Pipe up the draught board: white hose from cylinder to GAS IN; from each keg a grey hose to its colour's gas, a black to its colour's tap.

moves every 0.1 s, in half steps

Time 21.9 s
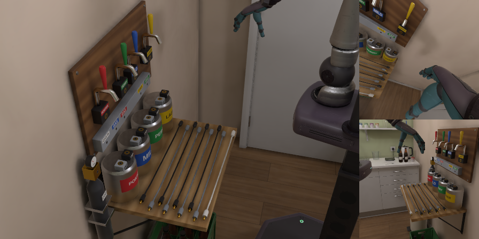C536 R566668637500600500414500552096t515488623i521606624m504606625r487607622l472604602e632583555

R502500499
B501505506
B505516520
B509531538
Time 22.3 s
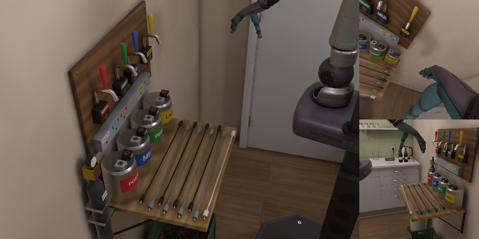C536 R563668634500600500413500550096t515488623i521606624m504606625r487607622l472604602e630583553

B512543552
B513550559
B513548558
B511540549
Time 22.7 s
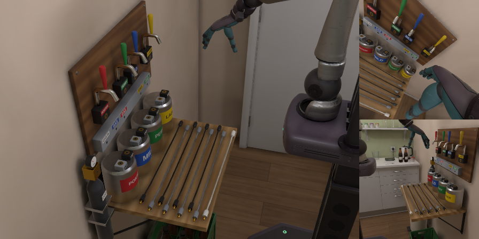C536 R531668599500600500405500532096t515488623i521606624m504606625r487607622l472604602e615583535

R508498506 B507527534
B503512515
hold
hold
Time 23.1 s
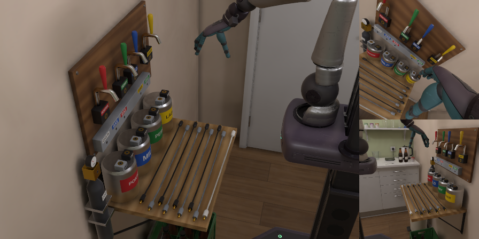C536 R526668592500600500404500529096t515488623i521606624m504606625r487607622l472604602e610583528

hold
hold
hold
hold
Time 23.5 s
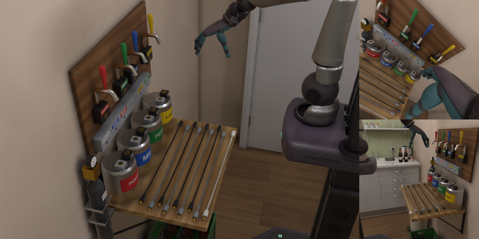C536 R526668591500600500404500529096t515488623i521606624m504606625r487607622l472604602e610583529

hold
hold
R502496501
R502486499e500486500
R502468499e500468500
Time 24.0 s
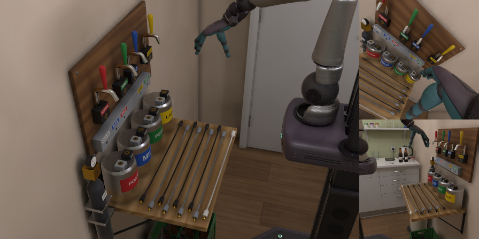C536 R526668591500600500404500529096t515488623i521606624m504606625r487607622l472604602e610582528

R502452499e500454500
R502440501e501450498
R502440501e503450497
R502442501e502450499
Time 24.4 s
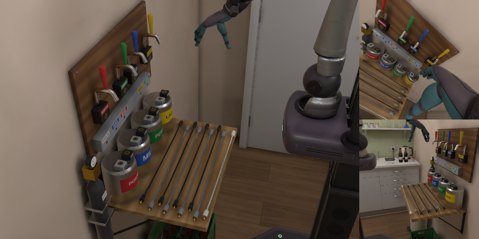C536 R526658592500600500404500529096t515488623i521606624m504606625r487607622l472604602e611574528

R500446500e500450500
R500450500e500450500
R502452499e498450501
R502458501e499450502
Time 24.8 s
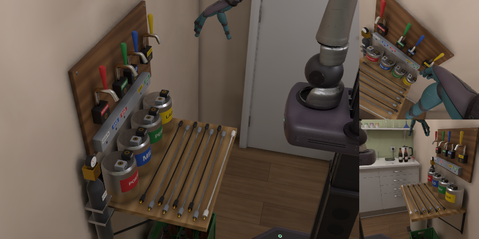C536 R526649591500600500404500529096t515488623i521606624m504606625r487607622l472604602e611565528

R502468501e495454504
hold
hold
hold
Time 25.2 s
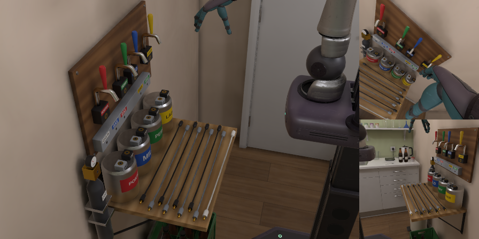C536 R526645592500600500404500529096t515488623i521606624m504606625r487607622l472604602e610559529

hold
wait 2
R502498499i499500500m500490500r500497501
Ri497500500m500466493r500476499l501488505
Ri495500500m501445471r501442481l504457504
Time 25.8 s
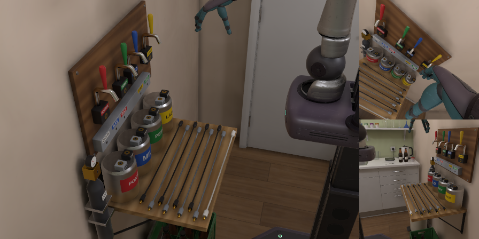C536 R526645591500600500404500529096t515488623i520606624m504593625r487600623l472602604e610559529

Ri495500500m502451457r502440455l507437481
Rm502472461r503461449l506450456
Rm501492479r501489464l503477458
Rm501498492r501499486l500498475
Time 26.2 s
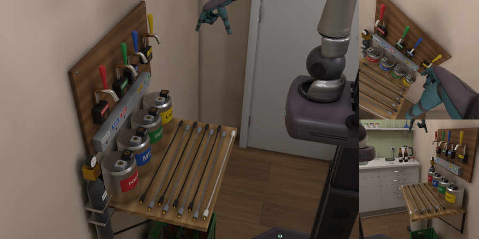C536 R526645591500600500404500529072t515488623i515605624m506544580r490540571l479538569e610559529

Rm500500495r500500495l500500494
Rl501500498
Rl501500498
Rr500501499l500501497
Rt500501501i500498501l500501498
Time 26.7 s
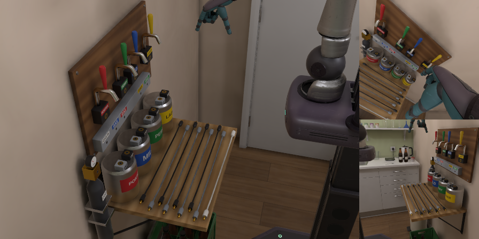C536 R526645591500600500404500529072t515488623i515605624m506544575r490540567l479538561e610559529

R501504496500502500500t500512502i500483502
R500514487499504502500t500512501
R500532471497508505500t500513501i500487500
R496550453498514507500t500508500i500491499
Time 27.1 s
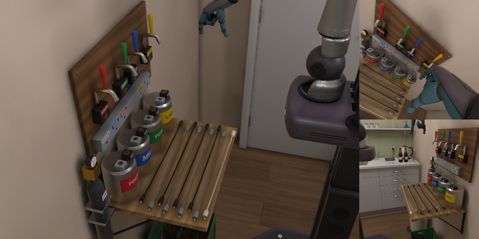C536 R525647589499600499405499531052t515499626i515589626m506544575r490540566l479539560e611559528

R493570433496518507500i500489500
R491584419496520507500t500503498i500488500
R490594411496520507500t500508499i500488500
R490598409498518507500t500511500i500488500
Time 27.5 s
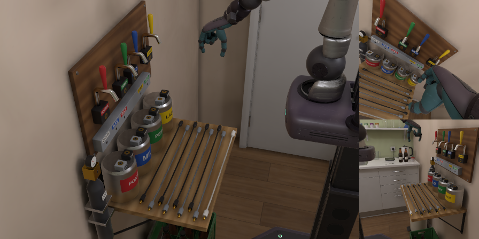C536 R523661576494600497409496542038t515506624i515575625m506544575r490540566l479539560e611559528

R490598409500514506500t500512500i500495500
R488596410499510504500t500511500i500495500
R488594410503506503500t500510500i500497500
R488596410505504503500t500510500e398512516
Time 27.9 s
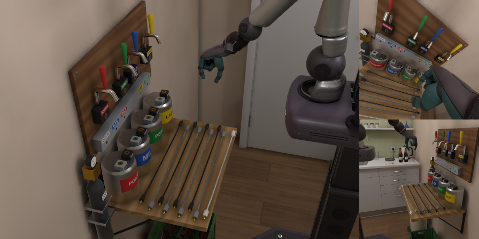C536 R521677562491600497412493548022t515519624i515569626m506544575r490540566l479539560e602560533

R490596409507502502500t501512497i502485496m500500498r500500499l500500499e378522509
R489598407509498503500t500503500i500499500m500500499r500499500l501500500
R487598408512494505500t501511497i501489496m500500499r500500499l500500499
R489598407513490509500t502522493i503481492m500500497r500500497l500500497
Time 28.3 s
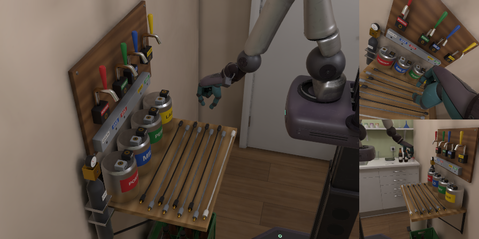C536 R518697543490599503412489547008t516529623i516561624m506544573r490540566l479539559e578565534

R489598407514488512500t499498501i499506501m500500501r500500501l500499500
R490598405513486515500l500500501
R491598407514486519500m500500502r500500502
R492598409511484524500
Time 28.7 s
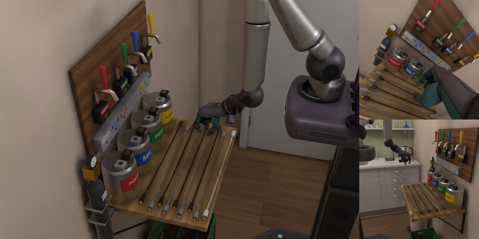C536 R515714527481598511410478539010t515529624i516565625m506544574r490540566l478539559e549583525

R495594412510484528500
R496586422506484527500
R498570438503486524500
R500550458501490518500
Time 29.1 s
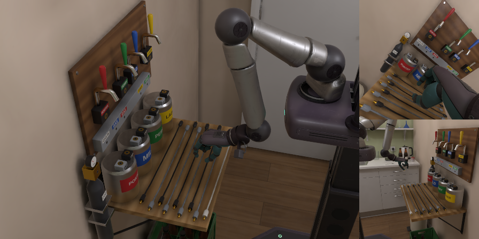C536 R513728513467593513411464530013t515527624i515566625m506544574r490540566l478539560e533609510

R501528477500494513500
R501512489
hold
hold
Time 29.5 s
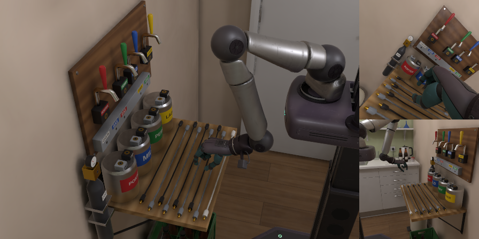C536 R513734509460591512413458526013t515527624i515566625m506544574r490540566l478539560e531616506

hold
hold
hold
R505498503
hold
R505498503
R503498503
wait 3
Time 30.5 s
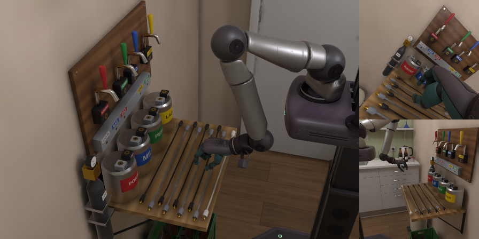C536 R513733509460591512413458526013t515527624i515566625m506544574r490540566l478539560e531616506

R505504503498500501500
R505512503492498500500
R507524504484496501500
R510536505477496499500
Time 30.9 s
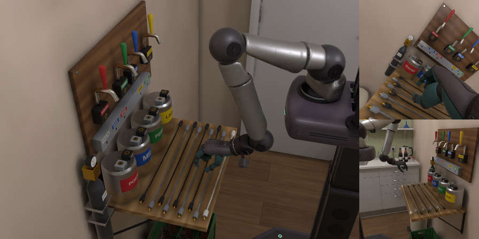C536 R513736509459591506413460528013t515527624i515566625m506544574r490540566l478539560e529618507

R515552508468494497500
R515562508462494497500
R516570510458492494500
R517572509458492492500
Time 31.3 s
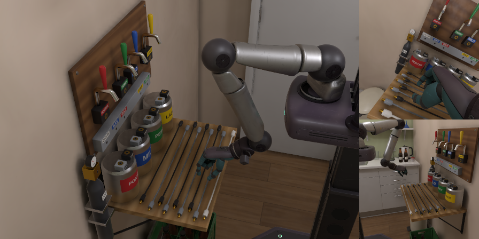C536 R516748509462591483411469532013t515527624i515566625m506544574r490540566l478539560e525630514

R517572509457492490500
R517572509457492488500
R514570511458492485500
R513568509459492483500
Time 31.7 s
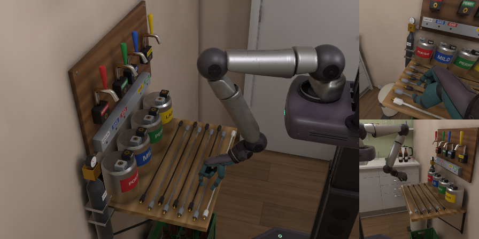C536 R518761510471586458407485534013t515527624i515566625m506544574r490540566l478539560e522643525

R513560509466492483500
R512550507471492486500
R510536505480494489500
R505524503488496493500
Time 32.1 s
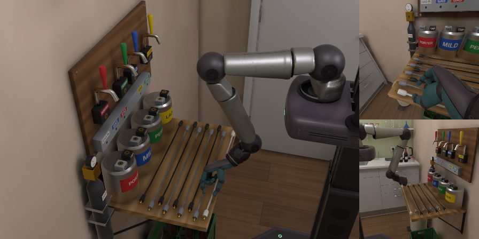C536 R520769510479580444405497532013t515527624i515566625m506544574r490540566l478539560e522651534

R503512503493498496500
R502504501
hold
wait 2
R500506492t501502500
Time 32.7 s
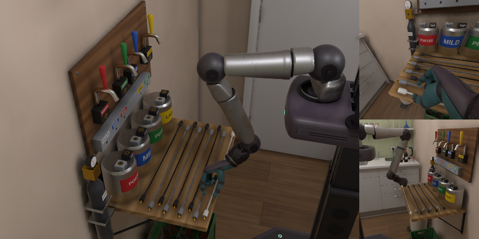C536 R520770510481579441405500531013t515527624i515566625m506544574r490540566l478539560e522652536

R497514482t501506499i501496499m500500499r500500499l501500499
R493528469502500499500t500501500i500501500m500499500r500501500l501500500
R492538459t500505499i500496499m500500499r500500499e503534468
R492542461t499497501i499501501m500500501r500500501e503536468
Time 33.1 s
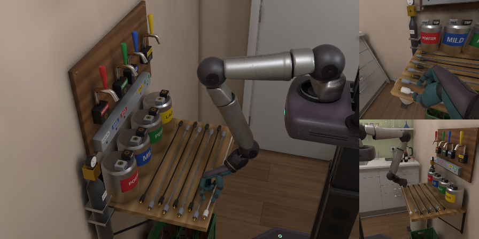C536 R519775505481579442405500531008t515531624i516565625m506543574r490541566l479539559e522656533

R495538470
R498528486
R501518496t500499500
R502510499
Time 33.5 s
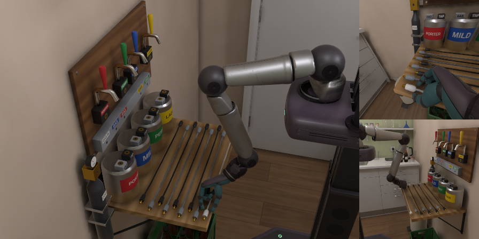C536 R518781501481579442405500531011t515528625i515565626m506544574r490540566l479539560e523661530

hold
hold
Rt500506500i500495500
hold
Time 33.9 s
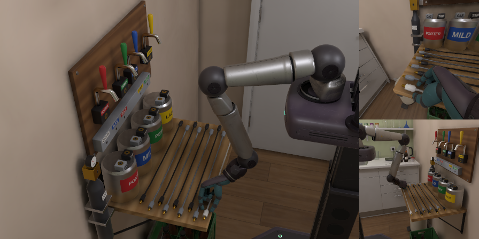C536 R518781501481579442405500531010t515529625i515565626m506544574r490540566l479539560e523661530

Rt500506500i500494500
Rt500501499i500493499
Ri501493499
Ri501494500
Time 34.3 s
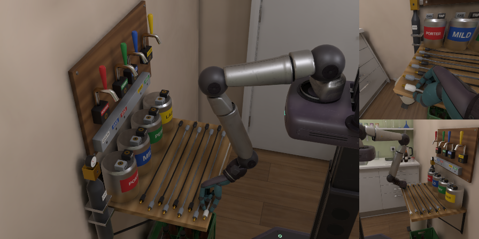C536 R518781501481579442405500531004t515531625i516558625m506544574r490540566l479539560e523661530

Ri500495500
Ri500495500
Rt501510497i501490496m500500499r500500499
Rt504531487i506471483m500500497r500500497l500500498
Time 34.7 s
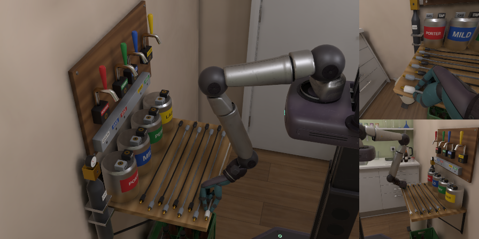C536 R518781501481579442405500531000t515532624i517551625m506544574r490540566l479539559e523661530

Rt507547473i510458467
Rt506541478i509463474m500500497r500500497l501500497
Rt507544474i510459469m500500497r500500497
Rt508547469i511456463m500500497r500500497l501500497
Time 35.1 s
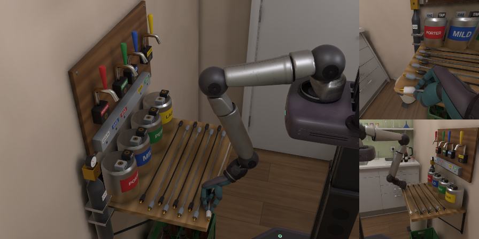C536 R519781501482579442405501531000t515535623i517552625m506544570r490540562l480539556e523662530

Rt508549467i512453461m500500497r500500497
Ri512453460m500500497r500500497l500500498
R497496503t508549467i512452460m500500497l500500498
R497490503m500500497r500501497l500500498
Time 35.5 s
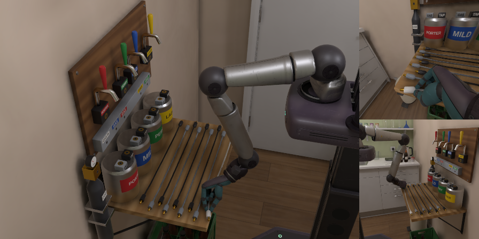C536 R518781501481579442405500531000t515537623i516553625m506544566r491540559l479539553e523662530

R497480503499502502500i512451460m500500497l500501498
R499462502496504501500t507542474i511454468m500500497
R494446500494508500500t505536480i509459475m500500497r499501498l500501498
R480432497491514497500t504530486i507466482r499501498
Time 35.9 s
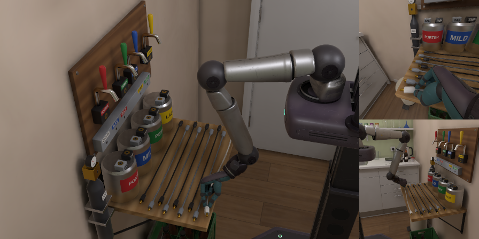C536 R517774501479578441406501534000t515536624i516552626m506544563r490541556l479540551e522657531

R465426494486520496500t503525490i505472487m500501498l500501499
R441422491481530491500t502521493i504478491m500501500r500502500l500501500
R425424485475538487500t502516495i503484493m500501502l500501501
R413426482471546481500t501511497i502490496m500500504r500500502l500500502e508406527
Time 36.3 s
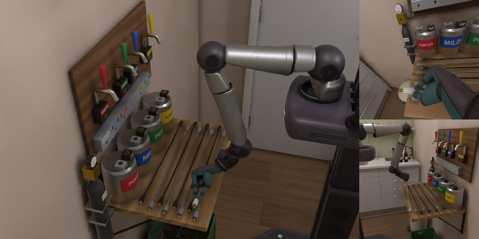C536 R506761499472572436415512551000t515533625i517550625m506545563r490543556l478542551e522642536

R411432483472552475500t501513497m500499505r500499504l501499503e513408515
R414436484473554473500m500499505r500499504l501499504
R420440484474556470500i501489496r500499504l501499503
R426444484474556470500m500500503
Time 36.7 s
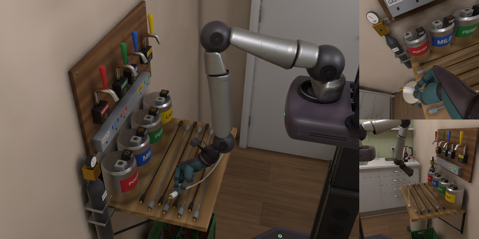C536 R491751496463567436436532570000t515535625i518552626m506544568r490541560l479540555e524627538

R430446483476556470500l500499501
R430446483476558470500r500500501
R432446483479558471500m500500501l500500501
R439452483482554476500r500500501e531434395
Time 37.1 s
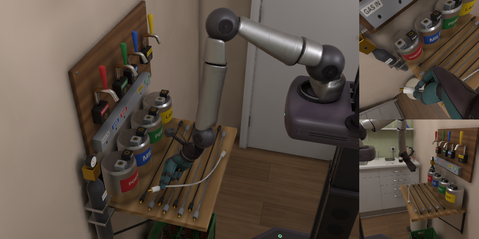C536 R477741493452566442476553581000t515535625i517552626m506544570r490541562l478540556e528613530

R445454483484548482500e528452404
R445456483485546486500e518474449
R440454487486548488500e504492501
R434454488485550486500e491510534
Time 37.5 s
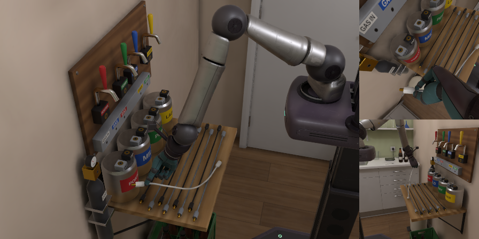C536 R467734491444566450500561579000t515535625i517552626m506544570r490541563l478540557e532607519

R431460493485546486500
R429470500488538489500
R428480509491526492500
R425484514495516497500
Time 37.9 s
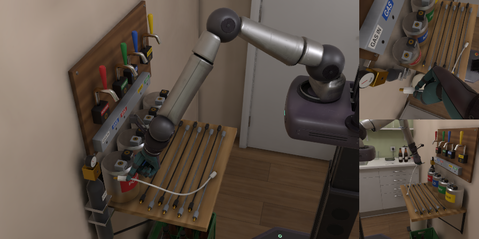C536 R451728491437567460524566571000t515535625i517552626m506544570r490541563l478540557e529612526

R434492518498510499500
R445496518
R463498515
R476496511
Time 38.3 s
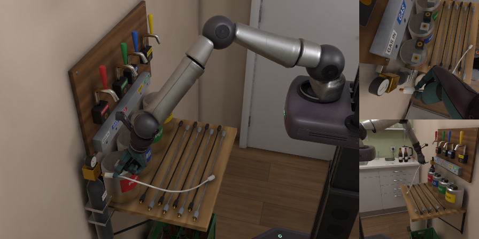C536 R442727493436567462527566570000t515535625i517552626m506544570r490541563l478540557e526619529

hold
hold
R502498499
hold
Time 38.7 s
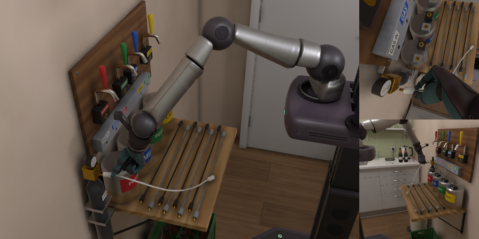C536 R440727494436567462527566570000t515535625i517552626m506544570r490541563l478540557e526620530

R502498501
hold
R503498503499502502500
R500502506497508505500
R498504507497514509500
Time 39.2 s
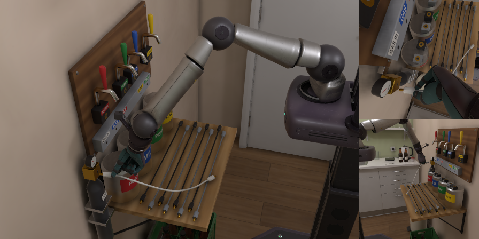C536 R440727494435566462527567570000t515535625i517552626m506544570r490541563l478540557e526620530

R493506511497518509500
R491504511497516509500
R488500508498512507500
R486496502
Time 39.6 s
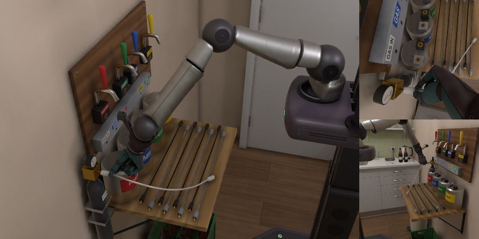C536 R438728496428561468530570565000t515535625i517552626m506544570r490541563l478540557e526621527

R487494500500502500500
R488494502
hold
hold
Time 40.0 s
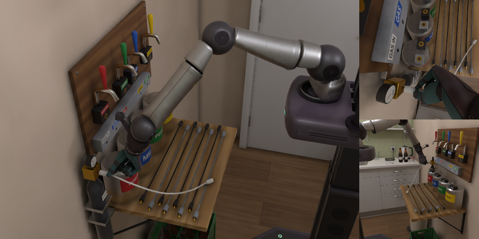C536 R437728495428562468531570565000t514535625i517552626m506544570r490541563l478540557e525622527

hold
hold
R489492505
R485492506
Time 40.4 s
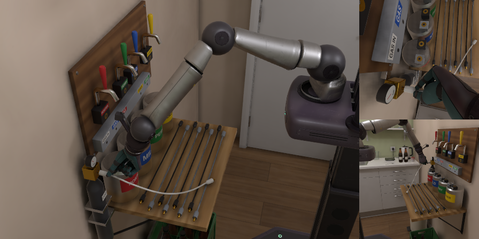C536 R436728495428562468531570565000t514535625i517552626m506544570r490541563l478540557e525622527

hold
hold
hold
hold
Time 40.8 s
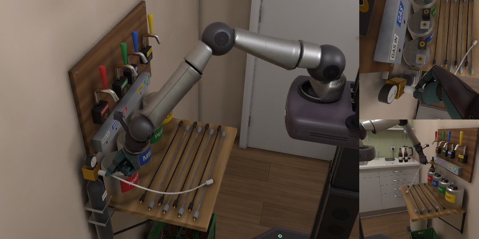C536 R436728495428562468531570565000t514535625i517552626m506544570r490541563l478540557e525623527

Ri502489496m500500501r500500501l501500501
Rt501507498i501495498m500500502
Rt501501499i500504500m500500503r500500502l500500502
Rt501497499i499508499m500500503r500500502
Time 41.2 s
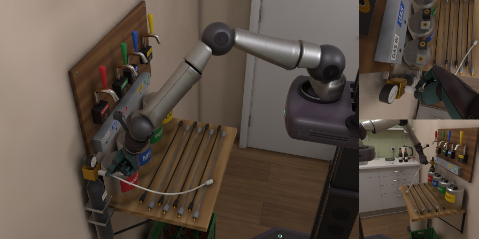C536 R435728495428562468531570565000t513535625i516556626m506544573r490541564l479540558e525623527

Ri499508499
Rt503497500i499507499r500499501l500499501
Rt502498500i499504500r500499501
Rt502499500i500501500
Ri500499500
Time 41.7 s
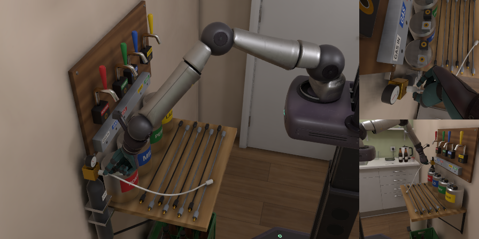C536 R434728496428561468531570565007t515531624i515563625m506544574r490540566l478539559e525623527

Rt500501500
R504498501502498501500
R505500494507494504500
R507504489510490505500
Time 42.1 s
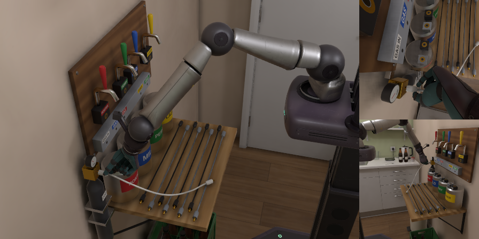C536 R434728496428561468529569567006t516532624i515562625m506544574r490540566l478539559e525623526

R509506487512488507500
R507506489512490507500
R506502492510494505500
hold
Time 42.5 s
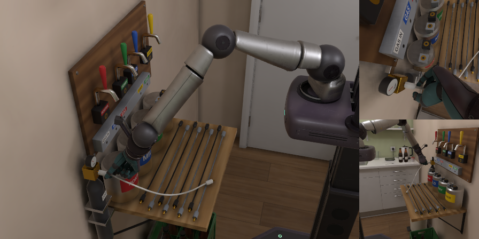C536 R435729493427561469522564573006t515532624i515562625m506544574r490540566l478539559e525623522

hold
hold
Rt499504500i500497500
hold
Rt500504500i501497500
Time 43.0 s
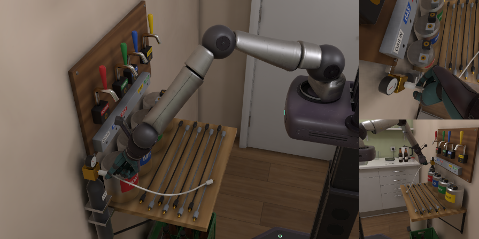C536 R435729493427561469522564574002t515534624i516560625m506544574r490540566l478539559e525623521

Rt500504500i500496500
Rt500504500
Rt500504500i500496500
Rt500504500i501495500
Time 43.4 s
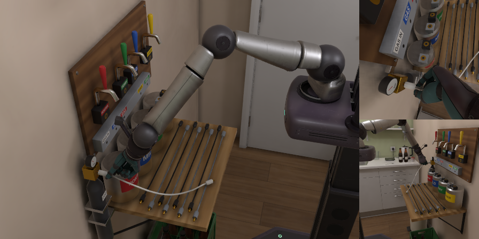C536 R435729493427561469522564574000t515539624i516557626m506544574r490540566l478539559e525623521

Rt500504500
Rt500505500i501494500
Rt500506500i501493499
Rt500506499i500497499
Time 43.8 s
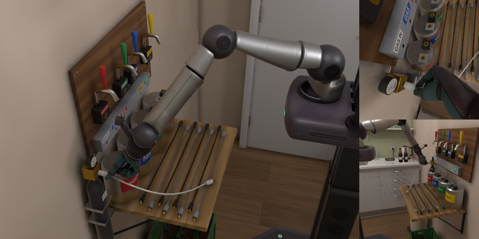C536 R436729493427561469522564574000t515540626i516556627m506544574r490540566l478539559e525623521

Rt501517493i503481493m500500499r500500499
Rt505539480i508461479m500500497r500500497l501501498
Rt509554462i513449460
Rt509555459i513448456m500500497r500500497l501501497
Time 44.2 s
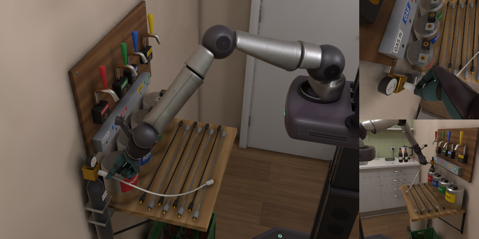C536 R436729493427561469522564573000t515543625i516554626m506544572r490540563l479540558e525623521

Rm500500497r500500497
Rt509551461i514447457m500500497r500500497l500500498
Rt509549462m500500497r500500497l500500498
R499498502m500500497r500500497l500500498
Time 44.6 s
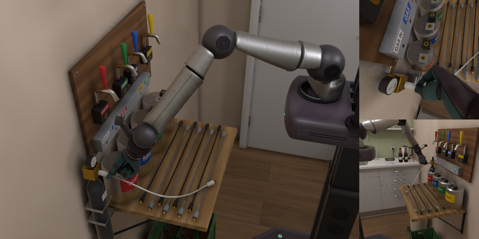C536 R435729493427561469522564573000t515547624i516556626m506544568r490540560l479540555e525623521

R492496502m500500497l500501498
R486494502m500500497r500501498l500501498
R478492502m500500497l500501498
R470490505t509546463m500500497r500501498l500501498
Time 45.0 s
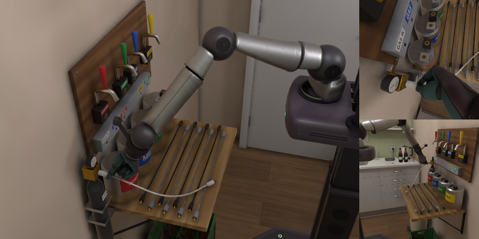C536 R434729492428561468522564573000t514552622i515560627m507545565r491541558l478541552e525624521

R467490508t509543465m500501498r499501499
R464488511i515442456r499501499
R460486512t510541467i515441456r499501499
R458486513r500502499
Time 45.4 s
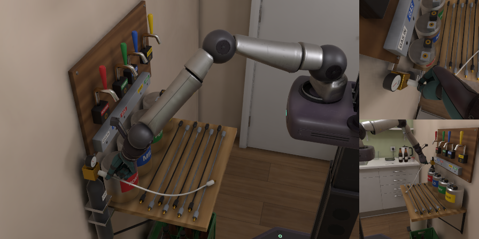C536 R433729491428562469524564573000t513555620i515562627m506546564r490542556l478542551e524627522

Rt511539468
Rt512538469
hold
hold
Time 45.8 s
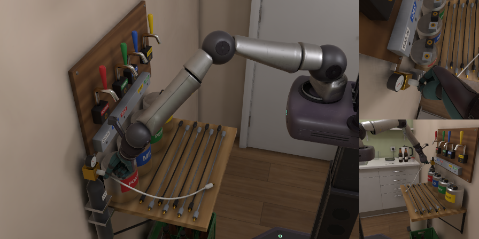C536 R431728492428562469524564573000t511556620i515562627m506546563r490543556l478542551e524627522

hold
hold
R479494513t511536471i514441459
R484494509t508520486i509455476m500498503r500498502l500500501e502496493
R492494507t505490501i503484494m500496506r500499503l501498506
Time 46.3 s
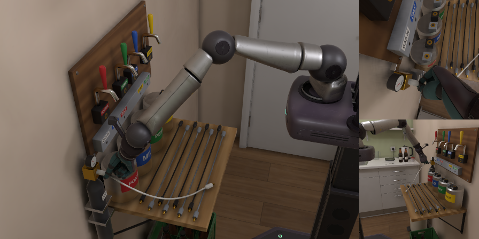C536 R431728492428562469524564573000t511555620i515562627m506546564r490543556l478542551e524627521

R497496505t503473505i500503499m500498506r500499506l501498507
R500494500t504472505i499508499m500499508r500499505
R504492501t502477503i499510499l500499504
R509494502t501492501i500506499r500500503l500500502
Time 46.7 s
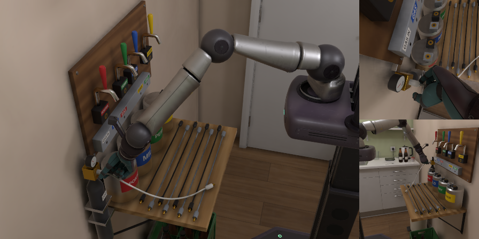C536 R431728492427561469523564573009t515530624i515565626m506543572r490541562l479540558e525625521

Rt500499500m500500502r500500504l500500501
R508494500t500502500r500500503
R511492503i500499500
R518484505i500497501r500499501
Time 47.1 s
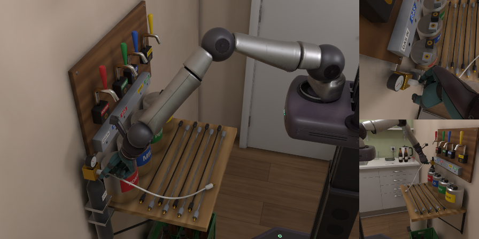C536 R432727492427561469522564573015t515527624i515570625m506543574r490541566l478539559e525624520

R525476507
R530462503i500497500
R532448497i500496499
R536432487i500494499
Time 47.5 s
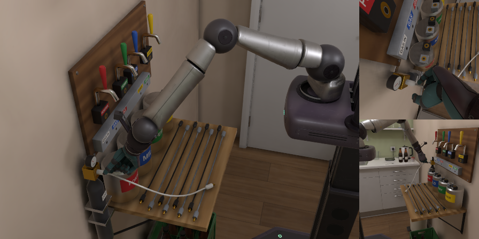C536 R436722492427561469522564574014t515527624i515569626m507543575r490540567l478539559e527617521

R539422478502498499500
R537424476508496498500i500499500
R537428476514494498500i500501500
R539444484524488495500
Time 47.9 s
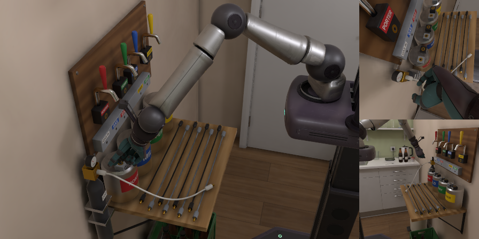C536 R443708488428563470521561576012t515527624i515566625m507543575r490540567l478539559e532606521

R544462493536482494500
R545492505550474491500
R544518514560466491500e510504443
R544534520560458492500
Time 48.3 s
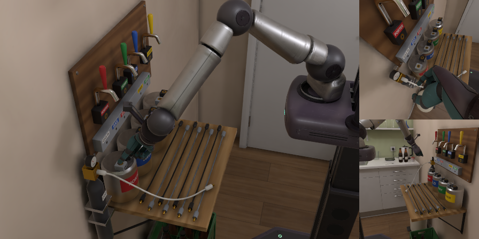C536 R449705488434571476513542590012t515527624i515566625m507543575r490540567l478539559e535602514

R544540522559452495500
R545540524553448497500
R545540524549442498500
R545542526541438498500
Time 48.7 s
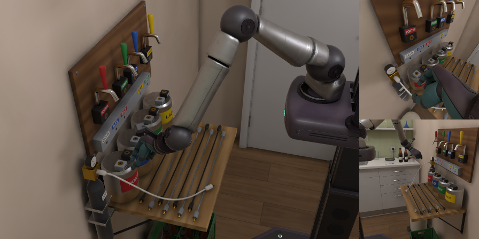C536 R457713492443581485485507599013t515527624i515566625m507543575r490540567l478539559e537603506

R546542528534432500500
R544544529525430501500
R544544529520428503500
R544544529514428504500
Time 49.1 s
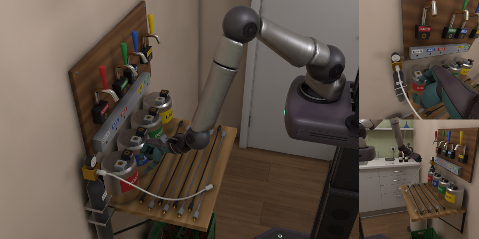C536 R465722497451584478442487580013t515527624i515566625m507543575r490540567l478539559e538602505

R543542527506428505500
R541540525500428506500
R540540523495426506500
R538538524492426509500
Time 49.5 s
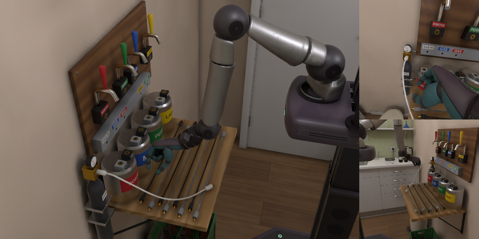C536 R472729501460584464416483552013t515527624i515566625m507543575r490540567l478539559e532607519

R538538524488424510500
R537538525486424510500
R535538525484424511500
R535538527483424511500
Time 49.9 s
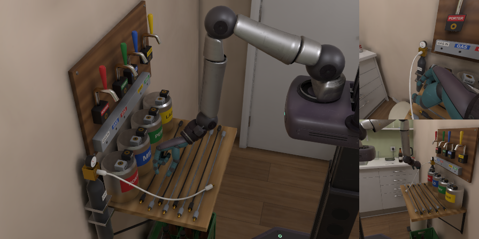C536 R479737504480579442402479506013t515527624i515566625m507543575r490540567l478539559e528617541

R533538528483424511500e490580572
R533538526484424511500e487586541
R532538522484422511500
R532538522486422510500
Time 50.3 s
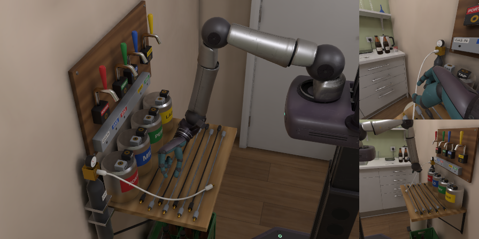C536 R486743508505572431411471464013t515527624i515566625m507543575r490540567l478539559e526631551

R531538520489422512500
R533536519493424511500
R534534517497424509500
R532534516501424510500
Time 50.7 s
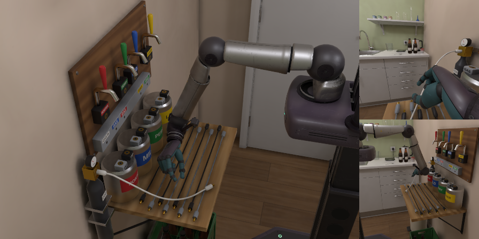C536 R492750511533569436439464430013t515527624i515566625m507543575r490540567l478539559e524647549

R531534512503424511500
R531532512508424512500
R533530511512426513500
R533530511517426514500
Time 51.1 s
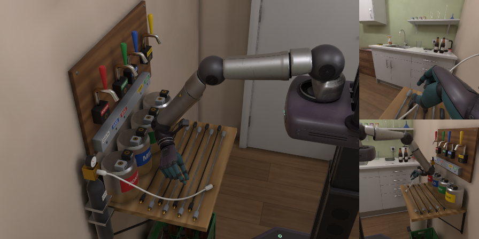C536 R498756514553575460480464409013t515527624i515566625m507543575r490540567l478539559e523660541

R534530509521428515500
R533530507525430515500
R536530508530432518500
R536528508532436517500
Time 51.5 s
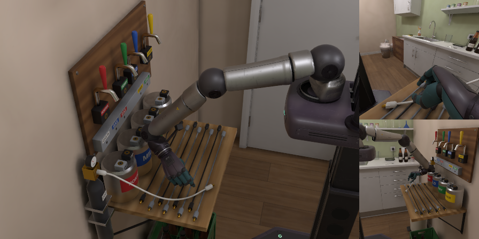C536 R504762517556582491519476405013t515527624i515566625m507543575r490540567l478539559e523663528

R536526508535442519500
R529522506530452516500e508474416
R523516506523464514500
R516510506515476508500
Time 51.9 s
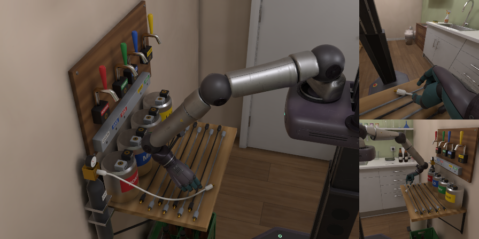C536 R509767519543586527554500416013t515527624i515566625m507543575r490540567l478539559e524658512

R512506505510484505500
hold
R504500501502496501500
hold
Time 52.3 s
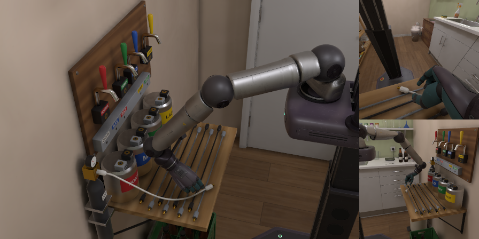C536 R510768520539586534560505420013t515527624i515566625m507543575r490540567l478539559e525657508

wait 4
R504500499
hold
hold
R502498501
hold
Rt500502500i500498500
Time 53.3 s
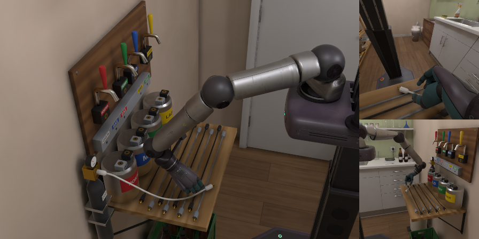C536 R510768520539585534560505420013t515527624i515566625m507543575r490540567l478539559e525657508

R506504505t500506499i501493499m500500499r500500499
R511512509498500501500t500501500i500499500
R519526515496502499500t500510497i501490497
R527538521493502498500t500499500i500501500
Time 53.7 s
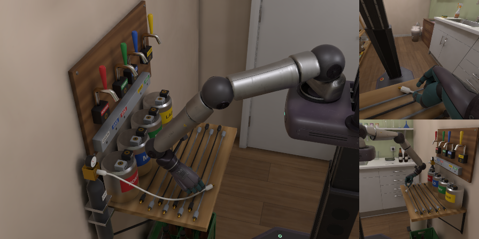C536 R512771521539586533559503420002t515534623i516559624m507543574r490540566l478539559e525658509

R527544519493502498500t500507498i501492498
R520542517494502500500t502515495i503485494m500500497r500500497l500500497
R511532509t503523491i504477490l501500497
R506522505t499492503i498509503m500500501r500500501l500500501
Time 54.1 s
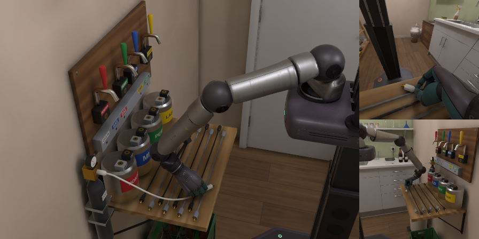C536 R515778523540587530559500419000t516541621i518551621m507543571r490540563l479539557e525665513

R502512501r500500502l500500502
Rt499490503
Ri499508502
Ri498509502r500500501
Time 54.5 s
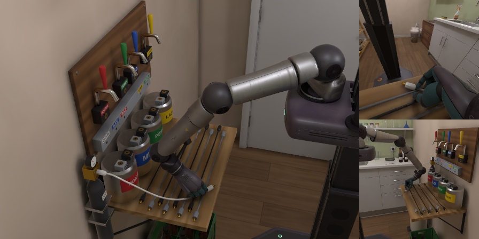C536 R515779524540587530559500419004t515531624i516558624m507543574r490540565l478539559e525666513

Ri498509502
Ri498510502
Rt500496500i498514502
R501494498i498514502
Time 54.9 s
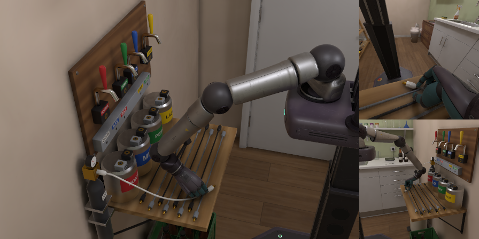C536 R515779524540587530559500419007t515530624i516561625m507543574r490540566l478539559e525666513

R496486495t500497500i498514502
R491474490
R486462488i499505500
R483454486i500496499
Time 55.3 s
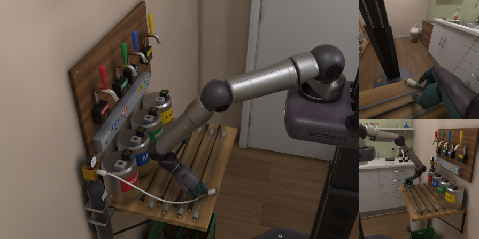C536 R513775522540587529559500419017t515527624i514575626m507543574r490540566l478539559e525663512

R481452487i501492499
R484458488
R489468493
R496482495
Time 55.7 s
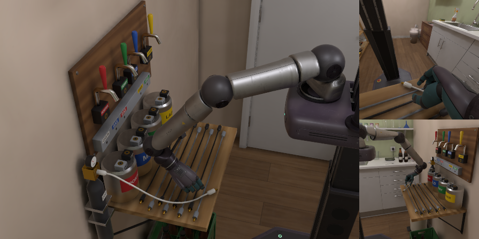C536 R510768520540587530559500419013t515527624i515567626m507543574r490540566l478539559e525658510

Ri500499500
hold
R501498502
hold
R503500503t500504500i500496500
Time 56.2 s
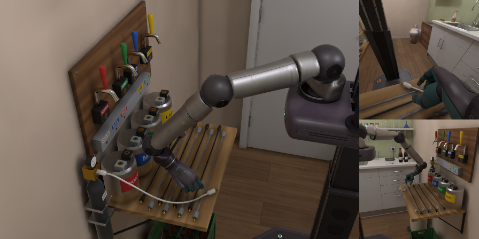C536 R509767519540587529559500419013t515527624i515567626m507543574r490540566l478539559e525658510

R509506502500502500500t501509498i502490497r500501499
R516516499501504498500t500503500i500497500r500501500
R529532498501508498500t501509497i502490497m500500499r500500499
R538546495503510495500t499498501i499503501m499500500r500500501
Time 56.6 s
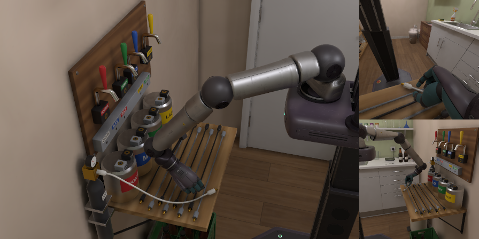C536 R511770519542586529557500418003t515533623i516560625m507543574r490540566l478539559e525659510

R536550495503510497500e503534511
R528546496501508498500m500500501
R516534499
R508522500t500499500
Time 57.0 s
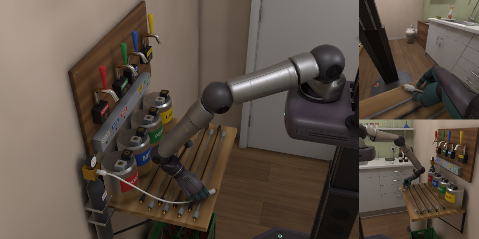C536 R517779518545585528552500415006t515532624i515562625m506543574r490540567l478539559e525665512

hold
R502504501
hold
R502500501
R502500501
Rt499504500i500497500
Ri500496500
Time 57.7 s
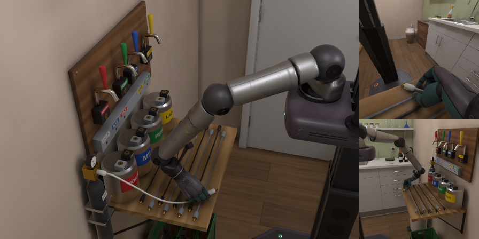C536 R517780518545585528552500415006t515531624i515562625m506543574r490540567l478539559e526667512

Rt499504500
Rt500505500i501496500
R504500501500500500500t499506500i500496501
Rt499506499i500496500
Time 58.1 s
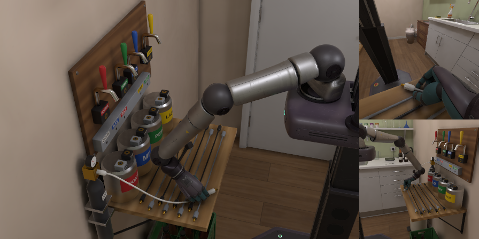C536 R517780518545585528552500415002t516533625i516558625m506543574r490540567l478539559e526667512

Rt499507499i500494500
Rt499507499i501493499
Rt499505500
Rt499504499i500496499
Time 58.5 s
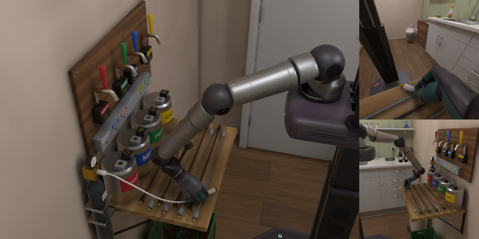C536 R517780518545585528552501415000t516536625i516553626m506543574r490540567l478539559e526667512

Rt500513496i502488496m500500499r500500498
Rt501521492i504479492m500500497r500500497l501500498
Rt502528489i505474488
Rm500500497r500500497l501501497
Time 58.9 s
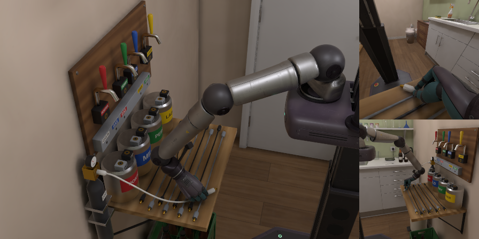C536 R517780518545585528552500415000t516536626i516552626m506543572r490540564l479539558e526667512

Rt502528488m500500497r500500497
Ri505474488m500500497l500500498
Rm500500497r500500497l500500498
Rm500500497l500500498
Rm500500497r500500497l500501498
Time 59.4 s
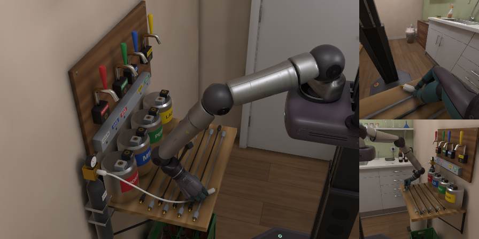C536 R517780518545585528552500415000t516536626i516552626m506544568r491540560l479540554e526667512

R502496501498502501500m500500497r500501497l500501498
R502488501494506502500m500500497l500501498
R503474503490512501500l500501498
R502458506484518503500m500501498r499501499
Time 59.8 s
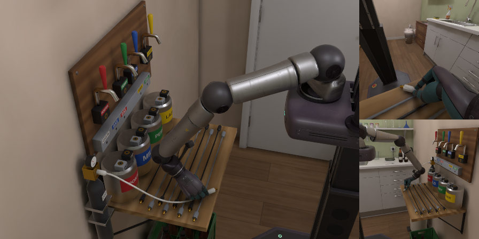C536 R517778518545586524550498413000t516536626i516552626m507544564r491541557l478541552e525664513

R500444506478528504500r499501499
R499434504470538505500m500501499
R497434503464548506500r500501499
R495442504462554505500
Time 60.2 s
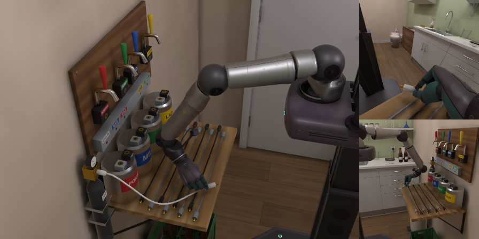C536 R516768518545589500531485406000t516537626i516552626m506545563r490542556l478542551e522653523

R492452502464558505500
R492458500466560504500
R491460498468562505500t501525490i504476489
R493460496470562503500t500518493i503483493r500501499
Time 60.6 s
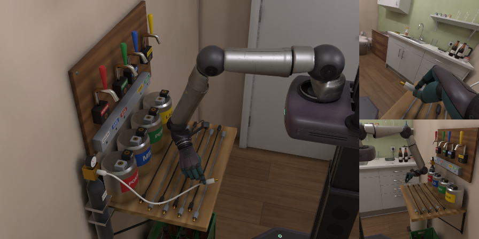C536 R514760516536587466497465406000t516537625i517553626m506545563r490543556l478542551e522646539

R493460496473564502500t500515495i502486495e516474589
R494460495477564499500t499512496i501489496r499500500
R494460493482566497500m500500502r500499502l500499501
R493460492486566494500i502489496
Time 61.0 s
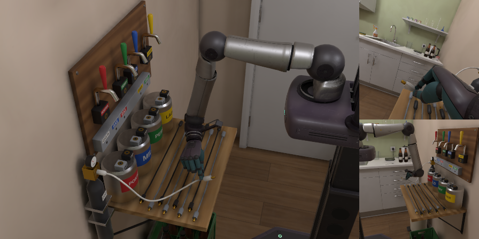C536 R512753514518580443462452421000t517536626i517552626m506545563r490543556l478542551e525641553

R491460490489568491500t499515496i501488496
R491460492492568488500t499517495i501487495r500501500
R488462493495566485500m500500499r500501499l501501499
R482466495499566482500
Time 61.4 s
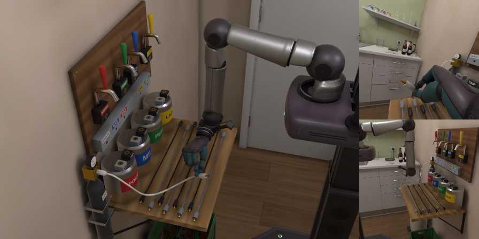C536 R509746513499577436434452443000t516537626i516553626m506545565r490543557l478541552e529634562

R474470495501566481500
R468472499504566480500m500500499
R466472500506564477500
R466472500508564477500t500516495i503483494
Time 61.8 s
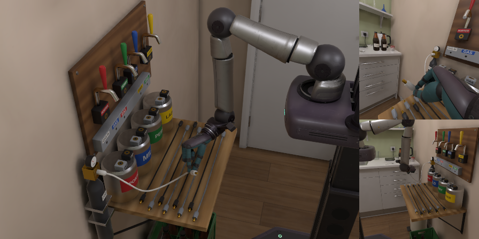C536 R503741512483578440411462475000t516538625i516554626m507545563r490543556l479542551e532626564

R464474498510564476500
R464474498512564476500t501518493i504481492
R464474498513564475500t501521492i504479491
R464472498514564477500t501523491i504477490r499500499
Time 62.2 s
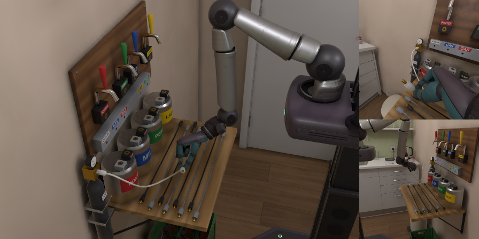C536 R495736513474586455404478514000t516538625i516554626m507545563r490543556l479542551e532615556

R462472499513564480500t502525490i505474489
R460472499513566480500t502527489i505472487
R460472499509568483500
R460470499508568485500
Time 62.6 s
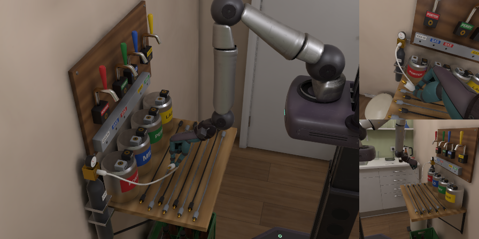C536 R488732513471592473414488550000t516537626i517553626m507545563r490543556l478542551e533605538

R460470499505568490500
R458470500502570493500
R458472500497570497500
R460474499494570500500
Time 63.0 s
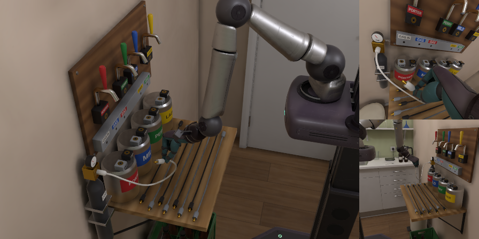C536 R480727513467594487442491581000t516537626i517553626m507545563r489543556l478542551e535600524

R463474501489568503500t501524491i504477490
R467476501485566506500t500518493i502482493m500500501r500500501l500500501
R468476503480566510500t500517494i502484494m500500502r500499502l500499502
R468478503475564514500t499518494i501483493m500499503
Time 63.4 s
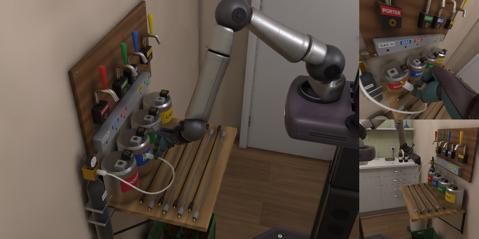C536 R473723513460591493479498598000t520536626i522552626m507545564r490543557l478542552e534602522

R468478505470560519500t497520493i498483493
R470478505467554522500r500500501
R470480505466550525500
R466480506466544525500t501519494i503484494
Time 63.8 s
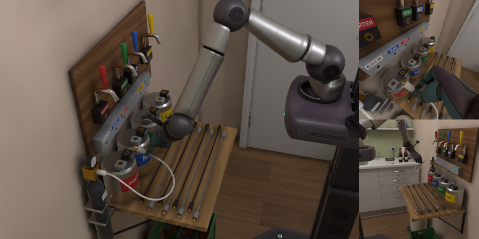C536 R467719514446584493513517598000t516536626i517551625m507544566r490542558l478541553e533603525

R461486510471536521500t500516495i502487495m500500501l501500501
R452488514475528516500t500517495i502486495r500500501
R443492517483520511500
R437494519486514510500t501519494i503485494m500500499
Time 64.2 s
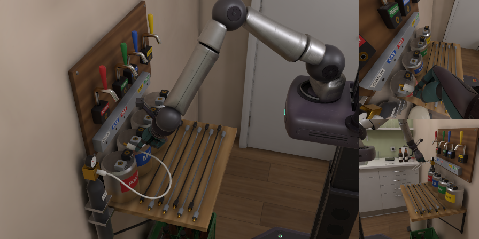C536 R459717515437577492528533590000t516536626i517550625m506544567r490542559l478541554e532605529

R439496520492508507500t500518494i502487495m500501498r500500498l500500499
R449498517r500501497l500501498
R464498513m500501498
R478498509m500500498r500501498l500501498
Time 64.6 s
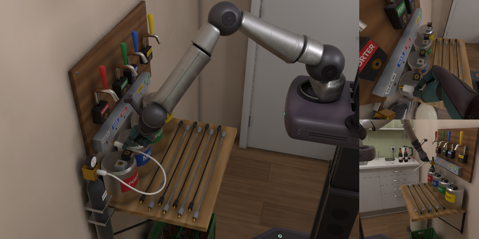C536 R448717518434574491531538587000t515537626i517550625m506545565r490543557l478542552e530610531

R489498505m500500498
hold
hold
hold
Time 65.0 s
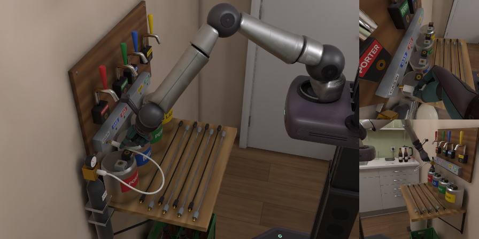C536 R446717519434574491531538587000t515537626i517550625m507545563r490543556l478542551e530611532

hold
hold
R502498501500502500500
hold
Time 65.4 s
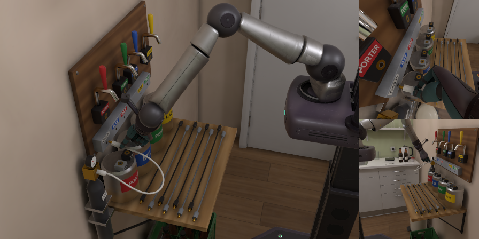C536 R446717519434574491531538587000t515537626i517550625m507545563r490543556l478542551e529611532

R502496501501502498500
R501494502503502491500
R499492502507502481500
R496490501510504472500
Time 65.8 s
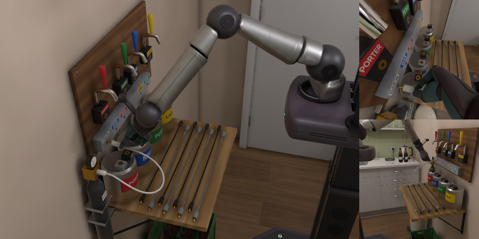C536 R446716519438578494534535587000t515537626i517550625m507545563r490543556l478542551e529612531

R494490502511504467500
R494490502513506465500
R496492501510504470500
R498492501507504475500
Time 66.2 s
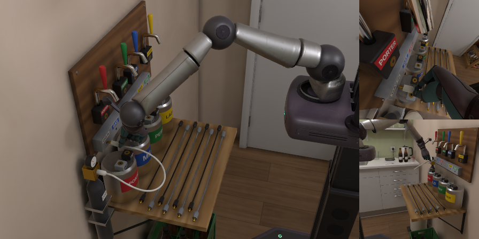C536 R445715519455589501542520588000t516537626i517550625m507545563r490543556l478542551e526620528

R501496502504502486500
hold
R502498501
hold
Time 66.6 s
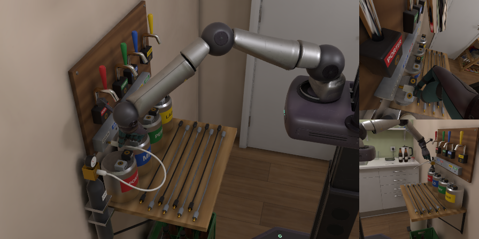C536 R445715519460592503544516588000t516537626i517550625m507545563r490543556l478542551e525623527

R502498501500500500500
hold
hold
R499498502500498500500
R495498504499498498500
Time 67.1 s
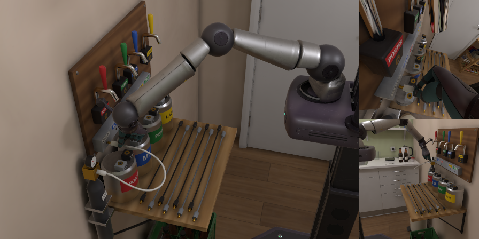C536 R444715519461592503544516588000t516537626i517550625m507545563r490543556l478542551e525623527

R489500505
R485500506
R487498506
R487496506t500516495i502488495
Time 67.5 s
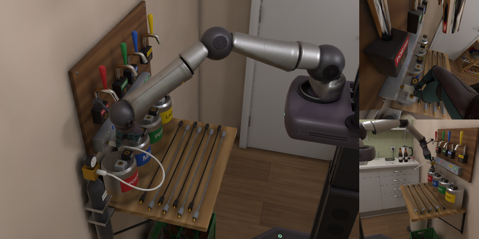C536 R442716520462592503544515589000t515538626i517550625m507545563r490543556l478542551e524626526

Rt501513496i502490496m500500501r500499501l501499501
Rm500499503r500499502l501499502
Rm500499504r500499503l501499503
Rt503511496i502490496
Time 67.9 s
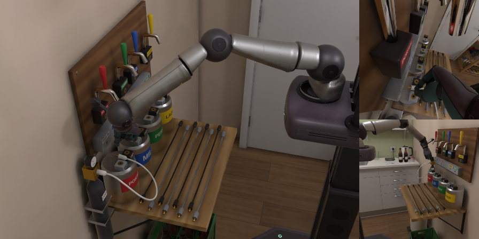C536 R440716521462592503544516589000t513540625i517549625m507544565r490542558l478541553e524627526

Rt503513496i502488496m500500502
Rt503514495i501490496r500500501
Rt503514495i500489495
Rt502502500i497503501m500500502r500499502l500499502
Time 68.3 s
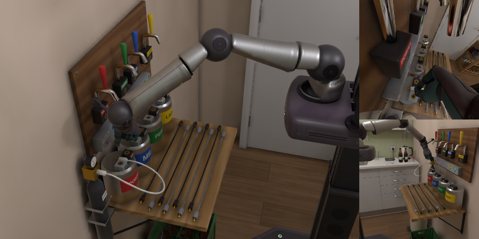C536 R441715520461592503544516589000t512540625i518547624m506544567r490542560l479541554e524627526

Ri499503501m500500504r500499504l500499503
Rt503503499i500504501m500500505r500499504l500499504
Rt503505499i501500500r500499504
Rt502503499
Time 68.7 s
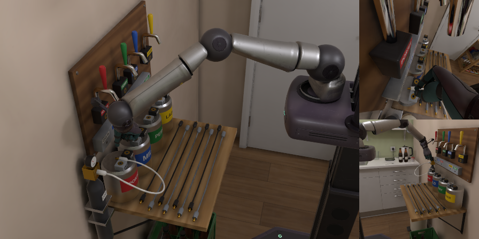C536 R441715520461592503544516589000t513539625i518550625m506544572r490540565l478539558e524627526

Ri500502500m500500501l501500501
Rt502502499m500500501
Rm500500501
Rm500500501l500500501
Rt502503499
Rt502504499i500502500
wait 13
Rt502503499
hold
hold
Rt502504499l500500499
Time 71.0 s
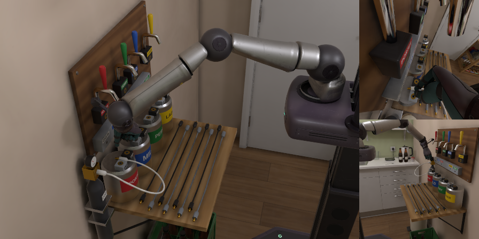C536 R441715520461592503544516589000t513538625i518549625m506544574r490540565l478539559e524627526

Rm500500499
hold
Rr500500499
hold
hold
hold
hold
hold
Rt501504499
hold
hold
hold
Rt502503499
hold
hold
Rt501504499i500502500
hold
Rm500500499
Rl501500499
hold
Ri500503500
hold
hold
hold
hold
hold
hold
hold
hold
hold
hold
hold
hold
Rt501503499
hold
hold
hold
Rr500501499
hold
hold
Rm500500499
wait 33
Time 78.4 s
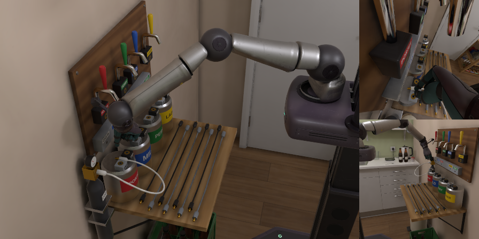C536 R441715520461592503544516589000t512538624i518549625m507544571r490541564l479539558e524627526

R510500499503498503500i500504501
R520502496504496507500t501497500i499510502m500500501r500500501l500500501
R536508494508494514500t502489500i499517502m500500503r500500502
R548514494512492519500t501487500i498520501l500500502
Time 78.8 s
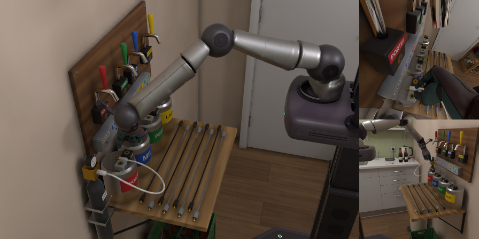C536 R444717520456590505541515590004t514533624i518559627m507544573r490541565l479539559e525624526

R556526498516490525500i498513499
R556536504519488528500t500496500i498505499e514468469
R553548511520486532500t501500500
R551552516520486532500
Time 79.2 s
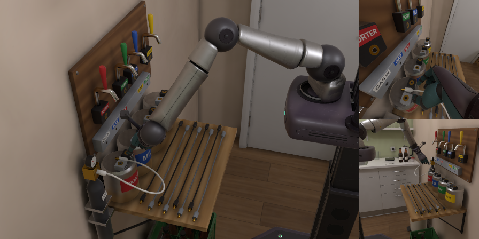C536 R453723520441580511531510594014t514526624i515567626m507544574r490541566l479539560e527617521

R549556517518486532500t501501500
R549556519518488532500
R547554517519488530500t500501500
R543548517517488528500t500501500
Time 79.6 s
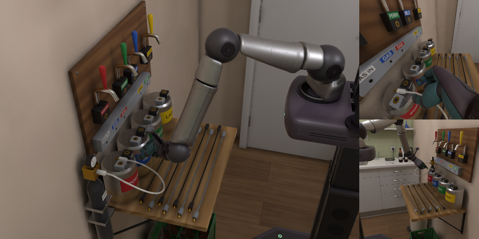C536 R460733523426566514522504598013t515527624i515567626m507544574r490541566l479539560e527621512

R531536514513490523500
R522524510509494516500
R512512505
R507504502
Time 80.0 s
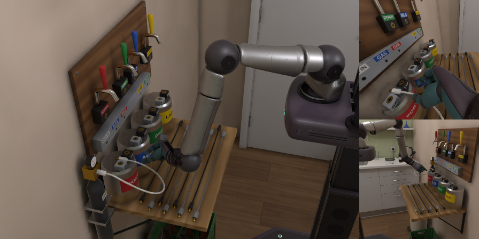C536 R463737525420558514518500598013t515528624i515567626m507544574r490541566l479539560e527627507

hold
hold
R497504503
R489512505
R479522506
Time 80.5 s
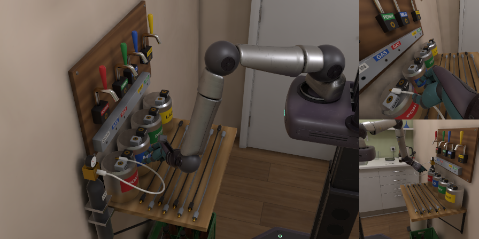C536 R462738525420558514518500598013t515528624i515567626m507544574r490541566l479539560e527629507

R471532509
R471534507
R477532507
R487522504
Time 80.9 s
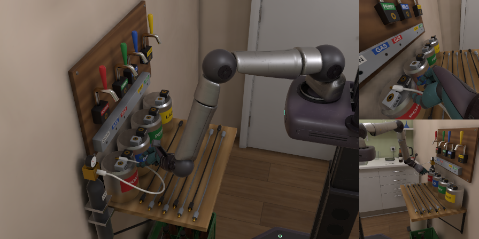C536 R457743526420558515518500598013t515528624i515567626m507544574r490541566l479539560e525636508

R493514504
hold
R501502502
hold
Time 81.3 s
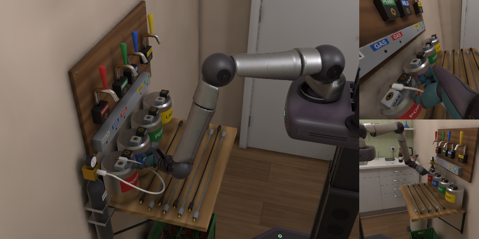C536 R456746526420558515518500598013t515528624i515567626m507544574r490541566l479539560e525638508

hold
Rt500504500i500495500
hold
Rt500504500i500494500
Rt500504500i500494500
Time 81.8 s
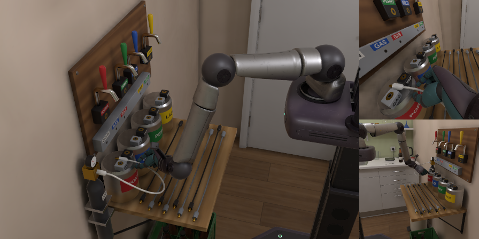C536 R456746526420558514518500598008t515531624i515563626m507544574r490541566l479539560e525638508

Rt500504500i500494500
Rt501504500i501494500
R502498501t501505500i501494499
Rt501505500i501494499
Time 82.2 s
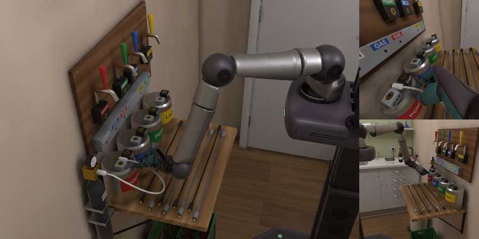C536 R456746526420558514518500598001t514534625i516556626m507544574r490541566l479539560e525638508

Rt501506500
Rt501506499i501496499
Rt501507499i501496499
Rt501508500i501495499
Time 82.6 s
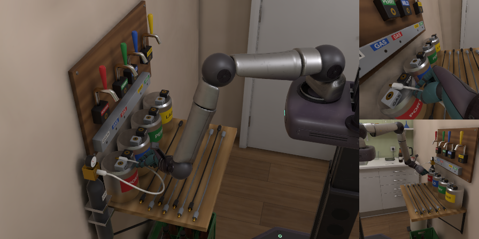C536 R456746526420558514518500598000t514537625i517553626m507544574r490541566l479539560e525638508

hold
Rt501508497i500494498
Rt502518493i502483493m500500498r500500498l500500498
Rt503528489i505473488m500500497r500500497
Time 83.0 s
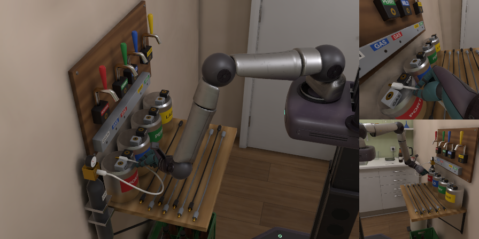C536 R456746526420558514518500598000t514539625i516552626m507544574r490541565l479539559e525638508

Rt503530489i505473488m500500497l501500497
Rm500500497r500500497
R502492501m500500497r500500497l501501498
R506486500m500500497l500500498
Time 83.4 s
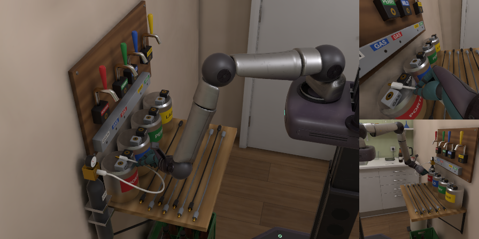C536 R456746526420558514518500598000t515541626i517551626m507544570r490541562l479540556e525638508

R510470497498502501500m500500497r500500497l500500498
R514454492496504499500m500500497l500500498
R514436483488510495500t502520492i503480491m500500497r500500497l500501498
R511428474481516491500t501514495i502486495m500500497l500501498
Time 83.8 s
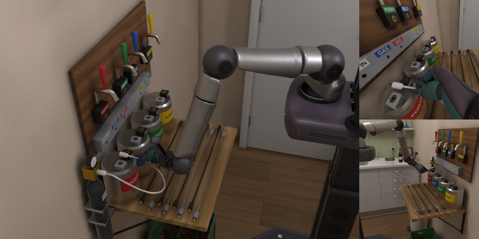C536 R457739525421559515521503598000t515541626i517551626m507544566r491541559l479540554e526630509

R506422465475522487500t501516495i502485494m500500497r499501498l500501498
R501422462471524486500m500501498
R496428466473522487500t502518494i503483493l500501499
R490438472478518490500t502520492i504480491r500501499l500501499
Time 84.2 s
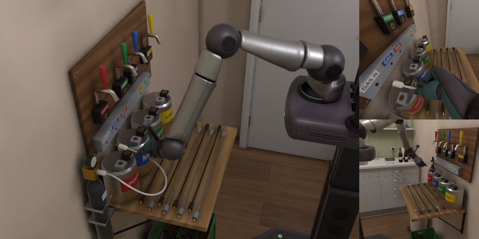C536 R458726518428567515534516592000t515542626i517552626m507545563r490541557l478541552e528617515

R486454481485512492500t502518494i503482493
R487472491t501514495i502486494m500500499r500501499
R491486498r500501499
hold
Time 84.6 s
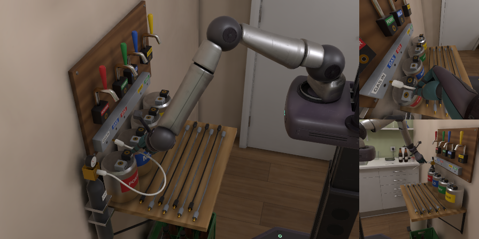C536 R455720516431571514540521589000t515541626i518551626m507545562r490542556l478542551e529615518

hold
hold
hold
R502498501
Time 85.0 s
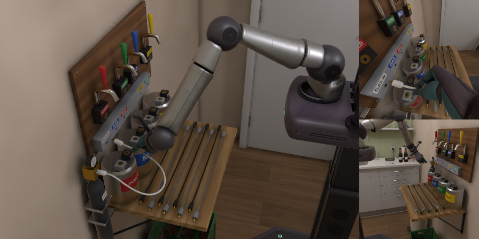C536 R455720516431571514540521589000t515541626i517552626m507545562r490543556l478542551e529615518

hold
R501496502499498496500
R499494504500496492500
R494490508501490481500
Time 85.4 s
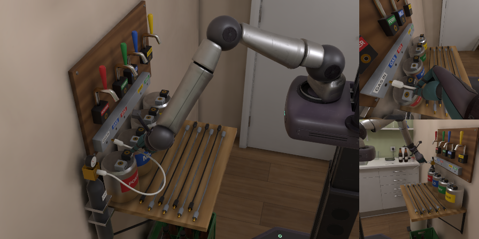C536 R455720516432572513539520590000t515541626i517552626m507545562r490543556l478542551e529614519

R492488509503486474500
R492488509503484474500
R493490506502488479500
R497494505502492487500
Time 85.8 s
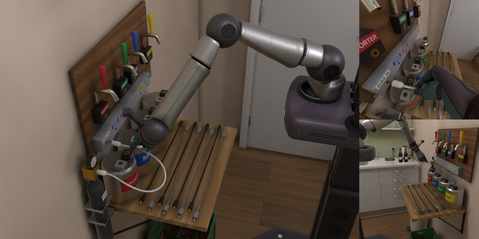C536 R453718517443582509534513593000t515541626i517552626m507545562r490543556l478542551e528614522

hold
hold
hold
hold
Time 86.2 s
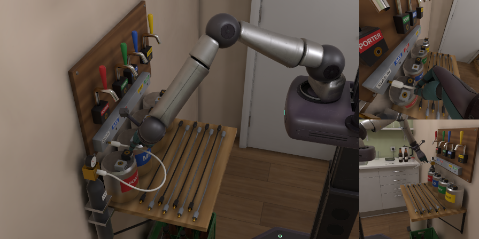C536 R453718517445583509533512594000t515541626i517552626m507545562r490543556l478542551e528614522

R499500502
R493500504
R487500506
R485500506
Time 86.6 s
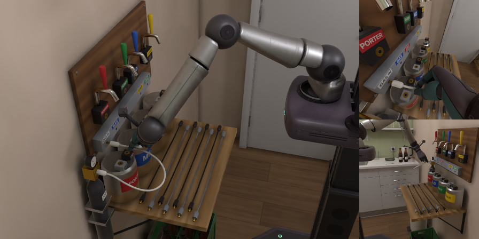C536 R452718517445583509533512594000t515541626i517552626m507545562r490543556l478542551e528615522

R487500506
R489498505500500500500
R491496505t501517494i502483493
Rt502519493i503481492
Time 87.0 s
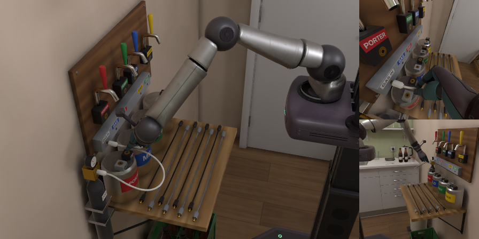C536 R450719518446583509533512594000t516541626i518552626m507545562r490543556l478542551e527617523

Rt501521492i502479491
Rt501524491i501476489
Rt503526490i504474488
Rt503527489i505474487
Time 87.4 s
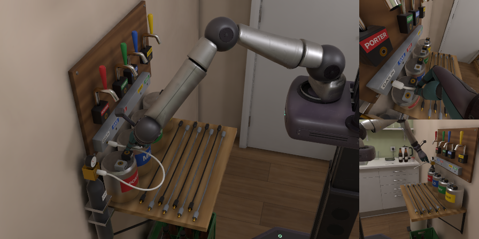C536 R450719518446583509533512594000t514542626i517552626m507545562r490543556l478542551e527617523

hold
hold
hold
R493496506t503525490i505474488
R490496507501498502500t503523491i504476489
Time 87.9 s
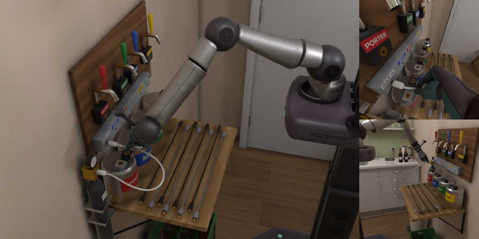C536 R450719518446583509533512594000t514543625i516552626m507545562r490543556l478542551e527617523

R484496509t503521491i504478490
R479496508502498501500t503520492i504479491
R478496509502498501500
R481496508t503519493i504480491
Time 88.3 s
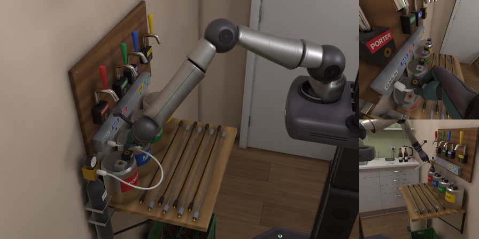C536 R447719519445583509532511594000t514542625i516552626m507545562r490543556l478542551e527619523

Ri504480492
R493496506t503518494
hold
Ri504480492
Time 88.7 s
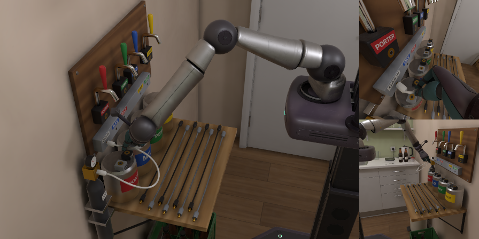C536 R446719519445583509531510594000t511539626i516553626m507545562r490543556l478542551e526619523

hold
hold
hold
hold
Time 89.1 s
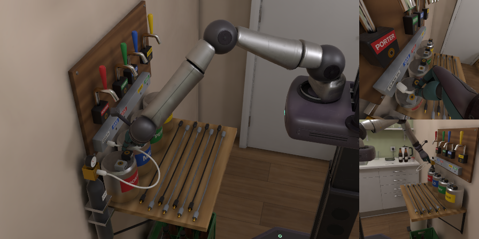C536 R446719519445583509531510594000t511540626i516553626m507545562r490543556l478542551e526619523

hold
hold
R504498501
R512498498
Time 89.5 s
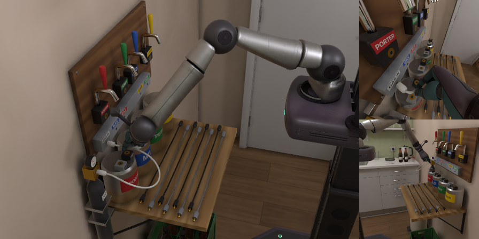C536 R446719519445583509531510594000t511540626i516553626m507545562r490543556l478542551e526619523

R515496495
R517496495
hold
hold
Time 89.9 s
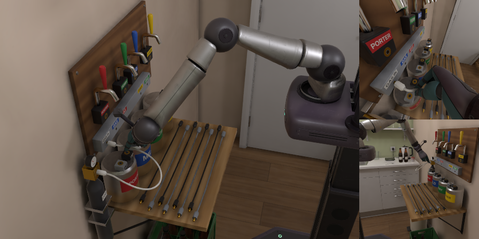C536 R448719518445583509532510594000t511540626i516553626m507545562r490543556l478542551e527618522

hold
Rt505516495i503484494
Rt504512497i502488496m500500501
Rt505511497i502489496m500500502r500500501l501499501
Rt504509498i501490497m500499503r500499503l501499502
Rm500499504l501499503
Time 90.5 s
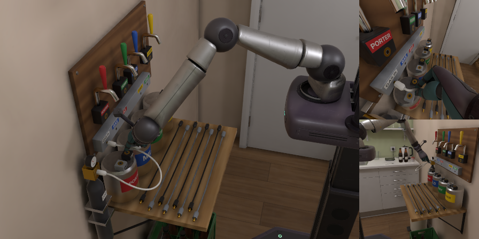C536 R448718518445583509532510594000t511540626i516554626m507544565r490542557l479541552e527618522

Rr500499503
Rm500500502l500499502
Rm500500501
Ri501491497m500500501r500500501
Rt504509498m500500502r500500501
Rt504508498r500500502l501500501
Ri501492497m500500502
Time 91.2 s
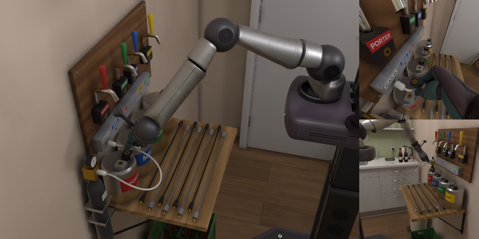C536 R448718518445583509532511594000t511540626i516554626m507544569r490541561l479540555e527618522

Rl500500501
Rl500500501
Ri501492498m500500501r500500501
hold
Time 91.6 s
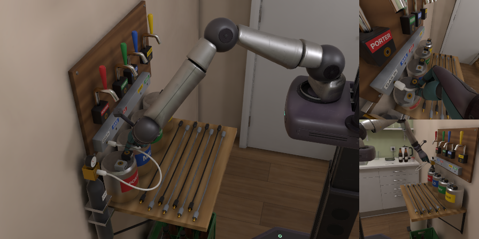C536 R448718518445583509532511594000t511540625i516554626m507544570r490541562l479540556e527618522

Rt504506499
R498498501m500500501l500500501
R494498500r500499501
R489496499t504507498
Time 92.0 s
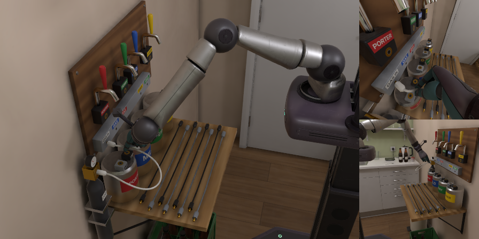C536 R447718518445583509532511594000t511539626i516553626m507544571r490541563l478540557e527618522

R489496497
R489496497i501493498
R493498498m500500501
R496498501
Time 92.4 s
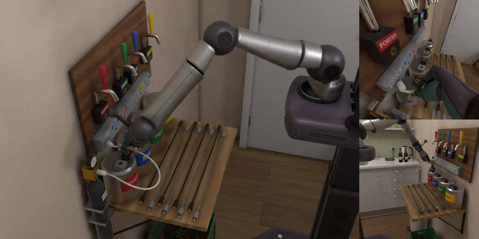C536 R445718517445583509532510594000t511539626i516552626m507544572r490540563l478540557e526620521

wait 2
Rr500500501
Rl501499501
hold
R501496504
hold
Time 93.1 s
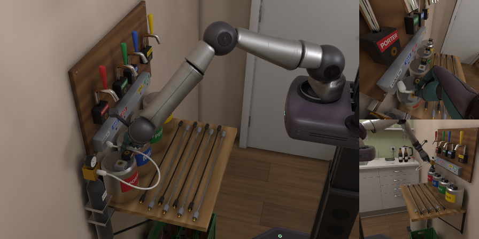C536 R445718517445583509531510594000t511539626i516552626m507544572r490540564l479539558e526620521

hold
R502498501
hold
hold
R507498502t504509498i501492498
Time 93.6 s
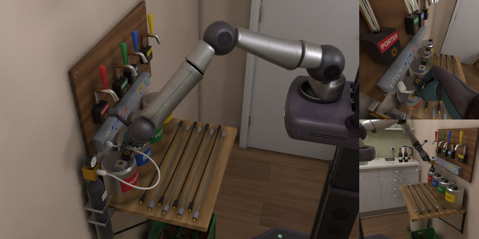C536 R445718517445583509532511594000t511539626i516552626m507544572r490540564l479539558e526620522

R511498503t505513497i502488496m500500498r500501498l500501498
R521498502t504514497m500500497r500500497l500500497
R530500502m500500497e507482496
R547506503499502498500m500500497r499500497l500500498
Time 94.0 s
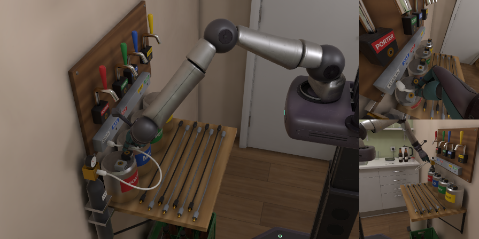C536 R448718517445583509532511594000t511539626i516553626m507544569r491540562l479539556e527618522

R561514503499504496500t505514496m500500497r499500497l501501498
R583524506500510492500m500500497l501501498
R598532508499514490500m500500497r500501498l500501498
R612540511498516488500r500501498
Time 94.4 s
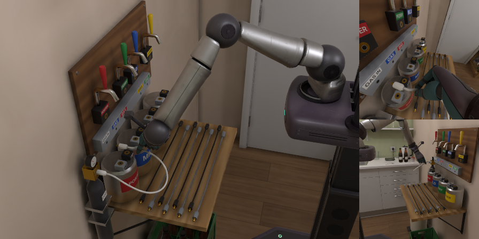C536 R461722518449585511536510593000t511539626i516553626m507544566r490540559l479540553e528614522

R614546512498518486500m500501498l500501498
R603560515497520484500r500501499
R585572519497520484500t505516495i503485494m500501499r500501499l500501499
R563592523497520484500t504514496i502487495m500500499r500501499
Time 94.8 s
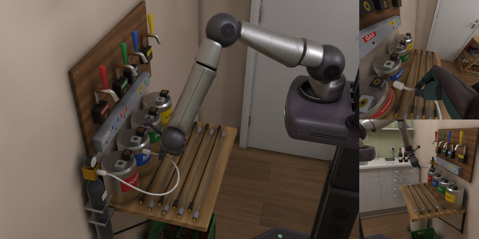C536 R479733520458589515547507588000t511540626i517553626m507545564r490542557l478541552e528616523

R543604527497520484500r500501499
R529612529497520484500t504513496
R519612528498518486500
R513604523497514490500t505513496i503485495
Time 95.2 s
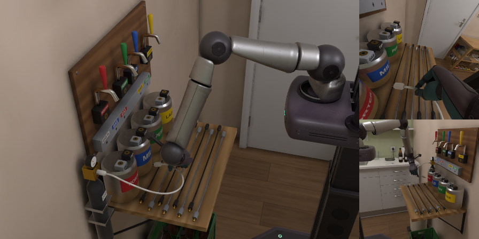C536 R485752525469593519558503581000t511541625i516554626m507545563r490542557l478542551e523632525

R505592517498510494500i503486495
R502576512
R498562507e498560486
R497544503t503515496
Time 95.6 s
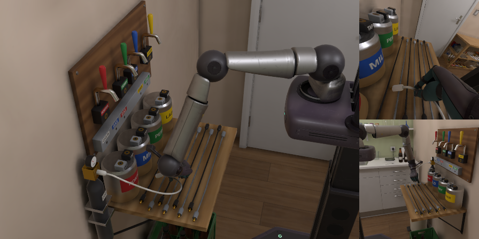C536 R486767528472594520562502578000t512538626i519552626m507545563r490543557l478542551e522646525

R496528501
R499514502
hold
R502500501
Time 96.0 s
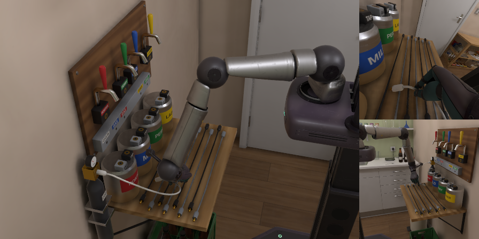C536 R485771528472594520562502578000t512538626i519552626m507545563r490543557l478542551e522650524

hold
hold
hold
hold
R502504501
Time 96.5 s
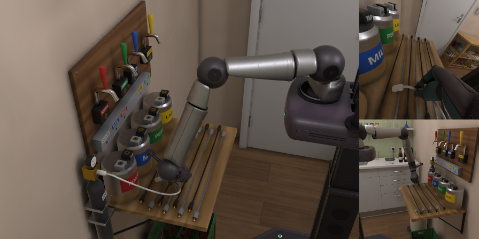C536 R485771527472594519562502578000t512538626i519552626m507545563r490543557l478542551e522650524

R502512501
R502522501
R502528501
R502528501
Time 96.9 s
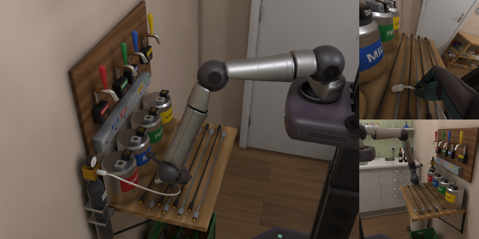C536 R485774528472594519562502578000t512538626i519552626m507545563r490543557l478542551e522653523

R502522501
R502512501
hold
hold
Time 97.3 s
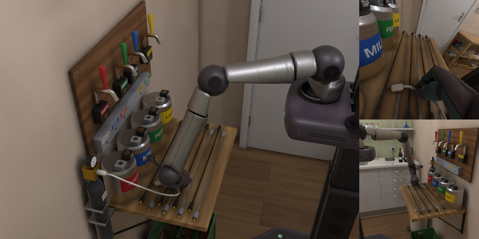C536 R485778528472594519562502578000t512538626i519552626m507545563r490543557l478542551e522656523

hold
Rt503513496i500491496m500500501r500500501l501499501
Rt503504498i498500499m500499505r500498503l501498503
Rt503494499i497510500m500499509r500498506l501498505
Rt503491498i497514500m500501508r500499504
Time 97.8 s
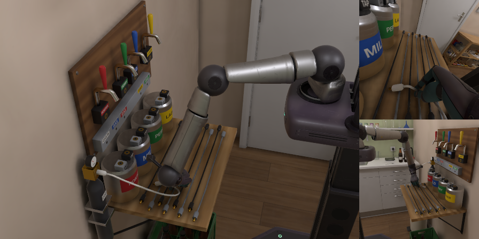C536 R485778528472594519562502578000t512536625i517553626m507544568r490541560l479540554e522656523

R502500501t503491498i498515498m500500506r500500503
Rt501494499i499508499r500500502l500500502
Rt500498500i500503500
Ri500500501r500500502l500500502
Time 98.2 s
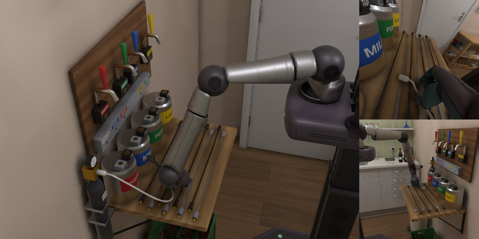C536 R485778528472594519562502578012t515528624i515566625m507544574r490541563l479540557e522656523

Rr500500502l500500502
Rr500500502
hold
hold
R502490501t500502499i500497499
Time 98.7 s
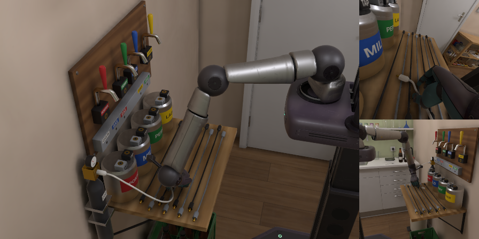C536 R485778528472594519562502578012t515528624i515566625m507544574r490541566l478539559e522656523

R501480504t501508498i501492498m500500499r500500499l501500499
R497468511502502501500t500502500i500497500m499500500r500499500l501500500
R492464521503502503500t501507499i501493499m500500498r500500499l500500499
R487470535506504505500t501511497i502489496m500500497r500500497l500500497
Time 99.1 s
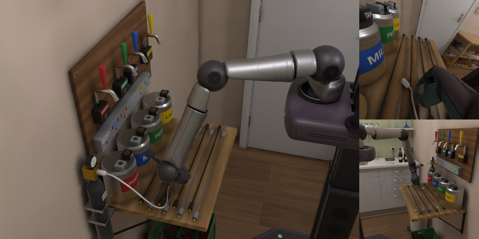C536 R484773530471593521563502578002t516534623i516559624m506544573r490540565l479539559e522652524

R482478545508506506500t499498501i499503501m500500501r500500501l500500501
R485486540508506506500t499494502
R488490531507506504500r500500502l500500502
R495494518
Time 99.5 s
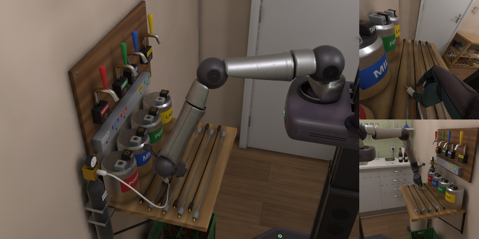C536 R481771536469592526565500576007t515531624i515563626m506544574r490540566l479539560e522651526

R499498511502502501500i500501500
R501498504
hold
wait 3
R502500501501504504500t500496500i500504500
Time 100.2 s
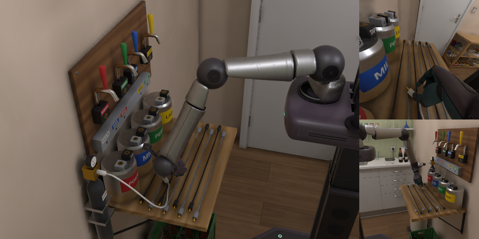C536 R481770537469591527566500575008t515531625i515563626m506544574r490540566l479539559e522652526

R502504501504508507500
R501508502506516515500
R498510501510524518500
R498510501511528522500
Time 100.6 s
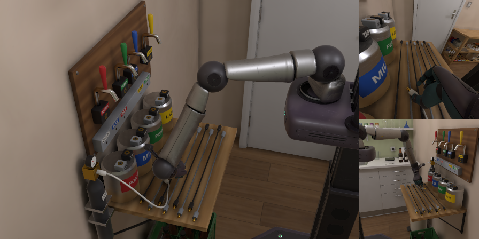C536 R480771537466589532570502571013t515527625i516566626m506544574r490540566l479539559e522654524

R498512501513530523500
R498514501513528523500
R498516501513526521500
R498520501509520516500
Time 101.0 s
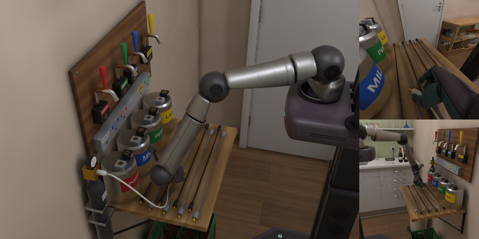C536 R479774538461580546582508556013t515527625i515567626m506544574r490540566l479539559e523662520

R499522502505514511500
R501524502
R502524501
R502520501
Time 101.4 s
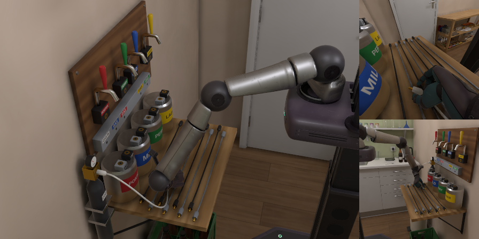C536 R479778538460577551585510551013t515527625i515567626m506544574r490540566l479539559e525669519

R502516501
hold
hold
hold
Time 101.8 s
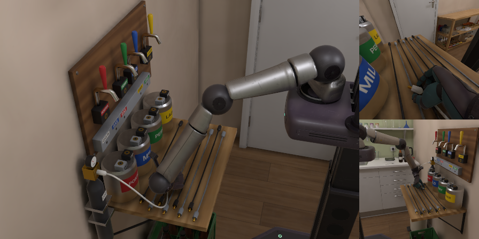C536 R479780538460576551585510551013t515527625i516566625m506544574r490540566l479539559e526671518

R502502501t500506500i499495500
R503504503
Rt500506500i500495500
Rt500505500i500493500
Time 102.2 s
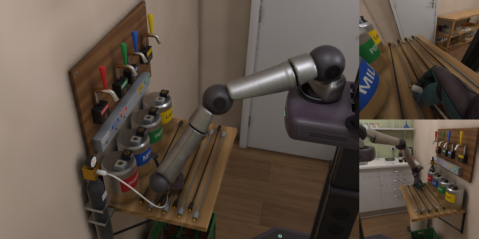C536 R479780538461576551585510551006t515533625i515564626m506544574r490540566l479539559e526671518

R501504502499500502500t500505500i501493500
Rt500503500i501491499
Rt501515495i503482494m500500499r500500499l500500499
Rt503529487i506468485m500500497r500500497l500500497
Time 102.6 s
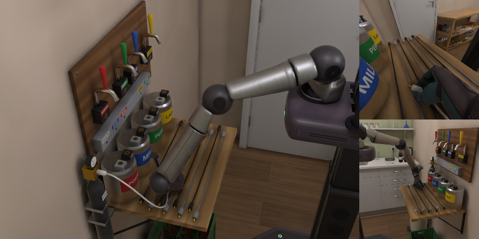C536 R479780538460576551585511551003t516534625i516560627m506544574r490540565l478539559e526671518

Rt504540479i508458476l501500497
Rm500500497r500500497
Ri509460477m500500497r500500497l501501498
Rm500500497l500500498
Rm500500497r500500497l500500498
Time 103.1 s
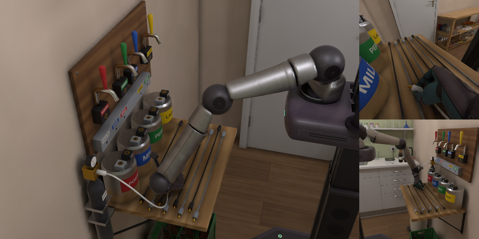C536 R479780538460576551585511551002t516535624i515560626m506544569r491540561l479540555e526671518

Rm500500497r500500497l500500498
R503498503
R502492501499498498500m500500497r499501498l500501498
R504480501499496498500
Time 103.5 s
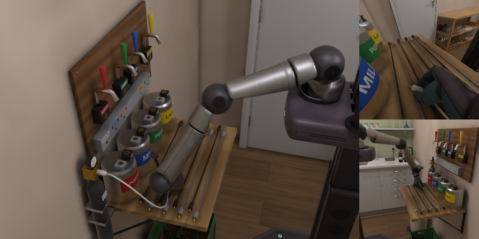C536 R479780538460577550585510552002t515535624i515560626m506544566r490541558l479540553e525671519

R503460497499492498500
R502438493499488498500m500501498r500501499l500501499e484430496
R496418487501482496500e488408495
R489402483500476494500e489398493
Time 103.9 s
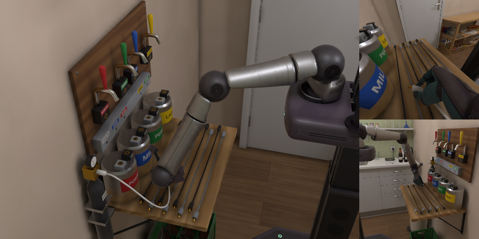C536 R478769536457577547580509559002t514535624i515560626m506545564r490542557l478542552e523659519

R480394475500470492500m500500499r500501499l500500499
R472390471499466490500
R467388468499462490500
R463386465498462488500
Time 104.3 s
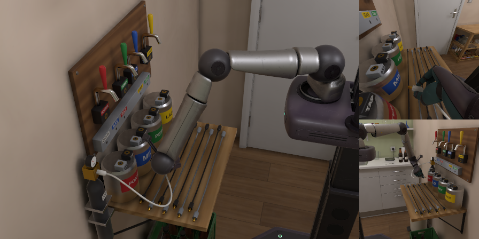C536 R474752531453580538568505573002t514535624i515560626m507545563r490542556l478542551e523640518

R456388465498462488500
R450392467499462490500
R443400469499462490500
R435406469500464492500
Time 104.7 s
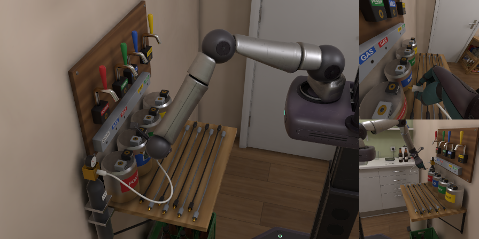C536 R464733524452584526549502587002t513536624i515560626m507545563r490542556l478542551e525625519

R427418474500466492500t509539480r500501500
R425430479500472494500
R427446486498478494500
R434460495499484496500
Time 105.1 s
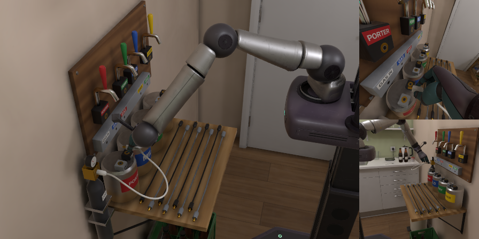C536 R449720520452586516532500595002t513535624i515560626m507545563r490543556l478542551e526621519

R446474501
R461486503
R474492504
R484496503
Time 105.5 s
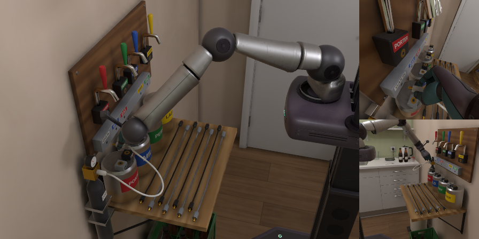C536 R442717520452587514529500596002t513535624i515560626m507545563r490543556l478542551e525624519

hold
hold
hold
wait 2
R496496501497506505500
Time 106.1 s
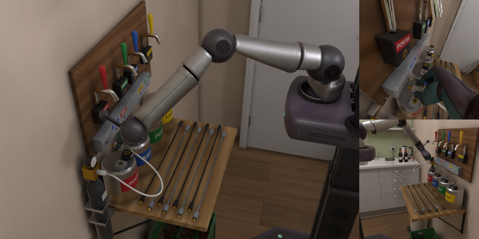C536 R441717520452587514529500596002t513535624i515560626m507545563r490543556l478542551e525625519

R490494503495512510500
R484494503493516512500
R483494505493516512500t510540479
R481496506
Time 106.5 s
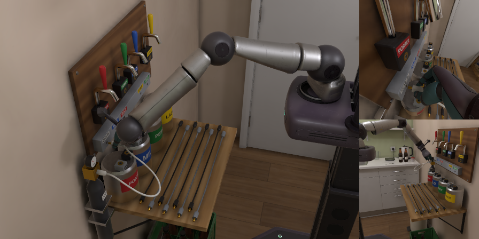C536 R438717520448584516537505593002t513535624i515560626m507545563r490543556l478542551e525627519

R481498508497506505500
R483498507
R485496506
hold
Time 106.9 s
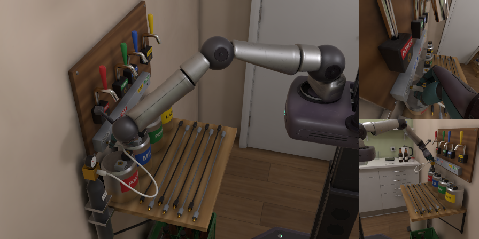C536 R436717521447583516539507592002t513536624i515560626m507545563r490543556l478542551e524631518

hold
hold
hold
hold
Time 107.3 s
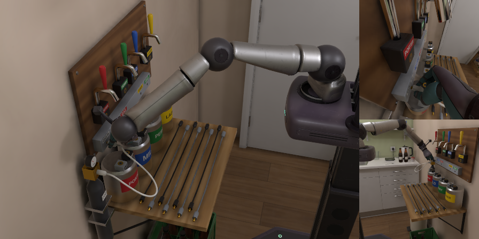C536 R435717521447583516539507592002t513536624i515560626m507545563r490543556l478542551e524631518

Rt511544474i511455471
R495496506t512550465i513449462
R491496505t513551464i514448460
R487496506t513549465i514446459
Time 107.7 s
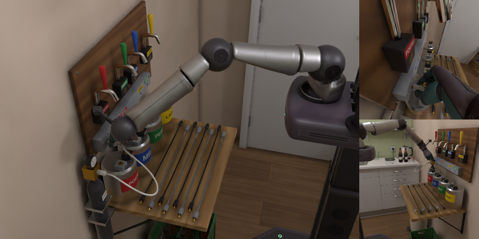C536 R434717521447583516539507592000t512541622i515565626m507545563r490543556l478542551e524631518

R483496507t514544468i516442457
R478496511t514540471i516439456
R474496512
R472494512t512540470i515438459
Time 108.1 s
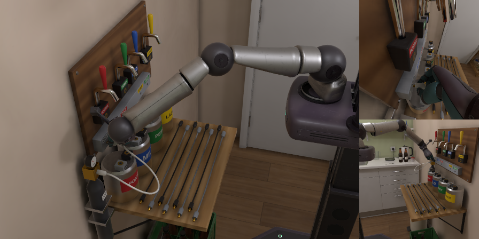C536 R433717520448584516540507591000t509547620i514570626m507545563r490543556l478542551e523635517

hold
Rt514537472
hold
R486496515
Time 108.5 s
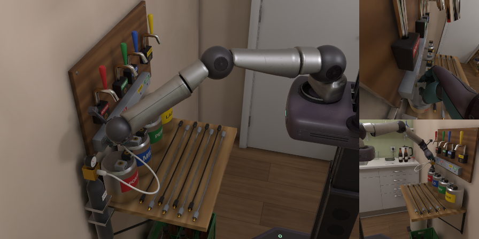C536 R432716520448584516540508591000t505550618i514572626m506545563r490543556l478542551e523637516

hold
hold
R494496514
R500498515
R509498516e503474503
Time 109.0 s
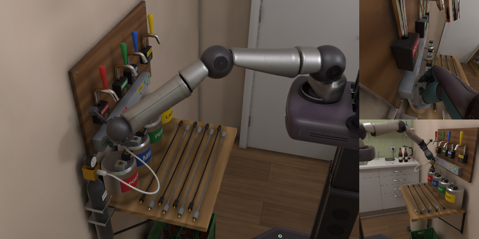C536 R432716520447584516540508591000t505550618i514572626m506545563r490543556l478542551e523636517

R513498515
R513498515
hold
hold
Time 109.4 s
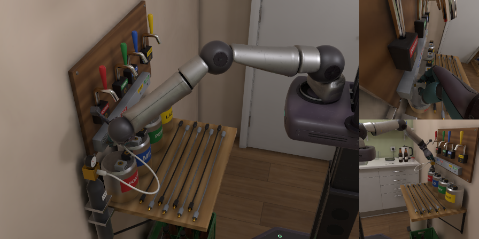C536 R433717520446583516539508592000t508549619i515571626m506545563r490543556l478542551e524632517

hold
Rt511530481i510448475
Rt503511495i502480496
Rt500499500i500502500
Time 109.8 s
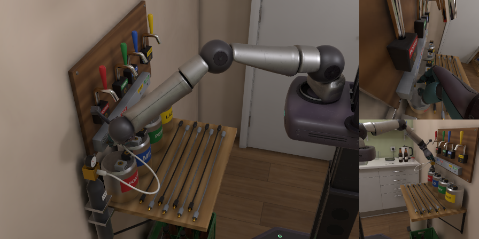C536 R433716520446583516539508592000t507545620i515568627m506545563r490543556l478542551e524632517

Rt501500499i500506500
Rt501500498i500509499
Rt505489501i500504499m500499505r500498503l501499504
Rt509486502i500497499m500499506r500497504l500499503
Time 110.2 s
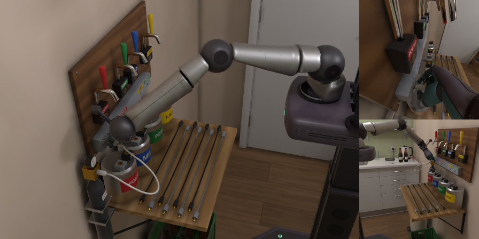C536 R433716521447583516539508592006t507539621i515575626m506545564r490543557l478541551e524632517

Rt511484503i500493499m500500506r500498506l501498506
Rt506492503i500493500m500500506l500499503
R504498501t501498502m500500502r500500503l500500503
Rm500500502r500500502l500500502
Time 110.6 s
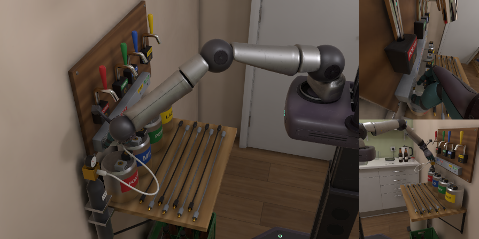C536 R433716522447583516539507592016t516525624i515568626m507544571r490540563l478540557e524632517

Rt499502500m500500502r500500502
Rr500500502
Rr500500502l501500501
Rm500500502
Rl500500501
R504498501
R513500500502496501500
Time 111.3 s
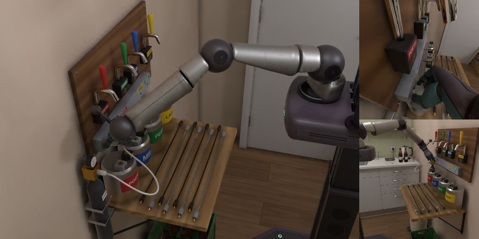C536 R433717521447583516539507592013t515527624i515567626m507544574r490540566l478539559e524631517

R522500498507492502500
R534502496509488502500
R538502495511486501500
R534506496509488502500
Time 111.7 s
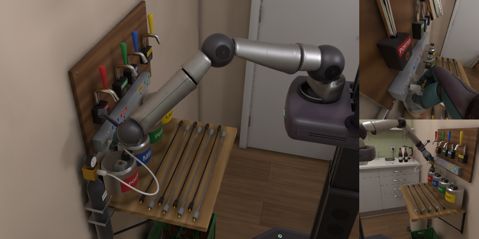C536 R438717521445582517533503594013t515527624i515567626m507544574r490540566l478539559e525626517

R524508497507490502500
hold
R506502500
hold
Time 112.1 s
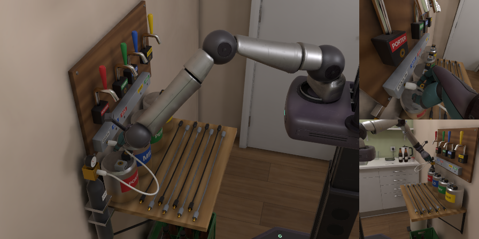C536 R440718520444581517529500596013t515527624i515567626m507544574r490540566l478539559e526624516

hold
R507500502t500505499i500494499
R506502500t502523493i503477492m500500498r500500498l501500499
R506500500t500506499i501493499m499500500r499500500l501500500
Rt502521492i504480492m500500498r500500498l501500499
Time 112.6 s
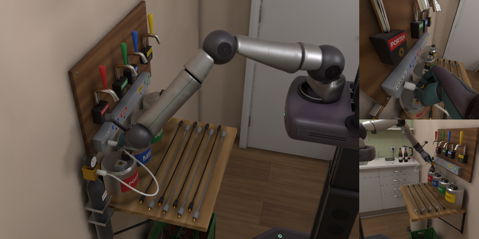C536 R441719520444581517529500596000t516539622i517555623m506544573r490540565l479539559e526624516

Rt502523489i504478489m500500497r500500497l500500497
Rt501517493i502484492l501500497
Rt499508498i499491497m500500497r500500497
Rt500502500i500496499m500500497r500500497l501501498
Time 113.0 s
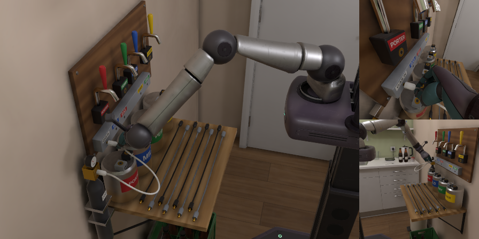C536 R441719520444581517529500596000t516540622i516555623m506544570r490540562l479539556e526624516

Rt500506499i501492498m500500497l500500498
Rt502517493i503482492m500500497r500500497l500500498
Rt503524489i505476488m500500497l500500498
Rt503526487i504474486m500500497r500501498l500501498
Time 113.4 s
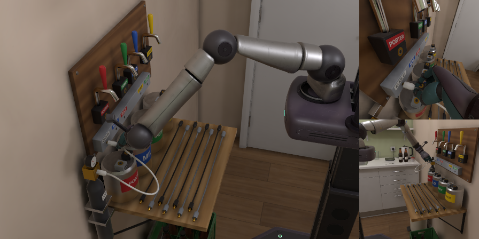C536 R442719520444581517529500596000t518541622i521554624m507544567r490540559l479540553e526624516

R499496502500500500500t502530484i502470482m500500497
Rt505534480i507466478r500501498l500501499
Rt506536477i509464475m500501498r499501499l500501499
Rt507539473i510460470r499501499l500501499
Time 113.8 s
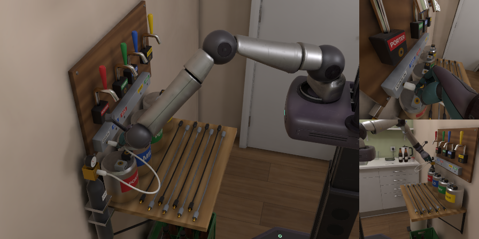C536 R441719520444581517529500596000t516543621i517553623m507545563r490541557l478541552e526624516

Rt507541470i510458467r499501499
Rr500502499
Rt507541470
Ri511457466
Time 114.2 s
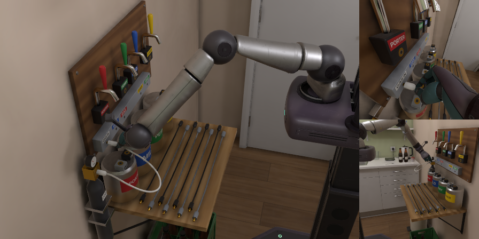C536 R441719520444581517529500596000t516545621i517554623m507545563r490543556l478542551e526624516

R501498502
R494498502t501510497i502489496m500499510r500497509l501497507
R488498502t504528485i506471484m500499508r500498507l501498505
R482496501t508543468i511458467m500500503r500499503l500499502
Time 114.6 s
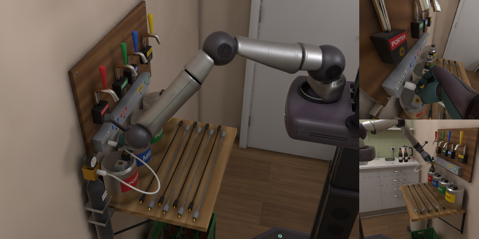C536 R441719520444581517529500596000t515545622i516555624m507544570r490541563l479539556e525625516

R476494503i511457466m500500497r500500497l500501498
R470492505t508541469r500500497
R465492508t508538471m500500497r500501497l501501498
R463492509t509533474m500500497r500501497l501501498
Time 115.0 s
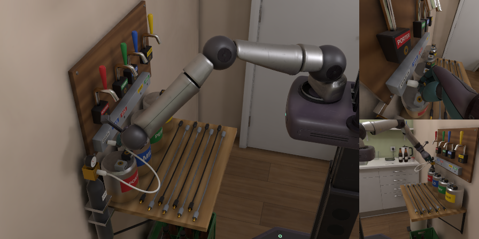C536 R439719519445582517530500595000t513555617i516561624m507544567r490541559l478540554e525628515

R461490510m500500497l500501498
R457488511t510530476m500500497r500501498l500501498
R456488513
Rt510528477m500500498
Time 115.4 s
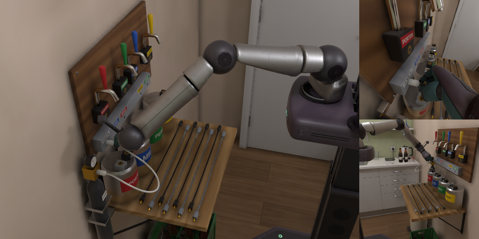C536 R436720518446582517531500595000t511558615i515562624m507546565r490543556l478542551e524632515

hold
hold
hold
hold
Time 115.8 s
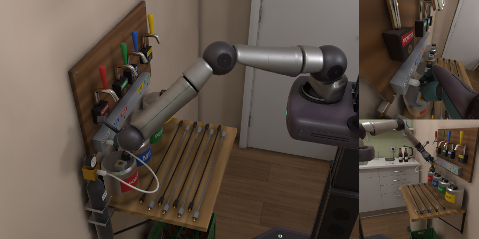C536 R436720518446582517531500595000t511559615i515562624m506547565r490543556l478542551e524632514

R477488515t511526479i511452469m500499499
R485490513t509519487i509457475m500498500r500500501l500500501
R493492511t506496502i504478493m500499503r500499502
R498494509t503474508i500500501m500498506r500499505l501498504
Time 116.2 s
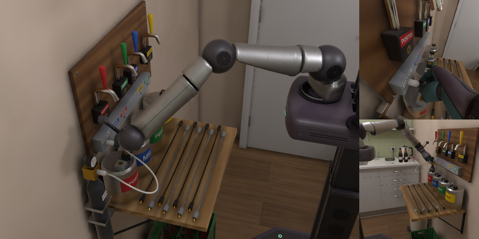C536 R437720519445582517531500595000t511553618i516559624m506546566r490542558l478542552e524631515

Rt503470508i499506501r500499505l501497507
R497492503t505471506i499509501
R504490501t501487503i499507501m500500502
R514488498t501498500i500503500m500500502r500500502l500500502
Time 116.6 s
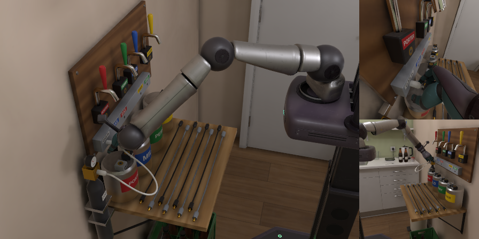C536 R436719519444581517529500596017t515524625i515568626m506545572r490541562l479539559e524629515

R517478495i500499500
R519470488t500502500i500498500m500499501r500500502
R521460473m500499501r500500502
R522454456
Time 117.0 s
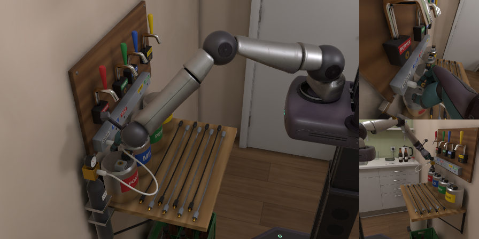C536 R439715517444581517529500596014t515527625i515568626m507544573r490541565l479539560e526624515

R523448437i500497500m500499501r500499501
R523442424i500499500
R528434419500498500500
R534426417500494500500
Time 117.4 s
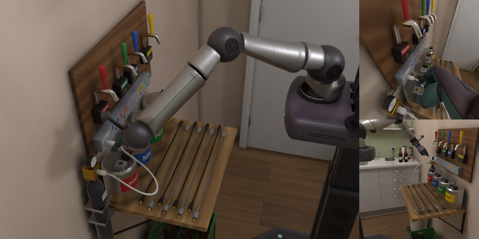C536 R442705504444581517529500596013t515527625i515566626m507543574r490540566l479539560e529619510

R542424423500492500500
R550428431500488500500
R561448446500482500500e536432487
R570476462500474500500
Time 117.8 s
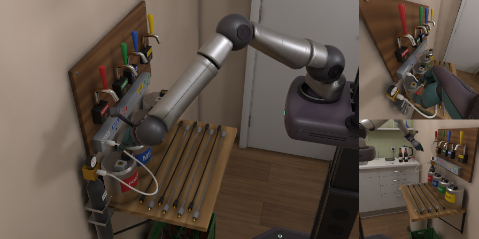C536 R452692490443581511520500598013t515527625i515566626m507543574r490540566l479539560e534608506

R579512485498466501500
R585542500499460502500
R591562512498458501500
R593572516500456500500
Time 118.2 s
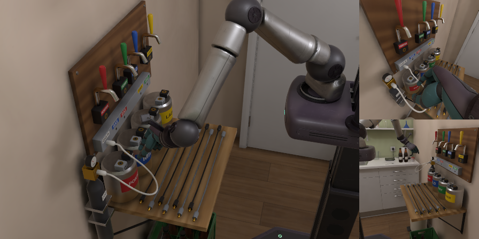C536 R464698488440580499499501600013t515527625i515566626m507543574r490540566l479539560e540597509

R593576518500454500500
R593578518500454500500
R593578518498454501500
R593578518500454500500
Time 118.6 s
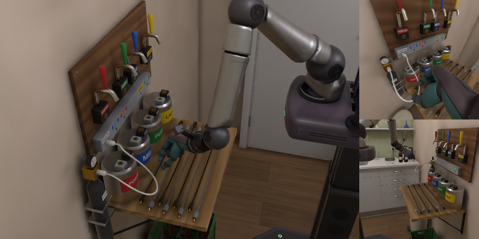C536 R482714491443580480467501595013t515527625i515566626m507543574r490540566l479539560e542595509

R593580518500454500500
R591578517500454500500
R583582521498454501500
R574584524498454501500
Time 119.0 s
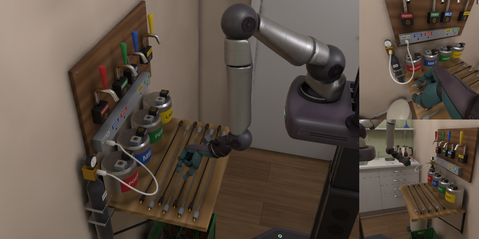C536 R498728494451580465442500582013t515527625i515566626m507543574r490540566l479539560e537602508

R561590530498452501500
R548594536498452501500
R536600544498452501500
R526604546498454501500
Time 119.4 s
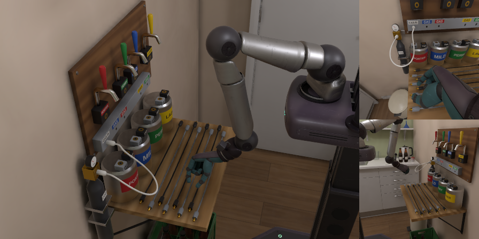C536 R506746500463580452421501562013t515527625i515566626m507543574r490540566l479539560e528620512

R521604548498454501500
R519602549499454502500
R519592544498458501500
R517578537500464500500
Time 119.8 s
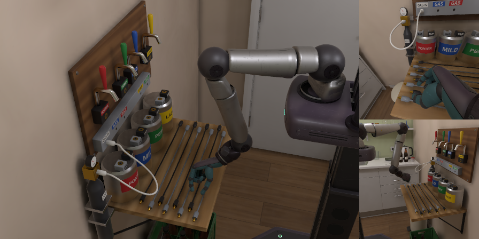C536 R509762507475579444409501541013t515527625i515566626m507543574r490540566l479539560e522640521

R512556528500474500500
R510538518501484502500
R505520511500492500500
R504506505500496500500
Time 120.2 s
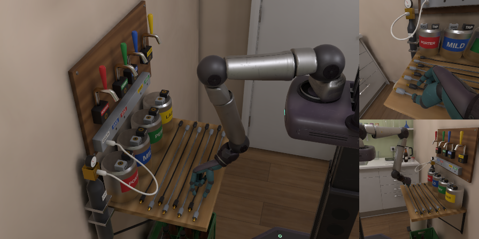C536 R511770510482579441404500529013t515527625i515566626m507543574r490540566l479539560e522649525

hold
hold
R502498499
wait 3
R500500500
hold
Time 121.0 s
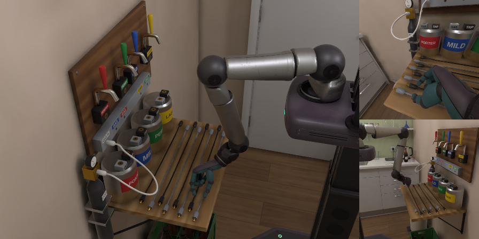C536 R511771510483579441404501529013t515527625i515566626m507543574r490540566l479539560e522649525

hold
R502498499
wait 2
R502506491t500505499i501495499
R499514482500502500500t501514496i502486496m500500498r500500498l500500498
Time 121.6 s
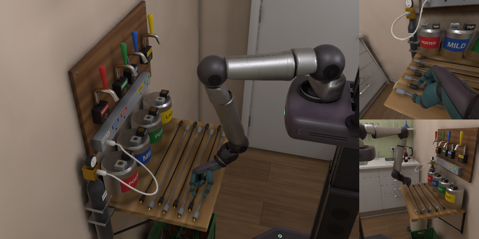C536 R510771509483579441404501529012t515528625i515565626m507543574r490540566l479539560e522649524

R495528464500504500500t500506499i501494499m499500500r499500500l500500499e503524474
R492536452500506500500t501513496i502488496m500500498r500500498l500501498e505532467
R495542454t499499501i499502501m500500501r500500501l500500501e507540467
R495538464502504501500t499494502i498507502e507538475
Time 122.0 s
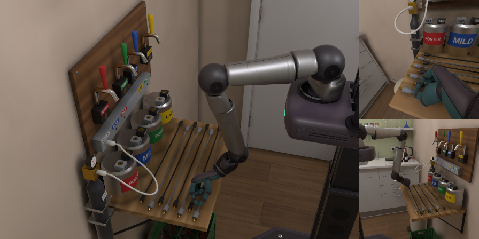C536 R509776503482579442405501531000t516539622i517554623m506543573r490540564l479539558e522654519

R499530482r500500502e504526486
R500520494e503518495
R502510499500500500500e501510498
hold
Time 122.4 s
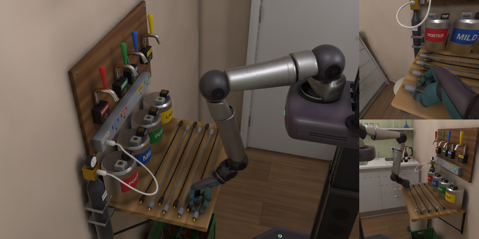C536 R509781500481580443405500532006t516532624i515562625m506543574r490540566l478539559e523658518

hold
Ri500502500
Rt499498500
Rt499504500i501497500
hold
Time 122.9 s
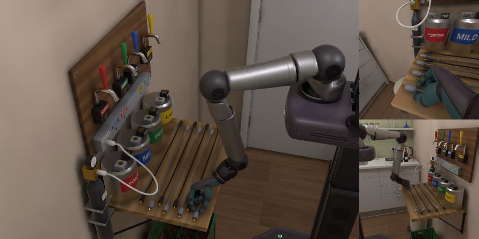C536 R509781500481580443405500532006t516532624i516562625m506543574r490540566l478539559e523658518

Ri500497500
Rt498505500i500496500
Rt498505500
Rt498506499i500496500
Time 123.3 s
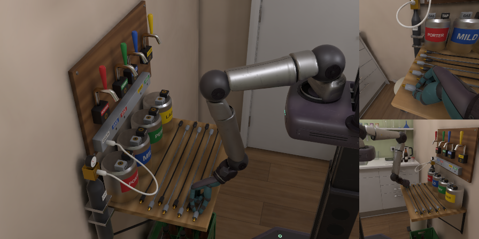C536 R509781500481580442405501532000t517535625i516558626m506543574r490540566l478539559e523658518

Rt498503499i500498500
Rt500522491i503480491m500500499r500500499l501500499
Rt504541477i508462476m500500497r500500497l501500497
Rt507552463i512453461
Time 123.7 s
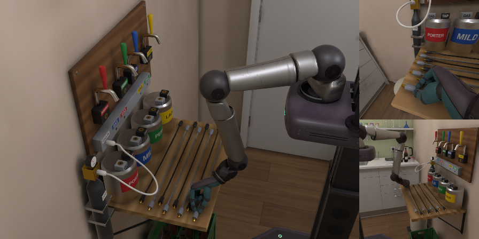C536 R508781499481580442405500532000t517538624i516555625m506543573r490540565l479539558e523658518

Rt506549466i511455465m500500497r500500497
Rt505545471i510458470m500500497r500500497l501500497
Rt505539476i509460475m500500497
R500488500t504535481i508464480m500500497r500500497
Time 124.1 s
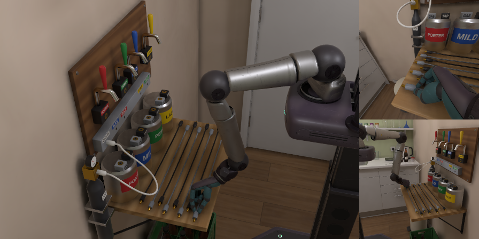C536 R509781499481580442405500532000t517540624i516557625m507544570r490540562l479539555e523658518

R499472496502498501500t503530485i507468484m500500497r500501498l500501499
R497442489505498503500t502526488i506473487
R497416482509496502500t501521491i504478490m500501498
R493394477511496503500t500517494i503483494r499501499l500501499
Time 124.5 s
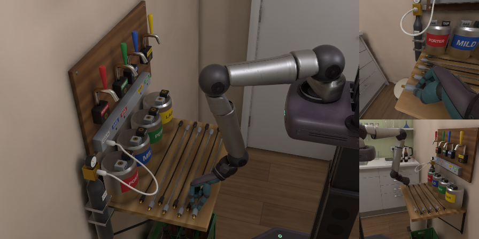C536 R508773498481581445405499531000t517539624i516556625m507544566r491541559l479540554e523649516

R492382473512494505500t499511496i502488496m500500501r499501500l500501500e514374464
R490376472512494505500t499508498i501492498m500499502r499500501l500500501e526370461
R490372472511494507500m500499503r500500502l500499502e536362460
R488370474511494507500m500500503r500500503l500499503
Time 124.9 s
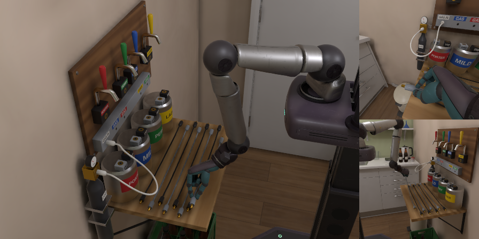C536 R505752493480584450404494528000t517538625i516556626m507544568r490541560l479540554e527626509

R489368476512494507500t499510497i501491497r500500502
R487366479513494509500t499511496i501489496m500500502
R487366485513494509500t499513496i502488496
R489366493516492510500t499514495i502487495
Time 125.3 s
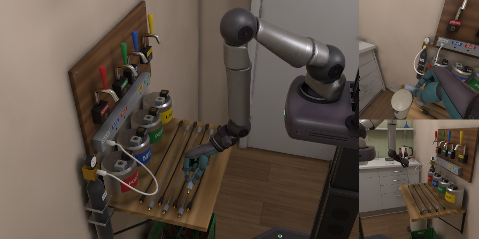C536 R503728489478587456404487523000t517538625i516556626m507544570r490541562l478540556e538601506

R490366501516490510500t500515495i503486495
R491368511516490512500t500516494i503485494m500500499
R492370523519490513500t500517494i503484494
R494376542521488515500t499518493i502483493l501500499e611408536
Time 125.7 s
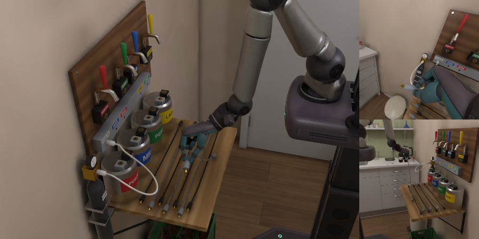C536 R500705491474590464404478516000t517538625i517556626m507544570r490541562l478540556e557580509

R496384557521486515500t500520492i503482492r500500499e607420545
R498398578523484514500t500521492i503481492
R500412592524484516500t500522491i503479491
R501432608525484515500t498523491m500500499
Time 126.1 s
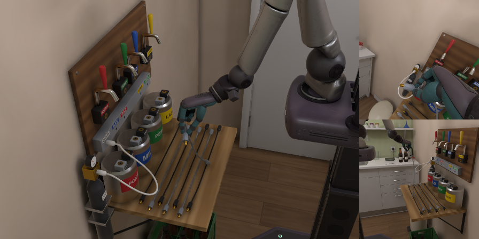C536 R499686503469591474405468503000t518538625i518556626m507544570r490541561l479540556e575567519

R504450618525484515500t500524490i502477490
R504470626525484513500t501525489
R505486630524484512500t502526489i505476489
R506500632524484510500t501527488i504475488m500500499r500501499l500500499
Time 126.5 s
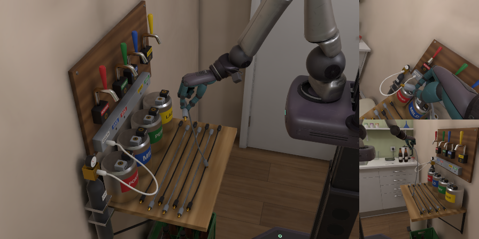C536 R499679525463592485409461488000t517538625i517555626m507544569r490541561l479540556e580564528

R506510632524484510500t501528487i504474487
R505520630523484508500t502529486i506473486
R503528629525486507500t502530486i506472486r500500499e437532542
R500536627525486505500t502531485i506471485e430540544
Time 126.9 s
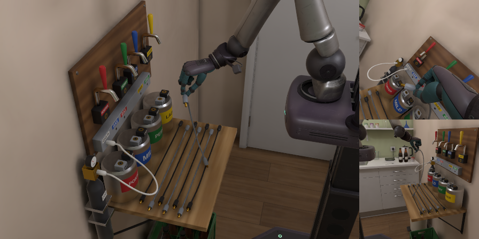C536 R500682549459591495413459474000t517538625i516555626m507544568r490542560l479540555e572568535

R500540625525488505500t502532484i506470484
R497546624526488505500t502533483i506469483m500500499l500501499
R495550623528490504500t503534483
R490554620528490504500t503535482i507467482r500500499
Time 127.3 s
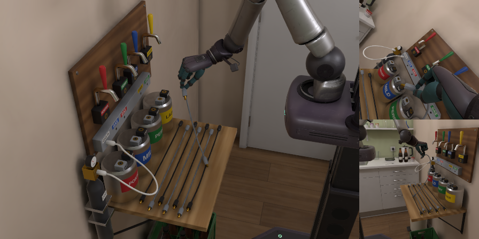C536 R499690571456590506416462461000t517538625i516555626m507544567r490541560l478541554e559576545

R485556617530492503500t503536481i507466480
R479560613532492503500t503537481
R472562609534494502500t504538480i508465479m500501499
R464564605536496502500t504539479i508464478r500501499
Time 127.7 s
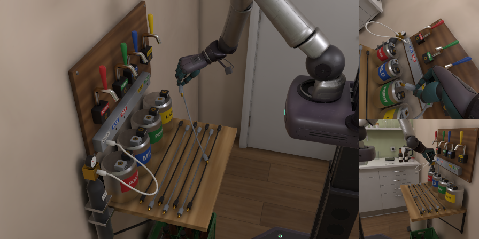C536 R495701593454586521419469450000t517538625i516555626m507544567r490541559l478541554e549589555

R457564601540498501500t504540478i508463477
R448564591542500500500t504541477i508462476
R440560580542502500500t504541476m500500499l501500499
R436556565540504503500t505542475i509461474e451576498
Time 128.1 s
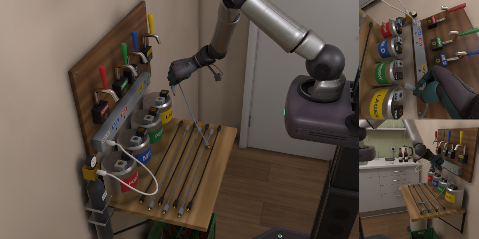C536 R486713611454579540420482443000t517538625i516555626m507545566r490542559l478541553e540602560

R436548552537504504500t505543474i509460473e455572490
R441540539530504503500t505544473i509459472
R450530529526504503500r500500499
R464520519518502503500t505545472i510458471m500500499
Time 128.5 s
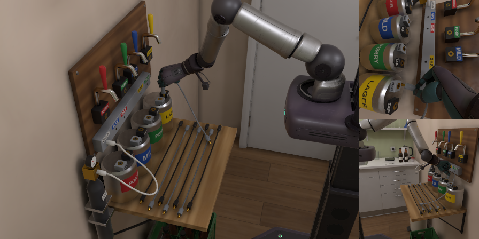C536 R476720619454570555419492442000t517539625i516555626m507545565r490542558l479541553e534613558

R476512511511500503500t505546470i510456469
R489506505t505544473i510458472m500500498r499501499l500501499
R496502501502500501500t504538480i508464479m500501497r499501498l500501498
Rt502531486i506471486
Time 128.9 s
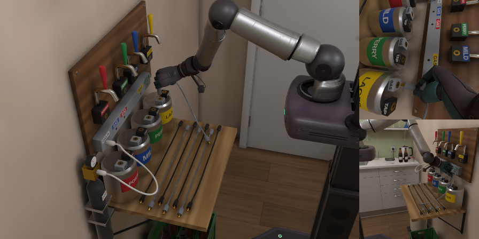C536 R471722621453566559419494442000t517539625i516555626m507545563r490543557l479541552e532617558

Rt501525489i504476489m500500499
Rt500520493i503481493m500499501
Rt499515495i502486495m500499503r500499502l500499502
Rt499511497i502490497m500499504r500499503l500499503
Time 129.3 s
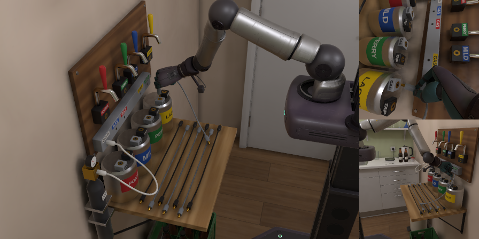C536 R471722621453565560418494442000t517537625i516555626m507545563r490543556l478541551e532617558

Rm500499505r500499504l501499504
Rr500499503l501499503
Rm500500503r500499503
Rt499512496
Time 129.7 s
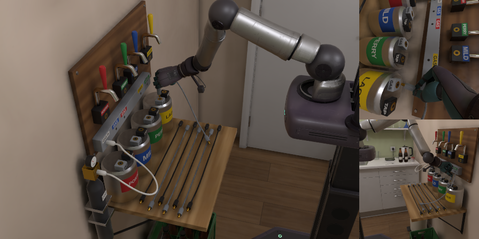C536 R471722621453566559418494442000t517537626i517555626m507544568r490541560l479540555e532617558

R504500499502500501500l500500501
R505504496511498503500
R507508494521496506500
R508514491528492510500
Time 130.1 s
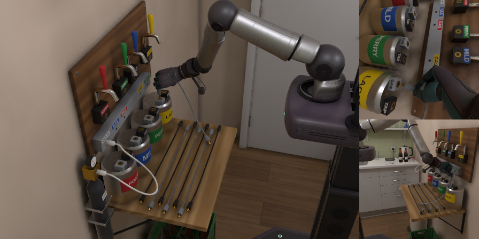C536 R471723621452561563419496441000t517537626i517555626m507544569r490541562l478540556e531618557

R510518491528492510500
R508522493521494508500
R505522496512498505500
R504522499
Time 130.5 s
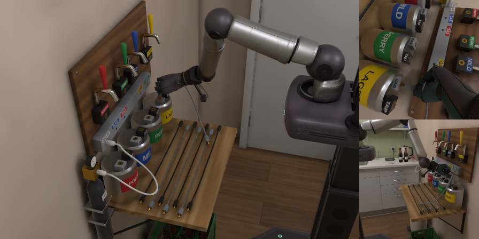C536 R472726620446550568421500438000t517537626i517555626m507544569r490541562l478540556e529624555

R506524500
R510528499
R513532500499500498500m500500501
R513532500r500500501
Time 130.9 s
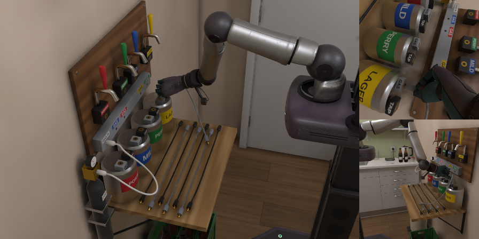C536 R473728620446548569421500438000t515537625i516556626m507544569r490541562l478540556e528627556

R515536500l501500501
R513538502
R514538504
Rm499500501
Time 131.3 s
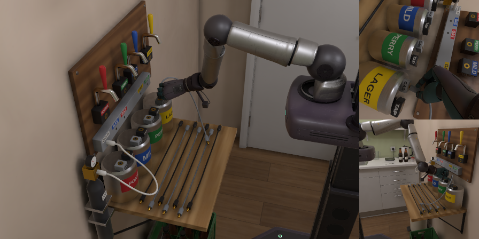C536 R474732619445548569422500438000t506538624i516559627m507544570r490541563l479540557e528630557

hold
hold
hold
hold
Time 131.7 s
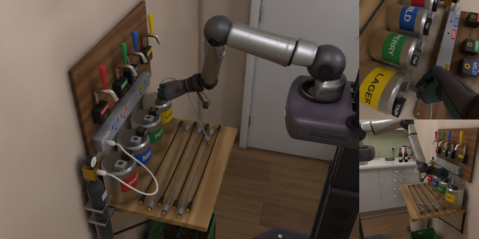C536 R474732619445548569422500438000t505538624i516559627m506544571r490541563l479540557e528630557

hold
hold
hold
R504510507t507508499i501490497
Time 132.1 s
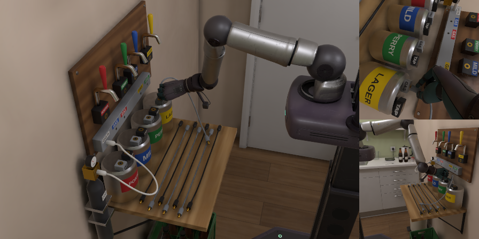C536 R474732619445548569422500438000t505538624i516559627m506544571r490541563l479540557e528630557

R502504508t502502500i500497500
R498498507t500499500i500501500
R496492507t500496500i500503500
R497490505t502494500i500504499
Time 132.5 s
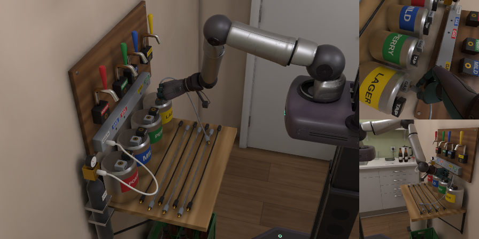C536 R474732620446549569422501438002t504536624i515562628m506544571r490541563l479540557e528629557

Rt507489500i500507498m500500502r500500502l500500501
Rt508493500i499505497l500500502
Rt507497500i499502498r500500502
Rt504501500i499499500m500500501
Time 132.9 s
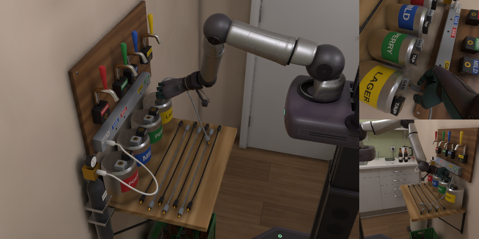C536 R474731620446549569421501438013t512528624i515567625m506544573r490541565l478540559e528628557

R500498500t503501500i500498501r500499501l500499501
R498490501496500499500
R494482502493500496500i500498500m500500501
R492474502490500495500
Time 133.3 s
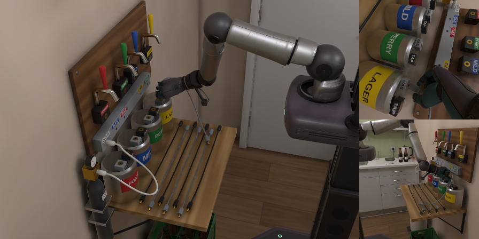C536 R473730620447551568421500438011t515529624i515565626m506544574r490540566l478539560e528627557

R492474502490500495500
R494482502493502496500
hold
hold
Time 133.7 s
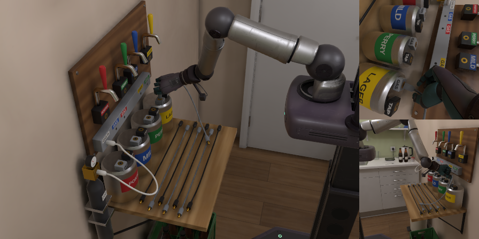C536 R472727621449556566421500439011t515529624i515565626m506544574r490540566l478539560e529623557

hold
R501500504
R498502509
R496502514
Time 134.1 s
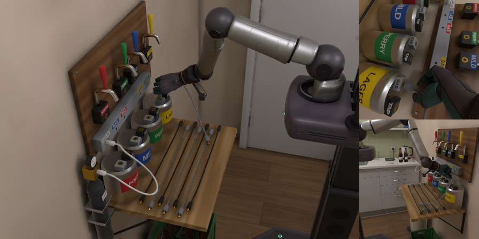C536 R471727621449556565421500439011t515529624i515565626m506544574r490540566l478539560e529623557

R496502514
hold
R501500504
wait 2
Rt500504500i500494500
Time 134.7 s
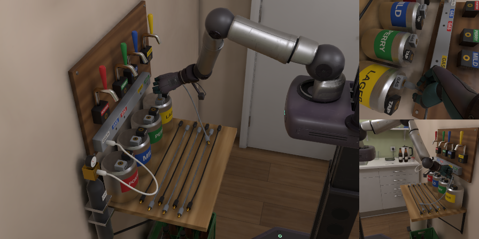C536 R470728623449556566421500439011t515529624i515565626m506544574r490540566l478539560e530625558

hold
Rt500504500i501494500
Rt500504500i501494500
Rt500504500i501494500
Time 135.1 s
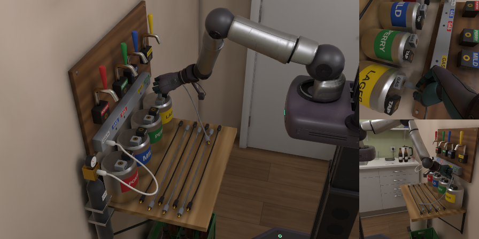C536 R470728623449556566421500439003t515533624i516558626m506544574r490540566l478539560e529625558

Rt500504500i500494500
Rt500504500i500494499
Rt500504500
Rt500504500
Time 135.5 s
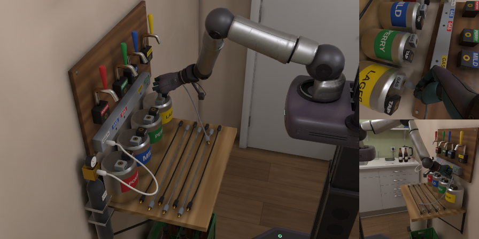C536 R470728623449556566421500439000t515538624i517552626m506544574r490540566l478539560e529625558

Rt500505500i501496499
Rt500505500
Rt501506500
Rt501510497i501491497
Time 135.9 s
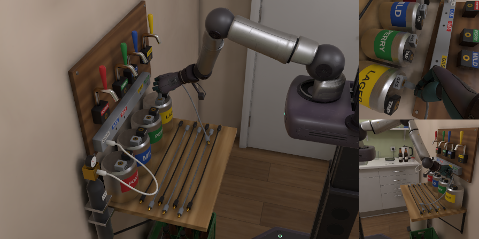C536 R470727623449556566421499439000t514539625i517552626m506544574r490540566l478539560e530625558

Rt503525489i504476489m500500497r500501498l501501498
Rt504529486i505471485r500500497l501501497
Rm500500497
Ri505473486m500500497r500500497l501500497
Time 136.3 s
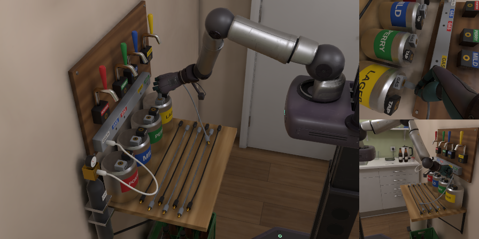C536 R470728623449556565421499439000t514542624i517550625m506544572r490540564l479540557e530625558

Rm500500497r500500497
Rm500500497l500500498
Rm500500497r500500497l500500498
Rt505529486i506471485m500500497l500501498
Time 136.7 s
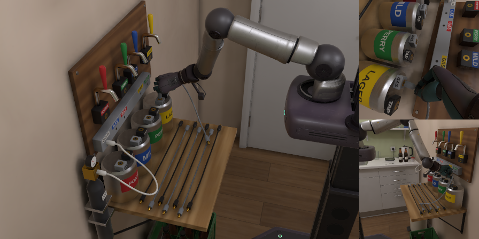C536 R470728623449556565421499439000t514542624i517550625m506544568r490540560l479540554e530625558

Rt505530485i506470484m500500497r500501497l500501498
R504502501t505532484i506469483m500500497l500501498
R504508501t506533483i507468481r500501498
R507516502t506534482i507467480m500501498r500501499l500501499
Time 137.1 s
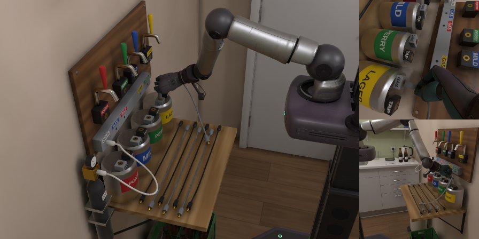C536 R470728623449555566421499439000t513542624i517550625m506544564r490541557l478541552e529625558

R509524503t507539478i508463476r500501499l500501499
R511532503t508543473i510459470r500501499
R513538502t509546468i511455465r499501499
R515544502499500496500t511549463i512452459r499501499
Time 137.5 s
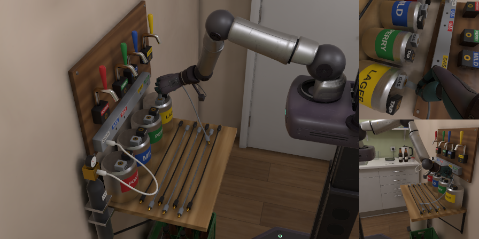C536 R471729624448554566421498439000t511546623i517552626m506545563r490542556l478542551e529627559

R517546501t513547464i513450457
R517544501t514543466
Rt514539468i514446456
Rt514538469
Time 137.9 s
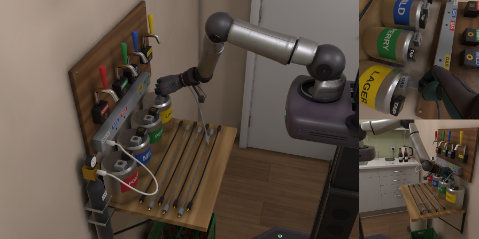C536 R470731625447554566421497439000t509554619i516556626m506546563r490543556l478542551e529629561

hold
Rt514537470i514445456
hold
hold
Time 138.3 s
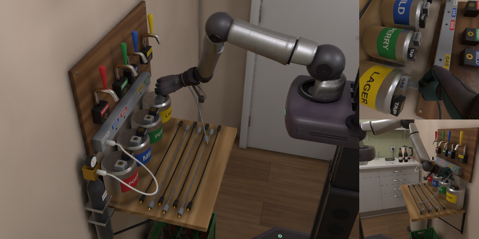C536 R470731625447554565421497439000t509554619i516556626m506546563r490543556l478542551e529629561

Ri514445456
hold
hold
hold
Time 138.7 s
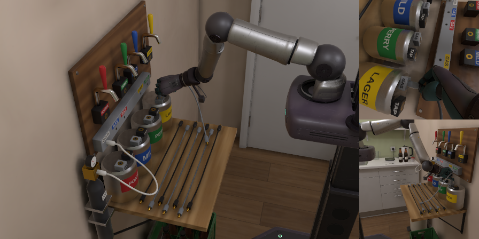C536 R471731625447554566421497439000t509554619i516556626m506546563r490543556l478542551e529629561

hold
hold
R513528494t514537471i513447460
R509520495t512528480i511453468m500499501r500500501l501499501
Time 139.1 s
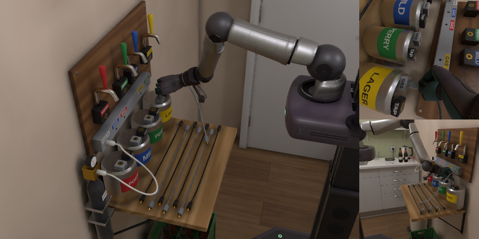C536 R471731625447554566421497439000t509554619i516556626m506546562r490543556l478542551e529629561

R504512499t508503497i504477489m500498506r501497503l501499504
R500504500t505479505i500505499m500498510r500498506l500499505
R500500500t506474505i499512499m500499506r500499505l501498507
R502496499t507474505i497516500m500500502r500500503
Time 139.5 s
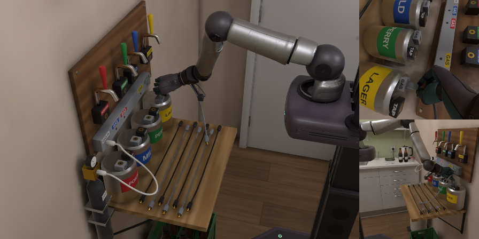C536 R470731626449556565421499439000t512538623i516559625m506544571r490540561l478540556e530628561

R500490500t506480502i498511500m500500502r500500502
R501490502t502494501i499503501m500500502r500500502
R504494499t499502500i500499501m500500502r500500502l500500501
R507492494t498506499i500497500m500500502r500500502
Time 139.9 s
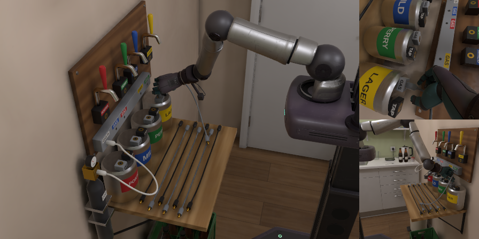C536 R470730626449556565421500439020t517522625i515569626m506544572r490540563l479539559e530627560

R515486487r500500502
R524480482t500502500m500500502
R540474480r500500501
R553468482
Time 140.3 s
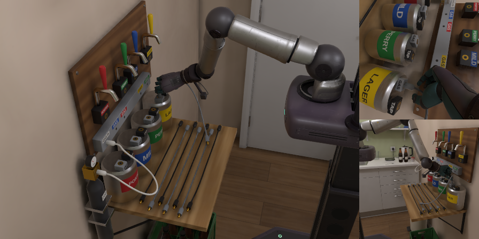C536 R474727623449556565421500439013t515527624i515567625m506543574r490540566l479539560e530623558

R572466489
R584464496
R589468498495502497500
R588478495488504495500
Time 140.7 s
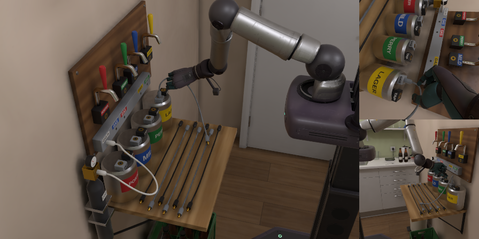C536 R487721622449556565421500439013t515527625i515567625m506544574r490540566l479539560e533615559

R578494489481506491500
R567510486473508487500
R553528482468510484500
R544544481464512484500e505506517
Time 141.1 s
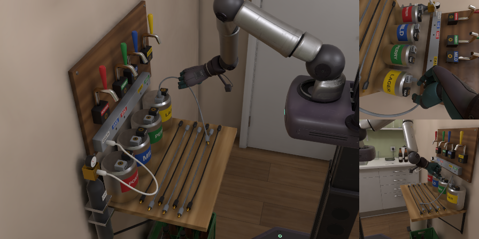C536 R500722619456569558418496443013t515527625i515567625m506544574r490540566l479539560e536611561

R539556478459514483500e502518522
R537562478457514483500e502524529
R537562478457514483500e504528534
R541566477458512485500
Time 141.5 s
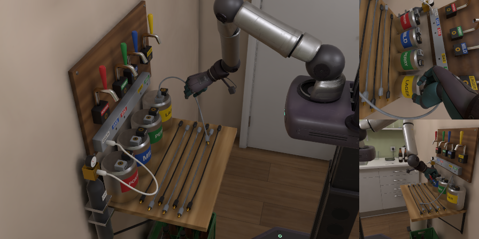C536 R507733615468585542413492451013t515527625i515567625m506544574r490540566l479539560e537614566

R541568477458512485500
R543572477459512487500
R546574478459512487500
R547576476459512489500
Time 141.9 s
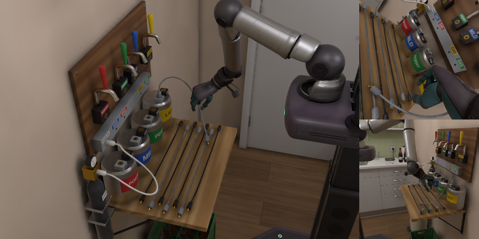C536 R514747610478596520409488461013t515527625i515567625m506544574r490540566l479539560e538623574

R543570477462512491500
R535560479467510493500
R528546483475506495500
R520532490484504496500
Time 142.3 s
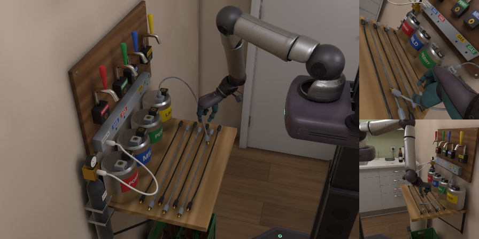C536 R521757606484599502406485469013t515527625i515567625m506544574r490540566l479539560e540633581

R511516495
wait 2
R502500499500500500500
hold
Rt500501500
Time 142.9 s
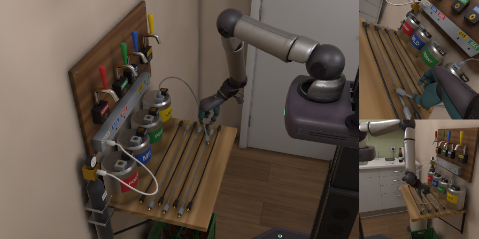C536 R522761605485599497406485471013t515527625i515567625m506544574r490540566l479539560e541635583

R503510497494500500500t500506499i501495499m500500499r500500499l500500499
R503524497487502500500t500501500i500499500m500500501r500500501l501500500
R504546499477504501500m500500501
R504560499471504500500m500500501r500500501
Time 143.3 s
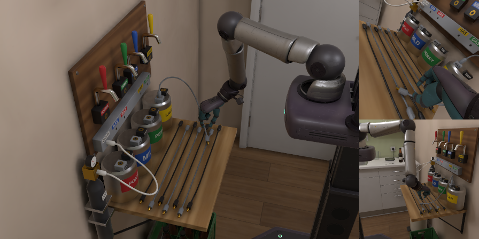C536 R523765604485598491405483473010t515529624i515565625m506543574r490540566l479539560e542640585

R502564501471504500500
R501556502477504501500
R499538504485502500500
R499522504
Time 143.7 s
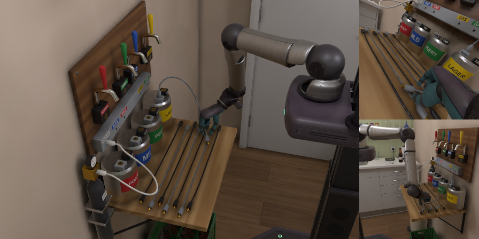C536 R523775604485596476405479478011t515528625i515566625m506543575r490540566l479539560e546653590

R499510502
hold
hold
hold
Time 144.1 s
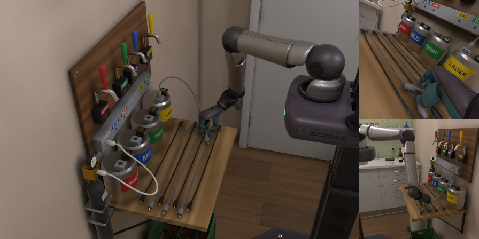C536 R522776605485596475405479478011t515528625i515566625m506543575r490540566l479539560e547654590

Rt500506500i500495500
hold
Rt500506500
Rt500505500i501495500
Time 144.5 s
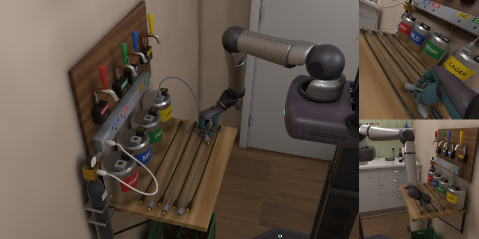C536 R522776605485596475405479478003t515534625i515561625m506543575r490540566l479539560e547654590

Rt500505500i501495500
Rt500505500i501495500
Rt500505500i501495500
Rt500506500i501495500
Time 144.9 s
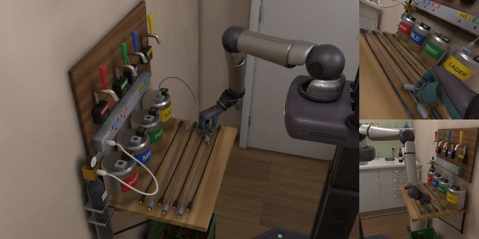C536 R522776605485596475405479478000t515538625i516557626m506543575r490540566l479539560e547654590

Ri501494499
Rt500503499i501492499
Rt499504498i500494498
Rt500512496i501489497m500500499r500500499l500500499
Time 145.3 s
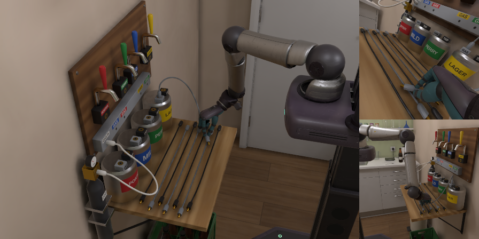C536 R522776605485596475405479478000t515537626i516555626m506543575r490540566l479539560e547654590

Rt501517494i502487495m500500497r500500497l500500497
Rt501516495
Rm500500497r500500497l501500497
Rm500500497r500500497l501500497
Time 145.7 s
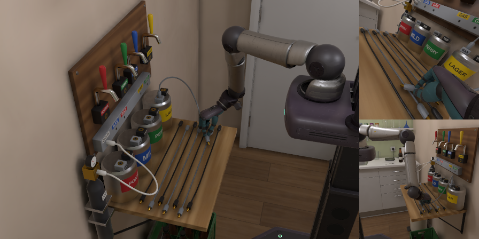C536 R522776605485596475405479478000t516539625i517555626m506543571r490540563l479539556e547654590

Rt500515495i502487495m500500497r500500497
Ri502486495m500500497r500500497l500500498
Rt500516495m500500497r500500497l500500498
Ri502485495m500500497l500500498
R502496499t501517494i503485494m500500497r500501498l500501498
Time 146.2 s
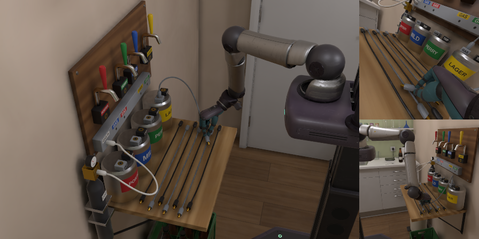C536 R522776605485596475405479478000t515539626i516554626m506544566r491540559l479539553e547654590

R502490499501502502500i503484494m500500497
R502482499499504502500t501518493r499501498
R501468498496510501500t500518493i502483493m500501498r499501499l500501499
R501456498492514502500t500519493
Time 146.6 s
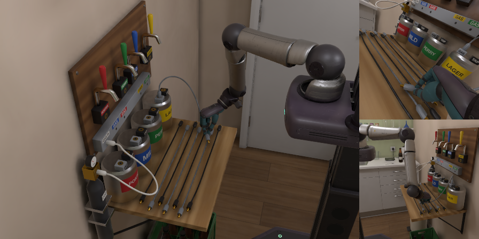C536 R522773605483595475404478482000t516539625i517554626m506544563r490541557l479541552e547652590

R497442497491520505500i502482493m500501499r500502499l500501499
R494436495489526505500
R487432491485536506500t501520493i503481493
R481432487483546507500t501521492l500501500
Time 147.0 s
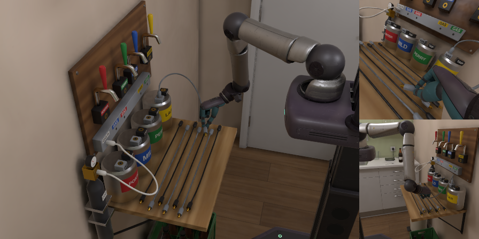C536 R520761604475593472403474501000t516539626i518554626m506545563r490543556l478541551e547642591

R476432482481554508500i503481492
R471432479481560508500
R468432476481564508500t498516495i498487495e501430483
R465432475485566506500t497512496i496491496m500500502r500500502l501499502
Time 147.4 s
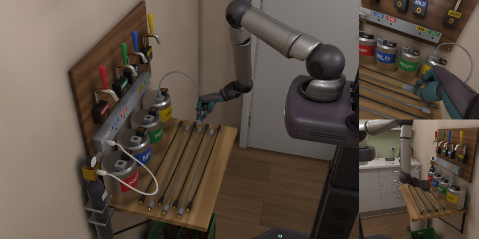C536 R515751601462588473410472534000t518539626i521553626m506545563r490543556l478542551e549629590

R463432475489566505500m500499504r500499503l501498503
R463432475493566504500m500499504r500499503
R461434474497566505500t500513496i501488496m500499503r500499502l500499502
R459434475502566506500t500514495i501487495
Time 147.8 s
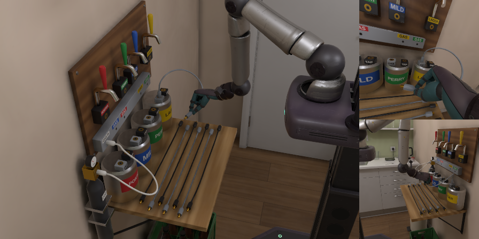C536 R506737597449586489436472572000t515540625i516555626m506544567r490541560l478540554e547617583

R455436476507566508500t501515495i502485495
R454436478511566509500t502516494i503485494
R454438478516566512500t502517494i503483494m500501499
R454440478519566513500t502519493i503483493r500500499l501501499
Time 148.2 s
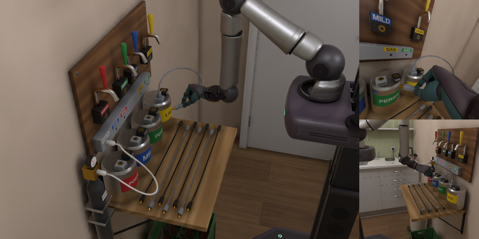C536 R498726594445582516471463588000t516540625i517554626m506544567r490541560l478540554e541608568

R454442478519564515500t501520493i502481493r500501499
R454444480520562517500t501521492i502481492m500500499r500501498
R453450483520558519500t498516495i497487495r500500499
R452460487520552517500t497514495i491491496
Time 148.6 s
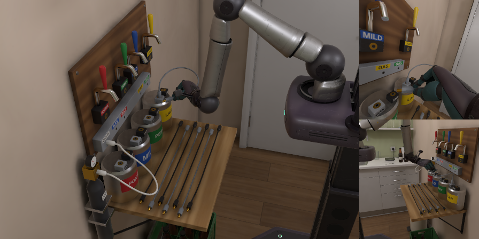C536 R490717592447574542504453588000t517540626i523553626m506544566r490542559l479541553e535608555

R448474495517542514500t499515495i495488495m500500501r500500501
R444488502512530511500t502516494i500485494
R440500509509520508500t504517494i503484494
R440510516506512507500t504516494m500500499r499500499l500500499
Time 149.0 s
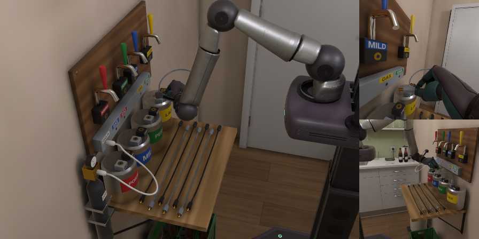C536 R479714592454566559527447580000t512541625i516554626m506544567r490542559l479541553e531615550

R446514516503506503500t503514495i502487495m500500497r499501498
R456514515r500501497l500501498
R470510511m500501497r500501498
R481506508t504514496
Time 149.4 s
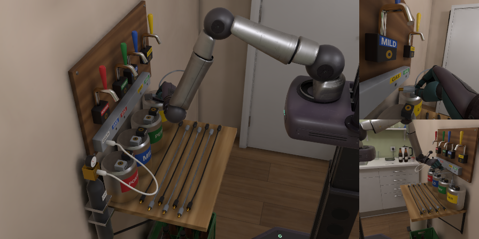C536 R471716595454565561529446579000t512541625i516554626m506545563r490543557l478542551e528621550

R491502505r500500499
hold
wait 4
R504498501
R505498503
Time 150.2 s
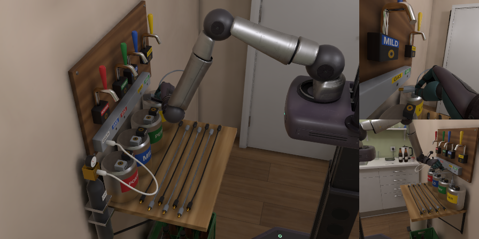C536 R470717595454565561529446579000t512541625i516554626m506545563r490543556l478542551e528622550

hold
R503498503500502500500
hold
hold
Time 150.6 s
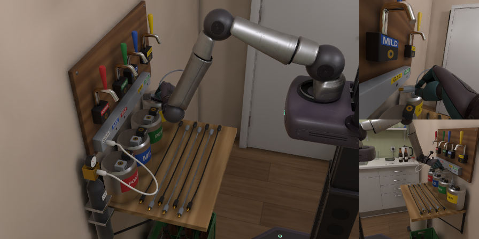C536 R470717595454565561529446579000t512541625i516554626m506545563r490543556l478542551e528622550

hold
R498498507498504499500
R493496512495510497500
R487494520494514493500
R485494521494514493500
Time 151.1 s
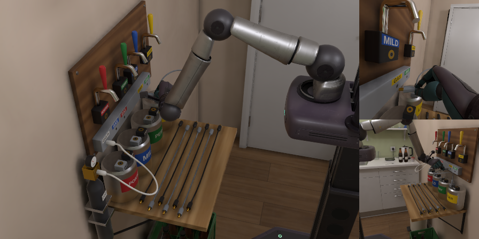C536 R469717597457566561531447579000t512541625i516554626m506545563r490543556l478542551e528623551

R484494517494510495500
R485498506
R489504497
R491508490
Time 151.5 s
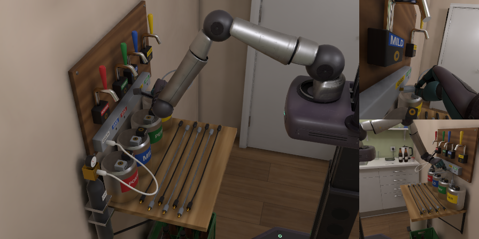C536 R466716599463569562535449579000t512541625i516555626m506545563r490543556l478542551e528624552

R491506490500500500500t504514495i503485495
R488504493t504517494i503483494
Rt504514495i502485495
Rt504515495i502485494m500499501r500500501
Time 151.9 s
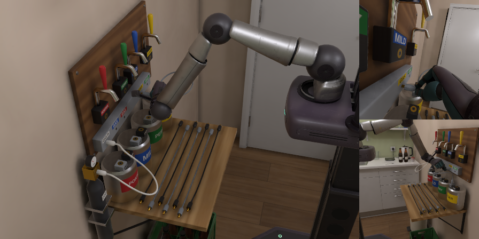C536 R465718598464570562535449578000t512541625i516555626m506545563r490543556l478542551e527626551

Rt505516494i503483494m500499502l500499501
Rt505518494i503482493r500499502
Rt505518493
R496498501t505520493i504480492
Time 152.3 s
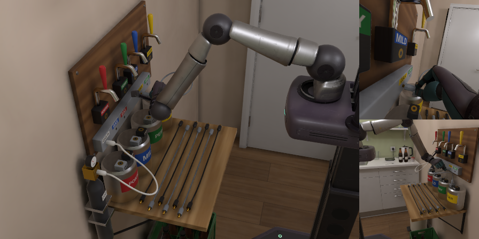C536 R465718597464570562535449578000t512541625i516554626m506544565r490542558l478541552e527626551

Rt505521492i504479491
Rt505522492i504478491r500501499
R492498502t505523491i504477490
R490498501t505524490i504476489m500500499
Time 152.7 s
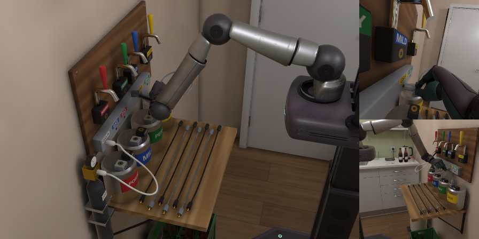C536 R465718597464570562535449578000t512542625i516554626m506544565r490542558l478541552e527626551

R488498502t505525489i504475488l500501499
Ri504474488r499500499
Rt505525489m500501499
hold
Rr500501499
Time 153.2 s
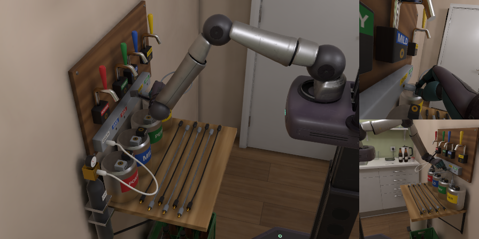C536 R464718598464570562535449578000t512542625i516555626m506545563r490543556l478542551e527627551

Ri505474488
Rt505518493i504480492m500499502r500500501l501499501
Rt503503498i501494497m500497504r500498504l501497503
Rt503492500i500505499m500499509r500499506l501498507
Rt503490500i499507499m500500506r500499504l500499504
Rt505490500i500506499m500500503l500500503
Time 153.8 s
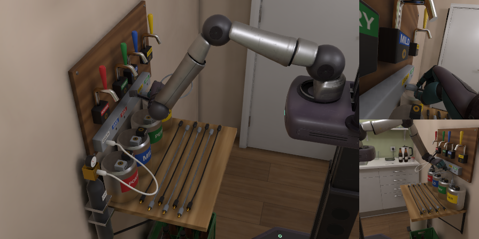C536 R463718598463570562535449578003t514534625i515560625m507544571r490542562l478539557e527627551

Rt504493499i500504499m500500502r500500502l500500502
Rt502497500m500500502r500500502
Rt499501500m500500502r500500502
Ri500499501m500500502r500500502l501500501
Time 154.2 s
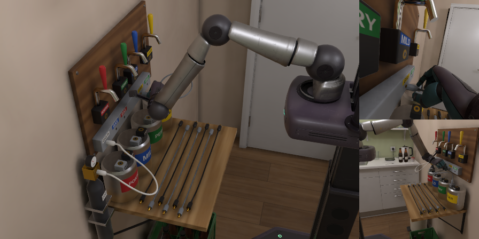C536 R463717597463569562535449579008t516531624i516563625m507544573r490542564l478539558e527627551

R504500501l501500501
R507500502503494497500r500499501
R511502503507490494500r500499501
R513500502508486493500
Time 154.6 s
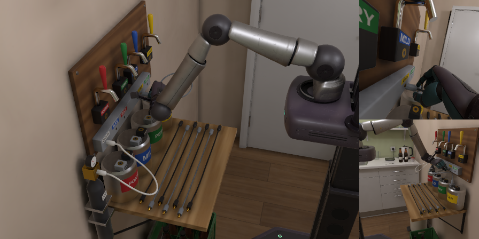C536 R464718598462569562530446578006t515532624i516562626m507544574r490541566l479539559e527626551

R513502502508484493500
R511500501505488494500
R507500502
hold
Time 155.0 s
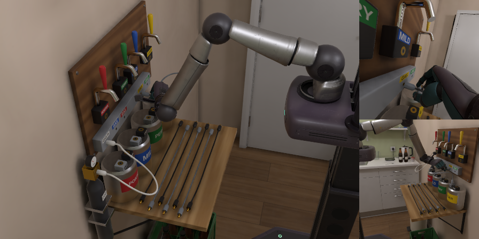C536 R465718598460568561524443579006t515532624i516562626m507544574r490541566l479539559e527625550

hold
Rt500504500i500495500
hold
Rt500504500i500494500
Rt500504500i501494500
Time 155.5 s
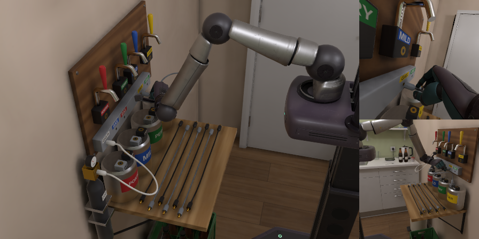C536 R465718598461568561524443579000t515535624i516557626m507544574r490541566l479539559e527625550

Rt500504500i501494500
Rt500504500
Rt500505500i501493498
Rt500506500i501493498
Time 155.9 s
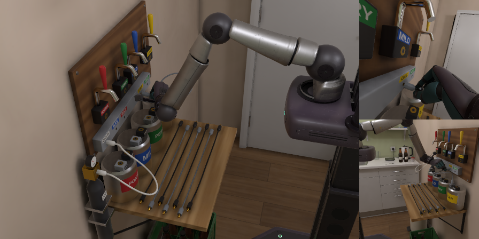C536 R465718598461568561524443579000t515537625i516554626m507544574r490541566l479539559e527625550

Rt500504499i500496499
Rt502519493i504480492m500500498r500500499l500500499
Rt503530486i506469485m500500497r500500497l500500497
Rm500500497l501500497
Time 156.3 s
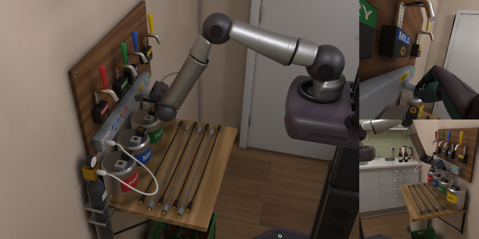C536 R465718598461568561524443579000t515539625i516553626m507544573r490541565l479539559e527625550

Rt503528487i506470485m500500497r500500497
Rt504533483i507466480m500500497r500500497l501501498
Rt503528487i506470485m500500497l500500498
Rt504531485i507468483m500500497r500500497l500500498
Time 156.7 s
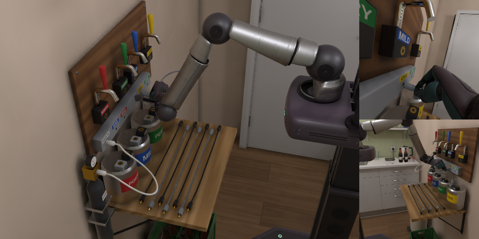C536 R465718598461568562524443579000t515540625i517552626m507544569r490541561l479540555e527625550

Rt504535481i508463478m500500497l500500498
Rt505538478i509461475m500500497r500501497l500501498
Rt507544471i511455467m500500497l500501498
R496500499t508548467i512452462m500500497r500501498l500501498
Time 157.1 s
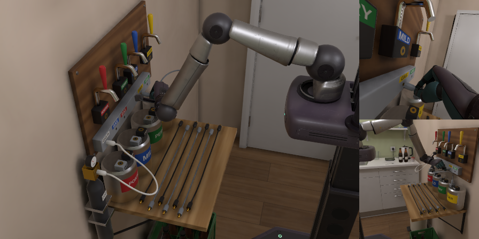C536 R465718598461568561524443579000t516541624i517552626m507544565r490541558l478540553e527625550

R489502499t508550462i513449456m500501498r500501498
R481502499l500501499
R473502502t509548463i514448456m500501499r500501499
R467502501501498502500t509546464r499501499
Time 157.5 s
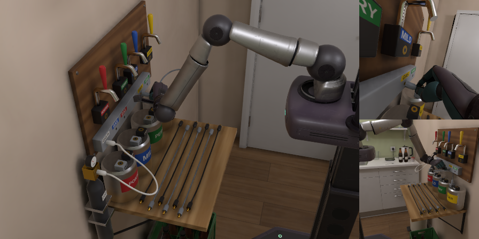C536 R464719598461569562524443579000t515548622i516556626m507545563r490542556l478542551e526627550

R463502503t509542467i514445456
R461502501t510539469
R461504503
Ri515442455
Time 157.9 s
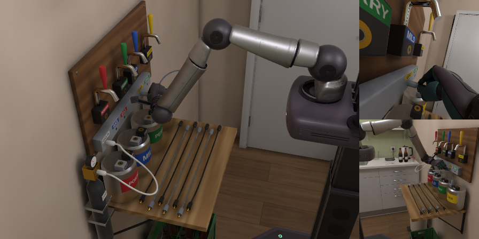C536 R462719597461568562525443578000t512553619i515560627m507545563r489543556l478542551e526630549

Rt511536471
hold
R469500507
Rt511534472i515440455
Rt510533474i514442459
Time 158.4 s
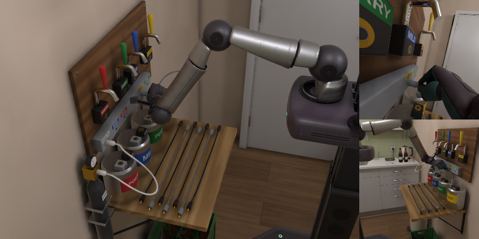C536 R461720597462568563526443578000t512555619i515561627m507545563r489543556l478542551e525631549

R475498507t508522485i511451471m500500502r500499502l500500501
R483498505t505496500i504478491m500498507r501498506l501498503
R491498505t503475505i500502498m500499507l501498507
R499498502t504472506i500507499m500499509l501499504
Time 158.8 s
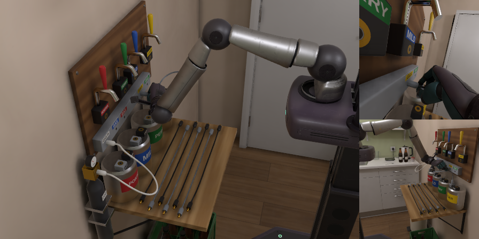C536 R461720598461568562525443578000t514541621i515560625m507544569r490541561l479540556e526630549

R503498497t504474505i499510499r500500502l500500502
R513496496t501489502i500507499m500499504r500500502l500500502
R514494498t500499500
Ri500501500r500500502
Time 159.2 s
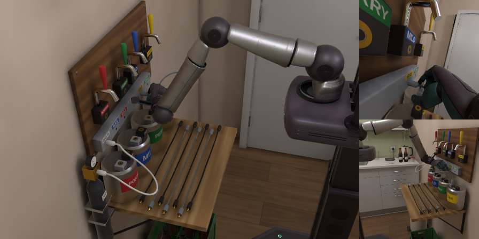C536 R462719597460568561524443579016t516525625i515569625m507543574r490541563l478540558e526628549

R508494498i500498501r500500502l500500501
R507492494i500497501
R510486484r500500502
R513482475l501499501
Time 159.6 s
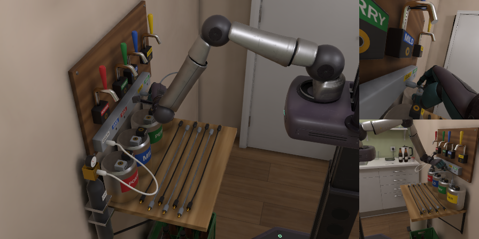C536 R463718595460568562524443579014t516526624i515567626m507543574r490540566l478540559e526627549

R515482458
R516484443
R515488425
R514492412500498500500
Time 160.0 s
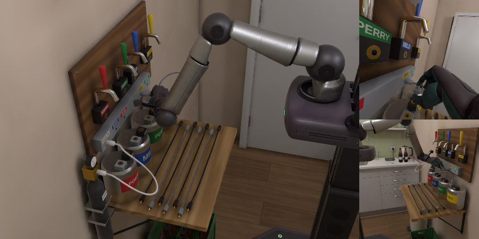C536 R465715584460568561524443579014t516526624i515567626m507543574r490540566l479539560e526623545

R514498406498494499500
R519504409495488497500
R525514417493482496500
R530522426488474495500
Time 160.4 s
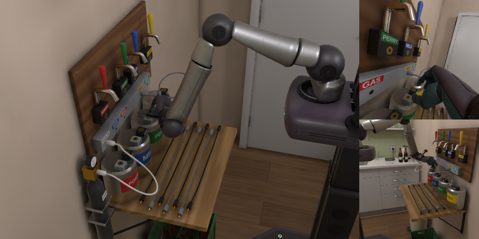C536 R468717568456570556516445582014t516526624i515567626m507543574r490540566l479539560e526621538

R538542432484460494500
R544560431479446492500
R551578426474436489500
R554586423471432488500
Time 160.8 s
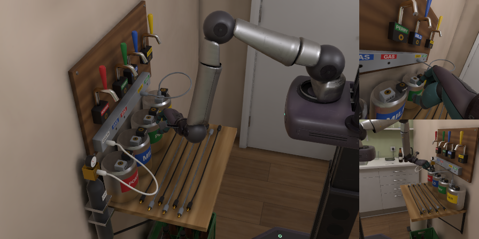C536 R475728554446579530485456589014t516526624i515567626m507543574r490540566l479539560e527618537

R556590423469430488500
R556590421469428488500e492532528
R553590419469428486500
R553592419469428486500
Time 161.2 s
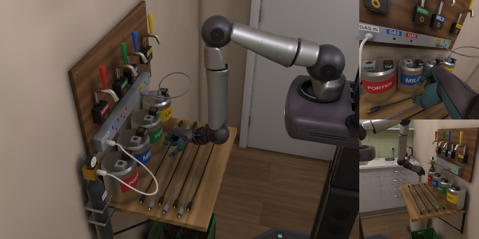C536 R484745538448585491445475579014t516526624i515567626m507543574r490540566l479539560e526623540

R551592420469428488500
R549592421469428488500
R546588424470430490500
R541582429472436490500
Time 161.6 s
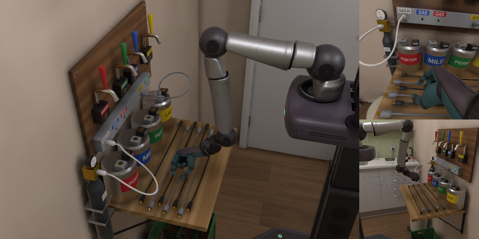C536 R493762522466583456415492551014t516526624i515567626m507543574r490540566l479539560e524636547

R533566444479448492500
R524548462486462494500
R516530476491476497500
R510518484493484498500
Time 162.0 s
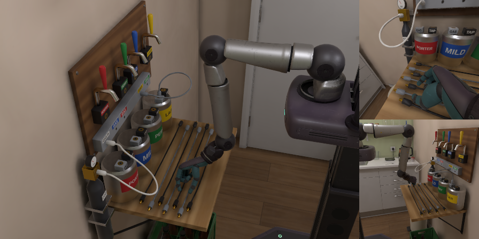C536 R497770515480580443405499533014t516526624i515567626m507543574r490540566l479539560e525645552

hold
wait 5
R500498500
hold
hold
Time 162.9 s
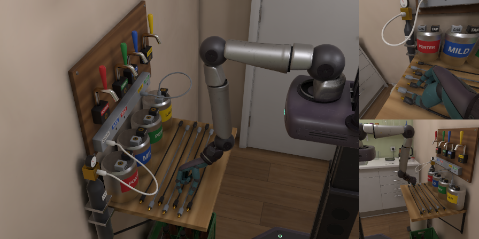C536 R498771513482579441404500529014t516526624i515567626m507543574r490540566l479539560e525646552

hold
R498506494t500504500i500496500
R497514482t500511498i501488497m499500499r500500499l500500499
R492528465t500504500i500497500m499500500r499500500l500501500
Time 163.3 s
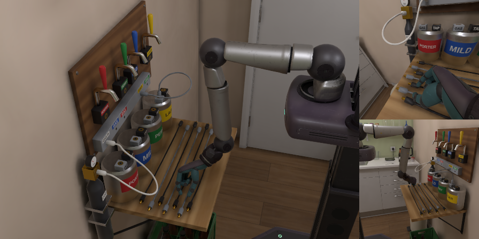C536 R497772511482579441404500529004t516533624i516559624m506543574r490540566l479539559e524647552

R489538455t501513496i502487496m500500499r500500499l500500499
R489542457t499497501i499503501m500500501r500500501l500500501
R493538469i499504501
R497528482t499493502
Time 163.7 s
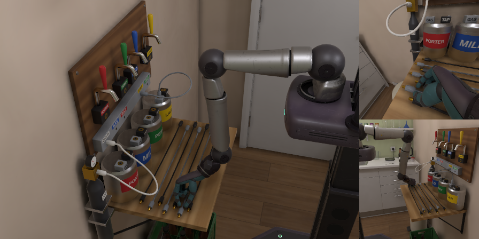C536 R495779505483579441404500529002t515534624i516559625m506543574r490540566l479539560e524654547

R500520494
Rr500500499
R502504501
Ri500502500l500500499
R502502501502500499500
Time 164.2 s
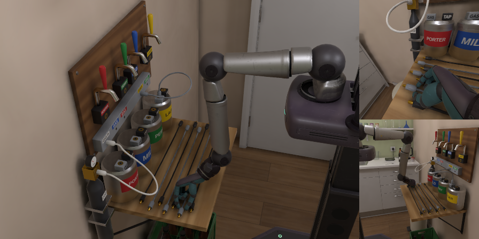C536 R495781504482579441404500529006t516531624i516561625m506543575r490540566l479539560e524657546

hold
Ri499503501
Rt498504501i499498501
Rt499504500i500497500
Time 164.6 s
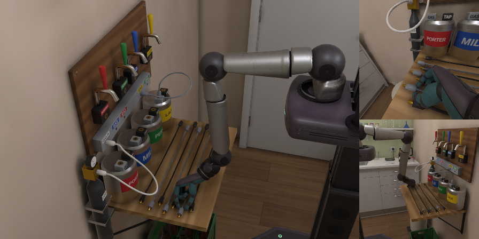C536 R495781504482579441404500529006t516531624i516561625m506543575r490540566l479539559e524657545

Rt499505500i501495500
Rt499507500i501494500
Rt498506500
Ri500499499
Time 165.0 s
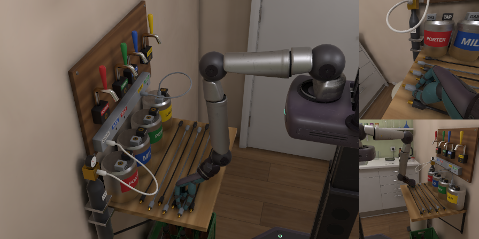C536 R495781504483579441404500529000t517535626i516557626m506543575r490540566l479539559e524657545

Rt500522491i503479491m500500498r500500499l500500499
Rt504540477i508462476m500500497r500500497l501500497
Rt507552461i511450460m500500497
Rt504549467i507454466m500500497r500500497
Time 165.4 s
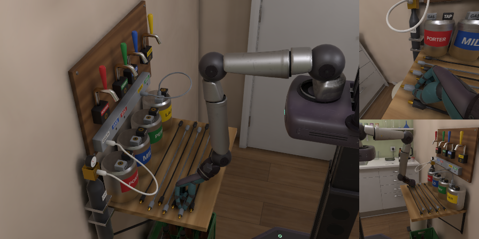C536 R495781504483579441404501529000t518537625i519555625m506543572r490540564l479539558e524657545

R502498501t505547469i509456468m500500497r500500497l501500498
R501488502502500501500t505542474i509459473m500500497l500500498
R498470501505498503500t504538479i508463478m500500497r500500497l500500498
R493438498511496503500t503533483i507467482m500500497l500501498
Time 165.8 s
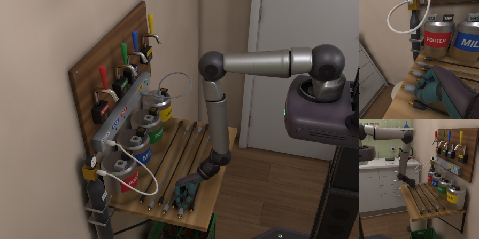C536 R494780504482580442404500529000t517538624i516555625m506543569r491540560l479539555e523655545

R490408495518496503500t502528487i506473487m500500497r500501498l500501498
R485386492521494502500t501523491i504478491m500500497r499501498e498368451
R484374490526494503500t500518494i503484494m500501498l500501499
R483366493528494504500t500513496i502490497m500501500r499501500l500501500
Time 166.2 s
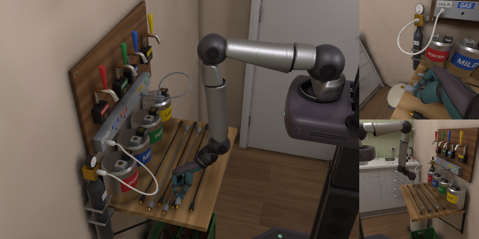C536 R492762503483586452403495525000t517536625i517554625m506544565r490541558l479540553e523634537

R486362496532496503500t499511497i501492498m500500502r500501502l500500502
R490362501532498503500m500499504r500500503
R495362506534500502500m500499504r500500503l501499503
R500364513535502504500t499513496i501492497m500500503r500499503
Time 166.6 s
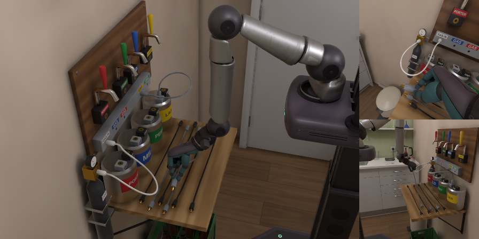C536 R489741503482593467403489522000t517535626i516553626m506543568r490541560l478540554e531607525

R504364520537502504500m500500502
R511368530536504502500l500500501
R516372541538506501500t500514496i502490497
R522380554540508501500t500515495i502489496
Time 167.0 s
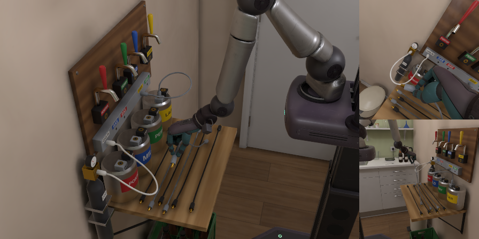C536 R490714509480598492404482521000t516536626i516554626m506543570r490540563l478540557e550584512

R524390566542508500500t500516495i502488496
R525406582541508498500t500517494i502487495
R525424597543506496500t500518494i503486495
R519446613542504494500t500520493i503485494m500500499r500500499
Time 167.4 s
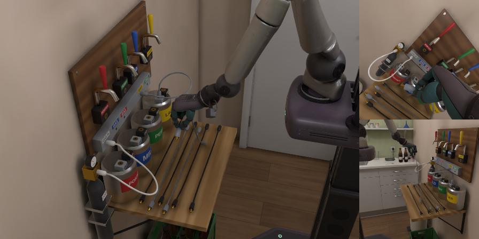C536 R494697523481597517405477520000t517536626i517553626m506543570r490540563l478540557e569573505

R515468621541500492500i503484493l501500499e514498485
R505492628539496492500t499522492i501483493e479514498
R495512629539490490500t499523491i501481492r500501499e448526514
R483532626537486491500t499524491m500500499l500500499
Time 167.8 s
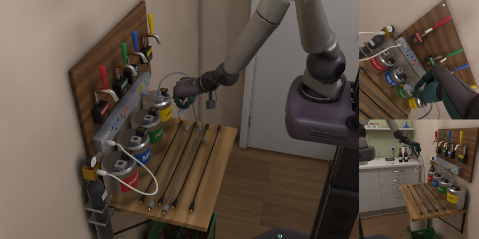C536 R496694546485590540403478513000t516536626i516553626m506543570r490541562l479540556e567574505

R473544621533480490500t501525490i504479491
R465556613529474491500t500521492i503484493
R457560607527470492500t500515495i502489496
R449564596525466494500t499513496i501492497m500500501r500500501l500500501
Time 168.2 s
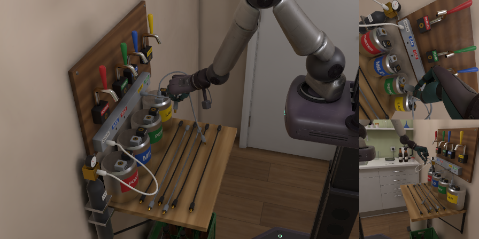C536 R489702567483582555402483495000t517536626i516553626m506543569r490541561l479540555e551583515

R444562586524464495500m500500502
R440560572522460496500
R439556562520458498500r500500501l501500501
R438550550518458499500
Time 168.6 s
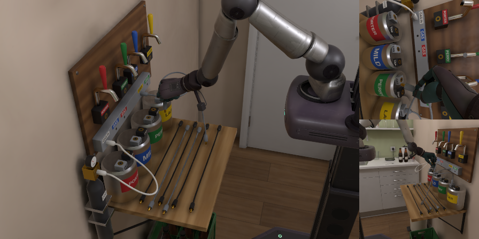C536 R478713581472574561405489470000t517536626i516554626m506543571r490541562l478540556e538596527

R436544538516458499500
R438538525517462501500
R444530515515468502500
R458522506511478503500
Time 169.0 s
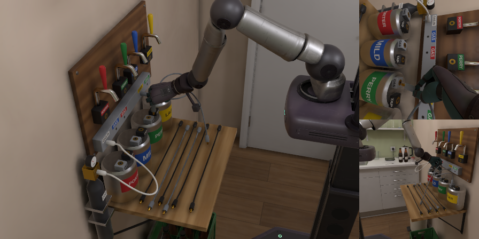C536 R466721586458568560415494448000t517536626i516554626m506543571r490541563l479540557e531607536

R471512502507486502500
hold
R496500501
hold
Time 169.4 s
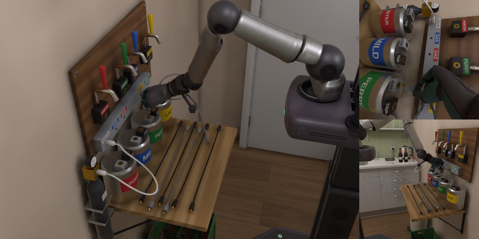C536 R462722586454566559418495442000t517536626i516554626m506543571r490541563l479540557e530610537

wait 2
Rm500500499
Rr500500499
R504498501
hold
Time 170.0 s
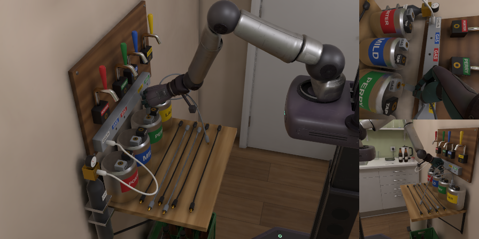C536 R462722586454566559418495442000t517536626i516554626m506543570r490541562l479540557e530610537

hold
hold
R502502499508496500500
R501506498514492498500
R502512493520488498500
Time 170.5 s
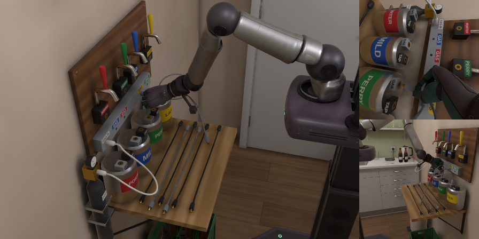C536 R462723586453563561420499440000t517536626i516554626m506543570r490541562l479540557e529611535

R500516494522486498500
R501518496518490499500
R502520499
R502516499
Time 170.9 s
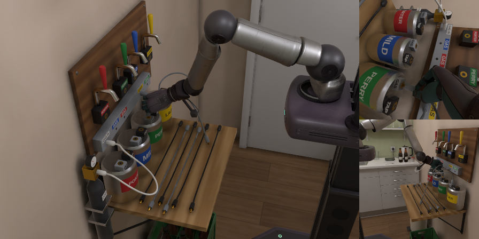C536 R461726585450557565423505436000t517536626i516554626m506543570r490541562l479540557e527616532

R502514501
hold
hold
hold
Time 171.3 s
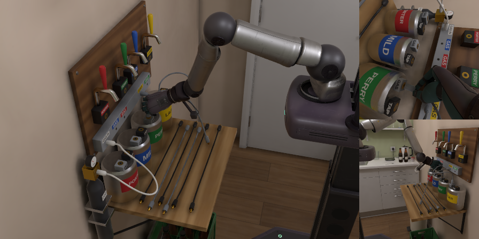C536 R461727585450557565423505436000t517536626i516554626m506543570r490541562l479540557e527617532

Rm500500501
Rr500500501
hold
R504504501t499509497i501495498m500500501l500500501
Rt499502498i500502499m500500503r500500502l500500502
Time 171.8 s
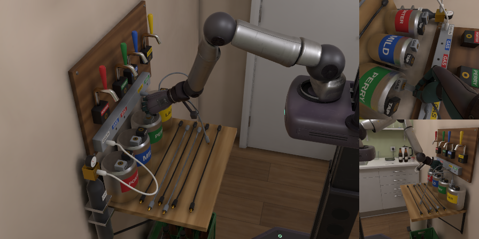C536 R461727585450557565423505436000t517536625i516555626m506543571r490541563l479540557e527617532

Rt498497499i499507500m500500503r500499503
Rt498496499i499507500r500500502
Rt499495500i499506500m500500501r500499501l500499501
Rt500498500i500502500r500500501
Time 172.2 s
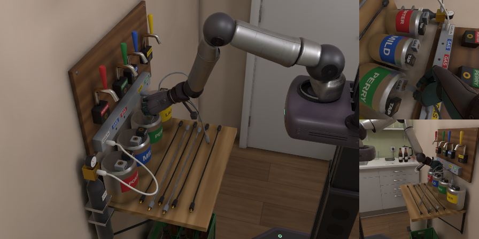C536 R461728585450557565423505436005t515533624i515561626m506543574r490541565l479540559e527618532

hold
hold
hold
R502498501
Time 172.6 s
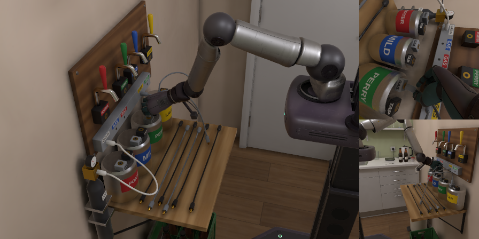C536 R461728585450557565423505436006t515532624i516561626m506543574r490540566l479539560e527618532

R502498506499502502500
R501496510495504504500
R500496513493506506500
R500496513495506506500
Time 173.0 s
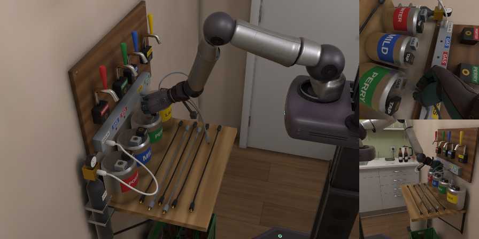C536 R461727587450558564422503437005t515532624i516561626m506543574r490540566l479539560e527618533

R500498508497504505500
hold
hold
hold
Rt500506500i500495500
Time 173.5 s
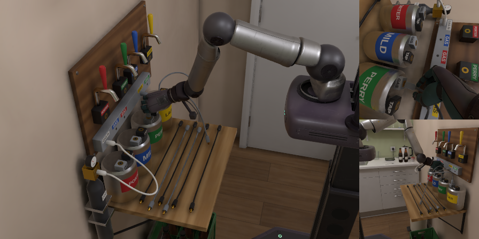C536 R461727588450558565421500439005t515532624i516561626m506543574r490540566l479539560e526618534

hold
Ri500494500
Rt500505500i501494500
Rt500505500i501494500
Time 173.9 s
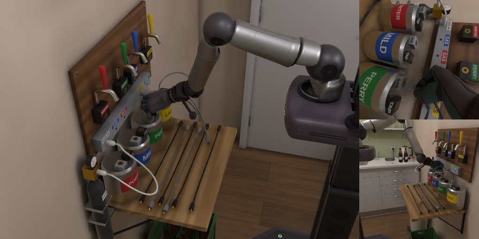C536 R461727588450558565421500439000t515539625i516555626m506543574r490540566l479539560e526618534

Rt500505500i501494499
Rt500507499i500497499
Rt501505499i501495499
Rt503520492i504479492m500500498r500500498l500501499
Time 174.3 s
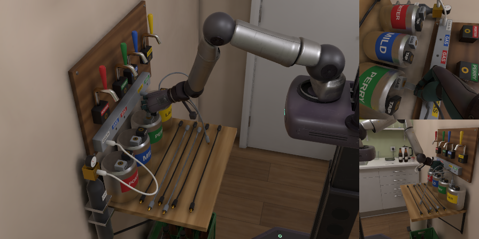C536 R461727588450558565421500439000t515540625i516554626m506543574r490540566l479539560e527618534

Rt504530486i506469485m500500497r500500497l501500497
Rm500500497l501501497
Rm500500497r500500497
Rt504529486i506471485m500500497r500500497l501500498
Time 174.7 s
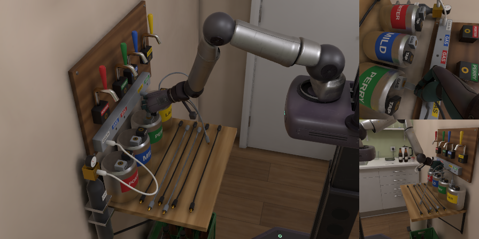C536 R461727588450558565421500439000t515541625i517551626m506543571r490540563l479540557e526618534

R504504501t504530485i506470484m500500497l500500498
R507510502t504531484i506469483m500500497r500500497l500500498
R509518503t505535482i508466480m500500497l500500498
R512526505t506539477i509461475m500500497r499500497l500501498
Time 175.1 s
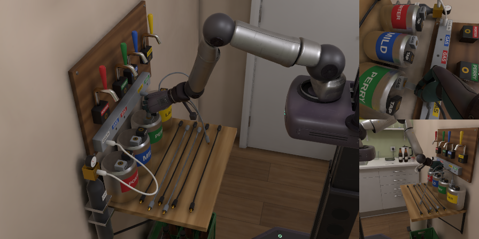C536 R461728588449557565421500439000t515541624i517551625m506543566r491540559l479540554e526619534

R514532506t507544472i510457469m500500497l500501498
R516538506t508547467i511454464r500501498l500501498
R518544505t510550462i513450457m500501498
R518548505t510548463r500501499l500501499
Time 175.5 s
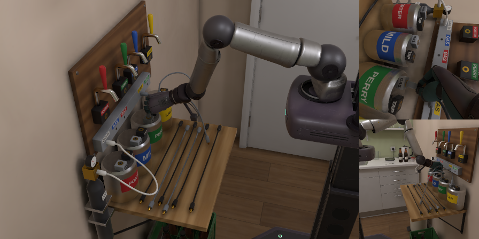C536 R461729589448556565421498438000t512549622i516556627m506544563r490541557l478541552e526621535

R520548503t511544465m500501499r499501499l500501499
Rt511541467
Rt512539469r500501499
Rt512538470i515442456r500502499
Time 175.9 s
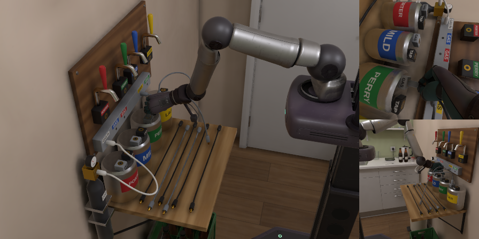C536 R462730590448556565421497439000t511553619i515560627m506545563r490542556l478542551e525623536

hold
Rt512537470
R517536495
hold
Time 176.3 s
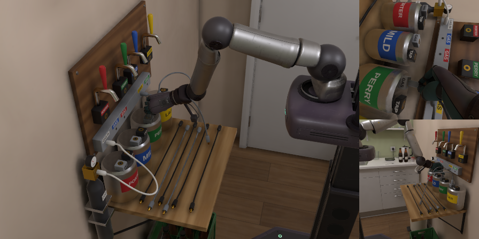C536 R462730590448556565421497439000t511554619i515560627m506545563r490543556l478542551e525623536

Ri515441456
Rt512536471i514443459
R515530495t509524483i510453472m500500502r500499502l500499501
R511522497t506497499i504479491m500499504r500498506l501499503
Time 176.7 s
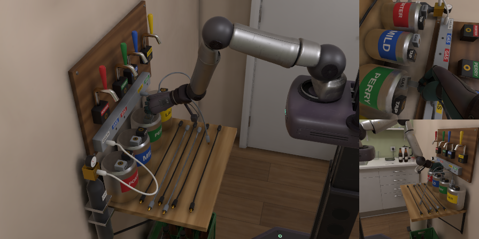C536 R462730590448556565421497439000t511553619i515559627m506545563r490543557l478541551e525623536

R510514499t504477505i500504499m500498510r500496507l501498507
R508506500t504474505i499509499m500499506r500498507l500499505
R506500500t505475504i499513499r500499505l500499502
R502486501i500506498m500500502l500500502
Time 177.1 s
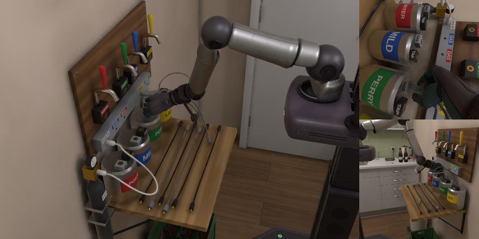C536 R462731590450558565421500439015t516526624i515567625m506544571r490540565l478540557e526622536

R501484502t500497500i500502499m500499503r500500502
Rt499503500i500499501
R504494499i500497501m500500502l500500501
R509492495
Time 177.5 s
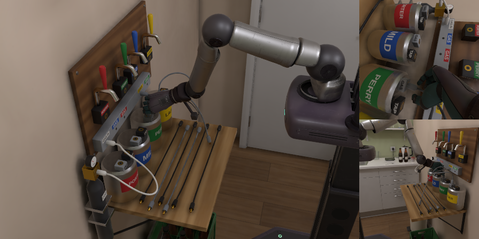C536 R462730590450558565421500439014t515526624i515568625m507543574r490540566l478540559e526620536

R517486489
R526480484t500501500
R541474484
R557468487l501499501
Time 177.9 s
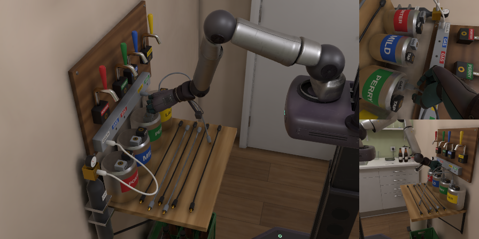C536 R468726587450558565421500439013t515527624i515567625m507543574r490540566l478540559e527617534

R575464494
R589460498
R599456497499498498500
R604448492498496499500
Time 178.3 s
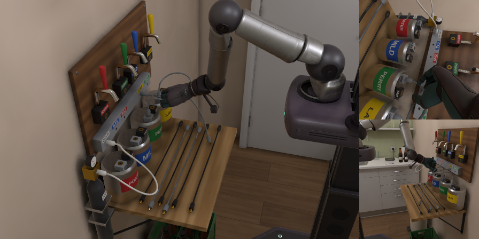C536 R481720586450558565421500438013t515527624i515567625m507543574r490540566l479539560e531608533

R609442482498496499500e534440494
R611438473498494499500
R608444470497492497500
R600458472497490497500
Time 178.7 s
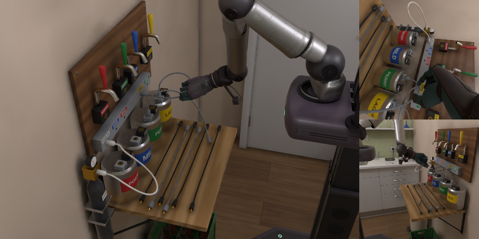C536 R502708581448559561424500435013t515527624i515567625m507543574r490540566l479539560e537597532

R589490482496490495500
R574526495496488493500
R559566508493488490500
R545596518493492490500
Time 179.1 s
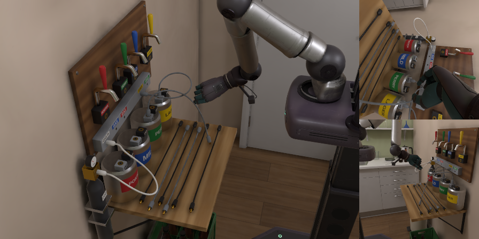C536 R514714580447564556429502430013t515527624i515567625m507543574r490540566l479539560e536599538

R538616522492500488500
R532622524492508488500
R532622522492520488500
R529618521493528490500
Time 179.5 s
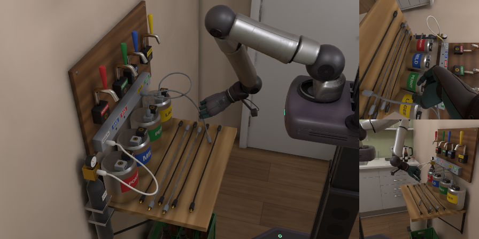C536 R520736584455570556424504435013t515527624i515567625m507543574r490540566l479539560e529618548

R526610517493536490500
R522602517493538490500
R519586513493538492500
R516570512496532493500
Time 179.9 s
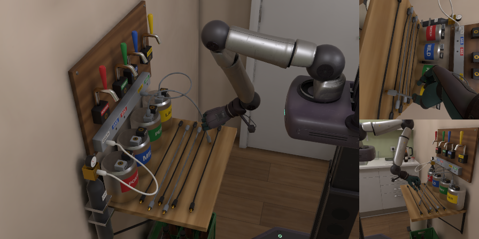C536 R524754587473575561412506453013t515527624i515567625m507543574r490540566l479539560e526633553

R513548509496524495500
R510532505497516497500
R505516503
R502506501500504500500
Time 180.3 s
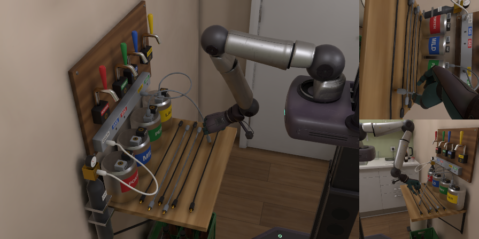C536 R526760588480576562408507461013t515527624i515567625m507543574r490540566l479539560e526637554

hold
hold
hold
R502508506501500498500t500503499i500497499r500500499
R501522510505500496500t500510498i501491498m500500498r500501498l500501498
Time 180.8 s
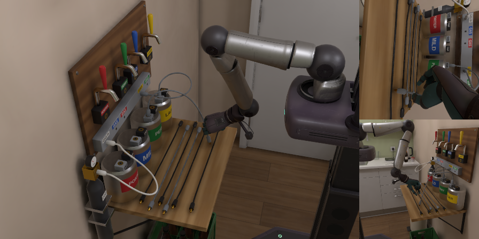C536 R526760588480576562408508462012t515528624i515566625m507543574r490540566l479539560e526638554

R497540520508500493500t500504499i500497499m499500500r500500499l500501500
R493552527512500492500t501509498i501492498m500500498r500501498l500501498
R493550531512500490500t500495501i499505501m500500501r500500501l500500501
R493538531508500493500
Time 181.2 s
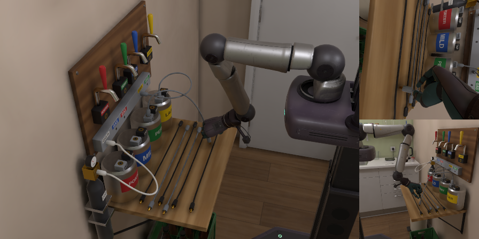C536 R525768593484573567408514463001t516535623i516559623m506543573r490541565l479540558e525645553

R495522525505500496500i499506502
R497510518
hold
hold
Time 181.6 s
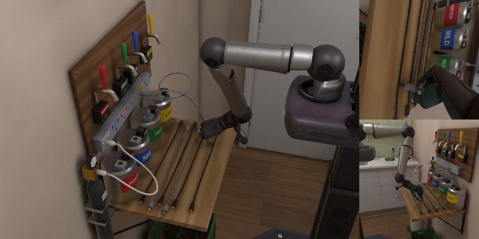C536 R524771597485571569409517463011t515529624i515565625m506543574r490540566l478539560e525648554

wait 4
R500500500
hold
hold
hold
Rt500505500i501495500
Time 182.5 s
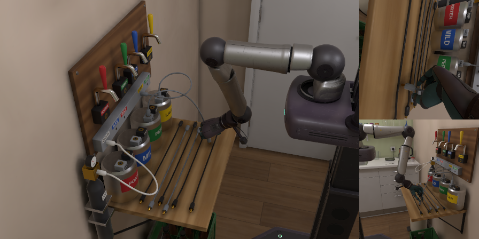C536 R523771597485571569409517463011t515529624i515565625m506543574r490540566l478539560e525648554

hold
Ri500494500
Rt500504500i500495500
Ri500495500
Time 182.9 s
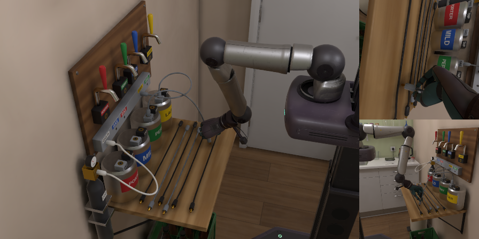C536 R523771597485571569409517463003t515534624i516559626m506543574r490540566l478539560e525648554

Rt500503500i501494500
Rt500504500i501494500
Ri501494499
Rt500505500i500499499
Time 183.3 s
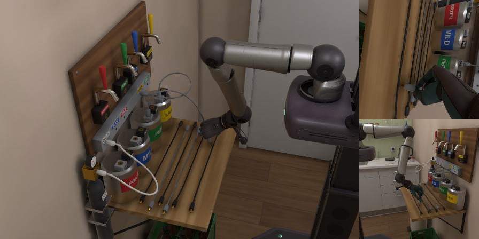C536 R523771597485571569409517463000t515536625i516555626m506543574r490540566l478539560e525647554

Rt500506500
Rt500505498i501491497
Rt501510496i503484495m500500497r500500497l501500498
Ri503483495
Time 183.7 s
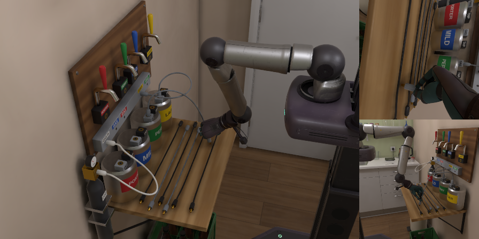C536 R523771597485571569409517463000t515537625i516555626m506543574r490540566l479539559e525647554

Rm500500497r500500497l501500497
Rt500513496i502486495m500500497r500500497
Rt500516495i502484494m500500497r500500497l500500498
Rt501518494i503482493m500500497r500500497l500500498
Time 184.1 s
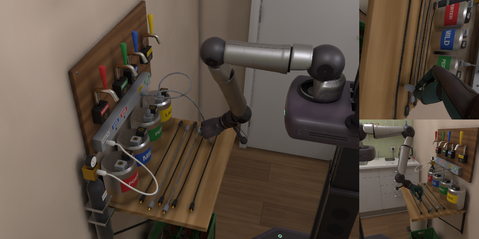C536 R523771597485571569409517463000t516536625i516552626m506543569r490540562l479540556e525647553

Rt501517494i503483493m500500497r500500497l500500498
Rt500512496i502489496m500500497l500501498
R504492499501498498500t500510497i501491497m500501499r500501499
R504484499502496493500m500501501r500501501l500501500
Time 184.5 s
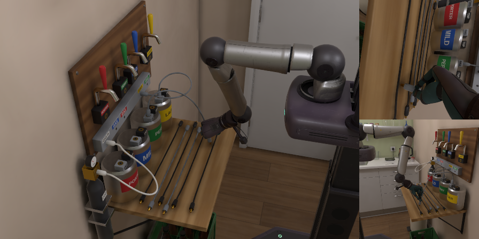C536 R523771596485571569409517463000t516536625i517552626m506544566r490540559l479540554e525647553

R502466499507492489500m500500502l500500502
R502450499512490484500m500500502r500500502
R502436499517482472500m500500502
R504426499522476462500
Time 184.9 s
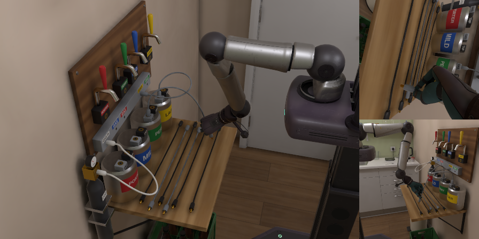C536 R523763596488568572414528458000t516535625i517551626m506544568r490541561l478540555e524639547

R506424498524468453500
R510430497523464451500
R511434501519458451500
R513436502513454452500
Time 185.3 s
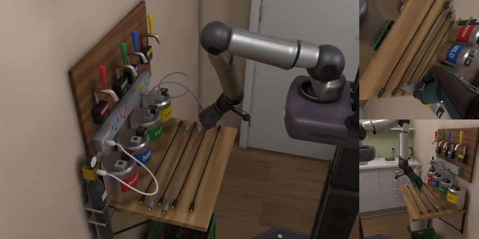C536 R525750596490561579437557447000t516535625i517551626m506544569r490541561l478540555e525624534

R514434504506448457500
R516434504501446462500
R516434506497442470500
R516436506493438475500e555410559
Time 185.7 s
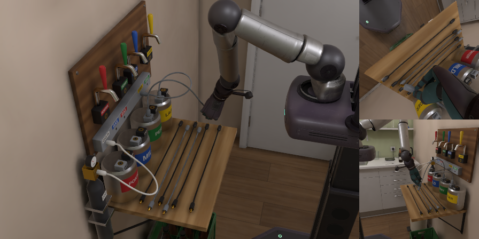C536 R526740596481562576468569435000t516535625i517551626m506544569r490541561l478540555e531607538

R513438509489434484500e556422561
R509440510485434492500
R509442510485434500500
R507446510485434506500
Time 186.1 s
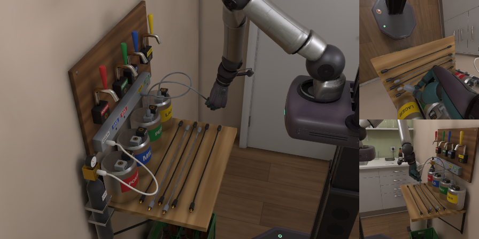C536 R527728597456569557506566425000t516535625i517552626m506544569r490541561l478540555e541595547

R507450510487434512500
R505452511491434517500
R503454511494436523500
R503456511498438528500
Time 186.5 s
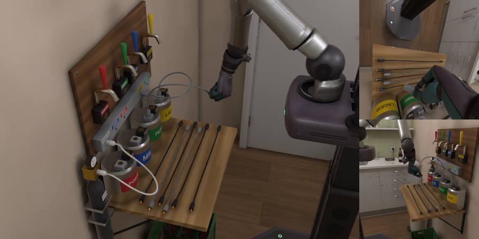C536 R527719598432567530530563429000t516535625i517552626m506544569r490541561l478540555e547591555

R503460510501440531500
R503462510504440534500
R501464510508442535500
R501464510511442538500
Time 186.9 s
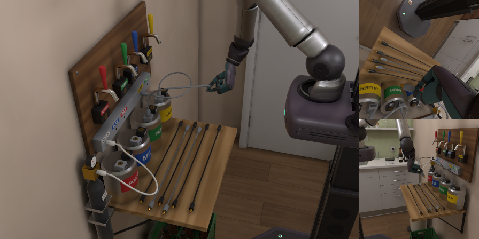C536 R526712599414551502541572444000t516535625i517551626m506544569r490541561l478540555e552590564

R500466508516444539500
R500466508518446540500
R498468509522448539500t500512496i502490496m500500499
R493472511525452541500t500513496i502489496m500500497r500501498l501500498
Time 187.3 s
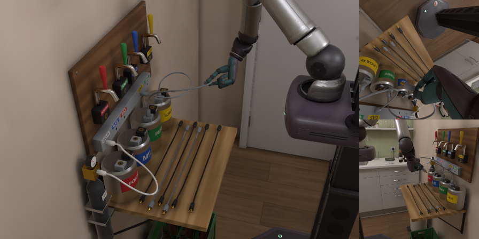C536 R525705600408530476537586466000t516536625i517551626m506544569r490541561l478540555e557590571

R473482514524456539500t500514496i502488496r500500497
R451494519524462537500m500500497
R426510526519468530500m500500497r499501497l500501498
R410524529518476524500t500515495i502488495
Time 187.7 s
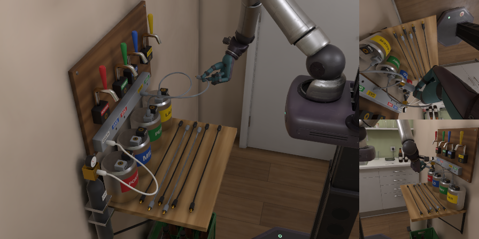C536 R518703602411515456523596486000t516536625i517550625m506544565r490541558l479541553e558594577

R397534533514482519500t500516495m500501498l500501498
R389540535513486517500t501518494i503485494r500501499
R387542534513488515500t501519494i503482493r500501499
R391540533510488514500t501521492i504479491
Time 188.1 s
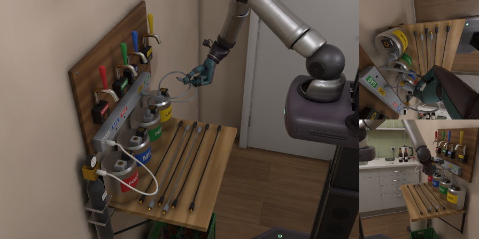C536 R499710608415509447513599497000t517537625i519551626m506545563r490542556l478542551e552606582

R398536530510490512500t500524491i502477490
R410532527507494510500t501525490i503476489
R427526520506496507500t502526489i505476488
R444520515t502528489i505475488
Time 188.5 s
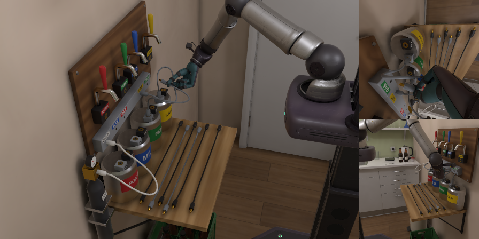C536 R482716613418507443507600502000t516536625i517550625m506545563r490543556l478542551e547619585

R463512509
R479506506t501524491i504478490m500500499
R490502503t501517494i503484493r500501499
R498500501t500515495i502486494
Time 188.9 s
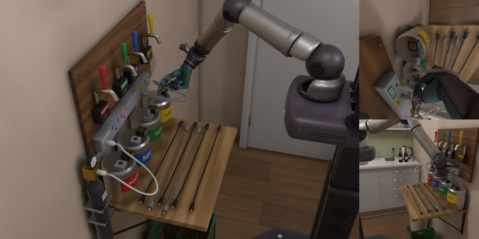C536 R476718615418507443506600503000t516537625i517551626m506545563r490543556l478542551e546623585

hold
hold
Ri503485495
hold
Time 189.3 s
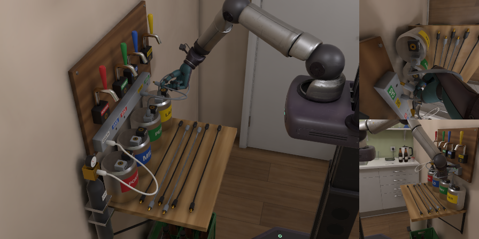C536 R476718615418507443506600503000t516538625i516552626m506545562r490543556l478542551e546623585

hold
hold
Rt499515495
R501498498500498500500
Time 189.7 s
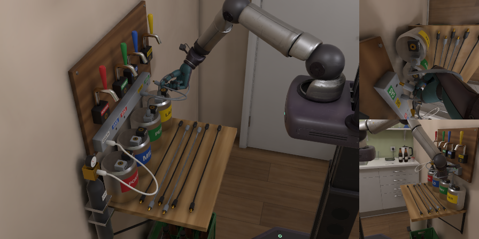C536 R476718615418507443506600503000t517537625i519552626m506545562r490543556l478542551e546623585

R499498498502494499500
R496498499504486499500
R491498498507476496500
R489500497507470494500
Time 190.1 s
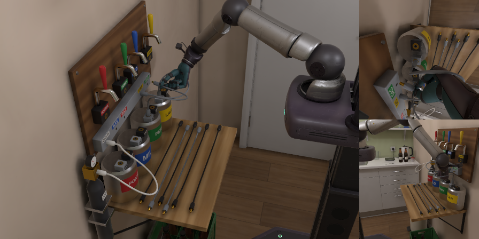C536 R476718615424510435508600506000t517537625i519552626m506545562r490543556l478542551e545626585

R486498496508466493500
R488500495508468493500t499516495i500485494
R491498497507474496500t499515495
R494498495503482497500
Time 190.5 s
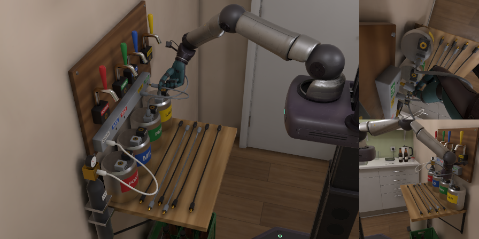C536 R474718614438515423510599512000t516537625i516551626m506545562r490543556l478542551e543632585

hold
hold
R502498499
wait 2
R499498502511500501500
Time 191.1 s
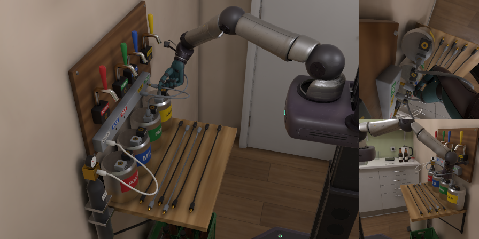C536 R474718614440516422510599512000t516537625i517551626m506545562r490543556l478542551e543634585

R495498506519498501500
R490496507518498499500
R486496510512500498500
R484496511
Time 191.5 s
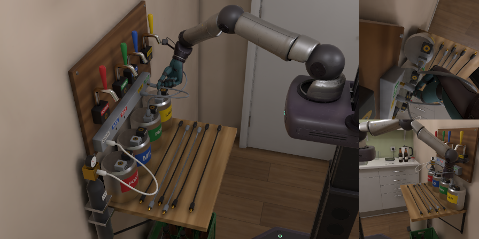C536 R472718615441523423510597522000t516537625i517551626m506545562r490543556l478542551e542632583

R486498510
R490496507t501516495
Rt501519494i503482493
Rt501521492i504480491
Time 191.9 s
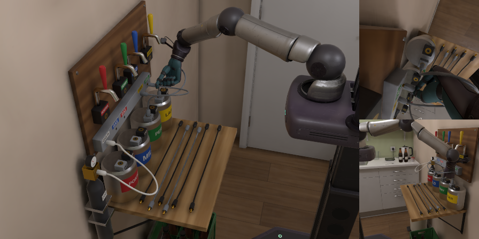C536 R471719617441524423511597522000t516537625i517552626m506545562r490543556l478542551e542634584

Rt501523491i504478490
Rt501525490i504475489
Rt502527489i505473487
hold
Rt502526489i505475488m500500501r500500501
Rt501517493i503485493m500499504r500499502l500499501
Rt500503497i500501498m500499508r500498506l501499503
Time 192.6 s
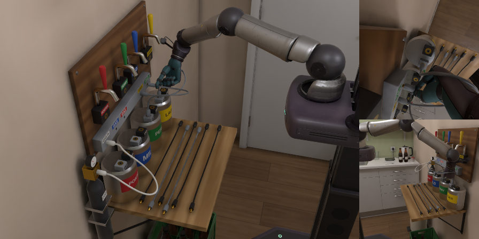C536 R471719617441524423511597522000t516538625i517552626m506545564r490543556l478541551e542634584

Rt499495499i498509499m500501508l501498507
Rt499493500i498509500m500499508r500499504l501498507
Rt500493501i498508500m500500502r500500502
Ri499503500m500500502r500500502l500500502
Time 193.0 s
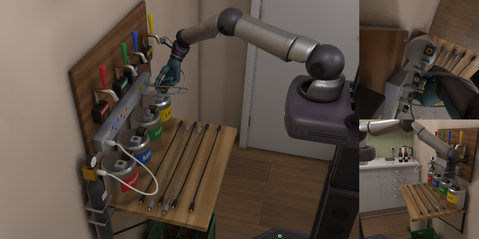C536 R470719617440524423510597522005t515532624i516561625m507544573r490541562l479539559e542634584

Rt501499500m500500501r500500502l500500501
Rt500501500i500499500r500500502
Rr500500502
R501498498501502502500t500501500
R505498494501508504500r500499501
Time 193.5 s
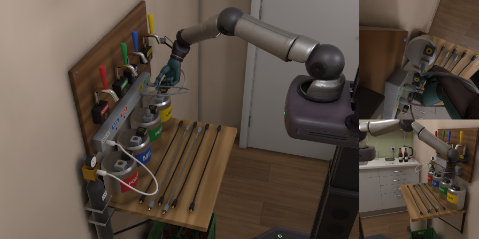C536 R470718617440524424510597522006t515532625i515562625m507544574r490541565l479539560e542634584

R506498492504516505500r500499501
R507496489505522509500
R507496488505526511500
R507498489505526509500
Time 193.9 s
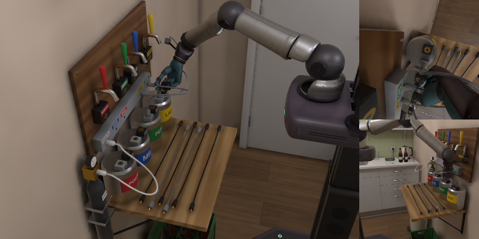C536 R470718616430522432508597523006t515532625i515561625m507544574r490540566l479539560e541626581

R508498491504522507500
R507498494503514503500
hold
R501498498
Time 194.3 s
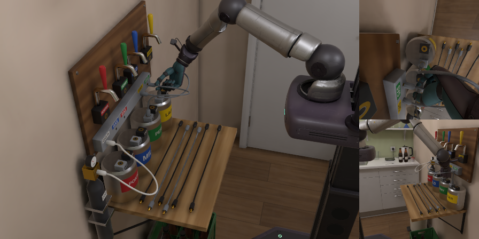C536 R470718615423521440508597524006t515532625i515561625m507544574r490540566l479539560e542621579

hold
hold
Rt500506500i500496500
hold
Rt500506500i500496500
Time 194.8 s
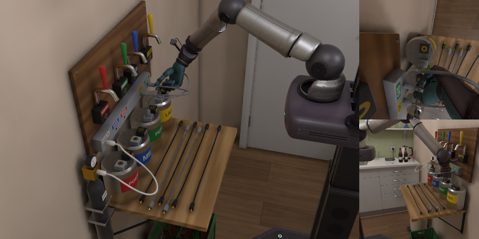C536 R470718615423521440508597524000t515536625i516559625m507544574r490540566l479539560e542621579

Rt500505500i501495500
Rt500505500
Rt500505500i501495500
Rt500506500i500495500
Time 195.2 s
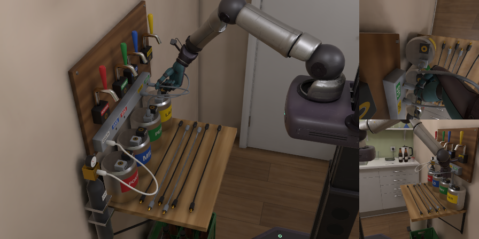C536 R470718615423521440508597524000t515541625i516555626m507544574r490540566l479539560e542621579

Ri501494499
Rt501508498
Rt503531487i506470486m500500498r500500498l500500499
Rt507549471i511453469m500500497r500500497l501500497
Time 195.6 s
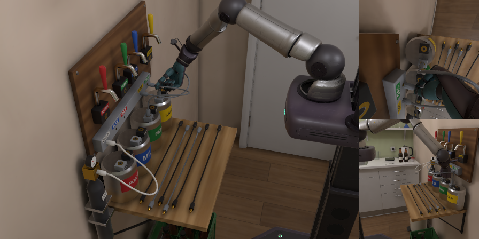C536 R471718615423521440508597524000t515541626i516555627m507544574r490540566l479539559e542621579

Rt510557459i514446456m500500497
Rt508553465i512449462m500500497r500500497l501501497
Rt508550467i512450464m500500497r500500497l501500497
Rt506543475i510454472m500500497
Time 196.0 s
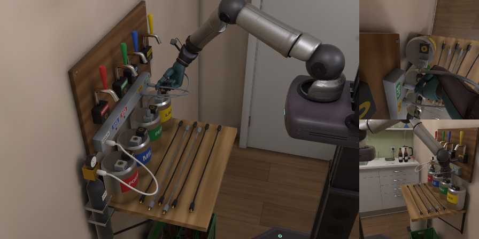C536 R470718615423521440508597524000t515545625i516557627m507544570r490540562l479539556e542621579

Rt505535482i508460479m500500497r500500497l500500498
Rt504529486i507466484m500500497l500500498
R496498499m500500497r500501497l500500498
R490494501t505535482i508462480m500500497l500501498
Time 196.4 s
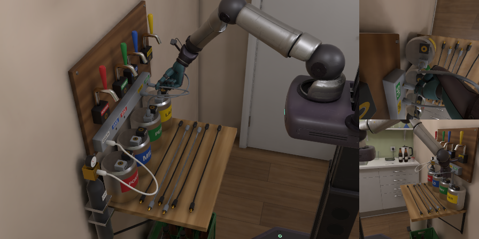C536 R470718615423521440508597524000t515543625i516556627m507544566r491540559l479539553e542621579

R482490501t505541478i509458475m500500497
R474488504t507546473i511453470m500501498r499501499
R468486505t508550468i512450464r499501499l500501499
R462484505t509553462i513446458
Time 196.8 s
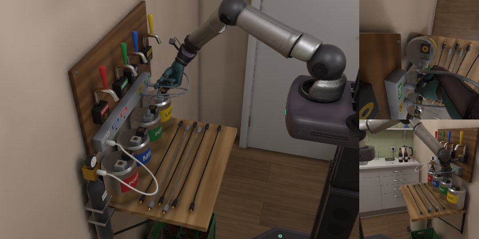C536 R469718616423522439509597524000t514545625i516557627m507545563r490541557l479540552e541623579

R458482506t510554460i514444455r500501499l500501499
R454484507r500502499
R457486509t512547463i515441454l500501500
hold
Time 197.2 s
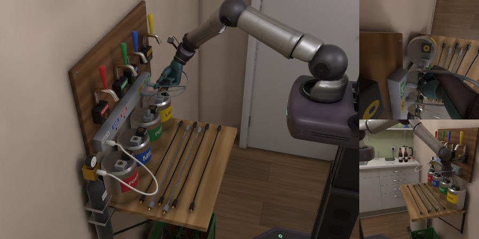C536 R468716615424523439510597524000t511553622i515562627m507546563r490543556l478542551e540624578

Rt512544465
hold
Ri516439455
hold
hold
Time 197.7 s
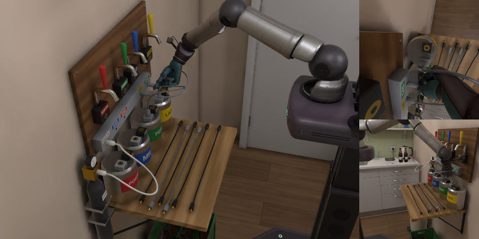C536 R468716615424523439511597523000t511555621i515563627m506547562r490543556l478542551e540624578

R467492508i515438455
R473494508
R479498506
R487500504
hold
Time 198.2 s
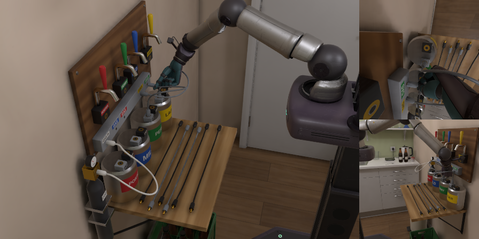C536 R468716615423522440510597524000t511555621i515562627m506547562r490543556l478542551e540623578

R480494504
R474490504i515439455
R466486506
R460484506
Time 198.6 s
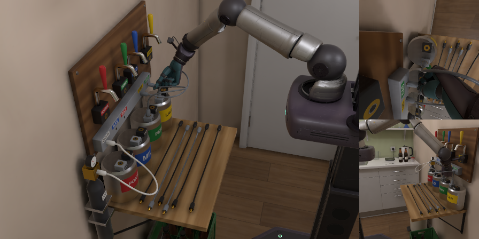C536 R468716615424523440510597524000t511555621i515563627m506547562r490543556l478542551e540623578

R456482507
hold
R459484508
Rt513541467
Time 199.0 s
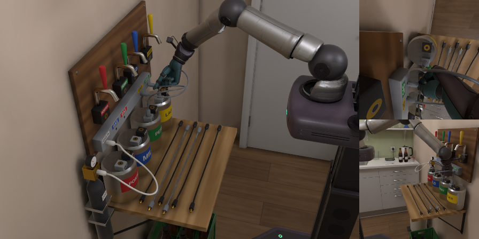C536 R468716615424523440511597523000t510556620i515564627m506547562r490543556l478542551e540624578

hold
Ri516437455
Rt513540468
R494504502500500500500t511531478i512445468m500497503r500499501l500499501
Rt507507495i506466488m500497507r500498505l501499503
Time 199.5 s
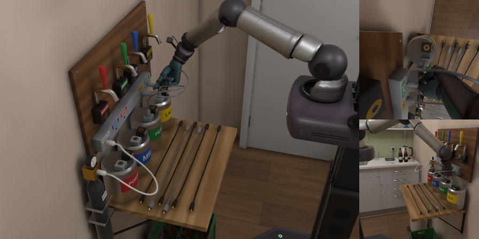C536 R468716615424524440512597523000t510555621i515563627m506546563r490543557l478542551e540624578

Rt504487503i502487497m500495509r500499506l501497506
Rt504485503i501492498m500498510r500498508l501498507
Rt506486503m500500505
R494492502t506490502i501496499m500501503
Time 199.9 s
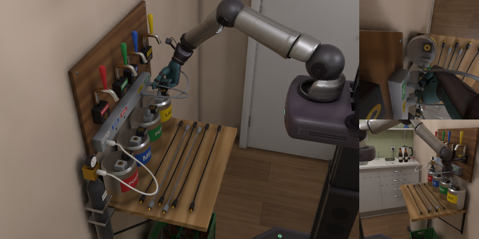C536 R467717615424524439512597523000t515538624i516557626m506543573r490540565l479539559e540623578

Rt505494501r500500502l500500501
Rt500501500i501494498r500500502
Rt498504500i501493498m500500501
Ri501492498
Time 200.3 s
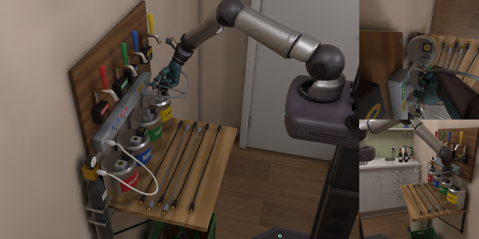C536 R467717615424524439512597523000t516538625i516558626m506543574r490540566l479539559e540623578

Ri501492498
Ri502491498
R503496503504500505500i502491497
R507496502505500509500i502490497
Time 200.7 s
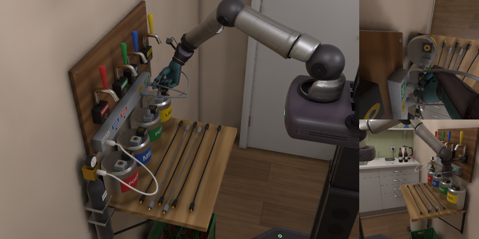C536 R467717615424523439511597523000t515538625i516556626m506543574r490540567l479539559e540623578

R509496502505500511500
R511496503t500501499i501491497
hold
hold
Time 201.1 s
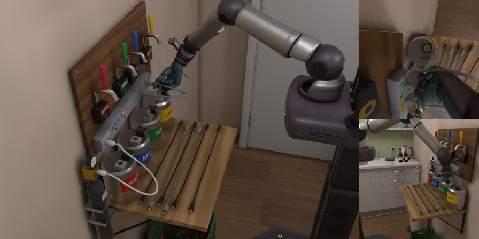C536 R468717615423521439507597525000t515539624i516553625m506543574r490540567l479539559e541622578

Rr500501500
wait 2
Ri501494497
Ri501494498
Rr499500500
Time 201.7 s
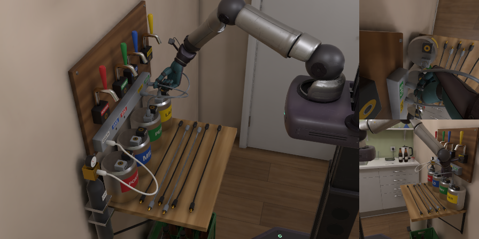C536 R468717615423521439507597525000t515539624i516553625m506543574r490541566l479539559e541622578

Ri501495498
Ri501495498
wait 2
R497494503
R491490505501500502500i501496499r501500500
R483486505
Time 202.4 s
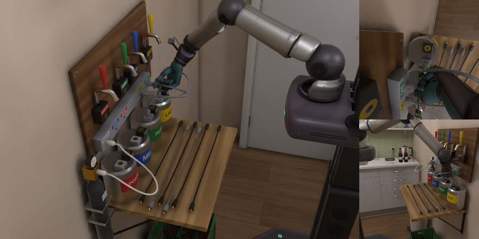C536 R468717615423521439507597525000t515539624i516555626m506543574r490541566l478539559e541622578

R476484505i500496499
R469480507i501496499
R462478507r500499500
R463476509i501491498
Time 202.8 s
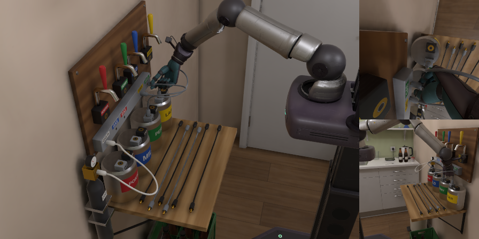C536 R464716616423521439507597525000t515539624i515565628m506544574r490540566l479539559e540623578

R470480505i502485496
R482480501i503482495
Ri504478494
Ri504476493
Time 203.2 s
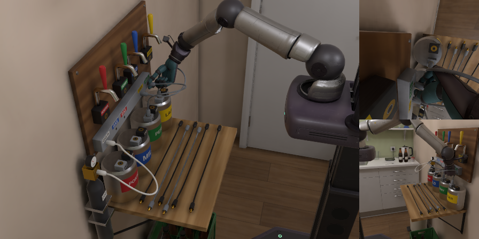C536 R463715616423521439508597525001t515539624i514567628m506544575r490540566l479539559e540624578

Ri504474492
Ri505472491r499500501
Ri505470490
Ri506468489
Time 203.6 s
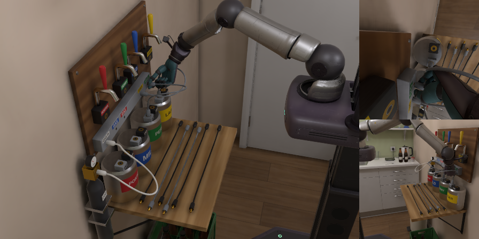C536 R463715616424522439508597525000t515539624i515565628m506544575r490540566l478539559e540625578

Ri505467488r500501501
Ri506466487
Ri507465486
Ri507464484
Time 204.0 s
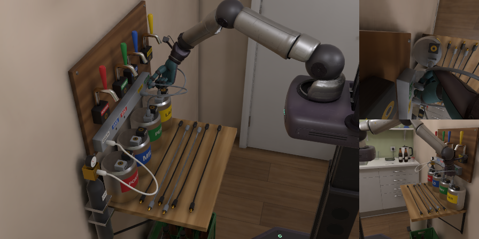C536 R463716616424522439508597525000t515539624i515563627m506544574r490540566l478539559e540625578

Ri507464484
Ri507464484r500500502
R490478501t500490500i505474486
R492482502i505476487
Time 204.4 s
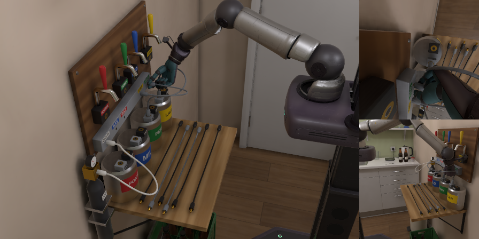C536 R463716616424522439508597525003t515535624i516563626m506544574r490540566l478539559e540625578

R494484502i504478488
Ri502478490
hold
Ri504479491r500501501
Ri504480491
Ri504480492
R500486506
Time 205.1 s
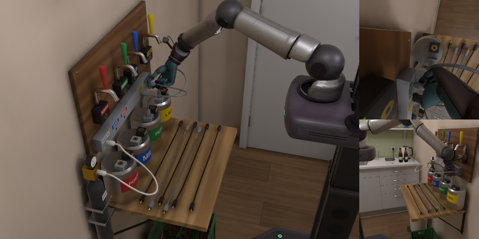C536 R462716616424521439507597525009t515529624i516563625m506543574r490540566l478539559e540625578

R509488508i503480492
R519492509
R530496510i503481493m499500501
R540498509r500500502
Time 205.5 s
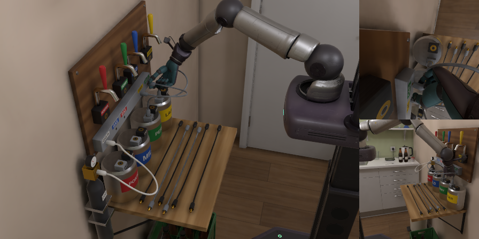C536 R464716616424521439506597525008t515529624i516561624m506543574r490540566l478539559e540624578

R543500510m500500501
R536498510i502484494m501500500
Ri502486494
R509494503i501491496r500500499
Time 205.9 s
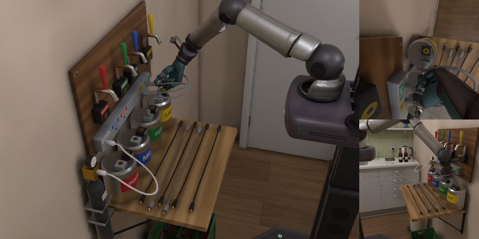C536 R470717618423521440506597525004t515529624i517553622m507543575r490540568l478539559e542622580

Ri500495498
Ri500498499
Ri499500500r500500499
R499496496i499502501
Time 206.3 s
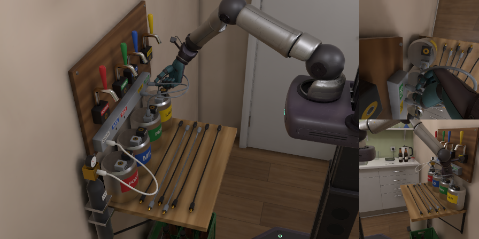C536 R470717618423521440506597525004t515529624i517554622m507543575r490540566l478539559e542622580

R498498492i499504502
R496498487i498505502
R495498483i498506502
R495498483i498506501
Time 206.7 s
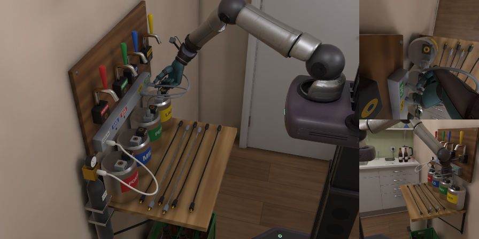C536 R469716616423521439506597525007t515529624i516560625m507543575r490540566l478539559e541621579

Ri498505501
Ri499504501
hold
Ri500501500
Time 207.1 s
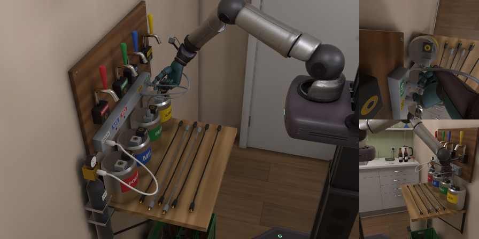C536 R468716615423521439506597525010t515529624i515565626m507543575r490540566l478539559e541621578

hold
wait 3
R504498499
hold
hold
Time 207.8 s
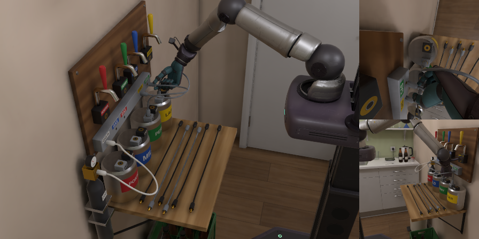C536 R469716615423521439506597525010t515529624i515564625m507543575r490540566l478539559e541621578

hold
Rt500504500i500495500
hold
Rt500504500i500495500
Rt500503501i500499500
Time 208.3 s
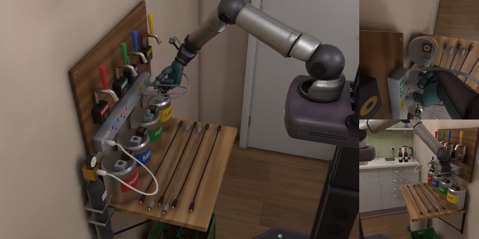C536 R469716615423521439506597525004t515533624i515561626m507543575r490540566l478539559e541621578

R501498498t500503501
Rt500504500
Rt500506500
Rt500506500
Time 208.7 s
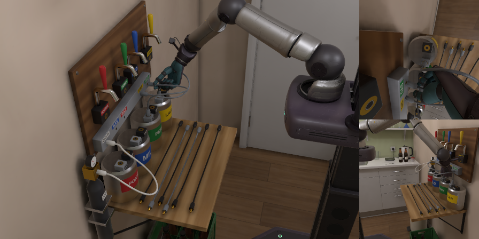C536 R469716615423521439506597525000t515537625i515561626m507543575r490540566l478539559e541621578

Rt500505500
Rt500504498i501494498
Rt502518492i504479492m499500497r500500498l500500499
Rt504531483i507467483r500500497l501500497
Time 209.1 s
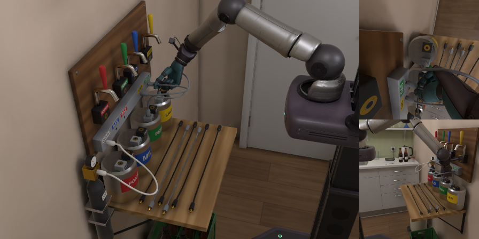C536 R469716615423521439506597525000t515544623i516557625m507543574r490540566l478539559e541621578

Rt504525487i505473487m500500497r500500497
Rt504527485i505471484m500500497r500500497l501501497
Rt501495502i500503501m500500503r500500502l500500502
Rt501497502i500499501r500500503l500500503
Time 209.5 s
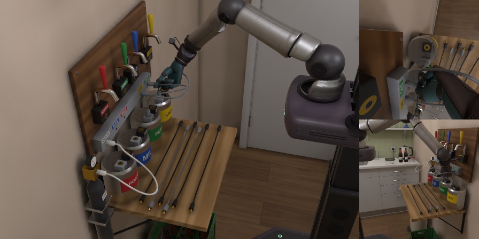C536 R469716614423521439506597525000t514546622i517555624m506543571r490540563l479540556e541621578

Rt501494502
hold
Ri500495500
Ri501494499
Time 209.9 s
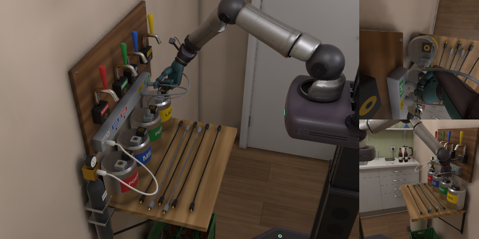C536 R469717615423521439506597525000t515540624i516556626m506543575r490540566l479539559e541621578

Ri501493499
Rt501512496i503486495m500500499
Rt504532484i507467482m500500497r500500498l500500498
Rt508546468i512453463r500500497
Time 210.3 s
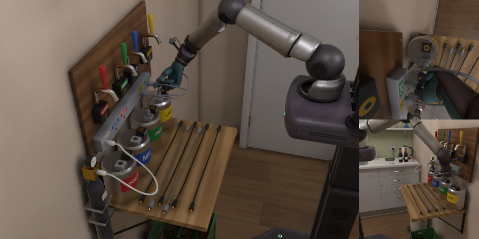C536 R469717615423521439506597525000t515544623i517552626m506543574r490540565l479539559e541621578

Rt509547464i512452458m500500497l501500497
Rm500500497r500500497
R498496501t510543466m500500497r500500497l501501498
R494494502t510541468i513449459m500500497l500500498
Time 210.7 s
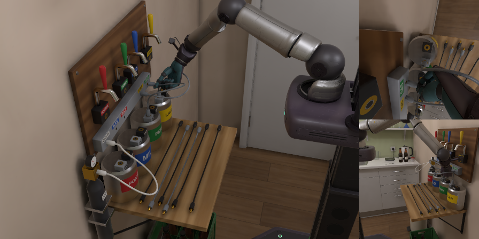C536 R469716614423521439506597525000t513550620i516556626m506544570r490540562l479540556e541621578

R489492503m500500497r500500497l500500498
R483490505t510539469m500500497l500500498
R475488506m500500497r500501497l500501498
R471486507m500500497l500501498
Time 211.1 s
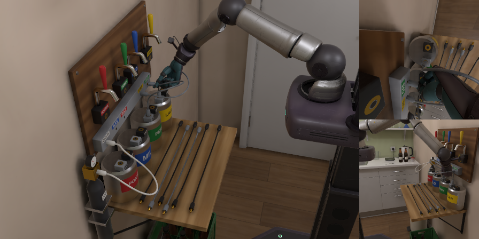C536 R468716615423521439507597525000t512554618i516556625m506544567r490540559l479540553e541622578

R467484508t511534472m500500497r500501498l500501498
R461480508m500500497
R457480511m500500497r499501498l500501499
R453478512t512532474
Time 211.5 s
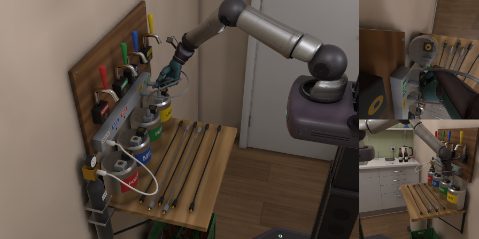C536 R467715615424522439509597524000t510557617i515559626m506546565r490542557l478541551e540623577

Rr499501499
R456480513r500501499
R495504504500500500500i514444458 B500500500
hold
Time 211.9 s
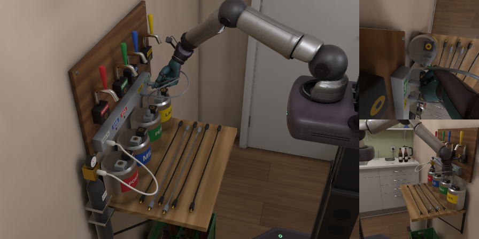C536 R467715614423522440510597523000t510557616i515560626m506547565r490543556l478542551e540624577

hold
hold
Rt513531475
hold
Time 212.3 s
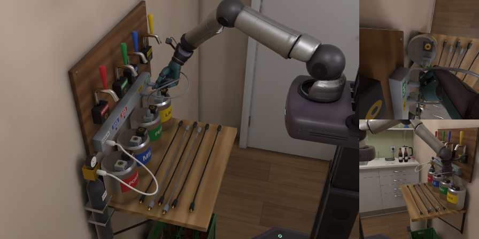C536 R467717614424523439511597523000t510557617i516558626m506547564r490543556l478542551e540623577

R495494504
R496494501
R498494501
R500496500i513446459
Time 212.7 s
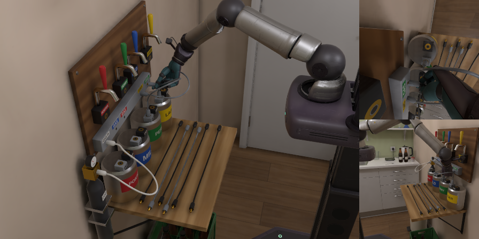C536 R467717614424523439511597523000t510557617i516558626m506547564r490543556l478542551e540623577

R502496499
R501496498
R503496497m500499499
Rt511525482i510452468m500498500r500500501l500500501
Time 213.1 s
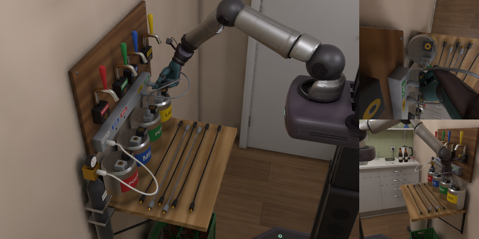C536 R467717614424523439510597523000t510557617i516558625m506547565r490543556l478542551e540622577

Rt507503498i504475488m500497504r500497503l501498503
Rt504479506i499500499m500497508r500497506l501497505
Rt505475507i498511501m500498508r500499505l500498504
Rt506478506i498513501m500500507r500500505l500499503
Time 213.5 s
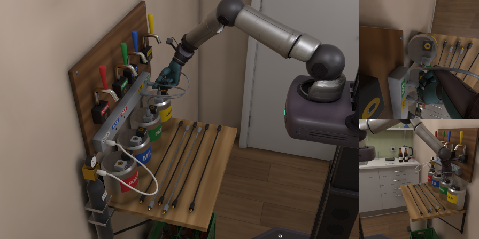C536 R467716614424522439510597523000t512542622i516557625m506543571r490540561l478539555e540622577

Rt503487503i498510501m500500504r500500504
Rt501496500i499506500m500500504r500500505l501500502
Ri499501500m500500501r500500505
Ri500498500m500500499r500500505l501500502
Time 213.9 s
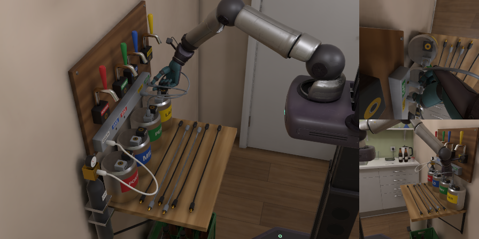C536 R467716614424522439510597523011t515529624i515567625m506544576r490540567l479539558e540622577

Rl500500502
hold
hold
R504498501
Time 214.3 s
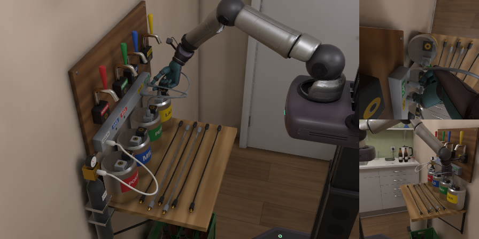C536 R467716614424522439510597523010t515529624i515566626m506544574r490540570l478539560e540622577

R511500501501500502500i500498499
R516502504r500500499
R520504504503500503500
R521504506503500503500i500499500r500500498
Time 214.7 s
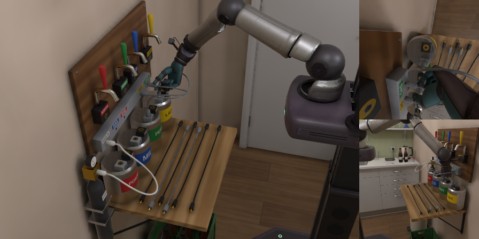C536 R469717615424522439508597524009t515529624i515564625m506544574r490540569l478539560e541622577

R520504504503500503500r500500498
Ri500501500r500500498
R509500502r500500498
hold
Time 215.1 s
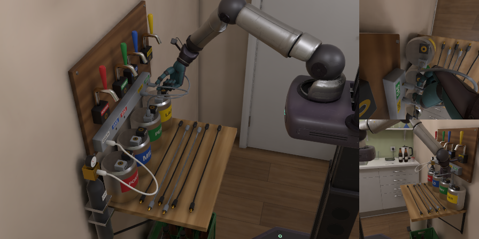C536 R471718615423522440507597525010t515529624i515564625m506544574r490540566l478539560e541621578

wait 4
R501498498
hold
hold
hold
R499498496504506501500t500501500i500499500
R496500495511512501500t501512497i502489497m500500499r500500499l501500499
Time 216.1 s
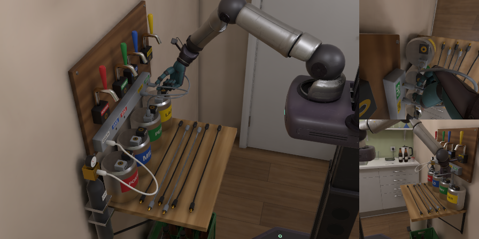C536 R471718615422522441508596526009t515530624i515564625m506544574r490540566l478539560e541621578

R495498491513516502500t500503500i500497500m500500499r500499500l501500500
R497498490515514502500t501513496i502489496m500500499r500500499l500500499
R498498492511510501500t503526488i504476488m500500497r500500497l500500498
Rt500503500i500498500m500500501r500501500l500501500
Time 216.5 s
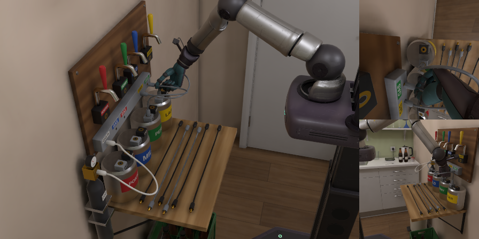C536 R470718614418526449509594533000t517541621i517555622m506544572r490540564l479539558e541616574

R501500498t500510496i501489496m500500498r500501498l500501499
Rm500500497r500500497l501500497
Rt501510497i502490497m500500497r500500497l501500497
Rt500506498i501493498m500500497r500500497l501501498
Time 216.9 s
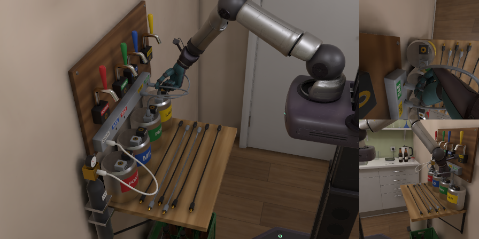C536 R470718614418526450509594533000t516540622i516555623m506544570r490540562l479539556e540616573

Rt500503499i501496499m500500497r500500497l500501498
Rt500502499i500497499m500500497l500500498
Rt500501500i500499500m500500497r500501497l500500498
Rt500501500m500500497l500501498
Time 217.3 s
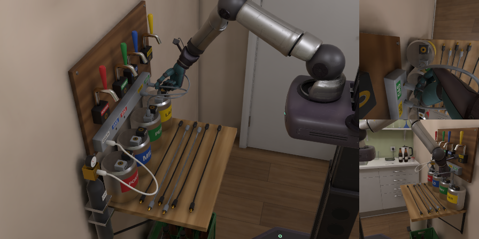C536 R470718614418526450509594533000t516538623i516556624m506544566r490541558l479540553e540616573

Rt500500501i500501501l500501499
Rm500500501r499501501l500500501
hold
Rt501507498i501493498m500500503r500500502l500499502
Rt502517493i503483493m500500501
Rt502523490i504477489m500500499r500500499l501500499
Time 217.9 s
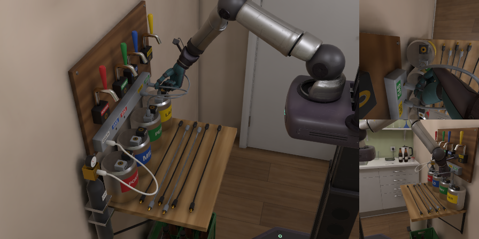C536 R470718614418526450509594533000t516540623i517555624m506544568r490542560l478540554e540616573

Rt502522490m500500497r500501498l501501498
Rr500501497
Rt502522490i504477489m500501497l500501498
Rt502523489i504476488r500501498
Rt503524488i505475487
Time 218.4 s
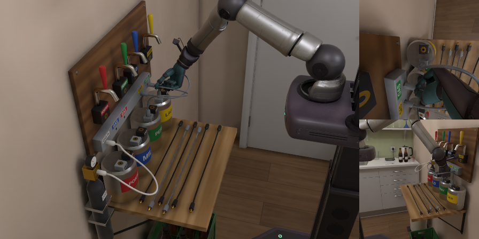C536 R470718614418526450509594533000t516542622i517554624m506545563r490543556l478542551e540616573

Rt503525487i505474486
Rt503526487i505473486
Rt503526487i505473485
Rt504527486i506472484
Rt504528485i506471483
R498496501t504529484i506469482
R494494500t504530483
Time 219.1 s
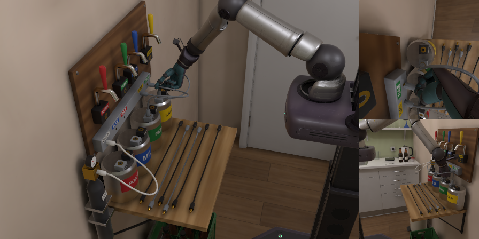C536 R470718614418526450510594533000t516543622i516554624m506545563r490543556l478542551e540616573

R486492502t505533481i508466479
R478488502t506537476i509462474
R470486503t507540472i510459469
R464484505t508543468i511456465
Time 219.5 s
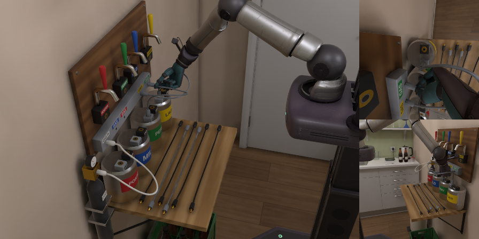C536 R469717614418527450510594533000t515545621i516554624m506545563r490543556l478542551e540617573

R460482506t508540470
R459484508t508537472
R465484508t508532475i512452464
hold
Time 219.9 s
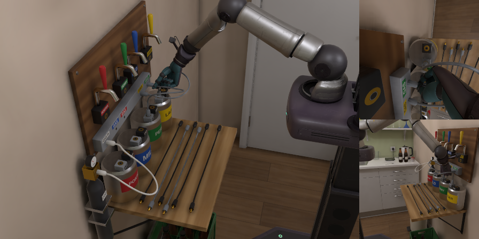C536 R467716614418527449511594532000t514555617i516560625m507545563r490543556l478542551e539618572

hold
Rt509529477
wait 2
R475490507t508526481i511452468
R481492506t505508495i507468485m500498503r500499502l501499502
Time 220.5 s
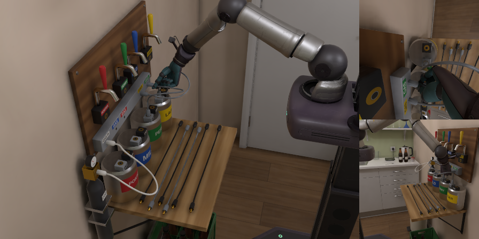C536 R466716614418527449512594532000t513555617i516561624m506545563r490543556l478542551e539617572

R488494502t502484505i501493498m500499508r500498507l501498506
R494494500t502473508i500506501m500499509r500498508l500498505
R499492498t503472507i499508501m500500507l500499504
R506494498t501482504i499508501m500500505r499499505l500500502
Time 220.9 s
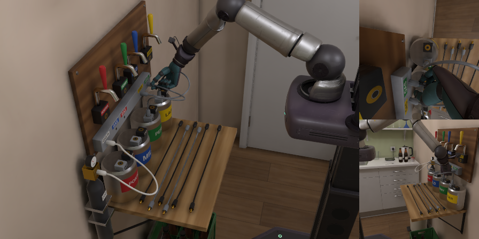C536 R466716614418526450510594533007t515532624i515566625m507544572r490541564l479539557e539616572

Rt500494500m500500502l500500502
Rt499501500i500502500r500500504l500500502
R508496500i500499500r500500502
R513496500t500501500i500498500
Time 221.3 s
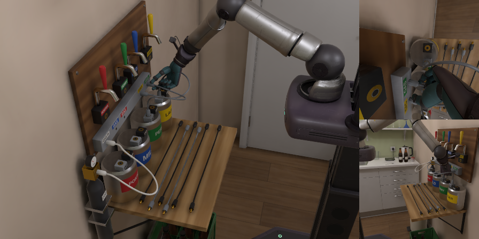C536 R466715614418526450509594533014t515527625i515569626m507544574r490540568l478539559e540615572

R522492504
R531488507
R543476510
R553466511r500500499
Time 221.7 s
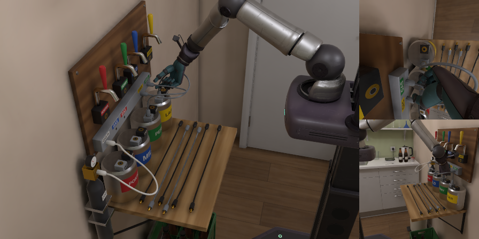C536 R470714615418526450509594533014t515527624i515569626m507543574r490540568l478539559e541613572

R561450509i501496499
R564436504i501495499
R567426501498502499500r500500499
R570418504495504497500i499500500
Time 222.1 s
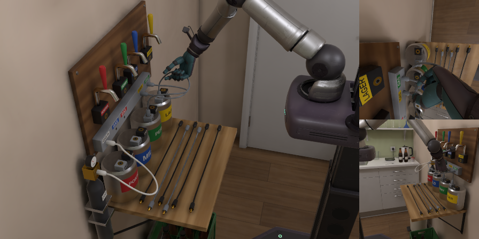C536 R482704616417526450510594533012t515527624i516566625m507543574r490540567l478539559e547602571

R578414510493506498500
R585414519491506497500i500501500
R593414524486508496500
R593416526484512494500
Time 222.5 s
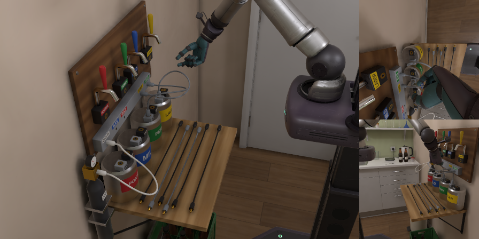C536 R496688619416525453513595527013t515527624i515566625m507543574r490540566l478539559e555591569

R588426524482514495500
R577440514479518494500
R563466496472524490500
R549490475464532486500
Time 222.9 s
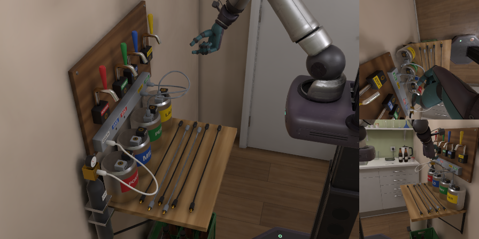C536 R510678622412523459520597513013t515527624i515566625m507543574r490540566l478539559e562584567

R531518451455540482500
R516540435450544479500
R509552424448548478500
R506556423447550476500
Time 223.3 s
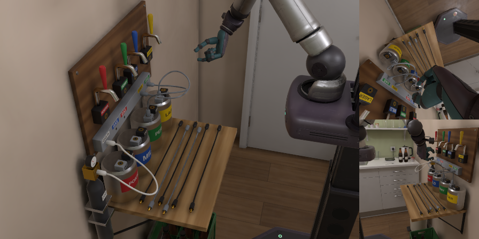C536 R514683613406525477530593478013t515527624i515566625m507543574r490540566l478539559e561583564

R506554421448550474500
R504554422448550472500
R504552422450552471500
R504552424450552471500
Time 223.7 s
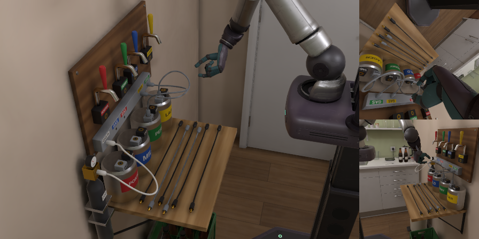C536 R514693600407536497531574440013t515527624i515566625m507543574r490540566l478539559e557583560

R504552424450552471500
R502554424452552471500
R502554424452552471500
R500554425451552469500
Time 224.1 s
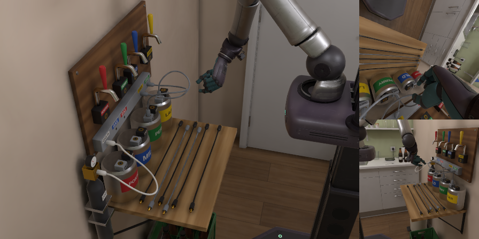C536 R515704587417554513518547414013t515527624i515566625m507543574r490540566l478539559e553585557

R502554424451552469500
R500554425453552468500
R500554425453554470500
R500556425453554470500
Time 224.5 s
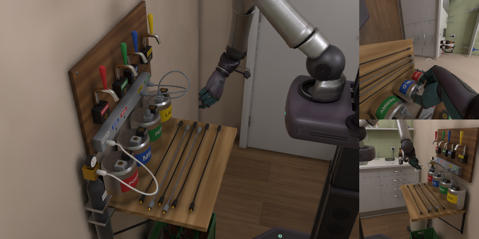C536 R515715574435573518493518402013t515527624i515566625m507543574r490540566l478539559e549589555

R499556425453554470500
R497558426455554468500
R487558429455554469500
R476558432455554469500
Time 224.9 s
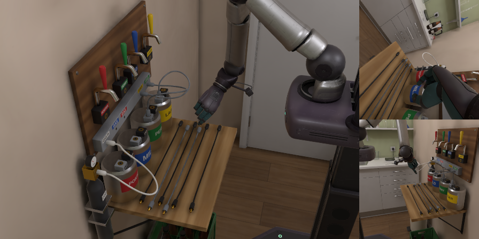C536 R515724562453587515465497406013t515527624i515566625m507543574r490540566l478539559e543596555

R464560436454556472500
R456562438454556472500
R453564439454556472500
R451564440455556474500
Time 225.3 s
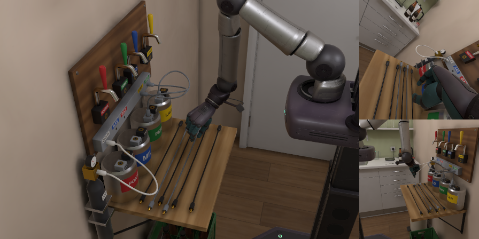C536 R508737549476597499431482430013t515527624i515566625m507543574r490540566l478539559e537606557

R450564438455556474500
R451566440455558476500
R451566440453558476500
R451568440453558476500
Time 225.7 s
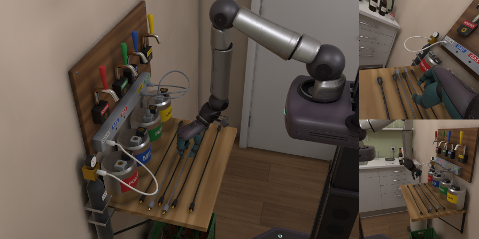C536 R499750537487597477409480465013t515527624i515566625m507543574r490540566l478539559e532618560

R450568438454558478500
R452570437454556478500
R454568438454554480500
R458564444457550483500
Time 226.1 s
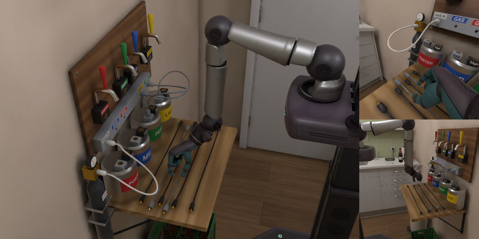C536 R490762525488588454401489503013t515527624i515566625m507543574r490540566l478539559e529635562

R468550455467542487500
R478538467476532490500
R485524479484520494500
R492514486491512497500
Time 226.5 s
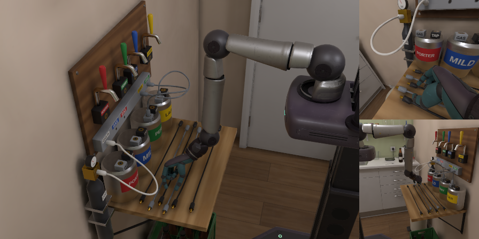C536 R484770517483580442403498526013t515527624i515566625m507543574r490540566l478539559e528646563

R496506495495506497500
R499500498
hold
hold
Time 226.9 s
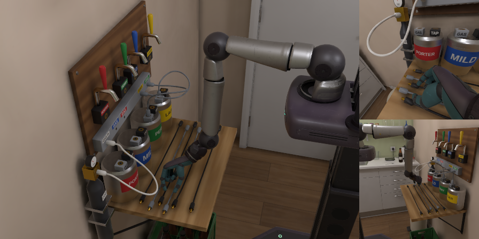C536 R483771517483579441404500529013t515527624i515566625m507543574r490540566l478539559e528647563

R500506492t500505499i500496499
R497514482t502519494i503482494m500500498r500501498l501500499
R492528467500502500500t500507499i500494499m499500500r500500499l501500500
R492538459t502519493i503482493m500500498r500500498l500500498
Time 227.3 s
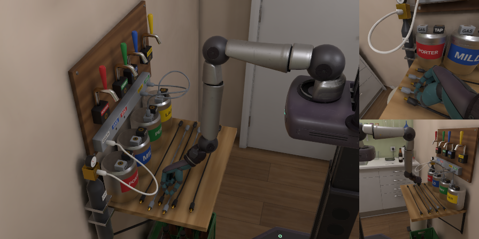C536 R482774513482579441404500529000t516539622i517556623m506543573r490540565l479539559e528650560

R490542461502502499500t500498501i499503501m500500501r500500501l500500501
R493538471t501512496i502489496m500500498r500500498l500500499
R497528484t499489504i498510504m500500502r500500501l500500501
R501518496l500500501
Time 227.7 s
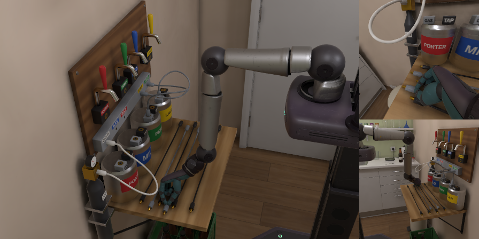C536 R481780508482579442404500530000t516540622i517556624m506543573r490540565l478539558e526657555

R504510499t499488503
Rt499493502
Rt499496500i499502500
R502500501i499502500
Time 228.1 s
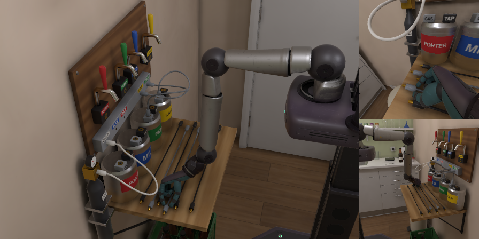C536 R481781508482579442404500530006t516532624i516562625m506544575r490540566l478539559e526658555

Ri499502500
hold
Rt498498501
hold
Rt499503500i500497500
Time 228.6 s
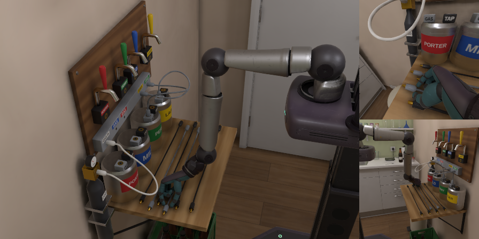C536 R481781508482579442404500530007t516531624i515562625m506544575r490540566l478539559e526658555

Rt499505500
Ri500496500
Rt499505500i501496500
Rt499506499i501496500
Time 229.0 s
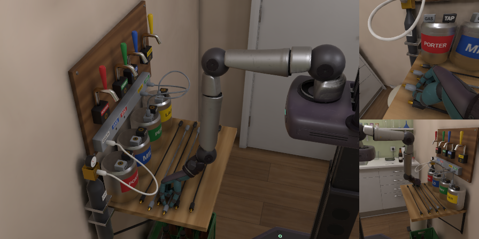C536 R481781508482579442404500529002t516534625i516559625m506544575r490540566l478539559e526658555

Ri501495500
Rt498506500i499500500
Rt500513495i502488495m500500499l501500499
Rt503535483i507467482m500500497r500500497l501500498
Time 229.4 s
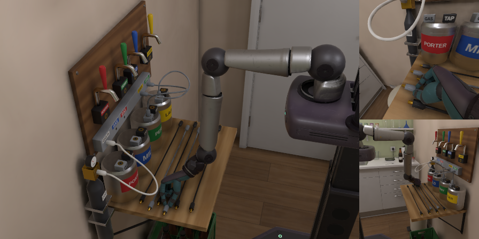C536 R481781508482579442404500530000t517536625i516557626m506544575r490540566l478539559e526658555

Rt507549466i512453465l501500497
Rt505545471i510457470m500500497r500500497
Rt504541475i509461474m500500497r500500497l501500498
R503492503502500501500t504536480i508465479m500500497r500500497l500500498
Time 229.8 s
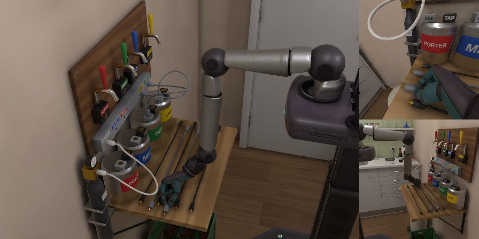C536 R481781508482579442404500530000t517539624i516555625m507544571r490540562l479539556e526658555

R504478505505498503500t502532484i506469483m500500497l500500498
R505452511509494503500t501527488i505473487m500500497r500501498l500501498
R510426518516488506500t501522491i504478491m500500497
R517402528523482508500t500517494i503483494l500501499
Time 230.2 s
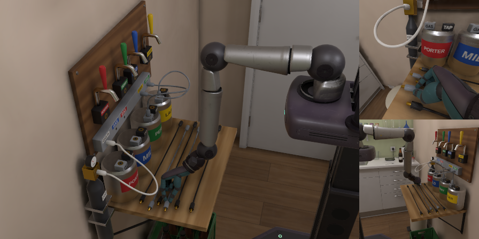C536 R482775510483582446404497527000t517538625i516555625m507544567r490541560l479540554e525650554

R524390537530478510500t499512496i502489496r500501499
R530388545533476511500t499510497i501492497m500500501r500501500l500500501e510368476
R535388548534474511500t498510497m500500503r500500502e519370471
R541390548534474511500l501499502e527376479
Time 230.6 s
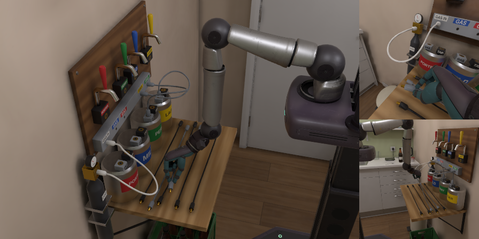C536 R485758516484589458402488513000t517537625i517555626m507544567r490541559l478541554e527627550

R546392549535474513500t499511497i501491497m500500503r500500502l501499502e537382483
R548394548533474513500t499512496i501490496e544388485
R550396548532472516500t499513496i502489496l500500501e547394484
R549396544532472516500t499514495i502487495e554398484
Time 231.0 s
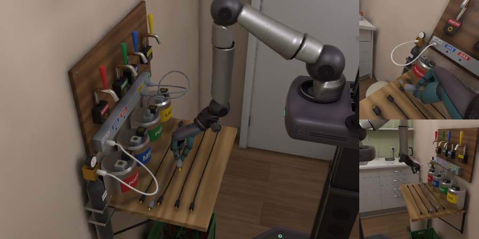C536 R494736526481596477403479491000t517537625i516555626m507544570r490541562l479540556e534606547

R546398543532474517500t500515495
R541404538531474520500t500516494i503485494
R534410536532476522500t500517494i503484494
R520420532532476522500t500518493i503483493
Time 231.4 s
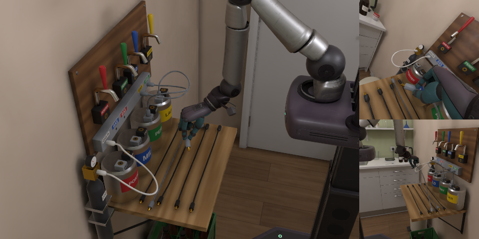C536 R500721533474596491408472473000t517537625i516555626m507544570r490541562l479540556e544590545

R504430528532478524500t500520493i503482493m500500499l500500499
R485446525532480524500t500521492i503481492r500500499
R466464525532482524500t500522491i503480491m500500498r500500498l500501498
R444482523534482523500t498523491i499479491m500500497r500500497
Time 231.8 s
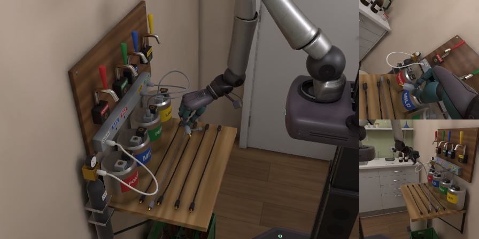C536 R500709539460592506417467455000t520537625i522554626m507544569r490541561l478540556e550584541

R425498522535484521500t499524490i500478490m500500497l501501498
R408512521539484518500t501525489i504477489m500500497r499501498l500501498
R398524522540484515500t502527489i505476489m500501498r499501498
R394532523539484513500t502528488i505475488m500501498
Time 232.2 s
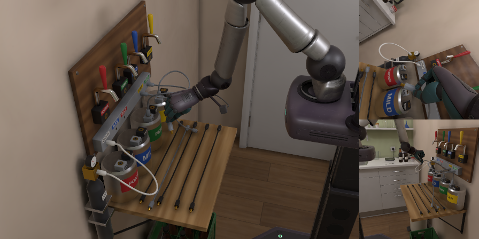C536 R482710544447582523427470438000t517537625i517554626m507544565r490542558l478541553e544589537

R392536524538482509500t501529487i504474487
R397538525540482507500t502530486i505473486
R403538525537482506500t502531486i506472486m500499501
R418536520532482503500t502532485i505471485r500500501
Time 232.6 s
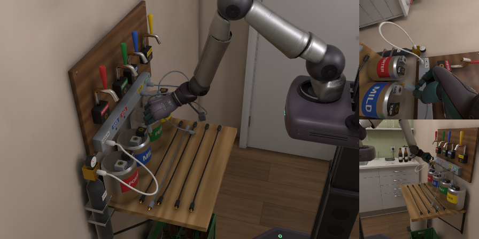C536 R465716548441574534435482426000t517537625i517554626m507545564r490542558l478541553e536600533

R432532518528484502500t502533484i506470484m500499502l501499501
R450526513521488502500t502534483i506470483
R467518508515492502500t503535482i507469482r500500501
R485508505t503536482i507468482
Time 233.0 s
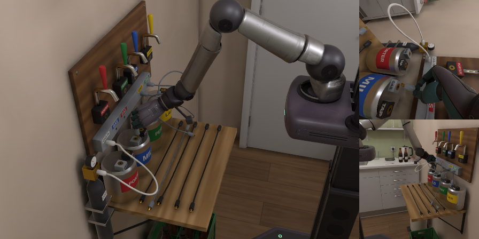C536 R452722551437567540443495418000t517537625i516554626m507544566r490542559l478541553e531608532

R495502504t503537481i507467481m500501499
R501500504501500502500t502531486i506472486m500501498r500501498l500501498
R502498501t502530487i505474487
Rm500500498r500501498
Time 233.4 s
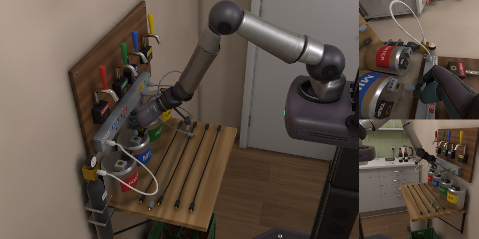C536 R451722552436565540443495418000t517537625i516554626m507545565r490542558l478541552e531609531

Rt501527489i504476489
Rt500522492i503481492
Rt500516495i502487495m500500501r500500501l501500501
Rt498511496i500492497m500500503r500499502l501499502
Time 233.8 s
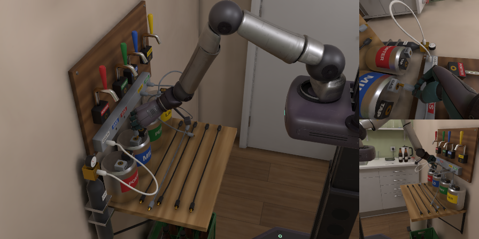C536 R451722551436565540443495418000t519536626i520554626m507545564r490543557l478542552e531608531

Rt497512496m500499504r500499503l501499503
Ri500491497m500499504r500499503
Rl500499502
Rm500500502r500499502
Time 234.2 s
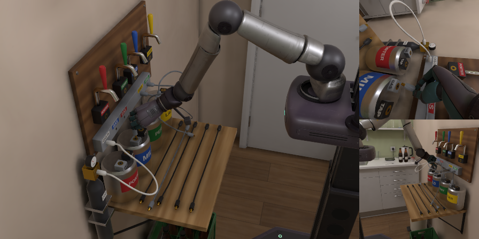C536 R451722551436565540443495418000t517536625i516554626m507543568r490542561l479540555e531608531

hold
hold
Rl501500501
hold
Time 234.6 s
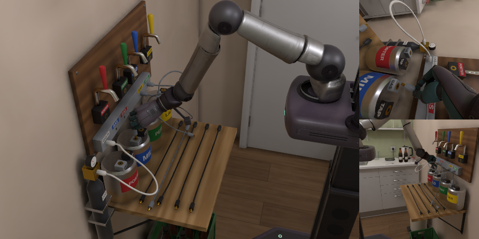C536 R451722551436565540443495418000t517536626i516554626m507544569r490541562l479540556e531608531

R502502501507496504500
R504508501517492507500
R506514500524490512500
R506516500529488514500
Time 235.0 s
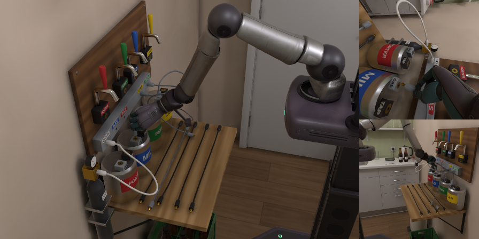C536 R451723551432560543447500415000t517536626i516554626m507544569r490541562l479540556e530611529

R504518501524490512500
R504520501515494508500m500500501
R503520503
R502516501
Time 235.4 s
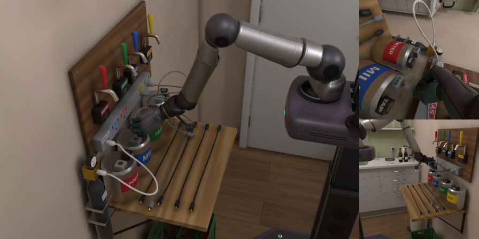C536 R451726551427551546450506414000t517536626i516554626m507544570r490541562l479540556e528616525

R504512501
R504510501
hold
Rr500500501
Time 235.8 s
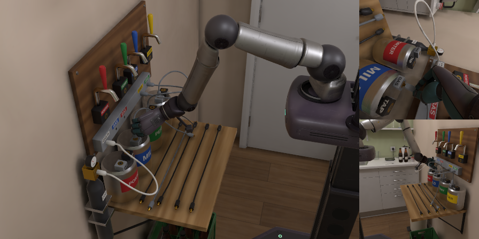C536 R451727551427550546450506414000t516536625i516554626m507544570r490541562l479540556e527617525

hold
Rm500500501
hold
R505508503l500500501
R507512502
R509516503
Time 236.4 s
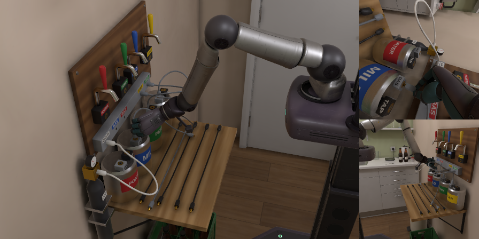C536 R451727551427550546450506413000t516536625i516554626m507544571r490541563l479540557e527617525

hold
hold
hold
hold
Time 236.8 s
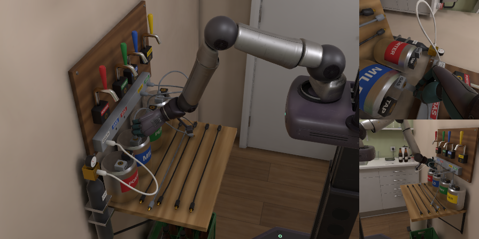C536 R451728551426550546450506413000t515536625i516555626m507544571r490541563l479540557e527618525

Rt500510497i501493497r500500501
Rt500503498i500500499m500500502r500500502l500500501
Rt500497499i500505499m500500503l500500502
Rt500496499i499506499r500500502
Rt501496500i499505500
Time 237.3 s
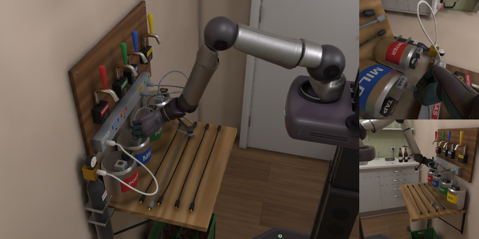C536 R452729552427551546450506414003t514534624i516559625m507544574r490541565l478539559e527618525

Rt501497500i499504500
Rt501499500i500502500
Ri500500501
R501496502496502499500t500501500i500499500
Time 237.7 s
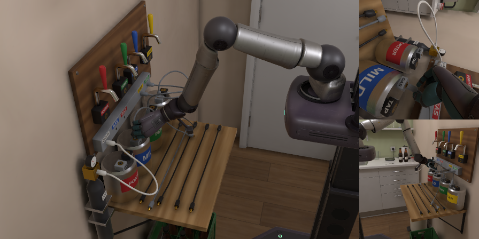C536 R452729552427551546450506414006t515532624i515562625m507544574r490541566l478540559e527618525

R495492504493504498500i500499500
R491488505489504497500
R491488505487504498500
R493490504489504499500
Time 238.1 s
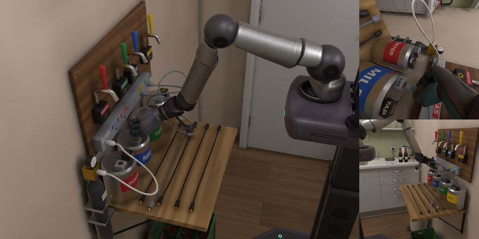C536 R450728552429555545448502415006t515532624i515561625m507544574r490541566l478540559e527617528

hold
hold
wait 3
R503500503
hold
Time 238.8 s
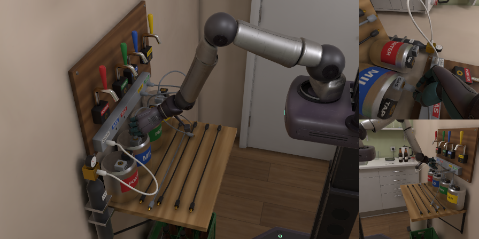C536 R450728552430556544447500415005t515532624i515561625m507544574r490541566l478540559e527616528

hold
hold
Rt500505500i501495500
hold
Rt500505500i501495500
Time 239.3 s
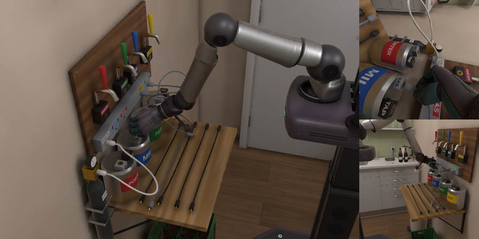C536 R450728553430556544447500415000t515535625i516557626m507544574r490541566l478540559e527617529

Rt500501500i500495500
Ri500495500
R502498501i500495500
Rt501515495i502487495m500500499r500500499
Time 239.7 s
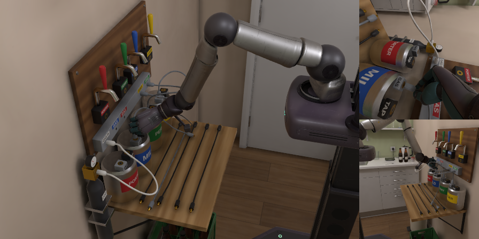C536 R450728552429556544447500415000t515534625i516554626m507544574r490541566l478540559e527616529

Rt503529488i505475487m500500497r500500497l500500498
Rt503531487i505474486l501500497
Rt503531487i505473485m500500497r500500497
Rt504532484i507469482m500500497r500500497l501501498
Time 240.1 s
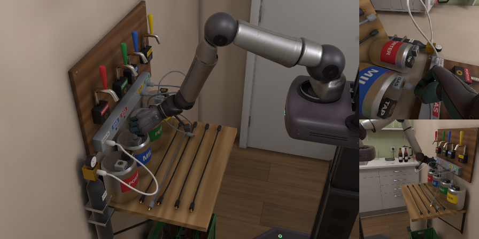C536 R450727553429555544447500415000t515539624i517552625m507544571r490541562l479540557e527616529

Rt505536480i508464477m500500497l501500498
Rt506543474i509459471m500500497r500500497l500500498
Rt508547469i511455466m500500497l500500498
Rt509551463i513452459m500500497r500501497l500500498
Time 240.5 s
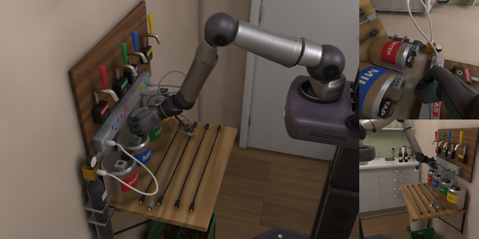C536 R450727553429555544447500415000t515540624i516553626m507544567r490541559l479540554e527616529

Rt509550463m500500497l500501498
Rm500500497r500501498l500501498
Rt509547464m500501498r499501498
Rm500501498l500501499
Rt509546465r499501499l500501499
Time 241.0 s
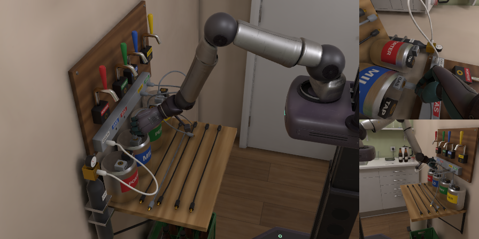C536 R450727553429556544447500415000t515544623i516556625m507545563r490542556l478541552e527616529

R504500501r500501499
R505506503
R507512504
R510520505
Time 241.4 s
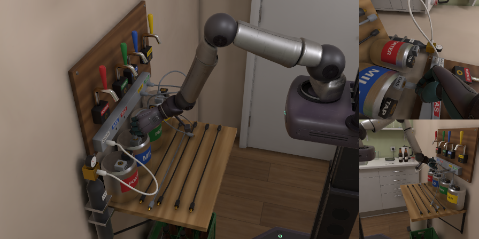C536 R450728553429555544447500415000t515545622i516557625m507545563r490543556l478542551e527617529

R513528509
R515536508t508542467
R517542509
R519548507t509539469
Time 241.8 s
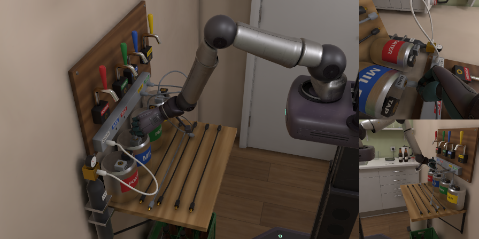C536 R450729554428553543447498415000t514552620i515560626m507545563r490543556l478542551e526619530

R521550506t509537470
hold
hold
R516548497503500489500
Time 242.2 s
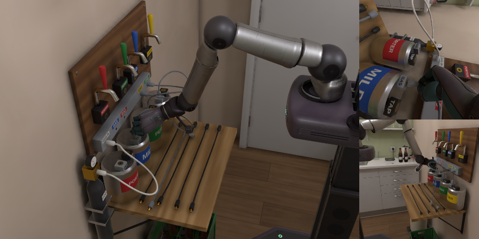C536 R451729556427553544447497415000t512554618i515562626m507545562r490543556l478542551e526620531

hold
hold
Rt511533473
hold
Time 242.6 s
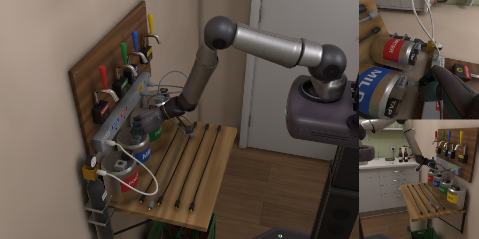C536 R451729556427553544447497415000t511554618i515562626m507545562r490543556l478542551e526620531

hold
hold
hold
R515542494
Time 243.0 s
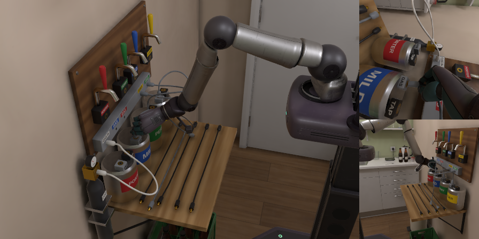C536 R451730555427553544447497415000t511554618i515562626m507545562r490543556l478542551e526620531

hold
hold
hold
R507524494t511532475i513445462
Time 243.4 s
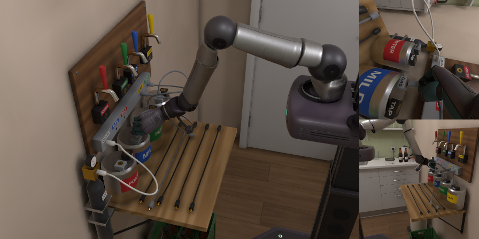C536 R451730555427553543447497415000t511554618i515561626m507545562r490543556l478542551e526620531

R498506492t509522485i510453473m500500502r500499502l500499501
R496494493t506496501i503481493m500498507r500498507l501499503
R496488493t504477507i499503500m500497509r500498506l501498507
R502488493t505475506i498512501m500499509l501498506
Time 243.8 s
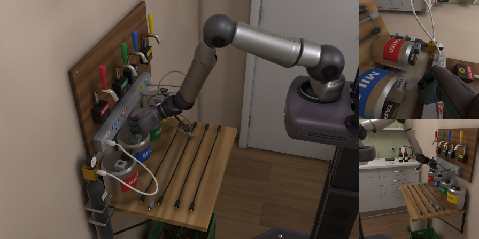C536 R449729555430556544447500415000t511548620i517552624m507543568r490541561l479541554e527618530

Rt506475505i498514501r500500502
Rt506487501i499507500m500500502r500500502l500499502
Rt505493500i500502500m499500502r500500502l500500502
R502496501t503497500r500500502e500502492
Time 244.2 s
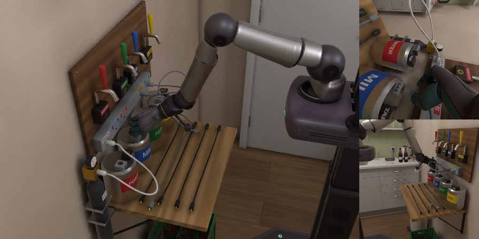C536 R450728554430556544447501415017t517522625i515565625m506543574r490540564l479539559e527617529

R502492501t500504500r500500502
R506490500t498507500
R506488500
Rt498505499
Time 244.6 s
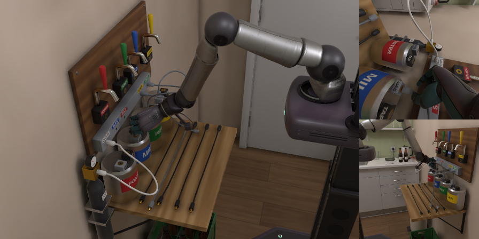C536 R450726554430556544447501415013t516526625i515565625m506543574r490540566l479539560e528616528

R504496499t498504499
Rt498504499
hold
Rt499504499
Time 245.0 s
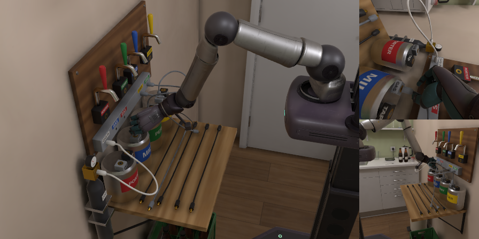C536 R451726554430556544447501415012t516527625i515565625m506543574r490540566l479539560e528616528

Rt498505499
hold
Rt498505499
Rt498505499
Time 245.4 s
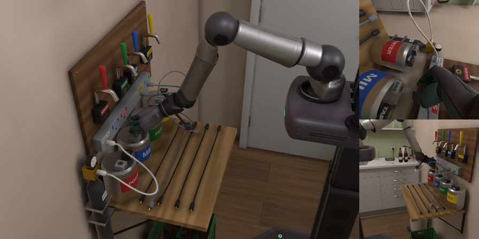C536 R451726554430556544447501415011t515529624i515565625m506543574r490540566l479539560e528616528

hold
R502498508
R500500515
R497502520
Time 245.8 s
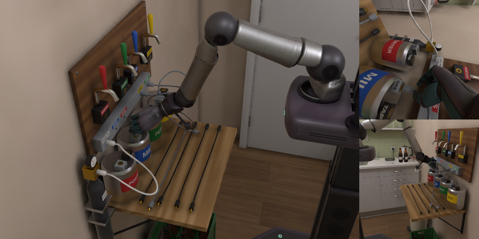C536 R450727555430556544447501415008t514532624i515565625m506543574r490540566l479539560e528616529

R497506518
R498506513
R500504506t500500501
Rt501498501
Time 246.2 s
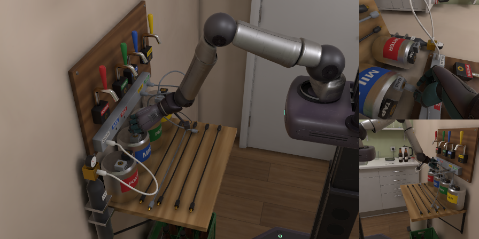C536 R449728557430556544447501415007t513532624i515565625m506543574r490540566l479539560e527617530

Rt502497500
hold
Rt501498500
hold
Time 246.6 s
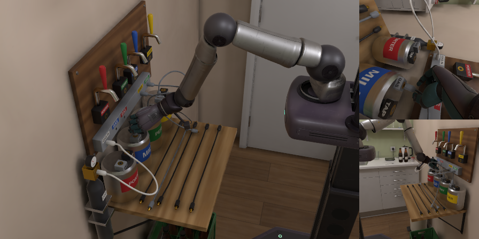C536 R449728557430556544447501415010t515530624i515565625m506543574r490540566l479539560e527617530

hold
hold
hold
R504498505
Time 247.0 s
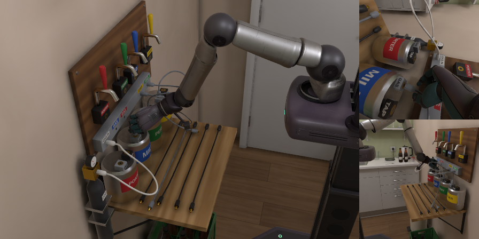C536 R449728557430556544447501415010t515529624i515565625m506543574r490540566l479539560e527617530

R504500507
R503500510
hold
R503498503
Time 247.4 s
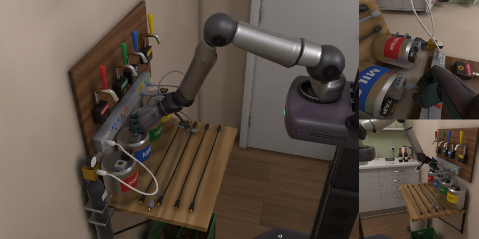C536 R450728558430556544447501415010t515529624i515565625m506543574r490540566l479539560e527618531

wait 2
Rt500505500i500496500
hold
Rt500505500i500496500
Rt500504500i500496500
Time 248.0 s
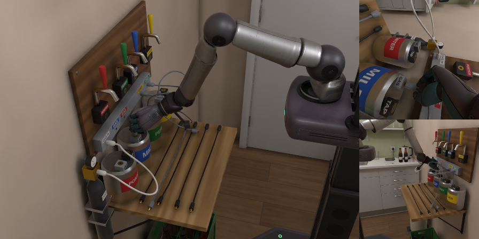C536 R450728558430556544447501415004t515534624i516561625m506543574r490540566l479539560e527618531

Rt500504500i500496500
Rt500504500i501496500
Rt500504500i501496500
Rt500499500i501496500
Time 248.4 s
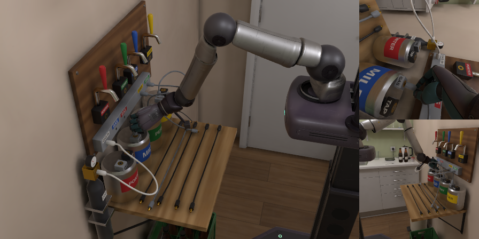C536 R450728558430556544447501415000t515537625i516558625m506543574r490540566l479539560e527617531

Rt501509497i501492497m500500499
Rt502524490i503478490m501500497r500500498l500500498
Rt503529487i505475487r500500497l501500497
Rt503527488m500500497
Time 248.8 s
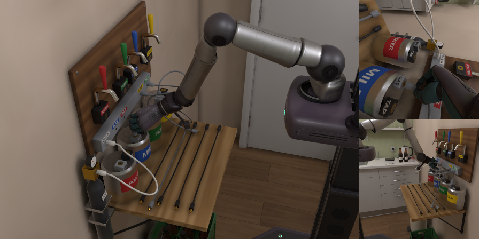C536 R449727558430556544447500415000t516539624i519555625m506544572r490540564l479539558e527617531

Rt503531485i504470484m500500497r500500497l501501497
Rt505533483i507468482m500500497r500500497
Rt505534482i507467481m500500497l500500498
Rt505535481i507466480m500500497r500500497l500500498
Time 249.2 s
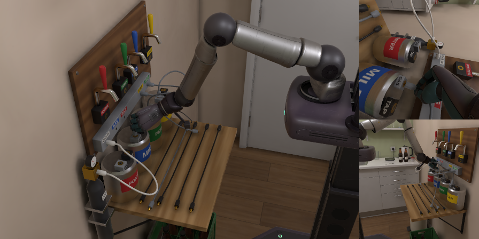C536 R450728558430556544447500415000t515540624i516555625m506544569r490540561l479540555e527618531

Rt505536480i507466479m500500497l500500498
Rt506537479i508465478m500500497r500501497l500501498
Ri508464477m500500497l500501498
Rt506541474i509460472m500500497l500501498
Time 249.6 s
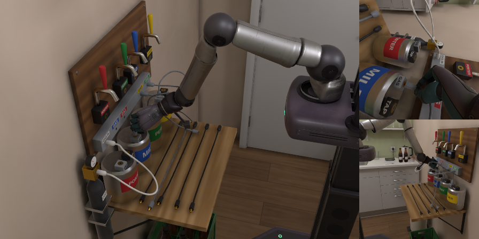C536 R450728558430556544447500415000t515541624i516555625m506544566r490541558l479541553e527617531

Rt508545469i511457467m500501498r499501499
Rt509547465i512454463l500501499
Rt509547465i512453462m500501499r500501499
Rr500501499
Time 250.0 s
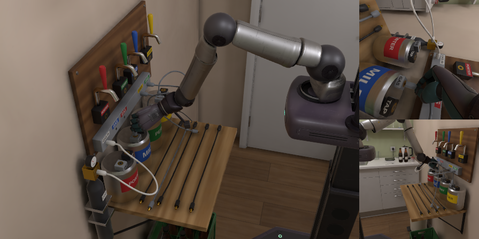C536 R450728558430556544447501415000t515544622i516557625m507545563r490542556l478542551e527618531

hold
Rt507540469
R504504499i512451463r500501500
R506508500
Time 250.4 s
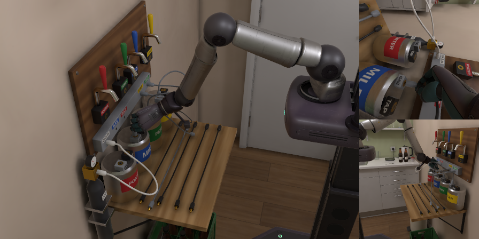C536 R450728558430555544447500415000t516549621i516558624m507545563r490543556l478542551e527618531

R507516504
R510524505
R512534507
R515540508
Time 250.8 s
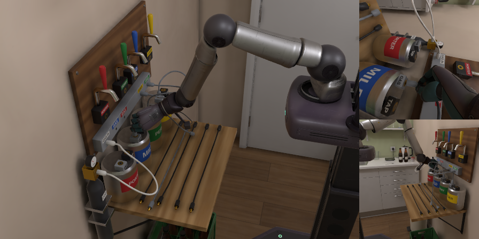C536 R450728559429555544447500415000t516550620i516559625m507545563r490543556l478542551e526619532

R515546508
R516548506t508535471
R515544502t509533473
hold
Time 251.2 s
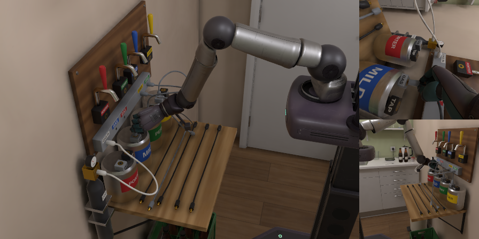C536 R450730560428554544447498415000t513556617i515561625m507545562r490543556l478542551e526621533

hold
Rt511530475
Rt511530476
hold
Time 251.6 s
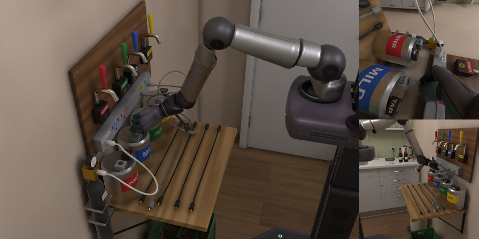C536 R450731561428554544447497415000t511557617i515561625m506546562r490543556l478542551e526622533

hold
hold
hold
Rt513527478i512452464
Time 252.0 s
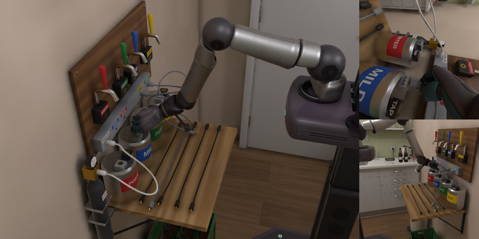C536 R450731560428555543447498415000t509559615i516556624m506547561r490543556l478542551e525622533

hold
hold
Rt514527479i512453465
hold
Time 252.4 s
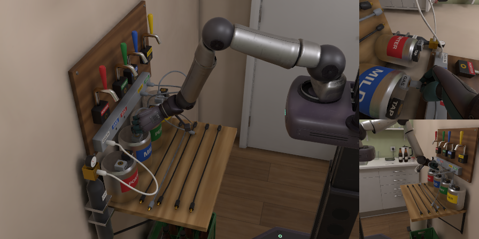C536 R450732560428555543447498415000t508559615i516556623m506547561r490543556l478542551e525622533

R516526499i511455468
R513512496t512519487i509460475m500498503r500499501l501499501
R508494493t508497502i503482493m500496506r500498503l501498503
R505482490t506476508i499504501m500497511r500496507l501497506
R506478492t506472508i498512502m500499511r500498508l501498507
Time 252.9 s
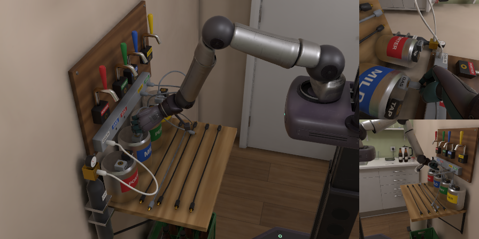C536 R450731559430556544447500415000t508552618i517553624m506543565r490541559l479540554e526620532

R504478493t508471508i498512502m500501510l500499505
Rt505485503i499507501r500501503
Rt502497500i500502500m500500502r500500502l500500501
R501498502t499503500r500500501
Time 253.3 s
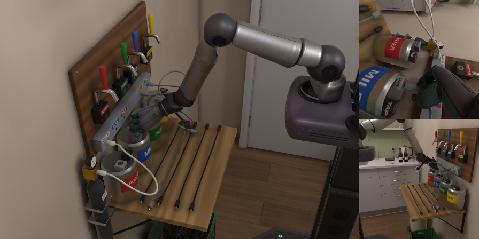C536 R450728558430556544447501415013t516526625i515565625m506544575r490540565l479539559e527618531

R502496501t499503500
R506492500m500500499
R508490500
R508488498
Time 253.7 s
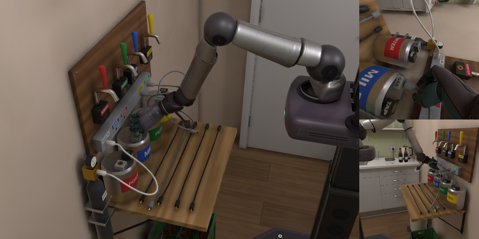C536 R450727558430556544447501415010t515529625i515564625m506544574r490540566l479539559e527617531

hold
hold
hold
R506502500
R508506500
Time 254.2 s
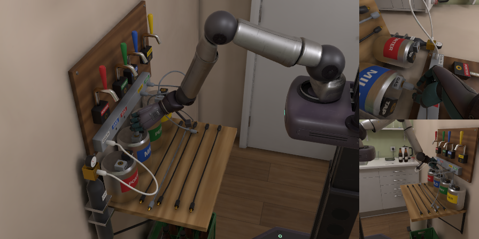C536 R451726558430556544447501415010t515529625i515564625m506544574r490540566l479539559e527616531

R508506500
hold
hold
hold
Rt500506500i500496501
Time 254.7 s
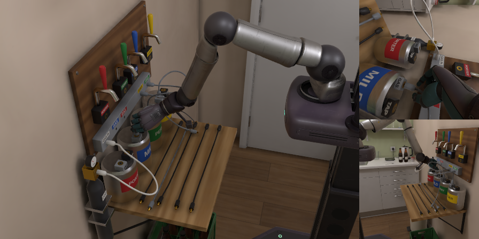C536 R451727558430556544447501415010t515529625i515564625m506544574r490540566l479539559e527617531

hold
Rt500506500i500495500
Rt500505500i501492500
Rt500505500
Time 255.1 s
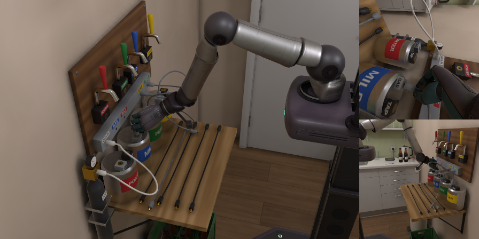C536 R451727558430556544447501415001t515536625i516559626m506544574r490540566l479539559e527617531

Rt500505500i501493500
Rt500506499i501492498
Rt500508499i500497499
Rt501512496i502488496
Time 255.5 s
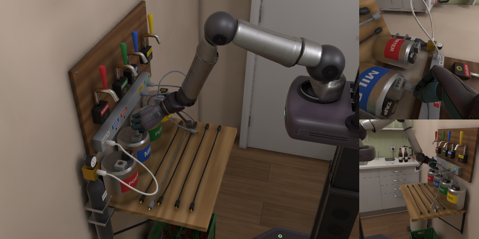C536 R451727558430556544447501415000t515537626i516554626m506544574r490540566l479539559e527616531

Rt503527489i505473488m500500497r500500498l500501498
Rt506540478i509460476r500500497l501500497
Rt507548468i511453465m500500497l501500497
Rt509550463i513451459m500500497r500500497l501501497
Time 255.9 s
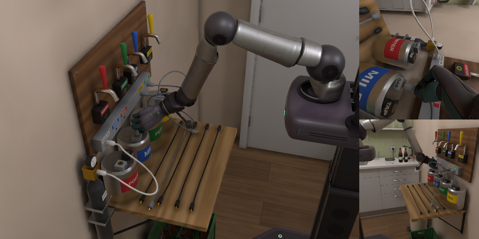C536 R451727557430556544447500415000t515542624i517551626m506544571r490540563l479539556e527616531

Rt509550462i513450457m500500497r500500497l501500498
R504500501m500500497l500500498
Rt509547464i513450458m500500497r500500497l500500498
Rm500500497l500500498
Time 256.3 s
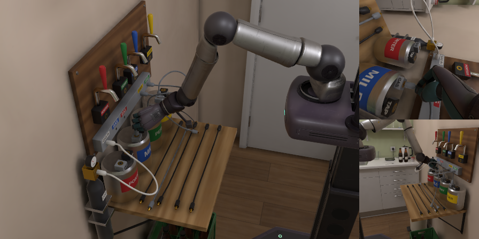C536 R451727558430556544447501415000t515545623i516553626m506544567r491540560l479539554e527617531

Rm500500497r500501497l500501498
Rm500500497
Rl500501499
Ri513448457m500501498r499501499l500501499
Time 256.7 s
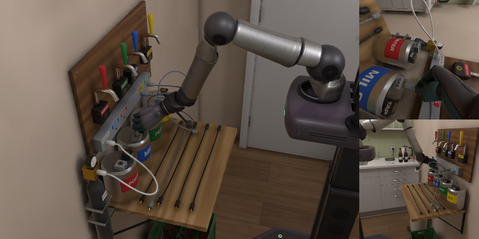C536 R451727558430556544447501415000t515546623i516554626m506544564r491541557l479541552e527617531

hold
Rl500501499
Rr500501499
hold
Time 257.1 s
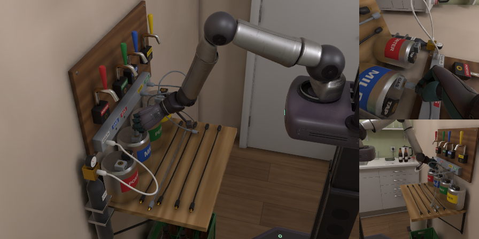C536 R451727558430556544447501415000t515546622i516554626m506545563r490542556l478542551e527617531

Rr500501499
R502504501r500501499
R503510503
R502516506
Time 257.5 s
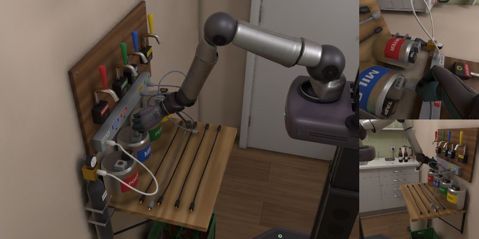C536 R451728558429555544447500415000t514547622i516555626m506545563r490543556l478542551e527617531

R502520508i514447457
R503522510t510543466
Rt510542466
Ri514445457
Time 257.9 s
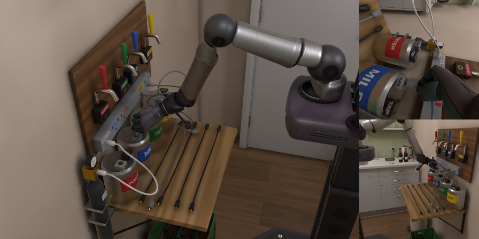C536 R451728559429555544447500415000t513550621i516557626m506545563r490543556l478542551e527619532

Rt510541467
hold
hold
R506516507
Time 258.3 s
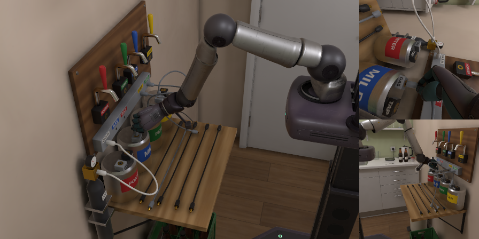C536 R451728559429555544447499415000t513550621i516557626m506545563r490543556l478542551e527619532

R507516508
R508516512
R508516512i514444456
R508514512
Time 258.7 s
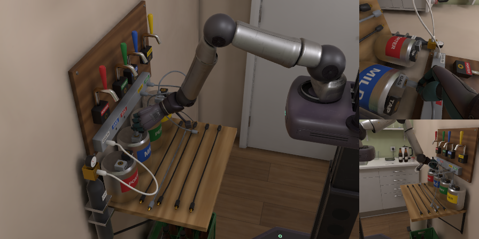C536 R451729560429555544447499415000t513550621i516557626m506545563r490543556l478542551e526619533

hold
Ri514444456
hold
hold
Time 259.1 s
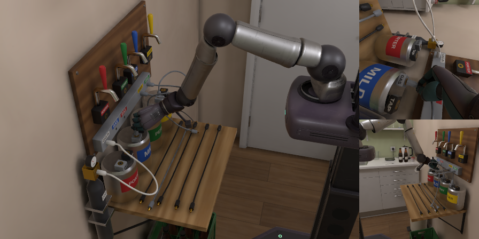C536 R451729560429555544447499415000t513550621i516557626m506545563r490543556l478542551e526619533

R507520504
R510524505
R510528505i514444456
R511532507
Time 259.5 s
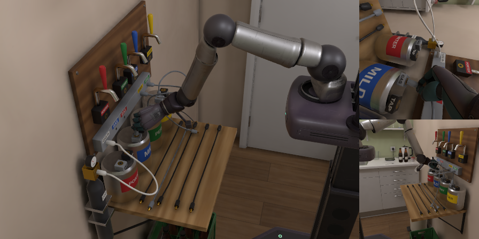C536 R451729561429555544447499415000t513550621i516557626m506545563r490543556l478542551e526620533

R510532505
hold
hold
hold
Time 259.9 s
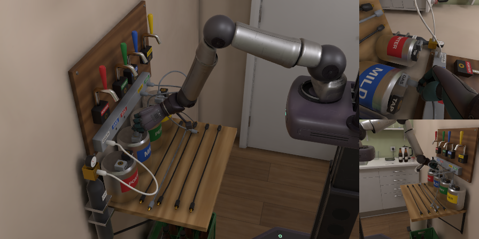C536 R451730561429555543447499415000t513551620i516558626m506545563r490543556l478542551e526621534

hold
Rt511539469
hold
Rt511538469
Rt511538470i514445459
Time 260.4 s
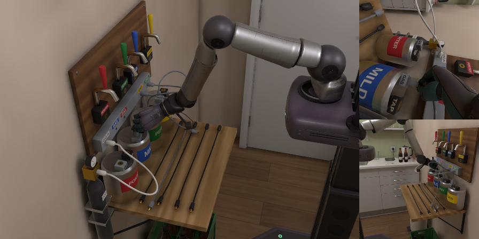C536 R451730561429555544447499415000t512552620i516559626m506545563r490543556l478542551e526621534

R509518503t509533476i512449466m500500501r500500501l500500501
R508512500t505510493i506469485m500498504r500499502
R505504496t503484503i501498498m500499506r500498505l501498505
R503498495t502476504i499508499m500499506r500498508l501497507
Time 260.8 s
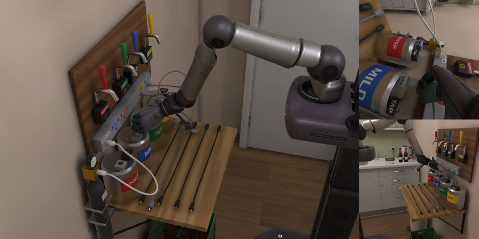C536 R450730560429555544447499415000t513548621i516556625m506544566r490541558l478541552e526620533

R505492494t503475504i499513500m500500504r500499507
R504486493t501486502i499512500
R501486496t500496501i499505500m500500502r500500502l500500502
Ri500499500m500500502
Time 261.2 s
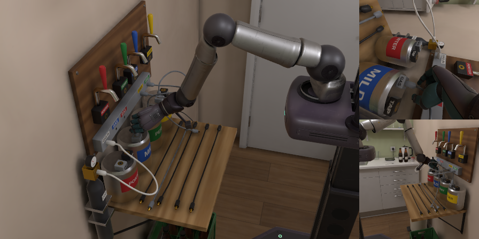C536 R451729559430556544447501415015t515526625i515569625m506544571r490540565l479539559e527618532

R504496501m500500502r500500501
R508494498m500500502
R517488495m500500502
R525482493m500500502
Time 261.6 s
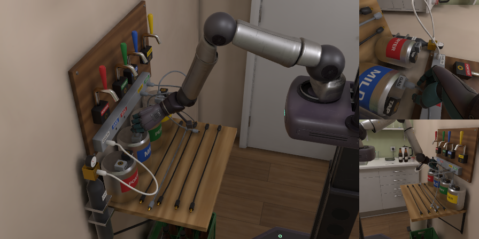C536 R452728558430556544447501415013t515527625i515567625m507543573r490540566l479539560e527617531

R538474495
R552470501
R566466512
R578464523
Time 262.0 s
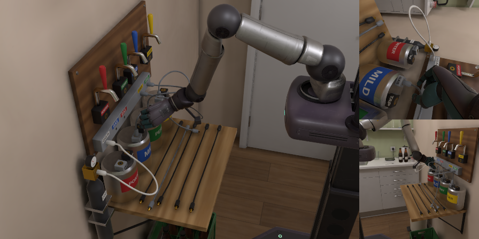C536 R460723558430556544447501415013t515527625i515567625m507543574r490540566l479539560e530611531

R590458529502500501500
R601454530
R607448522505502503500
R613442514507502504500
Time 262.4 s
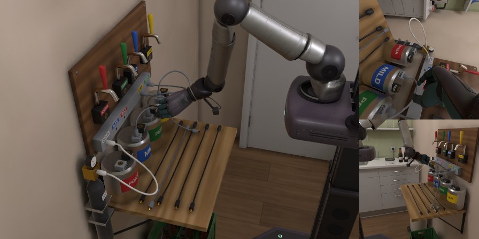C536 R476715563429554545447502415013t515527625i515567625m507543574r490540566l479539560e534602533

R613442508512504505500
R612448504514504504500
R600468506518506505500
R585492512525510505500e492508481
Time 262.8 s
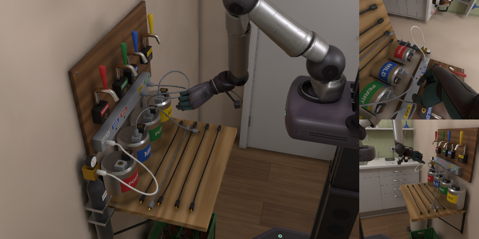C536 R498706564429547553444508418013t515527625i515567625m507543574r490540566l479539560e540594532

R565530520534518502500e464554471
R548570529544526501500
R537596535553536497500
R532608538557544489500
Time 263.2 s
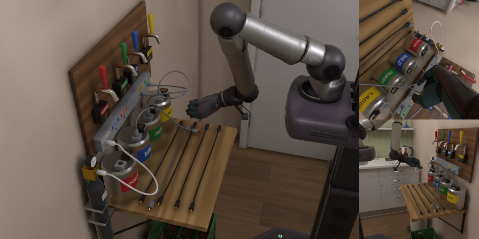C536 R506717570440530574431529433013t515527625i515567625m507543574r490540566l479539560e531608526

R528608540554552480500
R526608538548556473500e475598438
R514610542538558466500e484582455
R502614548527558458500e487568477
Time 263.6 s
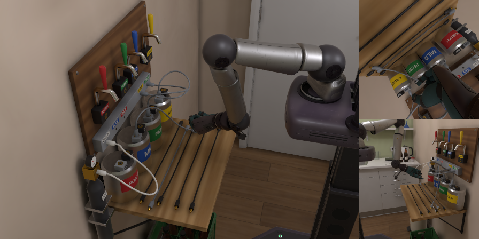C536 R511733578468513594423553466013t515527625i515567625m507543574r490540566l479539560e525627515

R485616555509550452500e488556514
R472616559488540447500
R466610562470524448500
R466598560457508452500
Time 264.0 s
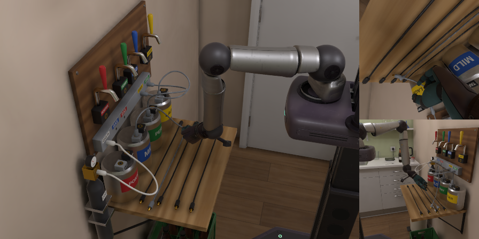C536 R507757590500522598439578482013t515527625i515567625m507543574r490540566l479539560e523636520

R474578552455498461500
R481554541460494472500
R489534526470492484500
R495520518481494491500
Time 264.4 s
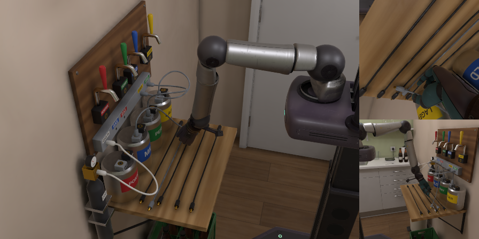C536 R504767596502543590454580463013t515527625i515567625m507543574r490540566l479539560e522637534

R498512509488496495500
hold
hold
hold
hold
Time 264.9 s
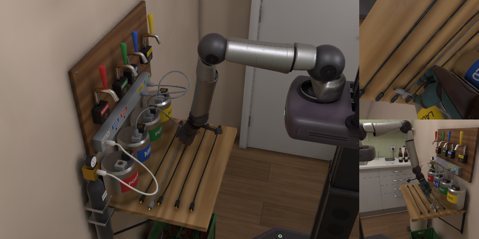C536 R504768597501546589455580460013t515527625i515567625m507543574r490540566l479539560e523637539

R503500503t500501500i500499500
R505502509497496497500
R507506517492492494500
R513512530486486489500
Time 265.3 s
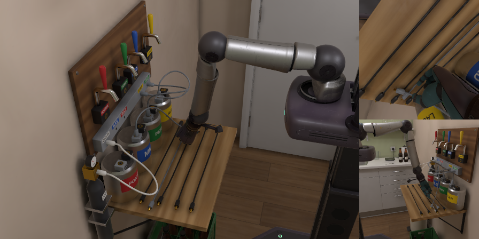C536 R504769598500548588459580456012t515528625i515566625m507543574r490540566l479539560e523637541

R516516541481480485500
R519518549476478482500
R517518551476476482500
R510518547480480487500
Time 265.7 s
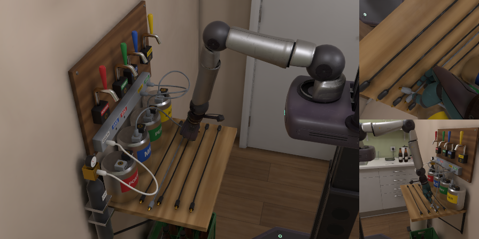C536 R506773606494560580474576441012t515528625i515566625m507543574r490540566l479539560e528636559

R503516539486486489500
R497512526492492494500
R496508514
R498504507
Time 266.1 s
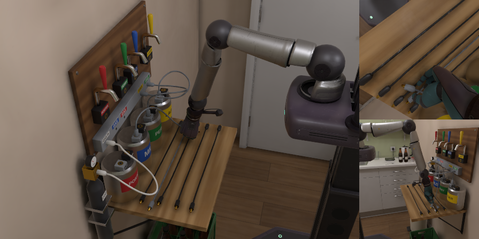C536 R506776611493564577480574436012t515528625i515566625m507543574r490540566l479539560e531638566

hold
R500498500
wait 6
Rt500506500i500495500
hold
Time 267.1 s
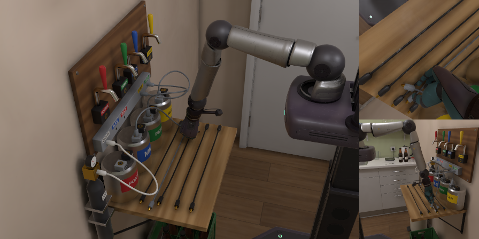C536 R506776611493564577480574436010t515529625i515565625m507543574r490540566l479539560e531638567

Rt500506500i500495500
Rt500506499i500495500
Rt500506499i501495500
Rt500505500i501495500
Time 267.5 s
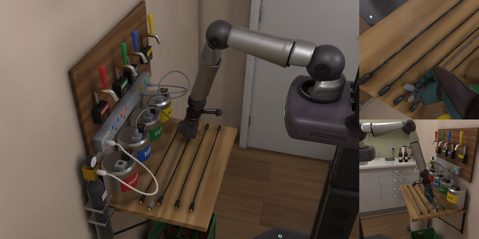C536 R506776611493564577480574436001t515536624i516559626m507543574r490540566l479539560e531638567

Rt500504500i501495500
Rt500504500i501494500
Rt500506500i501493499
Rt500507499i501492498
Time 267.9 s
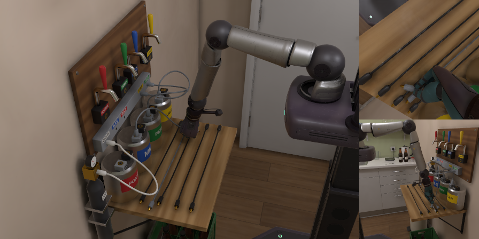C536 R506776611493564577480574436000t515538626i516556627m507543574r490540566l479539560e531638567

Rt500508499i501491498
Rt501511496i502487496m500500499r500500499l500500499
Rt502520492i504478492m500500497r500500497l501500498
Rt503528488i505472488l501500497
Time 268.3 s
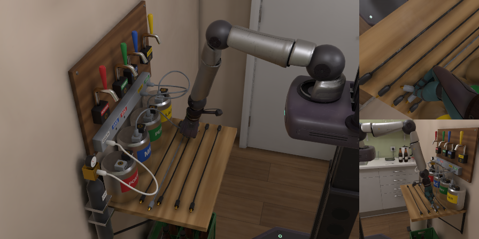C536 R506776611493564577480574436000t515538626i516554626m507544573r490540565l479539559e531638567

Ri505473488m500500497r500500497
Rm500500497r500500497l501500497
Rm500500497r500500497
Rm500500497r500500497l500501498
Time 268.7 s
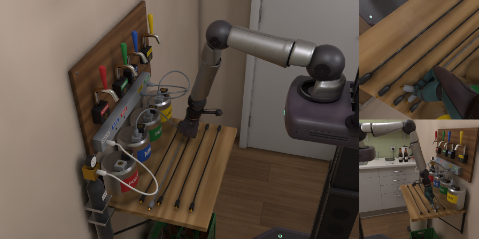C536 R506776611493564577480574436000t515538626i517554626m507544569r490540561l479539556e531638567

Rm500500497r500500497l500500498
Rm500500497l500500498
R502494499m500500497r500501498l500501498
R502486499502500501500m500500497
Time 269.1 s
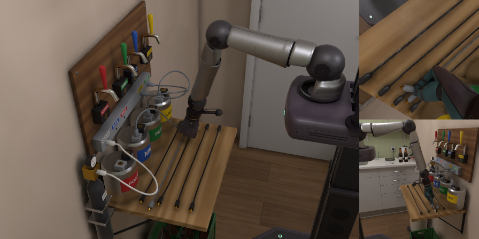C536 R506776611493564577480574436000t515538626i517554626m507544565r491540558l479539553e531638567

R503472497505498503500m500501498r499501498l500501499
R505458494508496506500r499501499l500501499
R508446485511494509500m500501499
R513438475517490514500r500502499l500501499
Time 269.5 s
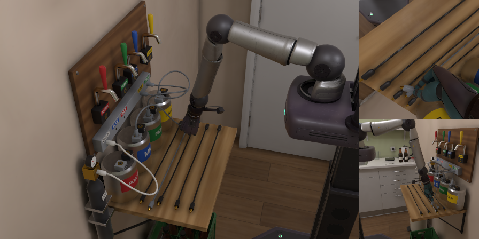C536 R506770610490561578479576438000t515538626i517554626m507545563r490541557l478541552e531632566

R525438457525486515500e507446488
R535440435533480521500e502454479
R546442415538474522500
R551442399538468524500
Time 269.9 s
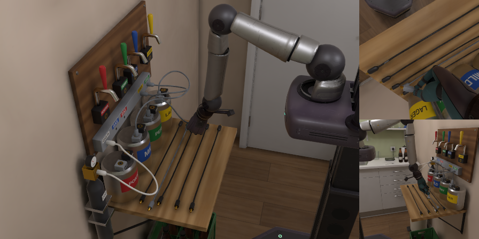C536 R511758600474543586475583451000t515538626i517554626m507545563r490543556l478542551e532623563

R555442392536464523500
R557440391531458520500e473508429
R558440393525454515500e476512432
R556440394520448511500e481514437
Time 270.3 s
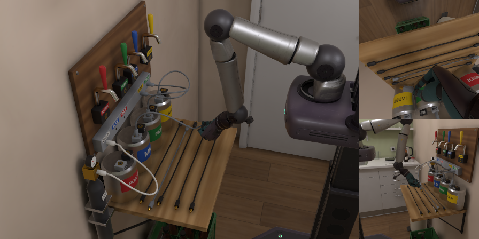C536 R519747581449522583476589461000t515538626i517554626m507545563r490543556l478542551e528623551

R542438398514444511500
R519438404509438508500
R491436415507434508500
R465438425504432507500e509454460
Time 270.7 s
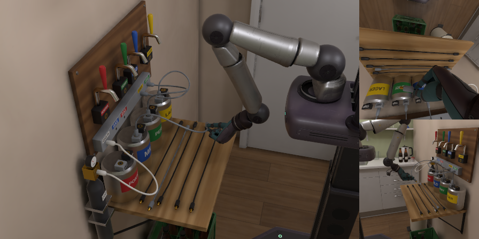C536 R522735562421514560486590460000t515538626i517554626m507545563r490543556l478542551e526622541

R446438432506432507500e517440468
R436440440509432508500
R433442443511432509500
R433444445516434510500
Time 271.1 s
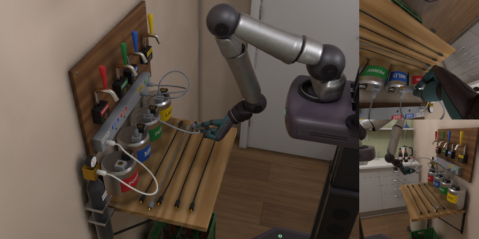C536 R510724549403508523499592461000t515538626i517554626m507545563r490543556l478542551e529611535

R434446447520436511500
R435446449524436510500
R435448450526438511500
R438448452530438510500t502525490i504476490e534448467
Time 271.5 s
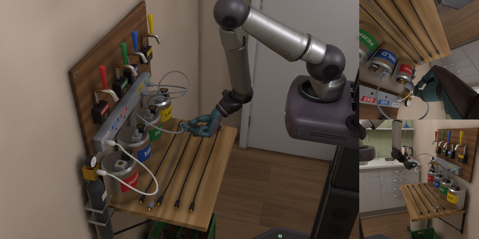C536 R498715538401502484506596474000t515538626i517554626m507545563r490543556l478542551e534602528

R436454459531442507500t501518494i503483494
R428462467529448506500t501516495i502485495
R421478482525458505500
R414496499518468505500
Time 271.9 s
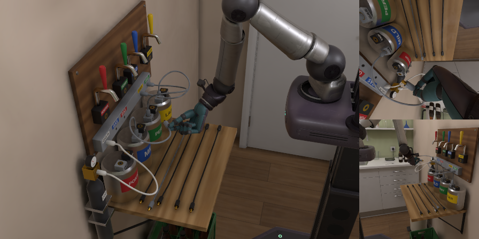C536 R486708530412504453507600494000t515538626i516554626m507545563r490543556l478542551e539595523

R406514513513478502500
R399526526509486502500
R398532530506492500500t501517494i503484494
R405534531504494501500t501519493i503482493
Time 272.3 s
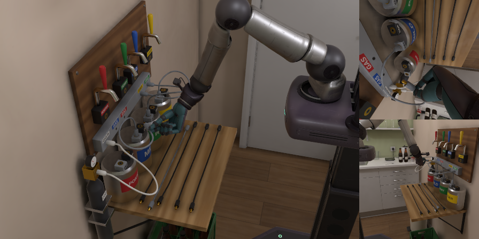C536 R468712533417506444506600502000t515538626i516554626m507545563r490543556l478542551e534603524

R419530528t502522492i504479492
R436524523t502523491i504476490
R455516518t503526490i505474489
R472508510t501519493i503482493
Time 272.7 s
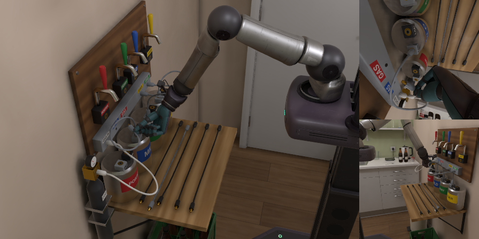C536 R455717537418507443506600503000t515538626i517554626m507545563r490543556l478542551e529611527

R485504506t501516495i502485495
hold
hold
hold
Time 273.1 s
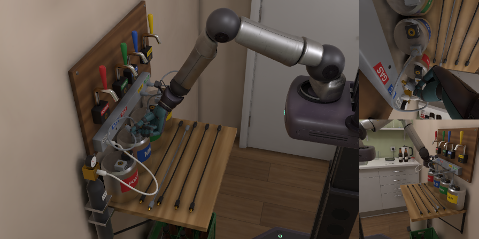C536 R452718538418507443506600503000t515538626i516554626m507545563r490543556l478542551e529613528

hold
hold
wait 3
R498498499500494500500
R493498496502488499500
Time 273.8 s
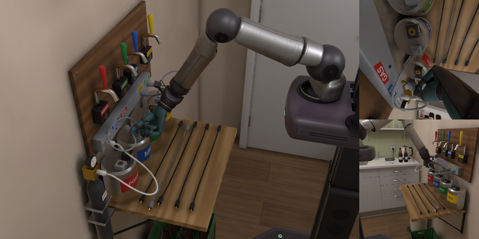C536 R452718537419507441506600503000t515538626i517554626m507545563r490543556l478542551e529613528

R483500491502478499500
R478502488502472501500
R478502488502472501500
R485500492502478499500
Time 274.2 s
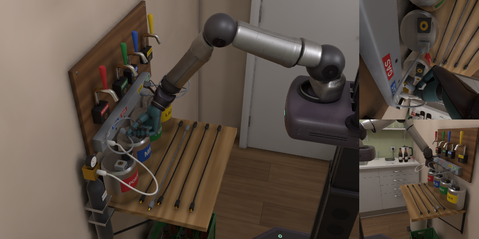C536 R448718535429508430505600506000t515538626i517554626m507545563r490543556l478542551e527617529

R493498496500488500500
hold
hold
hold
R497498503
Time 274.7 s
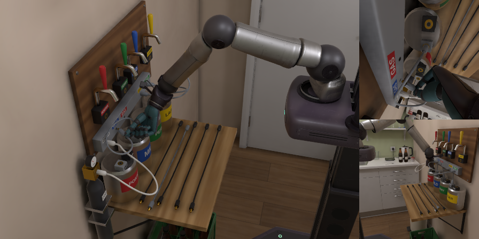C536 R448718534432508427505600506000t515538626i517554626m507545563r490543556l478542551e526619530

R491498505
R493498511
R500498515
R508496519
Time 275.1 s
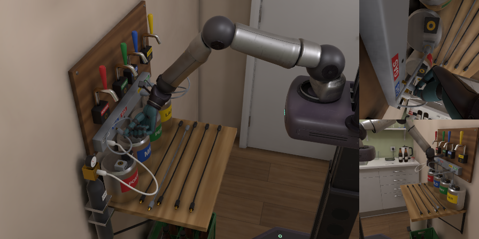C536 R446718535432508427505600506000t515538626i517554626m507545563r490543556l478542551e526620530

R511496522
R512494526t501517494i502484494
R508496527t501519493i503481493
R502496522t502520492
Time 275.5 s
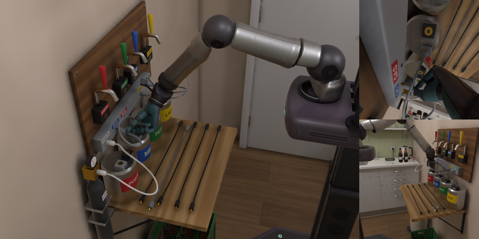C536 R448718539432508427505600506000t515538626i516555626m507545563r490543556l478542551e526619532

R497496518t501516494i503484494m500500501l500500501
Rt500513496i501489496m500499503r500499502l501499502
Rm500499504r500499503l501499503
Rt501513496i502487496m500499504r500499504l501499503
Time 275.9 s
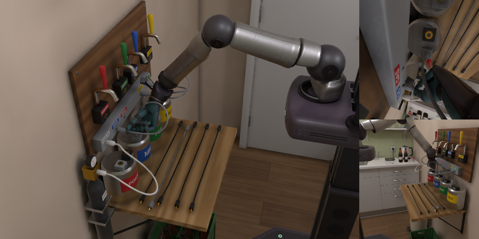C536 R448718541432508427505600506000t515539625i516556627m507544565r490542558l479541553e526620533

Rt501512496i502487496m500500503r500499503
Rm500500502l500500502
Rt501513496i502487496
Rt501515495i502486495
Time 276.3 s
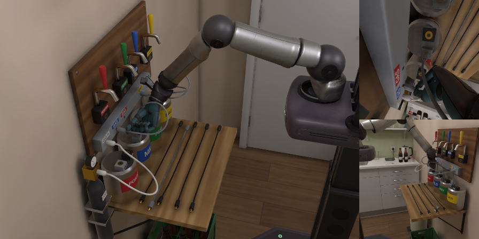C536 R448718541432508427505600506000t515538626i516554626m507544568r490541561l478540555e526620533

hold
Rt501509497i502491497m500500502r500500501l501499501
Rt500499499i500500499m500500504r500500502l500500502
Rt500494499i499505499m500500505l500500502
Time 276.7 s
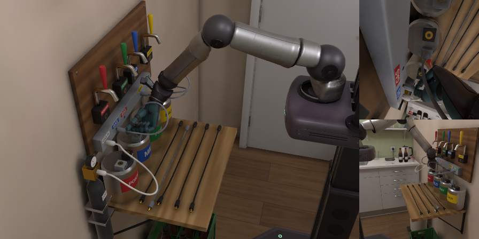C536 R448718541432508427505600506000t515539625i516556627m507544570r490541562l479540556e526620533

Rt500493499i499506498r500500502l500500502
R501498502t501493500i500506499r500500502
Rt501497500i500503500r500500502l500500501
Rt500499500r500500502l500500501
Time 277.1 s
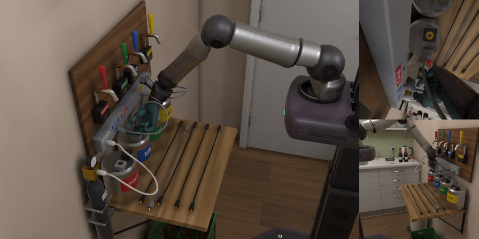C536 R447718541432508427505600506006t515532624i516562625m507544574r490541565l478540559e526620533

hold
Rr500499501
R502498499500502500500l501499501
R502498493503512503500
R502498487504522505500
R503498480506530507500
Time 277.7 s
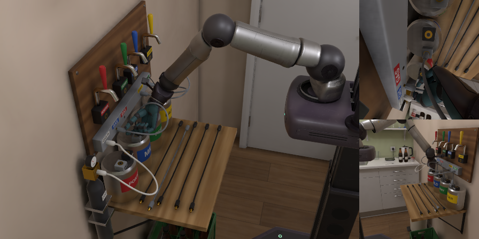C536 R447718540427507432504600507006t515532624i516562625m507544574r490540566l479539560e527618531

R503500482506530507500
R503498489503522503500
hold
R504498499
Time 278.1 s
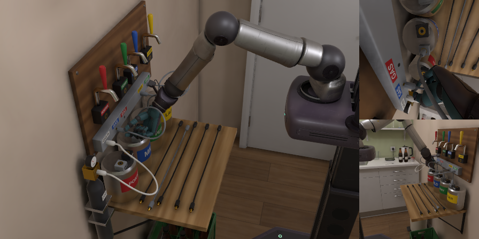C536 R447718538418507443502600509006t515532624i516562625m507544574r490540566l479539560e528615527

hold
hold
Rt500504500i500495500
R502498501
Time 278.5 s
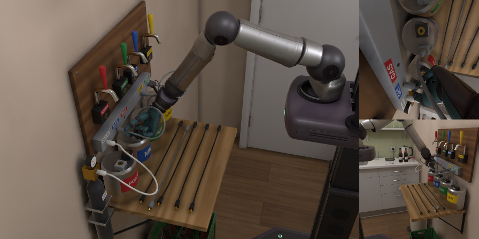C536 R447718538418507443503600508003t515534624i516560626m507544574r490540566l479539560e528615527

Rt500504500i500495500
Rt500504500i501495500
Rt500504500i501495500
Rt500504500i501494500
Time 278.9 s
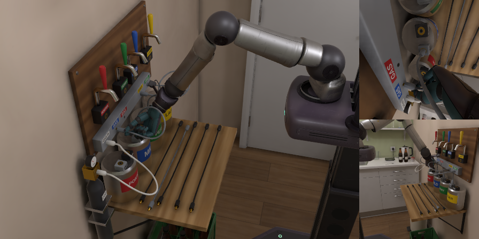C536 R447718538418507443503600508000t515538624i516555626m507544574r490540566l479539560e528615527

Rt500504500i501494499
Rt500505500i501493498
Rt500506500i501493498
Rt500506499i500497499
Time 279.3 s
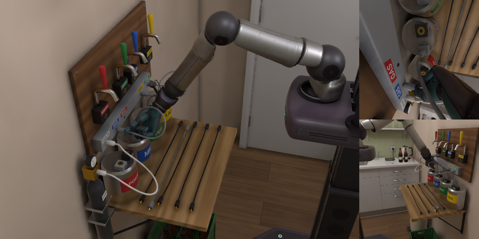C536 R447718538418507443503600508000t515539626i516554626m507544574r490540566l479539560e528615527

Rt502520492i503480492m500500499r500500499l500500498
Rt505535481i508464480m500500497r500500497l500500497
Ri507464480l501500497
Rt504535481i506463479m500500497r500500497l501500497
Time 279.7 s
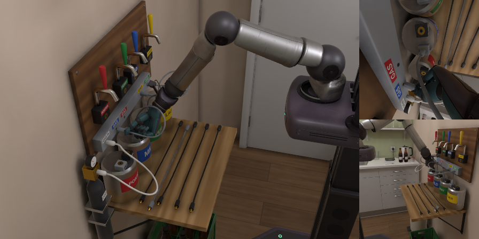C536 R447718538418507443503600508000t514541625i517553626m507544571r490540564l479539557e528615527

Rt504530485i506468483m500500497r500500497
Rm500500497l500500498
Rt504528487i506471486m500500497r500500497l500500498
R501496502m500500497l500500498
R495494504m500500497r500500497l500501498
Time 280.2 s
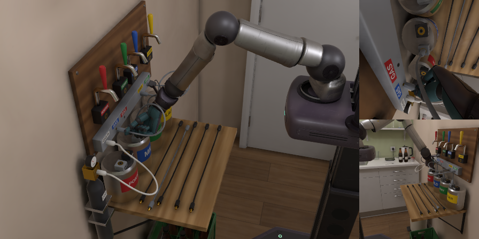C536 R447718538418507443503600508000t514540625i516553626m507544567r491540560l479539554e528615527

R489490505t505532484i507467482m500500497l500501498
R486488508501500502500t506538480i508463478m500500497r499501498
R484486509t507542475i510458473m500501498l500501499
Rt508546470i511454467l500501499
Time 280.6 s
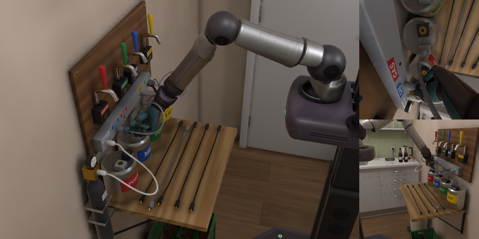C536 R446717538419507442503600509000t514540625i516553626m507544563r490540557l479540552e528615527

R486492508t509550465i512451461m500501499r500501499l500501499
Rt510551461i513449457l500501499
Rt510550462r500502499
Rt510547464
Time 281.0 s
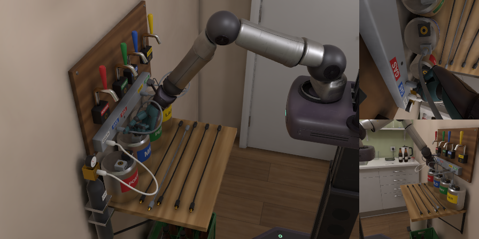C536 R445716538419507442503600508000t514548622i516555626m507545563r490542556l478542551e528615527

Rt510543466
hold
R488498510
R483500511i514446457
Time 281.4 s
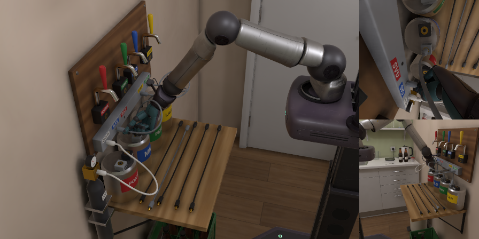C536 R445716538419507442502600508000t513549621i516556626m507545563r490543556l478542551e528615527

R477498515
R475496516
R477496515
Ri514445457
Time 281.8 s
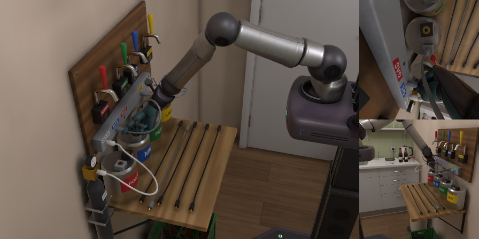C536 R444716538419507442503600508000t513550621i516557626m507545563r490543556l478542551e527616528

hold
Rt511541467
hold
R485498513t510539470i512448463m500500501
R490498509t507521487i508463480m500498503r500499502l500500502
R495498504t503493500i501492496m500499508r500498506l501497504
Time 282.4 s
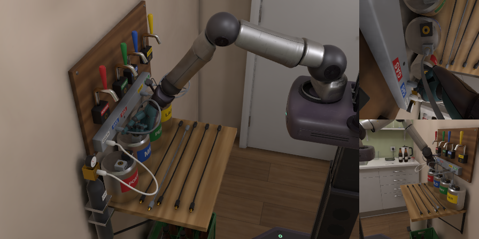C536 R444716538419507442503600508000t513549621i516556626m507544565r490542557l478542552e528616528

R500496500t502478503i499509499m500499506r500498509l500498506
R504496499t503477503i499512499m500500504
Ri499514500m500500502r500500505l500500503
R509496502t500493501i499509500m500500502r500500503l501500502
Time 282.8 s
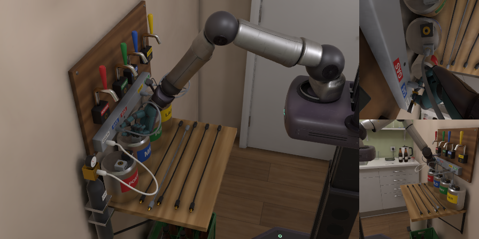C536 R444716539418507443502600509015t516526624i515568625m507544570r490540566l478539557e528615527

R511496501t499500500i500502500m499500502l501500502
R516496506i500498500m499500502r500500501
R527496513t500501500i500496500m500500502r500500499l500500501
R540494522m500500502r500500499
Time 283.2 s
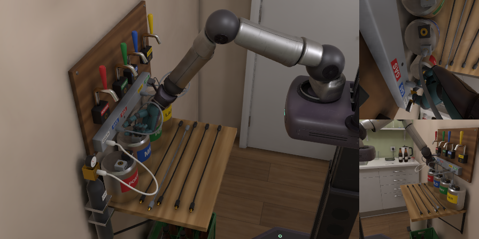C536 R447716539418507443502600509014t515527624i515568625m506544573r490540566l479539559e528614527

R558494527m500500502
R576492530498500499500
R593492526495502497500
R607492522493502496500
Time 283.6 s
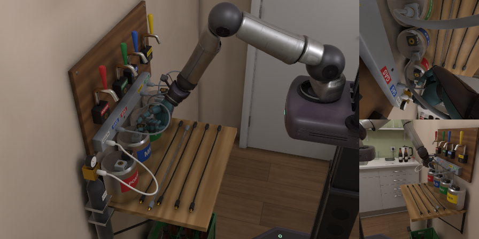C536 R458715543418507443503600507013t515527624i515567625m506543574r490540566l478539559e530609530

R617490515490504495500
R621490508485504492500
R617494501481506487500
R606502491476508482500
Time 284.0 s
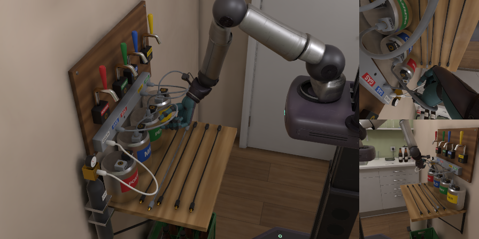C536 R480714545416507445510600497012t516528624i515567625m506543574r490540566l478539559e533603533

R592514481467512474500
R581528472457518467500
R573540466452522458500t495498500
R570546462450526452500t492499500
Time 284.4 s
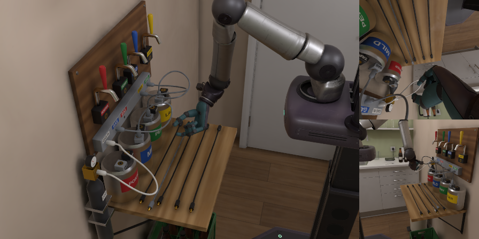C536 R494719540413512453529591470013t515527624i515567625m506543574r490540566l478539559e534603537

R552550457451528448500t498500500
R541552456452528445500
R540550459456532444500t501500500
R542546458458534444500
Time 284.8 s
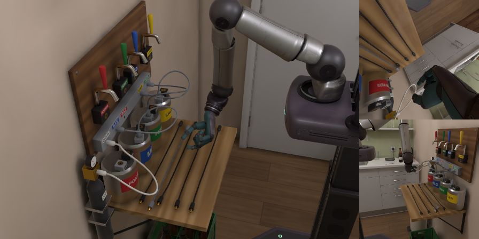C536 R501729533412530464547565440013t514527624i515567625m506543574r490540566l478539559e532608540

R544544460463536444500
R540544461464538444500
R539542461466540443500
R535540463467544445500
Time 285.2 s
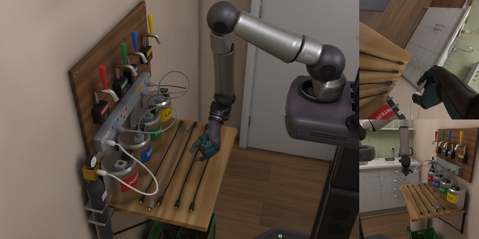C536 R508738526419553475546532417013t515527624i515567625m506543574r490540566l478539559e530613541

R528538467469546445500
R515536473469548447500
R492532481470550448500
R471530488471552450500
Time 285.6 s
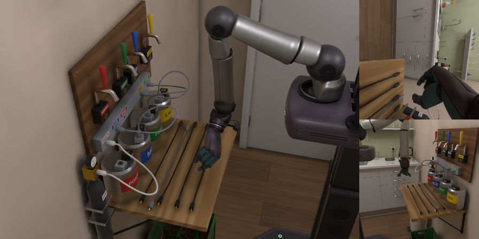C536 R510745522434574486524503403013t515527624i515567625m506543574r490540566l478539559e528617543

R457528494471552450500
R449528498471554452500
R448526499471556452500
R448526501470556455500
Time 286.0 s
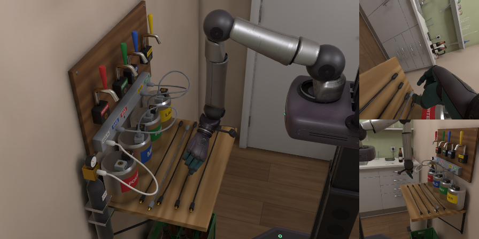C536 R503751521452587490494485401013t515527624i515567625m506543574r490540566l478539559e527621546

R450526500470558457500
R451526502469558459500
R451524502470560461500
R452524502468560462500
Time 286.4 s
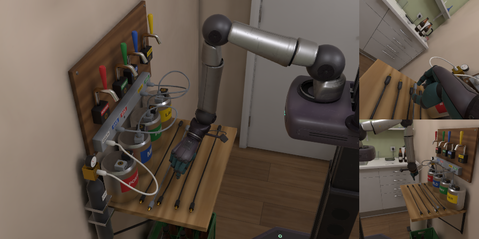C536 R493756521474595485450473417013t515527624i515567625m506543574r490540566l478539559e527626550

R453524504468560464500
R455526503467562466500
R456526505467562468500
R457526504466562469500
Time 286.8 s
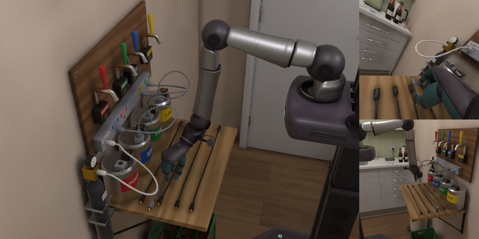C536 R485761521487595473418474448013t515527624i515567625m506543574r490540566l478539559e527633554

R457524504464562471500
R458524506464562471500
R460526506463562474500
R462526505463562475500
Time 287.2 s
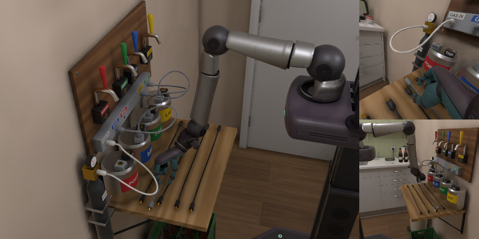C536 R478765521490590458403482483013t515527624i515567625m506543574r490540566l478539559e527640559

R466526504465560479500
R470522503468554483500
R476518503475542485500
R484510503482530489500
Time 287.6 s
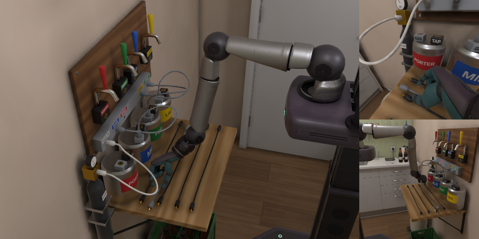C536 R471770521484581443402495521013t515527624i515567625m506543574r490540566l478539559e528647563

R490506503489520493500
R496504501493512498500
hold
hold
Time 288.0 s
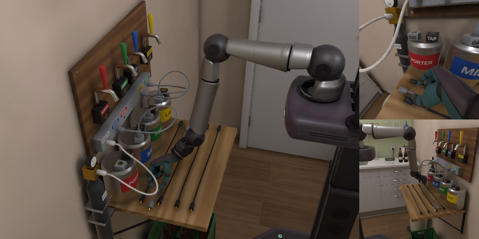C536 R470771521481579441404498528013t515527624i515567625m506543574r490540566l478539559e529649563

hold
R500504492500500500500t500504500i500498500
R497512482i500496500
R490526467500502500500t500501500i500499500
R487538458t501511497i501490497m500500499r500500499l501500499
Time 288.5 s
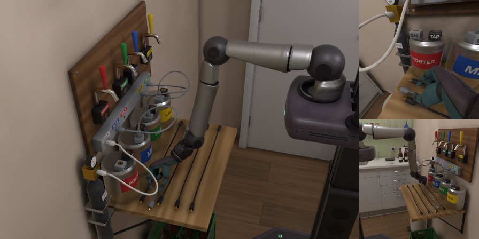C536 R469773519481579441404498529009t515530624i515564625m506543574r490540566l478539559e528651561

R490544459500502500500t500501500i500499500m500501500r500501500l501500500
R493540469t501511497i501490498m500500498r500500499l500500499
R497528484t502517494i503484494m500500497r500500497l500500498
R500518494t500495501i500503501m500500501r500500501l500500501
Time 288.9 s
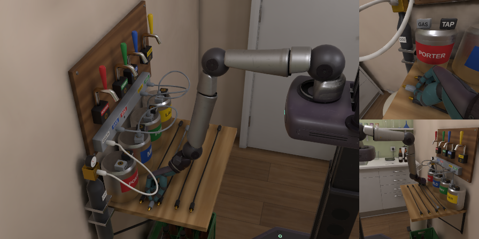C536 R467780512481579441404499530000t516541622i517554623m506544572r490540565l479540558e527659556

Rr500500501
Rt499487503i498511503m500500502
R502502499i499505501
Ri499501500
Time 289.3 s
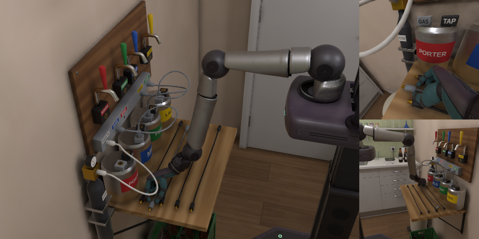C536 R467781512480579441405498530007t516532624i516564625m506544574r490540566l479539560e527660556

Rt498496501
hold
Rt498503501i500496500
Rt499504500
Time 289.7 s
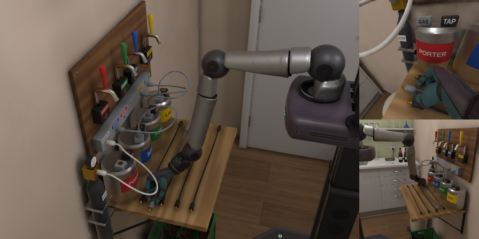C536 R467781512480579441405498530008t516531624i515563625m506544574r490540566l479539560e527660556

Rt499505500i501496500
Rt499506499i501495500
hold
Rt498505500i500496500
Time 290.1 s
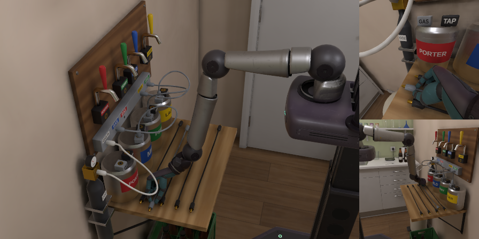C536 R467781512481579441404499530001t517535625i516558626m506544574r490540566l479539560e527660556

Rt498502499i500498499
Rt501524490i504477489m500500498r500500498l500500499
Rt504543475i509459474m500500497r500500497l500500497
Rt507551463i512452461m500500497
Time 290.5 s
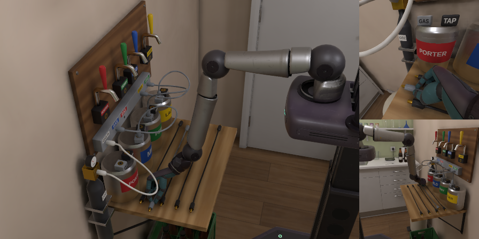C536 R467781512481579441404499530000t517537624i517555625m506544573r490540565l479539559e527660556

Rt506548468i511455466m500500497r500500497
Rt505543472i510459471m500500497r500500497l501501498
R504496501t504539477i509461476m500500497l501501498
R508486500502500501500t503534481i507465480m500500497r500500497l500501498
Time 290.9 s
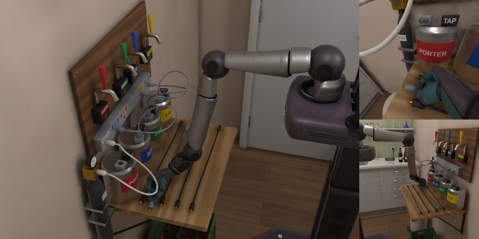C536 R467781512481579441405499530000t517539624i516556625m506544569r490540561l479540555e527660556

R516470499505500503500t502529486i506470485m500500497l500500498
R532446495509500503500t501523490i505476489m500500497r500501497l500500498
R548424494514500504500t500519493i503481492m500500497l500501498
R569410492520500503500t499514495i502486495m500500499
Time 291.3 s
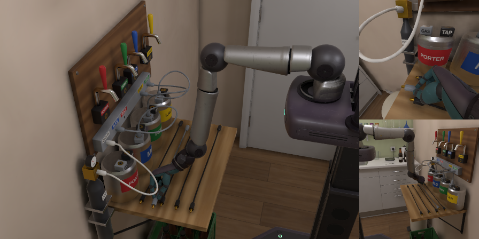C536 R472773512479581446405495530000t518538624i518555625m506544565r490541558l479541553e525650553

R583406490522500504500t498508498i500492498m500500501r499501501l500500501e492386444
R593406489524502503500m500500504r500500503l501499502e498390436
R597404488525502505500m500500504r500500504l501499503
R597402488526502505500t499510497i501492497m500500504l501499503
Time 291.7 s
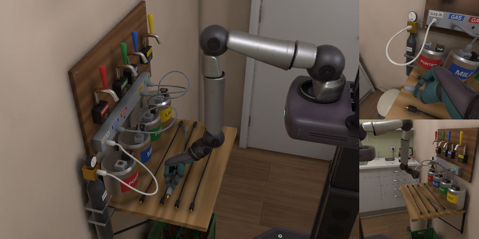C536 R487757510477588458405489530000t517537625i517555626m506544568r490541560l479540555e525630543

R596402486526502505500r500500502l500499502
R591400483526502505500i501491497r500500502
R585396483529502506500i501491497m500500501
R576390482531500507500
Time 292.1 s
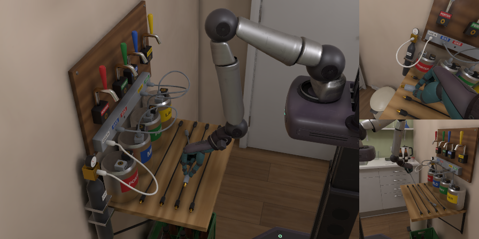C536 R501742508474592471406482529000t517537625i516555626m506544570r490541563l479540556e529613531

R565384479534500509500
R546382478536500508500
R524384476538500509500
R498392478541498511500
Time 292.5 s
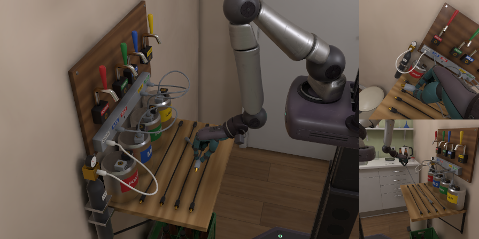C536 R511719505468595494407470523000t516537625i516555626m506544571r490541563l479539557e541593517

R475406478543496510500
R449424482544496508500
R426442484544496508500
R409462490543494506500
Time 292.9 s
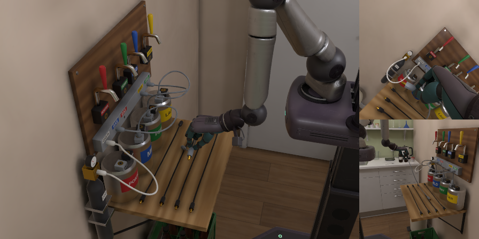C536 R503704503463591519409461512000t516537625i516555626m506544571r490541563l479539557e554582510

R396480494543490506500
R387498500543488504500
R380512504542486502500
R379524509541484498500
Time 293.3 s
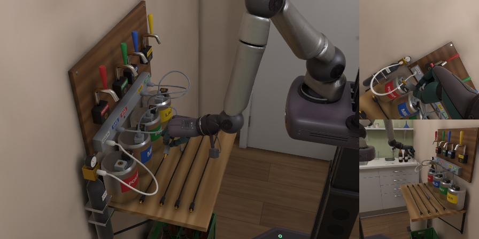C536 R483703503460583539409458495000t516537625i516555626m506544571r490541563l479539557e551587505

R383532512540482494500
R388540517539478490500
R394544521536476489500
R404546527533472486500
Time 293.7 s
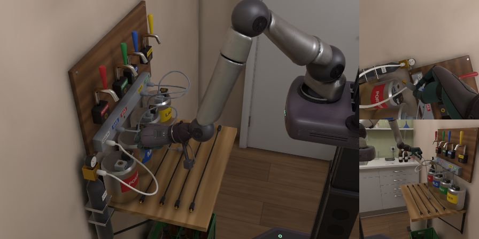C536 R464708505459575552409465477000t516537625i516555626m506544571r490541563l479539557e542598502

R415544530530470483500
R427542534528470481500
R438540537526470482500
R449538540522472483500t500512496i502489496
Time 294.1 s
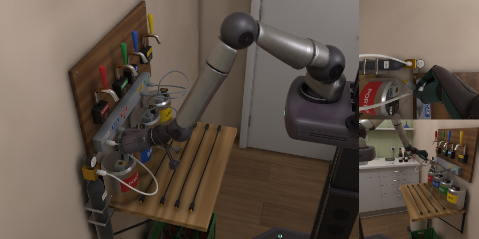C536 R447717511456568559413483454000t516537625i516555626m506544571r490541563l479539557e536607503

R461532539519476486500t500513496i502488496
R474522531514482490500t500514495i502487495r500500499
R486512523509488495500t500516495i503486495m500500499
R492504515t499510497i502491497
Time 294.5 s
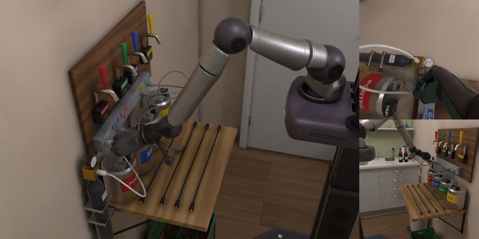C536 R441722516454566560418495443000t517537625i516555626m506544571r490541562l479539557e533611507

Ri501491497
R498498507500500500500m500500501r500500501
hold
hold
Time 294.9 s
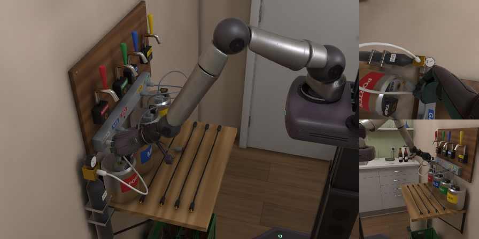C536 R441722517454566560419496442000t518537625i516555626m506544571r490541563l479539557e532612507

Rl500500501
hold
hold
hold
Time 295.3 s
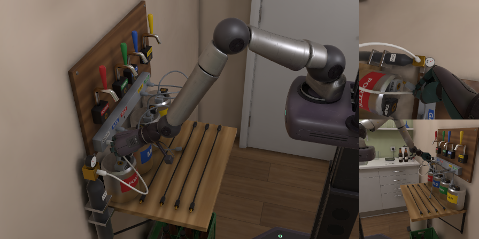C536 R441722517454566560419496442000t518537625i516555626m506544571r490541563l478539557e532612507

hold
hold
hold
R501496504
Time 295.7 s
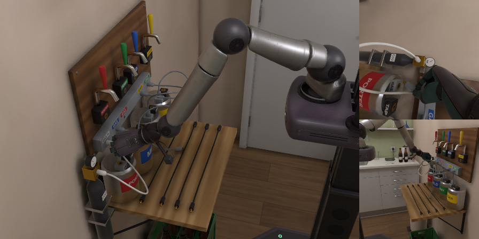C536 R441722517454566560419496442000t518537625i516556626m506544571r490541563l478539557e532612507

hold
hold
hold
hold
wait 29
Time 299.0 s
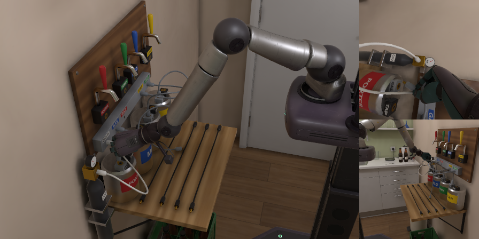C536 R441722517454566560419496442000t518537625i516556626m506544571r490541563l478539557e532612507

hold
hold
hold
hold
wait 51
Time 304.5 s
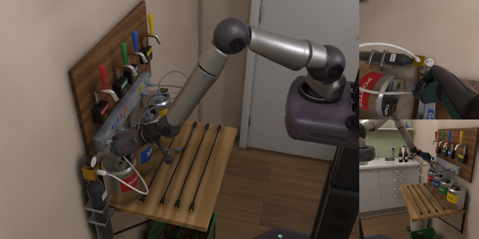C536 R441722517454566560419496442000t518537625i516556626m506544571r490541563l478539557e532612507

hold
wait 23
R501498504506494498500
R499500504513488494500
R499502504520482490500
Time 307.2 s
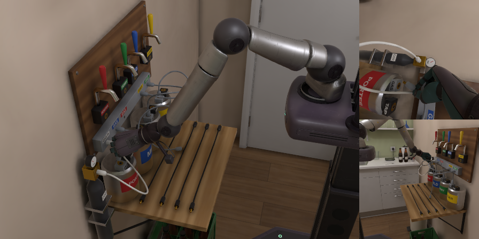C536 R441722517453564560421499439000t518537625i516556626m506544571r490541563l478539557e532612507

R499504504525480486500
R499506504526478484500
R499508502525478486500
R499512504518484490500e496512493
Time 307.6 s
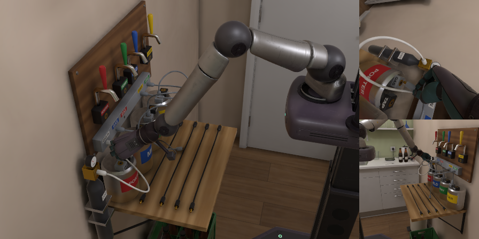C536 R440723517451560563428514432000t518537625i516556626m506544571r490541563l478539557e533613504

R500518506511492495500e493516498
R499520504
R501520504
hold
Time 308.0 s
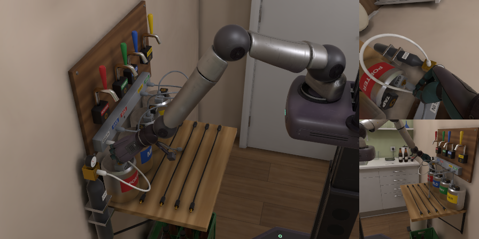C536 R440726517449557565433521429000t517537625i516556626m506544571r490541563l478539557e532615503

Rt499511497i502490497
R503508503t499512496i502488496
Rt499513496r500500499l501500499
Rt499515495i502486495m500500499
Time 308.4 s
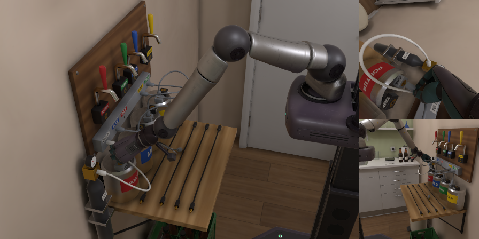C536 R440726517449557565433521429000t517537625i516555626m506544571r490541563l479539557e532615503

Rt499516494i502485494
Rt499517494i503484494
Rt499518493i503483493
Rt500519493i504482493m500500499
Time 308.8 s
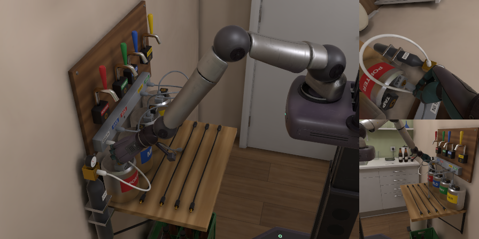C536 R440726517449557565433521429000t517537625i516555626m506544570r491541562l479539556e532615503

R502508506t500520492i504481492r499500499
R500510508t499521492i502480491l500501499
R503518510t495519493i495484493
R502516514t495514496i492492497
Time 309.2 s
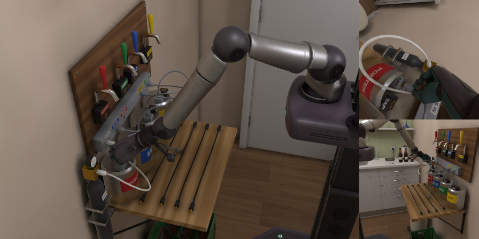C536 R439727517449557565433521429000t518536625i522553626m507544569r490541562l479540556e532616503

Rt498511497i496493497m500500501r500500501l500500501
hold
hold
Rm500500501l501499501
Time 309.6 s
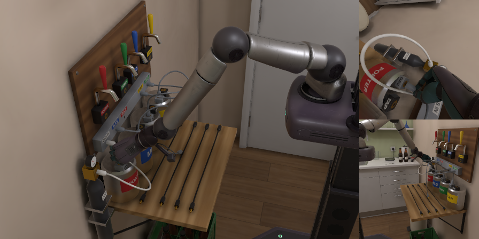C536 R439728517449557565433521429000t514536625i516554626m507544570r490541562l478540557e531616504

hold
hold
hold
hold
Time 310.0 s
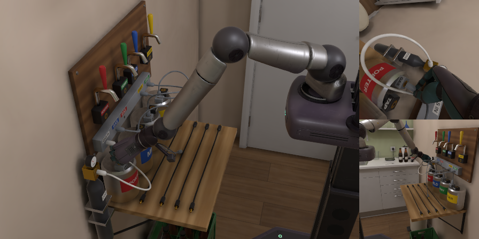C536 R439728517449557565433521429000t514536625i516554626m507544571r490541563l479539557e531616504

hold
hold
hold
Rt501508497i501495498m500500501r500500501
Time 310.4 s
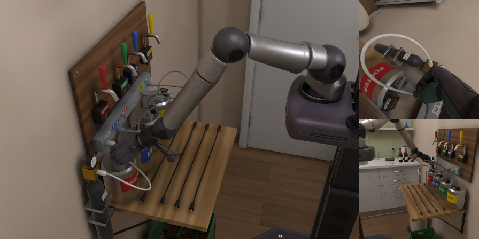C536 R439728517449557565433521429000t514536625i516554626m507544571r490541563l479539557e531616504

Rt501502498i500501499m500500502r500500502l500500501
Rt501497499i499506500m500500503l500500502
Rt501497499i499507500r500500502
Rt500497500i499507501
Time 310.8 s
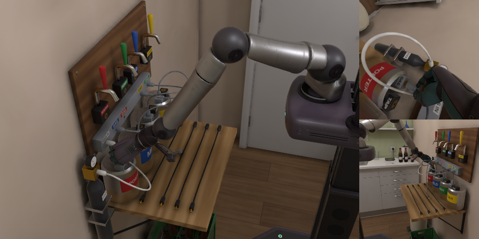C536 R439728518449557565433521429003t515534624i516559625m507544574r490541565l479539559e531616504

hold
R503500503t501498500i500501500
hold
R503498503495504504500t501498501i500499500
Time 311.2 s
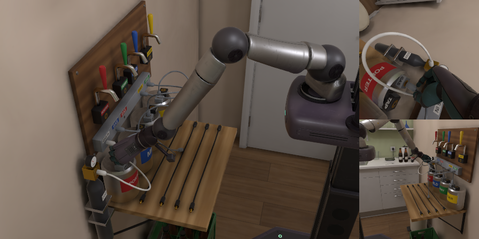C536 R439728518450557565433522429006t514532624i515562625m507544574r490541565l479539559e531617504

R504498505490510509500
R504496505484516515500t502499501
R504496505480518518500
R504496505483518520500
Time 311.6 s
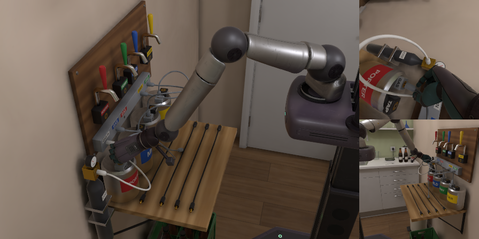C536 R439728518450558564426509434006t515532624i515562626m507544574r490541565l479539559e531617505

R504496505484516517500
R506498505489512512500
hold
hold
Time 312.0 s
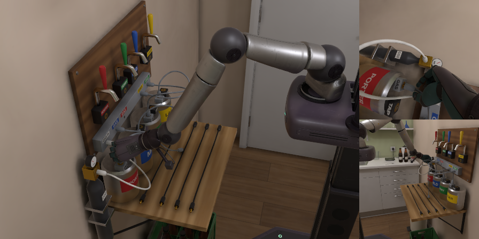C536 R440727518450558564421501438006t515532624i515562626m507544574r490541565l479539559e530618505

R503500503
hold
Rt500504500i501494500
Rt500505500
Ri501493500
Rt500505500i501494500
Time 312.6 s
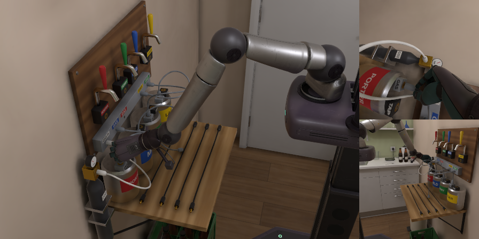C536 R440727518450559564421501438000t515535625i516556626m507544574r490541565l479539559e530618505

Rt500505500i501494499
Rt500502499i500497499
Rt502521492i504478491m500500499r500500499l500500499
Rt505540478i508460475m500500497r500500497l501500497
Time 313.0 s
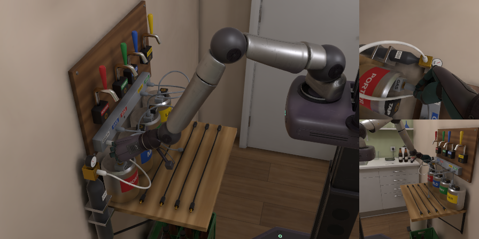C536 R440727518450559564421501438000t515537624i516553626m507544574r490541565l478539559e530618505

Rt509552463i513449458
Rt509549464m500500497r500500497
Rm500500497r500500497l501501498
Rt508547465m500500497l501500498
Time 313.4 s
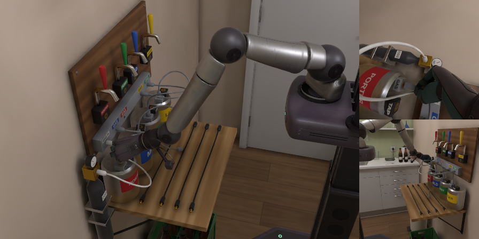C536 R439727518450558564421501438000t517543623i517552625m507544570r490541562l479539556e530618505

Rm500500497r500500497l500500498
Rm500500497l500500498
Rm500500497r500501497l500500498
Rm500500497l500501498
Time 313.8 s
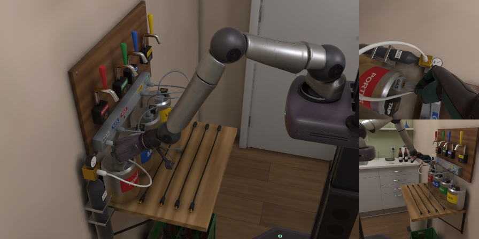C536 R440727519450558564421501438000t517544622i517552625m507544567r490541559l479540554e530618505

Rm500500497r500501498
Rm500501498r500501498l500501499
Rm500501498l500501499
Ri513450459r500501499
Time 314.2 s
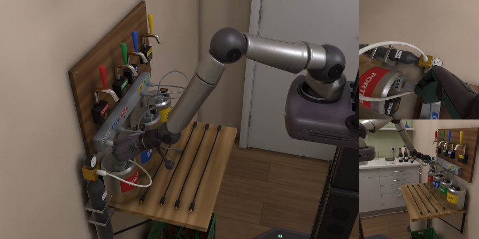C536 R440727519450558564421501438000t517544622i516552625m507545563r490542556l478541552e530618505

Rl500501499
Rt507544467
hold
R505504503
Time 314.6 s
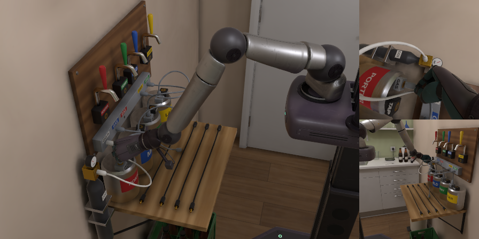C536 R440727519450558564421501438000t517544622i516553625m507545563r490543556l478542551e530618505

R508508506
R511514509
R512518511
R512518511
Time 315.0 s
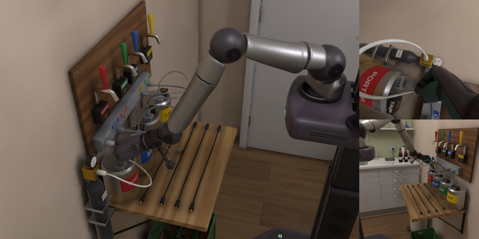C536 R440728520450558564421500438000t516546622i516554626m507545563r490543556l478542551e530618506

hold
Ri513448458
Rt507541468
hold
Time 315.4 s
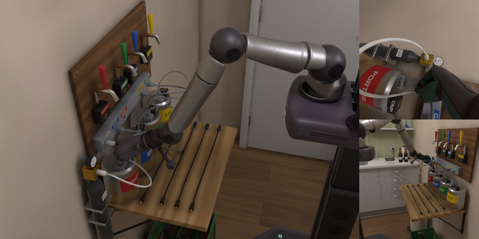C536 R441728520449558564421500438000t516547621i516554626m507545563r490543556l478542551e530618507

hold
R507514502
hold
hold
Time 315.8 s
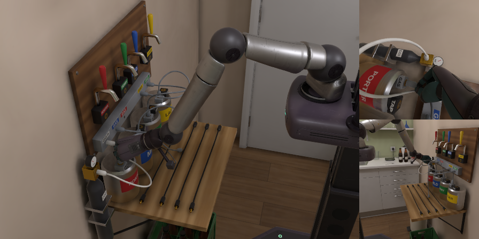C536 R440728520450558564421500438000t516547621i516555626m507545563r490543556l478542551e530618507

hold
hold
hold
hold
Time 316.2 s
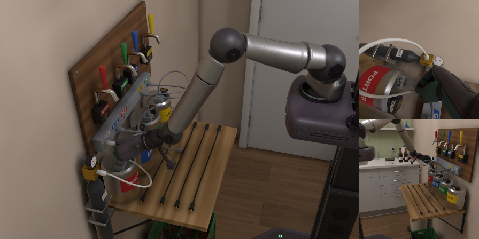C536 R440728520450558564421500438000t516547621i516555626m507545563r490543556l478542551e530618507

hold
hold
hold
hold
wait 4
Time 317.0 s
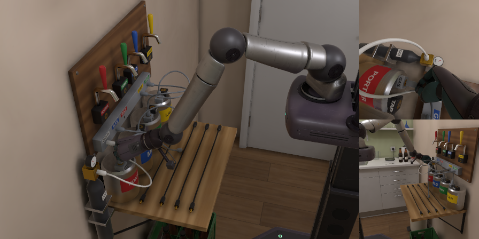C536 R440728520450558564421500438000t516548621i516555626m507545563r490543556l478542551e530618507

hold
hold
hold
hold
hold
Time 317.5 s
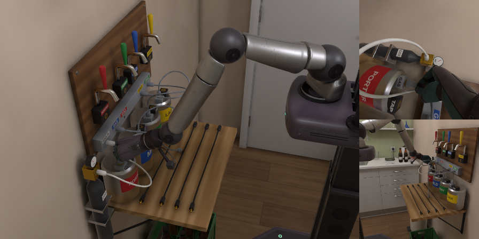C536 R440728520450558564421500438000t516548621i516555626m507545563r490543556l478542551e530618507

hold
hold
hold
Ri513447458
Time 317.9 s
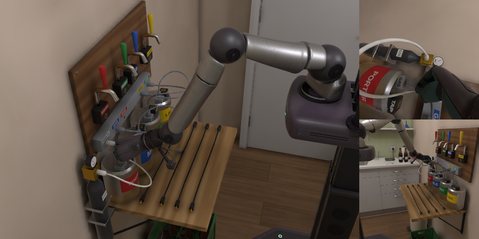C536 R440728520450558564421500438000t516548621i516555626m507545563r490543556l478542551e530618507

R506514505
R502514508
R500516508
R501522510
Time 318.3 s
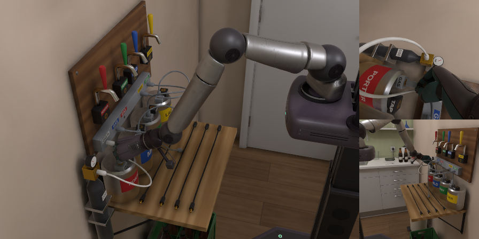C536 R440728520449558564421500438000t516548621i516555626m507545563r490543556l478542551e529619507

R503528510
R505532509
R509534508
R508534506t507538470
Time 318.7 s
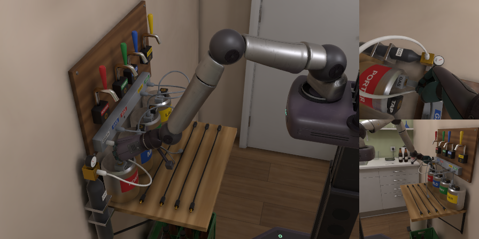C536 R439729521449557564421499438000t516549620i516556626m507545563r490543556l478542551e529620507

Ri514446458
hold
hold
R511532507
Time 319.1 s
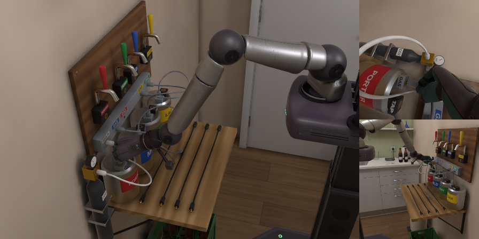C536 R439729521449557564421498438000t515550620i516557626m507545563r490543556l478542551e529620508

R511532509
R511534509
R511536509
Rt508536472
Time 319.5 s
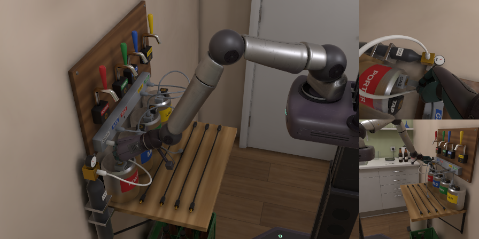C536 R439730521449557564421498438000t514551619i516558626m507545563r490543556l478542551e529621508

hold
hold
R511538509i514444457
R512540511
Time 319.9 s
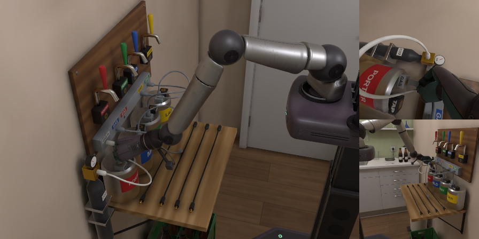C536 R439730522448557564421498438000t514552619i516558626m507545563r490543556l478542551e528621508

hold
hold
hold
R514538511
hold
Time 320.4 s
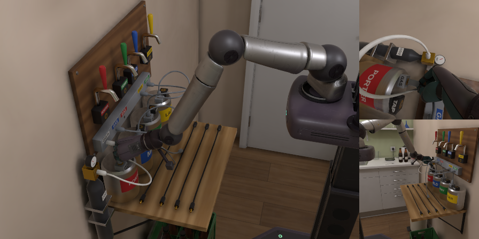C536 R440730522448557563422497438000t513553618i515559626m507545562r490543556l478542551e528621508

R514538511
Rt509533474
hold
hold
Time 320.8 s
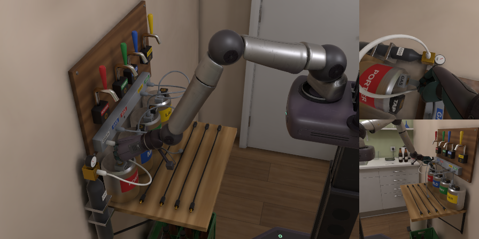C536 R440730522448557563421497438000t513554618i515559626m507545562r490543556l478542551e528621509

R512534507t509532475i513445460
R509518495t508527481i512449467m500499501r499500501l500500501
R506500484t505508495i506467485m500501504r500499504l501498503
R502490479t502486505i501493497m500499509r500498508l501497505
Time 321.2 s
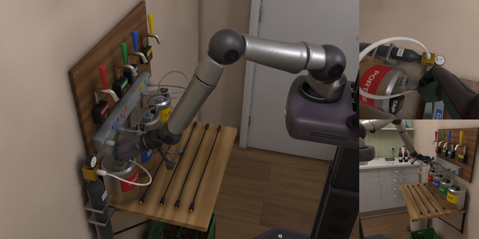C536 R440730521450558564421499438000t513551619i516557626m507545565r490542558l478541553e529620508

R500486479t502479506i500503499m500499510r500499505l500498504
R502486487t503479506i499507500l500499503
Rt502482504m499499504r500500502
R504494501t501489502i499502501l501500502
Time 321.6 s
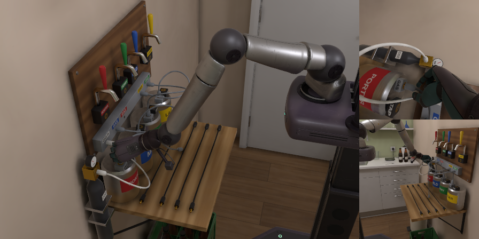C536 R440728518450559564421501438008t516529625i515562625m506544574r490541563l478539557e530618505

R504496501r500500502
Rr500500502l501500502
R504498501t500499500l500500502
Rt499500500
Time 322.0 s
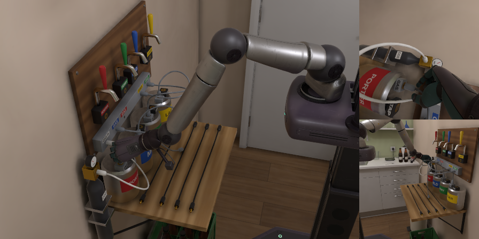C536 R440728518450559564421501438010t516527625i515561626m506543574r490541566l479539559e530618505

Rt499501500
Rt499502500
Rt498502500
R502498501t498502500
Rt498502500
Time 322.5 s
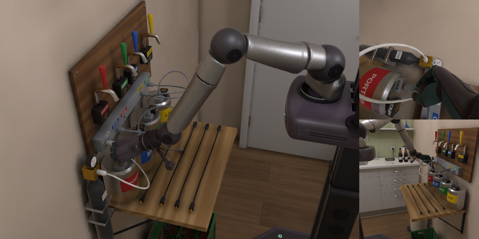C536 R440728518451559564421501439007t516531625i515561626m506543574r490541566l478539559e531618505

hold
R508496498t498502499
R511494497
Rt497501499
hold
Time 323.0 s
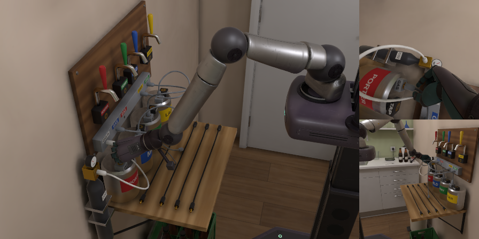C536 R441727517451559564421501438005t516532624i515561626m506543574r490541566l478539559e531617504

hold
hold
Ri500498499
R502498501t499504500i501493499
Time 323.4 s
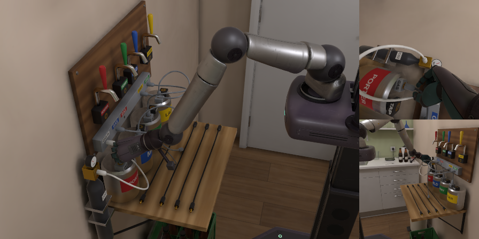C536 R441727517451559564421501438004t516532624i516560625m506543574r490541566l478539559e531617504

Ri501494500
Rt499504500
Rt499504500i501495500
Rt499505500i501494499
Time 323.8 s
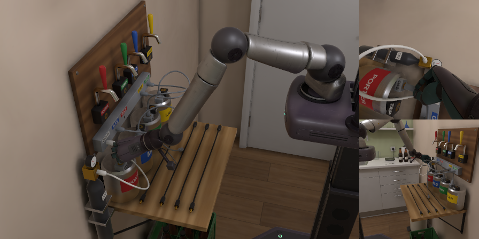C536 R441727517450559564421500438000t516535625i516555626m506543574r490541566l478539559e531617504

Ri500496500
Ri500499499
Rt500511497i502489497m500500499r500500499l500500499
Rt500512496i502489496m501500498
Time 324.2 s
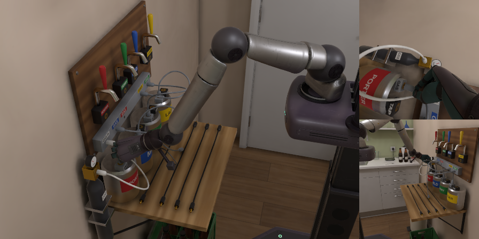C536 R441727517450559564421500438000t516535626i517553626m506543574r490541565l478539559e531617504

Rr500500498
Rm500500498l501501499
Rt499514497
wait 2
Rt499511496i501492497
Rt499505498i500499499m500500501r500500501l500499501
Rt499499499i499506500m500500502r500500502
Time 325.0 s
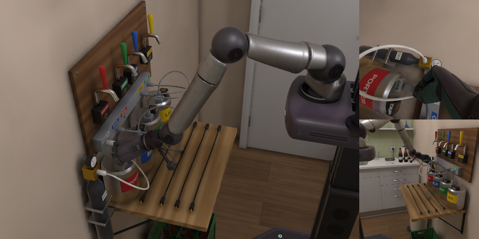C536 R441727517450559564421500438000t516535626i516552626m506543572r490541564l479540558e531617504

Rt499498499i499510500m500500503l500500502
Rt499498498i499512499l500500501
Ri499508498
Rt499498499i500503499
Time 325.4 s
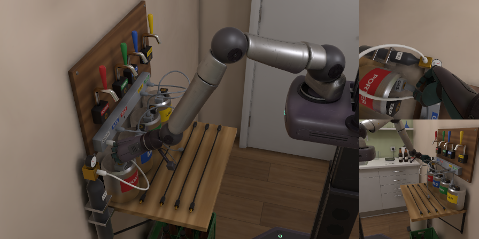C536 R441727517451559564421501438005t516533624i516562625m506543575r490541566l479539559e531617504

hold
Ri500499501
hold
R502498501502496501500t498499501
R501498504506488505500
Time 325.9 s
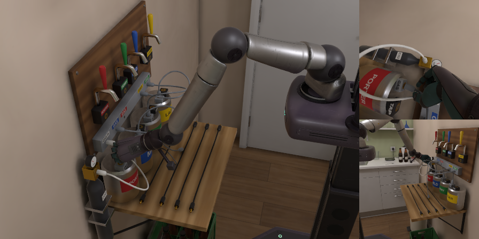C536 R441727517449558564422501437006t516531624i516562626m506543575r490541566l479539559e531617504

R502500506506482507500
R500502506507480508500
R500500506506484507500t498501500
R501500504
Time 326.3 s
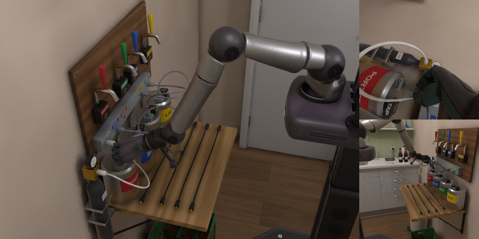C536 R440727518441554560428500430006t515531625i516562626m506543575r490541566l479539559e530618508

hold
hold
Rt498502500i500498500
Rt499506500i500494500
hold
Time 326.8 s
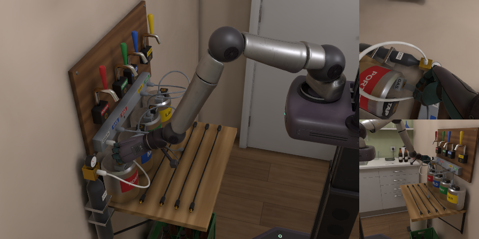C536 R440727518440553560430501429002t515534625i516558626m506543575r490541566l479539559e529618508

Rt500506500i501494500
Rt500501499i501494499
Ri501494499
Rt500515495i502486495m500500499
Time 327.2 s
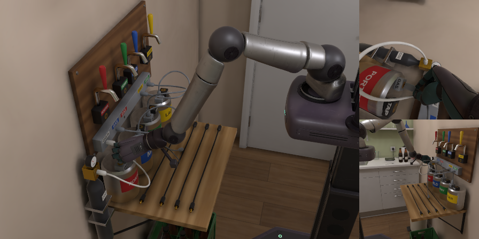C536 R440727518440553560430501429000t516534625i516553626m506543575r490541566l479539559e529618508

Rt503532486i506472485m500500497r500500497l500500498
Rl501500497
Rt503531486i506473485m500500497r500500497
Rt503534483i507468481m500500497r500500497l501501497
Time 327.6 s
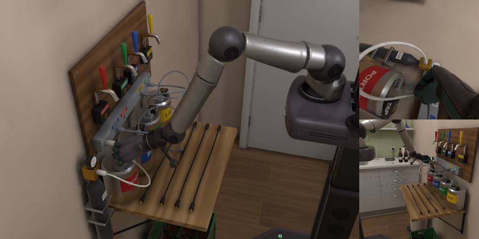C536 R440727518440553560429500429000t516540624i517552625m506543571r490541563l479539557e529618508

Rt504538479i508464476m500500497r500500497
Rt505540474i509461471m500500497l500500498
Rt506543470i511457466m500500497r500500497l500500498
Rt507547465i512454460m500500497l500500498
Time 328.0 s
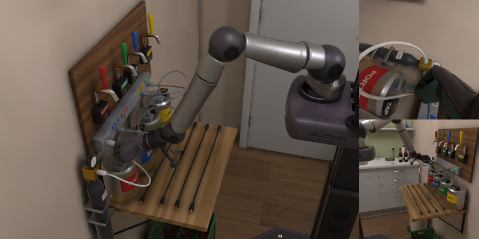C536 R440727518440553560429500429000t517543623i517552625m506543568r490541560l479540554e529618508

Rm500500497r500501497l500501498
Rt507545466i512453461m500500497l500501498
hold
Rm500501498r499501499l500501499
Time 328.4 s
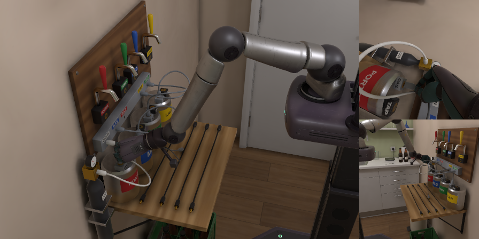C536 R440727518440553560429501429000t516545622i516554625m506544564r490541557l478541552e529618508

R499502504l500501499
R496504507r499501499
R497508511m500501499r500501499
R500514515
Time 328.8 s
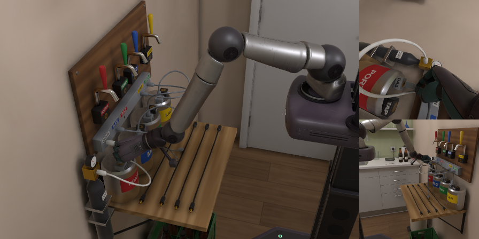C536 R439727519440553560430500429000t516547621i516555625m506545563r490543556l478542551e529619509

R504520513
R508522512t508540468i513450460
R507522508t508538470
hold
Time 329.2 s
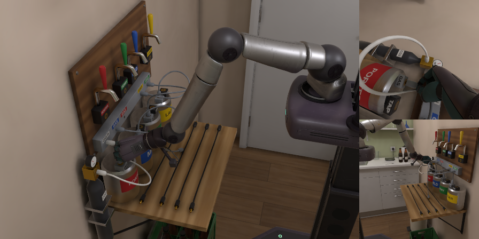C536 R439728520439552560430499429000t515551620i516558626m506546563r490543556l478542551e528620510

Rt502505498i503482493m500498510r500498509l501497508
Rt505523486i508464479m500498508r500498507l501498506
Rt509538470i513452461m500499503r500499503l501499502
R507516504i512453462m500500497r500500497
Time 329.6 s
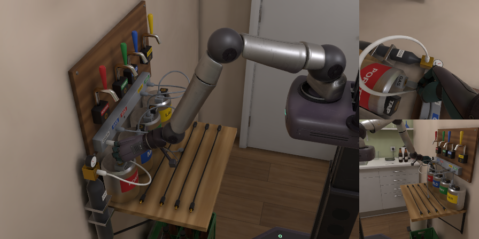C536 R439729520439552560430499429000t514551620i516555624m506544569r490541562l479540555e528620510

Ri512454463
Ri512454464m500500497r500501497l500501498
Rt510535472m500500497r500501497l500501498
Rl500501498
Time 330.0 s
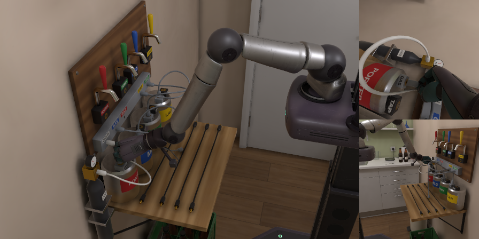C536 R440729521439552560430499429000t513553618i516558624m506544566r490542558l479541553e528620510

Rm500500497r500501498l500501498
Rt510534473
Rm500501498
R507512504r499501499
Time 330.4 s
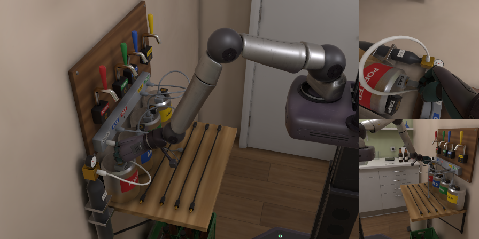C536 R440729521439552560430499429000t512554618i516558624m506545564r490542556l478542551e528620510

R510514505
R511518507
R511526509
R513530509t511533474
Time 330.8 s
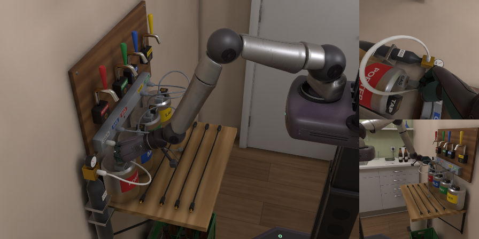C536 R440730521439552560430499429000t511555617i516559624m506545563r489543556l478542551e528621510

R513532509
R512532507
hold
hold
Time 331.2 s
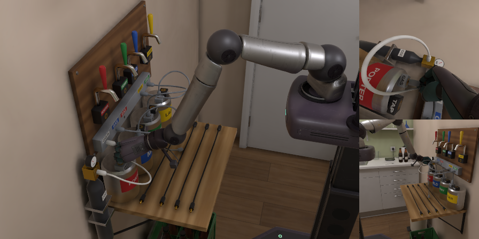C536 R440730521438552559430498429000t511557617i516560624m506546563r489543556l478542551e528622511

Rt512530476
hold
hold
hold
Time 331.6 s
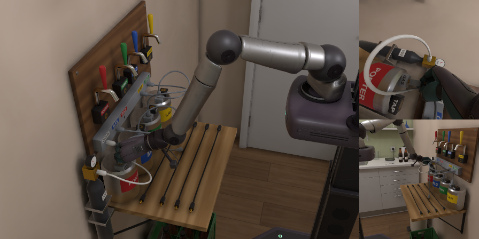C536 R440731521439552560430498429000t510557616i516559624m506546563r489543556l478542551e527622511

hold
hold
hold
hold
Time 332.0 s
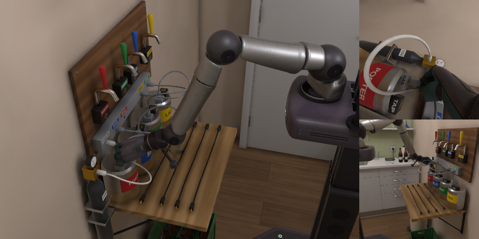C536 R440731521439552560430498429000t510557616i516559624m506546563r489543556l478542551e527622511

hold
R511522503i511452467
R508508493t511525482i511454470m500499501r500500501l500500501e501498498
R504492484t507506497i505472488m500498504r500498504l500500503e506488492
R503486480t505483506i501495499m500498508r500498508l501498506e509484487
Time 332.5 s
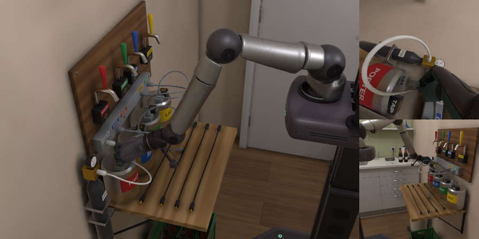C536 R440730521440553560429500429000t511552619i517556625m506545565r490542558l478542553e528621511

R501482481t504478507i499504501m500498510r500498508l501498507e509484487
R504484486t505478506m500500508e506488492
R505488494501498498500t504482504m500499504l500499503
R502494501503486489500t503489501m500500502r500500501
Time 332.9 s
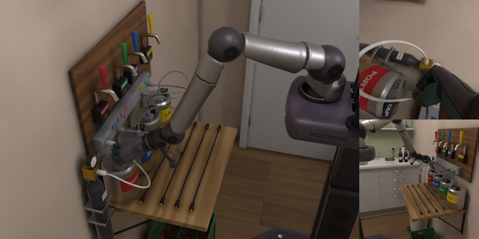C536 R440728518440553560430501428008t516529625i515561625m506543574r490540565l478539559e529619509

R504494505504472478500t501493500
R506494507505462469500t500497500
R507492508505462469500t499499500
R504494507504472478500t498501500
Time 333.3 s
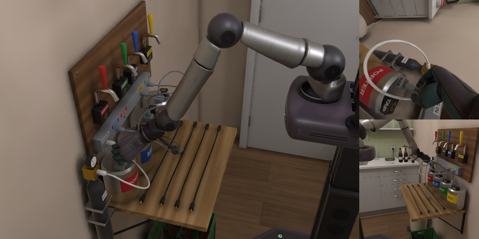C536 R440728517438561550446513417011t518526625i515561625m506543575r490540566l478539560e529613520

R502494506t498502500
Rt497502500
Rt497502500
Rt496502500
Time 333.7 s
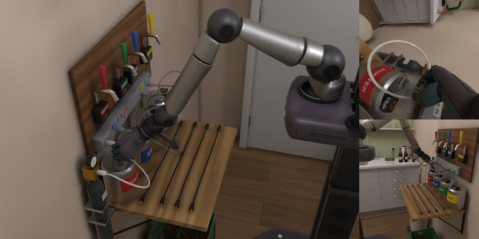C536 R440727518438564547452516414007t517530625i515561625m506543575r490540566l478539560e529612525

hold
Rt496501500
Rt496501500
Rt495500500
R501500502
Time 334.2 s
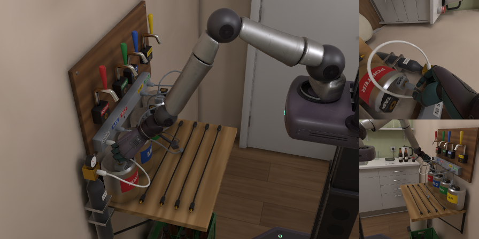C536 R440727518438564547452516414005t516532625i515561625m506543575r490540566l478539560e529612525

R497502503
hold
R499500502
hold
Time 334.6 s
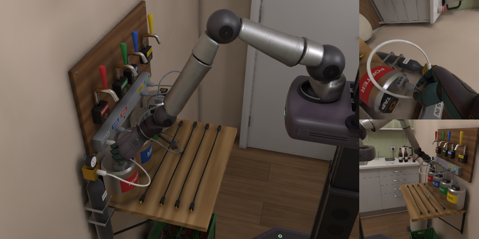C536 R439728518438564547451516414005t514533625i515561625m506543575r490540566l478539560e529613526

hold
Rt498499500
Rt500505500i501495500
Rt501505500
Rt501505500i501495500
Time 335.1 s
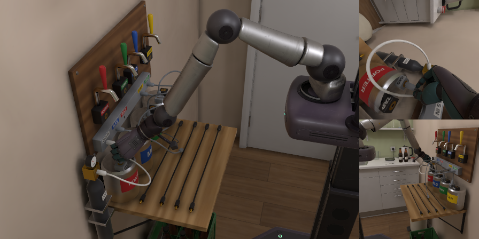C536 R439728518438564547451516414000t515536625i516557626m506543575r490540566l478539560e529613525

Rt500505500i500495500
Rt500505500i500495500
Rt499506500i500495500
Rt499507499i500499499
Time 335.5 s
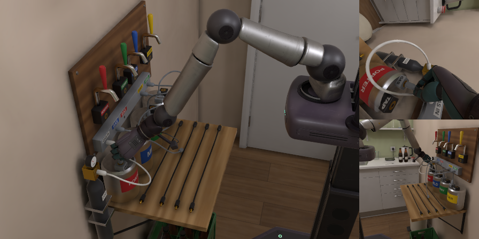C536 R439728518438563547452516414000t515539625i516555626m506543575r490540566l478539560e529613525

Rt499507499
Rt501519493i503481493m500500498l501500499
Rt505539479i508462478m500500497r500500497l501501498
Rt509552461i512449458m500500497l501500497
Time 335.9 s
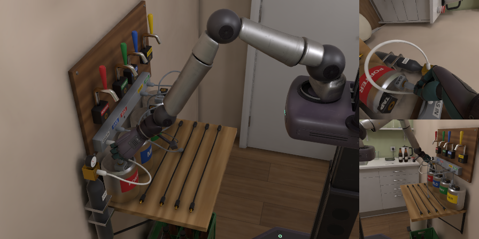C536 R439727518438563546452516414000t516543625i518551626m506543573r490540564l479539558e529613526

Rt508551460i509449456m500500497r500500497l501500497
Rt509550461i512450457m500500497r500500497l501500498
Rt509548462m500500497l501501498
Rt509546464m500500497r500500497l500500498
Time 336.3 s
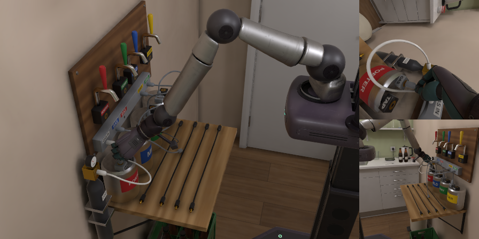C536 R439728518438563547451516414000t515547623i516555626m506544569r490540561l479540555e529613526

Rm500500497l500500498
Rm500500497r500501497l500500498
R504506501m500500497r500501497l500501498
R505512503m500500497l500501498
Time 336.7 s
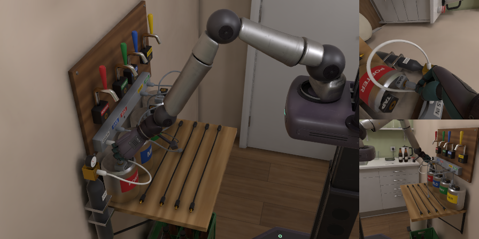C536 R439728518438563546451516414000t514548622i516555626m506544565r490541558l479540552e529613526

R507516504i514446457r500501498
R508520506m500501498l500501499
R508522506r500501499
Rr500502499l500501499
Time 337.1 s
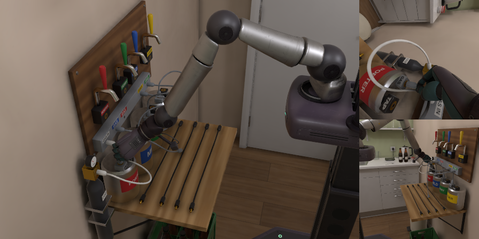C536 R439728518437563546451515414000t514549622i516556626m506545563r490542556l478541551e528614526

hold
hold
Ri514445456
hold
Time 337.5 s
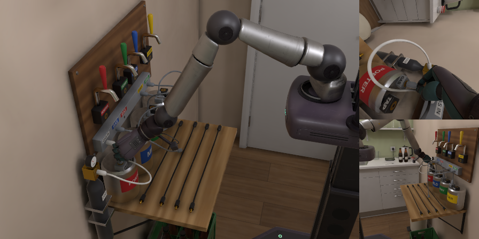C536 R439728518437563546451515414000t513550622i516556626m506545563r490543556l478542551e528614526

R507516508
R504514513
R505516517
R505522517
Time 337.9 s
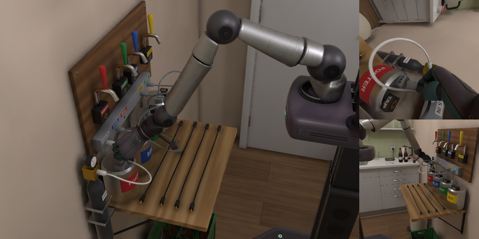C536 R439728519437563546452515414000t513551621i516557626m506545563r490543556l478542551e528614527

R507530517i514444456
R508536514
R510536514t511540467
R510534512
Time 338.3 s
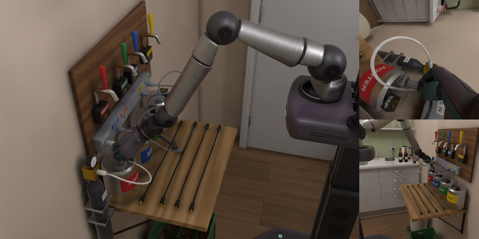C536 R439729520436562546451514414000t512552620i516558627m506545563r490543556l478542551e528615528

hold
hold
R508532512t512539468
R506530515
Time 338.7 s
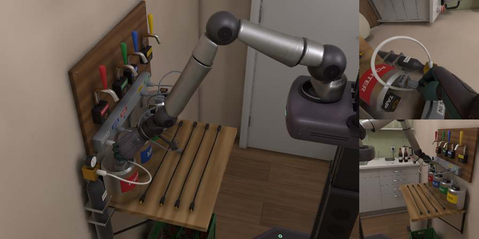C536 R439729520436562546451513414000t511553620i516558626m506545563r490543556l478542551e528615528

R505530517
R505532517
R505534517
R508534514
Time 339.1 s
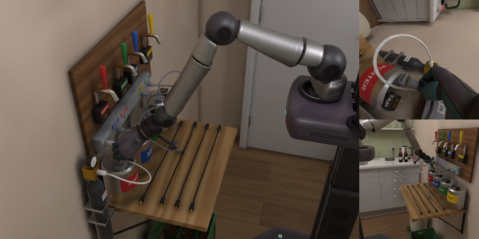C536 R438730521437562546451514414000t511553620i516558626m506545563r490543556l478542551e527616529

R508534512i514443457
R510534512t512538469
hold
hold
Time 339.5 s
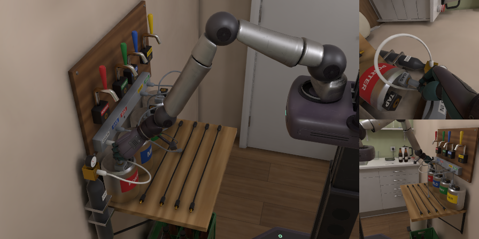C536 R438730521436562545451513414000t510554619i516559627m506545563r490543556l478542551e527616529

R509514502t512533475i513446463r500499501l500500501
R506498492t508514491i507465482m500498504r500498504l500500503
R505490488t505488503i502492497m500498508r500498508l500499505
R502486487t504480504i500503499m500499510r500498508l501498504
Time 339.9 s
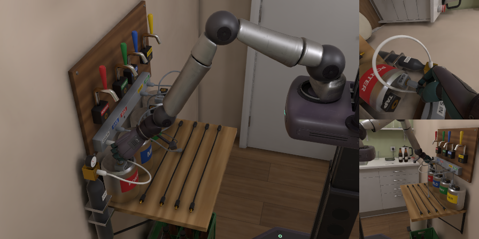C536 R438729520438564546451515414000t513545622i517555625m506543568r490541561l478541554e528615528

R502486493t504481504i499507500m500500508r500499503l501499503
R503488497t503483503m500501506r500500502l500500502
R504492501497506503500t500489501r500500502l500500502
R508496500492514507500m500500501
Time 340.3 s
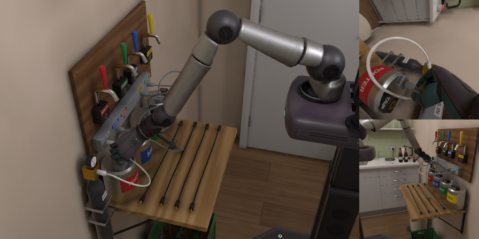C536 R439728519439564547450514415009t518528625i515561626m506544575r490540565l478540557e529613526

R511496497488518510500t497496500m500500499l500500502
R513496496486518508500t497498501l500500501
R510496499492512507500t496500501
R506498500495506504500t496501500l501499501
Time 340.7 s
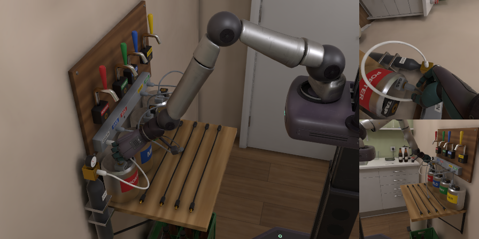C536 R440727518440564548441506419011t517527625i515562626m507544574r490540566l478540558e529613522

Rt496502500
Rt497503500
Rt497503500
Rt497503499
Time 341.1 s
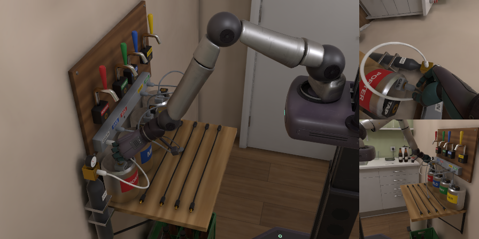C536 R440728518440564548441506419007t516531625i515562626m507544574r490540566l479539559e529613522

R502500499
R502502499t497502499
R502502499t497501499
hold
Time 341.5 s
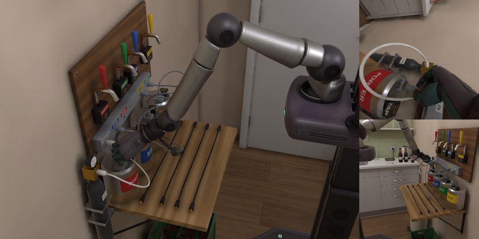C536 R440728517440564548441506419005t515532624i515562626m507544574r490540566l479539559e529614521

R502500501
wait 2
Rt499504500i500494500
Rt501504501
Rt501499501i501494500
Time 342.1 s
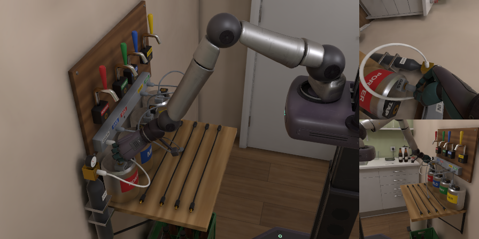C536 R440728517440564548441506419002t515534625i516557626m506544574r490540566l479539559e529614521

Ri501493500
Ri501494499
Rt501511497i502491497
Rt502527490i504478489m500500497r500500498l500500498
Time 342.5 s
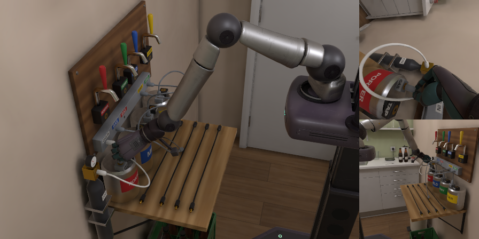C536 R440728517440564548441506419000t516533625i517553626m506544574r490540566l479539559e529614521

Rt503531487i505474486r500500497
Rt503534484i506469482m500500497l501500497
Rt504538481i507465478m500500497r500500497
Rt506541476i509461473m500500497r500500497l501501498
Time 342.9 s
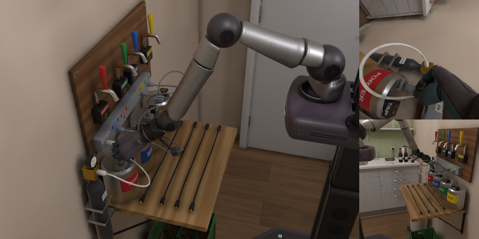C536 R440728517440564548441505419000t515537624i516553625m507544570r490540562l479539556e529614521

Rt507545472i511457468m500500497l500500498
Rt508549467i512454462m500500497r500500497l500500498
Rt508550465i512452460m500500497l500500498
Rm500500497r500501497l500501498
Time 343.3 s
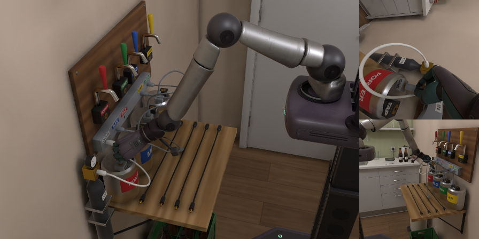C536 R440728518440564548441505419000t515540623i516555625m507544566r491540559l479540554e529614521

Rm500500497l500501498
Ri513449459l500501498
Rm500501498r499501498
Rt508544467l500501499
Rr499501499
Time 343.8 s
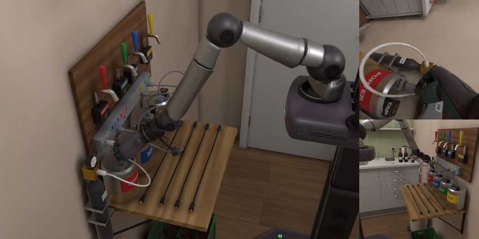C536 R440728518440564548441505419000t515543622i516556626m507545563r490542556l478541551e529614521

R504504501
R507508502
R507514504
R511520507
R511524507e492518509
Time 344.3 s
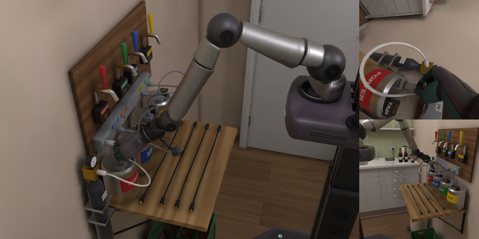C536 R440728518439563548441505419000t515544622i516557626m507545563r490542556l478542551e528614522

R511524507e494514508
Re495512506
hold
R509522503
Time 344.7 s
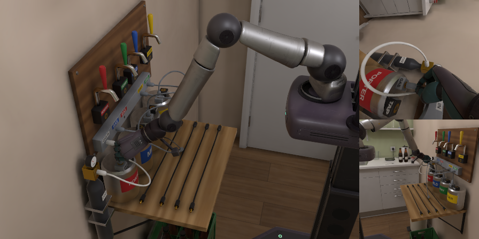C536 R440728518439563548441504419000t515546621i516559626m507545563r490542556l478542551e528615523

hold
R509518502t508539471i513448462r500501500
R506506498t505527484i509460477m500499503r500500502l500499501
R503496497t502502498i503485494m500497506r500499506l501499503
R503496497t500488503i500502499m500499509l501498507
Rt500487503i500504500r500499507l501498507
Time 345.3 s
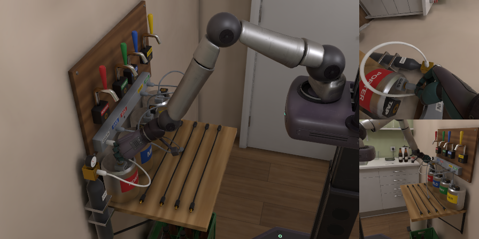C536 R440728518440564548441505419000t516540623i516556625m507543569r490541561l479540554e529614522

Rt499489502i499506500m500501504r500499505
R504496499t500492501i499505500m499500502
R504496499i500501500m499500502l500500501
hold
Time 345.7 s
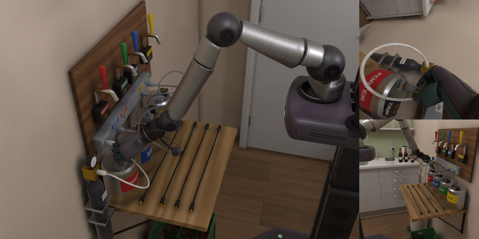C536 R441728517440564548441506419008t516530624i515562625m506544573r490540566l479539559e529613522

R504498501t499498500m500500501
Rt499499500
Rt499500500
R502498501t499501500
Rt498502500
hold
R504496501t498502501
hold
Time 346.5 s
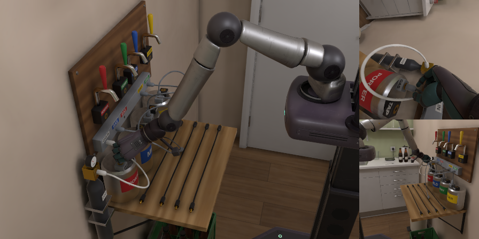C536 R441728517440564548441506419007t515531625i516562625m506544574r490540566l479539560e529613522

hold
R504496501t498501500
hold
Rt498500499
hold
Rt499508499i500496500
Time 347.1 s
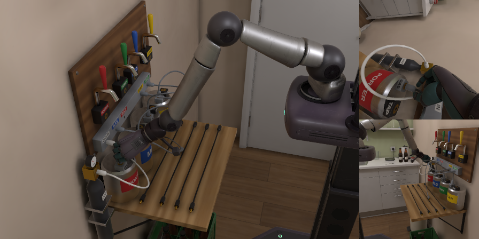C536 R441728517440564548441506419005t515533625i516562625m506544574r490540566l479539560e529613521

Rt500506500
Ri500495500
Rt500500499i501495500
Ri501495500
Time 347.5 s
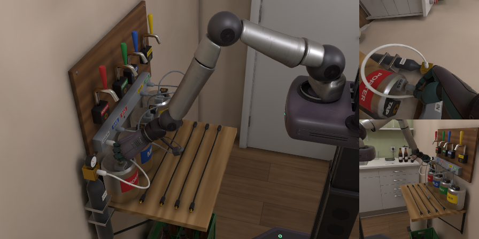C536 R441727517440564548441506419000t516536625i516557626m506544574r490540566l479539560e529613521

Rt500510497i501492497m500500499l500500499
Rm500500498r500500498
Rm500500497l500501498
Rr500500498
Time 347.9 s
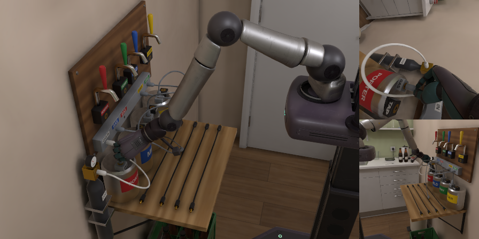C536 R442727517440564548441506419000t515538624i516557626m506544573r490540565l478539558e529613521

Rm500500498r500501498l501501498
hold
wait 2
R501502504
R500506506
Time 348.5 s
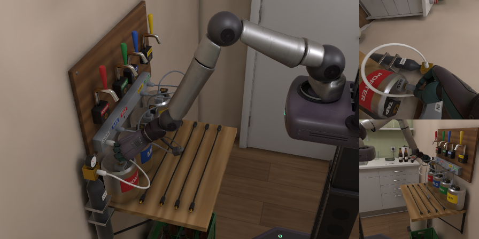C536 R441728517440564548441506419000t515539624i516557626m506544571r490541563l479540557e529613521

R500514508
R505520509
R507524510
R509526510
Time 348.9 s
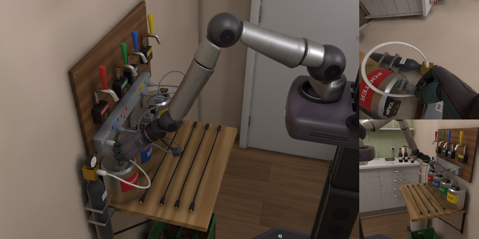C536 R441728518439563548441505419000t513539624i516558626m506544571r490541563l479540557e529614522

hold
hold
hold
R505524511
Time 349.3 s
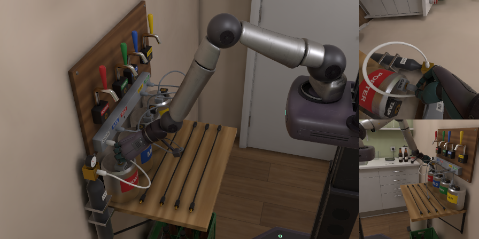C536 R441729518439563548441504419000t511539624i516559626m506544571r490541563l479540557e528615522

R504528513
R506532515
R508536514
R508536514
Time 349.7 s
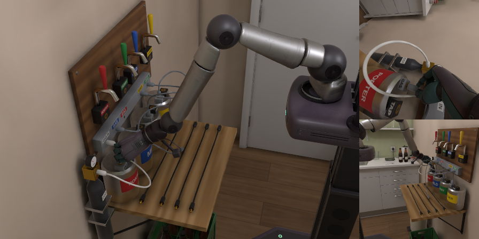C536 R441729518438563548441504419000t510539624i515560626m506544571r490541563l479540557e528616523

hold
hold
hold
Rt509512497i502486496
Rt509513497i503484496
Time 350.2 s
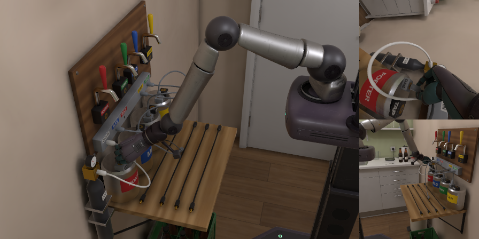C536 R441732519439563548441504419002t507536624i515562626m506544571r490541563l479540557e527617523

Rt509514496i503483495
Rt509515496i503482494
Rt509516496i503481494m500500499
R504510507t509512497i503485495m500499500
R505504503t508503499i501493498m500500502r500500502l500500501
R504502501t508495500i500500499m500499503r500499503l500500502
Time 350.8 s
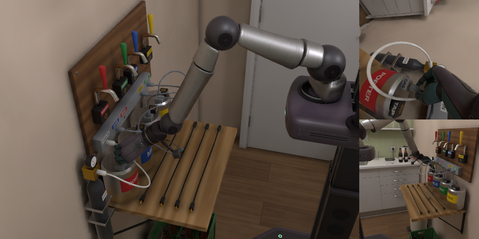C536 R441731518440564548441505419003t508535624i516562626m506543572r490541564l479540557e528616523

Rt507494500i499502499m500500502
R503502503t507495500m500500502
Rt504496500i500502499r500500501l500499501
R502492501506498500500i500501499
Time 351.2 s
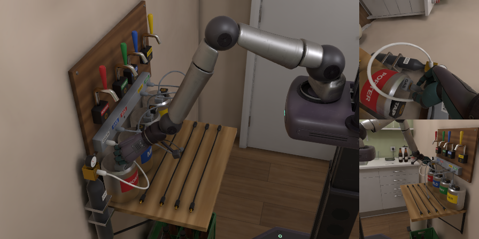C536 R441732519440564548441506419009t516530624i515564625m506543574r490540566l479540559e528616522

R500484500515494502500t502497500
R497478497520490504500
R495474497523488506500t499499500
R497480497518492503500i500500501
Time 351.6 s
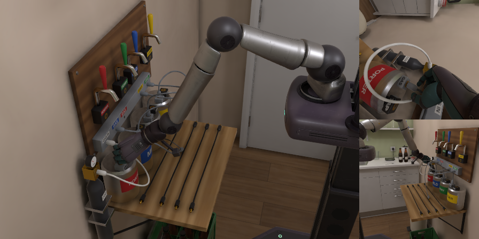C536 R440728518436557552446514417011t519528624i515564625m506544574r490540566l479539559e529615517

R499486498t497501501
Rt496501500
Rt495501500i500499500
Rt495501500
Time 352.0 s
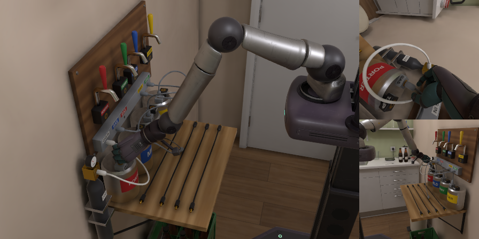C536 R440728518436555553446517417010t517528625i515564626m506543574r490540566l479539559e529614515

Rt495501500
Rt495502500
hold
Rt495502499
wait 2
R506496505
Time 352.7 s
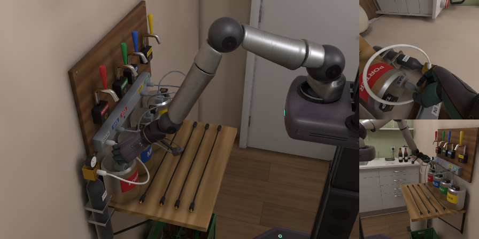C536 R440728518436555553446516417008t515530624i515564626m506543574r490540566l479539559e529614515

R508496506
hold
R507498502t496500500
R504498501
hold
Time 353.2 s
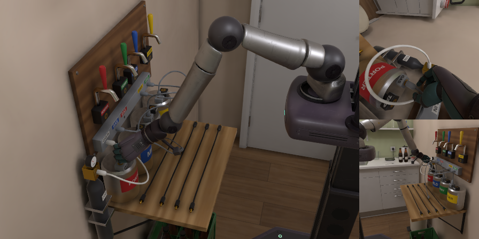C536 R441727518436555553446516417009t514530625i515564626m506543574r490540566l479539559e530614515

hold
Rt499506500i500494500
Rt500506500
Rt500506500i500494500
Rt500506500i501494500
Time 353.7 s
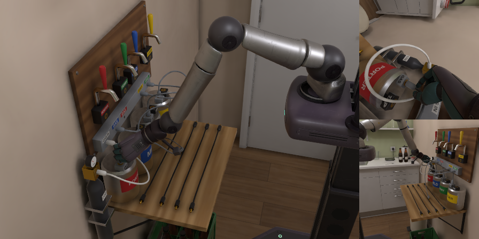C536 R441727518436555553446516417002t516535625i516559626m506543574r490540566l479539559e530614515

Rt499506500i501494500
Rt498506499i500498499
Rt498509499i500499499
Rt500516495i503484495m500500499r500500499
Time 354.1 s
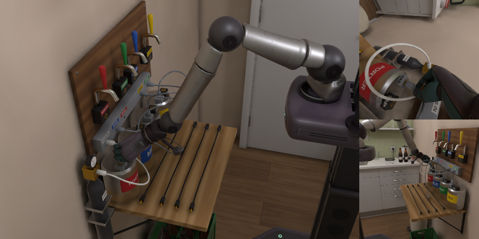C536 R441727518436555553446516417000t517539625i516558626m506543574r490540566l479539559e530614515

Rt503535482i507464482m500500497r500500497l500500498
Rt507549465i512449463l501500497
Rt508551460i513449457m500500497r500500497
Rt507548463m500500497r500500497l501501497
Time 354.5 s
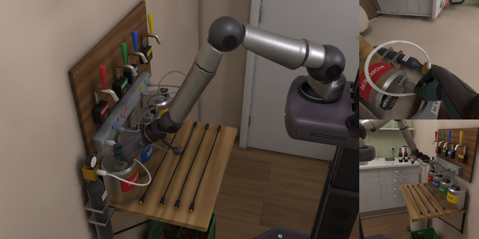C536 R441727518436555553446516417000t517546623i516556626m506544571r490540563l479539557e530614515

Ri513449458m500500497r500500497
Rt507544465m500500497r500500497l500500498
Ri513447459m500500497r500500497l500500498
Rm500500497l500500498
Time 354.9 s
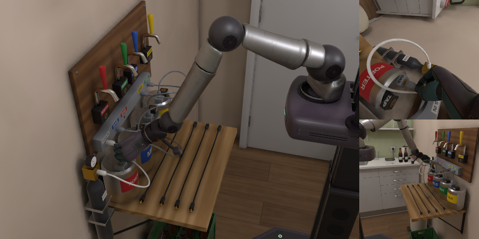C536 R441727518436555553446516417000t517548622i516558626m506544568r490540560l479540554e530614515

Rm500500497r500501498l500501498
R501502504m500500497r500501498l500501498
R500504506m500500497
R499508511m500501498r500501499l500501499
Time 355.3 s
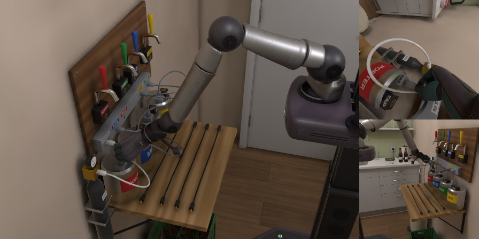C536 R441727518435555553446516417000t517549622i516558626m506544564r490541557l478541552e530614515

R500514513500500500500m500501498
R502518514r499501499
R506522513t507541467r499501499
R507522510r499501499
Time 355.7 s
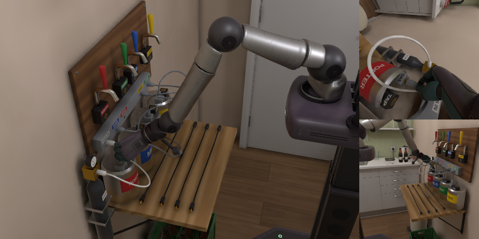C536 R440728520435555552446515417000t517553620i515560626m506545563r490542556l478542551e529615517

Rt507538469i514444458r500502499
Rt507537469
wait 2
R503520510
R500522513
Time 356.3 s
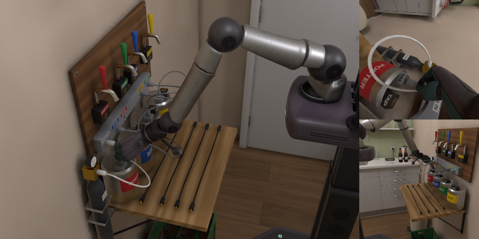C536 R440728520434554552446515417000t516553620i515560626m506545563r490543556l478542551e529615517

R498522515
R498522515
R500522513
hold
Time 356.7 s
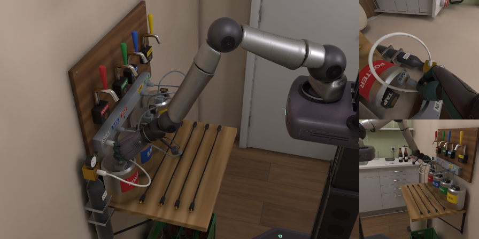C536 R439728521435555552446515417000t516554620i515561626m506545563r490543556l478542551e528616518

hold
R503526511
R505532511
R506536513
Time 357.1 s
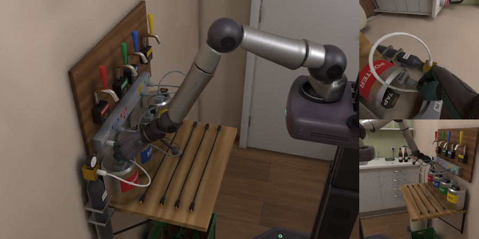C536 R439728521434554552446514417000t516554619i515561626m506545562r490543556l478542551e528616518

R508540512t508536470e490524509
R508540512e490524509
Rt508535471e491522505
hold
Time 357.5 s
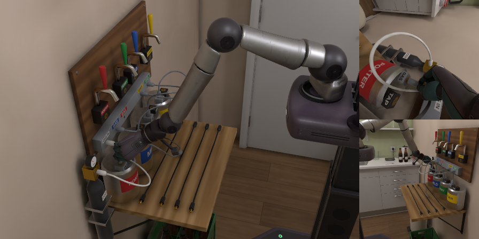C536 R439729521434554552446513417000t515555619i515562626m506545562r490543556l478542551e528617519

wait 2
R504536513
R502534514
R501536516
hold
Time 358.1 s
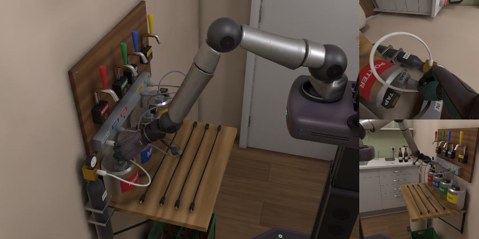C536 R439729521434554552446514417000t514555619i515562626m506545562r490543556l478542551e527617520

hold
R502532514
R502526512
R503522510
R502516508
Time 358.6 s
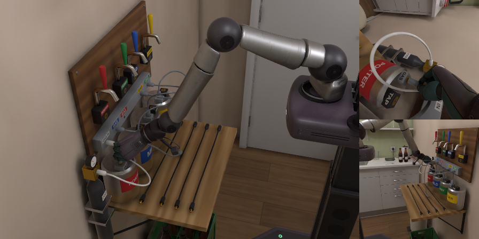C536 R439729521434554552446514417000t514555619i515562626m506545562r490543556l478542551e528617520

R502512506
R502510506
R501506504
R503504503
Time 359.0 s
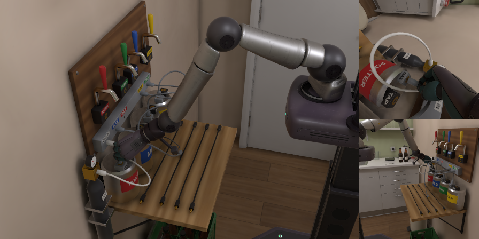C536 R439728521435555552446515417000t514555619i515561626m506545562r490543556l478542551e528616519

hold
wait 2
R500506506
R498506507
R497506509
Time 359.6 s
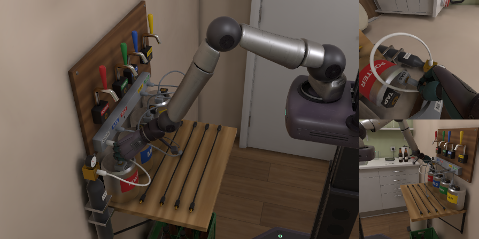C536 R439728521435555552446516417000t514555619i515561626m506545562r490543556l478542551e528616519

R495506510
hold
R497506509
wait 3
R498506507
R502506506
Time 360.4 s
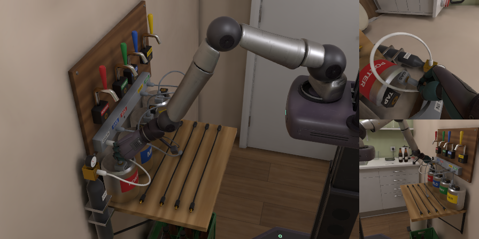C536 R439728521435555552447516417000t514555619i515561626m506545562r490543556l478542551e528616519

R505508503
R507508502
R509508502
R511508501
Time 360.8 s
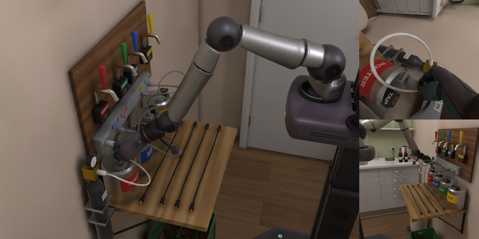C536 R439728521435555552446515417000t514555619i515561626m506545562r490543556l478542551e528615519

hold
hold
hold
R509510502
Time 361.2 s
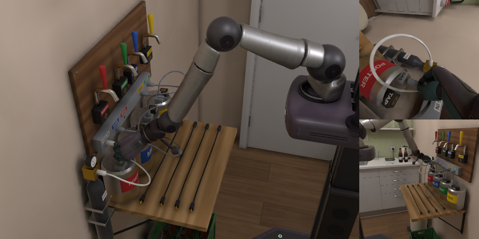C536 R439728521435555553446515417000t514555619i515562626m506545562r490543556l478542551e528615518

R511510501
R513512500
R515512500
hold
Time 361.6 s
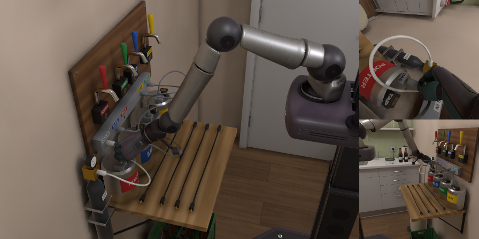C536 R440728520435555553446515417000t514555619i515562626m506545562r490543556l478542551e528615518

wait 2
R510514505
R512514507
R513514509
R514514511
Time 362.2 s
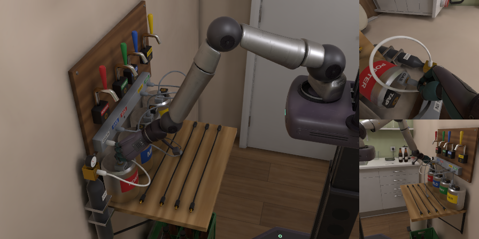C536 R440728521434554552446515417000t514556619i515562626m506545562r490543556l478542551e528615518

hold
hold
hold
R509516508497500497500
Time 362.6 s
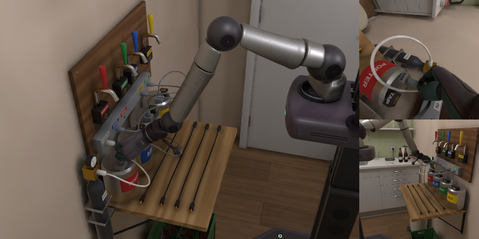C536 R441728521434554552446515417000t514556619i515562626m506545562r490543556l478542551e528615518

R511518509493500498500
R512520513491500498500
R512522513491500498500
hold
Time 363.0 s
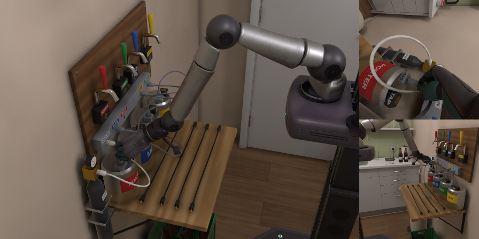C536 R441729522433556549446509416000t514556618i515562626m506545562r490543556l478542551e528615523

hold
hold
R511524507
R512530507
R513534509
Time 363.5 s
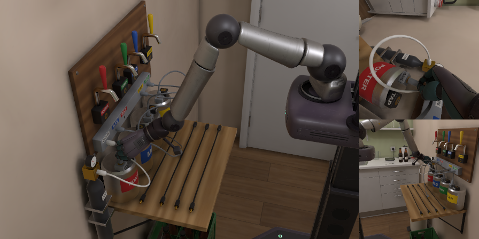C536 R441729522433556548446508416000t514556618i515562626m506545562r490543556l478542551e528616524

R513538509
R512538507
R512538507502500493500
hold
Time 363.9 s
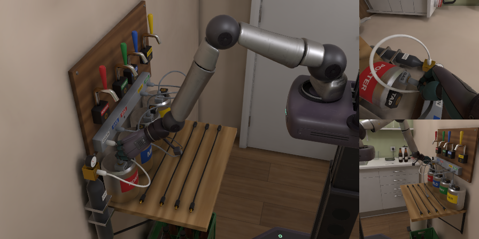C536 R441729522432556548446507416000t514556618i515562626m506546562r490543556l478542551e527617524

hold
hold
hold
hold
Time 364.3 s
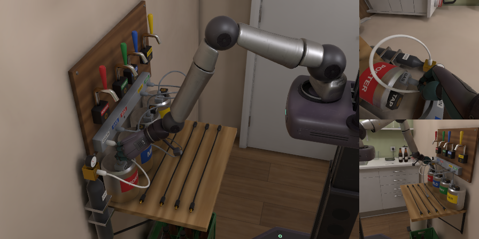C536 R441730522432556548446507416000t514557618i515563626m506546562r490543556l478542551e527617524

R512524505t509532474i514443461
R511518501t507524482i511450470m500500502r500499502l500500501
R507510496t503499498i505473489m500499504r500496503l500500503
R504504493t502476505i501498498m500496508r500498508l500499505
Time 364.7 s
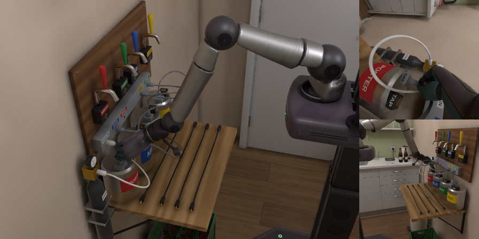C536 R440730522433556548446507416000t514555618i515561626m506545563r490542557l478542552e527617523

R502500493t501471506i500505499m500499506r500499505l501498507
R505494494t501472505i499509500m500500504r500500504
Rt501478503i499509500m500500503r500500502l501499503
Rt501484501m500500502r500500502
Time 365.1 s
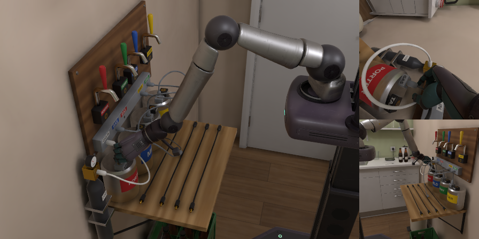C536 R440729520434557549446509416015t515525624i515567625m507544570r490540563l479539559e528616522

R504494501i500500501m500500502r500500502
R510492497t500495501i500498501m500500502r500500502
R519486494t500499500
R530480489t499502501m500500502
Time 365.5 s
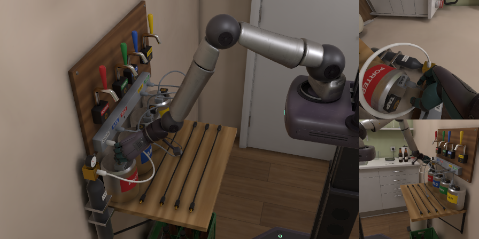C536 R441728519434557549446509416022t516518625i515567626m507543573r490540566l479539559e528614521

R546474486t499504500
R561470482t499505500
R579466477498502501500t499505500
R594466474498504499500t499504500
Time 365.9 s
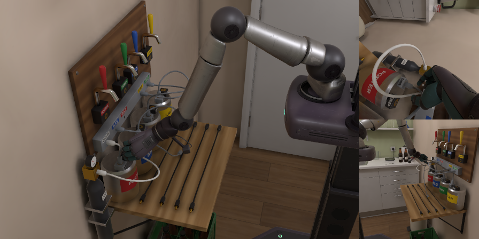C536 R451723516434557549446509416017t515524625i515567626m507543574r490540566l479539559e532607518

R607466472496506499500t499503500e537444476
R613466475495508497500
R615470480493510498500
R611476488489514497500t500501500
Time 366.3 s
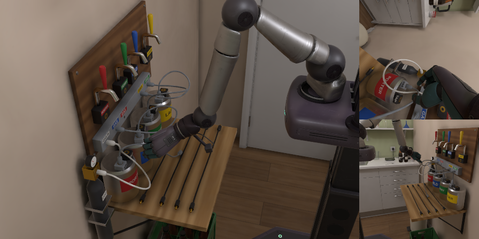C536 R470718511437560549443507418014t515526625i515567626m507543574r490540566l479539559e539597514

R606488504484518496500
R596500521482524497500
R592512543475530495500
R589522561471536494500
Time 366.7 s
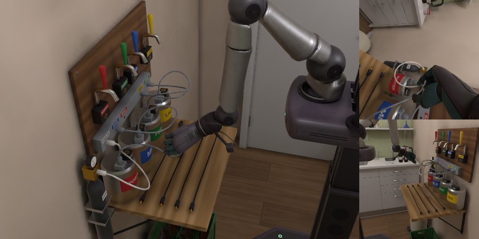C536 R486717513443565550434501425013t515527625i515567626m507543574r490540566l479539559e542593514

R592530577465542496500
R596536584463546496500
R597540588462548497500
R594540591460548497500e465550592
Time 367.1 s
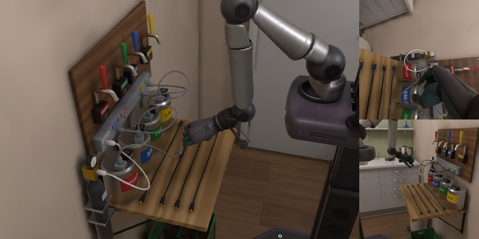C536 R505724528460579547415487449013t515527625i515567626m507543574r490540566l479539559e537598525

R582540599460548499500e470556609
R566542610459550502500
R544544620459550504500
R527546626459550504500
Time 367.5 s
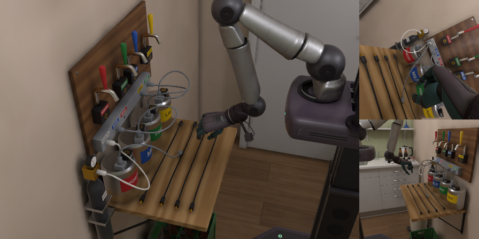C536 R518732546472589535404478481013t515527625i515567626m507543574r490540566l479539559e533608546

R515544627462548505500
R509540621464546505500
R508534602470538505500
R504524578476530505500
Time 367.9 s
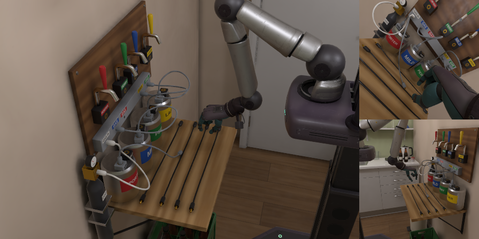C536 R520740567478595521404474514013t515527625i515567626m507543574r490540566l479539559e538613567

R505516551484520503500
R503510532490512501500
R503504516496506501500
hold
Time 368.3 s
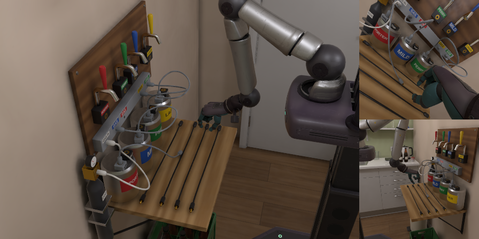C536 R520742574478596516407475525013t515527625i515567626m507543574r490540566l479539559e541614573

hold
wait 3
R500500500
R499500498
hold
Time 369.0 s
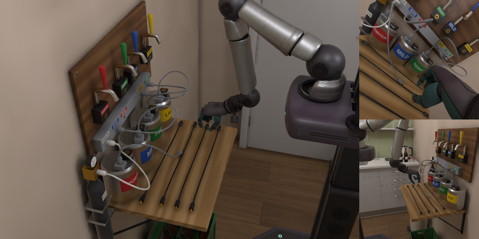C536 R520742574478596516407474525013t515527625i515567626m507543574r490540566l479539559e541615573

hold
hold
R504496499498504501500
R503492497498508501500
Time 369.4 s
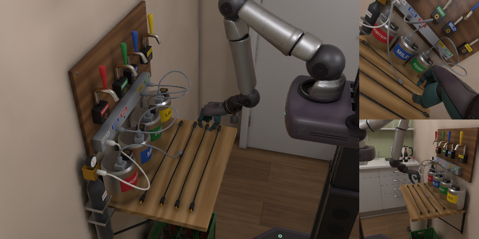C536 R520742574478596516407474526013t515527625i515567626m507543574r490540566l479539559e541615573

R505486494496516499500
R506480492492524500500
R509470487486538502500
R512460484482552501500
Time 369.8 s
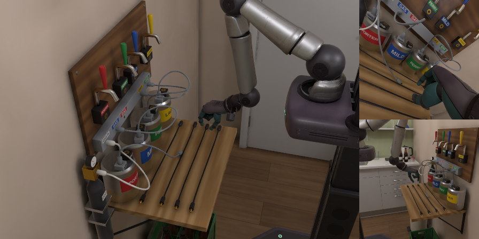C536 R521738572480597514413476544013t515527625i515567626m507543574r490540566l479539559e542611572

R517452478477562501500
R518448476473568502500
R518446476472570504500e535432477
R517446478472572504500e539432476
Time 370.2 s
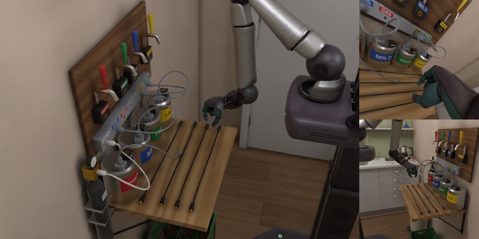C536 R523729567482598505440485578013t515527625i515567626m507543574r490540566l479539559e546600568

R515452481472572504500e539436478
R511462482470572505500
R502482487470572505500
R494504493470572505500
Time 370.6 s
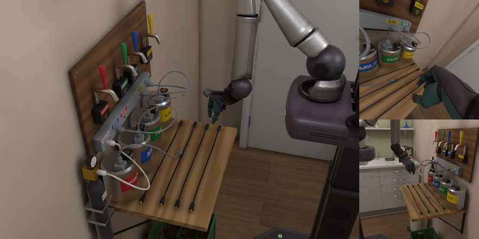C536 R524723564479598496480500598013t515527625i515567626m507543574r490540566l479539559e552590564

R483526499470572505500
R478542502471572507500
R476548503473572508500
R476550503475572507500e480552539
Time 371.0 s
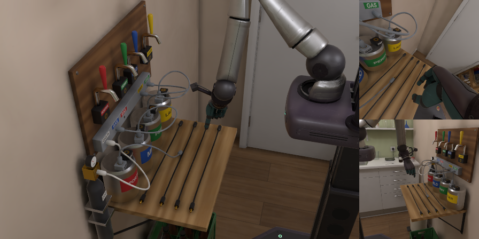C536 R520731564472595490524517596013t515527625i515567626m507543574r490540566l479539559e550595567

R476548503476572509500
R476550503478572509500
R475550501478572511500
R475550499481574512500
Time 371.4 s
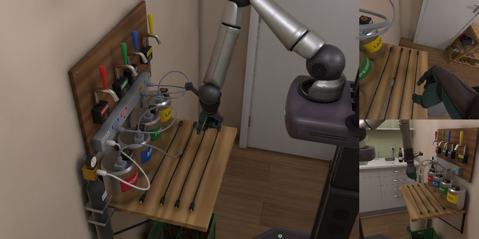C536 R515740564462592492561532573013t515527625i515567626m507543574r490540566l479539559e547605574

R475548499483574513500
R475548499483574513500
R475550499486574515500
R473550500488574514500
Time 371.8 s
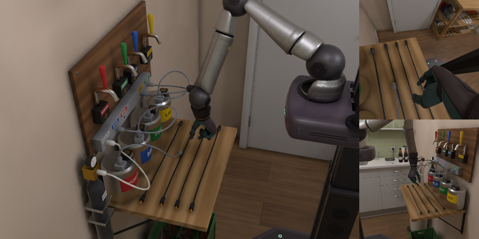C536 R510747565453588501581542540013t515527625i515567626m507543574r490540566l479539559e545614579

R472550498490574516500
R472550498491574517500
R474550495493574519500
R474550497494572521500
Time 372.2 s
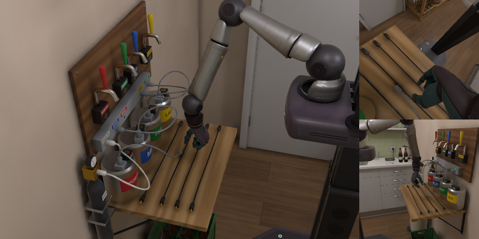C536 R504758565449583522584553493013t515527625i515567626m507543574r490540566l479539559e542624580

R474548495496570522500
R474544497496564520500
R478534496497552518500
R485524498498538513500
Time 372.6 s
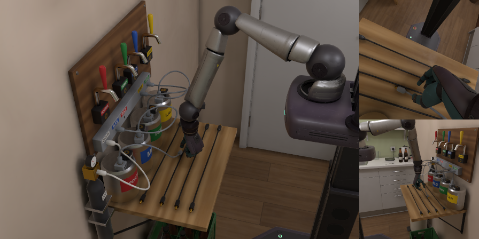C536 R499764565451579538571561465013t515527625i515567626m507543574r490540566l479539559e538631578

R491516498500526508500
R496510499499516504500
hold
hold
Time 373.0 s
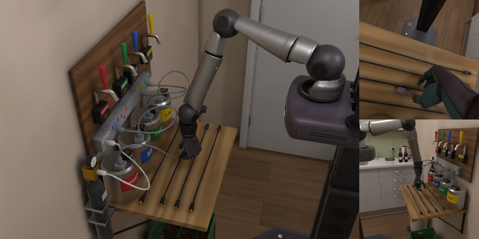C536 R498767565453577544563564456013t515527625i515567626m507543574r490540566l479539559e537633577

R502498501501500502500
hold
hold
R502498499500500500500
R502500501t500501500i500498500
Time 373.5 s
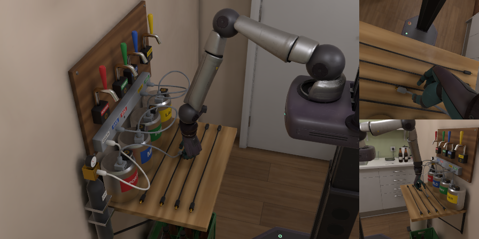C536 R498767565453576544563564456013t515527625i515567626m507543574r490540566l479539559e537632576

R498506507499500498500
R494516514499498496500
R487530527500496494500
R479542535500494492500
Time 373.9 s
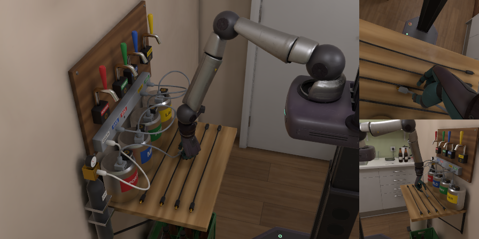C536 R497769568454578543565563457011t515528625i515565626m507543574r490540566l479539559e537636578

R477544534500494492500
R478540523
R483526511499498498500
R489516503
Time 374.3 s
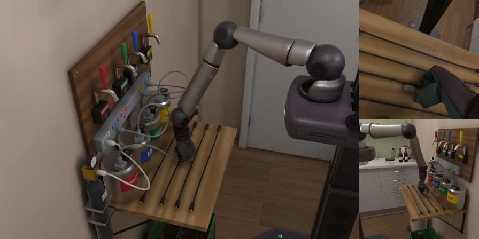C536 R493776572456579542568560458011t515528625i515565626m507543574r490540566l479539559e538646580

hold
hold
hold
Rt500507500i500494500
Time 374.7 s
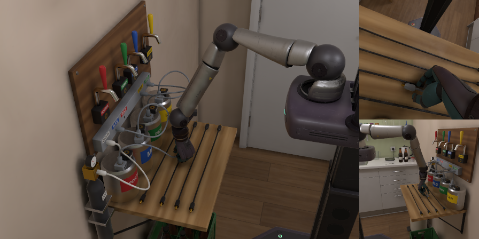C536 R492778572456580542568560458011t515528625i515565626m507543574r490540566l479539559e538647580

hold
Rt500507500i501493500
Rt500507500i501493500
Rt500506500i501494500
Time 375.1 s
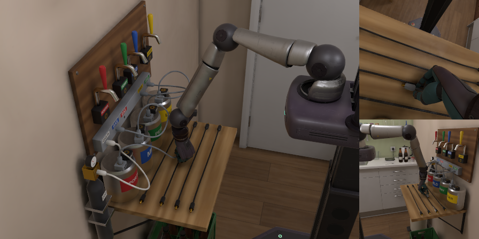C536 R492778572456580542568560458000t515536625i516557626m507543574r490540566l479539559e538647580

Rt500506499i501493499
Rt500509499i501492498
hold
Rt500507498i501494498
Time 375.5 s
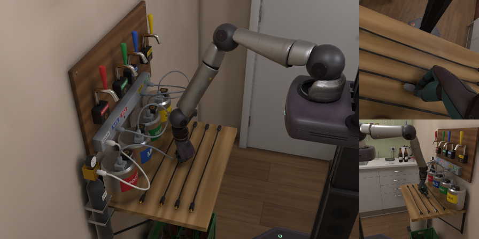C536 R492778572456579542568560458000t515539626i516556627m507543574r490540566l479539559e538647580

Rt501511496i502488496m500500498r500500498l500500499
Rm500500497r500500497l500500497
Rm500500497
Rm500500497r500500497
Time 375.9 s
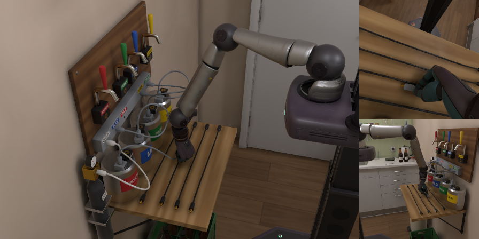C536 R492778572456579542568560458000t515539625i516555626m507543571r490540563l479539557e538647580

Rm500500497r500500497l500501498
R502496499m500500497
R502490499500498500500r500501498l500501498
R502480499500496500500m500501498
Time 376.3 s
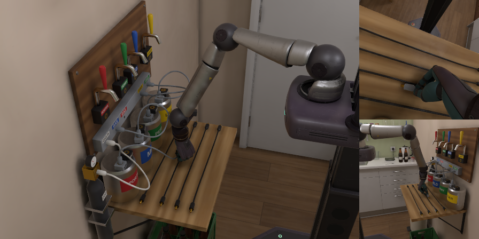C536 R492777572456580542568560458000t515539625i516555626m507543568r490541560l478540555e538647580

R504462499498492501500
R510448497498488501500
R519434492496480501500
R530426483497472503500m500500501
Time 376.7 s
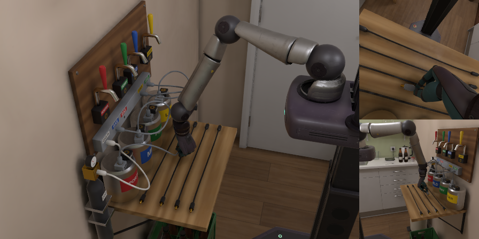C536 R493769572453580537571560463000t515539625i516555626m507544567r490541560l478541554e540639582

R550418471495460504500
R568416461493450506500l501500501
R584414452494444508500r500500501
R590412446495440512500
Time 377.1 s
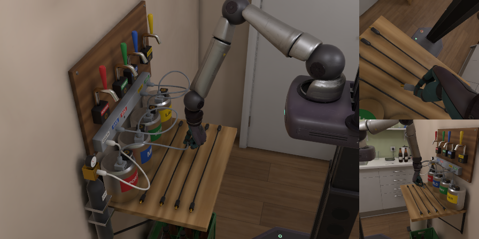C536 R503755565442579520577561482000t515539625i516555626m507544568r490541560l479541555e546622585

R592410443498438515500m500499501
R585408441501438516500l500499501
R567400445505438517500r500500501
R540392446508436521500m500500501
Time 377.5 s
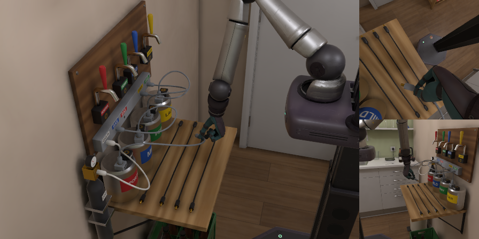C536 R515740555432573498573568507000t515539625i516555626m507544568r490541561l479540555e554601580

R504386451514436525500
R475386457519440528500
R451392460523444529500
R437406464523450529500e536442452
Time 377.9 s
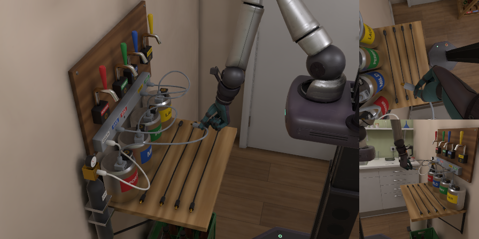C536 R514717545426563475550576542000t515539625i516555626m507544569r490541562l479540556e564585571

R428430476520460523500e517468466
R420456490516472518500t501512496i502488496e498490478
R409480508512482511500t501513496i502487496m500500499r500500499e476508484
R399498518509488508500t501514495i503486495m500500498r500500498l500501498e461522489
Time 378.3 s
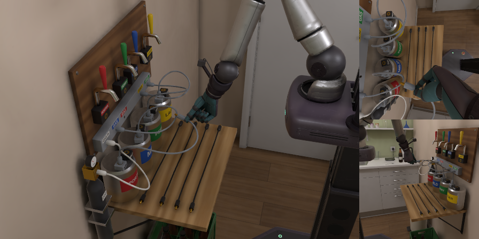C536 R500708542425557467531575559000t515539625i516554626m507544569r490541561l479540556e564581565

R391512526506492507500m500500497r500500497
R392520530504494505500i502487495m500500497l501501498
R404522529503496503500t500516495i501486495m500500497r500501497l501501498
R424518525t500518494i502483494l500501498
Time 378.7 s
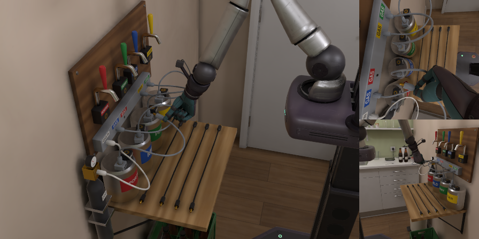C536 R482710546425556465526574562000t516539625i517554626m507544566r490541559l479541554e555587564

R455512516502498501500t501520492i503481492m500501498
R481504508t501518493i502483493m500501498r499501498l500501499
Rt499515495i499487495l500500499
hold
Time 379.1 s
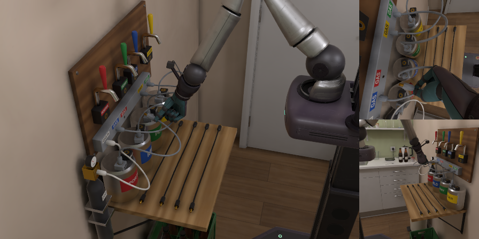C536 R474712548425556465525573563000t517539625i518553626m507545563r490543556l478542551e552590564

Rt500514495
hold
hold
Rt500515495
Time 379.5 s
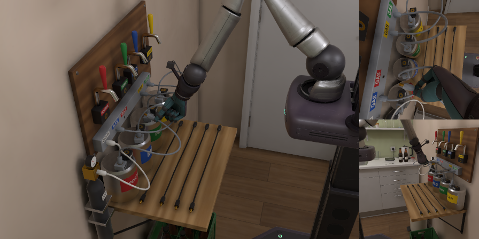C536 R474712548425556465525573563000t516539625i518553626m507545563r490543556l478542551e552590564

R501500502
R467508514
R427518528501500502500
R414522534501498502500
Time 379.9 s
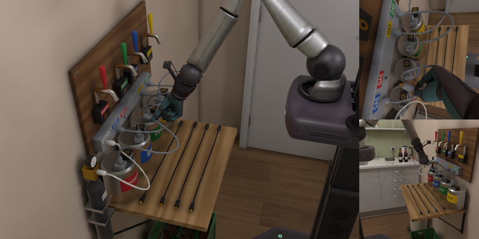C536 R469714550425556465525573563000t516539625i518553626m507545563r490543556l478542551e550593564

R431518529
R461510522t500517494i501485494
R479502515t500515495i501487495
R491500511
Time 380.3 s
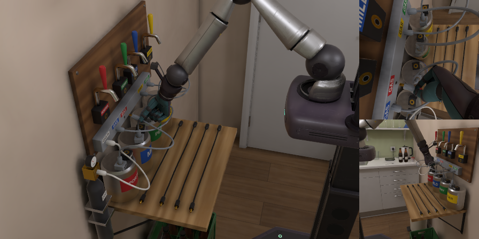C536 R459717554425556464524573564000t515539625i516553626m507545563r490543556l478542551e546600569

hold
hold
hold
hold
R496504499501496498500
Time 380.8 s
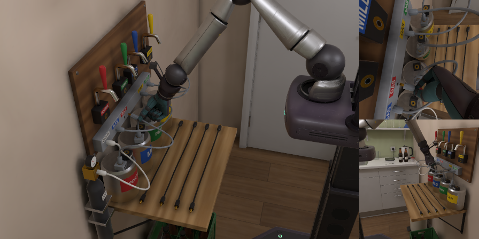C536 R458717556425556464524573564000t515539625i516553626m507545563r490543556l478542551e546601569

R488510502501490496500
R480514504500488494500
R479510506500488494500
R483502507
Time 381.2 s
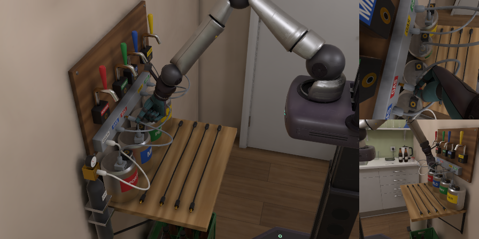C536 R455719556429559460523572565000t515539625i516553626m507545563r490543556l478542551e546606574

R488492508
R490488509
R490490509t501516495i503485495
R490492507t501518494i503483494
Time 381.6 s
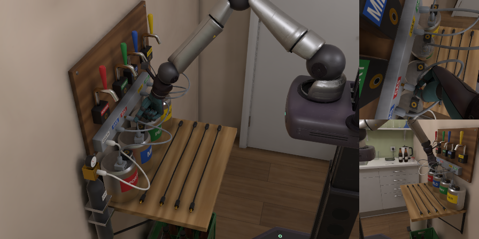C536 R454718556431559459523572566000t515539625i516554626m507545563r490543556l478542551e546608576

Rt502520492i504480492
Rt502522491i503478491
Rt503524490i505476490
Rt503526489i505474488
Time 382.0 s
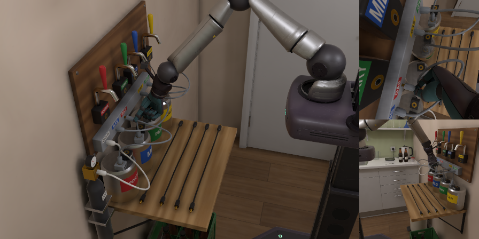C536 R453718557431560459523572566000t515540625i516553626m507545563r490543556l478542551e546609577

hold
R491492505
R489490505
R487490506
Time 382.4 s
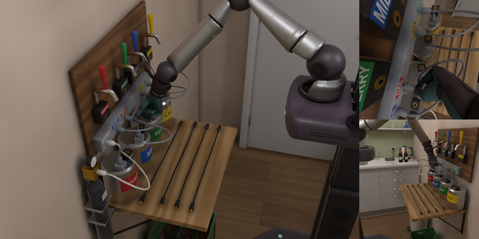C536 R453718557431560459523572566000t515541625i516553626m507545563r490543556l478542551e546609577

R489490505
hold
hold
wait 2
R487492506t505538479i508462477m500500501r500500501
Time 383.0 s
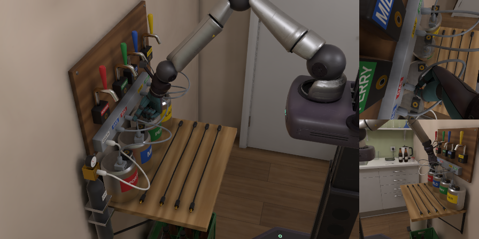C536 R452717557431560459523572566000t515541625i516553626m507545563r490543556l478542551e546609577

R485492506t509551462i513450459
R481492508t509552461i513449457
R479492506m500500499r500501500
Rt509546464i514445456r500501499
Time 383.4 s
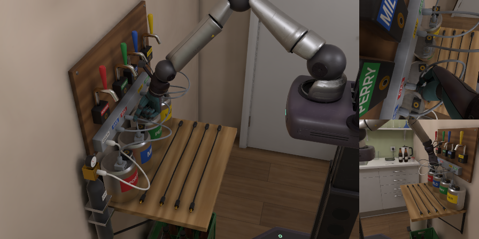C536 R451717557431560459523572566000t514552621i515559627m507545563r490543556l478542551e546610577

Rt510543466
R487494504t510540467
hold
hold
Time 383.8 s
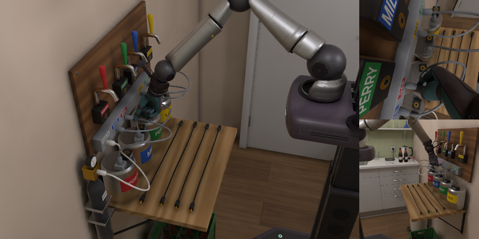C536 R451717557431560459524572566000t513552621i515560627m507545563r490543556l478542551e546610577

hold
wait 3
R485492500
R484492496i515442456
R480490496
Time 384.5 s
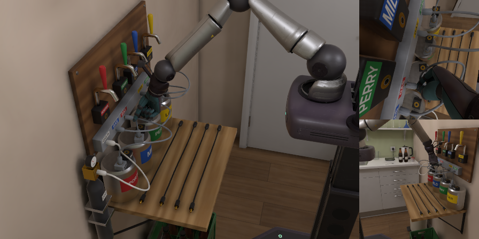C536 R451717557431560459524572566000t513553620i515561627m507545563r490543556l478542551e546610577

R475490499t510539468
R469490501
R466492504i515440455
Rt510537469
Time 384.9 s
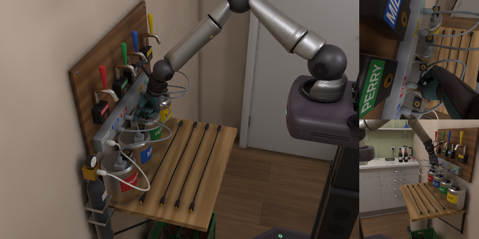C536 R450716557432561459525571565000t513556619i515563627m507546563r490543556l478542551e545611577

hold
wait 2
R470492503498498507500
R466490500496498507500
R466490498494498508500
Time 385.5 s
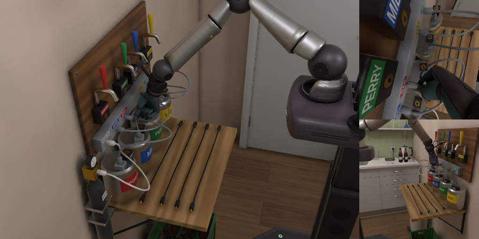C536 R450716557432561459525572565000t512556619i515563627m507546563r490543556l478542551e545612578

R466488498494500508500t511535471
hold
hold
Rm500499500
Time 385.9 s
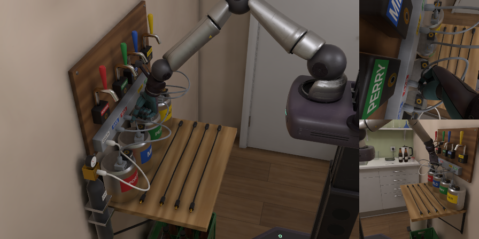C536 R449716556431559457525574562000t512557618i515564627m507546562r490543556l478542551e545613578

R476492503500498506500
hold
hold
R484492503t511533473i515440459
R492494500t508521485i511449472m500500502r500499502l500499501
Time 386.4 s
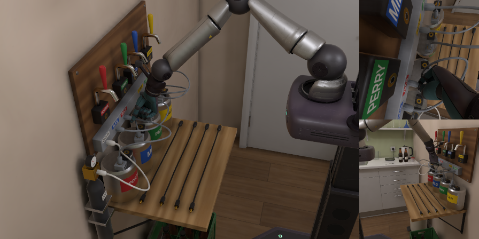C536 R449716556431558457524574562000t512557618i515564627m506546562r490543556l478542551e546613579

R498496499t504494500i504476491m500498506r500499504l500499503
R501496498t502473506i500500498m500498507r500496507l501497506
R501494496t503470506i500505498r500498508l501498507
R501492498t504473504i500507498l501499505
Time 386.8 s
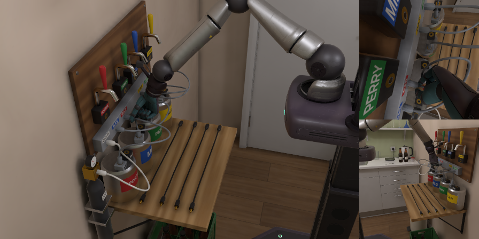C536 R449716555430557457523575562003t514536623i515564626m507544569r490540563l479539557e546611578

R504492501t501489501i500504499m500500502
R509488502t500499500i500502499m500500502l500500501
R512476498m500500502l500500501
R517462489i500499500m500500502
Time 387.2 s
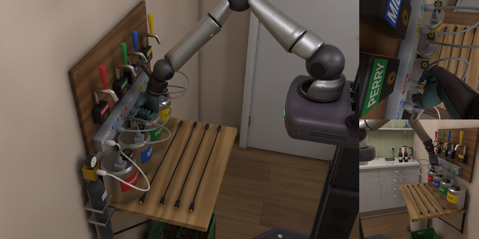C536 R449714555430557457522575562016t515526624i514571625m507544571r490540566l478539559e547609578

R522444475
R527428458i501492499m500500502
R540414438i501484498m500499502
R552406422502498499500i500472497
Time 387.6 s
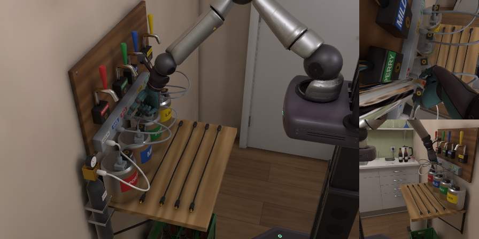C536 R451706550430556457522575562029t515527624i518597626m507544574r490540566l478539560e551602576

R569398410506498498500i499458497
R510500505501500502500t499484500i497474498
Rt500484500i500514500
Ri499522502
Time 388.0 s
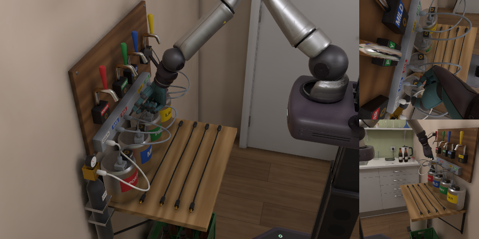C536 R455701546429555456520575563024t515516625i515567624m507543574r490540566l478539560e552599575

R484518517
Rt500498500i500507500
hold
hold
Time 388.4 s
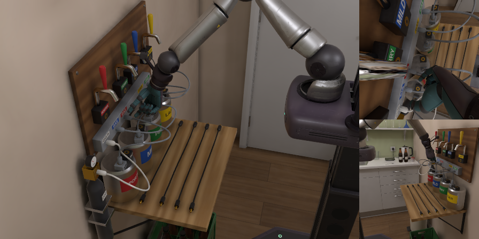C536 R453703548429555456520576562037t515511624i515583625m507543574r490540566l478539560e551600576

hold
R503496497t500507500i500494500
R508490493t500513500i500488500
R518482484t500513500i500488500
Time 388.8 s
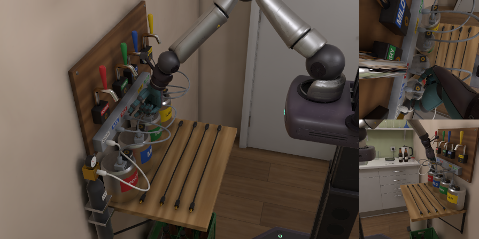C536 R453703547429555456520576562029t515516625i515578625m507543574r490540566l478539560e551600575

R525476478t500511500i500489500
R532468467t500504499i500494499
R537462462t502522493i503477493m500500498r500500498l501501498
R545458455502500499500t500505499i500495499m499500500r500500501l501500500
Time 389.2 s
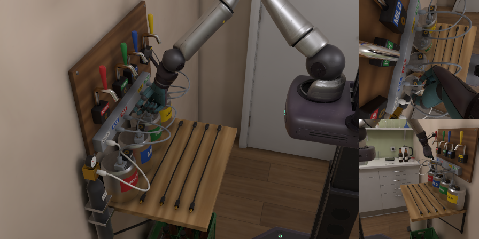C536 R458698542429555456520575562009t515529623i516563624m507543574r490540565l479539559e554594572

R553456453503500497500t502520494i503481494m500500498r500500498l500500498
R562456448505498496500t499490503i498510504m500500501r500500501l500500501
R569458446510496497500i498510503
R576464448513494496500
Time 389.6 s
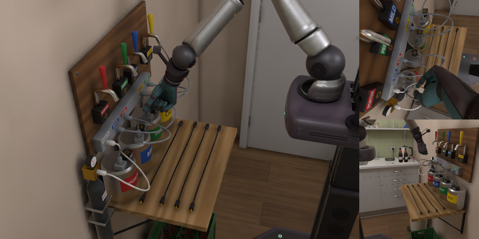C536 R468691533430558457521573565005t515532623i516561625m506543574r490540565l479539559e560584566

R581472451519492494500
R583484456525488493500
R585492462531484491500
R588500467534482490500
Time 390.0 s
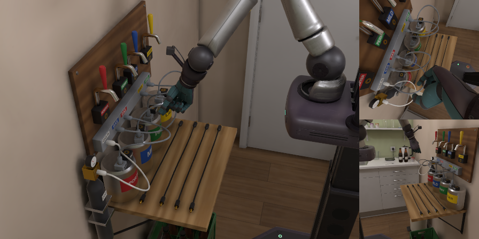C536 R481687526435565461519564574013t515527624i515566625m507543574r490540566l479539560e566576556

R590506471537480491500
R592510473538480493500
R590512473538478495500
R584516475539474497500
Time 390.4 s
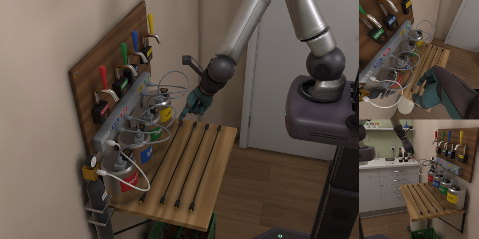C536 R497689521443576470512545589013t515527624i515566625m507543574r490540566l479539560e568572547

R577524477537472499500
R562538484534470500500
R547552488532470501500
R526570496530468503500
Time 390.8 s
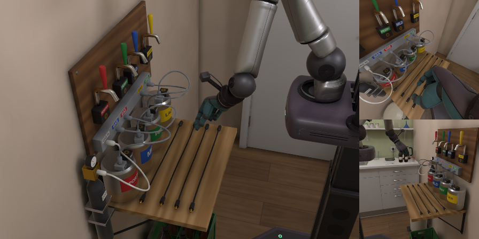C536 R510696517448583479494521598013t515527624i515566625m507543574r490540566l479539560e562574540

R513584500528466504500
R503592503525464505500
R499594504521462506500
R497594505519460507500
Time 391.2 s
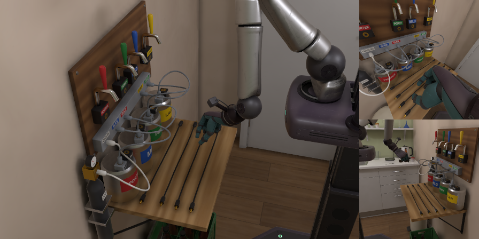C536 R511712517450585481472505596013t515527624i515566625m507543574r490540566l479539560e545588534

R497594505515458508500
R497594505513458509500
R498594507509456508500
R498592507506456507500
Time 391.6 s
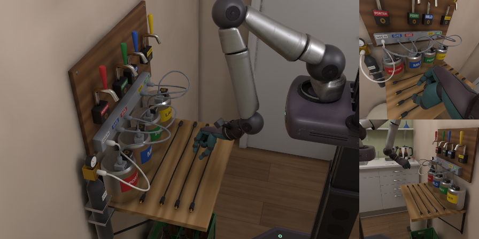C536 R510729517452584476448495585013t515527624i515566625m507543574r490540566l479539560e531607531

R496590507504456507500
R496590507502456506500
R496590507497454505500
R496588507494454502500
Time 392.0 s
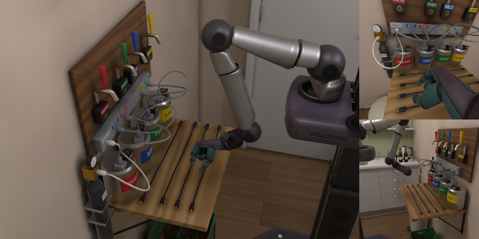C536 R509745518457583464427492568013t515527624i515566625m507543574r490540566l479539560e525625533

R496586507492454500500
R496582507491456498500
R496580507489458497500
R496570507489464497500
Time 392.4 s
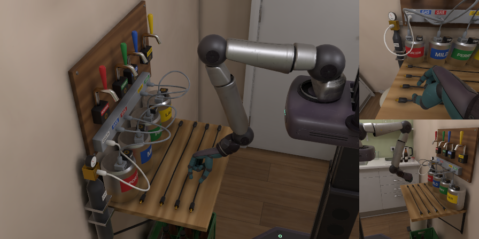C536 R508761519470581450411495546013t515527624i515566625m507543574r490540566l479539560e523639539

R498560507491468497500
R499542504493476496500
R499528504495484497500
hold
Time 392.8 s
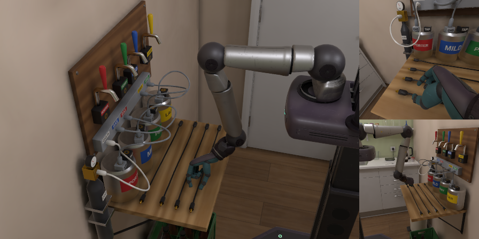C536 R508770519481579441405499531013t515527624i515566625m507543574r490540566l479539560e523647543

R501504502
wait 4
R501498502
hold
hold
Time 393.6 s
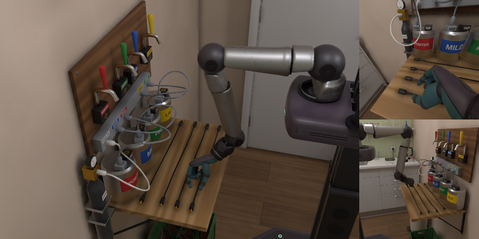C536 R507770519481579441405500530013t515527624i515566625m507543574r490540566l479539560e523648543

hold
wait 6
R500506494500498500500t500503500i500497500
R497514484500496500500t500509498i501492498m500500498r500500498l500500498
R495528468500494500500t500504499i500496499m500501500r500499500l500499500
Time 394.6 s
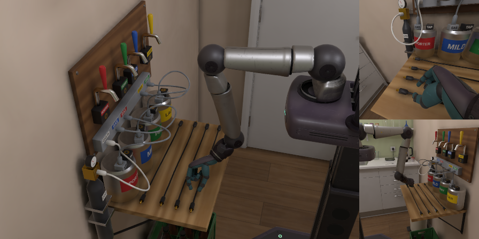C536 R507772518482579441404500529005t515532623i516561624m507543573r490540565l479539559e523648542

R494538458498492501500t500499500i500502500r500500501l500500501
R494542460m500500501l500500501
R497540468500494500500
R499530484500498500500t500498501
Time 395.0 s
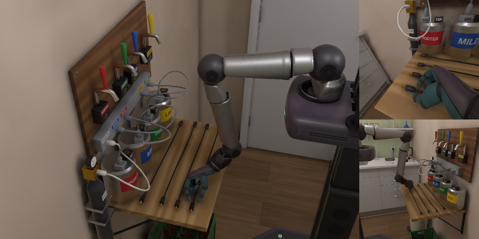C536 R506779511484578440403500525010t515529624i515565625m507544574r490540566l478539560e523655539

R500520494
hold
hold
hold
Rt499505500i500497501
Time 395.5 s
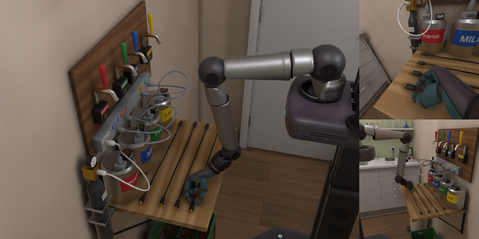C536 R505781510484578440403500525011t516528624i515565625m507543574r490540566l478539560e523658539

hold
Rt499506500i500496500
R504502499t499505500i501493500
Rt499505500
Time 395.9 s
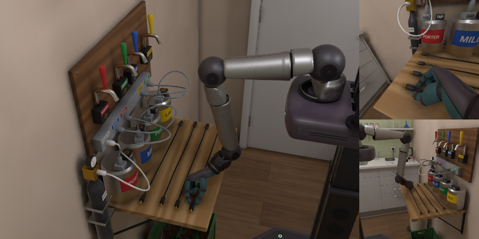C536 R505781510484578440403500525005t516533625i516562626m507543574r490540566l478539560e523658539

Rt499505500i501494500
Rt498506499i500493499
Rt499510496i501488496r500500499
Rt502531485i506469483m500500497r500500497l501500498
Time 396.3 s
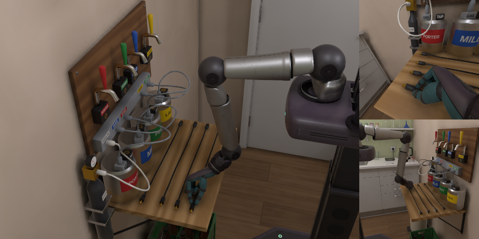C536 R505781510484578440403500525000t516536625i516556626m507543574r490540566l478539560e523658539

Rt506548469i511453466
Rt508552463i513451459m500500497r500500497l501500497
Rm500500497r500500497
Rt507546468i512453464m500500497r500500497l501500497
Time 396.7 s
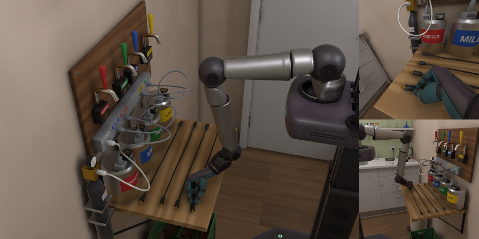C536 R506781510484578440403500525000t517541624i516557626m507544570r490540563l479539557e523658539

Rt505541473i510455469m500500497r500500497
R501500502t504537478i509458474m500500497r500500497l500500498
R500488500500498500500t503533482i508462479m500500497r500501498l500501498
R499472498502494501500t503528486i507466483m500501498
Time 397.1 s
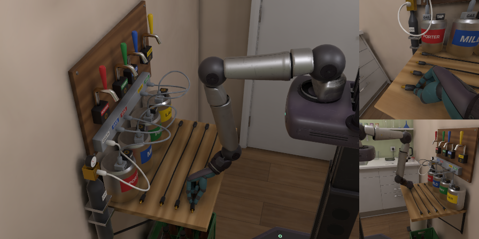C536 R506781510484578440403500525000t517541624i516557626m507544567r490540559l479539554e523657539

R498440494502490501500t502523489i506471487r500502499l500501499e494440487
R499414490504486501500t501519492i504477490
R498392486504480501500t500514495i503482494
R497380484502476501500t499509497i502488496m500500501r499500501l500500501
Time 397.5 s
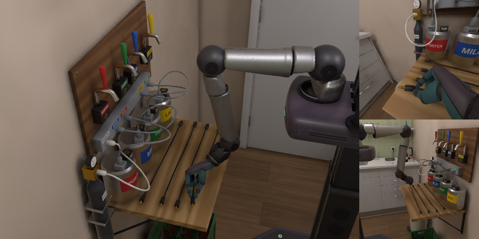C536 R505768508489580440401499517000t517538624i517556626m507545566r490542558l479540553e522643536

R499372484502474501500t499508498i501490497m500499502r500499502l500500502e518364482
R502368485504472501500m500499503r500499503
R504366486505470503500m500499503l501499502
R507364489507470504500m500500503r500500502
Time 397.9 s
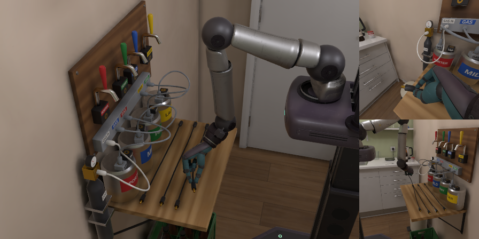C536 R505745505498581442400498500000t516537625i516555626m507543569r490541561l479540555e527619533

R512364498509468503500i502490497l500500502e566360491
R516366504510466505500r500500501l500500501e577364492
R521368515513466509500r500500501l500500501
R524370524516466512500t500511496i502488496
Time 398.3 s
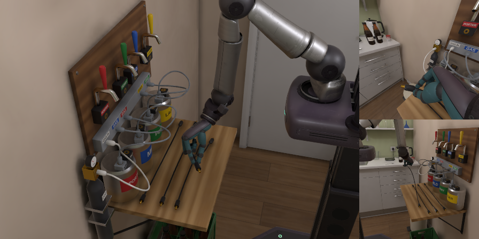C536 R507724505505584447402495483000t516537625i516555626m507544570r490541562l479540557e540594532

R530374537519468515500
R533382549522468517500t500513496i502486495
R537394562524468518500t500515495i502485494
R536404573525468522500
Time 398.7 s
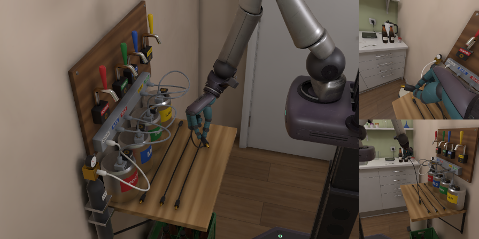C536 R513700514506592461409489460000t516537625i516555626m507544570r490541563l479540557e560575532

R537416583526470524500t500517494i503483493m500500499r500500499l500500499
R538426593526472524500t500518494i503482493
R537438604526476526500t500519493i503481492
R537448610527476527500t501519493i504480492
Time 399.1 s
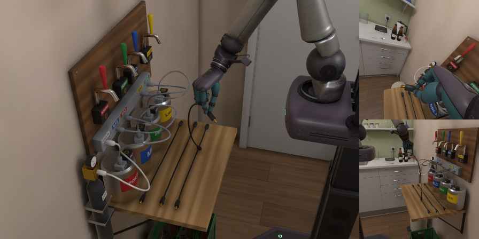C536 R519686530497597477419484443000t516538625i516555626m507544570r490541562l478540556e576566534

R533460617527478527500t500513495i503486495
R530470622527480527500t500509497i502490497
R524478629526482526500m500500501
R520486630524482526500t499511496i501488496r500500501l501500501
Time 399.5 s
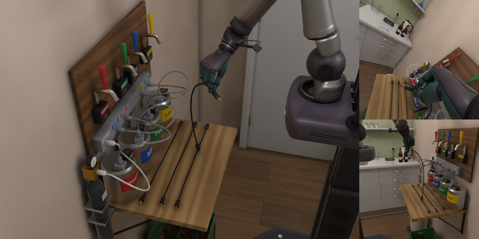C536 R523680552482598492430482431000t516537625i517555626m507544570r490541562l478539556e582564538

R516494631523484527500t500512496i502487495l501500500
R512502632523486527500t500514496i502486495m500500499r500500499
R506508632522486525500t500515495i502485495m500500498l500501499
R500512632520488525500t500516494i502484494l500501498
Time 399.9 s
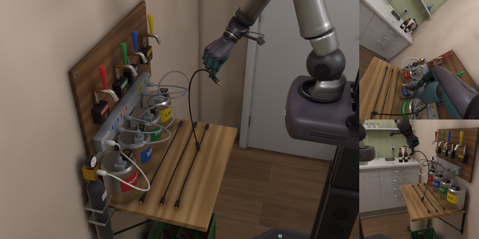C536 R525680576467594503440482422000t516537625i516555626m507544569r490541562l479540556e576568547

R493518629518488524500t501518494i503483494m500500498r499501498
R488524629518490524500t501520493i504482493
R484528628517492522500i504481492m500500498l500500499
R479532625515492523500t500521492i500479491r500500499
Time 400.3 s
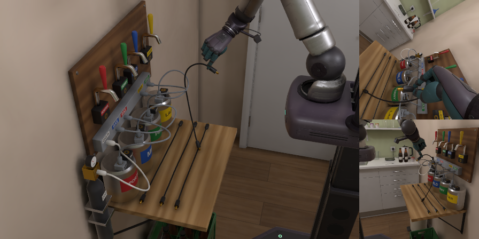C536 R522684600453588510449482416000t516538625i524553626m507544567r490542560l479541554e568577562

R471536621515494521500t501521492l500500499
R462540618515494521500t505521492i503478490m500501499r500501498
R454544612512494519500t505523491i503477489
R446548606512496519500t505524490i503476488
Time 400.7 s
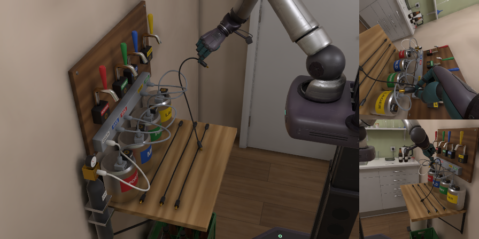C536 R516690619444581514454483413000t512539624i518553626m507544566r490542559l478541553e563591578

R437556596511498517500t506525490i504474488
R428560586511500516500t506525489i505473487r500499501
R419564570510500514500t507526489m500499501
R414566553510500512500t506528488i505471486
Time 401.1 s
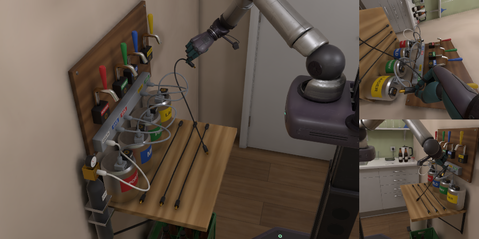C536 R502701638435574518458484411000t512539624i517554626m507544566r490542559l478541553e560608590

R411568531511502509500t506529487i505470485l501500501
R414566513511502507500t507530486i506469484
R422560496512502507500t507531485i506468483
R431554485512502505500t507532484i506467482
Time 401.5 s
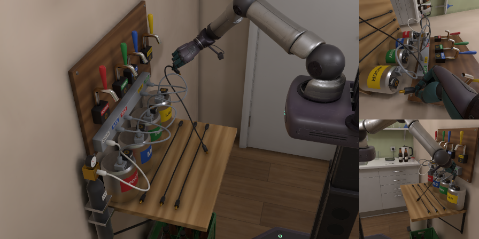C536 R487713643431569523458488410000t511539624i516553626m507544567r490541559l479540554e555623594

R443546477511500503500t508533484
R453538476511500503500t508534483i507466481
R467528481t508535482i507465479m500501499l500500499
R479516485507498502500t507531486i506469484m500501498r500501498l500501498
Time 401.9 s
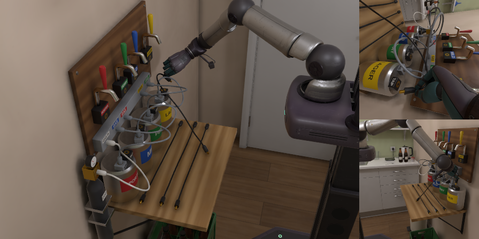C536 R478721640430566527458493409000t511539624i517553626m507544566r490541559l479540554e551629592

R489508491t506528487i505471485m500501497
Rr500501498l500501498
Rt508534483i507466481r500501498
Rm500500499
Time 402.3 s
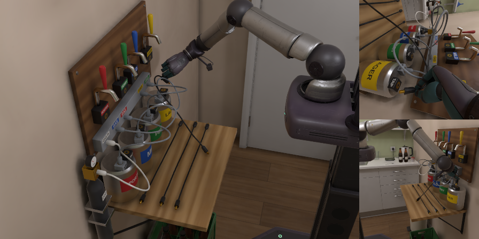C536 R476722639430566527459494409000t512539624i517553626m507545564r490542557l478542552e550630591

Rt506528487i505471485l500500499
hold
R501500498499502502500
R501502496498504509500
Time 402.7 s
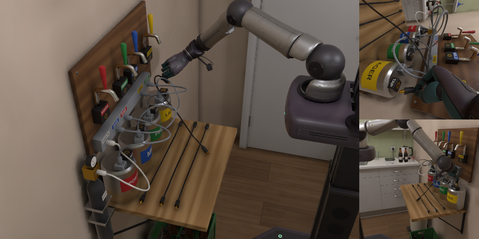C536 R476722639430566527459494409000t511539624i517553626m507545563r490543556l478542551e550630591

R500504492498506515500
R497506489497508526500
R494510487496510535500
R494514485496512541500
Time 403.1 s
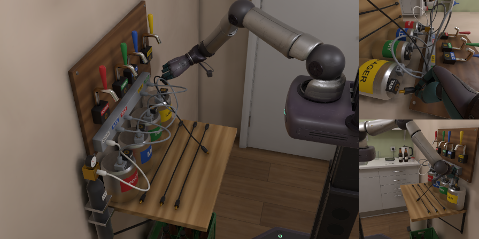C536 R475723638422556529457487411000t511539624i517553626m507545563r490543556l478542551e552632594

R492512488496512541500
R494510487498510534500
R495506491497508526500
R498502492
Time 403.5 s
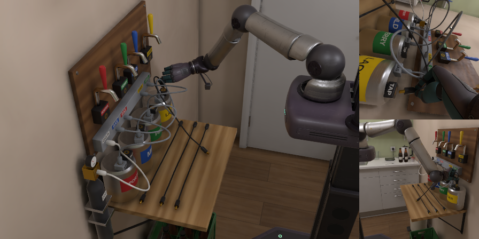C536 R473724637414539533455475414000t511539624i517553626m507545563r490543556l478542551e556638598

R499500496500502506500
R501498496
hold
hold
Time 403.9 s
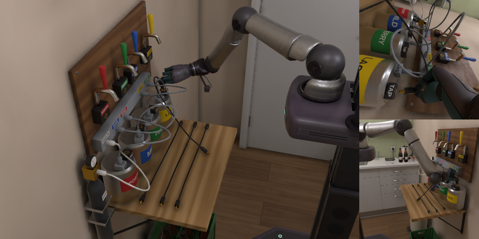C536 R473725636413537534455474414000t511539624i517553626m507545563r490543556l478542551e556639598

hold
R503502497
R506506498
R508512498
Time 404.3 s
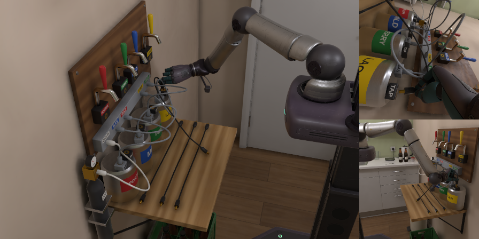C536 R474725636413537534456474414000t511539624i517553626m507545563r490543556l478542551e556640598

R506514500
R509510502
R510506505
R515502508
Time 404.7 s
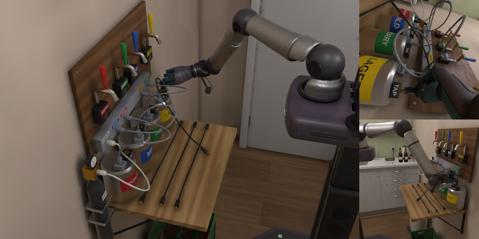C536 R475727637413536534456473414000t511539624i517553626m507545563r490543556l478542551e557642599

R516504510t508533483i507466481
R513508509t508538479i508461476
R511510507t510543475i510457471
R507510504t511546470i511453466
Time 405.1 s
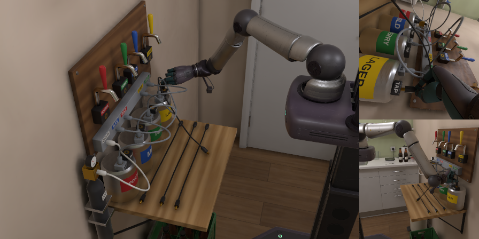C536 R476727638413536533456473414000t511540624i516554626m507545563r490543556l478542551e557643600

Rt512550464i513449459
Rt513551462i514447456
hold
hold
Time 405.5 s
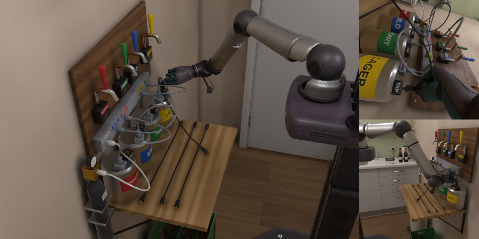C536 R476727638413536534456473414000t511543623i516557627m507545563r490543556l478542551e558643600

Ri514445456
R504506501
R505508503
R506510507i514444456
R509512508
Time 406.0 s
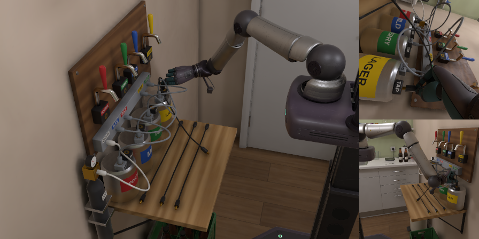C536 R476728639413536533456473414000t511544623i516557627m507545563r490543556l478542551e558644600

R509514508
hold
hold
hold
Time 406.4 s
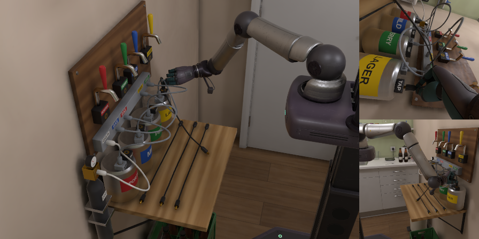C536 R477728639413536533456473414000t511544623i516558627m507545563r490543556l478542551e558645600

hold
hold
Rt512545468i512449465l500500501
Rt508528484i508462480m500500503r500499502l501498502
Rt505500498i502490495m500497506r500498506l501499504
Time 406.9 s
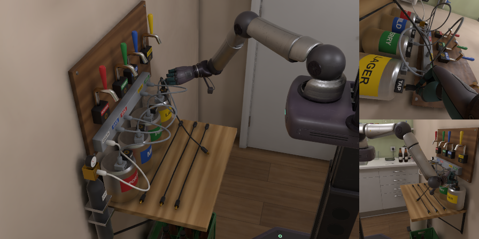C536 R477728639413536533456473414000t511544623i516558627m507545563r490543556l478541552e558645600

Rt504488501i500503499m499499510r500498509l501498505
Rt505488501i500505499
Rt506488502r500499505
Ri500502499m500500502r500500502l500500502
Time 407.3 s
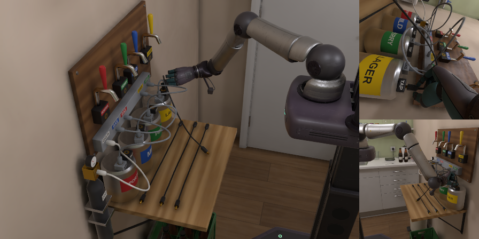C536 R477730640413537534456473414008t516531624i516562626m506544573r490540566l478539557e558645600

Rt500499500r500500501
Rt499502500
Rl500500502
R499498498502498499500t499502500i500499500
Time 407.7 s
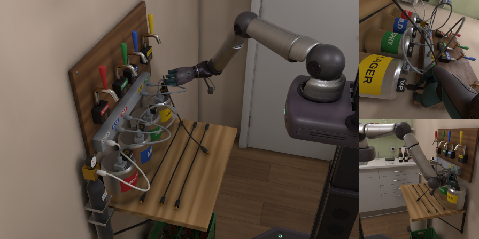C536 R477730640413537534455474414007t516531624i516563625m506543574r490540566l478539559e558645600

R498496499507492494500l501500501
R498494499511484488500i500498500
R496492501516476483500
R494490502517474480500
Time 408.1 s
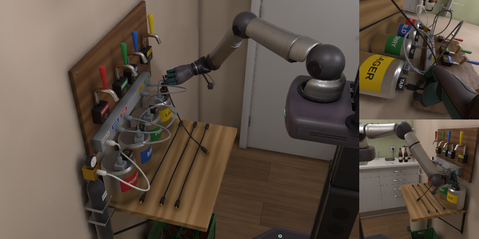C536 R477729640413541527463483409005t515532624i516562625m506543574r490540566l479539559e557645599

R494490502517472478500
R494490500518472478500
R494490500518472478500
R494490500517474478500
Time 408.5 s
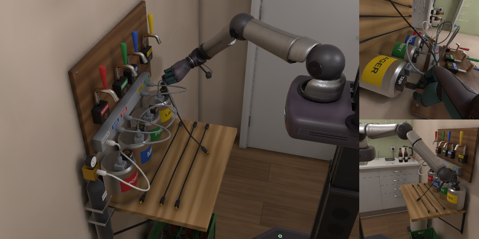C536 R475728640415550517478497402005t515532624i516561625m506543574r490540566l479539559e554645597

R494492500515476481500
R496494499512482486500m500501501
hold
hold
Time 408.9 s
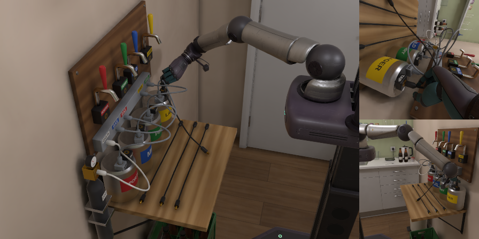C536 R475727640418556512488504401005t515532624i516561625m506544575r490540566l479539559e552647596

hold
hold
R498500494
R497500490
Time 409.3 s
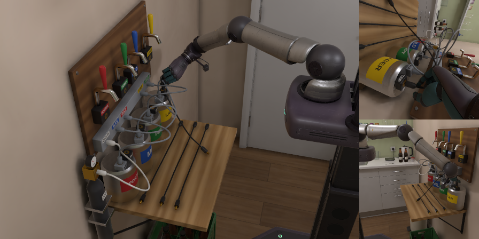C536 R475727640418556512488504401005t515532624i516561625m506544575r490540566l479539559e552647596

hold
hold
hold
hold
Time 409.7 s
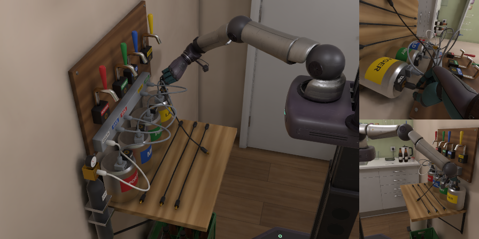C536 R474728639418556512488504401005t515532624i516561625m506544575r490540566l479539559e552647595

Rt500502500
Rt500505500i500497500
hold
Rt500505500i500497500
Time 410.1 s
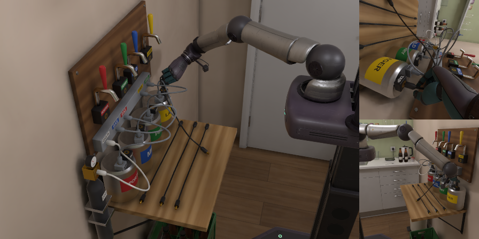C536 R474728639418556512488504401001t515536624i516559625m506544575r490540566l479539559e552647595

Rt500504500i500496500
Rt500504500
Rt500504500i501496500
Rt500504500i501496500
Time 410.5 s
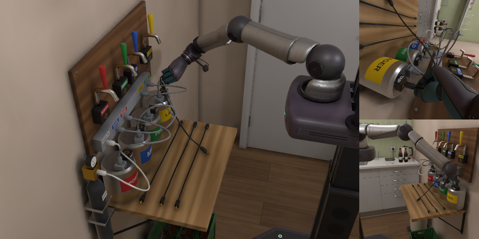C536 R474728639418556512488504401000t515541625i516556625m506544575r490540566l479539559e552647595

Rt500505500i500497500
Rt500505499i500496499m500500499
Rt503527487i505474487m500500497r500500498l500500499
Rt507544472i510457471r500500497l500500497
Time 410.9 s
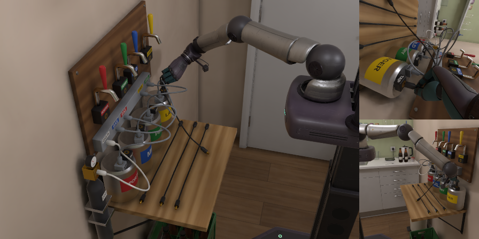C536 R474727639418556512488504401000t515544624i516554625m506544573r490540565l479539559e552647595

Rt509550461i513452460m500500497
Rm500500497r500500497l501500497
Ri512453461m500500497r500500497l501501498
Rt508546464m500500497l501501498
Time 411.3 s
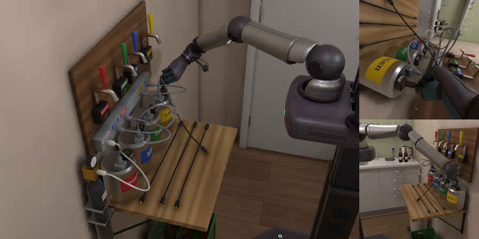C536 R474728640418556512488505401000t515548622i516556625m506543569r490540562l479540555e552647595

Rm500500497r500500497l500500498
Rt509544465m500500497l500500498
Rm500500497r500500497l500500498
Rm500500497r500501497l500501498
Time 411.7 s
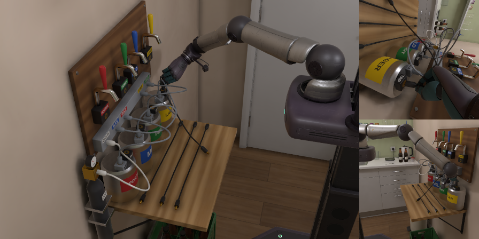C536 R474728640418556512488505401000t515549622i516557625m507543565r490540559l479540553e552647595

R500500500m500501498
R499502502l500501499
R500506506m500501499r499501499l500501499
R500512508
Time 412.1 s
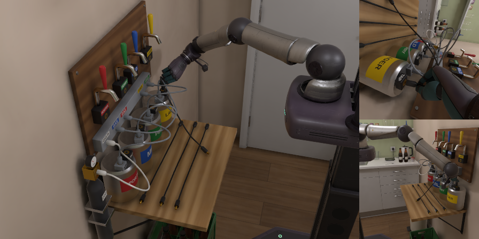C536 R474728640418556512489505401000t515551621i516558625m507545563r490542557l478542551e552649596

R502516508r499501499
R504520505r500501499
R505520503t509540467i513447460
hold
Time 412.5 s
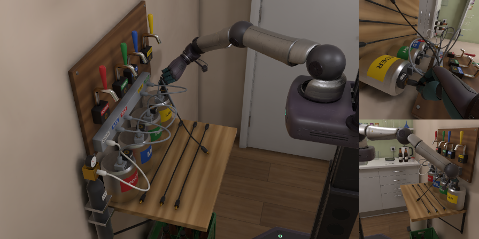C536 R473729641417555512489504401000t514553620i516560625m507545563r490542556l478542551e553652596

hold
Rr500501500
hold
R507516504
R507516508
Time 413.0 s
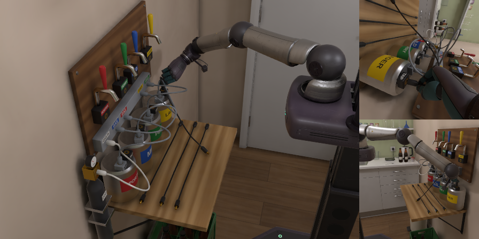C536 R473729642417555512489504401000t514553620i515560625m507545563r490543556l478542551e554653597

R507522510
R509526508
R509530503
R509532502
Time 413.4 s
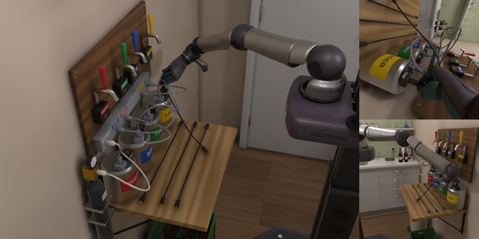C536 R474730643417555512489504401000t514554620i515561626m507545563r490543556l478542551e555656597

R509532502t510538469
hold
hold
hold
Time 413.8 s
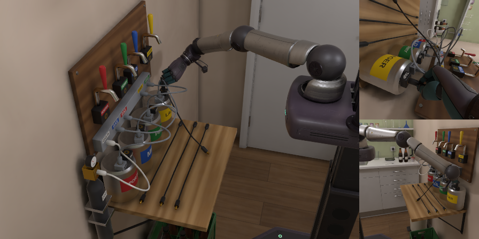C536 R473730643417555512488504401000t513555620i515561626m507545563r490543556l478542551e555657597

hold
Ri513447462
R508516498t509532476i512451468m500500501r500500501l500500501
R509508495t505509494i506470487m500498504r500499502l501498502
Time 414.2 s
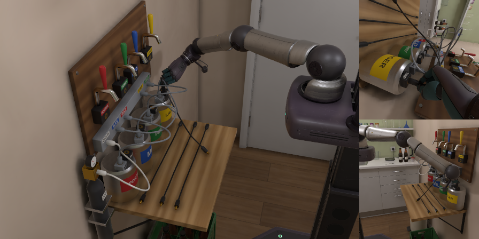C536 R473730643417555512488504401000t513554620i515561625m507545563r490543557l478542551e555657597

R508502491t502482503i501496498m500499506r500499505l501497505
R508496491t502474504i500506500m500499507r500498508l500498505
R507494496t501476503i499510500r500498507l500499504
R507494496t500486502i499510501m499500503r500499507
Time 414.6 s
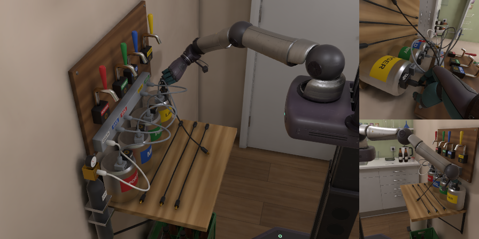C536 R474730642418556512488504401011t515529624i515566625m507544570r490540564l478539557e554653597

R507492496i499506500m499500503l501500502
R511490495m500500502r500500504
R518486497m500500502r500500501l500500502
R527482500t500501500i500500501m500500502r500500499
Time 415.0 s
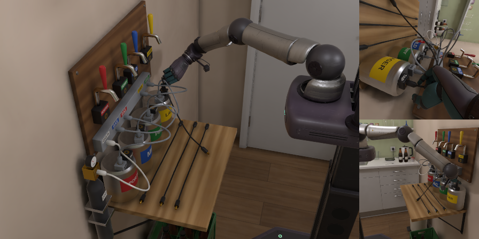C536 R476728642418556512488505401015t515527624i515570625m506544573r490540568l479539559e553649596

R538474509i500499500l500500501
R549468519i500498500r500500498
R556462535i500497500
R560460549i500497500
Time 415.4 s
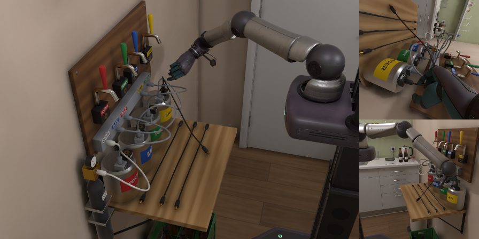C536 R484723646418556512488505401014t515527624i515568626m506544574r490540566l479539559e555643598

R567456557499500498500
R575454555499502496500
R580458537496506493500
R581468513495508489500e521444506
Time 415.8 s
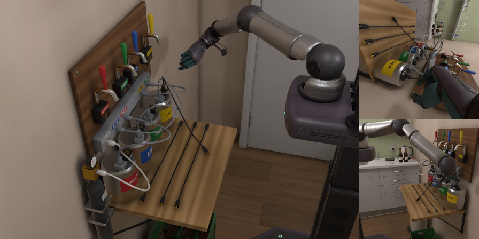C536 R498716655420558513486503401013t515527624i515567626m506544574r490540566l479539559e561640602

R576486482493512483500
R572504454492516479500
R565526424488518474500
R562540406486518473500
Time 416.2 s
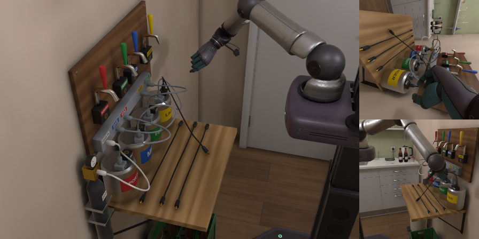C536 R510718647430569517477500403013t515527624i515567626m506544574r490540566l479539559e560626598

R559548397485518469500
R558552395486516469500
R558552395486514469500
R558552395486512469500
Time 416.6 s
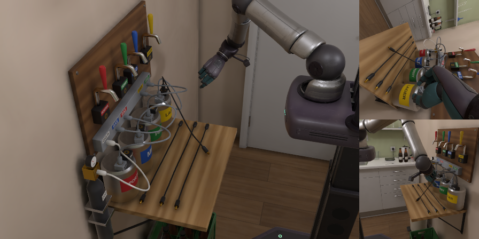C536 R521728628445582517467497406013t515527624i515567626m506544574r490540566l479539559e554618591

R553554397486510469500
R541554398486510469500
R523558401489508470500
R506560402489504470500
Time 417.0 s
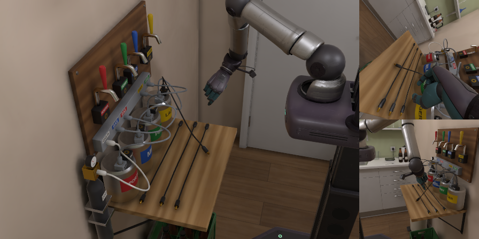C536 R528738610462592513461497408013t515527624i515567626m506544574r490540566l479539559e548617584

R485564406490502472500
R469566409490500472500
R459566410490498474500
R455564413493498475500
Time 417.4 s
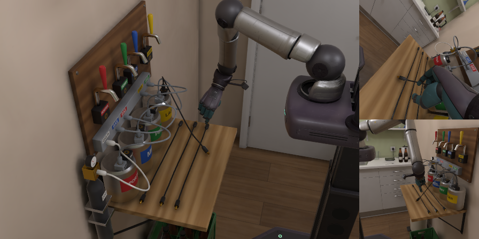C536 R523750594479598506461498408013t515527624i515567626m506544574r490540566l479539559e539623575

R458556423494498479500
R466548435495498483500
R476536453497496489500
R485524469498498492500
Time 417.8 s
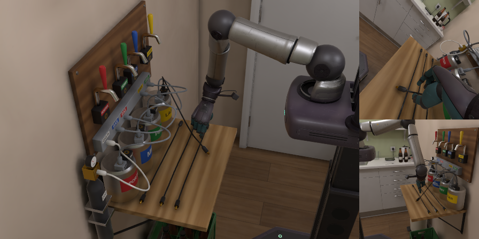C536 R517759583489599503462499408013t515527624i515567626m506544574r490540566l479539559e532630567

R493512483499498496500
hold
hold
hold
R504510501499500502500i500498500
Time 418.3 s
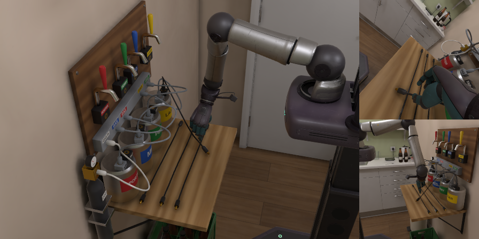C536 R516760582490599503462499407013t515527624i515567626m506544574r490540566l479539559e531631566

R506522500497502505500t501505499i501494499m500500499r500500499
R509542502496502507500t500499500i500499500m500500501r499500500
R511556501495502510500t500500501
R507558504495502510500m500500501
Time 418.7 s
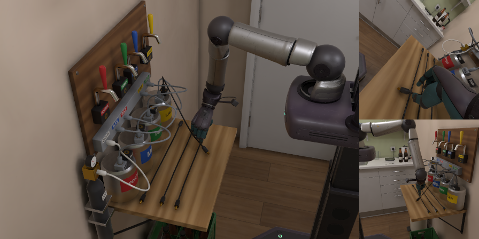C536 R517766582487599501462496408011t515528624i515565625m506543574r490540566l479539559e532637570

R499550504495500510500
R495532504r501500500
R494518502499500502500
R496508501t500500499
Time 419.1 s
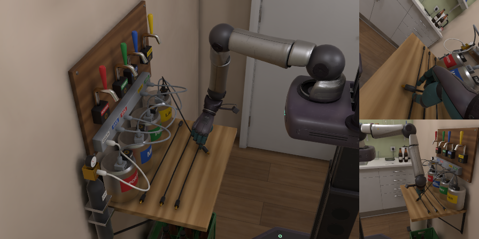C536 R516773582483598498462492408011t515528625i515565626m506544575r490540566l479539559e534645573

hold
hold
hold
hold
Rt500504500i500495500
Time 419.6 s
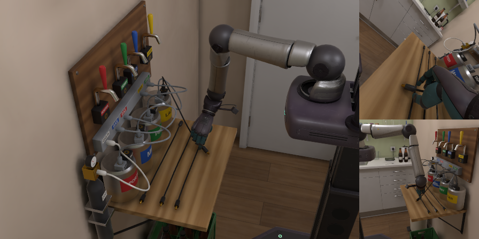C536 R516774582483599499461492408011t515528624i515565626m506544575r490540566l479539559e534645573

hold
Ri501494500
Rt500503500i501494500
Rt500503500i501494500
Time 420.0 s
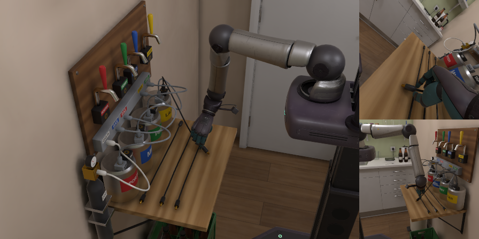C536 R516774582483599499461492408003t515533624i516558626m506544575r490540566l479539559e534645573

Rt499503500i500494500
Rt499504500i500494499
Rt500504500i501494499
Rt500505500i500499499
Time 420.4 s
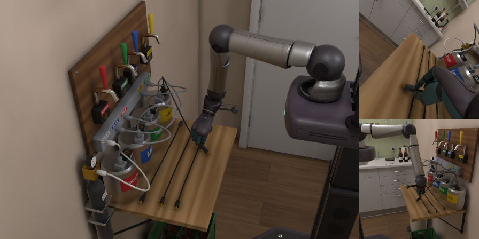C536 R516774582483599499461492408000t515535625i516554626m506544575r490540566l479539559e534645573

Rt501505499i501494498m500500499
Rt501511497i502487496m500500497r500500497l500500498
Rt501511496i502485495l501500497
Rm500500497
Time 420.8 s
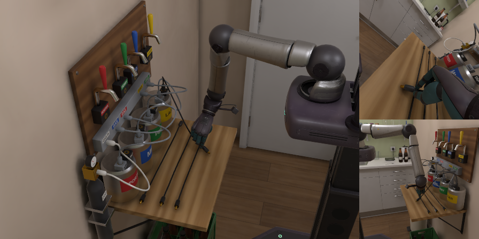C536 R516774582483598499461492408000t515535625i516553626m506544572r491540564l479539558e534645573

Rt501509497i502490497m500500497r500500497l501501497
Rm500500497
Rm500500497r500500497
Rm500500497r499501498l500501499
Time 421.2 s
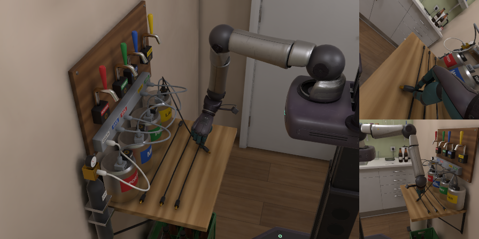C536 R516774582483599499461492408000t516534625i517551626m506544569r491540561l479540555e534645573

hold
R502494499
R502486499498504501500
R502472501496508501500
R504458505494514502500m500500501
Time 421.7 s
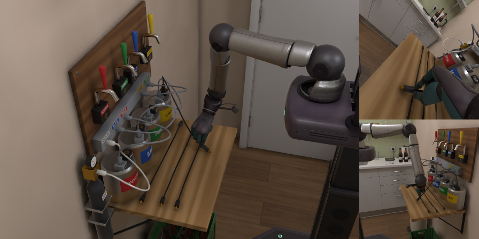C536 R516773582483598498460491409000t516534625i517551626m506544567r490541560l479541554e534644574

R510440518491526505500
R518424532485540506500
R529418550479550508500
R537424562476558509500
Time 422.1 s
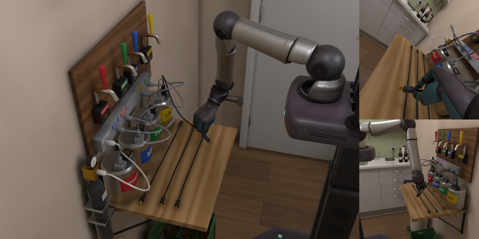C536 R518760587478597494442483421000t516534625i517551626m506544568r490541560l479541554e539634580

R543432568474562510500
R545436568472564510500m500500501r500500501l500499501
R546438562472564510500
R546440549473564508500t500511497
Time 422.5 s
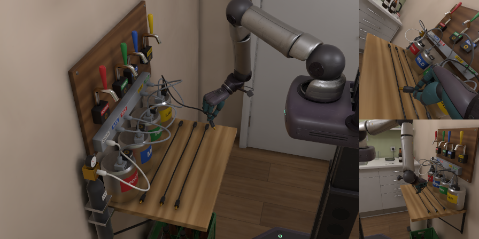C536 R526748599469594488418467453000t516534625i517551625m506544568r490541561l478540555e551627591

R544440535473564508500m500500501r500500501
R542440521474564510500
R537440512474564510500l501500501
R533440507474564510500
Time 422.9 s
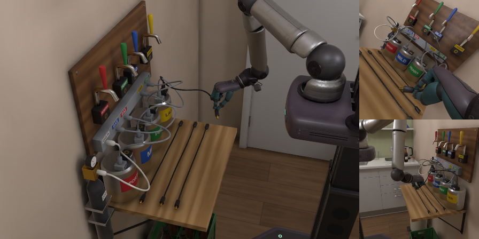C536 R533737604459590487409458494000t516534625i517551626m506544569r490541561l479540555e561619597

R526440505474564510500
R516440504474564510500
R503440503474564510500
R492440502473564508500
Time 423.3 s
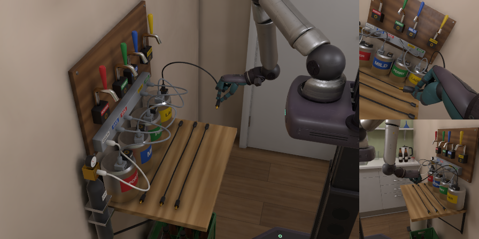C536 R535726606449586491418455536000t516534625i517551626m506544569r490541562l479540556e569610597

R486438502473564508500
R484438501473564508500
R482438501476564509500
R482438501476564509500
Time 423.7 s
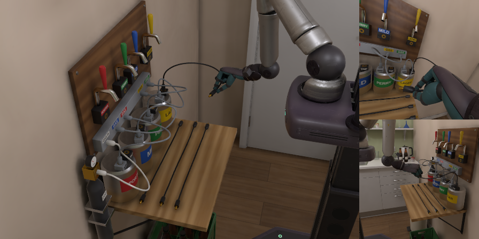C536 R532715607443582499442461572000t516534625i517551626m506544569r490541562l479540556e571599592

R482438503476564509500
R481438506474564510500
R482438510474564510500
R483438513473564508500
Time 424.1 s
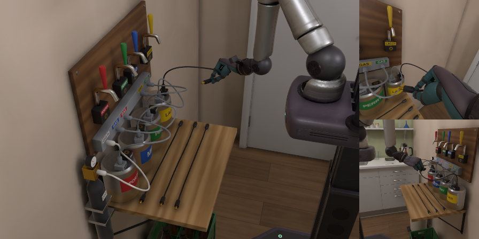C536 R528704609439579509477472593000t516534625i517551626m506544569r490541562l479540556e572586580

R480440518475564507500
R473444523475560507500
R459452525479552508500
R443464527483540507500
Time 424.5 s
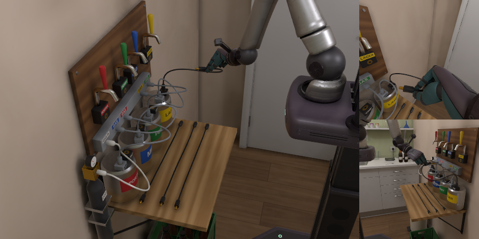C536 R523695613441578520514486598000t516534625i517551626m506544569r490541562l479540556e574576566

R423478529489530503500
R403490533492520502500e457518488
R389496533494516502500e448530499
R383498535494512502500
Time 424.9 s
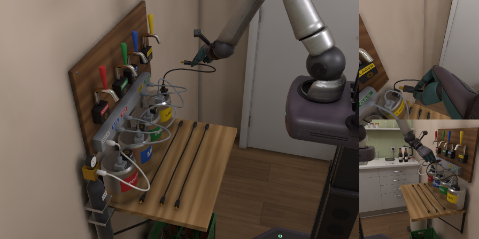C536 R507692619442578524529492596000t516534625i517551626m506544569r490541562l479540556e567578562

R387498534496510501500
R397498531496508501500
R414498526498506501500
R433498520
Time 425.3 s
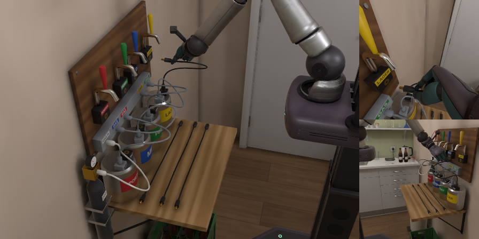C536 R487692624443579525534495594000t516534625i517551626m506544569r490541562l479540556e558585563

R455498516501502502500
R472498510
R485498505
R494498502
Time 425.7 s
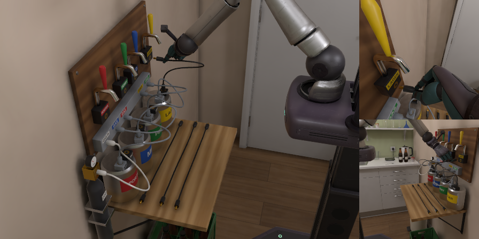C536 R480692627443578525534495594000t516534625i517551626m506544569r490541562l479540556e555588564

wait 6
R504500501
hold
hold
hold
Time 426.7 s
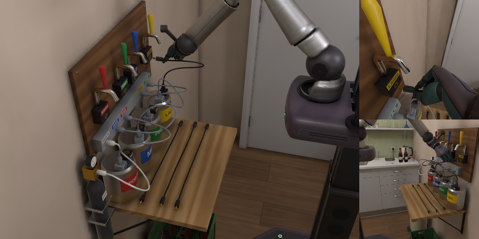C536 R480692627443578525534495594000t516534625i517551626m506544569r490541562l479540556e555588564

R497500505
R493502511502498499500
R486506517
R484506517502496499500
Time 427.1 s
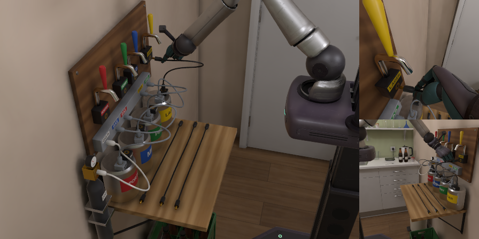C536 R478693629443578525534494594000t516534625i517551626m506544569r490541562l479540556e554589565

R483500511
R484496503
R485494498
R487496498
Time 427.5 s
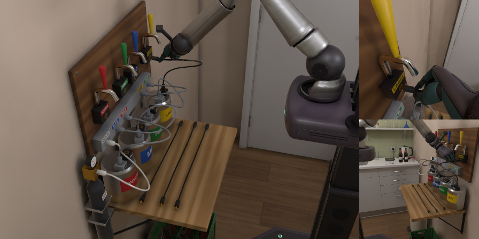C536 R476693630443578525533494594000t515534625i517551626m506544569r490541562l479540556e553591566

R489496499
hold
hold
hold
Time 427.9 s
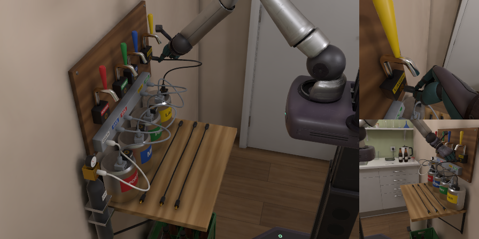C536 R475693630443579525533494594000t515534625i517551626m506544569r490541562l479540556e553592566

R491496497
R488496495
R490496495
R488494493
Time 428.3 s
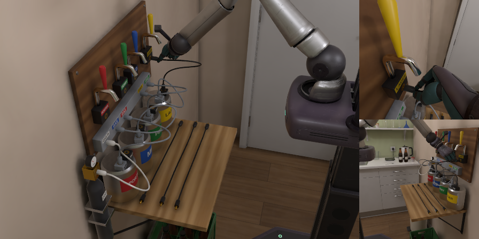C536 R474692629443579525533494594000t515534625i517551626m506544569r490541562l479540556e552592566

hold
hold
Rt501513496i502489496
Rt501514496i502488496m500500499r500501499l500500499
Rt501515495i502487495
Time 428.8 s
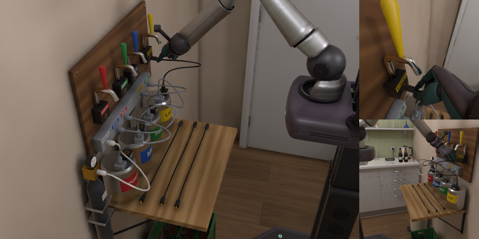C536 R474692629444579525533494594000t515534625i517552626m506544569r490541562l479540556e552592566

Rt501516495i502486494m500500498r500501498
Rt501518494i502485494l500501499
Rt501516496i502488496
Rt500514496i500490496
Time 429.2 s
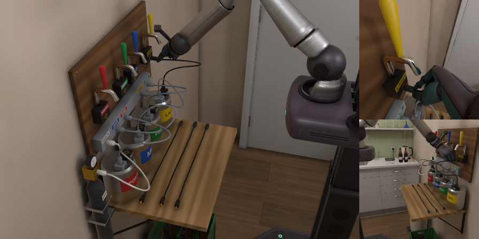C536 R474692629444579525533494594000t517533625i522550625m506544567r490542560l478541554e552592566

Rt499513497i497491497m500500501r500499501l501499501
Rm500500502
hold
hold
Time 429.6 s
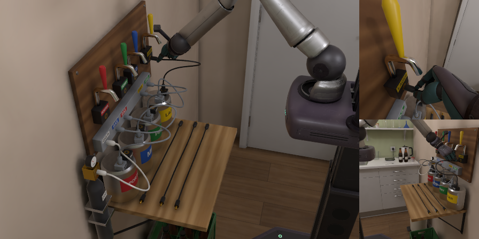C536 R474692629443578525533494594000t514535625i517553626m506544569r490541561l479540555e552592566

R490500501m500500501r500500501l500500501
R487500500
R485500500m500500501r500500502
R483500499m500500501l500500501
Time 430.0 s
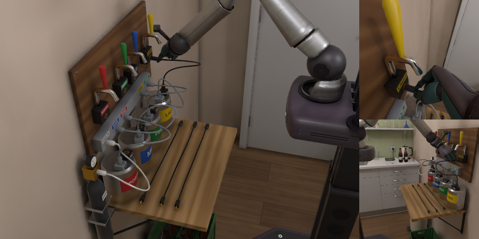C536 R474692629444579525533493594000t513535625i517553626m506544570r490541562l479540556e552592566

R484500501t502511497
Rm500500501
Rt503512496i502487495
Rt503513496i502486495
Rt503514496i502485495
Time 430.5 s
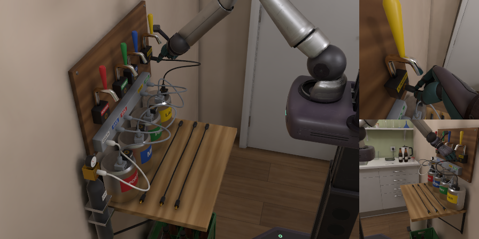C536 R473692629444579525533493594000t513536625i517553626m506544571r490541563l478540557e552592566

Rt503516496i502484494m500500499r500500499
Rt503517495i502483494l501500499
Rt504518494
Rt503511497i501489496
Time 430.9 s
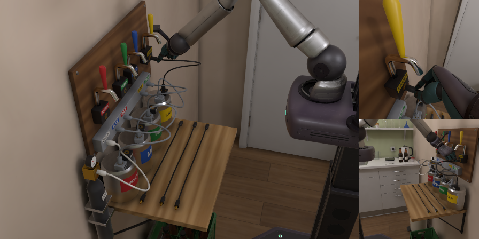C536 R473692629444579525533493594000t512536625i517553626m506544570r490541562l479540556e552592566

hold
Rt504512496i503486495l500500501
hold
Rt504514496i503484494
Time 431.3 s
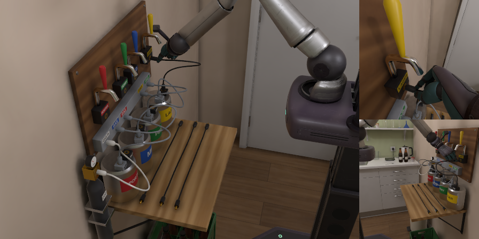C536 R473692629444579525533493594000t512536625i517553626m506544570r490541562l479539556e552592566

Rt504515495i502483493
Rt504517495i502482493l500500499
Rt504518494i503481492
R489500499t504517495i503482493
R498498499t504510497i502490496m500500501r500500501l500500501
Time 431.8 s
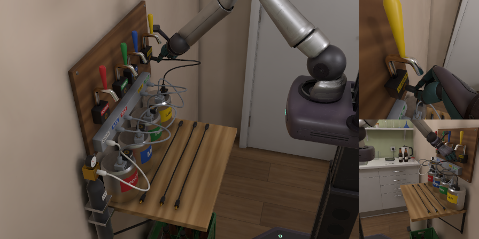C536 R473692629444579525533493594000t512537625i517553626m506544570r490541562l478539556e552592566

R502498499t503500499i499502499m500500503r500500502l500500502
R498496501t501496499i496507499m500500504r500499503l501499503
R502500499502498499500t502495500i498508499r500500502l500500502
R506502498505494496500t503496500i499507499r500500502l500500502
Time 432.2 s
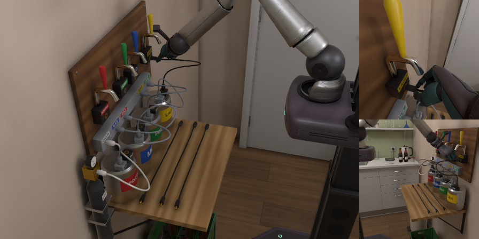C536 R473692629443578525532493594003t514533624i516559625m506544574r490540565l479539559e552592566

R510504497506490492500t501498500i499504500l500500501
R510504497508488491500i499501500
R507504496506490492500t500501500i500499500
R505504496i500499500
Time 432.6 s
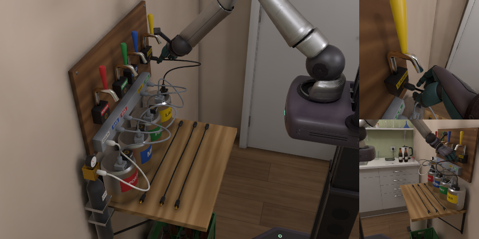C536 R474693629445580525526488596006t515532624i515562625m506544574r490540566l478539560e552592565

R504502499501496498500
R504500499
hold
hold
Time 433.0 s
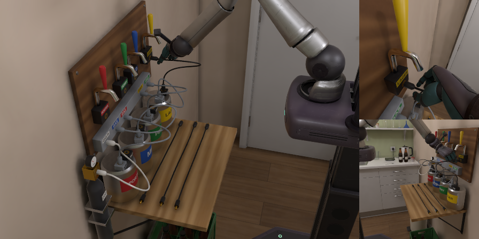C536 R474694628446581524524487596005t516532624i515562625m506544574r490540566l478539560e552592565

hold
Rt499504500i500496500
hold
Rt500504500i501496500
Rt500504500i500496500
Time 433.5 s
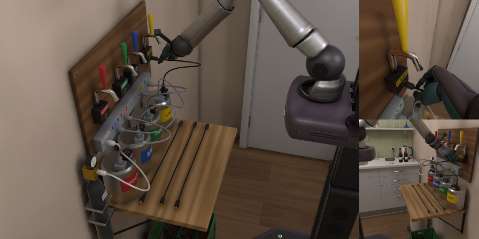C536 R474694628446581524524487596000t515536624i516558625m506544574r490540566l478539560e552592565

Rt500504500i500496500
Rt500504500i500496500
Rt500505500i501495500
Rt500505500i501495500
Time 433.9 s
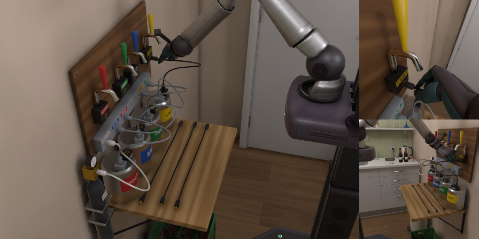C536 R474694628446581524524487596000t515539625i516555626m506544574r490540566l478539560e552592565

Rt500507500i501494499
Rt501505499i501495499
Rt503526489i504474489m500500498r500500499l500500498
Rt507544473i510456472m500500497r500500497l501500497
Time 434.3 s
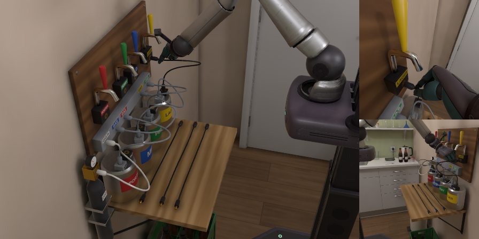C536 R475694628446581524524487596000t514540626i517553626m506544574r490540566l478539559e552592565

Rt510555459i513448456m500500497
Rt508551465i511452462m500500497r500500497l501501497
Rt509549466i512452463m500500497r500500497
Rt507541474i510456471m500500497l501501498
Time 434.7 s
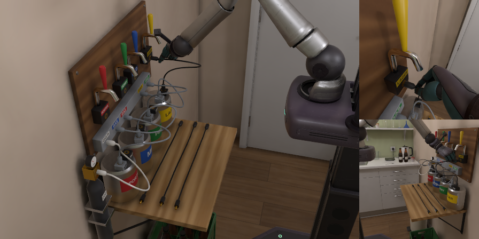C536 R474694628446581524524487596000t514544624i516554626m506544570r490540562l479540556e552592565

Rt506534481i508462478m500500497r500500497l500500498
Rt504527487i506469485m500500497l500500498
Ri506470485m500500497r500500497l500500498
Rm500500497l500501498
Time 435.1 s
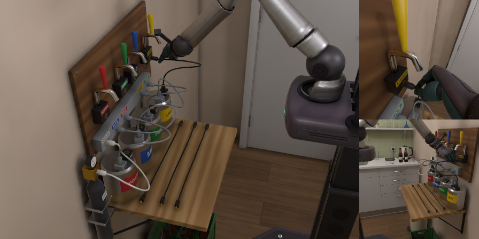C536 R475694628446581524524487596000t514542625i516553626m506544565r491540558l479540553e552592565

Rm500500497r499501498l500501498
Rm500501498
Rl500501499
R500498500m500501499r500501499
R496498499
R491500498t504530485i506469484r500502499
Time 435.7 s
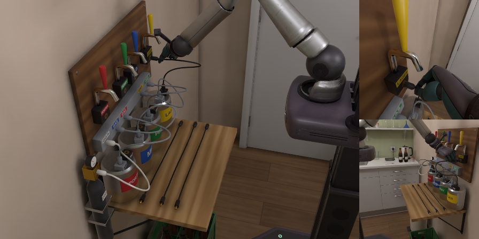C536 R474694628446581524524487596000t514542625i516553626m506545562r490542556l478542551e552592565

R486500496t506536481i508464479
R481502493t506541476i509459474
R479500494t508545471i511455468
R479500494t509549466i512451463
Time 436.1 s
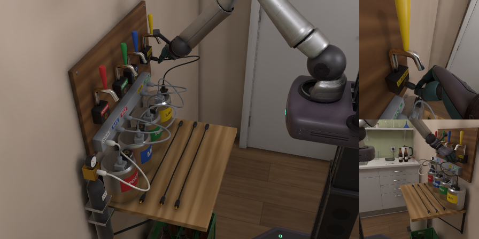C536 R474694628447581525525487596000t514542624i516553626m506545562r490543556l478542551e551593565

Rt510552461i514448457
R480498496t510551461
hold
Rt510546463
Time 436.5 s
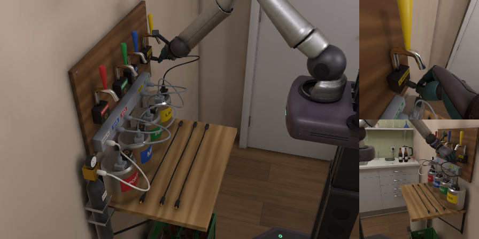C536 R473694628447581525525487596000t513549622i516557626m506545562r490543556l478542551e550593565

Rt510545464
hold
Rt511543465i514444456
R481498499
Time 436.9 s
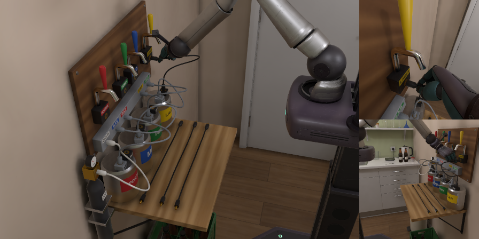C536 R473694628447581525525487596000t513550622i516558626m506545562r490543556l478542551e550593565

R477498499
R473498500
R470498498t511542467
R470498498
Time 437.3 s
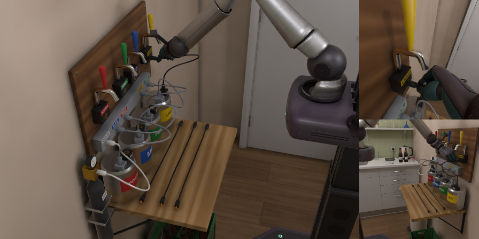C536 R471694628447581525526487596000t512552621i516558627m506545562r490543556l478542551e550594565

R475498499
R475498499
hold
hold
R484498501t511537471i512448465m500500501
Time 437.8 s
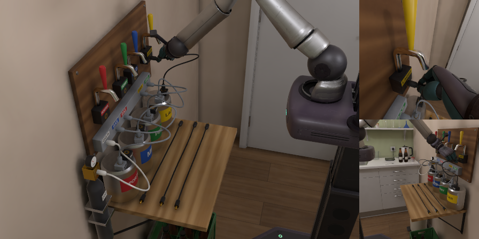C536 R471694628447581525526487596000t512553620i515559626m506545562r490543556l478542551e549594565

R494498502t507517488i507463481m500501503r500500503l500500502
R501498502t504488501i501493496m500497507r500498507l501497505
R507496502t503476504i499508499m500498510r500498506l501498507
R506496498t504475504i499512499r500499504
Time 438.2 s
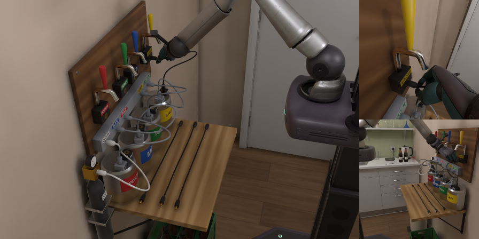C536 R471695628446581524525487596000t514537623i516560625m506543571r490541562l479539557e550594565

Ri499513500m500500505r500499504l500500504
R511492497t500494500i499506500r500500504l500500502
R513490496i500501501r500500505
R519484494t500502500i500498501r500500505
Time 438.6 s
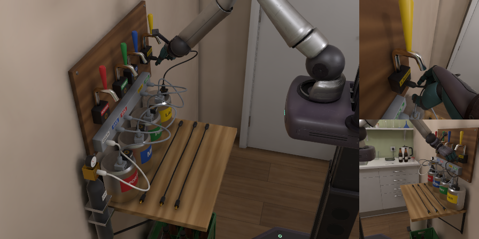C536 R472693627446581524524487596015t515526624i515569625m506543574r490540566l479539559e551592565

R526478488
R532470476
R538464459r500500499
R539462442r500500498
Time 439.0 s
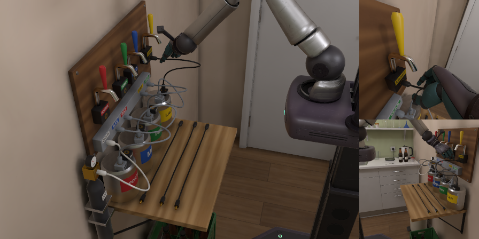C536 R478688623446580525524487596013t515527624i515567626m506543574r490540569l479539559e555586562

R541462427
R544464418r500500498
R549466412502498499500
R554482409506492498500
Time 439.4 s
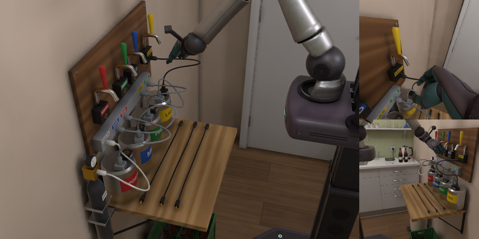C536 R485682610446580525524487596013t515527624i515567626m506543574r490540567l479539559e562578554

R558500408508488498500
R560528409512480498500
R559552411514476498500
R560570413516470497500
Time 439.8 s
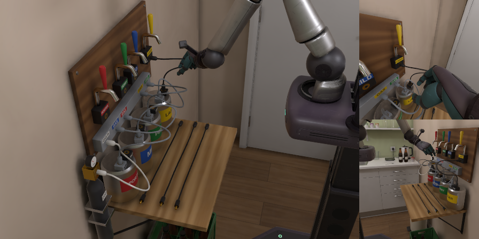C536 R495686593444579524514480597013t515527624i515567626m506543574r490540567l479539559e564575549

R558580414516468499500
R560586413515464500500e428558511
R560588413513462500500
R560588413508462500500
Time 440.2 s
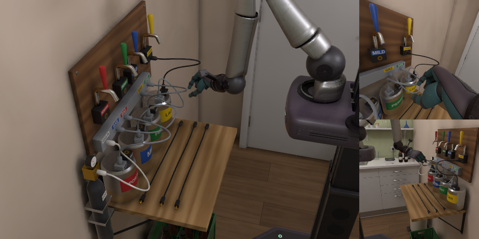C536 R506703576440578519490469595013t515527624i515567626m506543574r490540567l479539559e552584549

R560586413506460498500
R558586414504460499500
R556586416502458499500
R547586419499458498500
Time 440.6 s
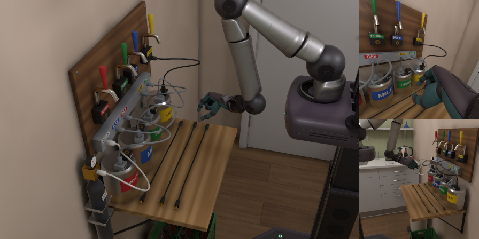C536 R515716562438578507470467589013t515527624i515567626m506543574r490540567l479539559e536604549

R532586424498456499500
R507584433497456497500
R482584441494456495500
R455584449492458494500
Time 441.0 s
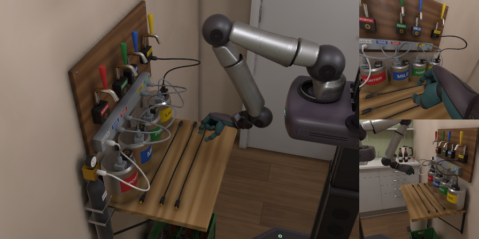C536 R516734547440579487443470577013t515527624i515567626m506543574r490540567l479539559e526624544

R435584457489458493500
R422582461489458491500
R416580464488458489500
R416578464488458487500
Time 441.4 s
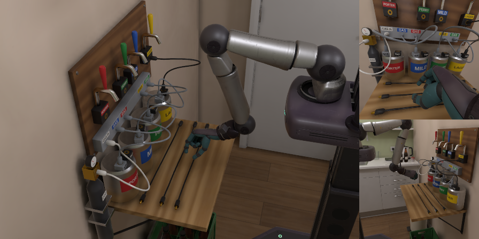C536 R502749539451580467424479561013t515527624i515567626m506543574r490540567l479539559e524631542

R416578464485458486500e495534497
R418578464485460484500
R419574466485462484500
R429566471487466485500
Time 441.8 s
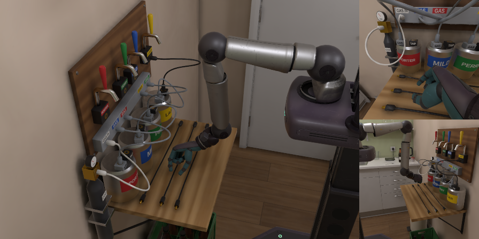C536 R489762532467580451411491544013t515527624i515567626m506543574r490540567l479539559e523638543

R441554476488472487500
R457538482491480490500
R471524488494486493500
R486512496
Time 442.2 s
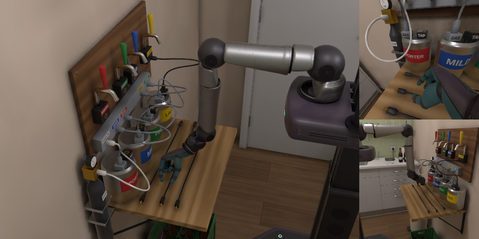C536 R480770528481579441405500530013t515527624i515567626m506543574r490540567l479539559e523644545

R496504499
hold
hold
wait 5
R500504492500498500500t500501500i500498500
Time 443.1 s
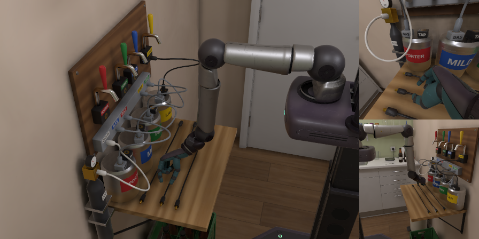C536 R480771527481579441405500530013t515527624i515567626m506543574r490540567l479539559e523645546

R497514482
R494528466500494500500
R493538456498494501500
R494542458498494501500
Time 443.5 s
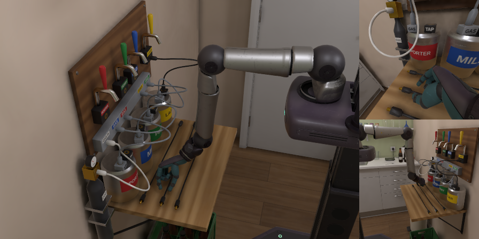C536 R478775523483579440404500527011t515528624i515565626m506543574r490540567l479539559e523649543

R497540468498496501500
R499530484
R500518494
R502508499
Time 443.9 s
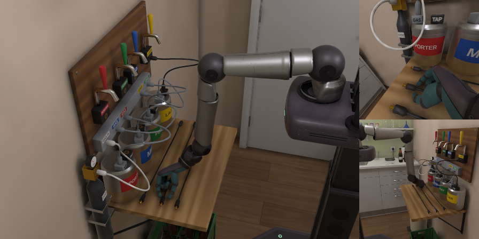C536 R478781518484578440403500526011t516528624i515565626m506543574r490540567l479539559e523656542

hold
hold
Rt499505500i500494500
hold
Ri500493500
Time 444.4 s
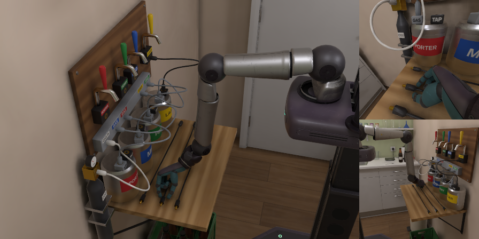C536 R477781518484578439403500526009t516530624i515563626m506543574r490540567l479539559e523656542

Rt499505500i501492500
Rt499505500i501493500
Rt499505500i501492499
Rt499505500i500495499
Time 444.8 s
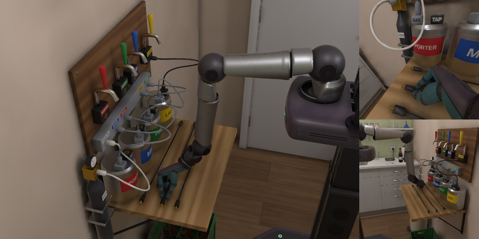C536 R478781518484578440403500526000t516534625i516556627m506543574r490540567l479539559e523656542

Rt501521492i504475490m500500499r500500498l500500499
Rt504540478i509457474m500500497r500500497l500500497
Rt507550465i513449459r500500497
Rt506547471i511453465m500500497r500500497
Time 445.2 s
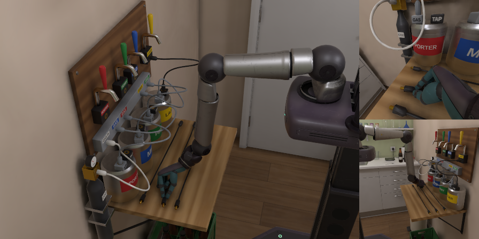C536 R478781518484578439403500526000t517537625i517552626m506543572r490540564l478539557e523656542

Rt505542475i510457470m500500497r500500497l501501498
Rt504537480i509460475m500500497r500500497l501501498
Rt503532484i508463479m500500497r500500497l501501498
R502494501t502528488i507468484r500501498l500501498
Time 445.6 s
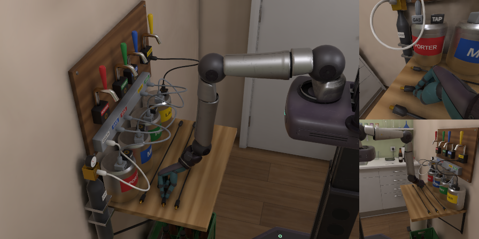C536 R478781518484578439403500526000t517537624i516553626m506543568r490540561l479540555e523656542

R504480499t501523491i505473488m500501499l500500499e497484490
R511456497t500518493i504479491
R525428493502498501500t500513496i503485494m500500501r499501501l500499501
R545408489507496502500t499509497i502489496
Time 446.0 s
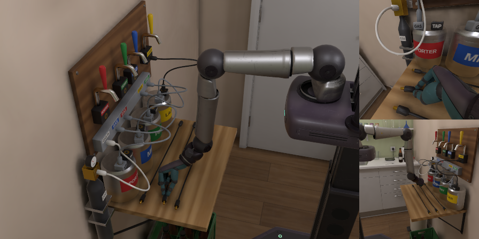C536 R479777518484578440403500526000t517536625i516553626m506544567r490541559l479541554e523649540

R561396482512492505500m500500502r500500502l500500502
R577394479519488507500
R585398479526484509500m500500502l501500502e513396440
R589404482533480511500r500500501e519404425
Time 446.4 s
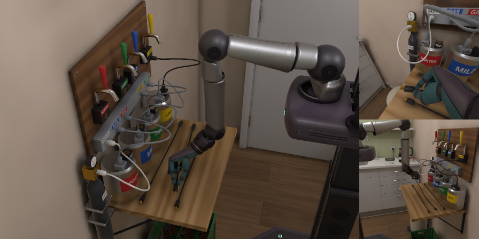C536 R491757514484584448402494519000t516536625i516554626m506544569r490541562l478540556e524630533

R584410489538478514500
R581418499538478514500m500500501r500500501
R576424509538478514500
R571430523538478514500
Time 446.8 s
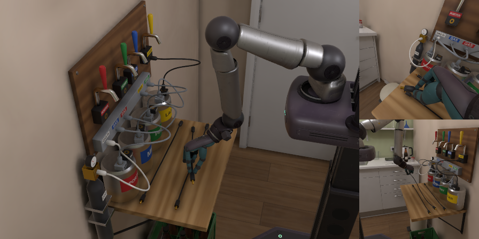C536 R506742514483592466402483504000t516536625i516554626m506544571r490541563l479540557e528615521

R566436532538476514500
R559446545538476514500
R551454554538478514500
R542462565538478514500e510488478
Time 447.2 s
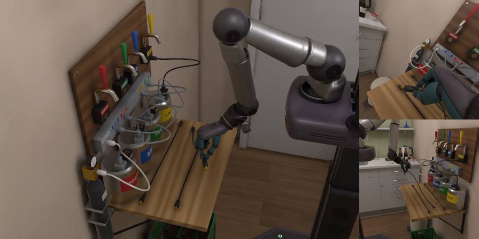C536 R516732522478597486404476485000t516536625i516554626m506544571r490541563l479540557e533607515

R533468569538478514500e504498484
R522474575539478513500
R513478580539478513500
R499484580538478514500
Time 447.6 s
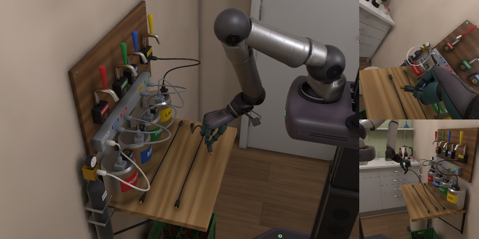C536 R520727535471595506410474466000t516536625i516554626m506544571r490541563l479540557e533608513

R484488580538478514500
R468492576538478514500m500500499
R453494574540478515500e488528493
R441494568540478515500e490530486
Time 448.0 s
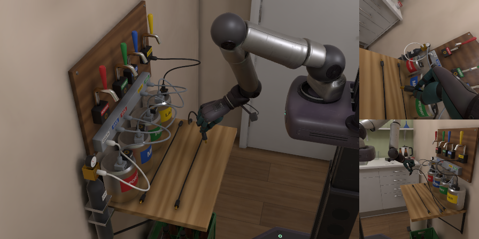C536 R515725550461589523418477448000t516536625i516554626m506544570r490541563l479540557e531612514

R430494560538478516500e490530486
R439494547531482512500e494524485
R462496528519490507500e497514490
hold
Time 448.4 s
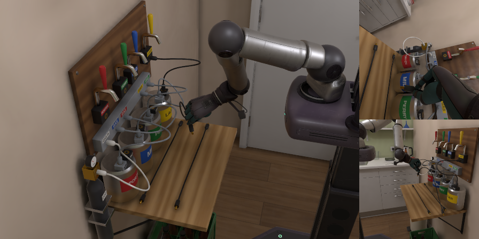C536 R503724559451580534426483435000t516536625i516554626m506544570r490541563l479540557e529616512

hold
hold
Rt499511497i502487495r500500499l500500499
Rt500512497i503486495m500500499
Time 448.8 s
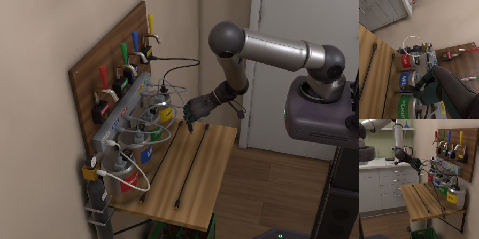C536 R503724559451580535426483435000t516536625i516553626m506544570r490541563l479540557e529616512

Rt500513496i503485494
R504500501t500514496i503483494r499500499l500500499
Rt499515495i501482493m500500499r499500498
Rt499516494i501481492m500500498l500500499
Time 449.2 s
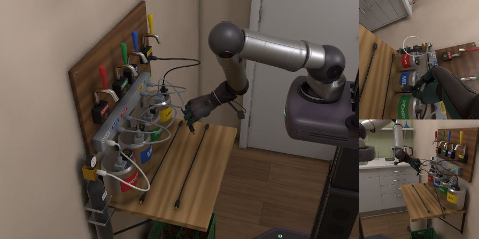C536 R503724559451580535426483435000t518535625i521552626m506544569r490541561l479540555e529616512

Rt498518494i499481492r500501499l500500499
Rt501519493i503479491r500501499
Rt501520493i504478491m500500499r500501499l501500499
Rt501521492i504477490l501501499
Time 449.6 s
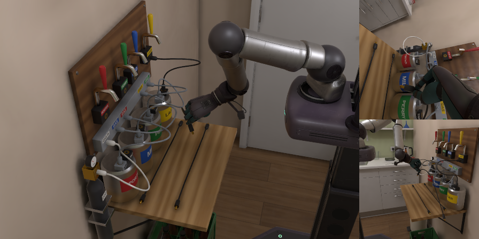C536 R503724559451580535426483435000t516536625i517553626m506544567r490542560l478540555e529616512

Rt501522491i504477489m500501499r500500499
Rt502524491i505476489m500501498r500500498l500501499
Rt502525490i505475488r500501498l500500499
Rt502525490i505473487l500500499
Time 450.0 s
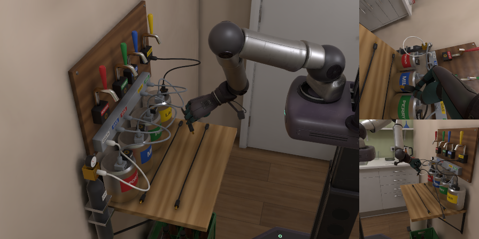C536 R503724559451580535426483435000t516536625i516552626m506545565r490542558l478541553e529616512

Rt502526489i505472486m500500499l500500499
Rt503527489i506471486m500500499r500500499
Rt503528488i506470485l500500499
R501498504m500500499
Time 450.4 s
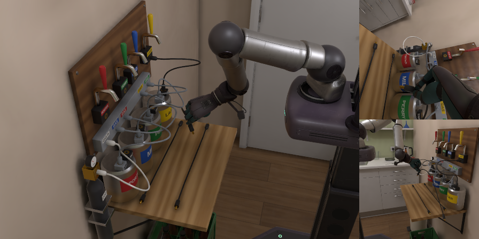C536 R503724559451580535426483435000t516536625i517552626m507545564r490542557l478541552e529616512

R473496514510494505500t503529487r500501499l500501499
R436494530524486510500
R401492538531482512500m500500499
R384490539533482511500e494526487
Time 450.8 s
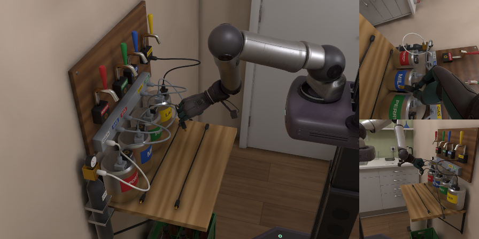C536 R493723563446574540431488429000t516536625i517552626m507545563r490543556l478542551e529618511

R381488535526486509500t503534484i507466481e493524492
R384488530517490507500t504536482i508464479e493520498
R390490524509496503500i508463478m500500501
R401494517t504537481i508463477r500500501l501499501
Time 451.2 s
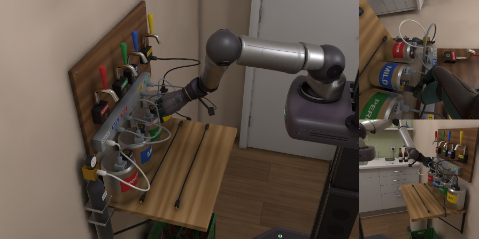C536 R472722569440566544437494423000t516536625i517552626m507545563r490543556l478542551e527622510

R414496513502500501500t504538480i508462476m500500502r500499501
R428500509t505539479i509461475
R447502505t504538480i508461476
R465502502t503531486i507468483m500501499r500501499l500501499
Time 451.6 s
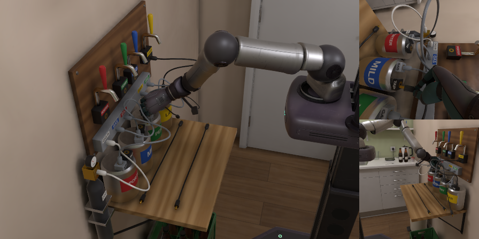C536 R458722571439566545437494423000t516536625i516552626m507544564r490542557l478541552e526624513

R484502503t504536482i508463478
R494500502t505541477i509459472
Rt505543475i510457470
Rt505544474i510456469
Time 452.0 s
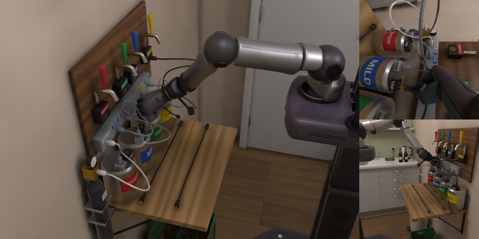C536 R455722571439566545437494423000t516537625i516552626m507545563r490543556l478542551e526625514

Rt505540478i509459473m500499501l501499500
R502498499t504535482i508463478r500499501l501499501
R497504497506498505500t503530486i507468483m500499502r500499502l501499502
R492510494512498511500t502525490i505473487m500500503
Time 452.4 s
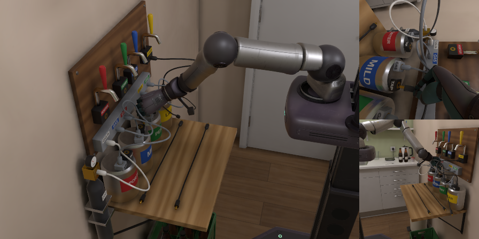C536 R455722571439565545437494423000t516536625i516552626m507544564r490542557l479541552e526625513

R489518491515496514500t501520493i504478491m500500503r500499502l500499502
R489522493517498514500t501514495i503483493m500500503r500499502l500499502
R499520496512498511500t500511497i502487496m500500503r500499503l500499502
R509518502t499511497i501489496m500500503l500500502
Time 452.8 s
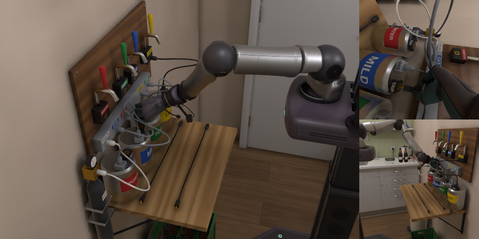C536 R453725570433556549438496421000t517534625i519551626m507544568r490541560l478540555e525632511

R513514502502500501500r500500502
R514516504t500513496i502486495l501500501
hold
Rt501514496i503483494
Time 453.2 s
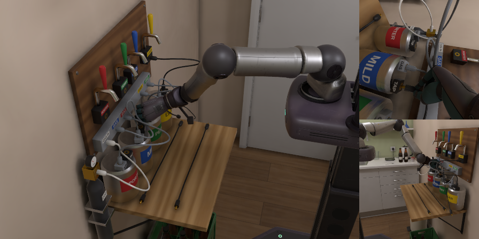C536 R454726570432554550439496421000t514536625i517553626m507544569r490541562l479540556e525633511

Rt502515495i503482493
Rt502517495i503481493
Rt503518494i504480492
Rt503519493i504479491
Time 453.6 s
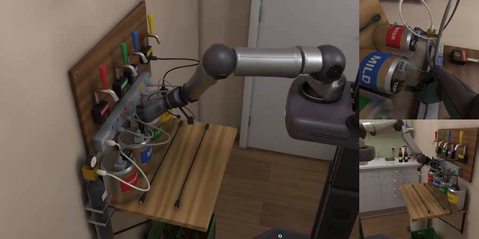C536 R454726570432554550439496421000t514536625i516553626m507544569r490541562l479540556e525633511

R507506502t503520493i504478491
R507498502t503521493i504476490e502502491
R507488502t504521492i505475489r499500499e503494491
R507482502t503523491i504474488m500500499l500500499
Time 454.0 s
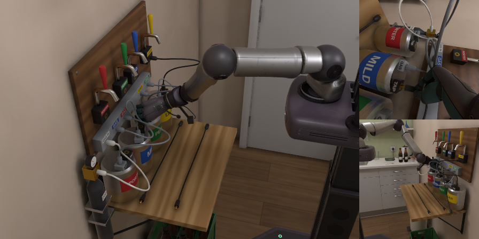C536 R454726570432554550439496421000t514536625i517553626m507544569r490541562l479540556e525633510

R505482503t502519493i503478491
Rt502513496i503484494
Rt501510497i501487495m499500501r500500501l500500501
Rm499500502
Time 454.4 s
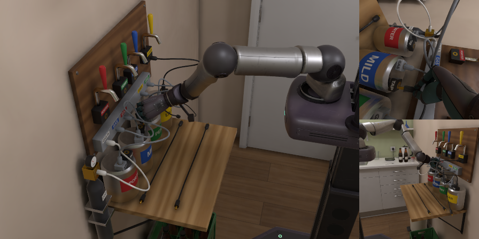C536 R454724570433555550439496421000t516535625i519552626m507544568r490541561l479540555e526631510

hold
hold
hold
hold
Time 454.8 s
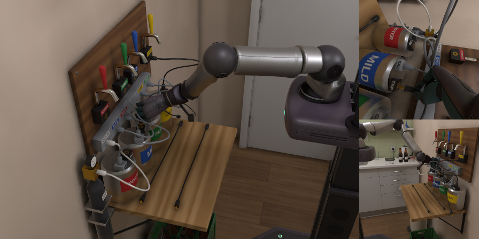C536 R454724570433555550439496421000t514535625i517551625m506544570r490541562l478540556e526631510

R504498501501500502500
R504500501500502508500
R504504499500506515500
R503508497498508521500
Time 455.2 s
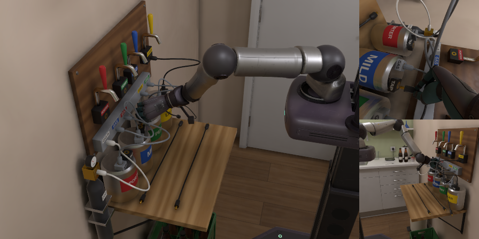C536 R454724570431551551437493422000t514535625i517551625m506544570r490541562l478540556e525632509

R503512497499508523500
R504514499499506519500
R504518501501504510500
R502516501
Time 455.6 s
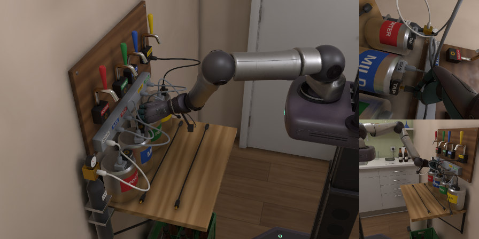C536 R454726570428544553436486425000t514535625i517551625m506544570r490541562l478540556e525638510

R502516501
hold
hold
hold
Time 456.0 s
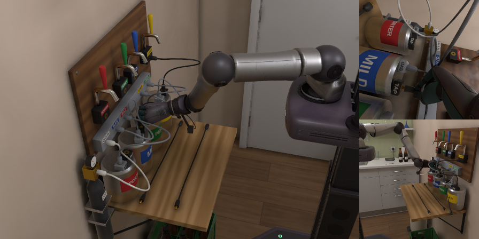C536 R454727570427543554436485425000t514535625i517551625m506544570r490541562l478540556e524639510

hold
R504512501
R504516501
hold
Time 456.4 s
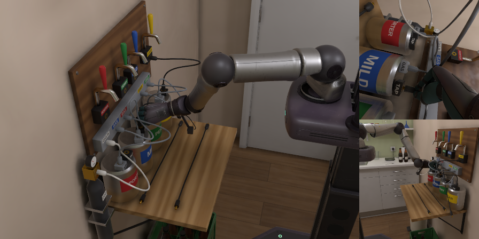C536 R454728570427543554436486425000t514534625i517551625m506544570r490541562l478540556e524640510

hold
hold
R505504503t502511497i501491497m500500501r500500501l501500501
R507500504t502506498i500499499m500500503r500500502
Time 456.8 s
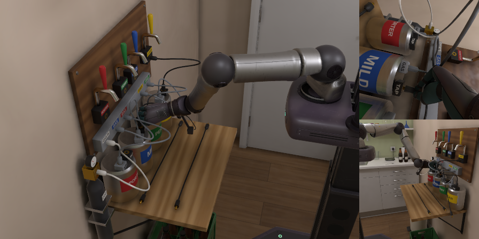C536 R454728570427543554436486425000t513534625i517551625m506543570r490541563l479540557e524640510

Rt502500499i499507500m500500504r500499503l500500502
Rt502498499i499511500r500499503
R503498503502494493500i499510499m500500502r500500502
R502496506504486484500r500500501l500500501
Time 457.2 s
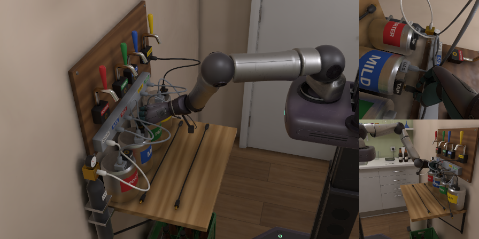C536 R455728570428545552437488423005t514532624i516561625m506543574r490540566l478540559e524639510

R498492509506478477500t502499500i500502500m500500501
R500492513508474472500l501499501
R500494513508476472500t501500500
R500496513507478475500t499501500
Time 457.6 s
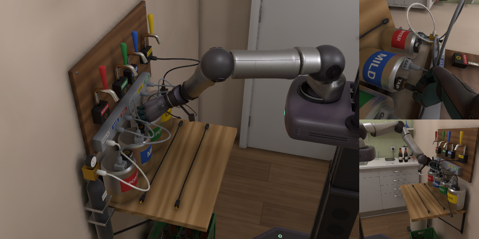C536 R454728572428554544448501415006t516532624i516562625m506543575r490540566l479539560e524637513

R500496508504486484500
Rm500501500
hold
hold
Rt500505500i500496500
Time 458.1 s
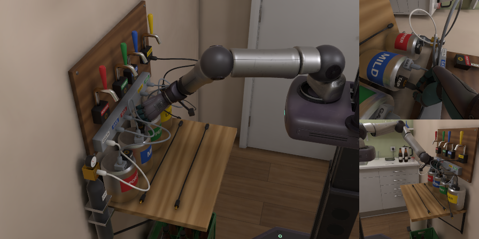C536 R454728572429557541452504412005t515533624i516562625m506544575r490540566l479539560e524636514

hold
Rt500505500i500496500m500499500
Rt500505500i500496500
Rt500505500i500496500
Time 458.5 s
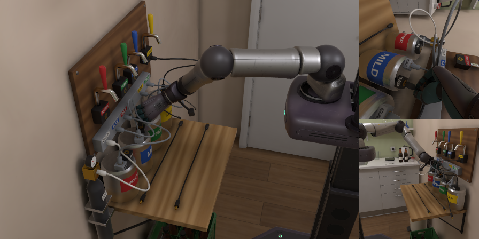C536 R454727572429557541452504412000t515537625i516557626m506543575r490540566l479539560e524636514

Rt500505500i500498500
Rt500507500i500500499
Rt500508499i500500499
Rt501508499
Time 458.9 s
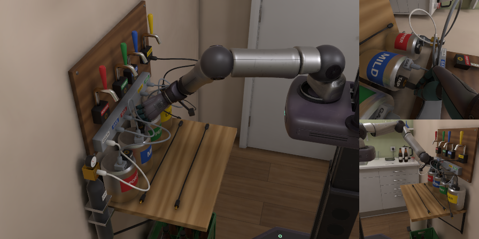C536 R454727572429557541452504412000t514540626i516559626m506543575r490540566l479539560e524636514

Rt502513495i502487496m500500499r500500499
Rt505533482i507465483m500500497r500500497l500500498
Rt509549465i512451466
Rt510552460i513450460m500500497r500500497l501500497
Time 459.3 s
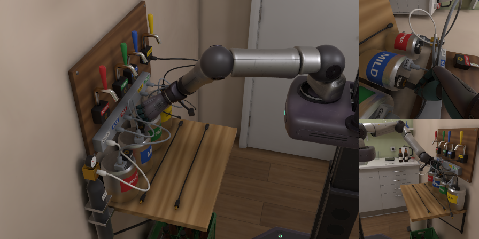C536 R454727572429557541452504412000t515545624i516556625m506543572r490540564l479539558e524636514

Rt509550462m500500497r500500497l501501497
Rt508545465m500500497
Rm500500497r500500497l500500498
Ri513446461m500500497r500500497l500500498
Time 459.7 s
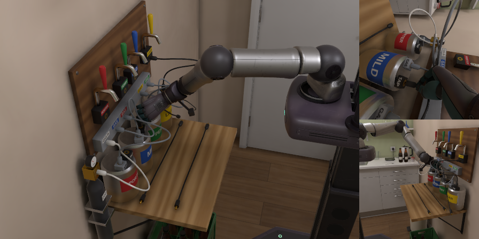C536 R454727572429557541452504412000t515553621i515562625m506544569r490540561l479540555e524636514

Rm500500497l500500498
Rt500497501i501493498m500500506r500500506l500500505
Rt503518490i505473488m500500504r500501505l500500504
R505502503t507536475i510458473m500500501r500501501l500500501
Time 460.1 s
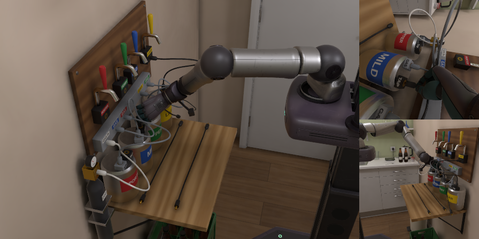C536 R454727572429557541452504412000t515551622i516561625m506543572r490540563l479539557e524636514

R506506507t509544465i512452464m500500497r500500497
R509510508m500500497r500500497
R509516508m500500497r500500497l501501498
R507518508501500498500t509540467i512450465m500500497l501501498
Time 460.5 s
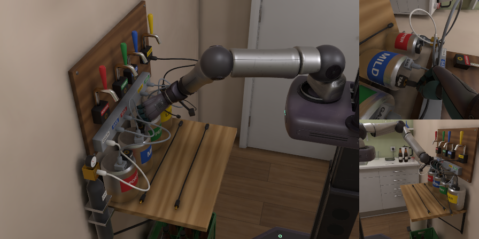C536 R454728573429557541452503412000t515555621i515563624m506544569r490540560l479540555e524637515

R506522507i512450466m500500497r500501497l501501498
Rm500500497l500501498
R507520504t509537470m500500497l500500498
Rm500500497r499501498l500501498
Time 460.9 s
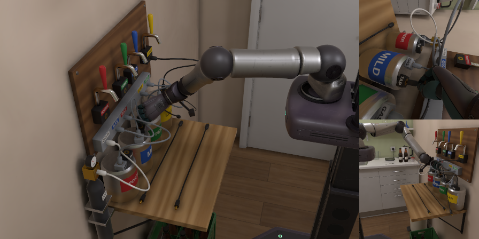C536 R454728573429557541452503412000t514558619i515565624m506546567r490541558l479541552e523637516

Rm500500497
Rt509535471l500501499
Rr500502499
hold
R508516506
R509516510
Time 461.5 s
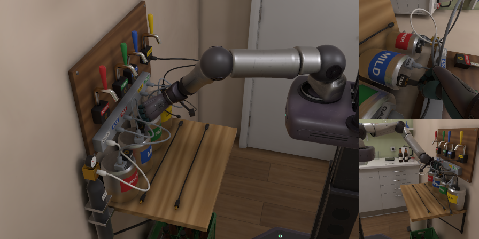C536 R454728573428557541452503412000t514559619i515566624m506547566r490543556l478542551e523637516

R510518512
R510520514
R510524512
R509528510
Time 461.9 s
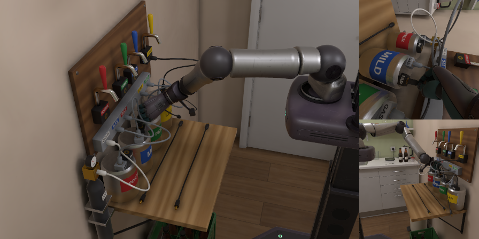C536 R455729575428557541452503412000t514560618i515566624m506547566r490543556l478542551e523638517

R509532508
R509532508
R509530508
hold
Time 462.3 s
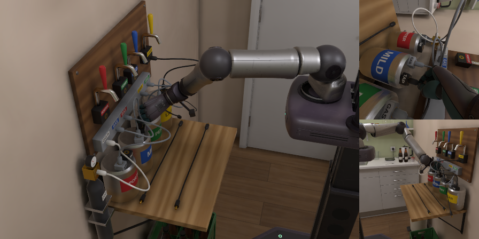C536 R455730575428556541452502412000t514560618i515567624m506547566r490543556l478542551e523639518

hold
R509516502t509532473i512447467m500499499
R508510498t506518487i508458480m500498501r500498502l500499501
R507502494t503489502i503481496m500499503r500499504l501498505
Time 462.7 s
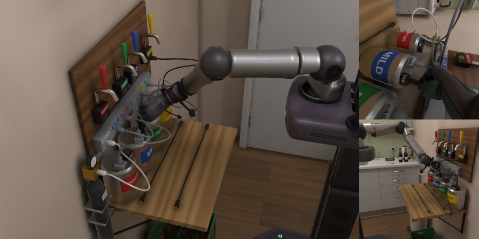C536 R455730575429557541452503412000t514558619i515565625m506547566r490542557l478541551e523639518

R507498494t501470506i500499501m500498505r500498509l501499506e503496482
R508498498t501468505i500503500m500499505r500499506l500499504e502498487
Rt501473503i499506501m500499504e501504489
R510496499t500490501i500504500r500500504l500500502
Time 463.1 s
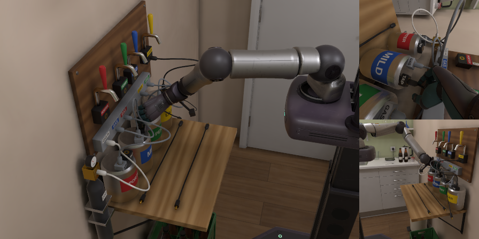C536 R455729574429558541452504412016t515525624i515567626m506545572r490541563l478540556e523638515

R514492498t500499500m500500502r500500505
R525486494t500503500m500499501
R538482493t500503500i500499500r500500503l500499501
R557478489500502500500i500498500m500499501
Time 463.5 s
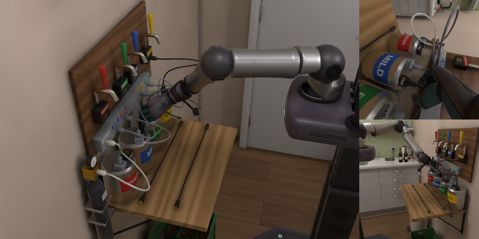C536 R460727573430558541452505412014t515527624i515568626m507544573r490540568l478540559e524636513

R574478488499504502500t500501500i500498500l501499501
R594480485497508505500r499500500
R609484480494512508500i500499500r499500499
R624488474491520513500e509484474
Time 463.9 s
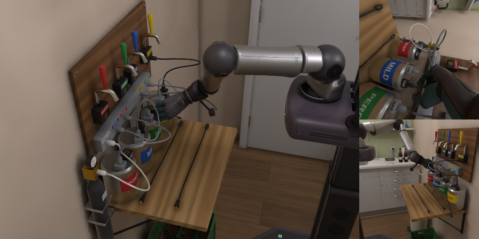C536 R476724570430556544447501415013t515527624i515567626m507544574r490540568l479539559e526631510

R625490471490526516500r500500499
R596494480491524513500r500500498
R560496491491520511500
R543502498489522512500
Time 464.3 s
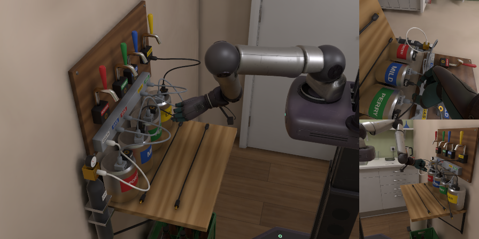C536 R492723566432553551436491424013t515527624i515567626m507544574r490540567l479539559e527629507

R545502497486528515500
R555502494484534517500
R557502495482536518500
R556502500482536518500
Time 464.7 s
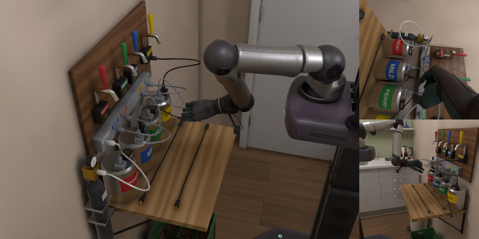C536 R501723565438552559424477440013t515527624i515567626m507544574r490540567l479539559e526629510

R554504505480536516500
R546506513479538513500
R538508522476538509500
R531508528475536507500
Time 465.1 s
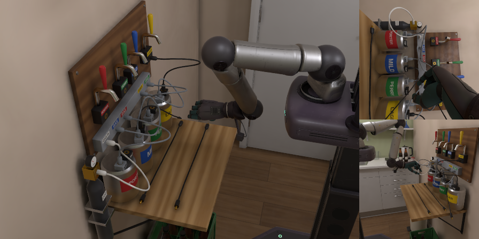C536 R509724568448556565414464463013t515527624i515567626m507544574r490540567l479539559e525629516

R531508533473536508500
R529508533475536507500
R526508532476534505500
R520506525480526504500
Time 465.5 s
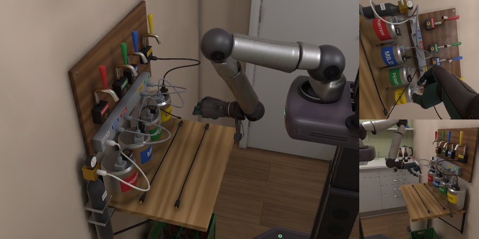C536 R513726573459563565411457485013t515527624i515567626m507544574r490540567l479539559e524627525

R514504519487518504500
R510502512492510502500
hold
hold
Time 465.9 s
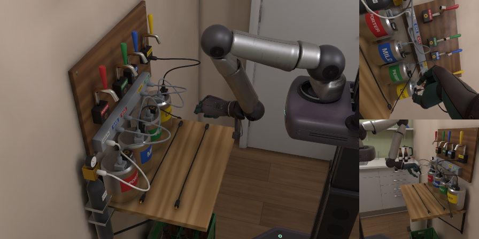C536 R515727575463567564411455495013t515527624i515567626m507544574r490540567l479539559e525625528

hold
R503502503502498499500t500503499i500496499
R504504507503494497500t501511497i502488497m500500498r500500497l500500499
R505510515507488494500t500505499i500495499m499500500r500500499l500499500
R506514521510482491500t501511497i502489497m500500498r500500497l500500498
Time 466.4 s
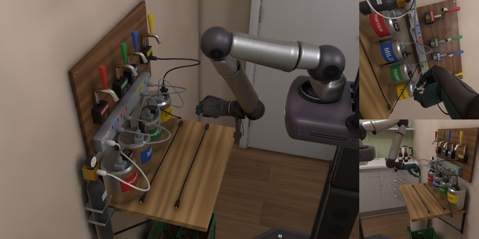C536 R515728577462566564410458490002t516535623i516559624m506544573r490540565l479539559e524627528

R509520529513478488500t499494502i499505502m500500501r500500501l500500501
R510524533516472485500t499494502i499506502
R511528538518468482500
R512530540520466482500
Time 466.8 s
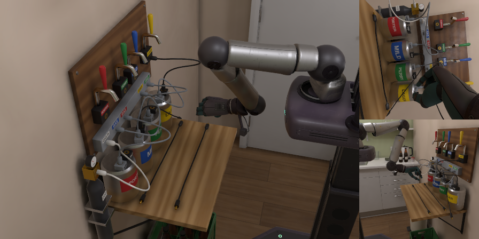C536 R517733583457564564410469470009t515530624i516564626m506544574r490540566l478539560e523635529

R513530542520466482500
R511530543521466481500
R511530543521466479500
R510530541519466480500
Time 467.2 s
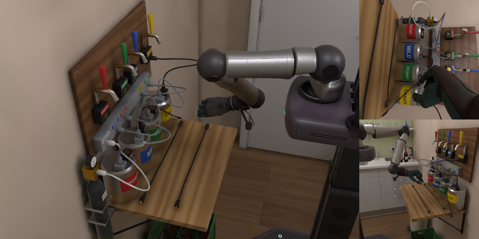C536 R518738590451561562416485449009t515529624i515564626m506544574r490540566l478539560e522647529

R512530540520464482500
R512530540520464482500e506572505
R511530543521466481500
R511530543521466481500
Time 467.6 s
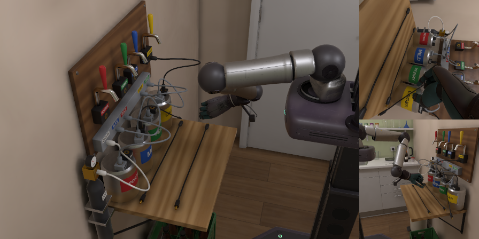C536 R519744597445560558428502430009t515529624i515564626m506544574r490540566l478539560e523659530

R511530543520466482500
R510530541519466480500
R508530541519466480500
R504530543521466481500
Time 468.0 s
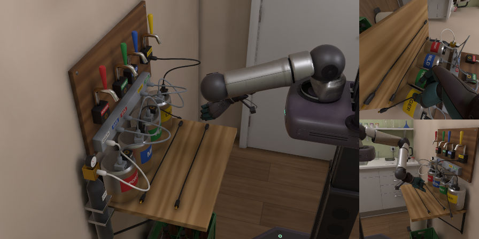C536 R520749604440560553446519418009t515529624i515564626m506544574r490540566l478539560e525669533

R497530545521466481500
R487530548521466481500
R476530553520466482500
R467530556520466482500
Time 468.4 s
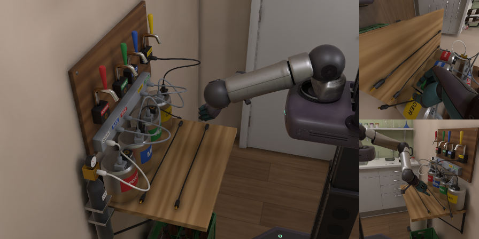C536 R517755613437561548467535412009t515529624i515564626m506544574r490540566l478539560e528678536

R458530556521464481500
R452532556521466481500e515522535
R448532557521466481500e511510545
R447530560521466481500e510504549
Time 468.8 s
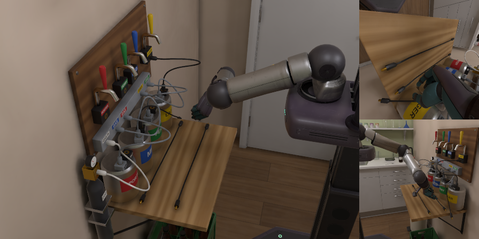C536 R508761623434563541492548413009t515529624i515564626m506544574r490540566l478539560e531683543

R449528559520466482500e516512547
R451528554520468482500e515506552
R457524546516472485500e512494553
R464518540515478487500
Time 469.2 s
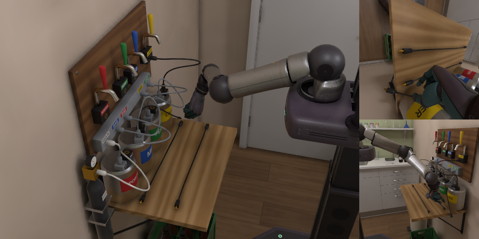C536 R499766632434566536514557419009t515529624i515564626m506544574r490540566l478539560e533683552

R475512528510484491500
R484508517507490494500
R494504508
hold
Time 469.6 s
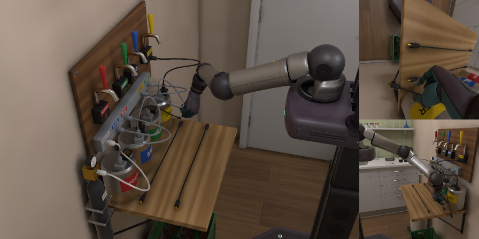C536 R496768636434567534521560423009t515529624i515564626m506544574r490540566l478539560e535683557

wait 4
R499498498
hold
hold
R493502498501496498500t500501500i500499500
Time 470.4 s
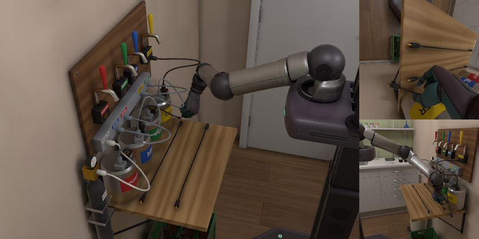C536 R496768635434567534521560423009t515529624i515564626m506544574r490540566l478539560e535683557

R485510498503494497500
R473520500505490494500
R463526503505488494500e512502528
R462528505505490496500e513496536
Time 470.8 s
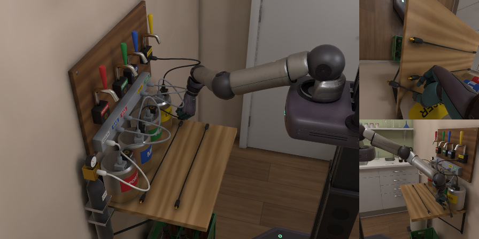C536 R491772635434568532528561426008t515530624i516563626m506544574r490540566l478539560e536684559

R469524507504494499500
R479516506
R489510503
R494504502
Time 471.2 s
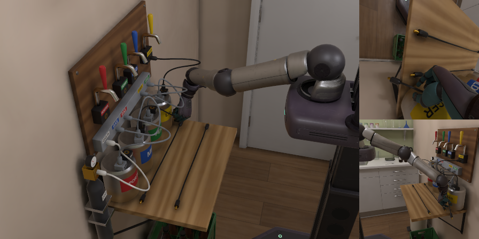C536 R487775637434568531529562427008t515530624i516563626m506544574r490540566l478539560e538684564

hold
hold
hold
Rt500505500i500494500
hold
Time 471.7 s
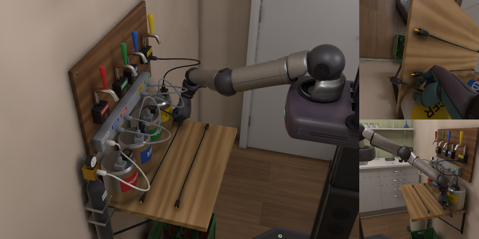C536 R486775637434568531529562427005t515532625i515560626m506544574r490540566l478539560e538684564

Rt500505500i500494500
Rt500505500i501494500
Rt500505500i501494500
Rt500505500i501494499
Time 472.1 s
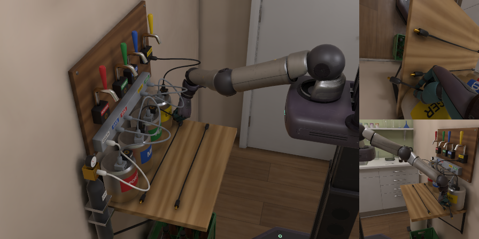C536 R486775637434568531529562427000t515537625i516554626m506544574r490540566l478539560e538684564

Rt500505500i501493498
Rt500507499i501493498
Rt500507499i501496499
Rt501513496i502488496m500500499r500500499l501500499
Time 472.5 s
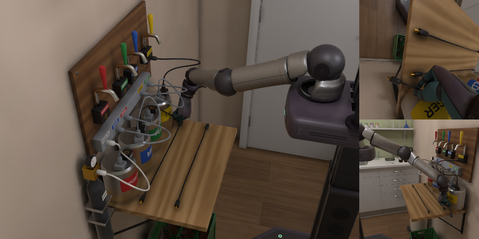C536 R486775637434568531529562427000t515539626i516554626m506544574r490540566l478539560e538684564

R504498499t502521492i504479492m500500497r500500497l501500497
R510496497499502498500t502520492i503480492
R519494492501504498500m500500497r500500497l501500497
R531488486501508496500t502522492i504480492m500500497r500500497l501501497
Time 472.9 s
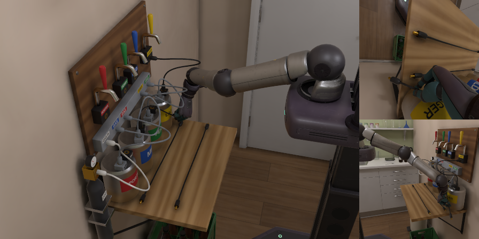C536 R488775636435569532529562427000t516537626i518552626m506544571r490540563l479539557e538684563

R544484479503514495500t501524491i502480491m500500497
R558476470502518491500t501525491i503479491m500500497r500500497l500500498
R566470462501520489500m500500497r500501497l500500498
R570462454500522485500t502525490i504476489m500500497l500500498
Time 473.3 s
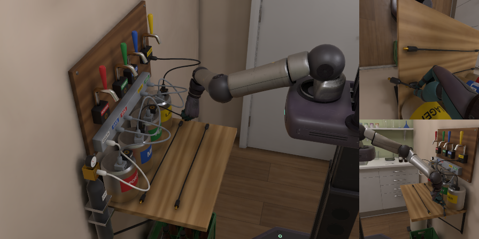C536 R497771632441571539524561425000t515539625i516553626m506544567r490540560l479540554e533682552

R571458445499524482500t503528488i506473487m500500497r500501497l500501498
R569456438495526483500t503530486i506470485m500500497r500501498
R567458430490524486500t504533485i507468484m500501498l500501499
R559464424481524493500r500501499l500501499e487478441
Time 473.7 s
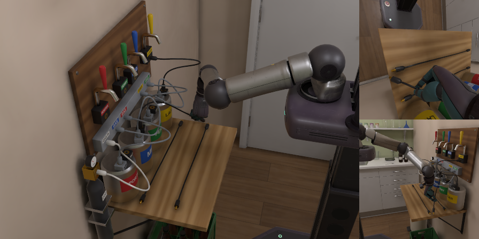C536 R511763620456578544517556419000t515540625i516553626m506544563r490541557l478541552e528679537

R550470416475522499500m500501499r500501499
R543476412468520505500
R534480411465518508500r499501499
R520484421465512515500
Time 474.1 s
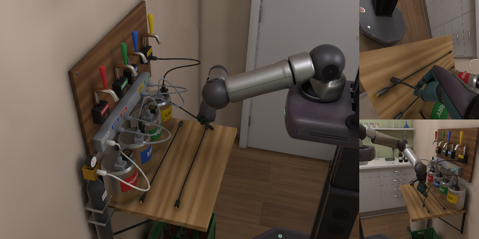C536 R518759604458584535505540409000t515540625i516553626m506545563r490542556l478541551e526674530

R505488432466508520500
R488492447471502528500
R477496459472496531500r500501500e499494532
R474502470475492528500
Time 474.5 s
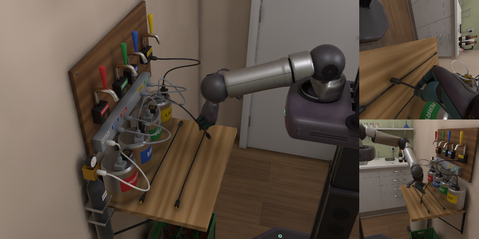C536 R515758594445581520499523403000t515540625i516553626m506545563r490543556l478542551e525670533

R477506478480492523500
R483508486486492517500
R489506493491494511500
R497504497
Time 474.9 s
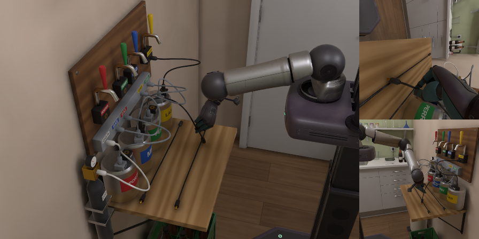C536 R512759591437577511502515401000t515540625i516553626m506545563r490543556l478542551e526671538

hold
hold
hold
hold
Rt503532485i506469484
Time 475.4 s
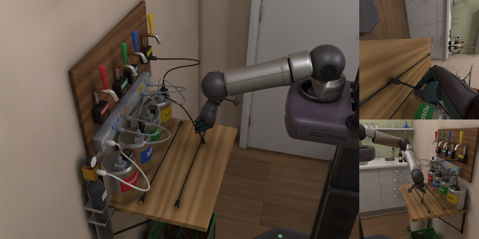C536 R512760591436576510502515401000t515540625i516553626m506545563r490543556l478542551e526671538

Rt502521491i504479491m500499503r500499502l500499501
Rt501502497i501499497m500498507r500498506l501498505
Rt500490499i499511499m500500508l501497506
Rt500488499i499513499m500501507l501499506
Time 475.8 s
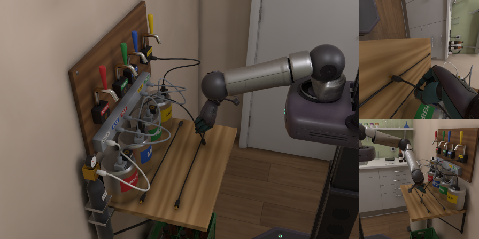C536 R512760591436576510502515401000t515536624i516558625m506544570r490541562l479539556e526671538

Rt499486500i498513500m500500502r500500502l500500504
Rt500494500i499505500m500500502r500500502
Rt500499501m500500502r500500502
Ri500499501r500500502
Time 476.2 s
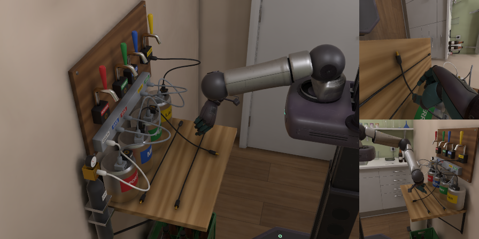C536 R512760591436576510502515401013t515527624i515566625m507544573r490541564l478539559e526671538

Rm500500502l501500501
Rt500501500m500499501
Rr500499501
hold
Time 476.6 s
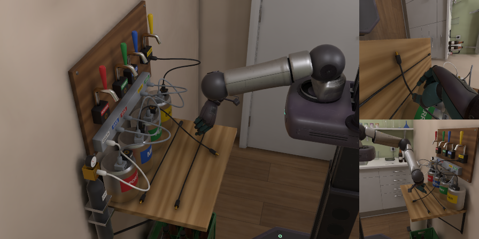C536 R512760591436576510502515401011t515528625i515566626m507543574r490541565l479539560e526671538

hold
R502500499502502499500t500499500i500501500
R502500499506506498500
R503500497512512498500
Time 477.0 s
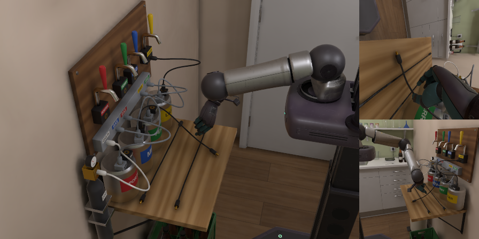C536 R512760591437576513500517401012t515528625i515566626m507543574r490540566l479539560e526671537

R503500495521518500500
R506502492533530499500
R505504488543540498500
R506506486549550498500
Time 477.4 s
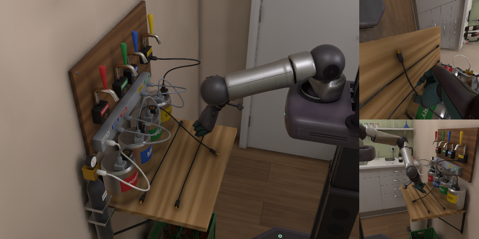C536 R512760591441573535485533407012t515527625i515566626m507543574r490540566l479539560e524668525

R509506487551556497500e515474362
R509506489548562494500e526476363
R509506489542566494500e530470376
R509506489531570491500
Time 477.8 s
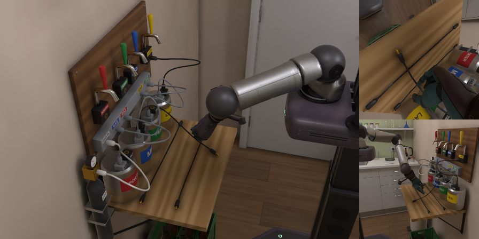C536 R514761590463558572457558431012t515527625i515566626m507543574r490540566l479539560e528663502

R510508491514574490500
R509506495490572486500
R508504500467564487500
R507500504448550488500e463352697
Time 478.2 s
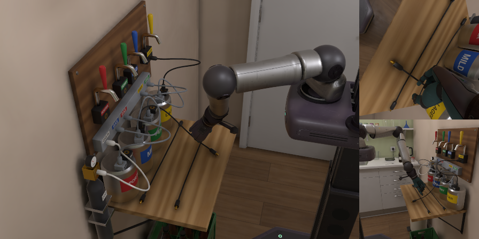C536 R517763589505564577436561454012t515527625i515566626m507543574r490540566l479539560e525647505

R509498508437536492500
R507494508432522495500e520384757
R508492512431512500500e546422737
R508494512428502505500e551470693
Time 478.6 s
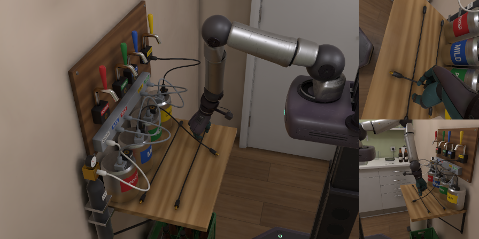C536 R518764589516586549431545444012t515527625i515566626m507543574r490540566l479539560e526626546

R514498511425492506500
R517502509423482506500
R521504506423474508500
R523506506426468512500
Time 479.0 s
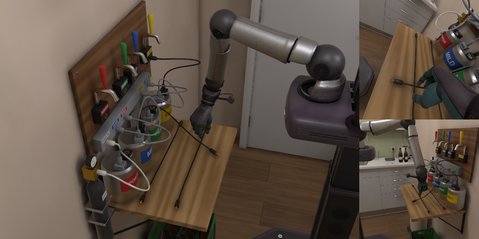C536 R519764589510599508435512425012t515527625i515566626m507543574r490540566l479539560e534631571

R523506506429460515500
R521506506436456517500
R516506506441454520500
R513506502453460516500
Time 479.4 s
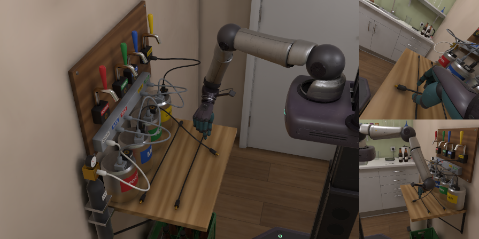C536 R522765589503594466460470413012t515527625i515566626m507543574r490540566l479539560e542650585

R511504501464468513500
R508502500476478509500
R504502499485486506500
R504502499491494505500
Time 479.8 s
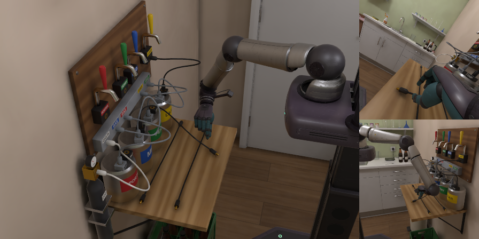C536 R524766589503588453474455414012t515527625i515566626m507543574r490540566l479539560e547663589

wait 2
R501498498500500500500
hold
Rt500501500i500499500
R501504496
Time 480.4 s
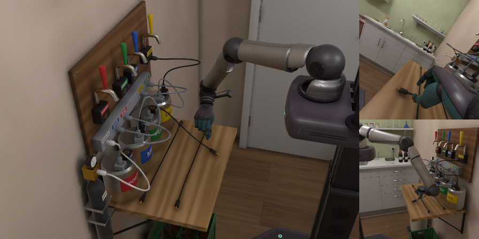C536 R524766589503588452475454415012t515528625i515566626m507543574r490540566l479539560e548665589

R503514491
R505528482502502499500
R509544474502504499500
R508548471502506499500
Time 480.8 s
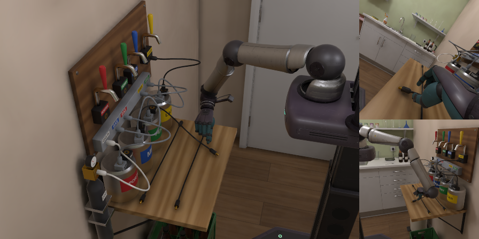C536 R524770586503588452473455415011t515528625i515565626m507543574r490540566l479539560e548667588

R503546474
R497534482
R495524489
hold
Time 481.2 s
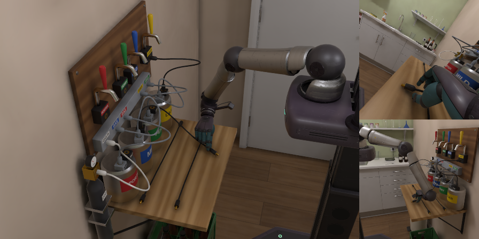C536 R524778583502588453472455415011t515528625i515565626m507543574r490540566l479539560e549673587

hold
hold
Rt500502500i500498500
Rt500506500i500494500
Ri500494500
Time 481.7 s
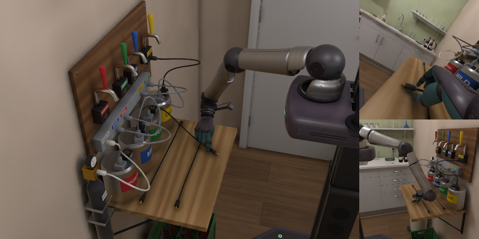C536 R524778583502588453472455415006t515532625i515562626m507543574r490540566l479539560e549674586

Rt500506500i501494500
Rt500505500i501494500
Rt500505500i501494500
Rt500505500i501493500
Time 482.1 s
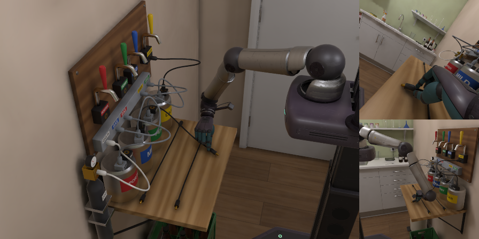C536 R524778583502588453472455415000t515537625i516556626m507543574r490540566l479539560e549674586

Rt500502499i500497499
Rt501511497i502489497m500500499r500500499l500500499
Rt501515495i502485495m500500497r500500497l500500497
Rl501500497
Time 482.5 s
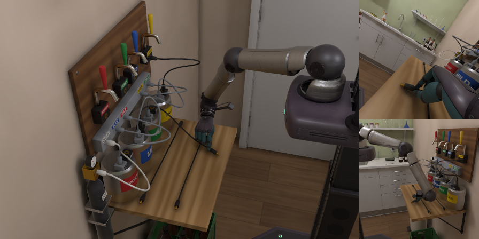C536 R524778583502588453472455415000t516538625i516553626m507543572r490540564l479539558e549674586

Rt501513496i502488496m500500497r500500497
Rt500510497i501491497m500500497r500500497l501501497
Rm500500497
Ri501491497m500500497r500501498
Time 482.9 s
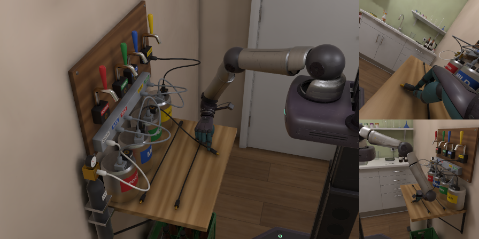C536 R524778583502588453472455415000t515537625i516553626m507543569r490540561l479540555e549674586

Rm500500497r500501498l500501498
Rm500501498
Rr500501499l500500499
R501494496501500502500
R500484494504498505500
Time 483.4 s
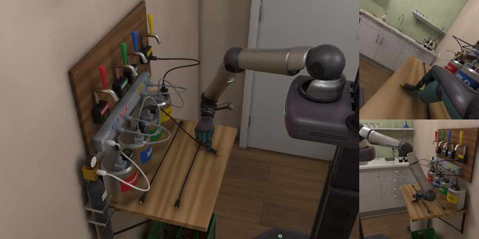C536 R524778583502588453472455415000t515537625i516553626m507544566r490541559l479541553e549673586

R495468483505496509500
R490452467508494514500e466420489
R485434450515488523500e453386476
R486418438524482532500e449354463
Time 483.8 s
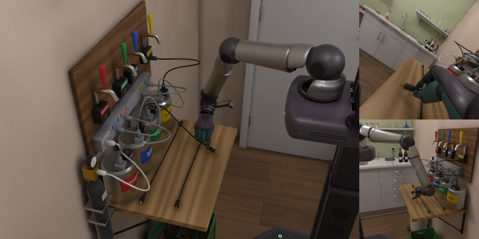C536 R522772579497590456477457413000t515537625i516553626m507544566r490542559l479540553e543660585

R489412428531476541500
R492414425535472546500
R497422426535468548500t500511497m500500501r500500501l500500501
R498428432535466548500
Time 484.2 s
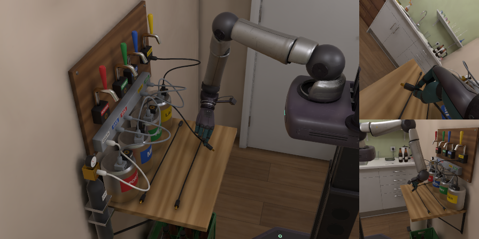C536 R519758568479594472499472404000t515537625i516553626m507544566r490542559l479540553e536633575

R501430441535464548500
R502432449535462546500
R503432460537460545500i502490497m500500501
R505434469536460544500r500500501
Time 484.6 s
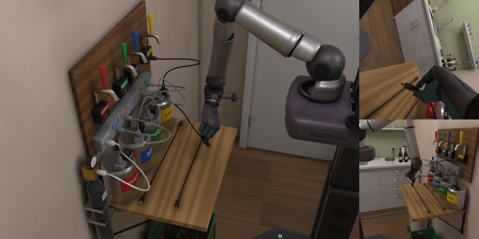C536 R517744557453587487528501404000t515537625i516553626m507544567r490542560l478540554e538612566

R501434477538458543500
R497436484537456541500
R487436491537454539500
R479438494536454537500
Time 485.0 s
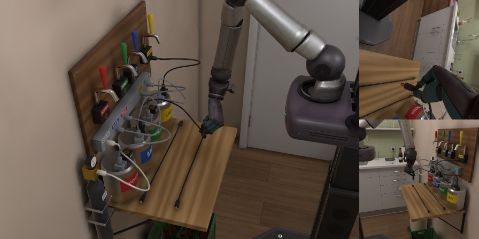C536 R516732554435575491548532418000t516537626i517553626m507544568r490542561l478540554e544597559

R472440498538454537500e541438469
R470440498537454535500
R471440502539452534500
R473438506539452532500
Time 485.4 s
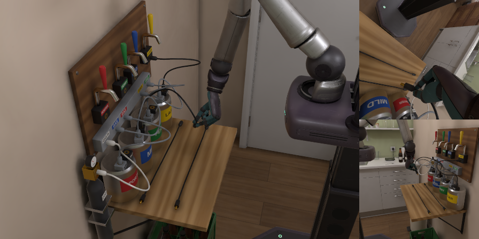C536 R511722554424564488557557441000t516537626i517553626m507544568r490542561l478540554e551586554

R479438513539450532500
R483434520538450530500
R487432527540450528500t500513496i501490496
R489432533542450527500t500514496i501489496m500500498r500500498l500500499
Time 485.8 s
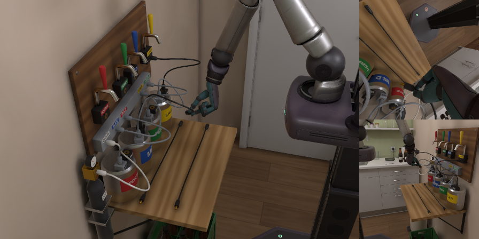C536 R506710556418552477557579476000t516537626i517553626m507544568r490542561l478540554e560578549

R492434538542450527500t500515495i502487495m500500497l500501498
R496436541541450525500r500501497
R498440549540452523500m500500497l500501498
R498446555539454520500r500501498
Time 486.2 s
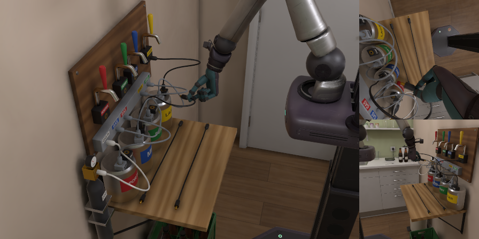C536 R505697563420546462543589518000t516538625i516554626m507544565r490542558l478541552e569571547

R487458560534462517500m500501498r499501498
R470470561527470513500
R445484560519478509500
R422492559514484506500l500500499
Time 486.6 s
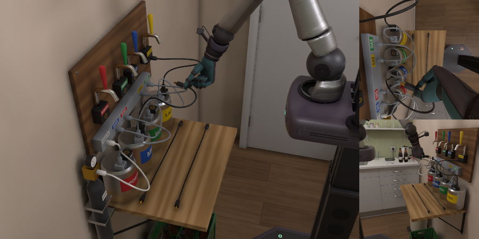C536 R500691573425547455529586542000t516538625i516553626m507545563r490543556l478542551e571571549

R406500555510488505500
R398502551510490505500
R403504546507492504500t501515495i503485495
R410504540506494505500t501514495i503486495
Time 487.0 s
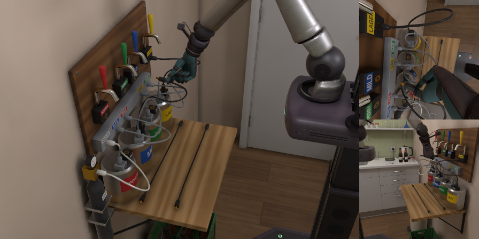C536 R482692583427548452524584549000t516538625i517553626m507545563r489543556l478542551e560578552

R426502532i502486495
R443502525502500501500
R461500516502500501500t500517495i501487495
R476500509
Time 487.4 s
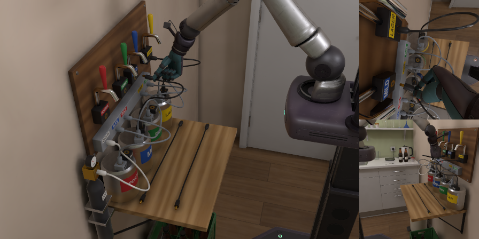C536 R470692588427548452522583550000t516537626i517551625m507545563r489543556l478542551e553585554

R487500506t500517495
Rt500517495
R500498500
hold
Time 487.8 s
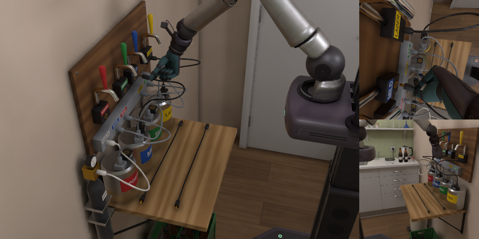C536 R468693589427548452522583551000t516537626i517552626m507545563r489543556l478542551e552586554

hold
hold
R496502499500496500500
R489506499501494498500
R484508501501492498500
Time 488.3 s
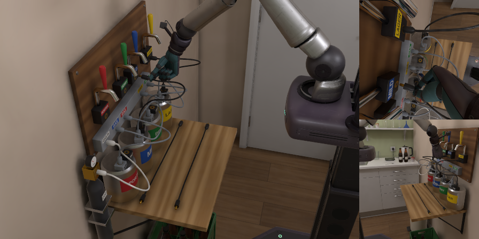C536 R468693588428548451521583551000t516537626i517552626m507545563r489543556l478542551e551587554

R480508502501492498500
R481502506502494499500
R486496508
R488492510
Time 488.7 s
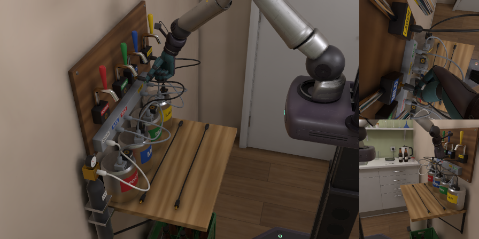C536 R464694589431550448520582553000t516537626i517552626m507545563r489543556l478542551e549589554

R492494507
R491496505t500519494i502484494
Rt501521492i503482492
Rt501524491i503479491
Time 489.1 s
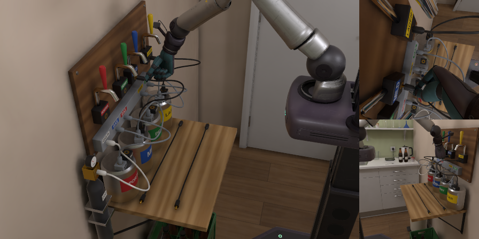C536 R463694590431550448520582553000t515538626i516553626m507545563r489543556l478542551e548590555

Rt502525490i505477489
Rt502526489i505474488
Rt502527488i505473487
hold
R498496501
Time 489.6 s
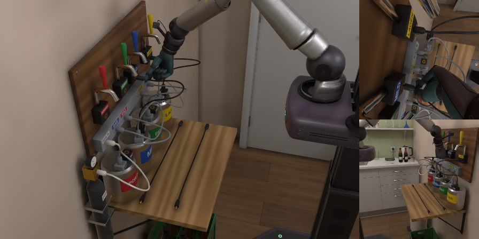C536 R463694590431550448520582553000t516540625i516553626m507545563r489543556l478542551e548590555

R494494502
R492492502
hold
R492494502
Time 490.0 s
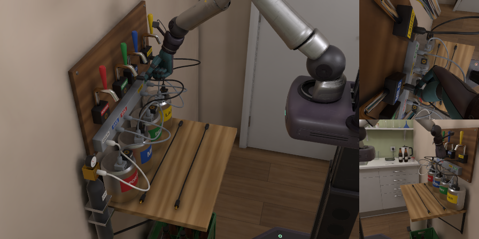C536 R462693590431550448520582553000t515540625i516553626m507545563r489543556l478542551e548590554

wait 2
R498496501t502526489
R502496501t501519493i503481492m500499502r500499502l501500501
R504496501t500504497i501496497m500498507r500499503l501498505
Rt499494499i498507499m500500508r500498508l501499506
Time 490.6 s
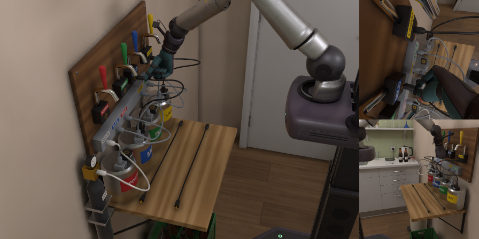C536 R463693590431550448520582553000t517540625i518554626m507544565r490542558l478541552e548590554

R502498499500504508500t498492499i497508499m500500506l501498507
R505502494499506517500t499492500i498507499m500500505r500499505
R508504491498510521500t500495500m500500502r500499503
R508502491499510523500t500499500i500501500m500500502r500500502l500500501
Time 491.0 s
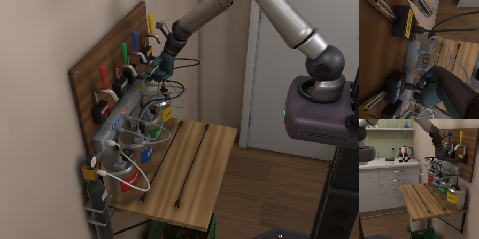C536 R462693589425544450515584552007t515531624i515562625m507544573r490541565l479539559e550588557

Rr500500501l500500501
hold
R501500498
hold
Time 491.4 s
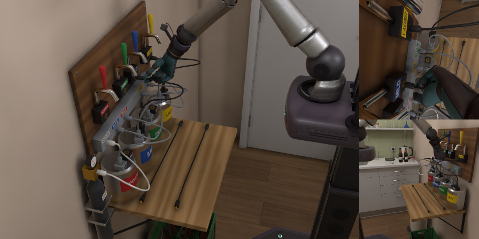C536 R463693589421539452511585551006t515532624i516562625m507544574r490541566l478539560e553588560

hold
Rt500504500i500496500
hold
Rt500504500
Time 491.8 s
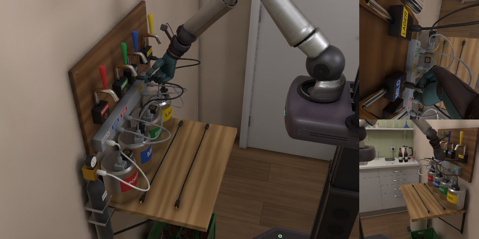C536 R463693588421539452511585551001t515535624i516558625m507544574r490541566l479539560e553588560

Rt500504500i500496500
Rt500504500i500496500
Rt500504500i500496500
Rt500504500i501495500
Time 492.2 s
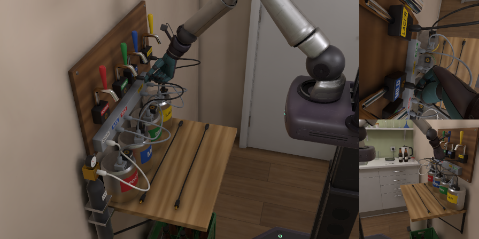C536 R463693589421539452511585551000t515539624i516556626m507544574r490541566l479539560e553588560

Rt500504500i501495500
Rt500504500i501494499
Rt500506500i501492498
Ri500496499
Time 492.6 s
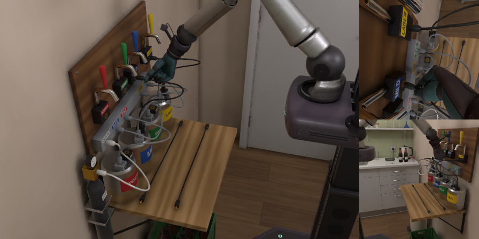C536 R463693589421539452511585551000t515540625i516555627m507544574r490541566l479539560e553588560

R500498500t503523490i505475489m500499499r500500499l500500499
Rt507542475i510456473m500500497r500500497l501500497
Rt510552459i514446455
Rt510551460i514448456m500500497r500500497l501501497
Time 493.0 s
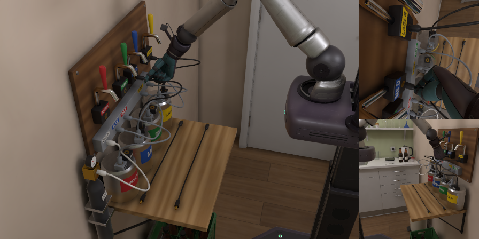C536 R463693589421539452511585551000t515545624i516553626m507544571r490540563l479539557e553588560

Rt509550461m500500497r500500497l501501497
Rt509546463m500500497
Rt508541470i512450463m500500497r500500497l500500498
Rt506535477i510455471m500500497l500500498
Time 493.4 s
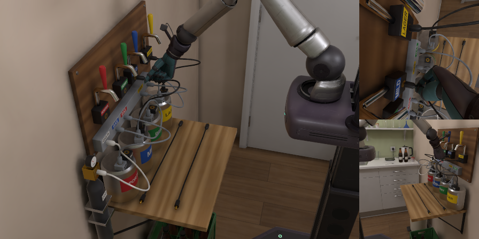C536 R462693588421539452511585551000t514548622i516555626m507544567r490540560l479540554e553588560

Rt505529483i508460478m500500497r500501497l500500498
R498496499t504522489i507467485m500500497r500501497l500501498
R493496498i506468485m500500497l500501498
R487494498t504526487i507466483r500501498
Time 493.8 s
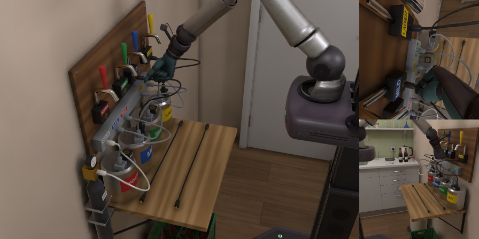C536 R462693588421539452511585551000t515545624i516554626m507544564r490541557l478541552e553588560

R482492501t505532482i508461478m500501498l500501499
R480492502t506537478i510457473r500501499
R478492502t507541473i511453467r500501499
Rt508544468i512450462
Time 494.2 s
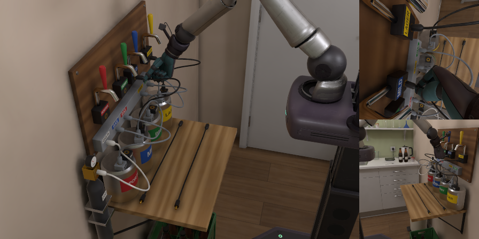C536 R461692588422540452512585551000t515545623i516554626m507545562r490542556l478542551e551588559

R480494504t510547463i514447456
Rt510547463
Rt510546464
Rt510544465
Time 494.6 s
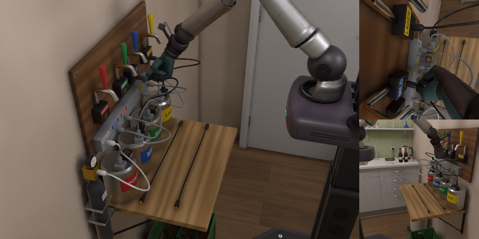C536 R461692588422540452512585551000t513550622i516557626m507545562r490543556l478542551e551589558

hold
Ri514444456
hold
hold
R489496503
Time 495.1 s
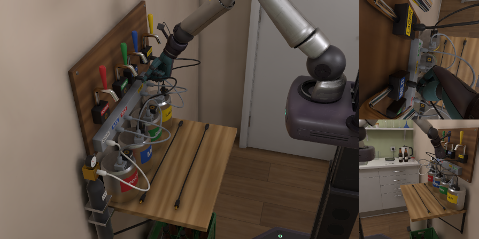C536 R460692588422540452512585551000t513550621i516557626m507545562r490543556l478542551e551589558

R487496504
R485496505
R483494507t511541467
R483494507
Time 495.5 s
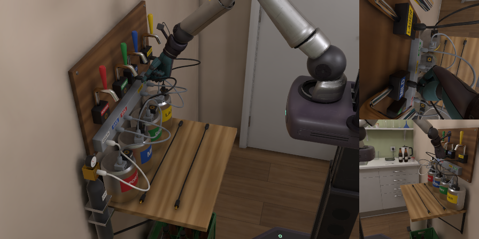C536 R460692588422540452512585551000t513551621i516558626m507545562r490543556l478542551e550589558

R483496507i514443456
hold
hold
hold
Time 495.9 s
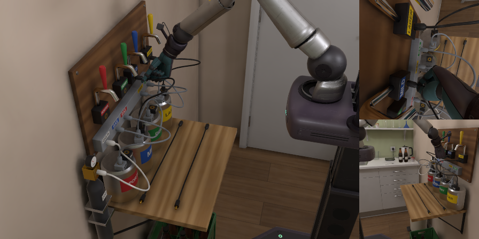C536 R459692588422540452512585551000t512552621i516558627m507545562r490543556l478542551e550589558

R491496505
R499496502t509533476i511450467m500500502r500500501l500500501
R503496503t505509494i505472487m500499505r500499502
R507496502t503483503i500501498m500498509r500498506l501498505
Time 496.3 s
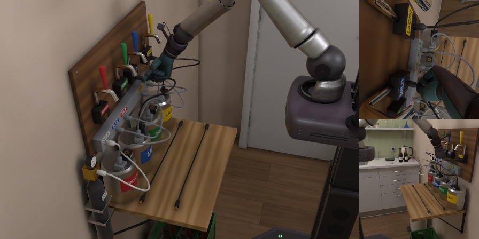C536 R460692588422540452512585551000t513549621i516556626m507544565r490542557l478542552e551589558

R507496502t502476504i499509499m499499510r500498509l501497507
Rt503475503i498513499m500498505l501498507
R510494505t501486502i499512500m500500502l500499506
R514494504t500496500i499505500m500500502r500500502
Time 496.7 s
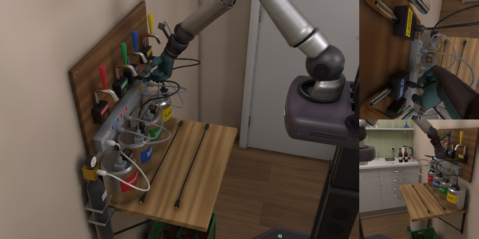C536 R461692589421539452511585551016t515525625i515568625m507543573r490540565l479539560e552588559

R520490504t500502500i500500501l500500503
R526484505
R538474501t500501500i500497500l500500499e530474503
R550466493
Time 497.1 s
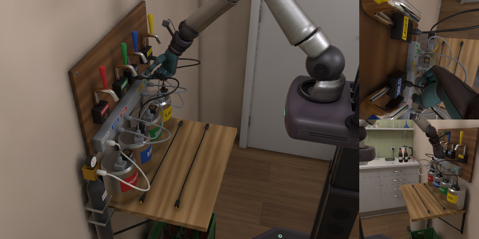C536 R465689589421539452511585551013t515527624i515567626m506543575r490540566l479539561e555585559

R559458480
R565452466l500500499
R572444462496502501500
R578440462494504500500
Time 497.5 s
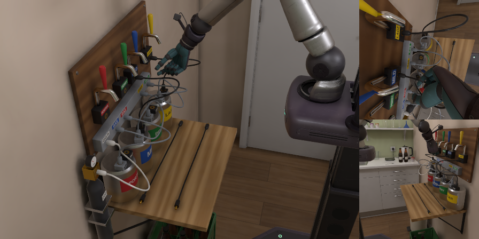C536 R475681584421539453511585551013t515527624i515567625m506543575r490540566l478539560e565576555

R585440469487508498500
R590444471482510495500
R594454474471516492500
R594468474461522489500
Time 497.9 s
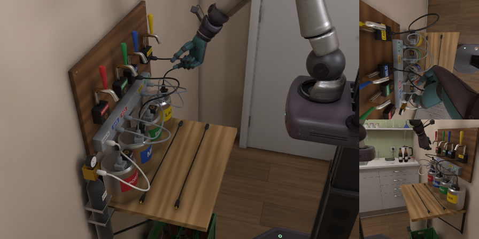C536 R493671578418535455518591538013t515527624i515567625m506543575r490540566l478539560e578567548

R583494469450530486500
R564520464441534484500
R549538462436538482500
R542546465437538479500
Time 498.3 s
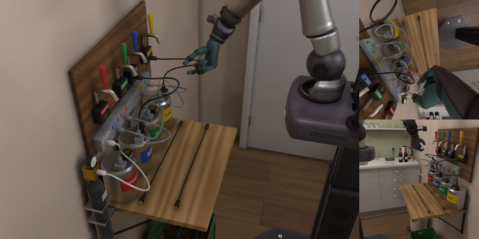C536 R504674572412528462531595499013t515527624i515567625m506543575r490540566l478539560e582566547

R535548464439538477500
R535548463438538475500
R533548463440538472500
R533548463439536470500
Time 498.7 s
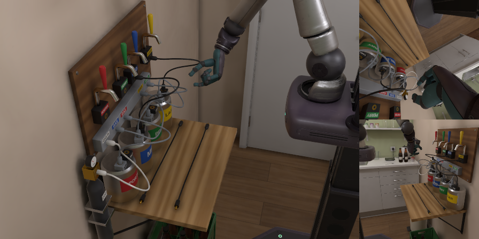C536 R509683566409530473540580456013t515527624i515567625m506543575r490540566l478539560e577569551

R530548462440536468500
R526546463442536467500
R525546463444536465500
R523544466445536464500
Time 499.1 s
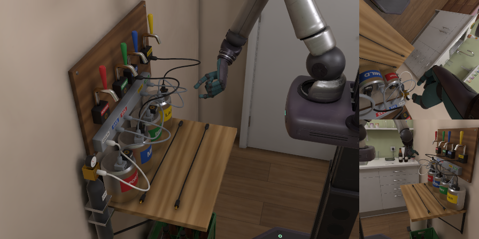C536 R513692560411541480540550423013t515527624i515567625m506543575r490540566l478539560e570574557

R519544467445536462500
R517546468446536460500
R513546467448536457500
R509546468448534457500
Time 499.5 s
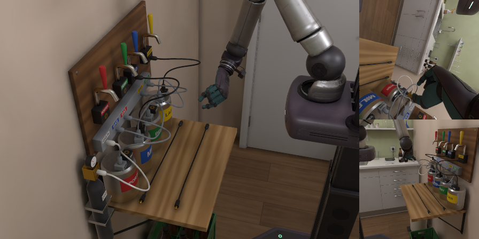C536 R516701554419557484528512405013t515527624i515567625m506543575r490540566l478539560e563581563

R509548468449534457500
R507550469451534454500
R509550468452536452500
R511552466452536452500
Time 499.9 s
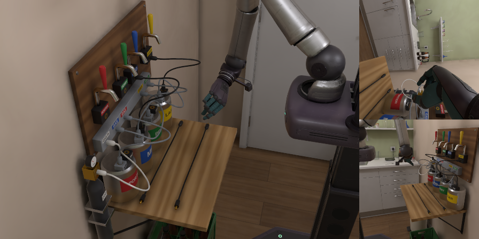C536 R517709549432571480508480402013t515527624i515567625m506543575r490540566l478539560e556590569

R511552466454536451500
R509554466456536451500
R503558468457536448500
R495560468459536447500
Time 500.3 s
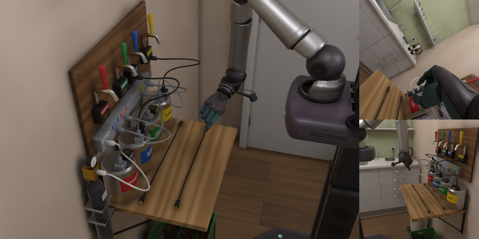C536 R519721542453583470473455415013t515527624i515567625m506543575r490540566l478539560e550601574

R481564470461538447500
R469566472464540448500
R461570474466542448500
R459572475466544448500
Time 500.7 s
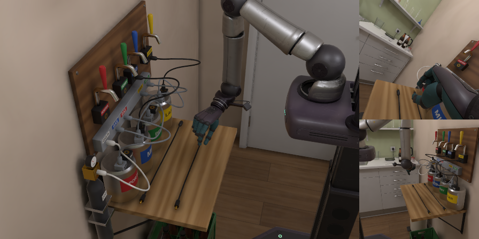C536 R514733537473587459439452437013t515527624i515567625m506543575r490540566l478539560e543613575

R457576473468546449500
R457578473471550450500
R454578472473552452500
R456580471476554453500
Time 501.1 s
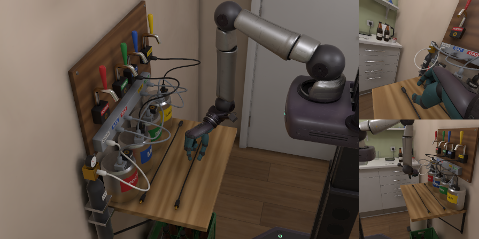C536 R506747532486585449411467469013t515527624i515567625m506543575r490540566l478539560e538626575

R455582469477558457500
R456582471480560460500
R458580471481560466500
R463572474483558472500
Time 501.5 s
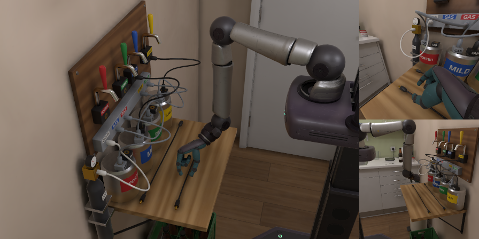C536 R499760527487581443401486502013t515527624i515567625m506543575r490540566l478539560e534638574

R472560477487548479500
R481542485491536484500
R486526489495524489500
R494516493498514494500
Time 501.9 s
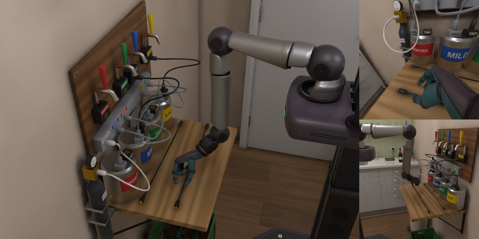C536 R494769523482579441404499527013t515527624i515567625m506543575r490540566l478539560e533646571

R497508497499508498500
hold
hold
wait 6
R502500501500498500500
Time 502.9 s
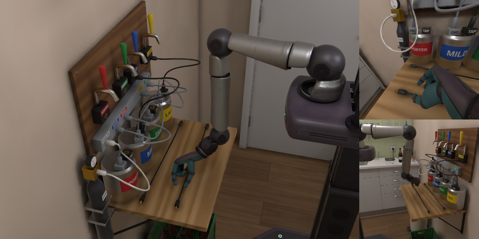C536 R493770523481579441405499530013t515527624i515567625m506543575r490540566l478539560e532648570

R502500501500494500500
R502500499500492500500
R502498499500492500500
R503498497498492501500
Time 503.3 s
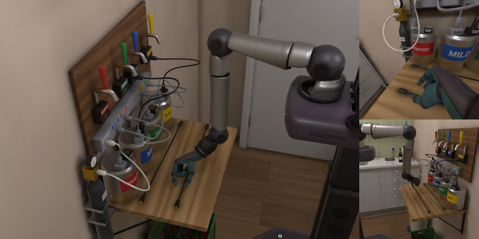C536 R494771523484579441404500526013t515527624i515567625m506543575r490540566l478539560e532647571

R504498499498494501500
R504500499500496500500
R502500499500498500500
hold
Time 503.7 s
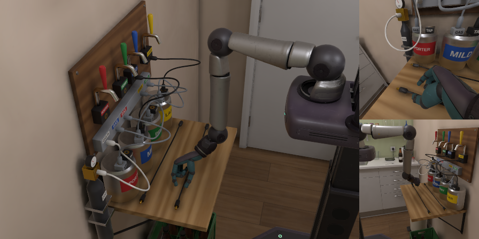C536 R494771523485578440403500523013t515527624i515567625m506543575r490540566l478539560e533648571

hold
hold
R500504492t500503499i501497499m500500499
R499514482t500509498i501492498m500500498r500500498l501501498
R495528468t500503499i500497499m500500499r500500499l501500500
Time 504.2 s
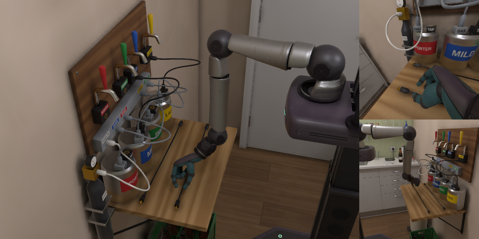C536 R493772521485578440403500523006t515532623i516562624m506543573r490540565l479539559e532649570

R494538458t501508498i501492498m500500498r500500498l500500498
R492540461t499496501i499504501m500500501r500500501l500500501
R495538470
R497528484t499494502i499506502
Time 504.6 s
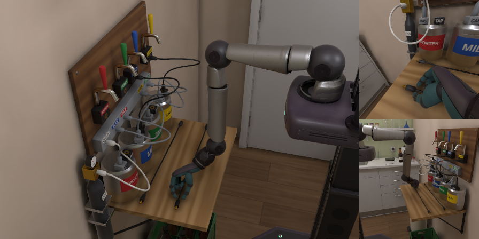C536 R492779514485578440403500523008t515530624i515564625m506543574r490540566l479539559e530656566

R500518494t500497501
R502508499
hold
R502502501
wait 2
Rt499506500i500495500
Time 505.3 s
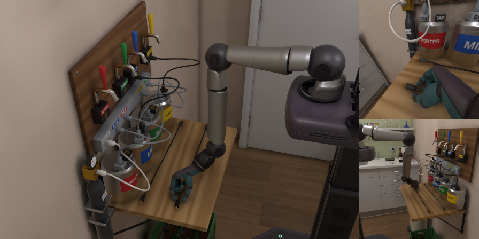C536 R492781514485578440403500523011t516528624i515565626m506543574r490540566l479539560e530659565

hold
Ri500494500
Rt499506500i501494500
Rt499505500i501493500
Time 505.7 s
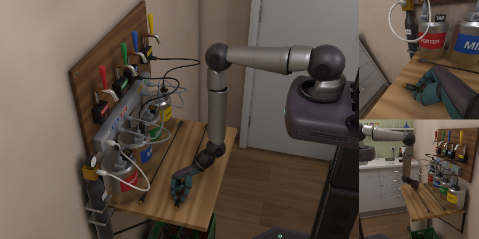C536 R491781514485578440403500523003t516534625i516560626m506543574r490540566l479539560e530659565

Rt499505500i501493500
Ri500497499
Rt501522491i504478490m500500499r500500499l500500499
Rt504540477i508461475m500500497r500500497l500500497
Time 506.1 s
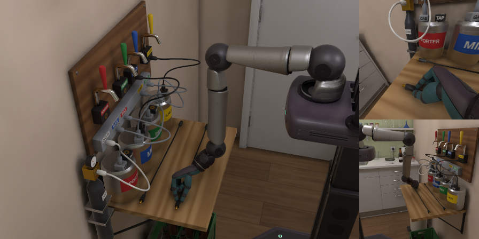C536 R492781514485578440403500523000t517537625i516555626m506543574r490540566l479539560e530659565

Rt507553461i513450459
Rt507550465i512452463m500500497r500500497
Rt506546470i511455468m500500497r500500497l501501498
Rt505542475i510458473m500500497l501501498
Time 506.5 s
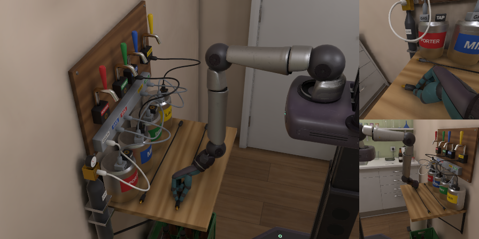C536 R492781514485578440403500523000t517539624i516556626m507543569r491540562l479540556e530659565

Rt503537479i508461477m500500497r500500497l500501498
R502494499t502533483i507466481m500500497l500500498
R503482497500504500500t502528487i506470486m500501498r499501498l500500498
R505460494498510499500t501523490i505476489l500500499
R507436494498518499500t500518493i503481492
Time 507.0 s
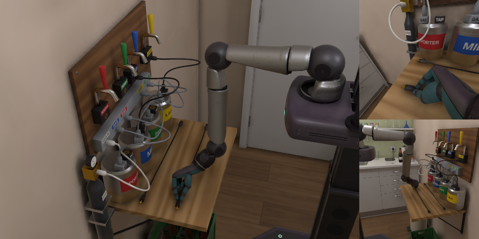C536 R492778513484578440403500526000t517537625i516555626m507544566r490541559l479540553e530656565

R506424492495526497500t499514495i502487495r500501500
R508422491493534498500t497509497i499491497m500500501r500501501l500500501
R509426489489540497500t497511497m500499502r500500502l501500502
R509428489489542497500t500509497
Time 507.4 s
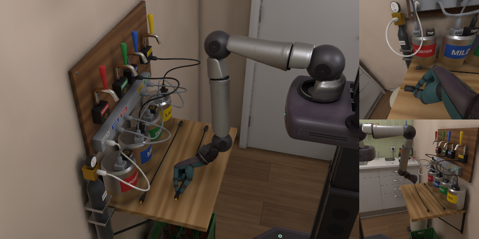C536 R492765512474576441410503544000t515537625i516555626m507544567r490541560l478540554e529646565

R509428489489542499500m500500502r500500502
R509428489487544500500r500500501l500499501
R510424491487544500500m500500502r500500501
R510422491485544500500
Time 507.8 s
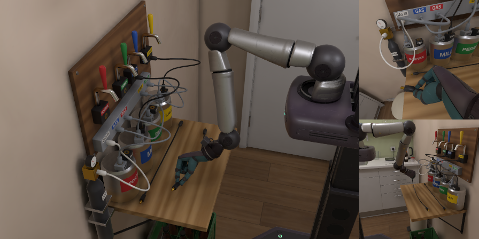C536 R493752510459572444425508566000t515537625i516554626m507544569r490541562l479540556e529639564

R510418491485542500500
R510416491484542501500r500500501
R508412491484542503500l501500501
R508410491484542503500
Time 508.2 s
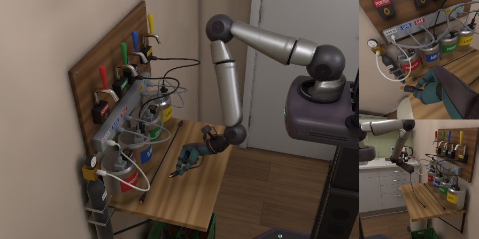C536 R494737509444567451445515582000t515537625i516554626m507543570r490541562l479539556e531631564

R507406494484542503500m500500501
R505404496483540505500
R506402500481540506500
R505400503479540506500
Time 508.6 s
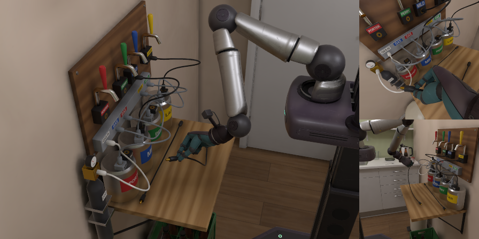C536 R494720508431561460467523591000t515537625i516554626m507543571r490541563l479539557e533623564

R504398507479540506500e525456520
R501396510478540509500e528458523
R500394515478538509500e533456526
R497394520476536511500
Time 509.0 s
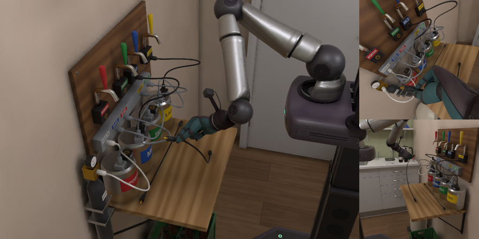C536 R494701510420553471489534593000t515537625i516554626m507543571r490541563l479539557e538615568

R497394526474534512500
R495394533472534512500
R493396540470532511500
R490400549468528512500e575462563
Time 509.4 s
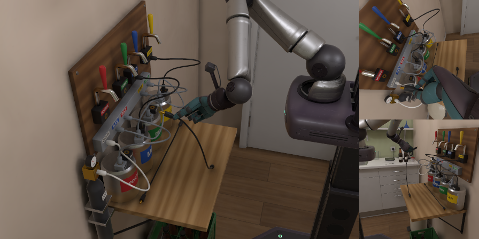C536 R492682515412543481505549587000t515537625i516554626m507543571r490541563l479539557e547605575

R486406558464524513500e585476575
R485414567462520513500e594490585
R482426572460514512500
R481440577459508510500
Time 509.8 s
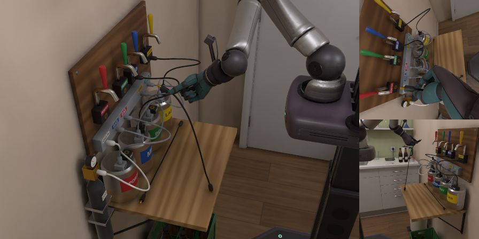C536 R489668525407534484512566574000t515537625i516554626m507543571r490541563l479539557e563602589

R480456579456500507500
R480472579457494504500
R479488577459488502500
R479500571460482499500e596588569
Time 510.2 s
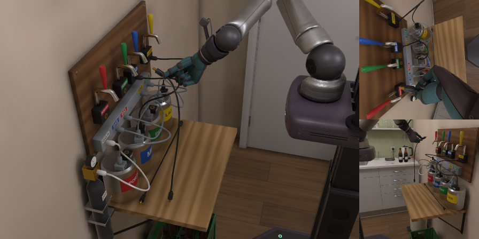C536 R485661540406525475509585552000t515537625i516554626m507543571r490541563l479539557e583611605

R481510562462478497500
R481518556465474494500
R483524549466470491500
R482528543469468488500
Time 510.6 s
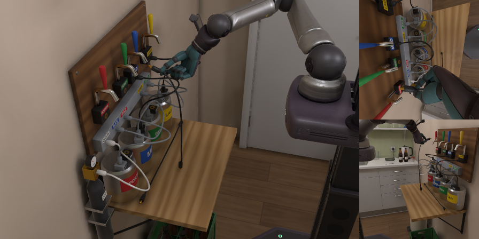C536 R481663550412521456506594532000t515537625i516554626m507543571r490541563l479539557e596627613

R482532539473468487500m500500499
R479538535477470486500
R475552535481474487500
R467570535487482491500
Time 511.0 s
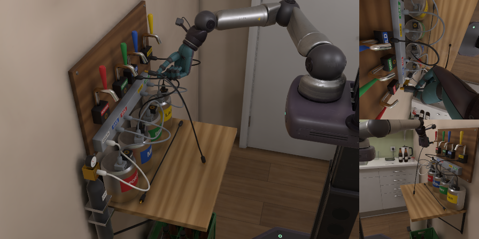C536 R477670557424519438510598518000t515537625i516554626m507543570r490541563l479539557e596642616

R458586533492488494500
R449594532l500500499e459570489
R443586527
R442572522
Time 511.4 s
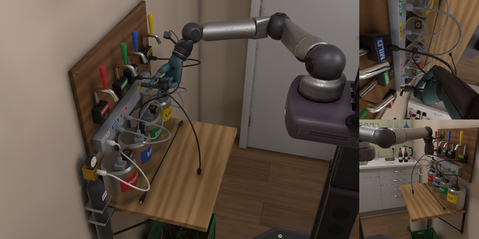C536 R469686563428518433511598515000t515537625i516554626m507543570r490541563l479539556e590655614

R450548515
R463528509l500500501
R480512504m500500501
R492504502
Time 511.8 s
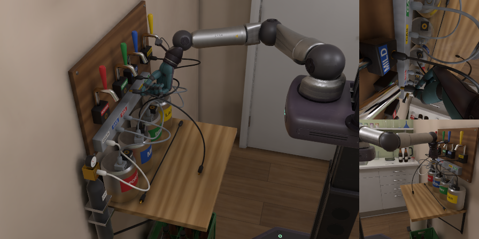C536 R461693565428519433511598515000t515537625i516554626m507543570r490541563l478539557e583658612

hold
Rm500500499l501500499
hold
hold
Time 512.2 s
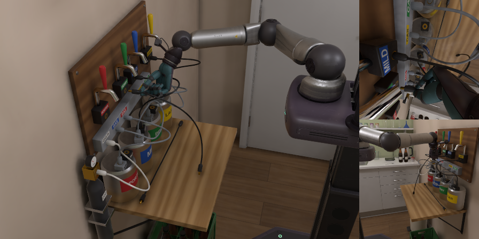C536 R461693565428519434511598515000t515537625i516554626m507543570r490541563l479539556e583658612

hold
hold
hold
R503496497
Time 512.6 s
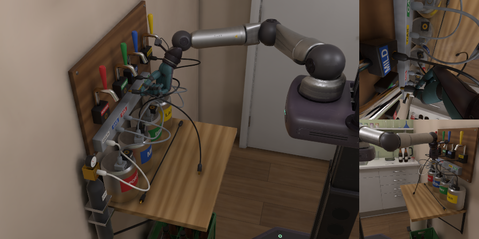C536 R461693565428519434511598515000t515537625i516554626m507543570r490541563l479539556e583658612

hold
R501498498
hold
hold
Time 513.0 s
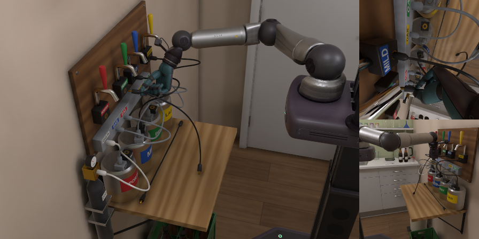C536 R461693565428519434511598515000t515537625i516554626m507543570r490541563l479539556e583658612

R501500498501502502500
R498502499503508503500
R492508500504514505500
R484510503504518505500
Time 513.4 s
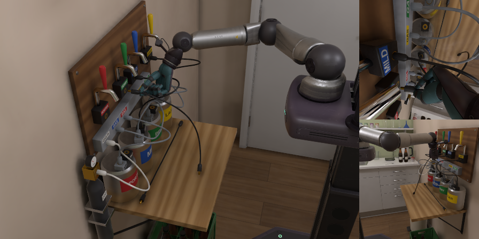C536 R460694565425518437510598516000t515537625i516554626m507543570r490541563l479539556e583658612

R480508504504516505500
R482500501
R485492500501506502500
R488490502
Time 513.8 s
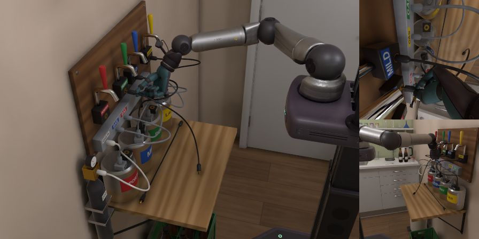C536 R456694566420518443509598517000t515537625i516554626m507543570r490541563l479539556e582657612

R489490503t501510497
R489492503
Rt501512496i502489496
R492496500501500502500t502513496i502488495r500500499
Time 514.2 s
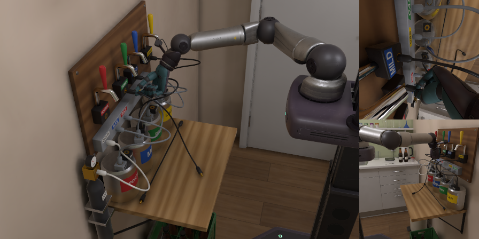C536 R456694566420518443510598517000t514537624i516556626m507543570r490541563l479539556e581656611

Rt502513496i502486495
Rt503514496i503485495
Rt503515495i503483494
Rt503516494i503482493
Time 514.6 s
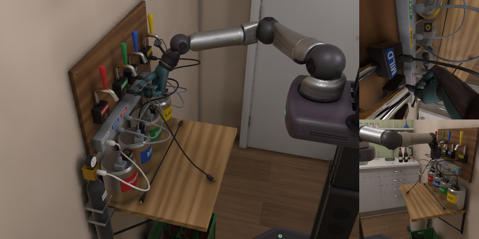C536 R455694566420518443509598517000t514538625i516556626m507543570r490541562l479539556e580656611

R498496501t503518494i503481493
Rt503519493i504480492
Rt503520492i504479491m500500499
Rt503521492i504478491
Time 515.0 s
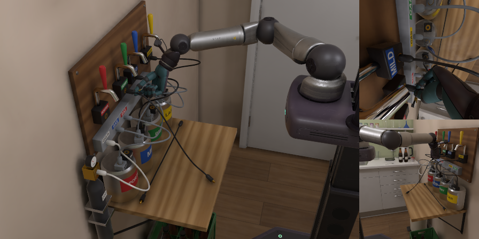C536 R455694566420518443509598517000t514538625i516555626m507543570r490541562l479539556e580656611

Rt503522491i504477490r500500499l500501499
Rt504523490i505476489
Rt504524490i505474488
Rt504525489i505473488m500500499
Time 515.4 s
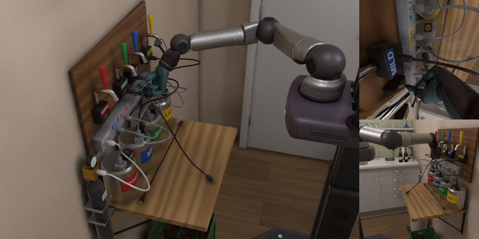C536 R455694566420518443509598517000t514538625i516555626m507543569r490541561l479540555e580656611

Rt504526489i505473487
hold
R502496499t503519492i504480491m500500501r500500501l500500501
R504496501t502505497i501495497m500500504r500500502l500500502
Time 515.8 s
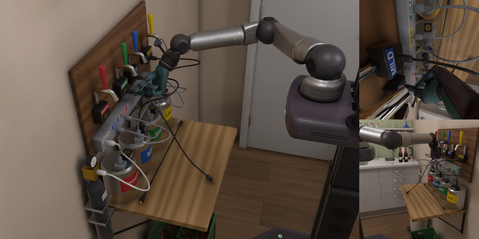C536 R455694566420518443509598517000t514538625i516555626m507543568r490541561l479540555e581656611

R506496500t501495500i500505499m500500506
Rt501494500i499506499m500500502r500500502l500500502
R505496494499500504500t501493501i499506500m500500502r500500502l500500502
R503498491497500509500t500496500
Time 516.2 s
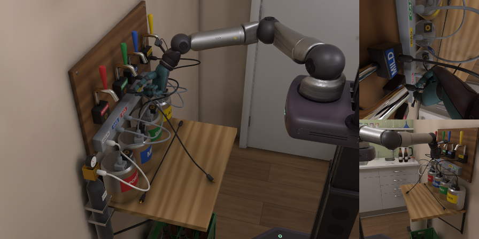C536 R455693567419517443508598517004t515533624i516561625m507543573r490541564l478540558e581656612

R503500489495502512500t500499500i500501500r500500502
R501500489495502512500l500499501
R502498491497500509500t500501500r500499501
hold
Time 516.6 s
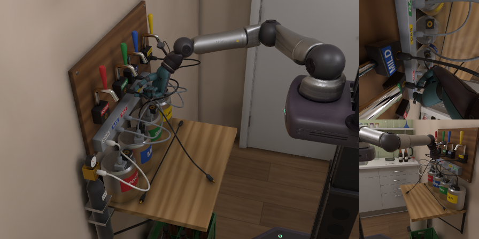C536 R455693565418510443503599514006t515532624i516561625m507543574r490541566l478540559e583659612

Rl501500500
hold
hold
Rt500501500
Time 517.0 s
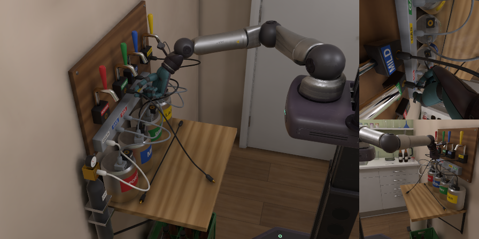C536 R455693565418509443501599514005t515532624i516561625m507543574r490540566l479539559e584660612

Rt500505500i500497500
hold
Rt500505500i500496500
Rt500505500i501496500
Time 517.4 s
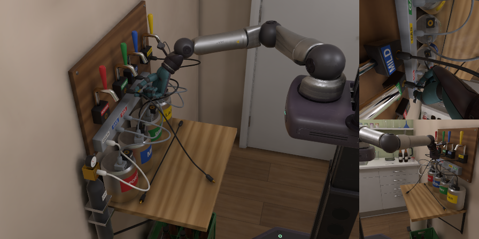C536 R455693565418509443501599514000t515537624i516559625m507543574r490540566l479539559e584660612

Rt500504500i501496500
Rt500505500i501495500
Rt500505500i500495500
Rt500505500i500494500
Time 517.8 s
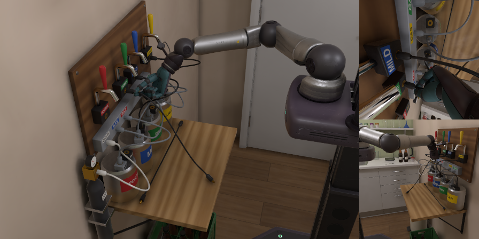C536 R455693565418509443501599514000t515541625i516557626m507543574r490540566l479539559e584660612

Rt500506500i501493499
Rt501514495i502485495
Rt504536482i507464481m500500498r500501498l500500498
Rt509554464i513448461m500500497r500500497
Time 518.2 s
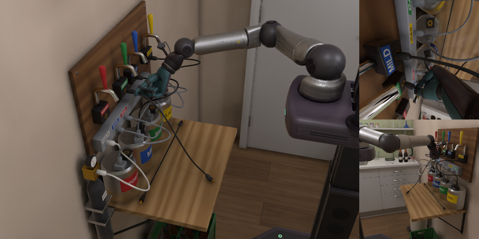C536 R455693565418509443501599514000t515542626i516555627m507543574r490540566l479539559e584660612

Rt509554464i513448460m500500497l501500497
Rt510555460i514447456m500500497r500500497
Rt510554460i514445455m500500497r500500497l501500498
Rt510552462i514445457m500500497l500500498
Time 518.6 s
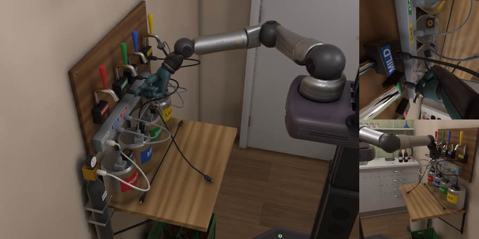C536 R455693565418509443501599514000t514546624i516558627m507544569r491540562l479539556e584660612

Rt509546470i512449466m500500497r500500497l500500498
Rt507539477i510453473m500500497l500500498
Rt506532484i508460480m500500497r500500497l500501498
Rt505526488i507464484m500500497l500501498
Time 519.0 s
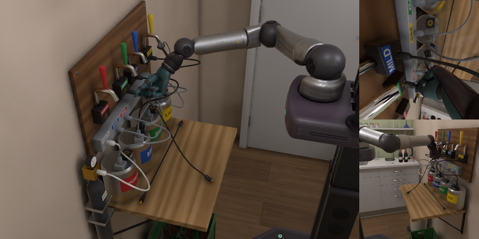C536 R455693565418509443501599514000t514547624i516558627m507544566r491540559l479540553e584660612

Rt505532484i508460480m500500497r499501498l500501498
Rt506538478i509456474m500500497
Rt508544473i511452469m500501498l500501499
Rt508546471i512450466r500502499
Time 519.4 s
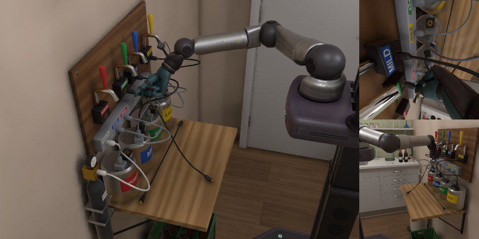C536 R455693565418509443501599514000t514546625i516557627m507545564r490541557l479541551e584660612

Rt509550466i513447461
Rt510552461i514444455
R498496501t511552460r500501499
R492494500t510549465i514445459m500500499
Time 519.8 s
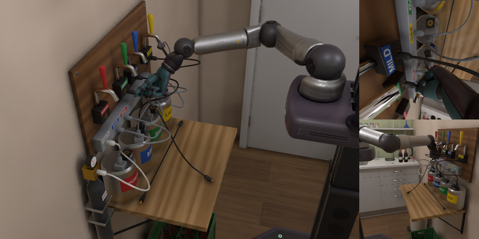C536 R455693565418509443501599514000t514549624i515559627m507545563r490542556l478542551e584660612

R486492502t508541473i512449467
R480490504t509543470i513446464
R477490507t510547465i514443458
R474492510t510548463i515442455
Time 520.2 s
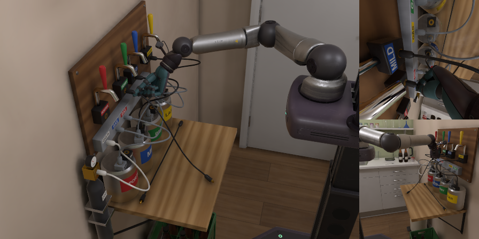C536 R454692564419509442502599514000t514552623i515560627m507546563r490543556l478542551e582660611

R474494512
hold
Ri515441455
R483498507501502502500
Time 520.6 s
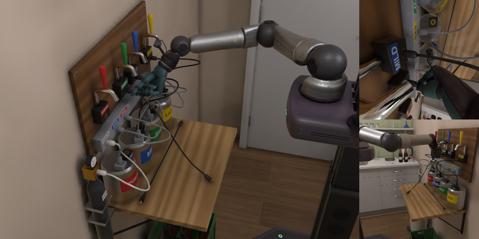C536 R453691565419509442502599513000t513553622i515560627m507546563r490543556l478542551e580659611

hold
R486500508
Ri514442458
R490500507t510538472i513446464m500499501r500500501l500500501
R495498506t505513491i506466484m500499503r500499502
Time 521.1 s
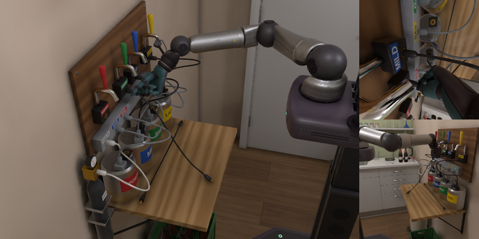C536 R452691565419509443502599513000t513553622i515561627m507546563r490543556l478542551e580659611

R501498504t502483501i501496497m500496508r500498505l501498505
R504496501t502475502i500506498m500498507r500498509l501498507
R507492502t503473502i499510499
Rt501484502i499510500m500500502l500499504
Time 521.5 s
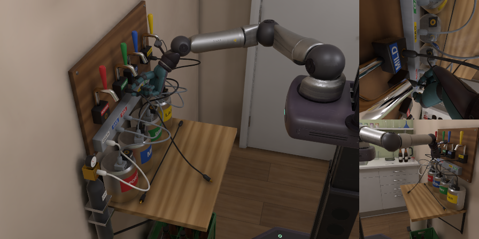C536 R452691565418509443502599514007t515531624i515564625m507544570r490540564l479539558e581659611

R511496503t500495501i499506500m500500502r500500503l500500502
R511496503t500501500m500500502r500500501
R516494506i500499500m500500502
R524490512t500501500i501497500m500500502
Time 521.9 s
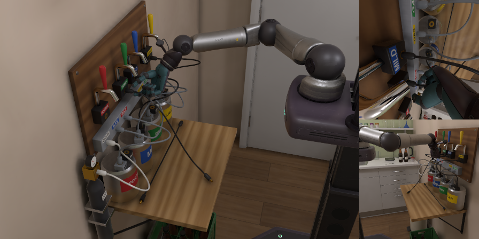C536 R454690566418509443501599514015t515527624i515570625m507544572r490540566l479539560e583659612

R534482517i500497500
R542468523i500496500
R550452527502500499500i500495500
R554436528504498499500i500498500
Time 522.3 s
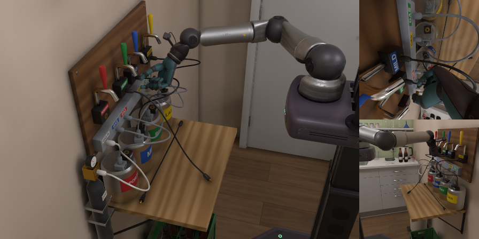C536 R462684570418509443501599514013t515527625i515566626m507543574r490540566l479539560e590656614

R557430529508496498500
R557430529512496498500e549468510
R551440524517494501500
R541452517522494504500
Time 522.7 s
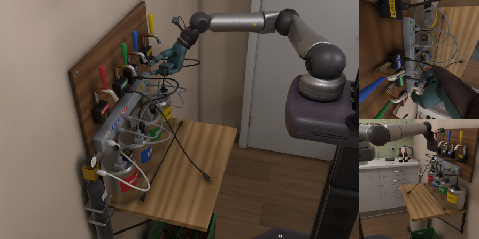C536 R472673576420514442501597522013t515527625i515566625m507544574r490540566l479539560e599650616

R528464510531492507500
R520474503540492509500
R511482497548490515500
R510486491555488517500
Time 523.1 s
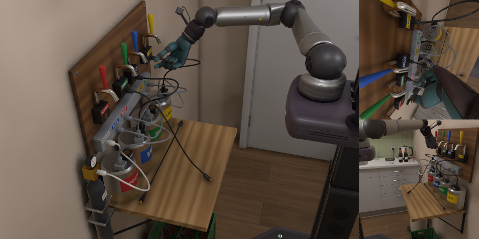C536 R475669577421523442495591542013t515527625i515566625m507544574r490540566l479539560e603642616

R509486487562488519500
R510484484565488520500
R509486481565486522500
R510488476566486524500e498466492
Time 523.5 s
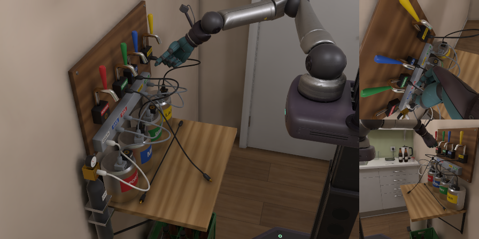C536 R476667574422536448479562575013t515527625i515566625m507544574r490540566l479539560e604632615

R508490472566486524500e493484496
R509492466566486526500
R508492464566486526500
R509496460564486527500
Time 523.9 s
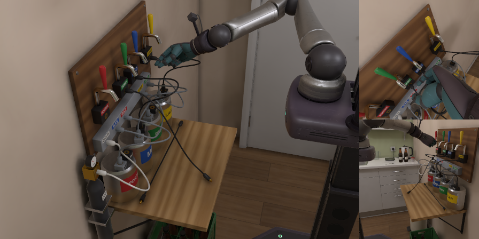C536 R477667569421544458465523591013t515527625i515566625m507544574r490540566l479539560e602629615

R510498457564486527500
R512502455563484529500e476532503
R512506450563482529500e471540500
R513510446563480529500e474544504
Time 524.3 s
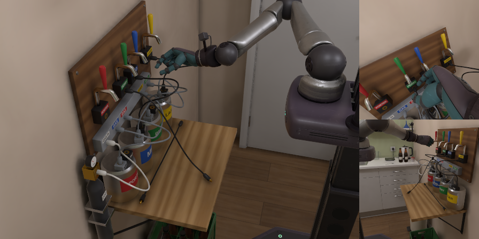C536 R479668562417545467455481587013t515527625i515566625m507544574r490540566l479539560e597634615

R514514444562480527500e471540500
R518520442562478527500
R522530439562476527500
R523538437562472525500
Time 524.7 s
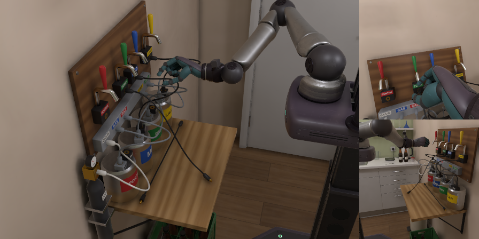C536 R481671553414543472451447569013t515527625i515566625m507544574r490540566l479539560e593640615

R526550434559468524500
R532562432558462518500
R539576434552458514500
R544588439548456507500
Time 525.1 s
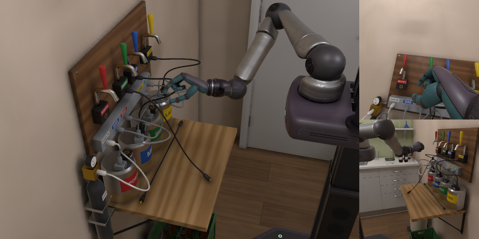C536 R487684540416544468447421530013t515527625i515566625m507544574r490540566l479539560e589643614

R549600446542456500500
R551608455535456492500e493502496
R552614466527460486500
R555616475524464482500
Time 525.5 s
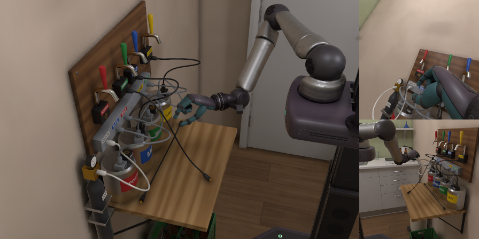C536 R496704532428556458439421498013t515527625i515566625m507544574r490540566l479539560e588644614

R556618485523468480500
R557618494527470479500
R555616502532472480500e475492493
R554616507538472480500e470494490
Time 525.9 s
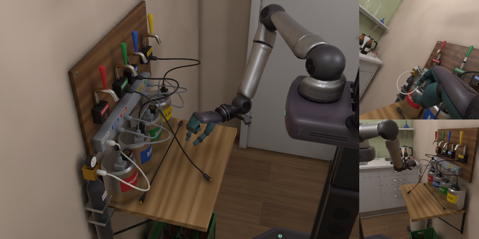C536 R505723531442569457433429477013t515527625i515566625m507544574r490540566l479539560e584644613

R552612514545472482500
R547606517553468480500
R539594520554466480500
R531584520556462477500
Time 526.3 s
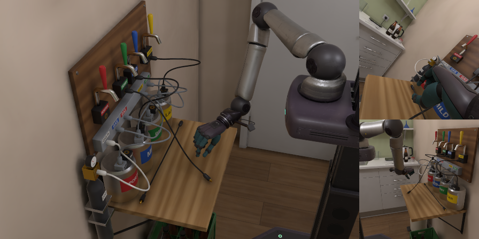C536 R514745535460588473434452442013t515527625i515566625m507544574r490540566l479539560e576640610

R523572520553458476500
R514562519548456473500
R506552515543454470500
R498544513536454468500
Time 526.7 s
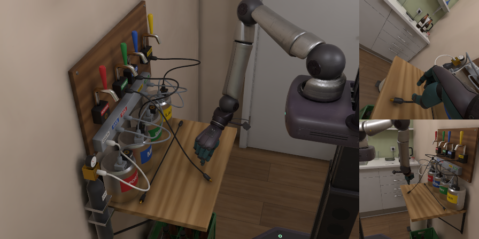C536 R518757538481598492449483416013t515527625i515566625m507544574r490540566l479539560e560632600

R493532511529462471500
R492520507520472477500
R497510503512482486500
hold
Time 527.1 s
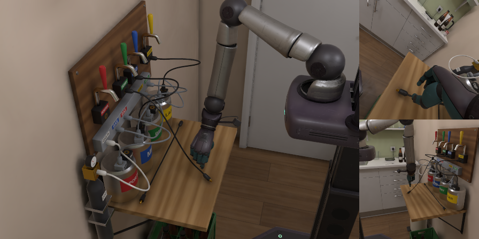C536 R517761540494600501463499407013t515527625i515566625m507544574r490540566l479539560e543624582

hold
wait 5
R502500499
hold
hold
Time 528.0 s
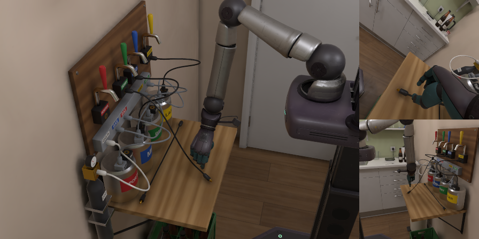C536 R517761540495600501463499407013t515527625i515566625m507544574r490540566l479539560e542624581

R502502499t500501500
R502510501499502502500
R505522503497504505500
R506542507497506509500
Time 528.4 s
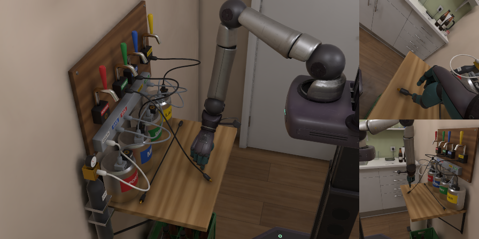C536 R517763540494600501462498407012t515528625i515566625m507544574r490540566l479539560e543626583

R506556507497508511500e537580562
R502558508497508511500
R496550507498506509500
R493534506500504506500
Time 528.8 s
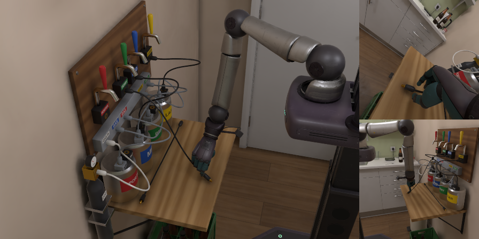C536 R516773542487599500458494409012t515528625i515566625m507544574r490540566l479539560e548639592

R492520502
hold
hold
hold
Rt500505500i501495500
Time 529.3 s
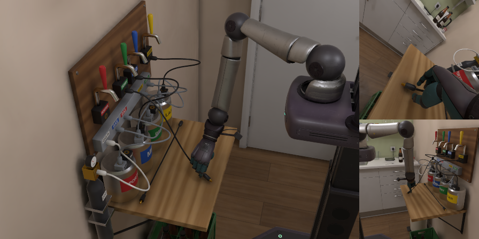C536 R515775542486599500458494410012t515528625i515566625m507544574r490540566l479539560e549643592

hold
Rt499505500i500495500
Rt500505500i500495500
Rt500505500i500495500
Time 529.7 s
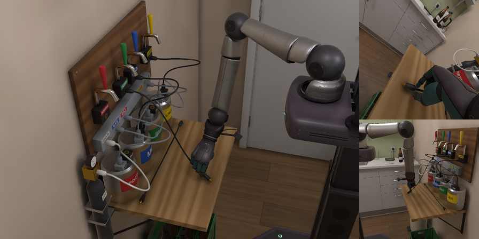C536 R516775542486599500458494410002t515534625i516559626m507544574r490540566l479539560e549643592

Rt500505500i501495500
Rt500505500i501495500
Rt500505500
Rt500504499i500498499
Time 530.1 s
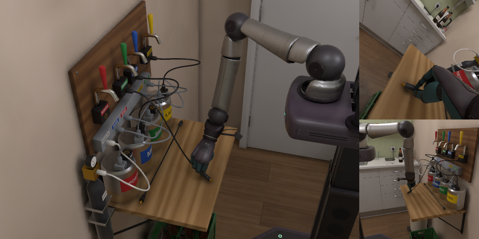C536 R516775542486599500458494410000t515537626i516557626m507544574r490540566l479539560e549642592

Rt500510497i501490497r500500499l500500499
Rt501514495i502485495m500500497r500500497l500500497
Rl501500497
Rm500500497r500500497
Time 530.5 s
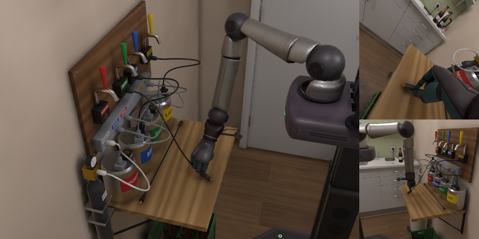C536 R516775542486599500458494410000t515538625i516555626m507544571r490540563l479539557e549642592

Rm500500497r500500497l501501498
Rm500500497l500500498
Rm500500497r500500497l500500498
Rm500500497r500500497l500500498
Rm500500497l500501498
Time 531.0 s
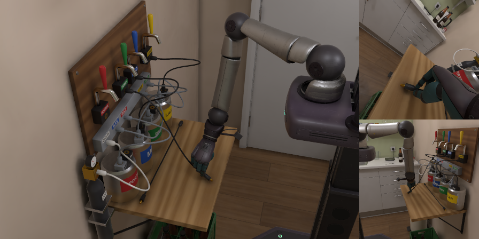C536 R516775542486599500458494410000t515538625i516555626m507544567r491540560l479540554e549642592

R502498501t501516495i503485495m500500497r500501497l500501498
R503492503501498504500t501517494i503484494m500500497l500501498
R502482506500496508500t501518494m500501498
R502464512503494516500i502483493r499501499l500501499
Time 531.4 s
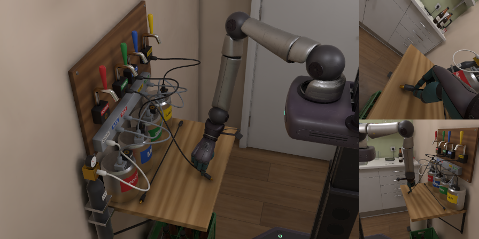C536 R516774542484599500459493409000t516537625i517554626m507544564r491541557l479541552e550642593

R503446518506490525500m500501499l500501499
R507428531508488533500r499501499e582464559
R511418543507486538500t501513496i502489496r500501499
R516412562508484541500t501511497i502491497m500499502r500500501l501499502
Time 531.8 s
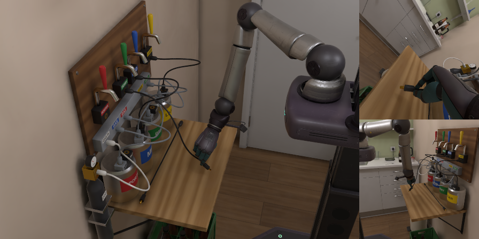C536 R515765546470595502465491407000t515538625i516554626m507545563r490542556l478542551e563636602

R520410573508484541500m500499504r500500503l501498503
R523410585510484541500t500511497m500499505r500499504l501498503
R525410591510484541500i501490497l500499503e580430516
R526412594510484541500m500500503r500500502
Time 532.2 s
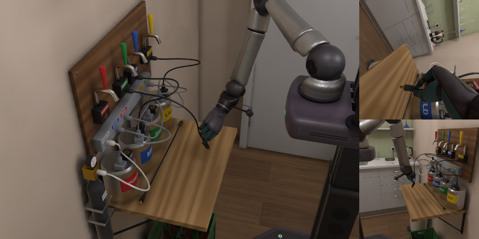C536 R518746562444583503479489403000t516538625i517555626m507544568r490541560l479540554e577623607

R524414595508484541500r500500502
R508418591508484539500i502489496l501500501
R490426586508486535500m500500501
R461436578507488529500
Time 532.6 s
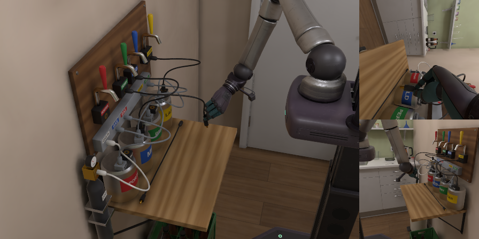C536 R520732577427568501489490401000t515538626i516555626m507544569r490541562l479540556e588614607

R436446573506490525500e499498498
R413456566504492522500t501512496i502488496e481512499
R403464560503494518500t501514495i502486495e468520499
R398474551504496513500t501515495i502485495m500500499e455526497
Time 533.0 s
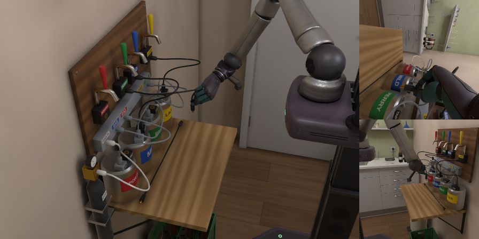C536 R508723590417556498497493400000t516538625i517555626m507544570r490541562l479540556e585614607

R401484544503498510500t501516494i502484494r500500499l500500499e451534496
R402494535e448538495
R407502530t501511497i502489497e446544493
R411506524501500502500t501512496
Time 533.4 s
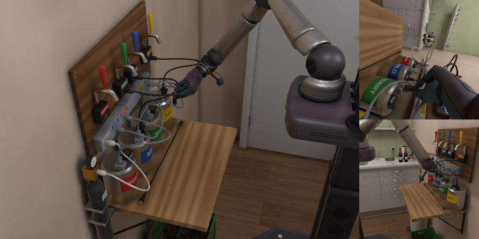C536 R488720599415552497499493400000t515537625i516555626m507544569r490541561l479540555e576621606

R417508523r500500501l500500501
R425508520m500500501
R432506518t500514496
R443506517
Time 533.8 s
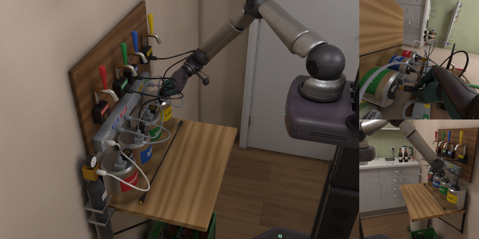C536 R474722603414552497499494400000t516536626i517553626m507544570r490541562l478540556e567628604

R454504514
R467502510
R479500506
R490500503
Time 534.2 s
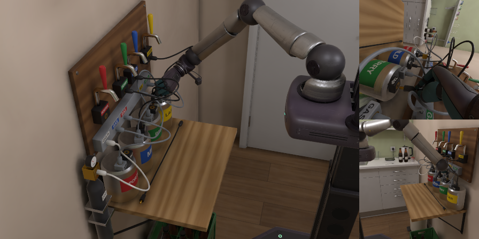C536 R466723605414552497499494400000t516536626i517553626m507544570r490541562l478540556e562633602

hold
hold
hold
R499502498493500496500
R497508497486500494500
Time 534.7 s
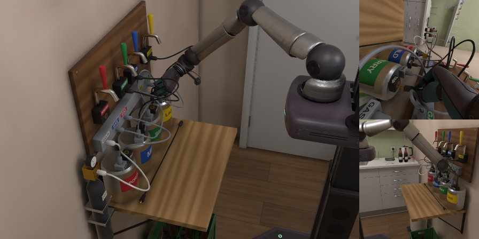C536 R466723605415552497499493400000t516536626i517553626m507544570r490541562l478540556e562634602

R497516497486500494500
R498520499489500497500
R500518500
R500516500
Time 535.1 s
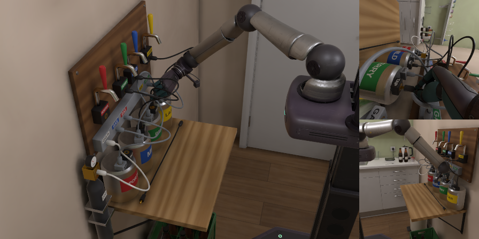C536 R465726605416554493499485401000t515536626i517553626m507544570r490541562l478540556e560639601

R502512499
Rt501514496i502489497
R502510499t501516495i502488496
Rt501517495i502486495
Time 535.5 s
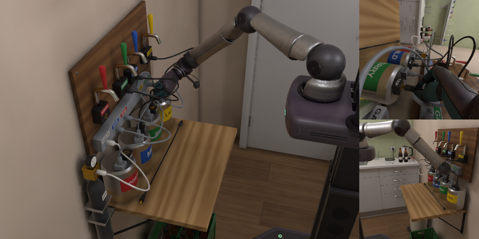C536 R465727605416553493499485401000t515537626i516554626m507544570r490541562l478540556e560640601

hold
Rt502518494i503484494m500500499r500500499l501500499
Rt501519493i503482493
R506512498t502520493i504481493m500500498e505508503
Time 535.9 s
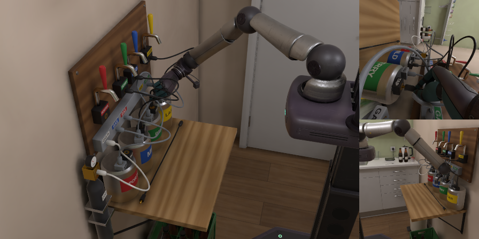C536 R465727605416553493499485401000t515538626i516555626m507544569r490541561l479540555e560641601

R506516500t502521492i504479492r500500499l500500499e505512503
Rt501522491i502478491e503514503
Rt502523491i496477490m500500499r500501498
Ri503475490l500501499
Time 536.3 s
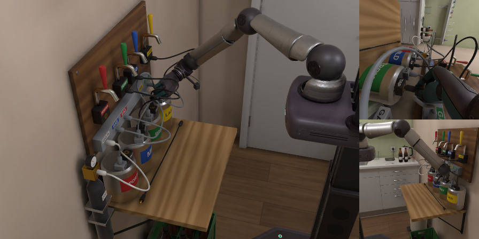C536 R465728605416553493499485401000t511540625i517555627m507544568r490541560l479540555e561642602

Rt506524490i504474489m500500499
Rt506525490i504473488m500500499
Rt507527489i505473488m500500498r500500499l500500499
Rt507528488i505471487
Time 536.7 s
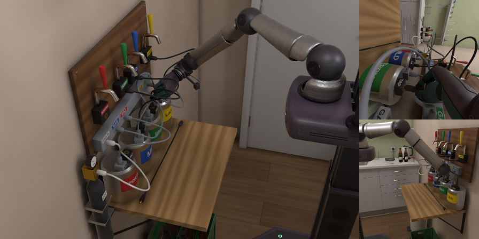C536 R465728605416553493499485401000t511540625i517555627m507544566r490542559l478541554e561642602

Rt507529488i505470486m500501499
Rt507530487m500501499r499501499
Ri506468484l500501499
Rt507531486i506467484r500501499
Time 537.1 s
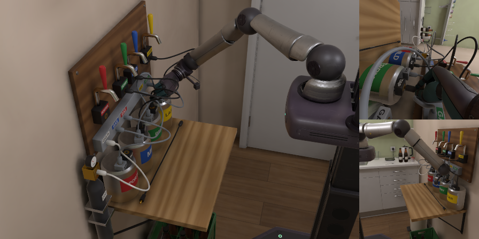C536 R465728605416553493499485401000t511540625i516555627m507545565r490543558l478541553e561642602

Rt508532485i507466483m500500499r500500499
Rt508533484i507465482r500500499l501500499
Rt508534483m500500499r500500499
Rm500500499
hold
Rr500501499
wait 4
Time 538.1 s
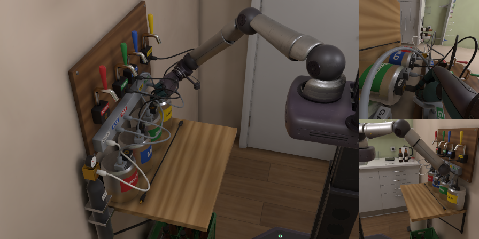C536 R465728605416553493499485401000t510540625i516555627m507545563r490543556l478542551e561642602

R504502501t508533484
R507500502t507523490i505476489m500499503r500499502l500500501
Rt505505497i501494496m499500506r500498506l500499503
R504500501502500499500t505493500i500505499m499498508l500499505
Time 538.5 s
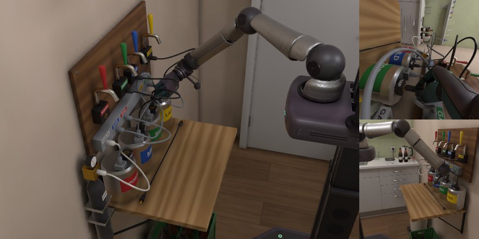C536 R466728606416554493499485401000t511539624i516557626m506544567r490542560l478541553e561642602

R500498500506496500500t505491500i499506499m500499507r500499504l500499504
R498498499511490501500t505492500i500505499m500500505r500499503
R496496499516484504500t503494500i499504499m500500502r500499504l500500502
R494496500519482507500i500501500m500500502r500499505
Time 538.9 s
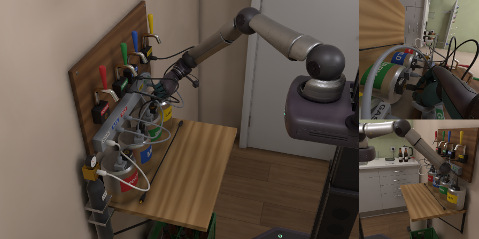C536 R465728606416553491505492400007t517531624i515562625m506544574r490540564l478540557e560641601

R494494500519482507500m500500501r500500505l500500502
R496496499516484504500i500499501r500500505
Rt499499500l501499502
R498496499504496501500t498499500r500500501
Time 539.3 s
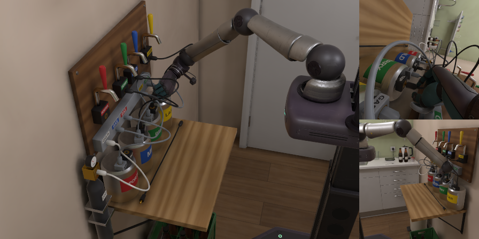C536 R464728606415552489513500401008t517530624i515563626m506544574r490540570l478540559e557642599

R499496498502498501500t498500500
Rt497500500i500498499r499501499
Rt497501500r499501498
Rr500500499
Rr500500498
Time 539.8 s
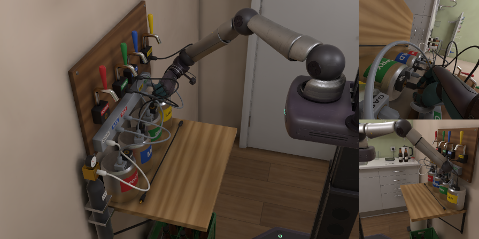C536 R464728606415551489514501401006t515531624i515562625m506544575r490540568l479539560e557642599

Rt499502501
Rt500504500i500501500
Rt500505500r500500499
Rt500506500
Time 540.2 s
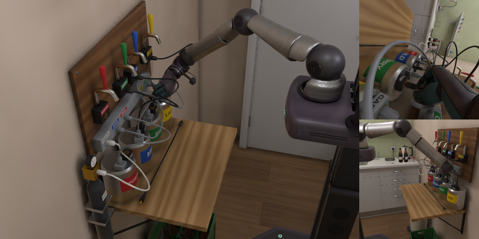C536 R464728606415551489514501401002t515536624i515562625m506544575r490540567l479539560e557642599

hold
Rt500504500
Rt500505500
Rt499505500
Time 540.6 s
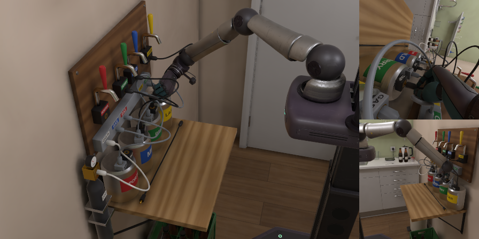C536 R464728606415551489514501401000t516541625i515562625m506544575r490540566l479539560e557641599

Rt501516494i503485495m500500499r500500499l500500499
Rt504534480i507466483m500500497r500500497l500500497
Rt505536477i507463480
Rt504534480i506466482m500500497r500500497l501500497
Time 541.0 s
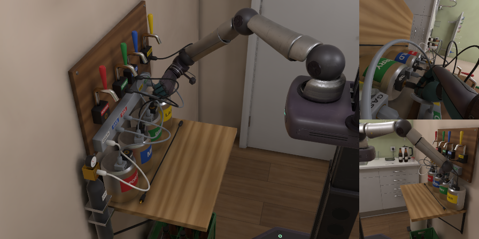C536 R464727606415551489514501401000t516544624i516559624m506544572r490540564l479539557e557641599

Ri507467482m500500497r500500497l501501498
Rt505535479i507466481m500500497l501501498
Rt505535478m500500497r500500497l500500498
Rt505536477i508465480m500500497l500500498
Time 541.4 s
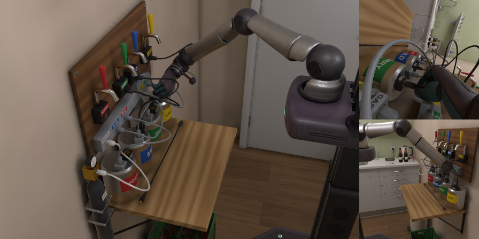C536 R464728606415551489514501401000t516544624i516559624m507544568r490540561l479540554e557641599

Rt505537476i508464479m500500497r500501497
Rt505536478i508465480m500500497l500501498
Rt504531482i506469484l500501499
Rt503527486i505474488r500501500
Rt502522489i504478491m500500501l500500501
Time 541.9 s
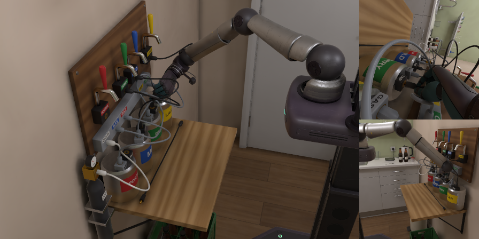C536 R464728606415551489514501401000t516544624i516559624m507544565r490541558l478541552e557641599

Rt502517493i503483494m500500502r500501501
Rt501512495i502488496r500500502l501499502
Rt501513495i502487496m500500502
Rt500508497i501492498m500500502r500500502l501499502
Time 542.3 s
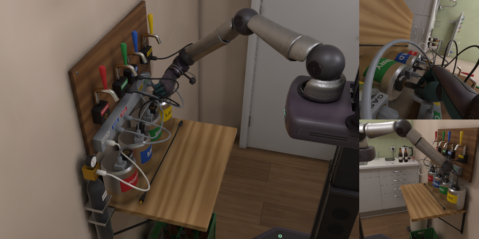C536 R464728606415551489514501401000t516544624i516560625m507544567r490541560l479540554e557641599

Rt500505498i501495499m500500503r500500502
Rt500506498i501494499l500500502
Rt500508497i501492498
Rt500509496i501491497
R498502501t500511496i501490497
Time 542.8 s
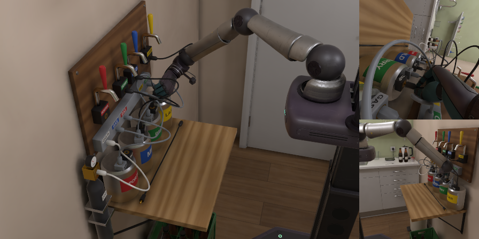C536 R464728606415552489514501401000t515543624i516560625m507544570r490541562l479540557e557641599

R495504504t501512495i502489496
R493508506t501513495i502488496
R494512508t501514495i502487496l500500499
R494518508t501515494i502486495m500500499
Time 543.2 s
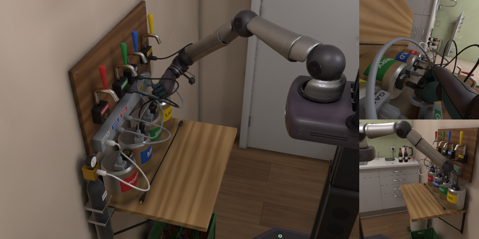C536 R463728607415551489513501401000t515543624i516560625m507544570r490541562l479540556e557644599

R496520507t502516494i503485495
R497520505t502517493i503483494r500500499
Rt502518492i503482493
Rt502519492i503480493
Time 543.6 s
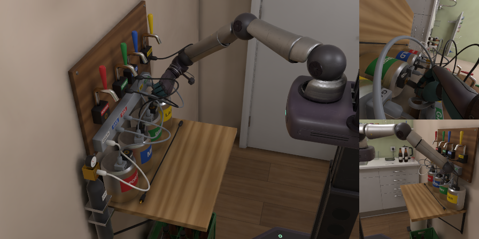C536 R463728608414550489513500401000t515544624i515561625m507544569r490541562l478540556e556646599

Rt503520491i504479492
Ri504478492m500500499
Rt503521490i504477491l501500499
R502518499t503522489i504476490
R503518497t503523489i505475490r500500499
R507520496t503524488i504474489
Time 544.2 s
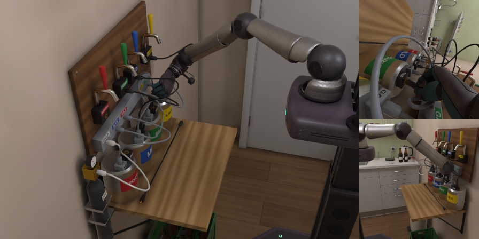C536 R463728607414550489513500401000t517544624i519561625m507544568r490541561l479540555e556645599

R511526495t502525487i502473488m500500499
R509524495t504526487i505472488
R509526495t504527486i505471487
R508528498t505528485i506470486r499501499
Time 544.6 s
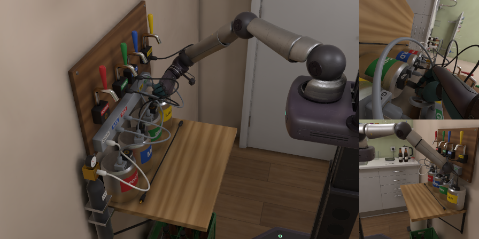C536 R463729607414550489513501401000t514545624i515561625m507544568r490541560l479540555e557645599

Rt505529484l500501499
Rt505530484i506468485m500500499
Rt505531483i506468484r500500499
Rt505532482i507467483
Rt505532481i507466482
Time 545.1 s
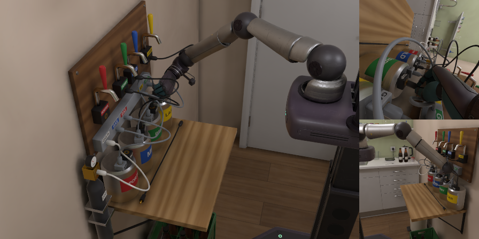C536 R463729607414550489513501401000t514545623i515561625m507544567r490542559l479541554e557645599

Rt506533480i507465481
hold
R510526499t506535479i508463480m500500499l500500499
R514526498
R514528498t506536477i508462478r500501499
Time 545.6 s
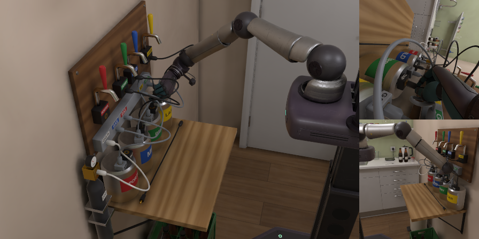C536 R464729607414550489513501401000t514545623i515561625m507544566r490542559l478541553e557645599

R512530498t507537476i509461477
R508526498t507538476i509460477m500500499
Rt507538475i509459476r500500499
Rt507539474i509459475
Rt508540473i510458474
Rt508541472i510457473m499500499l500500499
R508524498
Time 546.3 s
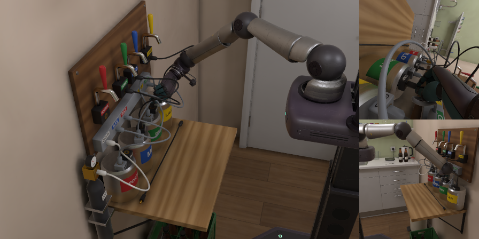C536 R464730607414550489513501401000t514546623i515561625m506544565r490542558l478541552e557645599

R509518495t506533479i508463479m500500501r500500501l500500501
R511512495t503510494i504481493m500501504r500500502l500500503
R510504493t501488501i500499500m500498506r500498507l501499503
R512498492t501484501i500504500m500499507r500499504l501498506
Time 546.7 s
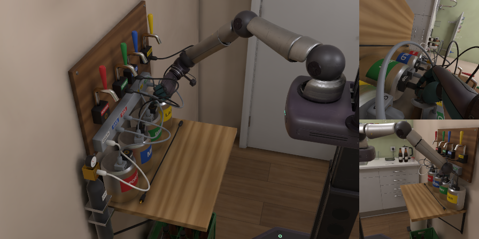C536 R465730606415551489513501401000t514540623i516561625m506543569r490541562l478540555e557644599

R511496495t502483501r500499504
Rt501486501i499504501m500501503r500500504
R508492498t500491501i499501501m500500502r500500504
R510492499t500494500r500500505
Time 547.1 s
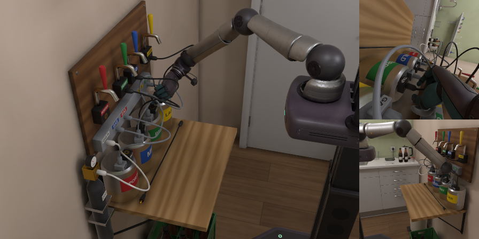C536 R466729606415552489514501401014t515525624i515565626m507543573r490540566l479539559e558642600

R521490500501502502500t500497500e519486513
R530488502500504506500t500499500
R539490499498508515500t499501500
R544492495499514525500t499502500r500500498
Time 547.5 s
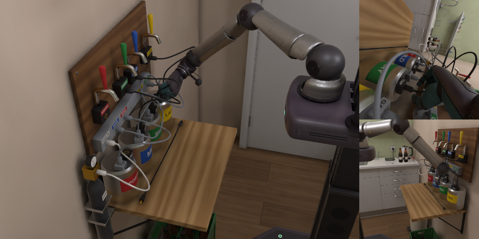C536 R471727606412547492510501401014t515525624i515565626m507543574r490540569l479539559e562638603

R549496490498518530500t499502500
R556496483498522530500t500502500
R566494476499528525500t500502500r500500499
R578490468501532518500e608484539
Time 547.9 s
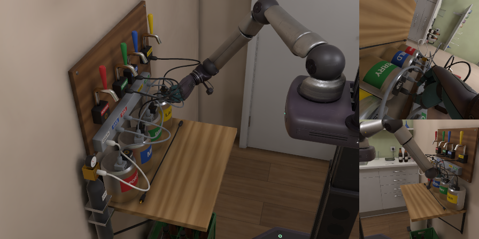C536 R481726604405531506494501400011t515528624i515565626m507543574r490540567l479539559e576636609

R585488462502534512500t500501501e617482534
R586486460500534508500t500501500e617490528
R573488466499528504500e595494518
R553492474501520502500e570498510
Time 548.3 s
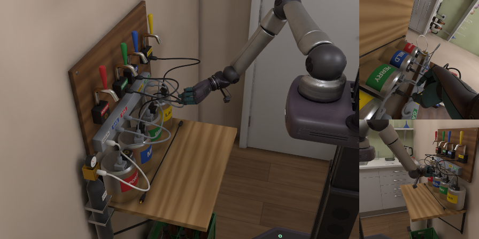C536 R495724599407526525475501403010t515529624i515565626m507543574r490540567l479539559e597633615

R529494485e539502505
R514498492
hold
hold
hold
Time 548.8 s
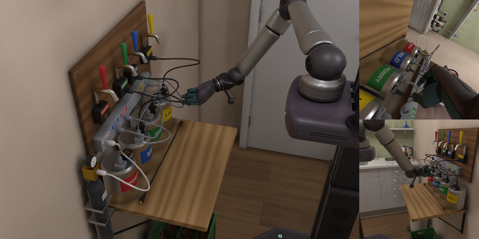C536 R497724598407526527472501404010t515529624i515565626m507543574r490540567l479539559e602634615

hold
hold
R501498498
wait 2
R509496495t500498500i500502499
R521492492
R536488487
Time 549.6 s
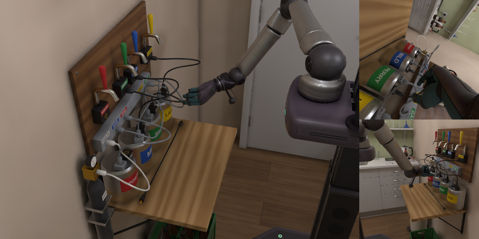C536 R499723597407526527472501404012t515528624i515566625m507543574r490540567l479539559e602633615

R549486481498502499500i500501500
R555486475494502495500
R556488471488504489500
R548494465479506477500
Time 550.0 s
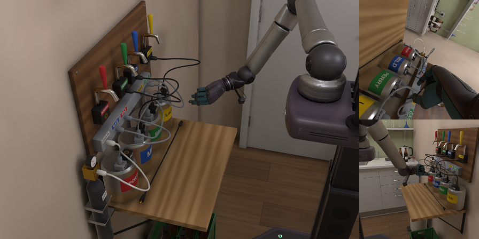C536 R509721593409532528470498405012t515528624i515567625m507543574r490540567l479539559e608628615

R536502458469508465500e498452488
R522510454460512456500e475450485
R512516450454514451500
R507518448453518447500
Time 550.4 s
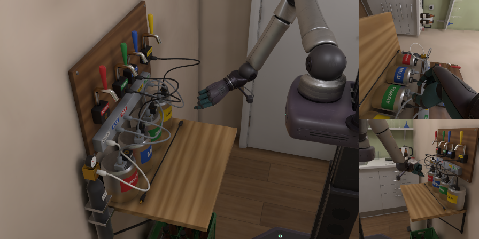C536 R513724585423560522461484409012t515528624i515567625m507543574r490540567l479539559e605620612

R507520448452520445500
R507522446454522443500
R506524444454524443500
R508528441456526444500e427476472
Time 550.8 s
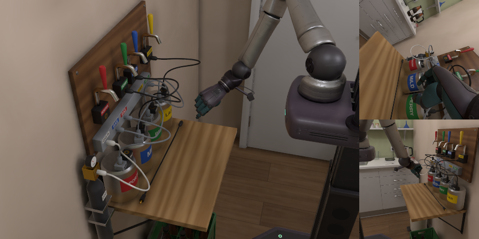C536 R515729575452587509442476422012t515528624i515567625m507543574r490540567l479539559e592612607

R507530439458530444500e429484473
R510534434460532443500
R510536428463536444500
R511544419464540448500
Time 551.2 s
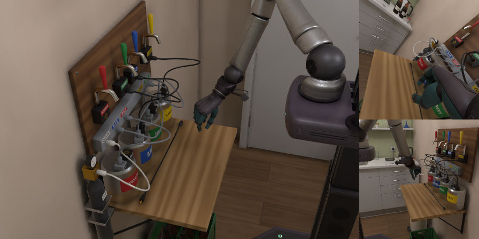C536 R517736562484598492421483442012t515528624i515567625m507543574r490540567l479539559e579610603

R510548414467544451500
R496548418473544460500e430540481
R482546426483542470500e400524453
R465546433489540478500e377516422
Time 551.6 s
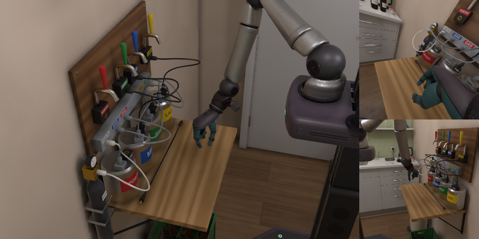C536 R517745548504597478406496467012t515528624i515567625m507543574r490540567l479539559e566616599

R440548439497544489500e362516393
R416550442503548497500
R400550446511550509500
R393550448518550520500
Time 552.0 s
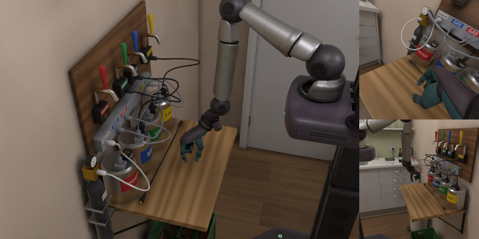C536 R501754537498598478400497495012t515528624i515567625m507543574r490540567l479539559e542620578

R391548449524548530500
R395548448528544540500
R402546450532540543500
R413542455530536543500
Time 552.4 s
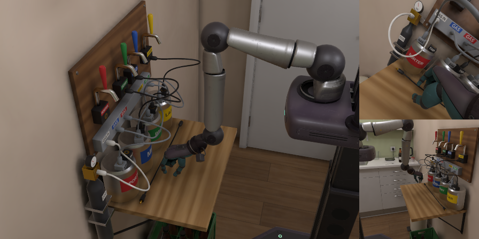C536 R484762530476597495404478516012t515528624i515567625m507543574r490540567l479539559e526633551

R431532466524530539500
R451524475517522530500
R471514486513514521500
R483508491508508514500
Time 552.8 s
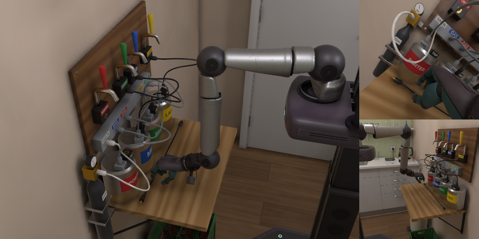C536 R472767525458590512414456526012t515527624i515567625m507543574r490540567l479539559e522647537

R493504496
hold
hold
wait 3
R501498504
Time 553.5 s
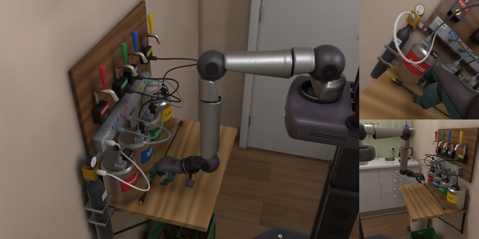C536 R471768524456589514415454526012t515527624i515567625m507543574r490540567l479539559e522650535

hold
R501496504
hold
hold
hold
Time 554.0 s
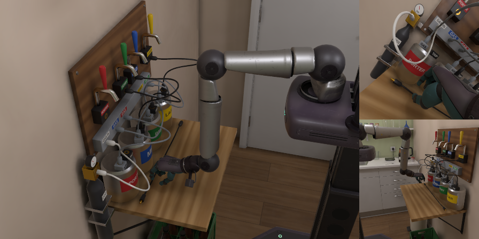C536 R471767525456589513415454526012t515528624i515567625m507543574r490540567l479539559e522650536

Ri500501500
Rt517508500i500513501m499500505r500500501
Rt540525491i501540497m498514535r499499517l500499507
Rt549543476i505562483m495560551r496528548l496510532
Rt534556461i508557476m497604524r492580545l487547544
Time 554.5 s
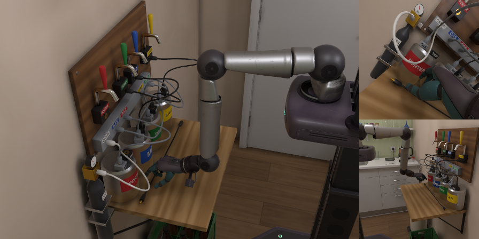C536 R471767525456589513415454526014t543541622i515593625m505547596r490538577l479538564e522649536

Rt506554456i509535478m500591496r493599515l480578522
Rt489536471i507515488m502550480l484570498
Rt493514488i503506494m502512491l491539483
Rt495500501i498494506m501495504r501505496l499512490
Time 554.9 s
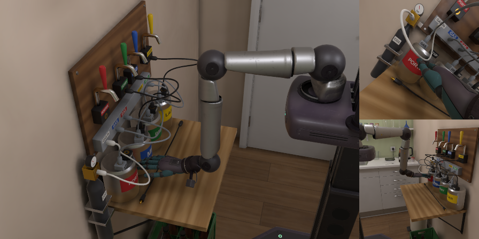C536 R472768525456589514415454526026t562600576i524636605m503645610r482636606l460614594e522650536

R494496502t495485510i494463521m501451517r501477512l501494504
Rt485472513i493431523m502409496r504426509l508456515
Rt475460507i495427514m503412463r507407473l516424493
Rt469460496i499451501m503448449r506432452l516432465
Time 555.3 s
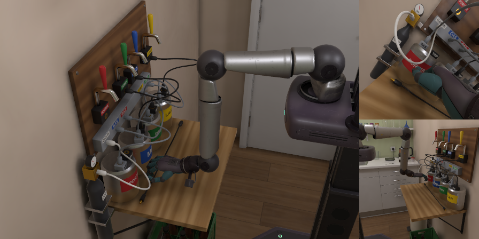C536 R471768525456589514415454526000t546575589i516575629m504558608r486566612l461572604e522650536

Rt478471493i501473496r504473455l517466460
Rt488485495r501496481l507494477
Rt493496495r500499494l501500492
Rt496498498r500500498l501500496
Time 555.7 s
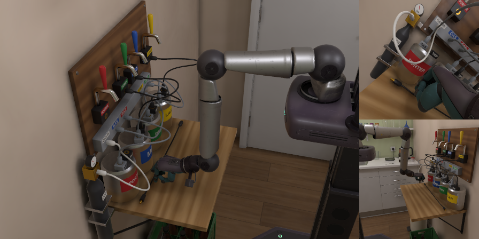C536 R471767525456589514415454526000t524546582i517550625m506543575r490540568l478538563e522650536

Ri500498499l500500497
R496502501t498498499r500500499
R481512506t499499499i500499500
R463524509i500499500
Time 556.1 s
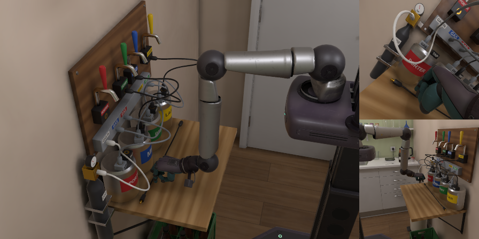C536 R470768525456589514415454526000t521544580i517548624m506543575r490540566l478538560e522650536

R450532513i500499500
R448536514
R453536512
R467536510
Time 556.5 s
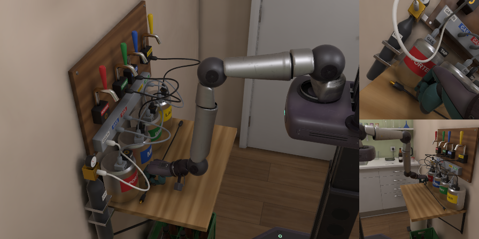C536 R460775527456589514415454526000t521544580i517547624m506543575r490540566l478538560e523657535

R481536506
R495530504
R506522500
R518514497i500501500
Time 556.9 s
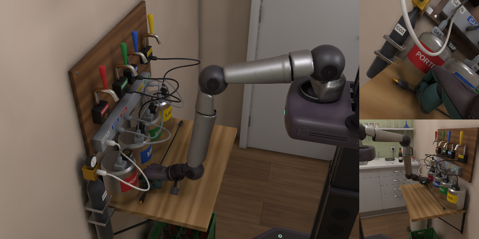C536 R458781528456589514415454526000t521544580i517547624m506543575r490540566l478538560e524663535

R529506493e502510506
R541502490e501500502
R545500489e500500500
R546498486i500502501
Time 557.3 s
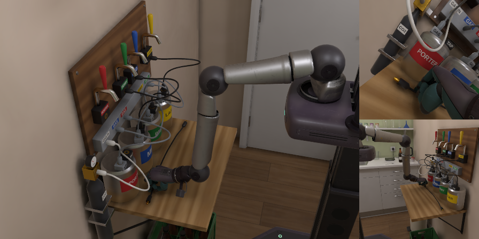C536 R464782526456589514415454526000t521544580i518546624m506543575r490540566l478538560e524664535

R546498486
R547494488i499502501
R545486489i499502501
R543470489i500501500
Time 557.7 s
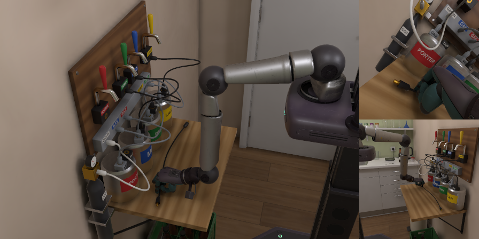C536 R472781524456589514415454526000t521544580i517548625m506543575r490540566l478538560e523663534

R539450490i500499500
R535438492
R529436493
R524450495
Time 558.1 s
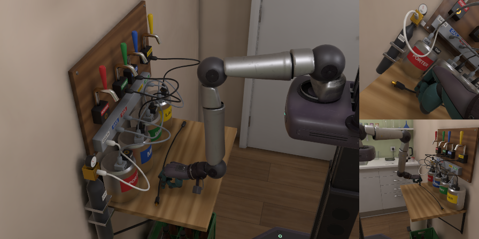C536 R477773522456589513415454526000t521544580i517547624m506543575r490540566l478538560e522654534

R514470498
hold
hold
hold
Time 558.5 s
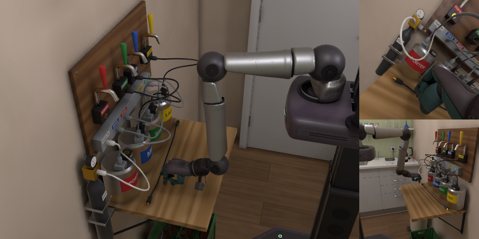C536 R479768521456589513415454526000t521544580i517547624m506543575r490540566l478538560e522651534

hold
Rt500500502i500503501
Rt499498517i498518504
Rt497481538i497538504
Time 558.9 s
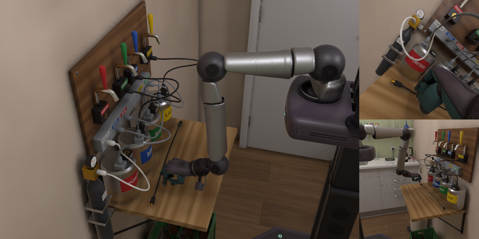C536 R479768521456589513415454526000t521544585i517552626m506543575r490540566l478538560e522651534

Rt495454540i498549499l500501500
Rt496450526i500540495l501501500
Rt497462507
Rt499482499
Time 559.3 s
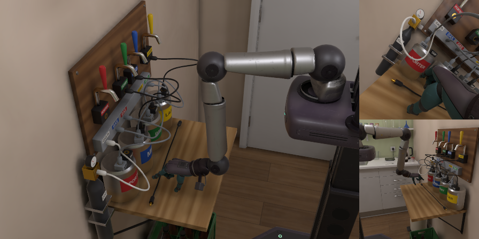C536 R479768521456589514415454526061t516495625i515599626m506543575r490540566l479539560e522651534

Rt499493498
hold
Rt500499500
Rt500514501i500491500
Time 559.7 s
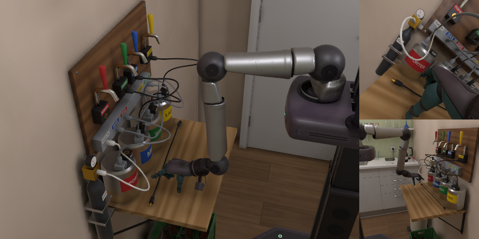C536 R479768521456589513415454526069t515488623i515601625m506543575r490540566l479539560e522651534

Ri500490500
Rt500514501i500490500
Rt500512500i500491499
Rt500513500i500489500
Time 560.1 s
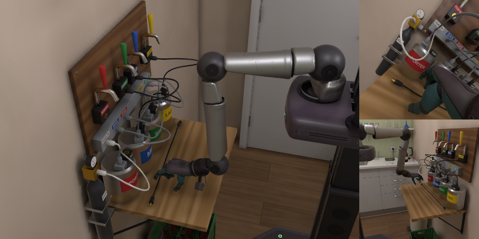C536 R479768521456589513415454526046t515505625i515589625m506543575r490540566l479539560e522651534

Rt500512500i500488500
Rt500511500i499488500
Rt500509500i499488500
Rt500509500i500489500
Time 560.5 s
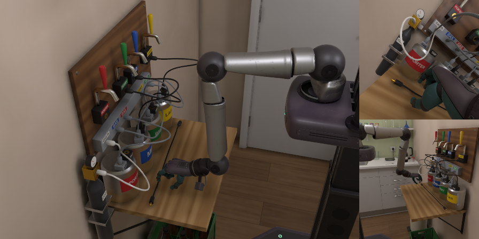C536 R479768521456589513415454526025t515519625i515574625m506543574r490540566l479539560e522651534

Rt500508500i500494500
Rt500503500i500496500
Ri500499500
Rt501505498i501492498m500500499r500500499l500500499
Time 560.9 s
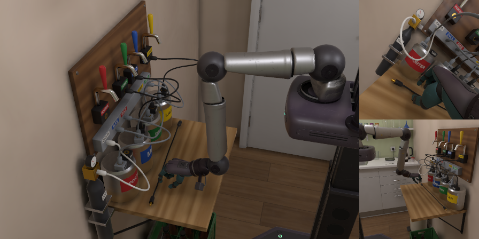C536 R479768521456589513415454526015t515525625i515567626m506543574r490540566l479539560e522651534

Rt500502500i500499500m500501500r500501500
Rt501506499i501494499m500500499r500500499
Rt500510497i501490497m500500497r500500497l500500497
Rt500499500i500502500m500500501r500500501l500500501
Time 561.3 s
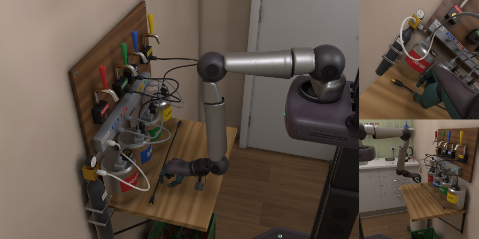C536 R479768521456589514415454526002t516534622i516558623m506543572r490540564l478539558e522651534

Ri499506501m500500501r500500501l500500501
hold
hold
R502500501496498501500
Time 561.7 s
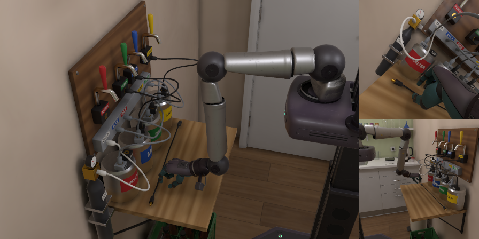C536 R479768521456589513415454526012t515527624i515566625m506544574r490540566l478539560e522651534

R501500504490496503500
R500500506485494505500
R495500510475490507500
R488502516461484510500
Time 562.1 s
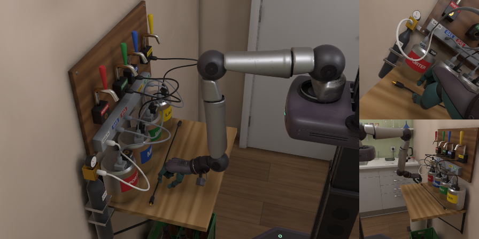C536 R478768522453588501415454527012t515527624i515566625m506544574r490540566l478539560e522651538

R483504522448476507500
R477506528437470500500
R473508529434468490500
R467508531440468474500
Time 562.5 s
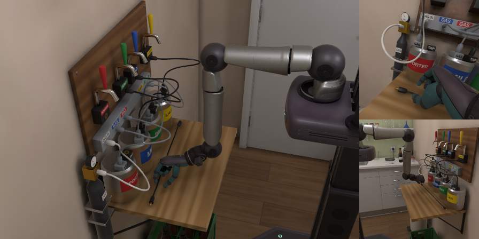C536 R474769524455583467411463528012t515527624i515566625m506544574r490540566l478539560e525653554

R467508529449470463500
R470504526466478462500
R477502521480486466500
R483500513491492476500
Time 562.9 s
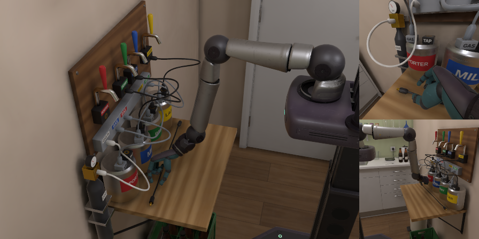C536 R470771527481578441402491520012t515527624i515566625m506544574r490540566l478539560e529651564

R490500507497496484500
R495498504500498492500
hold
hold
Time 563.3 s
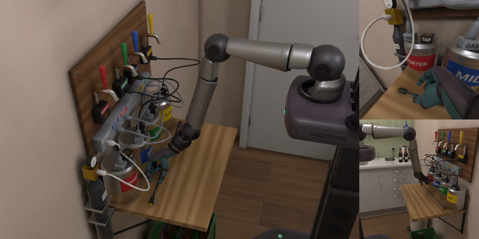C536 R469771528486579440402497519012t515527624i515566625m506544574r490540566l478539560e529650565

hold
R502506491
R499514482t500506499i500495499m500500499r500500499l501500499
R498528465498500501500t500500501i500501500m499500500r500500501l501500500
R496538457t500508498i501493498m500500499r500500499l501500499
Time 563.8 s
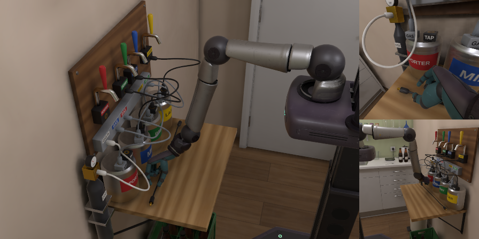C536 R468772526486579440402497518009t515530624i515564625m506544574r490540565l479539559e529652563

R496542459t500498501i500502501m500500501r500500501l500500501
R497538470
R499528484
R500520494
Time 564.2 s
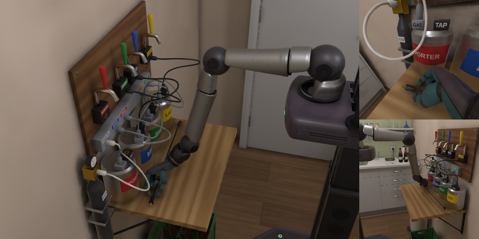C536 R467780519486578439402497519011t515529625i515565626m506543574r490540566l479539560e528660559

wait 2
Rt498500500
R504502499500500500500t497500500
hold
Rt497505500i500494500
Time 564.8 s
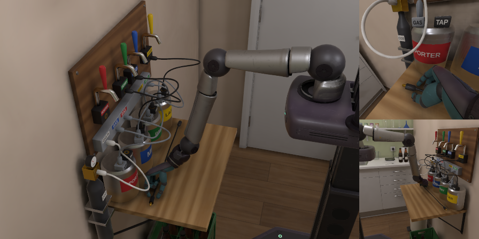C536 R467781519486578439402497519011t517529625i515565626m506543574r490540566l479539560e528661559

Rt498505500
Rt498505500i500494500
Rt498506500i501494500
Rt498506500i501494500
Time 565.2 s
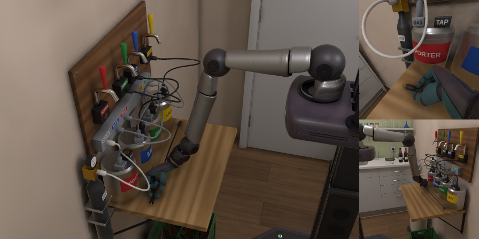C536 R467781519486578439402497519004t517532625i516559626m506543574r490540566l479539560e528661559

Rt498507499i501493499
Ri500497500
Rt500524491i504479491m500500498r500500498l500500498
Rt503543477i509460475m500500497r500500497
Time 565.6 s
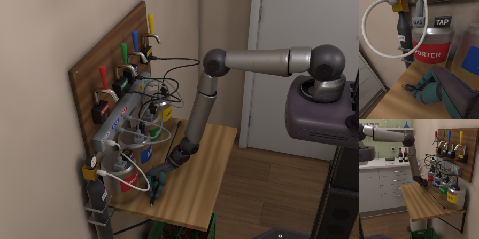C536 R467781519486578439402497519000t518536625i516555626m506544574r490540566l479539560e528661559

Rt507553462i513450458m500500497l501500497
Rt506551464i512452460m500500497r500500497l501501497
R502502501t505547469i511455466m500500497r500500497
Rt504541475i510457471m500500497r500500497l500500498
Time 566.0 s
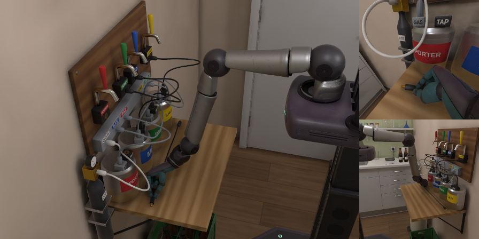C536 R467781519486578439402497519000t518540624i516556626m506544570r490540562l479540556e528661559

Rt503536479i509460476m500500497r500500497l500500498
R502500501t502532484i507464481m500500497l500500498
R512494498499502498500t501527487i506469485r500501498l500501498
R525482493499504498500t500522490i505474488l500501500
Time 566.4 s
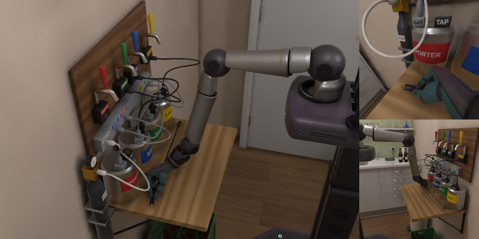C536 R467781519486578439402497519000t518539624i516555626m506544566r490540559l479540554e528661559

R544460481498510494500t500518493i504479492m500500501r500501500
R562438469497518490500t499513496i503485495r500501501l500500501
R573422457496526487500t498508498i502490497m500500502
R574410449495532483500t498510497m500500502r500500502l501499502
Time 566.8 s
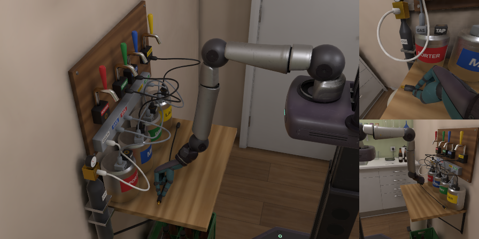C536 R476772514484578439404502529000t518537625i517555626m506544567r490541560l478541554e526649558

R570402441495536483500m500500502e489386434
R565396439494540481500m500500502r500499502
R559390439493540483500l500500501
R551384441493540483500r499500501
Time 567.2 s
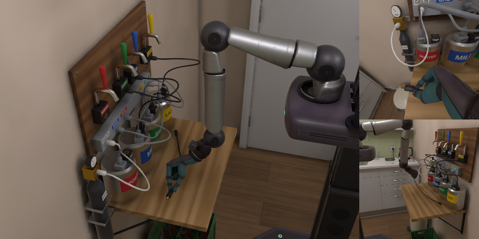C536 R486757505479578441413512547000t517537625i517555626m506544570r491541562l479540556e525628546

R544380445491540484500m500500501
R535376450489542484500r500500501
R525374459488542487500
R517374466486542488500
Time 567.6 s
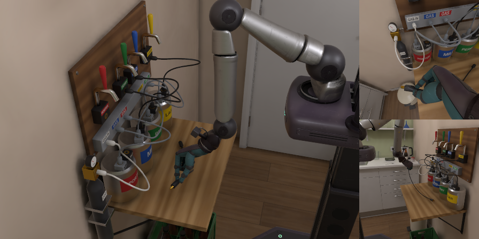C536 R494733495470577443431524569000t517537625i517555626m506544571r490541563l479540557e533605534

R506376477486542489500
R497382490484544490500
R488388502483544491500
R481396514481542491500
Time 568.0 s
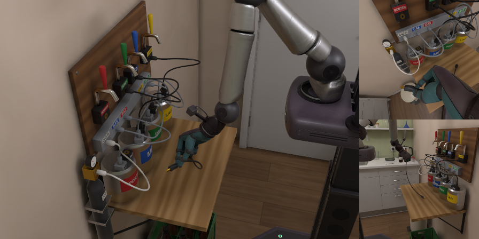C536 R493712492460574446454534582000t517537625i517555626m506544571r490540563l479540557e548585527

R473404527481542493500
R465414537479542494500
R459426544477542494500
R455438551475540495500
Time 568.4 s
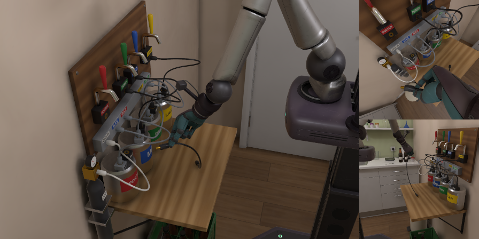C536 R487696498449569449477546586000t517537625i517555626m506544571r490540563l479540557e560575527

R452450556475540495500
R449460561474538495500
R447472562471536494500
R447482560469536495500
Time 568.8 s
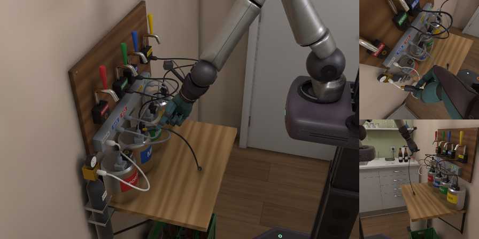C536 R477688508440563451498560580000t517537625i517555626m506544571r490540563l479540557e562573536

R446492558469534495500
R447500553467534495500
R449506546467532495500
R449510540465530496500
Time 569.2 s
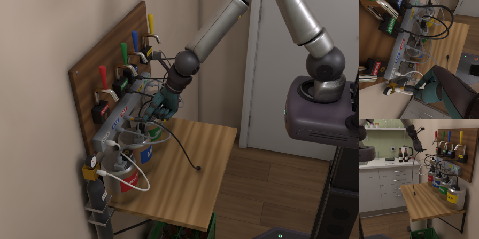C536 R468687517433557453514573567000t517537625i517555626m506544571r490540563l479540557e558578547

R448514534465526496500
R447518531468524497500
R443520527476518497500l500500501
R442518522483512499500
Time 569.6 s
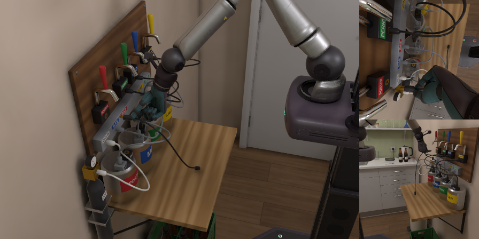C536 R458690522426549454526584548000t516537625i517555626m506544571r490540563l479540557e552587558

R453512516
R469508509l501500499
R487502504r500500499
Rm500500499
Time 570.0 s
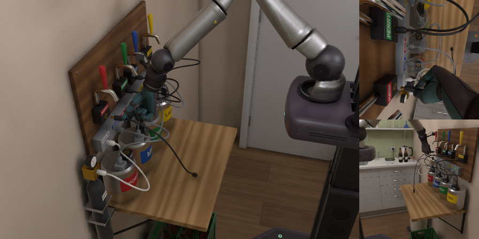C536 R449693525425547454528586542000t516537625i517555626m506544571r490540563l479540557e549593562

R501498502
hold
hold
hold
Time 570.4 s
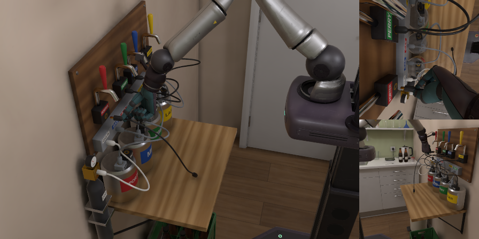C536 R449693525425547454528586542000t516537625i517555626m506544570r490540562l479540556e548593562

hold
hold
hold
hold
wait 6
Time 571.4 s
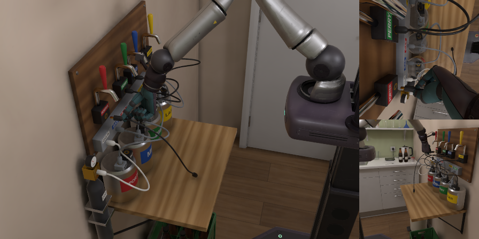C536 R449693525425547454528586542000t516537625i517555626m506544570r490540562l479540556e548593562

hold
hold
hold
hold
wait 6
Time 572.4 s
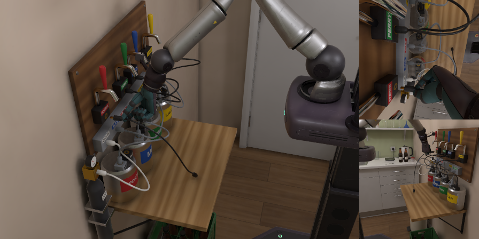C536 R449693525425547454528586542000t516537625i517555626m506544570r490540562l479540556e548593562

R497500505503498503500
R490502509507496508500
R483502511507496510500
R480500510507496510500
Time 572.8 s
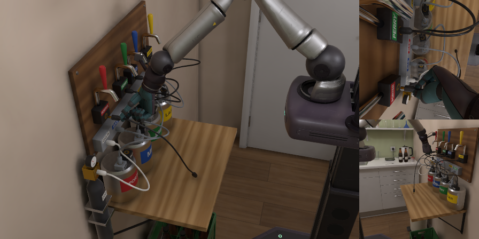C536 R447693526424545454523586546000t516537625i517555626m506544570r490540562l479540556e548593560

R481498508504498507500
R484494503
R487494500501500502500
R487494500
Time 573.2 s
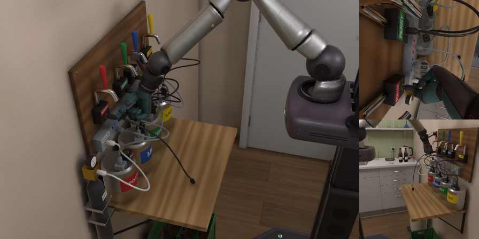C536 R444693527423544454521586547000t516537625i516556627m506544570r490540562l479540556e546594560

R490496501
Rt500511497i502487496
Rt501512496i502486495
Rt502513496i503484495
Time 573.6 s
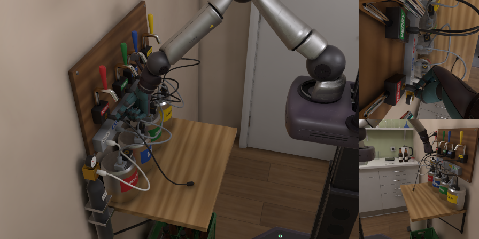C536 R443693527423545454521585547000t514538625i516556627m506544570r490540562l479540556e546595560

Rt502514495i503483494
Rt502515495i503482494
Rt502517494i503481493
Rt502518493i503480492
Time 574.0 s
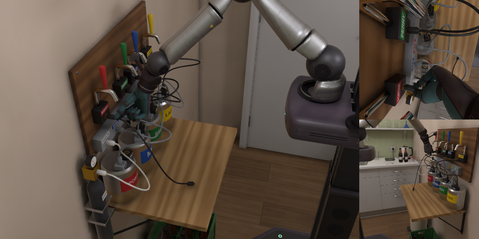C536 R443693527423545454521585547000t516537625i523554627m506544570r490540562l479540556e546595560

Rt501520493i500479492
Rt500517494i496484493
Rt502510497i499489496
hold
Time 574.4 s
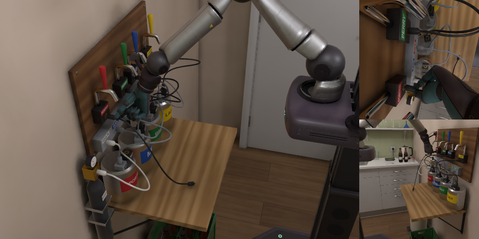C536 R443693527423544454521585547000t513537625i517555627m506544570r490540562l479540556e546595560

hold
hold
R504498501m500500501r500500501l500500501
R506498500t502507498i500494498m500500502r500500502
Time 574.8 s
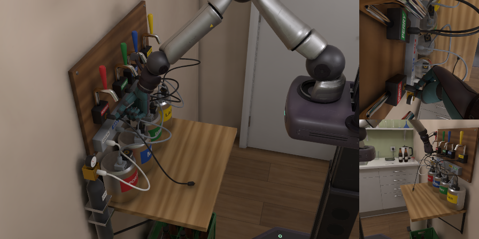C536 R443693527423544454521586547000t513537625i517555626m506544570r490540563l479540557e546595560

R507498502t502500499i499501499m500500503l500500502
R506498500t502496499i499506499m500500504r500500502
R506500498503498503500t501496499i499507499r500500502l500500502
R505502494507496508500t501496500
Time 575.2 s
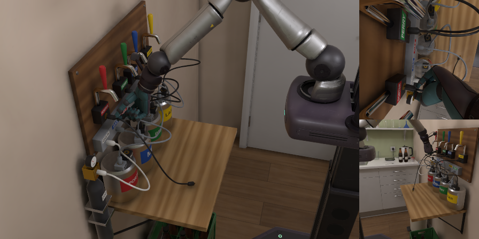C536 R443693527423544454519585548003t515533624i516560625m506544575r490540565l479540559e546595559

R504504493509496510500t500498500l500499501
R503504491507496510500i500501500
R503500495505496509500
hold
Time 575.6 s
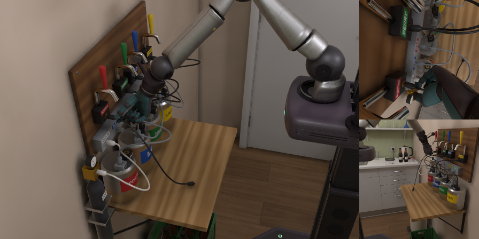C536 R443693525421541454513584552005t515532624i516561625m506544575r490540566l479539560e546592554

hold
R502498501500500500500
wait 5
R505498503
hold
hold
hold
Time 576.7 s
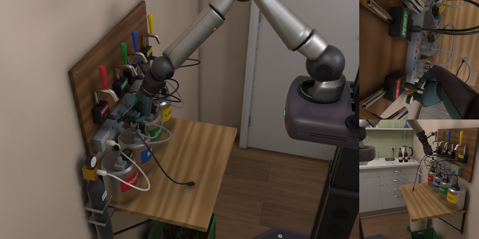C536 R443693525421541454513584553005t515532624i516561625m506544575r490540566l479539560e546592554

Rt500504500i500496500
hold
Rt500504500i500496500
Rt500504500i501495500
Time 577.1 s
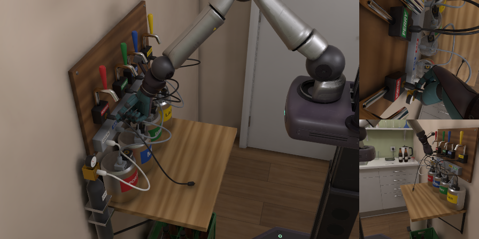C536 R443693525421541454513584553000t515536624i516558625m506544575r490540566l479539560e546592554

Rt500504500
Rt500504500i501495500
R502498499t500505500i501494500
Rt500506500i501493499
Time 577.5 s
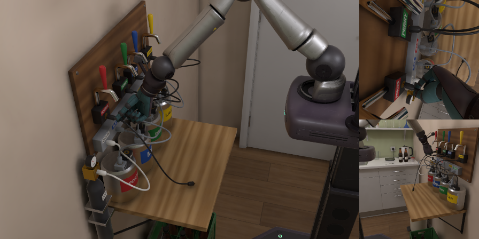C536 R443693525421541454513584553000t515537625i516556626m506544575r490540566l479539560e546592554

Rt500508499i500497499
Rt501514496i502487496m500500499
Rt504535483i507466482m500500497r500500498l500501498
Rt508552466i512451464r500500497l501500497
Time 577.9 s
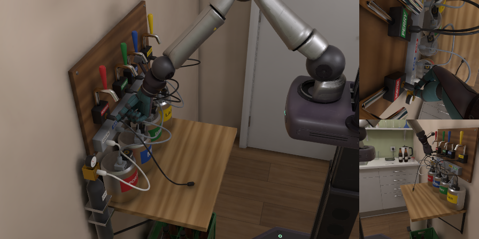C536 R444693525422541454513584553000t515539626i516555626m506544573r491540565l479539558e546592554

Rt509556459i513447456m500500497
Ri514447456m500500497r500500497l501501497
Rm500500497r499500497l501500498
Rt509552460m500500497l500500498
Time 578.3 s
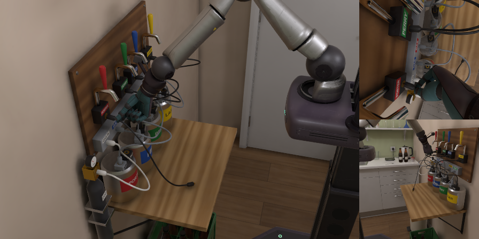C536 R443693525421541454513584553000t515542625i516557627m506544569r490540561l479540555e546592554

Rm500500497r500500497l500500498
Rm500500497l500500498
Rm500500497r500501497l500501498
R498496507m500500497l500501498
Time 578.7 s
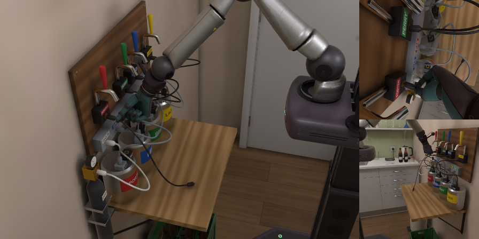C536 R443693525422541454513584553000t515543624i516558627m507544566r490541558l479540553e546592553

R494494508m500500497
R488492510i514443456m500501498r500501499l500501499
R484492511t509550461m500501498l500501499
R484492511t509549463i514444458r500501499
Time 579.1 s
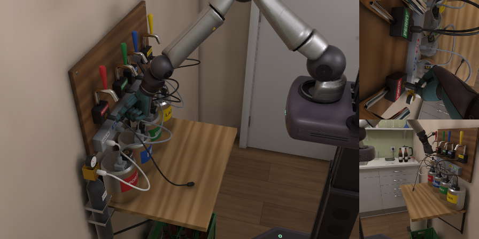C536 R443693526422542453514584553000t515543624i516559627m507545563r490542557l478542551e545593555

Rt508545468i513447464r499502499
Rt506542473i511450469m500500501
Rt506538478i510454475r500501501l501500501
Rt505533482i509458479m500499502r500499502
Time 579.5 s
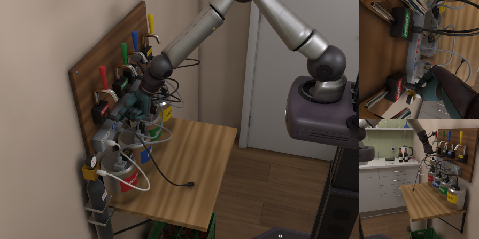C536 R443693526422542453514584553000t514544624i515559627m507545563r490543556l478542551e545594556

Rt504528486i507463483m500499502l501499502
Rt504524489i506469486m500499503r500499502
R483488507t503519492i505475490l500499502
R480484510t502514495i503481493m500500503r500500502l500499502
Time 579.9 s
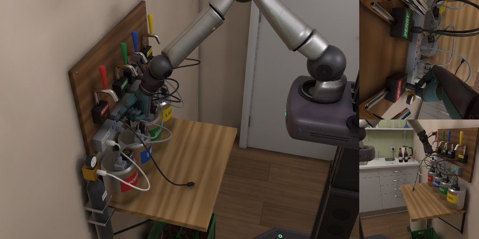C536 R443693526422542453514584553000t514541625i516557627m507544566r490542559l479541553e545594556

R474484512t502509497i503486496m500500503r500499503l500499502e496504499
R471486515m500500503l501499502e494508500
R472490512r500499502l501500502e494508500
Rm500500502
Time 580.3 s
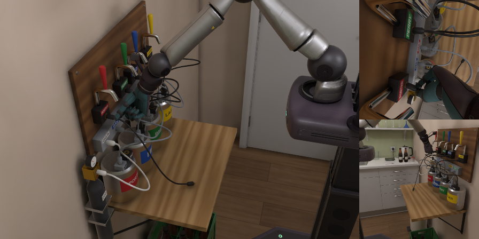C536 R442692526423543453514584553000t510541624i516558627m507544570r490541562l479540556e545594556

Rr500500501l500500501
hold
Rr500500501
hold
R474492512
R472494512
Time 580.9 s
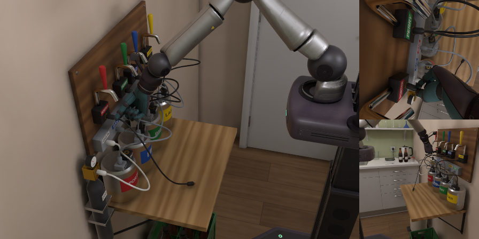C536 R442692527423543453515584553000t510541624i516558627m507544571r490540563l479539557e545594557

R470494513
R474496510
R475492507
hold
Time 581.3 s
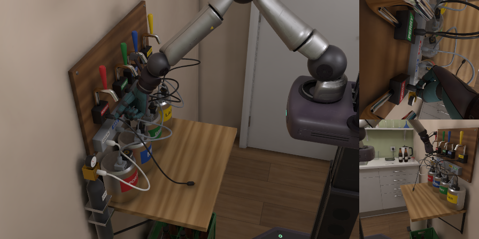C536 R441692528422543453515584553000t509541624i516558627m507544571r490540563l479539557e545595557

hold
R481494506t507507498i502487496
R487494506t506499500i500495498m500500502r500500501l500500501
R495496504t506490500i499505498m500500503r500500502l500500502
R503496503t506488500i499510499
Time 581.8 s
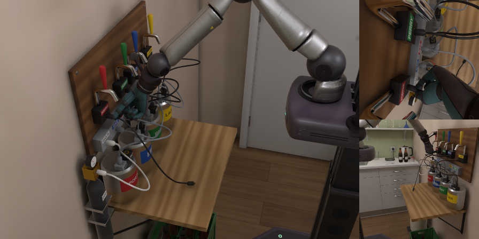C536 R440692528422542454514584552002t512535624i515560627m507544573r490540564l478539558e545595557

R509496502t506489500i499510497r500500502
R516498499l501500501
Rt501498500i500502500
hold
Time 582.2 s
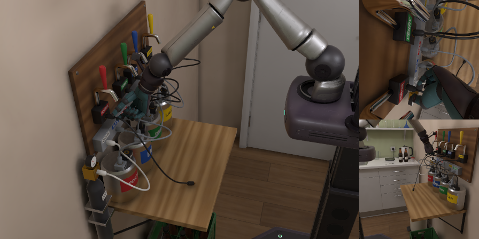C536 R442692528421541454513584553014t516527624i515568625m507544574r490540566l479539559e546593556

R509496503t499501500
R514494504
R525486507i500499500
R535480506
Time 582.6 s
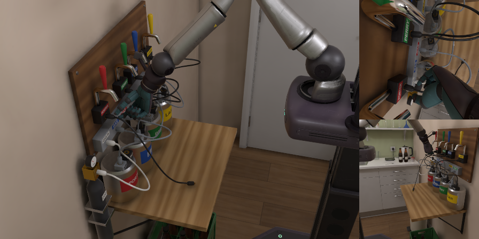C536 R444691529421541454513584553013t515527624i515567625m507544574r490540566l479539559e547591556

R545464503
R554452499
R560436492502498499500
R564430489504498501500
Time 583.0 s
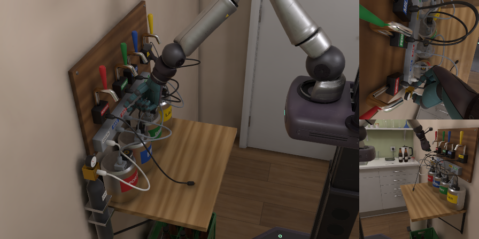C536 R453682528422541454513584553013t515527624i515566625m507544574r490540566l479539559e556583556

R565430487509494502500
R564438489515490502500
R560454491521484502500
R555472494530480502500
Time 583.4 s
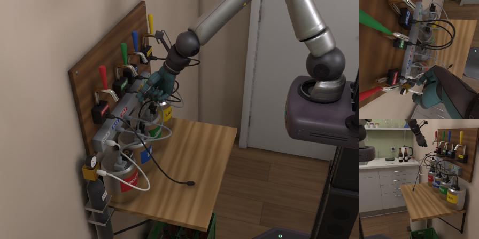C536 R464672526424545453508578562013t515527624i515566625m507544574r490540566l479539559e568574552

R550494493538474503500e531468445
R546512495547468505500
R543526491554460507500
R541534492559456508500
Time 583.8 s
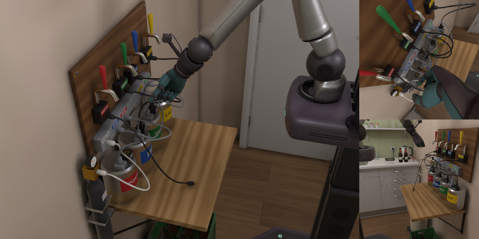C536 R472674525431556453494560580013t515527624i515566625m507544574r490540566l479539559e572569542

R543540491559452508500
R544544493559448508500e484506475
R544546493557446508500e476512503
R544548493553442511500
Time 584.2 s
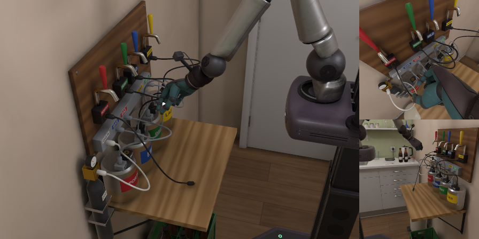C536 R480684523444571457461524589013t515527624i515566625m507544574r490540566l479539559e570569535

R545550491550440512500
R548552488546436513500
R550552485543434517500
R552554486541434517500
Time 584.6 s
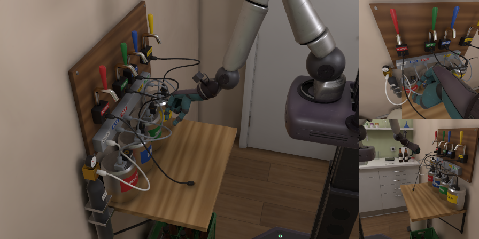C536 R489694522455579459429496570013t515527624i515566625m507544574r490540566l479539559e563574542

R553556488537432520500
R553558488534432523500
R555558488532430524500
R557560487531432526500
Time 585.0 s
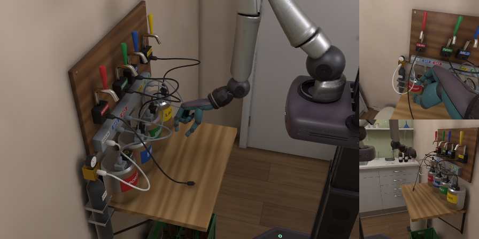C536 R497703520460582460411475538013t515527624i515566625m507544574r490540566l479539559e552584551

R559560487531432528500
R559562487533432528500
R557562487535434527500
R551564489537436526500
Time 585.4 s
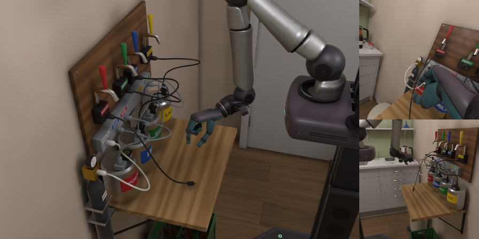C536 R508716517463585462411456487013t515527624i515566625m507544574r490540566l479539559e542598557

R536568494540438523500
R518572499546440522500
R503574503551442516500
R495574504554444513500
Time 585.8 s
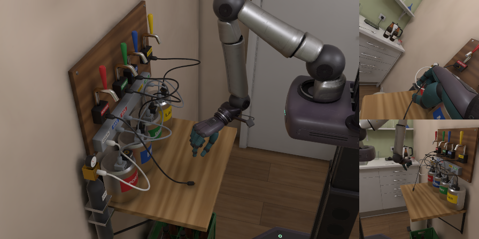C536 R510729517464590474430456444013t515527624i515566625m507544574r490540566l479539559e535608554

R489572505557446508500
R487570504558446506500
R487566504559448501500
R487564504560450497500
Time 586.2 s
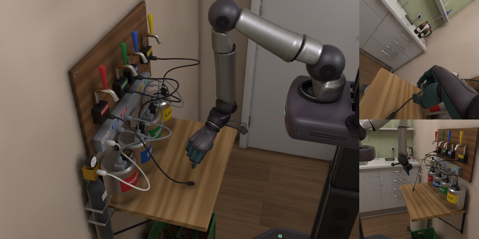C536 R508742519467594496456480413013t515527624i515566625m507544574r490540566l479539559e531611542

R489562503560450492500
R489560503561450488500
R490560503560450484500
R490558503557450483500
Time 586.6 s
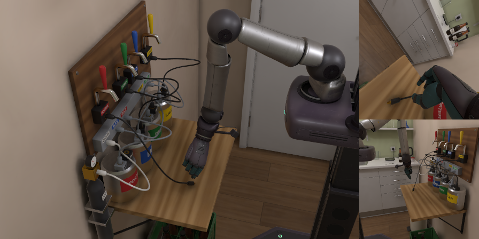C536 R506754520472594521485518403013t515527624i515566625m507544574r490540566l479539559e529612525

R491556505554450480500e498532411
R491550505551454481500e500540410
R491540505541462484500
R495528504530472489500
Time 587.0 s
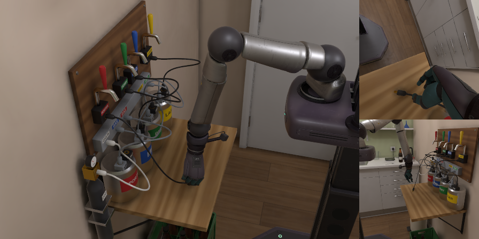C536 R504762521474588540514545412013t515527624i515566625m507544574r490540566l479539559e529619509

R497518503519482492500
R501510502513490494500
R502506501
R502502501502498499500
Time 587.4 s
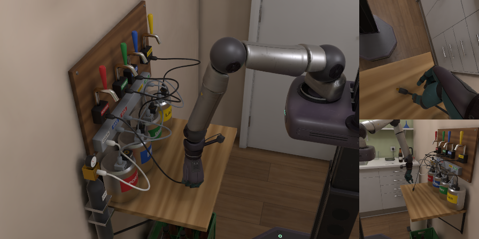C536 R503764522474585545522551417013t515527624i515566625m507544574r490540566l479539559e530623501

hold
hold
hold
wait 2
R502508506502500499500t500503499i500496499
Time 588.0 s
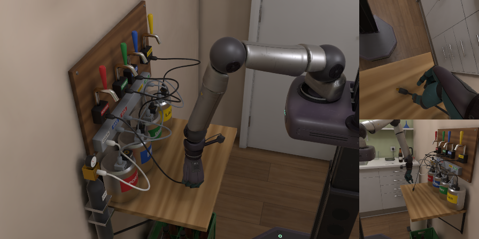C536 R504764522474585545522551416013t515527624i515566625m507544574r490540566l479539559e530623501

R500518513502502499500t501508498i501492498m500500498r500500498l500500498
R494536523503502497500t500503499i500497499m499500500r499500500l500499500
R490548528503504497500t501506499i501494499m500500498r500500498l500500499
R485550527t499496501i499505501m500500502r500500501l500500501
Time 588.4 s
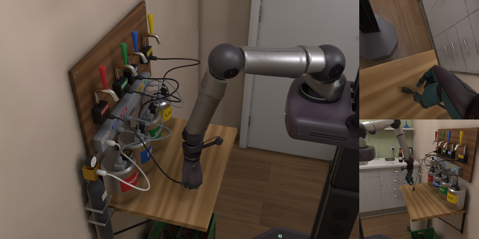C536 R502770525476585547521552417005t515532623i516561624m506544573r490540565l479539559e528629501

R486542523502502499500
R488526516i499505501
R490514509
hold
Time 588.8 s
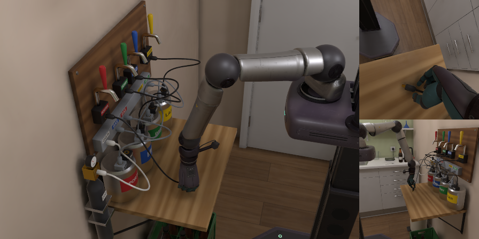C536 R500776528477585548521552417010t515529624i515565625m507544575r490540566l479539559e527636502

hold
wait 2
Rt500504500i500496500
hold
Ri500496500
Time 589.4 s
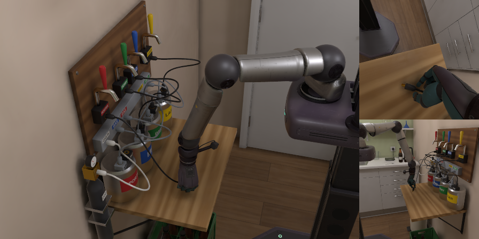C536 R499776528476585548521552417006t515532624i515562625m507544575r490540566l479539559e527636502

Rt500503500i500496500
Rt500503500i500496500
Ri500496500
Rt500503500i500495500
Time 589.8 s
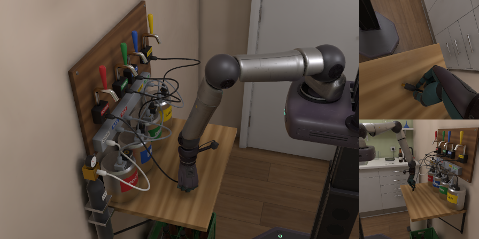C536 R499776528476585548521552417001t515535624i516557625m507544575r490540566l479539559e527636502

Rt500503500i501495500
Rt500503500i501495500
Rt500504500i500499500
hold
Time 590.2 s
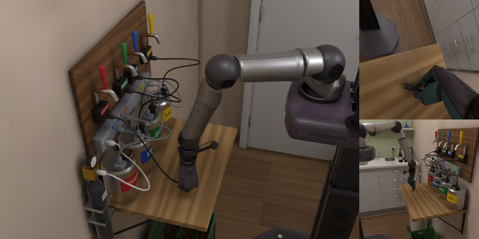C536 R499776528476585548521552417000t515536625i516556626m507544575r490540566l479539559e527636502

Rt500505500
Rt500506500
hold
Rt501505498i501493498
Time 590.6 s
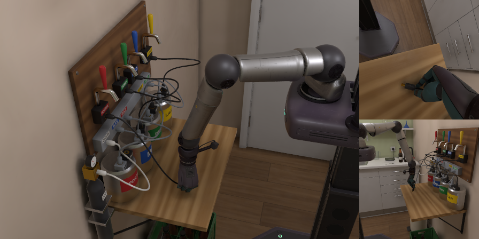C536 R499776528476585548521552417000t514540625i516558627m507544575r490540566l479539559e527636502

R502500501t501510496i502486496m500500497r500500498l500500499
Rt502512496i503484495r500500497l501500497
Rm500500497
Rm500500497r500500497l501501497
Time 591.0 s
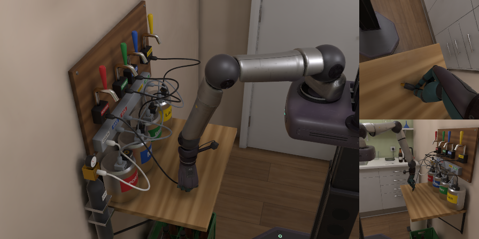C536 R499776528476585548521552417000t515540625i517555626m507544571r490540563l479539557e527636502

Rt501512496m500500497r500500497l501500498
Rm500500497l500500498
Rm500500497r500500497l500500498
Rm500500497l500500498
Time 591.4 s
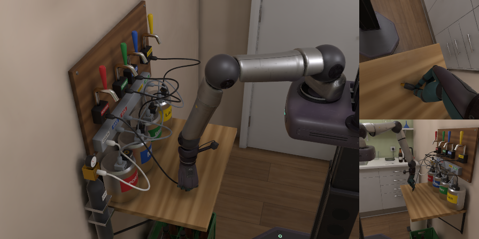C536 R499776528476585548521552417000t516540625i517555626m507544568r490540560l479540554e527636502

Rm500500497r500501497l500501498
R504492501501502502500m500500497l500501498
R508482500499502504500m500500497
R515464500495504510500m500501498r499501498l500501499
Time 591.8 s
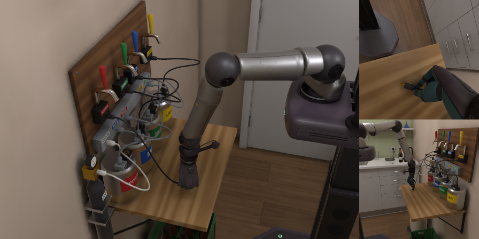C536 R500775528476584548519553417000t516540625i517555626m507544564r490541557l479541552e527635503

R522442498490506516500l500501499
R527418498487510520500m500501499r500501499
R529402498485514525500r500502499e522398537
R524392497484514530500
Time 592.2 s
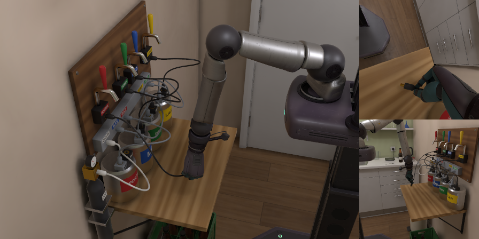C536 R504760527468584543507547412000t516540625i517555626m507545563r490543556l478542551e528619513

R518388497483516534500t501513495i502485495
R510386497482518537500t501516494i502483493
R506384500480518537500t501518493i502481492
R504384499480518537500t502521492i504480491
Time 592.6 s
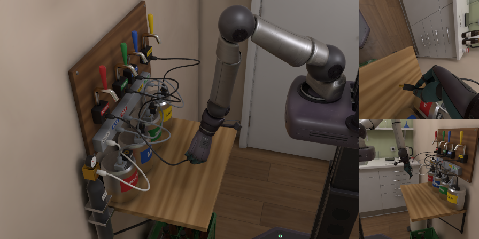C536 R505740526453580537488536407000t516540625i523552626m507545563r490543556l478542551e536604510

R506384498480518537500t501523491i501477490
R505386496480518537500t502524490i497479490
R505386496480518537500i503477489
R497386497480518537500
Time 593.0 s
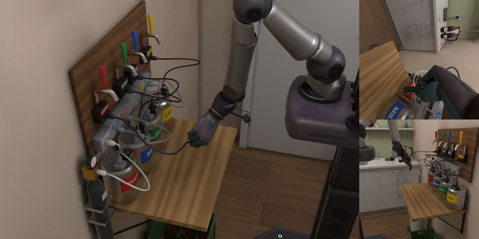C536 R505722525442574534473522406000t512542624i517552626m507545563r490543556l478542551e545591511

R485386498481516535500
R469388501481514535500
R451392504483514532500e556448514
R435406507485514527500e545462510
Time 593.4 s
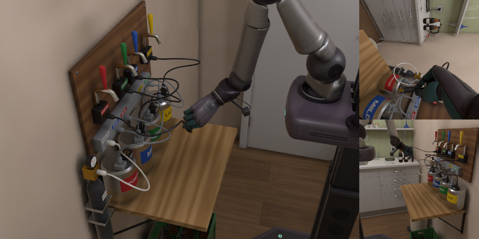C536 R498699525429563532460502408000t512542624i517552626m507545563r490543556l478542551e555580515

R425428508488510522500e527478507
R416458511492508515500
R408488515495504510500
R406510515
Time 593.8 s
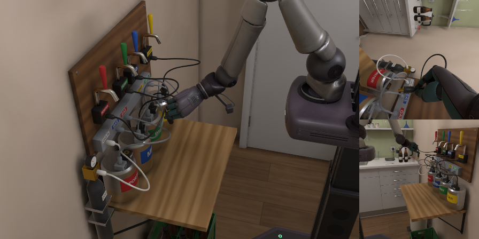C536 R482692527425558533456494410000t512542624i517552626m507545563r490543556l478542551e557578516

R411522516
R426522512
R447516510
R470508505
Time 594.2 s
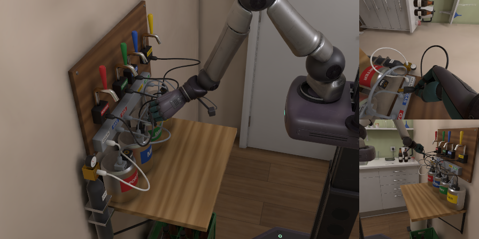C536 R469696529425558532457494410000t512542624i517552626m507545563r490543556l478542551e549585517

R489502503
R499500502
hold
hold
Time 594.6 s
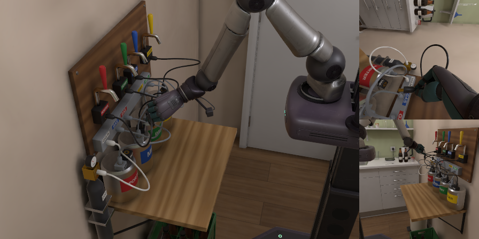C536 R468697529425557532457494410000t512542624i517552626m507545563r490543556l478542551e548586517

hold
hold
R499500504498502501500
R494504508494506502500
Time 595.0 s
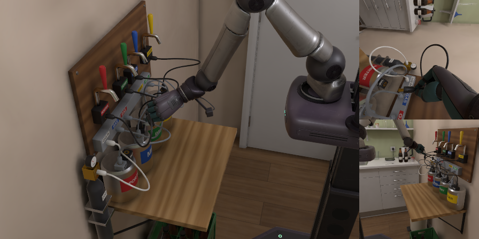C536 R468697529425558533456493410000t512542624i517552626m507545563r490543556l478542551e548586517

R483510511489512503500
R474516516483516505500
R465518521477522507500
R463522522475524507500
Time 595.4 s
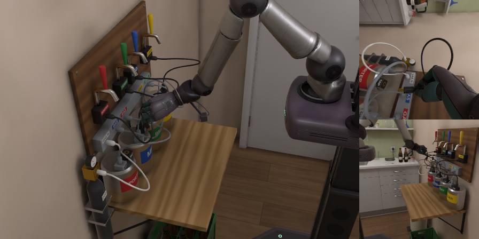C536 R463699531427559534449484416000t512542624i517552626m507545563r490543556l478542551e544590518

R463522522475524507500
R466520520477520507500
R475514516483516505500
R485508513489512503500
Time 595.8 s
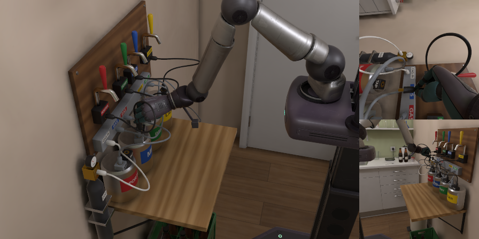C536 R456704535429561535438470427000t512542624i517552626m507545563r490543556l478542551e538596521

R493502506
Rt505520492i503480491
R502500501
hold
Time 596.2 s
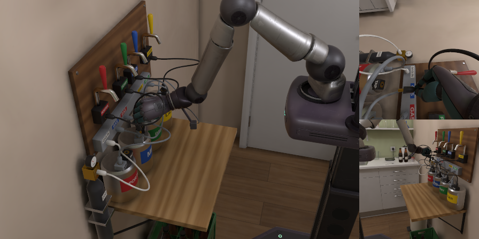C536 R456704536429561535437469429000t513542624i518552626m507545563r490543556l478542551e538597521

hold
Rt504517494i502483493
Rt503512496i500488496
Rt504511496i502489496
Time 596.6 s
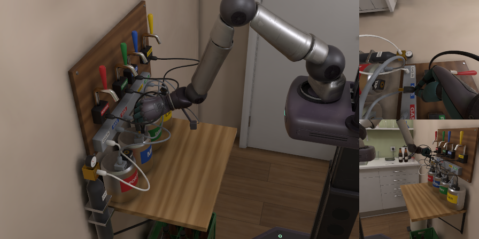C536 R456704536429561535437469429000t512541625i516552626m507545563r490543556l478542551e538598521

hold
Rt504514496i502489496
Rt504517496i502488496
hold
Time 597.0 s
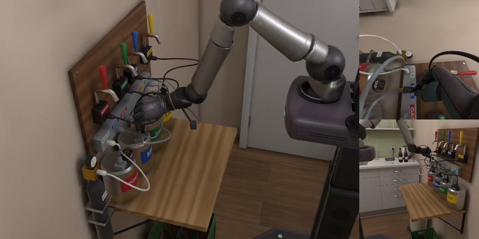C536 R456704536429561535437469429000t512540625i517552626m507545563r490543556l478542551e538598521

hold
hold
Rt503515495i501485494
R502500499
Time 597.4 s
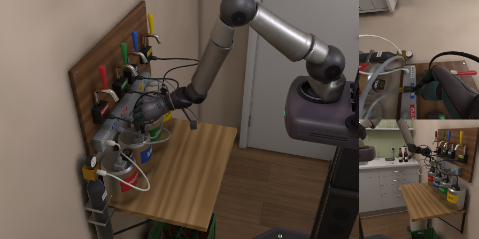C536 R456704536429561535437469429000t511542625i516553626m507545563r490543556l478542551e538598521

R496506495502494501500t504516495i502484494
R488516487505488503500t505514496i503485495
R475530480512482505500
R467544479514480506500
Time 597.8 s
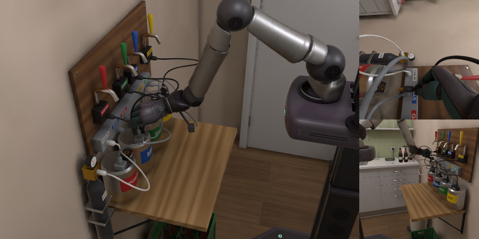C536 R452708533426558533443471423000t513541625i518553626m507545563r490543556l478542551e535601521

R461554482512484505500
R462558492505490503500
R466556500
R474550504501498502500t503516495i501484494
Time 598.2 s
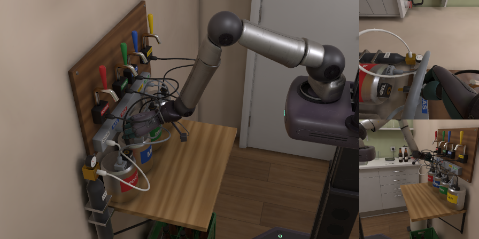C536 R445718531423556530449473418000t513542625i518553626m507545563r490543556l478542551e529612521

R483538505t504518493i502481492
R491526505t504521492i502479491
Rt505523491i504476490
Rt505520492i504479491
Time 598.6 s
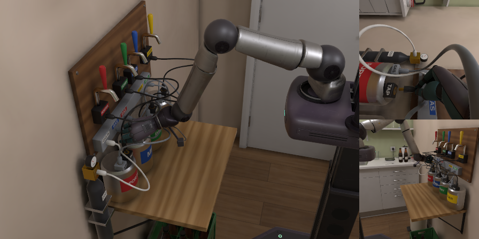C536 R443723532422555530449473418000t511541625i516553626m507545563r490543556l478542551e527618522

Rt505514496i503485495
R502498501
hold
hold
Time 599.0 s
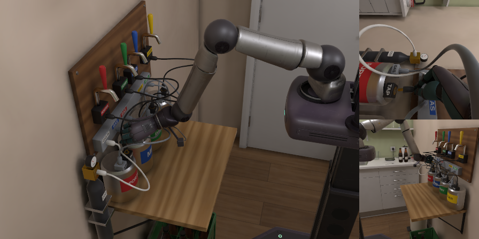C536 R443723532422555530449473418000t513541626i519553626m507545563r490543556l478542551e527619522

hold
R501504504502498499500
R499510504
R500514506503498497500
R502516506
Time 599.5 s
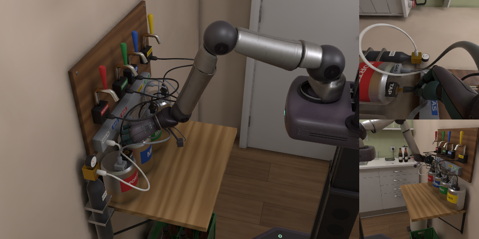C536 R443724532422555530450474418000t513541626i519553626m507545563r490543556l478542551e526620522

R508512506
R514510504
R514510504t503516495i500484494
R512514505t503518494i501482493
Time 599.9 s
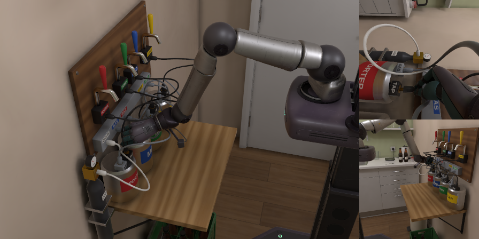C536 R443726533423556530450475417000t512541625i517553626m507545563r490543556l478542551e526621522

R507512504t504519493i502481492
Rt505515495i503484494m500500501r500500501l500500501
Rt505516495i503483494m500499502r500499502
Rt504517494i502481493l501499502
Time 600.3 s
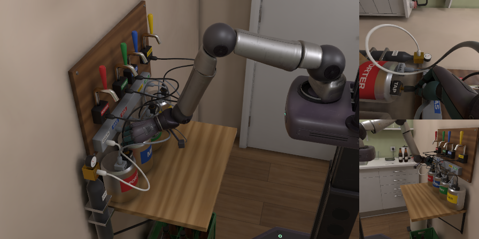C536 R444726533422555530450475417000t512542625i517554626m507545563r490543557l478542552e526622522

Rt505518493i503480492m500499502
Rt505520493i503479492m500500501r500500501
Rt505521492i504478491
Rt505522492
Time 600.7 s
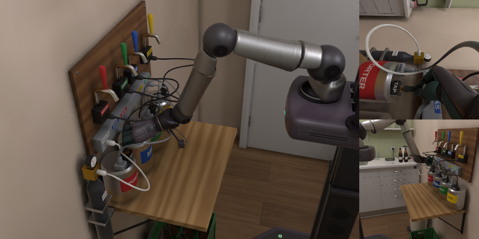C536 R444727533422555530450475417000t511541625i516553626m507544565r490542558l479541553e526622522

Rt506523491i505477490r500500499l500500499
R509508502t506524490i505476489m500500499l500501499
R513508502t506525490i505474489
R515510502t506525490i505474488m500501498r500501499l500501499
R515514502t505520493i504479492
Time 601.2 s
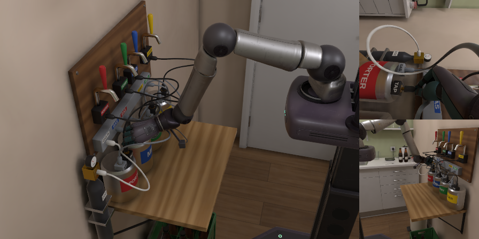C536 R444727533422555530450475417000t511542625i516553626m507544564r490542557l478542552e526622522

Rt505514496i503485495m500500501r499500500l500499500
Rt504511497i502489496m500499503r500499502l501499502
Rm500499504r500499503l501499503
Rm500499504r500499503l501499503
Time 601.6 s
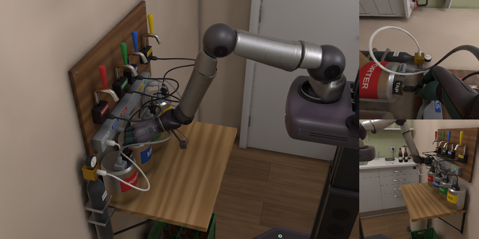C536 R445727533422555530450475417000t511541625i517553626m507544566r490542559l479541553e526622522

Rr500499503
hold
Rm500500501l500500501
Rt504511497
R505506503t504507498i501492498m500500502r500500501l500500501
R505504503t504499499i500501499m500500503r500500502l500500502
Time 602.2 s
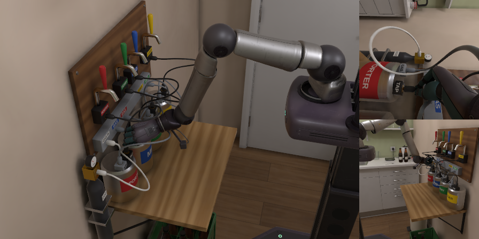C536 R445727533422555530450475417000t511541625i516553626m507543570r490541562l478540556e526622522

R505502503t504493499i499507499m500500505
Rt504492499i499509499r500500502l500500502
R503500503507496496500t505493499i499508498r500500502
R501496502514490492500t503495499r500500502l500500501
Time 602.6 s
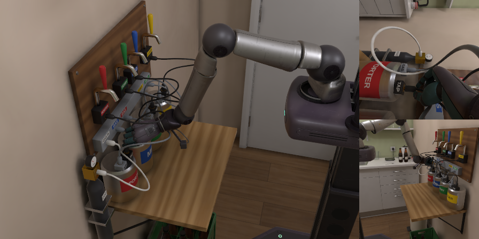C536 R445728533423556531450477417004t515533624i516560625m507543574r490541564l478540558e526622522

R499494502521486485500t502497499i500501500
R497494503524482482500r500499501
R495494506524482482500i500499501l501499501
R496494507523484485500
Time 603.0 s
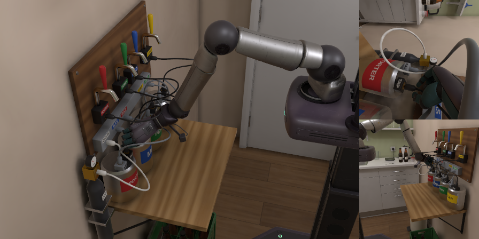C536 R445728533425559531457493410008t517530623i516562625m507543574r490540566l478540559e527618520

R498496507516490489500t499501501
hold
Rt498502501
R502498501
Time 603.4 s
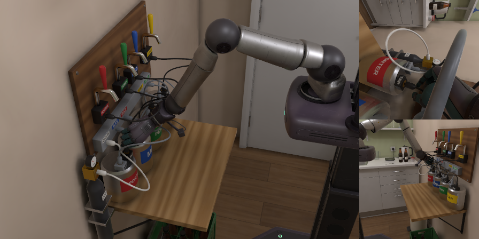C536 R444727534427560532461501408006t516531624i515561626m507543574r490540566l479539559e528617519

Rt498502500
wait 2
R501498498
R498498494
hold
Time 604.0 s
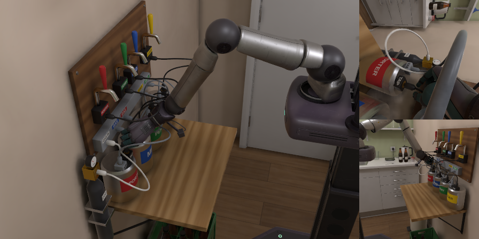C536 R444727533427560532461501408005t515533624i515561626m507543574r490540566l479539559e528617519

hold
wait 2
Rt500505500i500494500
hold
Rt500505500i501494500
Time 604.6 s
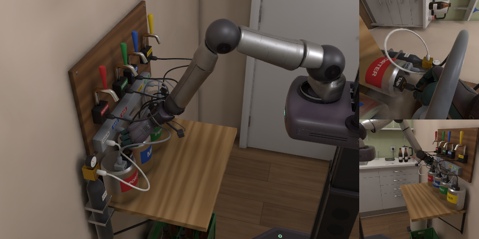C536 R444727533427560532461501408000t515536625i516558626m507543574r490540566l479539559e528617519

Rt500505500i501494500
Rt500505500i501494500
Rt500505500i501494499
Rt500507499i500498499
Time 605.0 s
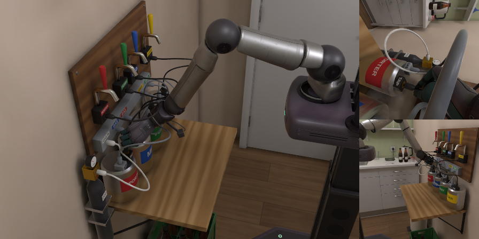C536 R444727533427560532461501408000t514538625i517553626m507543574r490540566l479539559e528617519

R502500501t501512497i501489497
Rt503525489i504475489m500500497r500500498l500500498
Rt504530486i506470485r500500497
Rm500500497l501500497
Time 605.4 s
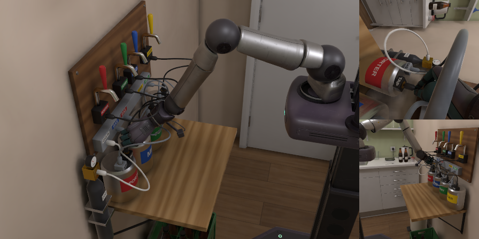C536 R443727533427560532461501408000t514541625i517552626m507544573r490540565l479539558e528617519

Rt504531484i506469483m500500497r500500497
R505502503t506536480i508464478m500500497r500500497l501501497
R505504503t506539477i509461475m500500497r500500497
R506510505t507543473i510458470m500500497r500500497l500500498
R506516507t508547468i511454465m500500497r500500497l500500498
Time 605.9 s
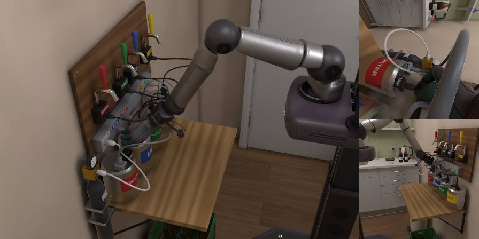C536 R444727533427560532461501408000t514541624i517551625m507544568r490540561l479540555e528617519

R507520508t510550463i513451459m500500497l500500498
R507522508t510550462i513450457m500500497r500501498l500501498
R508522506t510547464
Rm500501498l500501499
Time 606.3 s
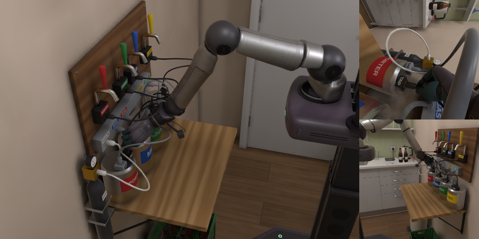C536 R444728534426560531461500408000t513548622i516555626m507544564r491540558l479540552e527619519

Ri514446457r499501499l500501499
Rt511543466
R507516504r499501499l500501499
Rr500502499
R508518506
R509518510i514445457
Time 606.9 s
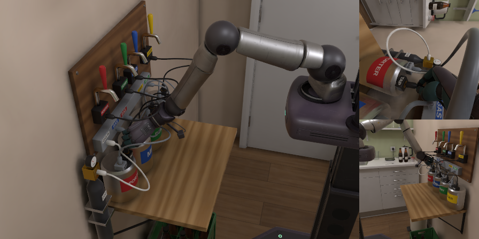C536 R444729534426560531461500408000t513549621i516557626m507545563r490543556l478542551e527619520

R512522513
R512526513
R512528513t511541467
R509528510i514444456
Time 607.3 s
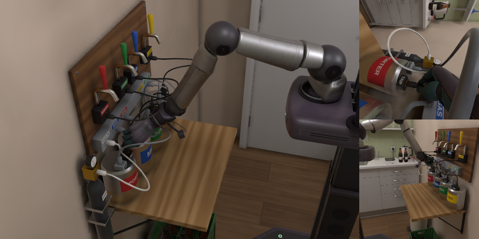C536 R444729534426559531461499408000t512551621i516558626m507545563r490543556l478542551e527619520

R509528510
hold
hold
R512528511e494518495
R512530513
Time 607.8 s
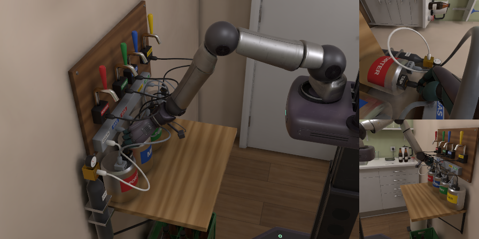C536 R444729535426559531461499408000t512551621i516558626m507545563r490543556l478542551e527620520

R512534513
R512536511
R513530509i514443456
hold
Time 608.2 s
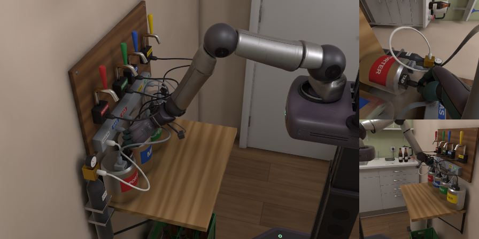C536 R444730536425559531461499408000t512552620i516559626m507545563r490543556l478542551e526621520

hold
R514522504t510534474i513446463l500500501
R511516503t506514491i507466483m500499504r500498503l500500503
R510506499t503488502i501494497m500497506r500499505l501498506
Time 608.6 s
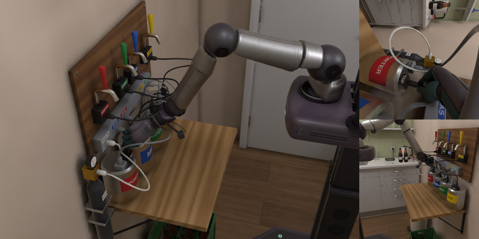C536 R444730535426560531461499408000t512550620i516557626m507544565r490542558l478542552e526621520

R510498497t503478504i500506499m500499506r500498506l501498505
R510494497t503477504i499509499l500499503
R509488495t502479503i499509500m500500502r500500502l500500502
Rt501486501i499505500m500500502r500500502l500500502
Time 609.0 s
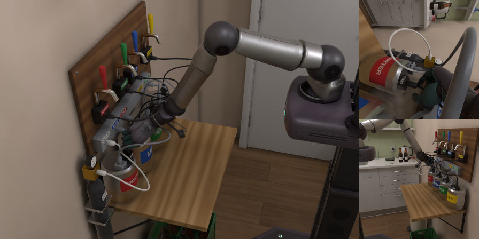C536 R444729535427561532461501408013t516526624i515565625m507543570r490541563l478540557e527619519

R504490499i500501500r500500502
R506494500i500499500m499500502r500500502
R511490501t500499500i500498500m499500502r500500502l500500501
R520484498t500502500m500500502
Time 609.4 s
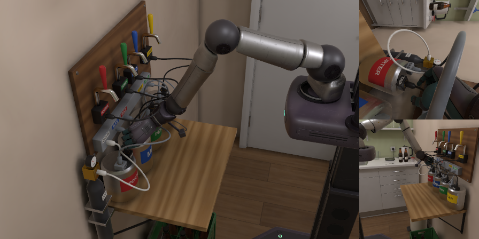C536 R445728534427561532461501408018t516521625i515566625m506543572r490541565l478540558e528617519

R530474495t500504500m500501502
R541462492t500504500i500499500l501499501
R550452491t499504500
R558442491t499503500
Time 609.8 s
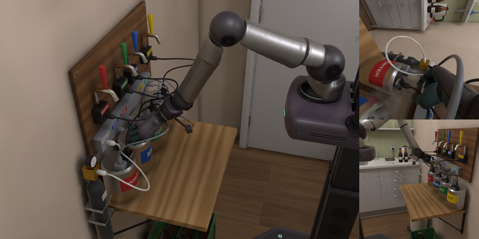C536 R451722533427560532461501408013t516526625i515565625m506544574r490541566l479539560e531611517

R567434493t499503500
R575432492t499502500
R583434492
R593438491
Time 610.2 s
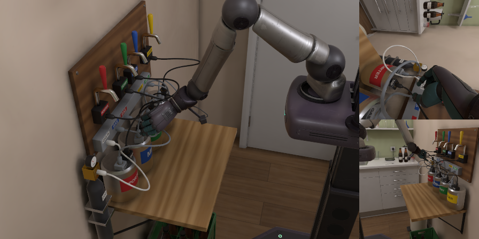C536 R463711531427560532461501408010t515529625i515565625m506544574r490541566l479539560e538597515

R602442492
R610446492
R615452493e560440492
R618458496e557448494
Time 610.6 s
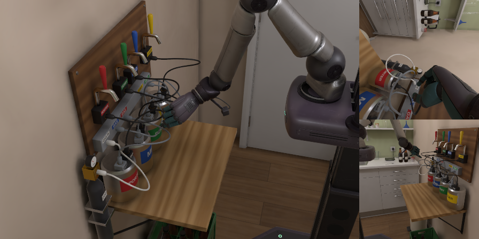C536 R485700529427560532461501408010t515529625i515565625m506544574r490541566l479539560e549585514

R622466497
R626476502
R628484503
R619490506
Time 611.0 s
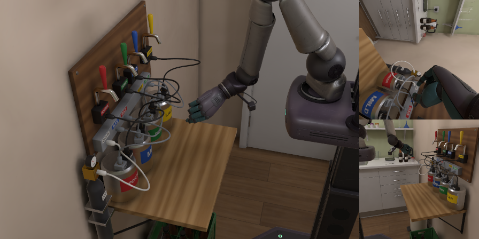C536 R507696529427560532461501408010t515529625i515565625m506544574r490541566l479539560e557578515

R604494506
R579496506
R554496505
R530498502
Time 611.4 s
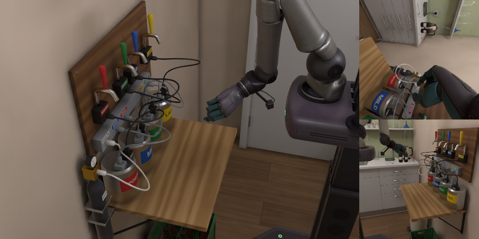C536 R519695530427560532461501408010t515529625i515565625m506544574r490541566l479539560e558577516

hold
hold
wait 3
R503500503
hold
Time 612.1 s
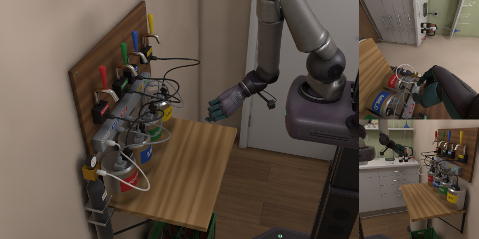C536 R521695530427560532461501408010t515529625i515565625m506544574r490541566l479539560e558577516

hold
hold
R502500501
hold
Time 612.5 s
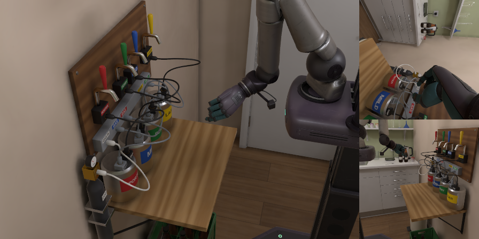C536 R521695530427560532461501408010t515529625i515565625m506544574r490541566l479539560e558577517

hold
hold
hold
hold
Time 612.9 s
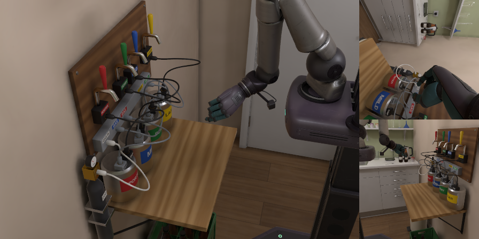C536 R520695530427560532461501408010t515529625i515565625m506544574r490541566l479539560e558577517

done
